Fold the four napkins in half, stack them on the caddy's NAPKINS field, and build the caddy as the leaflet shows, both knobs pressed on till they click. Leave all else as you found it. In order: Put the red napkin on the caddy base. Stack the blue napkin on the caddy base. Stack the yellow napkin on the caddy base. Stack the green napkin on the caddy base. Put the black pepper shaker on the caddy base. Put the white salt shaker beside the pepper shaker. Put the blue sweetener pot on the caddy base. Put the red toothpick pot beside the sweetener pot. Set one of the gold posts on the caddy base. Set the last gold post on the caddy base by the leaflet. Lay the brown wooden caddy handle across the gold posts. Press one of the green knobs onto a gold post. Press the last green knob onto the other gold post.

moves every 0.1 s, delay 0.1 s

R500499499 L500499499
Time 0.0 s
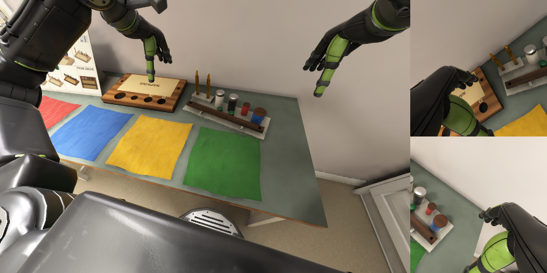C554 R562548331500600499526501597096t515488623i521606624m504606625r487607622l472604602e615526264 L461555358500600500474501403096t515512623i521394624m504394625r487393622l472396602e393544311 E515554

E510495
E536483
E568467
E595454
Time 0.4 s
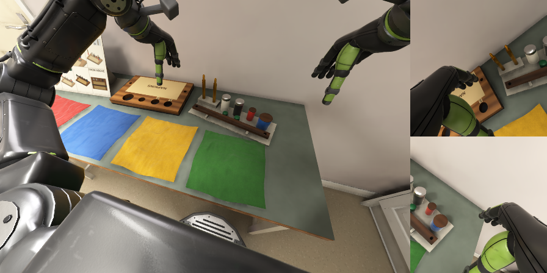C551 R570548325500600499534501594096t515488623i521606624m504606625r487607622l472604602e617527254 L472555360500600500466500406096t515512623i521394624m504394625r487393622l472396602e399545319 E520551

E605449
E595454
E566468
hold
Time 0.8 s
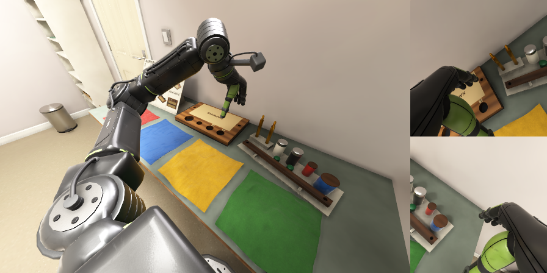C540 R601552285500600500569501572096t515488623i521606624m504606625r487607622l472604602e615531201 L526559357501600500431500428096t515512623i521394624m504394625r487393622l472396602e443549349 E544540

hold
hold
hold
hold
hold
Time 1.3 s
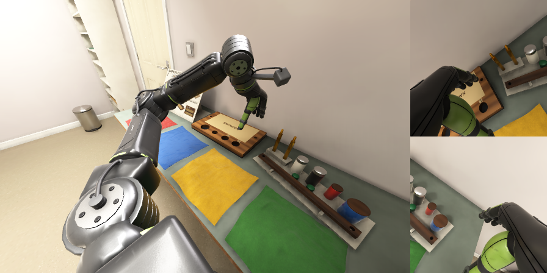C537 R605553276499600500575501566096t515488623i521606624m504606625r487607622l472604602e612532191 L536560354501600500425500434096t515512623i521394624m504394625r487393622l472396602e453550353 E549537

hold
B500501500
B499505500
B498510500
B498515500
B497519500
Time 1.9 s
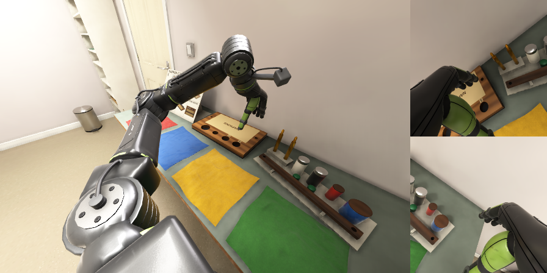C537 R605553276499600500575501566096t515488623i521606624m504606625r487607622l472604602e611532192 L536560354500600500425500434096t515512623i521394624m504394625r487393622l472396602e452550353 E549537

B496523500
B495527500
B495531500
B494536500
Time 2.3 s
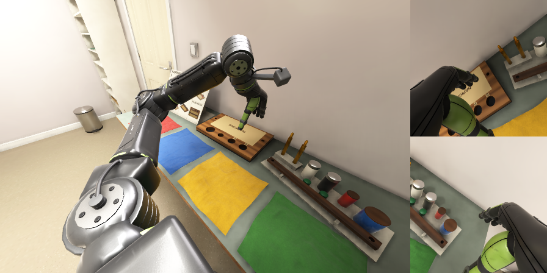C537 R605553276499600500575501566096t515488623i521606624m504606625r487607622l472604602e612532191 L536560354500600500425500434096t515512623i521394624m504394625r487393622l472396602e453550353 E549537

B494540500
B493543500
B492547500
B492550500
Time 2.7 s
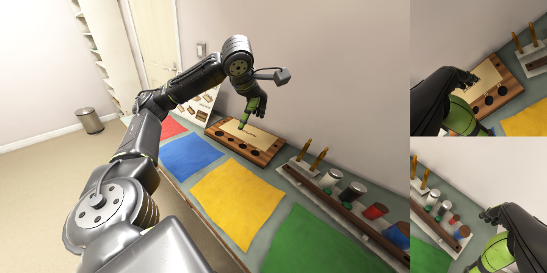C537 R605553276499600500575501566096t515488623i521606624m504606625r487607622l472604602e612532191 L536560354500600500425500434096t515512623i521394624m504394625r487393622l472396602e453550353 E549537

B492553500
B491556501
B490558501
B490561500
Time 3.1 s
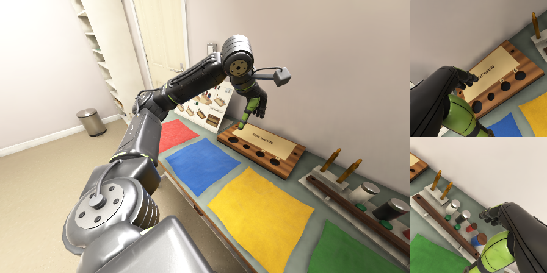C537 R605553276499600500575501566096t515488623i521606624m504606625r487607622l472604602e612532191 L536560354500600500425500434096t515512623i521394624m504394625r487393622l472396602e453550353 E549537

B490562500
B489564500
B489566500
B489568500
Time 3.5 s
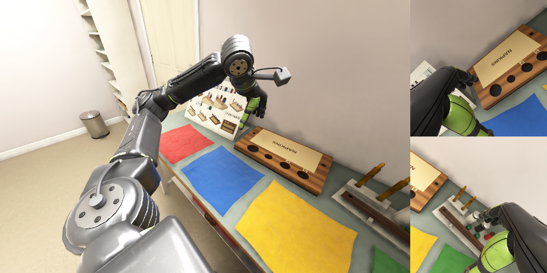C538 R605553276499600500575501566096t515488623i521606624m504606625r487607622l472604602e612532191 L536560354501600500425500434096t515512623i521394624m504394625r487393622l472396602e453550353 E549537

B489568500
B489569500
B489570500
B489569501
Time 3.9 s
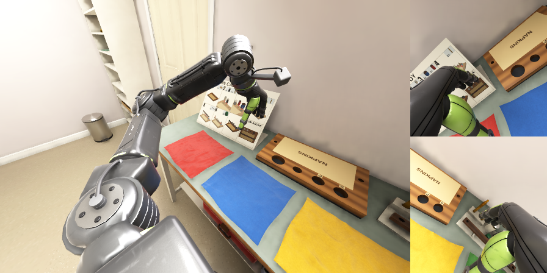C537 R605553276499600500575501566096t515488623i521606624m504606625r487607622l472604602e612532191 L536560354500600500425500434096t515512623i521394624m504394625r487393622l472396602e453550353 E549537

B488569501
B489567500
B489566500
B489566500
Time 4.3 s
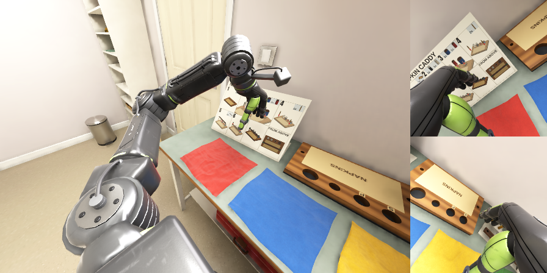C538 R605553276500600500575501566096t515488623i521606624m504606625r487607622l472604602e612532191 L536560354501600500425500434096t515512623i521394624m504394625r487393622l472396602e453550352 E549537

B489565500
B490564500
R499499499 B491560500
B491558500
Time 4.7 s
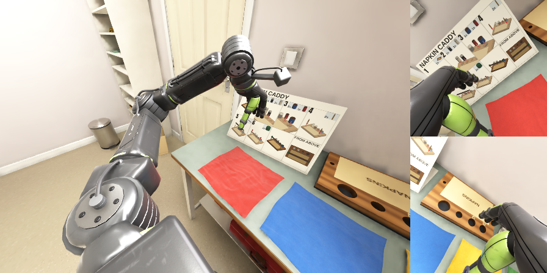C538 R605553276500600500575501566096t515488623i521606624m504606625r487607622l472604602e612532191 L536560354501600500425500434096t515512623i521394624m504394625r487393622l472396602e453550353 E549537

B491556500
B491553500
B491550500
B492546500
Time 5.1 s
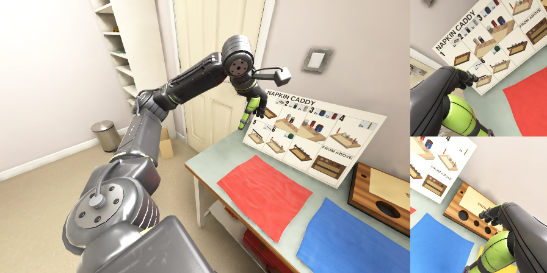C538 R605553276499600500575501566096t515488623i521606624m504606625r487607622l472604602e612532191 L536560354501600500425500434096t515512623i521394624m504394625r487393622l472396602e453550353 E549537

B493543500
B494539501
B494535500
B495531500
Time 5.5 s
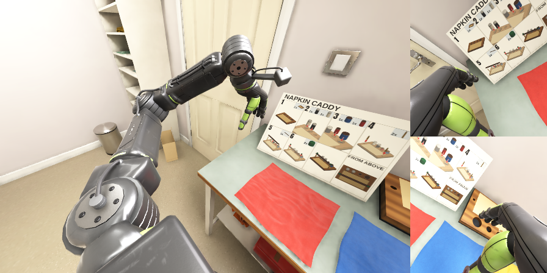C538 R605553276500600500575501566096t515488623i521606624m504606625r487607622l472604602e612532191 L536560354501600500425500434096t515512623i521394624m504394625r487393622l472396602e453550353 E549537

B496528500
B496523500
B497518500
B498514500
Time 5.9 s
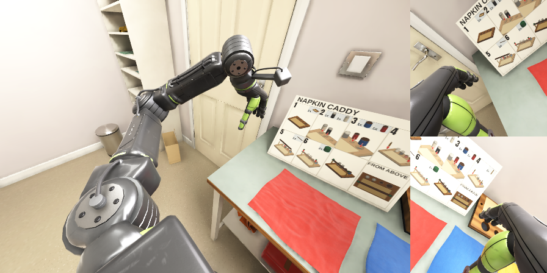C538 R605553276500600499575501566096t515488623i521606624m504606625r487607622l472604602e613532190 L536560354501600500425500434096t515512623i521394624m504394625r487393622l472396602e454550352 E549537

B499510500
hold
hold
hold
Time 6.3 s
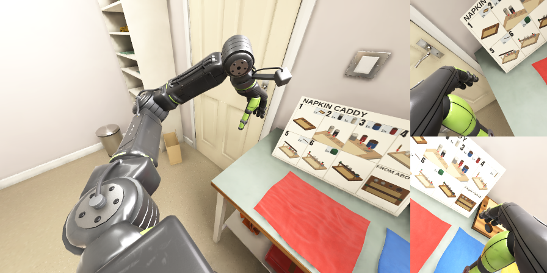C538 R605553275500600500575501566096t515488623i521606624m504606625r487607622l472604602e613532190 L536560354501600500425500434096t515512623i521394624m504394625r487393622l472396602e454550352 E549537

hold
hold
hold
E492501
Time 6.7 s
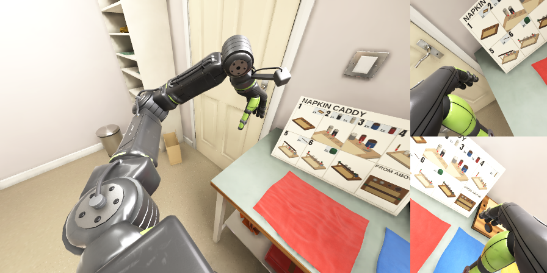C537 R605553276499600500575501566096t515488623i521606624m504606625r487607622l472604602e612532191 L536560354500600500425500434096t515512623i521394624m504394625r487393622l472396602e453550353 E549537

E470503
E437507
E405511
E381514
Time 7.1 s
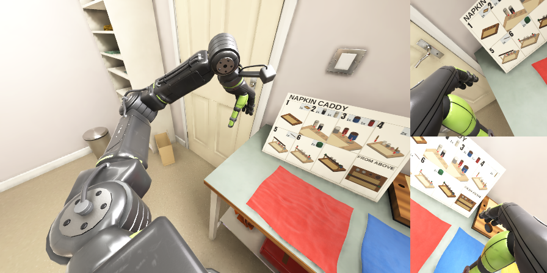C538 R600552287500600500567501574096t515488623i521606624m504606625r487607622l472604602e616531204 L522560357501600500433500426096t515512623i521394624m504394625r487393622l472396602e440549347 E542538

E372515
E379514
E403512
E437508
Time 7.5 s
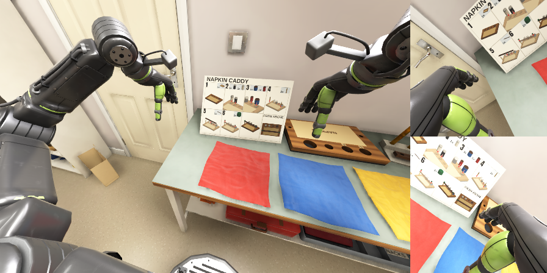C542 R558551331500600499522501598096t515488623i521606624m504606625r487607622l472604602e613530267 L456558354500600500479500402096t515512623i521394624m504394625r487393622l472396602e389548304 E513541

hold
hold
hold
hold
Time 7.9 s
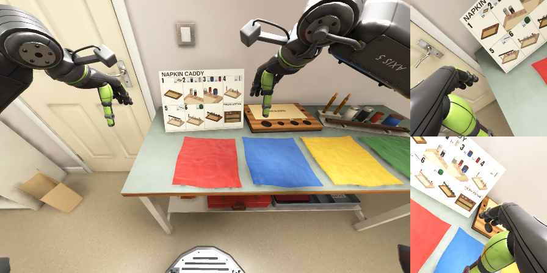C543 R535551342500600499500501600096t515488623i521606624m504606625r487607622l472604602e603530291 L430558342500600500500500400096t515512623i521394624m504394625r487393622l472396602e376548280 E500543

hold
hold
R500505499r500499500 L505504499r500501500
R499511499500500501500t500501500r500498500l500499501 L509509500t500499500r500502500l500501501
R498518500t500508502i500496501m500498500 L514516501500501499500t500492502i500504501m500502500r500502500
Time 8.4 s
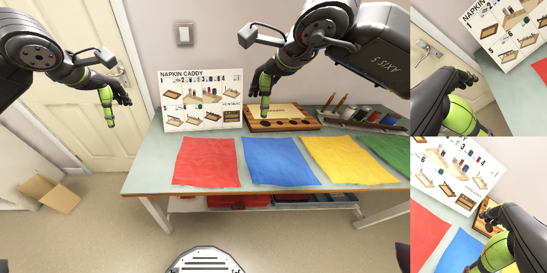C543 R534553343500600499500501600096t515488623i521606624m504606625r487606622l472604602e603530292 L431559342500600500500500400096t515512623i521394624m504394625r487394622l472396602e376548279 E500543

R496523500500501501500t500503501m500496500r500497500l500498501 L518520500t500497501m500504500r500503500l500502501
R496528500500501501500t500512503i500495502l500498501 L520524500500500498500t500488503i500505502l500502501
R495531500501501502500t500501500i500498500m500496500r500497500 L522526501500500498500t500499500i500502500m500504500r500504500
R495532500501501502500t500505501i500497501m500499500l500498501 L523528501500501498500t500495501i500503501m500501500l500502501
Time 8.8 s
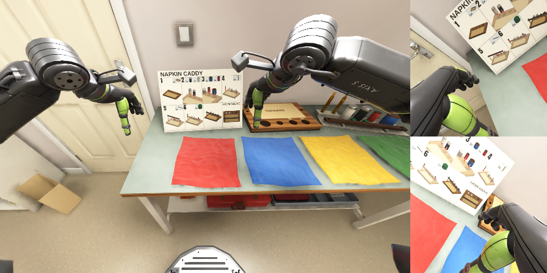C543 R532564343498600499501501600090t515496625i521601626m504603625r488603622l472602604e604535293 L439569343503600500500500400090t515504625i521399626m504397625r488397622l472398604e378551282 E500543

R495532500500501502500t500498499i500498500m500496500r500496500l500499500 L524528501t500502499i500502500m500504500r500504500l500501500
R495531500t500510501i500494501m500496500l500498501 L523528501500501498500t500491501i500506501m500504500l500502501
R495531500500500502500t500500499i500498499m500496500r500496500l500501500 L523528501t500500499i500502499m500504500r500503500l500499500
R494532500501500502500t500507501i500497500m500497500l500497502 L523528501500501498500t500492501i500503500m500503500l500503502
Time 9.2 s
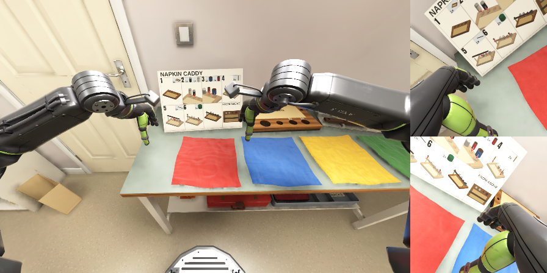C543 R530578343495600499502501600081t515501626i521596626m504598625r488599622l472600604e604542294 L449582344505600500498500400081t515499626i521404626m504402625r488401622l472400604e381557286 E500543

R495532500501501502500t501521500i500490501m500493500r500497500l500495502 L523527501t501479500i500510501m500507500r500504500l500505502e511510511
R495532500t500502500i500498500m500498500 L523528501500500498500t500498500i500502500m500502500r500503500
R495531500500501501500t500512499i500493500m500496500r500496500l500497502 L523527501t500488499i500507500m500505500r500504500l500503502
R494531500500501502500t499493499i500503499 L523528501500501498500t499508499i500496499m500502500
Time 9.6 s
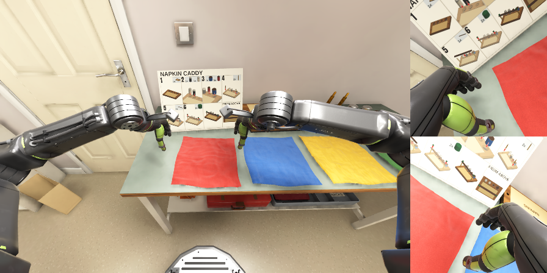C543 R527592344493600500503500600066t515511626i521590626m504594625r488595622l472595606e604549295 L459594345507600499498500400066t516489626i521410626m504407625r488405621l472405606e385562291 E500543

R494531500t500510499i500495500m500493500r500497500l501498501e498514503 L522527501t500492499i500504500m500506500r500503500l501502501
R496528500501500501500t500490499i500502499m500499500r500498500e498511502 L519524501501501499500t500510499i500498499m500501500e507507506
R496523500501501501500t500492499i500503499r500498500l500498501 L517519501501500498500t500507499i500497499r500502500l500502501e510512506
R497517500t500489499i500503499m500502500 L512514500500500499500t500509499i500498499
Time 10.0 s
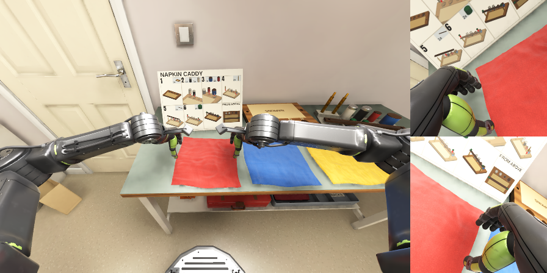C543 R525606344491600500503500600063t515511625i521588626m504589625r488592622l473593608e603555296 L468606346509600500496500400065t515490625i521411626m504411625r488408621l473407607e391568295 E500543

R498510500500500501500 L508510499
R499503499
L501500499
R500499499
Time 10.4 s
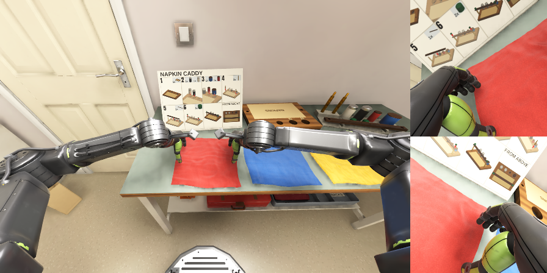C543 R524610344489599500504500600073t515503624i521590625m504591625r488591622l472592608e603558297 L471610346510600499496500400072t515496624i521410625m504410625r488409621l472408608e394571296 E500543

hold
hold
L500499499
hold
R500498499 L500498498
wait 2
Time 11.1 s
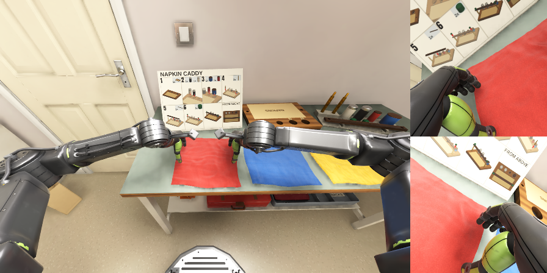C543 R524610344489599500504500600073t515503624i521590625m504591625r488591622l472592608e603558297 L471610346510600500496500400072t515496624i521410625m504410625r488409621l472408608e394571296 E500543

hold
R500500499 L500500500
R500502498 L500502500500500499500
R500504498 L501504500
R500504498 L500505501
R500505498 L500505501
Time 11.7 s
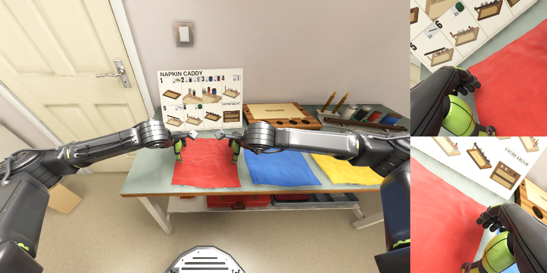C543 R524611344489599500504500600073t515503624i521590625m504591625r488591622l472592608e603559297 L472611346511599499496500400072t515496624i521410625m504410625r488409621l472408608e393572296 E500543

R499505498 L500505500
R499504499 L501505499
R500504499 L501505499
R500505499 L500504500
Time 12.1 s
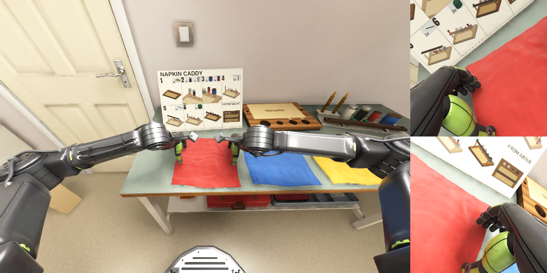C543 R524613343489599500504500600073t515503624i521590625m504591625r488591622l472592608e603560297 L472613347511599499496500400072t515496624i521410625m504410625r488409621l472408608e394573296 E500543

R500505499 L500504500
R500504499 L500505499
R500504499 L500505499
R500504499 L500505499
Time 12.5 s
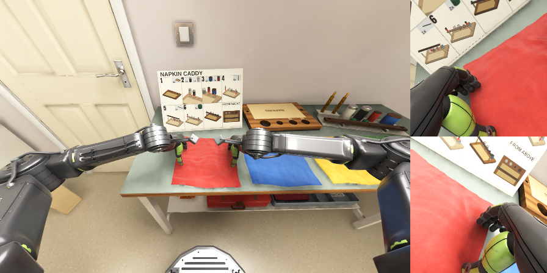C543 R524616343489599500504500600073t515503624i521590625m504591625r488591622l472592608e603561297 L472616347511599499496500400072t515496624i521410625m504410625r488409621l472408608e394575295 E500543

R500505499 L500505499
R500499499 L500499499
hold
hold
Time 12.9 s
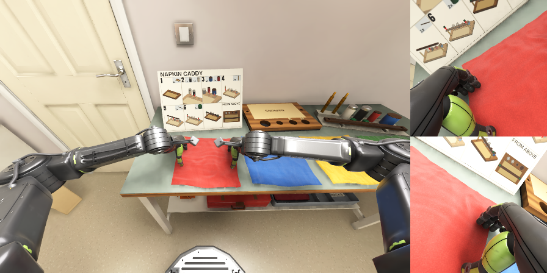C543 R524617343489599500504500600073t515503624i521590625m504591625r488591622l472592608e603562297 L472617347511599500496500400072t515496624i521410625m504410625r488409621l472408608e394576295 E500543

hold
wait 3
R500500500 L500500499
R500501500 L500501499
R499502499 L500502499
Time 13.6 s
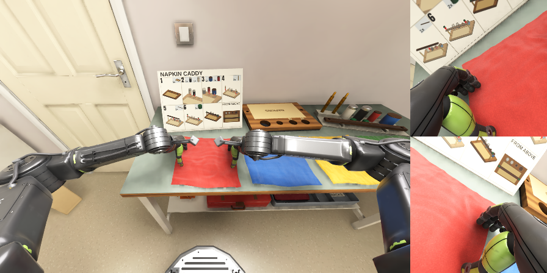C543 R524617344489599500504500600073t515503624i521590625m504591625r488591622l472592608e603562297 L472617347511599500496500400072t515496624i521410625m504410625r488409621l472408608e394575295 E500543

R499503499
R500503499 L500503499
R500503499
R500503499 Lm500499501
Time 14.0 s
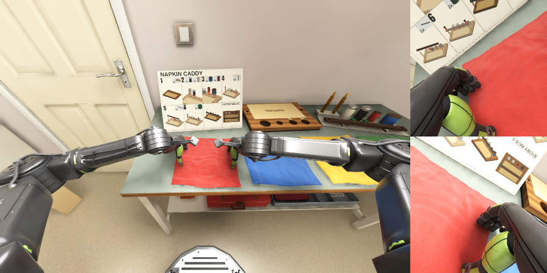C543 R524618344489599501504500600073t515503624i521590625m504591625r488591622l472592608e602563297 L472617347511599500496501400071t515496624i521410625m504410625r488409621l472408608e394576295 E500543

R500503499
hold
Rm500500501 L500503498
R501503499t500501500
Rt500502500i500498500m500499501r500499500l500499500 Lt500498500i500502500m500501501r500501500l500501500
Rt500507500i500495500m500498500r500493500l501494501 L500504499t500496501i500503501r500507500l500506501
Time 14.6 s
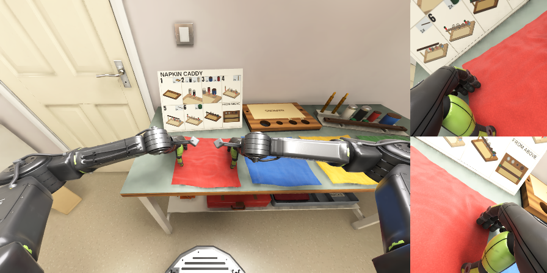C543 R524618344489599501504499600072t515503624i521590625m504590625r488591622l472592608e603563297 L472617347511599501496501400071t515496624i521410625m504410625r488409621l472408608e394576296 E500543

Rt501518500i500490500m500495500 Lt500489500i500506500m500503500l500506501
Rt501527498i500486500m500492500r500494500l500495500 L500503498t500499500i500501500m500502501r500501500l501500500
Rt501520499i500491500r500496500l500496500 Lt500500499r500502500l500501500
Rt500511499i500494500m500491500r500493500l500493500 Lt500495500i500503500m500505500r500504500l500504500
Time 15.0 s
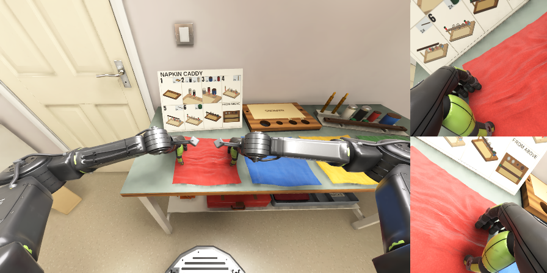C543 R524618344489599501503499600046t516521624i521578625m504586625r488584622l473585609e603563297 L472617348511599501496501400064t515491625i521414625m504410625r488414622l472412609e394576296 E500543

R500503498i500496500m500490500r500490500l499492500 Lt500501500i500501500m500501500r499500500l500500501
Rt499497500i500498500m499492500r500493500l500494500 Lt500501500i500501500m500504500r500498500
Rt499491501i500504501m499498501r500502500l500502501 Lm500504501r500497500
Rt499485501i500510500m500504501r500510500l500509501 L500503498t500502500m500505501
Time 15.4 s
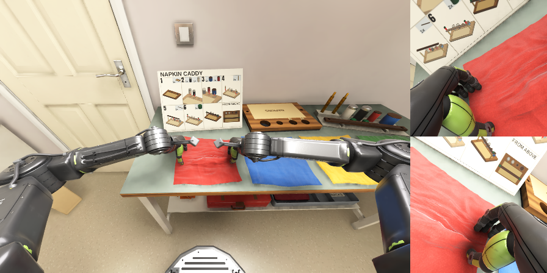C543 R524618344489599502504499600037t516525623i521574625m504580625r488575622l472577609e603563297 L472617347511599501496501400063t515491624i521415625m504411624r487415622l472412610e394576295 E500543

Rt500485501i500511500m500505501r500511500l500510500 Lm500506501
Rt500486500m500506500
Rt500488500m500506501 L500504497m500506501
Rt499490500m500506501 Lm500506501
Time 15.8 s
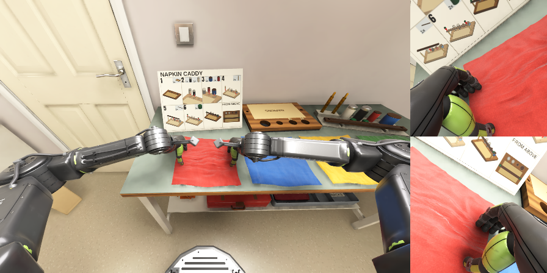C543 R524618344489599501504499600058t516511624i521585625m504583624r488586622l472588610e603563297 L472617348511599501496502400064t515492624i521415625m504412625r488414622l473413610e394576296 E500543

Rt499496500i500499500m500503501r500499500 Lt500499500i500501500m500504501r500501500l500497499
Rt500508500i500497500m500500501r500493500l500494500 Lt500494500i500503500m500503500r500505500l500504499
Rt501524498i500490500m500496500 L500504497t501482499i500509500m500505500
Rt502538493i500483498m500492499 Lt502469495i500516499m500510499r500504500
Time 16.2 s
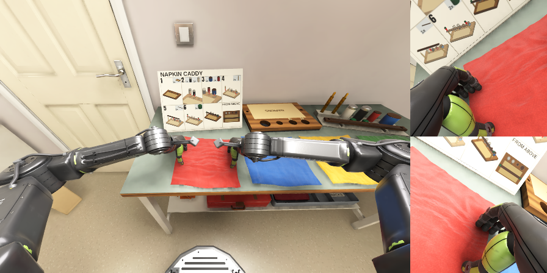C543 R524618344489599501504499600061t515508624i521583625m504583625r488582622l472584610e602563297 L472617348511599501496502400060t515489624i521417625m504412625r488417622l473416610e394576296 E500543

Rt503538490i500482497m500489498r500497500l500497500 Lt500502500i500501500m500501500r500501500l499499500
R500502498t501522494i500487498m500487499r500493500l500492500 Lt499512501m500507500
Rt500502501i500495500r500490500l500490500 Lm500506501
R500502498t498492505i500500501m500493501r500489500l500490500 Lm500507501
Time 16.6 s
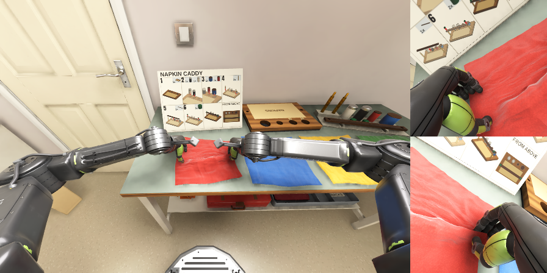C543 R524619344489599501504499600007t518547617i521564623m504572623r488576622l472577610e602563297 L472617347511599501496501400051t515483624i521421625m504415625r488419622l472416610e394576295 E500543

Rt499490505m500495501r500491500l500492500 Lm500507501
R500503498t499492503i500502501r500493500l500494500 Lm500507500
Rt499494502 Lt500498500i500501500m500504500r500501500
Rt499494501i500503501m500500501r499500500l500500499 Lt501491500i500504500r500505500l500506500
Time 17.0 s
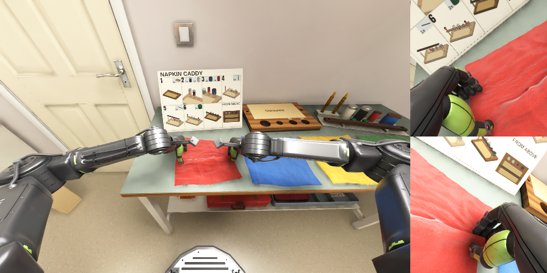C543 R524619344489599501504499600016t516536622i521565624m504568624r488565622l472567610e602563297 L472617348511599501496502400053t515487624i521420625m504418625r488419622l472416610e394576295 E500543

Rt499489502i500507501m500504502r500507500l500507500 Lt501479497i500511499m500505500
Rt499483502i500511501m500509502r500512500l500513500 Lt502468492i500517497m500509499r500504500l500505499
Rt500483501i500510500m500510501r500513500l501512500 Lt502478494m500510499r500505500l500505499
Rt500483501m500511501l500508500 Lt501493498i500506499m500509499r500507500l500507500
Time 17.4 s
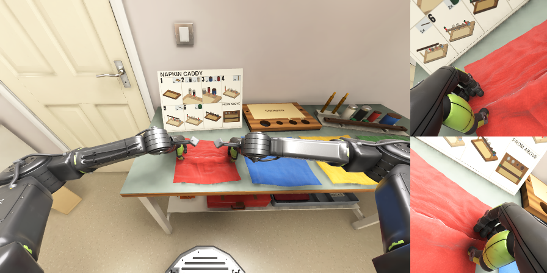C543 R524619344489599501504499600030t515527624i521574626m504570624r488573622l472576610e602563297 L472617347511599501496501400019t516462620i521433624m504422624r488424622l472423609e394576295 E500543

Rt500484501m499510502 Lt499505503i500500501m500506500r500508500l500507500
R500503498t500486501m499509502l500501500 Lt499509504i500498502r500506500l501506500
Rt500488500 L500503498t499508503i500498501m500503501r500504500
R501503498 Lt499506502r500503500l500503500
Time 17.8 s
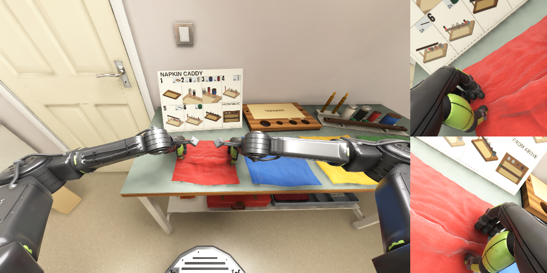C543 R524618344489599501504500600050t515513624i521578625m504578625r487579622l472581609e602563297 L472617347511599501496501400017t516464622i521435624m505428624r488433622l472431609e394576295 E500543

Ri500499500m500505501r500498500 Lt499505501r500503500
Rt500512500i500495500m500499501r500494500l500495500 Lt500504501i500498501r500501500l500501500
Rt502535494i500484498m500493499 Lt500508501i500495501m499499501r500495500l500495500
Rt504552483i499475494m500487498 Lt500512501i500491501m499496501r500490500l500490500
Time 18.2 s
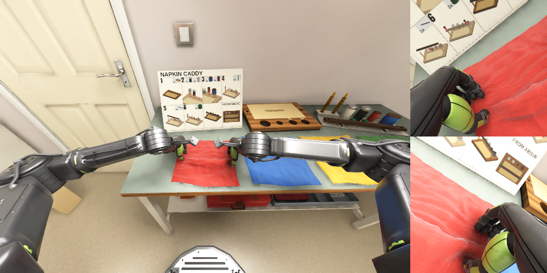C543 R524618344489599501503499600049t515513624i521575625m504578625r487575622l472578609e603563297 L472617348511599501496501400024t515470623i521433625m505429624r488435622l472433609e394576296 E500543

Rt505547479i499475492m500483496r500495500l500495500 Lt500512501i500492500m500495501r500489500l500490500
Rt502522490i499485495m500486497r500492500l500491500 Lt499511501m500494502r500493500
R500502498t501505500i500490498m500492500r500490500l500490500 Lt499510501m500494502
Rt500498503i500491499m500497502r500489500l500491500 Lt499510500m500493502l500499500
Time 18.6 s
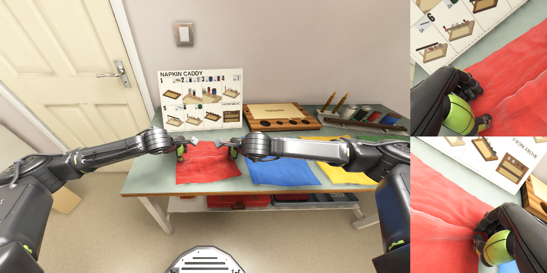C543 R524619344489599501503499600000t517551615i520561623m504562622r487570622l472570609e603563297 L472617347511599500496501400037t516479624i521425625m504428624r488424622l472422609e394576295 E500543

R500503498499501500500t499493505i500494500m500498502r500490499l500493500 Lt499508500m500493502
Rt498489506i500496500r500491499l500494500 Lt499506500m500493502
Rt499489505i500497500r500493499l500495500 L499503499i500501500m500495502r500501500l500502500
Rt499491503i500501500m500502501r500498500l500499500 Lt501491499i500504499m500499501r500506500l500506500
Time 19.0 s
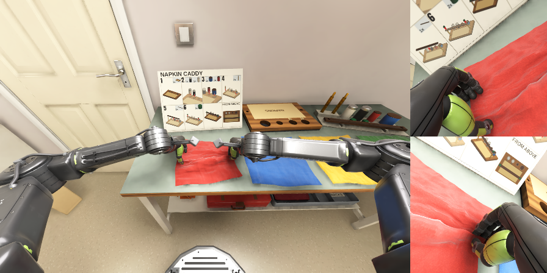C543 R524619344490599501504499600002t516542621i520557624m504560624r487559621l472560610e602563297 L472617347511599500496501400045t515486624i521424625m504427624r488424622l472422609e394576296 E500543

Rt500488503i500508501m500507502r500507501l500508500 Lt502472495i500513498m500504500
Rt499484502i501514501m500512502r500514500l500512500 Lt504457486i499520495m500509498
Rt499484502i501514501m500513502r500514500 Lt504462485i499520495m500511498r500504500l500504500
Rt499484501i501512500m500513502r500511500l501510500 Lt502484494i500511497m500510499r500507500l500506500
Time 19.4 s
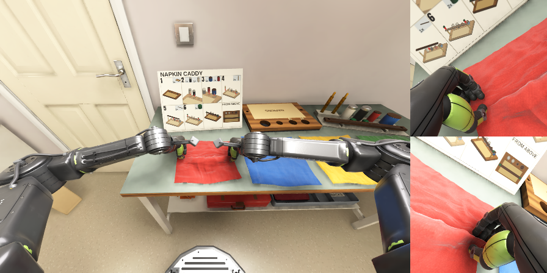C543 R524619344490599501504499600020t516531623i521567625m504565624r487568622l472568610e602563297 L472618347511599500496501400002t517454616i520441622m504433623r488429622l472428609e394576295 E500543

Rt499486501i500505500m500511502r500504500 Lt499502503i500504500r500509500l500508500
Rt499487501i500501500m500510502 L500503498t497531510i501485503m500489503r500496500l500493500
R500499499500500500500m500509502 L500499499500500500500r500492499
Rt500492501 Lm500489502r500490499
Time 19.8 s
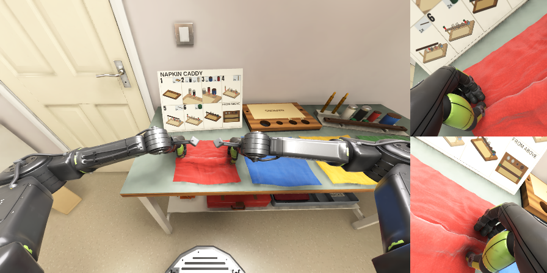C543 R524618344489599501504500600040t515519624i521574625m504574624r487574622l473576610e602563297 L472618347510599500496501400014t516464622i521435624m504435623r488432621l472429609e394576296 E500543

Rt500498500i500499500 Lt500510501m499492502r500495500
Rt501504500 Lt500505500m499494501r500500501
Rt500506500m500502501 Lm499494502
Rt500503500m500504501r500499500 Lr500502500
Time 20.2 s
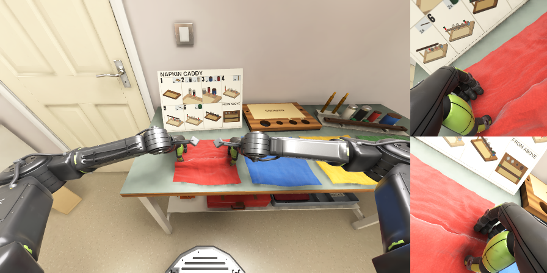C543 R524618344489599501504499600044t515516625i521573625m504577625r487574622l473576610e602563297 L472617347510599501496501400038t515480624i521426625m504428624r488424622l472424609e394576296 E500543

Rt501517497i499491498m500496499r500495500l500495500 Lt500501500m500495502
Rt502529492i499484496m500491498 Lt501500500
Rt503529491i499484496m500490498r500495500l500495499 Lt500499500
Rt501512497i500492499m500492499r500495500l500495499
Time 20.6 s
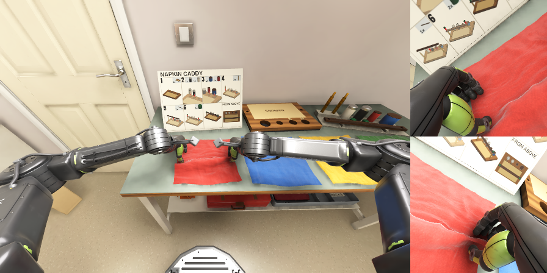C543 R524618344489599501504499600014t516538620i520562623m504571624r487570622l473572610e602563297 L472617347511599501496501400039t515481624i521426625m504427625r488426622l472424609e394576295 E500543

Rt499497502i500499501m500496500r500494500l500494500
Rt499492504i500500502m500498501r500494500l500494500
Rt499492503i500501501r500495500l500495500
Rt499493503i500501501m500499501r500496500l500496500
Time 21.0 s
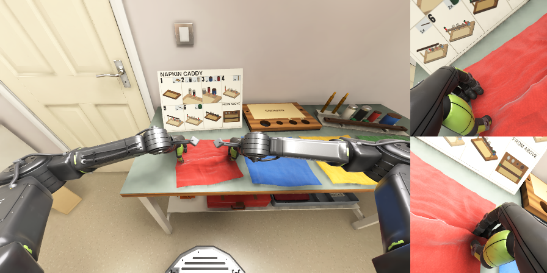C543 R524618344489599501504500600008t516539621i520559624m504566624r487563622l473565609e602563297 L472617347510599501496501400038t515480624i521426625m504427625r488426622l472424609e394576295 E500543

Rt500495502m500499501r500497500l500497500
Rt500496502i501501501
Rt500497501r500498500l500498500
Rm500499500 Lm500495501
Rm500498500r500498500l500498500 Lm500495502
hold
Rm500499500 Lt500501500
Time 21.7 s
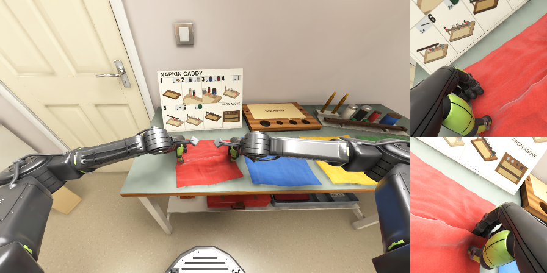C543 R524618344489599501504499600016t515531624i521560625m504564625r487557622l473559609e602563297 L472617347510599501496501400038t515480624i521426625m504426625r488426622l472424609e394576295 E500543

Rt500499500i500501500r500501500l500501500 Lm500495501
R500499499t500497500i500504500m500502500r500506500l500506500 L500500500m500494501r500499500
R500497499t500496501i500506501m500503501r500510500l500509500 L500498500
R500496500t500496501i500506501m500504501r500509500l500509500 L500497499t500501500i500499500m500494501r500499500l500499500
R499495500t500495500i500506500m500505500r500508500l500508500 L500496499r500499500
R499494499t500498500i500503500m500502500r500503500l500504500 L499495499t500502500i500498500m500499500r500498500l501498500
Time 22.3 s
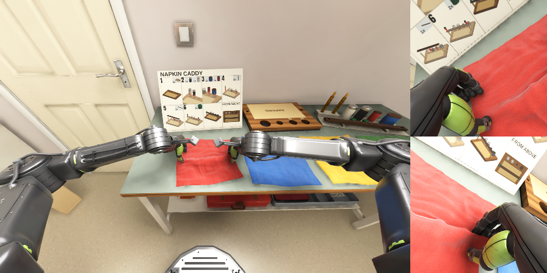C543 R524618344489599501504500600024t515527625i521566626m504567626r487566622l472567609e602563297 L472617347510599500496501400042t515481624i521426625m504421626r488425622l472424609e394576295 E500543

R499494499t500495500i500505500m500504500r500505500l500505500 L499495499m500503499
R500495499t500497500i500503500m500502500r500503500l500503500 L500495499t500502500i500498500m500503499r500498500l500498500
R500496499t500494500i500506500m500505500r500506500l500506500 L500496499
R500496499t500497500i500502500m500502500r500502500l500502500 L500497499t500503500i500497500m500499500r500498500l500497500
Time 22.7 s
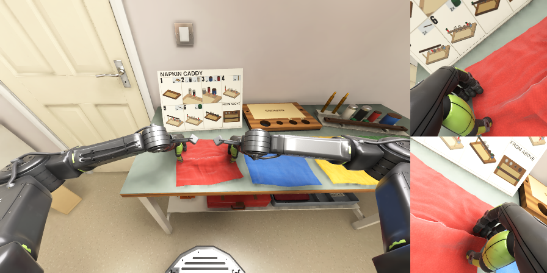C543 R524616344489599501504500600033t515523625i521571626m504571625r487572622l472574609e602562297 L472615347511599500496501400044t515482624i521424625m504422626r488423622l473422609e394575295 E500543

R500496500t500494500i500505500m500506500r500505500l500505500 L500497499m500499500l500498500
R500497500t500497500i500502500m500503500r500502500l500502500 L500497499t500503500i500497500m500498500r500497500l500497500
R500497500t500494500i500506500m500506500r500506500l500506500 L500497499m500498500
R500497500t500498500i500503500m500502500r500502500l500503500 L500497498t501503500i500497500m500497500r500497500l500497500
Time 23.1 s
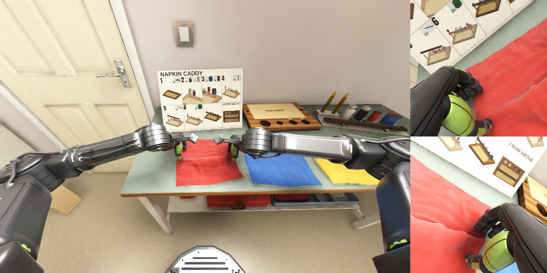C543 R524615344489599501504500600044t515518625i521576626m504576625r487577622l472578609e602561297 L472614347511599500496501400049t514485624i521421625m504421625r488421622l472419609e394574295 E500543

R500497500500499499500t500494500i500506500m500506500r500506500l500506500 L500497498500499501500r500497500
R500497500t500497500i500502500m500502500r500502500l500502500 L500498498t500503500i500497500m500497500r500497500l500497500
R500497500501500499500t500493500i500506500m500506500r500506500l500505500 L501498498501500501500t500504500i500497500m500497500r500497500l500497500
R500498500501500499500t500497500i500503500m500503500r501503500l500502500 L500497497501500501500t500503500m500497500
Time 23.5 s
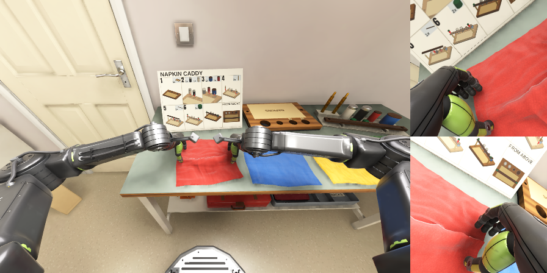C543 R524614344490600501503500600054t515513625i521581626m504581625r487582622l472584609e602561297 L472613347510600500497501400055t515488624i521418625m504418625r487417622l472415609e394574296 E500543

R499498500500499498500t500494500i500506500m500506500r501507500l501504500 L500497497500499501500t500504500i500496500m500496500r500496500l501499500
R499498501t500497500i500503500m500503500r500503500l500503500 L500498498500499502500r500497500l500498500
R500498501500499499500t500494500i499506500m500506500r500506500l501503499 L501498498t500505500i500495500m500495500r500495500l500495499
R500498501501499499500m500504500r500503500l500503499 L500498497500499501500t500503500i500497500m500497500r500497500l500497499
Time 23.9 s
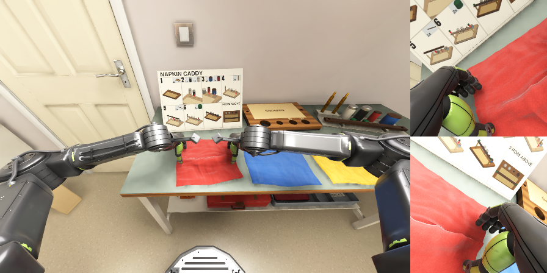C543 R523613345492600501503499600065t515507625i522587626m504587625r488588622l472589609e601560298 L472613346508600501498501400063t515492624i521414625m504414625r487413622l473412609e395574297 E500543

R500497501501499498500t501494500i500506500m500506500r500506500l500506498 L500498496500499502500t500506500i500494500m500494500r500494500l500495498
L501499496501499502500t500503500i499497500m500497500r500497500l500498499
R500498501500499498500t500495500i500504500m500504500r500505500l500505498 L501499497t500506500i499495500m500495500r500495500l500496499
R500499501t500496500i500503500m500504500l500504498 L500499497500499501500t500503500i500497500
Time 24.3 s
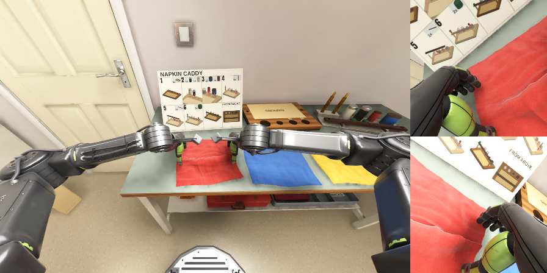C543 R524613346495600502501498600077t515501625i521593626m504593626r488593622l473594608e601559298 L472612345505600502499502400074t515498624i521408625m504408625r487408622l472407608e396574297 E500543

R499499501 Lt500504500i500496500m500496500r500496500l500497499
L500499498500500501500l500498499
hold
Rr500501500
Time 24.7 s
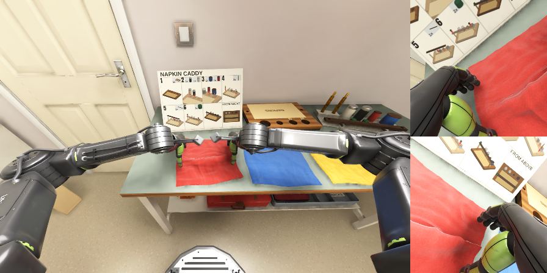C543 R523613346496600502500498600084t515497625i521596626m504597626r488596622l473595607e600559299 L472612344504600502500502400083t515502624i521404625m504404625r487404622l472404606e396574298 E500543

hold
hold
R500502499501499499500 L500502499
R500505499 L500504500
R500506498 L500506500
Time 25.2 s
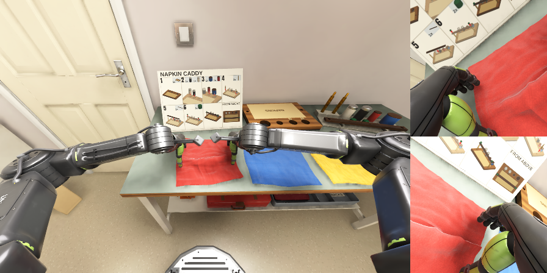C543 R524613346496600502500498600084t515497625i521596626m504597626r488597622l473595607e600559299 L472613344504600502500502400084t515502624i521404625m504404625r487403622l473405607e396574298 E500543

R500506498 L501505501
R500506498 L501505501501499500500
R501506499 L500504500
L500503499
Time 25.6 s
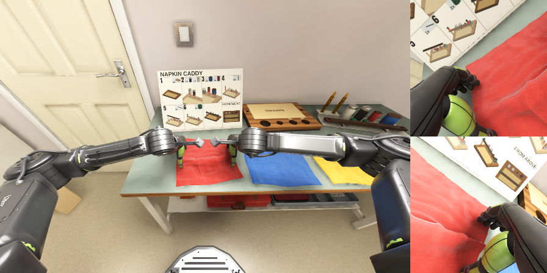C543 R523616346497600502500498600084t515497625i521596626m504597626r488597622l473595607e600561299 L472616345504600502500502400084t515502624i521404625m504404625r487403622l473405607e397575298 E500543

R500500499
hold
hold
R500500499
R500501499 L500501499
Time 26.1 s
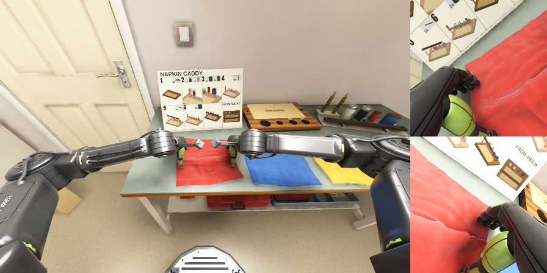C543 R524617346497600502500498600084t515497625i521596626m504597626r488597622l473595607e600562299 L472617345504600502501502400084t515502624i521404625m504404625r487403622l473405607e397576297 E500543

R500503499 L500503499
R500503499 L500504499
R500503499 L500504499
R500504499 L500505499
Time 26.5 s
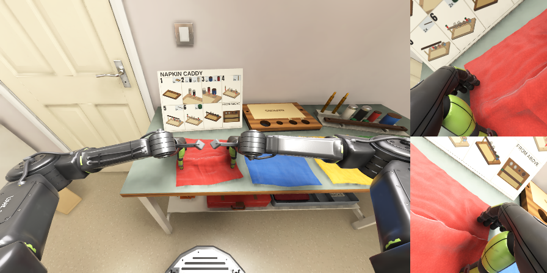C543 R524618346497600502500497600085t515497625i521596626m504597626r488597622l473595607e600562299 L472617345504600503501503400084t515503624i521404625m504404625r487403622l473405607e397576297 E500543

hold
L500504499
hold
Rt501501500 Lt501499500m501499500
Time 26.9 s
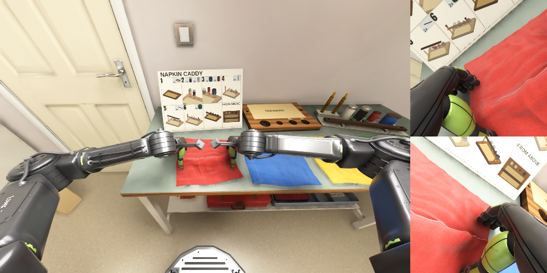C543 R524619346497600502500498600085t515497625i521596626m504597626r488597622l473595607e600562299 L472618346504600502501502400084t514503624i521404625m504404625r487403622l473405607e397577298 E500543

hold
Lt501499501
hold
Lt502499501m500499500
Rt501502500 Lm500499500
R501504499500500499500 Lt502499500
L499504499499500501500
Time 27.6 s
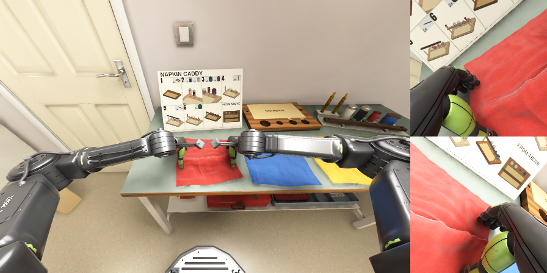C543 R524619346497600502499498600085t515497624i521596626m504597626r488597622l473595607e600562299 L472617346504600502501502400084t514503625i521404625m504404625r487403622l473405607e397576298 E500543

R500503499499500500500m500499500 Lt502499500
L500503499500500500500m500499501
hold
R501504499 L500504499
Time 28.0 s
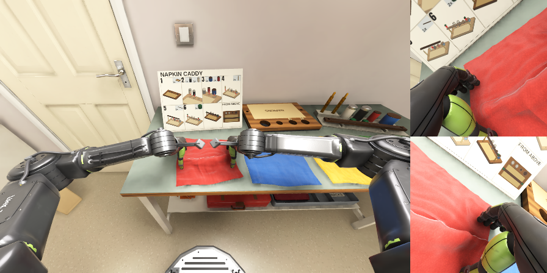C543 R523619346497600501499499600084t515497624i521596626m504597625r488597622l473595607e599562300 L472618346503600502500501400084t515503624i521404625m505404625r487403622l473405607e397576298 E500543

Lm499499501
hold
Lt502498500
R500504499
Rt500502501
Rt500508501i500499500m500498500r500494500l499498501 Lt500492501i500504500m500502500r500506500l500503501
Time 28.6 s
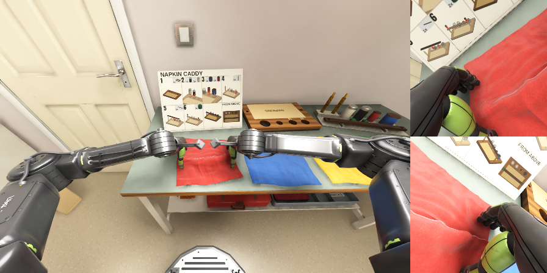C543 R524619347497600501499499600085t515497624i521596626m504597625r488597622l473595607e600562300 L472618346504600502500502400084t515503624i521404625m504404625r487403622l472405607e397576298 E500543

Rt500517501i500493501m500495500 Lt500480501i500510501m500505500
Rt501534498i499484501m500490500 Lt501463498i500519501m500511500r500506500l500503501
Rt503553491i499475500m500485500 L499505499500500500500t504445490i499527499m500517499r500503500
R501504501t505557484i499473497m500483499r500497500l500497501 L499505501t505447484i499526496m500517498r500505500l499502500
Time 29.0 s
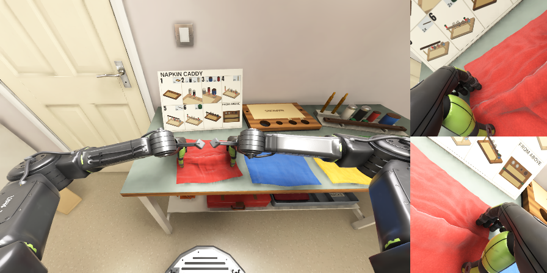C543 R523618346497600500499500600062t515511625i520585627m504590625r488591622l472593608e599562300 L472617346504600501500501400056t514486625i521418626m504411625r487410622l473411609e397576299 E500543

Rt505540483i500475493m500481497r500487500l500487501 Lt504463484i500525493m500522497r500515500l499512500
Rt502513492i500483495m500488498r500488500l500489501 L499503498t501489493i500515495m500515498r500513500
Rt498483508i501503500m500500501r500495500l500497500 Lt498515507i500498500m500502501r500504500l500502499
Rt496460513i501515502m500512502r500504500l501503500 Lt496538512i500484502m500485503r500493500l500491499
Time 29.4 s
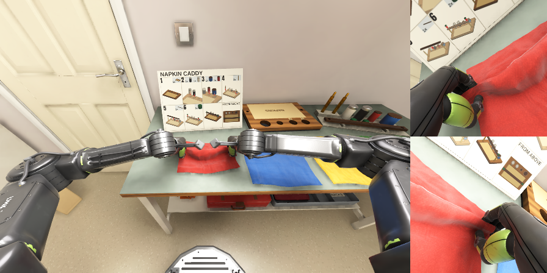C543 R524619346497600501499499600000t519556611i520566623m504571623r488580622l472581609e600562299 L472618346504600503500503400000t519446613i520435623m504433622r487423622l473423610e397577297 E500543

Rt496454512i501520502m500515502r500507500l500506500 Lt497545511i501479502m500482503r500491500l501492500
Ri500521501m500515502l500504500 Li501478501m500482502
Rt499479501m500509501l500503500 Lt499522501i501489500m500487501l500497500
Rt499482500i500503500m500502500 Lt499518500i500498500m500492500
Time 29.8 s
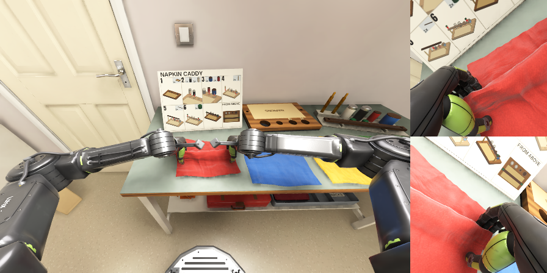C543 R524618347497600501499499600053t515519624i521586625m504587625r488586622l472588609e600562299 L472617346504600503500503400053t516482624i521414625m504414625r487414622l473414610e397577298 E500543

Rt500483500i500498500m500499500 L500504497t499517500
Rt500486500 Lt500515499
Rt500489499 Li500501500m500499500l500499500
Rt500506500i500496500r500495500l500495500 Lt501498500i500503500m500504500r500502500l500502500
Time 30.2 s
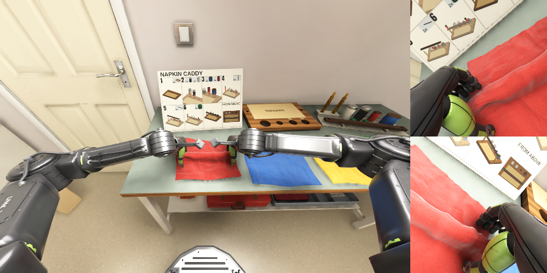C543 R524618347497600501499499600067t515505624i521586625m504587625r488587622l473588609e600562299 L472617346504600502500502400070t514496624i521414625m504409625r487414622l473412609e397576298 E500543

Rt501528498i500488500m500494500 Lm500505500l500503500
Rt503548491i500478498m500488499 Ll500502499
Rt506557481i499474495m500484497r500498499l500499499 Lt501494500m500505500l499498499
Rt504538484i499479494m500483497r500491499l500492500 L499504500t501497500m500500501r500503500l499499498
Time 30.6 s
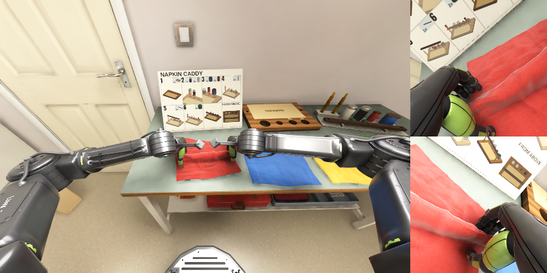C543 R524619347497600501499499600024t516536620i521569624m504581624r488582622l473583609e600562300 L472617346504600502500502400067t514496624i521416625m504412625r487416622l474418611e397577298 E500543

Rt501510496i500488497m500485498r500486500l500487500 Lt501479499i500510499m500505500r500504500l499500498
R500502498t499496505i500492499m500491501r500487500l500487500 Lt503460494i499520497m500510499r500504500l499502498
R500503498500500500500t499490507i500495500m500497502r500490500l500491500 Lt504452488i499524495m500514498r500504500l499502499
Rt498486508i500497501r500493500l500493500 Lt503466490i500517496m500514498r500508500l500507500
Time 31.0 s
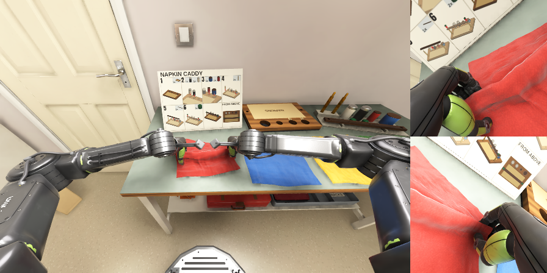C543 R524619347497600501499499600000t518551615i520563624m504566623r488568622l473570609e600562300 L472618346504600502500502400032t516472622i520431624m504418624r487420622l472419609e397576298 E500543

R500504498t498487506i500499501r500495500l500495500 Lt500492498i500509499m500512499r500512500l500511500
Rt499491504r500496500l500496500 L500503497t499509505i500502502m500508501r500513500l500512500
Rt499494502m500500501r500497500l500497500 L500503497t498513507i500500502m500504502r500509500l500509500
Rt499494502i501501501 Lt499511505m500503502r500507500l500507500
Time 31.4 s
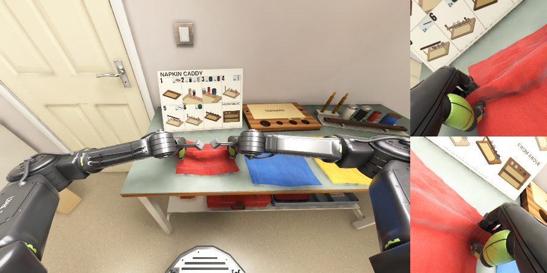C543 R524619347497600502499498600008t516540622i520561624m504565624r488561622l472563609e600562299 L472618346504600503500503400007t517458619i520441623m504430623r487433622l472431609e397577297 E500543

Rt499494502m500500501r500498500l500498500 L500505498t499508503l500505500
Rt499492502i501503501m500501501r500501500l500501500 Lt500506501i500498501m500501501r500501500l500501500
Rt499485502i500510501m500507501r500509501l499509501 Lt499512502i500491502m500495501r500492500l500492501
Rt499478502i500517501m500514501r500515500l500515501 L500505496t499519502i500483501m500490501r500485500l500486501
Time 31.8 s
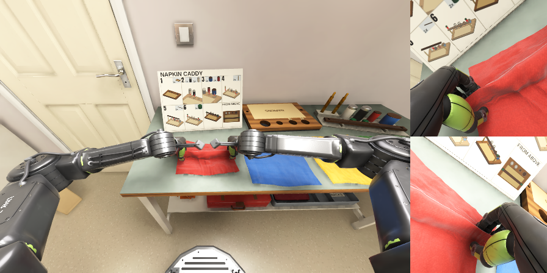C543 R524619347497600502499498600010t516538622i521561625m504565624r488561622l472562609e600562299 L472618346504600503500503400015t516466622i521439624m504432624r487437622l472436609e397577298 E500543

Rt500477502i500519501m500515501r500518500l500515500 Lt499521502i500481501m500488501l500486500
R500504498t500478502i500516500m500514501l501513499 L499505498t500521502i501483500m500489501r500489500l501489499
Rt500480501i500511499m500510500r500507500 Lt500520502i501489500m500492501
Rt500481500i500505499 Lt500520501i501493500m500494501
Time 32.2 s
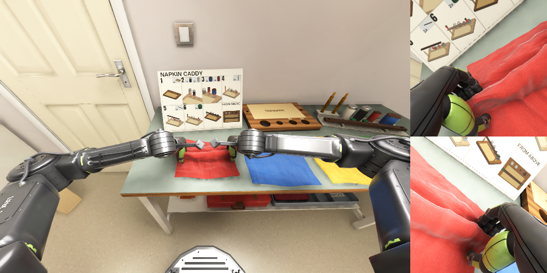C543 R523618347497600501499499600044t515521624i521581625m504580625r488579622l472581610e600562299 L472618346504600503500503400043t515477623i521419625m504420625r487421622l472419609e397577298 E500543

Rt500482500i500499500 L499505497t500519500i500501500l500499500
R501504497t500484500 L500505496t499518500
Rt500495501m500502501r500498500l500497500 Lt499515500i499504500m500499500
Rt501516499i500492500m500496500 L500504497t500494500m500501500r500502500l500503500
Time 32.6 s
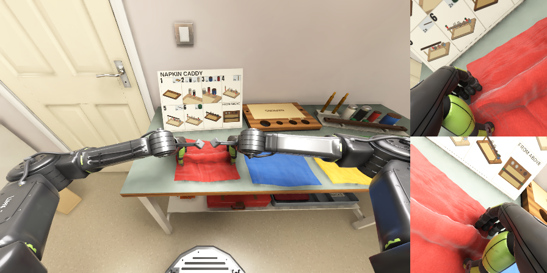C543 R524618347497600501499499600059t515509624i521582625m504585625r488581622l473583609e600562299 L472617346504600502501502400059t515491624i521418625m504417625r487419622l473417609e397577298 E500543

Rt502535494i500485498m500491499 Lt501475497i500509499m500506499
R500504498t504548486i500479496m500487498 Lt503460491i500516498m500510498
Rt503535489i500483496m500487498r500494500l500495500 Lt504458489i500518497m500512498r500502500l500502500
R500502499t501513494i500492498m500491499r500495500l500496500 L499503500t503475492i500514498m500512499r500507500l500506500
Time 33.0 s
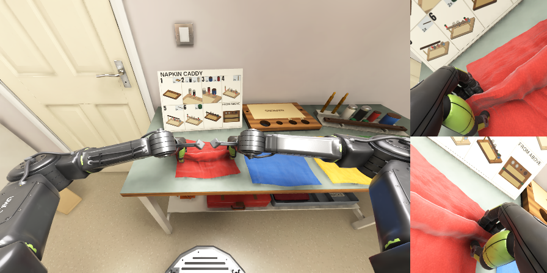C543 R524619347497600501499499600008t518547616i521563622m504576623r488579622l472580609e600562299 L472618346504600502500502400022t516464620i521431624m504422624r487421622l473420609e397577298 E500543

Rt499488505i500504501m500499501r500498500l500499500 L499503498t500497500i500506499m500510500r500510500l500509500
Rt497472509i500512503m500505502r500503500l500503500 Lt498509506i500500501m500507501r500511499l500510500
Rt497467509i500515503m500506502r500504499l500504500 L500504497t498512506i500499501r500508499l500508500
Ri500512502m500506502 Lt498510505i500497502r500506500l500506500
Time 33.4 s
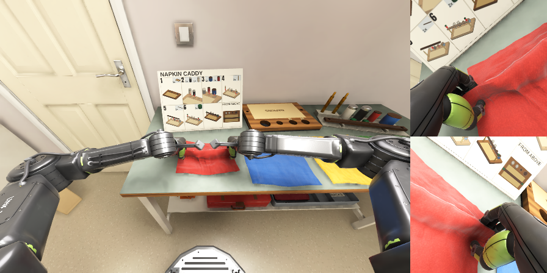C543 R524619346497600501499499600023t516533622i521568624m504574624r488576622l472579610e600562299 L472618346504600503500503400006t517456619i521438623m504432623r487432622l472430609e397577297 E500543

Rt499485502i500509501m500505502r500501500 Lt499507503m500502502r500504500l500504500
Rt500487501i500502500 Lt499505502i500497501
Rt500487501m500503501 Lt500505502r500502500l500502500
Rt500488501 Lr500502500l500502500
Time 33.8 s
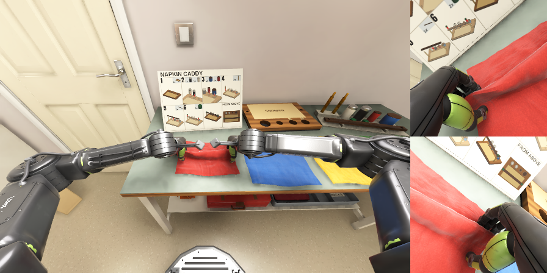C543 R524618347497600501499499600044t515519624i521579626m504578625r488578622l472580610e600562299 L472618346504600503500503400013t516463622i521436625m504433624r487437621l472435609e397577298 E500543

R500504498t500490501 Lt500505502
Rt500503500i500497500m500499500r500494500l500494500 Lt500506502i500498501m500500501r500499500l500499500
Rt501518497i500491499m500495499 Lt499511502i500495501m500496501r500494500l500494500
Rt502531492i500485497m500491498 L500505496t499517502i500491501m500492501r500488500l500488500
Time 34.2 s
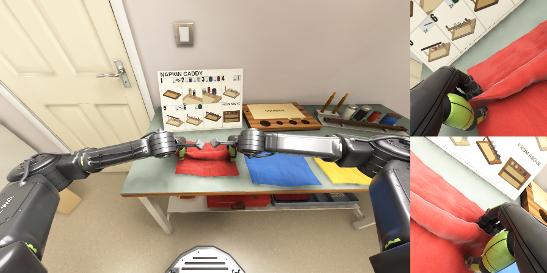C543 R523618347497600501499499600046t515516624i521577625m504578625r488575622l472577610e600562299 L472618346504600503500503400014t516463623i521434625m504434624r487438622l472436609e397577298 E500543

Rt503536489i500484496m500489497l500498500 Lt499518501i500491500m500491500r500488500l500488500
Rt502518495i500490498m500491499r500496500l500496500 L499505498t500519501i500491500m500491501
Rt500499502i500498501r500493500l500493500 Lt500518501i500494500m500493501r500496500l500496500
R500502498500500500500t499491505i500501501m500497501r500493500l500493500 L499504497t500518501i500495500
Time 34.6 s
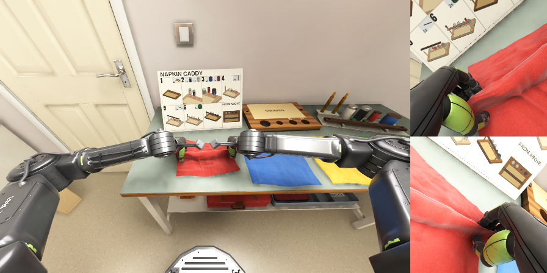C543 R524619346497600501499499600002t517548617i521562623m504568623r488570622l472572610e599562299 L472618346504600503500503400033t515474623i521425625m504426624r487425622l472423609e397577297 E500543

R500503497t499490504i500502501m500497501r500494500l500494500 Lt500516501i500499500
R500504497t499492503i500502501m500498501r500496500l500496500 Lt500514501i500501500m500496501
Rt499493502i500503501 Lt500505501i500501500m500498501r500503500l500504500
R500505498t499494502i500503501m500499501 Lt500491500i500504500m500502500r500504500
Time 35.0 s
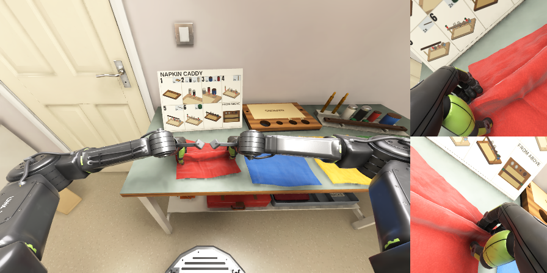C543 R523619347497600502499498600012t516538621i521562624m504567624r488563622l472565610e600562299 L472617346504600502500502400046t515484623i521423625m504424625r487424622l472422609e397577298 E500543

Rt499494502 Lt501479497i500509499m500505499
Rt499493502i500503501 L500504498t502469493i500514497m500508498
R501505497i500503501 Lt502476494i500510498m500507499r500502500l500502500
Rt499493502i500503501m500500501l500501500 Lt501489498i500506499m500507500r500505500l500505500
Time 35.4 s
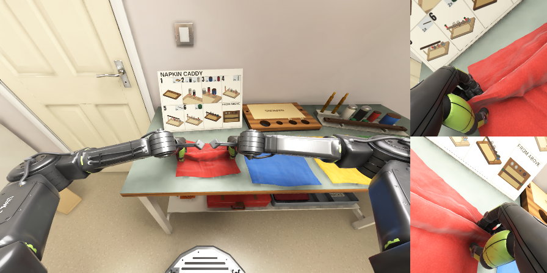C543 R523619347497600502499498600014t516536622i521564624m504567624r488563622l472564610e599562300 L472618346504600502500502400015t517461620i521435623m504428623r487428622l472426609e397577298 E500543

Rt499490502i500506501m500503501r500505500l500505500 Lt499503502i500501501r500506500l500506500
R500504497t499486502i500508501m500505501r500509500l500509500 L499503497t499508504i500499501m500504501r500506500l500506500
Rt499486502i500508501m500506501r500510500l500509500 L499504498t499508503r500505500l501505500
Rt500485502i500507501m500506501 Lt499507502i500498501
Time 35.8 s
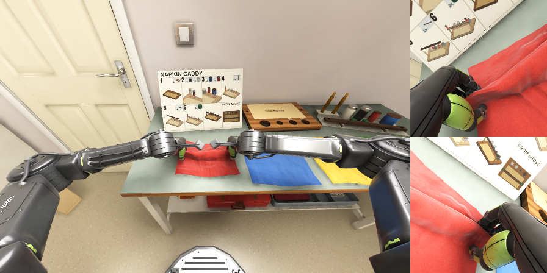C543 R523619347497600502499498600022t515532623i521569625m504569624r488569622l472571610e600562299 L472618346504600503500503400012t516462621i521437624m504433624r487435622l472433609e397577298 E500543

Rt500486502m500505501 Lr500502500l500502500
Rt500485502i500504500m500504501 L500505497t499505502i500497501m500501501
R501504497t500485502m500503501 Lt499505502r500501500
Rt500499501i500498500m500500501r500494500l501495500 Lt500506502i500496501m500500501r501500500
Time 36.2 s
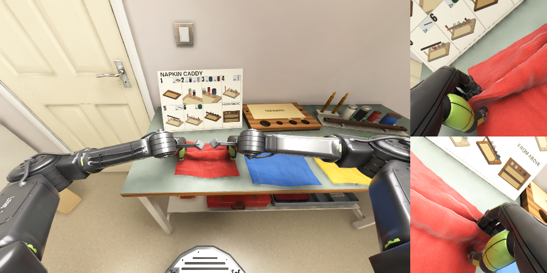C543 R523619347497600502499498600033t515525623i521574625m504573625r488573622l472575610e600562299 L472618346504600503500503400014t516464622i521437624m504434624r487438622l472435609e397577298 E500543

Rt501513498i500490499m500496499 L499505497t499508502i500496501m500498501r500496500l500497500
Rt502528491i500483496m500492497 Lt499511502i500495501m500497501r500493500l500493500
R501504499t504536486i500481495m500489497 Lt499512502i500495501m500496501r500493500l500492500
Rt502522492i500489497r500497500l500497500 L500504498t499513502i500495501r500495500
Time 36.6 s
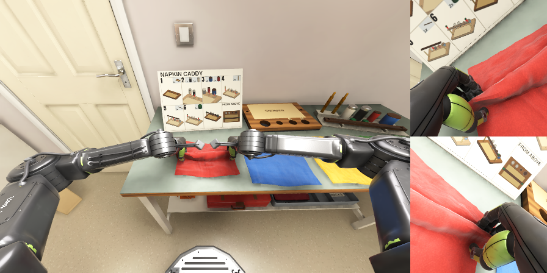C543 R524619346497600501499499600008t516542619i521561623m504569623r488568622l473570610e600562299 L472618346504600503500503400018t515466623i521434625m504433624r488433622l472431610e397577298 E500543

R500502499t500502501i500497500m500496501r500496500l500496500 Lt499514502i501495501m499496502
R500503498t499496503i499498500m500498501r500495500l500495500 Lt500514502i501495501
Rt499493503i500499500r500496500l500495500 Lt500513501i501496500m499497501
R500504498t499492504i500500501m500499501r500497500 Lt500512502i500499500
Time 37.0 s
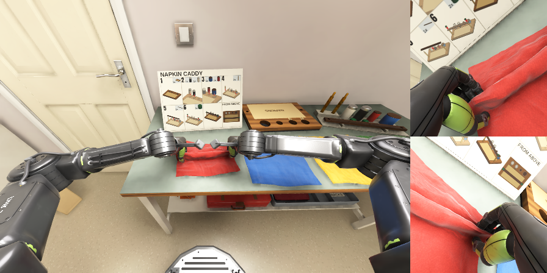C543 R524619347497600502499498600002t517546619i521560624m504565623r488563622l473565610e600562299 L472617346504600503500503400029t515474624i521429626m504431625r488429622l472427609e397577298 E500543

Rt499492503i500502501 Li500501500m500496501
Rt499493502m500500501 Lt501498500i499505499m500501500r500506500l500506500
Rt499490502i500505501m500502501r500503500l500503500 L499505497t502479494i499513496m501507498
Rt499487503i500507502m500503502r500506500l500506500 L499504497500500501500t504465486i499520494m501512497
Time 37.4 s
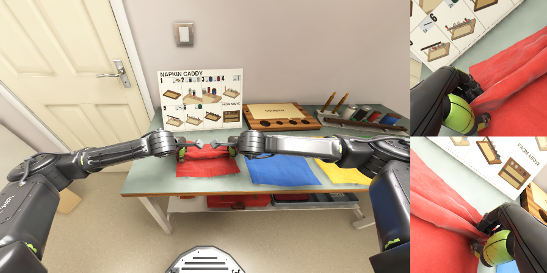C543 R524619347497600502499498600007t516540621i521560624m504564624r488561622l473563610e600562299 L472617346504600502500502400029t515474624i521432625m504430625r488432622l472430610e397577298 E500543

R500505498t499487503i500507502r500507500l500507500 Lt504465485i500517494m501511497r500503500l501503500
Rt499486503i500508502m500503502 Lt502484494i500509498m500508499r500504500l501504500
R500505498t499486502i501508501m500504501 L500503499t501495499i500506499m500503500r500505500l500505500
Rt500486502 Lt500501502i500504500m500501501r500505500l500505500
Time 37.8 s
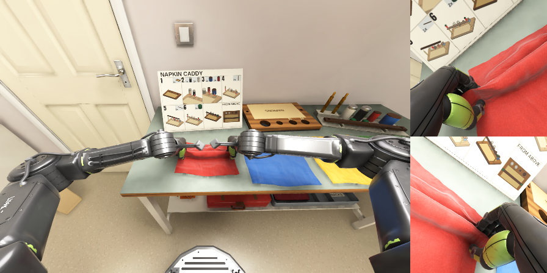C543 R524619347497600502499498600017t515533623i521564625m504565625r488568622l473570610e600562299 L472618346503600503500503400000t517453618i521441623m505441623r488437622l473435610e397577298 E500543

R501504498t500487502i501506500 L500504499t499504502i500503500r500504500l500504500
Rt500488502m501503501 Lt499506503i500501501m500500501r500503500l500503500
Rt500489502i500502500 Lt499506503i500500501r500503500l500503500
Rt500503500i499496499m500499500r500496500l500496500 L500505498i500498501r500501500l500501500
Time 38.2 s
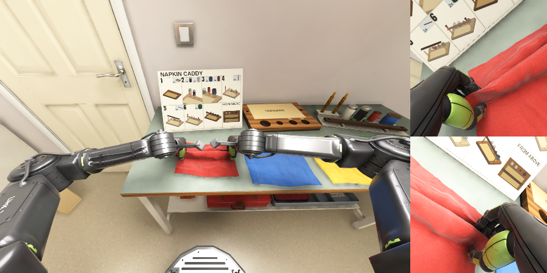C543 R524619347497600502499498600027t515528623i522571625m504568625r488568622l473570610e600562299 L472618346503600503501503400001t516458621i521443623m505442623r488442622l472441610e397577297 E500543

Rt502525492i499485496m500493498 Lt499507502i500495501m499496502r500497500l500497500
Rt505542479i499475492m500487495 L500504497t499511502i500493501m499494502r500492500l500493500
Rt506544474i499476491m500486495r500498500l500498500 Lt499512503i500492502m500493502r500492500l500492500
Rt504525485i499484494m500490497r500496500l500497500 Lt499513503i500493502m500493502
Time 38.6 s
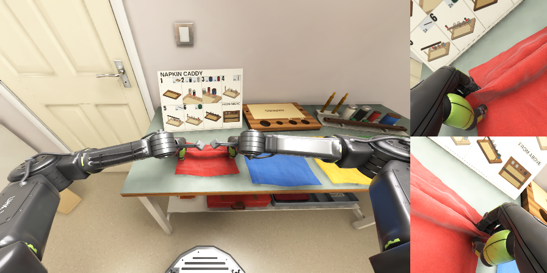C543 R524619346497600501499499600000t517548617i521559623m504561622r488564622l473566610e600562299 L472618346503600503500503400006t515461622i521440624m504440623r488438622l472437610e397577298 E500543

R500502498t503516492i499487496m500493499l500496500 Lt500513503i500494502m500493503
R500503499t502510496i500489497m500495499r500496500l500496500 Lt500514502i500494501
R500504499t501504499i500491498m500496500r500496500l500496500 L499505499t500514502m500495502
Rt500498502i500495499m500498500 L499505499t500513502i501496501
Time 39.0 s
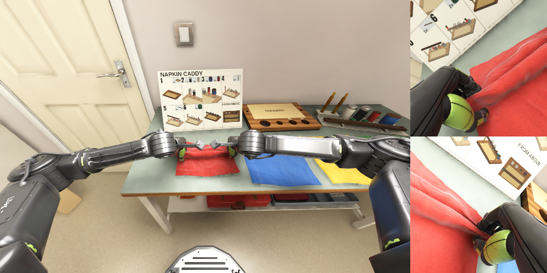C543 R524619347497600502499498600000t516548618i520560624m504560623r488560622l472562610e600562300 L472618346504600503500503400017t515468623i521435625m504436625r488435622l472433610e397577298 E500543

Rt500495503i500497500m500499501l500498500 Lt499512502
Rt500495503i500498500 L499505498t500497500i500504499m500501500r500505500l500505500
Rt500492503i501500500m500501501r500502500l500502500 Lt502478493i499514496m500507498
Rt499489503i501503501m500503501r500504500l500504500 L499504498t504462483i499522492m500512496
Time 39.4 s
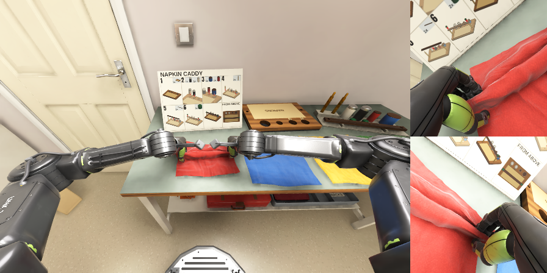C543 R523619347497600502499498600000t516544621i520559624m504559624r488558622l472559610e600562299 L472617346504600503500503400020t515470624i521436625m504435625r488437622l472435610e397577298 E500543

Rt499489503r500505500l500505500 Lt505463480i499520491m500512495r500503500l500502500
Rt500496502i500502501m500502501r500497500l500497500 L500503498t505469480i499519491m500511496r500503500l500503500
Rt501506499i500497499m500499500 Lt505472482r500503500l500503500
R501504498t502516494i500492497m500496499 L500504499t504474485i499518493m501507498r500503500l500503500
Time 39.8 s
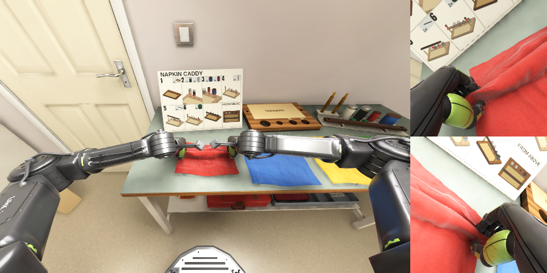C543 R524619347497600502499498600004t516540622i521559624m504560624r487559622l472561610e600562300 L472618346503600503501503400000t516453619i522443623m504444622r488442622l472439610e397577298 E500543

Rt503520491i500489496m501494498 Lt503478488i497517494m501506498r500503500l500503500
R501504499500500500500t502516493i499492497 Lt502483492i497514495m500505499r500503500l501503500
Rt501513494i499493497m500496499 Lt501490496i498511497m500504499r500503500l501503500
R500504499t503524487i499486494m500492497r500499500 Lt502487495i499512496m500505499
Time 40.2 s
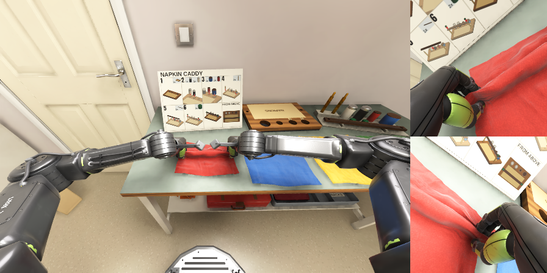C543 R524619347497600502499498600000t516544621i521558624m504559624r488556622l472558610e600562300 L472618346504600503500503400000t515453620i521443624m504444623r488445622l472443610e397577298 E500543

Rt504530482i499482492m500490496l500499500 Lt502487495r500502500
Rt506536475i499477489m501488495 Lt504475486i498519492m500508497l500501500
R501505499t507538473i499476488m501487494 Lt507464475i498526487m501512494l500501500
Ri500475488 L498505499t508463474i500528486m501513494r500501500
Rt507538472r500499500l500499500 Ll500501500
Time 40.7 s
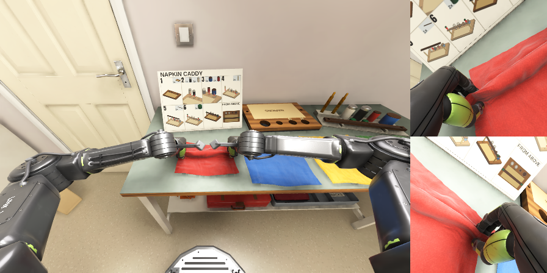C543 R523619347497600503499497600000t516545621i521558624m505558624r488556622l472557610e600563300 L473618346504600504500504400000t513453620i517442625m504445624r488447622l473445610e397577298 E500543

R500504499m500486495 Lt508463473i499529485r500501500l500502500
Li498530485m501514493r500502500
R500505499t506538473m500486494 Lt508463473
Ri498473487r500499500l500499500 L500504498m503515493l500501500
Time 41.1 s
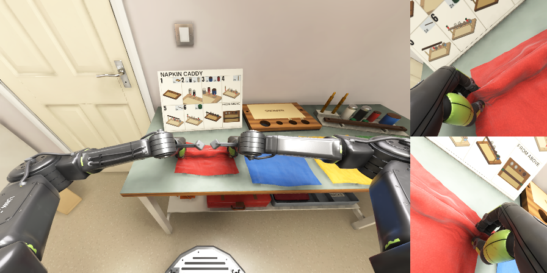C543 R524619347497600503499497600000t517546620i521559624m504557624r488555622l472557610e600563299 L472618346504600504501504400000t514452620i521443625m502445624r488449622l473447610e397577298 E500543

Lt508463472r500501500l500502500
Ri498472487m502487494 Li497530484
Rt506537473r500499500
Lt507463472
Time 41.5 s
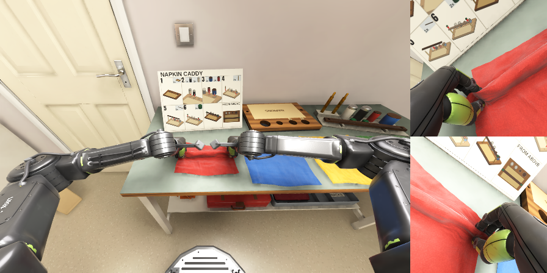C543 R524619347497600503499497600000t517547620i522559625m503556624r488554622l472556610e600563299 L472618346503600503501503400000t516451620i523443626m507446625r488450622l472449610e397577298 E500543

Rl500499500
hold
hold
R500502499 L500501499
R500498498 L500498499
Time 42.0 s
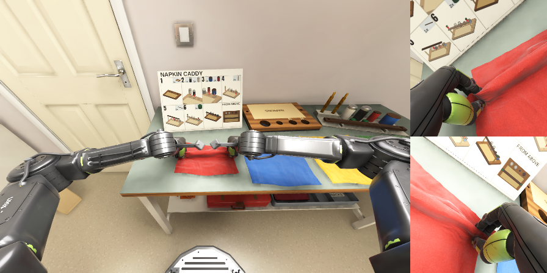C543 R524619347497600503499497600000t518547620i522560625m505556624r488553622l472555610e600563299 L472617346504600503501503400000t516451620i522443626m507446625r488450622l473449610e397577298 E500543

R500492499t505537473 L500492499
R501486499i497470486m500487494r500499500 L500485498
R501482498i497469485l501499500 L500481498501500500500
R500481498 L500481498
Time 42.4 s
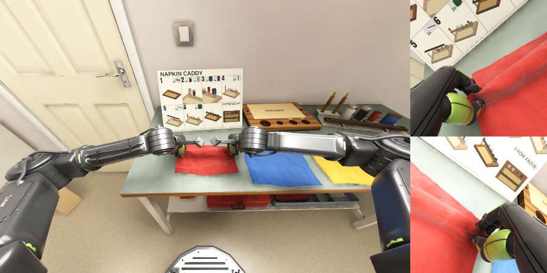C543 R524615346497600502499498600000t518551619i522561626m504552623r488553622l472555610e600561299 L472613345503600503500503400000t516451620i522443626m507446625r488451622l473449610e397575297 E500543

R500480499501500500500t505534475i497468484m501491495r500499500 L500480499
R500480499 L499480500501500500500
R500480499502500501500m501491495 L499481500502500499500
R500480499i497467484l500499500 L499480499502500499500
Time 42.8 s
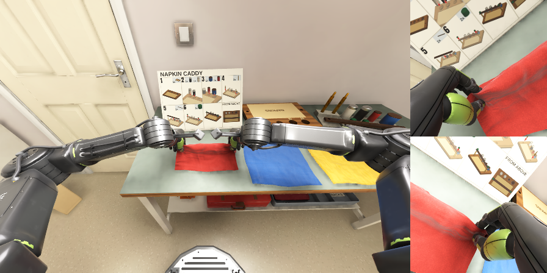C543 R524607346497600503499497600000t518552619i522562626m504551623r488552622l473554610e600557299 L472605345504600504500504400000t516451620i522443626m507446625r488451622l473449610e397572299 E500543

R501480499503500501500 L499480499502500500500
R501480498503500500500 L500480499503501500500e500489502
R501481498503501501500 L500481499503501499500e499489501
R500480499504500501500 L499481499503500499500
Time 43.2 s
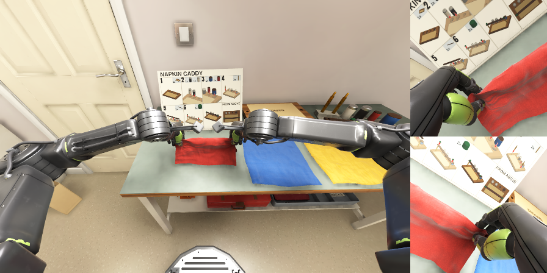C543 R524598346496600507499493600000t518552619i522562626m504551623r488552622l473553610e602553298 L472597345505600508500508400000t516451620i522443626m507446625r488451622l473449610e397568299 E500543

R500481499504500501500 L499481499504500499500
R500481498504500501500 L499480500504500499500
R500483498504500501500 L499482500504500499500
R501485499503500501500 L499486499503500500500
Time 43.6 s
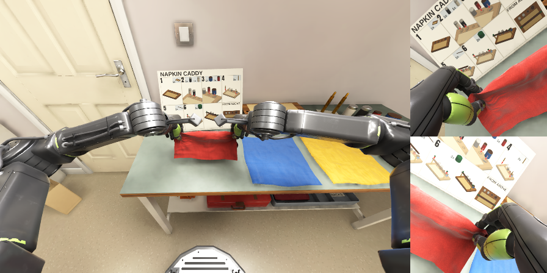C543 R524590346494599513500487599000t518552619i522562626m504551623r488552622l473553610e603550297 L472589346506599513500513401000t516452621i522443626m507446625r488451622l473449610e396565299 E500543

R501489499502500501500 L499489499503500500500
R500492499502500500500 L500492499
hold
hold
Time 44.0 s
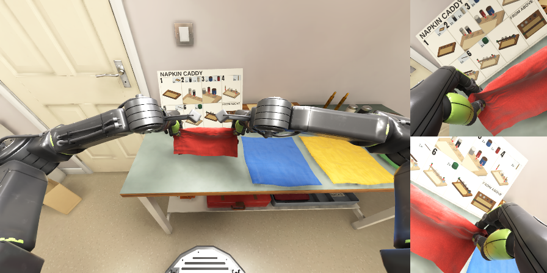C543 R524586346493598516500484599000t518552619i522562626m504551623r488552622l473553610e603549296 L471585346506598516500516401000t516452621i522442626m507446625r488451622l473449610e396563300 E500543

hold
L500499499
hold
hold
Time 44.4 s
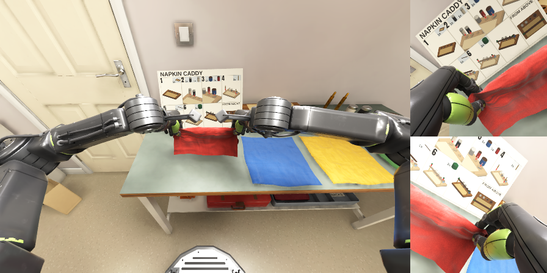C543 R524586346493598516500484599000t518552619i522562626m504551623r488552622l473553610e603549296 L471585346506598516500516401000t516452621i522442626m507446625r488451622l473449610e396563300 E500543

hold
hold
hold
hold
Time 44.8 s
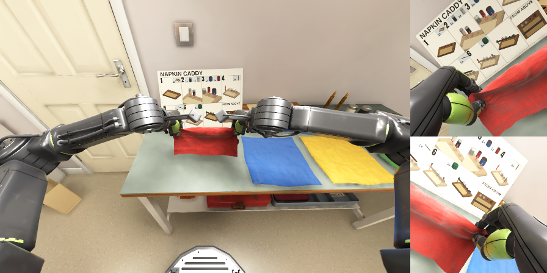C543 R524586346493598516500484599000t518552619i522562626m504551623r488552622l473553610e603549296 L471585346506598516500516401000t517452621i522442626m507446625r488451622l473449610e396563300 E500543

hold
hold
hold
hold
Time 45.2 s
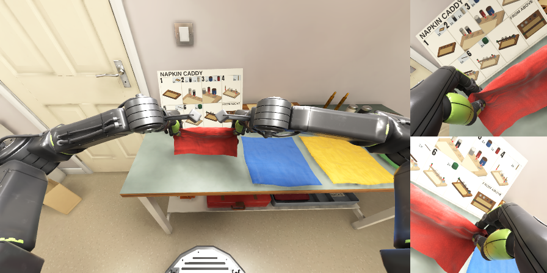C543 R524586346493598516500484599000t518552619i522562626m504551623r488552622l473553610e603549296 L471585346506598516500516401000t517451621i522442626m507446625r488451622l473449610e396563300 E500543

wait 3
B501498500
B502493500
R501499499 B505485500
L502499500 B508475500
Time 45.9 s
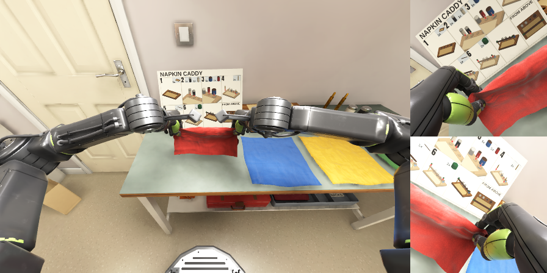C543 R524586346494598516500484599000t518552619i522562626m504551623r488552622l473553610e604549296 L472585346507598516500516401000t517451621i522442626m507446625r488451622l473449610e397563300 E500543

B511466500
B513459499
B515453499
B517447500
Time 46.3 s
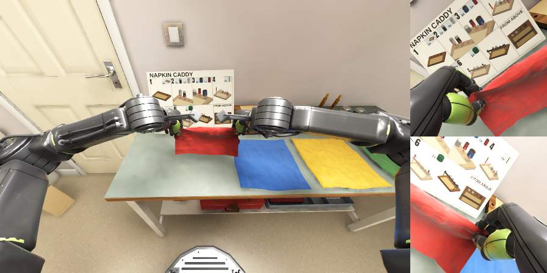C543 R525586346494598516500484599000t518552619i522562626m504551623r488551622l473553610e604549296 L472585346507598516500516401000t517451621i522442626m507446625r488451622l473449610e397563300 E500543

B519442500
B519439499
B520437499
B521436500
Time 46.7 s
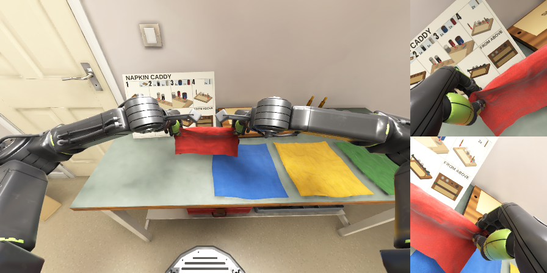C543 R524586346494598516500484599000t518552619i522562626m504551623r488551622l473553610e604549296 L472585346507598516500516401000t517452621i522442626m507446625r488451622l473449610e396563300 E500543

B521435500
B521435499
B520438499
B518443499
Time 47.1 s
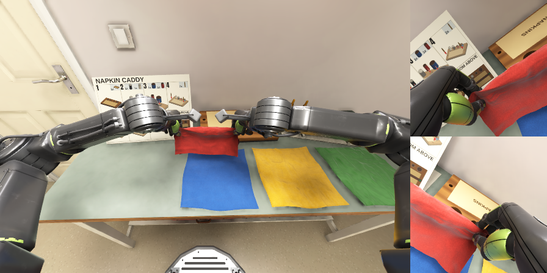C543 R524586346494598516500484599000t518552619i522562626m504551623r488551622l473553610e604549296 L471585346506598516500516401000t517452621i522442626m507446625r488451622l473449610e396563300 E500543

B517446500
L498499498501500499500 B515452500
B513459500
B511467500
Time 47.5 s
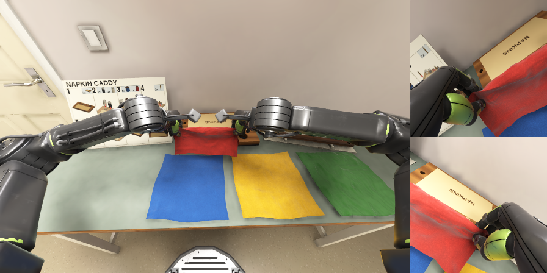C543 R524586346493598516500484599000t518552619i522562626m504551623r488551622l473553610e603548296 L471585346506598517500517401000t517452621i522442626m507446625r488451622l473449610e395563299 E500543

B509474500
B505483500
B502491500
hold
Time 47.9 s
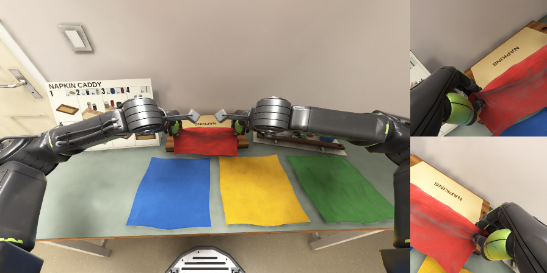C543 R524586345493598516500484599000t518552619i522562626m504551623r488552622l473553610e602548296 L471585345507598517500517401000t517452621i522442626m507446625r488451622l473449610e394563299 E500543

hold
hold
L501499500
hold
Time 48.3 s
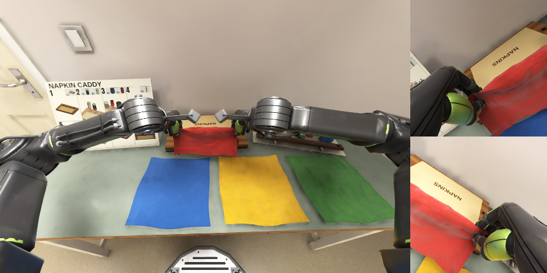C543 R524586346494598516500484599000t518552619i522562626m504551623r488551622l473553610e604548296 L471585346507598517500517401000t517452621i522442626m507446625r488451622l473449610e396563300 E500543

hold
hold
hold
hold
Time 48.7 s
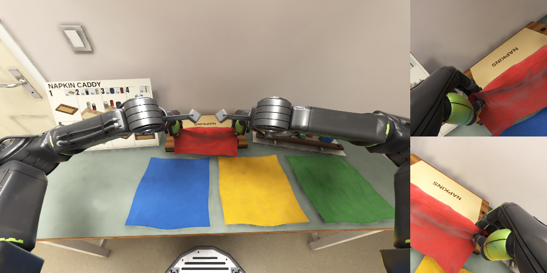C543 R524586346493598516500484599000t518552619i522562626m504551623r488551622l473553610e603549296 L471585346507598517500517401000t517452621i522442626m507446625r488451622l473449610e395563299 E500543

hold
hold
hold
hold
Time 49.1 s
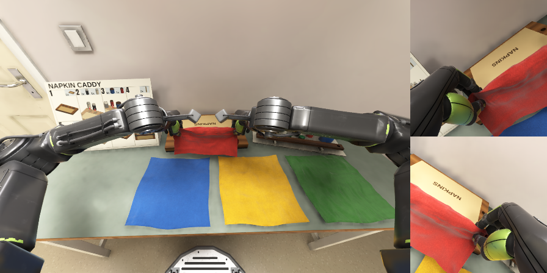C543 R524586346493598516500484599000t518552619i522562626m504551623r488551622l473553610e603549296 L471585346507598517500517401000t517452621i522442626m507446625r488451622l473449610e396563299 E500543

hold
hold
R500498505501500500500 L500498504501500500500
R500497511503499500500 L500498510503499500500
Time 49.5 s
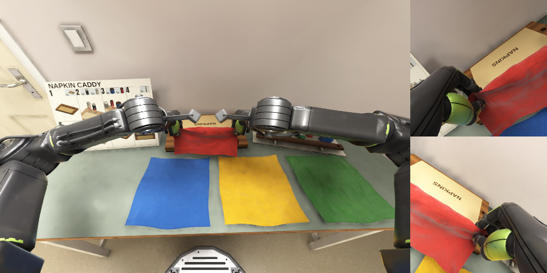C543 R524586346493598516500484599000t518552619i522562626m504551623r488551622l473553610e603549296 L471585346507598517500517401000t517452621i522442626m507446625r488451622l473449610e396563299 E500543

R500497517504498500500 L500497517504498500500
R501497523506498500500 L500496522506498500500
R500496527507499500500 L500496526507498500500
R500496529507499500500 L500497528507498500500
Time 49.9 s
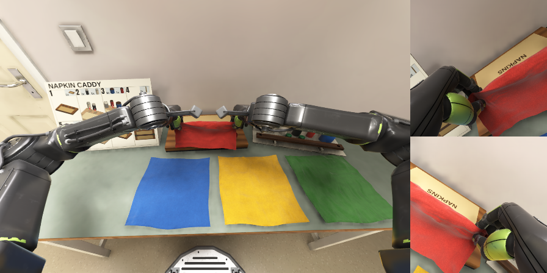C543 R524585355493597523497477597000t518552619i522562626m504551623r488551622l473553610e603549297 L471584355506597524502524403000t517452621i522442626m507446625r488451622l473449610e397564300 E500543

R500496530507498501500 L499496529507498500500
R500497531508498501500t505533474 L499497530507499500500
R500497531508499500500 L500497530508499500500e507501504
R499498530507499500500 L500498529508499500500e507501504
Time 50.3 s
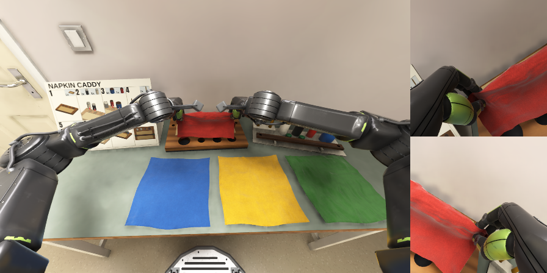C543 R524584370492594533495467594000t518552619i522562626m504551623r488551622l473553610e601551298 L471583369505594533504533406000t517452621i522442626m507446625r488451622l473449610e400565302 E500543

R499498530507499500500 L499498529507499500500e507501504
R500499531507500500500 L499499530507499501500
R499499531508500501500 L499499531508500500500
R499500531508500501500 L499500531508500500500
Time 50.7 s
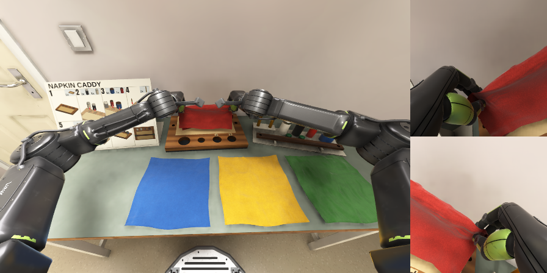C543 R523584384491590542494458590000t518552619i522562626m504551623r488551622l473553610e597553301 L471582383504590543505543410000t517452621i522442626m507446625r488451622l473449610e403565304 E500543

R498500531508500501500 L498500531508500500500
R499500531508500500500 L498500531508500500500
R498501531508500500500 L498501531508500500500e511502505
R498502530507500501500 L498501531507500501500
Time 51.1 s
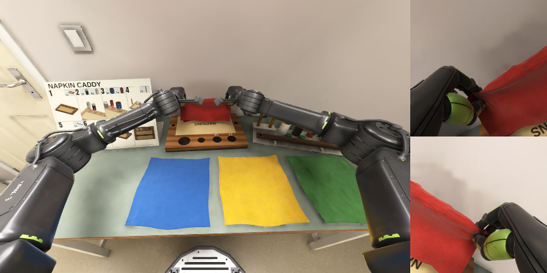C543 R523584398490585552494448585000t518552619i522562626m504551623r488551622l473553610e591557304 L470583397504585553505552415000t517452621i522442626m507446625r488451622l473449610e407568306 E500543

R499502530 L498501530505500501500
R499503528502500500500 L498503528503500500500
R498507523 L498507523
R499511518 L498510518
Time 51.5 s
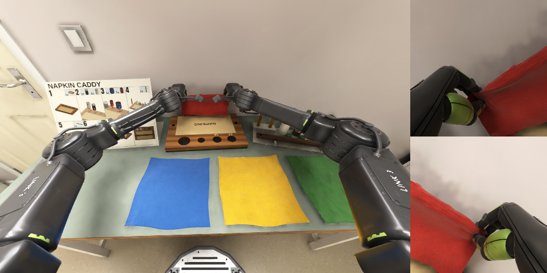C543 R522586412490582556494443582000t518552619i522562626m504551623r488551622l473553610e583559308 L469585410503582557505557418000t517452621i522442626m507446625r488451622l473449610e414568308 E500543

R500510513 L499509513
R500506508 L499506508
R500502503 L500502503
hold
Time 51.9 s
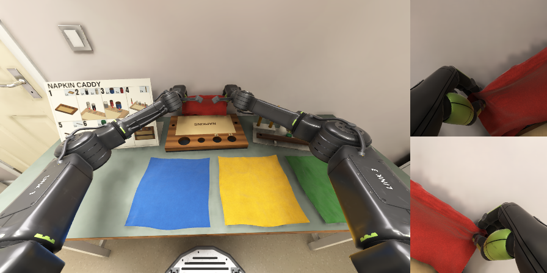C543 R521590417490582556495443582000t518552619i522562626m504551623r488551622l473553610e578561310 L469589416503582557505557418000t517452621i522442626m507446625r488451622l473449610e418569309 E500543

hold
hold
hold
hold
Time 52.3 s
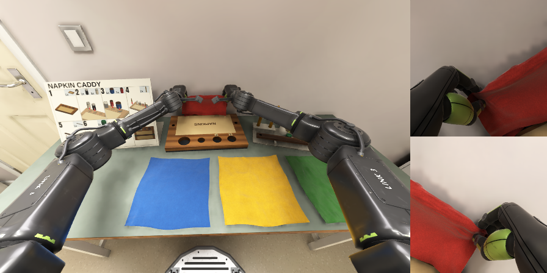C543 R521590417490582556495443582000t518552619i522562626m504551623r488551622l473553610e577561310 L469589416504582558505557418000t517452621i522442626m507446625r488451622l473449610e419570310 E500543

hold
hold
hold
hold
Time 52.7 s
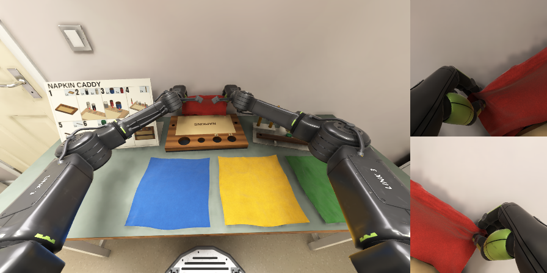C543 R521590417490582556495443582000t518552619i522562626m504551623r488551622l473553610e577561310 L469589416504582557505557418000t517452621i522442626m507446625r488451622l473449610e419570310 E500543

hold
R500501498 L500501498
R501504497 L500504497
R501506496500501500500 L500506496499500500500
R501507494 L500507494
R500508492498500500500 L500508492498500500500
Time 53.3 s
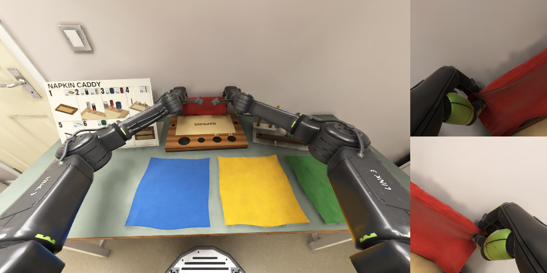C543 R522592417490582556495443582000t518552619i522562626m504551623r488551622l473553610e578563310 L469591415504582557505557418000t517452621i522442626m507446625r488451622l473449610e418571309 E500543

R501508490497500500500 L500508490497500500500e496499499
R501506488497500500500 L500507488496500500500e495500498
R501506487496500500500 L501506487496500500500e496502498
R500506487496500500500 L501506487497500500500e496502498
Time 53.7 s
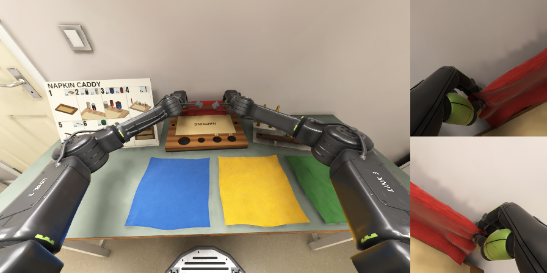C543 R522596413490584553495446584000t518552619i522562626m504551623r488551622l473553610e580564309 L469595411504584553505553415000t517452621i522442626m507446625r488451622l473449610e416571308 E500543

R500506487497500500500 L500507487497500500500
R501507488498500500500 L500507487
R501507488498500500500 L501506488498500500500
R500506488 L500506488
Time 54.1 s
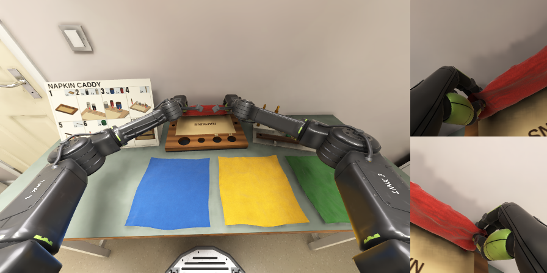C543 R522599408490586549495450587000t518552619i522562626m504551623r488551622l473553610e584564308 L470598406504587550505550413000t517452621i522442626m507446625r488451622l473449610e413573307 E500543

R501506488499500500500 L500506488499500499500
R501507487499500500500 L500507487499500499500
R501507487498500500500 L501507487498500500500
R500507488 L501507488
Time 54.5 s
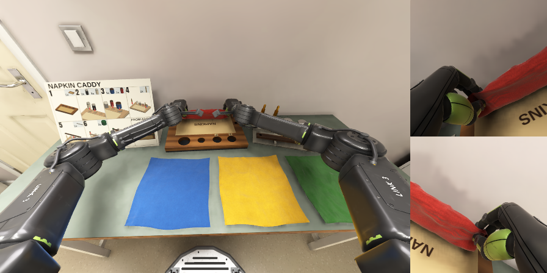C543 R522603402490587548495452588000t518552619i522562626m504551623r488551622l473553610e587566306 L470602401504588548506548412000t517452621i522442626m507446625r488451622l473449610e411575305 E500543

R500506488499500500500 L500507488499500500500
R501506488499500499500 L500507488499500500500
R501506488498500499500 L500506488498500500500
R500506489 L500505488
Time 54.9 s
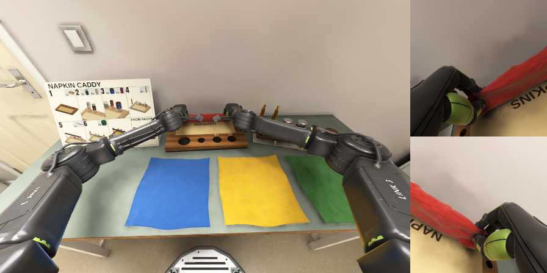C543 R523606397490588546495454589000t518552619i522562626m504551623r488551622l473553610e589567305 L470605396504589546506546411000t517452621i522442626m507446625r488451622l473449610e409577304 E500543

R500505490499500500500 L500504490499500500500
R500503493 L500503493e498499500
R501502495 L501502495
hold
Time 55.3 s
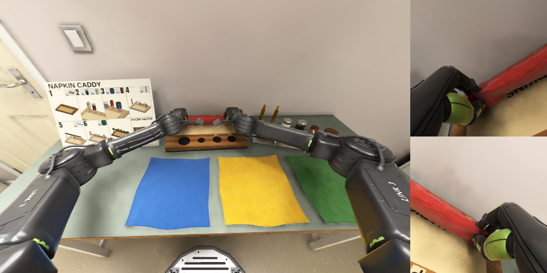C543 R523609394491589544495455589000t518552619i522562626m504551623r488551622l473553610e591568304 L470608392504589545506544411000t517452621i522442626m507446625r488451622l473449610e407578303 E500543

hold
hold
R500498498 L500499498
R500498497 L500499496
R500499495 L499499495
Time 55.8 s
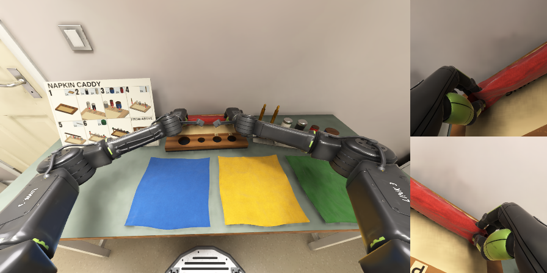C543 R523609393491589544495456589000t518552619i522562626m504551623r488551622l473553610e591568303 L470608391504589544506544410000t517452621i522442626m507446625r488451622l473449610e407578303 E500543

R500499494499500500500 L500499494499500500500
R500499494 L500499494
R499499495500499500500 L499498495
R499499496 L499499496
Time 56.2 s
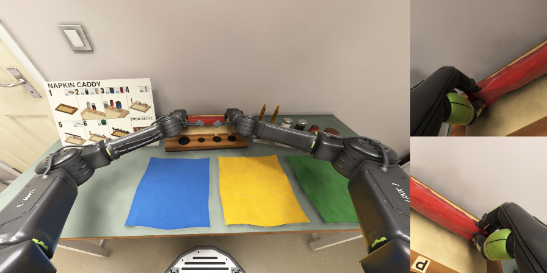C543 R523609391491590543495456590000t518552619i522562626m504551623r488551622l473553610e592568303 L470608389504590544506543410000t517452621i522442626m507446625r488451622l473449610e406578302 E500543

R500499497t505533475 Lt506463473
Rt503524484i497473488m501493496r500501500l500501500 Lt503472482i497525488m498511494r500499500l500498500
Rt499502499i498486495m500501500r500505500l500505500 L500498499t500494497i498511495m498502498r500494500l499494500
R500498499t497485505i498495499m500506502r500507500 Lt498511503i499501499m498496500r500491500l500492500
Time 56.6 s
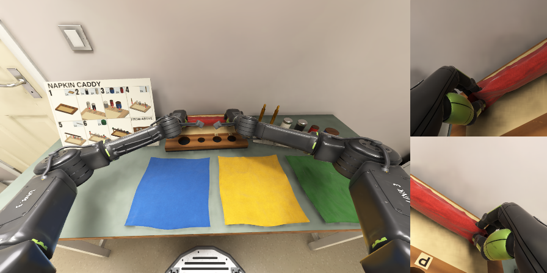C543 R523609390490590543494456590000t518552619i523562626m504552623r488552622l473553610e593568303 L470608389504590544506543410000t517452621i523442626m506446625r488450622l473448610e406578302 E500543

Rt497482505m500507502l500506499 Lt498514504i498500499m498495501
Rt496480505m500508502l500504500 Lt498515504i499501499l500495500
Rt498486502i500501499m500507501r500504500l500506500 Lt499511502i500496500m499495501r500496500l500494500
R500498499t500495501i500503500m500504500 L500498499t500504500
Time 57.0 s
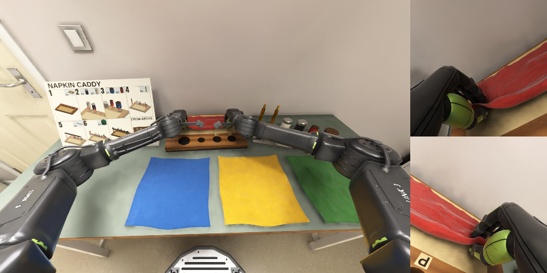C543 R523609390490590543494456590010t515534624i521557625m504559625r488559622l473560609e593568303 L470608389504590544506543410009t515466624i521442625m504441625r488442622l472440610e406578302 E500543

Rt501500500m500501500 Lm500498500r500497500
hold
Rt500497500i500505500m500503500r500504500l500504500 Lt500503500i500496500m500496500r500496500l500496500
Rt500497500 L500498498r500496500
R500498499
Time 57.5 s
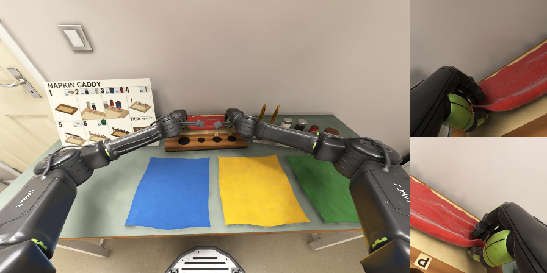C543 R523609390490590543494456590015t515531625i521561625m504562625r488562622l473565609e593568302 L470608389504590544506543410016t515468624i521438625m504438626r488437622l472435610e406578302 E500543

Rt500498500
Rt500496500i500503500m500503500r500503500l500503500 Lt500504500i500497500m500497500r500497500l500497500
Rm500503500r500503500
R500498499 L500498500
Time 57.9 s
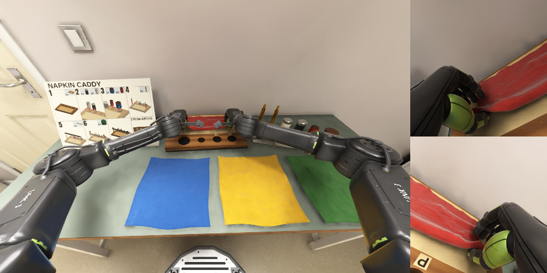C543 R523608390490590543494456590023t515528624i521566625m504566625r488567622l473569609e593568302 L470607389504590544506543410024t515473624i521434625m504433626r487433622l472431610e406578302 E500543

Rt500497500
Rt500497500i500502500m500502500r500502500l500502500 Lt500502500i500498500m500498499r500498500l500498500
hold
Lm500499500
Rt500498500
Rt500498500
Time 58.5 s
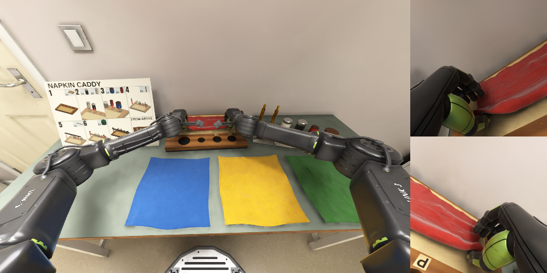C543 R523608390490590543494456590030t515525624i521569625m504569625r488570622l473572609e593568302 L470607389504590544506543410030t515475624i521431625m503431625r487430622l472428610e406578302 E500543

hold
Rt500498500
hold
Rt500498501
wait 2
R500499496t500497500 L500498496
R500498493 L501498493
R500498490 L501497490501500500500
R500497488 L501496487
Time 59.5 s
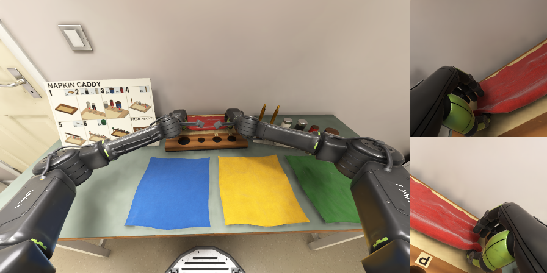C543 R523608389490590543494456590031t515524624i521569625m504569625r488570622l473572609e594568302 L471607387504590544506543410030t515476624i521431625m504431625r487430622l472428610e405578302 E500543

R500495485 L501495485
R501494484t500501500 L500494484
R501493484499500501500t500502500 L501493484499500500500
R500492485498500500500 L501493485498500500500
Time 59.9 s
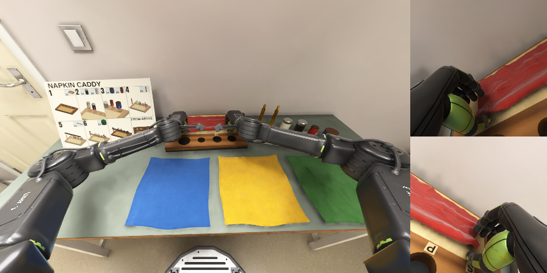C543 R523607383490590543494456590032t515522624i521569625m504569625r488570622l473572609e597568300 L471605382504590544506544410030t515476624i521431625m504431625r487430622l472428610e403578300 E500543

R500492486498500500500 L501492486497500500500e496493500
R500492486497500500500l500501500 L500492486497500500500t500501500m500499500e496492500
R501490487496500500500 L500490487497500500500
R501489488496500500500t500498500i500502500m500502500r500502500l500502500 L501490488496500499500t500502500i500498500m501498500r500498500l500498500
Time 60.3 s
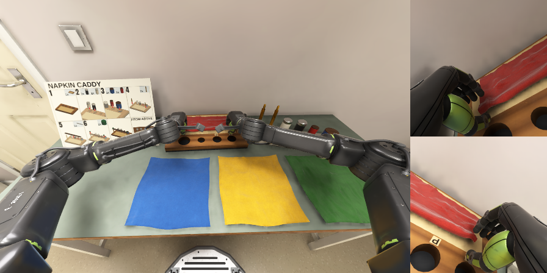C543 R524604377490591540495459591030t515524624i521569625m504569625r488570622l473572609e599566299 L471603375504591541506541409030t515476624i521431625m503431625r487430622l472428610e401576300 E500543

R500489488496500499500 L501489488495500499500
R500488488495500499500t500496500i500504500m500504500r500504500l500503500 L500488489495500500500t500503500i500496500m500497500r500496500l500496500
R500486489494500500500 L500486490495500500500
R500486490494500500500t500495500i500504500m500505500r500505500l500505500 L500486490494500500500t500505500i500496500m500495500r500496500l500496500
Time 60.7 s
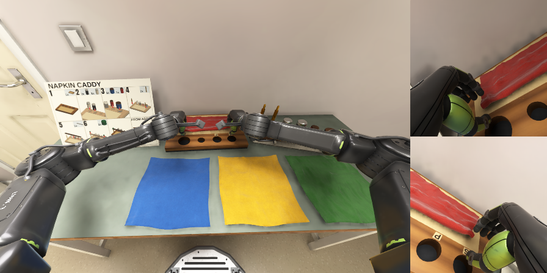C543 R524600371491594534494465594035t515522624i521572625m504572625r487572622l473574609e600562298 L472598370505594535506535406034t515478624i521428625m504428625r487428622l472426610e401574300 E500543

R500485491493500500500i500503500m500503500 L501485490493500500500i500497500
R500485492493500500500t500496500i500504500m500504500r500504500l500505500 L501484491492500500500t501505500i500496500m500496500r500496500l500496500
R500486493493500499500t500497500i500503500 L500486493493500499500
R500487494494499499500t500497500i500503500m500503500r500503500l500503500 L500488495494500499500t500503500i500497500m500497500r500497500l500497499
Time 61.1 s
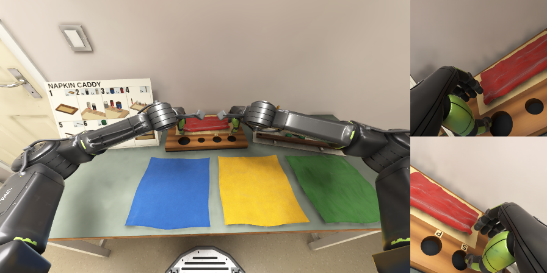C543 R524594368491597524495475597044t515517624i521576625m504576625r487577622l472579609e601557298 L472592366505597525506525403044t515483624i521424625m504423625r487423622l472421610e401570302 E500543

R499490496495500500500 L500490496495500500500
R500493497497500500500e498491501 L500492497497500500500
R500496498 Le500494501
hold
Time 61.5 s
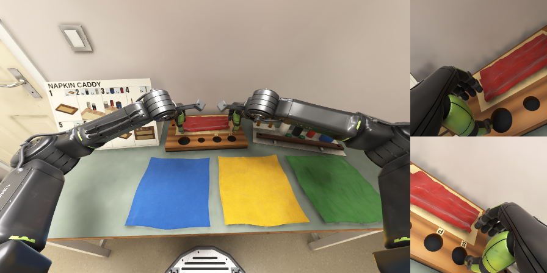C543 R524590366492598517494482598050t515515624i521579625m504579625r487580622l472582609e600553299 L472588364506598518506518402049t515485624i521421625m504420625r487421622l472419609e402567303 E500543

hold
hold
hold
hold
R499499504 L500499505
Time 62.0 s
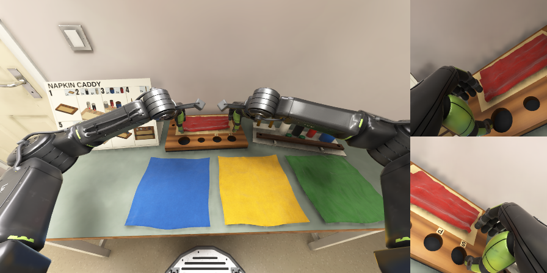C543 R524590366492598517494482598050t515515624i521579625m504579625r487580622l472582609e600552299 L472588364506598518506518402050t515485624i521421625m504420625r487421622l472418609e402565303 E500543

R498500511 L500499511
R497500518 L499500518
R496501522501500500500 L499501523501500500500
R496502525 L500502526
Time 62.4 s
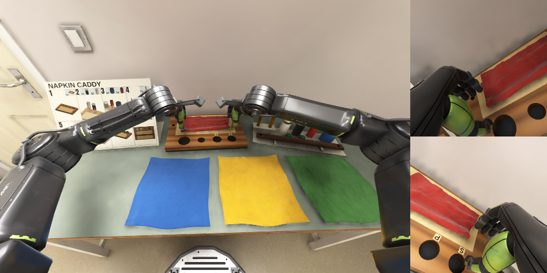C543 R523590372492598517494482598050t515514624i521579625m504579625r487580622l472582609e598552301 L472589371506598518506518402050t515485624i521421625m504420625r487421622l472418609e403566304 E500543

R496503527 L500503526502500501500
R496504527501501500500 L500505526
R497506525502501500500 L499506525
R497507524 L499507524501500500500
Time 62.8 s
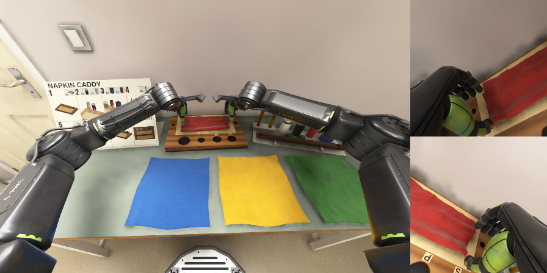C543 R522592384492598518494481598050t515514624i521579625m504579625r487580622l472582609e591553305 L472591382505598519506519402050t515485624i521421625m504420625r487421622l472418609e408566306 E500543

R497507524 L499507523
R497508522 L500508522
R498509521 L499509521501500500500e511500504
R499510520 L499510519
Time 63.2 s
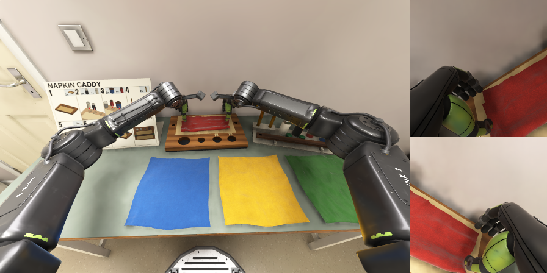C543 R520596394492598519494481598050t515514624i521579625m504579625r487580622l472582609e584555308 L472595393505598520506519402050t515485624i521421625m504420625r487421622l472418609e414567308 E500543

R499511519 L499510518
R499513515 L500513515
R499513512 L500513511
R499510508 L499510507
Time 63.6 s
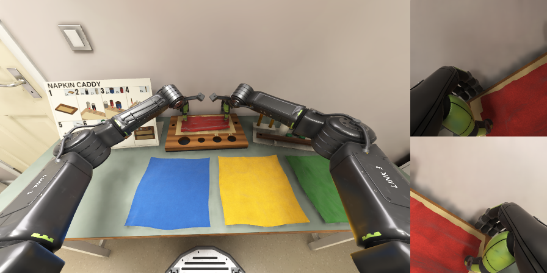C543 R520602402492598519494480598050t515514624i521579625m504579625r487580622l472582609e578558311 L471600401505598520506520402050t515485624i521421625m504420625r487421622l472418609e418568310 E500543

R500507504 L499506504
R500503501 L500503501
hold
hold
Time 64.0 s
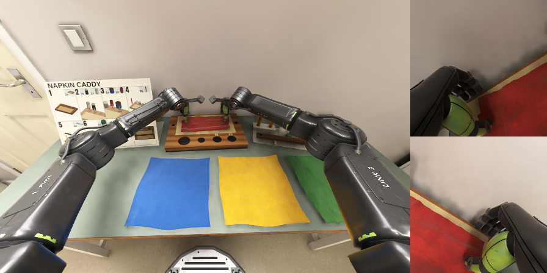C543 R520604405492598519494480598050t515514624i521579625m504579625r487580622l472582609e575560311 L471603403505598520506520402050t515485624i521421625m504420625r487421622l472418609e420569310 E500543

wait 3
R500499499
L499500499
R500500499
L500500499
R500500498
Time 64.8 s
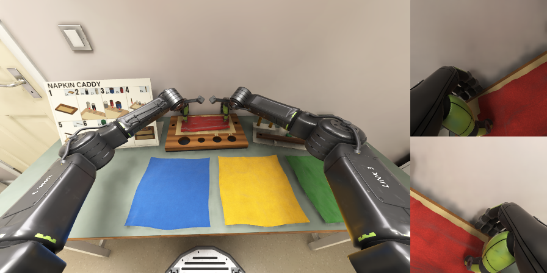C543 R520605405492598520495480598050t515514624i521579625m504579625r487580622l472582609e575560311 L471604403505598521506520402050t515485624i521421625m504420625r487421622l472418609e420570310 E500543

R500500498 L500500498
L500500498
R500500499 L500500499
hold
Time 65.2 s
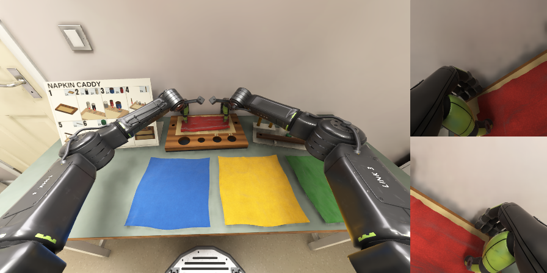C543 R520605404492598520495480598050t515514624i521579625m504579625r487580622l472582609e575560311 L471604403505598521506520402050t515485624i521421625m504420625r487421622l472418609e420570310 E500543

L500500499
R500500499
L500500499
hold
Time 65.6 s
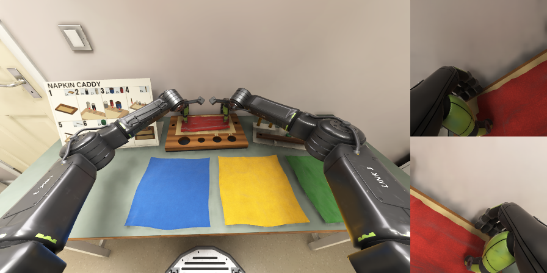C543 R520606405492598520495480598050t515514624i521579625m504579625r487580622l472582609e575561311 L471605403505598520506520402050t515485624i521421625m504420625r487421622l472418609e420570310 E500543

R500500499 L500500499
hold
hold
R500499498
hold
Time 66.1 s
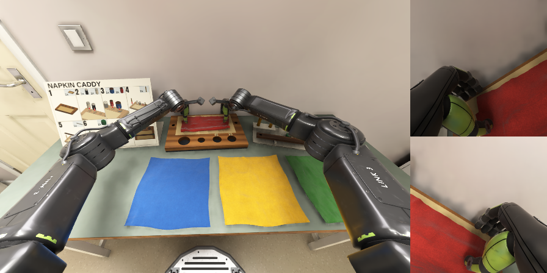C543 R520606405492598520495480598050t515514624i521579625m504579625r487580622l472582609e575561311 L471605403505598520506520402050t515485624i521421625m504420625r487421622l472418609e420570310 E500543

hold
R500499499
L500500499
R500502499 L500502499
R500504499 L500504498
R500503499 L500503498
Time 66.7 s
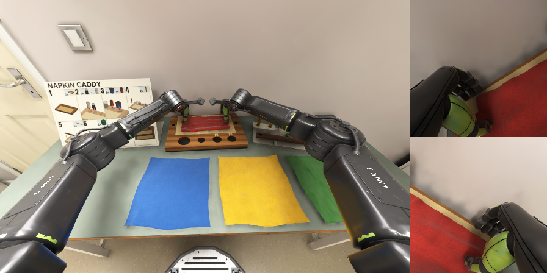C543 R520607405492598520495480598050t515514624i521579625m504579625r487580622l472582609e575561311 L471606403505598520506520402050t515485624i521421625m504420625r487421622l472418609e420571310 E500543

L499501499
R500500498 L499500499
hold
R500500499 L500500499
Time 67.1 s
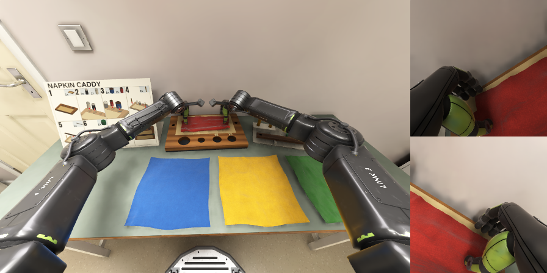C543 R520608404492598520494480598050t515514624i521579625m504579625r487580622l472582609e575562311 L471607403505598520506520402050t515485624i521421625m504420625r487421622l472418609e420571310 E500543

hold
hold
R500499499
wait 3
L500499499
hold
R500500498 L500500499
hold
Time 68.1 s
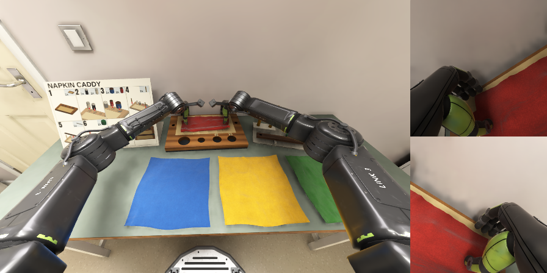C543 R520608405492598520495480598050t515514624i521579625m504579625r487580622l472582609e575562311 L471607403505598520506520402050t515485624i521421625m504420625r487421622l472418609e420572310 E500543

R500500499 L500500499
L500500499
R500500499
Rt501499500 L500501499
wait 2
Lt501501501
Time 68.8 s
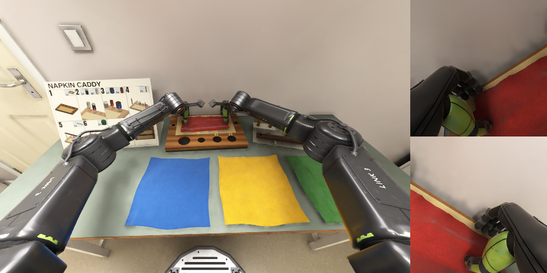C543 R520608405492598520495480598049t515515624i521579625m504579625r487580622l472582609e575562312 L471608403505598520506520402049t515485624i521421625m504420625r487421622l472418609e421572310 E500543

R500500498 L500500497
R500500497 L500500496
R500500497 L500500495t501502500
R500499497t500497501 L500500495t501503500
R500499496 L500500495t500504500
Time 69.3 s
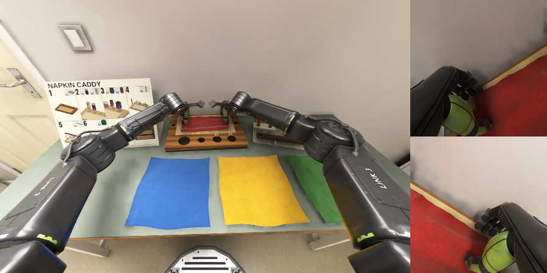C543 R520609404492598520494480598048t515516624i521579625m504579625r487580622l472582609e575562311 L471608402505598520506520402048t515484625i521421625m504420625r487421622l472418609e420572309 E500543

R500499496 L500500495t500504500
R500500496t500497500 L500500495t500504500
R500500497 L500500496t500504500
R500500497t500497500 L500500496t500504500
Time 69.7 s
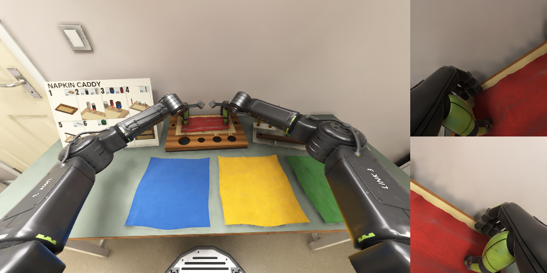C543 R520608403492598520495480598049t515515625i521579625m504579625r487580622l472582609e576562311 L471608400505598520506520402049t515484624i521421625m504420625r487421622l472418609e419573309 E500543

R500500496t500496500 L500500495t500504500
R500499496 L500500495
R500499497 L500500496t500504500
hold
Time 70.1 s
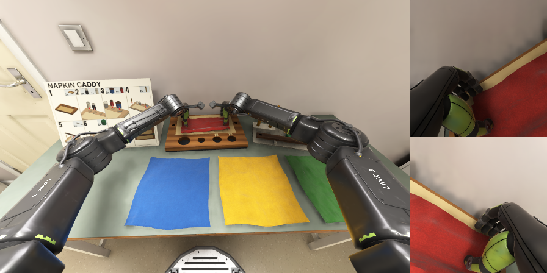C543 R520608402492598519494480598050t515514625i521579625m504579625r487580622l472582609e577562311 L471608399505598520506520402050t515485624i521421625m504420625r487421622l472418609e418573309 E500543

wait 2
L500500498
R500500500 L500499496t499504500
R500500501 L500499496
L500500496
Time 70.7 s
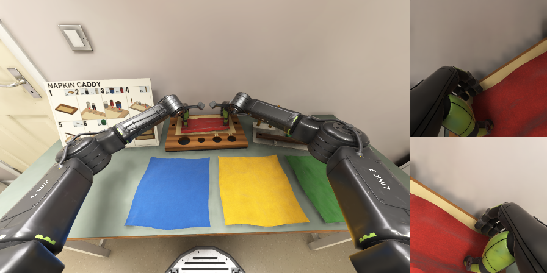C543 R520608402492598520495480598051t515513625i521579625m504579625r487580622l472582609e577562311 L471608398505598520506520402051t515486624i521421625m504420625r487421622l472418609e417573308 E500543

R500499501t500499500 L500500496t500502500
R500500501 L500500496
R500500501t499500500 L500500497t500501501
Rt499501500
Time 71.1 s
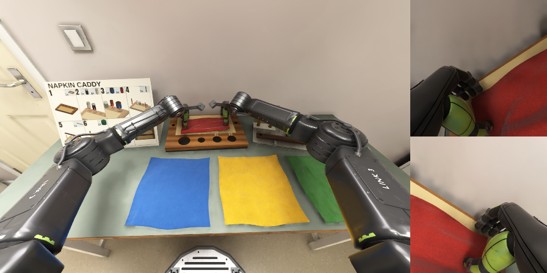C543 R520608403492598519495480598053t515512625i521579625m504579625r487580622l472582609e577562311 L471608397505598520506520402051t515487624i521421625m504420625r487421622l472418609e416573308 E500543

Rt499502500
Rt499503500
Lt500502500
R500496499t500503500 L500497499
R500491499 L500492499
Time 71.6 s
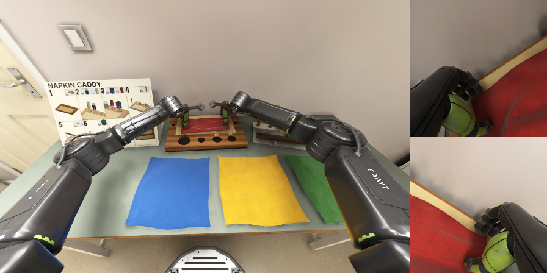C543 R520608403492598519495480598051t515513625i521579625m504579625r487580622l472582609e576562311 L471608396505598520506520402050t515486625i521421625m504420625r487421622l472418609e416573308 E500543

R500483499 L500485499t500501500
R500477499 L500479499t500499500
R500477498 L500478499
R500481498t500499500 L499481498r500499500
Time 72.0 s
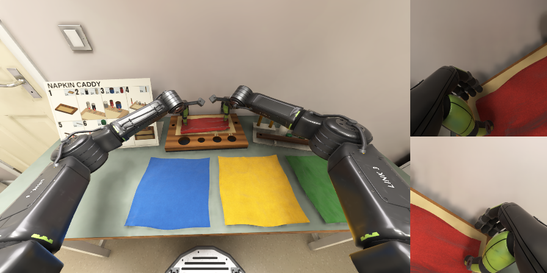C543 R520601403492598520494480598050t515515625i521579625m504579625r487580622l472582609e577559311 L472601396505598521506520402052t515487625i521421625m504420625r487421622l472418609e416571308 E500543

R500484496 L499484496
R499486492i500501500m500501500r500501500l500501500 L499486493i500499500m500499500l501499500
R499487487499500500500t500499500 L498487489499500500500
R499488483i500501500 L497487486498501500500t500501500i500498500r500499500l500498500
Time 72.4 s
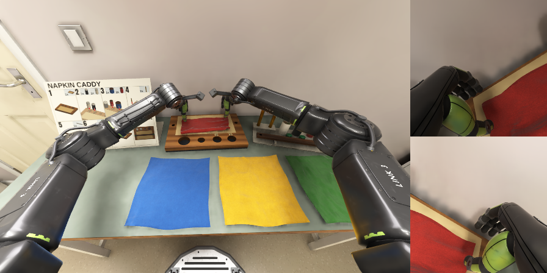C543 R520595400492598519495480598051t515514625i521579625m504580625r487580622l472583609e578556310 L471595394505598520506520402052t515487625i521421625m504420625r487420622l472418609e415568309 E500543

R499489479498501500500t500499500i500501500m500501500 L497487483
R499490475t500499500 L496489480498501500500m500499500r500499500e488493496
R497491472498501499500t500498500i500502500m500502500r500502500l500501500 L495491477497501500500i500499500r500498500l500499500
R497492469497501499500t500499500i500501500m500501500r500501500 L494491474497501500500t500501500m500499500
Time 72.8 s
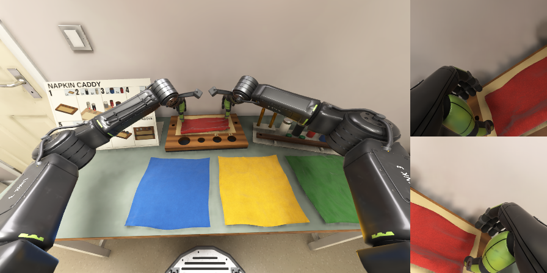C543 R519591391492598517496482598052t515513625i521580625m504581625r487581622l472583609e583553309 L469591386505598518504517402053t515487625i521419625m504419625r487419622l472416609e410566307 E500543

R498494466496501499500t500498500i500502500m500502500r500502500l500502500 L494493471497502500500t500502500i500498500m500498500r500498500l500498500
R498494463496502500500i500501500m500501500 L494494468496502500500i500499500m500499500l500499500
R498495463497502500500t500497500i500502500m500502500r500502500l500502500 L494495469496501501500t500502499i500498500m500498500r500498500l500498500
R498496466497501499500t500499500i500501500m500501500l500501500 L495496472497501501500
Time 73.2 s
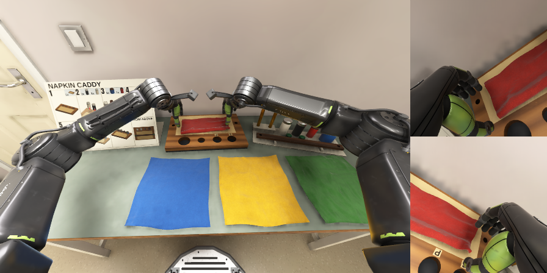C543 R518589376494599513498487599056t515511625i521582625m504583625r487583622l472585609e589551306 L467588373506599513502513401056t515489625i521418625m504418625r487417622l472415609e403566304 E500543

R498498473497501499500t500498500i500502500m500502500r500502500l500501500 L496498478497501500500i500498500m500498500
R498499481m500501500 L497499483t501501500
R499499489499500500500 L498499490499501500500
R500499495 L499499496
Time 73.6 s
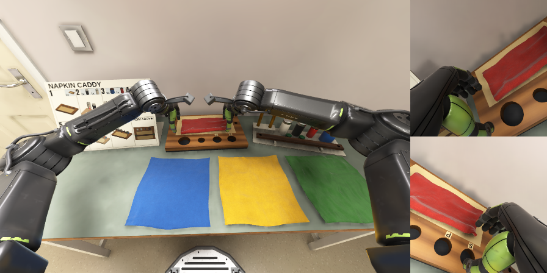C543 R518589366495599510499490599060t515509625i521584625m504584625r487585622l472587609e592549304 L465588365506599510501510400060t515490624i521416625m504416625r487416622l472413609e399566301 E500543

hold
hold
hold
B497503500
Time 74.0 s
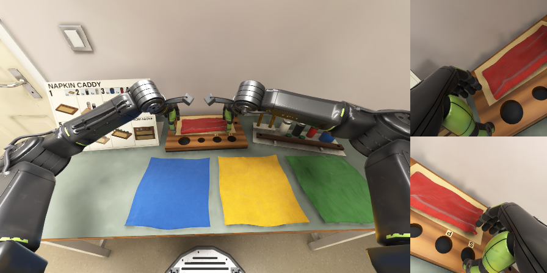C543 R518589365495599510499490600060t515509625i521584625m504584625r487585622l472587609e592549304 L465588365506599509500509400060t515491624i521416625m504416625r487416622l472413609e398566301 E500543

B488511500
R499498498500500500500 B477522500
R496496495 B468532500
B462538500
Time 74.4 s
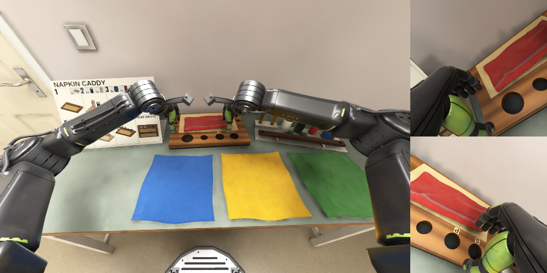C544 R517589364494599509499491600060t515509625i521584625m504584625r487585622l472587609e592549304 L464588364505599509500509400060t515491624i521416625m504416625r487416622l472413609e398566301 E500543

B460540500
B462538500
B467532500
B475525500
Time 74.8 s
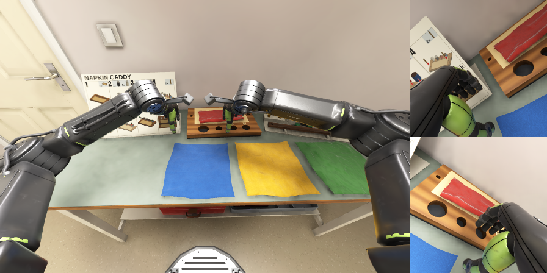C543 R518588365495599510499490600060t515509625i521584625m504584625r487585622l472587609e595549307 L465587365506599510500510400060t515491624i521416625m504416625r487416622l472413609e401566303 E500543

B485514500
hold
hold
hold
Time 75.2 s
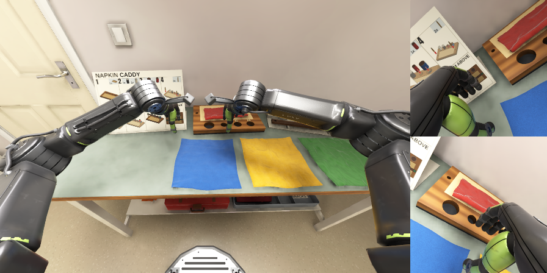C543 R519589366495599510499490600060t515509625i521584625m504584625r487585622l472587609e593549305 L466588365506599510500510400060t515491624i521416625m504416625r487416622l472413609e400566302 E500543

hold
hold
hold
hold
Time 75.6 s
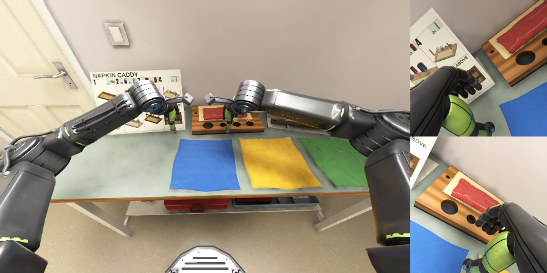C543 R518589365495599509499491600060t515509625i521584625m504584625r487585622l472587609e592549304 L465588364506599509500509400060t515491624i521416625m504416625r487416622l472413609e398566301 E500543

hold
hold
hold
R501501494t500499500i500501500m500501500r500501500l500501500 L501501495t500501500i500499500m500499500r500499500
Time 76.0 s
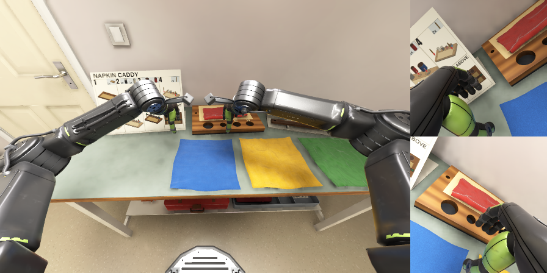C543 R518589365495599509499491600060t515509625i521584625m504584625r487585622l472587609e592549304 L465588365506599509500509400060t515491624i521416625m504416625r487416622l472413609e398566301 E500543

R502503489499500500500t500497500i500503500m500503500r500503500l501502500 L502503490499500500500t500503500i500497500m500497500r500497500l500497500
R503506484498501500500l501502500 L504507486498500501500
R503509481498501499500t500496500i500504500m500504500r500503500l500503499 L505509483498500501500t500504500i500497500m500496500r500496500l501499501
R503513479497501499500i500502500 L505512481498501501500m500498500
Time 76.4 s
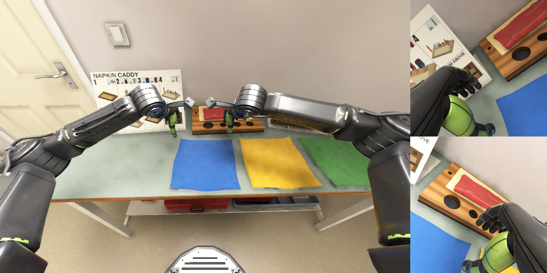C543 R519591360495600508500492600065t515507625i521587625m504587625r487588622l473589609e594550303 L466590360505600507500507400065t515493624i521413625m504413625r487413622l472410609e398567300 E500543

R503514479497500500500t500497500i500503500m500503500r500503500l500503499 L505514481498501500500t500503500i500497500m500497500r500497500l500498500
R503515480497500500500 L505516482497500500500l500497499
R503516482498501499500t500498500i500503500m500502500r500503500l500504498 L505516483t500503500i500497500m500497500r500497500l500496499
R502517484498501499500 L504517486498501501500t500502500
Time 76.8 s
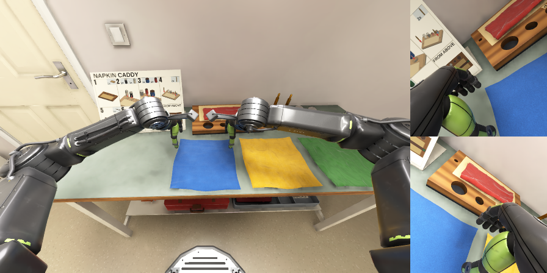C543 R520598351496600504501497600071t515504625i521590625m504590625r487591622l473591608e596552302 L469597353504600504500504400071t515496624i521410625m504410625r487410622l473409609e397570299 E500543

R502517486t500498500m500502500l500502499 L503518488t500502500
R502518489499500500500 L503517490
R501519491499500500500 L502518492499500500500
R501519494499500500500 L501519494
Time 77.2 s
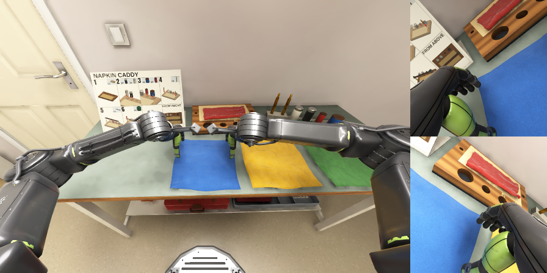C543 R521606346496600502501498600075t514502625i521592625m504592625r487592622l473590609e598556301 L470605348504600502499502400075t515498624i521409625m504408625r487408622l472407608e397574298 E500543

R500519496 L501519496e499506497
R500517498 L501517498
R500515499 L500515499
R500511499 L500512499
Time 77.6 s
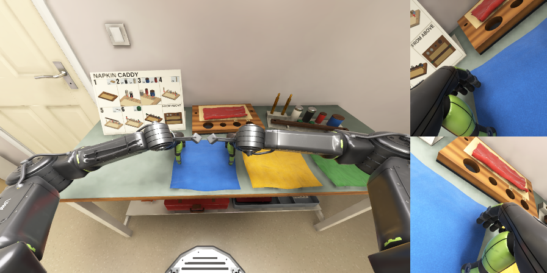C543 R521614345496600501501499600075t514502625i521592625m504592625r487592622l473590609e598560300 L470613347504600502499502400075t515498624i521409625m504408625r487408622l472407608e396578297 E500543

R500507499 L500507499
R500503499 L500503499
hold
hold
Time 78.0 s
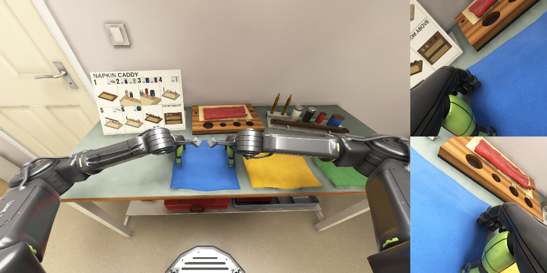C543 R521617345496600501501499600075t514502625i521592625m504592625r487592622l473590609e598562300 L470617347504600502499502400075t515498624i521409625m504408625r487408622l472407608e396580296 E500543

hold
R500500499 L500500499
R500501499 L500501499
R500503499 L500503499
R500503500 L500503500
R500504499 L500504499
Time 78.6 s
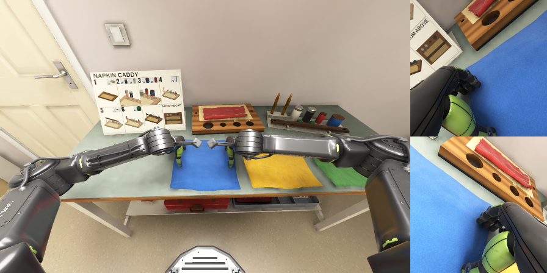C543 R521618345496600501501499600075t514502625i521592625m504592625r487592622l473590609e598563300 L470617347504600502499502400075t515498624i521409625m504408625r487408622l472407608e396580295 E500543

R500505499t501500500 L500505499m500499500
hold
Lm500498500
R500504499
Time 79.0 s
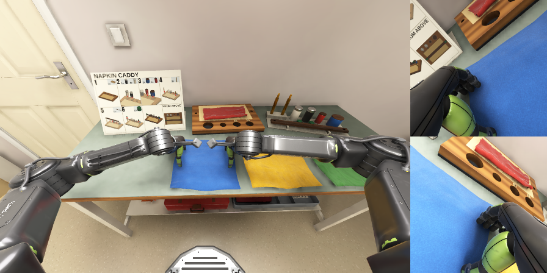C543 R521619346496600501501499600076t514501624i521592625m504591625r487592622l473590609e598563301 L470618348504600502499502400075t515499624i521409625m504409625r487408622l472407608e397580296 E500543

hold
Rm501502500
Rt502501500
Lm501498501
Rt502502500 Lm501497501
Rm500502501 Lt501499501
Rt501508501i500497501m500498501r500494500l499497501 Lt500494501i499503501m500501501r500507500l500506502
Rt501519500i500491500m500495500 Lt501485500i499507500m500504500
Rt502536497i499482500m500490500 Lt502469497i499515500m500509499
Rt504553487i499474497m500484498r500498500 L499504499t504451490i500524498m500515499
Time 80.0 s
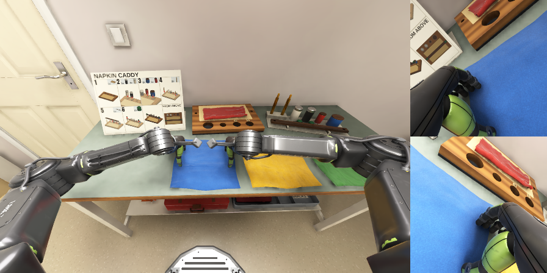C543 R521619345496600501501499600067t515506624i521585626m504590625r487587622l473586610e598563301 L470617348504600502499502400069t515495625i521414626m504409625r487414622l472412609e397580296 E500543

Rt505550484i499475495m500482498r500493500l500496499 Lt505447483i500526495m500518497r500505500l500505500
Rt503527488i500480494m500481497r500484500l500487499 Lt503467486i500522494m500519497r500513500l500514500
R500503497t500502501i500490498m500485499r500482500l500484499 L500503498t500492497i500513496m500516498r500518500l500517499
Rt497457512i501520503m500511503r500504499l499506499 L500502497t496549511i500478502m500489503r500497500l500496499
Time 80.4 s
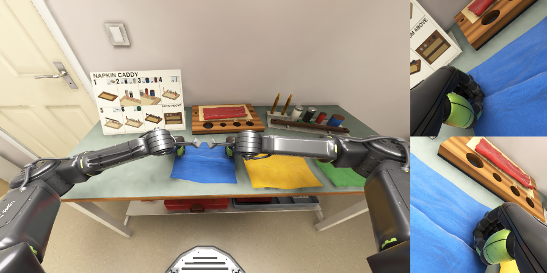C543 R521619345496600501501499600000t518554613i520561622m504569622r487576622l473576610e598563300 L470618347504600502499502400000t519447613i521437623m504431622r487422622l472422610e396580295 E500543

R500499498500500500500t497456511i501525503m500522503r501515499l500515500 L500499498500500500500t496562509i500469502m500479504r501489500l500485500
R500499500t498462506i501528502m500525503r501519499l500515499 Li500467502m500479503r501486499
Rt499477500i500514500m500515500r500508500 L500502500t499527499i500487500r500492499
Rt499484500i500503500m500502500r499500500 Li500503500m500498499r500498499
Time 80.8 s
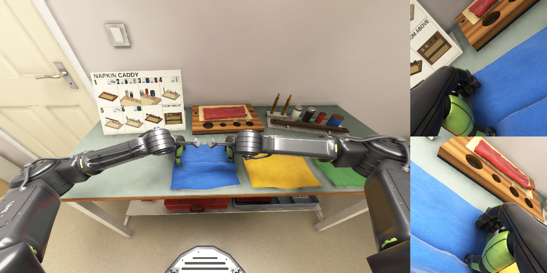C543 R521618346496600502501498600057t516515624i521587625m504588626r488589621l473588610e598563300 L470617348504600502499502400077t515503623i521406625m504415625r488414622l472411609e396580296 E500543

Rt499486499m500497500r500497500l499504499 Lt500493501i500507500m500497500
Rt499489499i500498500r500498500 Lt501488501i500505500
Rm500498500l499504499 Lt501488501m500497501
Rt500497500m500498500l500501500 Lt501489501i500501500
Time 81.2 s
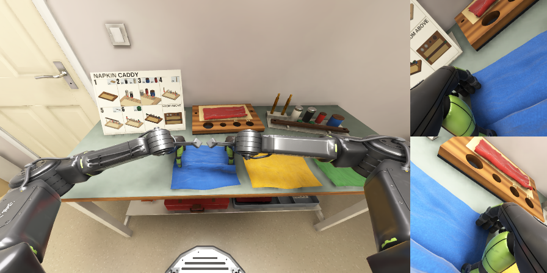C543 R521618346496600502501498600072t515501623i521587625m504588625r487587621l472590609e598563301 L470618347504600502499502400072t514500624i521413625m504414625r488413621l473412610e397580296 E500543

Rt500504501m500497500l500499500 Lt501490500
Rt501507501 Lt501491500
Rt501508501 Lt501492500
Rt501508501
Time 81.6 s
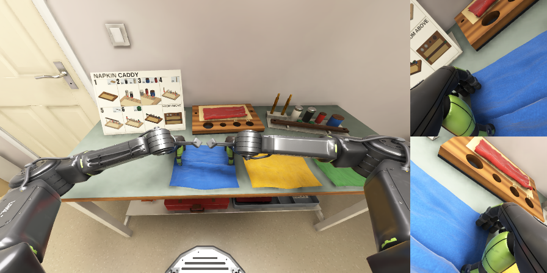C543 R521618346496600502501498600070t515502624i521586625m504587625r487587621l472589609e598563301 L470617348504600502499502400064t515492624i521413625m504413625r488413621l473412610e397580296 E500543

Rt501508501m500498500
Rt501508500 Lm500499501
Rt501508500 Lt500496501
Rt500508500 Lt500497501
Lm500499500
Rt500506500 Lt500498500
Lt500499500
R501501500500500500500 L499501500499500500500
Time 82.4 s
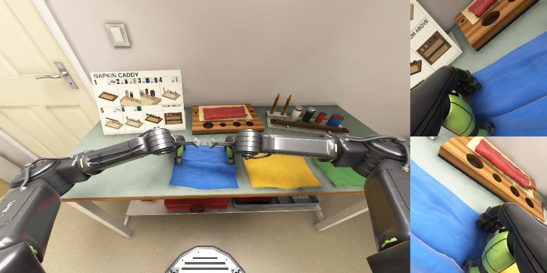C543 R521618346496600501501499600063t515508624i521586625m504586625r487587621l472589609e598563301 L470617348504600502499502400063t515491625i521413625m504413626r488413621l473412610e397580296 E500543

R501500500498500500500 L499500500498500500500
R500499500496500500500t500503500 L500499500496500500500t499500500m499500500
R500499499495500500500t500498500 L500499500495500500500t500502499
R500499501496500500500t500496500m500501500 L500500501
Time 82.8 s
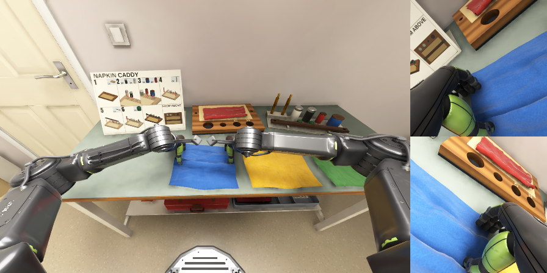C543 R521618346496600497501503600059t515512624i521586625m504585625r487587621l472589609e598563301 L470617348504600498499498400062t515490625i521413625m504413625r488413621l473412610e397580296 E500543

R500500504t500496500 L499501502t500502500
R500500506t500497500 L499501504499500500500
R500500507m500503501 L499500505t500501500m500498501
R500500508 L500500505
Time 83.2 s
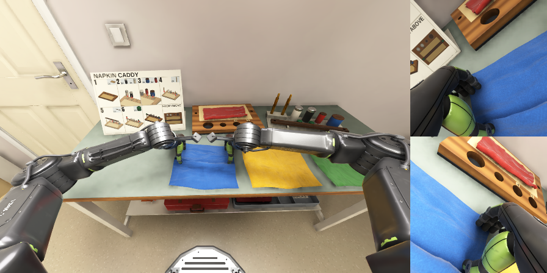C543 R521618348496600495501505600062t515508624i521586625m504584625r487587621l472589609e597562301 L470617349504600496498496400063t515492624i521413625m504415625r488413621l473412610e398579297 E500543

R501500508m500504501 L500501505m500497501
R501500507 L500501505
R500500507m499505501 L500501504m500495501
R500500508 L500501505
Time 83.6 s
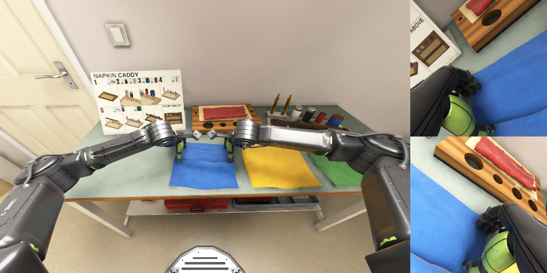C543 R521618351496600495501505600063t515508624i521586625m504584625r487587621l472589609e596562302 L470617352504600496498496400063t515493624i521413625m504416625r488413621l473412610e398579298 E500543

R500500508m499505501 L500501505m500494501
R500500508m500505501 L500501505
R500500507 L500501505m500494501
R501501507 L500500505m500494501
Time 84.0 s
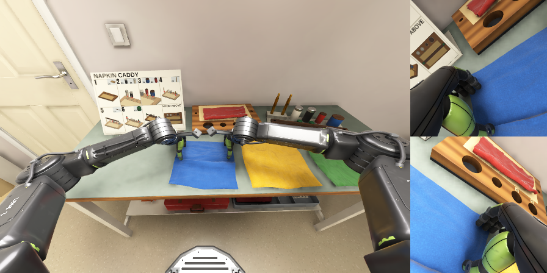C543 R521618355496600495501505600064t515508624i521586625m503586625r487587621l472589609e595562303 L470617354504600496499496400064t515493624i521413625m504415625r488413621l473412610e399579298 E500543

R500501507 L500500504
R500500507 L500501505m500495501
R500500508 L500501505
R500500506 L500501504
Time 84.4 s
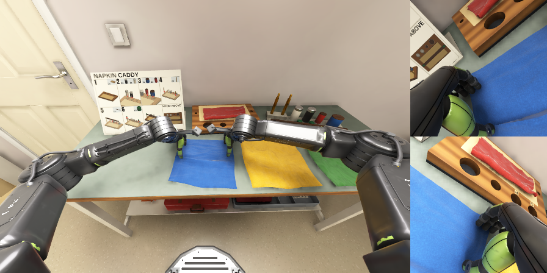C543 R521618358496600495501505600064t515508624i521586625m504587625r487587621l472589609e594562304 L470617356504600496498496400065t515493624i521413625m504413625r488413621l473412610e400579299 E500543

Rm501503501
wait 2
R501499500 L499499499i500501500l500498499
R500496500m500502500 L499496499m500497500
R500493499 L500493500
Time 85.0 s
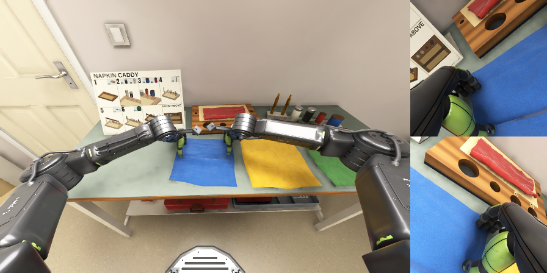C543 R521618359496600495501505600065t515507624i521586625m504588626r487587621l472589609e593562304 L470617357504600496498496400065t515493624i521413625m504412626r488413621l473412610e400579299 E500543

R500491498m500498499 L500490499m500501499
R500492497 L500492498m500503499l499496499
R500494496t500499500i500501500m500499500r500501500l500501500 L500495498t500501500i500499500m500502500r500499501
R500496494501501500500 L500497496501500501500
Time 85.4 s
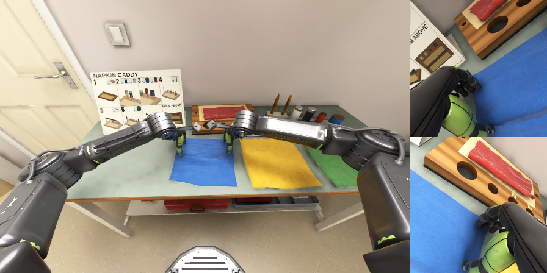C543 R521615359496600495501505600065t515507624i521586625m504588625r487587621l472589609e593560303 L470614356504600495499496400065t515493624i521414625m504411625r488413621l473413610e400578299 E500543

R500496491t500497500i500503500m500502500r500502500l501502500 L500497495t500503500i500497500m500499500r500498500l500498499
R500497487502501500500i500502500r500502500 L499498494501501500500
R499498485502501500500t500497500i500503500m500503500r500503500l500502499 L499498493502501500500t500503500i500497500m500497500r500497500l500497499
R499498484502501500500t500498500 L499498492502501500500
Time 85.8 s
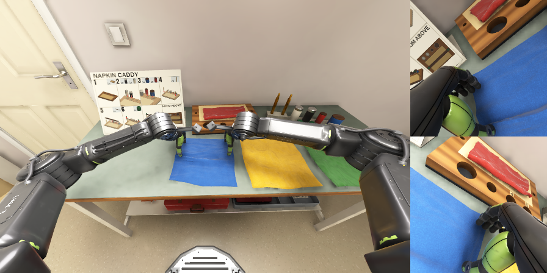C543 R521614355496600497502504600069t515505624i521589625m504589625r487589622l473590609e595560302 L470613355504600497498497400068t515495624i521411625m504412625r488411622l473412609e400577299 E500543

R500498484502501499500t500497500i500503500m500502500r500503500l499504499 L500498492502501500500t500503500i500497500m500497500r500497500l499495498
R500499486 L500498493502501500500
R499499487501501500500t500498500m500501500l500505498 L499499494501501500500l500498499
R499499490l500503499 L499499496501501500500m500499500r500499500
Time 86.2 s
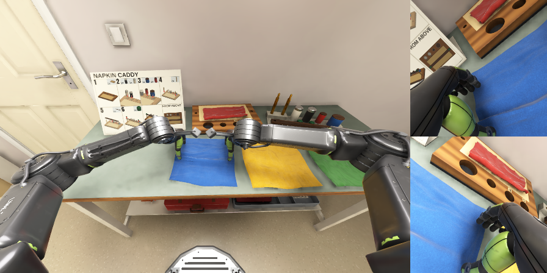C543 R521613349497600499504501600074t515502624i521592625m504591625r487592622l472591609e596560302 L470612352503600500496500400074t515498624i521408625m504408625r488408622l473409609e398578297 E500543

R500500494 L500499497
R500503497 L500502498
R500505498 L500506499
R500507499 L500508499
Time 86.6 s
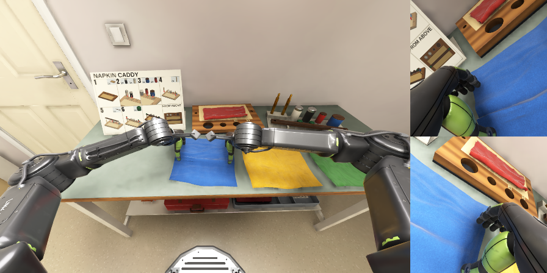C543 R521614346496600500505500600075t515501624i521592625m504592626r487592622l473594607e597561301 L470613351503600501496501400076t515498624i521408625m504408625r488407622l473409608e397578297 E500543

R500508499 L501508499
R500507499 L500506499
R500504499 L500503499
L500501499
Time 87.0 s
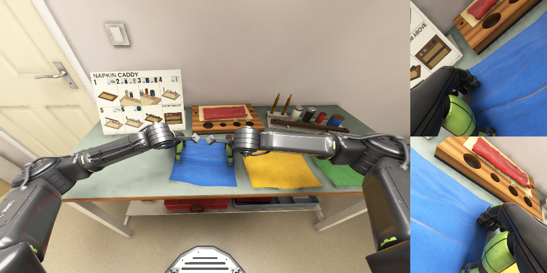C543 R521618346496600500504500600076t515501624i521592625m504592626r487592622l473594607e597562301 L470617351503600501496501400076t515498624i521408625m504408625r488407622l473409608e397580296 E500543

hold
hold
R500499500
R500500500 L500500499
R500501499 L500502499
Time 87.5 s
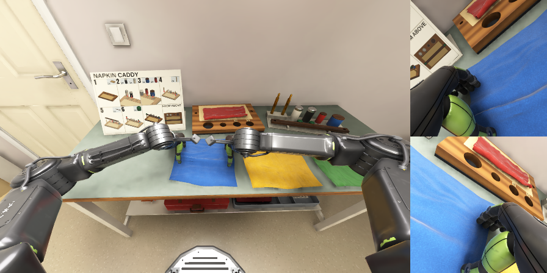C543 R521618346496600500504500600076t515501624i521592625m504592626r487592622l473594607e597563301 L470617351503600501496501400076t515498624i521408625m504408625r488407622l473409608e397580296 E500543

R500502499 L500503499
R500503499m500501500 L500503499
R500503499500500500500
L500503499
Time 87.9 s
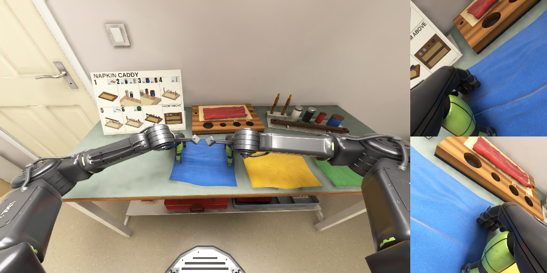C543 R521618347496600500504500600076t515501624i521592625m504592625r487592622l473594607e596563301 L470618352503600502496502400076t515498624i521408625m504408625r488407622l473409608e397581296 E500543

hold
hold
Rm499501500 Lm500499501
hold
Rm499502501
Rm500502501
Rt501500500 Lm500499501
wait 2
R501502499500500500500 L500503499500500500500t501500501
Lm501499501
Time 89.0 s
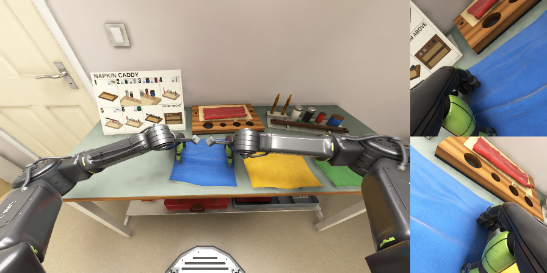C543 R521619347496600501504499600076t515501624i521592625m504592625r487592622l473594607e596563302 L470617352503600502496502400076t515499624i521408625m504408625r488407622l473409608e397581296 E500543

R500502499500501500500 Lt501500501
R500503499
R500503499500500500500
R501502499t501505500i500495500m500496500r500495500l500496502 L500503498t500499500i500503500m500501500r500506500l499503501
Rm500495500 Lt500495500i500505500
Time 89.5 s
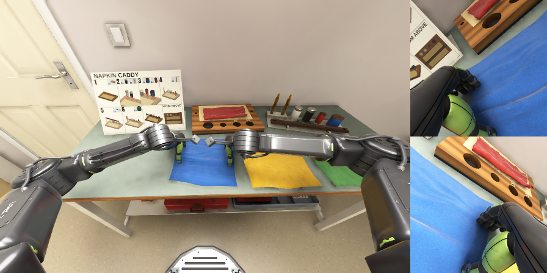C543 R521619347496600502505499600076t514501624i521592625m504592625r487592622l473594607e596563302 L470617352503600502496502400076t515499625i521408625m504408626r488407622l473409608e397581296 E500543

Rt500506500i500495500r500495500 Lt500493500i500505500m500502499
Rt500506500i500495500m500495500r500495500l500494501 L500502499i500504500m500503499r500503500l500500499
Rt500507500i500495500m500495500r500495500 L500502499t501492500i500503500m500504500r500503500l500500499
Ri500495500m500495500r500495500l500495500 Lt501492500i500503500m500504500r500503500l500500499
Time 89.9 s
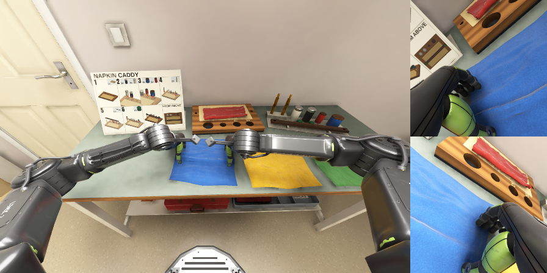C543 R521618347496600502504499600069t515504624i521586625m504589625r487586622l473589609e597563302 L470617351503600501496502400071t515497625i521413625m504409625r488413622l473415610e397581296 E500543

Rt500507500i500495500m500495500r500495500l500497500 Lt501491500i500503500m500504500r500503500l499500499
Ri500495500m500495500r500495500l500497500 Lt501492500i500504500m500504500r500504500l499500498
Rt500507500i500495500m500495500r500495500l500496500 Lt500491500i500504500m500504500r500504500l499500498
Rt500507500i500495500m500495500r500495500 Lt500491500i500504500m500504500r500504500l499501498
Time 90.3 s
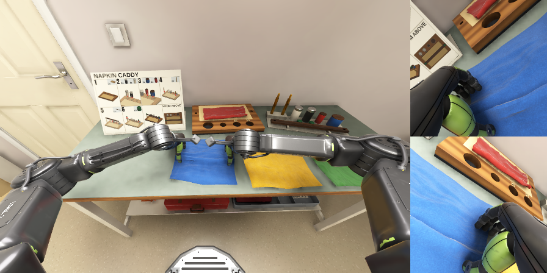C543 R521618347496600501505499600060t515507624i521579625m504584625r487580622l473583610e597563302 L470617351503600501496501400063t515493625i521417625m504414625r488417622l473418611e397581296 E500543

Ri500495500m500495500r500495500l500497500 L500503500t500491500i500503500m500504500r500503500l499501499
R500503499t500506501i500495500m500495500r500495500l500496500 Lt501491499i500503500m500504500r500503500l500502500
Rt500506501i500495500m500495500r500495500 L499502500t501491499i500503500r500503500l500503500
Ri500495500m500495500r500495500l500496500 Lt501490499i500504500m500504500r500504500l500503500
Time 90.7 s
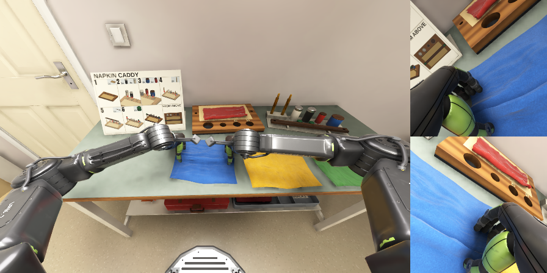C543 R521618347496600502505499600051t514511624i521573625m504580625r487574622l472578610e596563302 L470617351504600501496501400055t514490624i521422625m504418625r488422622l472420609e397581296 E500543

R501502500t501506500i500495500m500495500r500495500l500496500 Lt500492500i500505500m500505500r500504500l500504500
Rt501501500i500495500m500495500r500495500l500496500 Lt500493500m500505500r500504500l500504500
Ri500495500m500495500r500495500l500496500 L500503499t500493500i500504500m500505500r500504500l500504500
Ri500495500m500495500r500495500l500496500 Lt500492500i500504500m500504500r500504500l500504500
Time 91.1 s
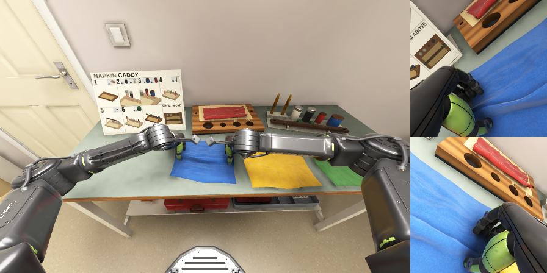C543 R521618347496600501504499600043t514512625i521567625m504573625r487567622l472573609e597563302 L470617351504600501496502400043t515483624i521427625m504423625r488426622l472424609e397581296 E500543

Ri500495500m500495500r500495500l500495500 L499503500t501492499m500504500r500504500l500504500
Ri500495500m500495500r500495500l500495500 Lt501491499i500503500m500504500r500504500l500504500
Ri500494500m500495500r500495500l500494500 L499502501t501491499i500503500m500504500r500504500l500504500
Ri500494500m500495500r500495500l500494500 Li500503499
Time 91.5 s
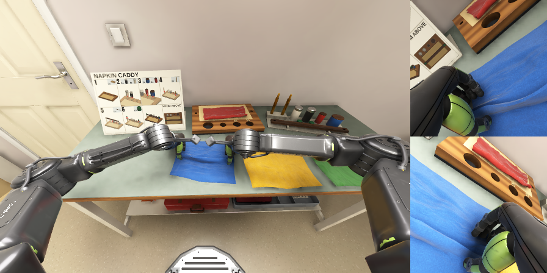C543 R521618347496600501505499600038t515511625i521561626m504568625r487561622l472567610e597563302 L470617351504600501496501400035t515479624i521431625m504427625r488431622l472429609e397581296 E500543

Ri500494500m500495500r500495500l500494500 Lt500494499i500504499m500504500r500503500l500503500
Ri500494500m500495500r500495500l500494500 L500502499t500495499r500503500l500503500
Ri500494500m500495500r500495500l500494500 Li500503500m500503500
Ri500493499m500495500r500495500l500494500 L500502498t500497500m500503500r500502500l500502500
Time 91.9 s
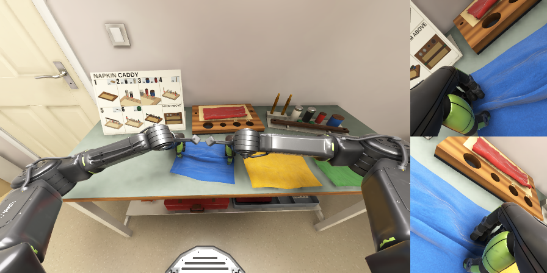C543 R521618347496600501505499600032t515511625i521554626m504562625r487555622l472560610e597563301 L470618352503600502496502400024t516472623i521435624m504431625r488435622l472433609e397581296 E500543

Rm500495500r500494500l501494500 L500503498i500502500r500502500
Rm500495500r500495500l501494500 Lt500498500i500502500m500503500r500502500l501502500
Rm500495500l500495499 Lt500497500i500502500m500503500r500502500l501502500
Rm500495500 Li500502500m500503500r500502500l500502500
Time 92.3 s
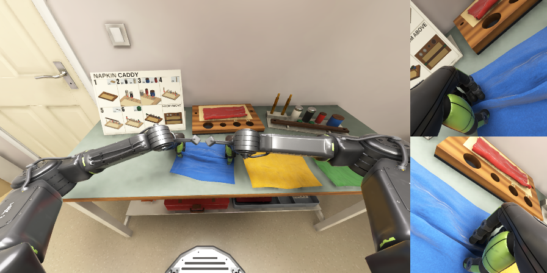C543 R521618347496600501505499600026t515511625i521547624m504556625r487548622l472552610e597563301 L470618352503600502496503400019t516469623i521438624m504433624r488438622l472435609e397581296 E500543

Rm500495500 Lt500497500i500502500m500503500l500502500
Rm500495500 Lt500497499i500502500m500503500r500502500l500502500
Rm500495500 Lt500496499i500502500r500502500l500502500
Rt500516499m500500499 Li500502500m500503500r500502500l500502500
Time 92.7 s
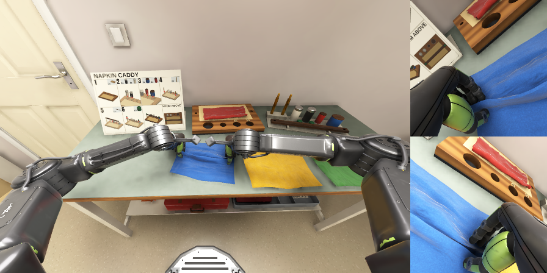C543 R521618347496600501505499600023t515511625i521547624m504550625r487547622l472549609e597563302 L470618352503600502496502400015t516468623i521440624m504436624r488440622l472438609e397581296 E500543

Rt501521498i499497499m500500499
Rt501521498m500500499 Lt500498500i500501500r500502500l500502500
Rt501515498i499496499m500498500 Lt500498500i500502500m500502500
Rt500510499i500497499m500496500
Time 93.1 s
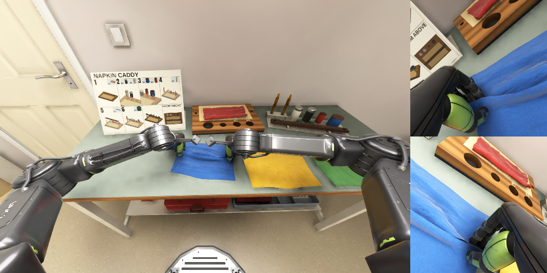C543 R521619346496600501504499600006t515526624i520545624m504549624r487547622l472549609e597563301 L470618352503600502496503400010t516465622i521442624m505438624r488442622l472440609e397581296 E500543

Rt500507499 L499503497r500501500l500501500
R500502499 Lt500498500i500502499m500502500r500501500l500502500
Rt500508498m500498499 Lr500502500
L500503498
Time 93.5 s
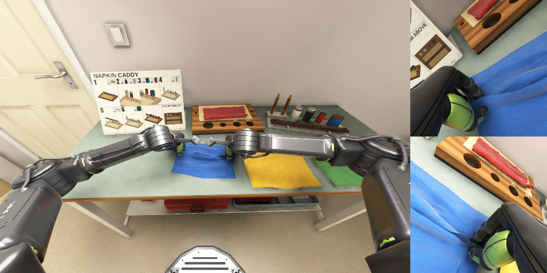C543 R521618347496600502505499600000t515530624i521545624m504546625r487547622l472549609e596563301 L470618352504600503496503400007t516463622i521443624m505439624r488444622l472442609e397581296 E500543

Li500501500m500502500
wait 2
Lt500498500i500502500l500501500
Lr500501500
Lm500502501
Lt500497499i500502499m500503500l500501500
Lr500501500
R501501499t501511497i499495498m501497499 L500503498t500494498i500504499m500504500
R501499499t502517495i499492496m501496498 L500500498t501487496i500507498m500505499
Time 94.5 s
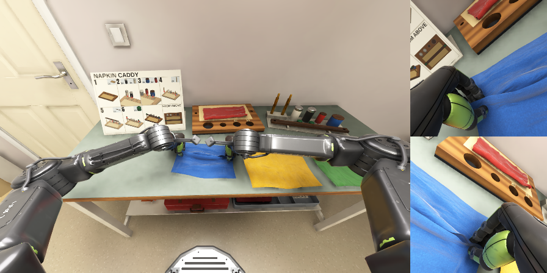C543 R521619347496600501505499600000t515531624i521545624m504546624r487547622l472549609e596563302 L470618352503600502496503400005t516462623i521445624m505441624r488446622l472445609e397581296 E500543

R501495499t502518494i499491496 L500496498t501486495i500508498m500505499
R500489499 L500491498500500500500t501486495i499509497m500505498r500501500l500501500
R500484499t502517494m500496498 L500485499t501487495m500505499r500502500l500502500
R500482499 L499482499t501486495i499510497
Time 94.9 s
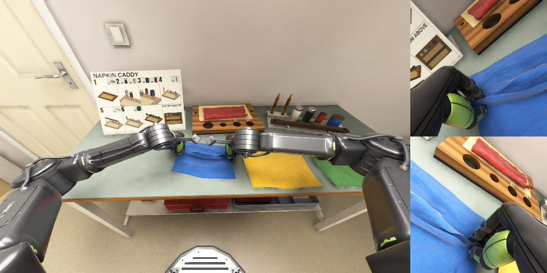C543 R521617346496600501505499600000t515533623i523545624m504545624r487547622l472549609e597562301 L470616351503600502496502400000t516460622i521445625m504444624r488447622l472445609e397580296 E500543

R500481499t502517494i496492496 L500480499r500502500l501502500
R500481499501500500500m501496498 L500481499501500500500i500511496m500504498r500502500
R500480500 L500481498t501485494i499512495m500505498r500502500l500502500
R500481500501499500500t503517495i500489495 L499481498501499500500
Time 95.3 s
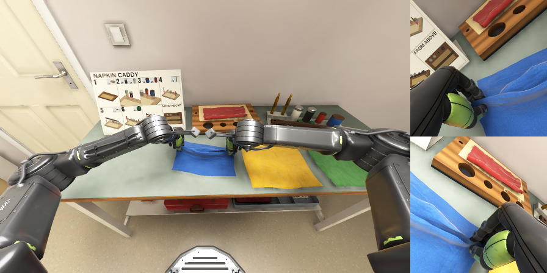C543 R521609346496600502505498600000t514533623i519547624m503545624r487547622l472549609e597558301 L470608351504600503496503400000t516460623i521445626m504445625r488449622l473447609e397577297 E500543

R500481500502499500500 L500481498502499500500
R501481500502499501500 L500481498t501484494
R501481500503499501500 L500481498502500499500
R501482500503499500500 L500481497503499499500
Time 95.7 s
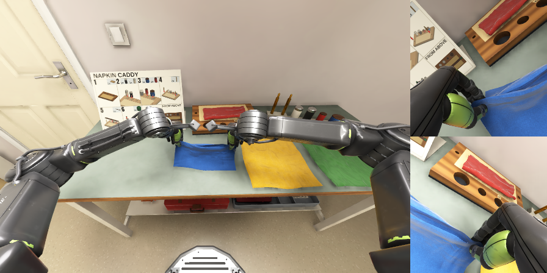C543 R521601347496600504504496600000t514534623i518547624m504546625r487547622l472549609e598555301 L470600351504600505497505400000t516460623i520445625m504446625r488451622l472449609e397574298 E500543

R500482500503499500500 L499481497503499499500m500505498r500501500e497490501
R500481501503499501500 L499481497503499499500l500501500
R501481501504499501500 L499481497503499499500
R501481501504499500500 L500481497504499499500
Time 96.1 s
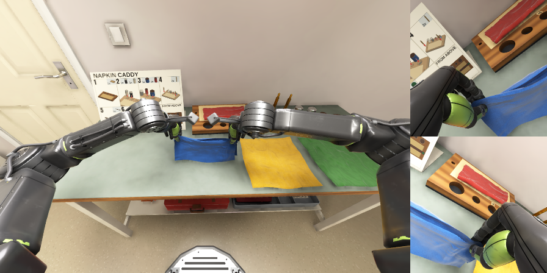C543 R521593348495599509502491600000t514534623i518547624m504546625r487547622l472549609e599552300 L469592350505599509498509400000t516460623i520445626m504446625r488451622l472449609e397570299 E500543

R501482501504499500500 L500482497504499499500
R500484500504499501500 L499484497503499499500
R500487500504499501500 L499487497503499500500
R501490500 L500490497503499500500
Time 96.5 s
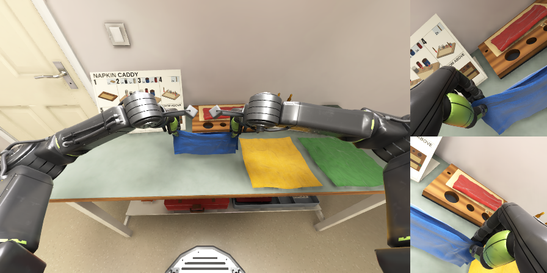C543 R521586349494599515501485599000t514534623i518547624m504546625r487547622l472549609e600549299 L469585349507599515500515401000t516460623i520445626m504446625r488452622l472450609e396568299 E500543

R501494500501499500500 L500493498
R500497500
R500498500501500500500
hold
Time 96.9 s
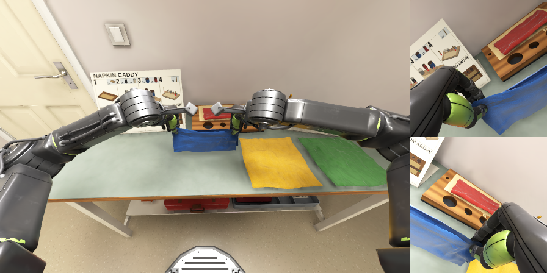C543 R521583349493598517500483599000t514534623i518547624m504546625r487547622l472549609e600548299 L469582349507598517500517401000t516460623i520445626m504446625r488452622l472450609e396566300 E500543

hold
hold
hold
hold
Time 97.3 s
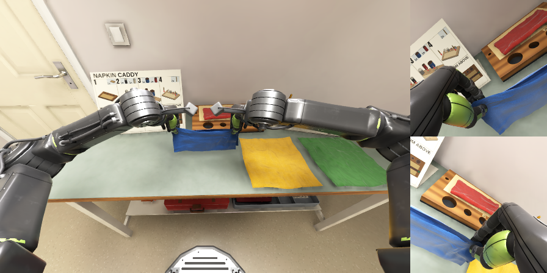C543 R521583349493598518500482598000t514534623i518547624m504546625r487547622l472549609e600548299 L469582349506598517500517401000t516460623i520445626m504446625r488452622l472450609e396566300 E500543

hold
hold
hold
hold
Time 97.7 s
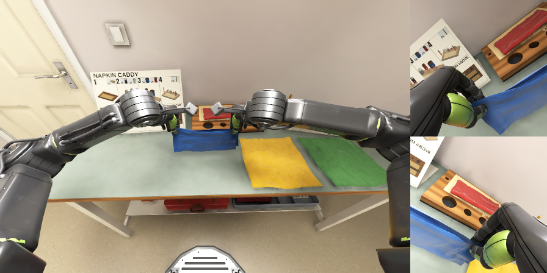C543 R521583349493598517500482598000t514534623i518547624m504546625r487547622l472549609e600548299 L469582349506598517500517401000t516460623i520445626m504446625r488452622l472450609e396566300 E500543

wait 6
B505496500
B514487500
B525476501
B534467501
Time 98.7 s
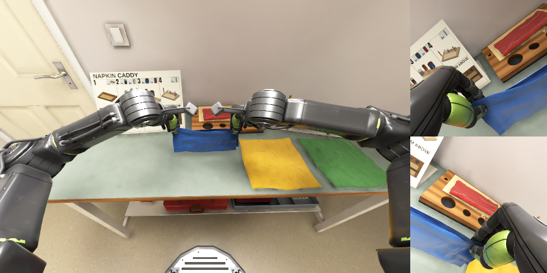C543 R522582350494598518500482598000t514534623i518547624m504546625r487547622l472549609e602548300 L470582349507598518501518402000t516460623i520445626m504446625r488452622l472450609e398567301 E500543

B539462501
B541461501
B539463501
B534468501
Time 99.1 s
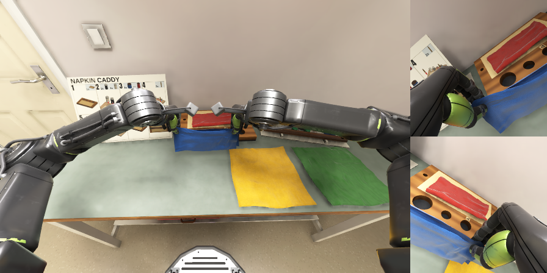C543 R521583349493598517500483598000t514534623i518547624m504546625r487547622l472549609e600548298 L469582349506598517500517401000t516460623i520445626m504446625r488452622l472450609e396566299 E500543

B526475501
B515485500
hold
hold
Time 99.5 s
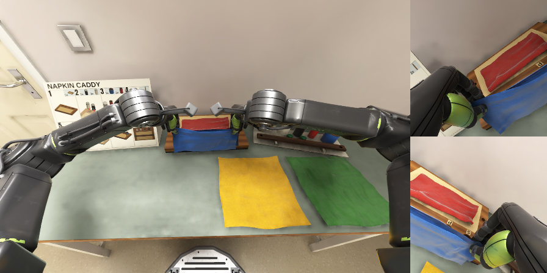C544 R521583348493598517500483599000t514534623i518547624m504546625r487547622l472549609e599548297 L469582348506598517500517401000t516460623i520445626m504446625r488452622l472450609e395566298 E500543

hold
hold
hold
hold
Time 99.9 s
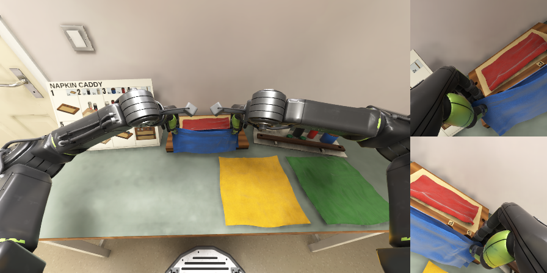C543 R521583349493598518500482598000t514534623i518547624m504546625r487547622l472549609e601548299 L469582349507598517500517402000t516460623i520445626m504446625r488452622l472450609e397567300 E500543

hold
hold
hold
hold
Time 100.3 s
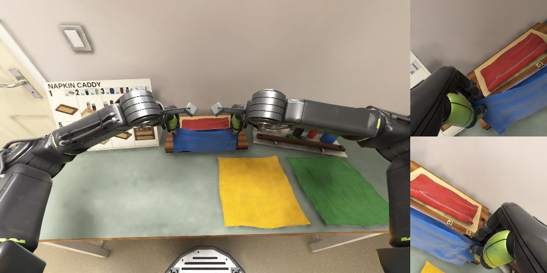C543 R521583349493598517500483598000t514534623i518547624m504546625r487547622l472549609e600548298 L469582349506598517500517401000t516460623i520445626m504446625r488452622l472450609e396567299 E500543

hold
hold
hold
hold
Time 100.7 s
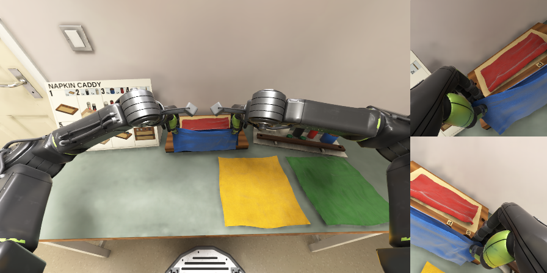C543 R521583349493598517500482598000t514534623i518547624m504546625r487547622l472549609e600548299 L469582349506598517500517401000t516460623i520445626m504446625r488452622l472450609e396566299 E500543

hold
L500499499
hold
hold
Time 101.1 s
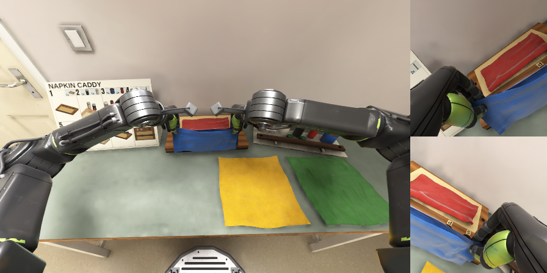C543 R521583349493598517500482598000t514534623i518547624m504546625r487547622l472549609e600548299 L469582349506598517500517401000t516460623i520445626m504446625r488452622l472450609e396566300 E500543

hold
hold
hold
hold
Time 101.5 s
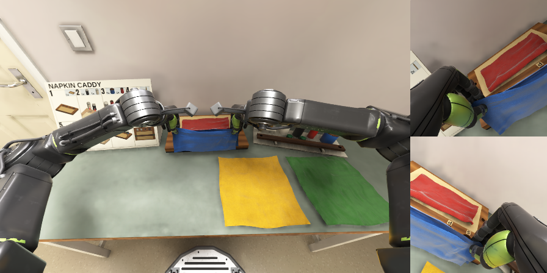C543 R521583349493598517500482598000t514534623i518547624m504546625r487547622l472549609e600548299 L469582349506598517500517401000t516460623i520445626m504446625r488452622l472450609e396567300 E500543

hold
R500498504501500500500 L500498504501500500500
R500496510502499500500 L501497509502499500500
R501496516503498500500 L501495515503499500500
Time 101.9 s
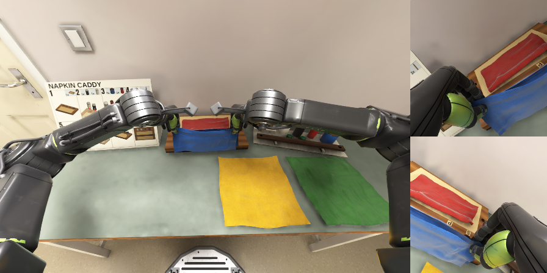C543 R521583350493598518500482598000t514534623i518547624m504546625r487547622l472549609e600548299 L469582350507598518501518402000t516460623i520445626m504446625r488452622l472450609e397567300 E500543

R501495522504498500500 L501494520504499500500
R501494526505499500500 L501494524505498500500
R501494528505499500500 L501495527506498500500
R501495529506498501500 L501495528506498500500
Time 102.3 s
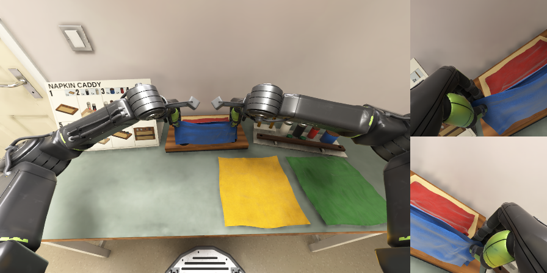C543 R521581360493597523497477597000t514534623i518547624m504546625r487547622l472549609e599548300 L470580358506597523503523403000t516460623i520445626m504446625r488452622l472450609e399566301 E500543

R501495529506498501500 L501495528506499500500
R501496529506499500500 L501496528506499500500
R500497529506499500500 L500497528507499500500e507500504
R500498529507499500500 L500498528507499500500e505500503
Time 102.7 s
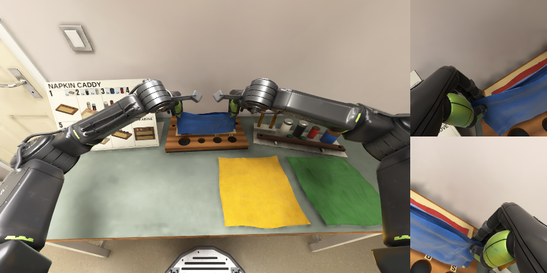C543 R522579373491595530495469595000t514534623i518547624m504546625r487547622l472549609e597550301 L470579372505595531505531405000t516460623i520445626m504446625r488452622l472450609e403567303 E500543

R500499529507500500500 L500499528507500500500e508502504
R500500529507500501500 L500500528507500500500e507503503
R500501530508500501500 L499501529508500500500
R499502529508500500500 L498501529508500500500
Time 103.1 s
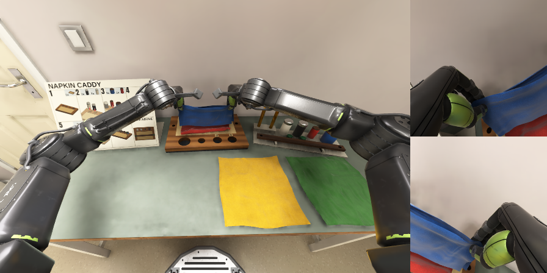C543 R521579387491591539495460592000t514534623i518547624m504546625r487547622l472549609e593552304 L470579385505592540505540408000t516460623i520445626m504446625r488452622l472450609e406567305 E500543

R498502529508500500500 L498502529508500500500
R499502529508500501500 L498503529508500500500
R499504529507500501500 L498504529507500501500
R499505528505501500500 L498504528505500500500
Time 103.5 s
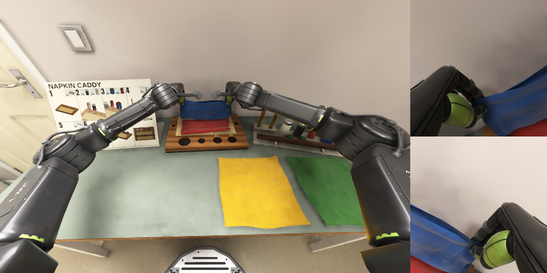C543 R521581401490586549495450586000t514534623i518547624m504546625r487547622l472549609e588556307 L469580399504586550505550414000t516460623i520445626m504446625r488452622l472450609e410570306 E500543

R499506527504501500500 L498506526504500500500
R498508523503500500500 L498508523503500500500e513500505
R499509518 L498509519502500500500
R500508512501500500500 L499507513
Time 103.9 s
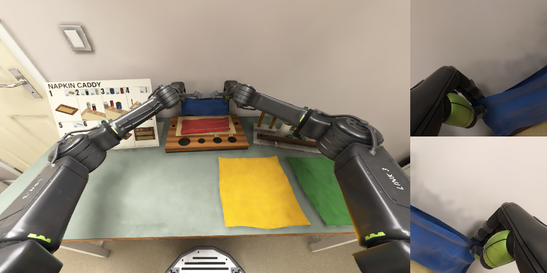C543 R520584413490583554495445583000t514534623i518547624m504546625r487547622l472549609e580558310 L468583411504584555504555416000t516460623i520445626m504446625r488452622l472450609e416570308 E500543

R500505508 L500505507
R500502503 L500501503
L499499500
hold
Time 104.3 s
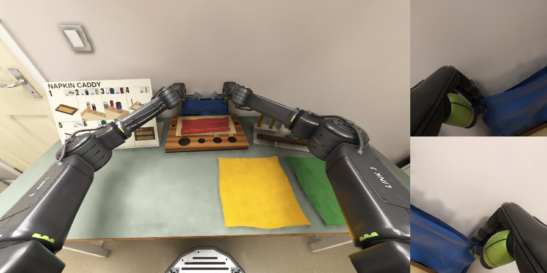C543 R520587417490583555495445583000t514534623i518547624m504546625r487547622l472549609e576560311 L468586415504583556504555417000t516460623i520445626m504446625r488452622l472450609e418571309 E500543

hold
hold
hold
R501501498 L500501498
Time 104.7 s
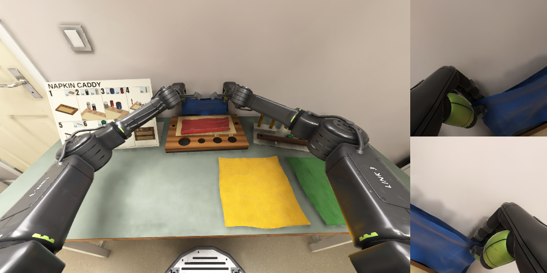C543 R519587417490583555495444583000t514534623i518547624m504546625r487547622l472549609e576560311 L468586415504583556504556417000t516460623i520445626m504446625r488452622l472450609e418571309 E500543

R501503497 L500504497500499500500
R501506496 L500507496
R501508495499500500500 L500508494499500500500
R501509493 L500509492498500500500
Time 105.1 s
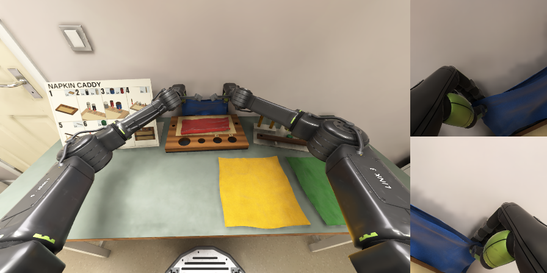C543 R520588417490583555495444583000t514534623i518547624m504546625r487547622l472549609e577561311 L468588415504583556505556417000t516460623i520445626m504446625r488452622l472450609e418572309 E500543

R501509490498500500500 L500508491498500500500
R501508489497500500500 L500508489498500500500
R501507488497500500500 L500507488497500500500
R501507487497500500500 L500507487497500500500
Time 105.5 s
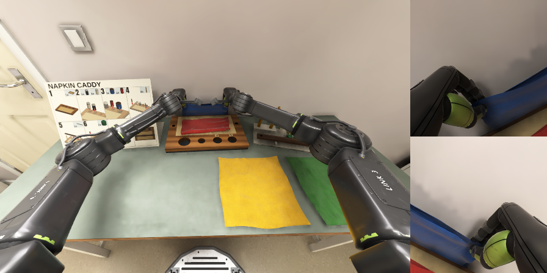C543 R520593413490585552495447585000t514534623i518547624m504546625r487547622l472549609e579563310 L468592411504585553505553415000t516460623i520445626m504446625r488452622l472450609e416574308 E500543

R501507487 L500506487497500500500
R500506487498500500500 L500507487
R501506487 L501506487498500500500
R501505487498500499500 L500506487e494500498
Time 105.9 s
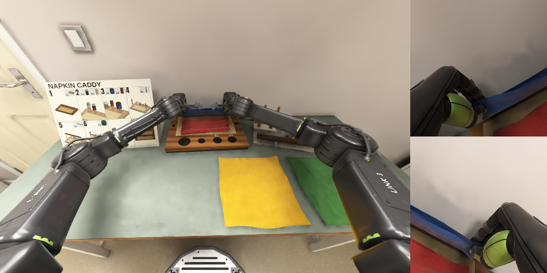C543 R520596408490586549495450587000t514534623i518547624m504546625r487547622l472549609e582564308 L469596406504587550505550413000t516460623i520445626m504446625r488452622l472450609e414576306 E500543

R501505487 L500505487499500500500e494502497
R501504487499500500500 L500505487499500500500e495503497
R501505487499500500500 L501505487498500500500
R500505487498500500500 L500505486
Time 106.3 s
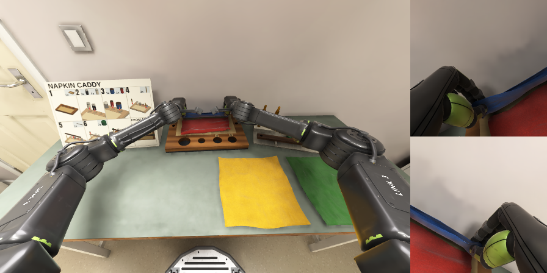C543 R521599402490587547495452588000t514534623i518547624m504546625r487547622l472549609e586565307 L469598400504588548505548412000t516460623i520445626m504446625r488452622l472450609e411577305 E500543

R501505486 L500505486499500499500
R501504486499500500500 L501504486498500499500
R501503486499500500500 L500503486
R501502488498500500500 L500503488499500500500
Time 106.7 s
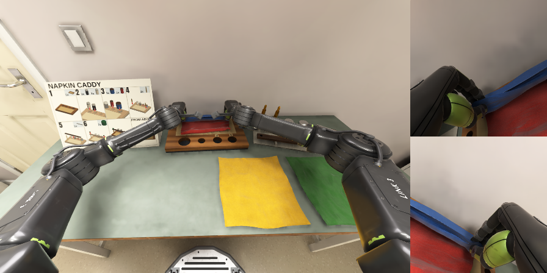C543 R521602397490588546495454589000t514534623i518547624m504546625r487547622l472549609e589566305 L469601395505589546506546411000t516460623i520445626m504446625r488452622l472450609e408579303 E500543

R500502490 L500502490
R500501492 L500501492499500500500
R500501494 L500500494
hold
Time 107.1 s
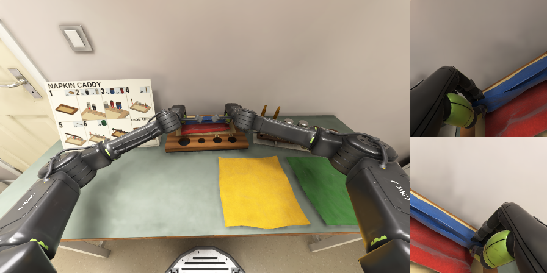C543 R521603393490589544495455589000t514534623i518547624m504546625r487547622l472549609e591567304 L469603390505589545506545411000t516460623i520445626m504446625r488452622l472450609e407580302 E500543

L500499499
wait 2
Ri501489495 L500499498
R500498498499500500500t503513496i502493497m501500498r500503500l500503501 Lt501489496i500509497m501503499r500498500l500498500
R500499497t502507499i503502500m500507500r500508500l500507501 L499500497500500501500t500498500i501502499m500499500r500493500l500494500
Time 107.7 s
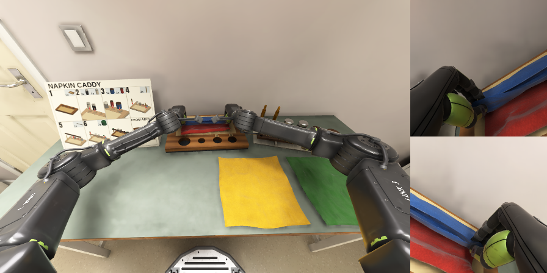C543 R521604392490589544495455589000t513534623i517547624m504546625r487547622l472549609e591567304 L470603390505589544506544410000t516460623i520445626m504446625r488452622l472450609e407581302 E500543

R500499497t502501501i503510501m500513500r500507499l500512501 L499500497t499507501i501494500m500493500r500492499l500490500
R500499497t501497501i501514500m500514500r500512500l500510500 L500500497t499509501i501493500m500493500r500491500l500489500
R500499497i501513500m500510501l500507499 L501499497499501500500t499509501i500493500m500494500r500492500
R500499497499499499500t500493500i501510500m500508500r500511500l501507499 L501498497t500508500i500494500m500494500r500490501l500492500
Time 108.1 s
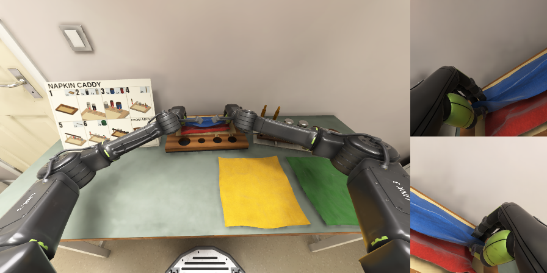C543 R521604391490590543495456590007t515535624i521556625m504558625r487555621l472560610e591566304 L469603389504590544505544410009t515465624i521441625m504440625r488444621l472440609e406581301 E500543

R500498497t500494500m500505500r500507500l501507500 L500497497t500505500i500495500m500495500l501494500
R500497497499500500500t500493500i500505500m500506500r500507500l500508500 L500497497t500506500i500494500m500494500r500493500l501493500
R500497497i500504500r500505500l500506500 L500497497499500500500i500495500r500495500l500495500
R500497496m500503500r500503500 L500497496m500497500
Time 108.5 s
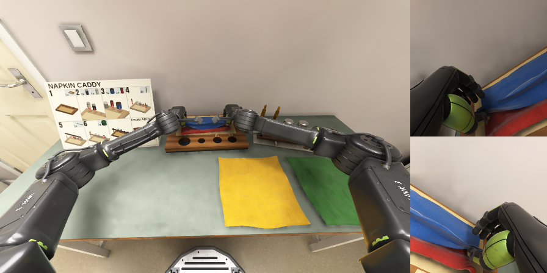C543 R521603390491590542494458590024t515527624i521566625m504566625r487567621l473568609e592566304 L470603388504590543504543410024t515473624i521434625m504434625r488433622l473432609e406580301 E500543

R500497494 L500497494499500500500
R500496490499500500500 L501497490
R500496486 L501496486499500500500
R501496483499500500500 L500496483
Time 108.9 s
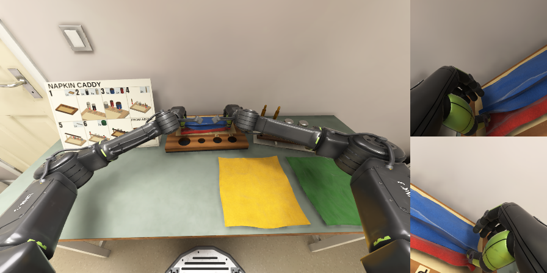C543 R521603388491591541495458591029t515525624i521569625m504569625r487570621l473572609e593565303 L470602385504591542504542409030t515475624i521431625m504431625r488430622l472429609e405580301 E500543

R501496483498500500500 L501495483498500500500e495497498
R500494484497500500500 L501495484497500500500e497495500
R500494484497500500500 L501494485497500500500e497495500
R501494485496500500500 L500494486496500499500
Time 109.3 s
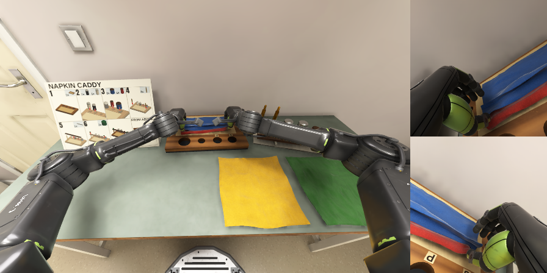C543 R522601381491592539495461592029t515525624i521569625m504569625r487570621l473572609e596564301 L470601379504592539505539408030t515475624i521431625m504431625r488430622l472429609e403579300 E500543

R500492486495500500500t500499500i500501500m500501500r500501500 L500492486495500499500t500501500l500499500
R500491487495500500500 L500492487495500500500
R500492488495500499500t500497500i500502500m500502500r500502500l500502500 L501491488496500500500t500503500i500498500m500498500r500498500l500498500
R500491489495500499500r500502500 L501490488495500500500
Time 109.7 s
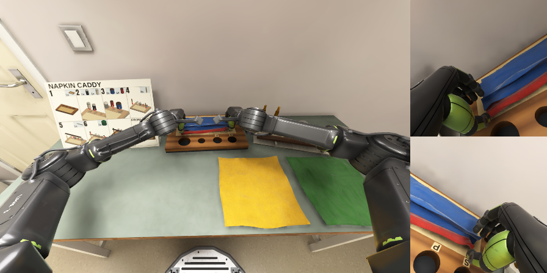C543 R522598375491594532495467594031t515524624i521570625m504570625r487570621l473572609e598561300 L470598373505594533505533406030t515476624i521431625m504431625r488430622l472428609e402577300 E500543

R500489489495500500500t500496500i500504500m500504500r500504500l500505500 L500490488495500500500t500504500i500496500m500495500r500495500l500496500
R500488488495500500500 L501489489495500500500
R500488489495500500500t500494500i499506500m500506500r500506500l500506500 L500488490494500500500t501505500i500495500m500495500r500495500l500494500
R501487490494500500500 L501486490494500500500t501505500i500495500m500496500r500496500
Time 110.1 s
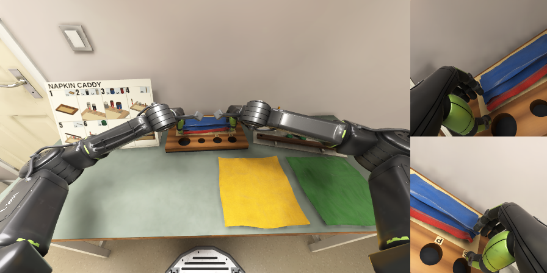C543 R522595370492596525495474596038t515521624i522573625m504573625r487574621l473576609e598558300 L471594368505596527505526404038t514479624i521427625m504426625r488426622l472424609e402575301 E500543

R501487490494499500500t500494500i500505500m500505500r500505500l500505500 L500486490494500500500t500505500i500495500m500496500r500496500l500495500
R500488492494500499500t500496500i500504500m500504500r500504500 L500488492495500500500t500505500i500496500m500496500r500496500l500496500
R500488493495500500500t500496500i500504500m500504500r500504500l500504500 L500489493495500500500t500505500i500496500m500496500r500496500l500496500
R500491495497500500500 L500491495496500499500t500503500
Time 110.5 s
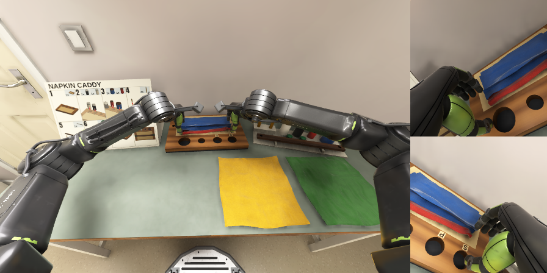C543 R523590366492598517494483598050t515514624i521579625m504579625r487580621l472582609e598554300 L471589364505598518505518402049t515485624i521421625m504421625r488421622l472418609e402571302 E500543

R500494497498500500500 L500494497498500499500
L500497498499500500500
hold
hold
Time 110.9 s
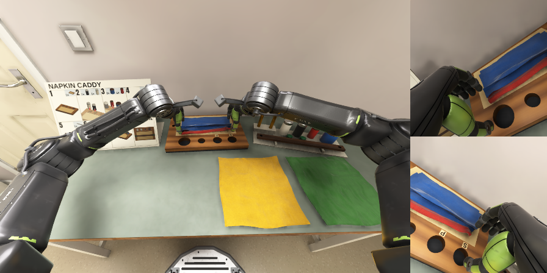C543 R523587364492599513494486599055t515512624i521582625m504582625r487582621l472585609e598552300 L471587362506599514505514401054t515488624i521418625m504419625r488418622l472416609e403570303 E500543

hold
B496494500
B490483500
B483471501
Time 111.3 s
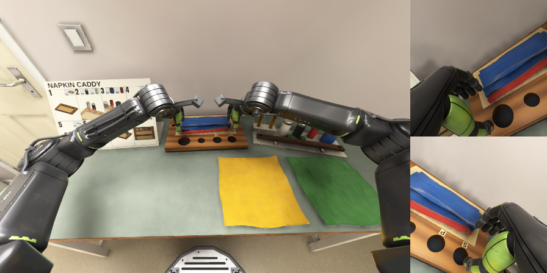C543 R523587364492599513494487599055t515512624i521582625m504582625r487582621l472585609e599552300 L471587362506599514505513401054t515488624i521418625m504418625r488418622l472416609e404570303 E500543

R506497496 B476461501
B472453500
B469449500
B469448501
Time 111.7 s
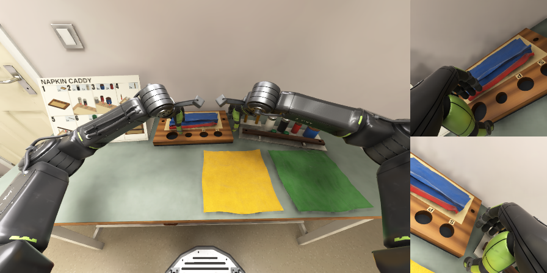C543 R523587364492599513494486599055t515512624i521582625m504582625r487582621l472585609e596552302 L472586362506599514505514401054t515488624i521418625m504418625r488418622l472416609e401570305 E500543

B470449501
B473455501
B477462500
B483472500
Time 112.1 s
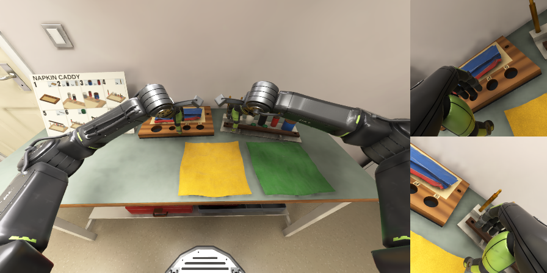C543 R522587365492599513494486599055t515512624i521582625m504582625r487582621l472585609e595552302 L471587362506599514505514401054t515488624i521418625m504418625r488418622l472416609e400570305 E500543

B490483500
hold
hold
hold
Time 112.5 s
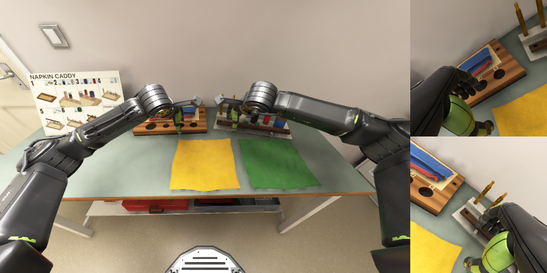C543 R522587365492599513494486599055t515512624i521582625m504582625r487582621l472585609e597552301 L470587363506599514505514401054t515488624i521418625m504418625r488418622l472416609e402570303 E500543

hold
hold
hold
hold
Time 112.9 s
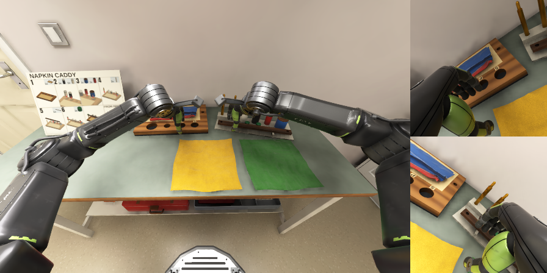C543 R523587364492599513494486599055t515512624i521582625m504582625r487582621l472585609e598552300 L471587362506599514505514401054t515488624i521418625m504418625r488418622l472416609e403570303 E500543

hold
R499502495499500500500t500499500 L499502496499500500500t500501500i500499500m500499500r500499500l501499500
R499504490498501499500t500498500i500502500m500501500r500501500l500501500 L499504491t500502500m500498500r500498500
R499508485498501499500 L499507486498501501500i500499500
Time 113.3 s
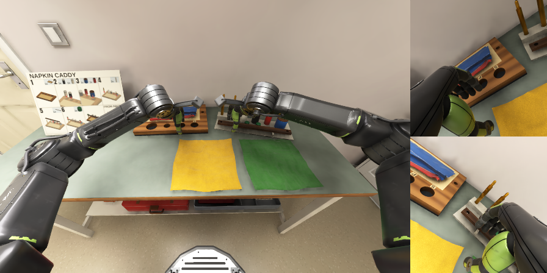C543 R523588363492599512495487599055t515512624i521582625m504582625r487582621l472585609e598552300 L471588361506599513505513401055t515488624i521418625m504418625r488418622l472415609e403570303 E500543

R497510482497501499500t500498500m500502500r500502500l500502500 L499510483497501501500t500502500i500498500m500498500r500498500l500498500
R498514481496501499500 L498513482496501501500
R497515481497501499500t500498500i500502500m500502500r500502500 L498516482496501500500t500502500i500498500r500498500
R498517481497502499500 L498517484497501500500t500501500m500499500
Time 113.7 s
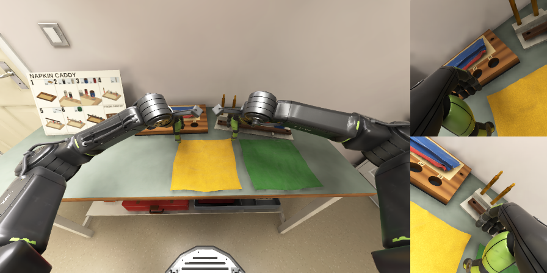C543 R522594355494600508496492600059t515510624i521583625m504584625r487584621l472587609e599554300 L470593354505600509504508400059t515490624i521416625m504416625r488416622l473413609e401572301 E500543

R498517483497501499500l500501500 L499517485497501501500t500501500i500499500m500499500l500499500
R499518486497501499500m500501500r500501500 L499517486497501501500
R499519487497501499500 L499518488t500501500i500499500m500499500
R498519489498501499500 L499519491498500500500
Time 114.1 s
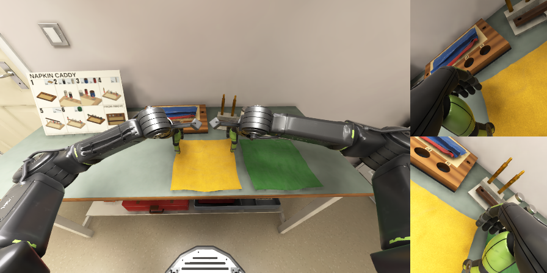C543 R522602349495600503498496600062t515509624i521585625m504585625r487585621l472588609e599557300 L470601348504600504502504400061t515491624i521415625m504415625r488414622l472412609e399576299 E500543

R498519492 L500519492
R499520494499500499500 L500519494499501500500
R500520496 L499519496e497506495
R500518497 L499518498
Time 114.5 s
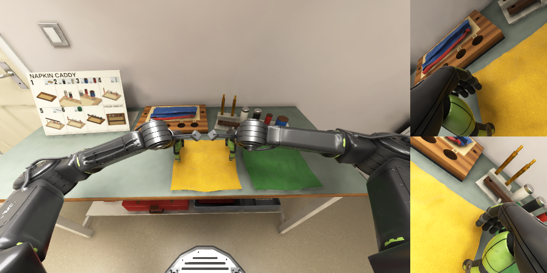C543 R521611346497600502499498600062t515509624i521585625m504585625r487586621l472588609e598561300 L470610345504600502501502400062t515492624i521415625m504415625r488414622l472412609e398581296 E500543

R500515498 L500515499
R500511499 L501511499
R500507500 L500508499
R500503500
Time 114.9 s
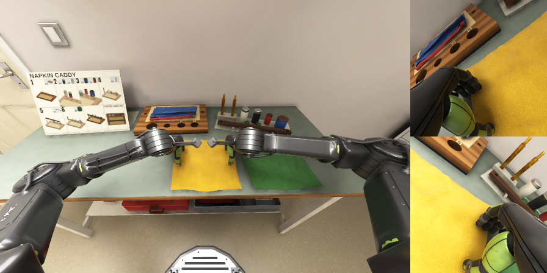C543 R521617345497600502498498600062t515509624i521585625m504585625r487586621l472588609e598564300 L470616345504600502501502400062t515492624i521415625m504415625r488414622l472412609e397583294 E500543

L500500499
R500499499
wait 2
R500500499 L500500499
R500502499 L500501499
R500502499 L500502499
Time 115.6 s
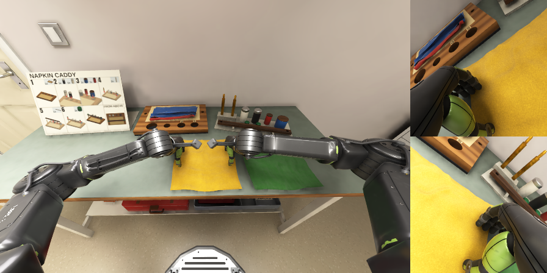C543 R521618345497600502498498600062t515509624i521585625m504585625r487586621l472588609e598565300 L470617345504600502501502400062t515492624i521415625m504415625r488414622l472412609e397584294 E500543

R500502499 L500502499
Rt501499500 L500503499
hold
hold
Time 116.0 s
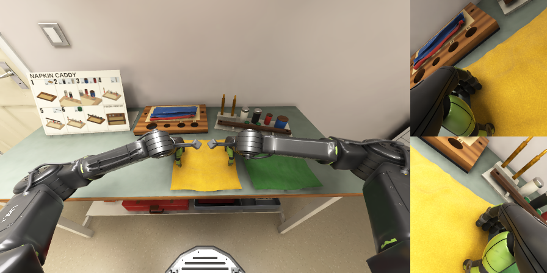C543 R521618346497600501498499600062t514509624i521585625m504585625r487586621l472588609e598565300 L470617345504600502501502400062t515492624i521415625m504415625r488414622l472412609e397584294 E500543

Lt501500500
hold
L500502499
hold
Rt501499501
hold
Lm501499501
Rt502499500
R500502499500500500500 Lt502500501
L500502499499500500500
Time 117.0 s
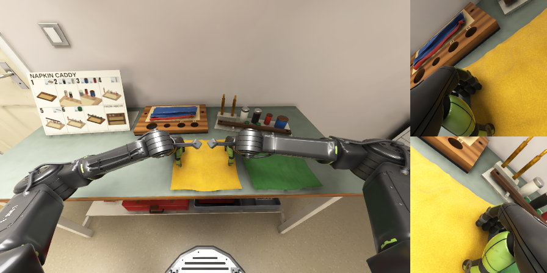C543 R521618346497600501498499600062t515508625i521585625m504585625r487586621l472588609e598565300 L470617345504600502501502400063t515493624i521415625m504415625r488414622l472412609e397584294 E500543

R500501498500500500500
R500501498 Lt501499500m500498500
hold
R500502498t501504500i500494500m500495500r500495500l500494500 Li500502500m500501500r500506500l500507500
Rt500504500 L500502498t500494500i500505500m500503500
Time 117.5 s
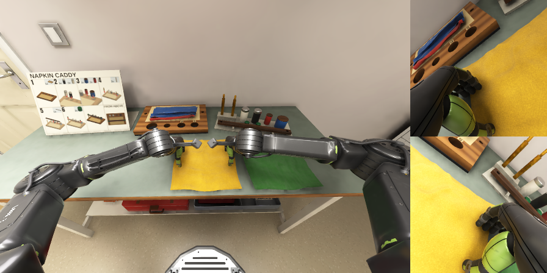C543 R521618346497600500498499600062t515508624i521585625m504585625r487586621l472588609e598565300 L470617345504600502501502400063t515492625i521415625m504415625r488415622l472412609e397584294 E500543

Rt500505500i500494500m500495500r500495500l500495500 Lt500492500i499505500m500504500r500506500
Ri500495500m500495500r500495500l500495500 Li500504500l500502500
Rt500505500i500495500m500495500r500495500l500495500 L500503499t501492500i500504500m500505500r500503500l500502500
R500502500i500495500m500495500r500495500l500495500 Lt501492500i500504500m500505500r500504500l500504500
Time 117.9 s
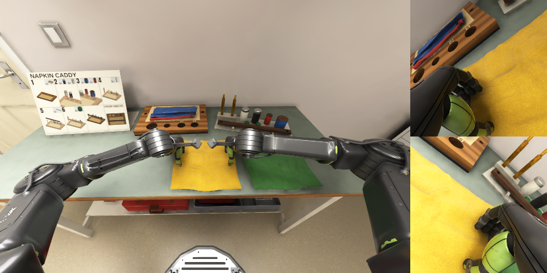C543 R521618346496600500498500600054t515509624i521577625m504579625r487579621l472579609e598565300 L470617345504600501501501400055t515489625i521420625m504417625r488421622l472419609e397584295 E500543

Rt501500500i500496500m500495500r500495500l500495500 Lt501492499i500504499
Ri500496500m500495500r500495500l500495500 Lt501491499i500504500m500505500r500504500l500504500
Ri500496500m500495500r500495500l500495500 L499502500t501491499i500504500m500505500r500504500l500504500
Ri500496500m500495500r500495500l500495500 Lt500493499i500504500m500506500r500504500l500504500
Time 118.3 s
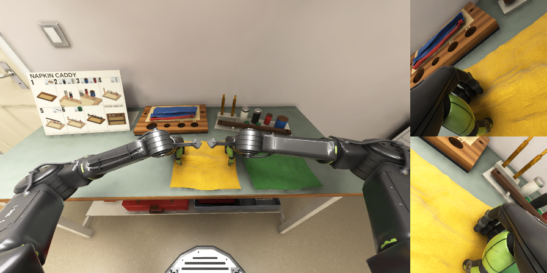C543 R521618346497600500498500600049t515508624i521572625m504574625r487572621l472573609e598565300 L470617345504600502501502400044t515482624i521425625m504422625r488426622l472424609e397584294 E500543

Ri500496500m500496500r500495500l500495500 Lt500494500i500504500m500506500r500504500l500504500
Ri500496500m500496500r500495500l500495500 L500503498t500495500i500504500m500506500r500504500l500504500
Ri500496500m500496500r500495500l501495500 Li500504500m500505500r500504500l500504500
Ri500496500m500496500r500495500l501495500 Lt500495499i500504499m500505499r500504500l500504500
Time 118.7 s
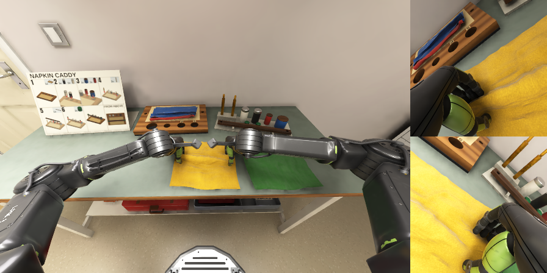C543 R521618346497600501498499600045t515508624i521567625m504569625r487566621l472567609e598565300 L470617345504600502501502400032t515476624i521430625m505428625r488431622l472429609e397584294 E500543

Ri500496500m500496500r500495500l500495500 Lt500495499i500504499m499505499r500504500l500504500
Ri500496500m500496500r500495500l500495500
Ri500496500m500496500r500495500l500495500 Lt501496499i500502500m500503500r500502500l500502500
Ri500496500m500496500r500495500l500495500 Lt501495499r500502500l500502500
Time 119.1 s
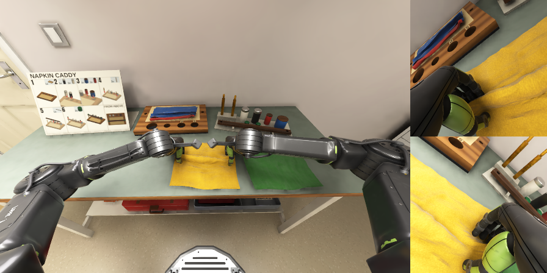C543 R521618346497600501498499600040t515508624i521562625m504565625r487560622l472560609e598565300 L470617345504600501501501400025t515474623i521434624m504433624r488435622l472433609e397584294 E500543

Ri500496500m500496500r500495500l500495500 Li500501500
Rt500502500i500496500m500496500r500495500l500495500 Lt500497500i500502500m500502501r500502500
Ri500496500m500496500r500495500l500495500 Ll500501500
Ri500495500m500501500r500495500l500495500 Lt500498500i500502500m500502501r500502500l500502500
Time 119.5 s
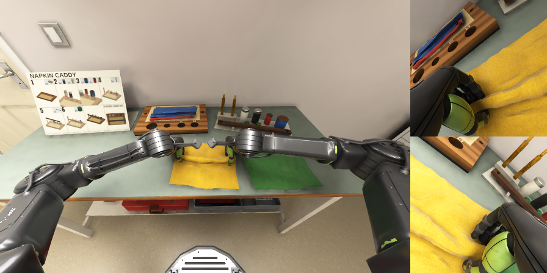C543 R521618346497600501498499600035t515508624i521557625m504560625r487554622l472554609e598565300 L470618345504600502501502400019t516469623i521436624m504434624r488437622l472435609e397584294 E500543

Ri500495500r500494500l500495500 L500503498t500498500i500502500m500502500
Ri500495500 Lt500498500m500503500r500502500l501502500
Ri500494499 Lt500498500i500502500l501502500
Ri500493498 Lt500498500m500503500r500502500
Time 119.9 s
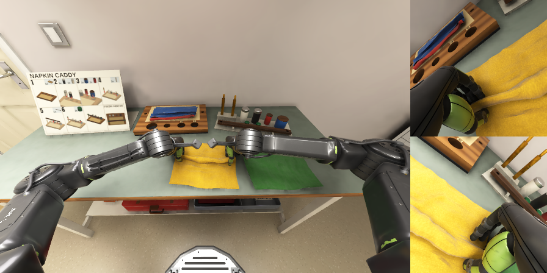C543 R521618346496600501498499600033t515509624i521553626m504561625r487548622l472549609e598565300 L470618346504600502501502400015t516468623i521438624m504436624r488440622l472437609e397584294 E500543

R500503498t501513500i500497499m500499500r500503500l501504500 Lt500497500i500502500l500502500
Rt501517499i500497499m500498500 Lm500503501r500502500
R500502499t501518499i500498499m500497500l500503500 Li500502500l500502500
Rt501516499i500496499m500496500r500499500l500499500 Lt500498500r500502500l500502500
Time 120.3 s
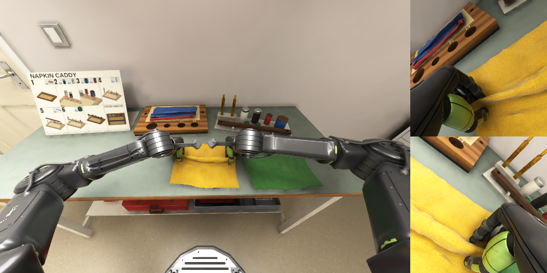C543 R521618346496600500498500600022t515517624i521547624m504561625r487550622l473552609e598565300 L470618346504600502501502400011t516465623i521440624m504438624r488442622l473440609e397584295 E500543

Rt501511499i500496499m500496500r500497500l500497500 Lt500498500i500502500m500503500r500502500l500502500
Rt501508499m500496500 Lt500497499i500502500r500502500l500502500
Rt500508499m500495500 Li500502500m500503500r500502500l500502500
Rm500495499
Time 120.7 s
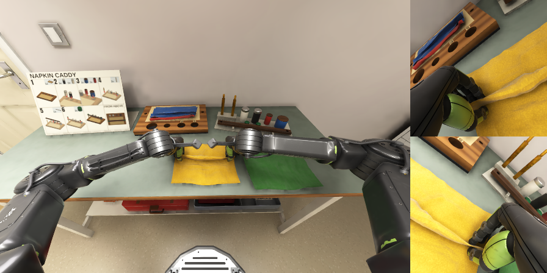C543 R521618346497600501498499600006t516529623i521544623m504556625r487547622l473549609e598565300 L470618346504600502501502400006t516463622i521443624m504441624r488444622l473442609e397584294 E500543

Rt500506499i499498499 Lt500499500i500502500r500502500l500501500
Rt500506499m501497500 Lt500499500l500501500
Lm500501500
Lt500498500i500502499m500502500l500501500
Lr500501500
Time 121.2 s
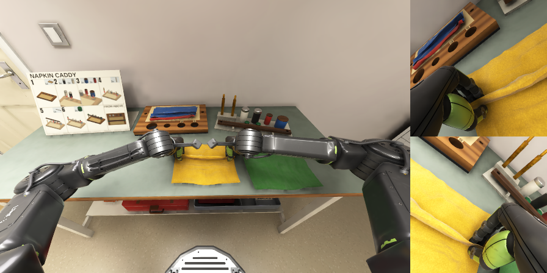C543 R521618346496600501498499600002t515531624i520545624m505551624r487547622l473549609e598565300 L470618346504600502501502400003t516461622i521444624m504443624r488446622l472444609e397584294 E500543

Ll500501500
Ll500501500
hold
R501501499t501509497i500495498m500499499 L499502498t500496499i500503500m500502501
R501498499t501515495i499492496m500497498 L499499498t501489496i499506498m500504499
R500493499t501516495i499491496 L499495498t501488495i499507497m500504499r500501500l500501500
R500487498t502516495m500497499 L500489499t501487495i499508497m500504499r500502500l500502500
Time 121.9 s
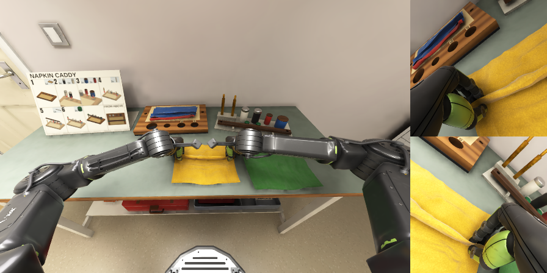C543 R521618346497600500498500600000t515532623i521545624m505550624r487547622l473549609e598565300 L470617345504600502501502400000t516459622i521446624m504445624r488447622l472445609e397584294 E500543

R500484498t502515495 L500484499
R500482499t502515495m500498500 L500482499
R500481500m500498500 L500481499501500500500i500509497m500503499r500501500
R500480499 L500480499t501487495l500501500
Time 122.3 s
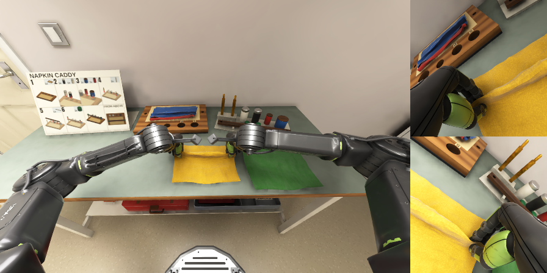C543 R521612345497600501498499600000t515535623i522546624m505548623r487547622l473549609e598562300 L470612345504600501501501400000t516459622i520445624m504447624r488449622l472447609e397582295 E500543

R500480499501500500500t502515495 L500480499
R500481499m500498499 L500480500501500500500i500509497m500503499r500501500
R500481499502500501500 L500480500502500500500
R500481499 L500481499t501486495i499510497
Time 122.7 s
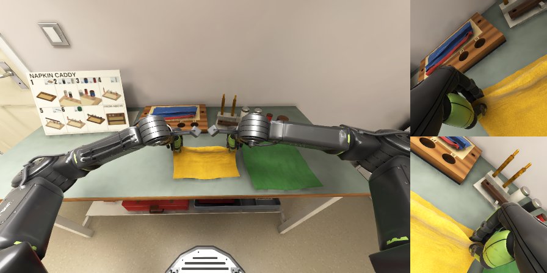C543 R521604345497600502499498600000t515535623i522546624m505547623r487547622l473549609e599558300 L470604345504600503501503400000t516459622i521445625m504447624r488449622l472448609e398579297 E500543

R501480499502501500500 L500480499502500500500i499510496m500504499r500501499l500501500
R501480500502501500500 L500480499502501500500e499488503
R500481499503500501500 L499481499502501500500t502485494i499511496r500502500l500502500
R500480499503500501500 L499481500503500499500m501504498
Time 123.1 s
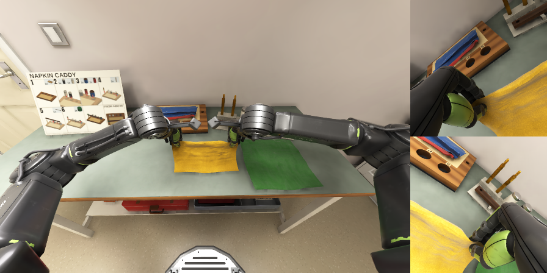C543 R521596345496600504499496600000t515535623i522546624m504547623r487547622l473549609e599555300 L470596345504600505501505400000t516458623i521446625m504448624r488451621l472449609e398575299 E500543

R500481499503500500500 L500481500503500499500
R500481500503501500500 L499480500503500500500m501504498
R500481500503501501500 L499481499503500500500
R501481499504500501500 L500480499504500499500
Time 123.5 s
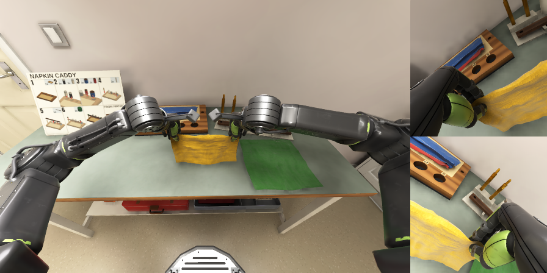C543 R521588346495599509500491600000t515535623i522546624m504547623r487547622l473549609e599551300 L470588345505599510501510400000t516459623i521446626m504448624r488452622l472450609e398571300 E500543

R501482499504500501500 L500481499504501499500
R501484499504500501500 L500483499503501500500
R500486499503500500500 L500487500502500500500
R500490499502501500500 L500491500502500499500
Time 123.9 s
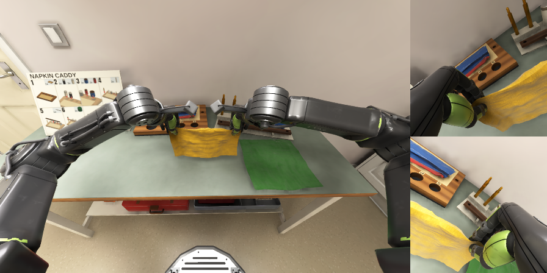C543 R521581346493599515500485599000t515535623i522546624m504547623r487547622l473549609e600549299 L470580346506599515500515401000t516459623i521446626m504448624r488452622l472450609e398568301 E500543

R500493500 L499493499
R500496499501500500500 L499496499501500500500
hold
hold
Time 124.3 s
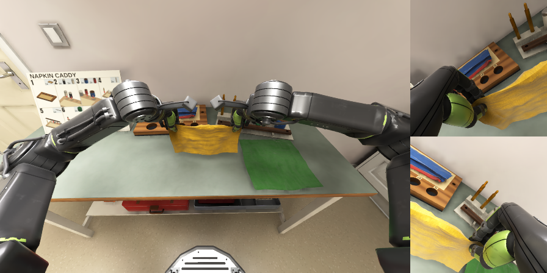C543 R521578346493598517501483599000t515535623i522546624m504547623r487547622l473549609e600547299 L470577346507598517500517401000t516459623i521446626m504448624r488452622l472450609e398567301 E500543

hold
L500499499
hold
hold
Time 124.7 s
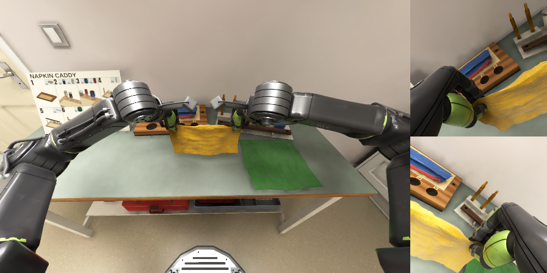C543 R521578346494598517501483599000t515535623i522546624m504547623r487547622l473549609e600547299 L470577346507598517500517401000t516459623i521446626m504448624r488452622l472450609e398567301 E500543

B501502500
B505509500
B512520499
B519533499
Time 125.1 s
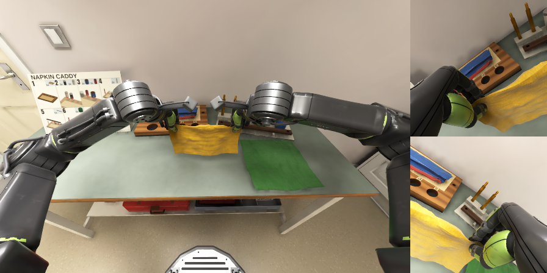C543 R521578347493598517501483598000t515535623i522546624m504547623r487547622l473549609e599547299 L469577346506598517500517401000t516459623i521446626m504448624r488452622l472450609e398567301 E500543

B524542499
B528549499
B530552499
B530553498
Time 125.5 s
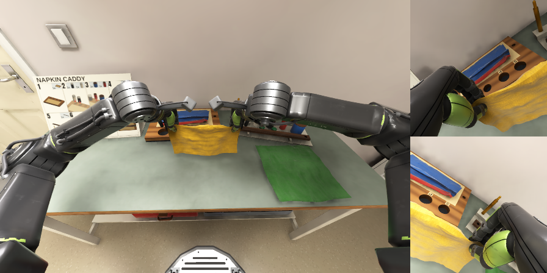C543 R521578347494598517501483599000t515535623i522546624m504547623r487547622l473549609e602547298 L469577346507598517500517401000t516459623i521446626m504448624r488452622l472450609e401567299 E500543

B528549498
B525544499
B520535500
B514525499
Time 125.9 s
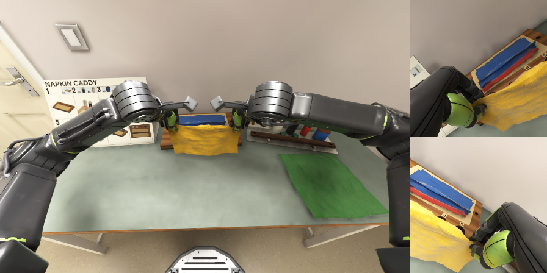C543 R522578346494598517501483599000t515535623i522546624m504547623r487547622l473549609e603547297 L470577346507598517500517401000t516459623i521446626m504448624r488452622l472450609e401567299 E500543

B508513499
hold
hold
hold
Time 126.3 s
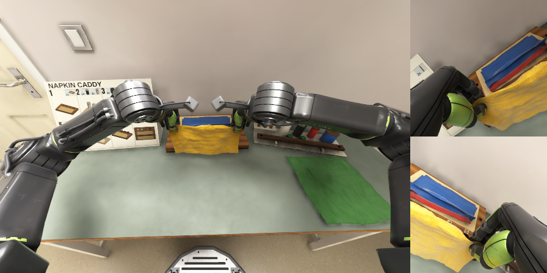C543 R522578346494598517501483599000t515535623i522546624m504547623r487547622l473549609e601547298 L470577345507598517500517401000t516459623i521446626m504448624r488452622l472450609e399567301 E500543

hold
R497500501
hold
hold
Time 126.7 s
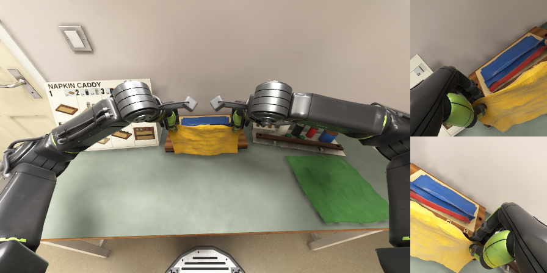C543 R521578346494598517501483599000t515535623i522546624m504547623r487547622l473549609e600547299 L470577346507598517500517401000t516459623i521446626m504448624r488452622l472450609e399567301 E500543

hold
hold
R500499499
hold
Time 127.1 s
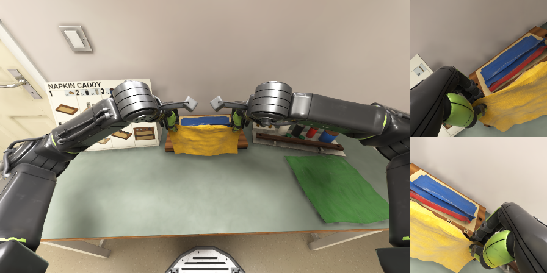C543 R521578346494598517501483599000t515535623i522546624m504547623r487547622l473549609e600547299 L470577346506598517500517401000t516459623i521446626m504448624r488452622l472450609e398567301 E500543

hold
hold
hold
R501497504501499500500 L500498504501499500500
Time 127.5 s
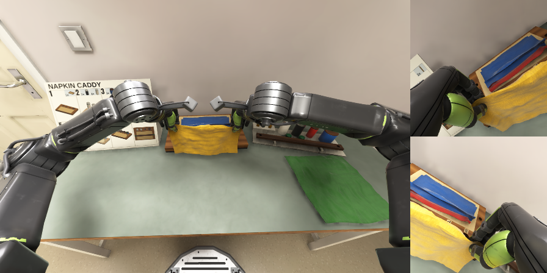C543 R521578346494598517501483599000t515535623i522546624m504547623r487547622l473549609e600547299 L470577346506598517500517401000t516459623i521446626m504448624r488452622l472450609e398567301 E500543

R501496511502499500500 L501496510502499500500
R501495518503499500500 L502495516503499500500
R502494523504498500500 L502494521505498500500
R502493527505497500500 L501493525506498500500
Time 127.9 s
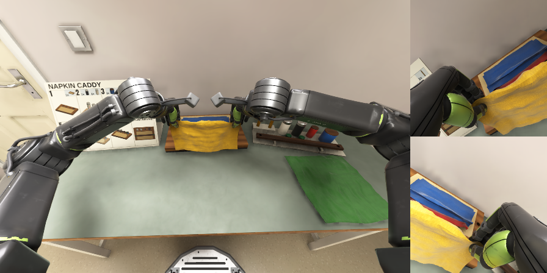C543 R522577353493598520499480598000t515535623i522546624m504547623r487547622l473549609e599548299 L470576352506598520502520402000t516459623i521446626m504448624r488452622l472450609e400567302 E500543

R502493529506498500500 L502493527506498500500
R501493531507498501500 L501494529506498500500
R501494531506498501500 L501495529506498500500
R500495531506498500500 L501495529506499500500
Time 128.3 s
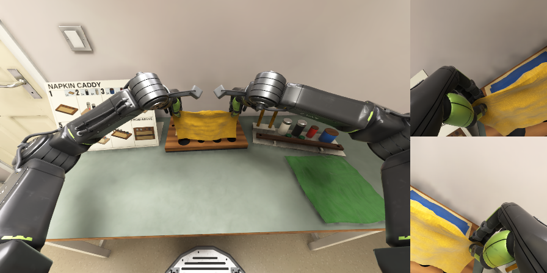C543 R522574367492596528496472596000t515535623i522546624m504547623r487547622l473549609e598549300 L471573365505596529505528404000t516459623i521446626m504448624r488452622l472450609e403566304 E500543

R500496530507499500500 L500496529507499500500
R500497530507500501500 L500497529507499500500e505498503
R500499531506500501500 L500499530506500500500
R500500531506500500500 L499499531507500500500
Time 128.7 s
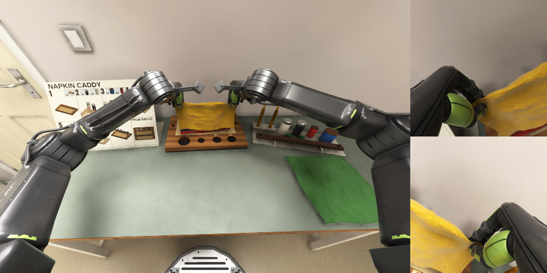C543 R522573381491593536495463593000t515535623i522546624m504547623r487547622l473549609e595550302 L471572378504593537506537407000t516459623i521446626m504448624r488452622l472450609e406566305 E500543

R499500531507500500500 L498501531507500500500
R498501531507500500500 L498501530507500501500
R498502531507500500500 L498502531507500501500
R499502530506500501500 L498502531506500500500
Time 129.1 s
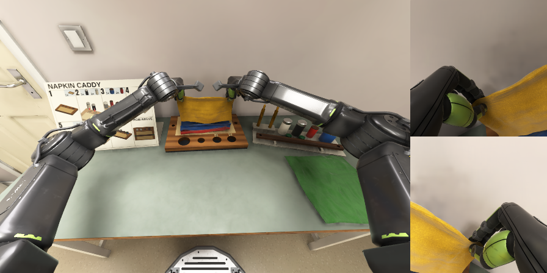C543 R521574395491589544494455589000t515535623i522546624m504547623r487547622l473549609e590552305 L470573393504589546505546411000t516459623i521446626m504448624r488452622l472450609e410567307 E500543

R498503530506500501500 L497503530506500500500
R498506529506500500500 L498506529505500500500
R499510528505500500500 L498510528505500500500e513501505
R499511525504500500500 L498512524504500500500
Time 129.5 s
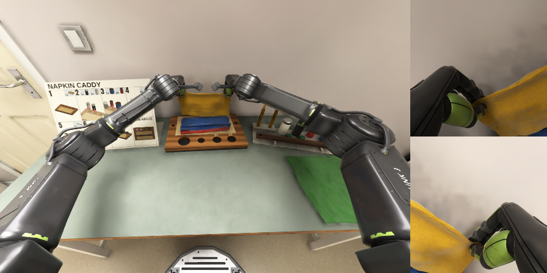C543 R520576409490585552494448585000t515535623i522546624m504547623r487547622l473549609e583555309 L469575407503585552505552415000t516459623i521446626m504448624r488452622l472450609e415568309 E500543

R499511520503500500500 L498511520504500500500
R500508514 L499508514
R500505508502501501500 L499505508
R500502503
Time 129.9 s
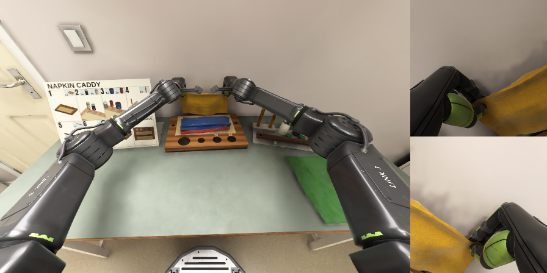C543 R520581418490583554494445583000t515535623i522546624m504547623r487547622l473549609e576558311 L469580415503583556505555417000t516459623i521446626m504448624r488452622l472450609e419569310 E500543

R500500500501500500500 L499500500
hold
hold
hold
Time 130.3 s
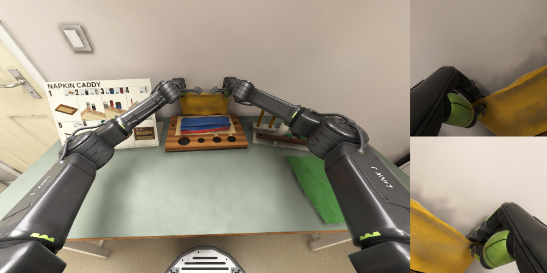C543 R519581418490583555495444583000t515535623i522546624m504547623r487547622l473549609e575559311 L468580416503583556505556417000t516459623i521446626m504448624r488452622l472450609e420570310 E500543

hold
R500501498 L500501498
R500503497499500500500 L500503497
R500506496 L499506496
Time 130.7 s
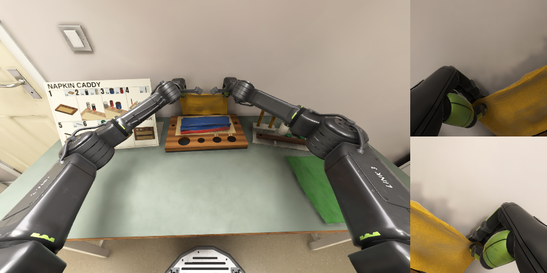C543 R520582418490583555495444583000t515535623i522546624m504547623r487547622l473549609e575559311 L469581416503583556505556417000t516459623i521446626m504448624r488452622l472450609e420570310 E500543

R500507495499500500500 L499507495500499499500
R500509493498500500500 L500509493499499499500
R501508491498500500500 L500509492498500500500
R501508490498500500500 L500507490498500500500
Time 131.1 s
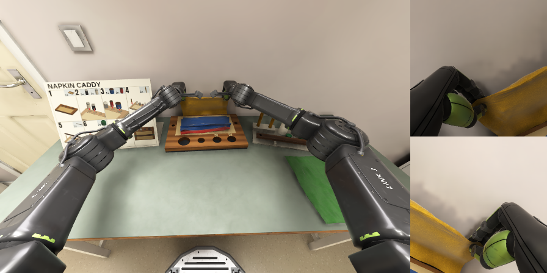C543 R519586416489584553495446584000t515535623i522546624m504547623r487547622l473549609e576561311 L468585414503584555506555416000t516459623i521446626m504448624r488452622l472450609e419572309 E500543

R501507489498500499500 L500507489498500500500
R501506488497500499500 L500507488497500500500
R500506488 L500506488497500500500
R501506488498500500500 L500506488498500500500
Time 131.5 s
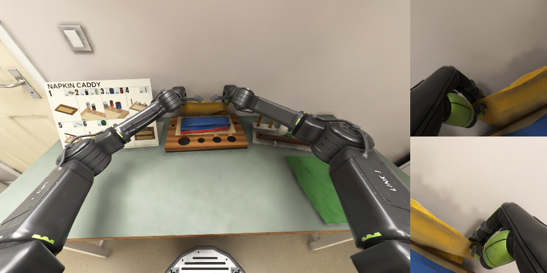C543 R520589412490586550494449586000t515535623i522546624m504547623r487547622l473549609e579562310 L469589409504586552506551414000t516459623i521446626m504448624r488452622l472450609e417574308 E500543

R501506488498500500500 L501506488
R501506488 L500506488498500500500
R501506488499500500500 L500506488
R501505488 L500506488e494502497
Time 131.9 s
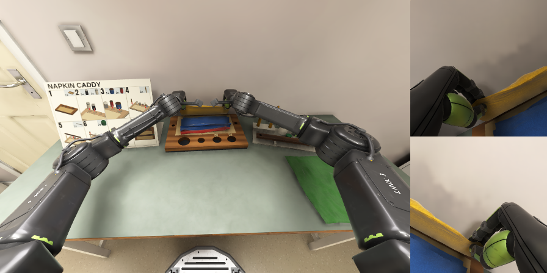C543 R520593407490587548495451587000t515535623i522546624m504547623r487547622l473549609e583563308 L469592404504587550506549413000t516459623i521446626m504448624r488452622l472450609e414577306 E500543

R501505488499500500500 L500506487499500500500
R501505488499500500500 L500505487
R501505487498500500500 L501505487498500500500
R500504487 L500504488
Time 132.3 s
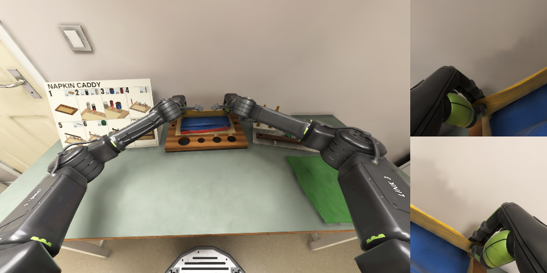C543 R521596402490588547495453588000t515535623i522546624m504547623r487547622l473549609e586565307 L469595399504587548506548413000t516459623i521446626m504448624r488452622l472450609e412578305 E500543

R500504487499500500500 L500503487499500500500
R501504487498500500500 L500504487498500500500
R501503487 L501503487
R501502487498500500500 L501502487498500500500
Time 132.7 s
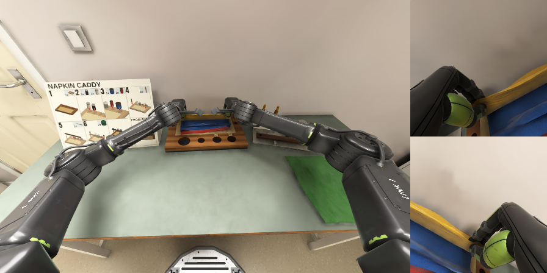C543 R521598396490589545495455589000t515535623i522546624m504547623r487547622l473549609e588566305 L470597394504589546506546411000t516459623i521446626m504448624r488452622l472450609e410580303 E500543

R501502486 L501502487498500500500
R500501488498499499500 L500502488498500500500
R500501490 L500501489
R500500492499500500500 L500500492499500500500
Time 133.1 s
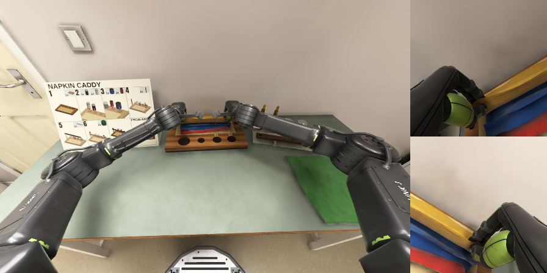C543 R521599391491590542494457590000t515535623i522546624m504547623r487547622l473549609e591566304 L470598389504590544506544410000t516459623i521446626m504448624r488452622l472450609e408581302 E500543

R501500494 L500500495
L500499497
R500499499 L500499498
hold
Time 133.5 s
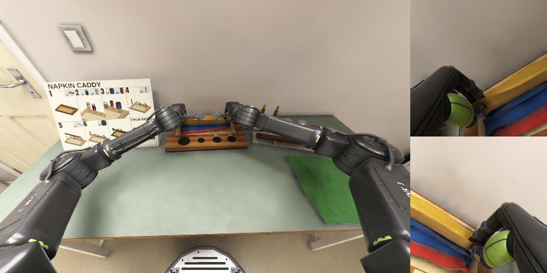C543 R521600390490590542494458590000t515535623i522546624m504547623r487547622l473549609e592566303 L470599387504590543506543410000t516459623i521446626m504448624r488452622l472450609e407582301 E500543

hold
R500501497 L500501497
R500503495501500500500 L500504495
R500505494 L500505495
R500504495501500500500 L499503495501501499500
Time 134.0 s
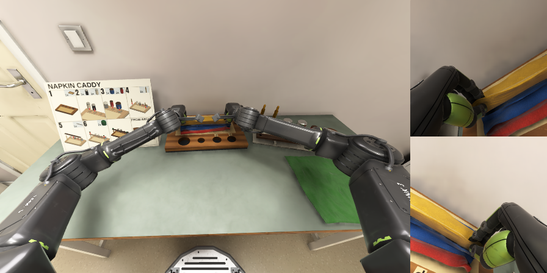C543 R521601388490590542494457590000t515535623i522546624m504547623r487547622l473549609e592567303 L470600386504590543506543410000t516459623i521446626m504448624r488452622l472450609e407582301 E500543

R500502496501500500500t502512497i498495498m500501500r500503500l499502500 L499502496t501489496i500508497m500502499r500498500l500498500e496499498
Rt501504500i499506501m500509502r500509500l499508500 L500500497500500500500t500501500i500499499m500495500r499491500l499492500
R501498498t500498501i500515502m500514502r500511500l501511500 Lt499509502i500493500m500491501r500490499l500488500
Rt501496501i500517501m500513501r501509500l500511500 L500498498t499510502i500493500m500491501r500491500l501491500
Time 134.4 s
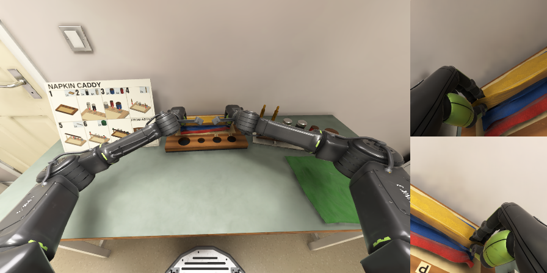C543 R521602387490590543494456590000t514535624i521549625m504552624r487552622l472554609e593568302 L470601385504590544506544410000t516459623i521445625m504445624r487447622l472446609e405583300 E500543

Ri500516501r500508500l500507500 L500498498t499509501i500494500r500492500l500493500
Ri500505499r500505500l500505500 Lt500504500l500496500
Ri500499499 Lt500501500r500497500l500497500
R499499499t500496500i500501499m500504500r500505500l500506500 Lt500504500i500496500m500496500r500495500l501494500
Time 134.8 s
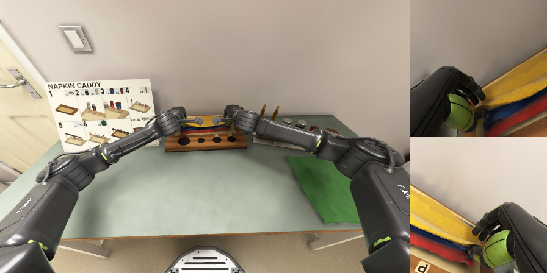C543 R522602387490590543494456590016t515532624i521564626m504562625r487562622l472564609e593568302 L470601385504590544506544410016t515469624i521438625m504438625r487438621l472436609e405582300 E500543

hold
R500499498
Ll500499500
Rt500497500i500503500m500503500r500503500l500502500 L500499498t500503500i500497500m500497500r500497500l500498500
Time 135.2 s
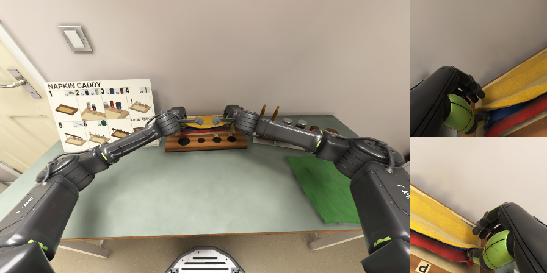C543 R521602387490590543494456590023t515528624i521566625m504566625r487566622l472569609e593568302 L470601385504590544506543410023t515472624i521434625m504434625r487434621l473431609e405582300 E500543

R500498498
R500498497 L500498497r500498500
R500497494 L500498493
R500497490 L500497489
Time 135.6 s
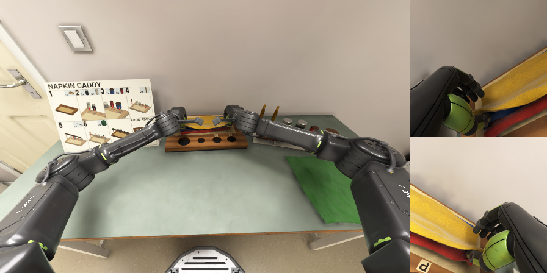C543 R521602386490590543494456590028t515526624i521568625m504568625r487569622l472570609e594568302 L470601384504590544506544410028t515475624i521432625m504432625r487431621l473430609e405582300 E500543

R500496486499500500500 L501496486499500500500
R501496484498500500500 L501495484498500500500
R501495484497500500500 L500495484497500500500
R500494485496500500500 L500495486496500500500
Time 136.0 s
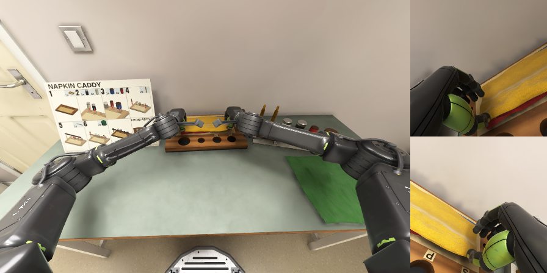C543 R522601380490591541494458591028t515525624i521568625m504569625r487569622l472570609e596567301 L471600378505591542506542409028t514475624i521432625m504432625r487431621l473429609e404583299 E500543

R500493486495500500500 L501494487495500499500
R501493487495500500500l500501500 L501493487495500499500l500499500
R501492488495500499500 L501492487494500500500
R500491488494500499500t500498500i500502500m500502500r500502500l500502500 L500491488494500500500t501502500i500498500m500498500r500498500l500498500
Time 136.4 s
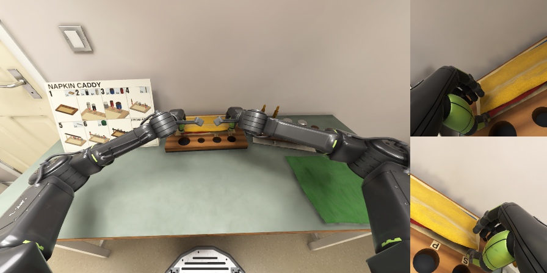C543 R522598375491593535494465593028t515525624i521568625m504569625r487569622l472571609e598565300 L471598372505593535506535407028t514475624i521432625m504432625r487431621l473429609e403582299 E500543

R500491488494500500500 L501490489495500500500l500498500
R500490489494500500500t500495500i500505500m500505500r500505500l500505500 L500489490495500500500t500505500i500495500m500495500r500495500l500496500
R500489490494500500500 L501489490494500500500e499489504
R500488490494500500500t500494500i500505500m500505500r500505500l500506500 L501488490494500500500t500505500i500495500m500495500r500495500l500495500
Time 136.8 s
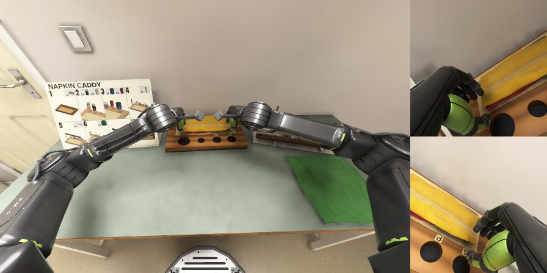C543 R523595370491596526494473596035t515522624i521572625m504572625r487573622l472574609e599561300 L471594367506596527506527404035t515478624i521428625m504428625r487427622l473426609e403579300 E500543

R500487490494500500500t500495500i500504500m500504500r500504500l500504500 L500487490494500500500t500505500i500496500m500496500r500496500l500495500
R500486491495499499500t500494500i500505500m500505500r500505500l500505500 L500487491494500499500t500505500i500495500m500495500r500495500l500494500
R500487493495499499500t500495500i500505500m500505500r500505500l500505500 L500488492495500499500t500505500i500495500m500495500r500495500l500495500
R500489494495500500500t500495500i500505500m500505500r500505500l501505500 L500489494496500500500t500505500i500495500m500495500r500495500l500496500
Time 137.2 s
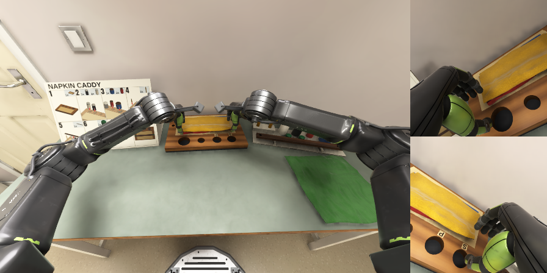C543 R523590366492598518493481598047t515516624i521578625m504578625r487578622l472581609e599557300 L471589363507598519506518402047t515484624i521422625m504422626r487422622l473419609e404574302 E500543

R500492495496500500500 L500491496496500500500l500497500
R500494497 L500494497
L500496498499500500500
hold
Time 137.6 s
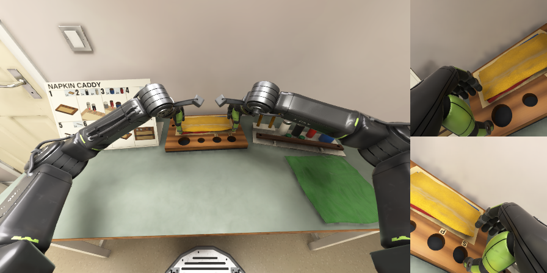C543 R523587364492599513493486599055t514512624i521582625m504582625r487582622l473585609e598555300 L472586362507599514506514401055t515488624i521418625m504418626r487418621l472416609e404572303 E500543

hold
hold
B500498500
B498493500
B496485500
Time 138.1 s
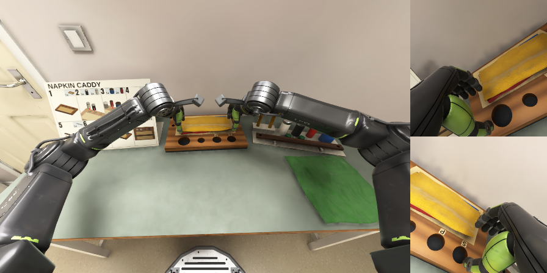C543 R523587364492599514493486599055t514512624i521582625m504582625r487582622l473585609e598554300 L472586362507599514506514401055t515488624i521418625m504418626r487418621l472415609e405572303 E500543

B494476500
B493469500
B491462500
R501499499 B490456500
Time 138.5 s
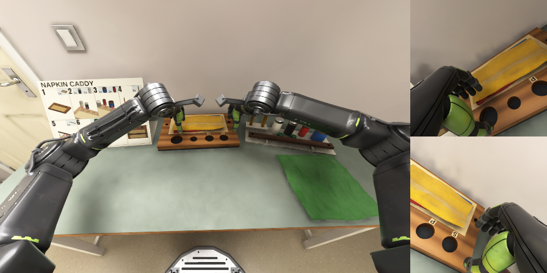C543 R523587364492599514494486599055t514512624i521582625m504582625r487582622l473585609e597554301 L472586361507599514506514401055t515488624i521418625m504418626r487418621l472415609e403572304 E500543

B488450500
B487445499
B486441499
B485437500
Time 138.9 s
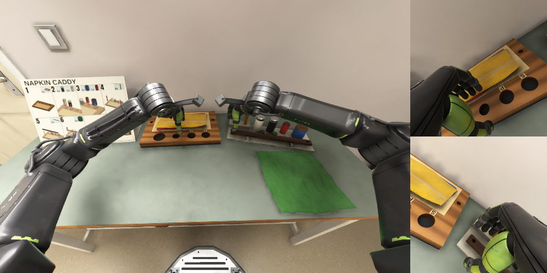C543 R523587364492599514493486599055t514512624i521582625m504582625r487582622l473585609e595554301 L472586362507599514506514401055t515488624i521418625m504418626r487418621l472415609e402572304 E500543

B485435500
B484433500
B484433499
B484433500
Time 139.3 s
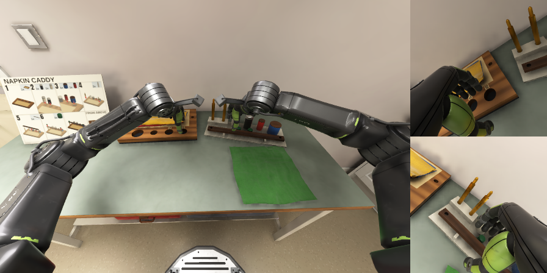C543 R523587364492599514493486599055t514512624i521582625m504582625r487582622l473585609e594554301 L472586362507599514506514401055t515488624i521418625m504418626r487418621l472415609e401572304 E500543

L500499499 B485435500
B486439500
B486441499
B487445499
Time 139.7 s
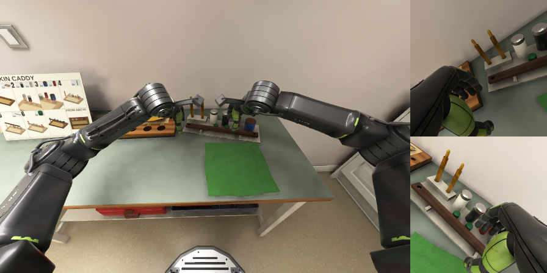C543 R523587364492599514493486599055t514512624i521582625m504582625r487582622l473585609e594554301 L471586362506599514506514401055t515488624i521418625m504418626r487418621l472415609e401572304 E500543

B488450500
B490457500
B491463500
B493470500
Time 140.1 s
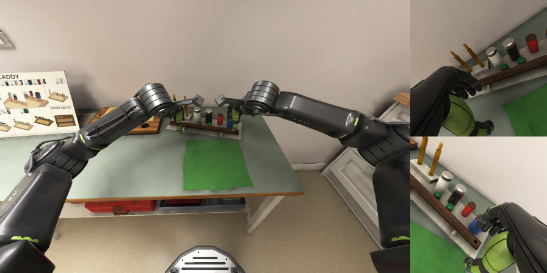C543 R522587364492599514493486599055t514512624i521582625m504582625r487582622l473585609e595554301 L471586362506599514506514401055t515488624i521418625m504418626r487418621l472415609e402572304 E500543

B494477500
B496485500
B498493500
hold
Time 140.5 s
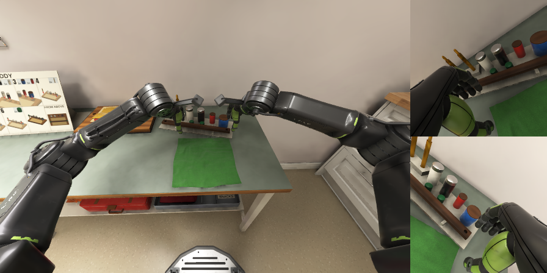C543 R522587364492599514493486599055t514512624i521582625m504582625r487582622l473585609e596554301 L471586362506599514506514401055t515488624i521418625m504418626r487418621l472415609e403572304 E500543

hold
hold
hold
R501501495499500500500 L501501495499500500500t500501500
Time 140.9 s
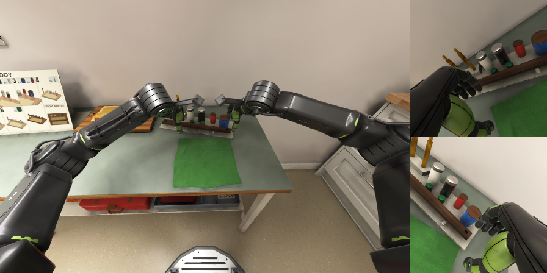C543 R523587364492599514493486599055t514512624i521582625m504582625r487582622l473585609e598554300 L472586362507599514506513401055t515488624i521418625m504418626r487418621l472415609e405572303 E500543

R499505491t501499500i500501500m500501500r500501500l500501500 L499505492t500502500i500499500m500499500r500499500l500499500
R498509488498501499500 L498509489498501501500
R497512486496501499500t500498500i500502500m500502500r500502500l500502500 L498511486497501501500i500498500m500498500r500498500l500498500
R497514484496501499500t500498500 L498514484496501501500
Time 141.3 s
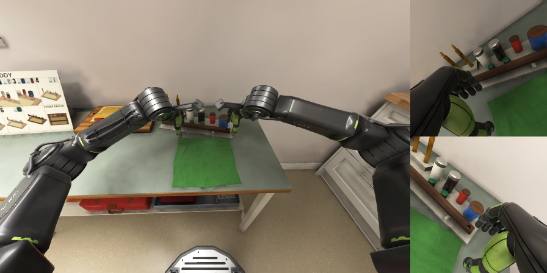C543 R522590361493599511494489599056t515511624i521582625m504583625r487583622l473586609e598555300 L471589358506599511505511401057t515490624i521418625m504417625r487417621l472414609e404573303 E500543

R497516483496501499500t500498500i500502500m500502500r500502500 L498517483496500501500t500502500i500498500m500498500r500498500
R498518484496501499500 L498517484497500501500l500499500
R498519486496501499500t500498500r500502500l500501500 L498518486497501501500i500498500m500498500r500498500
R498519488497501499500t500499500i500501500 L498518488497501501500m500499500
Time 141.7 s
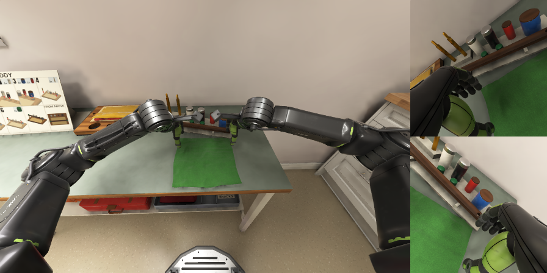C543 R522598354495600505496495600060t515509624i521584625m504585625r487585622l473587609e598558300 L470597352505600506505506400061t515491624i521416625m504415625r487415621l472413609e402577300 E500543

R498518489498500499500t500499500m500501500 L499518490497501501500m500499500
R499519491498500499500 L499519492
R499520493 L499519493499500500500
R499519495499500500500 L500519495499500500500
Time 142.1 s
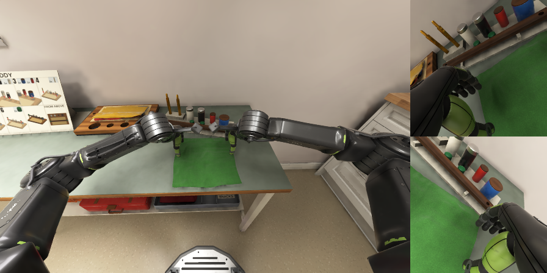C543 R521607349496600501496499600062t515508624i521585625m504585625r487586622l473588609e598561300 L470605348504600503504503400062t515491624i521415625m504414625r487414621l472412609e400581298 E500543

R499519496 L500519496
R500517498 L500518498e497504496
R500515499 L499515499e498504496
R500511500 L500511499
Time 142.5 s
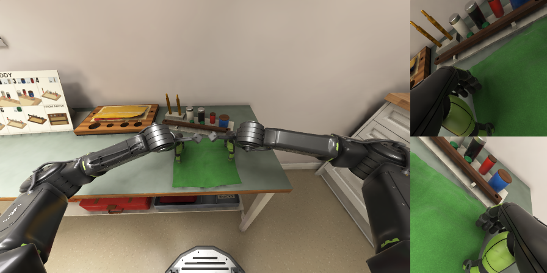C543 R521615348496600501496499600062t515508624i521585625m504585625r487586622l473588609e598566300 L470614347503600502504502400062t515491624i521415625m504414625r487414621l472412609e399584295 E500543

R500508499 L500507499
hold
L500500499
hold
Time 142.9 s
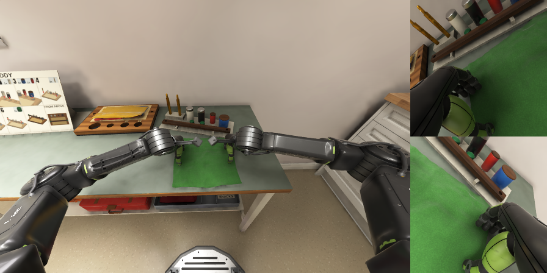C543 R521618348496600501496499600062t515508624i521585625m504585625r487586622l473588609e598568299 L470617347503600502504502400062t515491624i521415625m504414625r487414621l472412609e399586294 E500543

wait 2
R500500499 L500500499
R500501499 L500501499
R500502499 L500502499
R500502499 L500502499
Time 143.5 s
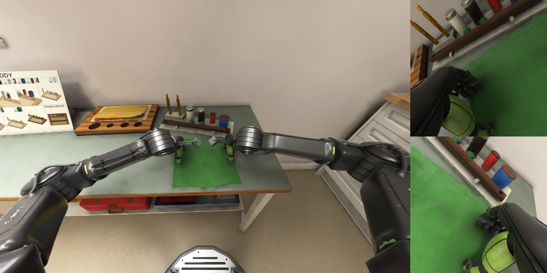C543 R521618348496600501496499600062t515508624i521585625m504585625r487586622l473588609e598568299 L470618347504600502504502400062t515491624i521415625m504414625r487414621l472412609e399587294 E500543

R500502499 L500503499
R500503499 Lt501501500
hold
hold
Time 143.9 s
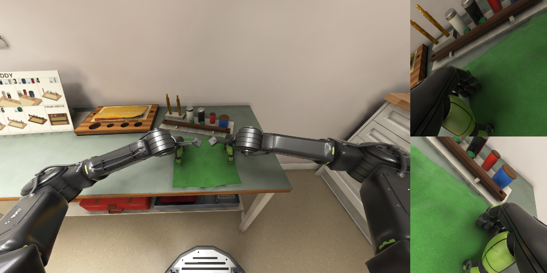C543 R521619349496600501496499600062t515508624i521585625m504585625r487586622l473588609e598568300 L470618347504600502504502400062t515492624i521415625m504415625r487414621l472412609e399587294 E500543

R500503499500500499500
R500502499
Rm500501501
hold
Lm500499500
hold
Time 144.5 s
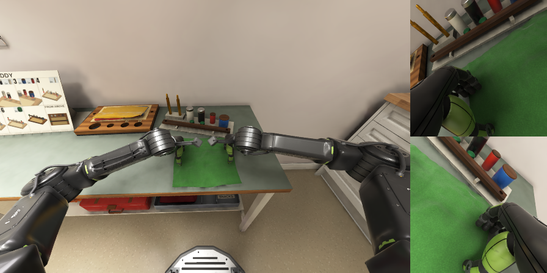C543 R521619349497600501496499600062t515508624i521585625m504585625r487586622l473588609e598568300 L470618347504600502504502400062t515492624i521415625m504415625r487414621l472412609e399587294 E500543

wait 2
Rt501500501 Lt502501500m499498500
L500502499
hold
Rm500502500 Lm500499501
Rt501502500i500495500m500496500r500495500l500496500 L500502498t501494501i500506501m500504501r500505500l500505500
Rt500502499m500495500 Li500506500m501505500
R500502499i500495500r500495500l500496500 Lt500495500r500505500
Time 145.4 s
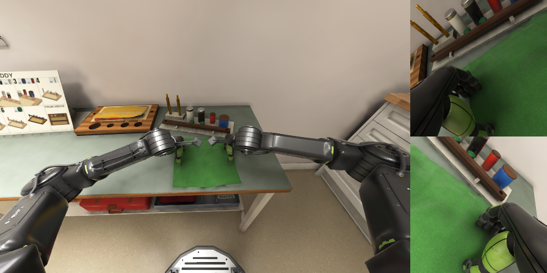C543 R521619349497600500496499600060t515508625i521583625m504584625r487584622l473585610e598568300 L470618347504600502503502400061t515492625i521417626m504415626r487416622l472416610e399587294 E500543

Rt500503500i500495500m500495500r500495500l500496500 L500503499i500505500m500505500r500505500l500504500
Rt500505500i500495500m500495500r500495500 Li500505500m500505500r500505500l500504500
Ri500495500m500495500r500495500l500496500 Lt501495500i500505500r500505500l500504500
Rt500505500i500495500m500495500r500495500l500497500 Lt501495500i500505500m500505500r500505500l500504500
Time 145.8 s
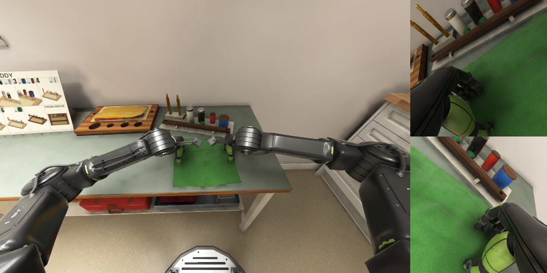C543 R521619349497600501496499600054t515510624i521576625m504582626r487577622l473581610e598568300 L470618347504600502504502400053t514490624i521424625m504420625r487423622l472421609e399587294 E500543

R501503498t500505500i500495500m500495500r500495500l500497500 L500502499t501494500i500505500m500505500r500505500l500504500
Rt500505500i500495500m500494500r500495500l500496500 Li500505500m500505500r500505500l500504500
Rt500506500i500495500r500495500 Lt500494500i500505500m500505500r500505500l500504500
R500502499i500495500m500494500r500495500l500496500 Lt500494500i500505500m500505500r500505500l500505500
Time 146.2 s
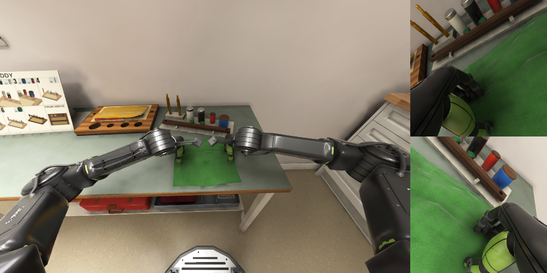C543 R521619349496600501496499600047t515513624i521570625m504579626r487571622l473576610e598568300 L470618347504600502504502400046t515488624i521430625m504425625r487429622l472425609e399587294 E500543

Rt500506500i500495500m500499499r500495500l500496500 Li500505500m500505500r500505500l500505500
Rt500506500i500495500r500495500l500496500 L499502499t501493500i500505500m500505500r500505500l501505500
Rt500506500i500495500r500495500l500496500 Li500505500m500505500r500505500l501506500
R501503499t500506500i500495500r500495500l500495500 Lt501493500i500505500m500505500r500505500l500506500
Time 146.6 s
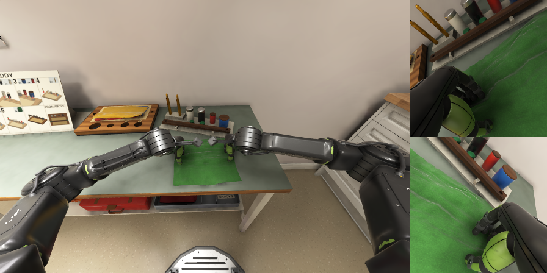C543 R521619349496600501496499600039t514517624i521564625m504578625r487565622l472571610e598568300 L470618347504600502504502400037t515486624i521436626m504430625r487435622l472432609e399587295 E500543

Rt501506500i500495500r500495500l500495500 Lt500493500i500506500m500505500r500505500l500505500
R501502500t501507500i500495500r500495500l500495500 Lt500492500i500506500m500505500r500505500l500506500
Rt501507500i500495500r500495500l500494500 Lt500492500i500506500m500505500r500505500l500506500
Rt500508500i500494500r500494500l500494500 Lt500496500i500506500m500505500r500505500l500506500
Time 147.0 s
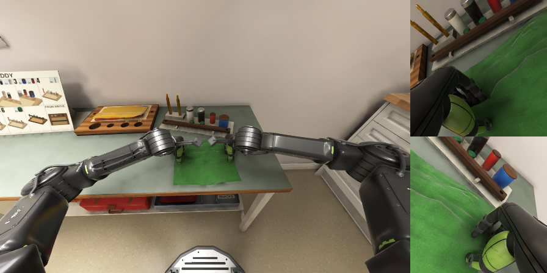C543 R521619349496600500496500600033t515520625i521558626m504578625r487559622l472565610e598568300 L470618347504600502503502400028t515482625i521443626m504436625r487441622l472439610e399587295 E500543

Rt500503500i500494500r500494500l500494500 Li500506500m500505500r500505500l500506500
Ri500494499r500494500l500494500 Li500507499m500505500r500505500l500506500
Rt500502499i500494499r500494500l500494500 Li500506498m500505500r500505500l500506500
R500502500t500507499i500499500r500504500l500501500 Lm500506500r500506500l500505500
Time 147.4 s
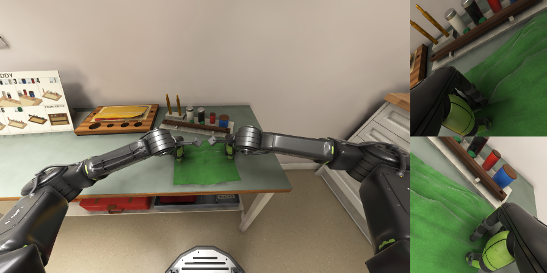C543 R521619349496600500496500600029t515520625i521551625m504578625r487551622l472557610e598568300 L470618347504600502504502400021t515482625i522450625m504442626r487447622l472447610e399587295 E500543

Rt501512498i499498499m500499500r500509500l500505500 Lm500506499
Rt501515497i499497498m500498500 Lm500506499
R501501500t501513498i500498499m500497500r500503500l500502500 Lm500505500
Rt500508499i501500500m500497500l500499500 Lm500505500
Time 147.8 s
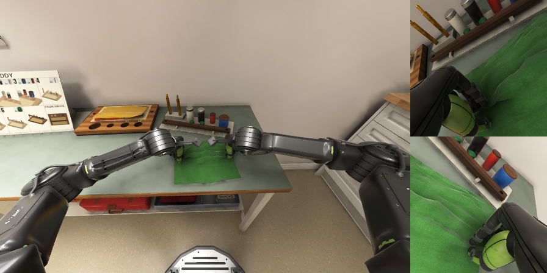C543 R521619349497600500496499600016t515530623i520544623m504577625r487559622l472561610e597568300 L470618347504600502504502400016t515481625i521453624m504448625r487452622l472451610e399587294 E500543

R501501499t500507499m500497500r500498500l501498500 Lm500505500
R501502499t500508499i500499500m500497500r500498500l501498500 Lt501487499i499499501m500500499
Rt500508498i499498499l500498500 Lt501482498i499501500m500501499
Rm500498500r500498500 Lt501482497i499503499
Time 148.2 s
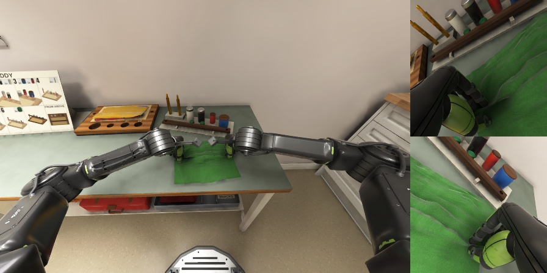C543 R521619349496600501496499600013t516532624i521546624m504574625r487557622l473559610e598568300 L470618347504600502503502400011t515477625i521452625m504450625r487453622l472451610e399587294 E500543

Rt500507498i499496498m500498500l500498500 Lt501487497m500503499
Li500504499
R500502499 Lt500492498
L499503498m500503499
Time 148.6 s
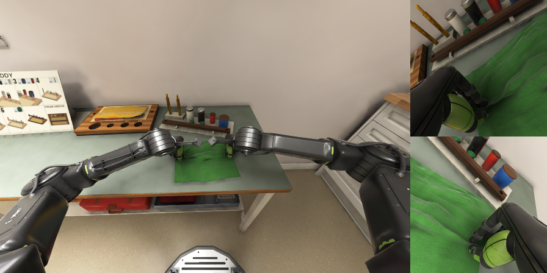C543 R521619349496600501496499600011t515534623i520547624m504572625r487555622l473557610e598568300 L470618347504600502503502400001t516468624i521453624m504451625r487453622l472451610e399587294 E500543

Lt500491498
Li499504499
hold
Lm500504500
hold
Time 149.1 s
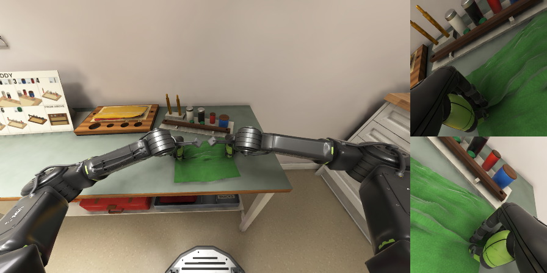C543 R521619349496600501496499600011t515534623i520547624m504572625r487555622l473557610e598568300 L470618347504600503503502400000t515468624i521453624m504451625r487453622l472451610e399587294 E500543

hold
L499503498m501503499
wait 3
R500501499
R500500499
R500498500
R500497500t500504499i500499500m500497500r500501500l500502500
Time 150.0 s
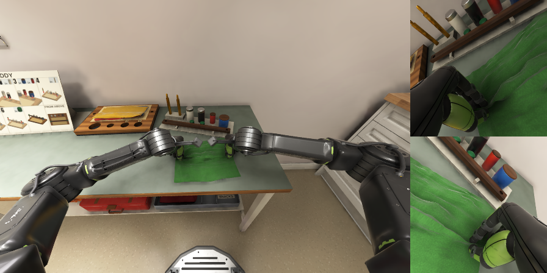C543 R521619349497600501496499600011t515534623i520547624m504572625r487555622l473557610e598568300 L470618347504600503504503400000t516468624i520453624m504453626r487453622l472451610e399587294 E500543

R500496500t500499500i501510501m500495500r500507500l500507500
R500497501t500495501i501517501m500494501r500510500l499509500
R500497501t500492501i500517500m500498501r500510500l500510500
R500498502t500493501i500513500r500507500l500508500
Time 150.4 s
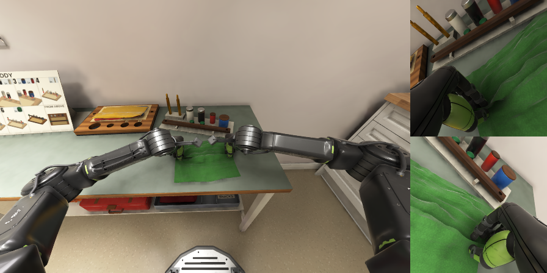C543 R521618349497600500496499600016t515532624i521559625m504567625r487563622l472564610e597567300 L470617347504600503504502400000t516468624i520453624m504453626r487453622l472451610e399587294 E500543

R499498502500500499500t500495500i500507500m500502500r500505500l501506499
R499498502t500495500i500505500m500504499r500505500l500505499
R499498501500501499500t500495500i500504500m500504499r500505500l500504500
R500499501500501499500i500504500m500504500l500503500
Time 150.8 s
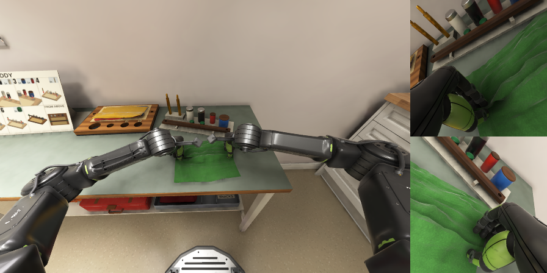C543 R521618350498600500496500600030t515525624i521569625m504569625r487570622l473572609e597567300 L470618347504600503504502400000t516468624i520453624m504453626r487453622l472451610e399587294 E500543

R500499501500500499500i500502500
R500500501
hold
R499502499
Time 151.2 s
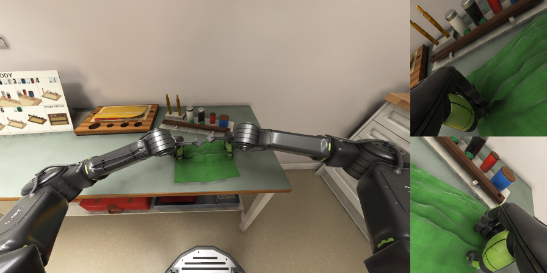C543 R521618351499600500497500600035t515522624i521572625m504572625r487573622l473574609e596567301 L470618347504600503504503400000t516468624i520453624m504453626r487453622l472451610e399587294 E500543

R499503499
R500502499
R500501499
hold
hold
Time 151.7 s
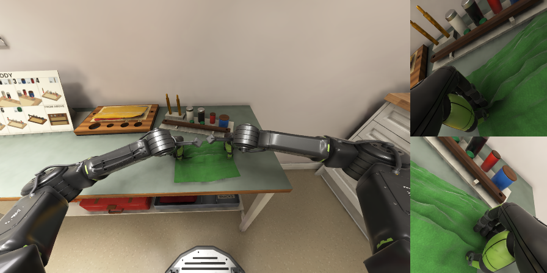C543 R521619351499600500497500600035t515522624i521572625m504572625r487573622l473574609e596567301 L470618347504600503504503400000t516468624i520453624m504452626r487453622l472451610e399587294 E500543

hold
hold
Rt500499500
R500501499
hold
hold
Rt500499501
R500502499
hold
hold
R500502499500500499500
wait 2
R501502498500500500500
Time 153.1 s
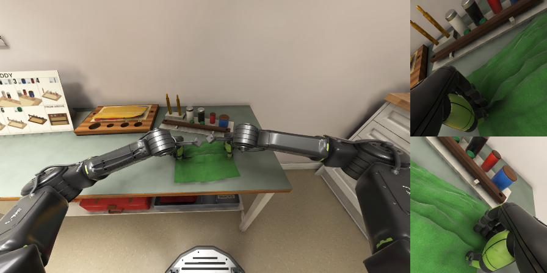C543 R521619351499600500497500600036t515522625i521572625m504572625r487573622l473574609e596567301 L470618347504600503504503400000t516468624i520453624m504452626r487453622l472451610e399587294 E500543

R500502499499500500500t500499500
R500502499
hold
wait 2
Rt500505500i500496500m500495500r500494500l500495500
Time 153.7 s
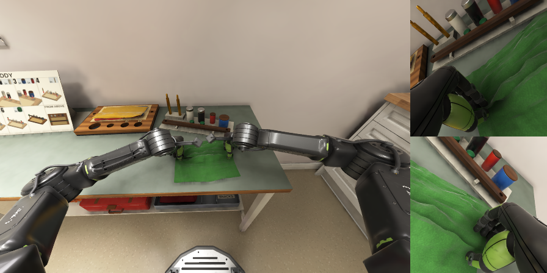C543 R521619351499600499497501600036t515522625i521572625m504572625r487573622l473574609e595567301 L470618347504600503504503400000t516468624i520453624m504452626r487453622l472451610e399587294 E500543

hold
Rt500506500i500496500m500495500r500494500l500495500
R501501499t500507499i500496500m500495500r500494500l500495500
Ri500496500m500495500r500494500l500495500
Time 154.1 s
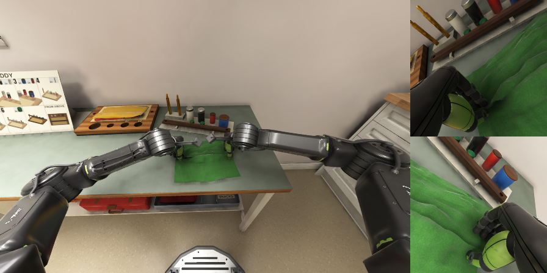C543 R520619351499600499497501600029t515523625i521568625m504567625r487566622l472569609e595567302 L470618347504600503504503400000t515468624i520453624m504452626r487453622l472451610e399587294 E500543

Rt500507499i500496500m500495500r500494500l500495500
R500501499i500495500m500495500r500494500l500495500
Rt500503500i500495500m500495500r500494500l500495500
R500502498499500500500t500503500i500495500m500495500r500494500l500495500
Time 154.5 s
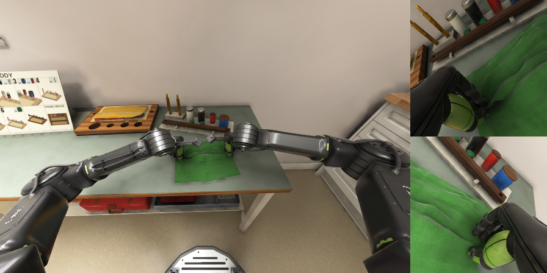C543 R521619351499600499497501600017t515531624i521562625m504563626r487559622l472562609e596567301 L470618347504600503504502400000t516468624i520453624m504453625r487453622l472451610e399587294 E500543

Rt500503500i500495500m500500499r501494499l500495500
Rt500504500i500495500r501494499l500495500
Rt500504500i500495500r500494500l500495500
Rt500504500i500494499l500495500
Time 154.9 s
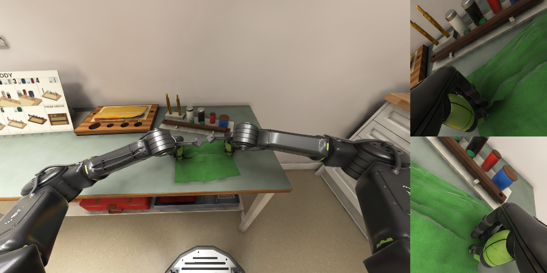C543 R521619351499600499497501600011t515534624i521558626m504562625r488551621l472556609e596567301 L470618347504600503504503400000t516468624i520453624m504452626r487453622l472451610e399587294 E500543

Rt500504500i500498499r500497500l500495500
Rt500505500l501495500
R500502498t500506500m500501501
Rt500506500
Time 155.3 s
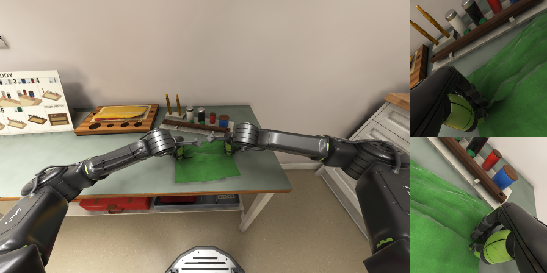C543 R521619351499600499497501600006t515537625i521555625m504563625r488547622l472550609e596567301 L470617347504600503504503400000t515468624i520453624m504452626r487453622l472451610e399587294 E500543

Rt500507499
Rt501505499i500499500m500499500r500506500l500506500
R501501500t501509497i500496499m500497499
Rt501511496i499495499m500496499
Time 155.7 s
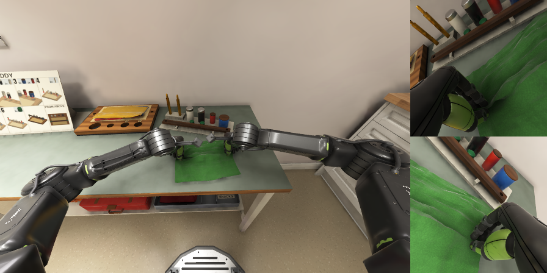C543 R521619351499600498497502600003t515541625i521555625m504563625r488550621l473552609e596567302 L470618347504600503504503400000t516468624i520453624m504452626r487453622l472451610e399587294 E500543

hold
R500501499
Rt502508497i500495498r500499500
Rt502508497
hold
R500501499
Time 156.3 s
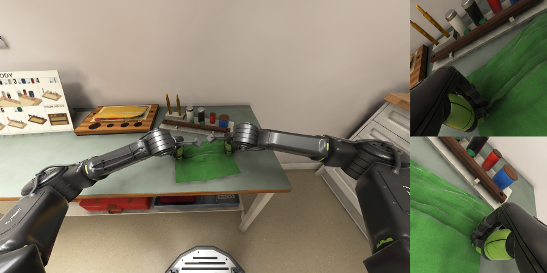C543 R521619351499600499497501600000t514545623i521553625m504559624r488552622l473555609e596567301 L470618347504600503504503400000t516468624i520453624m504452626r487453622l472451610e399587294 E500543

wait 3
R500501497
R500502494
R500501492
R500501491
R500502491
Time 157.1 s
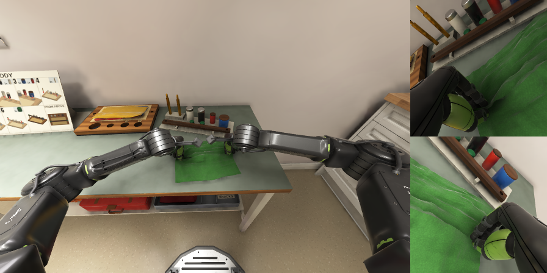C543 R521619350499600499497501600000t514547623i521554625m504559624r488552622l473555609e596567301 L470618347504600503504502400000t516468624i520453624m504453625r487453622l472451610e399587294 E500543

R500502490
R500502490
R500502490
R500502490
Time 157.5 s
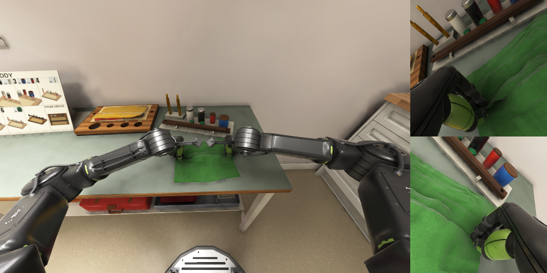C543 R521619347499600499497501600000t514547623i521555625m504560625r488552622l473555609e597568300 L470618347504600503504502400000t516468624i520453624m504453625r487453622l472451610e399587294 E500543

R500502489
R500502489
R500502489
R500502489
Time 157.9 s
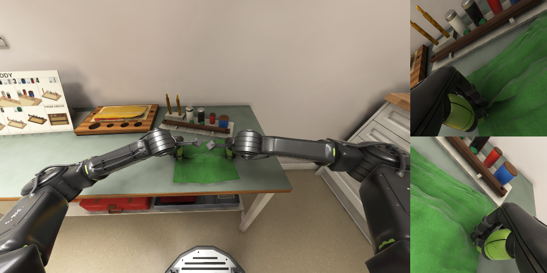C543 R521619343499600499497501600000t514547622i521555626m504562625r488552622l473555609e598568300 L470618347504600503504502400000t516468624i520453624m504453625r487453622l472451610e399587294 E500543

R500503489
R501502490
R501503490
R500503491
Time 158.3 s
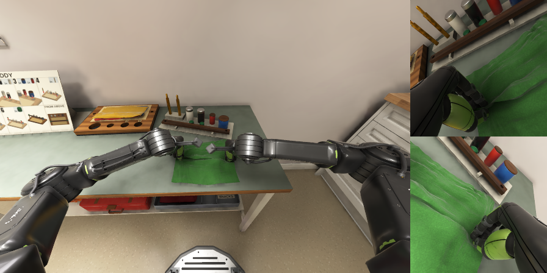C543 R521619340499600499497501600000t514548622i522556626m504560625r488552622l473555609e598568299 L470618347504600503504502400000t516468624i520453624m504452626r487453622l472451610e399587294 E500543

hold
hold
hold
L500499499500500500500
hold
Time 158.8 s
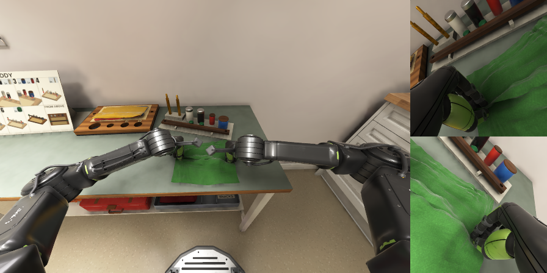C543 R521619339499600499497500600000t514549622i522557626m504559625r488552622l473555609e599568299 L470617347504600503504502400000t516468624i520453624m504452626r487453622l472451610e399587294 E500543

hold
Li500505498
hold
Lm500502498
L499502498t500492499i500501500m500499499r500498500l500498500
L499503498499500500500t500496500i500493501m500493500r500492500l501494500
Lt499498500i500488502m500490500r500491500l501493499
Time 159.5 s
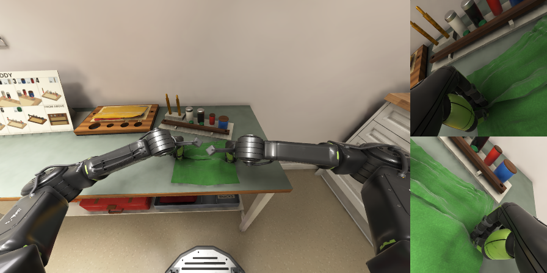C543 R521619339499600499497501600000t514549622i522557626m504559625r488552622l473555609e599568299 L470618347504600503503503400000t516467624i521453625m504452625r487452622l472450610e399587294 E500543

L499501499t499502500i500487500m500488500r501491500l500489500
L499500500m500489500r500492500l500494500
L499498500t498505500i500491499m500489500r500492500l500492500
L499494499t498506500i500496500l500494500
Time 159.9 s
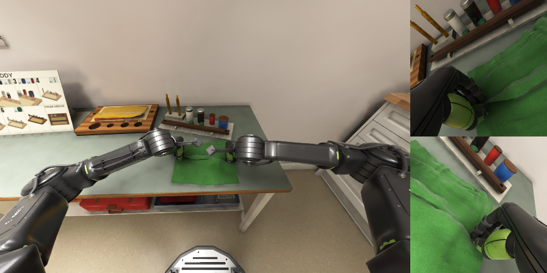C543 R521619339499600499497501600000t514549622i522557626m504559625r488552622l473555609e599568299 L470618347504600502503501400011t516466624i521440625m504440625r488441622l473440609e399587294 E500543

L500490499t498507500i500497500m500497500r500495500l500493500
L500485499t500503500m500501501l500496500
L501481500t501502500i500498500m500500501r500497500l500497500
L501482501500501501500
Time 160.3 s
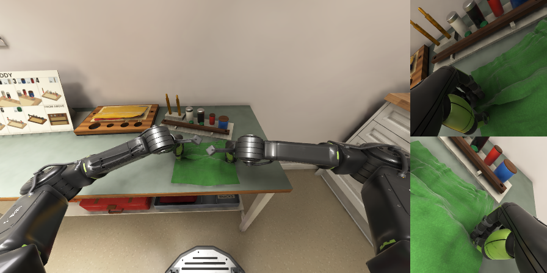C543 R521619339499600499497501600000t514549622i522557626m504559625r488552622l473555609e599568299 L469614346504600502504501400023t514473624i521435625m504433625r487434622l473433609e399585295 E500543

L503484502500503501500t500501500i500498500m500499500r500498500l500498500
L504486504500506501500t500501500
L506486506500510501500t500502500i500498500m500498499r500498500l500498500
L508487509499513501500l500498500
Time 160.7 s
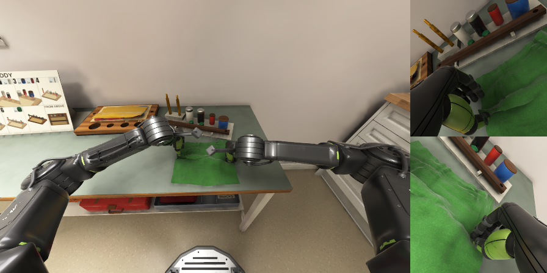C543 R521619339499600499497501600000t514549622i522557626m504559625r488552622l473555609e599568299 L470607348503600501499501400025t515473624i521433625m504433626r487432622l473431609e400582297 E500543

L509488510499515501500t500502500i500498500m500498500
L509490510499515501500
L508492509500513501500
L507494507500510501500
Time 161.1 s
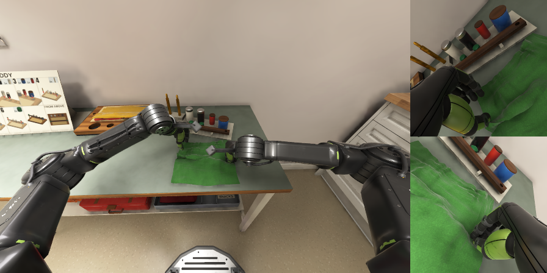C543 R521619339499600499497501600000t514549622i522557626m504559625r488552622l473555609e599568299 L474603352501600499478500403029t515475624i521431625m504431625r487431622l473429609e401579299 E500543

L504496504500507501500
L502498501
hold
L500499499
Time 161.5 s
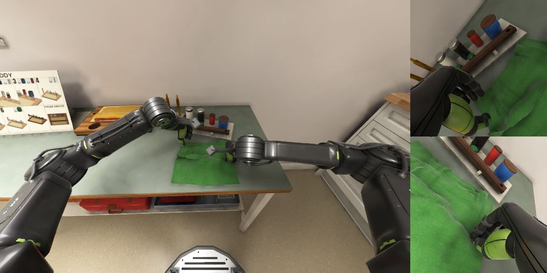C543 R521619339499600499497501600000t514549622i522557626m504559625r488552622l473555609e599568299 L476601354499600499467499406030t515475624i521431625m504431625r487431622l473429609e403577301 E500543

hold
Lt501500500i500499501
Lt518492500i500488501m500494502r500498500
Lt542473491i502466498m499470504r499484502l498494500
Lt550454475i504444485m500439494r498462500l495484498
Lt532442460i505445475m500429477r496437483l491466489
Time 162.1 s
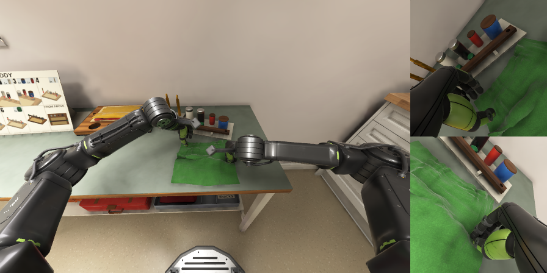C543 R521619339499600499497501600000t514549622i522557626m504559625r488552622l473555609e599568299 L476601355499600499467499406034t535467624i522416626m504421628r487426622l472427609e403577301 E500543

Lt501444457i503465478m501455480r497448479l491461483
Lm501477482r498470482l494470483
Lt489484487m500492492l498487490
Lt495499501i501503504m500507505r500500501
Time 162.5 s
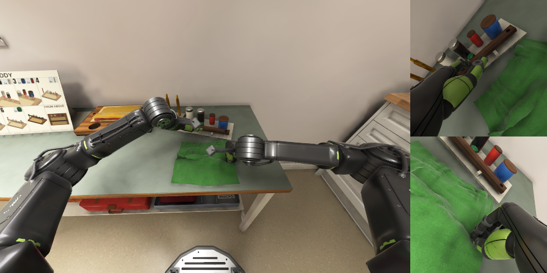C543 R521619339499600499497501600000t514549622i522557626m504559625r488552622l473555609e599568299 L476601355499600499467499406029t563401577i526362602m504353608r483363605l462385594e403577301 E500543

Lt495509511i502513512m500558522r501526515l500510507
Lt489516517i503519515m501602497r505580509l507549513
Lt479520516i502521513m501593453r507597468l515577488
Lt480513509i501515508m501550439r505569442l515565458
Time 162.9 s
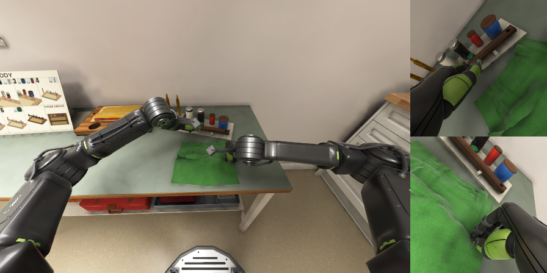C543 R521619339499600499497501600000t514549622i522557626m504559625r488552622l473555609e599568299 L476601355499600499467499406000t553406585i528373612m505410626r485395621l463399601e403577301 E500543

Lt486507503i500510505l512530455
Lt495503500l505504475
Lt499503502m500500496l500500494
L501499500500501500500t500503501r500498495l500499496
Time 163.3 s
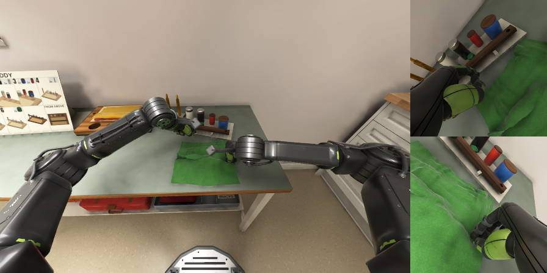C543 R521619339499600499497501600000t514549622i522557626m504559625r488552622l473555609e599568299 L476601354499600499467499406000t533419594i529389621m506460565r490464564l478464559e403577301 E500543

L504499502500502500500r500500498l500500498
L509500504500504500500r500499497l500499497
L513501506500506500500
L515502508501508500500
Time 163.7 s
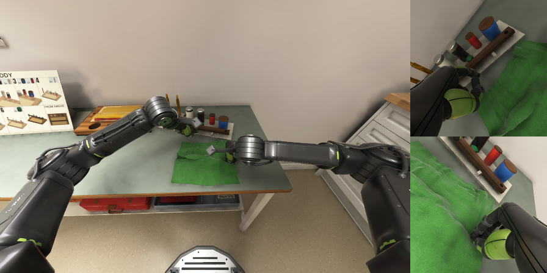C543 R521619339499600499497501600000t514549622i522557626m504559625r488552622l473555609e599568299 L478601356499600499464499407000t533422595i529390622m506460564r490463560l478463556e404577302 E500543

L517503509501509500500e510498506
L517505510500509499500
L516506509500508499500
L514508508501507500500
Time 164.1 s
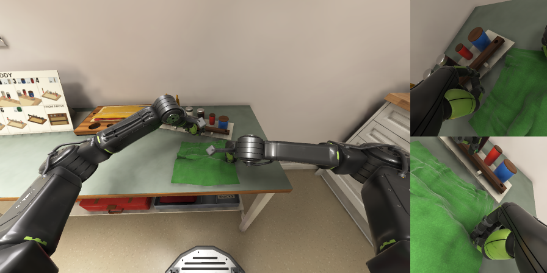C543 R521619339499600499497501600000t514549622i522557626m504559625r488552622l473555609e599568299 L485603360499600499452499412000t533422595i529390622m506460564r490463559l478463554e409577304 E500543

L512508507501506500500
L509509507500504499500
L506510505500503499500
L503511504501502500500
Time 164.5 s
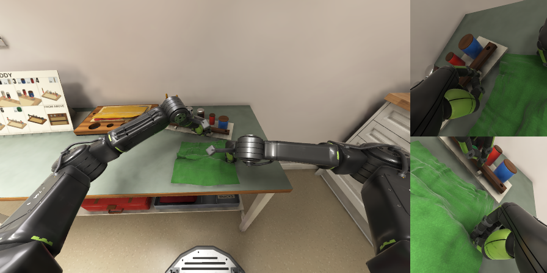C543 R521619338499600499497501600000t514549622i522557626m504559625r488552622l473555609e598568299 L490607364500600499445499417000t533422595i529390622m506460564r490463559l478463554e414578306 E500543

L502512504
L500513503500500500500
L500513501
L499512501
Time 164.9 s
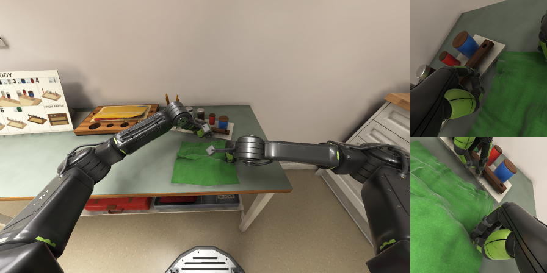C543 R521619338499600499497501600000t514549622i522557626m504559625r488552622l473555609e598568299 L491613366500600500443500418000t533422595i529390622m506460564r490463559l478463554e415581305 E500543

L500509500
L500506500
hold
hold
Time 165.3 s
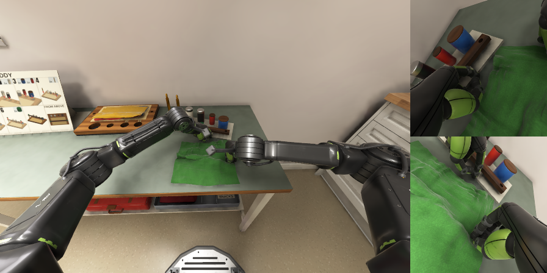C543 R521619338499600499497501600000t514549622i522557626m504559625r488552622l473555609e599568299 L491618366500600500443500418000t533422595i529390622m506460564r490463559l478463554e415583305 E500543

hold
hold
R500504496
R500505496
hold
hold
R500506496
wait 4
L500498500
L500498501
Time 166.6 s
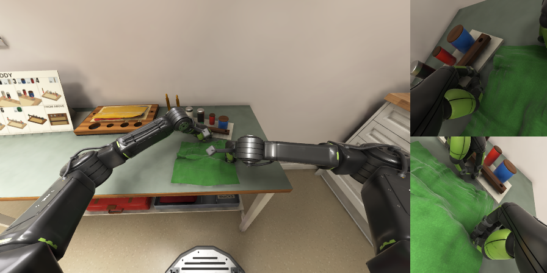C543 R521619339498600500497500600000t514549622i522556626m504559625r488552622l473555609e598568299 L491618367500600500443500418000t533422595i529390622m506460564r490463559l478463554e415583305 E500543

L501498502
L501498502
L500499503i500498499
L500499503i499498499
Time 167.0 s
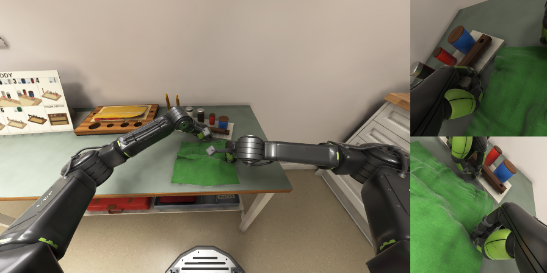C543 R521619339499600500497500600000t514549622i522556626m504559625r488552622l473555609e599568299 L492617368500600500443500418000t533422595i529392622m506460564r490463559l478463554e416583305 E500543

L501499503
L501500503i498496498
L500500504i498494498
L500500504i498493497
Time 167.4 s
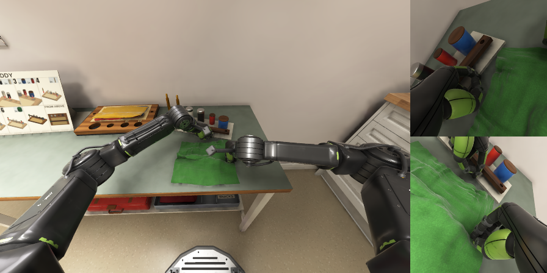C543 R521619339499600500497500600000t514549622i522556626m504559625r488552622l473555609e599568299 L492617369500600500443500418000t533422595i530395623m506460564r490463559l478463554e417583306 E500543

L500500504
L500499504i497493497
L499499504i497494498
L499499504
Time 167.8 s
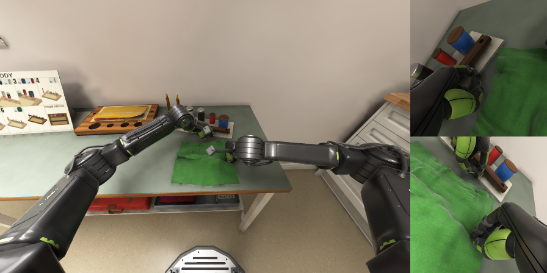C543 R521619339498600500497500600000t514549622i522556626m504559625r488552622l473555609e598568299 L493617370500600500442500418000t533422595i530392621m506460564r490463559l478463554e418583306 E500543

L499499504
L499499504i496495498
L499499504
L499499504
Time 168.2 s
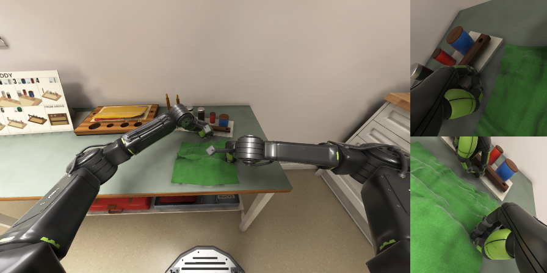C543 R521619339498600500497500600000t514549622i522556626m504559625r488552622l473555609e598568299 L493617371500600500442500418000t533422595i530391621m506460564r490463559l478463554e419582307 E500543

L499499504i496494498
hold
Li496494498
hold
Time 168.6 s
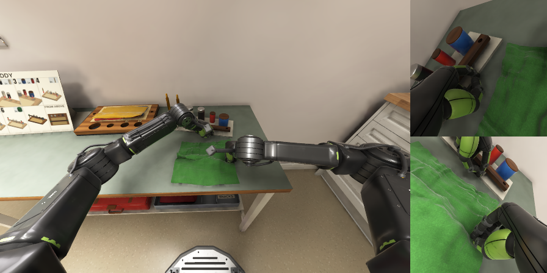C543 R521619339498600500497500600000t514549622i522556626m504559625r488552622l473555609e598568299 L493618372500600500442500418000t533422595i529390621m506460564r490463559l478463554e420582307 E500543

R500505496 L498498500
R500503496 L497497497
R500501496 L496495493i496495499
R500498497 L495492489i499498500
R500494498t502503499 L494490487500498500500i502504501
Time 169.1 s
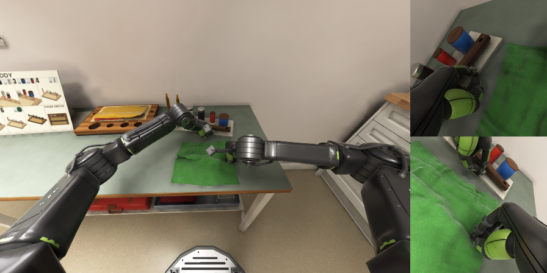C543 R521619338499600499497501600000t514549622i521556626m504559625r488552622l473555609e598568299 L492617371500600500443500418000t533422595i526385620m506460564r490463559l478463554e418582306 E500543

R500491500t502499500i499496498m500499500r500502500l500501500 L491485488500494500500i503503501
R500490502t501489502i499503500m500502501r500507500l500506500 L489482490500491500500i503503501
R500490504t501485502i500506500r500509500l500507500 L487482491500489500500
R499492504t501486502i500507501m500503501r500508500l500507500 L487485491501488500500
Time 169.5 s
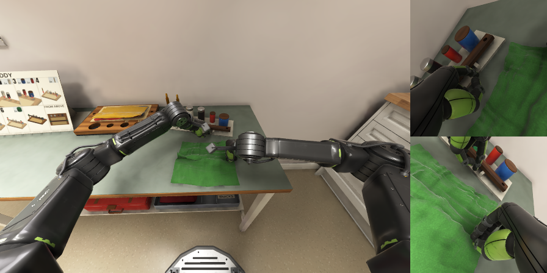C543 R521616338499600498497502600000t514545623i521555625m504559625r488555622l473557609e598566299 L489611366500600500450500414000t533422595i528388621m506460564r490463559l478463554e414581305 E500543

R499493503t501489501i500507500m500504500r500507500l500508500 L487490490500488500500i500501500e490496497
R499493503t500493500i500506500m500505500r500506500l500507500 L487494488500489500500e490496497
R500493503t500494500i500506500m500506500r500506500l500506500 L486495486500489500500
R500494502t500495500i500505500m500505500r500505500l500505500 L485496485500489500500
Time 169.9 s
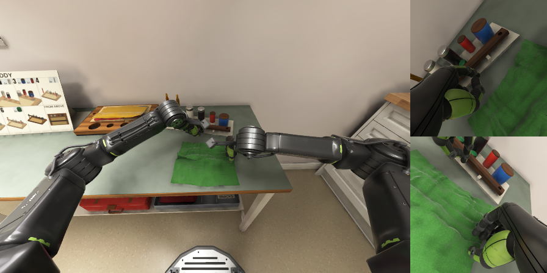C543 R521613340499600498497502600019t515530624i521564625m504564625r488565622l473567609e598565300 L483606362500600501466501406000t533422595i529390621m506460564r490463559l478463554e409579304 E500543

R499494502501501501500t500495500i500505500m500505500r500505500l500505500 L485497484500489500500
R499494503t500494500i500505500m500505500r500505500l500505500 L485497483500489499500
R499494503t500494500i500505500m500505500r500505500l500505500 L484497483500488499500
R499495502500501501500t500494500i500505500m500505500r500505500l500505500 L484498483500488499500
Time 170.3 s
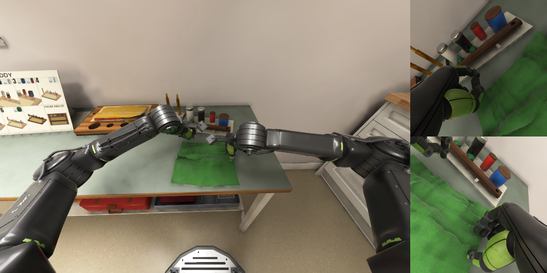C543 R521611342498600499498501600032t515524624i521570626m504571625r488571622l473573609e598564300 L477605355501600501482502402000t533422595i529390621m506460564r490463559l478463554e404580301 E500543

R500496502i500504500m500504500l500504500 L485499483500490499500
R500497501t500497500i500503500m500503500r500503500l500503500 L487498485500492499500
R500498500 L491498489500494499500
R500498500 L494499493500496500500
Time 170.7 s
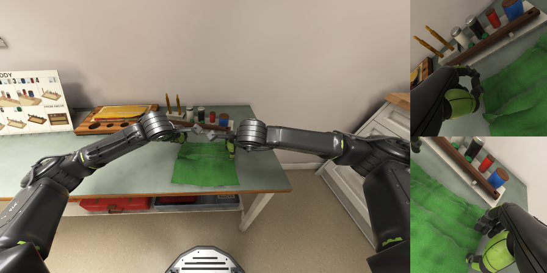C543 R520609343497600499498501600043t515518624i521576626m504576625r488576622l472578609e598563300 L470605348503600502498502400000t533422595i529390621m506460564r490463559l478463554e400581297 E500543

hold
L500499499499499500500
hold
L500499499
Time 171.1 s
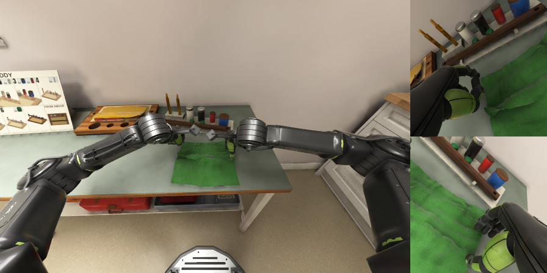C543 R520609343497600499498501600044t515517624i521576626m504577625r488577622l472579609e598563300 L469605347503600502502502400000t533422595i529390621m506460564r490463559l478463554e399581297 E500543

hold
Lt499508509i498500501m500501506r500500501
Lt496530525i496502502m500498528r500503516l501503506
Lt490562531i494503502m499470554r499489547l501501530
Lt486576519i494504502m498446552r497451560l498476551
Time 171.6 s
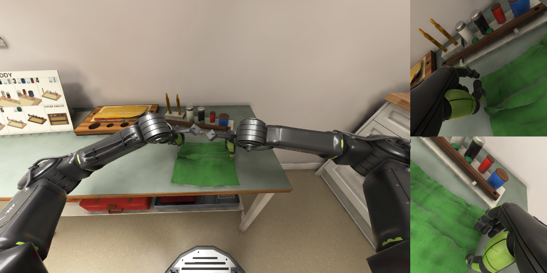C543 R520609343497600499498501600044t515517624i521576626m504577625r488577622l472579609e598563300 L469605347503600501502501400000t532431605i527390622m506462573r490464563l478464556e399581297 E500543

Lt486561504m499438531r498434545l492437542
Lt491535496m500459508r499447516l493437518
Lm500481500r500476500l497457496
Lr500487498l500486495
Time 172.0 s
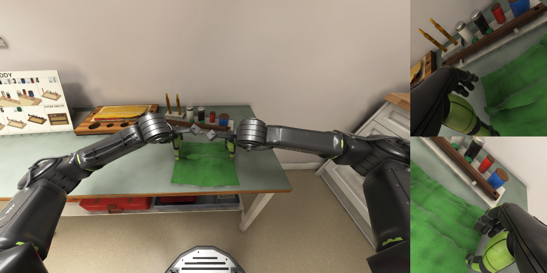C543 R520609343497600499498501600044t515517624i521576626m504577625r488577622l472579609e598563300 L469605347503600501502501400096t517508624i521394624m504400626r488406624l472412609e399581297 E500543

Ll501495498
Lt500499500i500502500m500501500r500497499l500498499
Lm500501500
L501499499t500496501i500503501m500504500r500503500l500501501
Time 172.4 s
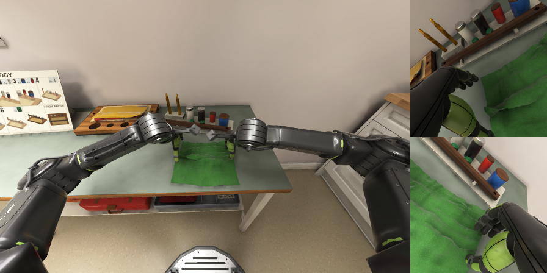C543 R520609343497600499498501600044t515517624i521576626m504577625r488577622l472579609e598563300 L469605347503600501502501400096t515512623i521395624m504394625r488394622l472397603e399581297 E500543

L501499498i500502501r500503500
R501499499501501501500 L501499498t499494501i500506501m500505500r500504500l500503502
L501500498t499495501i500503501m500501500r500505500l500503502
R501500500 L502500498t500491502i500504501m500501501r500506500l500505502
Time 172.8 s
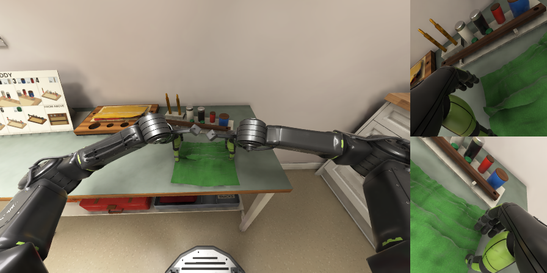C543 R521609343497600499499501600044t515517624i521576626m504577625r488577622l472579609e598563300 L469605346503600501502501400094t515508624i521399626m504399625r488398622l472399604e399581297 E500543

L502500498500501499500t500496500i500504500m500505500
L501500498t500497500i500503500m500505500r500504500l500501501
R500500499 L501500498i500501499r500504500l500503502
R501500499 L501500498t500498499i500502499m500505500r500504500l501506503
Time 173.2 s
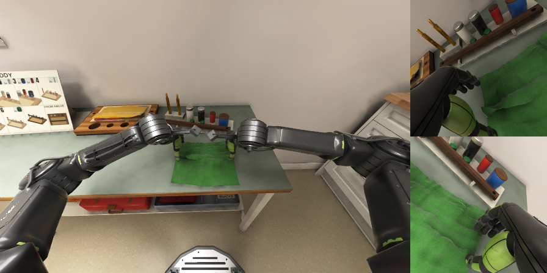C543 R521609344497600500499500600044t515517624i521576626m504577625r488577622l472579609e598563300 L470605346504600501501501400082t515501625i521405626m504403625r488404622l472403606e399582297 E500543

R501500499 L501501498t500497500m500505500r500504500l501502501
L501501498t500497500i500504500m500505500r500504500l500504501
R500500499 L501502499t500495500i500506500m500505500r500504500l500504501
R500501499 L501502499t500496500m500505500r500504500l500505501
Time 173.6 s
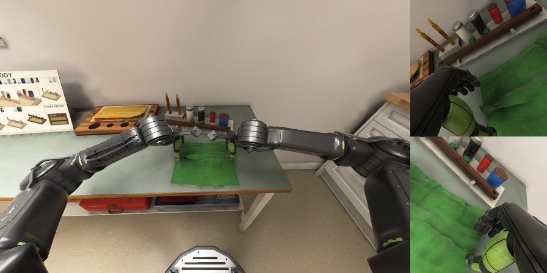C543 R521610344497600500499500600044t515517624i521576626m504577625r488577622l472579609e598564300 L470606345504600501501501400075t515498625i521407625m504408625r488409622l473408608e399582297 E500543

L501502498i500505500m500505500r500505500l500504501
R501500499i500499500m500499500r500499500 L501502498t500496500i500505500m500505500r500505500l500505500
R501501499 L500502498i500505500m500505500r500505500
L500502499t500496500i500505500m500505500r500505500l500504500
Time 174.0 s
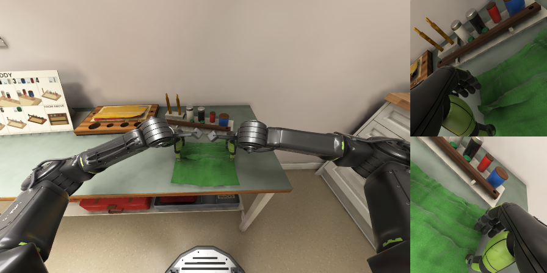C543 R521610344497600500499500600044t515517624i521576626m504576625r488577622l472579609e599564300 L471607345504600501501501400064t515494625i521414625m504415625r488415622l472414609e400583297 E500543

R500501500 L500503499t500496500i500505500m500505500
R500501500 L501503499t500496500i500505500m500505500r500505500l500504500
R500502499501500500500 L501503499t500496500i500504500
R500502499 L500503499500501499500t500496500i500504500m500504500r500504500l500503500
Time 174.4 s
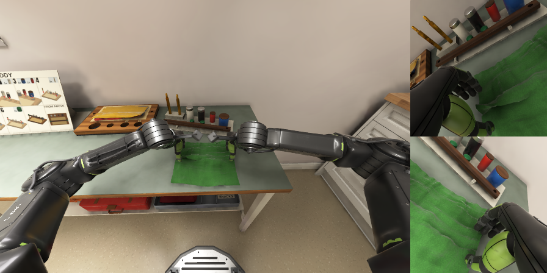C543 R521611344497600500499500600044t515517624i521576626m504576625r488576622l472579609e599564299 L471609345504600501501501400053t515489625i521420625m504421625r488420622l472419609e400584296 E500543

R500502499 L500504499t500496500l500502500
R500502499 L500505499t500496500i500504500m500503500r500503500l500503500
R500503499 L500506499t500495500
R500506499 L500507499t500495500i500503500m500502500r500502500l500502500
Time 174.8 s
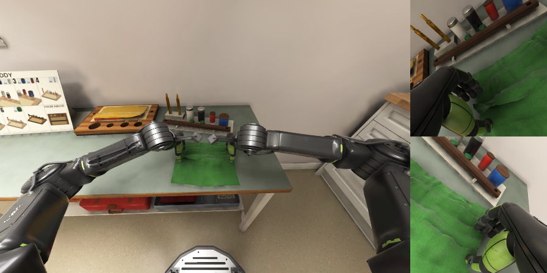C543 R521613344497600500499500600044t515517624i521576626m504576625r488576622l472579609e599565299 L471611345505600501500501400044t515484625i521425625m504425625r488424622l472423609e399585295 E500543

R500509499 L500509499
R500510499 L500510499m500502500r499502500l500501500
R500507499 L500507499t500497500i500502500
R500504499 L500504499t500499500i501500500r500501500
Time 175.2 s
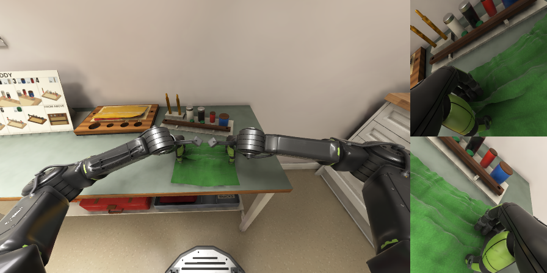C543 R521616344496600500499499600044t515517624i521576626m504576625r488576622l472579609e599567299 L471615345505600501500501400037t515479625i521428625m504427625r488426622l472424609e399587294 E500543

hold
Li500499500
L500499499
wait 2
R500500499 L500500499
R500501499 L500501499
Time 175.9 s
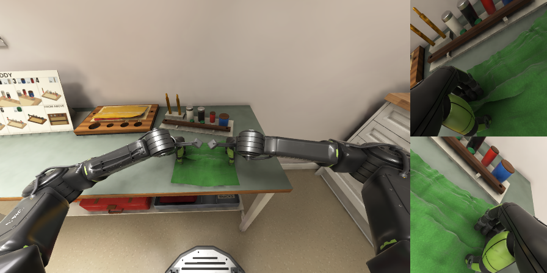C543 R521618344496600500499500600044t515517624i521576626m504576625r488576622l472579609e599568299 L471617345505600501500501400036t515478625i521428625m504428625r488427622l472425609e399588294 E500543

R500502500 L500502499
R500502500 L500502499
R500502499t500501500 L500502499
Rt501501500m500501500
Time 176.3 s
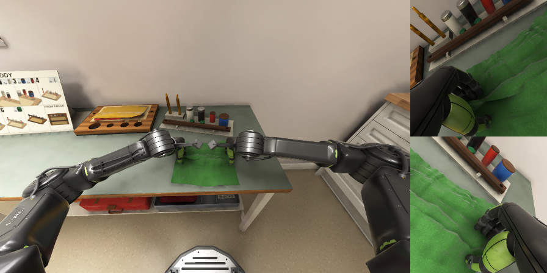C543 R521618344496600501499499600044t514517624i521576626m504575625r488576622l472579609e599568299 L471617345505600501500501400036t515478625i521428625m504428625r488427622l472425609e399588293 E500543

L500502499m499499500
hold
Rt501501500
hold
Lt500501500
hold
Lm500499501
hold
Rt501502500
R500502499499500500500 L499503499m500498501
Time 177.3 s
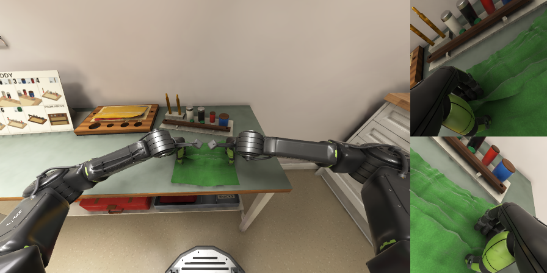C543 R521619344496600500499500600044t515517624i521576626m504576625r488576622l472579609e599568299 L471618345505600501500501400036t515479624i521428625m504428625r488427622l472425609e399588294 E500543

hold
R500502499499500500500m501501501
L499502499
Lm500497501
Rt500505500i500494500m500496501r500495500l500496500 Lt500495500i500505500m500504501r500505500l500505500
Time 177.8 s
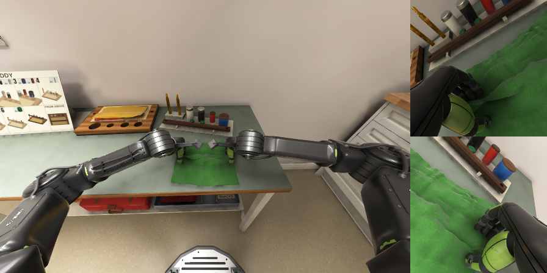C543 R521619344496600500499500600042t515518624i521576626m504576625r488576622l472579609e598568299 L471618345505600501500501400036t515479624i521428625m504428625r488427622l472425609e399588294 E500543

Lm500504500
Ri500494500m500495500r500495500l500495500 L500503499t500495500i500505500m500505500r500505500l500505500
Rt500504500i500494500m500494500r500495500l500495500 L500503498t500495500i500505500m500505500r500506500l500505500
Rt500504500i500494500r500495500l500495500 Li500505500m500505500l500505500
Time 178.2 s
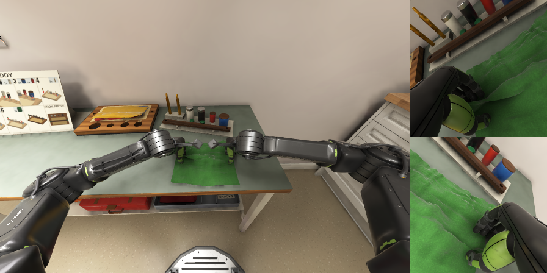C543 R521618344496600500499500600033t515523624i521569626m504573625r488571622l472574609e599568299 L471618346505600502500502400028t515475625i521433625m504432625r488433622l472430609e399588294 E500543

Ri500494500m500495500r500495500l500495500 Lt500495500i500505500m500505500r500506500l500505500
Rt500504500i500494500m500495500r500495500l500495500 L499502499t500494500i500505500m500505500r500506500l501505500
Rt500505500i500494500m500495500r500495500l500495500 Lt500494500i500505500m500505500r500506500l501505500
Rt500505500i500494500m500495500r500495500l500495500 Lt500493499i500505500m500505500r500506500l500505500
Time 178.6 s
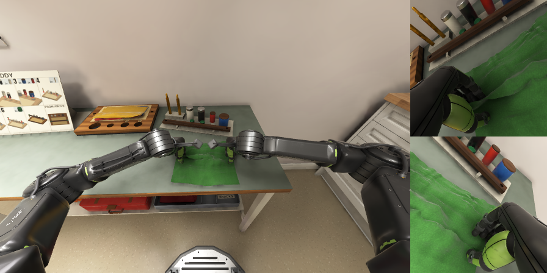C543 R521618344496600500499500600024t515525625i521562626m504568625r488564622l472568609e599568299 L471617345505600501500501400019t515472625i521439625m504438625r488440622l472437609e399588294 E500543

Rt500506500i500494500m500495500r500495500l500494500 Lt500497499i500505500m500505500r500506500l500505500
Rt500507500i500493500m500495500r500495500l500494500 Li500505500m500505500r500506500l500505500
Rt500505499i500493499m500495500r500495500l500494500 L500502499i500506500m500505500r500506500l500505500
Rt500502499i500493499m500495500r500495500l500494500 L500503498i500506500m500505500r500506499l500505500
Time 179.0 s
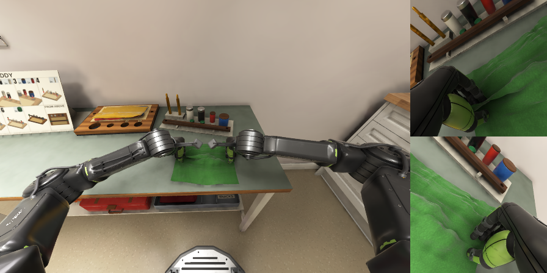C543 R521618344496600499499501600015t515528625i521554626m504562625r488558622l472560609e599568299 L471618346505600501500501400010t515469624i521445626m504444625r488448622l472443609e399588294 E500543

Ri500494499m500495500r500495500l500494500 Li500506499m500505500l500505500
Rm500495500r500495500l501494500 Li500506498m500505500l500506500
Rm500495500r500495500l501494500 Lm500505500r500501500
Rm500495500r500495500l501495500 Lm500504500
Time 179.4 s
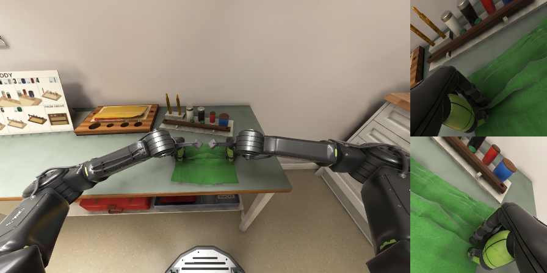C543 R521618344496600499499501600009t515528625i521548625m504556625r488552622l472553610e599568299 L471618346505600502500502400004t515470624i521452625m504449625r488453621l472450610e399588294 E500543

Rm500495500r500496500 Lt500496499i500499500m500499500
Rm500495500 Lt501491499i500502500m500499500
Rm500495500 Lt501487497i499504499m500501499
Rm500495500
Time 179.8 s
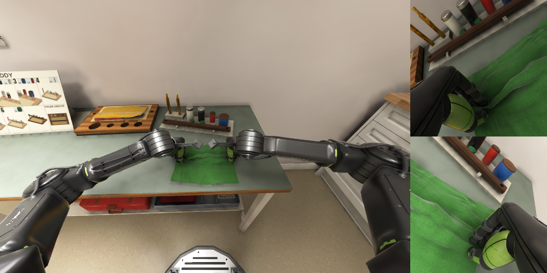C543 R521618344496600499499500600006t515529624i521547625m504551625r487547622l473549610e599568299 L471618345505600501500501400002t515468624i521451625m504450625r488453621l472451609e399588294 E500543

Rt500507499m500500499 Lt501489497i499506498m500503499
Rt501511498i499497499m500500499 Lt501489497
Rt501513497i499496498m500499499
hold
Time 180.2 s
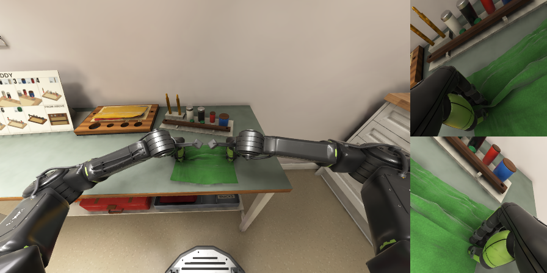C543 R521619344496600499499501600002t515532624i521548625m504550625r487547622l473549610e599568299 L471618345505600501500501400000t515466624i521452625m504451625r488453621l472451609e399588294 E500543

Ri500495498
Rt501511497
hold
R500503499
hold
L500502499
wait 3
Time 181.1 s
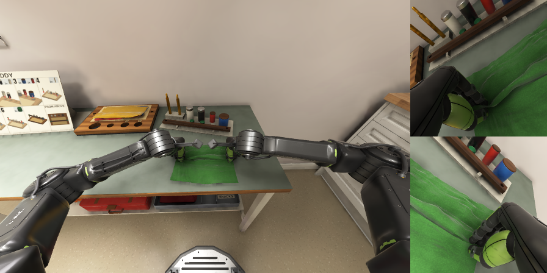C543 R521619344496600499499501600001t515532624i521547625m504550625r487547622l473549610e598568299 L471618345505600501500501400000t515466624i521452625m504451625r488453621l472451609e399588294 E500543

R501501499t501516495i499493497m500496498 L500501499t502483495i499509497m501504499
R501500499t502520493i499490496m500495498 L499499499t502479493i499511495m501505498
R500498499t502521493 L500497499
R500495499t502521493m501495498 L500495499t502480493i498512495
R500492499t502521493m501495498 L500492499
R500491499m501494497 L500491499t503481493m500506498
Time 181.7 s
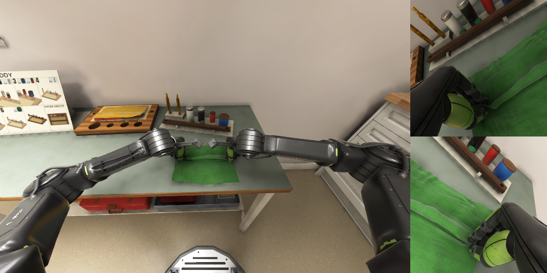C543 R521618344496600499499501600000t515535624i524546624m504549625r487547622l473549610e599568299 L471617345505600501500501400000t514464624i522451625m504451625r488453621l472451609e399588294 E500543

R500491499m500493497 L500491499i499513494m500506497
R500491499t502520493 L500491499t503480492
R500493499 L500492499
R500494499t503521493 L500494499
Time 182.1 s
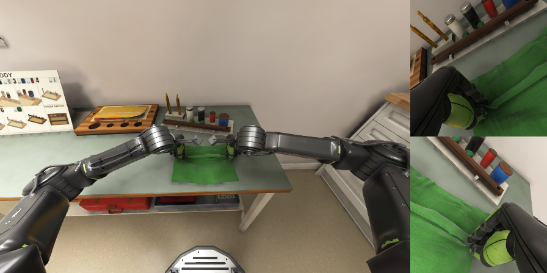C543 R521614344496600499499501600000t514535624i524546624m504549626r487547622l473549610e599566299 L471613345505600501500501400000t514463624i522451625m504452625r488453621l472451609e399587295 E500543

R500495499 L500495499
R500496499m501493496 L500496499i497512495
Rt503521492m501492496
hold
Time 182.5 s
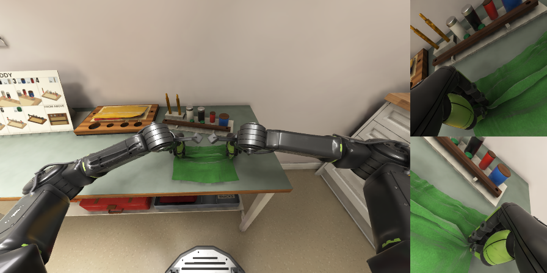C543 R521613344496600499499501600000t514536624i524547624m504549626r487547622l473549610e599565299 L471611345505600501500501400000t514463624i523452625m504452625r488453621l472451609e400586295 E500543

hold
hold
R500495500 L499495499
R500491500501500500500 L499491500501500500500
R500487500502500501500 L499487500502500500500
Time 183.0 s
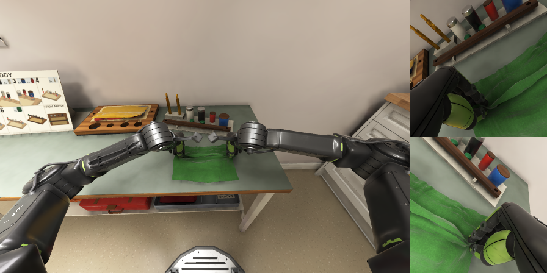C543 R521611344496600499499501600000t514536624i524547624m504549626r487547622l473549610e599565299 L471610345505600501500501400000t513463624i522452625m504452625r488453621l472451609e400586295 E500543

R500484500503500501500 L500485500502500500500
R501481501503500500500 L500482500502500500500
R501480501503500500500 L500480500502500500500
R500479501503500501500 L499479500503499500500
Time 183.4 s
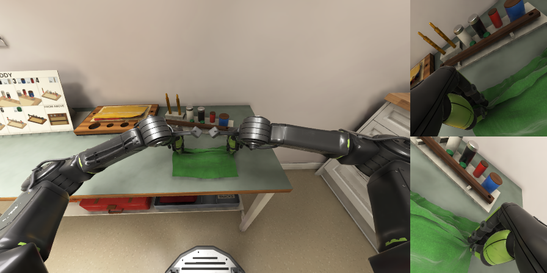C543 R521604345496600503499497600000t514536624i524547624m504549626r487547622l473549610e599562299 L471604345505600504500504400000t513463624i522452625m504452625r488453621l472451609e400583297 E500543

R499479501503500501500 L499479500503500500500
R500479501503500500500 L499479500503500500500
R500479501503500500500 L500479500e500488505
R500479501503500500500 L500479500502500499500
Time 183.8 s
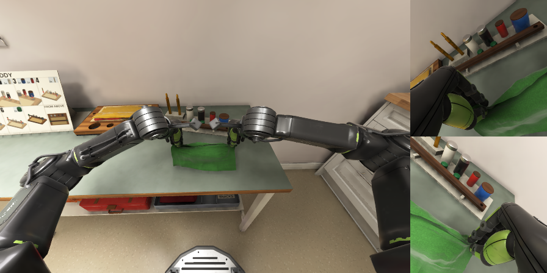C543 R521596346495600508499492600000t514536624i524547624m504549626r487547622l473549610e599558299 L471595346505599508501508400000t513463624i522452625m504452625r488453621l472451609e400580298 E500543

R500480501503500501500 L499480500503500499500
R500479501503500501500 L499480500503500500500
R500479501503500500500 L500479500503500500500
R500479501503500500500 L500479501503500500500
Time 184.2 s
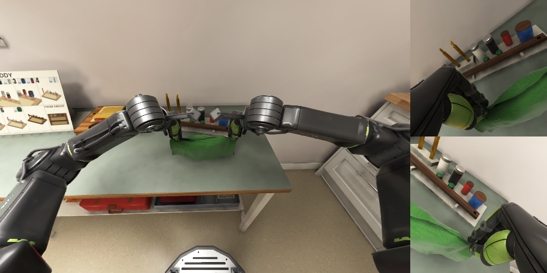C543 R521587347494599512499488599000t514536624i524547624m504549626r487547622l473549610e600555299 L471586347506599512501512401000t513463624i522452625m504452625r488453621l472451609e401575300 E500543

R500480501503500501500 L499480500502500500500
R500482500 L499482500502500500500
R500484500502500500500 L499484500502500500500
R500488500502499500500 L499488500
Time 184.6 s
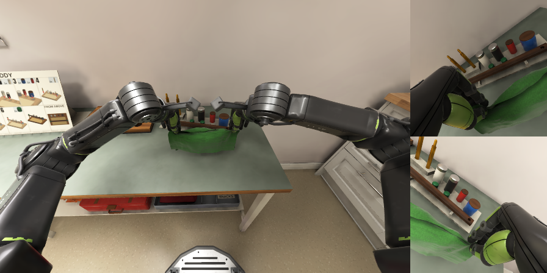C543 R521579347493599516500484599000t514536624i524547624m504549626r487547622l473549610e599551299 L471578347506599516501516401000t513463624i522452625m504452625r488453621l472451609e402571302 E500543

R500492500 L500492499501500500500
R500496500501500500500
R500498499 L500498499
hold
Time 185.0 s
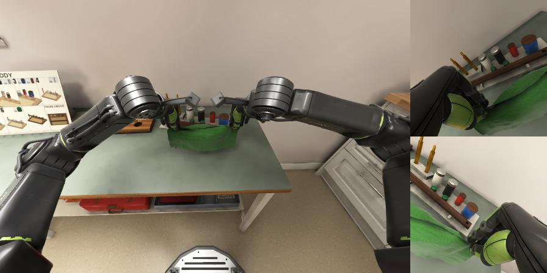C543 R521576348493598518499482598000t514536624i524547624m504549626r487547622l473549610e599550299 L471575347506598517501517401000t513463624i522452625m504452625r488453621l472451609e402570303 E500543

hold
hold
hold
hold
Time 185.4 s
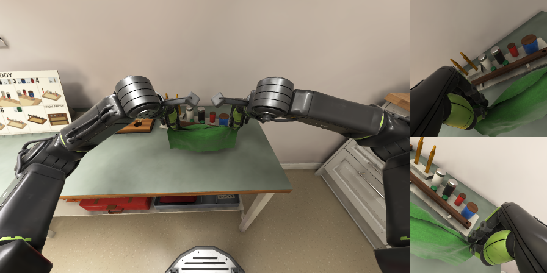C543 R521576348493598518499482598000t514536624i524547624m504549626r487547622l473549610e599550299 L471575347506598517501517401000t513463624i522452625m504452625r488453621l472451609e402569303 E500543

hold
hold
hold
hold
hold
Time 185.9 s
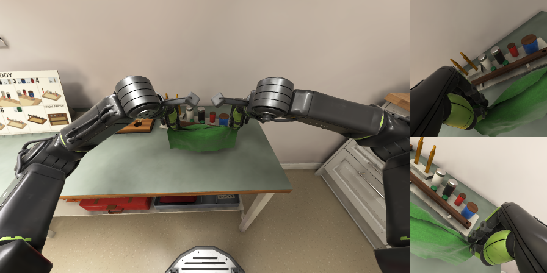C543 R521576348493598518499482598000t514536624i524547624m504549626r487547622l473549610e599550299 L471576347506598517501517401000t513463624i522452625m504452625r488453621l472451609e402569303 E500543

hold
hold
B501504500
B503510500
B505519500
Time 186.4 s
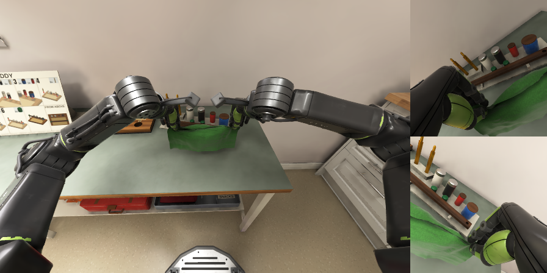C543 R521576348492598518499482598000t514536624i524547624m504549626r487547622l473549610e599550299 L470575347506598517501517401000t513464624i522452625m504452625r488453621l472451609e402570303 E500543

B506527500
L496500500500500499500 B508535500
B510542500
B512548500
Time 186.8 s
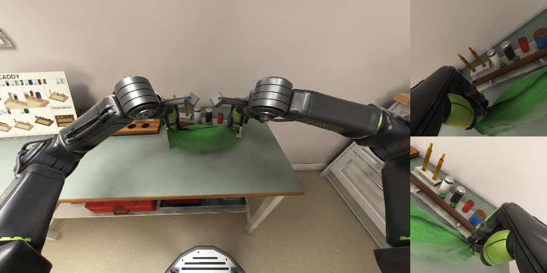C543 R520576348493598518499482598000t514536624i524547624m504549626r487547622l473549610e601550299 L470576348506598517501517401000t513463624i522452625m504452625r488453621l472451609e403570302 E500543

L499499499 B513553500
B514557500
B515561499
B516565499
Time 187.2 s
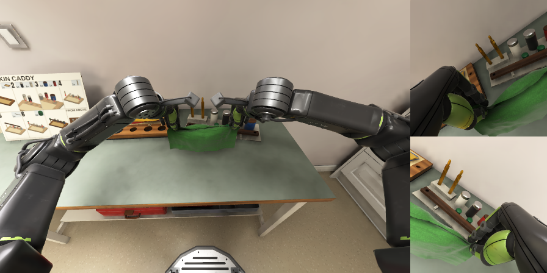C543 R521576348493598518499482598000t514536624i524547624m504549626r487547622l473549610e602550299 L470576347507598517501517401000t513463624i522452625m504452625r488453621l472451609e405570302 E500543

B517567500
B517568500
B516567500
B516566500
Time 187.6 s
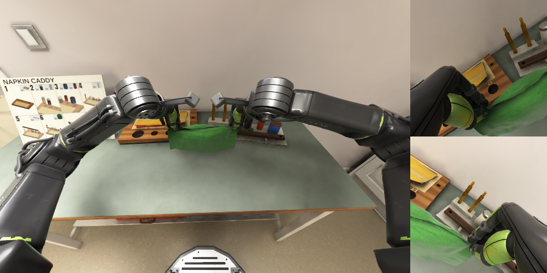C543 R521576348493598518499482598000t514536624i524547624m504549626r487547622l473549610e603550298 L471576347507598517501517401000t513463624i522452625m504452625r488453621l472451609e406570301 E500543

B516563500
B515560500
B514557500
B513552500
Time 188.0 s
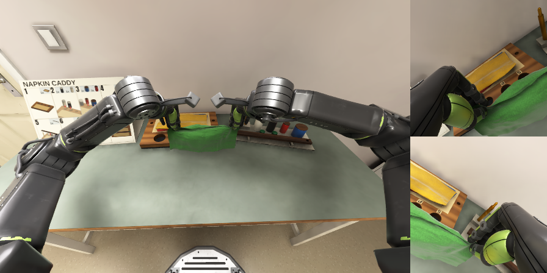C543 R521576348493598518499482598000t514536624i524547624m504549626r487547622l473549610e603550298 L471576347507598517501517401000t513463624i522452625m504452625r488453621l472451609e405570302 E500543

B511546500
B510541500
B508535499
B507527499
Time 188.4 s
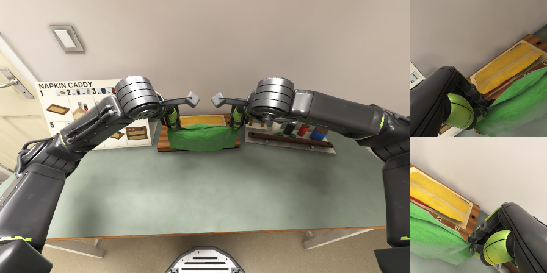C543 R521576348493598518499482598000t514536624i524547624m504549626r487547622l473549610e602550299 L471576347507598517501517401000t513464624i522452625m504452625r488453621l472451609e404570302 E500543

B505518500
B503510501
hold
hold
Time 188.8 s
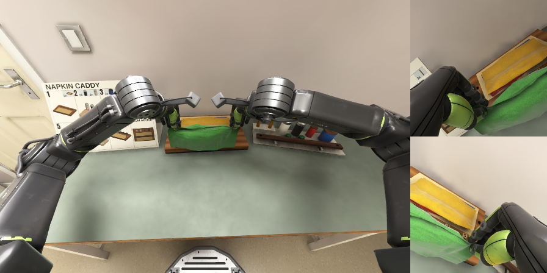C543 R522576348493598518499482598000t514536624i524547624m504549626r487547622l473549610e601550299 L471576347507598517501517401000t513463624i522452625m504452625r488453621l472451609e403570302 E500543

hold
hold
hold
hold
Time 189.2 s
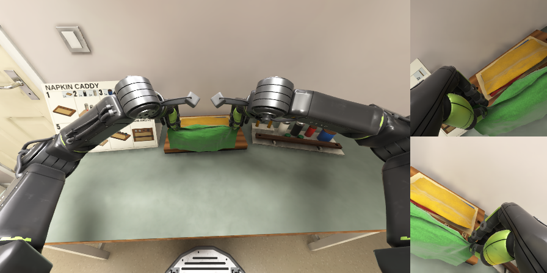C543 R521576348493598518499482598000t514536624i524547624m504549626r487547622l473549610e599550299 L471575347507598517501517401000t513463624i522452625m504452625r488453621l472451609e402570303 E500543

hold
hold
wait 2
R500499500 L500499500
R500498504501500500500 L500498504501500500500
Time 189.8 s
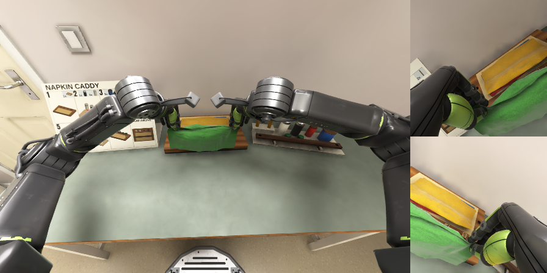C543 R521576348493598518499482598000t514536624i524547624m504549626r487547622l473549610e599550299 L471576347507598517501517401000t513463624i522452625m504452625r488453621l472451609e402570303 E500543

R501496509502499500500 L500496509503499500500
R501495516504498500500 L500495516504499500500
R501494522505498500500 L500494522505498500500
R501493526505498500500 L500494526506498500500
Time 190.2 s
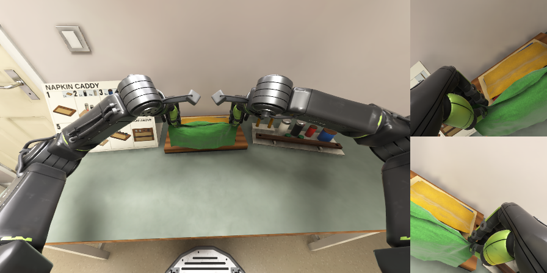C543 R521575352492598521498479598000t514536624i524547624m504549626r487547622l473549610e599550300 L471574352506598520502520402000t514464624i522452625m504452625r488453621l472451609e403569303 E500543

R501493528506498500500 L499495528506498500500
R501494529507498500500 L499495529506498501500
R501495529506499500500 L499496529507498501500
R500496529506499501500 L499497529507499500500
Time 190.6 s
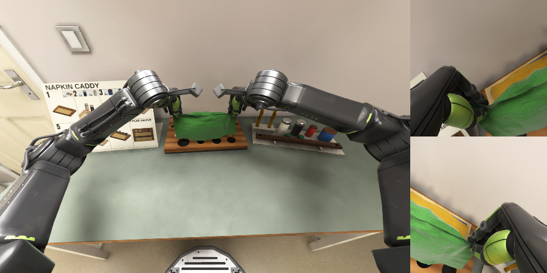C543 R521573365492596528495471596000t514536624i524547624m504550626r487547622l473549610e598551300 L470572365505596528505528404000t513464624i522452625m504452625r488453621l472451609e405569304 E500543

R500497529507499501500 L498498529506499500500m501506498
R500498529507500500500 L498499530506500500500e504499502
R500500529506500500500 L499499530507500500500
R499500530506500500500 L498500529507500500500t504479493
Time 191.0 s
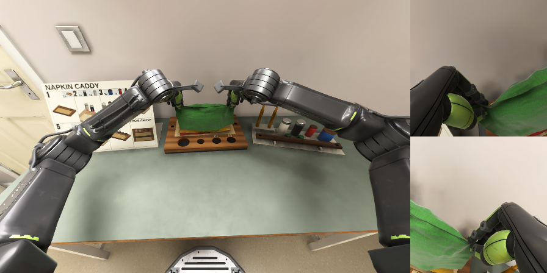C543 R521572379491593537494463593000t514536624i524547625m503550626r487547622l473549610e595552303 L470572378504593537506537407000t514464624i522452625m504453625r488453621l472451609e408569306 E500543

R499501530507500500500 L497501529507500500500
R498501530507500501500 L497502530506500500500
R498502529506500501500 L497503530506500501500m501506497
R499503529506500500500 L497503529506500501500
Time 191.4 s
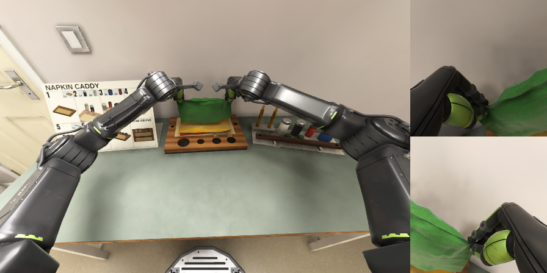C543 R520573393490589544494455589000t514536624i524547625m503550626r487547622l473549610e590554305 L469572392504589545506545411000t514463624i522452625m504452626r488453621l472451609e411570307 E500543

R499504528505500500500 L497505528506500500500t503479492
R498508528505500501500 L497508527505500500500e510501504
R499511527505501501500 L497511526504500500500
R499513523504501500500 L498511523504500500500
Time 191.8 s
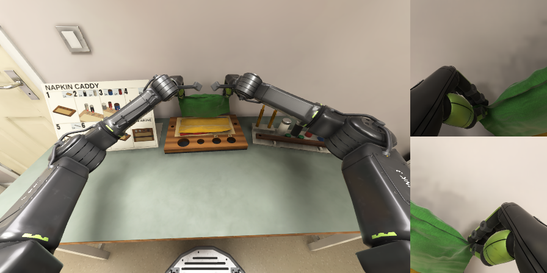C543 R519575406489585551494448585000t514536624i524547625m503550626r487547622l473549610e583557309 L468575405503585552505552415000t514463624i522452625m505452626r488453621l472451609e415571308 E500543

R499512518503500500500 L498512518503500500500
R500509512502500500500 L498510513502500500500
R500505508 L499506508502499500500
L499502503
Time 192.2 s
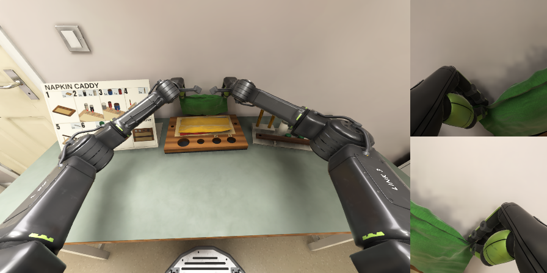C543 R519580415489583554494445583000t514536624i524547625m503550626r487547622l473549610e578560310 L468580414503583555505555417000t514463624i522452625m505452626r488453621l472451609e419572309 E500543

R501500500501500500500
hold
hold
hold
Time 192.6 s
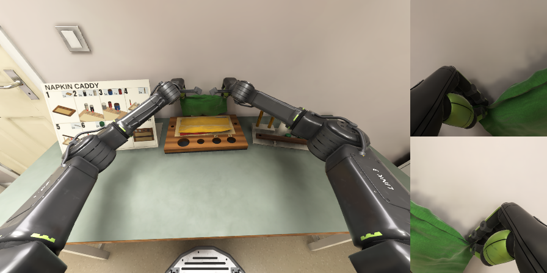C543 R519581416489583555494444583000t514536624i524547625m503550626r487547622l473549610e577561311 L468581415503583556506556417000t514464624i522452625m505452626r488453621l472451609e420572310 E500543

hold
R501501498 L499501499
R501503497 L500504498
R502506496499500500500 L500507496499501500500
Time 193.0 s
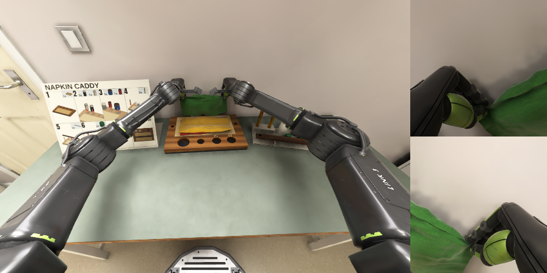C543 R519581416489583555494444583000t514536624i524547625m503550626r487547622l473549610e577561311 L468581415503583556506556417000t514464624i522452625m505452626r488453621l472451609e420573309 E500543

R502507494 L500508495
R502508492499500500500 L500509494499500500500
R502508491498500500500 L500509492498500500500
R501509490497500500500 L500508491497500500500
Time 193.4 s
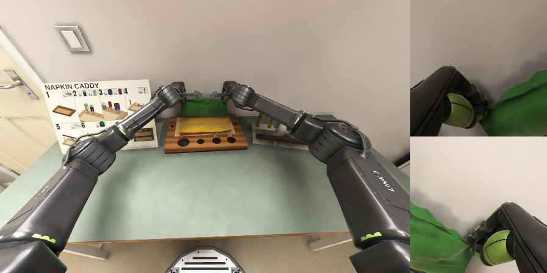C543 R519585414489583554494445583000t514536624i524547625m503550626r487547622l473549610e579563310 L468585414504583555505555417000t514464624i522452625m505452626r488453621l472451609e420575309 E500543

R501508489497500500500 L499508489497500500500
R502508489497500500500 L500508488497500500500
R501507488 L500508487497500500500
R501507488498500499500 L500507487e493502497
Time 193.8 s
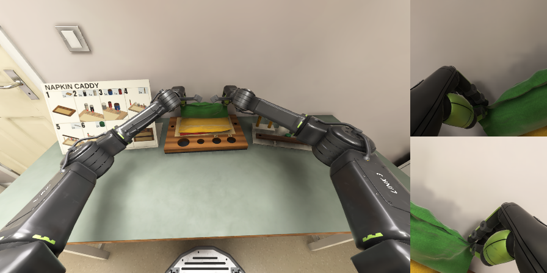C543 R520589410489586550494449586000t514536624i524547625m503550626r487547622l473549610e581564309 L468589410504586552505551414000t514463624i522452625m505452626r488453621l472451609e418577307 E500543

R501506488498500499500 L500506488498500500500
R501506487 L500506488
R501506487499500500500 L499507487499500500500
R502506487498500500500 L500506487499500500500
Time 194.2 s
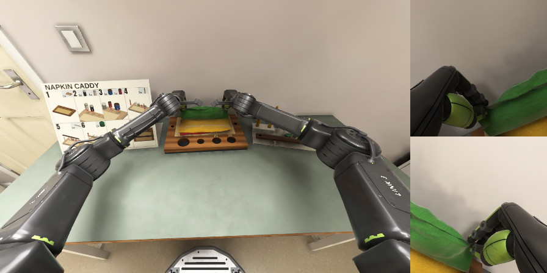C543 R520592405490587549494451587000t514536624i524547625m503550626r487547622l473549610e584565307 L469592405504587549506549413000t514463624i522452625m505452626r488453621l472451609e415578306 E500543

R501505487 L500505487498500500500
R501505487499500500500 L500505486
R502504487498500500500 L500505486498500500500
R502504486 L500504487
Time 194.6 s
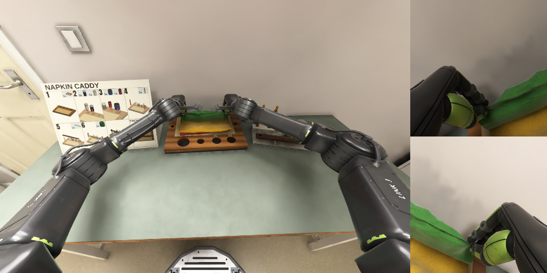C543 R520595400489588547494452588000t514536624i524547625m503550626r487547622l473549610e587567306 L469595400504588548506547412000t514463624i522452625m505452626r488453621l472451609e412581304 E500543

R501504486498500499500 L500504486498500500500
R501504486498500499500 L500503486498500500500
R501502486498500500500 L500502486498500500500
R501502487498500500500 L500502487498500500500
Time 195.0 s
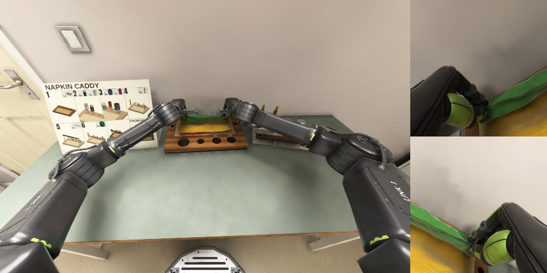C543 R521597394490589544494455589000t514536624i524547625m503550626r487547622l473549610e590567304 L469597394504589545506545411000t514463624i522452625m505452626r488453621l472451609e410583303 E500543

R501501490498500500500 L500501489498500500500
R501500492 L500501492
R501500494 L499500495499500500500
L499499497
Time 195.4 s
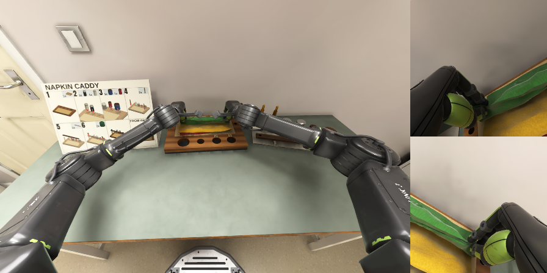C543 R521599390490590542494457590000t514536624i524547625m503550626r487547622l473549610e592568303 L470598390505590543506543410000t514463624i522452625m505452626r488453621l472451609e409584302 E500543

R500499498
hold
hold
R500499496500500499500 L500499496
R500499493 L500500493
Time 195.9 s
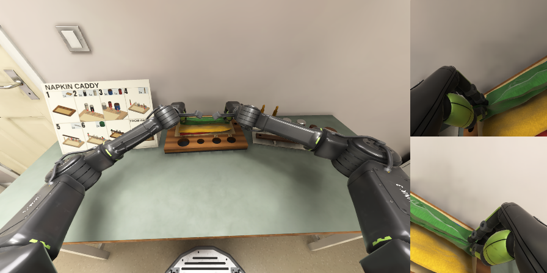C543 R521599389490590542494457590000t514536624i524547625m503550626r487547622l473549610e592568303 L470598389505590543506542410000t514463624i522452625m505452626r488453621l472451609e409584301 E500543

R500500491 L500501491501500500500
R500501491501500500500 L501501490502500500500e497501498
R500500493t503516495i496494497m501495497r500502500l499502500 L501500492t503483495i498507497m499503498r500498500l500498500
R500499495t502507498i497502499m501503498r500507500l500506500 L500499496t502493498i499498500m499496499r500493500l500493500
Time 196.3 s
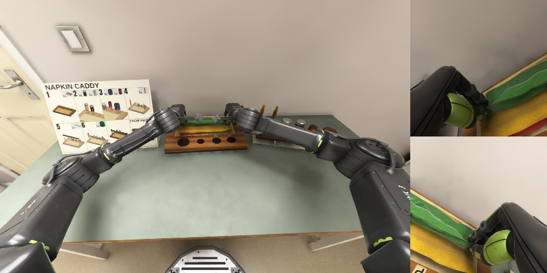C543 R521600386490590543494457590000t514536624i524547625m504550626r487547622l473549610e593568302 L470599386504590544506544410000t514463624i522452625m505452626r488453621l472451609e407585300 E500543

Rt501498500i498512501m500510499r500513500l499513500 L500499498t501502500i499488501m499488500r500489500l500487500
R500499498t502495500i499512500m500511499r500512500l500510500 L500499498t502504500i500486501m500488500r500488500l500490500
Rt501494501i499511500m500509500r500507500l500508500 L500499498t501505500i500486499m500491500l500493500
Rt500497501i499504500m500503500 Li500495499m500497500l501497500
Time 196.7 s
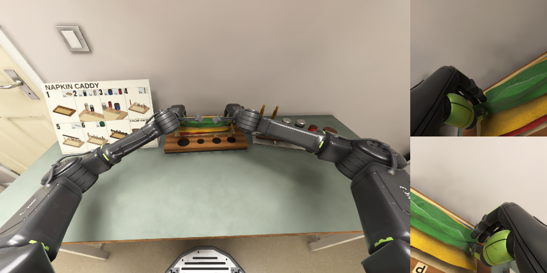C543 R521600385490590543494457590010t515535624i521559625m504560625r487560622l472560609e594568302 L470599385504590544506544410010t515465624i521441626m504441625r488441621l472440609e407585300 E500543

Lt500501500i500501500
Rt500496500i500503500m500503500r500505500l500505500 Lt500504500i500498500m500496500r500496500l500495500
hold
L500499498i500497500
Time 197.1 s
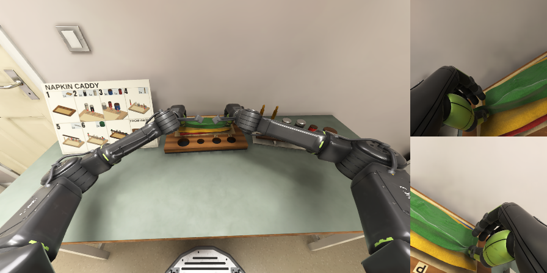C543 R521600385490590543494457590017t515531625i521563625m504563625r487563622l472565610e594568302 L470599385504590544506544410017t515469624i521437625m504437625r488437621l472435609e407585300 E500543

R500499498i500501500r500501500
Rt500498500i500502500m500502500r500502500l500502500 Lt500502500i500498500m500498500r500498500l500498500
R500499498 L500499498
R500499497i500501500r500501500 L500499497i500499500
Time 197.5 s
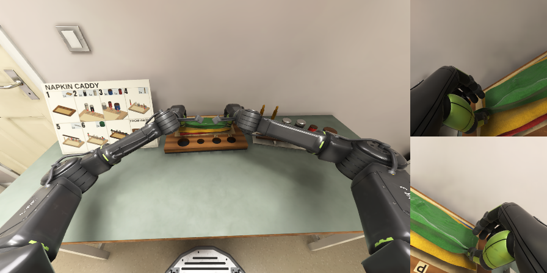C543 R521600385490590543494457590022t515528624i521566625m504565625r487566622l472568610e594568302 L470599385504590544506544410022t515471624i521434625m504434625r488434621l472432609e407585300 E500543

R500499493 L500498493
R500498489 L500498489499499500500
R501497486499500499500 L501498486
R501497485 L501497485499500500500
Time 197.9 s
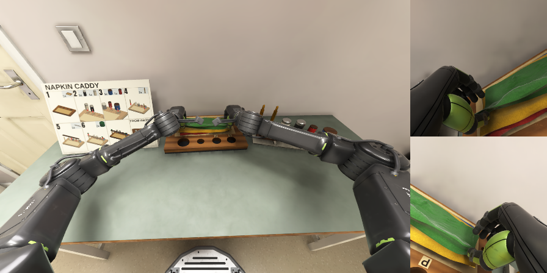C543 R521599381490590543494457590024t515528624i521566625m504566625r487567622l472569610e595569301 L470599381504590543507543410024t515472624i521434625m504433625r488433621l472432609e406585299 E500543

R501497485498500500500 L500497485498500500500
R500497485497500500500 L501496486497500500500
R500495486496500500500 L501496486496501500500
R500494487496500500500 L501495487496500500500
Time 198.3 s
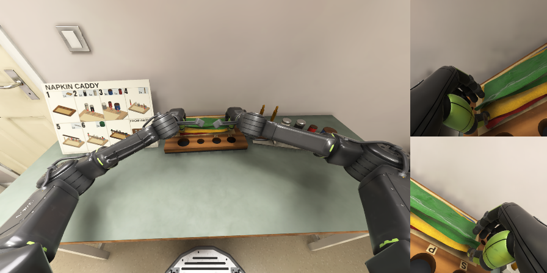C543 R522599375491592539494460591024t515527624i521566625m504566625r487567622l472569610e598568299 L471598375504591540506540409024t515472624i521434625m504433625r488433621l472432609e405585299 E500543

R501494488495500500500 L501493488495500500500
R500493488495500499500t500499500i500501500m500501500r500501500l500501500 L501492489495500500500t500502500i500499500m500499500r500499500l500498500
R500493489495500499500 L500493489495500500500e499492503
R500492490495500500500t500497500i500503500m500503500r500503500l500503500 L500493489495500500500t500503500i500497500m500497500r500497500l500497500
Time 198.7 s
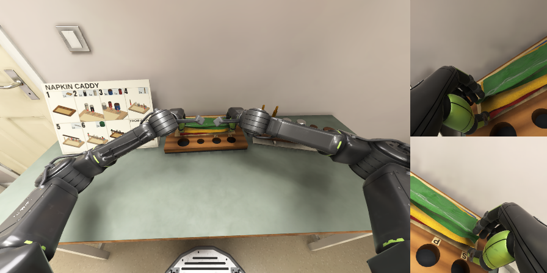C543 R522596370492594533494467594025t515527624i521567625m504567625r487567622l472569609e599565299 L471596370504594534506534406025t515473624i521433625m504433625r488433621l472431609e404584299 E500543

R500491491495500500500 L500491490495500500500r500497500
R501490491494500500500t500494500i500505500m500505500r500505500l500505500 L501490490495500499500t500505500i500495500m500495500r500494500l500495500
R500489491494500500500 L501489491494500499500i500496500r500496500
R500488491495500500500t500495500i500505500m500505500r500505500l500505500 L500488492494500500500t500505500i500495500m500495500r500495500l500495500
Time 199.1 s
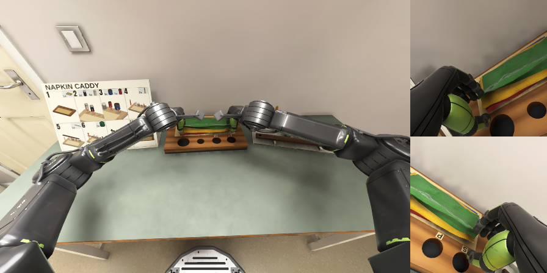C543 R522593366492597525494475597033t515523624i521571625m504571625r487571622l472573610e599562299 L471593366505596526507526404033t515477624i521429625m504429625r488428621l472426609e404581300 E500543

R500488491495500499500t500495500i500505500m500505500r500505500l500505500 L500488492495500500500t500506500i500495500m500495500r500495500l501495500
R501488492495500499500t500495500i500505500m500505500r500505500l500505500 L500488492495500500500i500495500m500495500l501495500
R500488493495500500500t500494500i500506500m500506500r500506500l500506500 L501488493495500500500t501506500i500494500m500494500r500495500l500494500
R500489494496499500500 L500490495496500500500t501505500r500496500
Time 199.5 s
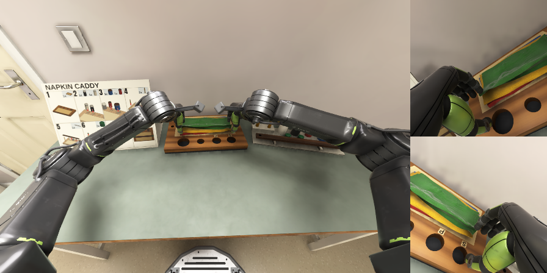C543 R523588362493598517494482598045t514517624i521577625m504577625r487577622l472580610e599558300 L471588362505598518507518402045t514483624i521423625m504423625r488423621l473420609e406578302 E500543

R500492496497499500500t501496500i500504500m500504500r500504500l500504500 L500492496497500499500t500504500i500496500m500496500r500496500l500496500
R500495497498500500500 L500494497m500498500
R499496498 L500497498499500500500
R499498499t500499500 Lt500501500r500499500
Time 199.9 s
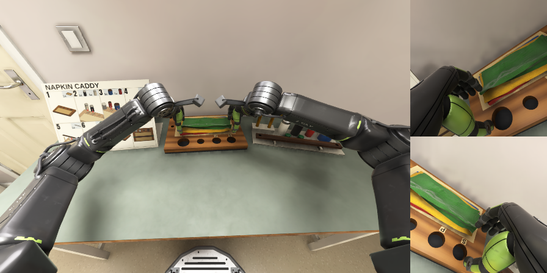C543 R523586361493599513493486599054t515513624i521581625m504582625r487582622l472585610e599556300 L472585361506599515507514401054t515487624i521419625m504418625r487418621l472415609e407576304 E500543

hold
hold
R500499502 L499499502
R500499505 L498499505501500500500
R500500509501500500500 L498499508502500500500
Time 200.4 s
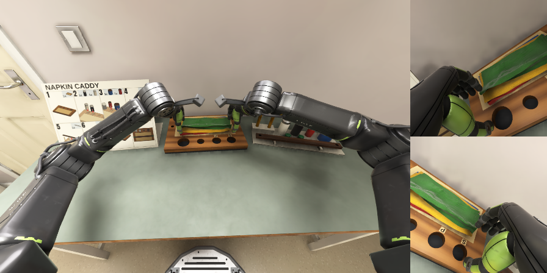C543 R523585361493599513493486599055t515512624i521582625m504582625r487582622l472585610e598556300 L472585361506599514507514401055t515488624i521418625m504418625r487418621l473415609e407575304 E500543

R500500512502500500500 L497499511502500500500
R500500514502500500500 L497500513502500500500
R500500515502500500500 L497500514502500500500
R500501516502501501500 L498501514502500500500
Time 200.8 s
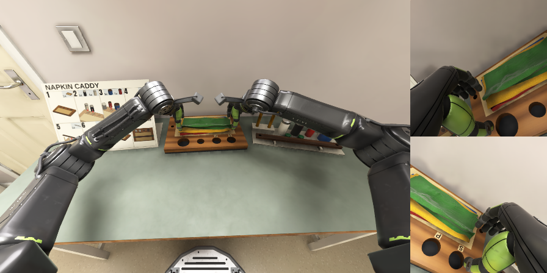C543 R523586367493599515493484599055t515512624i521582625m504582625r487582622l472585610e597556301 L470585366506598517507516402055t515488624i521418625m504418625r487418621l473415609e407575304 E500543

R499501516502501501500 L498501514502500500500
R499502515502500500500 L498502514502500501500
R500502514502500500500 L497502514
R500503514502500500500 L497501514502500500500e501497501
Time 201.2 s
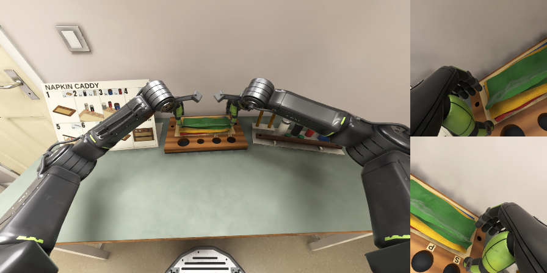C543 R522587374492598518494482598055t515512624i521582625m504582625r487582622l472585610e594557303 L470586373505598519506519402055t515488624i521418625m504418625r487418621l473415609e408576304 E500543

R499503515 L498501514
R499503514501500500500 L498502513
R500504514 L498503513501500500500
R500504514 L499503513
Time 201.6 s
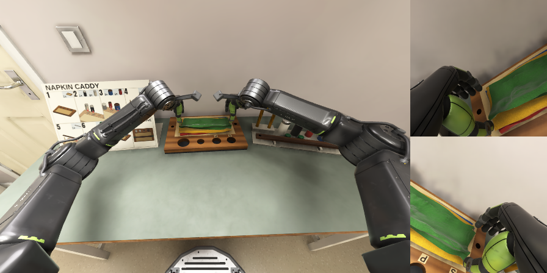C543 R522589381492598519493480598055t515512624i521582625m504582625r487582622l472585610e592558304 L469588380505598520506520402055t515488624i521418625m504418625r487418621l473415609e409575305 E500543

R499503514 L499503514
R499504514 L499504515
R499506515 L498506515
R499508515 L499508514
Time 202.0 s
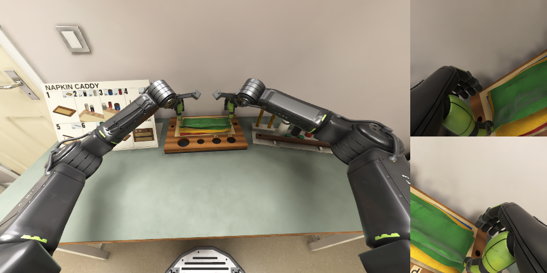C543 R522591388492598519493480598055t515512624i521582625m504582625r487582622l472585610e588559306 L468590386505598521506521402055t515488624i521418625m504418625r487418621l473415609e412575306 E500543

R499509512 L499509512
R500511506 L500511507
R500512501 L500512501
R500513497 L500514496
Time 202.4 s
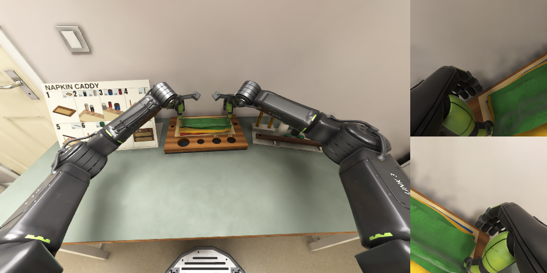C543 R522596393492598519494480598055t515512624i521582625m504582625r487582622l472585610e585561308 L468595392505598521506521402055t515488624i521418625m504418625r487418621l473415609e414576306 E500543

R500514495 L500514495
R500514495 L500513495
R500511496 L500510495
R500507496 L500507496
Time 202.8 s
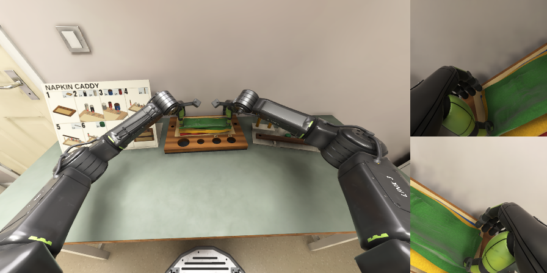C543 R521602392492598520493480598055t515512624i521582625m504582625r487582622l472585610e586564307 L468601391505598521506521402055t515488624i521418625m504418625r487418621l473415609e413580305 E500543

R500504496 L500504497
L500502498
hold
hold
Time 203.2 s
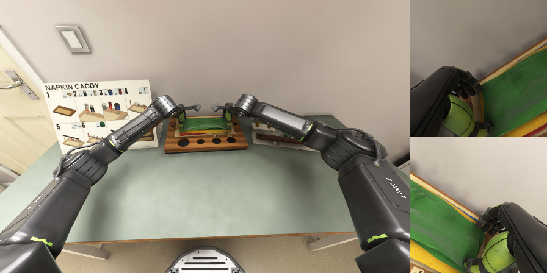C543 R521605391492598520494480598055t515512624i521582625m504582625r487582622l472585610e586566306 L468604390505598521506521402055t515488624i521418625m504418625r487418621l473415609e413582304 E500543

L500499499
R500499499
R500500499 L500500499
hold
R500500499 L500500499
R500500499 L500500499
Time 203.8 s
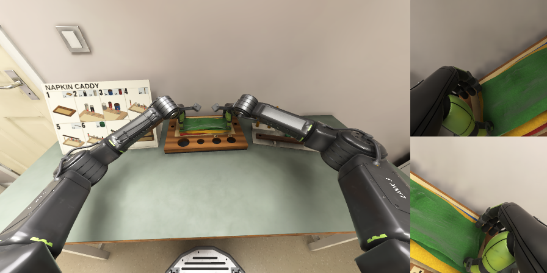C543 R522605391492598520494480598055t515512624i521582625m504582625r487582622l472585610e586566306 L468604390505598521506521402055t515488624i521418625m504418625r487418621l473415609e413582304 E500543

R500500499
R500500499 L500500499
R500500499 L500500499
R500500499 L500500499
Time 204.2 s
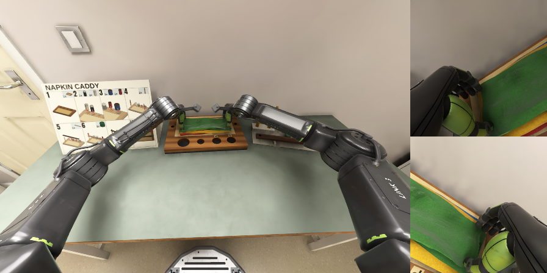C543 R522606391492598520494480598055t515512624i521582625m504582625r487582622l472585610e586566306 L468605390505598521506521402055t515488624i521418625m504418625r487418621l473415609e413582304 E500543

R500500499 L500500499
R500500499
hold
hold
R500494499 L500494499
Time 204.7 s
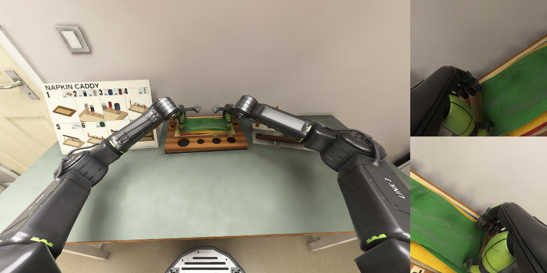C543 R522606391492598520494480598055t515512624i521582625m504582625r487582622l472585610e586566306 L468605390505598521506521402055t515488624i521418625m504418625r487418621l473415609e413582304 E500543

R500488499501500500500 L501489499
R500483499 L502483499
R500480499 L502480498
R500478498 L502478497
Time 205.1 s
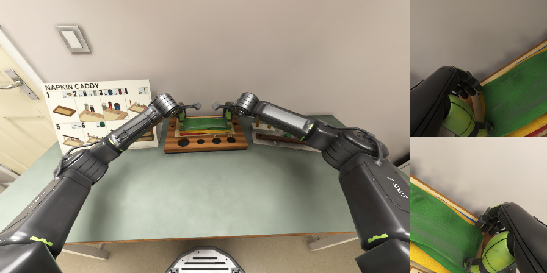C543 R522602391492598520494479598055t515512624i521582625m504582625r487582622l472585610e586564306 L468601390505598521506521402055t515488624i521418625m504418625r487418621l473415609e413581305 E500543

R500477495 L501478495
R500478488499500500500 L501479489499500499500
R501479482498500500500 L501479482498500499500
R501483478498500500500 L501482478498500500500
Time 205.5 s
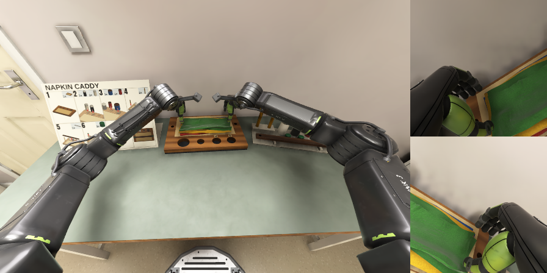C543 R522593389492598520494479598055t515512624i521582625m504582625r487582622l472585610e588560306 L469592387506598521507520402055t515488624i521418625m504418625r487418621l473415609e413577306 E500543

R501486476498500500500 L501487476498500500500
R501490476497500500500 L501491476497500500500
R501493477497500500500 L501494477497500500500
R501495477497500500500 L501495477497500500500e493497498
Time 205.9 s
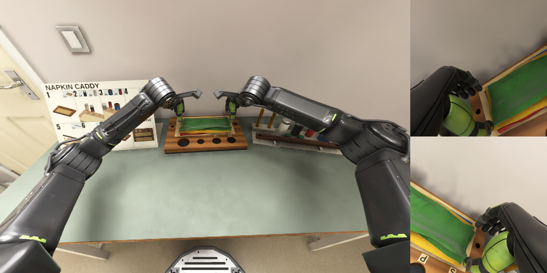C543 R522587379492598517494483598055t515512624i521582625m504582625r487582622l472585610e592557304 L470587378506598517507517402055t515488624i521418625m504418625r487418621l473415609e411576305 E500543

R501495476497500500500 L501495476497500500500
R501496474497500499500 L501495475497500500500
R501496474497500499500 L501496474497500500500
R501497477497499500500 L501498476497500500500
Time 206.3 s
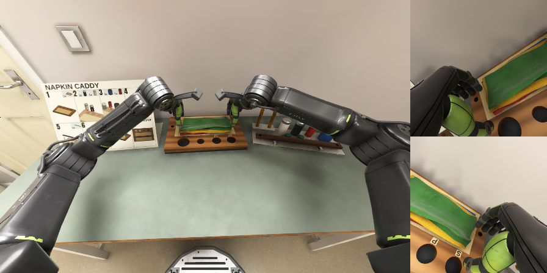C543 R523585369492599513494487599055t515512624i521582625m504582625r487582622l472585610e596555302 L470585367506599514507513401055t515488624i521418625m504418625r487418621l473415609e408575304 E500543

R501498480 L501498480498500500500
R501499485498500500500 L501499485498500500500
R500499490 L501499489498500500500
R500499495
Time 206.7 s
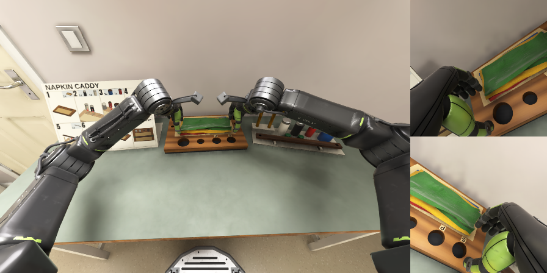C543 R524585360492599509493490599055t515512624i521582625m504582625r487582622l472585610e599555300 L471584359506599510507510401055t515488624i521418625m504418625r487418621l473415609e407576304 E500543

hold
L500499499
hold
B500499500
B501491500
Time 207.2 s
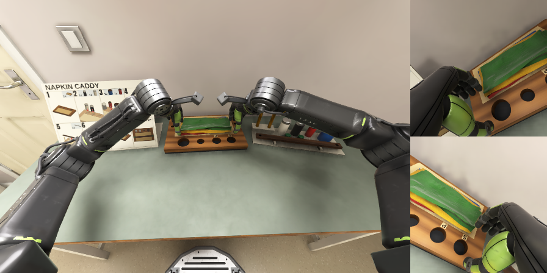C543 R524585359492599509493491599055t515512624i521582625m504582625r487582622l472585610e599555300 L471584357506599509507509401055t515488624i521418625m504418625r487418621l473415609e407576304 E500543

B503478501
B505464502
B506453502
B507448501
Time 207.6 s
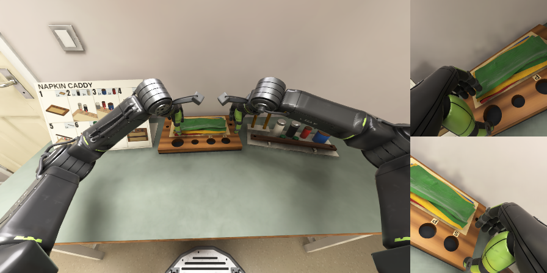C543 R525585359493599509493491599055t515512624i521582625m504582625r487582622l472585610e599555299 L472584358507599509507509401055t515488624i521418625m504418625r487418621l473415609e407576304 E500543

R501499498 B507449501
B506456501
B504467502
B502483501
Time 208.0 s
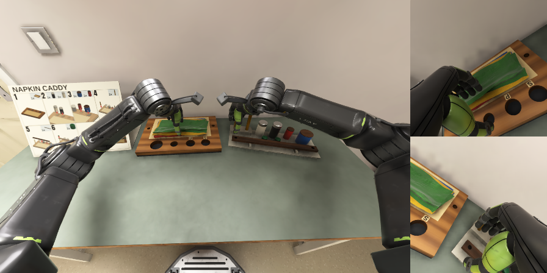C543 R523585359492599509493491599055t515512624i521582625m504582625r487582622l472585610e596555299 L470584357506599509507509401055t515488624i521418625m504418625r487418621l473415609e404576303 E500543

hold
hold
hold
hold
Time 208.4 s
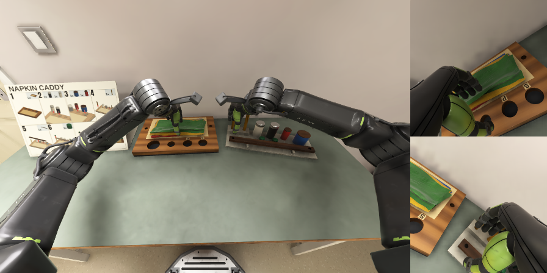C543 R523585359493599509493491599055t515512624i521582625m504582625r487582622l472585610e599555300 L470584357506599509507509401055t515488624i521418625m504418625r487418621l473415609e407576303 E500543

hold
hold
hold
hold
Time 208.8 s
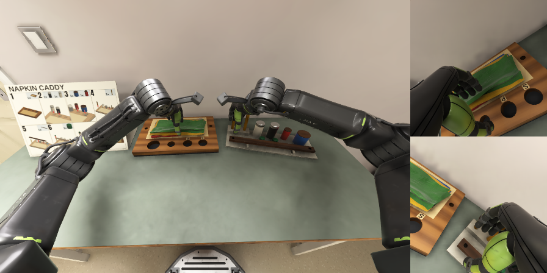C543 R524585359492599509493491599055t515512624i521582625m504582625r487582622l472585610e599555300 L471584357506599509507509401055t515488624i521418625m504418625r487418621l473415609e407576304 E500543

hold
Rt500497500i500504501m500502500r500499500
Rt500490501i501512501m501508501r500485495l501494500
Rt500482500i502517500m502516501r501465478l504472493
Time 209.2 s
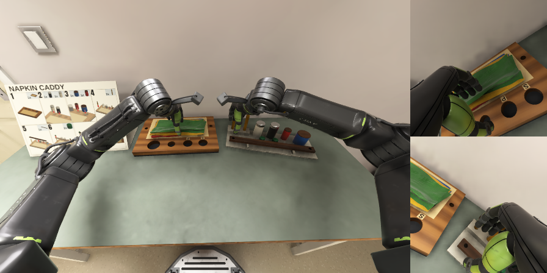C543 R524585359492599509493491599058t515510625i521584626m504583625r487581622l472584610e599555300 L471584357506599509507509401055t515488624i521418625m504418625r487418621l473415609e407576304 E500543

Rt500480498i502516499m502520500r502462458l507457474
Rt500486498i502512498m502516499r503476452l505464456
Rm501509499l503484459
hold
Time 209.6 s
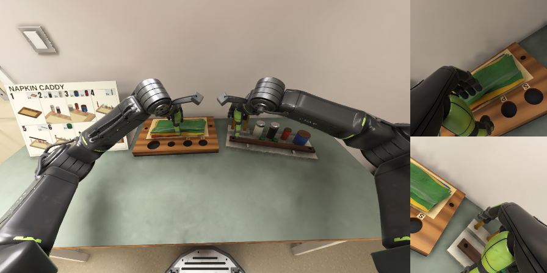C543 R524585359492599509493491599096t515489623i524604625m506604626r490540574l479538575e599555300 L471584357506599509507509401055t515488624i521418625m504418625r487418621l473415609e407576304 E500543

hold
R504496499r500500499 L495497497
R509493499499501499500t500501500i500499500m500499500l501500499 L489496494499500501500
R513491499498502499500 L483494491498499501500
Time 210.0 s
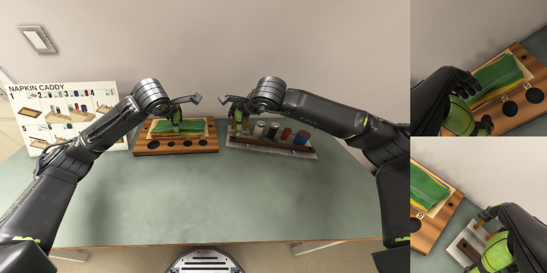C543 R525584359493599508493491599096t515488623i524605624m506606625r490540567l478539561e600555299 L469584357506599509507509401055t515488624i521418625m504418625r487418621l473415609e406575303 E500543

R516490499498502499500t500502501i500499501m500498500 L478492489498499501500
R519489499498503498500m500498500 L474491487498499501500e477487489
R522488499498503498500t500502501i500498501m500497500 L471491485498499502500e472482486
R522489500498503498500 L471490485498499502500e471479484
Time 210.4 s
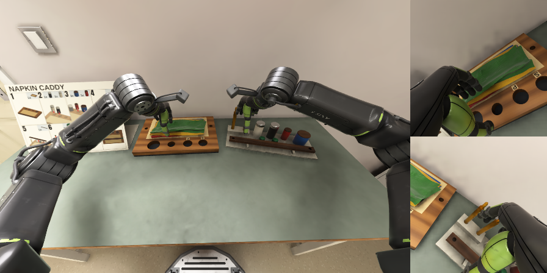C543 R533580359495600506497494600096t515490624i524604625m506604625r490540566l479539560e602552297 L459581352504600506508506401055t515488624i521418625m504418625r487418621l473415609e399573300 E500543

R522491500498503498500t500502500i500498500m500499500 L471491484497499501500e473483482
R521492500498503498500t500507502i500497501m500498501r500500499l500500499 L471491484497499501500
R521493500498503499500t500503500i500497500m500497500 L471492484498498501500
R520494499498503499500t500508502i500497501m500496500 L471493484498498501500
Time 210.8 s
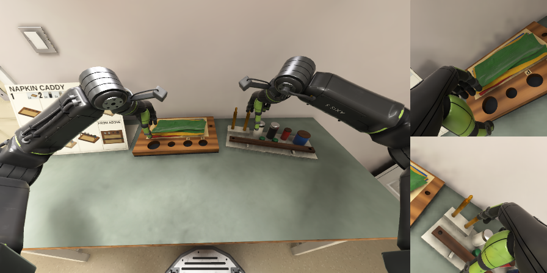C543 R542577360498600503502497600092t515495625i524601626m506602626r490540566l479539560e606550294 L447578345502600503510503401055t515488624i521418625m504418625r487418621l473415609e388566292 E500543

R520495499499502499500t500500499i500498499 L471493484498499501500
R519496500499502499500t500505501i500497500m500496500 L472493483498499501500
R519497500499503499500t500499499i500498499m500498500r500500501 L472494483499498501500
R518498500499503499500t500505501i500498501m500495500r500501500 L472495483499498501500
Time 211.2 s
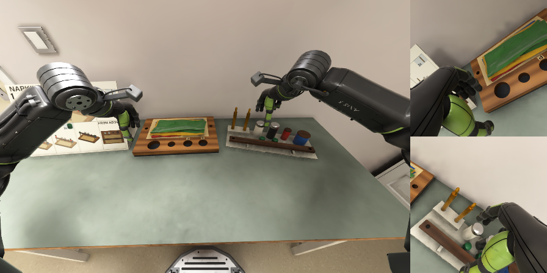C543 R551575360499600501505499600083t515499626i524597626m506597625r490540565l479539559e609550291 L434575338501600501512501401055t515488624i521418625m504418625r487418621l473415609e379564283 E500543

R518499500500503499500t500499499i500499500m500499500r500500501 L472495483499498501500
R518500501500503500500t500504500i500497500m500496500r500500499 L471496483500498500500
R517502503500503500500t500499499i500499499m500499500r500500501 L471496482500498500500
R517503505500503500500t500501500i500501500m500497500r500501500 L472496481500498500500
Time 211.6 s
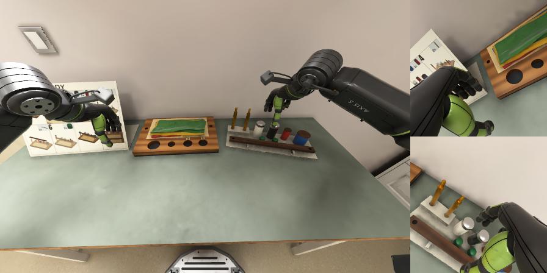C543 R559576361500600500510500600078t515501625i524594626m506594625r490540566l479539559e612550287 L422574331500600500515500401055t515488624i521418625m504418625r487418621l473415609e371562270 E500543

R517505508500502500500t500510501i500496501m500493500r500501498l500501498 L473496482500498500500
R516507510500502499500t500502500i500498500m500498500r500500499l500501500 L473497482500498500500
R516508511500503499500t500510500i500493500m500496500r500500498l500500498 L472497481500497500500
R516510512500503500500t500497499i500499499m500502500r500499502l500499502 L472497481500497500500
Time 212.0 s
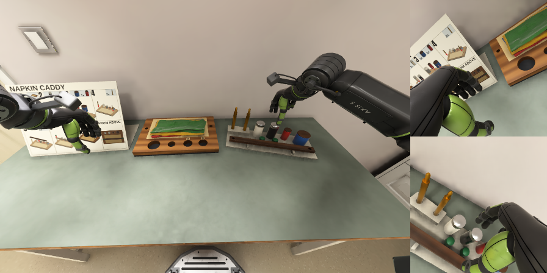C543 R566578365500600500513500599070t515506626i523591626m506589625r490541565l478540558e614551286 L410572323500600500518500402055t515488624i521418625m504418625r487418621l473415609e365558253 E500543

R516512513500503500500t500500499m500497500r500500501l500500501 L472497480500497500500
R515513515501503500500t500509499i500496500m500493499r500500499l501500499 L473497480500497500500
R514512515501502500500t500501500i500498500m500498500r500501500l501500500 L474498480500497500500e503485458
R512512514500502500500t500497500m500502500r500500501 L476498482500497500500e505489464
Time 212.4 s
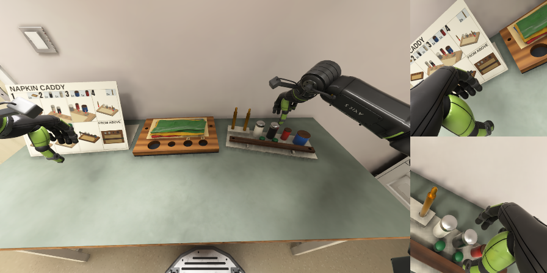C543 R573584372500600500518500598060t515511625i523588626m506584625r490540565l479539558e613553287 L397572315500600500523500403055t515488624i521418625m504418625r487418621l473415609e363549232 E500543

R510511512t500494500 L480498485500498500500e506489470
R507508509501501500500m500501500l500500501 L485499489
R505505506501501500500i500499500 L491499493500499500500
R503503502 L496499496
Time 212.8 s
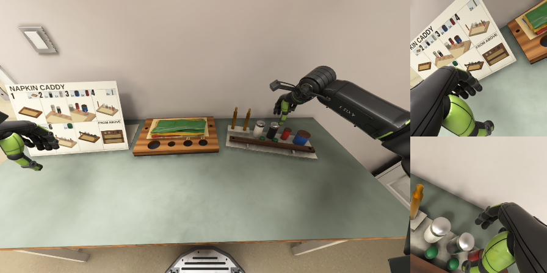C543 R576588377500600500520500598066t515506625i524588626m506587625r490540566l479539559e612555288 L389571309500600500525500403055t515488624i521418625m504418625r487418621l473415609e365544219 E500543

R501501500
hold
hold
R501502501t500502500i500499500m500498500
R502505503t500509500i500496500m500495500r500500498l500500498
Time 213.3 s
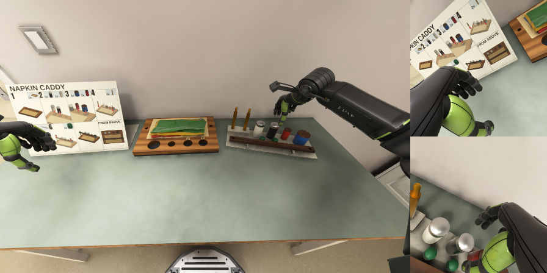C543 R577589377500600500520500598066t515506625i523587626m506587625r490540566l479539560e612555288 L389571309500600500526500403055t515488624i521418625m504418625r487418621l473415609e366544217 E500543

R503509504t500503500i500498500m500498500r500500499l500500499
R503512504500501500500t500511499i500494500m500494499r500500498l500501498
R503515504t500498500i500499500m500499500r500500501l500500501
R502516504t500499500
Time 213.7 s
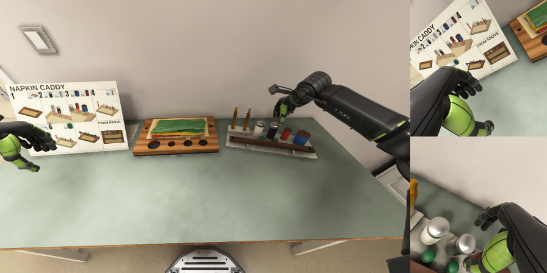C543 R578593379500600500521500598056t515513625i523584626m506583625r490540565l479539558e612557289 L389571309500600500526500403055t515488624i521418625m504418625r487418621l473415609e366544217 E500543

R501517502t500496500i500501500
R501517500
R501515499i500499500
R501512499
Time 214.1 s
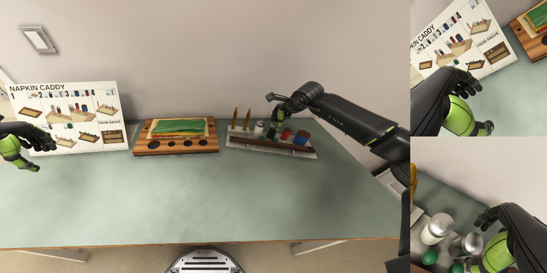C543 R578601380500600500521500598056t515511624i523583626m506583625r490540566l478539559e611560289 L389571309500600500526500403055t515488624i521418625m504418625r487418621l473415609e366544217 E500543

R500509499
R500506499
hold
hold
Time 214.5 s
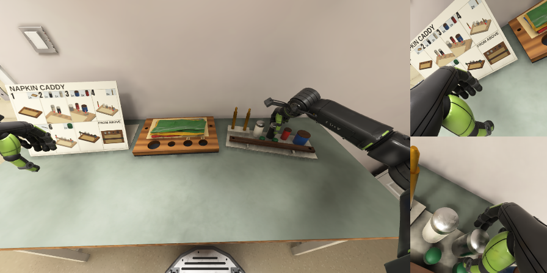C543 R578605380500600500521500598056t515511624i523582626m506583625r490540566l478539559e611562289 L389571309500600500526500403055t515488624i521418625m504418625r487418621l473415609e366544217 E500543

hold
Rt500505500i500495500m500495500
hold
Rt500505500i500495500m500495500
Rt500504500i500495500m500495500
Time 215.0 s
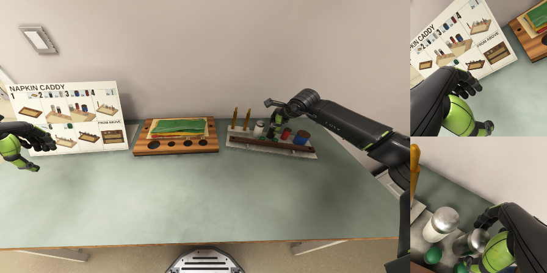C543 R578605380500600500521500598049t515515624i523578626m506579625r490540566l478539559e611562288 L389571309500600500526500403055t515488624i521418625m504418625r487418621l473415609e366544217 E500543

Rt500504500i500495500m500495500
Rt500504500i500495500m500495500
Rt500504500i500494500m500495500
Rt500504500i500494500m500495500
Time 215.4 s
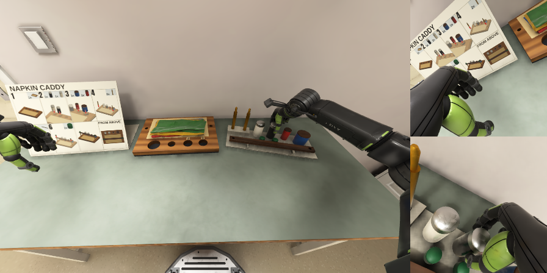C543 R578605380500600500521500598039t515519625i523573626m506573625r490540566l478539559e612562289 L389571309500600500526500403055t515488624i521418625m504418625r487418621l473415609e366544217 E500543

Rt500499500i500499500m500495500
Rm500495500
Rt500502500i500497500m500499500
Rt501514498i500492499m500497499r500500499l501500499
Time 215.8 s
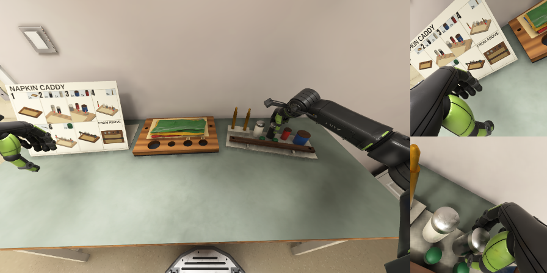C543 R578605380500600500521500598036t515518625i524570626m506568626r490540566l478539559e612562288 L389571309500600500526500403055t515488624i521418625m504418625r487418621l473415609e366544217 E500543

Rt501522495i499489497m500494497r500500497l501500497
Rt501522495m500493497
Rt502522495i498488497m500491497r500500497l501500497
Ri498487497m500490497r500500497l501501497
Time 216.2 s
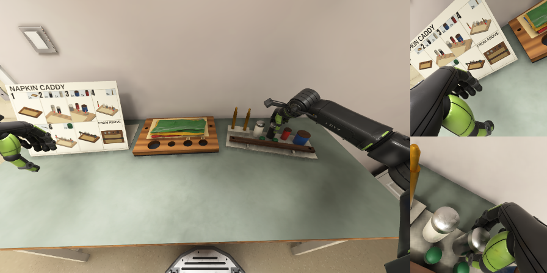C543 R578605380500600500521500598033t514521624i524569626m506568625r490540564l479539557e612562288 L389571309500600500526500403055t515488624i521418625m504418625r487418621l473415609e366544217 E500543

hold
Rt503523495r500500497l500500498
Rt503523494r500500497l500500498
Rt503524494i498487496m499490496l500500498
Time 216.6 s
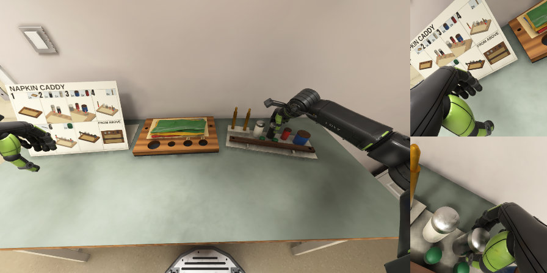C543 R578605380500600500521500598032t515521625i524569626m506567625r490540560l479540554e612562288 L389571309500600500526500403055t515488624i521418625m504418625r487418621l473415609e366544217 E500543

Ri498486496r500501498l500501498
Rt503525493
Rr499501499l500501499
R500495500t503526493i498485496m500489496r499501499l500501499
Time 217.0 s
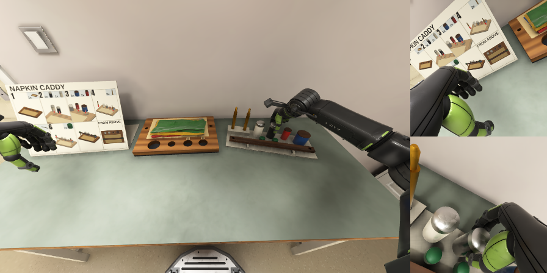C543 R578605380500600500521500598032t515521625i524569626m506567625r491541558l479540552e612562288 L389571309500600500526500403055t515488624i521418625m504418625r487418621l473415609e366544217 E500543

R500489499
R500480497t503527493r500501499
R499474492500499500500t503527492r500501499
R496471484500498500500t503528492i498484496
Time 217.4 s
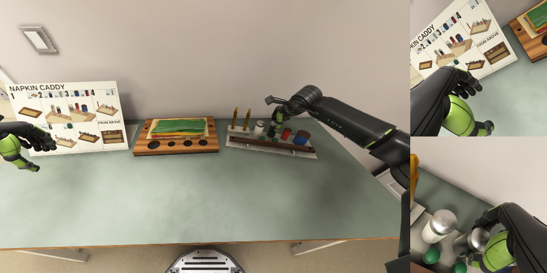C543 R578601380500600500521500598032t515521625i524569626m506567625r490542557l478541551e612560288 L389571309500600500526500403055t515488624i521418625m504418625r487418621l473415609e366544217 E500543

R493472476500497500500r500501499
R487479474500496500500
R482489479499496500500
R475495485499496501500
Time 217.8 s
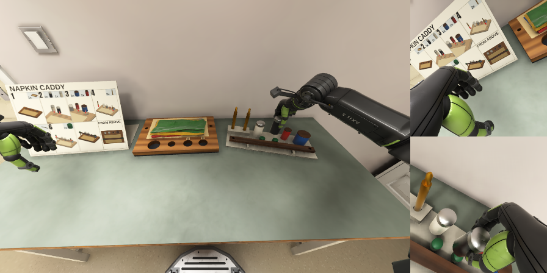C543 R574590371500600500516499599032t515521625i524569626m506567625r490543556l478541551e615556285 L389571309500600500526500403055t515488624i521418625m504418625r487418621l473415609e366544217 E500543

R468497488500495501500
R462498489500495500500
R457498490500495500500
R455498492500495500500
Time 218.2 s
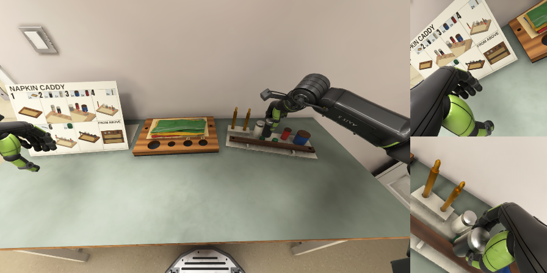C543 R561589365500600500510500600032t515521625i524569626m506567625r490543556l478541551e613556287 L389571309500600500526500403055t515488624i521418625m504418625r487418621l473415609e366544217 E500543

R455498493499495500500e482496520
R456498495500494500500e479495520
R457498497500494501500
R459499499500495501500
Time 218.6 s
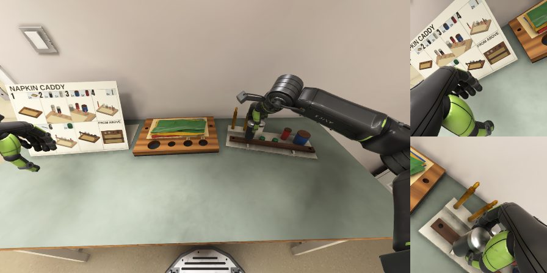C543 R541589362500600500501500600032t515521625i524569626m506567625r490543556l478541551e605555295 L389571309500600500526500403055t515488624i521418625m504418625r487418621l473415609e366544217 E500543

R459499500500495500500
R459499501500494500500
R457500501500493501500
R456500500500493501500
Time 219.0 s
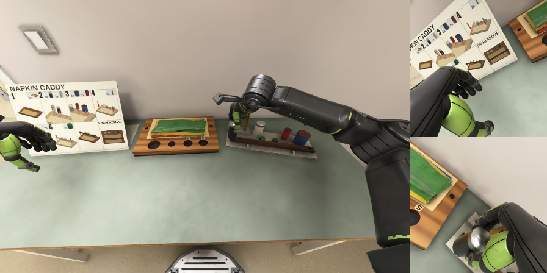C543 R523589361500600499493501600032t515521625i524569626m506567625r490543556l478541551e594554304 L389571309500600500526500403055t515488624i521418625m504418625r487418621l473415609e366544217 E500543

R457500500500493500500
R457499500501493500500
R459500500501494501500
R461501500500495501500
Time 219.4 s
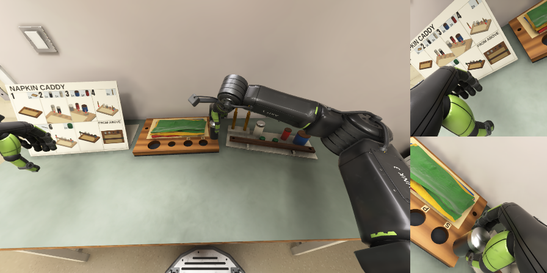C543 R503589362500600500482500598032t515521625i524569626m506567625r490543556l478541551e580554311 L389571309500600500526500403055t515488624i521418625m504418625r487418621l473415609e366544217 E500543

R463501500500495500500
R465501500500496500500
R469501500500497501500
R473504499
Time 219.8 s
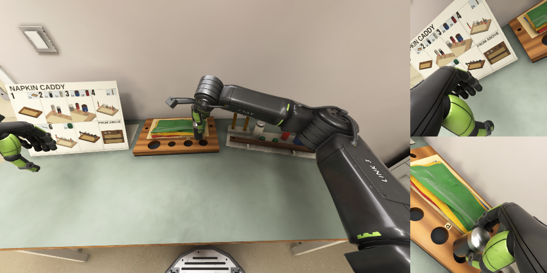C543 R487590362500600499475501597032t515521625i524569626m506567625r490543556l478541551e566553314 L389571309500600500526500403055t515488624i521418625m504418625r487418621l473415609e366544217 E500543

R481508499
R487512499
R493512499
R497508499
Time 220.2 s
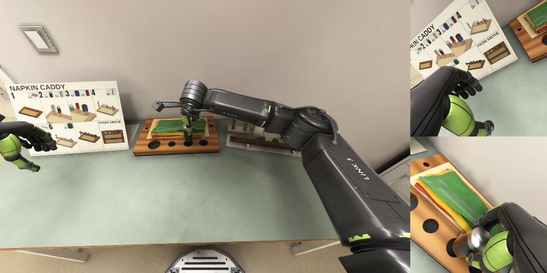C543 R477594362500600499474501597032t515521625i524569626m506567625r490543556l478541551e558555316 L389571309500600500526500403055t515488624i521418625m504418625r487418621l473415609e366544217 E500543

R499503499
hold
hold
R501498499
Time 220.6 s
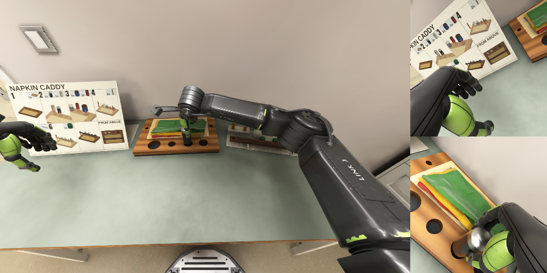C543 R476597362499600499474501597032t515521625i524569626m506567625r490543556l478541551e557556316 L389571309500600500526500403055t515488624i521418625m504418625r487418621l473415609e366544217 E500543

hold
hold
R502498499
hold
R502498499
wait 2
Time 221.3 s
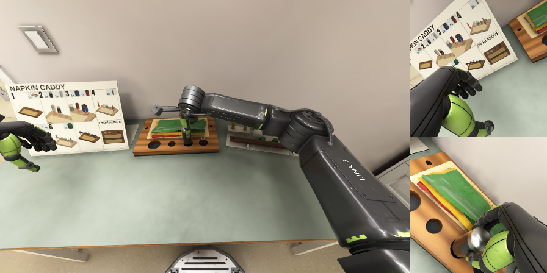C543 R476597362499600499474500597032t515521625i524569626m506567625r490543556l478541551e558556316 L389571309500600500526500403055t515488624i521418625m504418625r487418621l473415609e366544217 E500543

hold
R501500499
R502502498i498483495
R502504498
R501504499
R501504500
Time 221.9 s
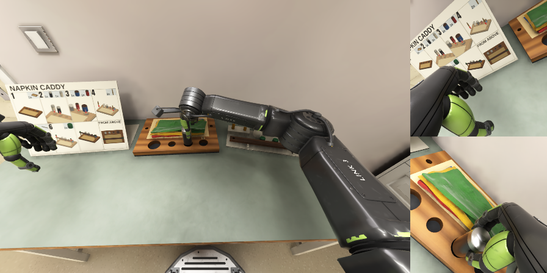C543 R476598362499600499474501597032t515521625i524569626m506567625r490543556l478541551e558557316 L389571309500600500526500403055t515488624i521418625m504418625r487418621l473415609e366544217 E500543

R501504500
R501503499
R501503499
R501503499
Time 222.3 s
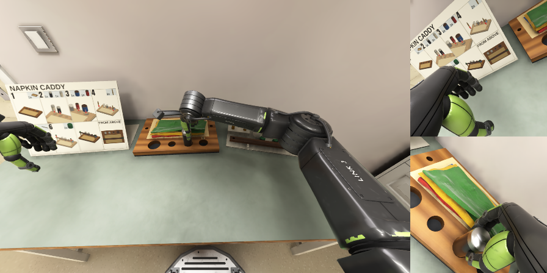C543 R476600362499600499474501597032t515521625i524569626m506567625r490543556l478541551e558558315 L389571309500600500526500403055t515488624i521418625m504418625r487418621l473415609e366544217 E500543

R501504499
R501504499
R501504499
R501503499
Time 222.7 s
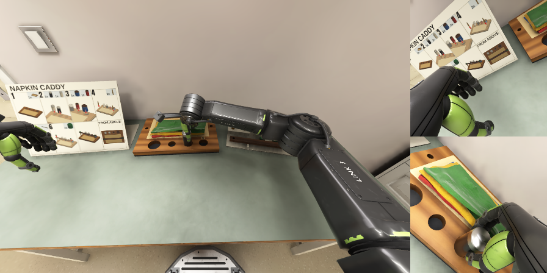C543 R476603362499600499474501597032t515521625i524569626m506567625r490543556l478541551e558559315 L389571309500600500526500403055t515488624i521418625m504418625r487418621l473415609e366544217 E500543

R501504499
R501504499
R501503499
R501501499
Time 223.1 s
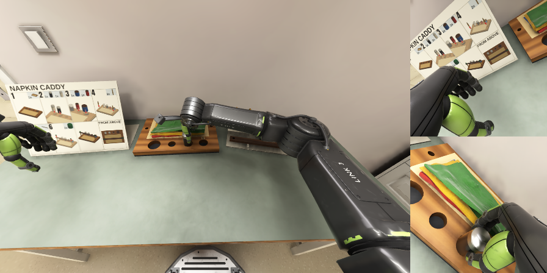C543 R476605362499600499474501597032t515521625i524569626m506567625r490543556l478541551e558560315 L389571309500600500526500403055t515488624i521418625m504418625r487418621l473415609e366544217 E500543

hold
R501500500500500499500
hold
R501500499
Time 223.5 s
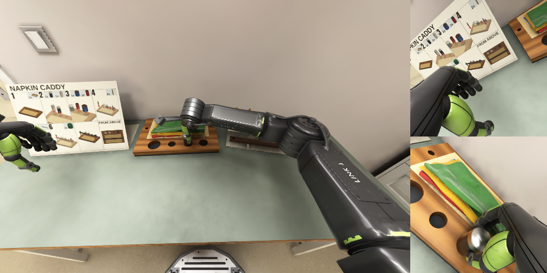C543 R476605362500600499474500597032t515521625i524569626m506567625r490543556l478541551e558560316 L389571309500600500526500403055t515488624i521418625m504418625r487418621l473415609e366544218 E500543

Rt503521495i498487496m500492497
Rt501507499i499496499m500497499
Rt500499500i500501500m500501500
Rt500498500i500502500m500502500
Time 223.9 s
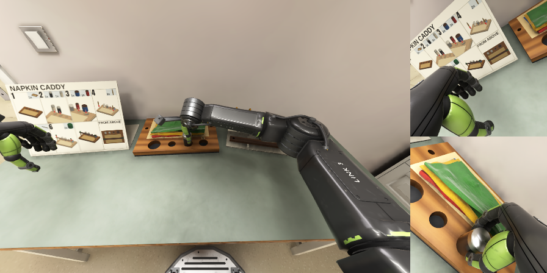C543 R476605362500600500474500597033t515520625i524569626m506567625r490543556l478541551e558560315 L389571309500600500526500403055t515488624i521418625m504418625r487418621l473415609e366544217 E500543

Ri500501500
Rt500498500i500503500m500503500
Rt500497500i500503500m500503500
Rt500498500
Ri500504500m500505500r500499502l501498502
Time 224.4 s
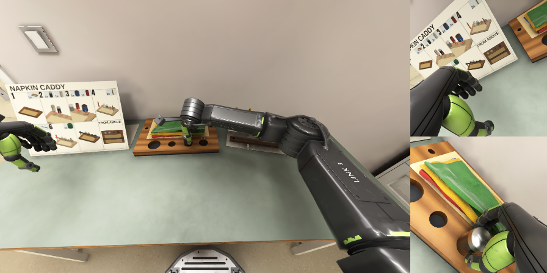C543 R477606362500600499474501597040t515517625i524573626m506571625r490543556l478541551e558560315 L389571309500600500526500403055t515488624i521418625m504418625r487418621l473415609e366544217 E500543

Rt500501500r500498506l500498505
Rr500499505
Ri500500499r500499503
Rt500499500i499501500m500502500r500500502l500501503
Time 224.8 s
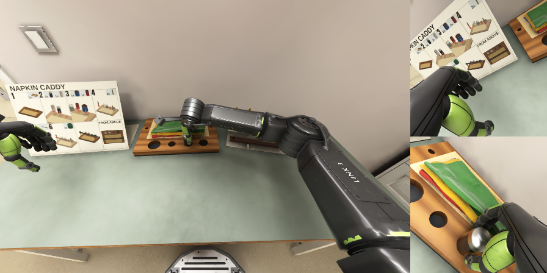C543 R477606362500600499474501597044t515517625i524576626m506575625r490541560l478539555e558560315 L389571309500600500526500403055t515488624i521418625m504418625r487418621l473415609e366544217 E500543

Rr500500502
R501498500t500498500i500502500m500503500r500500502l500500503
R501494499r500500502
R501488499i500502500r500500502
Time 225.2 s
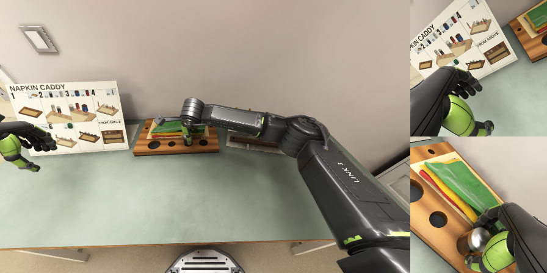C543 R477606362500600499474501597047t515516625i523578626m506578625r490541563l478540558e558560315 L389571309500600500526500403055t515488624i521418625m504418625r487418621l473415609e366544217 E500543

R501480499t500499500r500500502l501500501e500493500
R501475499i500501500e499492500
R503476499r500499501
R507480499
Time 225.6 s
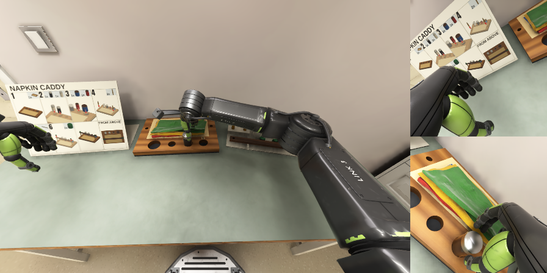C543 R477598362500600500474501597050t515515625i524579626m506579625r490541565l479540559e558557316 L389572309500600500526500403055t515488624i521418625m504418625r487418621l473415609e366544217 E500543

R511485499
R514488500
R513491500
R509495499
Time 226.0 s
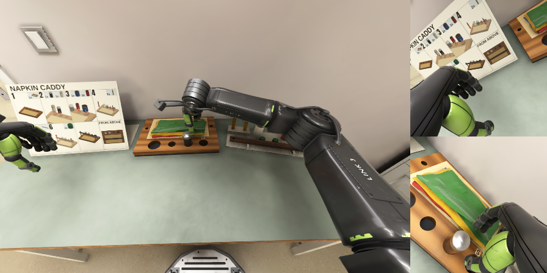C543 R480592362500600500474501597050t515515625i524579626m506579625r490540566l479540559e561554315 L389572309500600500526500403055t515488624i521418625m504418625r487418621l473415609e366544217 E500543

R505497499
R502498499
hold
hold
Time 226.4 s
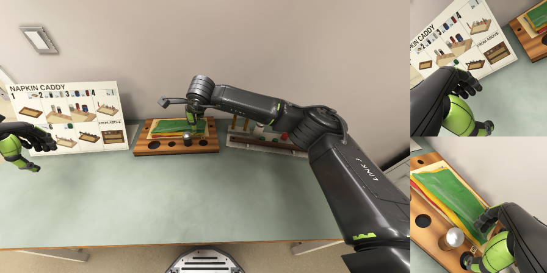C543 R483590362500600499474501597050t515515625i524579626m506579625r490540566l479540559e563553315 L389572309500600500526500403055t515488624i521418625m504418625r487418621l473415609e366544217 E500543

hold
hold
R501500499
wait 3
R507498499
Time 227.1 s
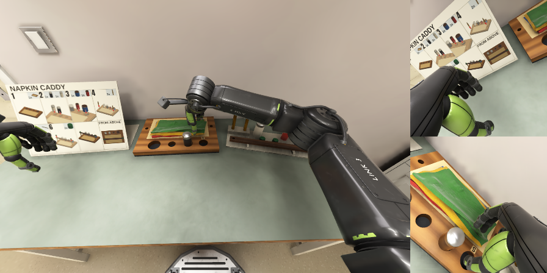C543 R483591362500600499474501597050t515515625i524579626m506579625r490540566l479540559e563554315 L389572309500600500526500403055t515488624i521418625m504418625r487418621l473415609e366544217 E500543

R515497499501502501500
R523496499501504501500
R529495499500504500500
R534494499500505500500
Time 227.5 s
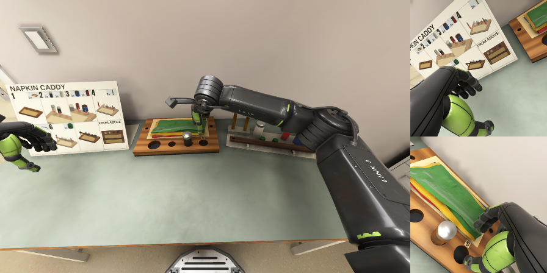C543 R490590362500600500478500597050t515515625i524579626m506579625r490540566l479540559e568554314 L389572309500600500526500403055t515488624i521418625m504418625r487418621l473415609e366544217 E500543

R537494500500506500500
R538495500500506500500
R537496500500506500500
R537496500500506500500
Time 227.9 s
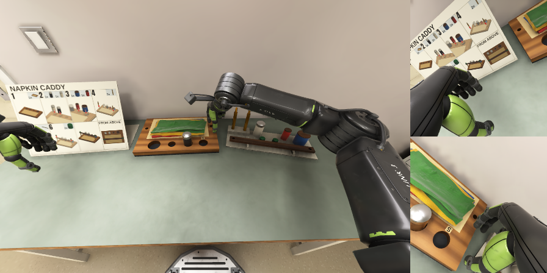C543 R505588362499600500486500599050t515515625i524579626m506579625r490540566l479540559e580553311 L389572309500600500526500403055t515488624i521418625m504418625r487418621l473415609e366544217 E500543

R537496500500505500500
R538497500500506500500
R537498500500506500500
R537499501500506500500
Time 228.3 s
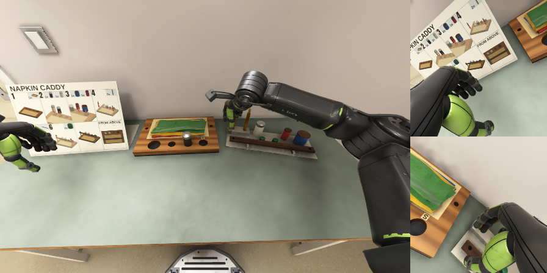C543 R521587363499600501495499600050t515515625i524579626m506579625r490540566l479540559e591553306 L389572309500600500526500403055t515488624i521418625m504418625r487418621l473415609e366544217 E500543

R538499502500506499500t500499500i500501500m500501500
R540499504500506499500
R541500506500507500500t500498500i500502500m500502500
R542501508500507500500m500502500
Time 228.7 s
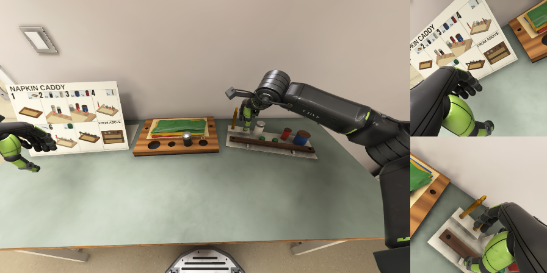C543 R538587364500600501504499600051t515514625i524580626m506580625r490540566l479540559e601553299 L389572309500600500526500403055t515488624i521418625m504418625r487418621l473415609e366544217 E500543

R540501510500507500500t500498500i500502500m500502500
R535501512500506500500
R530503514500505500500m500501500
R524506518500505500500
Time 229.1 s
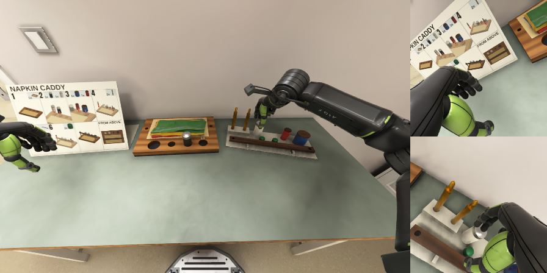C543 R554587370499600500514500599055t515512625i524582626m506582625r490540566l479540559e607554294 L389572309500600500526500403055t515488624i521418625m504418625r487418621l473415609e366544217 E500543

R518509521500504500500
R513512522
R509514521500502500500
R505512516
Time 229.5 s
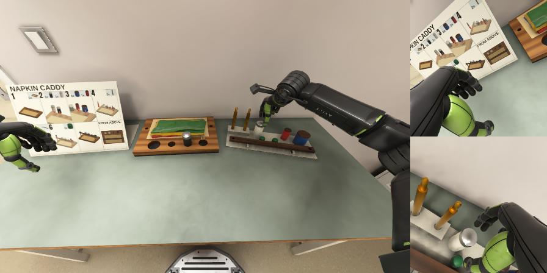C543 R561592379499600500519500598055t515512625i524582626m506582625r490540566l479540559e606555295 L389572309500600500526500403055t515488624i521418625m504418625r487418621l473415609e366544217 E500543

R503508511
R501503506
hold
R501499499
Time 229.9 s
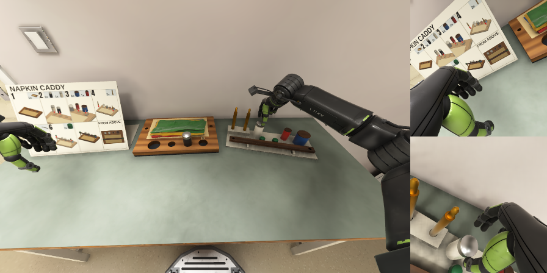C543 R562595383499600500520500598055t515512625i524582626m506582625r490540566l479540559e603557297 L389572309500600500526500403055t515488624i521418625m504418625r487418621l473415609e366544217 E500543

hold
R501500499
R501502499
R501504499
R500507499
R500510499i500499500m500499500
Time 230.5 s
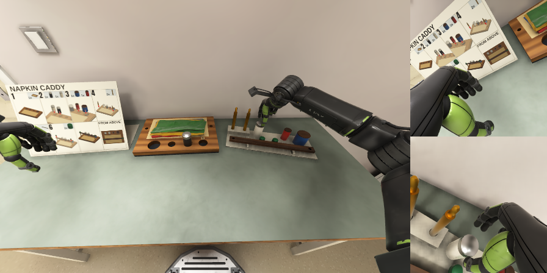C543 R562596383499600500520500598055t515512625i524582626m506582625r490540566l479540559e603558297 L389572309500600500526500403055t515488624i521418625m504418625r487418621l473415609e366544217 E500543

R501512499500501499500
R502513498
R501512498
R501510499
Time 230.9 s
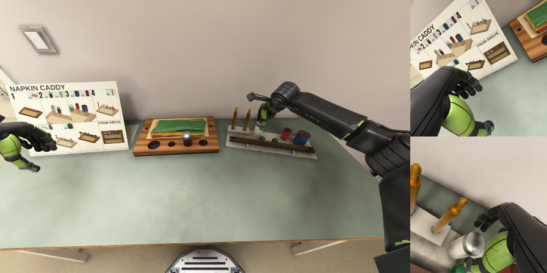C543 R562602383500600500521500598055t515512625i524581626m506581625r490540566l479540559e604560297 L389572309500600500526500403055t515488624i521418625m504418625r487418621l473415609e366544217 E500543

R500506500
R500504499
hold
R501500499
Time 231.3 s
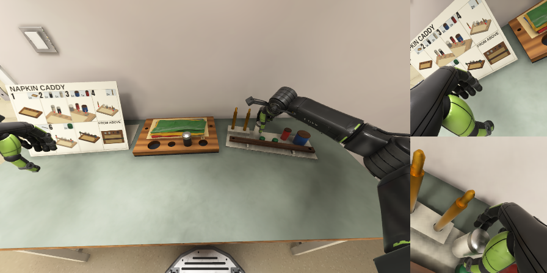C543 R562605383500600500521500598055t515512625i524581626m506581625r490540566l479540559e604561296 L389572309500600500526500403055t515488624i521418625m504418625r487418621l473415609e366544217 E500543

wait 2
Rt500505500i500495500m500495500
hold
Ri500495500m500495500
Rt500504500i500495500m500495500
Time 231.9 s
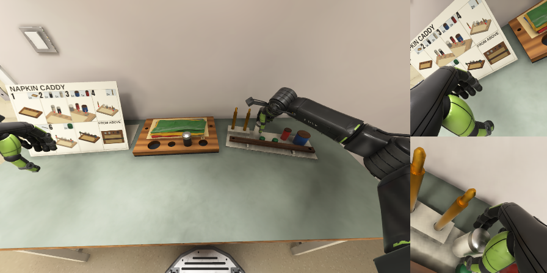C543 R562606383500600500521500598048t515515625i524578626m506578625r490540566l479540559e604561296 L389572309500600500526500403055t515488624i521418625m504418625r487418621l473415609e366544217 E500543

Rt500504500i500494500m500495500
Rt500504500i500494500m500495500
Rt500505500i500494500m500495500
Rt500500499i500497500m500495500
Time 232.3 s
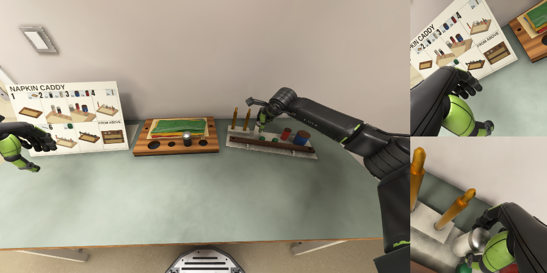C543 R562606383500600500521500598038t515519625i524571626m506572625r490540566l479540559e604561296 L389572309500600500526500403055t515488624i521418625m504418625r487418621l473415609e366544217 E500543

Ri500499500m500495500
Rt500502500i500498500m500499500
Rt501513498i499494498m500497498r500500499l500500499
Rt502523495i499489497m500494497r500500497l500500497
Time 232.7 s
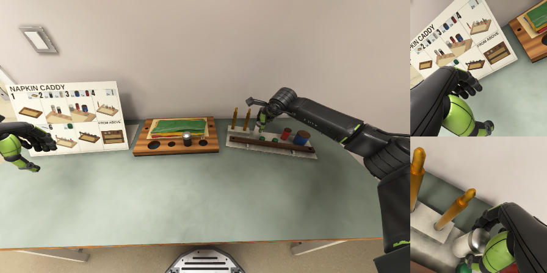C543 R562606383500600500521500598036t515517624i524570626m506567626r490540566l479540559e604561296 L389572309500600500526500403055t515488624i521418625m504418625r487418621l473415609e366544217 E500543

Rt502525494i498488497m500491497
Ri498487497m500491497r500500497
Rt502524494m499490496r500500497l501501498
Ri498486496l501501498
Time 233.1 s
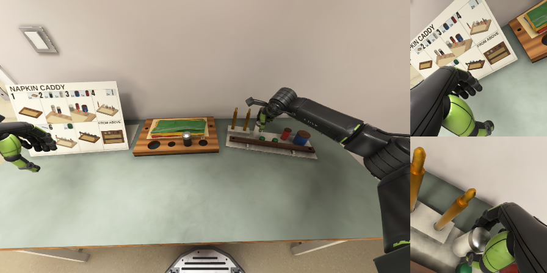C543 R562606383500600500521500598032t515521624i524569626m506568625r490540563l479540557e604561296 L389572309500600500526500403055t515488624i521418625m504418625r487418621l473415609e366544217 E500543

Rr500500497l501501498
Rt503525493r500500497l500500498
Rt503526493i498486496m500490497l500500498
Ri498485496r500501498l500500498
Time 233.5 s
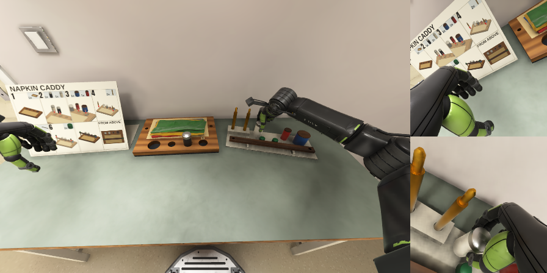C543 R562606383500600500521500598032t514521624i524569626m505567624r490540559l479541554e604561296 L389572309500600500526500403055t515488624i521418625m504418625r487418621l473415609e366544217 E500543

Rl500501498
hold
Rr499501499
R501495499
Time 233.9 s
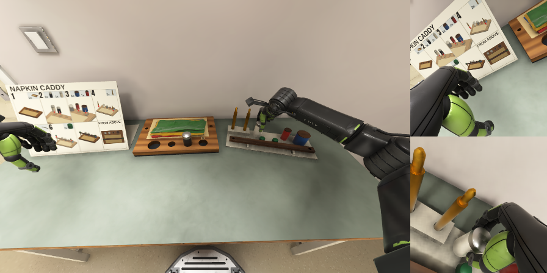C543 R562606383500600500521500598032t514521624i523569626m506567625r490541557l479541552e604561296 L389572309500600500526500403055t515488624i521418625m504418625r487418621l473415609e366544217 E500543

R501488499
R500481497r500501499
R499476493
R498475483500499500500
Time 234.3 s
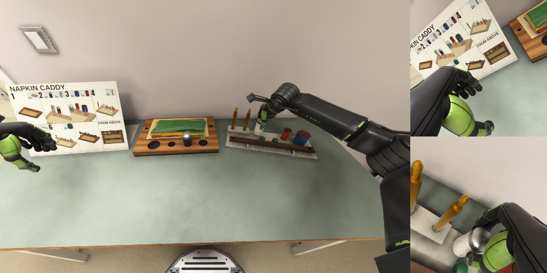C543 R562600382500600500521500598032t514521624i523569626m506567625r490542556l478542551e604560296 L389572309500600500526500403055t515488624i521418625m504418625r487418621l473415609e366544217 E500543

R497476470500498500500
R495481466500497500500
R491487472500497501500
R485493480500496501500
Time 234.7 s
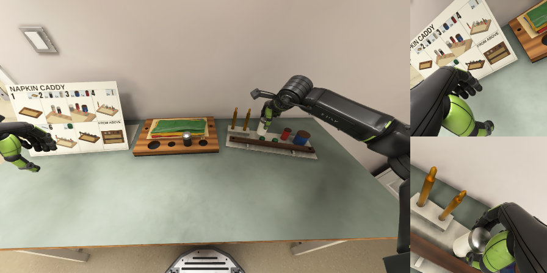C543 R560592370500600500517499598032t514521624i523569626m506567625r490542556l478542551e609556292 L389572309500600500526500403055t515488624i521418625m504418625r487418621l473415609e366544217 E500543

R476497485500495500500
R467498488499494500500
R460498491499494500500
R457498493500494500500
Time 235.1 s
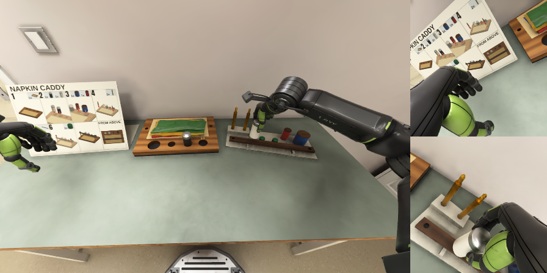C543 R548590364500600500510500600032t514521624i523569626m506567625r490542556l478542551e608555292 L389572309500600500526500403055t515488624i521418625m504418625r487418621l473415609e366544217 E500543

R456499494500493500500
R457499496500493500500
R459499498500493500500
R461499500500493501500
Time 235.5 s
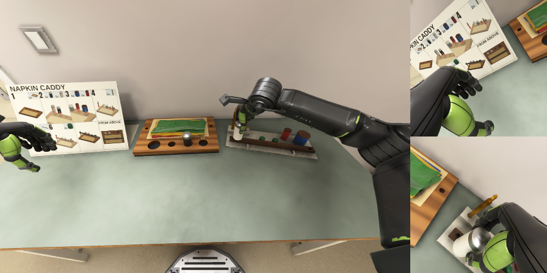C543 R529590362501600500500500600032t514521624i523569626m506567625r490542556l478542551e599555301 L389572309500600500526500403055t515488624i521418625m504418625r487418621l473415609e366544217 E500543

R461499501500493501500
R460500501500493501500
R460502502500493500500
R463503502500494500500
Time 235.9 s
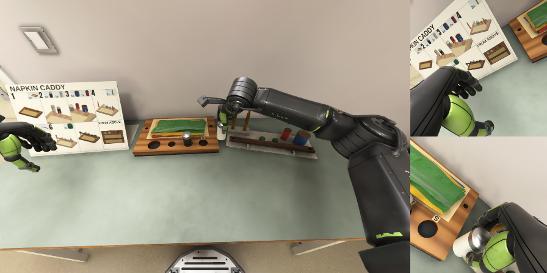C543 R511591362500600500489500599032t514521624i523569626m506567625r490542556l478542551e587555308 L389572309500600500526500403055t515488624i521418625m504418625r487418621l473415609e366544217 E500543

R466503501500495501500
R471505500501496501500
R479509500
R487511500500500500500
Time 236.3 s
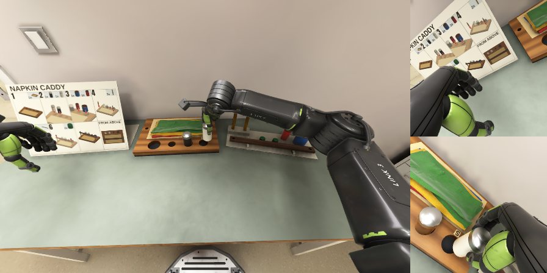C543 R497594363500600500482500598032t514521624i523569626m506567625r490542556l478542551e576555312 L389572309500600500526500403055t515488624i521418625m504418625r487418621l473415609e366544217 E500543

R492511499
R496508499
hold
R501499499
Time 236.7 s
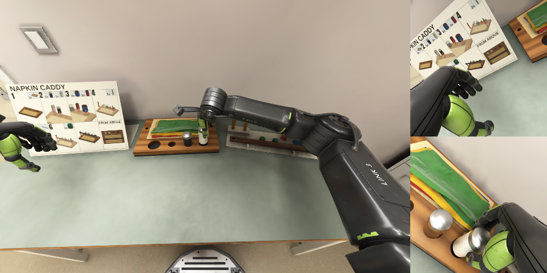C543 R494598363500600500482500598032t514521624i523569626m506567625r490542556l478542551e572557313 L389572309500600500526500403055t515488624i521418625m504418625r487418621l473415609e366544217 E500543

hold
hold
R501500499
R501502499
R501503499
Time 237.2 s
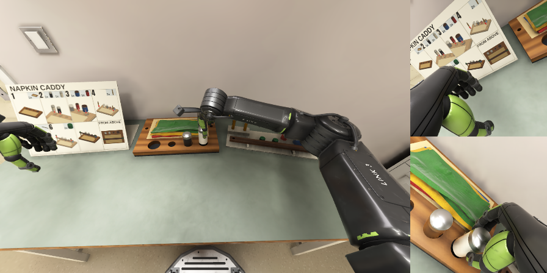C543 R494599363500600500482500598032t514521624i523569626m506567625r490542556l478542551e572558313 L389572309500600500526500403055t515488624i521418625m504418625r487418621l473415609e366544217 E500543

R501504499
R501504499
R501504499
R501504499
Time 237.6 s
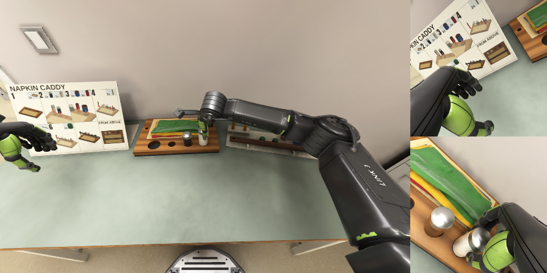C543 R494601363500600500482500598032t514521624i523569626m506567625r490542556l478542551e572559313 L389572309500600500526500403055t515488624i521418625m504418625r487418621l473415609e366544217 E500543

R501504499
R501504499
R501504499
R501504499
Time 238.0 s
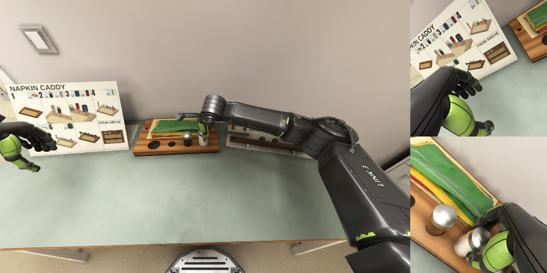C543 R494603363500600500482500598032t514521624i523569626m506567625r490542556l478542551e572560313 L389572309500600500526500403055t515488624i521418625m504418625r487418621l473415609e366544217 E500543

R501503499
R501503499
R501504499
R501503499
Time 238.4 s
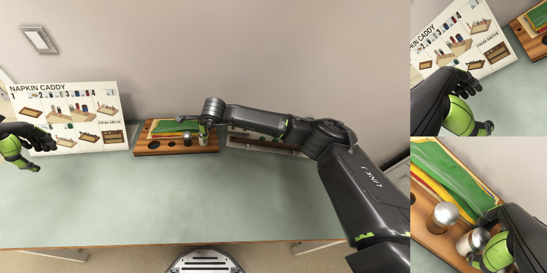C543 R494605363500600500482500598032t514521624i523569626m506567625r490542556l478542551e572561313 L389572309500600500526500403055t515488624i521418625m504418625r487418621l473415609e366544217 E500543

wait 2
Rt501514497i499492498m500495498
Rt500499500i500499500m500499500
Rt500498500i500502500m500502500
Rt500497500i500504500m500503500
Ri500503500m500503500
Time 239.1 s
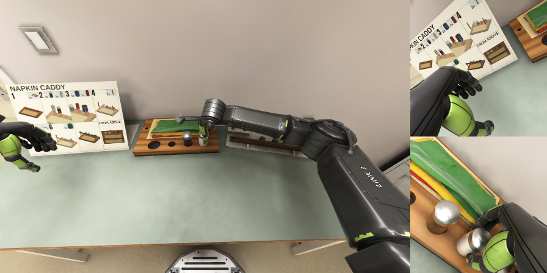C543 R494606363500600500482500598035t514518624i524570626m505568625r490542556l478542551e572562313 L389572309500600500526500403055t515488624i521418625m504418625r487418621l473415609e366544217 E500543

hold
Ri500504500m500505500r500500503l500499502
R501499500t501500500r500499504l500498505
Rm501504500r500497505l500499504
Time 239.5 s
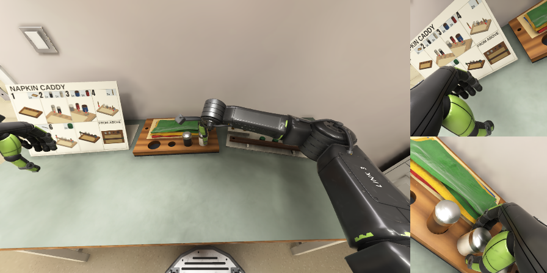C543 R494606363500600500482500598042t514517624i524574626m506573625r490542558l478541552e572562313 L389572309500600500526500403055t515488624i521418625m504418625r487418621l473415609e366544217 E500543

Rr500499505
Rt500499500i500502500m501503500r500500504l500500502
Ri500501500m500502500r500501503
R500496499t500498500i500502500m500503500r500500502
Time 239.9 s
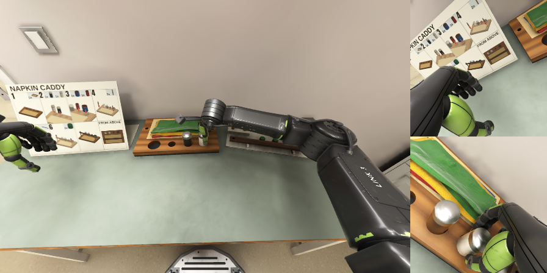C543 R494606363500600500482500598045t515517624i524577626m507577625r490540564l478540557e572562313 L389572309500600500526500403055t515488624i521418625m504418625r487418621l473415609e366544217 E500543

R500492499r500500502l501500502
R501485499t500498500i500502500m500502500
R501477499
R503474499l500499501
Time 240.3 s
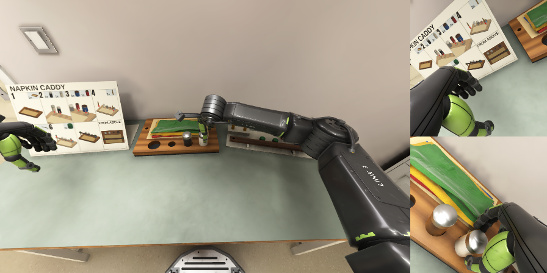C543 R494602363500600500482500598049t515515624i524579626m506579625r490540566l479540559e572560313 L389572309500600500526500403055t515488624i521418625m504418625r487418621l473415609e366544217 E500543

R505477499
R509483499
R513487499e509498498
R514491500
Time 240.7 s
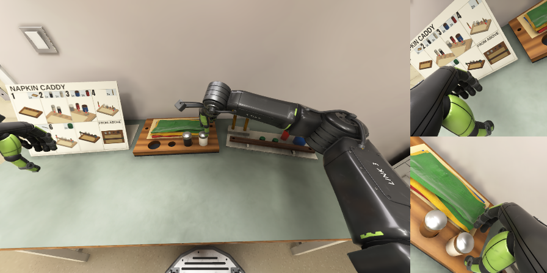C543 R496593363500600500482500598050t515514624i524579626m506579625r490540566l478539559e573555313 L389572309500600500526500403055t515488624i521418625m504418625r487418621l473415609e366544217 E500543

R511494500
R507496499
R503498499
hold
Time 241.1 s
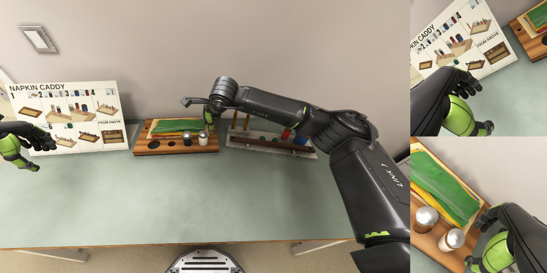C543 R500591363500600500482500598050t515514624i524579626m506579625r490540566l478539559e577554312 L389571309500600500526500403055t515488624i521418625m504418625r487418621l473415609e366544218 E500543

hold
hold
R508498498500501500500
R517497496501503500500t500499500i500501500m500501500
R526496495501505500500
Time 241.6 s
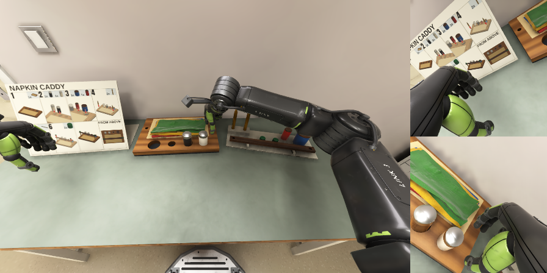C543 R502590362500600500484500599050t515514624i524579626m506579625r490540566l478539559e578554312 L389571309500600500526500403055t515488624i521418625m504418625r487418621l473415609e366544217 E500543

R532495495500505500500t500498500i500502500m500502500
R537495494500506500500
R541495494500507500500t500497500i500503500m500502500
R543496495500507500500
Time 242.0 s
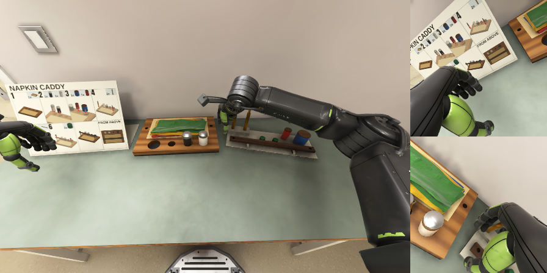C543 R516589361500600501492499600054t514513624i524581626m507581625r490540566l478539559e588554307 L389571309500600500526500403055t515488624i521418625m504418625r487418621l473415609e366544217 E500543

R543496496500506500500t501497500i500502500m500502500
R542497496500506500500m500502500
R542498497500506500500t500498500i500502500m500503500
R543499498499505500500
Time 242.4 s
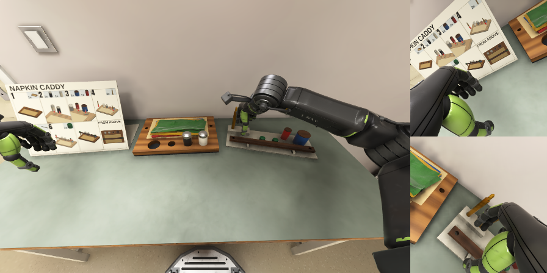C543 R534588359500600501502499600059t515510624i524583626m507583625r490540566l478539559e600554299 L389571309500600500526500403055t515488624i521418625m504418625r487418621l473415609e366544217 E500543

R543499499499505500500t500498500i500503500m500503500
R544499500500505500500t500498500
R544500501500505500500t500497500i500503500m500503500
R544500501500505500500
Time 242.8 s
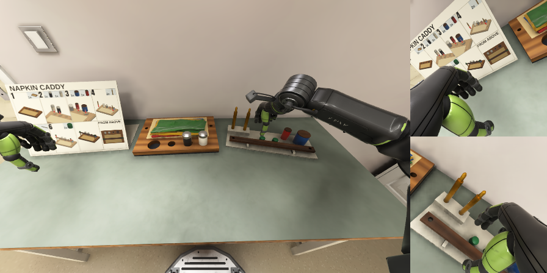C543 R553587359500600500510500600064t515508624i524586626m507587625r490540566l478539559e611554290 L389571309500600500526500403055t515488624i521418625m504418625r487418621l473415609e366544217 E500543

R544501502500505499500t500497500i500503500m500502500
R543502502500504499500
R543502503500504500500t500498500m500502500
R543502504500504500500
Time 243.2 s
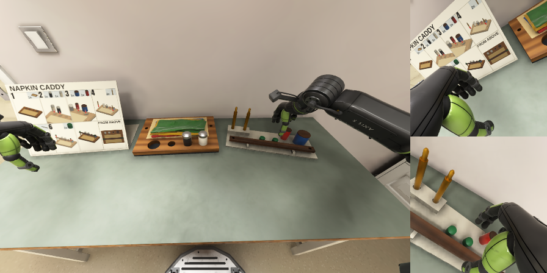C543 R572588361500600500516500599069t515505624i524589626m507589625r490540566l478539559e618555281 L389571309500600500526500403055t515488624i521418625m504418625r487418621l473415609e366544217 E500543

R541502504t500499500
R540503504500501500500
R539505505
R537509508500501499500
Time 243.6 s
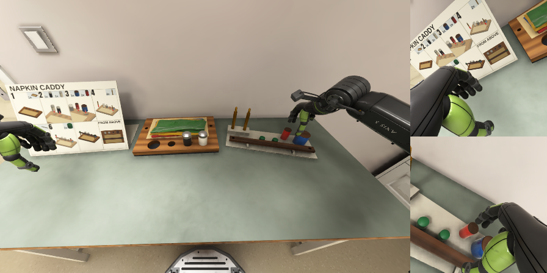C543 R590590363500600500520500598071t515504624i524589626m507590625r490540566l478539559e622556273 L389571309500600500526500403055t515488624i521418625m504418625r487418621l473415609e366544218 E500543

R535513510
R531516511
R526516510
R518512508
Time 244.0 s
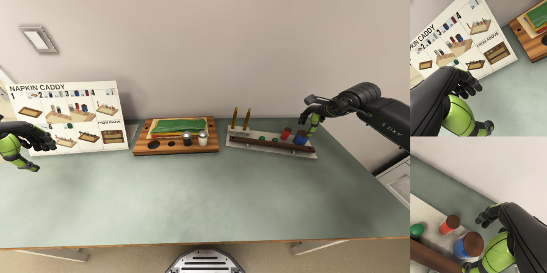C543 R604596368500600500520500598071t515504624i524589626m507590625r490540566l478539559e623557271 L389571309500600500526500403055t515488624i521418625m504418625r487418621l473415609e366544218 E500543

R511508505
R505503503
R502500501
hold
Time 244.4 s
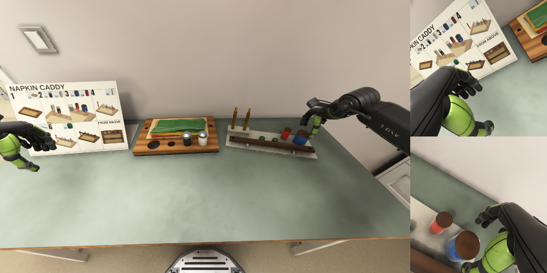C543 R609599370500600500520500598071t515504624i524589626m507590625r490540566l478539559e623559271 L389571309500600500526500403055t515488624i521418625m504418625r487418621l473415609e366544217 E500543

hold
R500502499
R500505500
R500508500
R499509500t500501500i500501500m500499500
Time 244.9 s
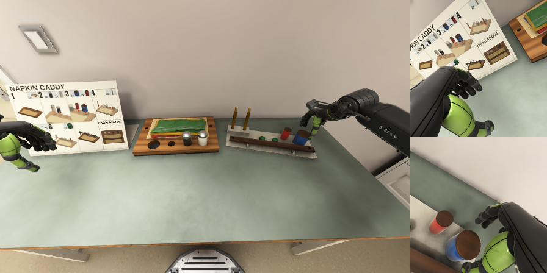C543 R609601370501600500520500598071t515504624i524589626m507590625r490540566l478539559e623559271 L389571309500600500526500403055t515488624i521418625m504418625r487418621l473415609e366544218 E500543

R499511500t500506500i500499500m500497500r500500499
R500512500t500501500i500501500m499500500r500499500
R500512500500500501500t500506500i500497500m500497500r500500499
R500510500t500498500i500499500m500500501r500500501
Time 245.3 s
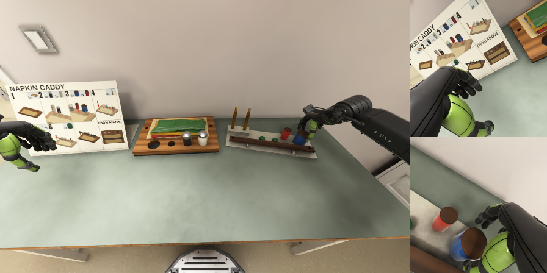C543 R608606370500600500520500598067t515507624i524590626m506589625r490540566l478539559e623560271 L389571309500600500526500403055t515488624i521418625m504418625r487418621l473415609e366544218 E500543

R500507500m500500501
R500504500m500501500
R500502499
hold
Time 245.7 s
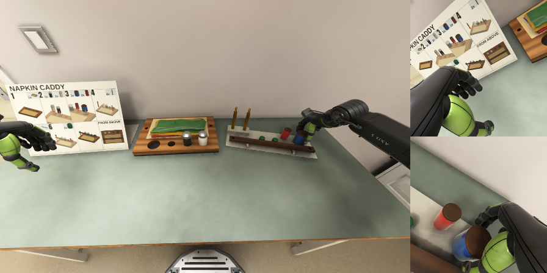C543 R608609370500600500520500598068t515506624i524588626m506588626r490540566l478539559e623561271 L389571309500600500526500403055t515488624i521418625m504418625r487418621l473415609e366544218 E500543

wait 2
Rt500505500i500496500m500495500
hold
Rt500505500m500495500
Rt500504500i500496500m500495500
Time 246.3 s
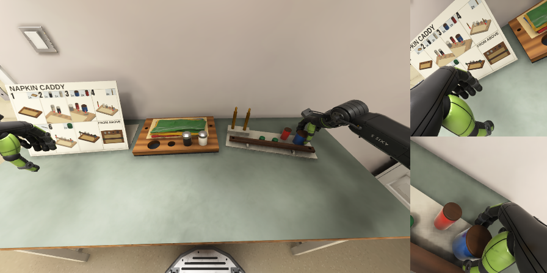C543 R608609370500600500520500598062t515509624i524585626m506585625r490540566l478539559e623561271 L389571309500600500526500403055t515488624i521418625m504418625r487418621l473415609e366544218 E500543

Rt500504500i500496500m500495500
Rt500504500i500496500m500495500
Rt500499500i500496500m500495500
Ri500495500m500495500
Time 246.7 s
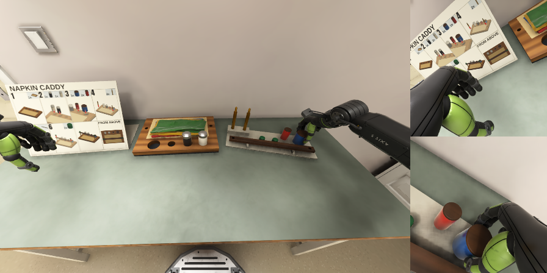C543 R608609370500600500520500598053t515512624i524581626m506579625r490540566l478539559e623561271 L389571309500600500526500403055t515488624i521418625m504418625r487418621l473415609e366544218 E500543

Ri500495500m500498500
R500499500i500494500m500501500
Rt500501500i500499500m500499500
Rt501511499i500495499m500495499r500500499l501500499
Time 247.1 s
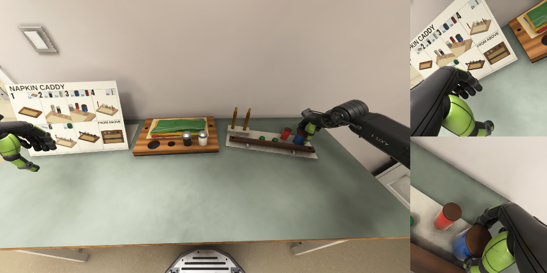C543 R608609370500600500520500598051t515510624i524576626m506576626r490540566l478539559e623561271 L389571309500600500526500403055t515488624i521418625m504418625r487418621l473415609e366544217 E500543

Rt501522497i499491498m500489497r500500497l501500497
Rt502528495i499487497m500488496
Rr500500497l501500497
Rt502528495i498485497m499486496r500500497l501501497
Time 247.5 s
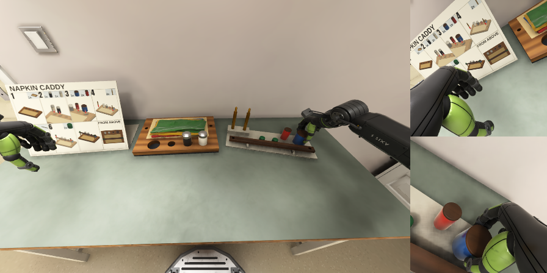C543 R608609370500600500520500598047t515513624i524575625m506574625r490540564l479539557e623561271 L389571309500600500526500403055t515488624i521418625m504418625r487418621l473415609e366544218 E500543

Rr500500497
Rr500500497l500500498
Rm500487496r500500497l500500498
hold
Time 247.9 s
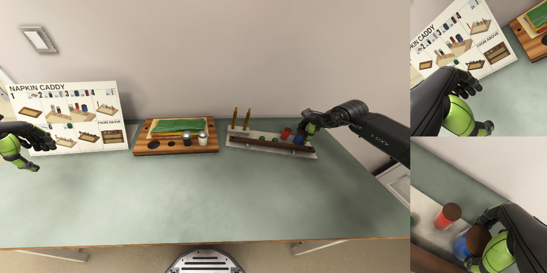C543 R608609370500600500520500598046t515513624i524574625m506573625r490540560l479540554e623561271 L389571309500600500526500403055t515488624i521418625m504418625r487418621l473415609e366544217 E500543

hold
Rr500501498l500501499
hold
R499499500
Rr499501499l500501499
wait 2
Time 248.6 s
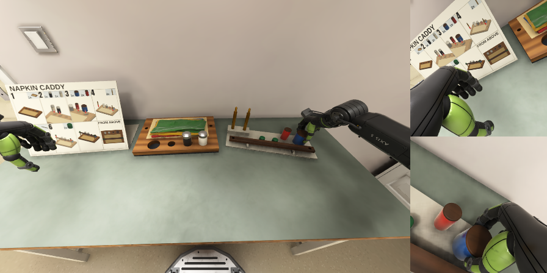C543 R608609370500600500520500598046t514513624i524574625m506573625r490541557l479541551e623561271 L389571309500600500526500403055t515488624i521418625m504418625r487418621l473415609e366544217 E500543

R500490499r500502499
R499480498
R497473496
R493470492
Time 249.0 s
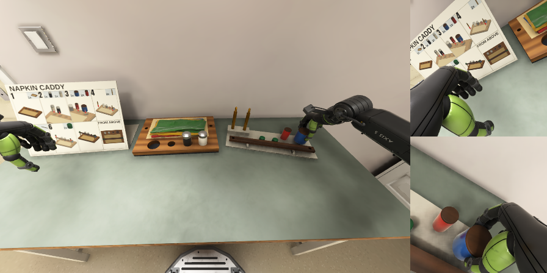C543 R608604369500600500520500598046t514513624i524574625m506573625r490543556l478541551e623560271 L389571309500600500526500403055t515488624i521418625m504418625r487418621l473415609e366544217 E500543

R481468486500499500500
R468469481500497500500e503489495
R458474480500496500500e502490497
R453480481500496500500
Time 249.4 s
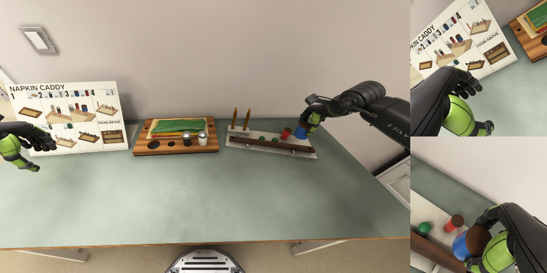C543 R598591363500600501518499598046t514513624i524574625m506573625r490543556l478541551e624557269 L389571309500600500526500403055t515488624i521418625m504418625r487418621l473415609e366544217 E500543

R452487485500496500500
R455492490500495500500
R455495492499495500500
R455495493499495500500
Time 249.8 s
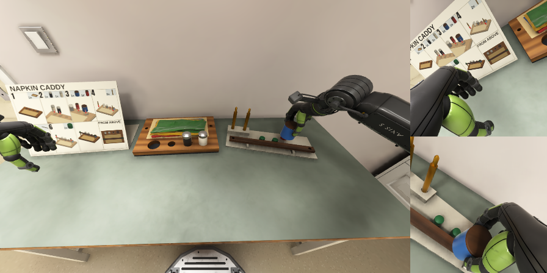C543 R578587357501600501511499599046t514513624i524574625m506573625r490543556l478541551e623555272 L389571309500600500526500403055t515488624i521418625m504418625r487418621l473415609e366544218 E500543

R453495494500494500500
R453496494500493501500
R452497494500493501500
R451497495500493501500
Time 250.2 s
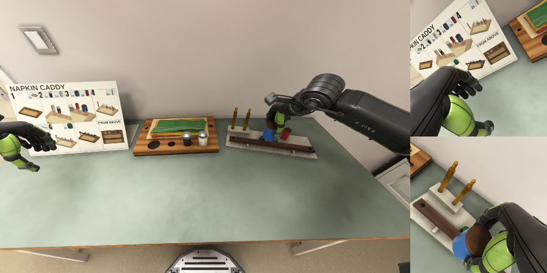C543 R558585354500600500502500600046t514513624i524574625m506573625r490543556l478541551e618555281 L389571309500600500526500403055t515488624i521418625m504418625r487418621l473415609e366544217 E500543

R451497496500493500500e477493527
R450497496500493500500e474493528
R451497496500493500500
R451498497500493501500
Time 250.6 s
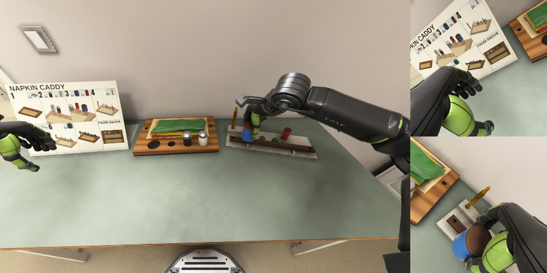C543 R536584351501600500491500600046t514513624i524574625m506573625r490543556l478541551e608553293 L389571309500600500526500403055t515488624i521418625m504418625r487418621l473415609e366544217 E500543

R451498498500493501500
R452498498500493500500
R452499499500493500500
R452499500500493501500
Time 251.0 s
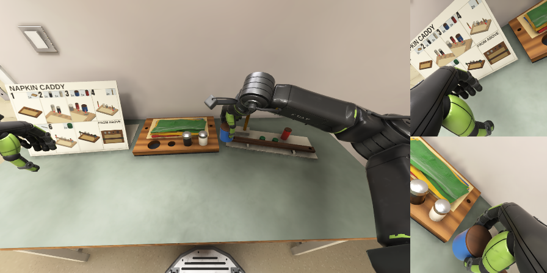C543 R514584350501600500481500598046t514513624i524574625m506573625r490543556l478541551e594552304 L389571309500600500526500403055t515488624i521418625m504418625r487418621l473415609e366544217 E500543

R452499501500493501500
R452499502500493501500
R452500503500492500500
R452500504501492500500
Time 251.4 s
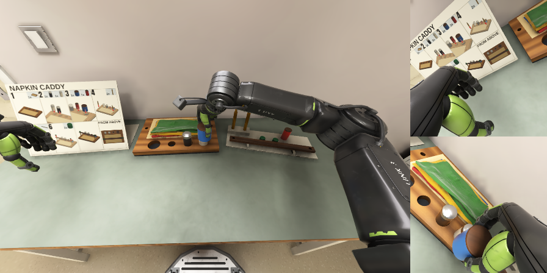C543 R493584351500600500470500595046t514513624i524574625m506573625r490543556l478541551e578551312 L389571309500600500526500403055t515488624i521418625m504418625r487418621l473415609e366544217 E500543

R453500504501493501500
R453500504500493501500
R454501505500493501500
R455501505500493501500
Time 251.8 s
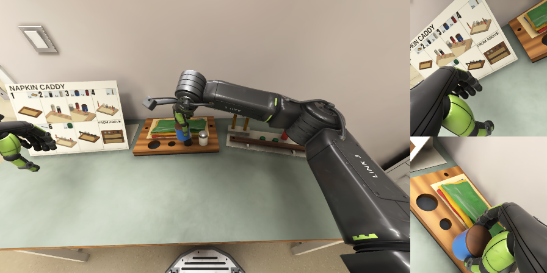C543 R471585353500600500460500591046t514513624i524574625m506573625r490543556l478541551e559550315 L389571309500600500526500403055t515488624i521418625m504418625r487418621l473415609e366544217 E500543

R455503505501493500500
R456506506501494500500e457489495
R457513507500494501500e456489493
R460520508501495501500
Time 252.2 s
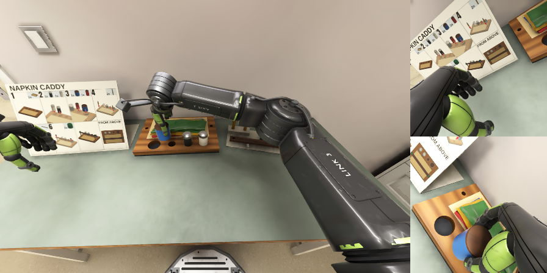C543 R451588356501600500451501587046t514513624i524574625m506573625r490543556l478541551e541548315 L389571309500600500526500403055t515488624i521418625m504418625r487418621l473415609e366544217 E500543

R469525507501497501500
R480524505
R490520503
R496514501
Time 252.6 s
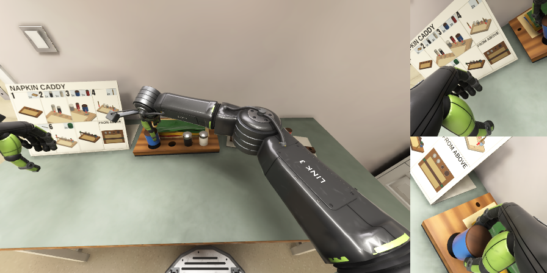C543 R439599359500600500447500585046t514513624i524574625m506573625r490543556l478541551e526551311 L390572309500600500526500403055t515488624i521418625m504418625r487418621l473415609e367544217 E500543

R499507500
R501501500500500500500
hold
hold
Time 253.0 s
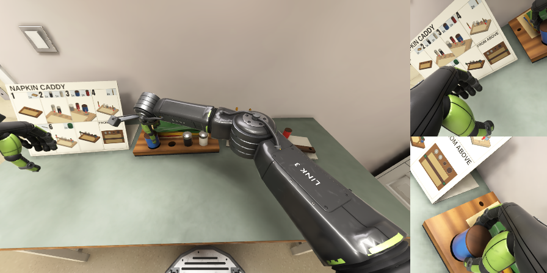C543 R438602359500600500447500585046t514513624i524574625m506573625r490543556l478541551e524554310 L390572309500600500526500403055t515488624i521418625m504418625r487418621l473415609e367544218 E500543

hold
Rt503528494m500488497
R502498499
R503497498
hold
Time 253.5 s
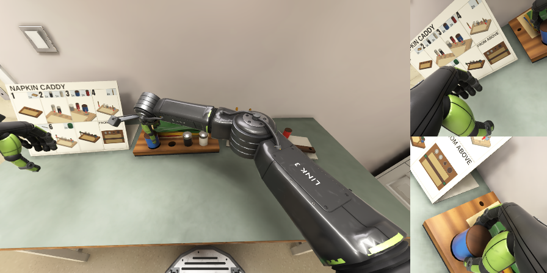C543 R438602359500600500447500585046t515513624i524575625m506574625r490543556l478541551e524554310 L389572309500600500526500403055t515488624i521418625m504418625r487418621l473415609e367544217 E500543

hold
hold
R501499500
R500501500
R500502500
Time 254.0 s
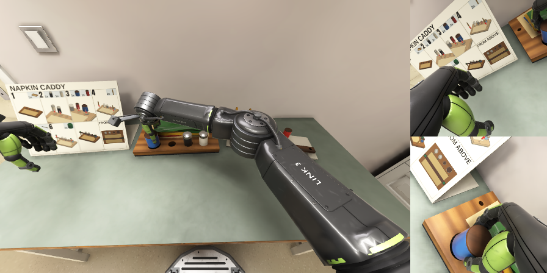C543 R438602359500600500447500585046t515513624i524575625m506574625r490543556l478541551e524554311 L389572309500600500526500403055t515488624i521418625m504418625r487418621l473415609e367544218 E500543

R501503500
R501504499
R501504499
R501503499
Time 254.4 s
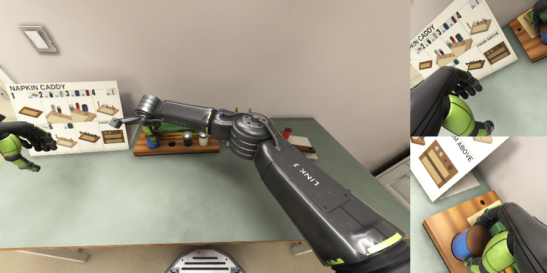C543 R438604360500600500447500585046t515513624i524575625m506574625r490543556l478541551e524555310 L389572309500600500526500403055t515488624i521418625m504418625r487418621l473415609e367544217 E500543

R501503499
R501504499
R501504499
R501504499
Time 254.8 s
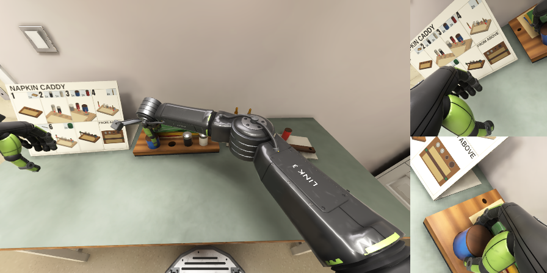C543 R438607360500600500447500585046t515513624i524575625m506574625r490543556l478541551e524556310 L389572309500600500526500403055t515488624i521418625m504418625r487418621l473415609e367544217 E500543

R501504499
R501504499
R501504499t502529494i499484497m500485496
R501504499
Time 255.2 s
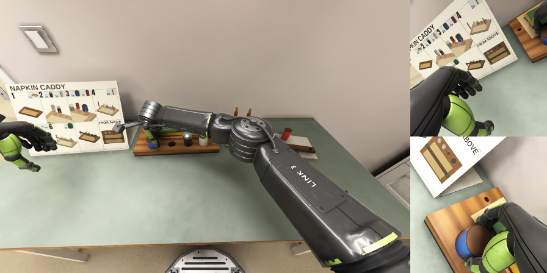C543 R438609360500600500447500585046t515513624i524575625m506574625r490543556l478541551e524557310 L389572309500600500526500403055t515488624i521418625m504418625r487418621l473415609e367544217 E500543

hold
R501498499
hold
hold
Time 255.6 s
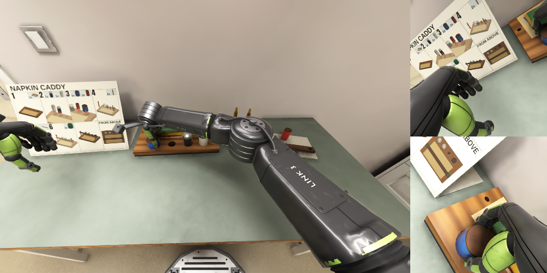C543 R438609360500600500447500585046t515513624i525574626m506573626r490543556l478541551e524557310 L389572309500600500526500403055t515488624i521418625m504418625r487418621l473415609e367544218 E500543

hold
hold
hold
R502499499
Rt501521497i498490498m500491497r500499502l500499501
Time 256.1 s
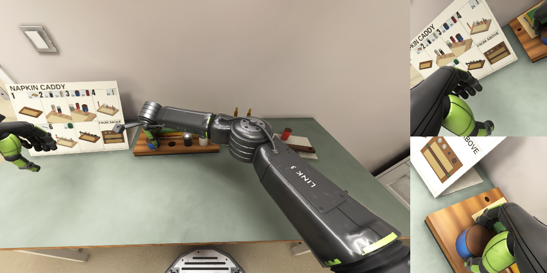C543 R438609360500600500447500585046t515513624i525574626m506573626r490543556l478541551e524557310 L389572309500600500526500403055t515488624i521418625m504418625r487418621l473415609e367544218 E500543

Rt500509499i499499499m500500499r500499504l501498506
Rt500502500i499504500m500505500r500498509l500498505
Ri499504500m500505500
Ri499503500m500504500l500500502
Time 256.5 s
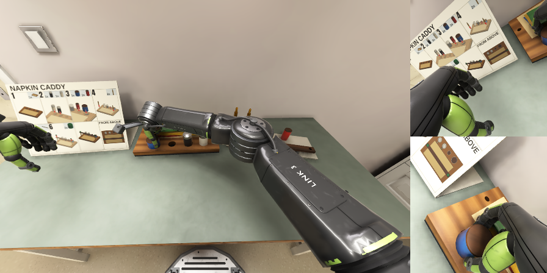C543 R438609360500600500447500585050t515513624i524578626m507577625r490541562l478539556e524557310 L389572309500600500526500403055t515488624i521418625m504418625r487418621l473415609e367544218 E500543

Rt501500500i499505500m500505500r500500502
Ri500503500m500503500l501500502
R501499499t500499500
Rl500500502
Rt500497500i500502500m500502500
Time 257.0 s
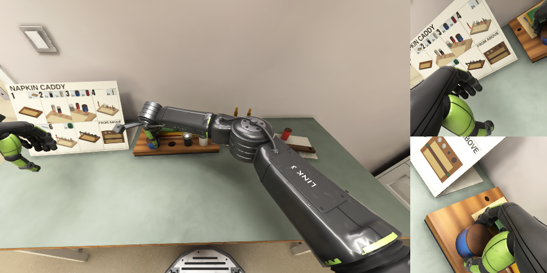C543 R438609359500600500447500585055t515512624i524582626m507582625r490541566l479539559e524557310 L389572309500600500526500403055t515488624i521418625m504418625r487418621l473415609e367544218 E500543

Rl500500501
Rt500498500i500501500
hold
R501498499t500499500i500501500m500501500
R501494499
R501488498m500501500
R502480498
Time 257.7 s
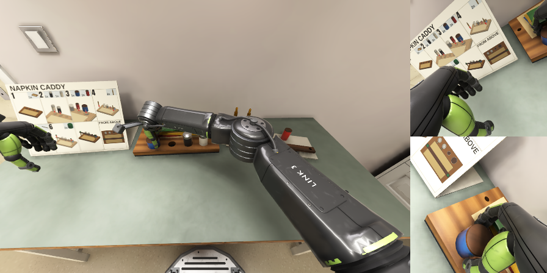C543 R438608359500600500447500585060t515509624i524584626m507584625r490541566l479539559e524557310 L389572309500600500526500403055t515488624i521418625m504418625r487418621l473415609e367544218 E500543

R503475499
R505475498500501500500
R507477497500502500500
R509481497500503500500
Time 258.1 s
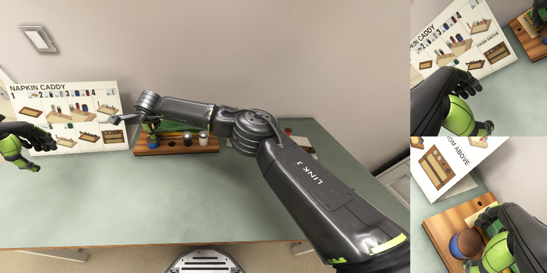C543 R439599359500600500448500585060t515509624i524585626m507584625r490541566l479539559e525552311 L389572309500600500526500403055t515488624i521418625m504418625r487418621l473415609e367544218 E500543

R510484497500504500500
R508489498500503500500
R506493498500502500500
R503496499
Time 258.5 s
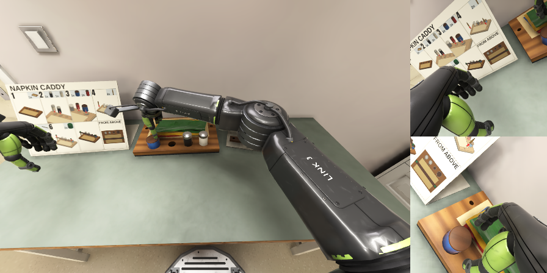C543 R442593358500600500452500588061t515509624i524585626m507584625r490541566l479539559e528548312 L389572309500600500526500403055t515488624i521418625m504418625r487418621l473415609e367544218 E500543

hold
R501499499
hold
R504499498
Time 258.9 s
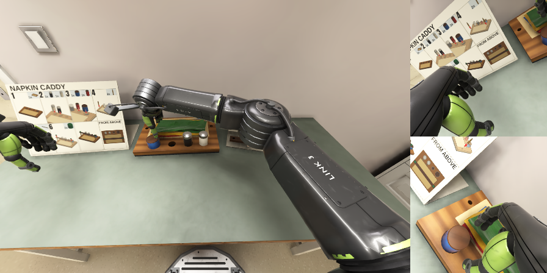C543 R443592358500600500453500588061t515509624i524585626m507584625r490541566l479539559e529547312 L389572309500600500526500403055t515488624i521418625m504418625r487418621l473415609e367544218 E500543

R510498497500501500500
R518496496500502500500t500501500i500499500
R527494494500503500500
R536492492500503500500t500502500m500499500
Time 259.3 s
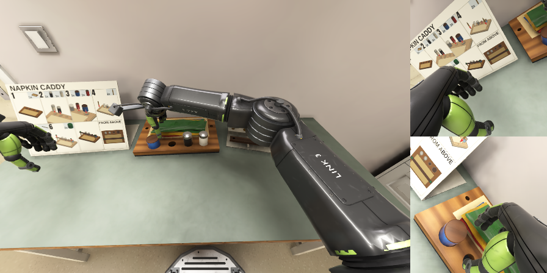C543 R448591357500600500454500589060t515509624i524584626m507584625r490541566l479539559e533547313 L389572309500600500526500403055t515488624i521418625m504418625r487418621l473415609e367544218 E500543

R541492491500504500500t500507500i500498500m500496500r500500499l500500499
R544492491500505500500t500502500i500500499m500499500r500499500l501500500
R545494493500505500500t500499500i500499500
R545495495500505500500t500498500m499500500l500500501
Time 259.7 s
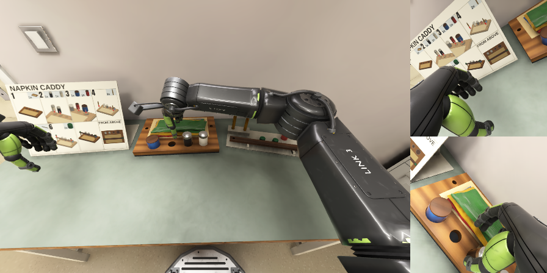C543 R466589354500600501461499592054t515513624i523583625m507582625r490540566l479539559e551544315 L389572309500600500526500403055t515488624i521418625m504418625r487418621l473415609e366544218 E500543

R545497496499505500500m500499500e536502497
R546498498499506500500i500499500m500499500
R547499499500506499500
R546499500500506499500t500502500m500499500
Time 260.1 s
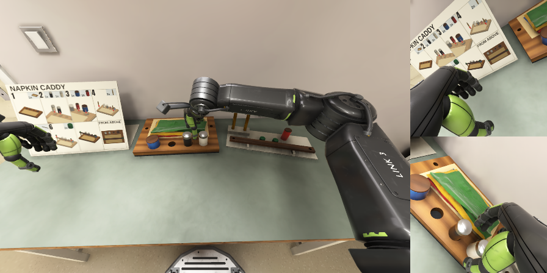C543 R486588353500600500469500595056t515512624i523582625m506582625r490540566l478539560e568544313 L389572309500600500526500403055t515488624i521418625m504418625r487418621l473415609e366544217 E500543

R546499500500506500500t500507500i500497500m500497500r500501499l500500499
R546499500500506500500t500501500i500499500m500499500r500501500l501500500
R547500500499506500500i500499500
R546500501499507499500t500498500r500500501
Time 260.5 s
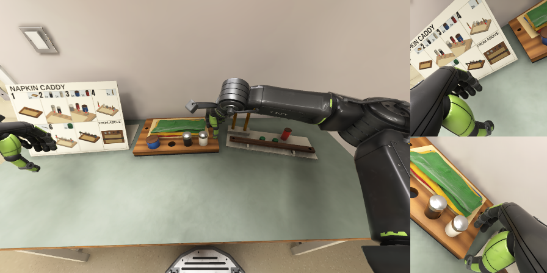C543 R506588353500600501477499597051t515515624i523581625m506580625r490541565l479539559e585544308 L389572309500600500526500403055t515488624i521418625m504418625r487418621l473415609e366544217 E500543

R546500501500507499500
R546500501500506500500i500499500m500499500
R546500501500506500500
R546500501500507500500
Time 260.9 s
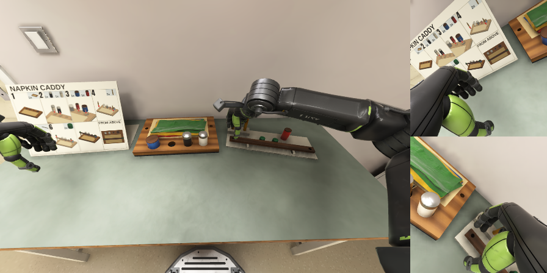C543 R526588354500600500487500599052t515514625i523580625m506580625r490540566l479539560e599546300 L389572309500600500526500403055t515488624i521418625m504418625r487418621l473415609e366544217 E500543

R546501502500507500500
R545501502500507500500t500501500
R544501502500507499500
R545501504500507499500i500499500m500499500
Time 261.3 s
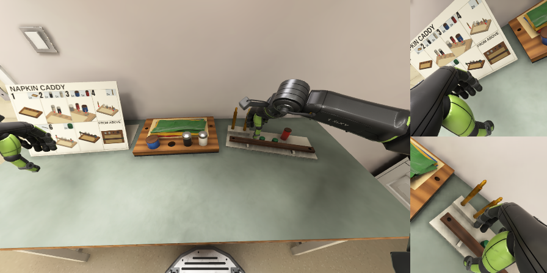C543 R545589355500600500498500600051t515514625i523580625m506580625r490540566l479539560e610548290 L389572309500600500526500403055t515488624i521418625m504418625r487418621l473415609e366544217 E500543

R546501507500507500500
R547502510500508500500
R547502513500509500500
R546503516500508500500t500501500e507500489
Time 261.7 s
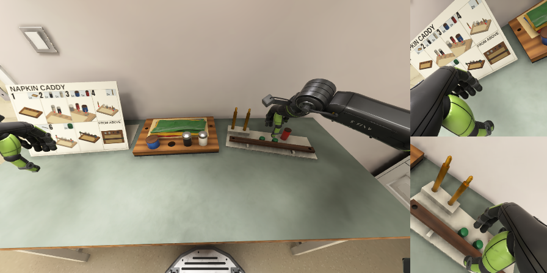C543 R565590359500600500509500600050t515514625i523579625m506579625r490540566l479539560e617550281 L389571309500600500526500403055t515488624i521418625m504418625r487418621l473415609e366544217 E500543

R544504519500507500500
R541505520500506500500
R537507520500504499500
R531509520500502499500
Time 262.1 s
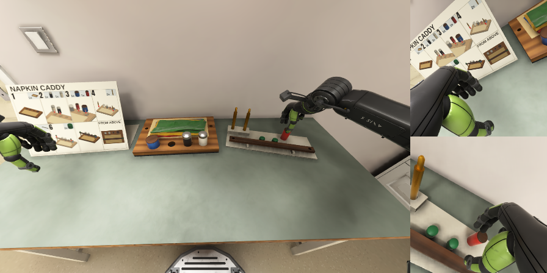C543 R583592368500600500519500598049t515515625i523579625m506579625r490540566l479539560e620550278 L389571309500600500526500403055t515488624i521418625m504418625r487418621l473415609e366544217 E500543

R525514520
R518517517
R511515513
R506510508
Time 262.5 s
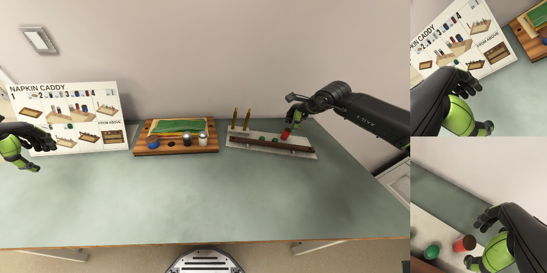C543 R593598376500600499520501598049t515515625i523579625m506579625r490540566l479539560e618553280 L389571309500600500526500403055t515488624i521418625m504418625r487418621l473415609e366544217 E500543

R503504503
hold
hold
hold
hold
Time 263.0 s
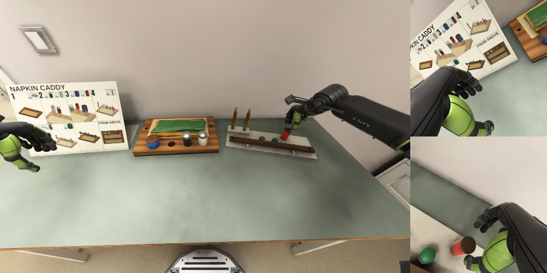C543 R594600377500600500520500598049t515515625i523579625m506579625r490540566l479539560e617554281 L389571309500600500526500403055t515488624i521418625m504418625r487418621l473415609e366544217 E500543

hold
R499499500
R498500500
R499500500
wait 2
R500501500
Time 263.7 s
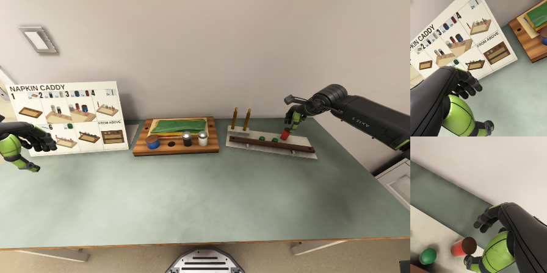C543 R594601377500600500520500598049t515515625i523579625m506579625r490540566l479539560e617554282 L389571309500600500526500403055t515488624i521418625m504418625r487418621l473415609e366544217 E500543

R500504499t500501500i500499500m500499500
R501507499
R501508499
R501510499500501501500
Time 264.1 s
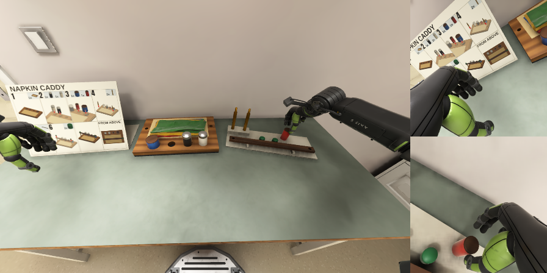C543 R594603377500600500520500598048t515516625i523578626m506578625r490540566l479539560e617554281 L389571309500600500526500403055t515488624i521418625m504418625r487418621l473415609e366544217 E500543

R501512499
R501511499
R501508499t500501500i500499500m500499500
R501506499
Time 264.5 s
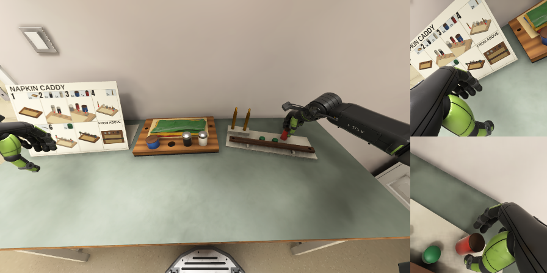C543 R594608377500600500521500598047t515516625i523578626m506578625r490540566l479539560e617556281 L389571309500600500526500403055t515488624i521418625m504418625r487418621l473415609e366544217 E500543

R500504500
hold
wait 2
Rt500505500i500495500m500495500
hold
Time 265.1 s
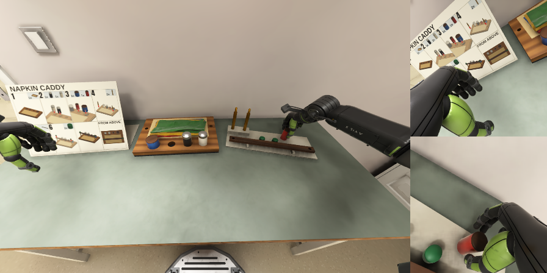C543 R594609377500600500521500598046t515516625i523577626m506577625r490540566l479539560e617557281 L389571309500600500526500403055t515488624i521418625m504418625r487418621l473415609e366544217 E500543

Ri500495500m500495500
Rt500504500i500495500m500495500
Rt499504500i500495500m500495500
Rt499504500i500495500m500495500
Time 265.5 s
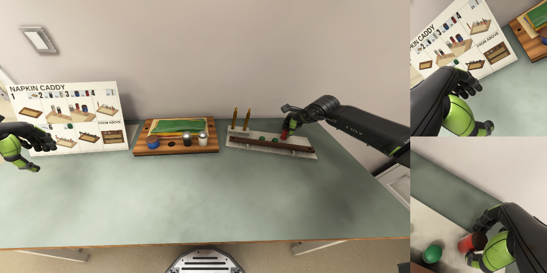C543 R594609377500600500521500598035t516521625i523571626m506571625r490540566l479539560e617557281 L389571309500600500526500403055t515488624i521418625m504418625r487418621l473415609e366544217 E500543

Rt500505500i500494500m500495500
Rt500501500i500494500m500495500
Ri500500499m500494500
Rt501508499i500496499m500498499
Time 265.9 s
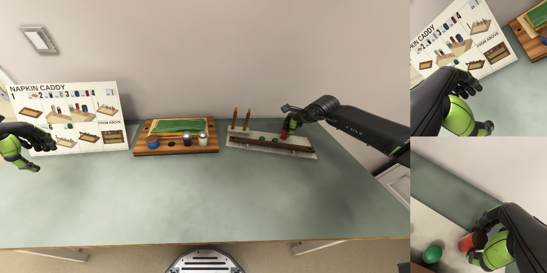C543 R594609377500600500521500598027t515524625i524566626m506565626r490540566l479539560e617557281 L389571309500600500526500403055t515488624i521418625m504418625r487418621l473415609e366544217 E500543

Rt502519495i499493498m500495497r500500497l500500498
Rt502523494i499490498m500494497l500500497
Rt502520494m500492496r500500497
Ri498488497m499491497r500500497l501500497
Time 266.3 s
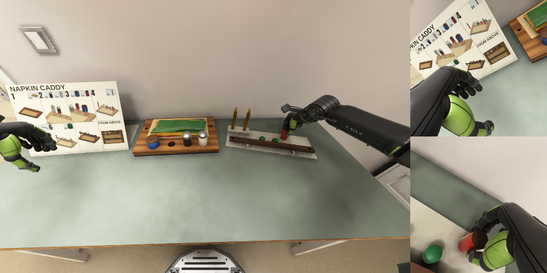C543 R594609377500600500521500598025t515526624i524566626m506565625r490540564l479539558e617557281 L389571309500600500526500403055t515488624i521418625m504418625r487418621l473415609e366544217 E500543

Rr500500497
Rr500500497l500500498
Rr500500497l500500498
hold
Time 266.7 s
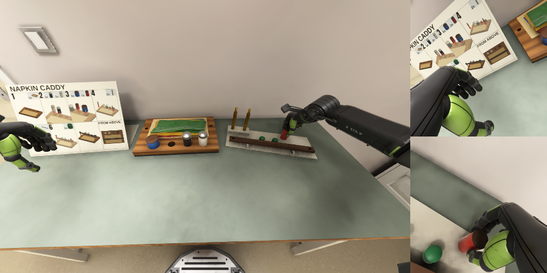C543 R594609377500600500521500598024t515526624i524566626m506564625r491540560l479539555e617557281 L389571309500600500526500403055t515488624i521418625m504418625r487418621l473415609e366544217 E500543

Rt501520494m500491496r500501497l500501498
hold
Rt502521494i498487496r499501498l500501498
R501495499t502522494m500490496r499501499
R500487498l500501499
R499478497r500502499
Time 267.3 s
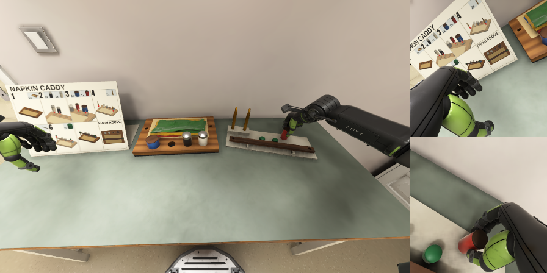C543 R594609377500600500521500598024t515526624i524566626m506564625r490541557l479541552e617557281 L389571309500600500526500403055t515488624i521418625m504418625r487418621l473415609e366544217 E500543

R497473494
R489470488500498500500
R478470481500496500500t502523493
R468472476500495500500t502526491i498486495m500489495e505488491
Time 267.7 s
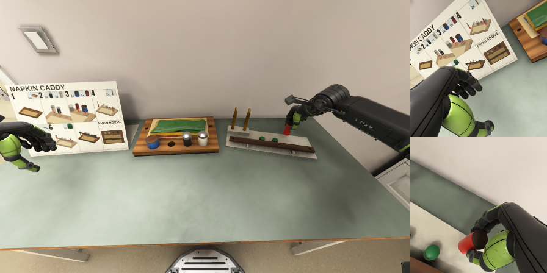C543 R592598374500600500520500598024t515526625i523566626m506564625r490543556l478541551e618553279 L389571309500600500526500403055t515488624i521418625m504418625r487418621l473415609e366544217 E500543

R461476475500494500500t502527491i498485495m500488495
R459483478500494500500
R459490484500494500500t503527491
R459492488500494500500
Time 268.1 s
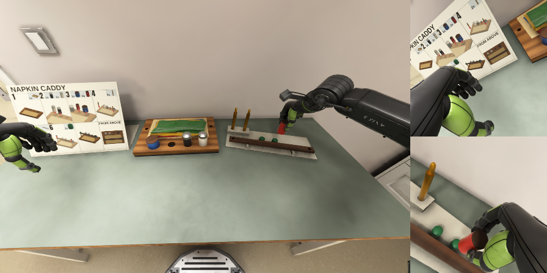C543 R576589364500600501512499599024t514526624i524565626m507564625r490543556l478541551e620550278 L389572309500600500526500403055t515488624i521418625m504418625r487418621l473415609e366544217 E500543

R459494490499494500500
R457495491499494500500t502520495i499489497m499492497
R456496492500494501500
R455496493500494501500e484494519
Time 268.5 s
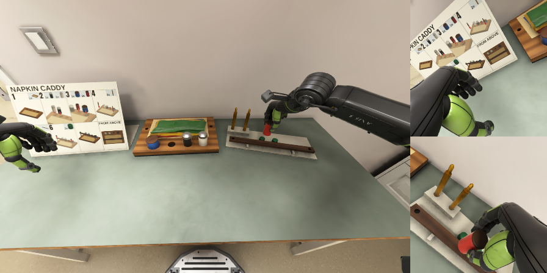C543 R558586359501600500503500600024t514526625i524565626m506564625r490543556l478541551e615548284 L389572309500600500526500403055t515488624i521418625m504418625r487418621l473415609e366544217 E500543

R453496493500494500500e481492521
R453496493500494500500e478492522
R453497494500494501500
R453498495500494501500
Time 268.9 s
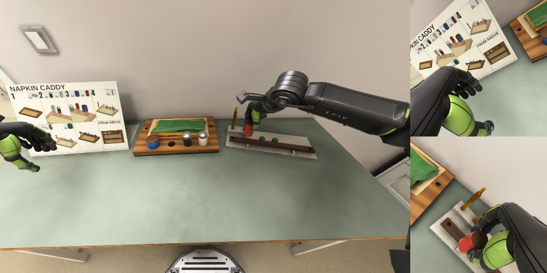C543 R538585356500600500494500600024t514526625i524565626m506564625r490543556l478541551e607545293 L389571309500600500526500403055t515488624i521418625m504418625r487418621l473415609e366544217 E500543

R453498497500494500500
R454498498500494500500
R454498499500494501500
R455499500500494501500
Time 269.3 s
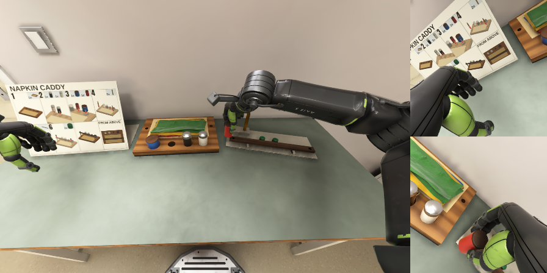C543 R517584354500600500484500599024t514526625i524565626m506564625r490543556l478541551e594543303 L389571309500600500526500403055t515488624i521418625m504418625r487418621l473415609e366544217 E500543

R455499501500494500500
R454499502500494500500
R454500503500495501500
R453501504500495501500
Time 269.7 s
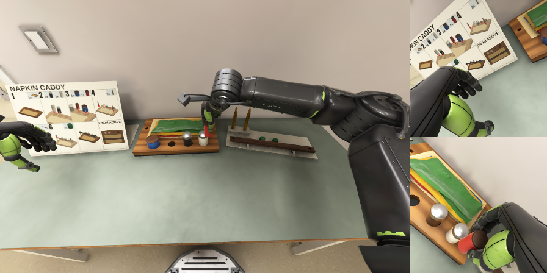C543 R496584355500600500476500597024t514526625i524565626m506564625r490543556l478541551e578542311 L389571309500600500526500403055t515488624i521418625m504418625r487418621l473415609e366544217 E500543

R455501504501494500500
R457501504501494500500t503521494i498488497
R460502505500496501500t504524492i497487496m500490496
R461508506500496501500t504526491i497486495m500489495
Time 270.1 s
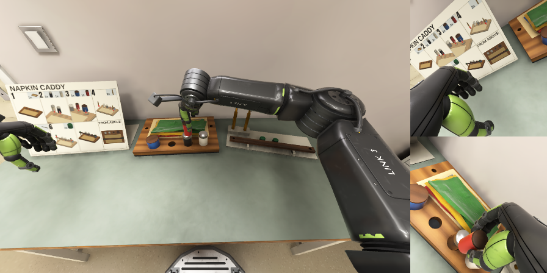C543 R476585357501600500468500595024t514526625i524565626m506564625r490543556l478541551e560542314 L389572309500600500526500403055t515488624i521418625m504418625r487418621l473415609e366544217 E500543

R463519507501496500500t504527491i497485495m500488495
R470527507501497501500t503527491
R482529505
R493525503
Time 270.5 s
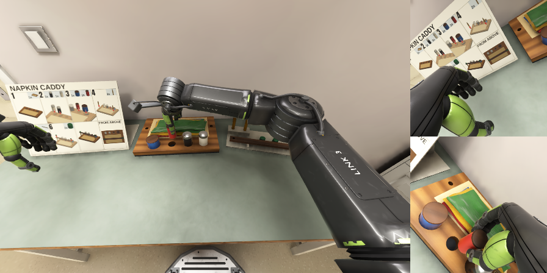C543 R460593360500600500462500593024t516526625i523566626m506564625r490543556l478541551e545547315 L389572309500600500526500403055t515488624i521418625m504418625r487418621l473415609e367544217 E500543

R499518501
R501511499500500500500
hold
hold
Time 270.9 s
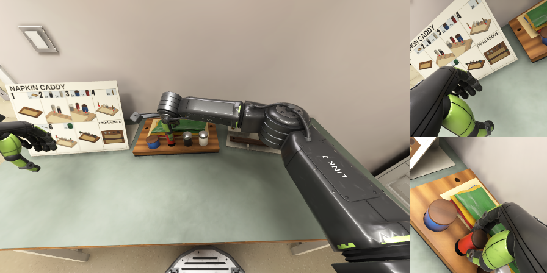C543 R458602361500600500462500593024t516526625i523566626m506564625r490543556l478541551e542551315 L389571309500600500526500403055t515488624i521418625m504418625r487418621l473415609e366544217 E500543

hold
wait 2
Rt501527491m499489495
hold
R502498499
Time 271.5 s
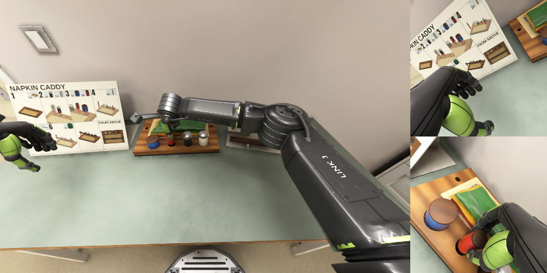C543 R458602361500600500462500593024t515526625i523566626m506564625r490543556l478541551e542551315 L389572309500600500526500403055t515488624i521418625m504418625r487418621l473415609e366544217 E500543

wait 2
R501499499
hold
R500501499
R500503499
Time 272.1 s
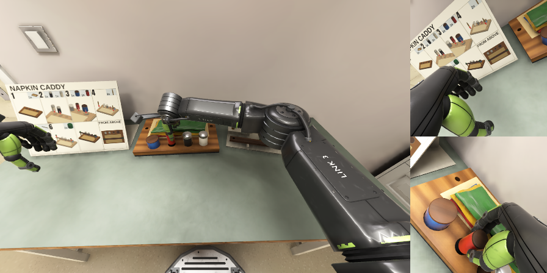C543 R458602361500600500462500593024t515526625i523566626m505564625r490543556l478541551e543551315 L389572309500600500526500403055t515488624i521418625m504418625r487418621l473415609e367544217 E500543

R500504499
R500504499
R501504499
R501504499
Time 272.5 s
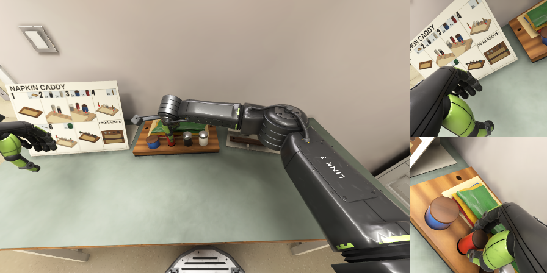C543 R458604361500600500462500593024t515526625i523566626m505564625r490543556l478541551e542552315 L389572309500600500526500403055t515488624i521418625m504418625r487418621l473415609e367544217 E500543

R501504499
R501504499
R501504499
R501504499
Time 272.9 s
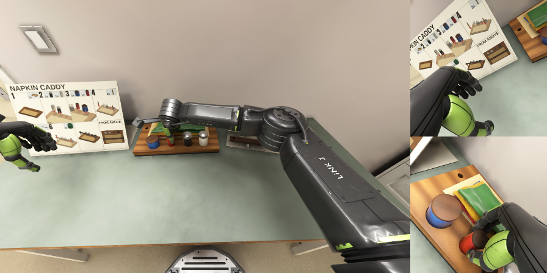C543 R458606360500600500462500593024t515526625i523566626m505564625r490543556l478541551e542554315 L389572309500600500526500403055t515488624i521418625m504418625r487418621l473415609e366544217 E500543

R501504499
R501505499
R501505499
R501504499
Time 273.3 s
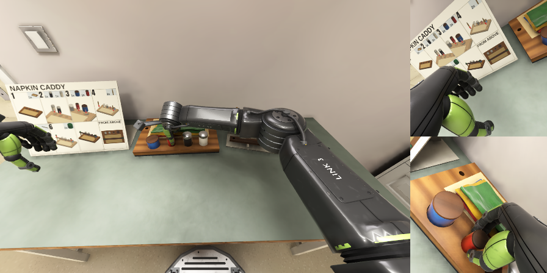C543 R458609360500600500462500593024t515526625i523566626m505564625r490543556l478541551e542555315 L389572309500600500526500403055t515488624i521418625m504418625r487418621l473415609e367544217 E500543

R501502499
hold
hold
R500499499
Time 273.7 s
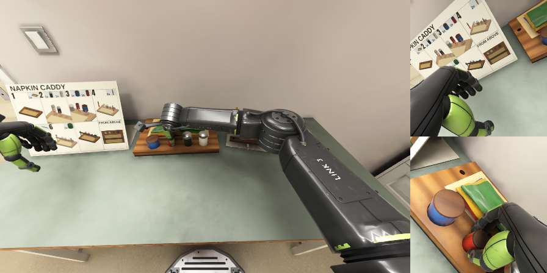C543 R458609361500600500462500593024t514526625i523566626m505564625r490543556l478541551e542555315 L389571309500600500526500403055t515488624i521418625m504418625r487418621l473415609e366544218 E500543

hold
hold
hold
hold
hold
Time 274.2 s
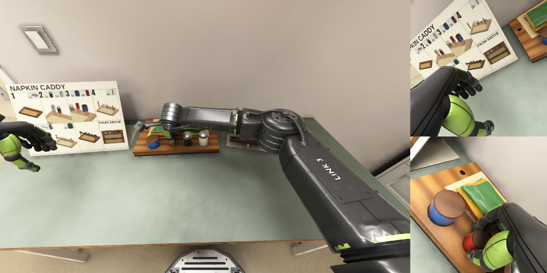C543 R458609360500600500462500593024t514526625i523566626m505564625r490543556l478541551e542555315 L389571309500600500526500403055t515488624i521418625m504418625r487418621l473415609e366544217 E500543

Rt501514497i499492498m500494498
Rt501500500i500499500m500499500
Rt500498500i500502500m500502500
Rt500498500i500503500m500503500
Rm500502500
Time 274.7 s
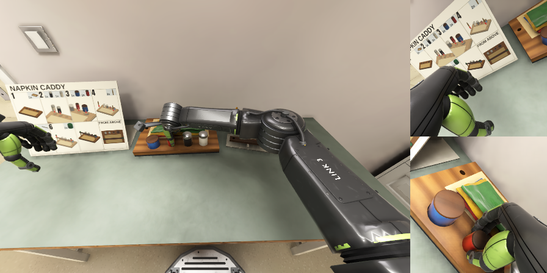C543 R458609360500600500462500593028t514523625i523567626m505565625r490543556l478541551e542555315 L389572309500600500526500403055t515488624i521418625m504418625r487418621l473415609e366544217 E500543

hold
Rt500498500i500502500m500503500
Ri500502500
Rr500498502l500499502
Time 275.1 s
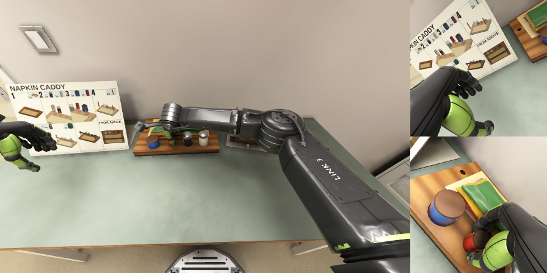C543 R458609360500600500462500593032t514522625i523570626m505568625r490543556l478541551e542555315 L389572309500600500526500403055t515488624i521418625m504418625r487418621l473415609e367544217 E500543

Rt501500500r500499504l501497503
Rt501499500i500502500m501503500r500497505l500498505
Rr500499506
Rr500500504l500500502
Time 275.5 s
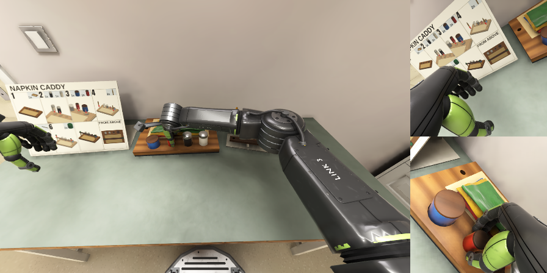C543 R458609360500600500462500593035t515521625i523572626m506571625r490540561l478539555e542555315 L389572309500600500526500403055t515488624i521418625m504418625r487418621l473415609e366544217 E500543

Rm500501500r500501503l501500502
Rt500498500i500502500m500502500r500500502
Rr500500502l501500502
Rl500500502
Rr500500501
R501495499m500501500
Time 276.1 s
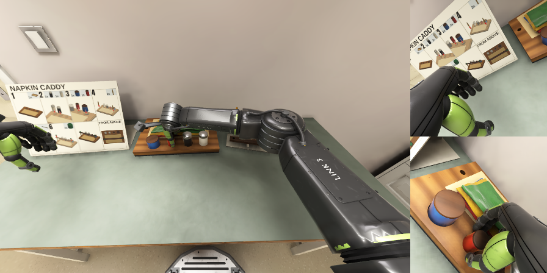C543 R458609360500600500462500593040t515519625i523574626m506574625r490541566l479539559e542555315 L389572309500600500526500403055t515488624i521418625m504418625r487418621l473415609e366544217 E500543

R501488499
R501481499t500499500i500501500
R501476499
R502474499
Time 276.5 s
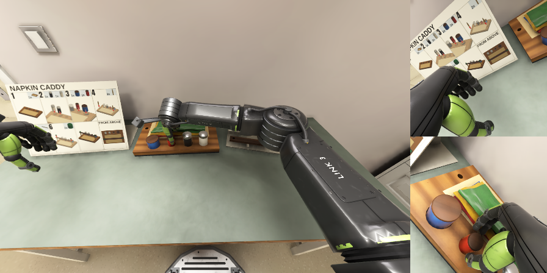C543 R458604360500600500462500593041t515519625i523575626m506575625r490541566l479539559e542553315 L389572309500600500526500403055t515488624i521418625m504418625r487418621l473415609e366544217 E500543

R503476499500501500500
R504478500
R504481499500502500500
R505485499
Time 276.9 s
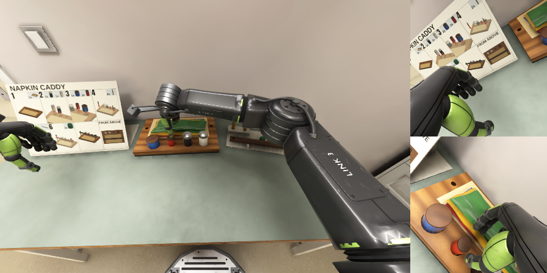C543 R459594361500600500463500593042t515518625i523575626m506575625r490541566l479539559e543547315 L389572309500600500526500403055t515488624i521418625m504418625r487418621l473415609e366544217 E500543

R504490499500501500500
R503494500500501500500
hold
R501498499
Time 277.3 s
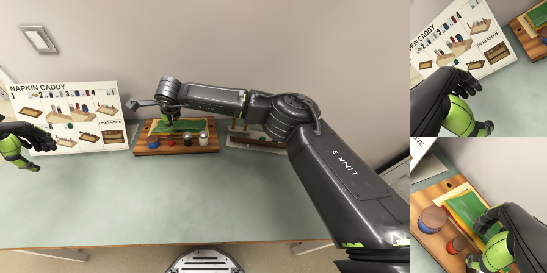C543 R460591361500600500465500594042t515518625i523575626m506575625r490541566l479539559e543545315 L389572309500600500526500403055t515488624i521418625m504418625r487418621l473415609e366544217 E500543

hold
hold
R508496500500501500500
R517492501
R526487503501502500500
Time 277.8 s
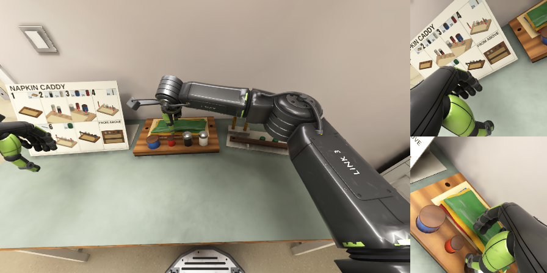C543 R462590361500600500466500594042t515518625i523575626m506575625r490541566l479539559e544544315 L389572309500600500526500403055t515488624i521418625m504418625r487418621l473415609e367544217 E500543

R533484504501503500500
R539482505500504500500
R542483506500504500500
R543486507500504500500
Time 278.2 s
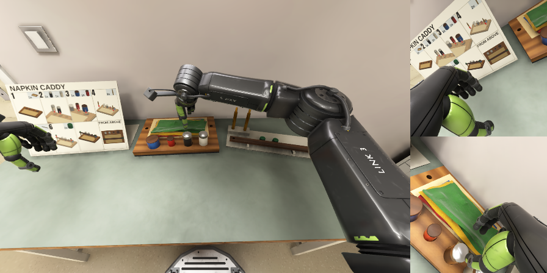C543 R476583363500600501471499596042t515518625i523575626m506575625r490541566l479539559e556541315 L389571309500600500526500403055t515488624i521418625m504418625r487418621l473415609e366544217 E500543

R544488508500504500500
R545490510500504500500
R545491512500504500500
R545492513500504500500
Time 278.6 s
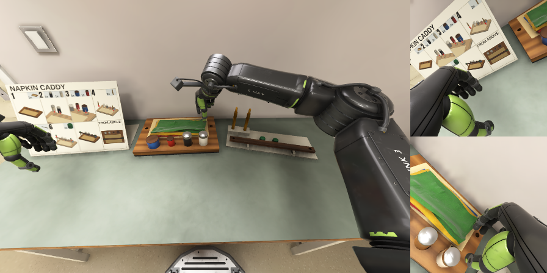C543 R495579368500600501477499597042t515518625i523575626m506575625r490541566l479539559e571539312 L389571309500600500526500403055t515488624i521418625m504418625r487418621l473415609e366544217 E500543

R544493514500504500500
R544494515499504499500
R545494516499505499500
R544495516500504500500
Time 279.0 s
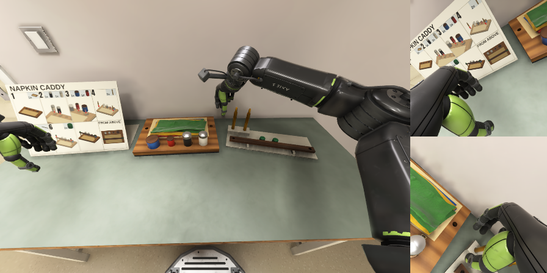C543 R514576374500600500483500599042t515518625i523575626m506575625r490541566l479539559e582540308 L389571309500600500526500403055t515488624i521418625m504418625r487418621l473415609e366544217 E500543

R545497516501504500500t500501500i500499500
R545501516500503500500
R543503515500503500500m500499500
R538505513
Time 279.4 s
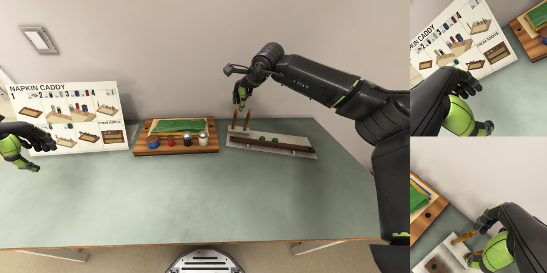C543 R533576382500600500488500599041t515519625i523575626m506575625r490541566l479539559e590541305 L389571309500600500526500403055t515488624i521418625m504418625r487418621l473415609e366544217 E500543

R532506512500502500500t500501500i500499500m500498500
R524505509m500499500
R516503505
R508501502
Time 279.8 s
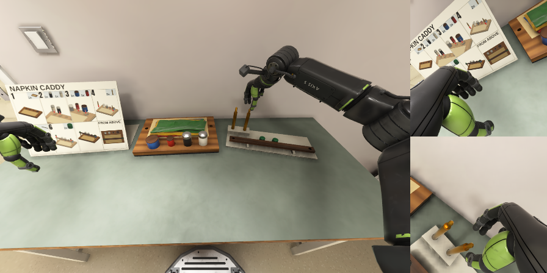C543 R545578387500600500490500600039t515520625i523574626m506573625r490541566l479539559e594543303 L389571309500600500526500403055t515488624i521418625m504418625r487418621l473415609e366544217 E500543

hold
hold
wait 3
R500499499
hold
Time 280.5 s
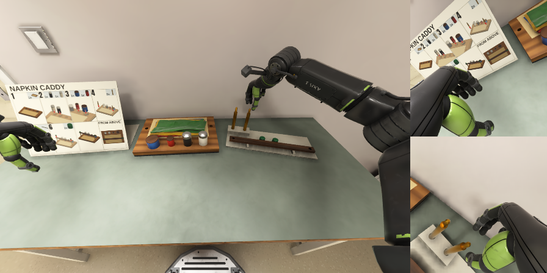C543 R547578388500600500490500600039t515520625i523574626m506573625r490541566l479539559e595544302 L389571309500600500526500403055t515488624i521418625m504418625r487418621l473415609e366544217 E500543

hold
hold
R501502499
R501505499t500502500i500498500m500499500
R501508499
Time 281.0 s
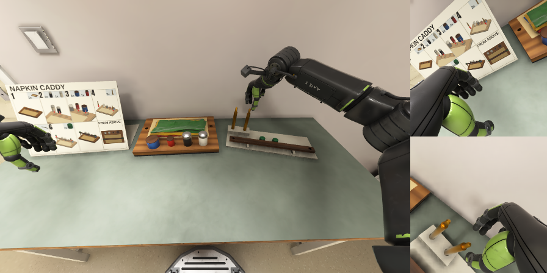C543 R546579388500600500490500600039t515520625i523574626m506573625r490541566l479539559e595544302 L389571309500600500526500403055t515488624i521418625m504418625r487418621l473415609e366544217 E500543

R501510499
R501512499m500499500
R501513499t500502500i500498500
R502514499m500498500
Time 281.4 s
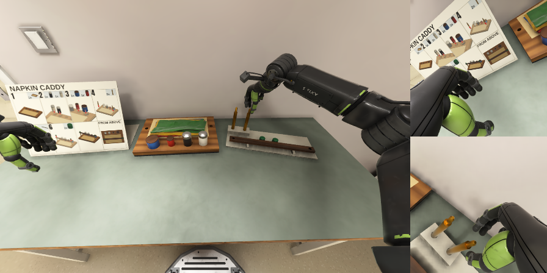C543 R546583387500600500490500600036t515522625i523572626m506572625r490541566l479539559e595546302 L389571309500600500526500403055t515488624i521418625m504418625r487418621l473415609e366544217 E500543

R501514499m500499500
R501512500m500498500
R501510499t500501500
R501507499
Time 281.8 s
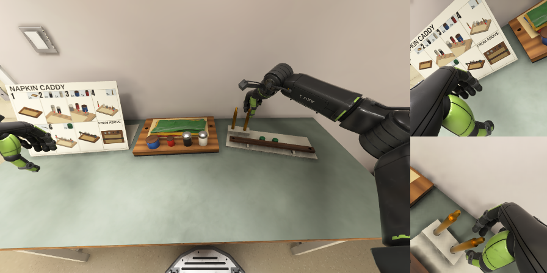C543 R546590387500600500490500600032t515523625i523570626m506571625r490541566l479539559e596549302 L389571309500600500526500403055t515488624i521418625m504418625r487418621l473415609e366544217 E500543

R500504499
hold
hold
hold
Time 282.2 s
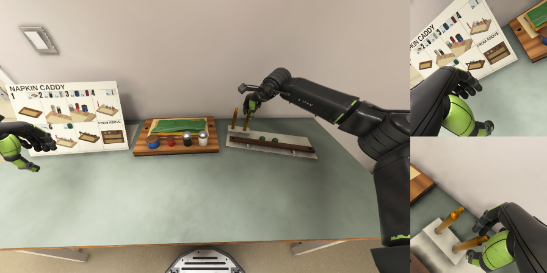C543 R546592387500600500490500600031t515524625i523570626m506570625r490541566l479539559e596550302 L389571309500600500526500403055t515488624i521418625m504418625r487418621l473415609e366544217 E500543

Rt500506500i500494500m500495500
hold
Rt500506500i500493500m500495500
Rt500506500i500493500m500495500
Rt500506500i500493500m500495500
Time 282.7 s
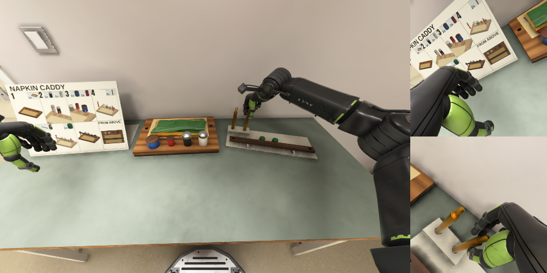C543 R546592387500600500490500600019t515530625i523563626m506564625r490541566l479539559e596550302 L389571309500600500526500403055t515488624i521418625m504418625r487418621l473415609e366544217 E500543

Rt500506500i500493500m500495500
Rt500501499i500497499m500495500
Rm500495500
Ri500499499m500495500
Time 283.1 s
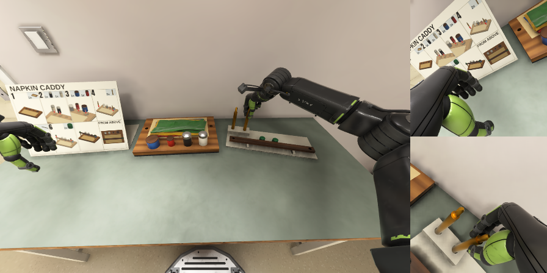C543 R546592387500600500490500600011t515532625i524558626m506558626r490541566l479539559e596550302 L389571309500600500526500403055t515488624i521418625m504418625r487418621l473415609e366544217 E500543

Rt501509498i499495499m500498499
Rt502522493i498490497m500494496r500500498l500501498
Rt503528489i497486495m499490494r500500497l501500497
Rt503526490m499489494l501501497
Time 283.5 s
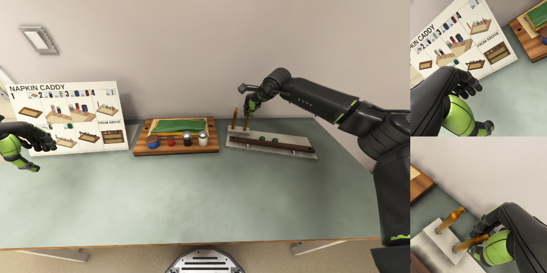C543 R546592387500600500490500600008t515535624i524557626m507557625r490541565l478539558e596550302 L389571309500600500526500403055t515488624i521418625m504418625r487418621l473415609e366544217 E500543

Ri497485494m499488494r500500497l501501498
Rr500500497l501500498
Rt503525490l500500498
Rr500500497l500500498
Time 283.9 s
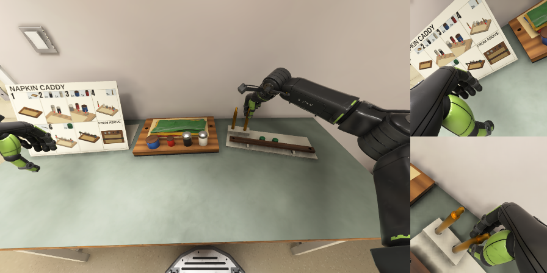C543 R546592387500600500490500600007t515535624i523557626m506557625r490541561l479540555e596550302 L389571309500600500526500403055t515488624i521418625m504418625r487418621l473415609e366544217 E500543

hold
Rr500501497l500501498
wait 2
R501495499r499501498l500501499
R501490499
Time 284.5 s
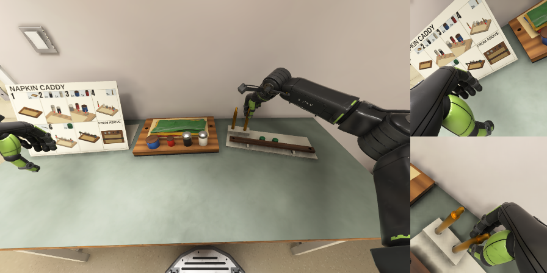C543 R546592387500600500490500600007t515535624i523557626m506557625r491541557l479541552e596550302 L389571309500600500526500403055t515488624i521418625m504418625r487418621l473415609e366544217 E500543

R501484499
R501481499
R500478498
R498478497t503528488i497483493m499487493r500501499
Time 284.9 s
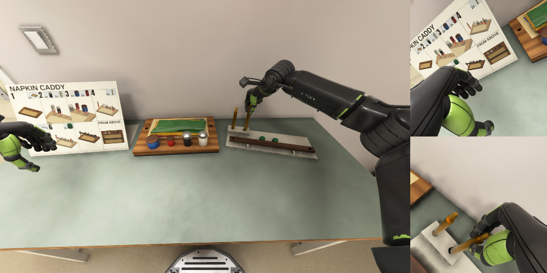C543 R546586387500600500491500600007t515535624i523557626m506557625r490542556l478542551e596548302 L389571309500600500526500403055t515488624i521418625m504418625r487418621l473415609e366544217 E500543

R493480491t504532485i497481492m499485492
R488483486t504533484i496480491m499484491
R485488487
R482493491t505530485i496477489m502490494
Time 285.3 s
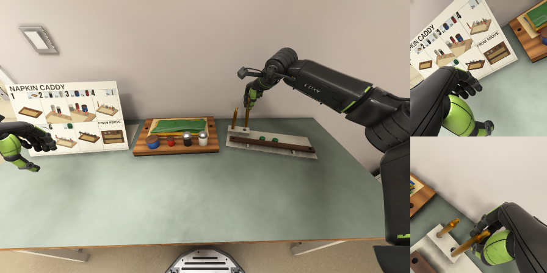C543 R542578383500600500490500600002t514539623i519561627m502551622r490543556l478542551e595544302 L389571309500600500526500403055t515488624i521418625m504418625r487418621l473415609e366544217 E500543

R479496494t502528486i502469486m503496498
R477497497t497526487i502468485m502501501
R477498498i496469486m501503503
R478499499i493472487
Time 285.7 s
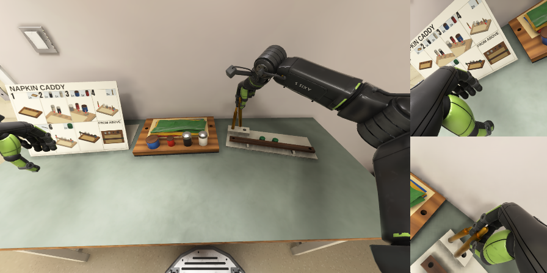C543 R532577381500600500490500600000t516541623i526561627m505546620r490543556l478542551e592542304 L389572309500600500526500403055t515488624i521418625m504418625r487418621l473415609e366544217 E500543

R479499502
R479500505
R479501507
R479501509
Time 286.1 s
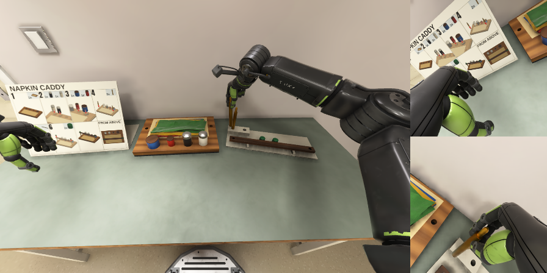C543 R523577383500600500490500600000t515541623i526561627m505547621r490543556l478542551e584541308 L389572309500600500526500403055t515488624i521418625m504418625r487418621l473415609e366544217 E500543

R480501510
R480502510
R479502510
R479502511t502526487m501503502
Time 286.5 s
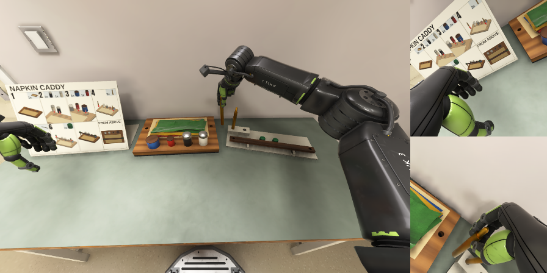C543 R513578388501600500490500600000t515541623i526561627m505547621r490543556l478542551e574541311 L389572309500600500526500403055t515488624i521418625m504418625r487418621l473415609e366544217 E500543

R480504511501501500500
R482506511
R487507507i493473488m500504503
R494507503
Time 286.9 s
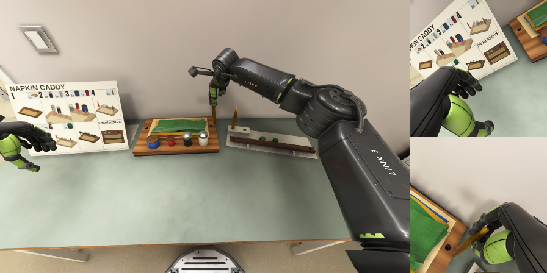C543 R505581393501600500491500600000t515541623i526561627m505547621r490543556l478542551e563542314 L389572309500600500526500403055t515488624i521418625m504418625r487418621l473415609e366544217 E500543

R499507500i493472486
R501506499i493470485m501504503
R501503499
Ri494473487
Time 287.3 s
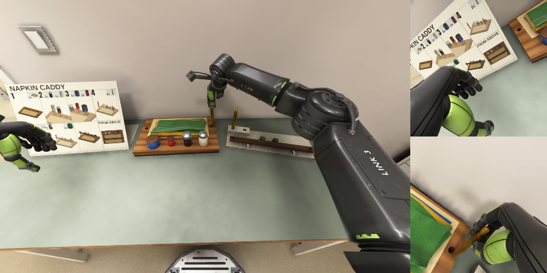C543 R503584393501600501491499600000t515541623i526561627m505547621r490543556l478542551e561544314 L389571308500600500526500403055t515488624i521418625m504418625r487418621l473415609e366544217 E500543

R501499499
Ri493472487m501505503
hold
hold
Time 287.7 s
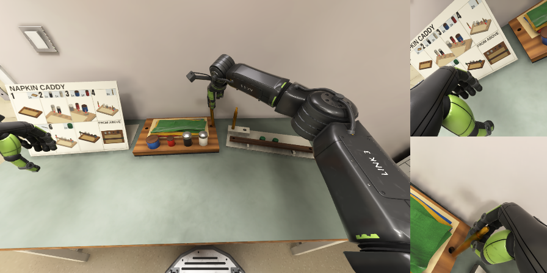C543 R503584393501600501491499600000t515542623i526562627m505548621r490543556l478542551e561544314 L389572309500600500526500403055t515488624i521418625m504418625r487418621l473415609e366544217 E500543

R501499499500500501500t502524488i492468484m501505504
R502499498501500502500
R503500498503500503500i492469485
R503500498503500504500i492471487
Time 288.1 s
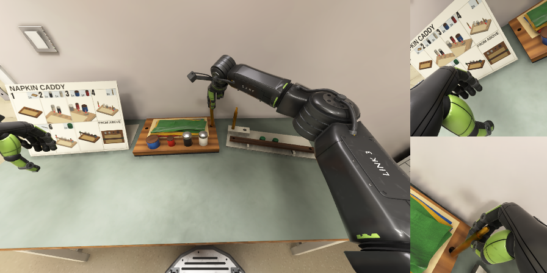C543 R504585393499600502491498600000t515542622i526561627m505548622r490543556l478542551e562545314 L389572308500600500526500403055t515488624i521418625m504418625r487418621l473415609e366544217 E500543

R503500498503500504500
R503500498504500504500i492470485
R503500498504500504500t503524488i491468483
R502500498503500504500i491469484m501503502
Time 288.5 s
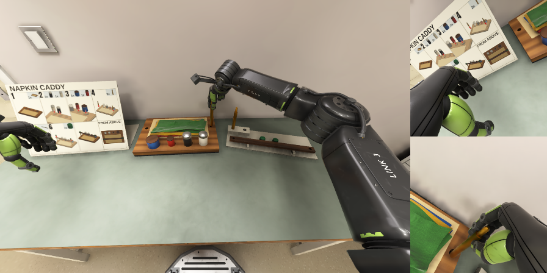C543 R504586393493599507492492599000t515542622i527561627m505549622r490543556l478542551e567546314 L389572309500600500526500403055t515488624i521418625m504418625r487418621l473415609e366544217 E500543

R502500499502500503500i492471486
R502500499502500502500
hold
hold
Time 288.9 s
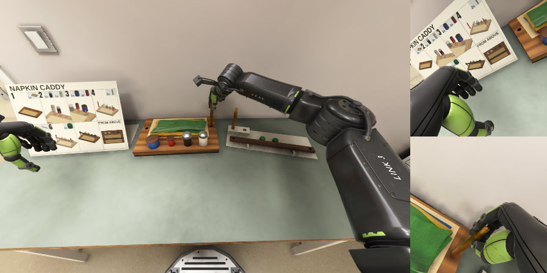C543 R505586393489599510492489599000t515542622i526562627m505548622r490543556l478542551e571548313 L389572309500600500526500403055t515488624i521418625m504418625r487418621l473415609e366544217 E500543

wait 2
R501501499
R501503499
R501504499
R501504499
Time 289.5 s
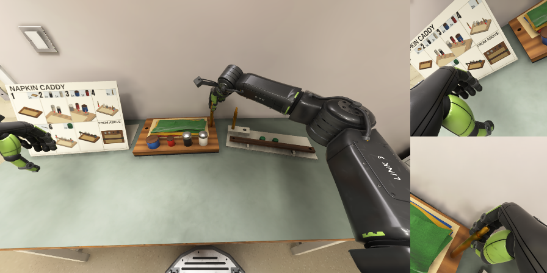C543 R505587393489599510492489599000t515542622i526562627m505548622r490543556l478542551e571548313 L389572309500600500526500403055t515488624i521418625m504418625r487418621l473415609e366544217 E500543

R501506499
R501498499t503524488i493471486m501505503
hold
hold
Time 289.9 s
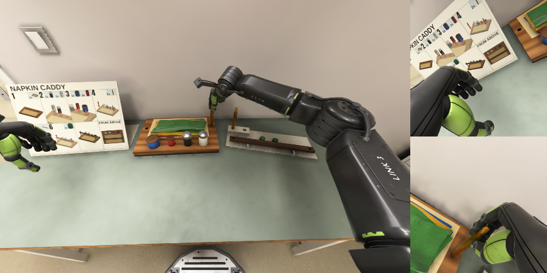C543 R505587393489599510492489599000t515542622i526562627m505548622r490543556l478542551e571548313 L389571309500600500526500403055t515488624i521418625m504418625r487418621l473415609e366544218 E500543

hold
hold
hold
R501499499
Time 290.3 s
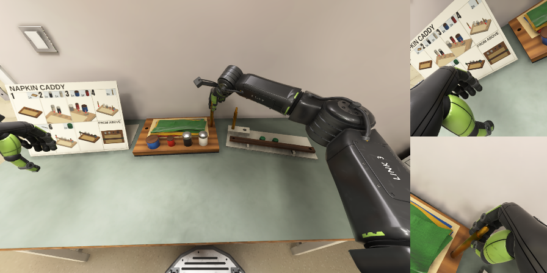C543 R505587393489599510492489599000t515542622i526562627m505548622r490543556l478542551e571548313 L389572309500600500526500403055t515488624i521418625m504418625r487418621l473415609e366544217 E500543

R500501499
R500503499
R500504499
R501499499
hold
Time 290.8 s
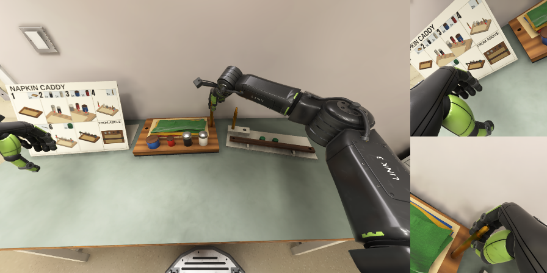C543 R504587393489599511492488599000t515542622i526562627m505549622r490543556l478542551e571549313 L389571309500600500526500403055t515488624i521418625m504418625r487418621l473415609e366544217 E500543

R501499500
hold
Rt504523489
hold
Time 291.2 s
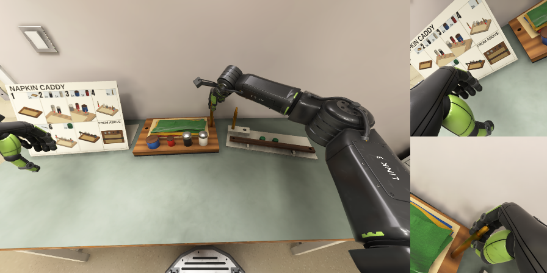C543 R504587393489599510492489599000t515542622i526562627m505549622r490543556l478542551e571548313 L389572309500600500526500403055t515488624i521418625m504418625r487418621l473415609e366544217 E500543

hold
R501500499
R501501499
R501502499
R501503499
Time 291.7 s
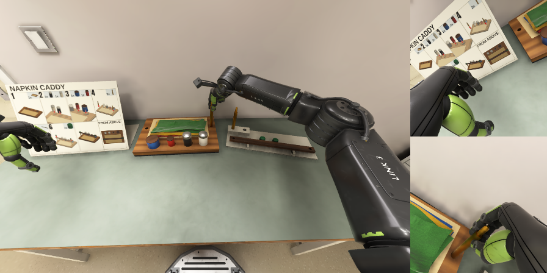C543 R504588393489599510492489599000t515542622i526562627m505549622r490543556l478542551e571549313 L389571309500600500526500403055t515488624i521418625m504418625r487418621l473415609e366544217 E500543

R501504499
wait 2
R501502499
R502502499
R501502498
R500501499
R499501499
R500500500
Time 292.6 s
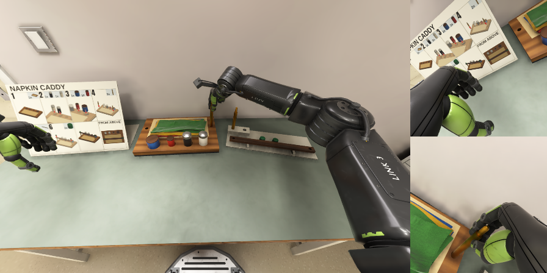C543 R504588393489599510492489599000t515542622i526562627m505549622r490543556l478542551e571549313 L389571309500600500526500403055t515488624i521418625m504418625r487418621l473415609e366544217 E500543

R501499501
R501500500
R502499500
R503498499
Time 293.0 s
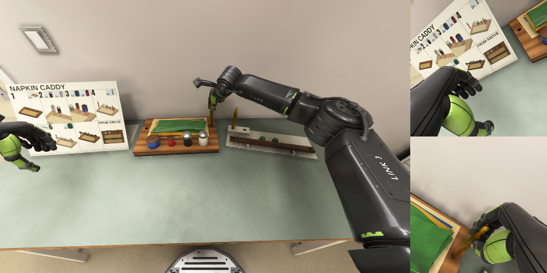C543 R504588394489599510492489599000t515542622i526562627m505549622r490543556l478542551e570548313 L389572309500600500526500403055t515488624i521418625m504418625r487418621l473415609e366544217 E500543

R503499499
R501501499
R501502499
R501503499
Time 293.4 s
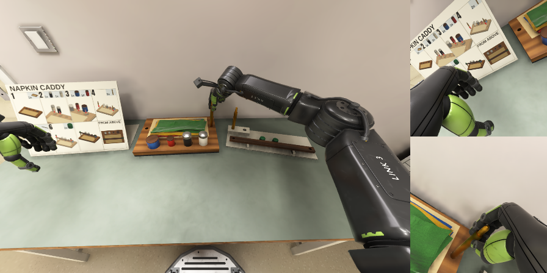C543 R504588394489599510492489599000t515543622i526562627m505549622r490543556l478542551e571549313 L389571309500600500526500403055t515488624i521418625m504418625r487418621l473415609e366544217 E500543

hold
R500503499
R501502498
R502502497
R502501498
R501500498t505522489m501503502
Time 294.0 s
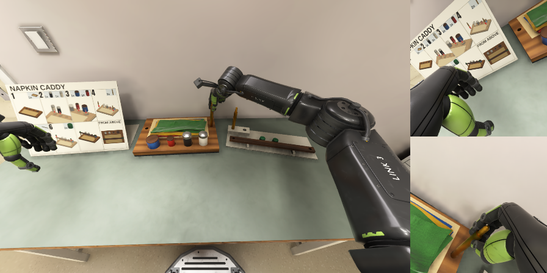C543 R505588393489599510492489599000t515543622i526562627m505549622r490543556l478542551e571549313 L389572309500600500526500403055t515488624i521418625m504418625r487418621l473415609e366544217 E500543

R500500497
hold
R499499498
R499500499
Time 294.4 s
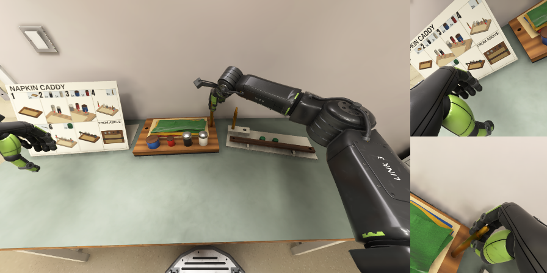C543 R505588393489599510492489599000t516542622i526562627m505549622r490543556l478542551e572548313 L389572309500600500526500403055t515488624i521418625m504418625r487418621l473415609e366544217 E500543

hold
R501502499
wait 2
R501502500
R500501500
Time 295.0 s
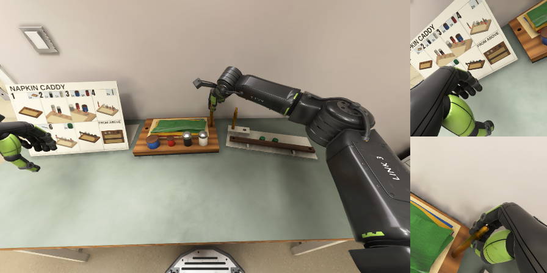C543 R504588393489599511492489599000t516542622i526562627m505549622r490543556l478542551e571549313 L389571309500600500526500403055t515488624i521418625m504418625r487418621l473415609e366544217 E500543

hold
R499501499
R500499501
R501500501
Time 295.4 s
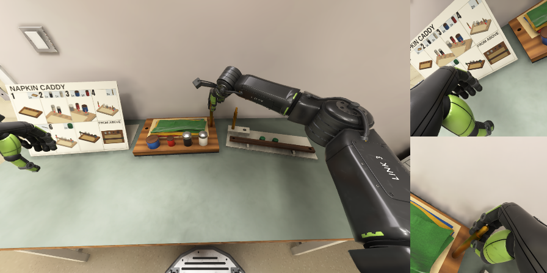C543 R504588393489599510492489599000t516542622i526562627m505549622r490543556l478542551e571548313 L389571309500600500526500403055t515488624i521418625m504418625r487418621l473415609e366544217 E500543

R501499500
R501498501
R501499501
R501500499
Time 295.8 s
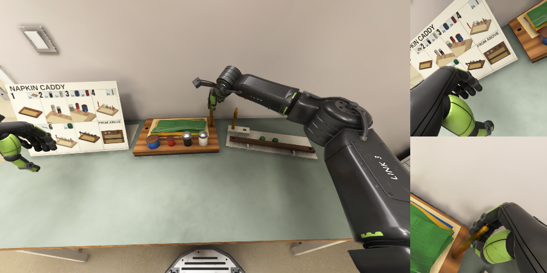C543 R504588394489599510492489599000t516542622i526562627m505549622r490543556l478542551e570548314 L389571309500600500526500403055t515488624i521418625m504418625r487418621l473415609e366544217 E500543

R501501498
R501502499t504521490
R501503499
hold
hold
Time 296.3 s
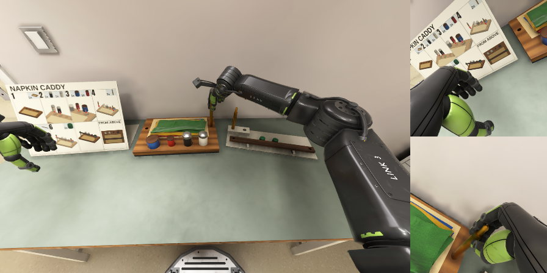C543 R504588394489599511492489599000t516542622i526562627m505548622r490543556l478542551e570549314 L389571309500600500526500403055t515488624i521418625m504418625r487418621l473415609e366544217 E500543

R503501500
hold
hold
R503500500
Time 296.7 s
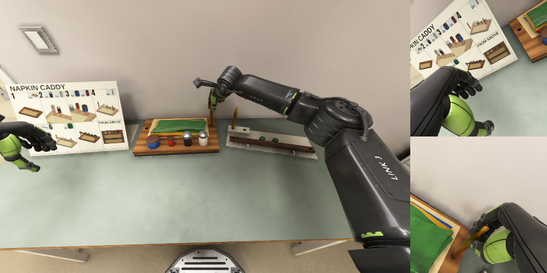C543 R504588394489599510492489599000t516542622i526562627m505548622r490543556l478542551e570549314 L389571309500600500526500403055t515488624i521418625m504418625r487418621l473415609e366544217 E500543

hold
R503499500
R503499499
R502500499
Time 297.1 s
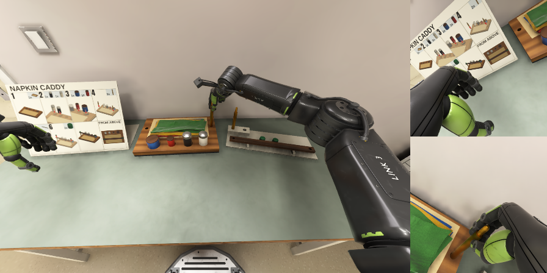C543 R505588394489599510492489599000t516542622i526562627m505549622r490543556l478542551e571549313 L389571309500600500526500403055t515488624i521418625m504418625r487418621l473415609e366544217 E500543

R501501499
R501502499
R500502499
R500503498
R501502498
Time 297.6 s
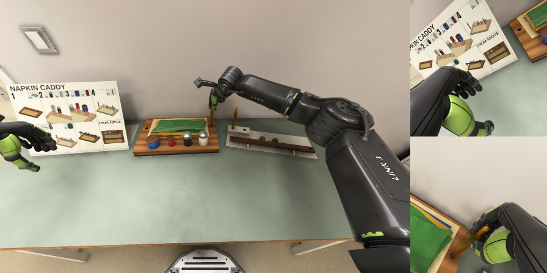C543 R505588394489599510492489599000t516542622i526562627m506548622r490543556l478542551e571549313 L389571309500600500526500403055t515488624i521418625m504418625r487418621l473415609e366544217 E500543

R503501498
hold
R501500498
R501499497
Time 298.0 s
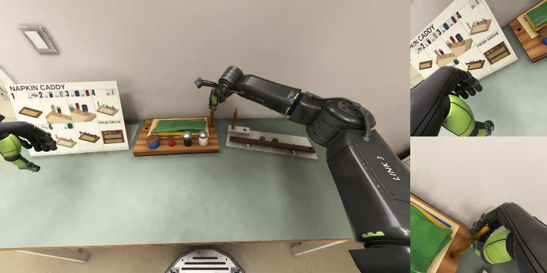C543 R505588393489599510492489599000t516542622i526562627m506549622r490543556l478542551e571549313 L389572309500600500526500403055t515488624i521418625m504418625r487418621l473415609e366544217 E500543

R501500497
R500499498
R499499497
R500500498
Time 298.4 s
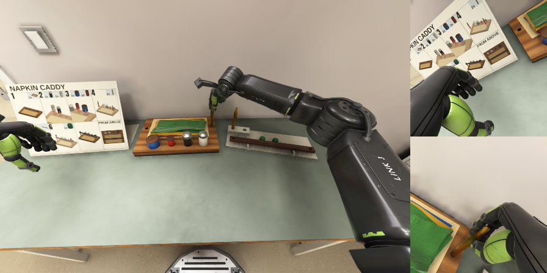C543 R505588393489599510492489599000t516542622i526562627m506549622r490543556l478542551e572548313 L389571309500600500526500403055t515488624i521418625m504418625r487418621l473415609e366544217 E500543

R502501499
R502502500
hold
hold
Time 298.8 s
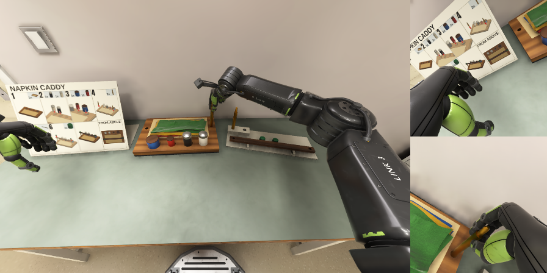C543 R505588393489599511492489599000t516542622i526562627m506549622r490543556l478542551e572549313 L389571309500600500526500403055t515488624i521418625m504418625r487418621l473415609e366544217 E500543

R500502499
R499501498
hold
R500500499
R499499499
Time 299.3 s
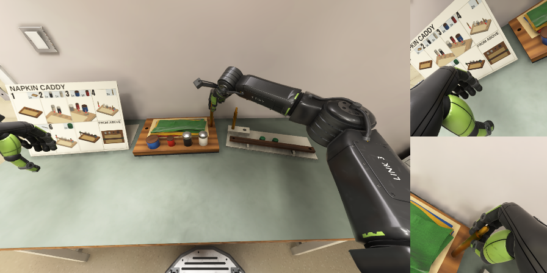C543 R504588393489599510492489599000t516542623i526562627m506548622r490543556l478542551e572548313 L389572309500600500526500403055t515488624i521418625m504418625r487418621l473415609e366544217 E500543

hold
hold
R500499500
hold
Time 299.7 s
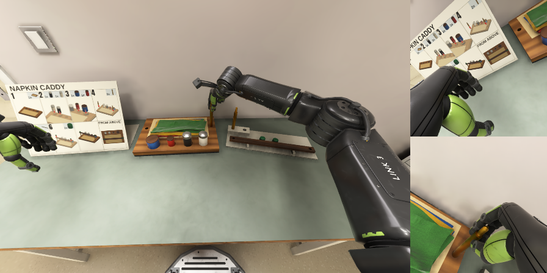C543 R504588392489599510492489599000t516542623i526562627m505548622r490543556l478542551e571548313 L389572309500600500526500403055t515488624i521418625m504418625r487418621l473415609e366544217 E500543

R500501499
R501502498
hold
R502502499
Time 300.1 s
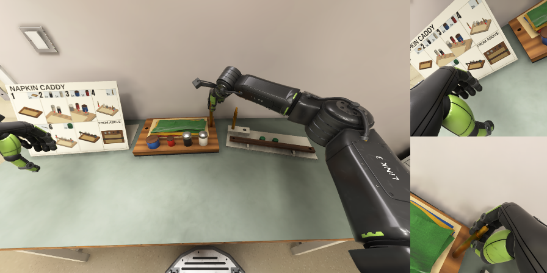C543 R504588393489599510492489599000t516542623i526562627m505548622r490543556l478542551e571548313 L389571309500600500526500403055t515488624i521418625m504418625r487418621l473415609e366544217 E500543

R501502500
R500501501
hold
R500500500
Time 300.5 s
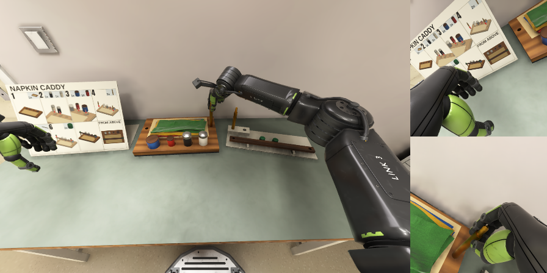C543 R504588393489599510492489599000t516542623i526562627m505548622r490543556l478542551e571548314 L389571309500600500526500403055t515488624i521418625m504418625r487418621l473415609e366544217 E500543

R501499501
hold
hold
R501498501
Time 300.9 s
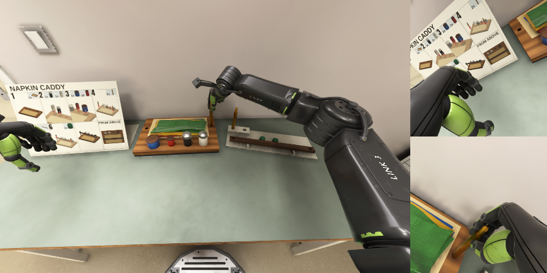C543 R504588393489599510492489599000t516542623i526562627m505548622r490543556l478542551e570548313 L389571309500600500526500403055t515488624i521418625m504418625r487418621l473415609e366544217 E500543

R500499501
R500501499
R501502499
R501503499
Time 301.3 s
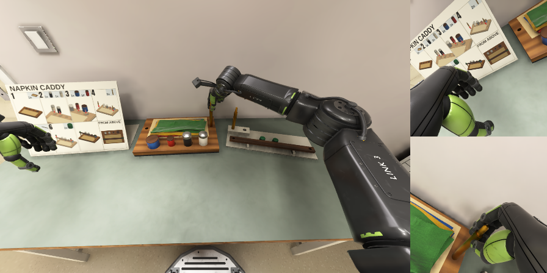C543 R503588394489599510492489599000t516542623i526562627m505548622r490543556l478542551e570548314 L389571309500600500526500403055t515488624i521418625m504418625r487418621l473415609e366544217 E500543

R501503498
hold
R502502500
R503502501
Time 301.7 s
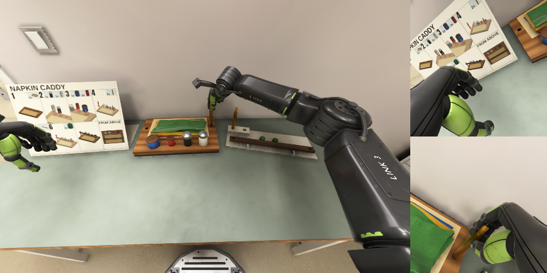C543 R503588394489599510492489599000t516542623i526562627m505548622r490543556l478542551e570549314 L389571309500600500526500403055t515488624i521418625m504418625r487418621l473415609e366544217 E500543

R502501500
R503500500
hold
hold
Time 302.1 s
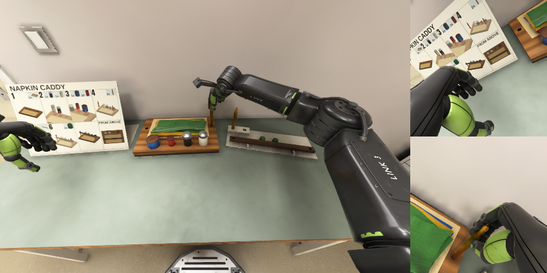C543 R504588394489599510492489599000t516542622i526562627m505548622r490543556l478542551e570549314 L389571309500600500526500403055t515488624i521418625m504418625r487418621l473415609e366544217 E500543

R503499499
hold
R501501500
hold
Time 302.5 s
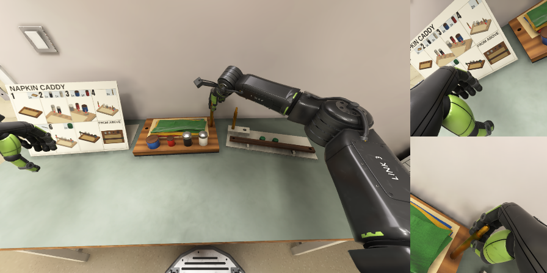C543 R505588394489599510492489599000t516542622i526562627m506548622r490543556l478542551e571549313 L389571309500600500526500403055t515488624i521418625m504418625r487418621l473415609e366544217 E500543

R501502498
R501503499
hold
R501504500
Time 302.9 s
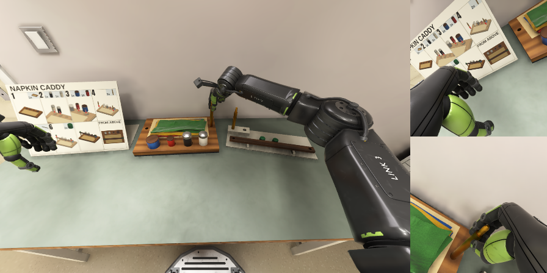C543 R504588394489599510492489599000t516542622i526562627m506548622r490543556l478542551e571549314 L389571309500600500526500403055t515488624i521418625m504418625r487418621l473415609e366544217 E500543

hold
R501505499
R501504499
R502503499
hold
R502503499
Rt503521490
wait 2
R502503498
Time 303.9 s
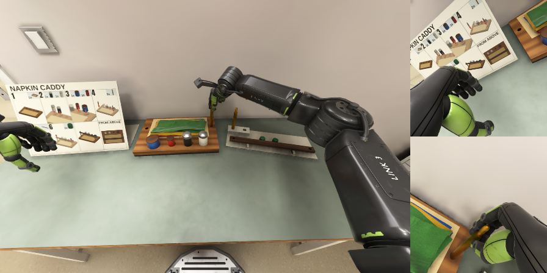C543 R505588394489599511492489599000t516542622i526562627m506548622r490543556l478542551e571549314 L389571309500600500526500403055t515488624i521418625m504418625r487418621l473415609e366544217 E500543

R502502498
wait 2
R502503499
hold
R501504499
R502503498
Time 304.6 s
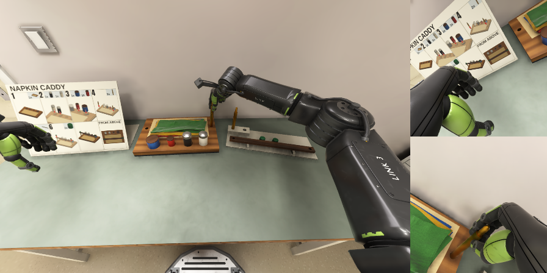C543 R505588394488599511492488599000t516542622i526562627m506549622r490543556l478542551e571549313 L389571309500600500526500403055t515488624i521418625m504418625r487418621l473415609e366544217 E500543

R502502498
hold
R501503499
hold
R501504499
R501504498
R501503497
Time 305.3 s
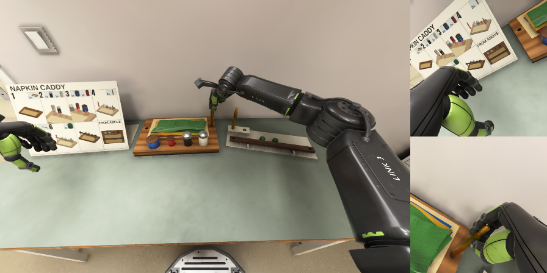C543 R505588394488599511492488599000t516542622i526562627m506549622r490543556l478542551e572549313 L389571309500600500526500403055t515488624i521418625m504418625r487418621l473415609e366544217 E500543

R501502498
R501503499
hold
R501504499
hold
R501503498
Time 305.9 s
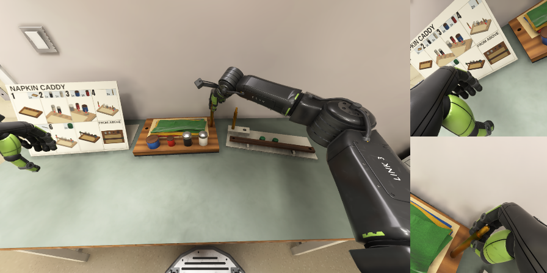C543 R505588393488599511492488599000t516542622i526562627m506549622r490543556l478542551e572549313 L389571309500600500526500403055t515488624i521418625m504418625r487418621l473415609e366544218 E500543

R500502497
R500502497
R500501498
R499501498
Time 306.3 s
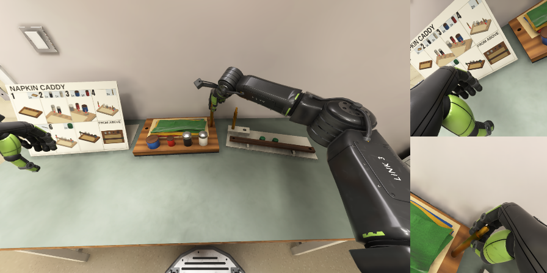C543 R505588393489599511492488599000t516542622i526562627m506549622r490543556l478542551e572549313 L389571309500600500526500403055t515488624i521418625m504418625r487418621l473415609e366544217 E500543

hold
R500500499
R499499500
hold
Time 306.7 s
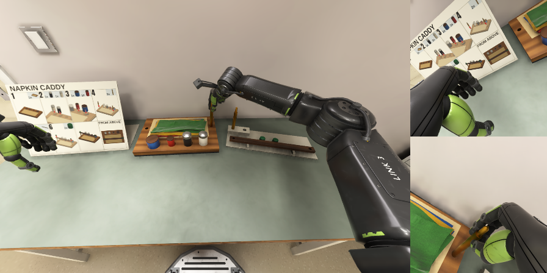C543 R504588393489599510492489599000t516542622i526562627m506549622r490543556l478542551e572548313 L389571309500600500526500403055t515488624i521418625m504418625r487418621l473415609e366544217 E500543

R499498500
R500499500
R500500500
R501501499
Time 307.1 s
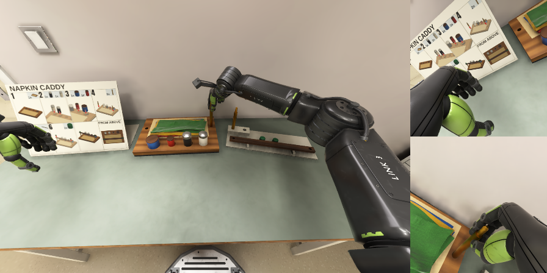C543 R504588393489599510492489599000t516542622i526562627m506548622r490543556l478542551e571548313 L389571309500600500526500403055t515488624i521418625m504418625r487418621l473415609e366544217 E500543

R501502499
R501503499
hold
R502502499
R502501500
R502501501
R502501501
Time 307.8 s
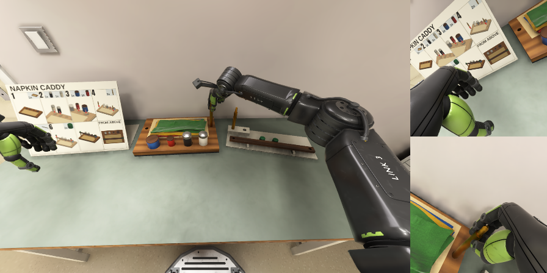C543 R504588393489599510492489599000t516542622i526562627m506548622r490543556l478542551e571549313 L389571309500600500526500403055t515488624i521418625m504418625r487418621l473415609e366544217 E500543

R503500500
R503499499
hold
hold
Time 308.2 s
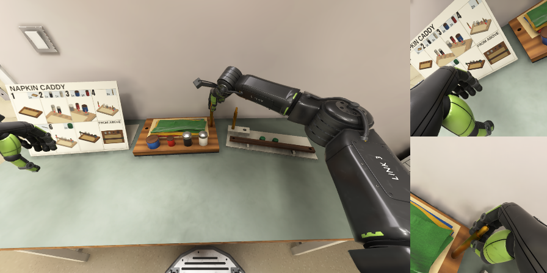C543 R504588393489599510492489599000t516542622i526562627m506549622r490543556l478542551e571548313 L389572309500600500526500403055t515488624i521418625m504418625r487418621l473415609e366544217 E500543

hold
R502502500
R502504500
R501506499
R501507499
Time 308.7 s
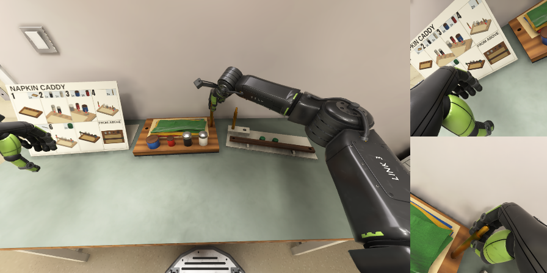C543 R504588394489599511492488599000t516542622i526562627m506548622r490543556l478542551e571549314 L389571309500600500526500403055t515488624i521418625m504418625r487418621l473415609e366544218 E500543

R501508499
hold
R501509499
hold
R501509499
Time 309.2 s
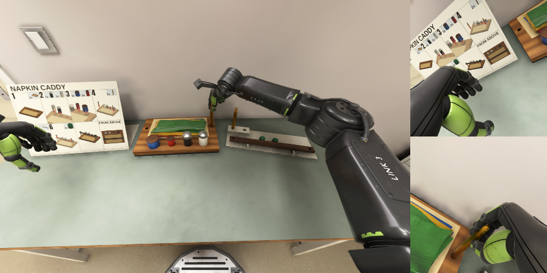C543 R504588394488599511492488599000t516542622i526562627m506548622r490543556l478542551e571549314 L389571309500600500526500403055t515488624i521418625m504418625r487418621l473415609e366544218 E500543

R501509499
hold
R501510499
hold
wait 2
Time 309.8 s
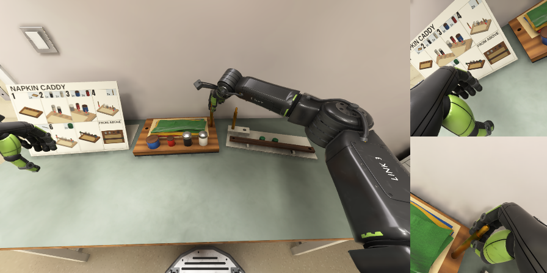C543 R504589394488599511492488599000t516542622i526562627m506548622r490543556l478542551e571549314 L389571309500600500526500403055t515488624i521418625m504418625r487418621l473415609e366544218 E500543

R501509499
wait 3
R501510499
R501511499
R502512498500500500500
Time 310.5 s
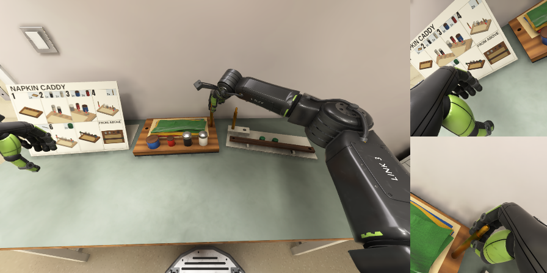C543 R504589394488599511492488599000t516542622i526562627m506548622r490543556l478542551e571550314 L389571309500600500526500403055t515488624i521418625m504418625r487418621l473415609e366544218 E500543

R502511497501500500500
R501511498
R501511498500500500500
R501511498
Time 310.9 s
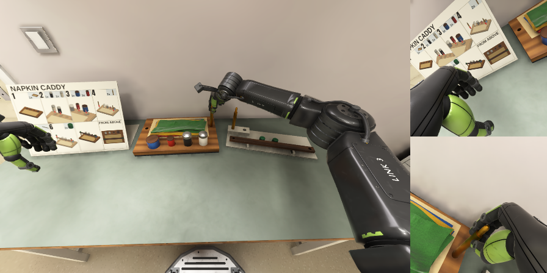C543 R505591393488598513492486599000t516542622i526562627m506548622r490543556l478542551e573550313 L389571309500600500526500403055t515488624i521418625m504418625r487418621l473415609e366544218 E500543

R502511499
R502511499
R501511499
R501511499499500499500
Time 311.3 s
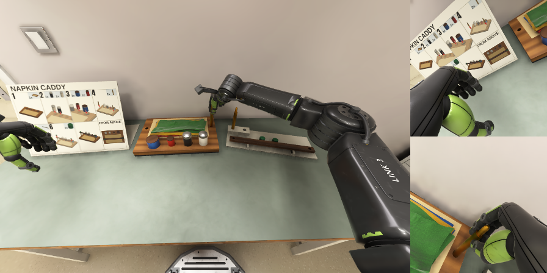C543 R505592393487598514492485599000t516542622i526562627m506548622r490543556l478542551e573551313 L389571309500600500526500403055t515488624i521418625m504418625r487418621l473415609e366544218 E500543

R501511500
R501511500
R501511499
R501512499
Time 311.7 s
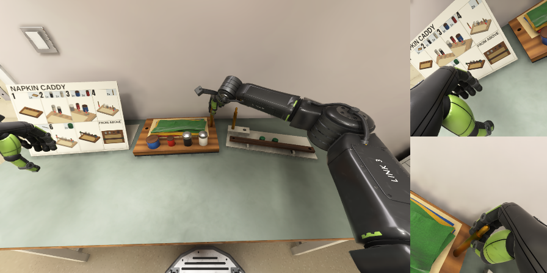C543 R505593393488598514492485599000t516542622i526562627m506548622r490543556l478542551e573552313 L389571309500600500526500403055t515488624i521418625m504418625r487418621l473415609e366544218 E500543

hold
R501513499
hold
R501514500
Rt503526486i494476490m500493495
R501515500
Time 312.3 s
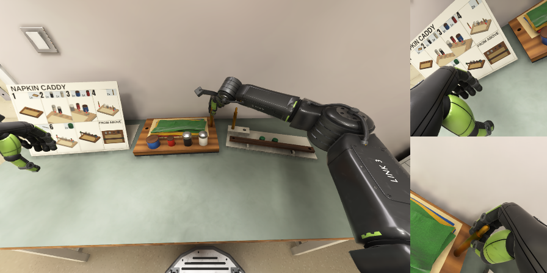C543 R505593393487598515492484598000t516542622i526562627m506548622r490543556l478542551e573552314 L389571309500600500526500403055t515488624i521418625m504418625r487418621l473415609e366544218 E500543

hold
hold
R501514500i489479492m498494497
hold
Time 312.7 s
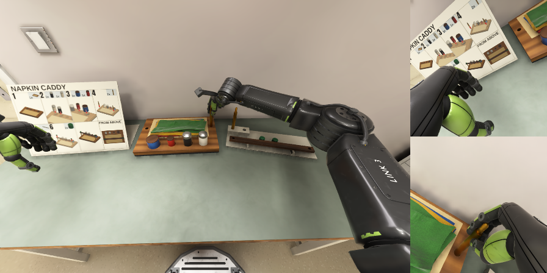C543 R505594393487598514492484598000t518544622i531560626m507548621r490543556l478542551e573552314 L389571309500600500526500403055t515488624i521418625m504418625r487418621l473415609e366544218 E500543

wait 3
R503515501
R503516501
R502517501
hold
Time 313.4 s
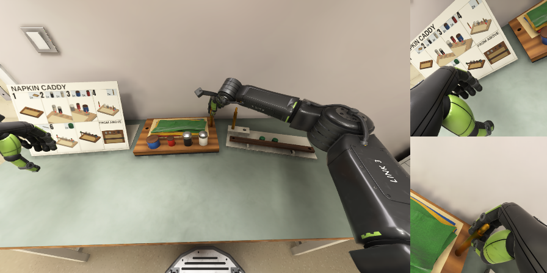C543 R504594393487598515492484598000t516545621i528562627m506548620r490543556l478542551e574552314 L389571309500600501526500403055t515488624i521418625m504418625r487418621l473415609e366544218 E500543

R502518501
hold
R503519501
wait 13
R503518501
R503515501
R503512501
R502509501
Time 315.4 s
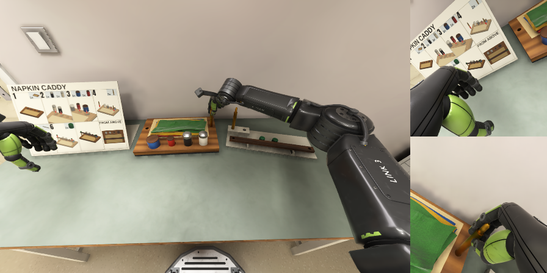C543 R504594393487598515492484598000t516545621i528562627m506548621r490543556l478542551e574552314 L389571309500600500526500403055t515488624i521418625m504418625r487418621l473415609e366544219 E500543

R502506501
R502504501
R502501501
R502498501
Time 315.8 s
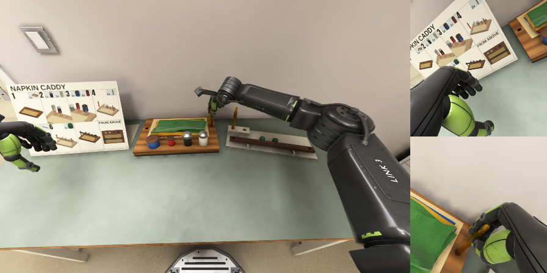C543 R504593393488598513492486599000t516545621i528562627m506548621r490543556l478542551e573552313 L389571309500600500526500403055t515488624i521418625m504418625r487418621l473415609e366544218 E500543

R502496501
R502494501t503525487i492474490m499492496
R502493500
R502492500
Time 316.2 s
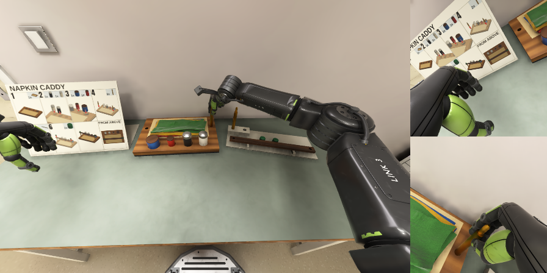C543 R504593392488599512492487599000t515544622i525563627m505547621r490543556l478542551e573551313 L389571309500600500526500403055t515488624i521418625m504418625r487418621l473415609e366544217 E500543

hold
R502494500
Rt504527486m500495497
hold
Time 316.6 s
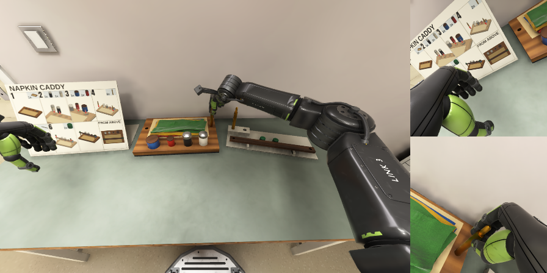C543 R504593392488599512492487599000t515544622i523564628m505547621r490543556l478542551e573551313 L389571308500600500526500403055t515488624i521418625m504418625r487418621l473415609e366544217 E500543

hold
R501499499500500500500
hold
hold
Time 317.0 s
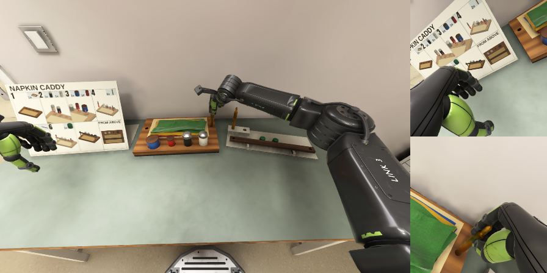C543 R504593392488598512492487599000t514545622i523564628m503547621r490543556l478542551e573551313 L389571308500600500526500403055t515488624i521418625m504418625r487418621l473415609e366544217 E500543

hold
Rt504523488i497473490
R502497500t502511496i499488497m501498499
R503496501501501500500t500499500i500501500m500501500
R503495501t500498500i499502500m499503500
Rt499497499i499503499m499504500
Rt499499499i499502499
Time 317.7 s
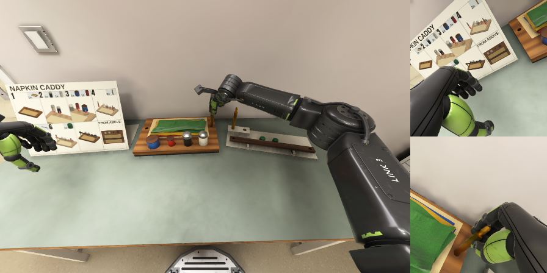C543 R505592393488598513492486599001t515542623i523567628m503548621r490543556l478542551e573551313 L389571309500600500526500403055t515488624i521418625m504418625r487418621l473415609e366544217 E500543

Rt499499500m500502501r500500501
Rt500494501i500499499m501507502r500499502l500500503
Rt501492502i501497499m502509503r500498506l501498505
R500499500t501491502m502512503r500499504l500499503
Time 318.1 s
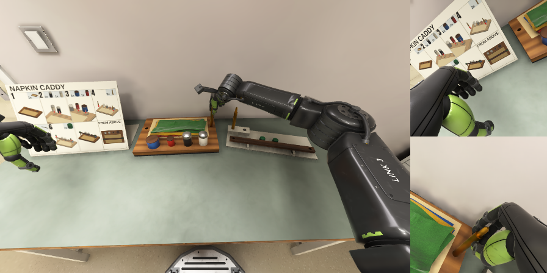C543 R505592393488598513492486599007t514539622i522568627m503552622r490542557l478542552e573551313 L389572309500600500526500403055t515488624i521418625m504418625r487418621l473415609e366544217 E500543

Rt501494501i501497499m501511503r500497504l501498505
Ri501497499m503509502r500498503
Rt500497500i500499499m502504501r500499503
Rt500496500i500502499m501502500r500500502l500500502
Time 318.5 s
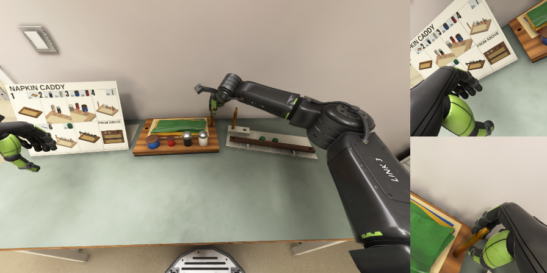C543 R505592393488598513492486599021t515530624i524566626m505566625r490539563l479539558e573551313 L389572309500600500526500403055t515488624i521418625m504418625r487418621l473415609e366544217 E500543

Rr500500502l500500501
R501499500r500501502
R501499500t500497500i500503500m500502499
Rm500502500
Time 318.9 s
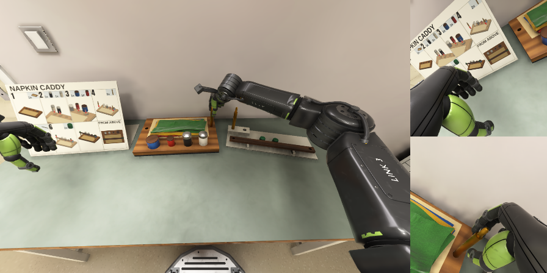C543 R505592393488598513492486599026t515527624i524567625m506568626r490539565l479539560e573551313 L389571309500600500526500403055t515488624i521418625m504418625r487418621l473415609e366544217 E500543

Rt500497500i500503500m500503500
Rt500496500i500503500m500503500
R501499500
hold
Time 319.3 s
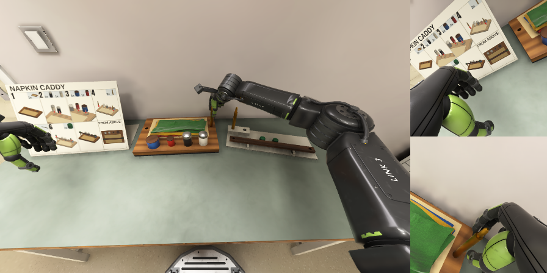C543 R504592393488598513492486599033t515523624i524571625m506571625r490540566l479539560e573551313 L389571309500600500526500403055t515488624i521418625m504418625r487418621l473415609e366544217 E500543

hold
hold
R500494499
R500489500
R500483500
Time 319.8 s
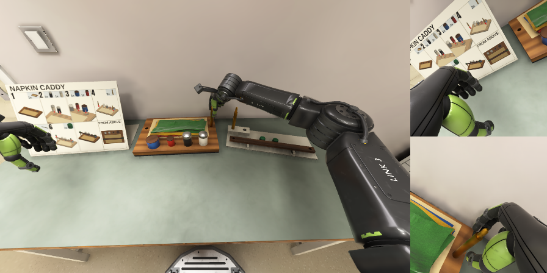C543 R504591393488598513492486599036t515521624i524572625m506572625r490540566l479539560e572550313 L389572309500600500526500403055t515488624i521418625m504418625r487418621l473415609e366544217 E500543

R500479500500500499500
R501474500497499497500
R503473500494499495500
R508480499493499494500
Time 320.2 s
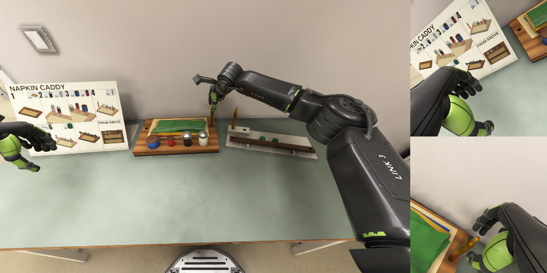C543 R504583394490599511492488599036t515521624i524572625m506572625r490540566l479539560e570546313 L389571309500600500526500403055t515488624i521418625m504418625r487418621l473415609e366544217 E500543

R513488498494499495500
R521493497496500496500
R528496496497501496500
R531497495
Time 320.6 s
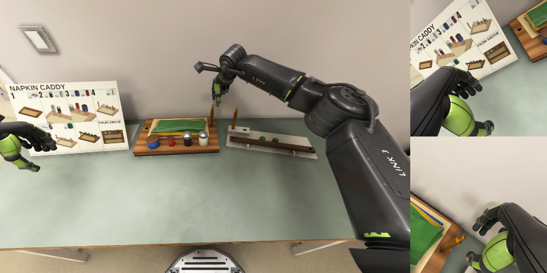C543 R510577393498600502490497599036t515521624i524572625m506572625r490540566l479539560e568541313 L389572309500600500526500403055t515488624i521418625m504418625r487418621l473415609e366544217 E500543

R530498495499500499500
R528500495
R526501495
R523502496
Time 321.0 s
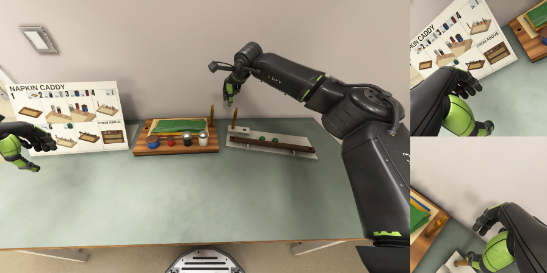C543 R523577392500600501491499600036t515521624i524572625m506572625r490540566l479539560e577541311 L389571309500600500526500403055t515488624i521418625m504418625r487418621l473415609e366544217 E500543

R520503497
R514502497
R510501498
R505500498
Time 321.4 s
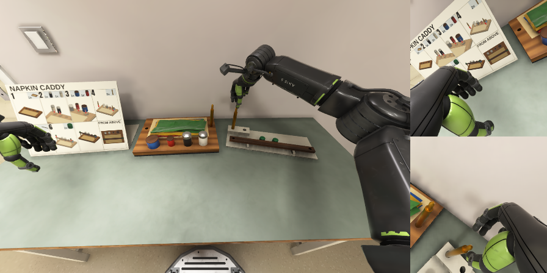C543 R531578391500600500491500600036t515521624i524572625m506572625r490540566l479539560e583542308 L389571309500600500526500403055t515488624i521418625m504418625r487418621l473415609e366544217 E500543

hold
hold
hold
R502502499
R502505499t500501500i500501500
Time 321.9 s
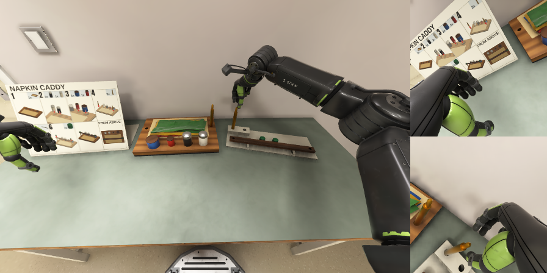C543 R532578390500600500491500600036t515521624i524572625m506572625r490540566l479539560e584542308 L389572309500600500526500403055t515488624i521418625m504418625r487418621l473415609e366544217 E500543

R501508500t501506499i500498500m500497499r500500499l500500499
R501510500t500502500m500498500r500500501l501500500
R501512499t501509499i499496500m500496499r500500499l500500499
R501513499t500500501i500498501m500499501r500500501l500500501
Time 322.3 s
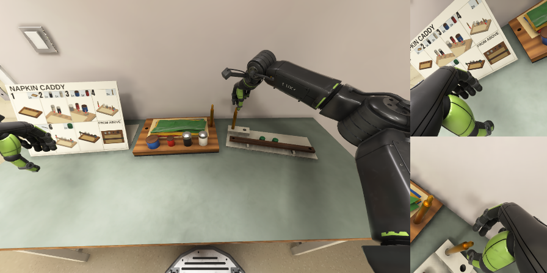C543 R532582391500600500491500600031t515525624i524571625m506570624r490540566l479539559e585544308 L389571309500600500526500403055t515488624i521418625m504418625r487418621l473415609e366544217 E500543

R501514499t501507499i500496500m500496500r500500499l500500499
R501514499t500497501i500501500m500501501r500500501l500500501
R501512499i500500499m500500501
R501510499i500501500m500501500
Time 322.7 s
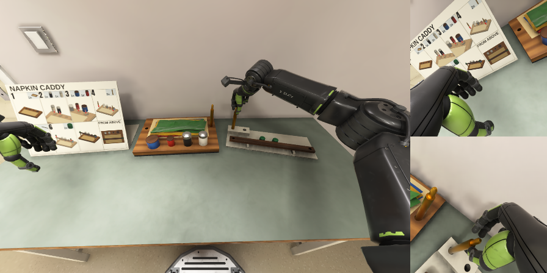C543 R532588390500600500491500600024t516529624i524568625m506567625r490540566l479539559e586547308 L389571309500600500526500403055t515488624i521418625m504418625r487418621l473415609e366544217 E500543

R501507499
R501504499
R501501499
R501500499
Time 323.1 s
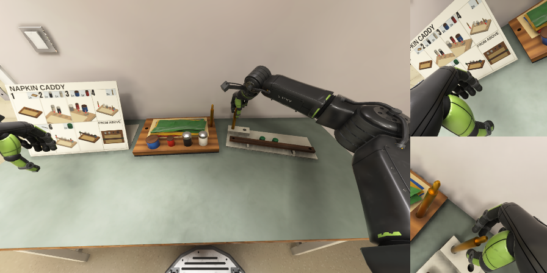C543 R532592390500600500491500600028t515525624i524569625m506568625r490540566l478539560e586549308 L389572309500600500526500403055t515488624i521418625m504418625r487418621l473415609e366544217 E500543

hold
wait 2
Rt500506500i500496500m500496500
hold
Ri500496500m500496500
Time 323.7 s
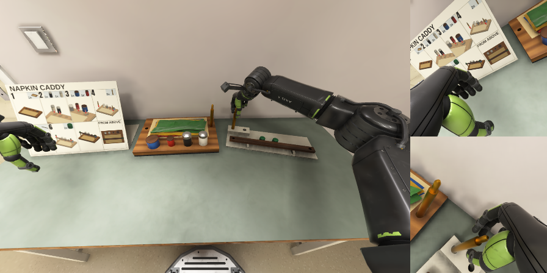C543 R532592390500600500491500600027t515526625i524568625m506568625r490540566l478539560e586549308 L389571309500600500526500403055t515488624i521418625m504418625r487418621l473415609e366544217 E500543

Rt500505500i500496500m500496500
Rt500504500i500496500m500496500
Rt500504500i500495500m500496500
Rt500505500i500495500m500495500
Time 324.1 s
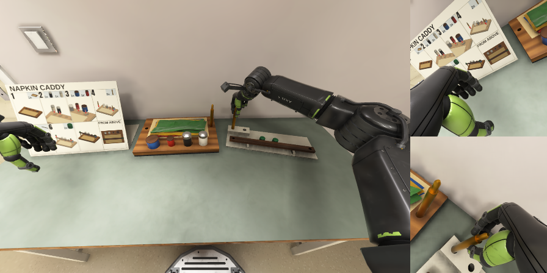C543 R532592390500600500491500600014t515533625i524562625m506562625r490540566l478539560e586549308 L389572309500600500526500403055t515488624i521418625m504418625r487418621l473415609e366544217 E500543

Rt499500500i501500500
Ri500501499m500495500
Rt500500499m500495500
Rt500503499i499499500m500500499
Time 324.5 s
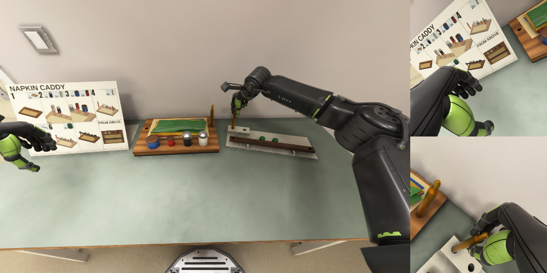C543 R532592390500600500491500600011t515533625i524561625m506557625r490540566l478539560e586549308 L389571309500600500526500403055t515488624i521418625m504418625r487418621l473415609e366544217 E500543

Rt501509498i499496500m500499499r500500499l501500499
Rt501511497i499495499m500499498r500500497l501500497
hold
Rt501509497i499493498m499497499r500500497l501500497
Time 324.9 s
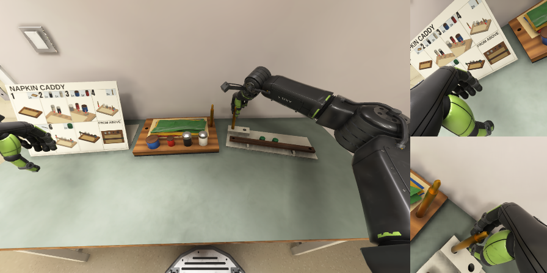C543 R532592390500600500491500600008t515536624i524562626m506556625r490540565l479539559e586549308 L389572309500600500526500403055t515488624i521418625m504418625r487418621l473415609e366544217 E500543

Rt501511497i499492498m499496499r500500497l501500497
Rt502511496i499491497r500500497
Rt502512496i498490497r500500497l500500498
Rt503512496r500500497l500500498
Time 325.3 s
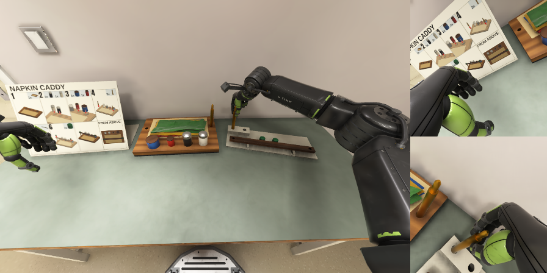C543 R532592390500600500491500600005t514538624i524562626m506553624r490540561l479539555e586549308 L389572309500600500526500403055t515488624i521418625m504418625r487418621l473415609e366544217 E500543

Rt503512496i498489496l500500498
Rr500501497l500501498
Rt503513496
Rl500501499
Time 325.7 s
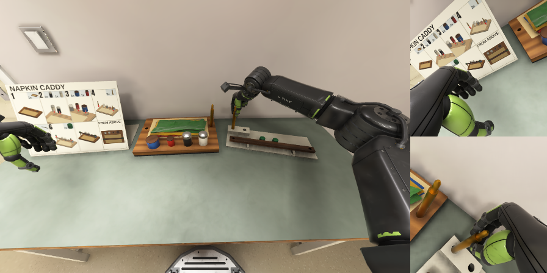C543 R532592390500600500491500600004t514538624i525561625m505552623r491540558l479540553e586549308 L389572309500600500526500403055t515488624i521418625m504418625r487418621l473415609e366544217 E500543

R501498499t504514495i497489496r499501499l500501499
R501495499i497488496m500498499
R501490499r499502499l500501499
R501485499t505514495i498487496
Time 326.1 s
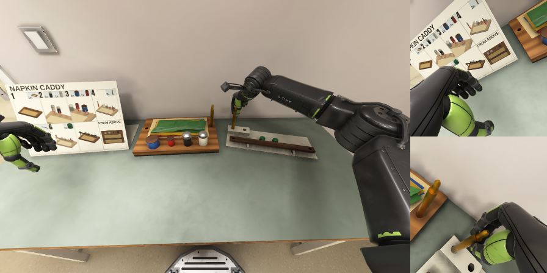C543 R532592390500600500491500600003t513538624i524562626m505552623r490541557l478541551e586549308 L389572309500600500526500403055t515488624i521418625m504418625r487418621l473415609e366544217 E500543

R501482499t505515495
R501480499t505516494i497486495
R500478498i496485495
R499477495i496484494
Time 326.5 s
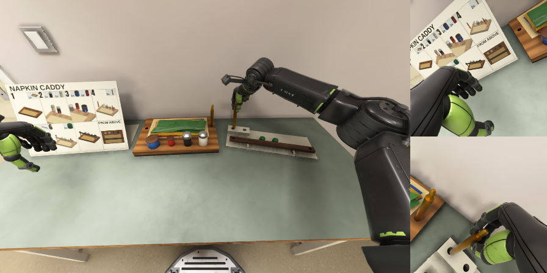C543 R532585391500600500491500600003t514539624i525562626m505551623r490542556l478542551e585546308 L389572309500600500526500403055t515488624i521418625m504418625r487418621l473415609e366544217 E500543

R499479492500498500500
R497480488500497500500
R495483486500496500500
R493485486500496500500
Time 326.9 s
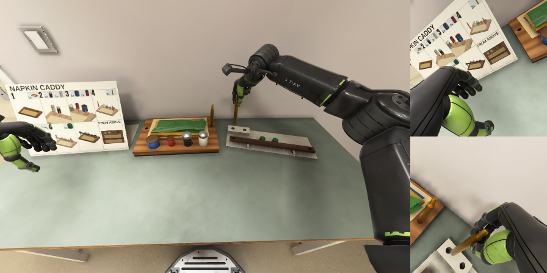C543 R531576387500600500488500599003t514539624i524562626m505551623r490542556l478542551e586542307 L389572309500600500526500403055t515488624i521418625m504418625r487418621l473415609e366544217 E500543

R491488486500496500500
R490491488500496501500
R490493490500497501500i497483494m501500501
R493495492500497500500
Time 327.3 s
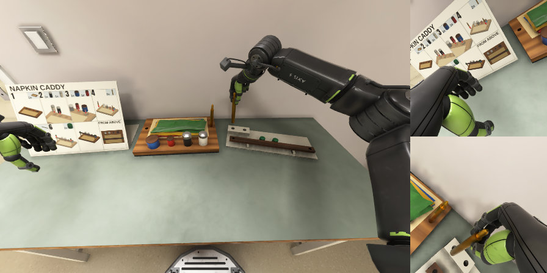C543 R527571382500600500482500598003t514539624i524562626m505551623r490542556l478542551e587539306 L389572309500600500526500403055t515488624i521418625m504418625r487418621l473415609e366544217 E500543

R495497494
R498498496
hold
hold
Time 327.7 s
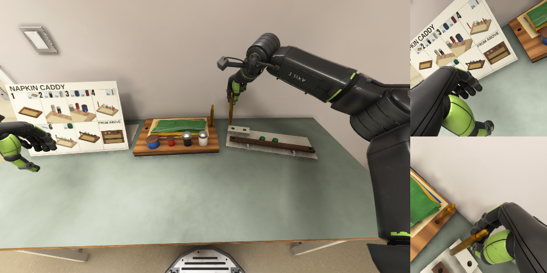C543 R524570380500600500479500598003t514539624i524562626m506551624r490542556l478542551e587539306 L389572309500600500526500403055t515488624i521418625m504418625r487418621l473415609e366544217 E500543

hold
B500503500
B500512500
B500525500
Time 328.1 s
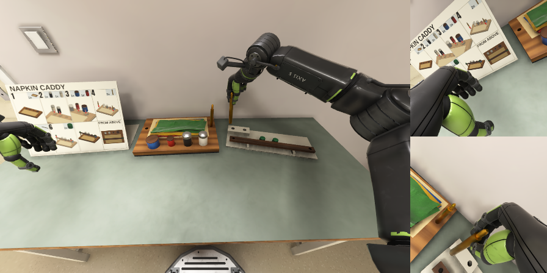C543 R524570380500600500479500598003t514539624i524562626m506551624r490542556l478542551e586539306 L389571309500600500526500403055t515488624i521418625m504418625r487418621l473415609e366544217 E500543

B500537500
B500545500
Rt506516494m500501500 B501551500
B501555500
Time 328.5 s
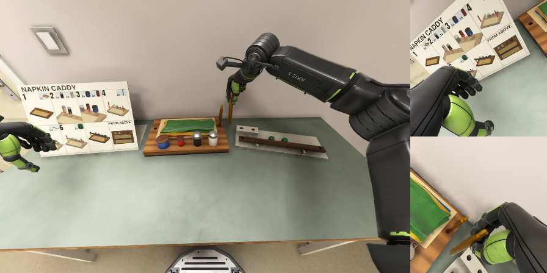C543 R523570380500600500479500598003t514539624i524562626m506551624r490542556l478542551e585539306 L388571309500600500526500403055t515488624i521418625m504418625r487418621l473415609e365544217 E500543

R502499500 B500555500
B500552500
B500547501
B500539501
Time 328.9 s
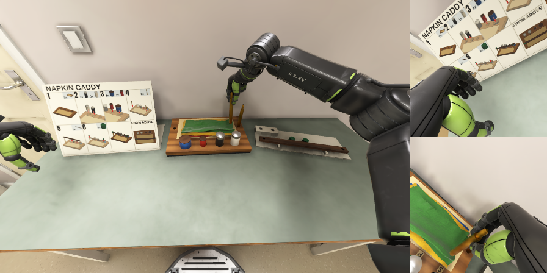C543 R524570380500600500479500598003t515539624i524562626m506551623r490542556l478542551e587539306 L389572309500600500526500403055t515488624i521418625m504418625r487418621l473415609e367544217 E500543

B500529500
B501517500
hold
Rt505515494m500502501
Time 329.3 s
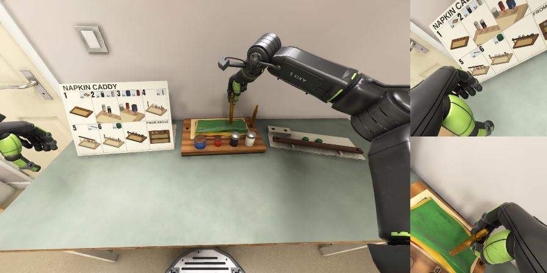C543 R525570380501600500480500598003t515539624i524562626m506551623r490542556l478542551e589539306 L390572309500600500526500403055t515488624i521418625m504418625r487418621l473415609e368544218 E500543

hold
hold
hold
hold
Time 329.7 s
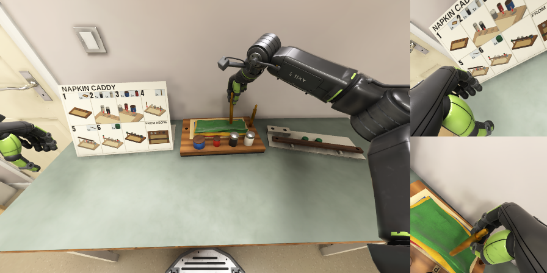C543 R524570380500600500480500598003t515539624i524562626m506551623r490542556l478542551e586539306 L389571309500600500526500403055t515488624i521418625m504418625r487418621l473415609e365544217 E500543

hold
hold
R497499499 L502498499
R491499500501499501500
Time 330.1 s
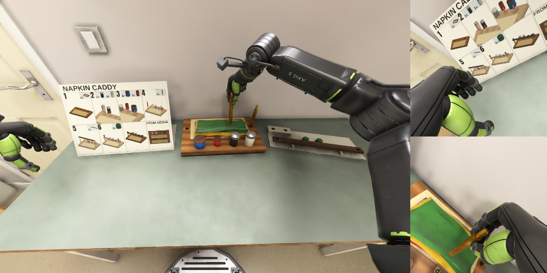C543 R524570380500600500479500598003t515539624i524562626m506551623r490542556l478542551e587539306 L389572309500600500526500403055t515488624i521418625m504418625r487418621l473415609e366544217 E500543

R485499501502498502500
R482499501503498503500
R479499502503498503500 L501499499
R477499502502498503500
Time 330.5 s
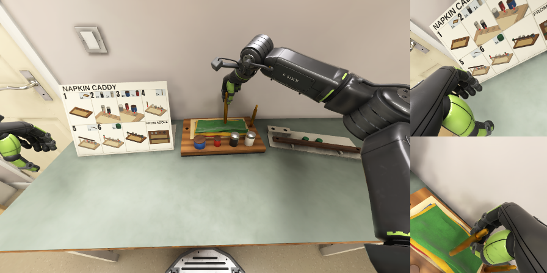C543 R518571380498600503477497597003t515539624i524562626m506551623r490542556l478542551e584539307 L389572309500600500526500403055t515488624i521418625m504418625r487418621l473415609e366544217 E500543

R475499503502498503500
R475499503503498503500
R476500503502498502500t505515495m500503502
R475500503502498502500
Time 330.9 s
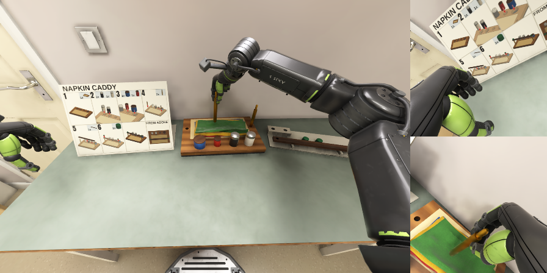C543 R507571382493600506475493596003t515539624i524562626m506551623r490542556l478542551e577540310 L389572309500600500526500403055t515488624i521418625m504418625r487418621l473415609e366544217 E500543

R475500503
R476501503
R475501504m500501500
R474501504
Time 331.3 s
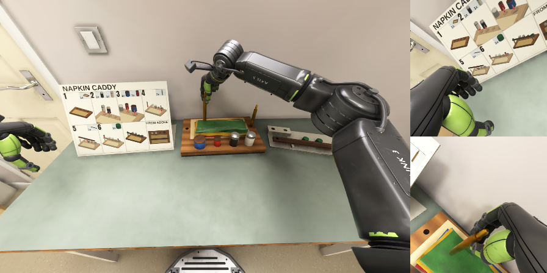C543 R495571384492599507473491596004t515539624i524562626m506553625r490542556l478542551e568540313 L389572309500600500526500403055t515488624i521418625m504418625r487418621l473415609e366544217 E500543

R473502505
R473503505
R475504504
R478506504
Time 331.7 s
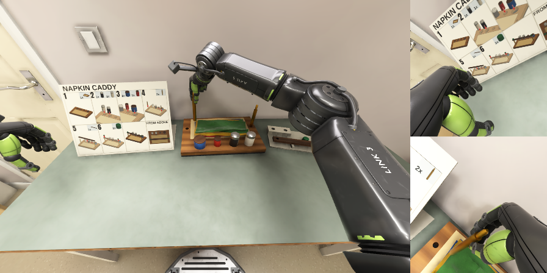C543 R483573386492599507473491596004t515539624i524562626m506553624r490542556l478542551e556540314 L389572309500600500526500403055t515488624i521418625m504418625r487418621l473415609e366544217 E500543

R483510503
R488514501
R493516500
R497516500
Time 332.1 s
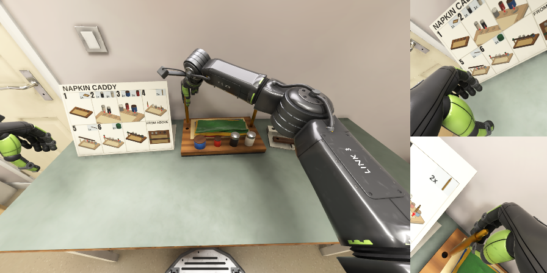C543 R475578388492599507473491596004t515539624i524562626m506553624r490542556l478542551e548542315 L389572309500600500526500403055t515488624i521418625m504418625r487418621l473415609e367544217 E500543

R500512499
R501508498
R501503499
hold
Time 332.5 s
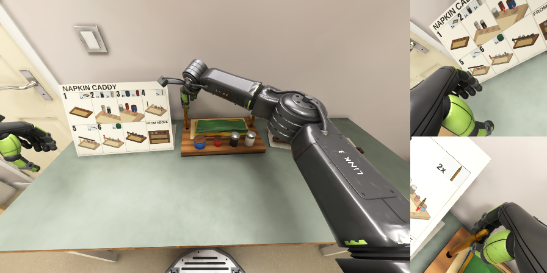C543 R474584388492599508473490596004t515539624i524562626m506553624r490542556l478542551e547545315 L389572309500600500526500403055t515488624i521418625m504418625r487418621l473415609e366544217 E500543

hold
hold
hold
hold
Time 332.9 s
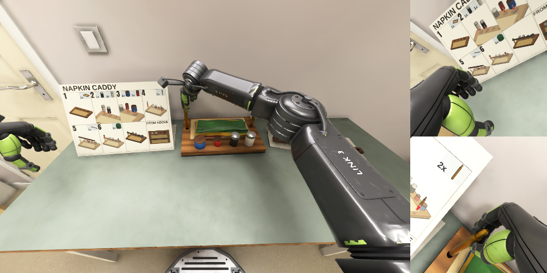C543 R474584388492599508473490596004t515539624i524562626m506553624r490542556l478542551e547546315 L389572309500600500526500403055t515488624i521418625m504418625r487418621l473415609e366544217 E500543

R502498498
hold
hold
hold
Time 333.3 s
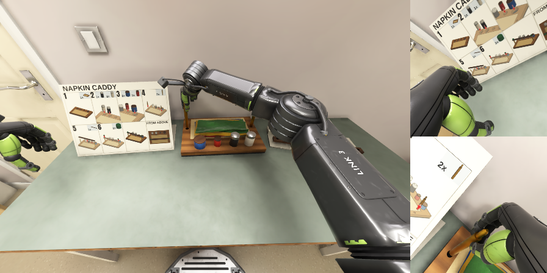C543 R474584388492599508473490596004t515539624i524562626m506553624r490542556l478542551e548546315 L389572309500600500526500403055t515488624i521418625m504418625r487418621l473415609e366544217 E500543

R501499499
R501501499
R501503499
R501504499
R501504499
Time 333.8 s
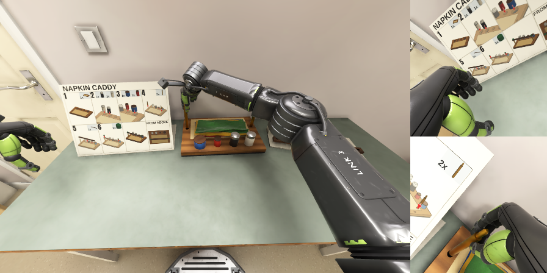C543 R474585388492599508473490596004t515539624i524562626m506553624r490542556l478542551e548546315 L389572309500600500526500403055t515488624i521418625m504418625r487418621l473415609e366544217 E500543

R501504499
R501504499
R501504499
R501506499
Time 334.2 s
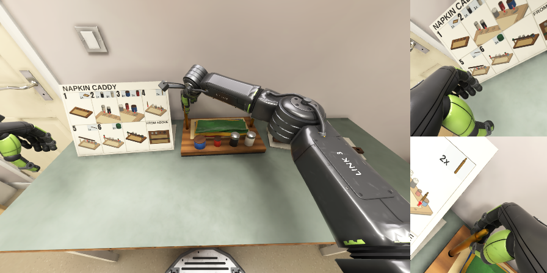C543 R474587388491599508473490596004t515539624i524562626m506553624r490542556l478542551e548547315 L389572309500600500526500403055t515488624i521418625m504418625r487418621l473415609e366544217 E500543

R501498499
hold
R501499500
hold
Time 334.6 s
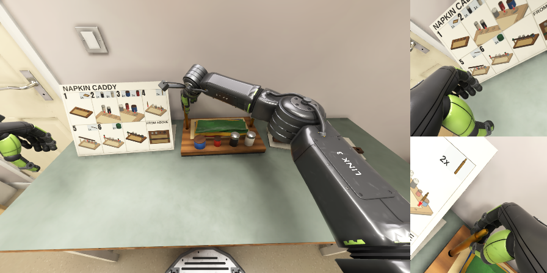C543 R474587388492599508473490596004t515539624i524562626m506553624r490542556l478542551e548547315 L389572309500600500526500403055t515488624i521418625m504418625r487418621l473415609e366544217 E500543

hold
hold
Rt505514495m501500500
R501498499
R501498498
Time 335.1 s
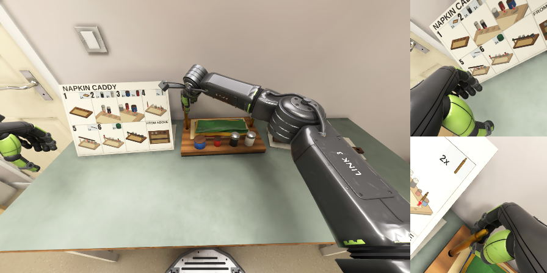C543 R474587388492599508473490596004t515539624i524562626m506553624r490542556l478542551e548547315 L389572309500600500526500403055t515488624i521418625m504418625r487418621l473415609e366544217 E500543

hold
R501498498
hold
R501500498
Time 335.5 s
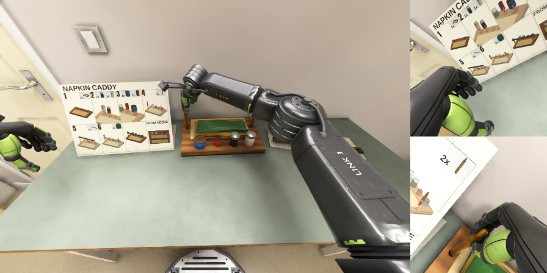C543 R474587388492599508473490596004t515539624i524562626m507553624r490542556l478542551e548547315 L389572309500600500526500403055t515488624i521418625m504418625r487418621l473415609e366544217 E500543

hold
R501501499
R501502499
R501502499
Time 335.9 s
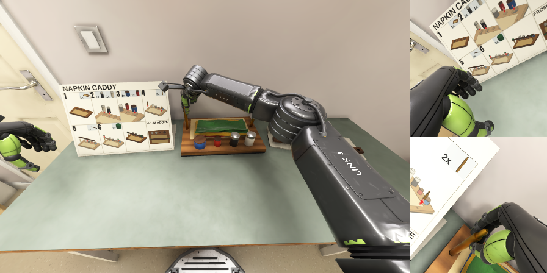C543 R474587387492599508473490596004t515539624i524562626m507553624r490542556l478542551e548547315 L389572309500600500526500403055t515488624i521418625m504418625r487418621l473415609e366544217 E500543

R501503499
R501505500
R501506499
R501498499
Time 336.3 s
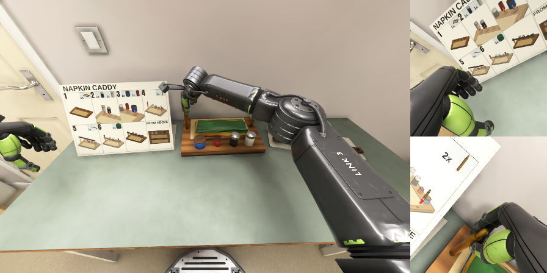C543 R474588388491599508473490596004t515539624i524562626m507553624r490542556l478542551e548548315 L389572309500600500526500403055t515488624i521418625m504418625r487418621l473415609e366544217 E500543

hold
hold
hold
hold
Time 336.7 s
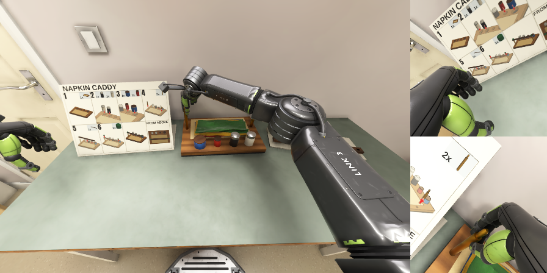C543 R474588387492599508473490596004t515539624i524562626m507553624r490542556l478542551e548547315 L389572309500600500526500403055t515488624i521418625m504418625r487418621l473415609e366544217 E500543

hold
R501499499t504520492i497479491m499497499
R501502499t505525489i496477490m499495498
R501504499t505526489i496476490m499494498
R501507499t506526488i496476489m500497498
R501509499m500498499
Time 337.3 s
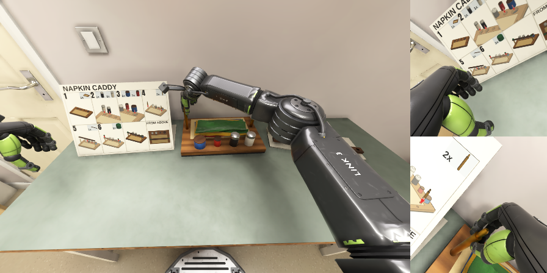C543 R474589388491599508473490596000t514541623i529560626m506549623r490542556l478542551e548548316 L389572309500600500526500403055t515488624i521418625m504418625r487418621l473415609e366544217 E500543

R501509499t505526487i490486495m499490494
R502510500
R502509500
R502506500t504513493i497490496m503493496
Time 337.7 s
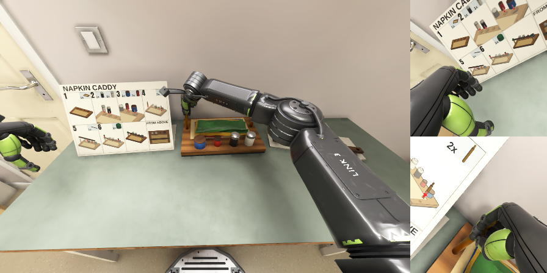C543 R474592388491599508473490596000t514554618i523553624m503547622r490542556l478542551e548549316 L389572309500600500526500403055t515488624i521418625m504418625r487418621l473415609e366544217 E500543

R502507499
R501508500t504513493
R501508501t502515492i497488495m498492496
R501499500500500500500
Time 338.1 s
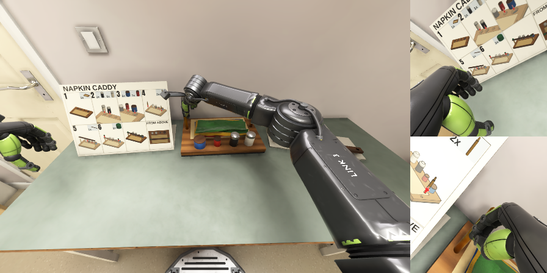C543 R473594388491599508473490596000t518553619i524554625m507546621r490542556l478542551e548550316 L389571309500600500526500403055t515488624i521418625m504418625r487418621l473415609e366544218 E500543

Ri496487494
hold
hold
hold
R501499499t500512492i497490496m498496498r500501499l500501499
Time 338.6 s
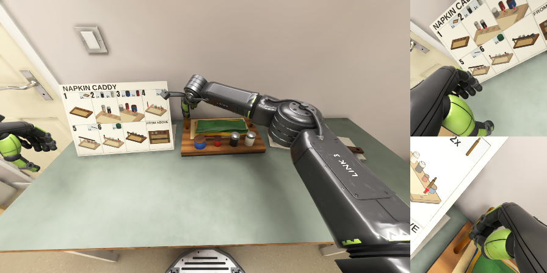C543 R474594387491599508473490596000t517554619i525553624m506545621r490542556l478542551e549550316 L389572309500600500526500403055t515488624i521418625m504418625r487418621l473415609e366544217 E500543

R502499498t499504497i498495499m498500501r500501498l500501498
R503499497t498495500i499499500m499504503r500501498
R502499496t499488504i500503502m501507505r500501499
R502498495m501507504r500500502l501499502
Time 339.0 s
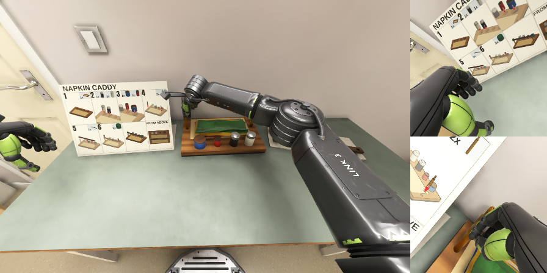C543 R474594387491599508473490596000t515553618i525554625m504544621r490543554l478543549e550550315 L389572309500600500526500403055t515488624i521418625m504418625r487418621l473415609e366544217 E500543

R503498494t498490503i501502501r500499504l501498504
R503498494r500498504l501498504
R503499495r500499503l501499503
R503498495r500499502
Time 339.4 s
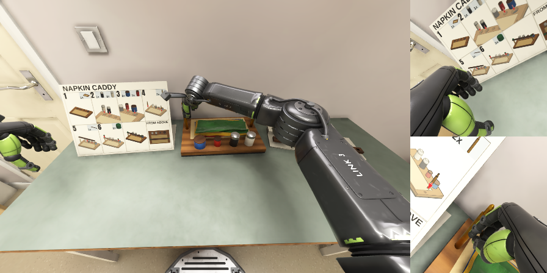C543 R475594385491599508473490596000t517548620i526556626m505547623r490542558l479540553e552550316 L389572309500600500526500403055t515488624i521418625m504418625r487418621l473415609e366544217 E500543

R503498495i499499500l500500501
R502497495t497490503i499495500m500503503r500498507l500499506
R503497495
R503497495m500501501
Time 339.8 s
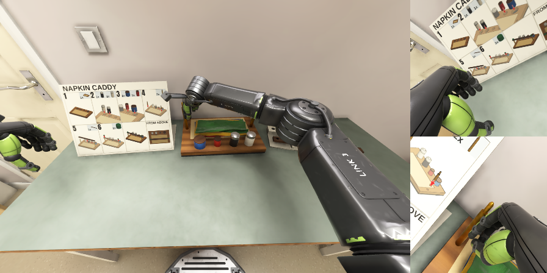C543 R476593383491599508473490596000t515541622i525554627m505551626r490540563l479539557e554549316 L389572309500600500526500403055t515488624i521418625m504418625r487418621l473415609e366544217 E500543

R503496495
R502496495
R502496496t500500501i499499500
R502495496t501502499i499496498m500497498
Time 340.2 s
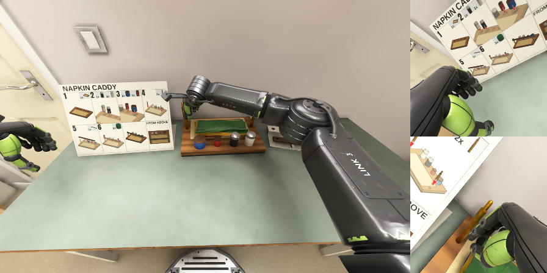C543 R476592381491599508473490596000t514537623i525551626m505551626r490540566l479539560e555549315 L389572309500600500526500403055t515488624i521418625m504418625r487418621l473415609e366544217 E500543

R502495496t503514495i497491496m500491495r500500498l500500498
R502495496t504524489i496487494m499487492r500500497l501500497
R502496497i497492495r500500497
R502497498t502513495i499497498m499495497r500500497l501501497
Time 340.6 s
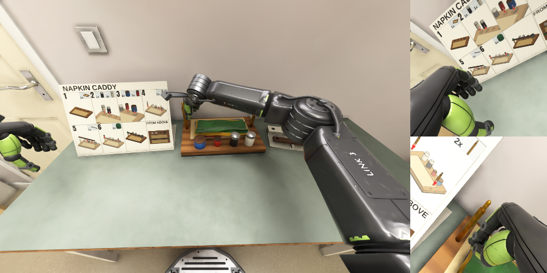C543 R477591380491599508473490596000t514540622i522545624m507546623r490540564l479539557e556548315 L389572309500600500526500403055t515488624i521418625m504418625r487418621l473415609e366544217 E500543

R501498498t501505499i500501500m498500500r500500497
R501498498t500497501i502503501m498503502r500500497l500500498
Rm499502501r500500497l500500498
Rr500501498
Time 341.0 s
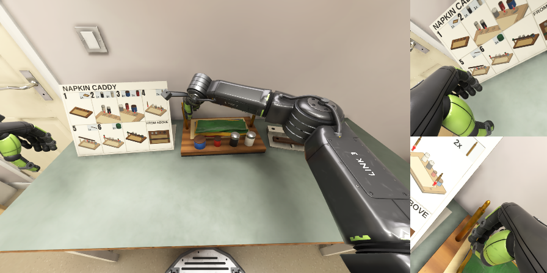C543 R477590380491599508473490596000t515540622i524549625m506549625r490540561l479540555e557547315 L389572309500600500526500403055t515488624i521418625m504418625r487418621l473415609e366544217 E500543

Rt501504499i499498499m500498499r500502499
R501498499t501510496i498495498m500495497r500502500l500500501
R501495499t501507498i499498499m500498498r500500501
R501491499t500500501i501504500m500505500r500498503l501498503
R501486499t500496502i501508501m500509502r500497504l501498503
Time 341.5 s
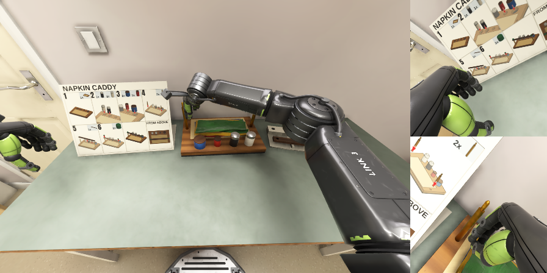C543 R477590380491599508473490596000t515541622i524549625m505548624r490541560l478540554e557547315 L389572309500600500526500403055t515488624i521418625m504418625r487418621l473415609e366544217 E500543

R501482499t500494502i501508501m501509502l501498503
R501481499i500506501r500500502l500500502
R501482499t500495501i499505500m501504500
R501485500500499500500t500498501i499503500r500501501
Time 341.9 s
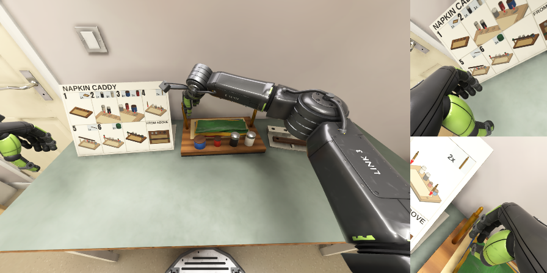C543 R477583379491599508473490596007t515536624i525557626m506558626r491539564l479538558e557544315 L389572309500600500526500403055t515488624i521418625m504418625r487418621l473415609e366544217 E500543

R501488500t500496501i500504500m500504500r500501501l500501501
R500490500499497499500t500497500i500503500m500503500r500501501
R500490501498495499500t500496500i500504500m500505500r500501501
R499491502498494499500t500496500i500504500l500500501
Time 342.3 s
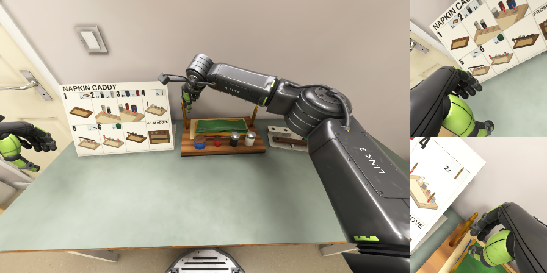C543 R477578380492599507471491595015t515532625i524562626m506562626r491540565l479539559e556541315 L389572309500600500526500403055t515488624i521418625m504418625r487418621l473415609e366544217 E500543

R499492502498494498500t500496500i500504500m500504500
R499493503498494498500t500495500i500505500m500504500
R499494504498494498500i500504500m500504500
R498495504498495499500t500495500i500505500m500505500
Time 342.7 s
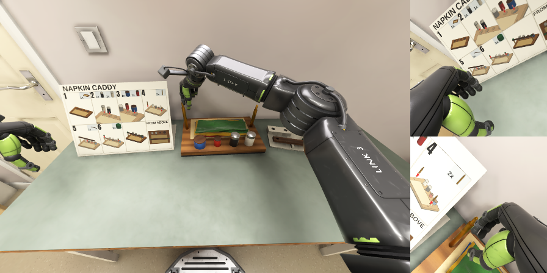C543 R476575381494600503462495592025t515527625i524567625m506567626r491540566l479539560e552540314 L389572309500600500526500403055t515488624i521418625m504418625r487418621l473415609e366544217 E500543

R498496504499496499500i500504500m500504500
R498498506t501495500i500504500m500504500
R496498507500499500500t501496500i500504500m500504500
R495499511t500496500m500504500
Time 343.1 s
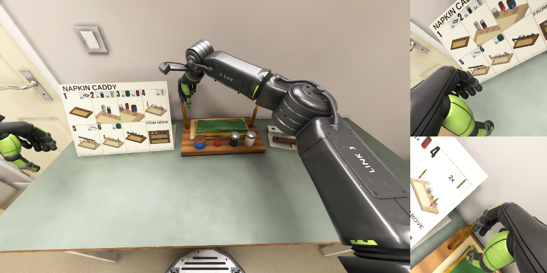C543 R475574384496600501456498590035t515522625i524572626m506572626r491540566l479539560e547540314 L389572309500600500526500403055t515488624i521418625m504418625r487418621l473415609e366544217 E500543

R493500514500500500500t500496500i500503500m500504500
R492501514
R493500513500500500500i500502500
R496500510
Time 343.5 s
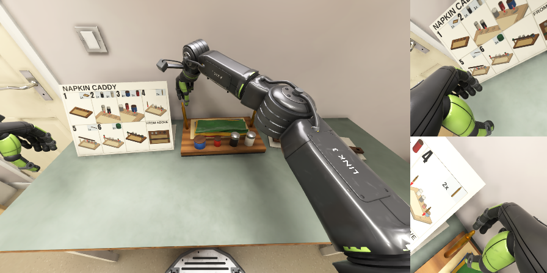C543 R472574390496600500456498590044t515518625i524576626m506577626r491540566l479539560e536540313 L389572309500600500526500403055t515488624i521418625m504418625r487418621l473415609e366544217 E500543

R498500506
hold
R501499500
hold
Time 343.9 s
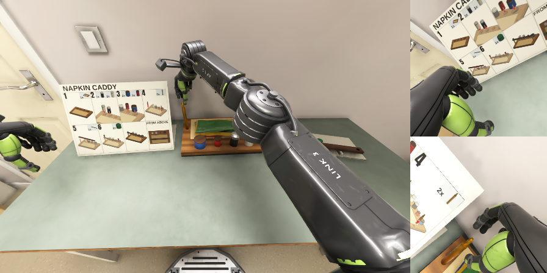C543 R470574393496600500456498590045t515517625i524577626m506577626r491540566l479539560e525540309 L389572308500600500526500403055t515488624i521418625m504418625r487418621l473415609e367544217 E500543

hold
hold
R501500498
R502502498
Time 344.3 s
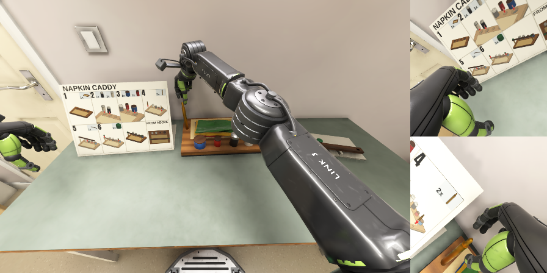C543 R470574393496600500456498590045t515517625i524577626m506577626r491540566l479539560e524540309 L389572309500600500526500403055t515488624i521418625m504418625r487418621l473415609e367544217 E500543

R502504499
R501504499
R500504498
R501505498
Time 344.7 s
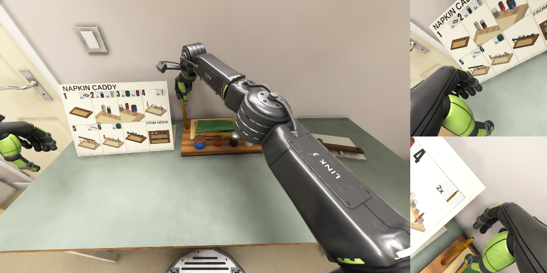C543 R470576393496600500456498590045t515517625i524577626m506577626r491540566l479539560e526541310 L389572309500600500526500403055t515488624i521418625m504418625r487418621l473415609e366544217 E500543

R502505498
R502505498
R502504498
R501504498
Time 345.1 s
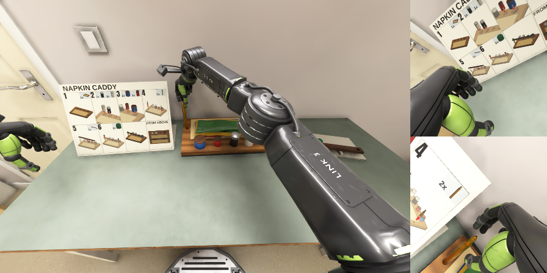C543 R470578393496600500456498590045t515517625i524577626m506577626r491540566l479539560e528543311 L389572309500600500526500403055t515488624i521418625m504418625r487418621l473415609e367544217 E500543

R501504499
R501504499
R502504498
R502505498
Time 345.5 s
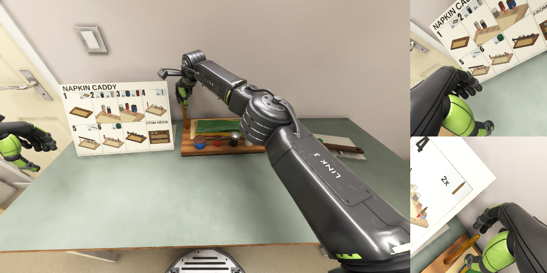C543 R470581393496600500456498590045t515517625i524577626m506577626r491540566l479539560e529544312 L389572309500600500526500403055t515488624i521418625m504418625r487418621l473415609e367544217 E500543

R501505498
R501504498
R502504498
R502504498
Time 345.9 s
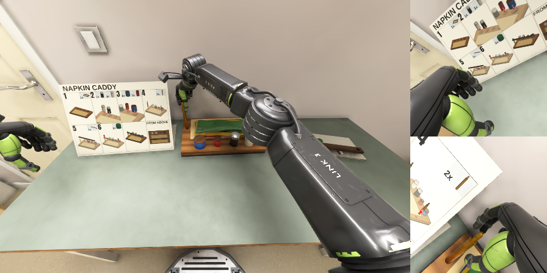C543 R470583393496600500456498590045t515517625i524577626m506577626r491540566l479539560e531546312 L389572309500600500526500403055t515488624i521418625m504418625r487418621l473415609e367544217 E500543

R502504498
R501504498
R502504498
R502504498
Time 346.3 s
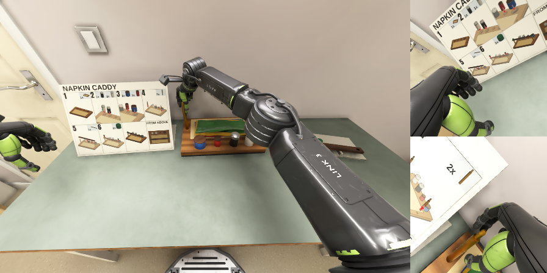C543 R470586392496600500456498590045t515517625i524577626m506577626r491540566l479539560e533547313 L389572309500600500526500403055t515488624i521418625m504418625r487418621l473415609e367544217 E500543

R502504498
R501504498
R501502498
R501500498
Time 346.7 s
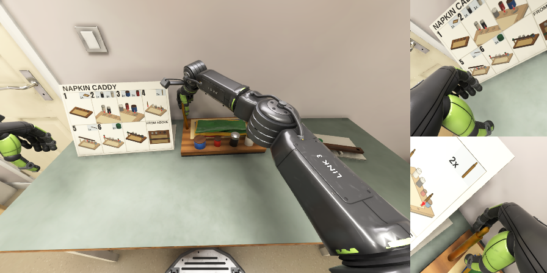C543 R471588392496600500456498590045t515517625i524577626m506577626r491540566l479539560e535548313 L389572309500600500526500403055t515488624i521418625m504418625r487418621l473415609e367544217 E500543

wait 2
Rm500499500
R501499499
Rt500503500i500499500
Rt500508499i500497500m500497499l500500499
R501499499t500502500i500499500m500499500l501500500
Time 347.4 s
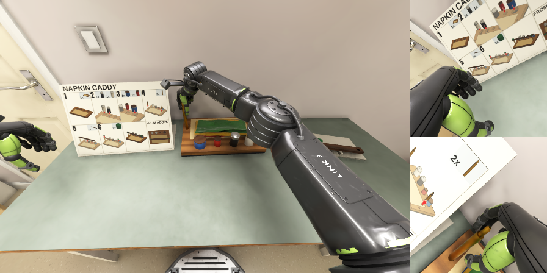C543 R471589392496600500456498590043t515518625i524576626m506576626r491540566l479539560e535548313 L389572309500600500526500403055t515488624i521418625m504418625r487418621l473415609e367544217 E500543

Rt500507499i499496499m500495499l500500499
Rt500499500i500498500m500498500l500500501
Rt500501500i500498500m500498500
R501499499t500502500m500499500l501500500
R501500499t500499500i500499500
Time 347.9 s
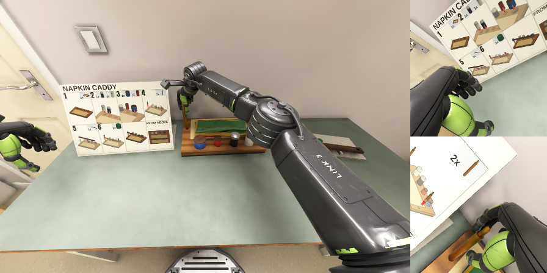C543 R471589392496600500456498590035t515523624i524573625m506572625r491540566l479539560e535548313 L389572309500600500526500403055t515488624i521418625m504418625r487418621l473415609e367544217 E500543

Rt500502500i500498500m500498500
Rt500500501i500499500m500499500
Rt500504500i500498500m500498500
Rt500501500i500499500m500499500r499500501
R503499498t500504499i500498500m500499500r499500500
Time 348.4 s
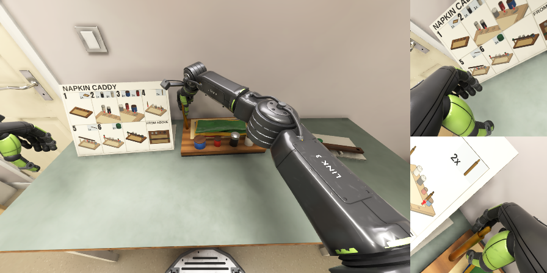C543 R471589392496600500456498590031t515524625i524571625m506570625r491540566l479539559e535549313 L389572309500600500526500403055t515488624i521418625m504418625r487418621l473415609e367544217 E500543

R503499496t500501500i500499500
R504499495t500502500i500495500m500496500
R505498495t500503500i500498500m500498500
R505498494t500509498i499496499m500496499r500500498l500501498
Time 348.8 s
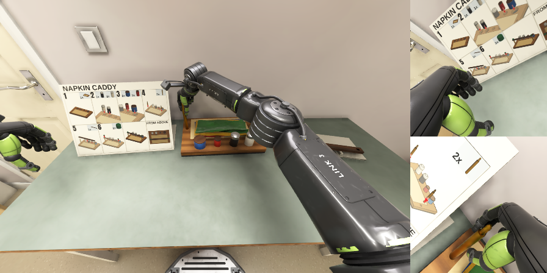C543 R471589391496600500456498590027t515527624i524569625m506569625r490540566l479539559e537549314 L389572309500600500526500403055t515488624i521418625m504418625r487418621l473415609e367544217 E500543

R504499494t501513496i499495498m500495498r500500497l500500497
R503499494t501512496i499494498r500500497
R503499495t501511496i500494498m500495498r500500497l501500498
Rt500504498i500497499m500498499r500500497l501501498
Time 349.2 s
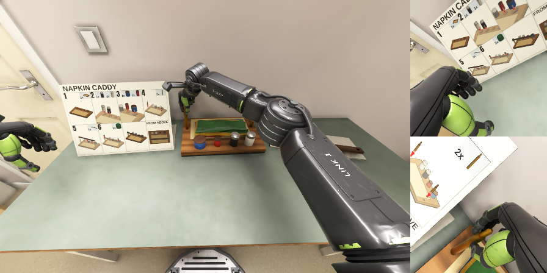C543 R473589389496600500456498590011t516538621i523564624m506564624r490540563l479539557e542548315 L389572309500600500526500403055t515488624i521418625m504418625r487418621l473415609e366544217 E500543

Rt500506498i500494499m500496499l501501498
Ri499494499m500495499r500501497l500500498
Rt501507498l500500498
Rt501509498i499494499m500495499r500501497l500500498
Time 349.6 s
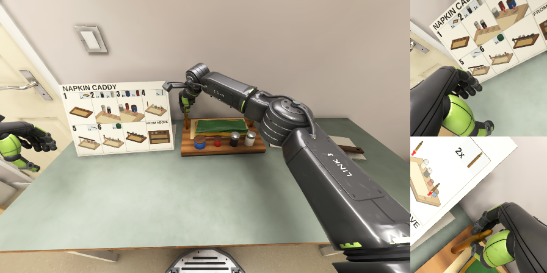C543 R473589389496600500456498590009t516539621i523563624m506562623r490541559l479540554e543548315 L389572308500600500526500403055t515488624i521418625m504418625r487418621l473415609e367544217 E500543

R501501498t501510497l500501498
R501504498i499493499r500501498
R501506497t501508497l500501499
R501508497t500504499i499495499m499496499r500501499l500501499
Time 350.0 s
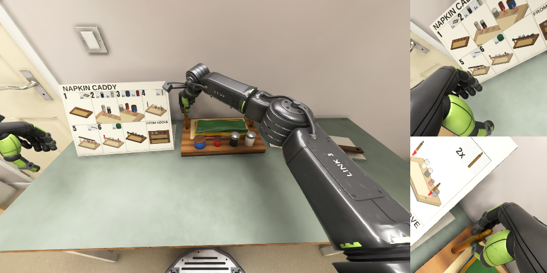C543 R473590389496600501456498590008t516539622i523563625m507562624r490542557l478541552e543549315 L389572309500600500526500403055t515488624i521418625m504418625r487418621l473415609e366544217 E500543

R501509498t500501500i500497499m500498500r500501499
R502509499t500499501i500498499m500499500
R502507499t500498501i500500499m500501501r500501501l501500501
R502506498t500498501i500501500r500500502l501499502
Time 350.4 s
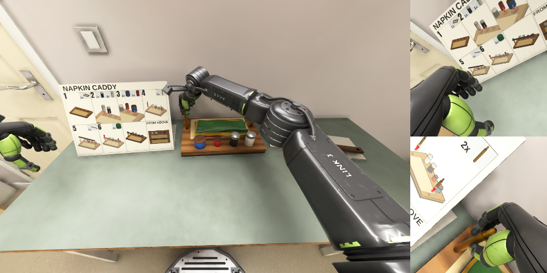C543 R473592388496600500456498590010t516537623i524562625m506562624r490542556l478542551e544550315 L389572309500600500526500403055t515488624i521418625m504418625r487418621l473415609e367544217 E500543

R502505498t500498501r500499503l501499503
R501505499r500499503l500499503
R501504499t499495501i500500501m500501500r500498508l500498507
R501504499
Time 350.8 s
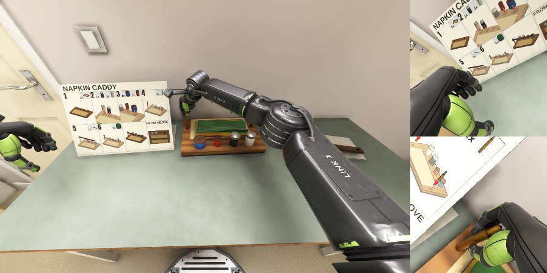C543 R473595388496600500456498590014t516535624i524564625m506563625r490542560l479540554e544551315 L389572309500600500526500403055t515488624i521418625m504418625r487418621l473415609e366544217 E500543

R501497499
hold
hold
hold
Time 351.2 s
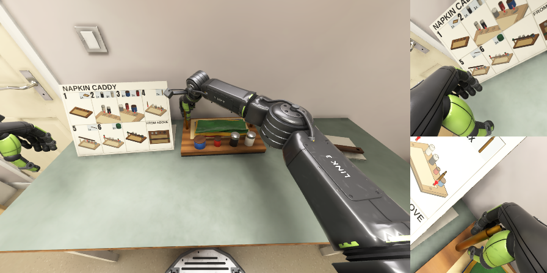C543 R473595388496600500456498590018t515531624i524564626m506564625r490540566l479539560e544551315 L389572309500600500526500403055t515488624i521418625m504418625r487418621l473415609e366544217 E500543

R501499499
Rt500506500i500494500m500496500
hold
Ri500498499m500496500
Rt500505500m500495500
Rt500503499i499496499m500499500
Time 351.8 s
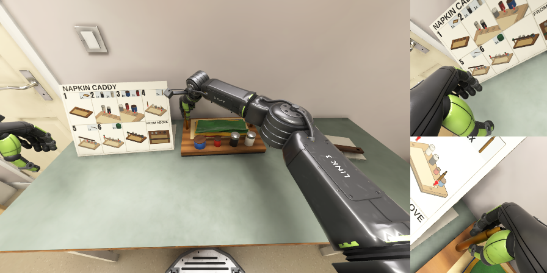C543 R473595388496600500456498590011t515535625i524561626m506560625r490540566l479539560e544551315 L389572309500600500526500403055t515488624i521418625m504418625r487418621l473415609e367544217 E500543

Rt501510496i499491498m500497498r500500498l500501498
Rt502514494i498489497m500494496r500500497l501500497
Rm500494497l501500497
Rr500500497l501501497
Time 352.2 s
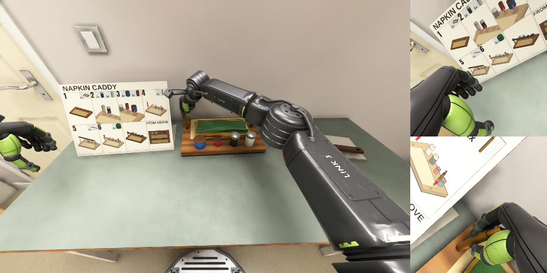C543 R473595388496600500456498590008t515536624i524559626m506559625r490540564l479539558e544551315 L389572309500600500526500403055t515488624i521418625m504418625r487418621l473415609e367544217 E500543

Rt501514495r500500497l501500497
Rl500500498
Rt502515495r500500497l500500498
Rm500494497l500500498
Ri498490497r499501497l500501498
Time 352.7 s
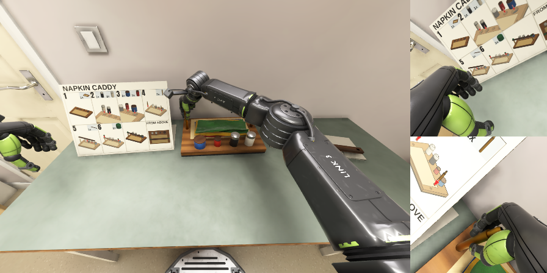C543 R473595388496600500456498590008t515537624i524559626m506559625r491540560l479539554e544551315 L389572308500600500526500403055t515488624i521418625m504418625r487418621l473415609e367544217 E500543

Rt502516494l500501498
R501499499
R501502499r500501499l500501499
R500505500
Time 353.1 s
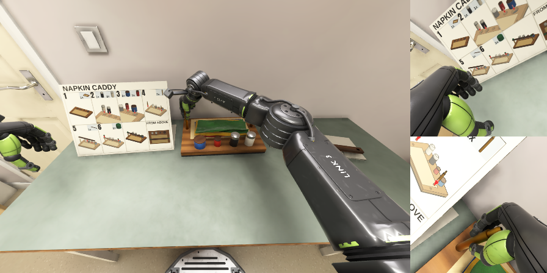C543 R473595388496600500456498590007t515537624i524559626m506559624r490541557l479541552e544551315 L389572309500600500526500403055t515488624i521418625m504418625r487418621l473415609e367544217 E500543

R500508500t502517494r500501499l500501499
R501509500t502519493i498489496m499493497r500501499
R502511499m499492497r500502499
R502512499
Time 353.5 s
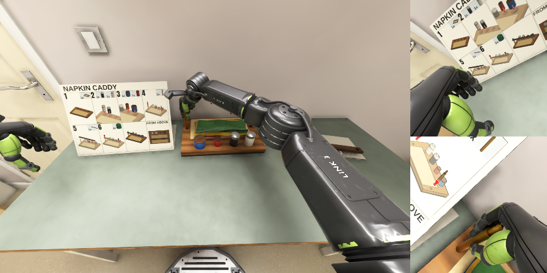C543 R472596389495600501456497590006t515538624i525559626m506559624r490542556l478542551e543552316 L389572309500600500526500403055t515488624i521418625m504418625r487418621l473415609e366544218 E500543

R502511500t503517494
R502510500
R501511499
R501511499
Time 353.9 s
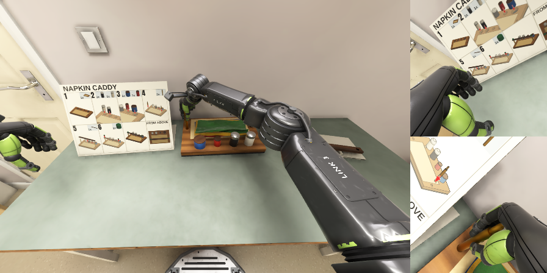C543 R472598389495600501456497590006t514538623i525559626m505559624r490543556l478542551e543553316 L389572309500600500526500403055t515488624i521418625m504418625r487418621l473415609e366544218 E500543

R502511499
R502511500
R502511500
R502511500
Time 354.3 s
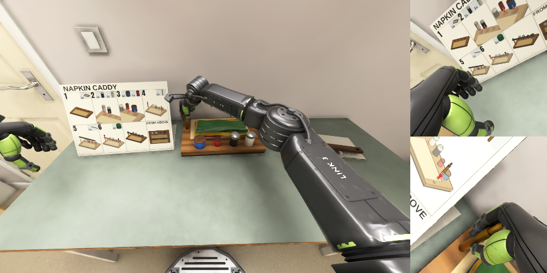C543 R472599389495600501456497590006t515538624i525558626m505559624r490543556l478542551e543554316 L389571309500600500526500403055t515488624i521418625m504418625r487418621l473415609e366544218 E500543

R502511500
R503511500
R503512500
R503513500
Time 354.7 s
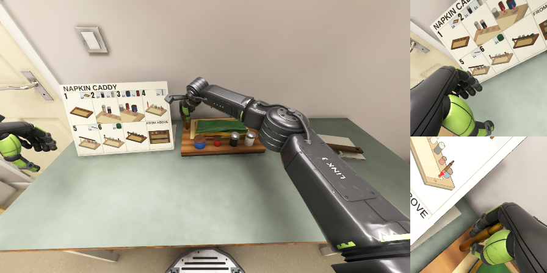C543 R472600389495600501456497590006t515538624i525558625m505559624r490543556l478542551e543554316 L389571309500600500526500403055t515488624i521418625m504418625r487418621l473415609e366544218 E500543

R502513500
R502513500
R502513500
R502513500
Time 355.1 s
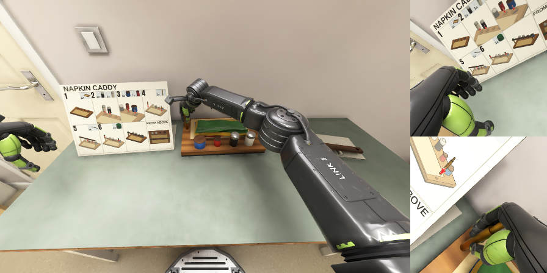C543 R472601389495600501456497590005t515538624i525558625m505558624r490543556l478542551e543555316 L389571309500600500526500403055t515488624i521418625m504418625r487418621l473415609e366544218 E500543

R502513500
R502513500
hold
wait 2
R502513500
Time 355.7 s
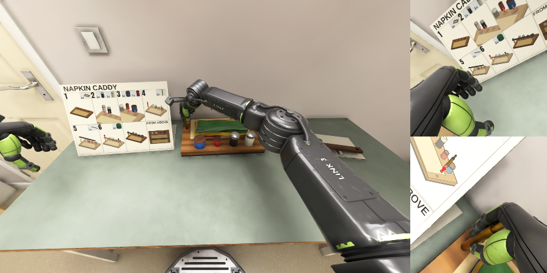C543 R472602389495600501456497590005t515538624i525558625m505558624r490543556l478542551e543555316 L389571309500600500526500403055t515488624i521418625m504418625r487418621l473415609e366544218 E500543

R502514500
R502515500
R502516500
hold
R502516501
R502517501
hold
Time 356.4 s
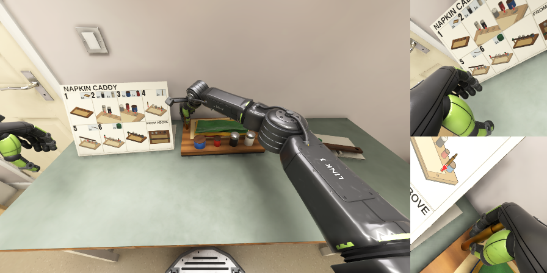C543 R472602389495600501456497590006t515537624i525558625m505558624r490543556l478542551e543555316 L389571309500600501526500403055t515488624i521418625m504418625r487418621l473415609e366544218 E500543

R503517500
hold
hold
R502515501
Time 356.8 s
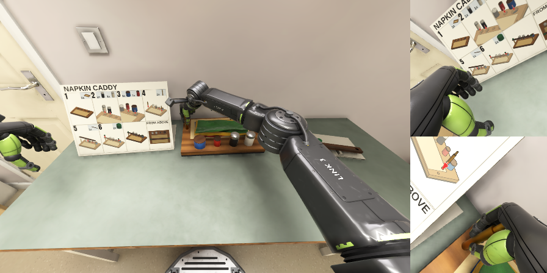C543 R472603389495600501456497590006t515537624i525557625m505557624r490543556l478542551e543556316 L389571309500600500526500403055t515488624i521418625m504418625r487418621l473415609e366544218 E500543

R502514501
hold
R502515501
R502516501
hold
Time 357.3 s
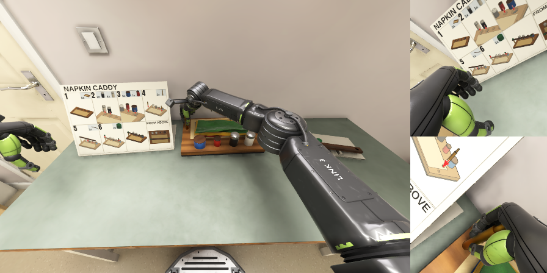C543 R472603389495600501456497590006t515536624i525557625m505557623r490543556l478542551e543556316 L389571309500600501526500403055t515488624i521418625m504418625r487418621l473415609e366544218 E500543

hold
hold
R502516501
R502517501
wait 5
R502516501
R502513501
R502510501
R502507501
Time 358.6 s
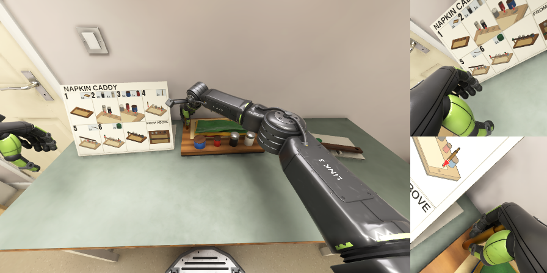C543 R472604389496600501456497590006t515536624i525557625m505557623r490543556l478542551e543556316 L389571309500600500526500403055t515488624i521418625m504418625r487418621l473415609e366544218 E500543

R502504501
R502502501
R502499500
R502496500
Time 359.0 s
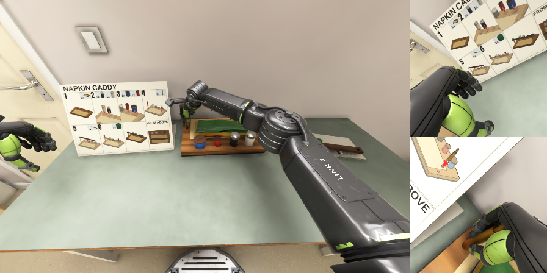C543 R472603388496600500456498590006t515536624i525557625m505557624r490543556l478542551e543556316 L389571309500600500526500403055t515488624i521418625m504418625r487418621l473415609e366544218 E500543

R502494500
R501493500
R501493500
R501492500
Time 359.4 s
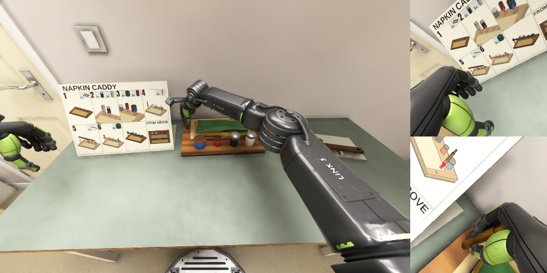C543 R473603388496600499456499590006t515536624i525557625m505557624r490543556l478542551e544555315 L389572308500600500526500403055t515488624i521418625m504418625r487418621l473415609e367544217 E500543

hold
hold
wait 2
R501498499500500500500
hold
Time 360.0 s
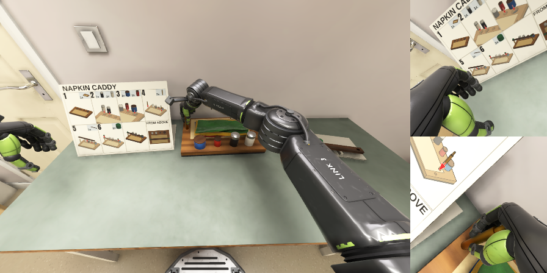C543 R473602388496600499456499590006t515536624i525557625m505557624r490543556l478542551e543555315 L389572308500600500526500403055t515488624i521418625m504418625r487418621l473415609e367544217 E500543

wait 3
Rt501509497i499495498m500497498
Rt500499500i500501500m500501500
Rt500498500i500502500m500503500
Rt500497500i500503500m500503500
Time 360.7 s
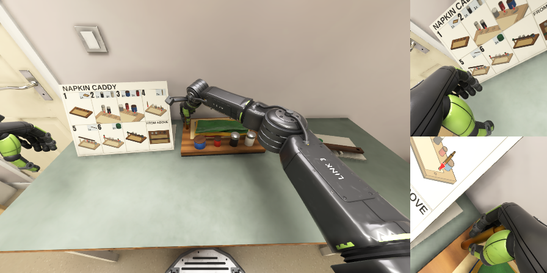C543 R473602388496600499456499590008t515535624i525558625m505557624r490543556l478542551e543555315 L389572308500600500526500403055t515488624i521418625m504418625r487418621l473415609e367544217 E500543

hold
R501500498
Rt500497500i499503500m500502501r500499502l500499501
Rm501502501r500496504l501497503
Rm501502501r500498506l501498505
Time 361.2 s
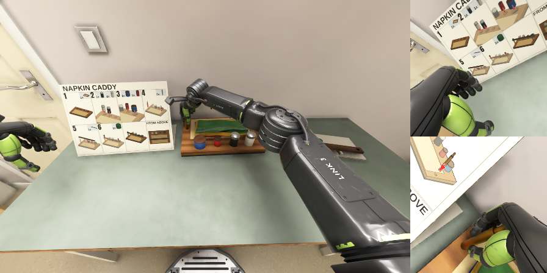C543 R473602388496600499456499590014t515532625i525561625m505561624r490543556l478542551e543555315 L389572309500600500526500403055t515488624i521418625m504418625r487418621l473415609e366544217 E500543

Rr500499504
Rt500497500i500503500m500504500r500500503l500500502
Rr500500502l500500502
Rt500498500m500503500r500500502
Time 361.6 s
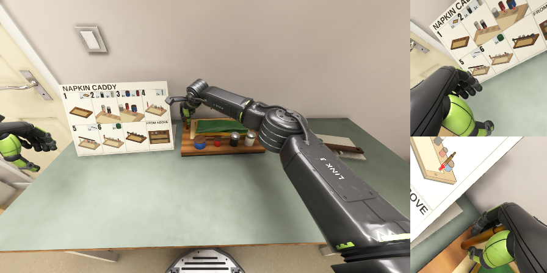C543 R473602388496600499456499590019t515529624i524564625m506563625r490541562l479539556e543555315 L389572309500600500526500403055t515488624i521418625m504418625r487418621l473415609e367544217 E500543

Rr500500502l500500502
R501497499t500497500i500503500m500503500r500500502l500500502
R501495500501500500500t500499500i500501500m500501500r500500502
R501491500t500495500i500505500m500505500l501500502
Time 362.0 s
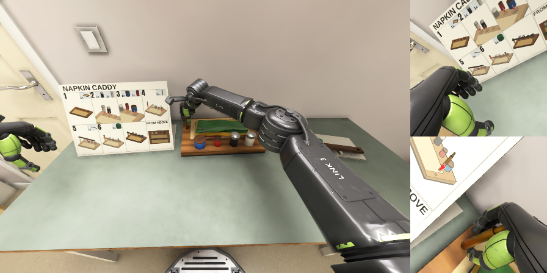C543 R473602388496600499456499590026t515526624i524568625m506567625r490540565l478539558e543555315 L389572309500600500526500403055t515488624i521418625m504418625r487418621l473415609e366544217 E500543

R501488499t500499500i500501500m500501500r500500501
R501485499t500496500i500504500m500504500
R501484500t500499500i499500500m500501500
R501483500t500497500i500503500m500503500
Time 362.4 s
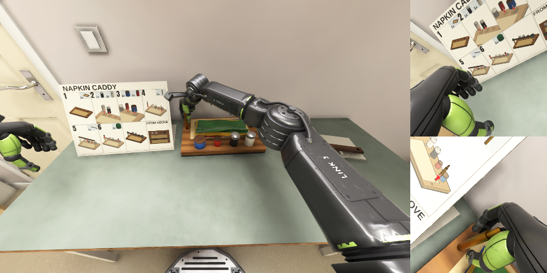C543 R473597388496600500456498590033t515523624i524571625m506571625r490540566l479539560e543552315 L389572309500600500526500403055t515488624i521418625m504418625r487418621l473415609e366544217 E500543

R501483499t500499500i500501500m500501500
R501481499t500498500i500502500m500502500
R501480499
R501478499
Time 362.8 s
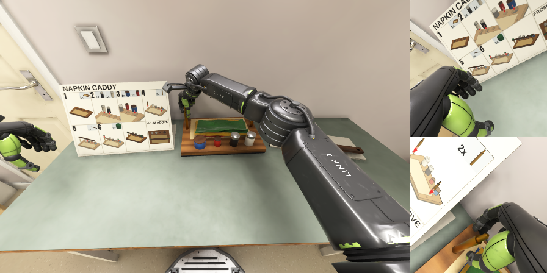C543 R473590389496600500456498590036t515522624i524573625m506573625r490540566l479539560e542549315 L389572309500600500526500403055t515488624i521418625m504418625r487418621l473415609e366544217 E500543

R500476499
R501477499
R501479499
R501484499
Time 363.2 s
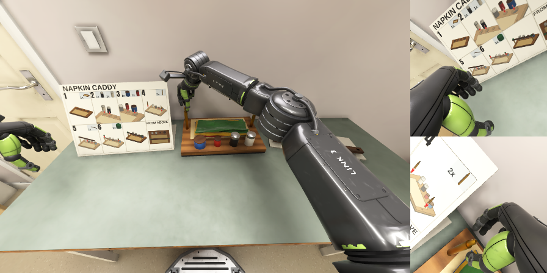C543 R473580389496600500456498590037t515521624i524573625m506573625r490540566l479539560e541544314 L389572309500600500526500403055t515488624i521418625m504418625r487418621l473415609e367544217 E500543

R501488499
R501492499
hold
hold
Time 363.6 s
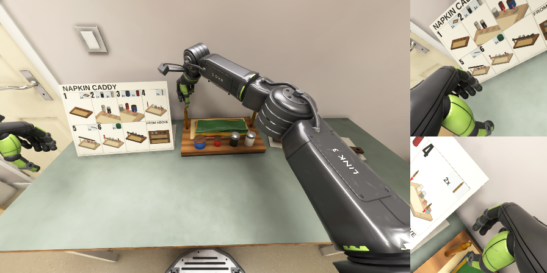C543 R473576389496600500456498590037t515521624i524573625m506573625r490540566l479539560e539541313 L389572309500600500526500403055t515488624i521418625m504418625r487418621l473415609e367544217 E500543

R502498498
R507497497500502500500
R514496497500504499500
R522494496500505498500
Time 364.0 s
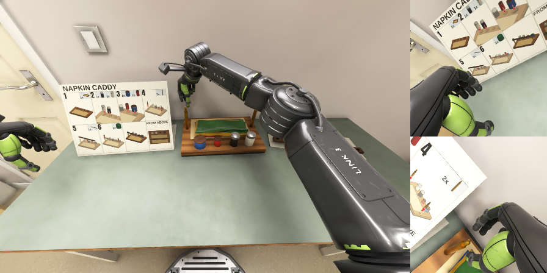C543 R474576388497600500458499591037t515521624i524573625m506573625r490540566l479539560e541541314 L389572309500600500526500403055t515488624i521418625m504418625r487418621l473415609e367544217 E500543

R527493496500507498500
R533495496500508499500
R536497497500508499500
R537497499500508500500
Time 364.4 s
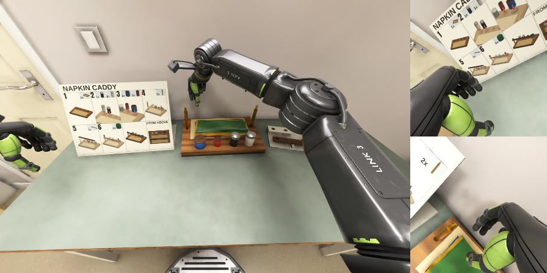C543 R487574387499600500467499595037t515521624i524573625m506573625r490540566l479539560e551539314 L389572309500600500526500403055t515488624i521418625m504418625r487418621l473415609e366544217 E500543

R537498499500508500500
R537498500500507500500
R536498500500507500500
R533498501499506500500
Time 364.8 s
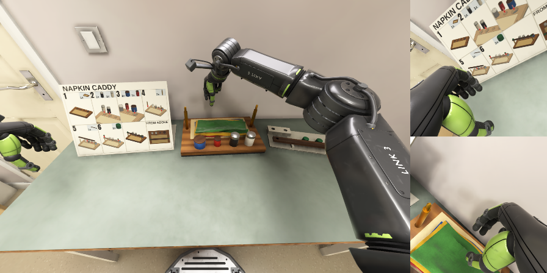C543 R502573388499600501479499598037t515521624i524573625m506573625r490540566l479539560e564538313 L389572309500600500526500403055t515488624i521418625m504418625r487418621l473415609e366544217 E500543

R528499501499505500500
R520499501500503500500
R514499500500502500500
R507499499
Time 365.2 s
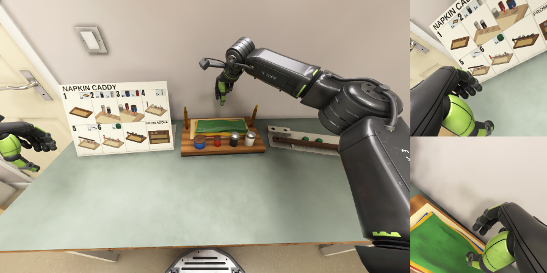C543 R513573388499600500485500599037t515521624i524573625m506573625r490540566l479539560e572538311 L389572309500600500526500403055t515488624i521418625m504418625r487418621l473415609e366544217 E500543

R503499499
hold
hold
R509499497500501499500
R518499494
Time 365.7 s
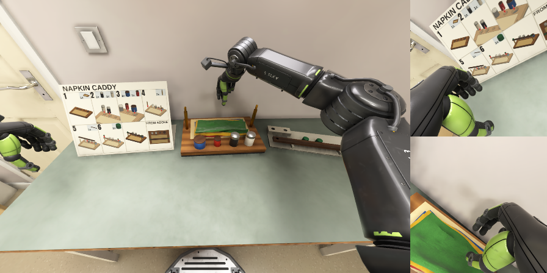C543 R514573388499600500486500599037t515521624i524573625m506573625r490540566l479539560e573538311 L389572309500600500526500403055t515488624i521418625m504418625r487418621l473415609e366544217 E500543

R528498491501502500500
R535498488501503500500
R541499487500504500500
R545499486500504500500
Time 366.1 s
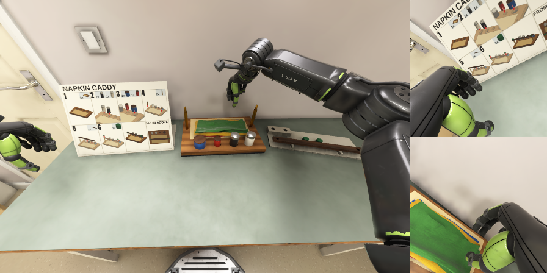C543 R527573385500600501490499599037t515521624i524573625m506573625r490540566l479539560e583538307 L389572309500600500526500403055t515488624i521418625m504418625r487418621l473415609e366544217 E500543

R547499486500504499500
R546500486500504500500
R547501486499504500500
R548502486499505500500
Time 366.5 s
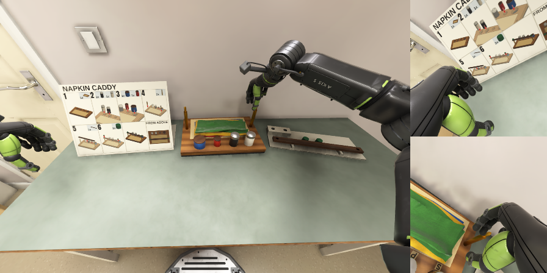C543 R547574379500600501496499600037t515521624i524573625m506573625r490540566l479539560e598539299 L389572309500600500526500403055t515488624i521418625m504418625r487418621l473415609e366544217 E500543

R548504487500505500500
R547506487500505500500
R547507487500505500500
R546507488500504500500
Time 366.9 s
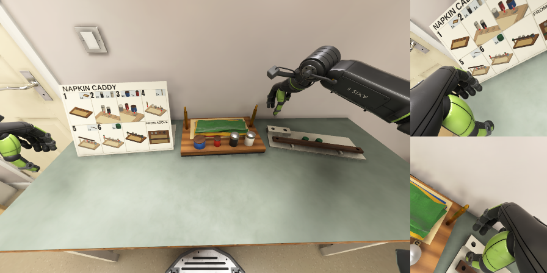C543 R567576374500600501503499600037t515521624i524573625m506573625r490540566l479539560e610542289 L389572309500600500526500403055t515488624i521418625m504418625r487418621l473415609e366544217 E500543

R546508489500504499500
R546509489499505499500t500499500
R545510489499504500500
R544511490500504500500t500498500i500501500m500501500
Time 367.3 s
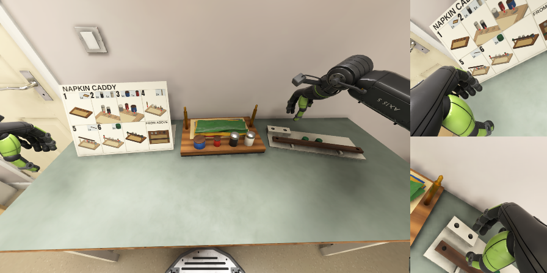C543 R587580369501600500510500599038t515521624i524573625m506573625r490540566l479539560e619546279 L389571309500600500526500403055t515488624i521418625m504418625r487418621l473415609e366544217 E500543

R543515491500504500500
R542519491500504500500t500498500i500503500m500502500
R541522492500503500500i500502500
R541523492500503500500t500498500i500503500m500503500
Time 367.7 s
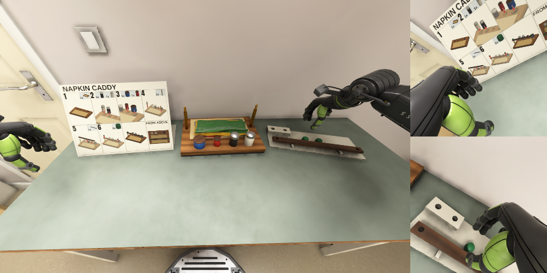C543 R606587365500600500516500599041t514519624i524575625m506575625r490540566l479539560e624550269 L389571309500600500526500403055t515488624i521418625m504418625r487418621l473415609e366544217 E500543

R536522493500503499500m500502500
R529519495500502499500t501498500
R521515496
R514510498500501500500
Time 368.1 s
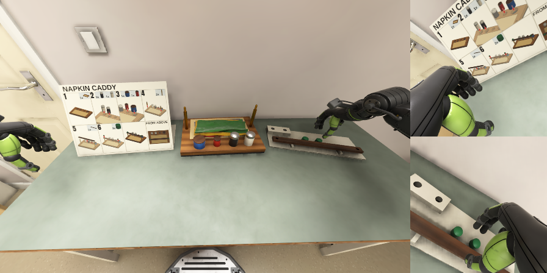C543 R621597363501600500519500598045t515517624i524577625m506577625r490540566l479539560e626553264 L389571309500600500526500403055t515488624i521418625m504418625r487418621l473415609e366544217 E500543

R507504499
R502501499
hold
hold
hold
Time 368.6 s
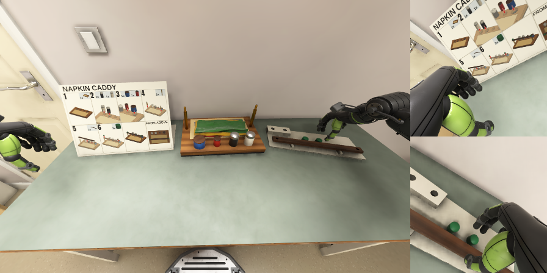C543 R623599363500600500520500598046t515516624i524577625m506577625r490540566l479539560e627554263 L389571309500600500526500403055t515488624i521418625m504418625r487418621l473415609e366544217 E500543

hold
R499500501
hold
R499500501
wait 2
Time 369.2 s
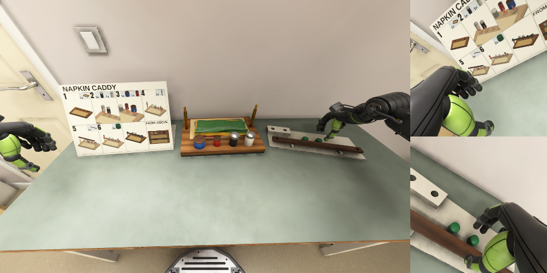C543 R623599363500600500520500598046t515516624i524577625m506577625r490540566l479539560e627554263 L389571309500600500526500403055t515488624i521418625m504418625r487418621l473415609e366544217 E500543

hold
R499501500
R499503500t500501500i500499500
R499506499t500506500i500497500m500497500r500500499l500500499
R500508499t500501500i500499500m500499500r499500500l500500499
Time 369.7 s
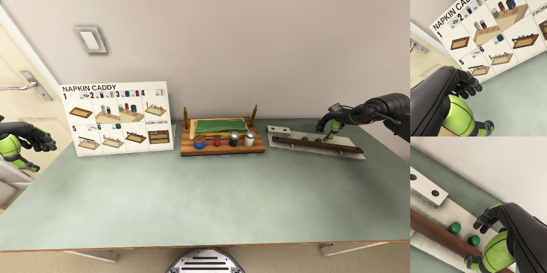C543 R623600363501600500520500598045t515517624i524577625m506577625r490540566l479539560e627554263 L389571309500600500526500403055t515488624i521418625m504418625r487418621l473415609e366544217 E500543

R500510499t500507499i500497499m500496499r500500499e500498499 Le500500500
R500510500t499500500i500499500m501500500r500500501l500500501
R499510500t500504500i500498500m500498500r501500500l501500500
R499511500t500498500i500500501m500500501r500500501l500500501
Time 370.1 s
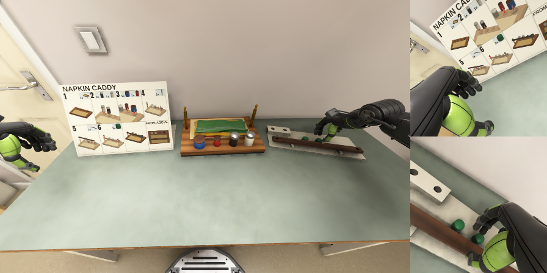C543 R623605363500600500520500598038t515521624i524574625m507574625r490540566l479539559e627554263 L389571309500600500526500403055t515488624i521418625m504418625r487418621l473415609e366544217 E500543

R500511500
R500511500
R500511500
R500511500
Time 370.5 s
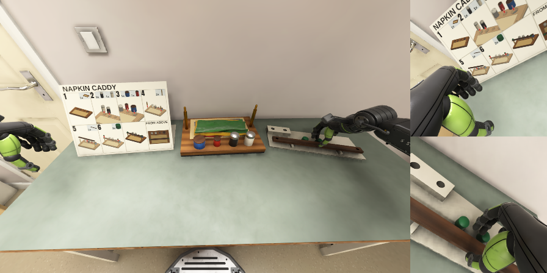C543 R622610363500600500520500598039t515520624i524574626m506574626r490540566l479539560e627555263 L389571309500600500526500403055t515488624i521418625m504418625r487418621l473415609e366544217 E500543

R500509500
R500508500
R499506500
R499503500
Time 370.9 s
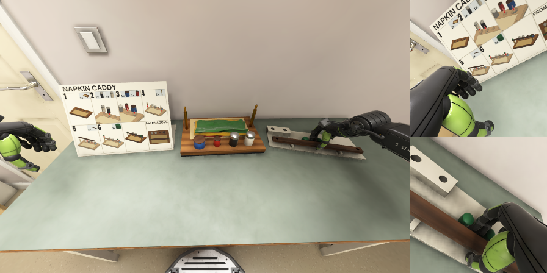C543 R623615363500600500520500598039t515520624i524574626m506574626r490540566l479539560e627556263 L389571309500600500526500403055t515488624i521418625m504418625r487418621l473415609e366544217 E500543

hold
R500500500
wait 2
Rt500504500i500493499m500494499
R500499501
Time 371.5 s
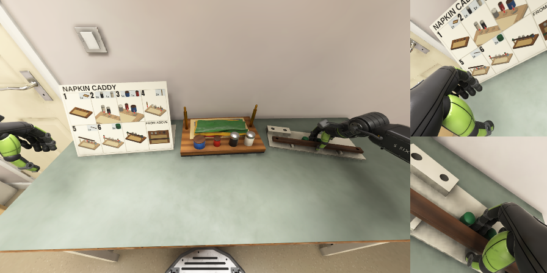C543 R622615363500600500520500598039t515520624i524574626m506574626r490540566l479539560e626557263 L389571309500600500526500403055t515488624i521418625m504418625r487418621l473415609e366544217 E500543

Ri500494500m500494500
R500499501t500503500i500496500m500496500
Rt500503500i500496500m500496500
Rt500504500i500495500m500495500
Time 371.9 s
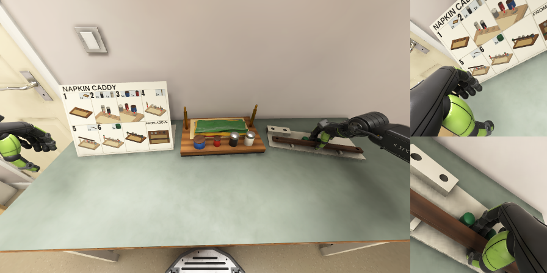C543 R623615363500600500520500598028t515524624i524567625m506567625r490540566l479539560e626557264 L389571309500600500526500403055t515488624i521418625m504418625r487418621l473415609e366544217 E500543

Rt500499500i500499500m500495500
Rt500505499i500498499m500498499l500500499
Rt501515496i499494498m500495497r500500497l500500497
Rt502525493i498490497m499492496l501500497
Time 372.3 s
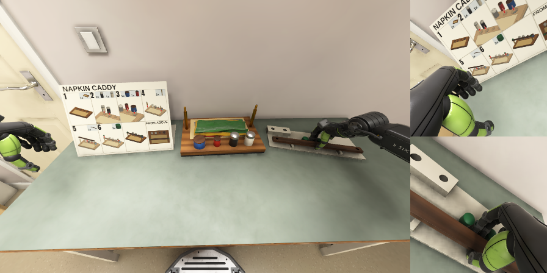C543 R623615363500600500520500598025t515524624i524564625m506564625r490540566l478539560e626557264 L389571309500600500526500403055t515488624i521418625m504418625r487418621l473415609e366544217 E500543

Rt502526492i498488496m499490495r500500497
Ri498487496m499488495r500500497l501501497
Rr500500497
Rr500500497
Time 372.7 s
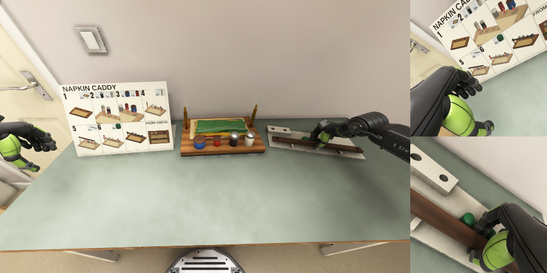C543 R623615363500600500520500598023t515526624i523564625m506564625r490540562l479540556e626557264 L389571309500600500526500403055t515488624i521418625m504418625r487418621l473415609e366544217 E500543

Rr500500497l500500498
hold
Rr500501497l500500498
hold
R500498500
R500493500r499501499l500501499
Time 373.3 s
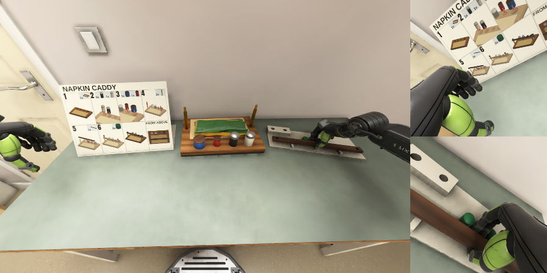C543 R623615363500600500520500598023t515526624i523564625m506564625r490541557l479540552e626557264 L389571309500600500526500403055t515488624i521418625m504418625r487418621l473415609e366544217 E500543

R500486500
R499477500
R499471500r500501499l500501499
R498466500500501501500
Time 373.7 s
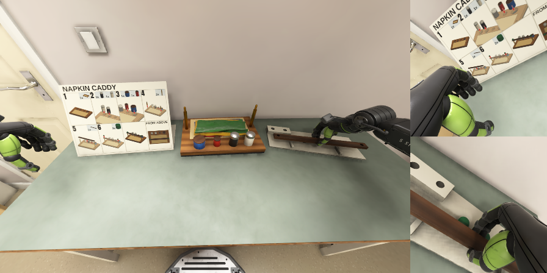C543 R622608363500600500520500598023t515526624i523564625m506564625r490542557l478541552e626555263 L389571309500600500526500403055t515488624i521418625m504418625r487418621l473415609e366544217 E500543

R496464500
R493465500500500500500
R489467502500499500500
R482469504500498500500
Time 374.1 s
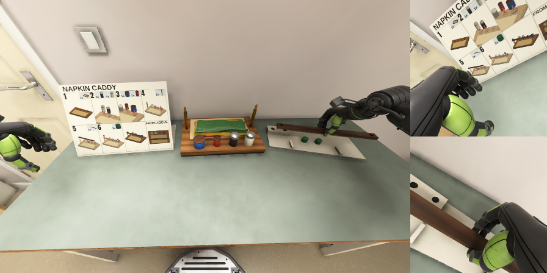C543 R620593363500600500520500598023t515526624i523564625m506564625r490542556l478542551e626553264 L389571309500600500526500403055t515488624i521418625m504418625r487418621l473415609e366544217 E500543

R476470506500498500500
R471472508500498500500
R467476509500497500500e492488516
R467482509500497500500
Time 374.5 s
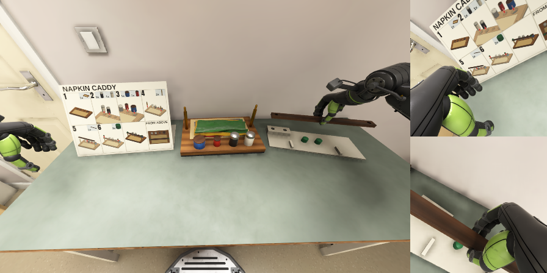C543 R609581366500600500517500599023t515526624i523564625m506564625r490542556l478542551e624549268 L389571309500600500526500403055t515488624i521418625m504418625r487418621l473415609e366544217 E500543

R467486509500497500500
R468490509500497501500
R468492510500497501500
R467494510500497500500
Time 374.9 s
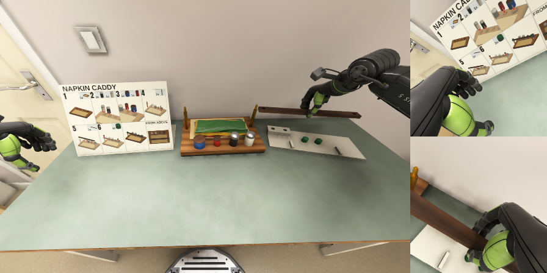C543 R595575370499600500512500599023t515526624i523564625m506564625r490542556l478542551e621545275 L389571309500600500526500403055t515488624i521418625m504418625r487418621l473415609e366544217 E500543

R466494510500497500500
R465494510500497500500
R464494510500497500500
R463495510500497500500
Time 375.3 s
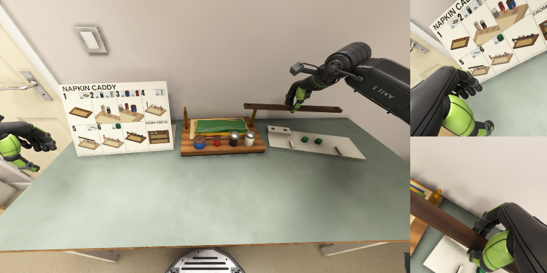C543 R580573375500600500508500600023t515526624i523564625m506564625r490542556l478542551e615543283 L389571309500600500526500403055t515488624i521418625m504418625r487418621l473415609e366544217 E500543

R464496510500497500500
R464497510500497501500
R464497510501497501500
R464497510501497500500e480493517
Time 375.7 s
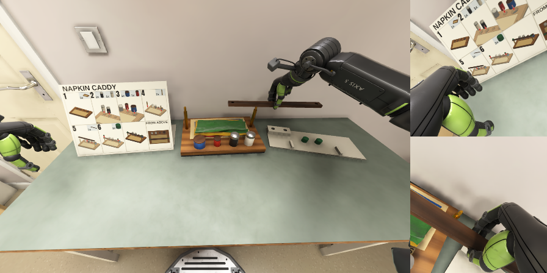C543 R564572379499600500503500600023t515526624i523564625m506564625r490542556l478542551e607541292 L389571309500600500526500403055t515488624i521418625m504418625r487418621l473415609e366544217 E500543

R465498510500498500500e478492517
R465498510500498500500
R465500509500498500500
R465500509500497500500
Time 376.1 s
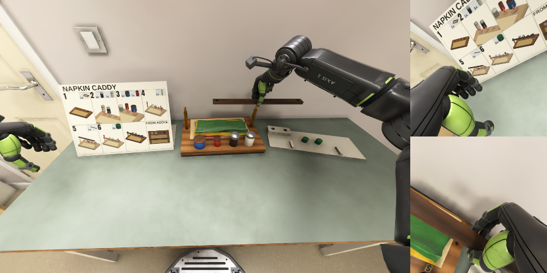C543 R548572384500600500500500600023t515526624i523564625m506564625r490543556l478542551e598539299 L389572309500600500526500403055t515488624i521418625m504418625r487418621l473415609e366544217 E500543

R465500509501497500500
R464500509501497501500
R464501509
R465502509500498500500
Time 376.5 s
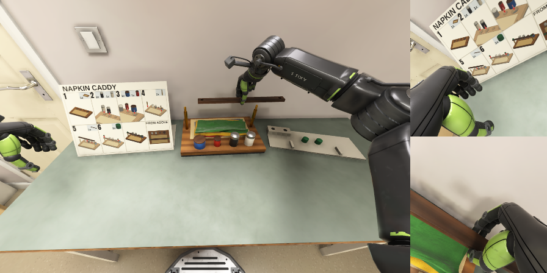C543 R532572388499600500496500600023t515526624i523564625m506564625r490543556l478542551e587538306 L389572309500600500526500403055t515488624i521418625m504418625r487418621l473415609e366544217 E500543

R468503508
R472503507
R478504506
R485505504
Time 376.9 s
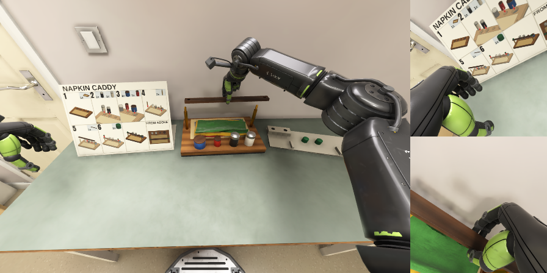C543 R518574391500600500494500600023t515526624i523564625m506564625r490543556l478542551e574538311 L389572309500600500526500403055t515488624i521418625m504418625r487418621l473415609e366544217 E500543

R491504503
R496502501
hold
hold
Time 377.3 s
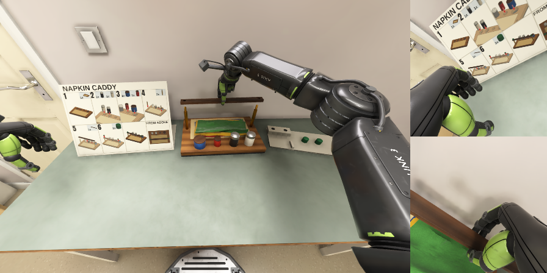C543 R514576393500600500494500600023t515526624i523564625m506564625r490543556l478542551e569539312 L389572308500600500526500403055t515488624i521418625m504418625r487418621l473415609e366544217 E500543

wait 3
R502498498
hold
R502498499
hold
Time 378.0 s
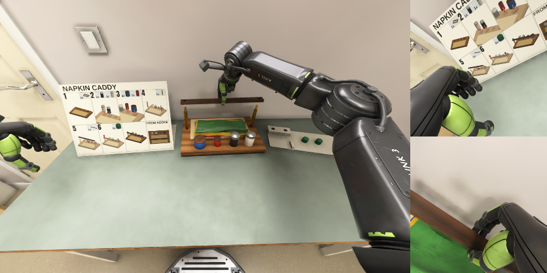C543 R515576393500600500494500600023t515526624i523564625m506564625r490543556l478542551e570539312 L389572309500600500526500403055t515488624i521418625m504418625r487418621l473415609e366544217 E500543

hold
hold
R501501499500499501500
R501503499
R501504499500499501500
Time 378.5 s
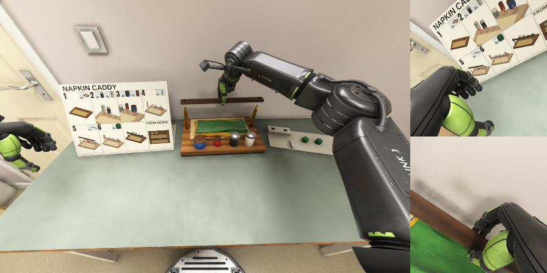C543 R515576393499600500494500600023t515526624i523564625m506564625r490543556l478542551e570539312 L389572309500600500526500403055t515488624i521418625m504418625r487418621l473415609e366544217 E500543

R501504499
R501504499
R501504499
R501504499
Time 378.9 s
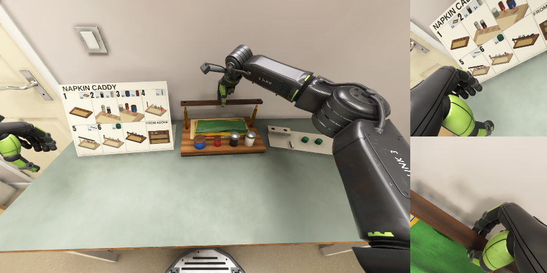C543 R515579393498600500493500600023t515526624i523564625m506564625r490542556l478542551e570541312 L389572309500600500526500403055t515488624i521418625m504418625r487418621l473415609e366544217 E500543

R501504499
R501504499
R501504499
R501504499
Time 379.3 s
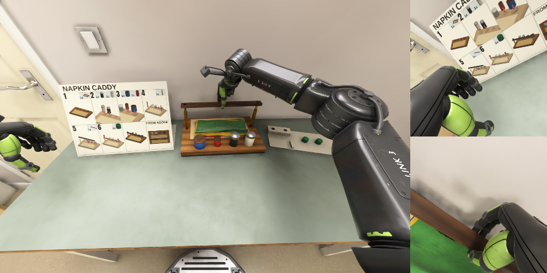C543 R515581393499600500493500600023t515526624i523564625m506564625r490543556l478542551e571542312 L389572309500600500526500403055t515488624i521418625m504418625r487418621l473415609e366544217 E500543

R501504499t501525492m500489496r500501500
R501504499
R501504499
R501504499
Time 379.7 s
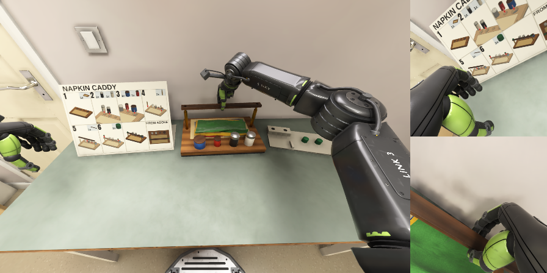C543 R515583393498600500493500600023t515526624i523564625m506564625r490543556l478542551e571543312 L389572309500600500526500403055t515488624i521418625m504418625r487418621l473415609e366544217 E500543

R501504499
R501504499
R501504499
R501504499
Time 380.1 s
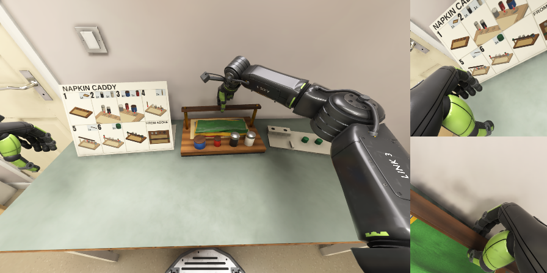C543 R515586393499600500493500600023t515526624i523564625m506564625r490543556l478542551e571544313 L389572309500600500526500403055t515488624i521418625m504418625r487418621l473415609e366544217 E500543

R501504499500499500500
R501504499
R501504498
R501499499
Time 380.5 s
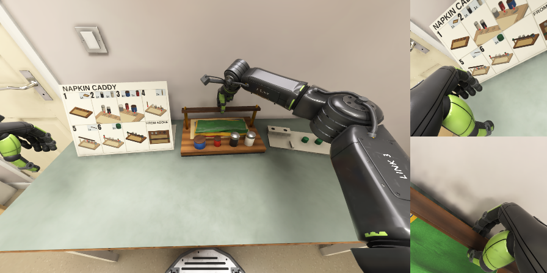C543 R515588393499600500492500600022t515526624i523564625m506564625r490543556l478542551e572545313 L389572309500600500526500403055t515488624i521418625m504418625r487418621l473415609e366544217 E500543

hold
hold
R501499499
hold
hold
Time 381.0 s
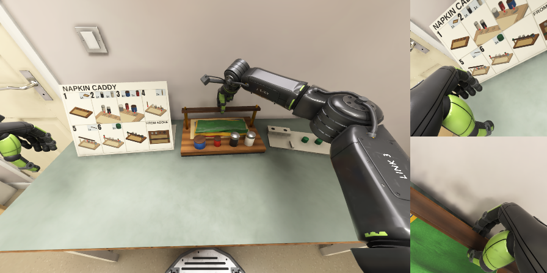C543 R515588393499600500492500600022t515526624i523564625m506564625r490543556l478542551e572545313 L389572309500600500526500403055t515488624i521418625m504418625r487418621l473415609e366544217 E500543

hold
R501499498
R500499498
R500499498
R500499498
R500499497
R499499497
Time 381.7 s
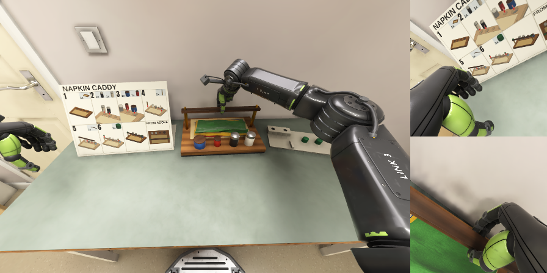C543 R514588392499600500492500600022t515527624i523564625m506564625r490543556l478542551e572545313 L389572309500600500526500403055t515488624i521418625m504418625r487418621l473415609e366544217 E500543

hold
R500499497
R500499497
R500499498
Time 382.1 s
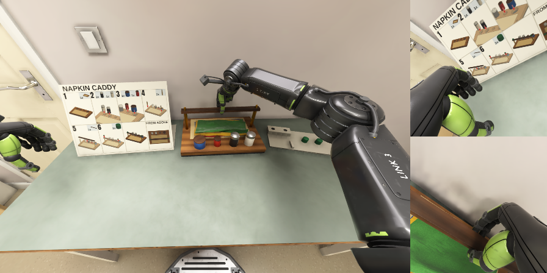C543 R514588391499600500492500600022t515527624i523564625m506564625r490543556l478542551e572545312 L389572309500600500526500403055t515488624i521418625m504418625r487418621l473415609e366544217 E500543

hold
hold
Rt502521493i499489496m499490496
Rt501509498i500495499m500496499
Rt500499500i500501500m500501500
Rt500497500i500503500m500503500
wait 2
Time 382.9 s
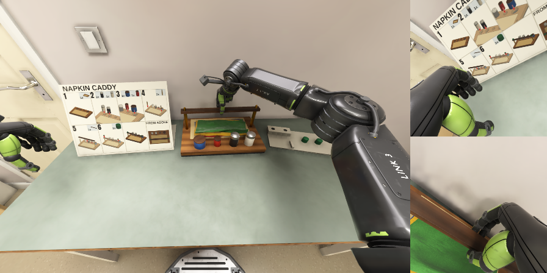C543 R514587391499600500492500600027t515524624i524566625m506566625r490543556l478542551e572545313 L389572309500600500526500403055t515488624i521418625m504418625r487418621l473415609e366544217 E500543

Rt500498500i500503500m500503500
Rt500499500i500503500m500504500r500498503l500498504
Rt500498500i500505500m500505500r500499503l500499503
Rt500498500i500504500m500504500r500498506l501498506
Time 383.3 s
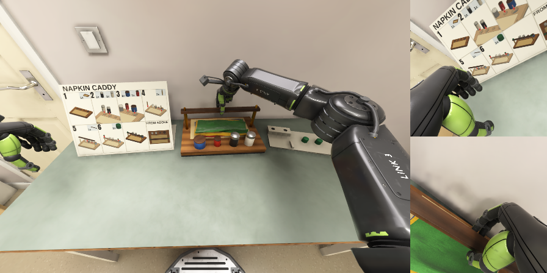C543 R514588391499600500492500600032t515523624i524569625m506570625r490542558l478541553e572545313 L389572309500600500526500403055t515488624i521418625m504418625r487418621l473415609e366544217 E500543

Rl501500503
Rl500500503
R501498499t501497500i500503500m500503500r500500502l500500502
R501494499r500500502
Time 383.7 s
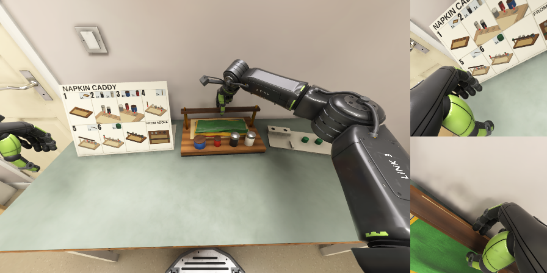C543 R514588391499600500492500600037t514521624i524573625m506573625r490541563l478540557e572545313 L389572309500600500526500403055t515488624i521418625m504418625r487418621l473415609e366544217 E500543

R501489499t500497500i500503500m500503500r500500502
R501485498r500500502l500500501
R502482498
R505480497
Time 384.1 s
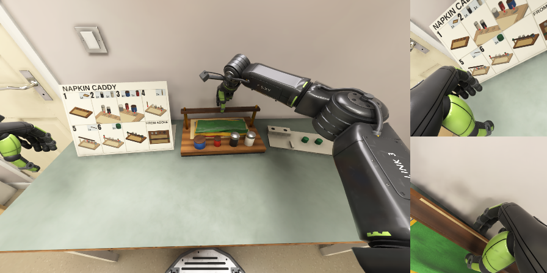C543 R514583391499600500492500600044t515518624i524576625m506576625r490541565l478540559e572543312 L389572309500600500526500403055t515488624i521418625m504418625r487418621l473415609e366544217 E500543

R507481495l501499501
R509482494
R510485494
R509489495
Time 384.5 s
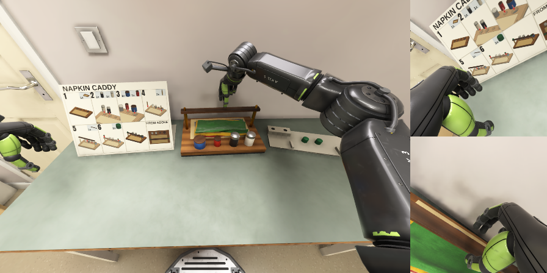C543 R517575389499600500492500600044t515518624i524576625m506577625r490541566l479539560e574539311 L389572309500600500526500403055t515488624i521418625m504418625r487418621l473415609e366544217 E500543

R506492496
R504495498
hold
R501499499
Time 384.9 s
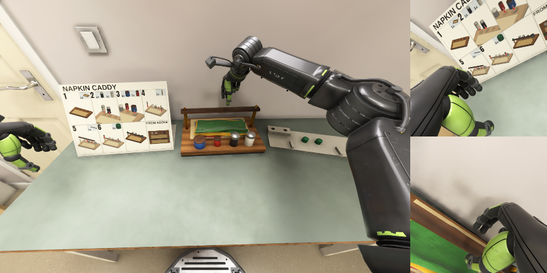C543 R519573388499600500492500600044t515518624i524576625m506577625r490541566l479539560e576538310 L389572309500600500526500403055t515488624i521418625m504418625r487418621l473415609e366544217 E500543

hold
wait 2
R508498497
R517498495500501500500
R527497493
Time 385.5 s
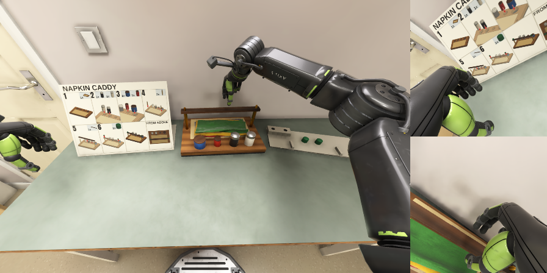C543 R521573388499600500492500600044t515518624i524576625m506577625r490541566l479539560e577538310 L389572309500600500526500403055t515488624i521418625m504418625r487418621l473415609e366544217 E500543

R535497491500501500500
R541497490500502499500
R544498489500502499500
R544499490500502500500
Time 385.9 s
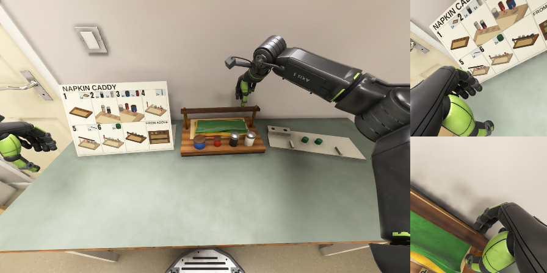C543 R536572384500600500495500600044t515518624i524576625m506577625r490541566l479539560e588538305 L389572309500600500526500403055t515488624i521418625m504418625r487418621l473415609e366544217 E500543

R545500490500503500500
R545502491500503500500
R545504491500503500500
R546507492500503500500
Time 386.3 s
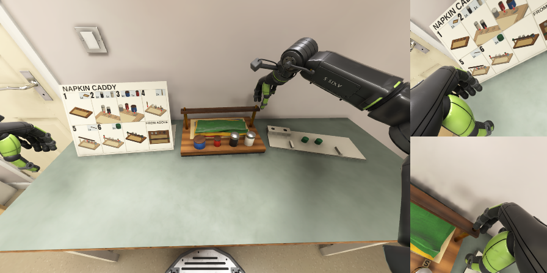C543 R555573381499600500499500600044t515518624i524576625m506577625r490541566l479539560e601540297 L389572309500600500526500403055t515488624i521418625m504418625r487418621l473415609e366544217 E500543

R545509492500504500500
R545512492500504499500
R544513493500503499500
R543515493500503500500
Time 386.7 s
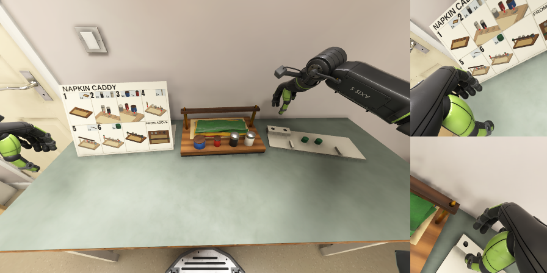C543 R575578378500600500504500600044t515518624i524576625m506577625r490541566l479539560e611544289 L389572309500600500526500403055t515488624i521418625m504418625r487418621l473415609e366544217 E500543

R542516494500504500500
R542516494500504500500
R541517494500503500500t500501500i500499500m500499500
R542519494500502500500
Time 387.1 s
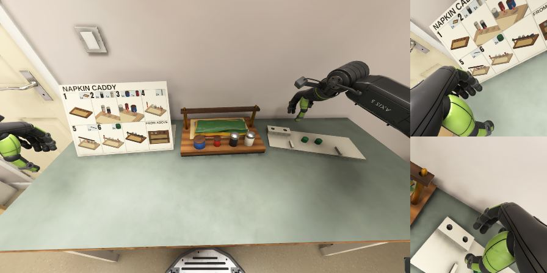C543 R593585376500600500510500600044t515518624i524576625m506577625r490541566l479539560e617548281 L389571309500600500526500403055t515488624i521418625m504418625r487418621l473415609e366544217 E500543

R543522493500502500500
R541526494500503500500
R535528495e505505491
R525527497500501499500
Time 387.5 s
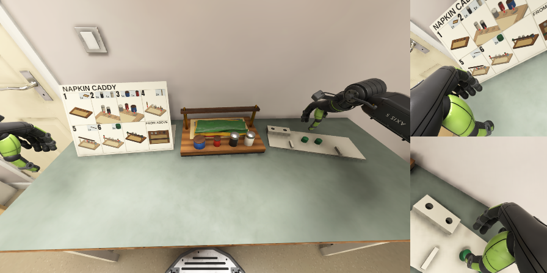C543 R611596373499600500513500599042t515518624i524575625m506576625r490541566l479539560e622552274 L389571309500600500526500403055t515488624i521418625m504418625r487418621l473415609e366544217 E500543

R516523498500501499500
R507520499
R503514500
R501507500
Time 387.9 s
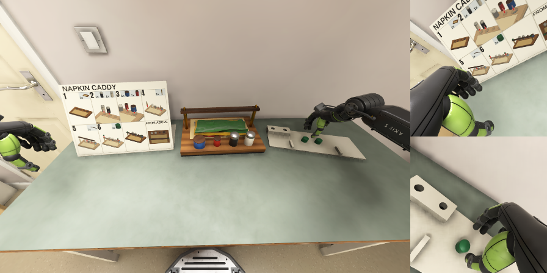C543 R617605373500600500514500599042t515518624i524575625m506576625r490541566l479539560e622554272 L389571309500600500526500403055t515488624i521418625m504418625r487418621l473415609e366544217 E500543

hold
hold
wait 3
R499500501
hold
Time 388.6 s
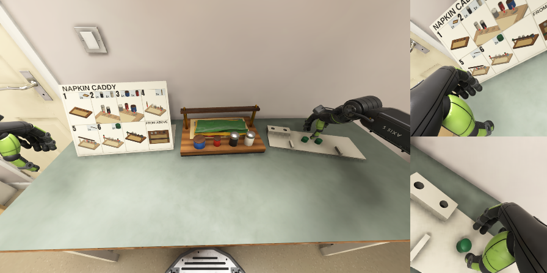C543 R617607373500600500514500599042t515518624i524575625m506576625r490541566l479539560e622555273 L389571309500600500526500403055t515488624i521418625m504418625r487418621l473415609e366544217 E500543

hold
hold
R500501499
R499503499
R500505499t500505500i500497500m500497500l500500499
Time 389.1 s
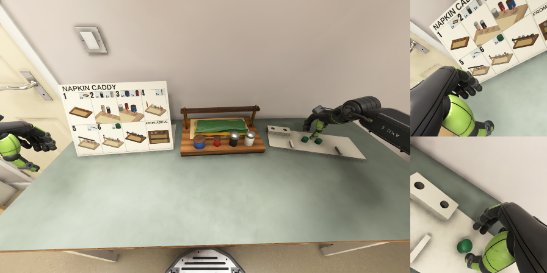C543 R617607373500600500514500599042t515518624i524575625m506576625r490541566l479539560e622555273 L389571309500600500526500403055t515488624i521418625m504418625r487418621l473415609e366544217 E500543

R500506499t500499500i499500500m500499500l500501500
R500508499t501506499i500497499m500497499l500500499
R500509499t500499500i501500500m501500500l500500501
R500509499i501500500m500500501
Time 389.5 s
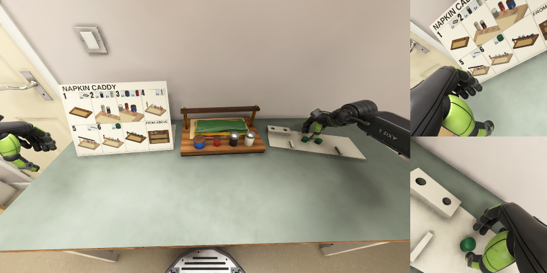C543 R617611373500600500514500599037t515522624i523573625m506573625r490541566l479539559e622556273 L389571309500600500526500403055t515488624i521418625m504418625r487418621l473415609e366544217 E500543

R500509499t500499501m500500501l501500500
R500508499t500499500l500500499
R500506500
R500505500
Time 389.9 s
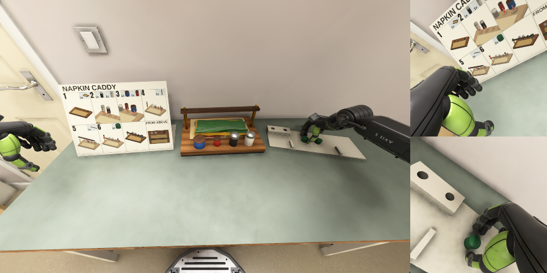C543 R617615372500600500514500599038t515520624i524574625m506573626r490541566l479539559e622557273 L389571309500600500526500403055t515488624i521418625m504418625r487418621l473415609e366544217 E500543

R499503499
Rl500500501
R500499500
hold
hold
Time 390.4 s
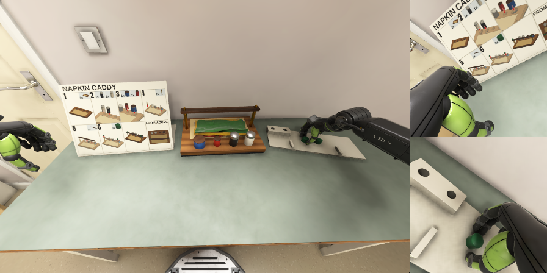C543 R617616372500600500514500599039t515520624i524574625m506573626r490541566l478539560e622558273 L389571309500600500526500403055t515488624i521418625m504418625r487418621l473415609e366544217 E500543

Rt500504500i499496500m500494499
hold
Ri500496500m500494499
Rt500503500i500496500m500495500
Rt500503500i500496500
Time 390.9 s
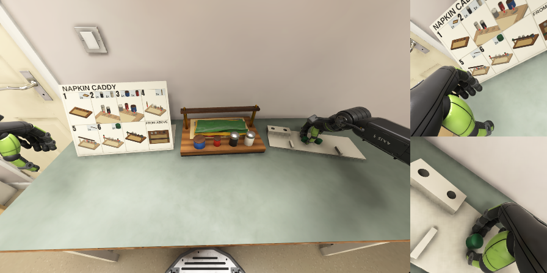C543 R617616372500600500514500599030t515523624i524570625m506567625r490541566l478539560e622558273 L389571309500600500526500403055t515488624i521418625m504418625r487418621l473415609e366544217 E500543

Ri500496500m500496500
Rt500503500i500496500m500495500
Rt500503500i500496500
Rt500504500i500496500m500495500
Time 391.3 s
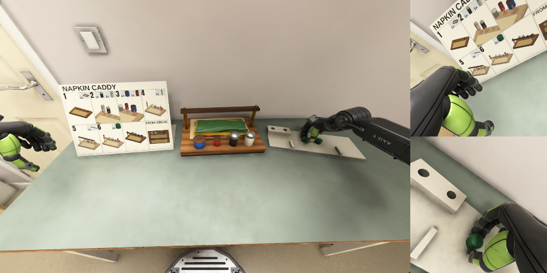C543 R617616372500600500514500599023t515526624i524565625m506562625r490541566l478539560e622558273 L389571309500600500526500403055t515488624i521418625m504418625r487418621l473415609e366544217 E500543

Rt500499500i500496500m500501500
Rt500501500i499500500m500499500
Rt501514496i499495498m499493497r500500499l501500498
Rt503528491i498489496m499487494r500500497
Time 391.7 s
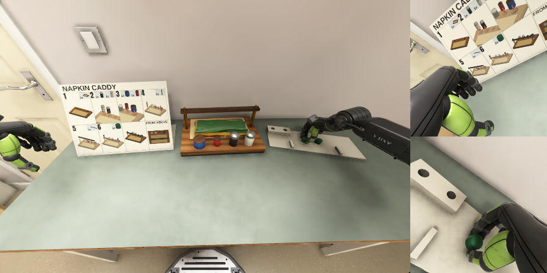C543 R617616372500600500514500599021t515526624i524562626m506561626r490541566l478539560e622558273 L389571309500600500526500403055t515488624i521418625m504418625r487418621l473415609e366544217 E500543

Rt502526491l501500497
Ri498487496m500488495r500500497
Rr500500497l501500497
Rr500500497
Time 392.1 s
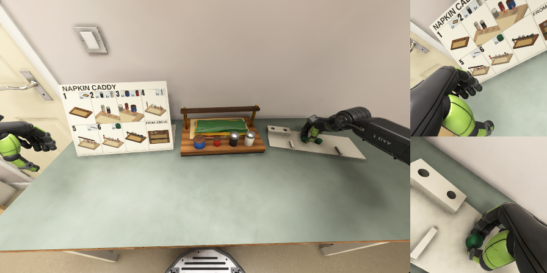C543 R617616372500600500514500599016t516530624i523562625m506559625r490541563l479539557e622558273 L389571309500600500526500403055t515488624i521418625m504418625r487418621l473415609e366544217 E500543

Rm499488494r500500497l500500498
Rr500500497l500500498
hold
Rr500501498l500501498
hold
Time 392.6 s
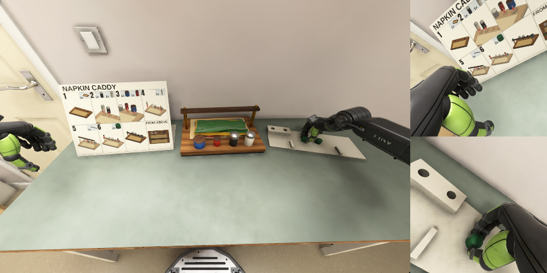C543 R617616372500600500514500599016t516530624i523562625m506559625r491541558l479539553e622558273 L389571309500600500526500403055t515488624i521418625m504418625r487418621l473415609e366544217 E500543

hold
R500493499r499501499l500501499
R500485499
R499477500
R498474500t501524491r500501499l500501499
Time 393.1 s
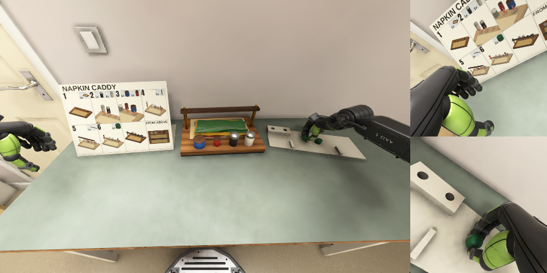C543 R617613372500600500514500599016t516530624i523562625m506559625r490542557l478541552e623557272 L389571309500600500526500403055t515488624i521418625m504418625r487418621l473415609e366544217 E500543

R492471502500499500500
R485471505500498500500
R477471508500498500500
R471473509500497500500
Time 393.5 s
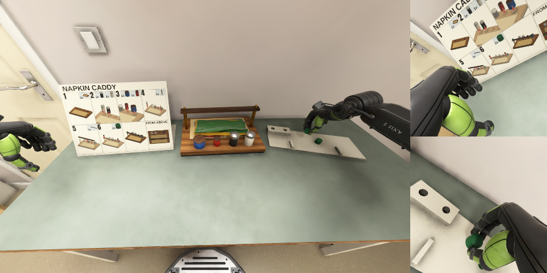C543 R614601373500600500513500599016t516530624i523562625m506559625r490543556l478542551e622554273 L389571309500600500526500403055t515488624i521418625m504418625r487418621l473415609e366544217 E500543

R467475510500496500500
R465476512500496500500
R467478512499497501500t500523492
R468479512500496501500
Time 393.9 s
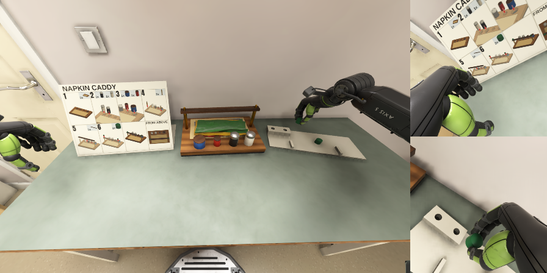C543 R600590378500600500507500600016t516530624i523562625m506559625r490543556l478542551e618551280 L389571309500600500526500403055t515488624i521418625m504418625r487418621l473415609e366544217 E500543

R469479512500496500500e486489517
R470478513500495500500e483485520
R470478515500495500500e481488520
R469480515500495500500
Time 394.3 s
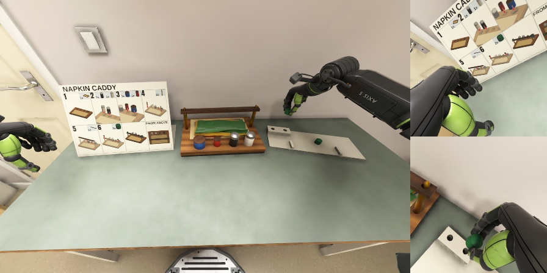C543 R586581383500600500501500600016t515530624i523562625m506559625r490543556l478542551e612546288 L389572309500600500526500403055t515488624i521418625m504418625r487418621l473415609e366544217 E500543

R469483515501496500500
R469486514501497500500
R468492512500498500500
R467497511
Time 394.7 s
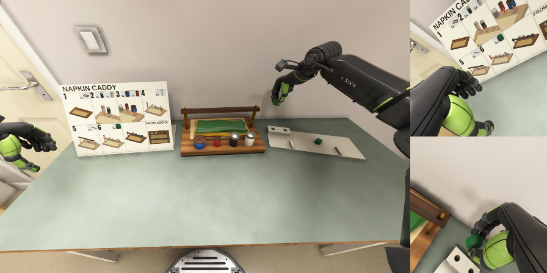C543 R572574390500600500495500600016t515530624i523562625m506559625r490543556l478542551e603542296 L389572309500600500526500403055t515488624i521418625m504418625r487418621l473415609e366544217 E500543

R471503509
R476507506
R482507504
R489505502
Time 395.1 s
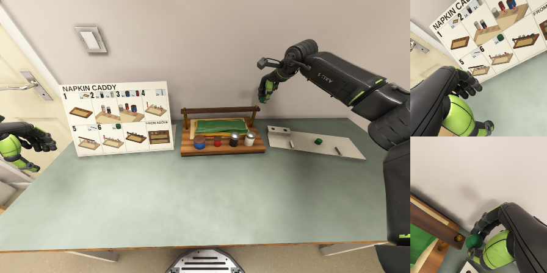C543 R559575394500600500494500600016t515530624i523562625m506559625r490543556l478542551e595542302 L389572309500600500526500403055t515488624i521418625m504418625r487418621l473415609e366544217 E500543

R495502501
hold
hold
hold
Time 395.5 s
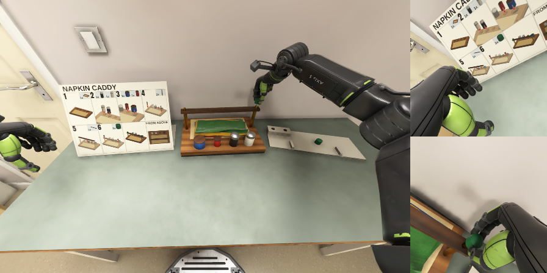C543 R556577395500600500494500600016t515530624i523562625m506559625r490543556l478542551e593542303 L389572309500600500526500403055t515488624i521418625m504418625r487418621l473415609e366544217 E500543

hold
hold
R502499498
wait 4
R500502499
R500504500
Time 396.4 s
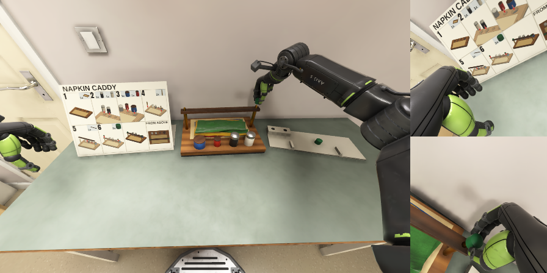C543 R556577395500600500494500600016t515530624i523562625m506559625r490543556l478542551e593542303 L389572309500600500526500403055t515488624i521418625m504418625r487418621l473415609e366544217 E500543

R501504500
R501504499
R501504499
R501504499
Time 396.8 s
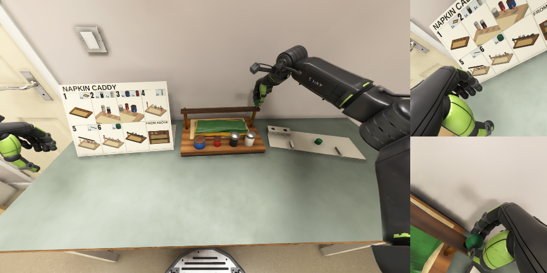C543 R556579395500600500494500600016t515530624i523562625m506559625r490543556l478542551e593543303 L389572309500600500526500403055t515488624i521418625m504418625r487418621l473415609e366544217 E500543

R501504499
R501505499
R501505499
R501504499
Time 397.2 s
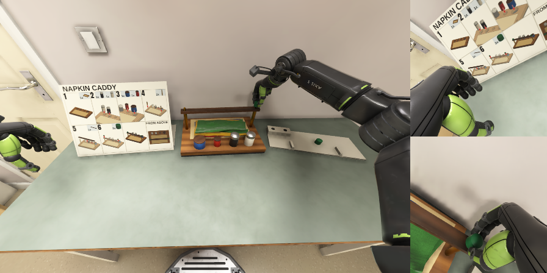C543 R556581395500600500494500600016t515530624i523562625m506559625r490543556l478542551e593544303 L389572309500600500526500403055t515488624i521418625m504418625r487418621l473415609e366544217 E500543

R501504499
R501504499
R501505499t502525491i498486495
R501499499t503530488i498484493m499486493
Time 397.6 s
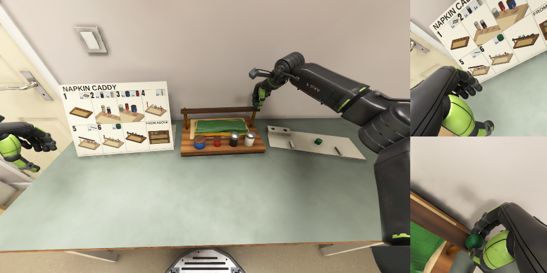C543 R556583395500600500494500600016t515530624i523562625m506559625r490543556l478542551e594545303 L389572309500600500526500403055t515488624i521418625m504418625r487418621l473415609e366544217 E500543

Ri498483493m499485493
hold
Ri497484494m500486493
hold
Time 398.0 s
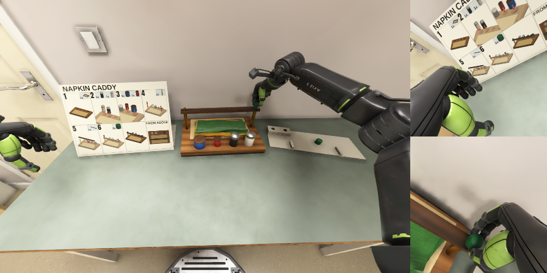C543 R556583395500600500494500600015t514530624i524561625m505559625r490543556l478542551e594545303 L389572309500600500526500403055t515488624i521418625m504418625r487418621l473415609e366544217 E500543

hold
R501500499
R501503498
R501506498
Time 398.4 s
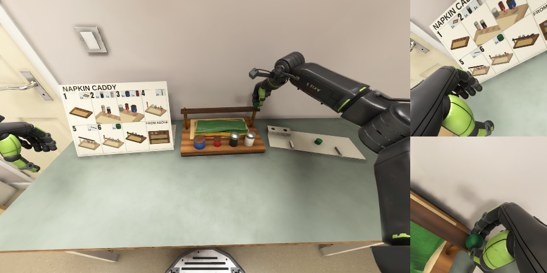C543 R556583395500600500494500600016t515530624i523561625m506559625r490543556l478542551e594545303 L389572309500600500526500403055t515488624i521418625m504418625r487418621l473415609e366544217 E500543

R500508498t504533486i498482493m499485493
R500511498m499484492
R501512498
R502513499
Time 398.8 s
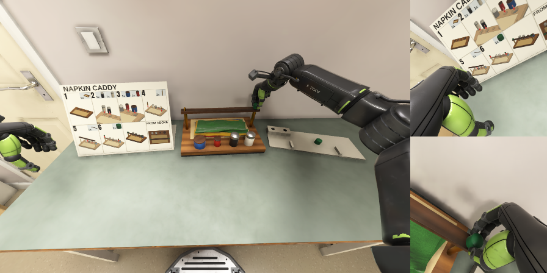C543 R556583395500600501494499600015t515530624i524561625m505559625r490543556l478542551e595546304 L389572309500600500526500403055t515488624i521418625m504418625r487418621l473415609e366544218 E500543

R502515499
R502515499t505534485i497484494
R502516499
R502517500
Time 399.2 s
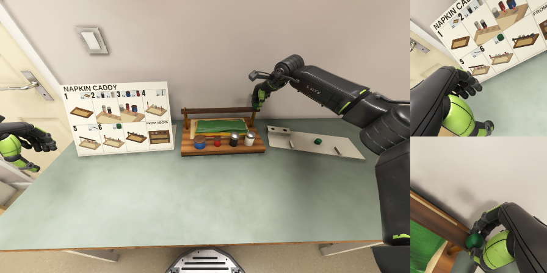C543 R556584395499600502494498600015t515530624i525561625m505559625r490543556l478542551e595546304 L389572309500600500526500403055t515488624i521418625m504418625r487418621l473415609e366544218 E500543

R502517500
hold
R502517500
R502518500
hold
hold
R502518500
R502519500
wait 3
R502517499
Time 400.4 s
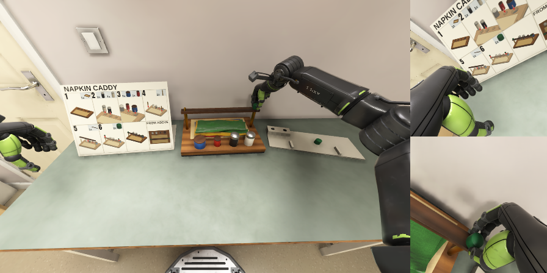C543 R556584395499600502494498600015t515530624i525561625m505558624r490543556l478542551e595546304 L389572309500600500526500403055t515488624i521418625m504418625r487418621l473415609e366544218 E500543

R502515499
R502512500
R502509500
R502506500
R502504499
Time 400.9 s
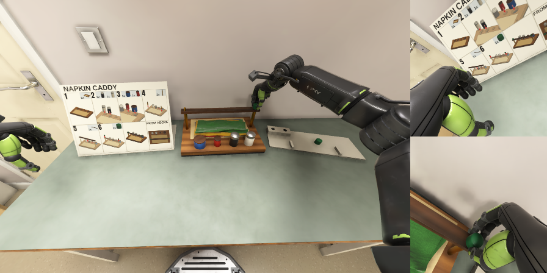C543 R556584395500600501494499600015t515530624i525561625m505558624r490543556l478542551e595546303 L389572309500600500526500403055t515488624i521418625m504418625r487418621l473415609e366544218 E500543

R502501499
R501498499
R501496499
R501495499t504529488i496486495m500486493
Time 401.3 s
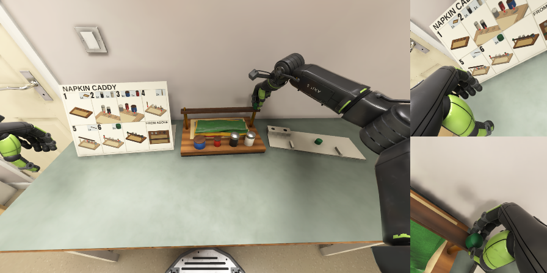C543 R556583394500600500494500600015t515530624i525561625m505558625r490543556l478542551e594545303 L389572309500600500526500403055t515488624i521418625m504418625r487418621l473415609e366544217 E500543

R501494499t503525491i497488496m500488495
Rt503528489i497486495m500487494
Rt504532487i497484494m499485492
R500496498t504534485i497483493m499483491
hold
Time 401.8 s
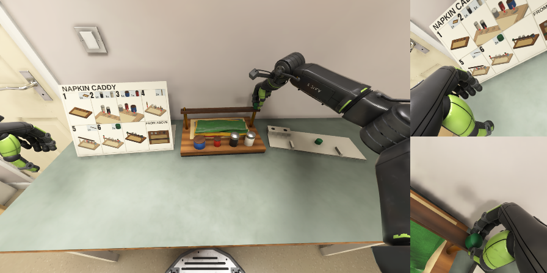C543 R556583394500600500494500600015t515530624i524562625m507559625r490543556l478542551e594545302 L389572308500600500526500403055t515488624i521418625m504418625r487418621l473415609e366544216 E500543

hold
R500496499i496484494
R500499499500500500500
hold
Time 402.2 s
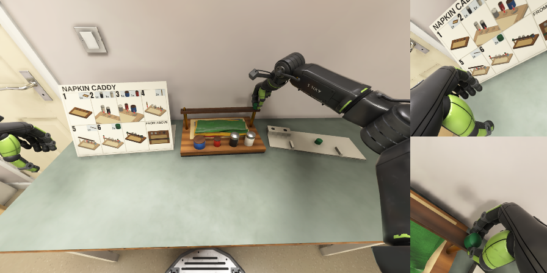C543 R556583394500600500494500600016t516530624i525561625m509559625r490543556l478542551e594545302 L389572308500600500526500403055t515488624i521418625m504418625r487418621l473415609e366544216 E500543

hold
hold
R501499499500500500500
Rm496482490
hold
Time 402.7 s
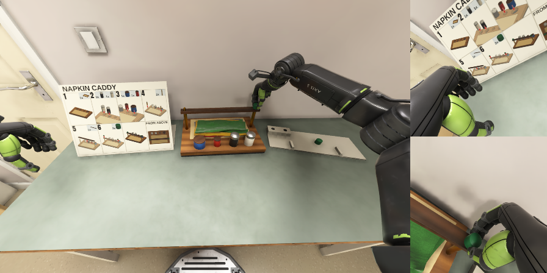C543 R556583394501600501494499600016t516530624i525561625m509559625r490543556l478542551e595545303 L389572308500600500526500403055t515488624i521418625m504418625r487418621l473415609e366544217 E500543

hold
Rt502527490i497488496m496485492
R500498498499500501500t500509498i499496499m498495498
R500497498t500499500i500501500m501501500
Rt501498500i500502500m501502500
Rt501500500i500501500m501501500
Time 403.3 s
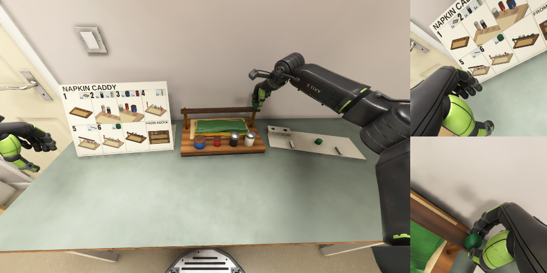C543 R556583394500600500494500600018t516528625i525562625m508559625r490543556l478542551e594545303 L389572309500600500526500403055t515488624i521418625m504418625r487418621l473415609e366544217 E500543

Rt500499500i500502500m501502500
Rt500497500i500504500m501508500r500499501l500499501
Rm500508500r500497503
R501500499t499500500i499502500m497505500r500498506l501498505
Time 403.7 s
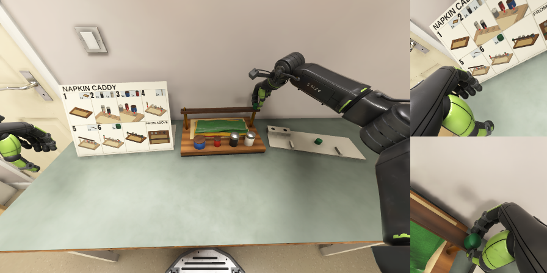C543 R556583394500600500494500600024t516526625i525565625m510563625r490542556l478542551e594545303 L389572309500600500526500403055t515488624i521418625m504418625r487418621l473415609e366544217 E500543

Rm497501500r500499504l501499503
Rt499500500i499502500m498501500r500500503l500499503
Rm499501500r500500502l500499504
Ri500502500r500500502
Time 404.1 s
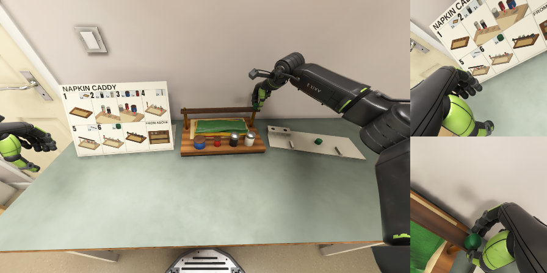C543 R556583394500600500494500600028t515525625i524568625m507568626r490540561l478540555e594545303 L389572309500600500526500403055t515488624i521418625m504418625r487418621l473415609e366544217 E500543

Rr500500502l501500503
Rt500497500i500503500m500503500r500500502
Rr500500502
R501497499t500495500i500505500m500505500r500500502l500500501
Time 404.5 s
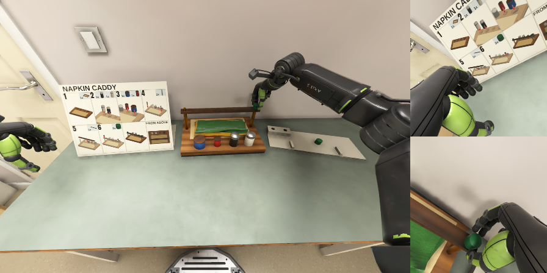C543 R556583394500600500494500600033t515523625i524571625m507571626r490540564l479539559e594545303 L389572309500600500526500403055t515488624i521418625m504418625r487418621l473415609e366544217 E500543

R501495499
R500493499t500497500
R501491499
R502489499
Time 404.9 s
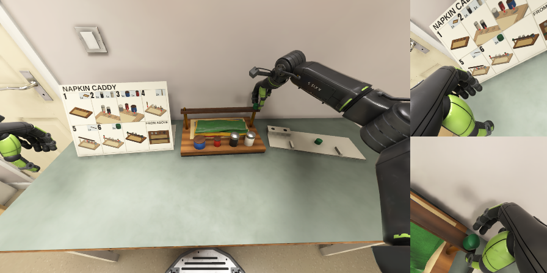C543 R556581394500600500494500600041t515519625i524575625m507575626r490540566l479539560e594545303 L389572309500600500526500403055t515488624i521418625m504418625r487418621l473415609e366544217 E500543

R502487498
R503486498
R503488498
R502491498
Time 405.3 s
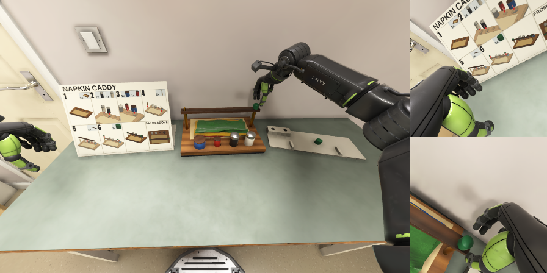C543 R557576394500600500494500600041t515519625i524575625m507575626r490540566l479539560e594543303 L389572309500600500526500403055t515488624i521418625m504418625r487418621l473415609e366544217 E500543

hold
hold
hold
hold
R508499497
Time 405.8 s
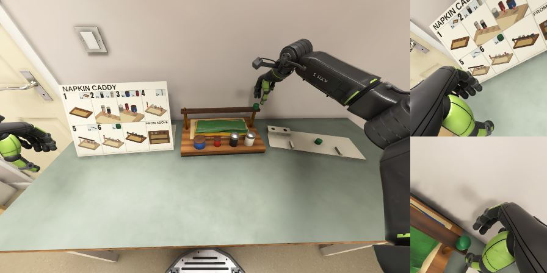C543 R557574394500600500494500600041t515519625i524575625m507575626r490540566l479539560e594542303 L389572309500600500526500403055t515488624i521418625m504418625r487418621l473415609e366544217 E500543

R517499495
R527500493500502501500
R534501491499503501500
R539501488499503500500
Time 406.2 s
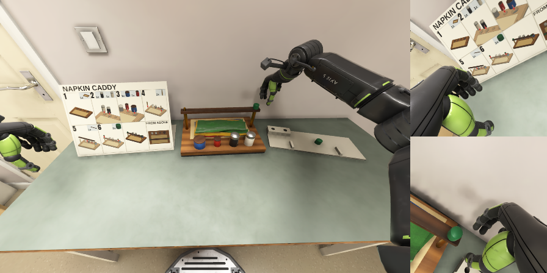C543 R565575392499600500496500600041t515519625i524575625m507575626r490540566l479539560e598542300 L389572309500600500526500403055t515488624i521418625m504418625r487418621l473415609e366544217 E500543

R541502487500504500500
R541504486500504500500
R541506486500504500500
R541509486500504500500
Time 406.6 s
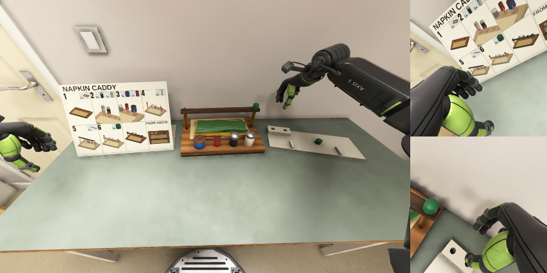C543 R582577387499600500502500600041t515519625i524575625m507575626r490540566l479539560e607544293 L389572309500600500526500403055t515488624i521418625m504418625r487418621l473415609e366544217 E500543

R540513486500504500500
R540516485500504500500
R540517485500504500500
R539518485500504499500
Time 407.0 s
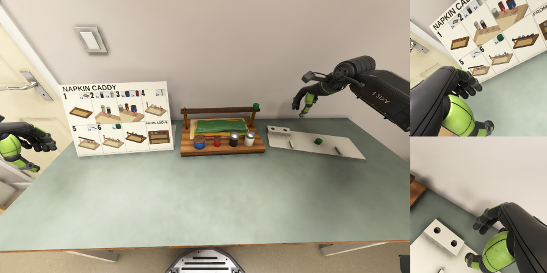C543 R600583381499600500508500600041t515519625i524575625m507575626r490540566l479539560e615548284 L389572309500600500526500403055t515488624i521418625m504418625r487418621l473415609e366544217 E500543

R538520485500504499500
R537520486500503500500
R537520486500503500500
R537521486500503500500
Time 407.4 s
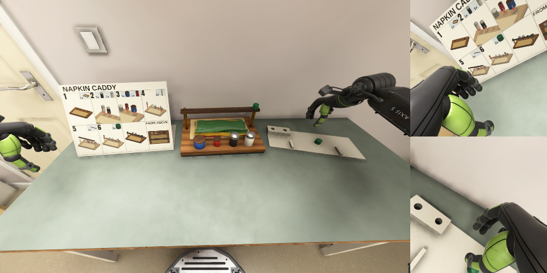C543 R616592375499600500513500599041t515519625i524575625m507575626r490540566l479539560e620552276 L389572309500600500526500403055t515488624i521418625m504418625r487418621l473415609e366544217 E500543

R535523487500503500500
R528523490
R519521493
R510518496
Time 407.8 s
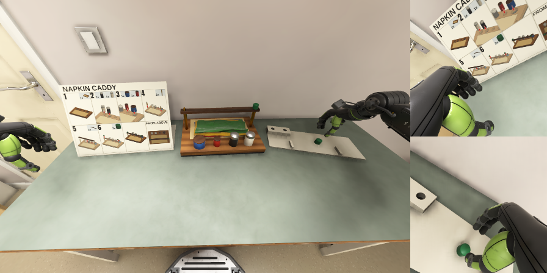C543 R630602370499600500516500599041t515519625i524575625m507575626r490540566l479539560e623555271 L389571309500600500526500403055t515488624i521418625m504418625r487418621l473415609e366544217 E500543

R503514498
R501507499
hold
hold
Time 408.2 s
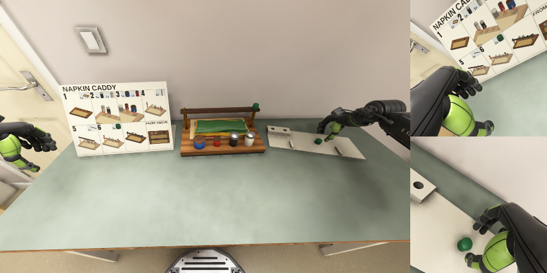C543 R632607369499600500516500599041t515519625i524575625m507575626r490540566l479539560e624557270 L389572309500600500526500403055t515488624i521418625m504418625r487418621l473415609e366544217 E500543

hold
hold
R499499500
R498499501
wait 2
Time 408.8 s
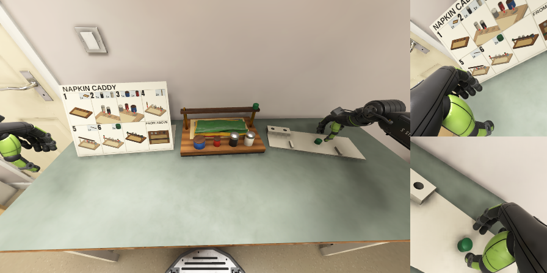C543 R632607370499600500516500599041t515519625i524575625m507575626r490540566l479539560e624557270 L389572309500600500526500403055t515488624i521418625m504418625r487418621l473415609e366544217 E500543

hold
R500501500
R500503500
R500505500500501500500
R500506500t500501500i500499500
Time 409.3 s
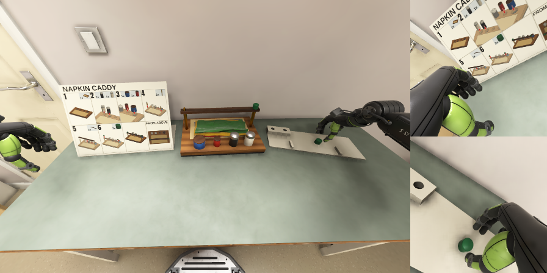C543 R632608370499600500516500599041t515519625i524575625m507575626r490540566l479539560e624557270 L389572309500600500526500403055t515488624i521418625m504418625r487418621l473415609e366544217 E500543

R499508499
R499509499m500499500
R500509500500500499500
R500509500i500499500e500498501
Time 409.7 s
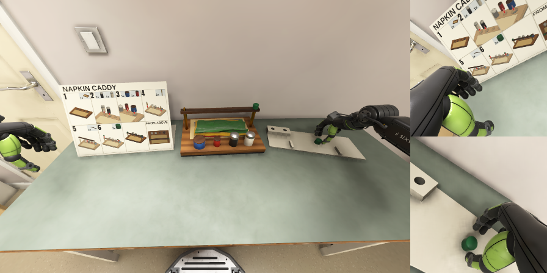C543 R632612370499600500517500599040t515520625i524574625m507574626r490540566l479539560e624558270 L389572309500600500526500403055t515488624i521418625m504418625r487418621l473415609e366544217 E500543

R500509500
R500506500
R500504500
R500502500
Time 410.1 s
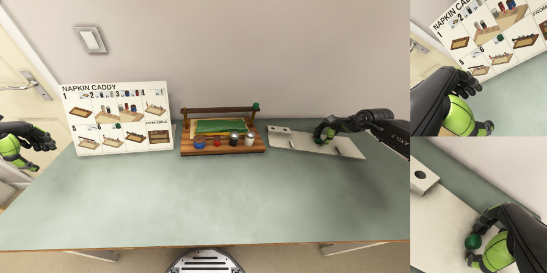C543 R632615370500600500517500598039t515520625i524573625m507574626r490540566l479539560e623558270 L389571309500600500526500403055t515488624i521418625m504418625r487418621l473415609e366544217 E500543

hold
R499500499
hold
hold
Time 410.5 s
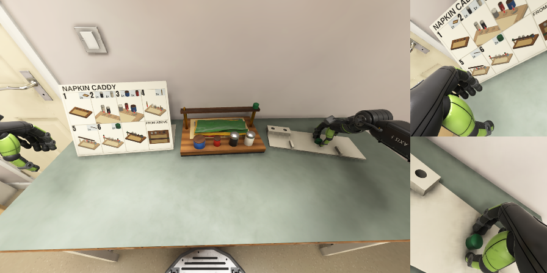C543 R632616370500600500517500599039t515520625i524573625m507574626r490540566l479539560e623558270 L389571309500600500526500403055t515488624i521418625m504418625r487418621l473415609e366544217 E500543

Rt500505500i500495500m500494500
hold
Rt500505500i500495500m500494500
R500499500t500505500i500495500m500494500
Rt500505500i500495500m500494500
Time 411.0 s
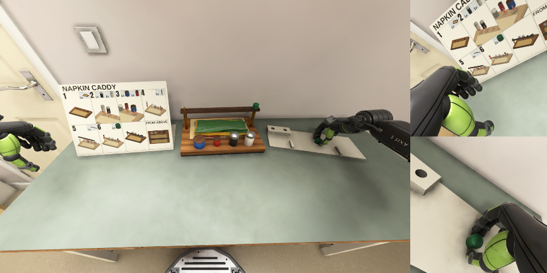C543 R632616370500600500517500599029t515524625i524568625m507568626r490540566l479539560e623558270 L389571309500600500526500403055t515488624i521418625m504418625r487418621l473415609e366544217 E500543

Rt500505500i500495500m500494500
Rt500505500i500495500m500494500
Rt500501499i500499499m500498499
Rt501515496i499494498m499494497r500500499l500500499
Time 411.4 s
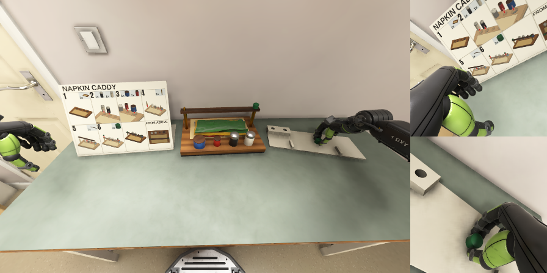C543 R632616370500600500517500598020t515528625i524563626m507562626r490540566l479539560e623558270 L389571309500600500526500403055t515488624i521418625m504418625r487418621l473415609e366544217 E500543

Rt503528489i498488495m499488493r500500497l501500497
Rt504536484i497483494m499484492
Ri497482493m499484492r500500497l501501497
Rt503533485i497481493m499484492r500500497l501500497
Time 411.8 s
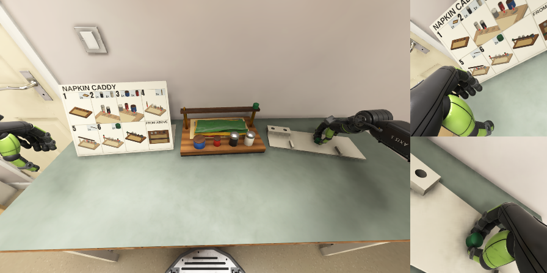C543 R632616370500600500517500599016t516531624i523563625m506561625r490540563l479539557e623558270 L389571309500600500526500403055t515488624i521418625m504418625r487418621l473415609e366544217 E500543

Rl500500498
Rr500500497l500500498
hold
Rr500501497l500501498
hold
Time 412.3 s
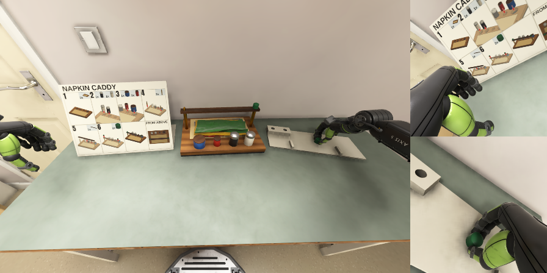C543 R632616370500600500517500599016t516532624i523564625m506561625r490540559l479540554e623558270 L389571309500600500526500403055t515488624i521418625m504418625r487418621l473415609e366544217 E500543

hold
R500491500r499501499l500501498
R500482500
R499475500
R496471500t502532485r500501499l500501499
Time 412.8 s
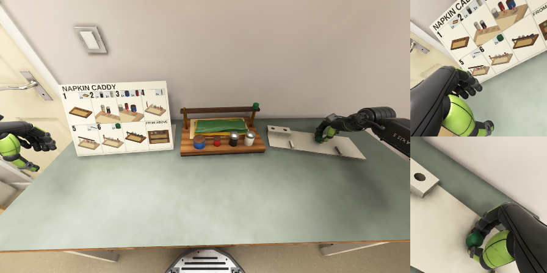C543 R632612370500600500517500599016t516532624i523564625m506561625r490541557l478541551e624557270 L389571309500600500526500403055t515488624i521418625m504418625r487418621l473415609e366544217 E500543

R488469501
R478468503500499500500
R468469506500497500500
R461471507500496500500
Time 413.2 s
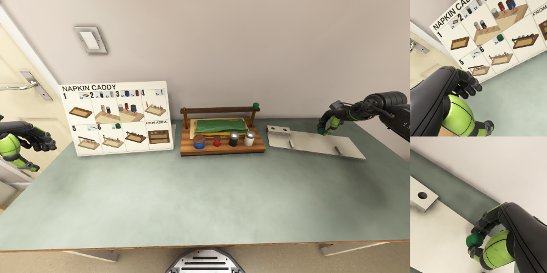C543 R627600370500600500517500599016t515532624i523563625m506561625r490542556l478542551e624554270 L389571309500600500526500403055t515488624i521418625m504418625r487418621l473415609e366544217 E500543

R456474508500496500500
R454477508500496500500
R452479508501496501500
R454482507500496501500
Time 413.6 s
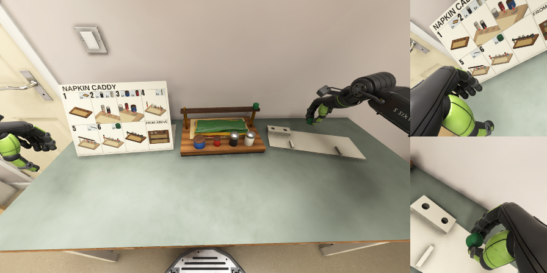C543 R608588374501600500511500599016t515532624i523563625m506561625r490542556l478542551e621551275 L389571309500600500526500403055t515488624i521418625m504418625r487418621l473415609e366544217 E500543

R458484506500497500500
R458485505500497500500
R458486505500496501500e488490516
R458486505500496501500
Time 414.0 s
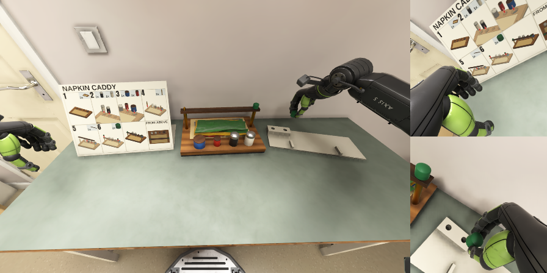C543 R589581376500600500506500600016t515532624i523563625m506561625r490542556l478542551e617548282 L389571309500600500526500403055t515488624i521418625m504418625r487418621l473415609e366544217 E500543

R458487505500496500500
R457488505500496500500
R456489505500496500500
R456490504500496500500
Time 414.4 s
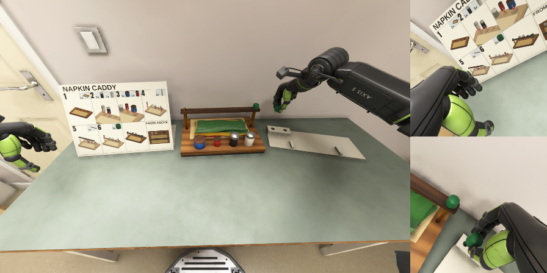C543 R570576378500600500500500600016t515532624i523563625m506561625r490542556l478542551e610544289 L389572309500600500526500403055t515488624i521418625m504418625r487418621l473415609e366544217 E500543

R456491504500496500500
R456492504500496501500
R457494505500496501500
R457496505501496500500
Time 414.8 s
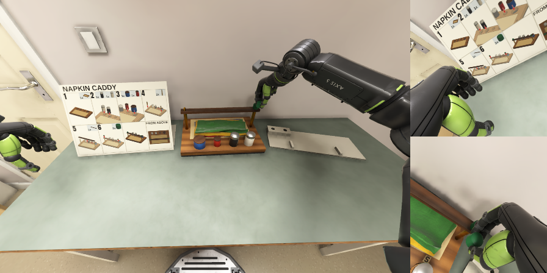C543 R551573380500600500494500600015t515532624i523563625m506561625r490542556l478542551e601541297 L389572309500600500526500403055t515488624i521418625m504418625r487418621l473415609e366544217 E500543

R457498504501496500500
R456499503500496500500
R456499503500496501500
R457499504500496501500t502532486i498480492r500501500
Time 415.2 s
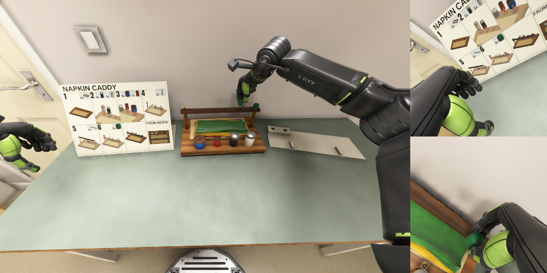C543 R532572382500600500488500599015t515532624i523563625m506561625r490542556l478542551e589540305 L389572309500600500526500403055t515488624i521418625m504418625r487418621l473415609e366544217 E500543

R457500503500496500500
R456500503501496500500
R456499503501496500500
R457499503500496500500
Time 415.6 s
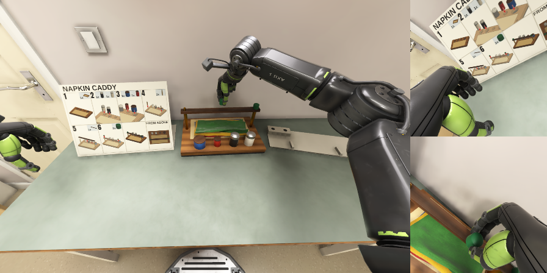C543 R512572384500600500481500598015t514532624i525563625m506561625r490543556l478542551e575539311 L389572309500600500526500403055t515488624i521418625m504418625r487418621l473415609e366544217 E500543

R458499503500497501500
R458500504500497501500
R458501504500497500500
R458502504501497500500
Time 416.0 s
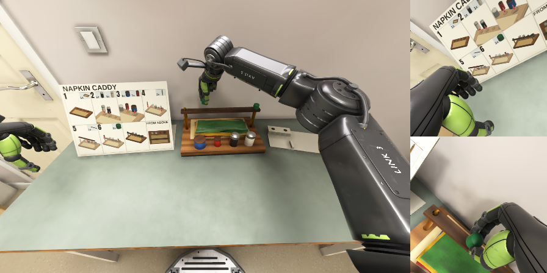C543 R493572386500600500476500597015t514531624i525562625m507561625r490543556l478542551e558538314 L389572309500600500526500403055t515488624i521418625m504418625r487418621l473415609e366544217 E500543

R463504504501498500500
R470506504
R480505503
R487504502t505532486
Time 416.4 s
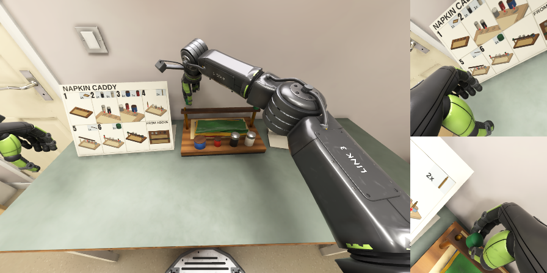C543 R476574388500600500473500596015t514531624i525562625m507561625r490543556l478542551e540539313 L389572309500600500526500403055t515488624i521418625m504418625r487418621l473415609e367544217 E500543

R494501501500499501500
hold
hold
hold
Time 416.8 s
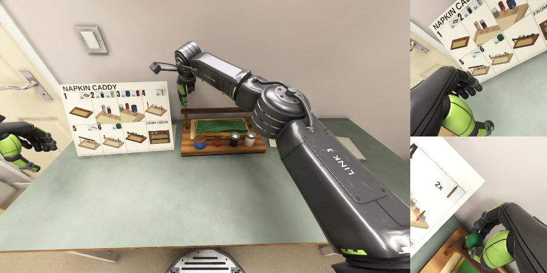C543 R472576389499600500472500596015t514531624i525562625m507561625r490543556l478542551e535540312 L389572309500600500526500403055t515488624i521418625m504418625r487418621l473415609e367544217 E500543

hold
R501499498
R502499497
R503499498
hold
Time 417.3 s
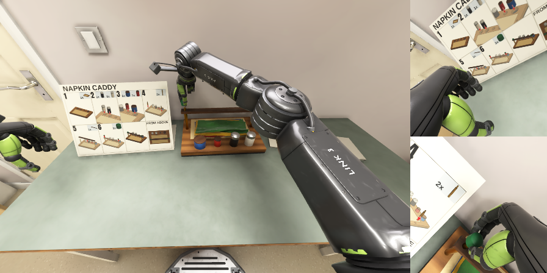C543 R472576388499600500473500596015t514531624i525562625m507561625r490543556l478542551e536540312 L389572309500600500526500403055t515488624i521418625m504418625r487418621l473415609e367544217 E500543

hold
hold
R501499498t506533485
R502501498
R503503499
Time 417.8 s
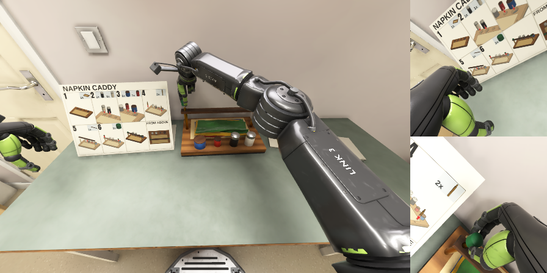C543 R473576388499600500472500596015t515531624i525562625m507561625r490543556l478542551e536540313 L389572309500600500526500403055t515488624i521418625m504418625r487418621l473415609e367544217 E500543

R502504499
R501503498
R501503498
R501503499
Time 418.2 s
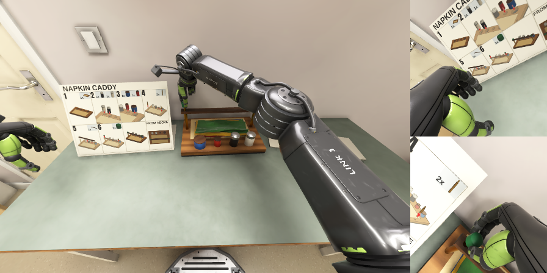C543 R473578388499600500472500596015t515531624i525563625m507561625r490543556l478542551e537541313 L389572309500600500526500403055t515488624i521418625m504418625r487418621l473415609e367544217 E500543

R501504499
R501504499
R501504499
R501504499
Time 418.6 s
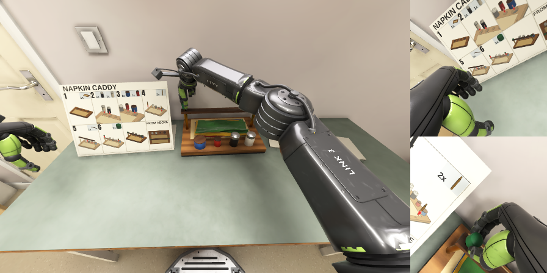C543 R473580388499600500473500596015t515531624i525563625m507561625r490543556l478542551e538542313 L389572309500600500526500403055t515488624i521418625m504418625r487418621l473415609e367544217 E500543

R501504499
R501504499
R501503499
R502504499
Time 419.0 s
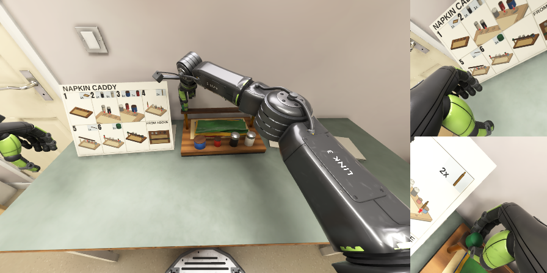C543 R473582388499600500472500596015t515531624i525563625m507560625r490543556l478542551e538543314 L389572309500600500526500403055t515488624i521418625m504418625r487418621l473415609e367544217 E500543

R501499499
Ri496480492m499485493
hold
hold
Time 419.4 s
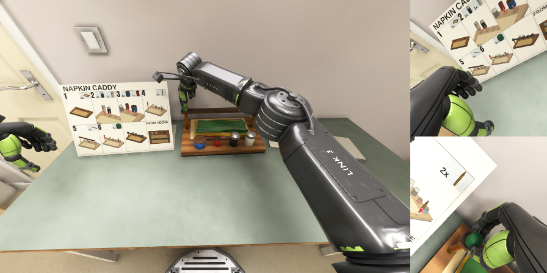C543 R473582388499600500472500596015t515531624i525563625m507560625r490543556l478542551e538543314 L389572309500600500526500403055t515488624i521418625m504418625r487418621l473415609e366544217 E500543

hold
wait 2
R502501499
R502504499
R501506499
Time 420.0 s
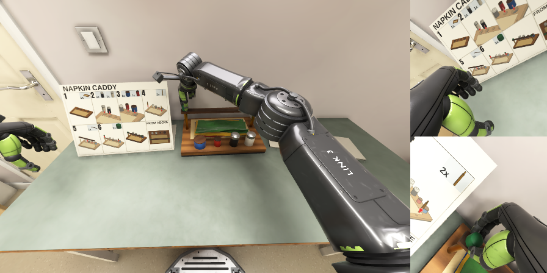C543 R473582388499600500472499596015t515531624i524563625m507560625r490543556l478542551e538543314 L389572309500600500526500403055t515488624i521418625m504418625r487418621l473415609e367544217 E500543

R501509499500501499500
R501511499
R501510499
R502512499
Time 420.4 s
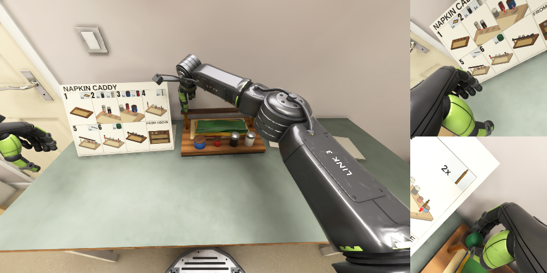C543 R473583388500600502473498596015t515531624i524563625m507560625r490543556l478542551e538544314 L389572309500600500526500403055t515488624i521418625m504418625r487418621l473415609e366544218 E500543

R502513500
R501514500t504533484i497482493m499484492
R501514500
R501514500
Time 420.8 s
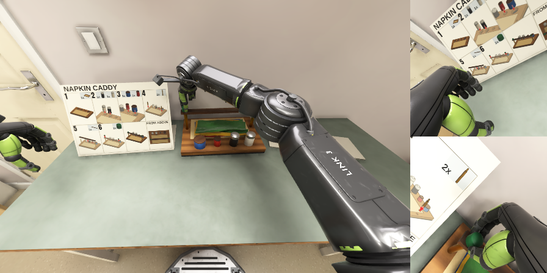C543 R473584389499600502473498596015t516531624i525562625m507560624r490543556l478542551e538544315 L389572309500600500526500403055t515488624i521418625m504418625r487418621l473415609e366544218 E500543

R501515500
R501515499
hold
R501516499
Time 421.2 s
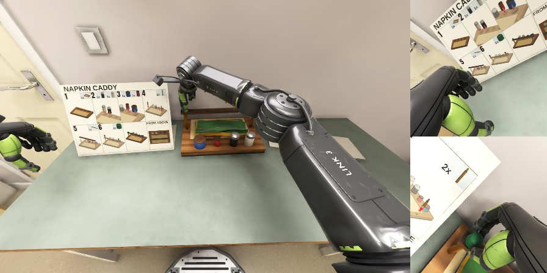C543 R473584389499600502473497596015t515531623i525562625m508560624r490543556l478542551e538544315 L389572309500600500526500403055t515488624i521418625m504418625r487418621l473415609e366544218 E500543

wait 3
R502517499
hold
hold
R501516499
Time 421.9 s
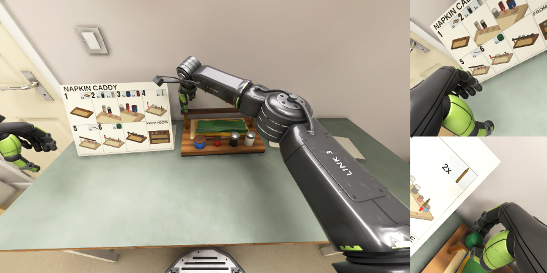C543 R473584389499600503473497596015t515531623i525562625m508560624r490543556l478542551e539544315 L389572309500600500526500403055t515488624i521418625m504418625r487418621l473415609e366544218 E500543

R501513500
R502510499
R502508499
R501505499
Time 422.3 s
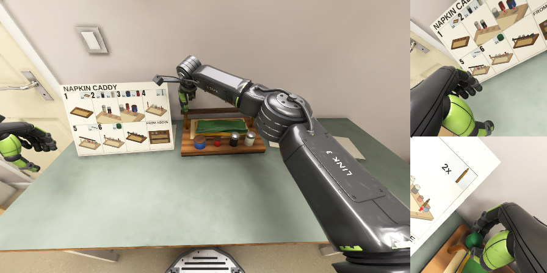C543 R473584389500600502473498596015t515531623i525562625m508560624r490543556l478542551e538544314 L389572309500600500526500403055t515488624i521418625m504418625r487418621l473415609e366544218 E500543

R501502499
R501499499
R501497499
R501495499
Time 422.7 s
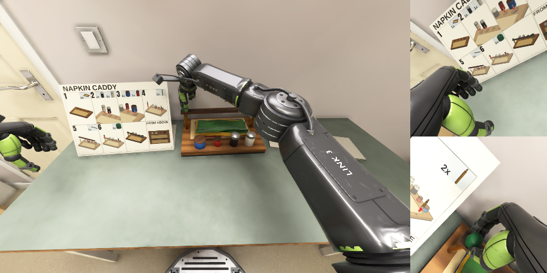C543 R473583388500600501473499596015t515531623i525562625m508560624r490543556l478542551e538544314 L389572309500600500526500403055t515488624i521418625m504418625r487418621l473415609e367544217 E500543

R501493498
R501493498
hold
hold
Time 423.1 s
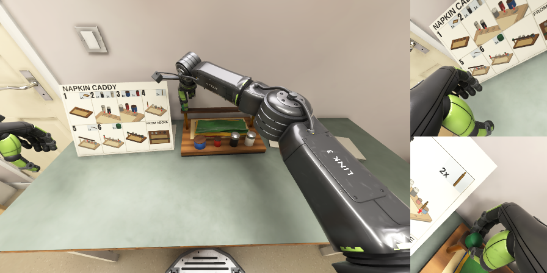C543 R473582388500600501473499596015t515531623i525562625m508560625r490543556l478542551e538543313 L389572308500600500526500403055t515488624i521418625m504418625r487418621l473415609e367544217 E500543

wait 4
R501499498
hold
R502500498
R502501499
R502501499
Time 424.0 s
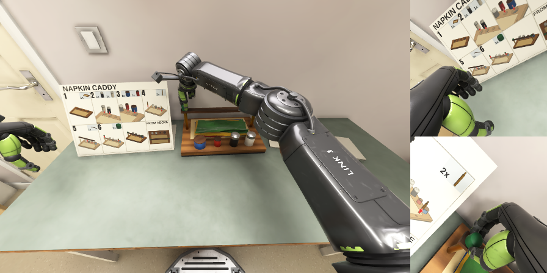C543 R473582388500600501473499596015t515531623i525562625m508560625r490543556l478542551e538543313 L389572308500600500526500403055t515488624i521418625m504418625r487418621l473415609e367544217 E500543

R501501498
hold
R501500499
R502500499
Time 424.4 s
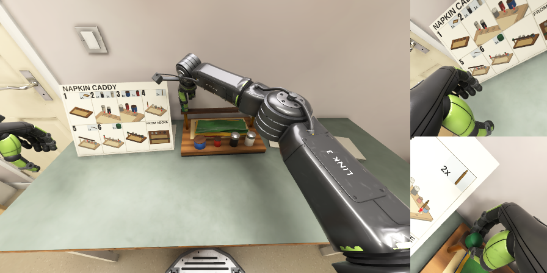C543 R473583388500600501473499596015t515531623i525562625m508560625r490543556l478542551e538543313 L389572308500600500526500403055t515488624i521418625m504418625r487418621l473415609e367544217 E500543

R501501498
hold
R501501498
R501502499
R501503499
hold
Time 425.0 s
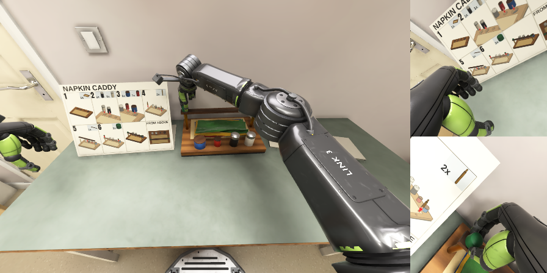C543 R473583388500600501473499596015t515531623i525562625m508560624r490543556l478542551e538544314 L389572309500600500526500403055t515488624i521418625m504418625r487418621l473415609e366544217 E500543

R501504498
R501499499
hold
hold
hold
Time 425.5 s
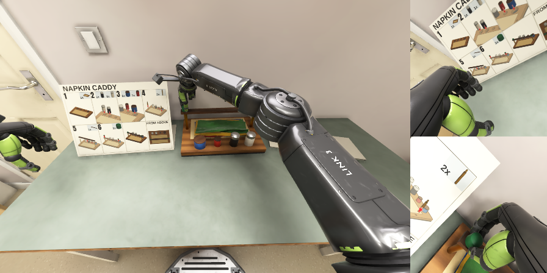C543 R473583388500600501473499596015t515531623i525562625m508560624r490543556l478542551e538544314 L389572309500600500526500403055t515488624i521418625m504418625r487418621l473415609e367544217 E500543

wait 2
R502501498t506534485i496484494m497483491
R502504498
R501506498
R501509499
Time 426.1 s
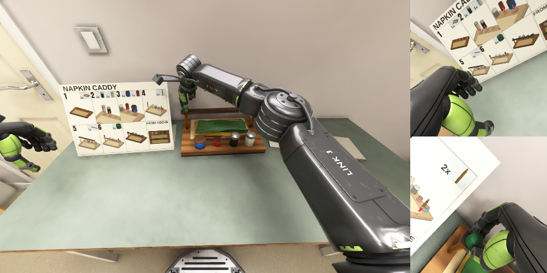C543 R473584388500600501473499596015t515531623i525562625m507560624r490543556l478542551e538544314 L389572309500600500526500403055t515488624i521418625m504418625r487418621l473415609e366544217 E500543

R501512499
R501514499
R501516499t504534485m498484493
R502518499
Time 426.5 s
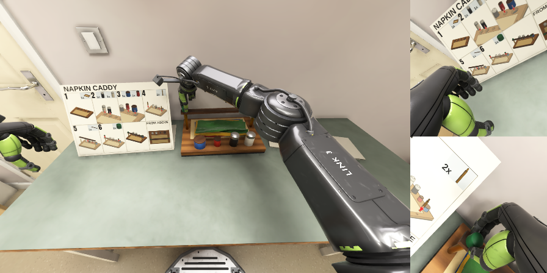C543 R473584389499600502473498596015t515531623i524562625m507560624r490543556l478542551e538544315 L389572309500600500526500403055t515488624i521418625m504418625r487418621l473415609e366544218 E500543

R502519499
R502519500
R502520500
hold
R502521500
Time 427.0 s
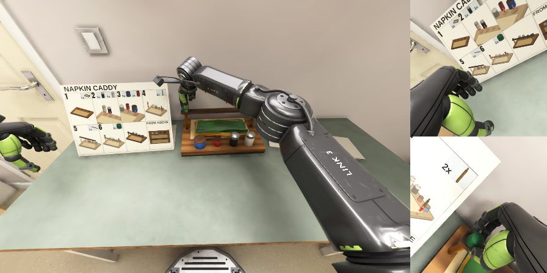C543 R473584389499600503473497596014t514531623i524562624m504559624r490543556l478542551e539544315 L389572309500600501526500403055t515488624i521418625m504418625r487418621l473415609e366544218 E500543

hold
R501521499
hold
R502522499
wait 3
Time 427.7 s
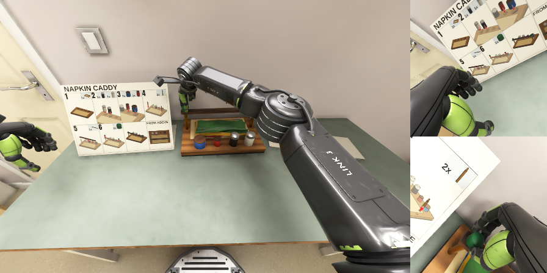C543 R473584389498600503473496596014t514531623i524562624m504559624r490543556l478542551e539545315 L389572309500600501526500403055t515488624i521418625m504418625r487418621l473415609e366544219 E500543

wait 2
R501520500
R501517500
R502514499
R502511499
R502508499
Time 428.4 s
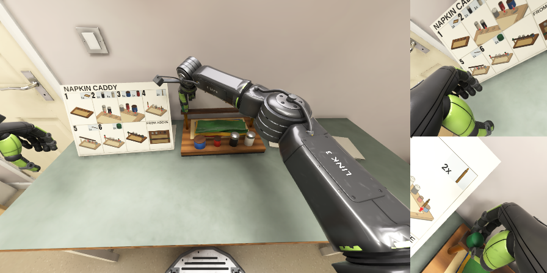C543 R473584389499600502473497596014t514531623i524562624m504559624r490543556l478542551e538544315 L389572309500600500526500403055t515488624i521418625m504418625r487418621l473415609e366544218 E500543

R501505499
R501503499
R501500499
R502497499
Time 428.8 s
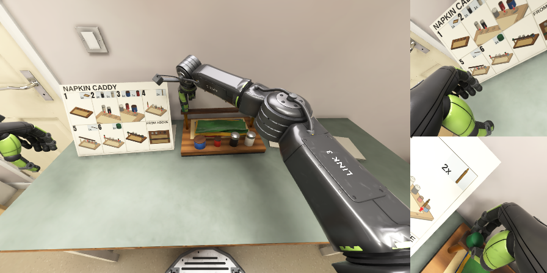C543 R473584388500600501473499596014t514532623i524562625m504559624r490543556l478542551e538544314 L389572309500600500526500403055t515488624i521418625m504418625r487418621l473415609e366544217 E500543

R502495499
R502494499
R501493499
R501495498t505532486i496482494
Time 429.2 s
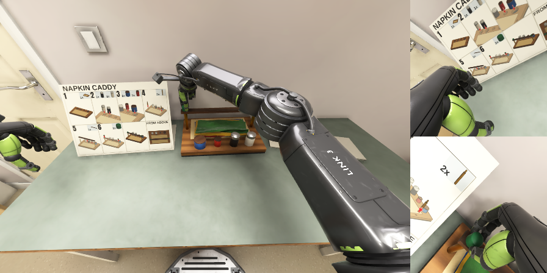C543 R473583388500600501473499596014t514532623i525563625m504559624r490543556l478542551e538543313 L389572308500600500526500403055t515488624i521418625m504418625r487418621l473415609e367544217 E500543

R501498498
R501498499
hold
R501498498i497480493
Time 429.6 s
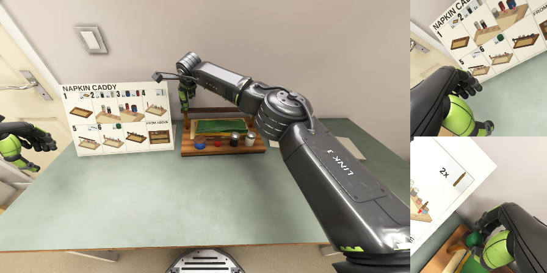C543 R473582388500600501473499596014t514532623i524564625m504559625r490543556l478542551e538543313 L389572308500600500526500403055t515488624i521418625m504418625r487418621l473415609e367544217 E500543

hold
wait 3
R502499499
R502500499
R502501498
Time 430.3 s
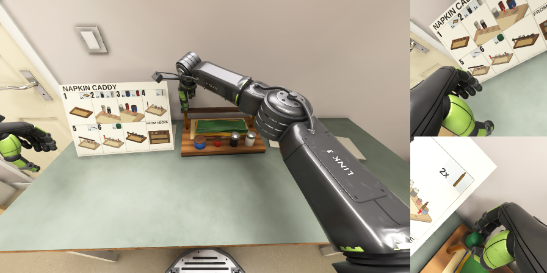C543 R473582388500600501473499596014t514532623i524563625m504559625r490543556l478542551e538543313 L389572308500600500526500403055t515488624i521418625m504418625r487418621l473415609e367544217 E500543

R501502498
R501502499
R501501499t503532486
R502501498
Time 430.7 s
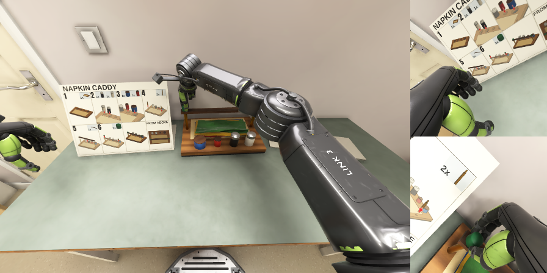C543 R473583388500600501473499596014t514532623i524563625m504559625r490543556l478542551e538543313 L389572308500600500526500403055t515488624i521418625m504418625r487418621l473415609e367544217 E500543

R502501498
R501502498
R501503499
hold
R501504499
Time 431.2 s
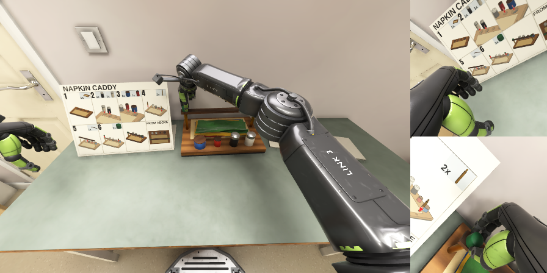C543 R473584388500600501473499596014t514532624i524563625m504558624r490543556l478542551e538544314 L389572309500600500526500403055t515488624i521418625m504418625r487418621l473415609e366544217 E500543

R501505498
R501506498
R501499500
hold
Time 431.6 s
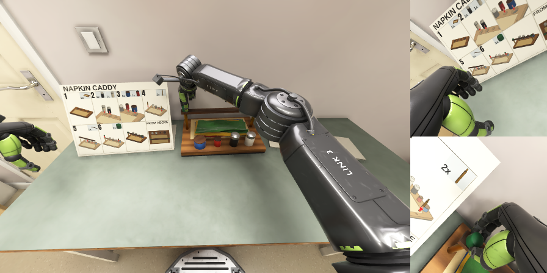C543 R473584388500600502473498596014t514532624i524563625m504558624r490543556l478542551e538544314 L389572309500600500526500403055t515488624i521418625m504418625r487418621l473415609e366544218 E500543

R501499499
hold
hold
hold
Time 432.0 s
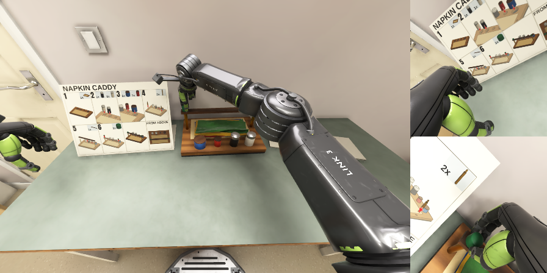C543 R473583388500600501473499596014t514532624i524563625m504558624r490543556l478542551e538543313 L389572309500600500526500403055t515488624i521418625m504418625r487418621l473415609e367544217 E500543

Rt501519494i499490497m501492496
Rt500502500i500499500m500499500
Rt500498500i500502500m500502500
R501500498t500498499i499503500m499503500
hold
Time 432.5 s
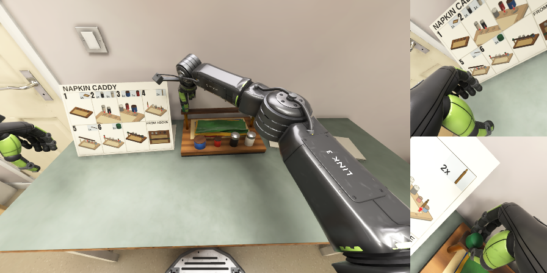C543 R473583388500600501473499596019t514529624i524564626m504560625r490543556l478542551e538543314 L389572309500600500526500403055t515488624i521418625m504418625r487418621l473415609e367544217 E500543

R501499499m500501500
Rt501497500i500503500m501505500r500499502l500499501
Rt501498501m501507501r500500504l501498505
Rt501496501i500504500m502508501r500499504l500498504
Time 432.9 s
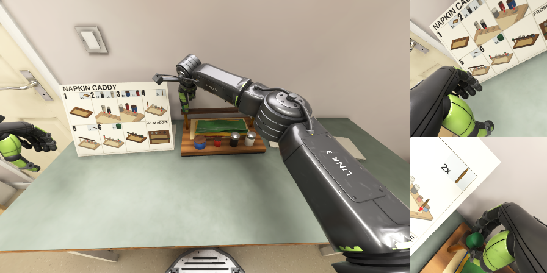C543 R473584388500600500473500596024t514527623i523567625m504564625r490542557l478541551e538544314 L389572309500600500526500403055t515488624i521418625m504418625r487418621l473415609e367544217 E500543

Rr500498506l501498506
Rt500495500i500504500m501505500r500498505
Rt500496500m501503500r500499504l501499504
hold
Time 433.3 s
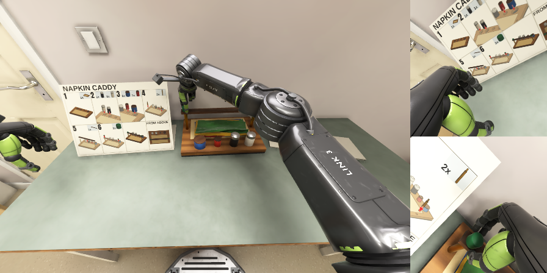C543 R473584388500600500473500596034t515523624i523571625m506572625r490540564l479539558e538543314 L389572309500600500526500403055t515488624i521418625m504418625r487418621l473415609e367544217 E500543

Rr500500502
R501497499t501497500i500503500m500503500
R501496499
R501493499t500497500i500503500m500503500
R501490499
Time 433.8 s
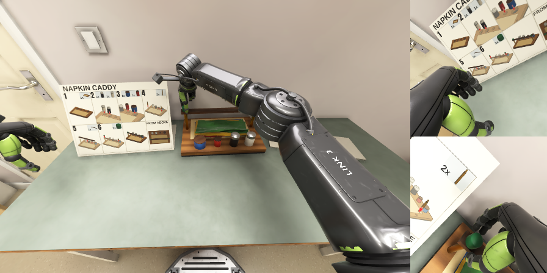C543 R473583388500600500473500596041t515519624i523575625m506575626r490540566l479539559e538543313 L389572309500600500526500403055t515488624i521418625m504418625r487418621l473415609e367544217 E500543

R501487498
R501486498
R502486499
R502488499
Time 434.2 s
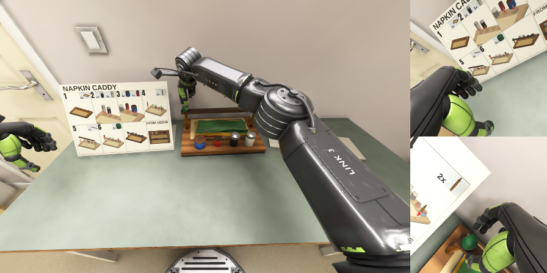C543 R473578388500600500473500596044t515518624i523576625m506576626r490540566l479539559e537541313 L389572309500600500526500403055t515488624i521418625m504418625r487418621l473415609e367544217 E500543

R502492499
R501496499
hold
hold
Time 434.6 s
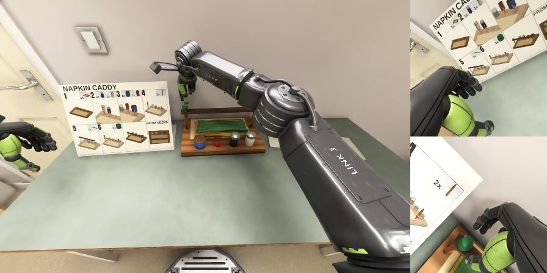C543 R473575388500600500473500596044t515518624i523576625m506576626r490540566l479539559e536539312 L389572309500600500526500403055t515488624i521418625m504418625r487418621l473415609e367544217 E500543

hold
R507496494501499501500
R513493489
R521490483502499501500
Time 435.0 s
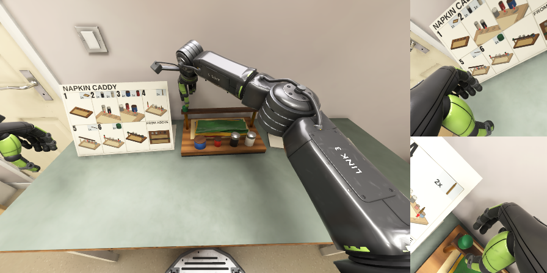C543 R475574387500600501472499596044t515518624i523576625m506576626r490540566l479539559e539539313 L389572309500600500526500403055t515488624i521418625m504418625r487418621l473415609e367544217 E500543

R525488478503499501500
R530487475503499501500
R534489473503499501500
R536492474503499501500
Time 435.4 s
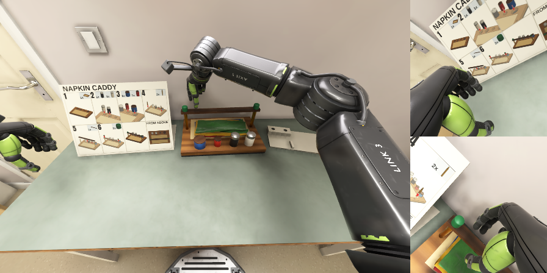C543 R486570378498600506471494596044t515518624i523576625m506576626r490540566l479539559e558536313 L389572309500600500526500403055t515488624i521418625m504418625r487418621l473415609e366544217 E500543

R537496476503499501500t500499500i500501500m500501500
R536498477503500501500
R537499477503500501500t500498500i500502500m500502500
R537499478503500501500i500501500
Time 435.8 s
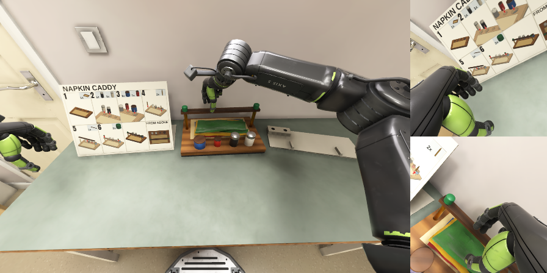C543 R501569367496599511471489595045t515517624i524577625m506577626r490540566l479539559e579535309 L389572309500600500526500403055t515488624i521418625m504418625r487418621l473415609e366544217 E500543

R539499478503500501500t500498500i500502500m500502500
R539499478503500501500
R539499479503500501500t500497500i500503500m500503500
R539499479503500500500
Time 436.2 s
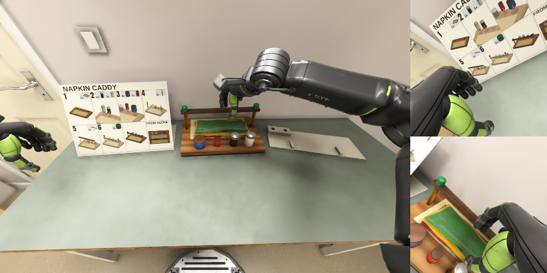C543 R518569359494599516471483594049t515515624i524579625m506579626r490540566l479539559e597538300 L389572309500600500526500403055t515488624i521418625m504418625r487418621l473415609e366544217 E500543

R540499480503500500500t500496500i500504500m500504500
R541500480503500501500
R542500481503501501500t500495500i500504500m500504500
R542500482503501501500
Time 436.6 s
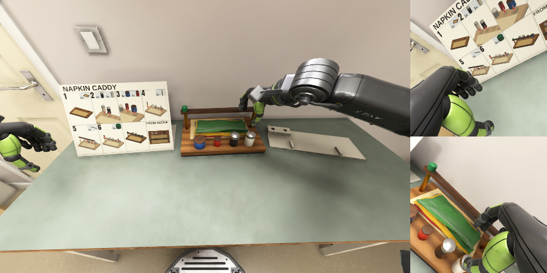C543 R535569350493597521472478593057t515511624i524583625m506583626r490540566l479539559e613542286 L389572309500600500526500403055t515488624i521418625m504418625r487418621l473415609e366544217 E500543

R541500482503500501500t500495500i500505500m500505500
R542500483503500501500
R543500484503501500500t500495500i500505500m500505500
R544500484503501500500
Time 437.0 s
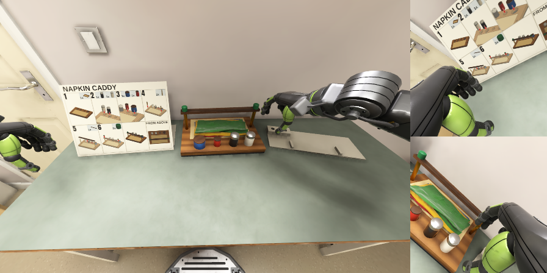C543 R553569343492596526473472592067t515506624i524588626m506588626r490540566l479539559e625547267 L389572309500600500526500403055t515488624i521418625m504418625r487418621l473415609e366544217 E500543

R543500485503501501500t500495500i500505500m500505500
R538500488503501501500
R532500491503501501500t500496500i500503500m500503500
R524500494502501500500
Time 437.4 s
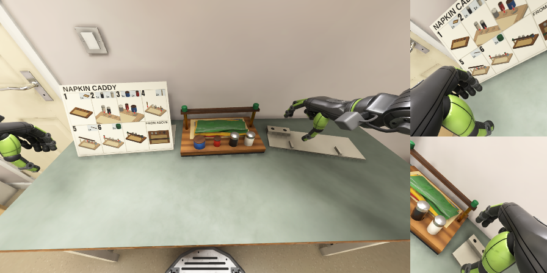C543 R570569338491594532475467591077t515501624i524593626m507593626r490540566l479539559e630552247 L389571309500600500526500403055t515488624i521418625m504418625r487418621l473415609e366544218 E500543

R516500496
R508500499
R502500501500500500500
R500499501
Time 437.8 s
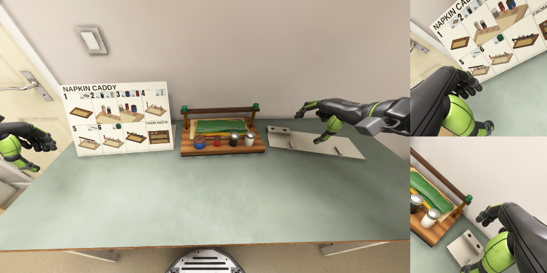C543 R576569336491594533475466591080t514499624i524594626m507594626r490540566l479539559e631554239 L389571309500600500526500403055t515488624i521418625m504418625r487418621l473415609e366544218 E500543

hold
hold
hold
hold
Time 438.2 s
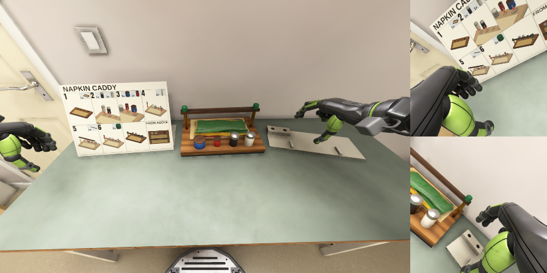C543 R576569336491594533475466591080t514499624i524594626m507594626r490540566l479539559e631554239 L389572309500600500526500403055t515488624i521418625m504418625r487418621l473415609e366544218 E500543

hold
hold
hold
hold
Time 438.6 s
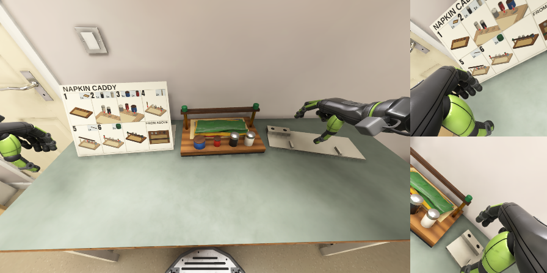C543 R576569336491594533475466591080t514499624i524594626m507594626r490540566l479539559e631554239 L389572309500600500526500403055t515488624i521418625m504418625r487418621l473415609e366544218 E500543

done
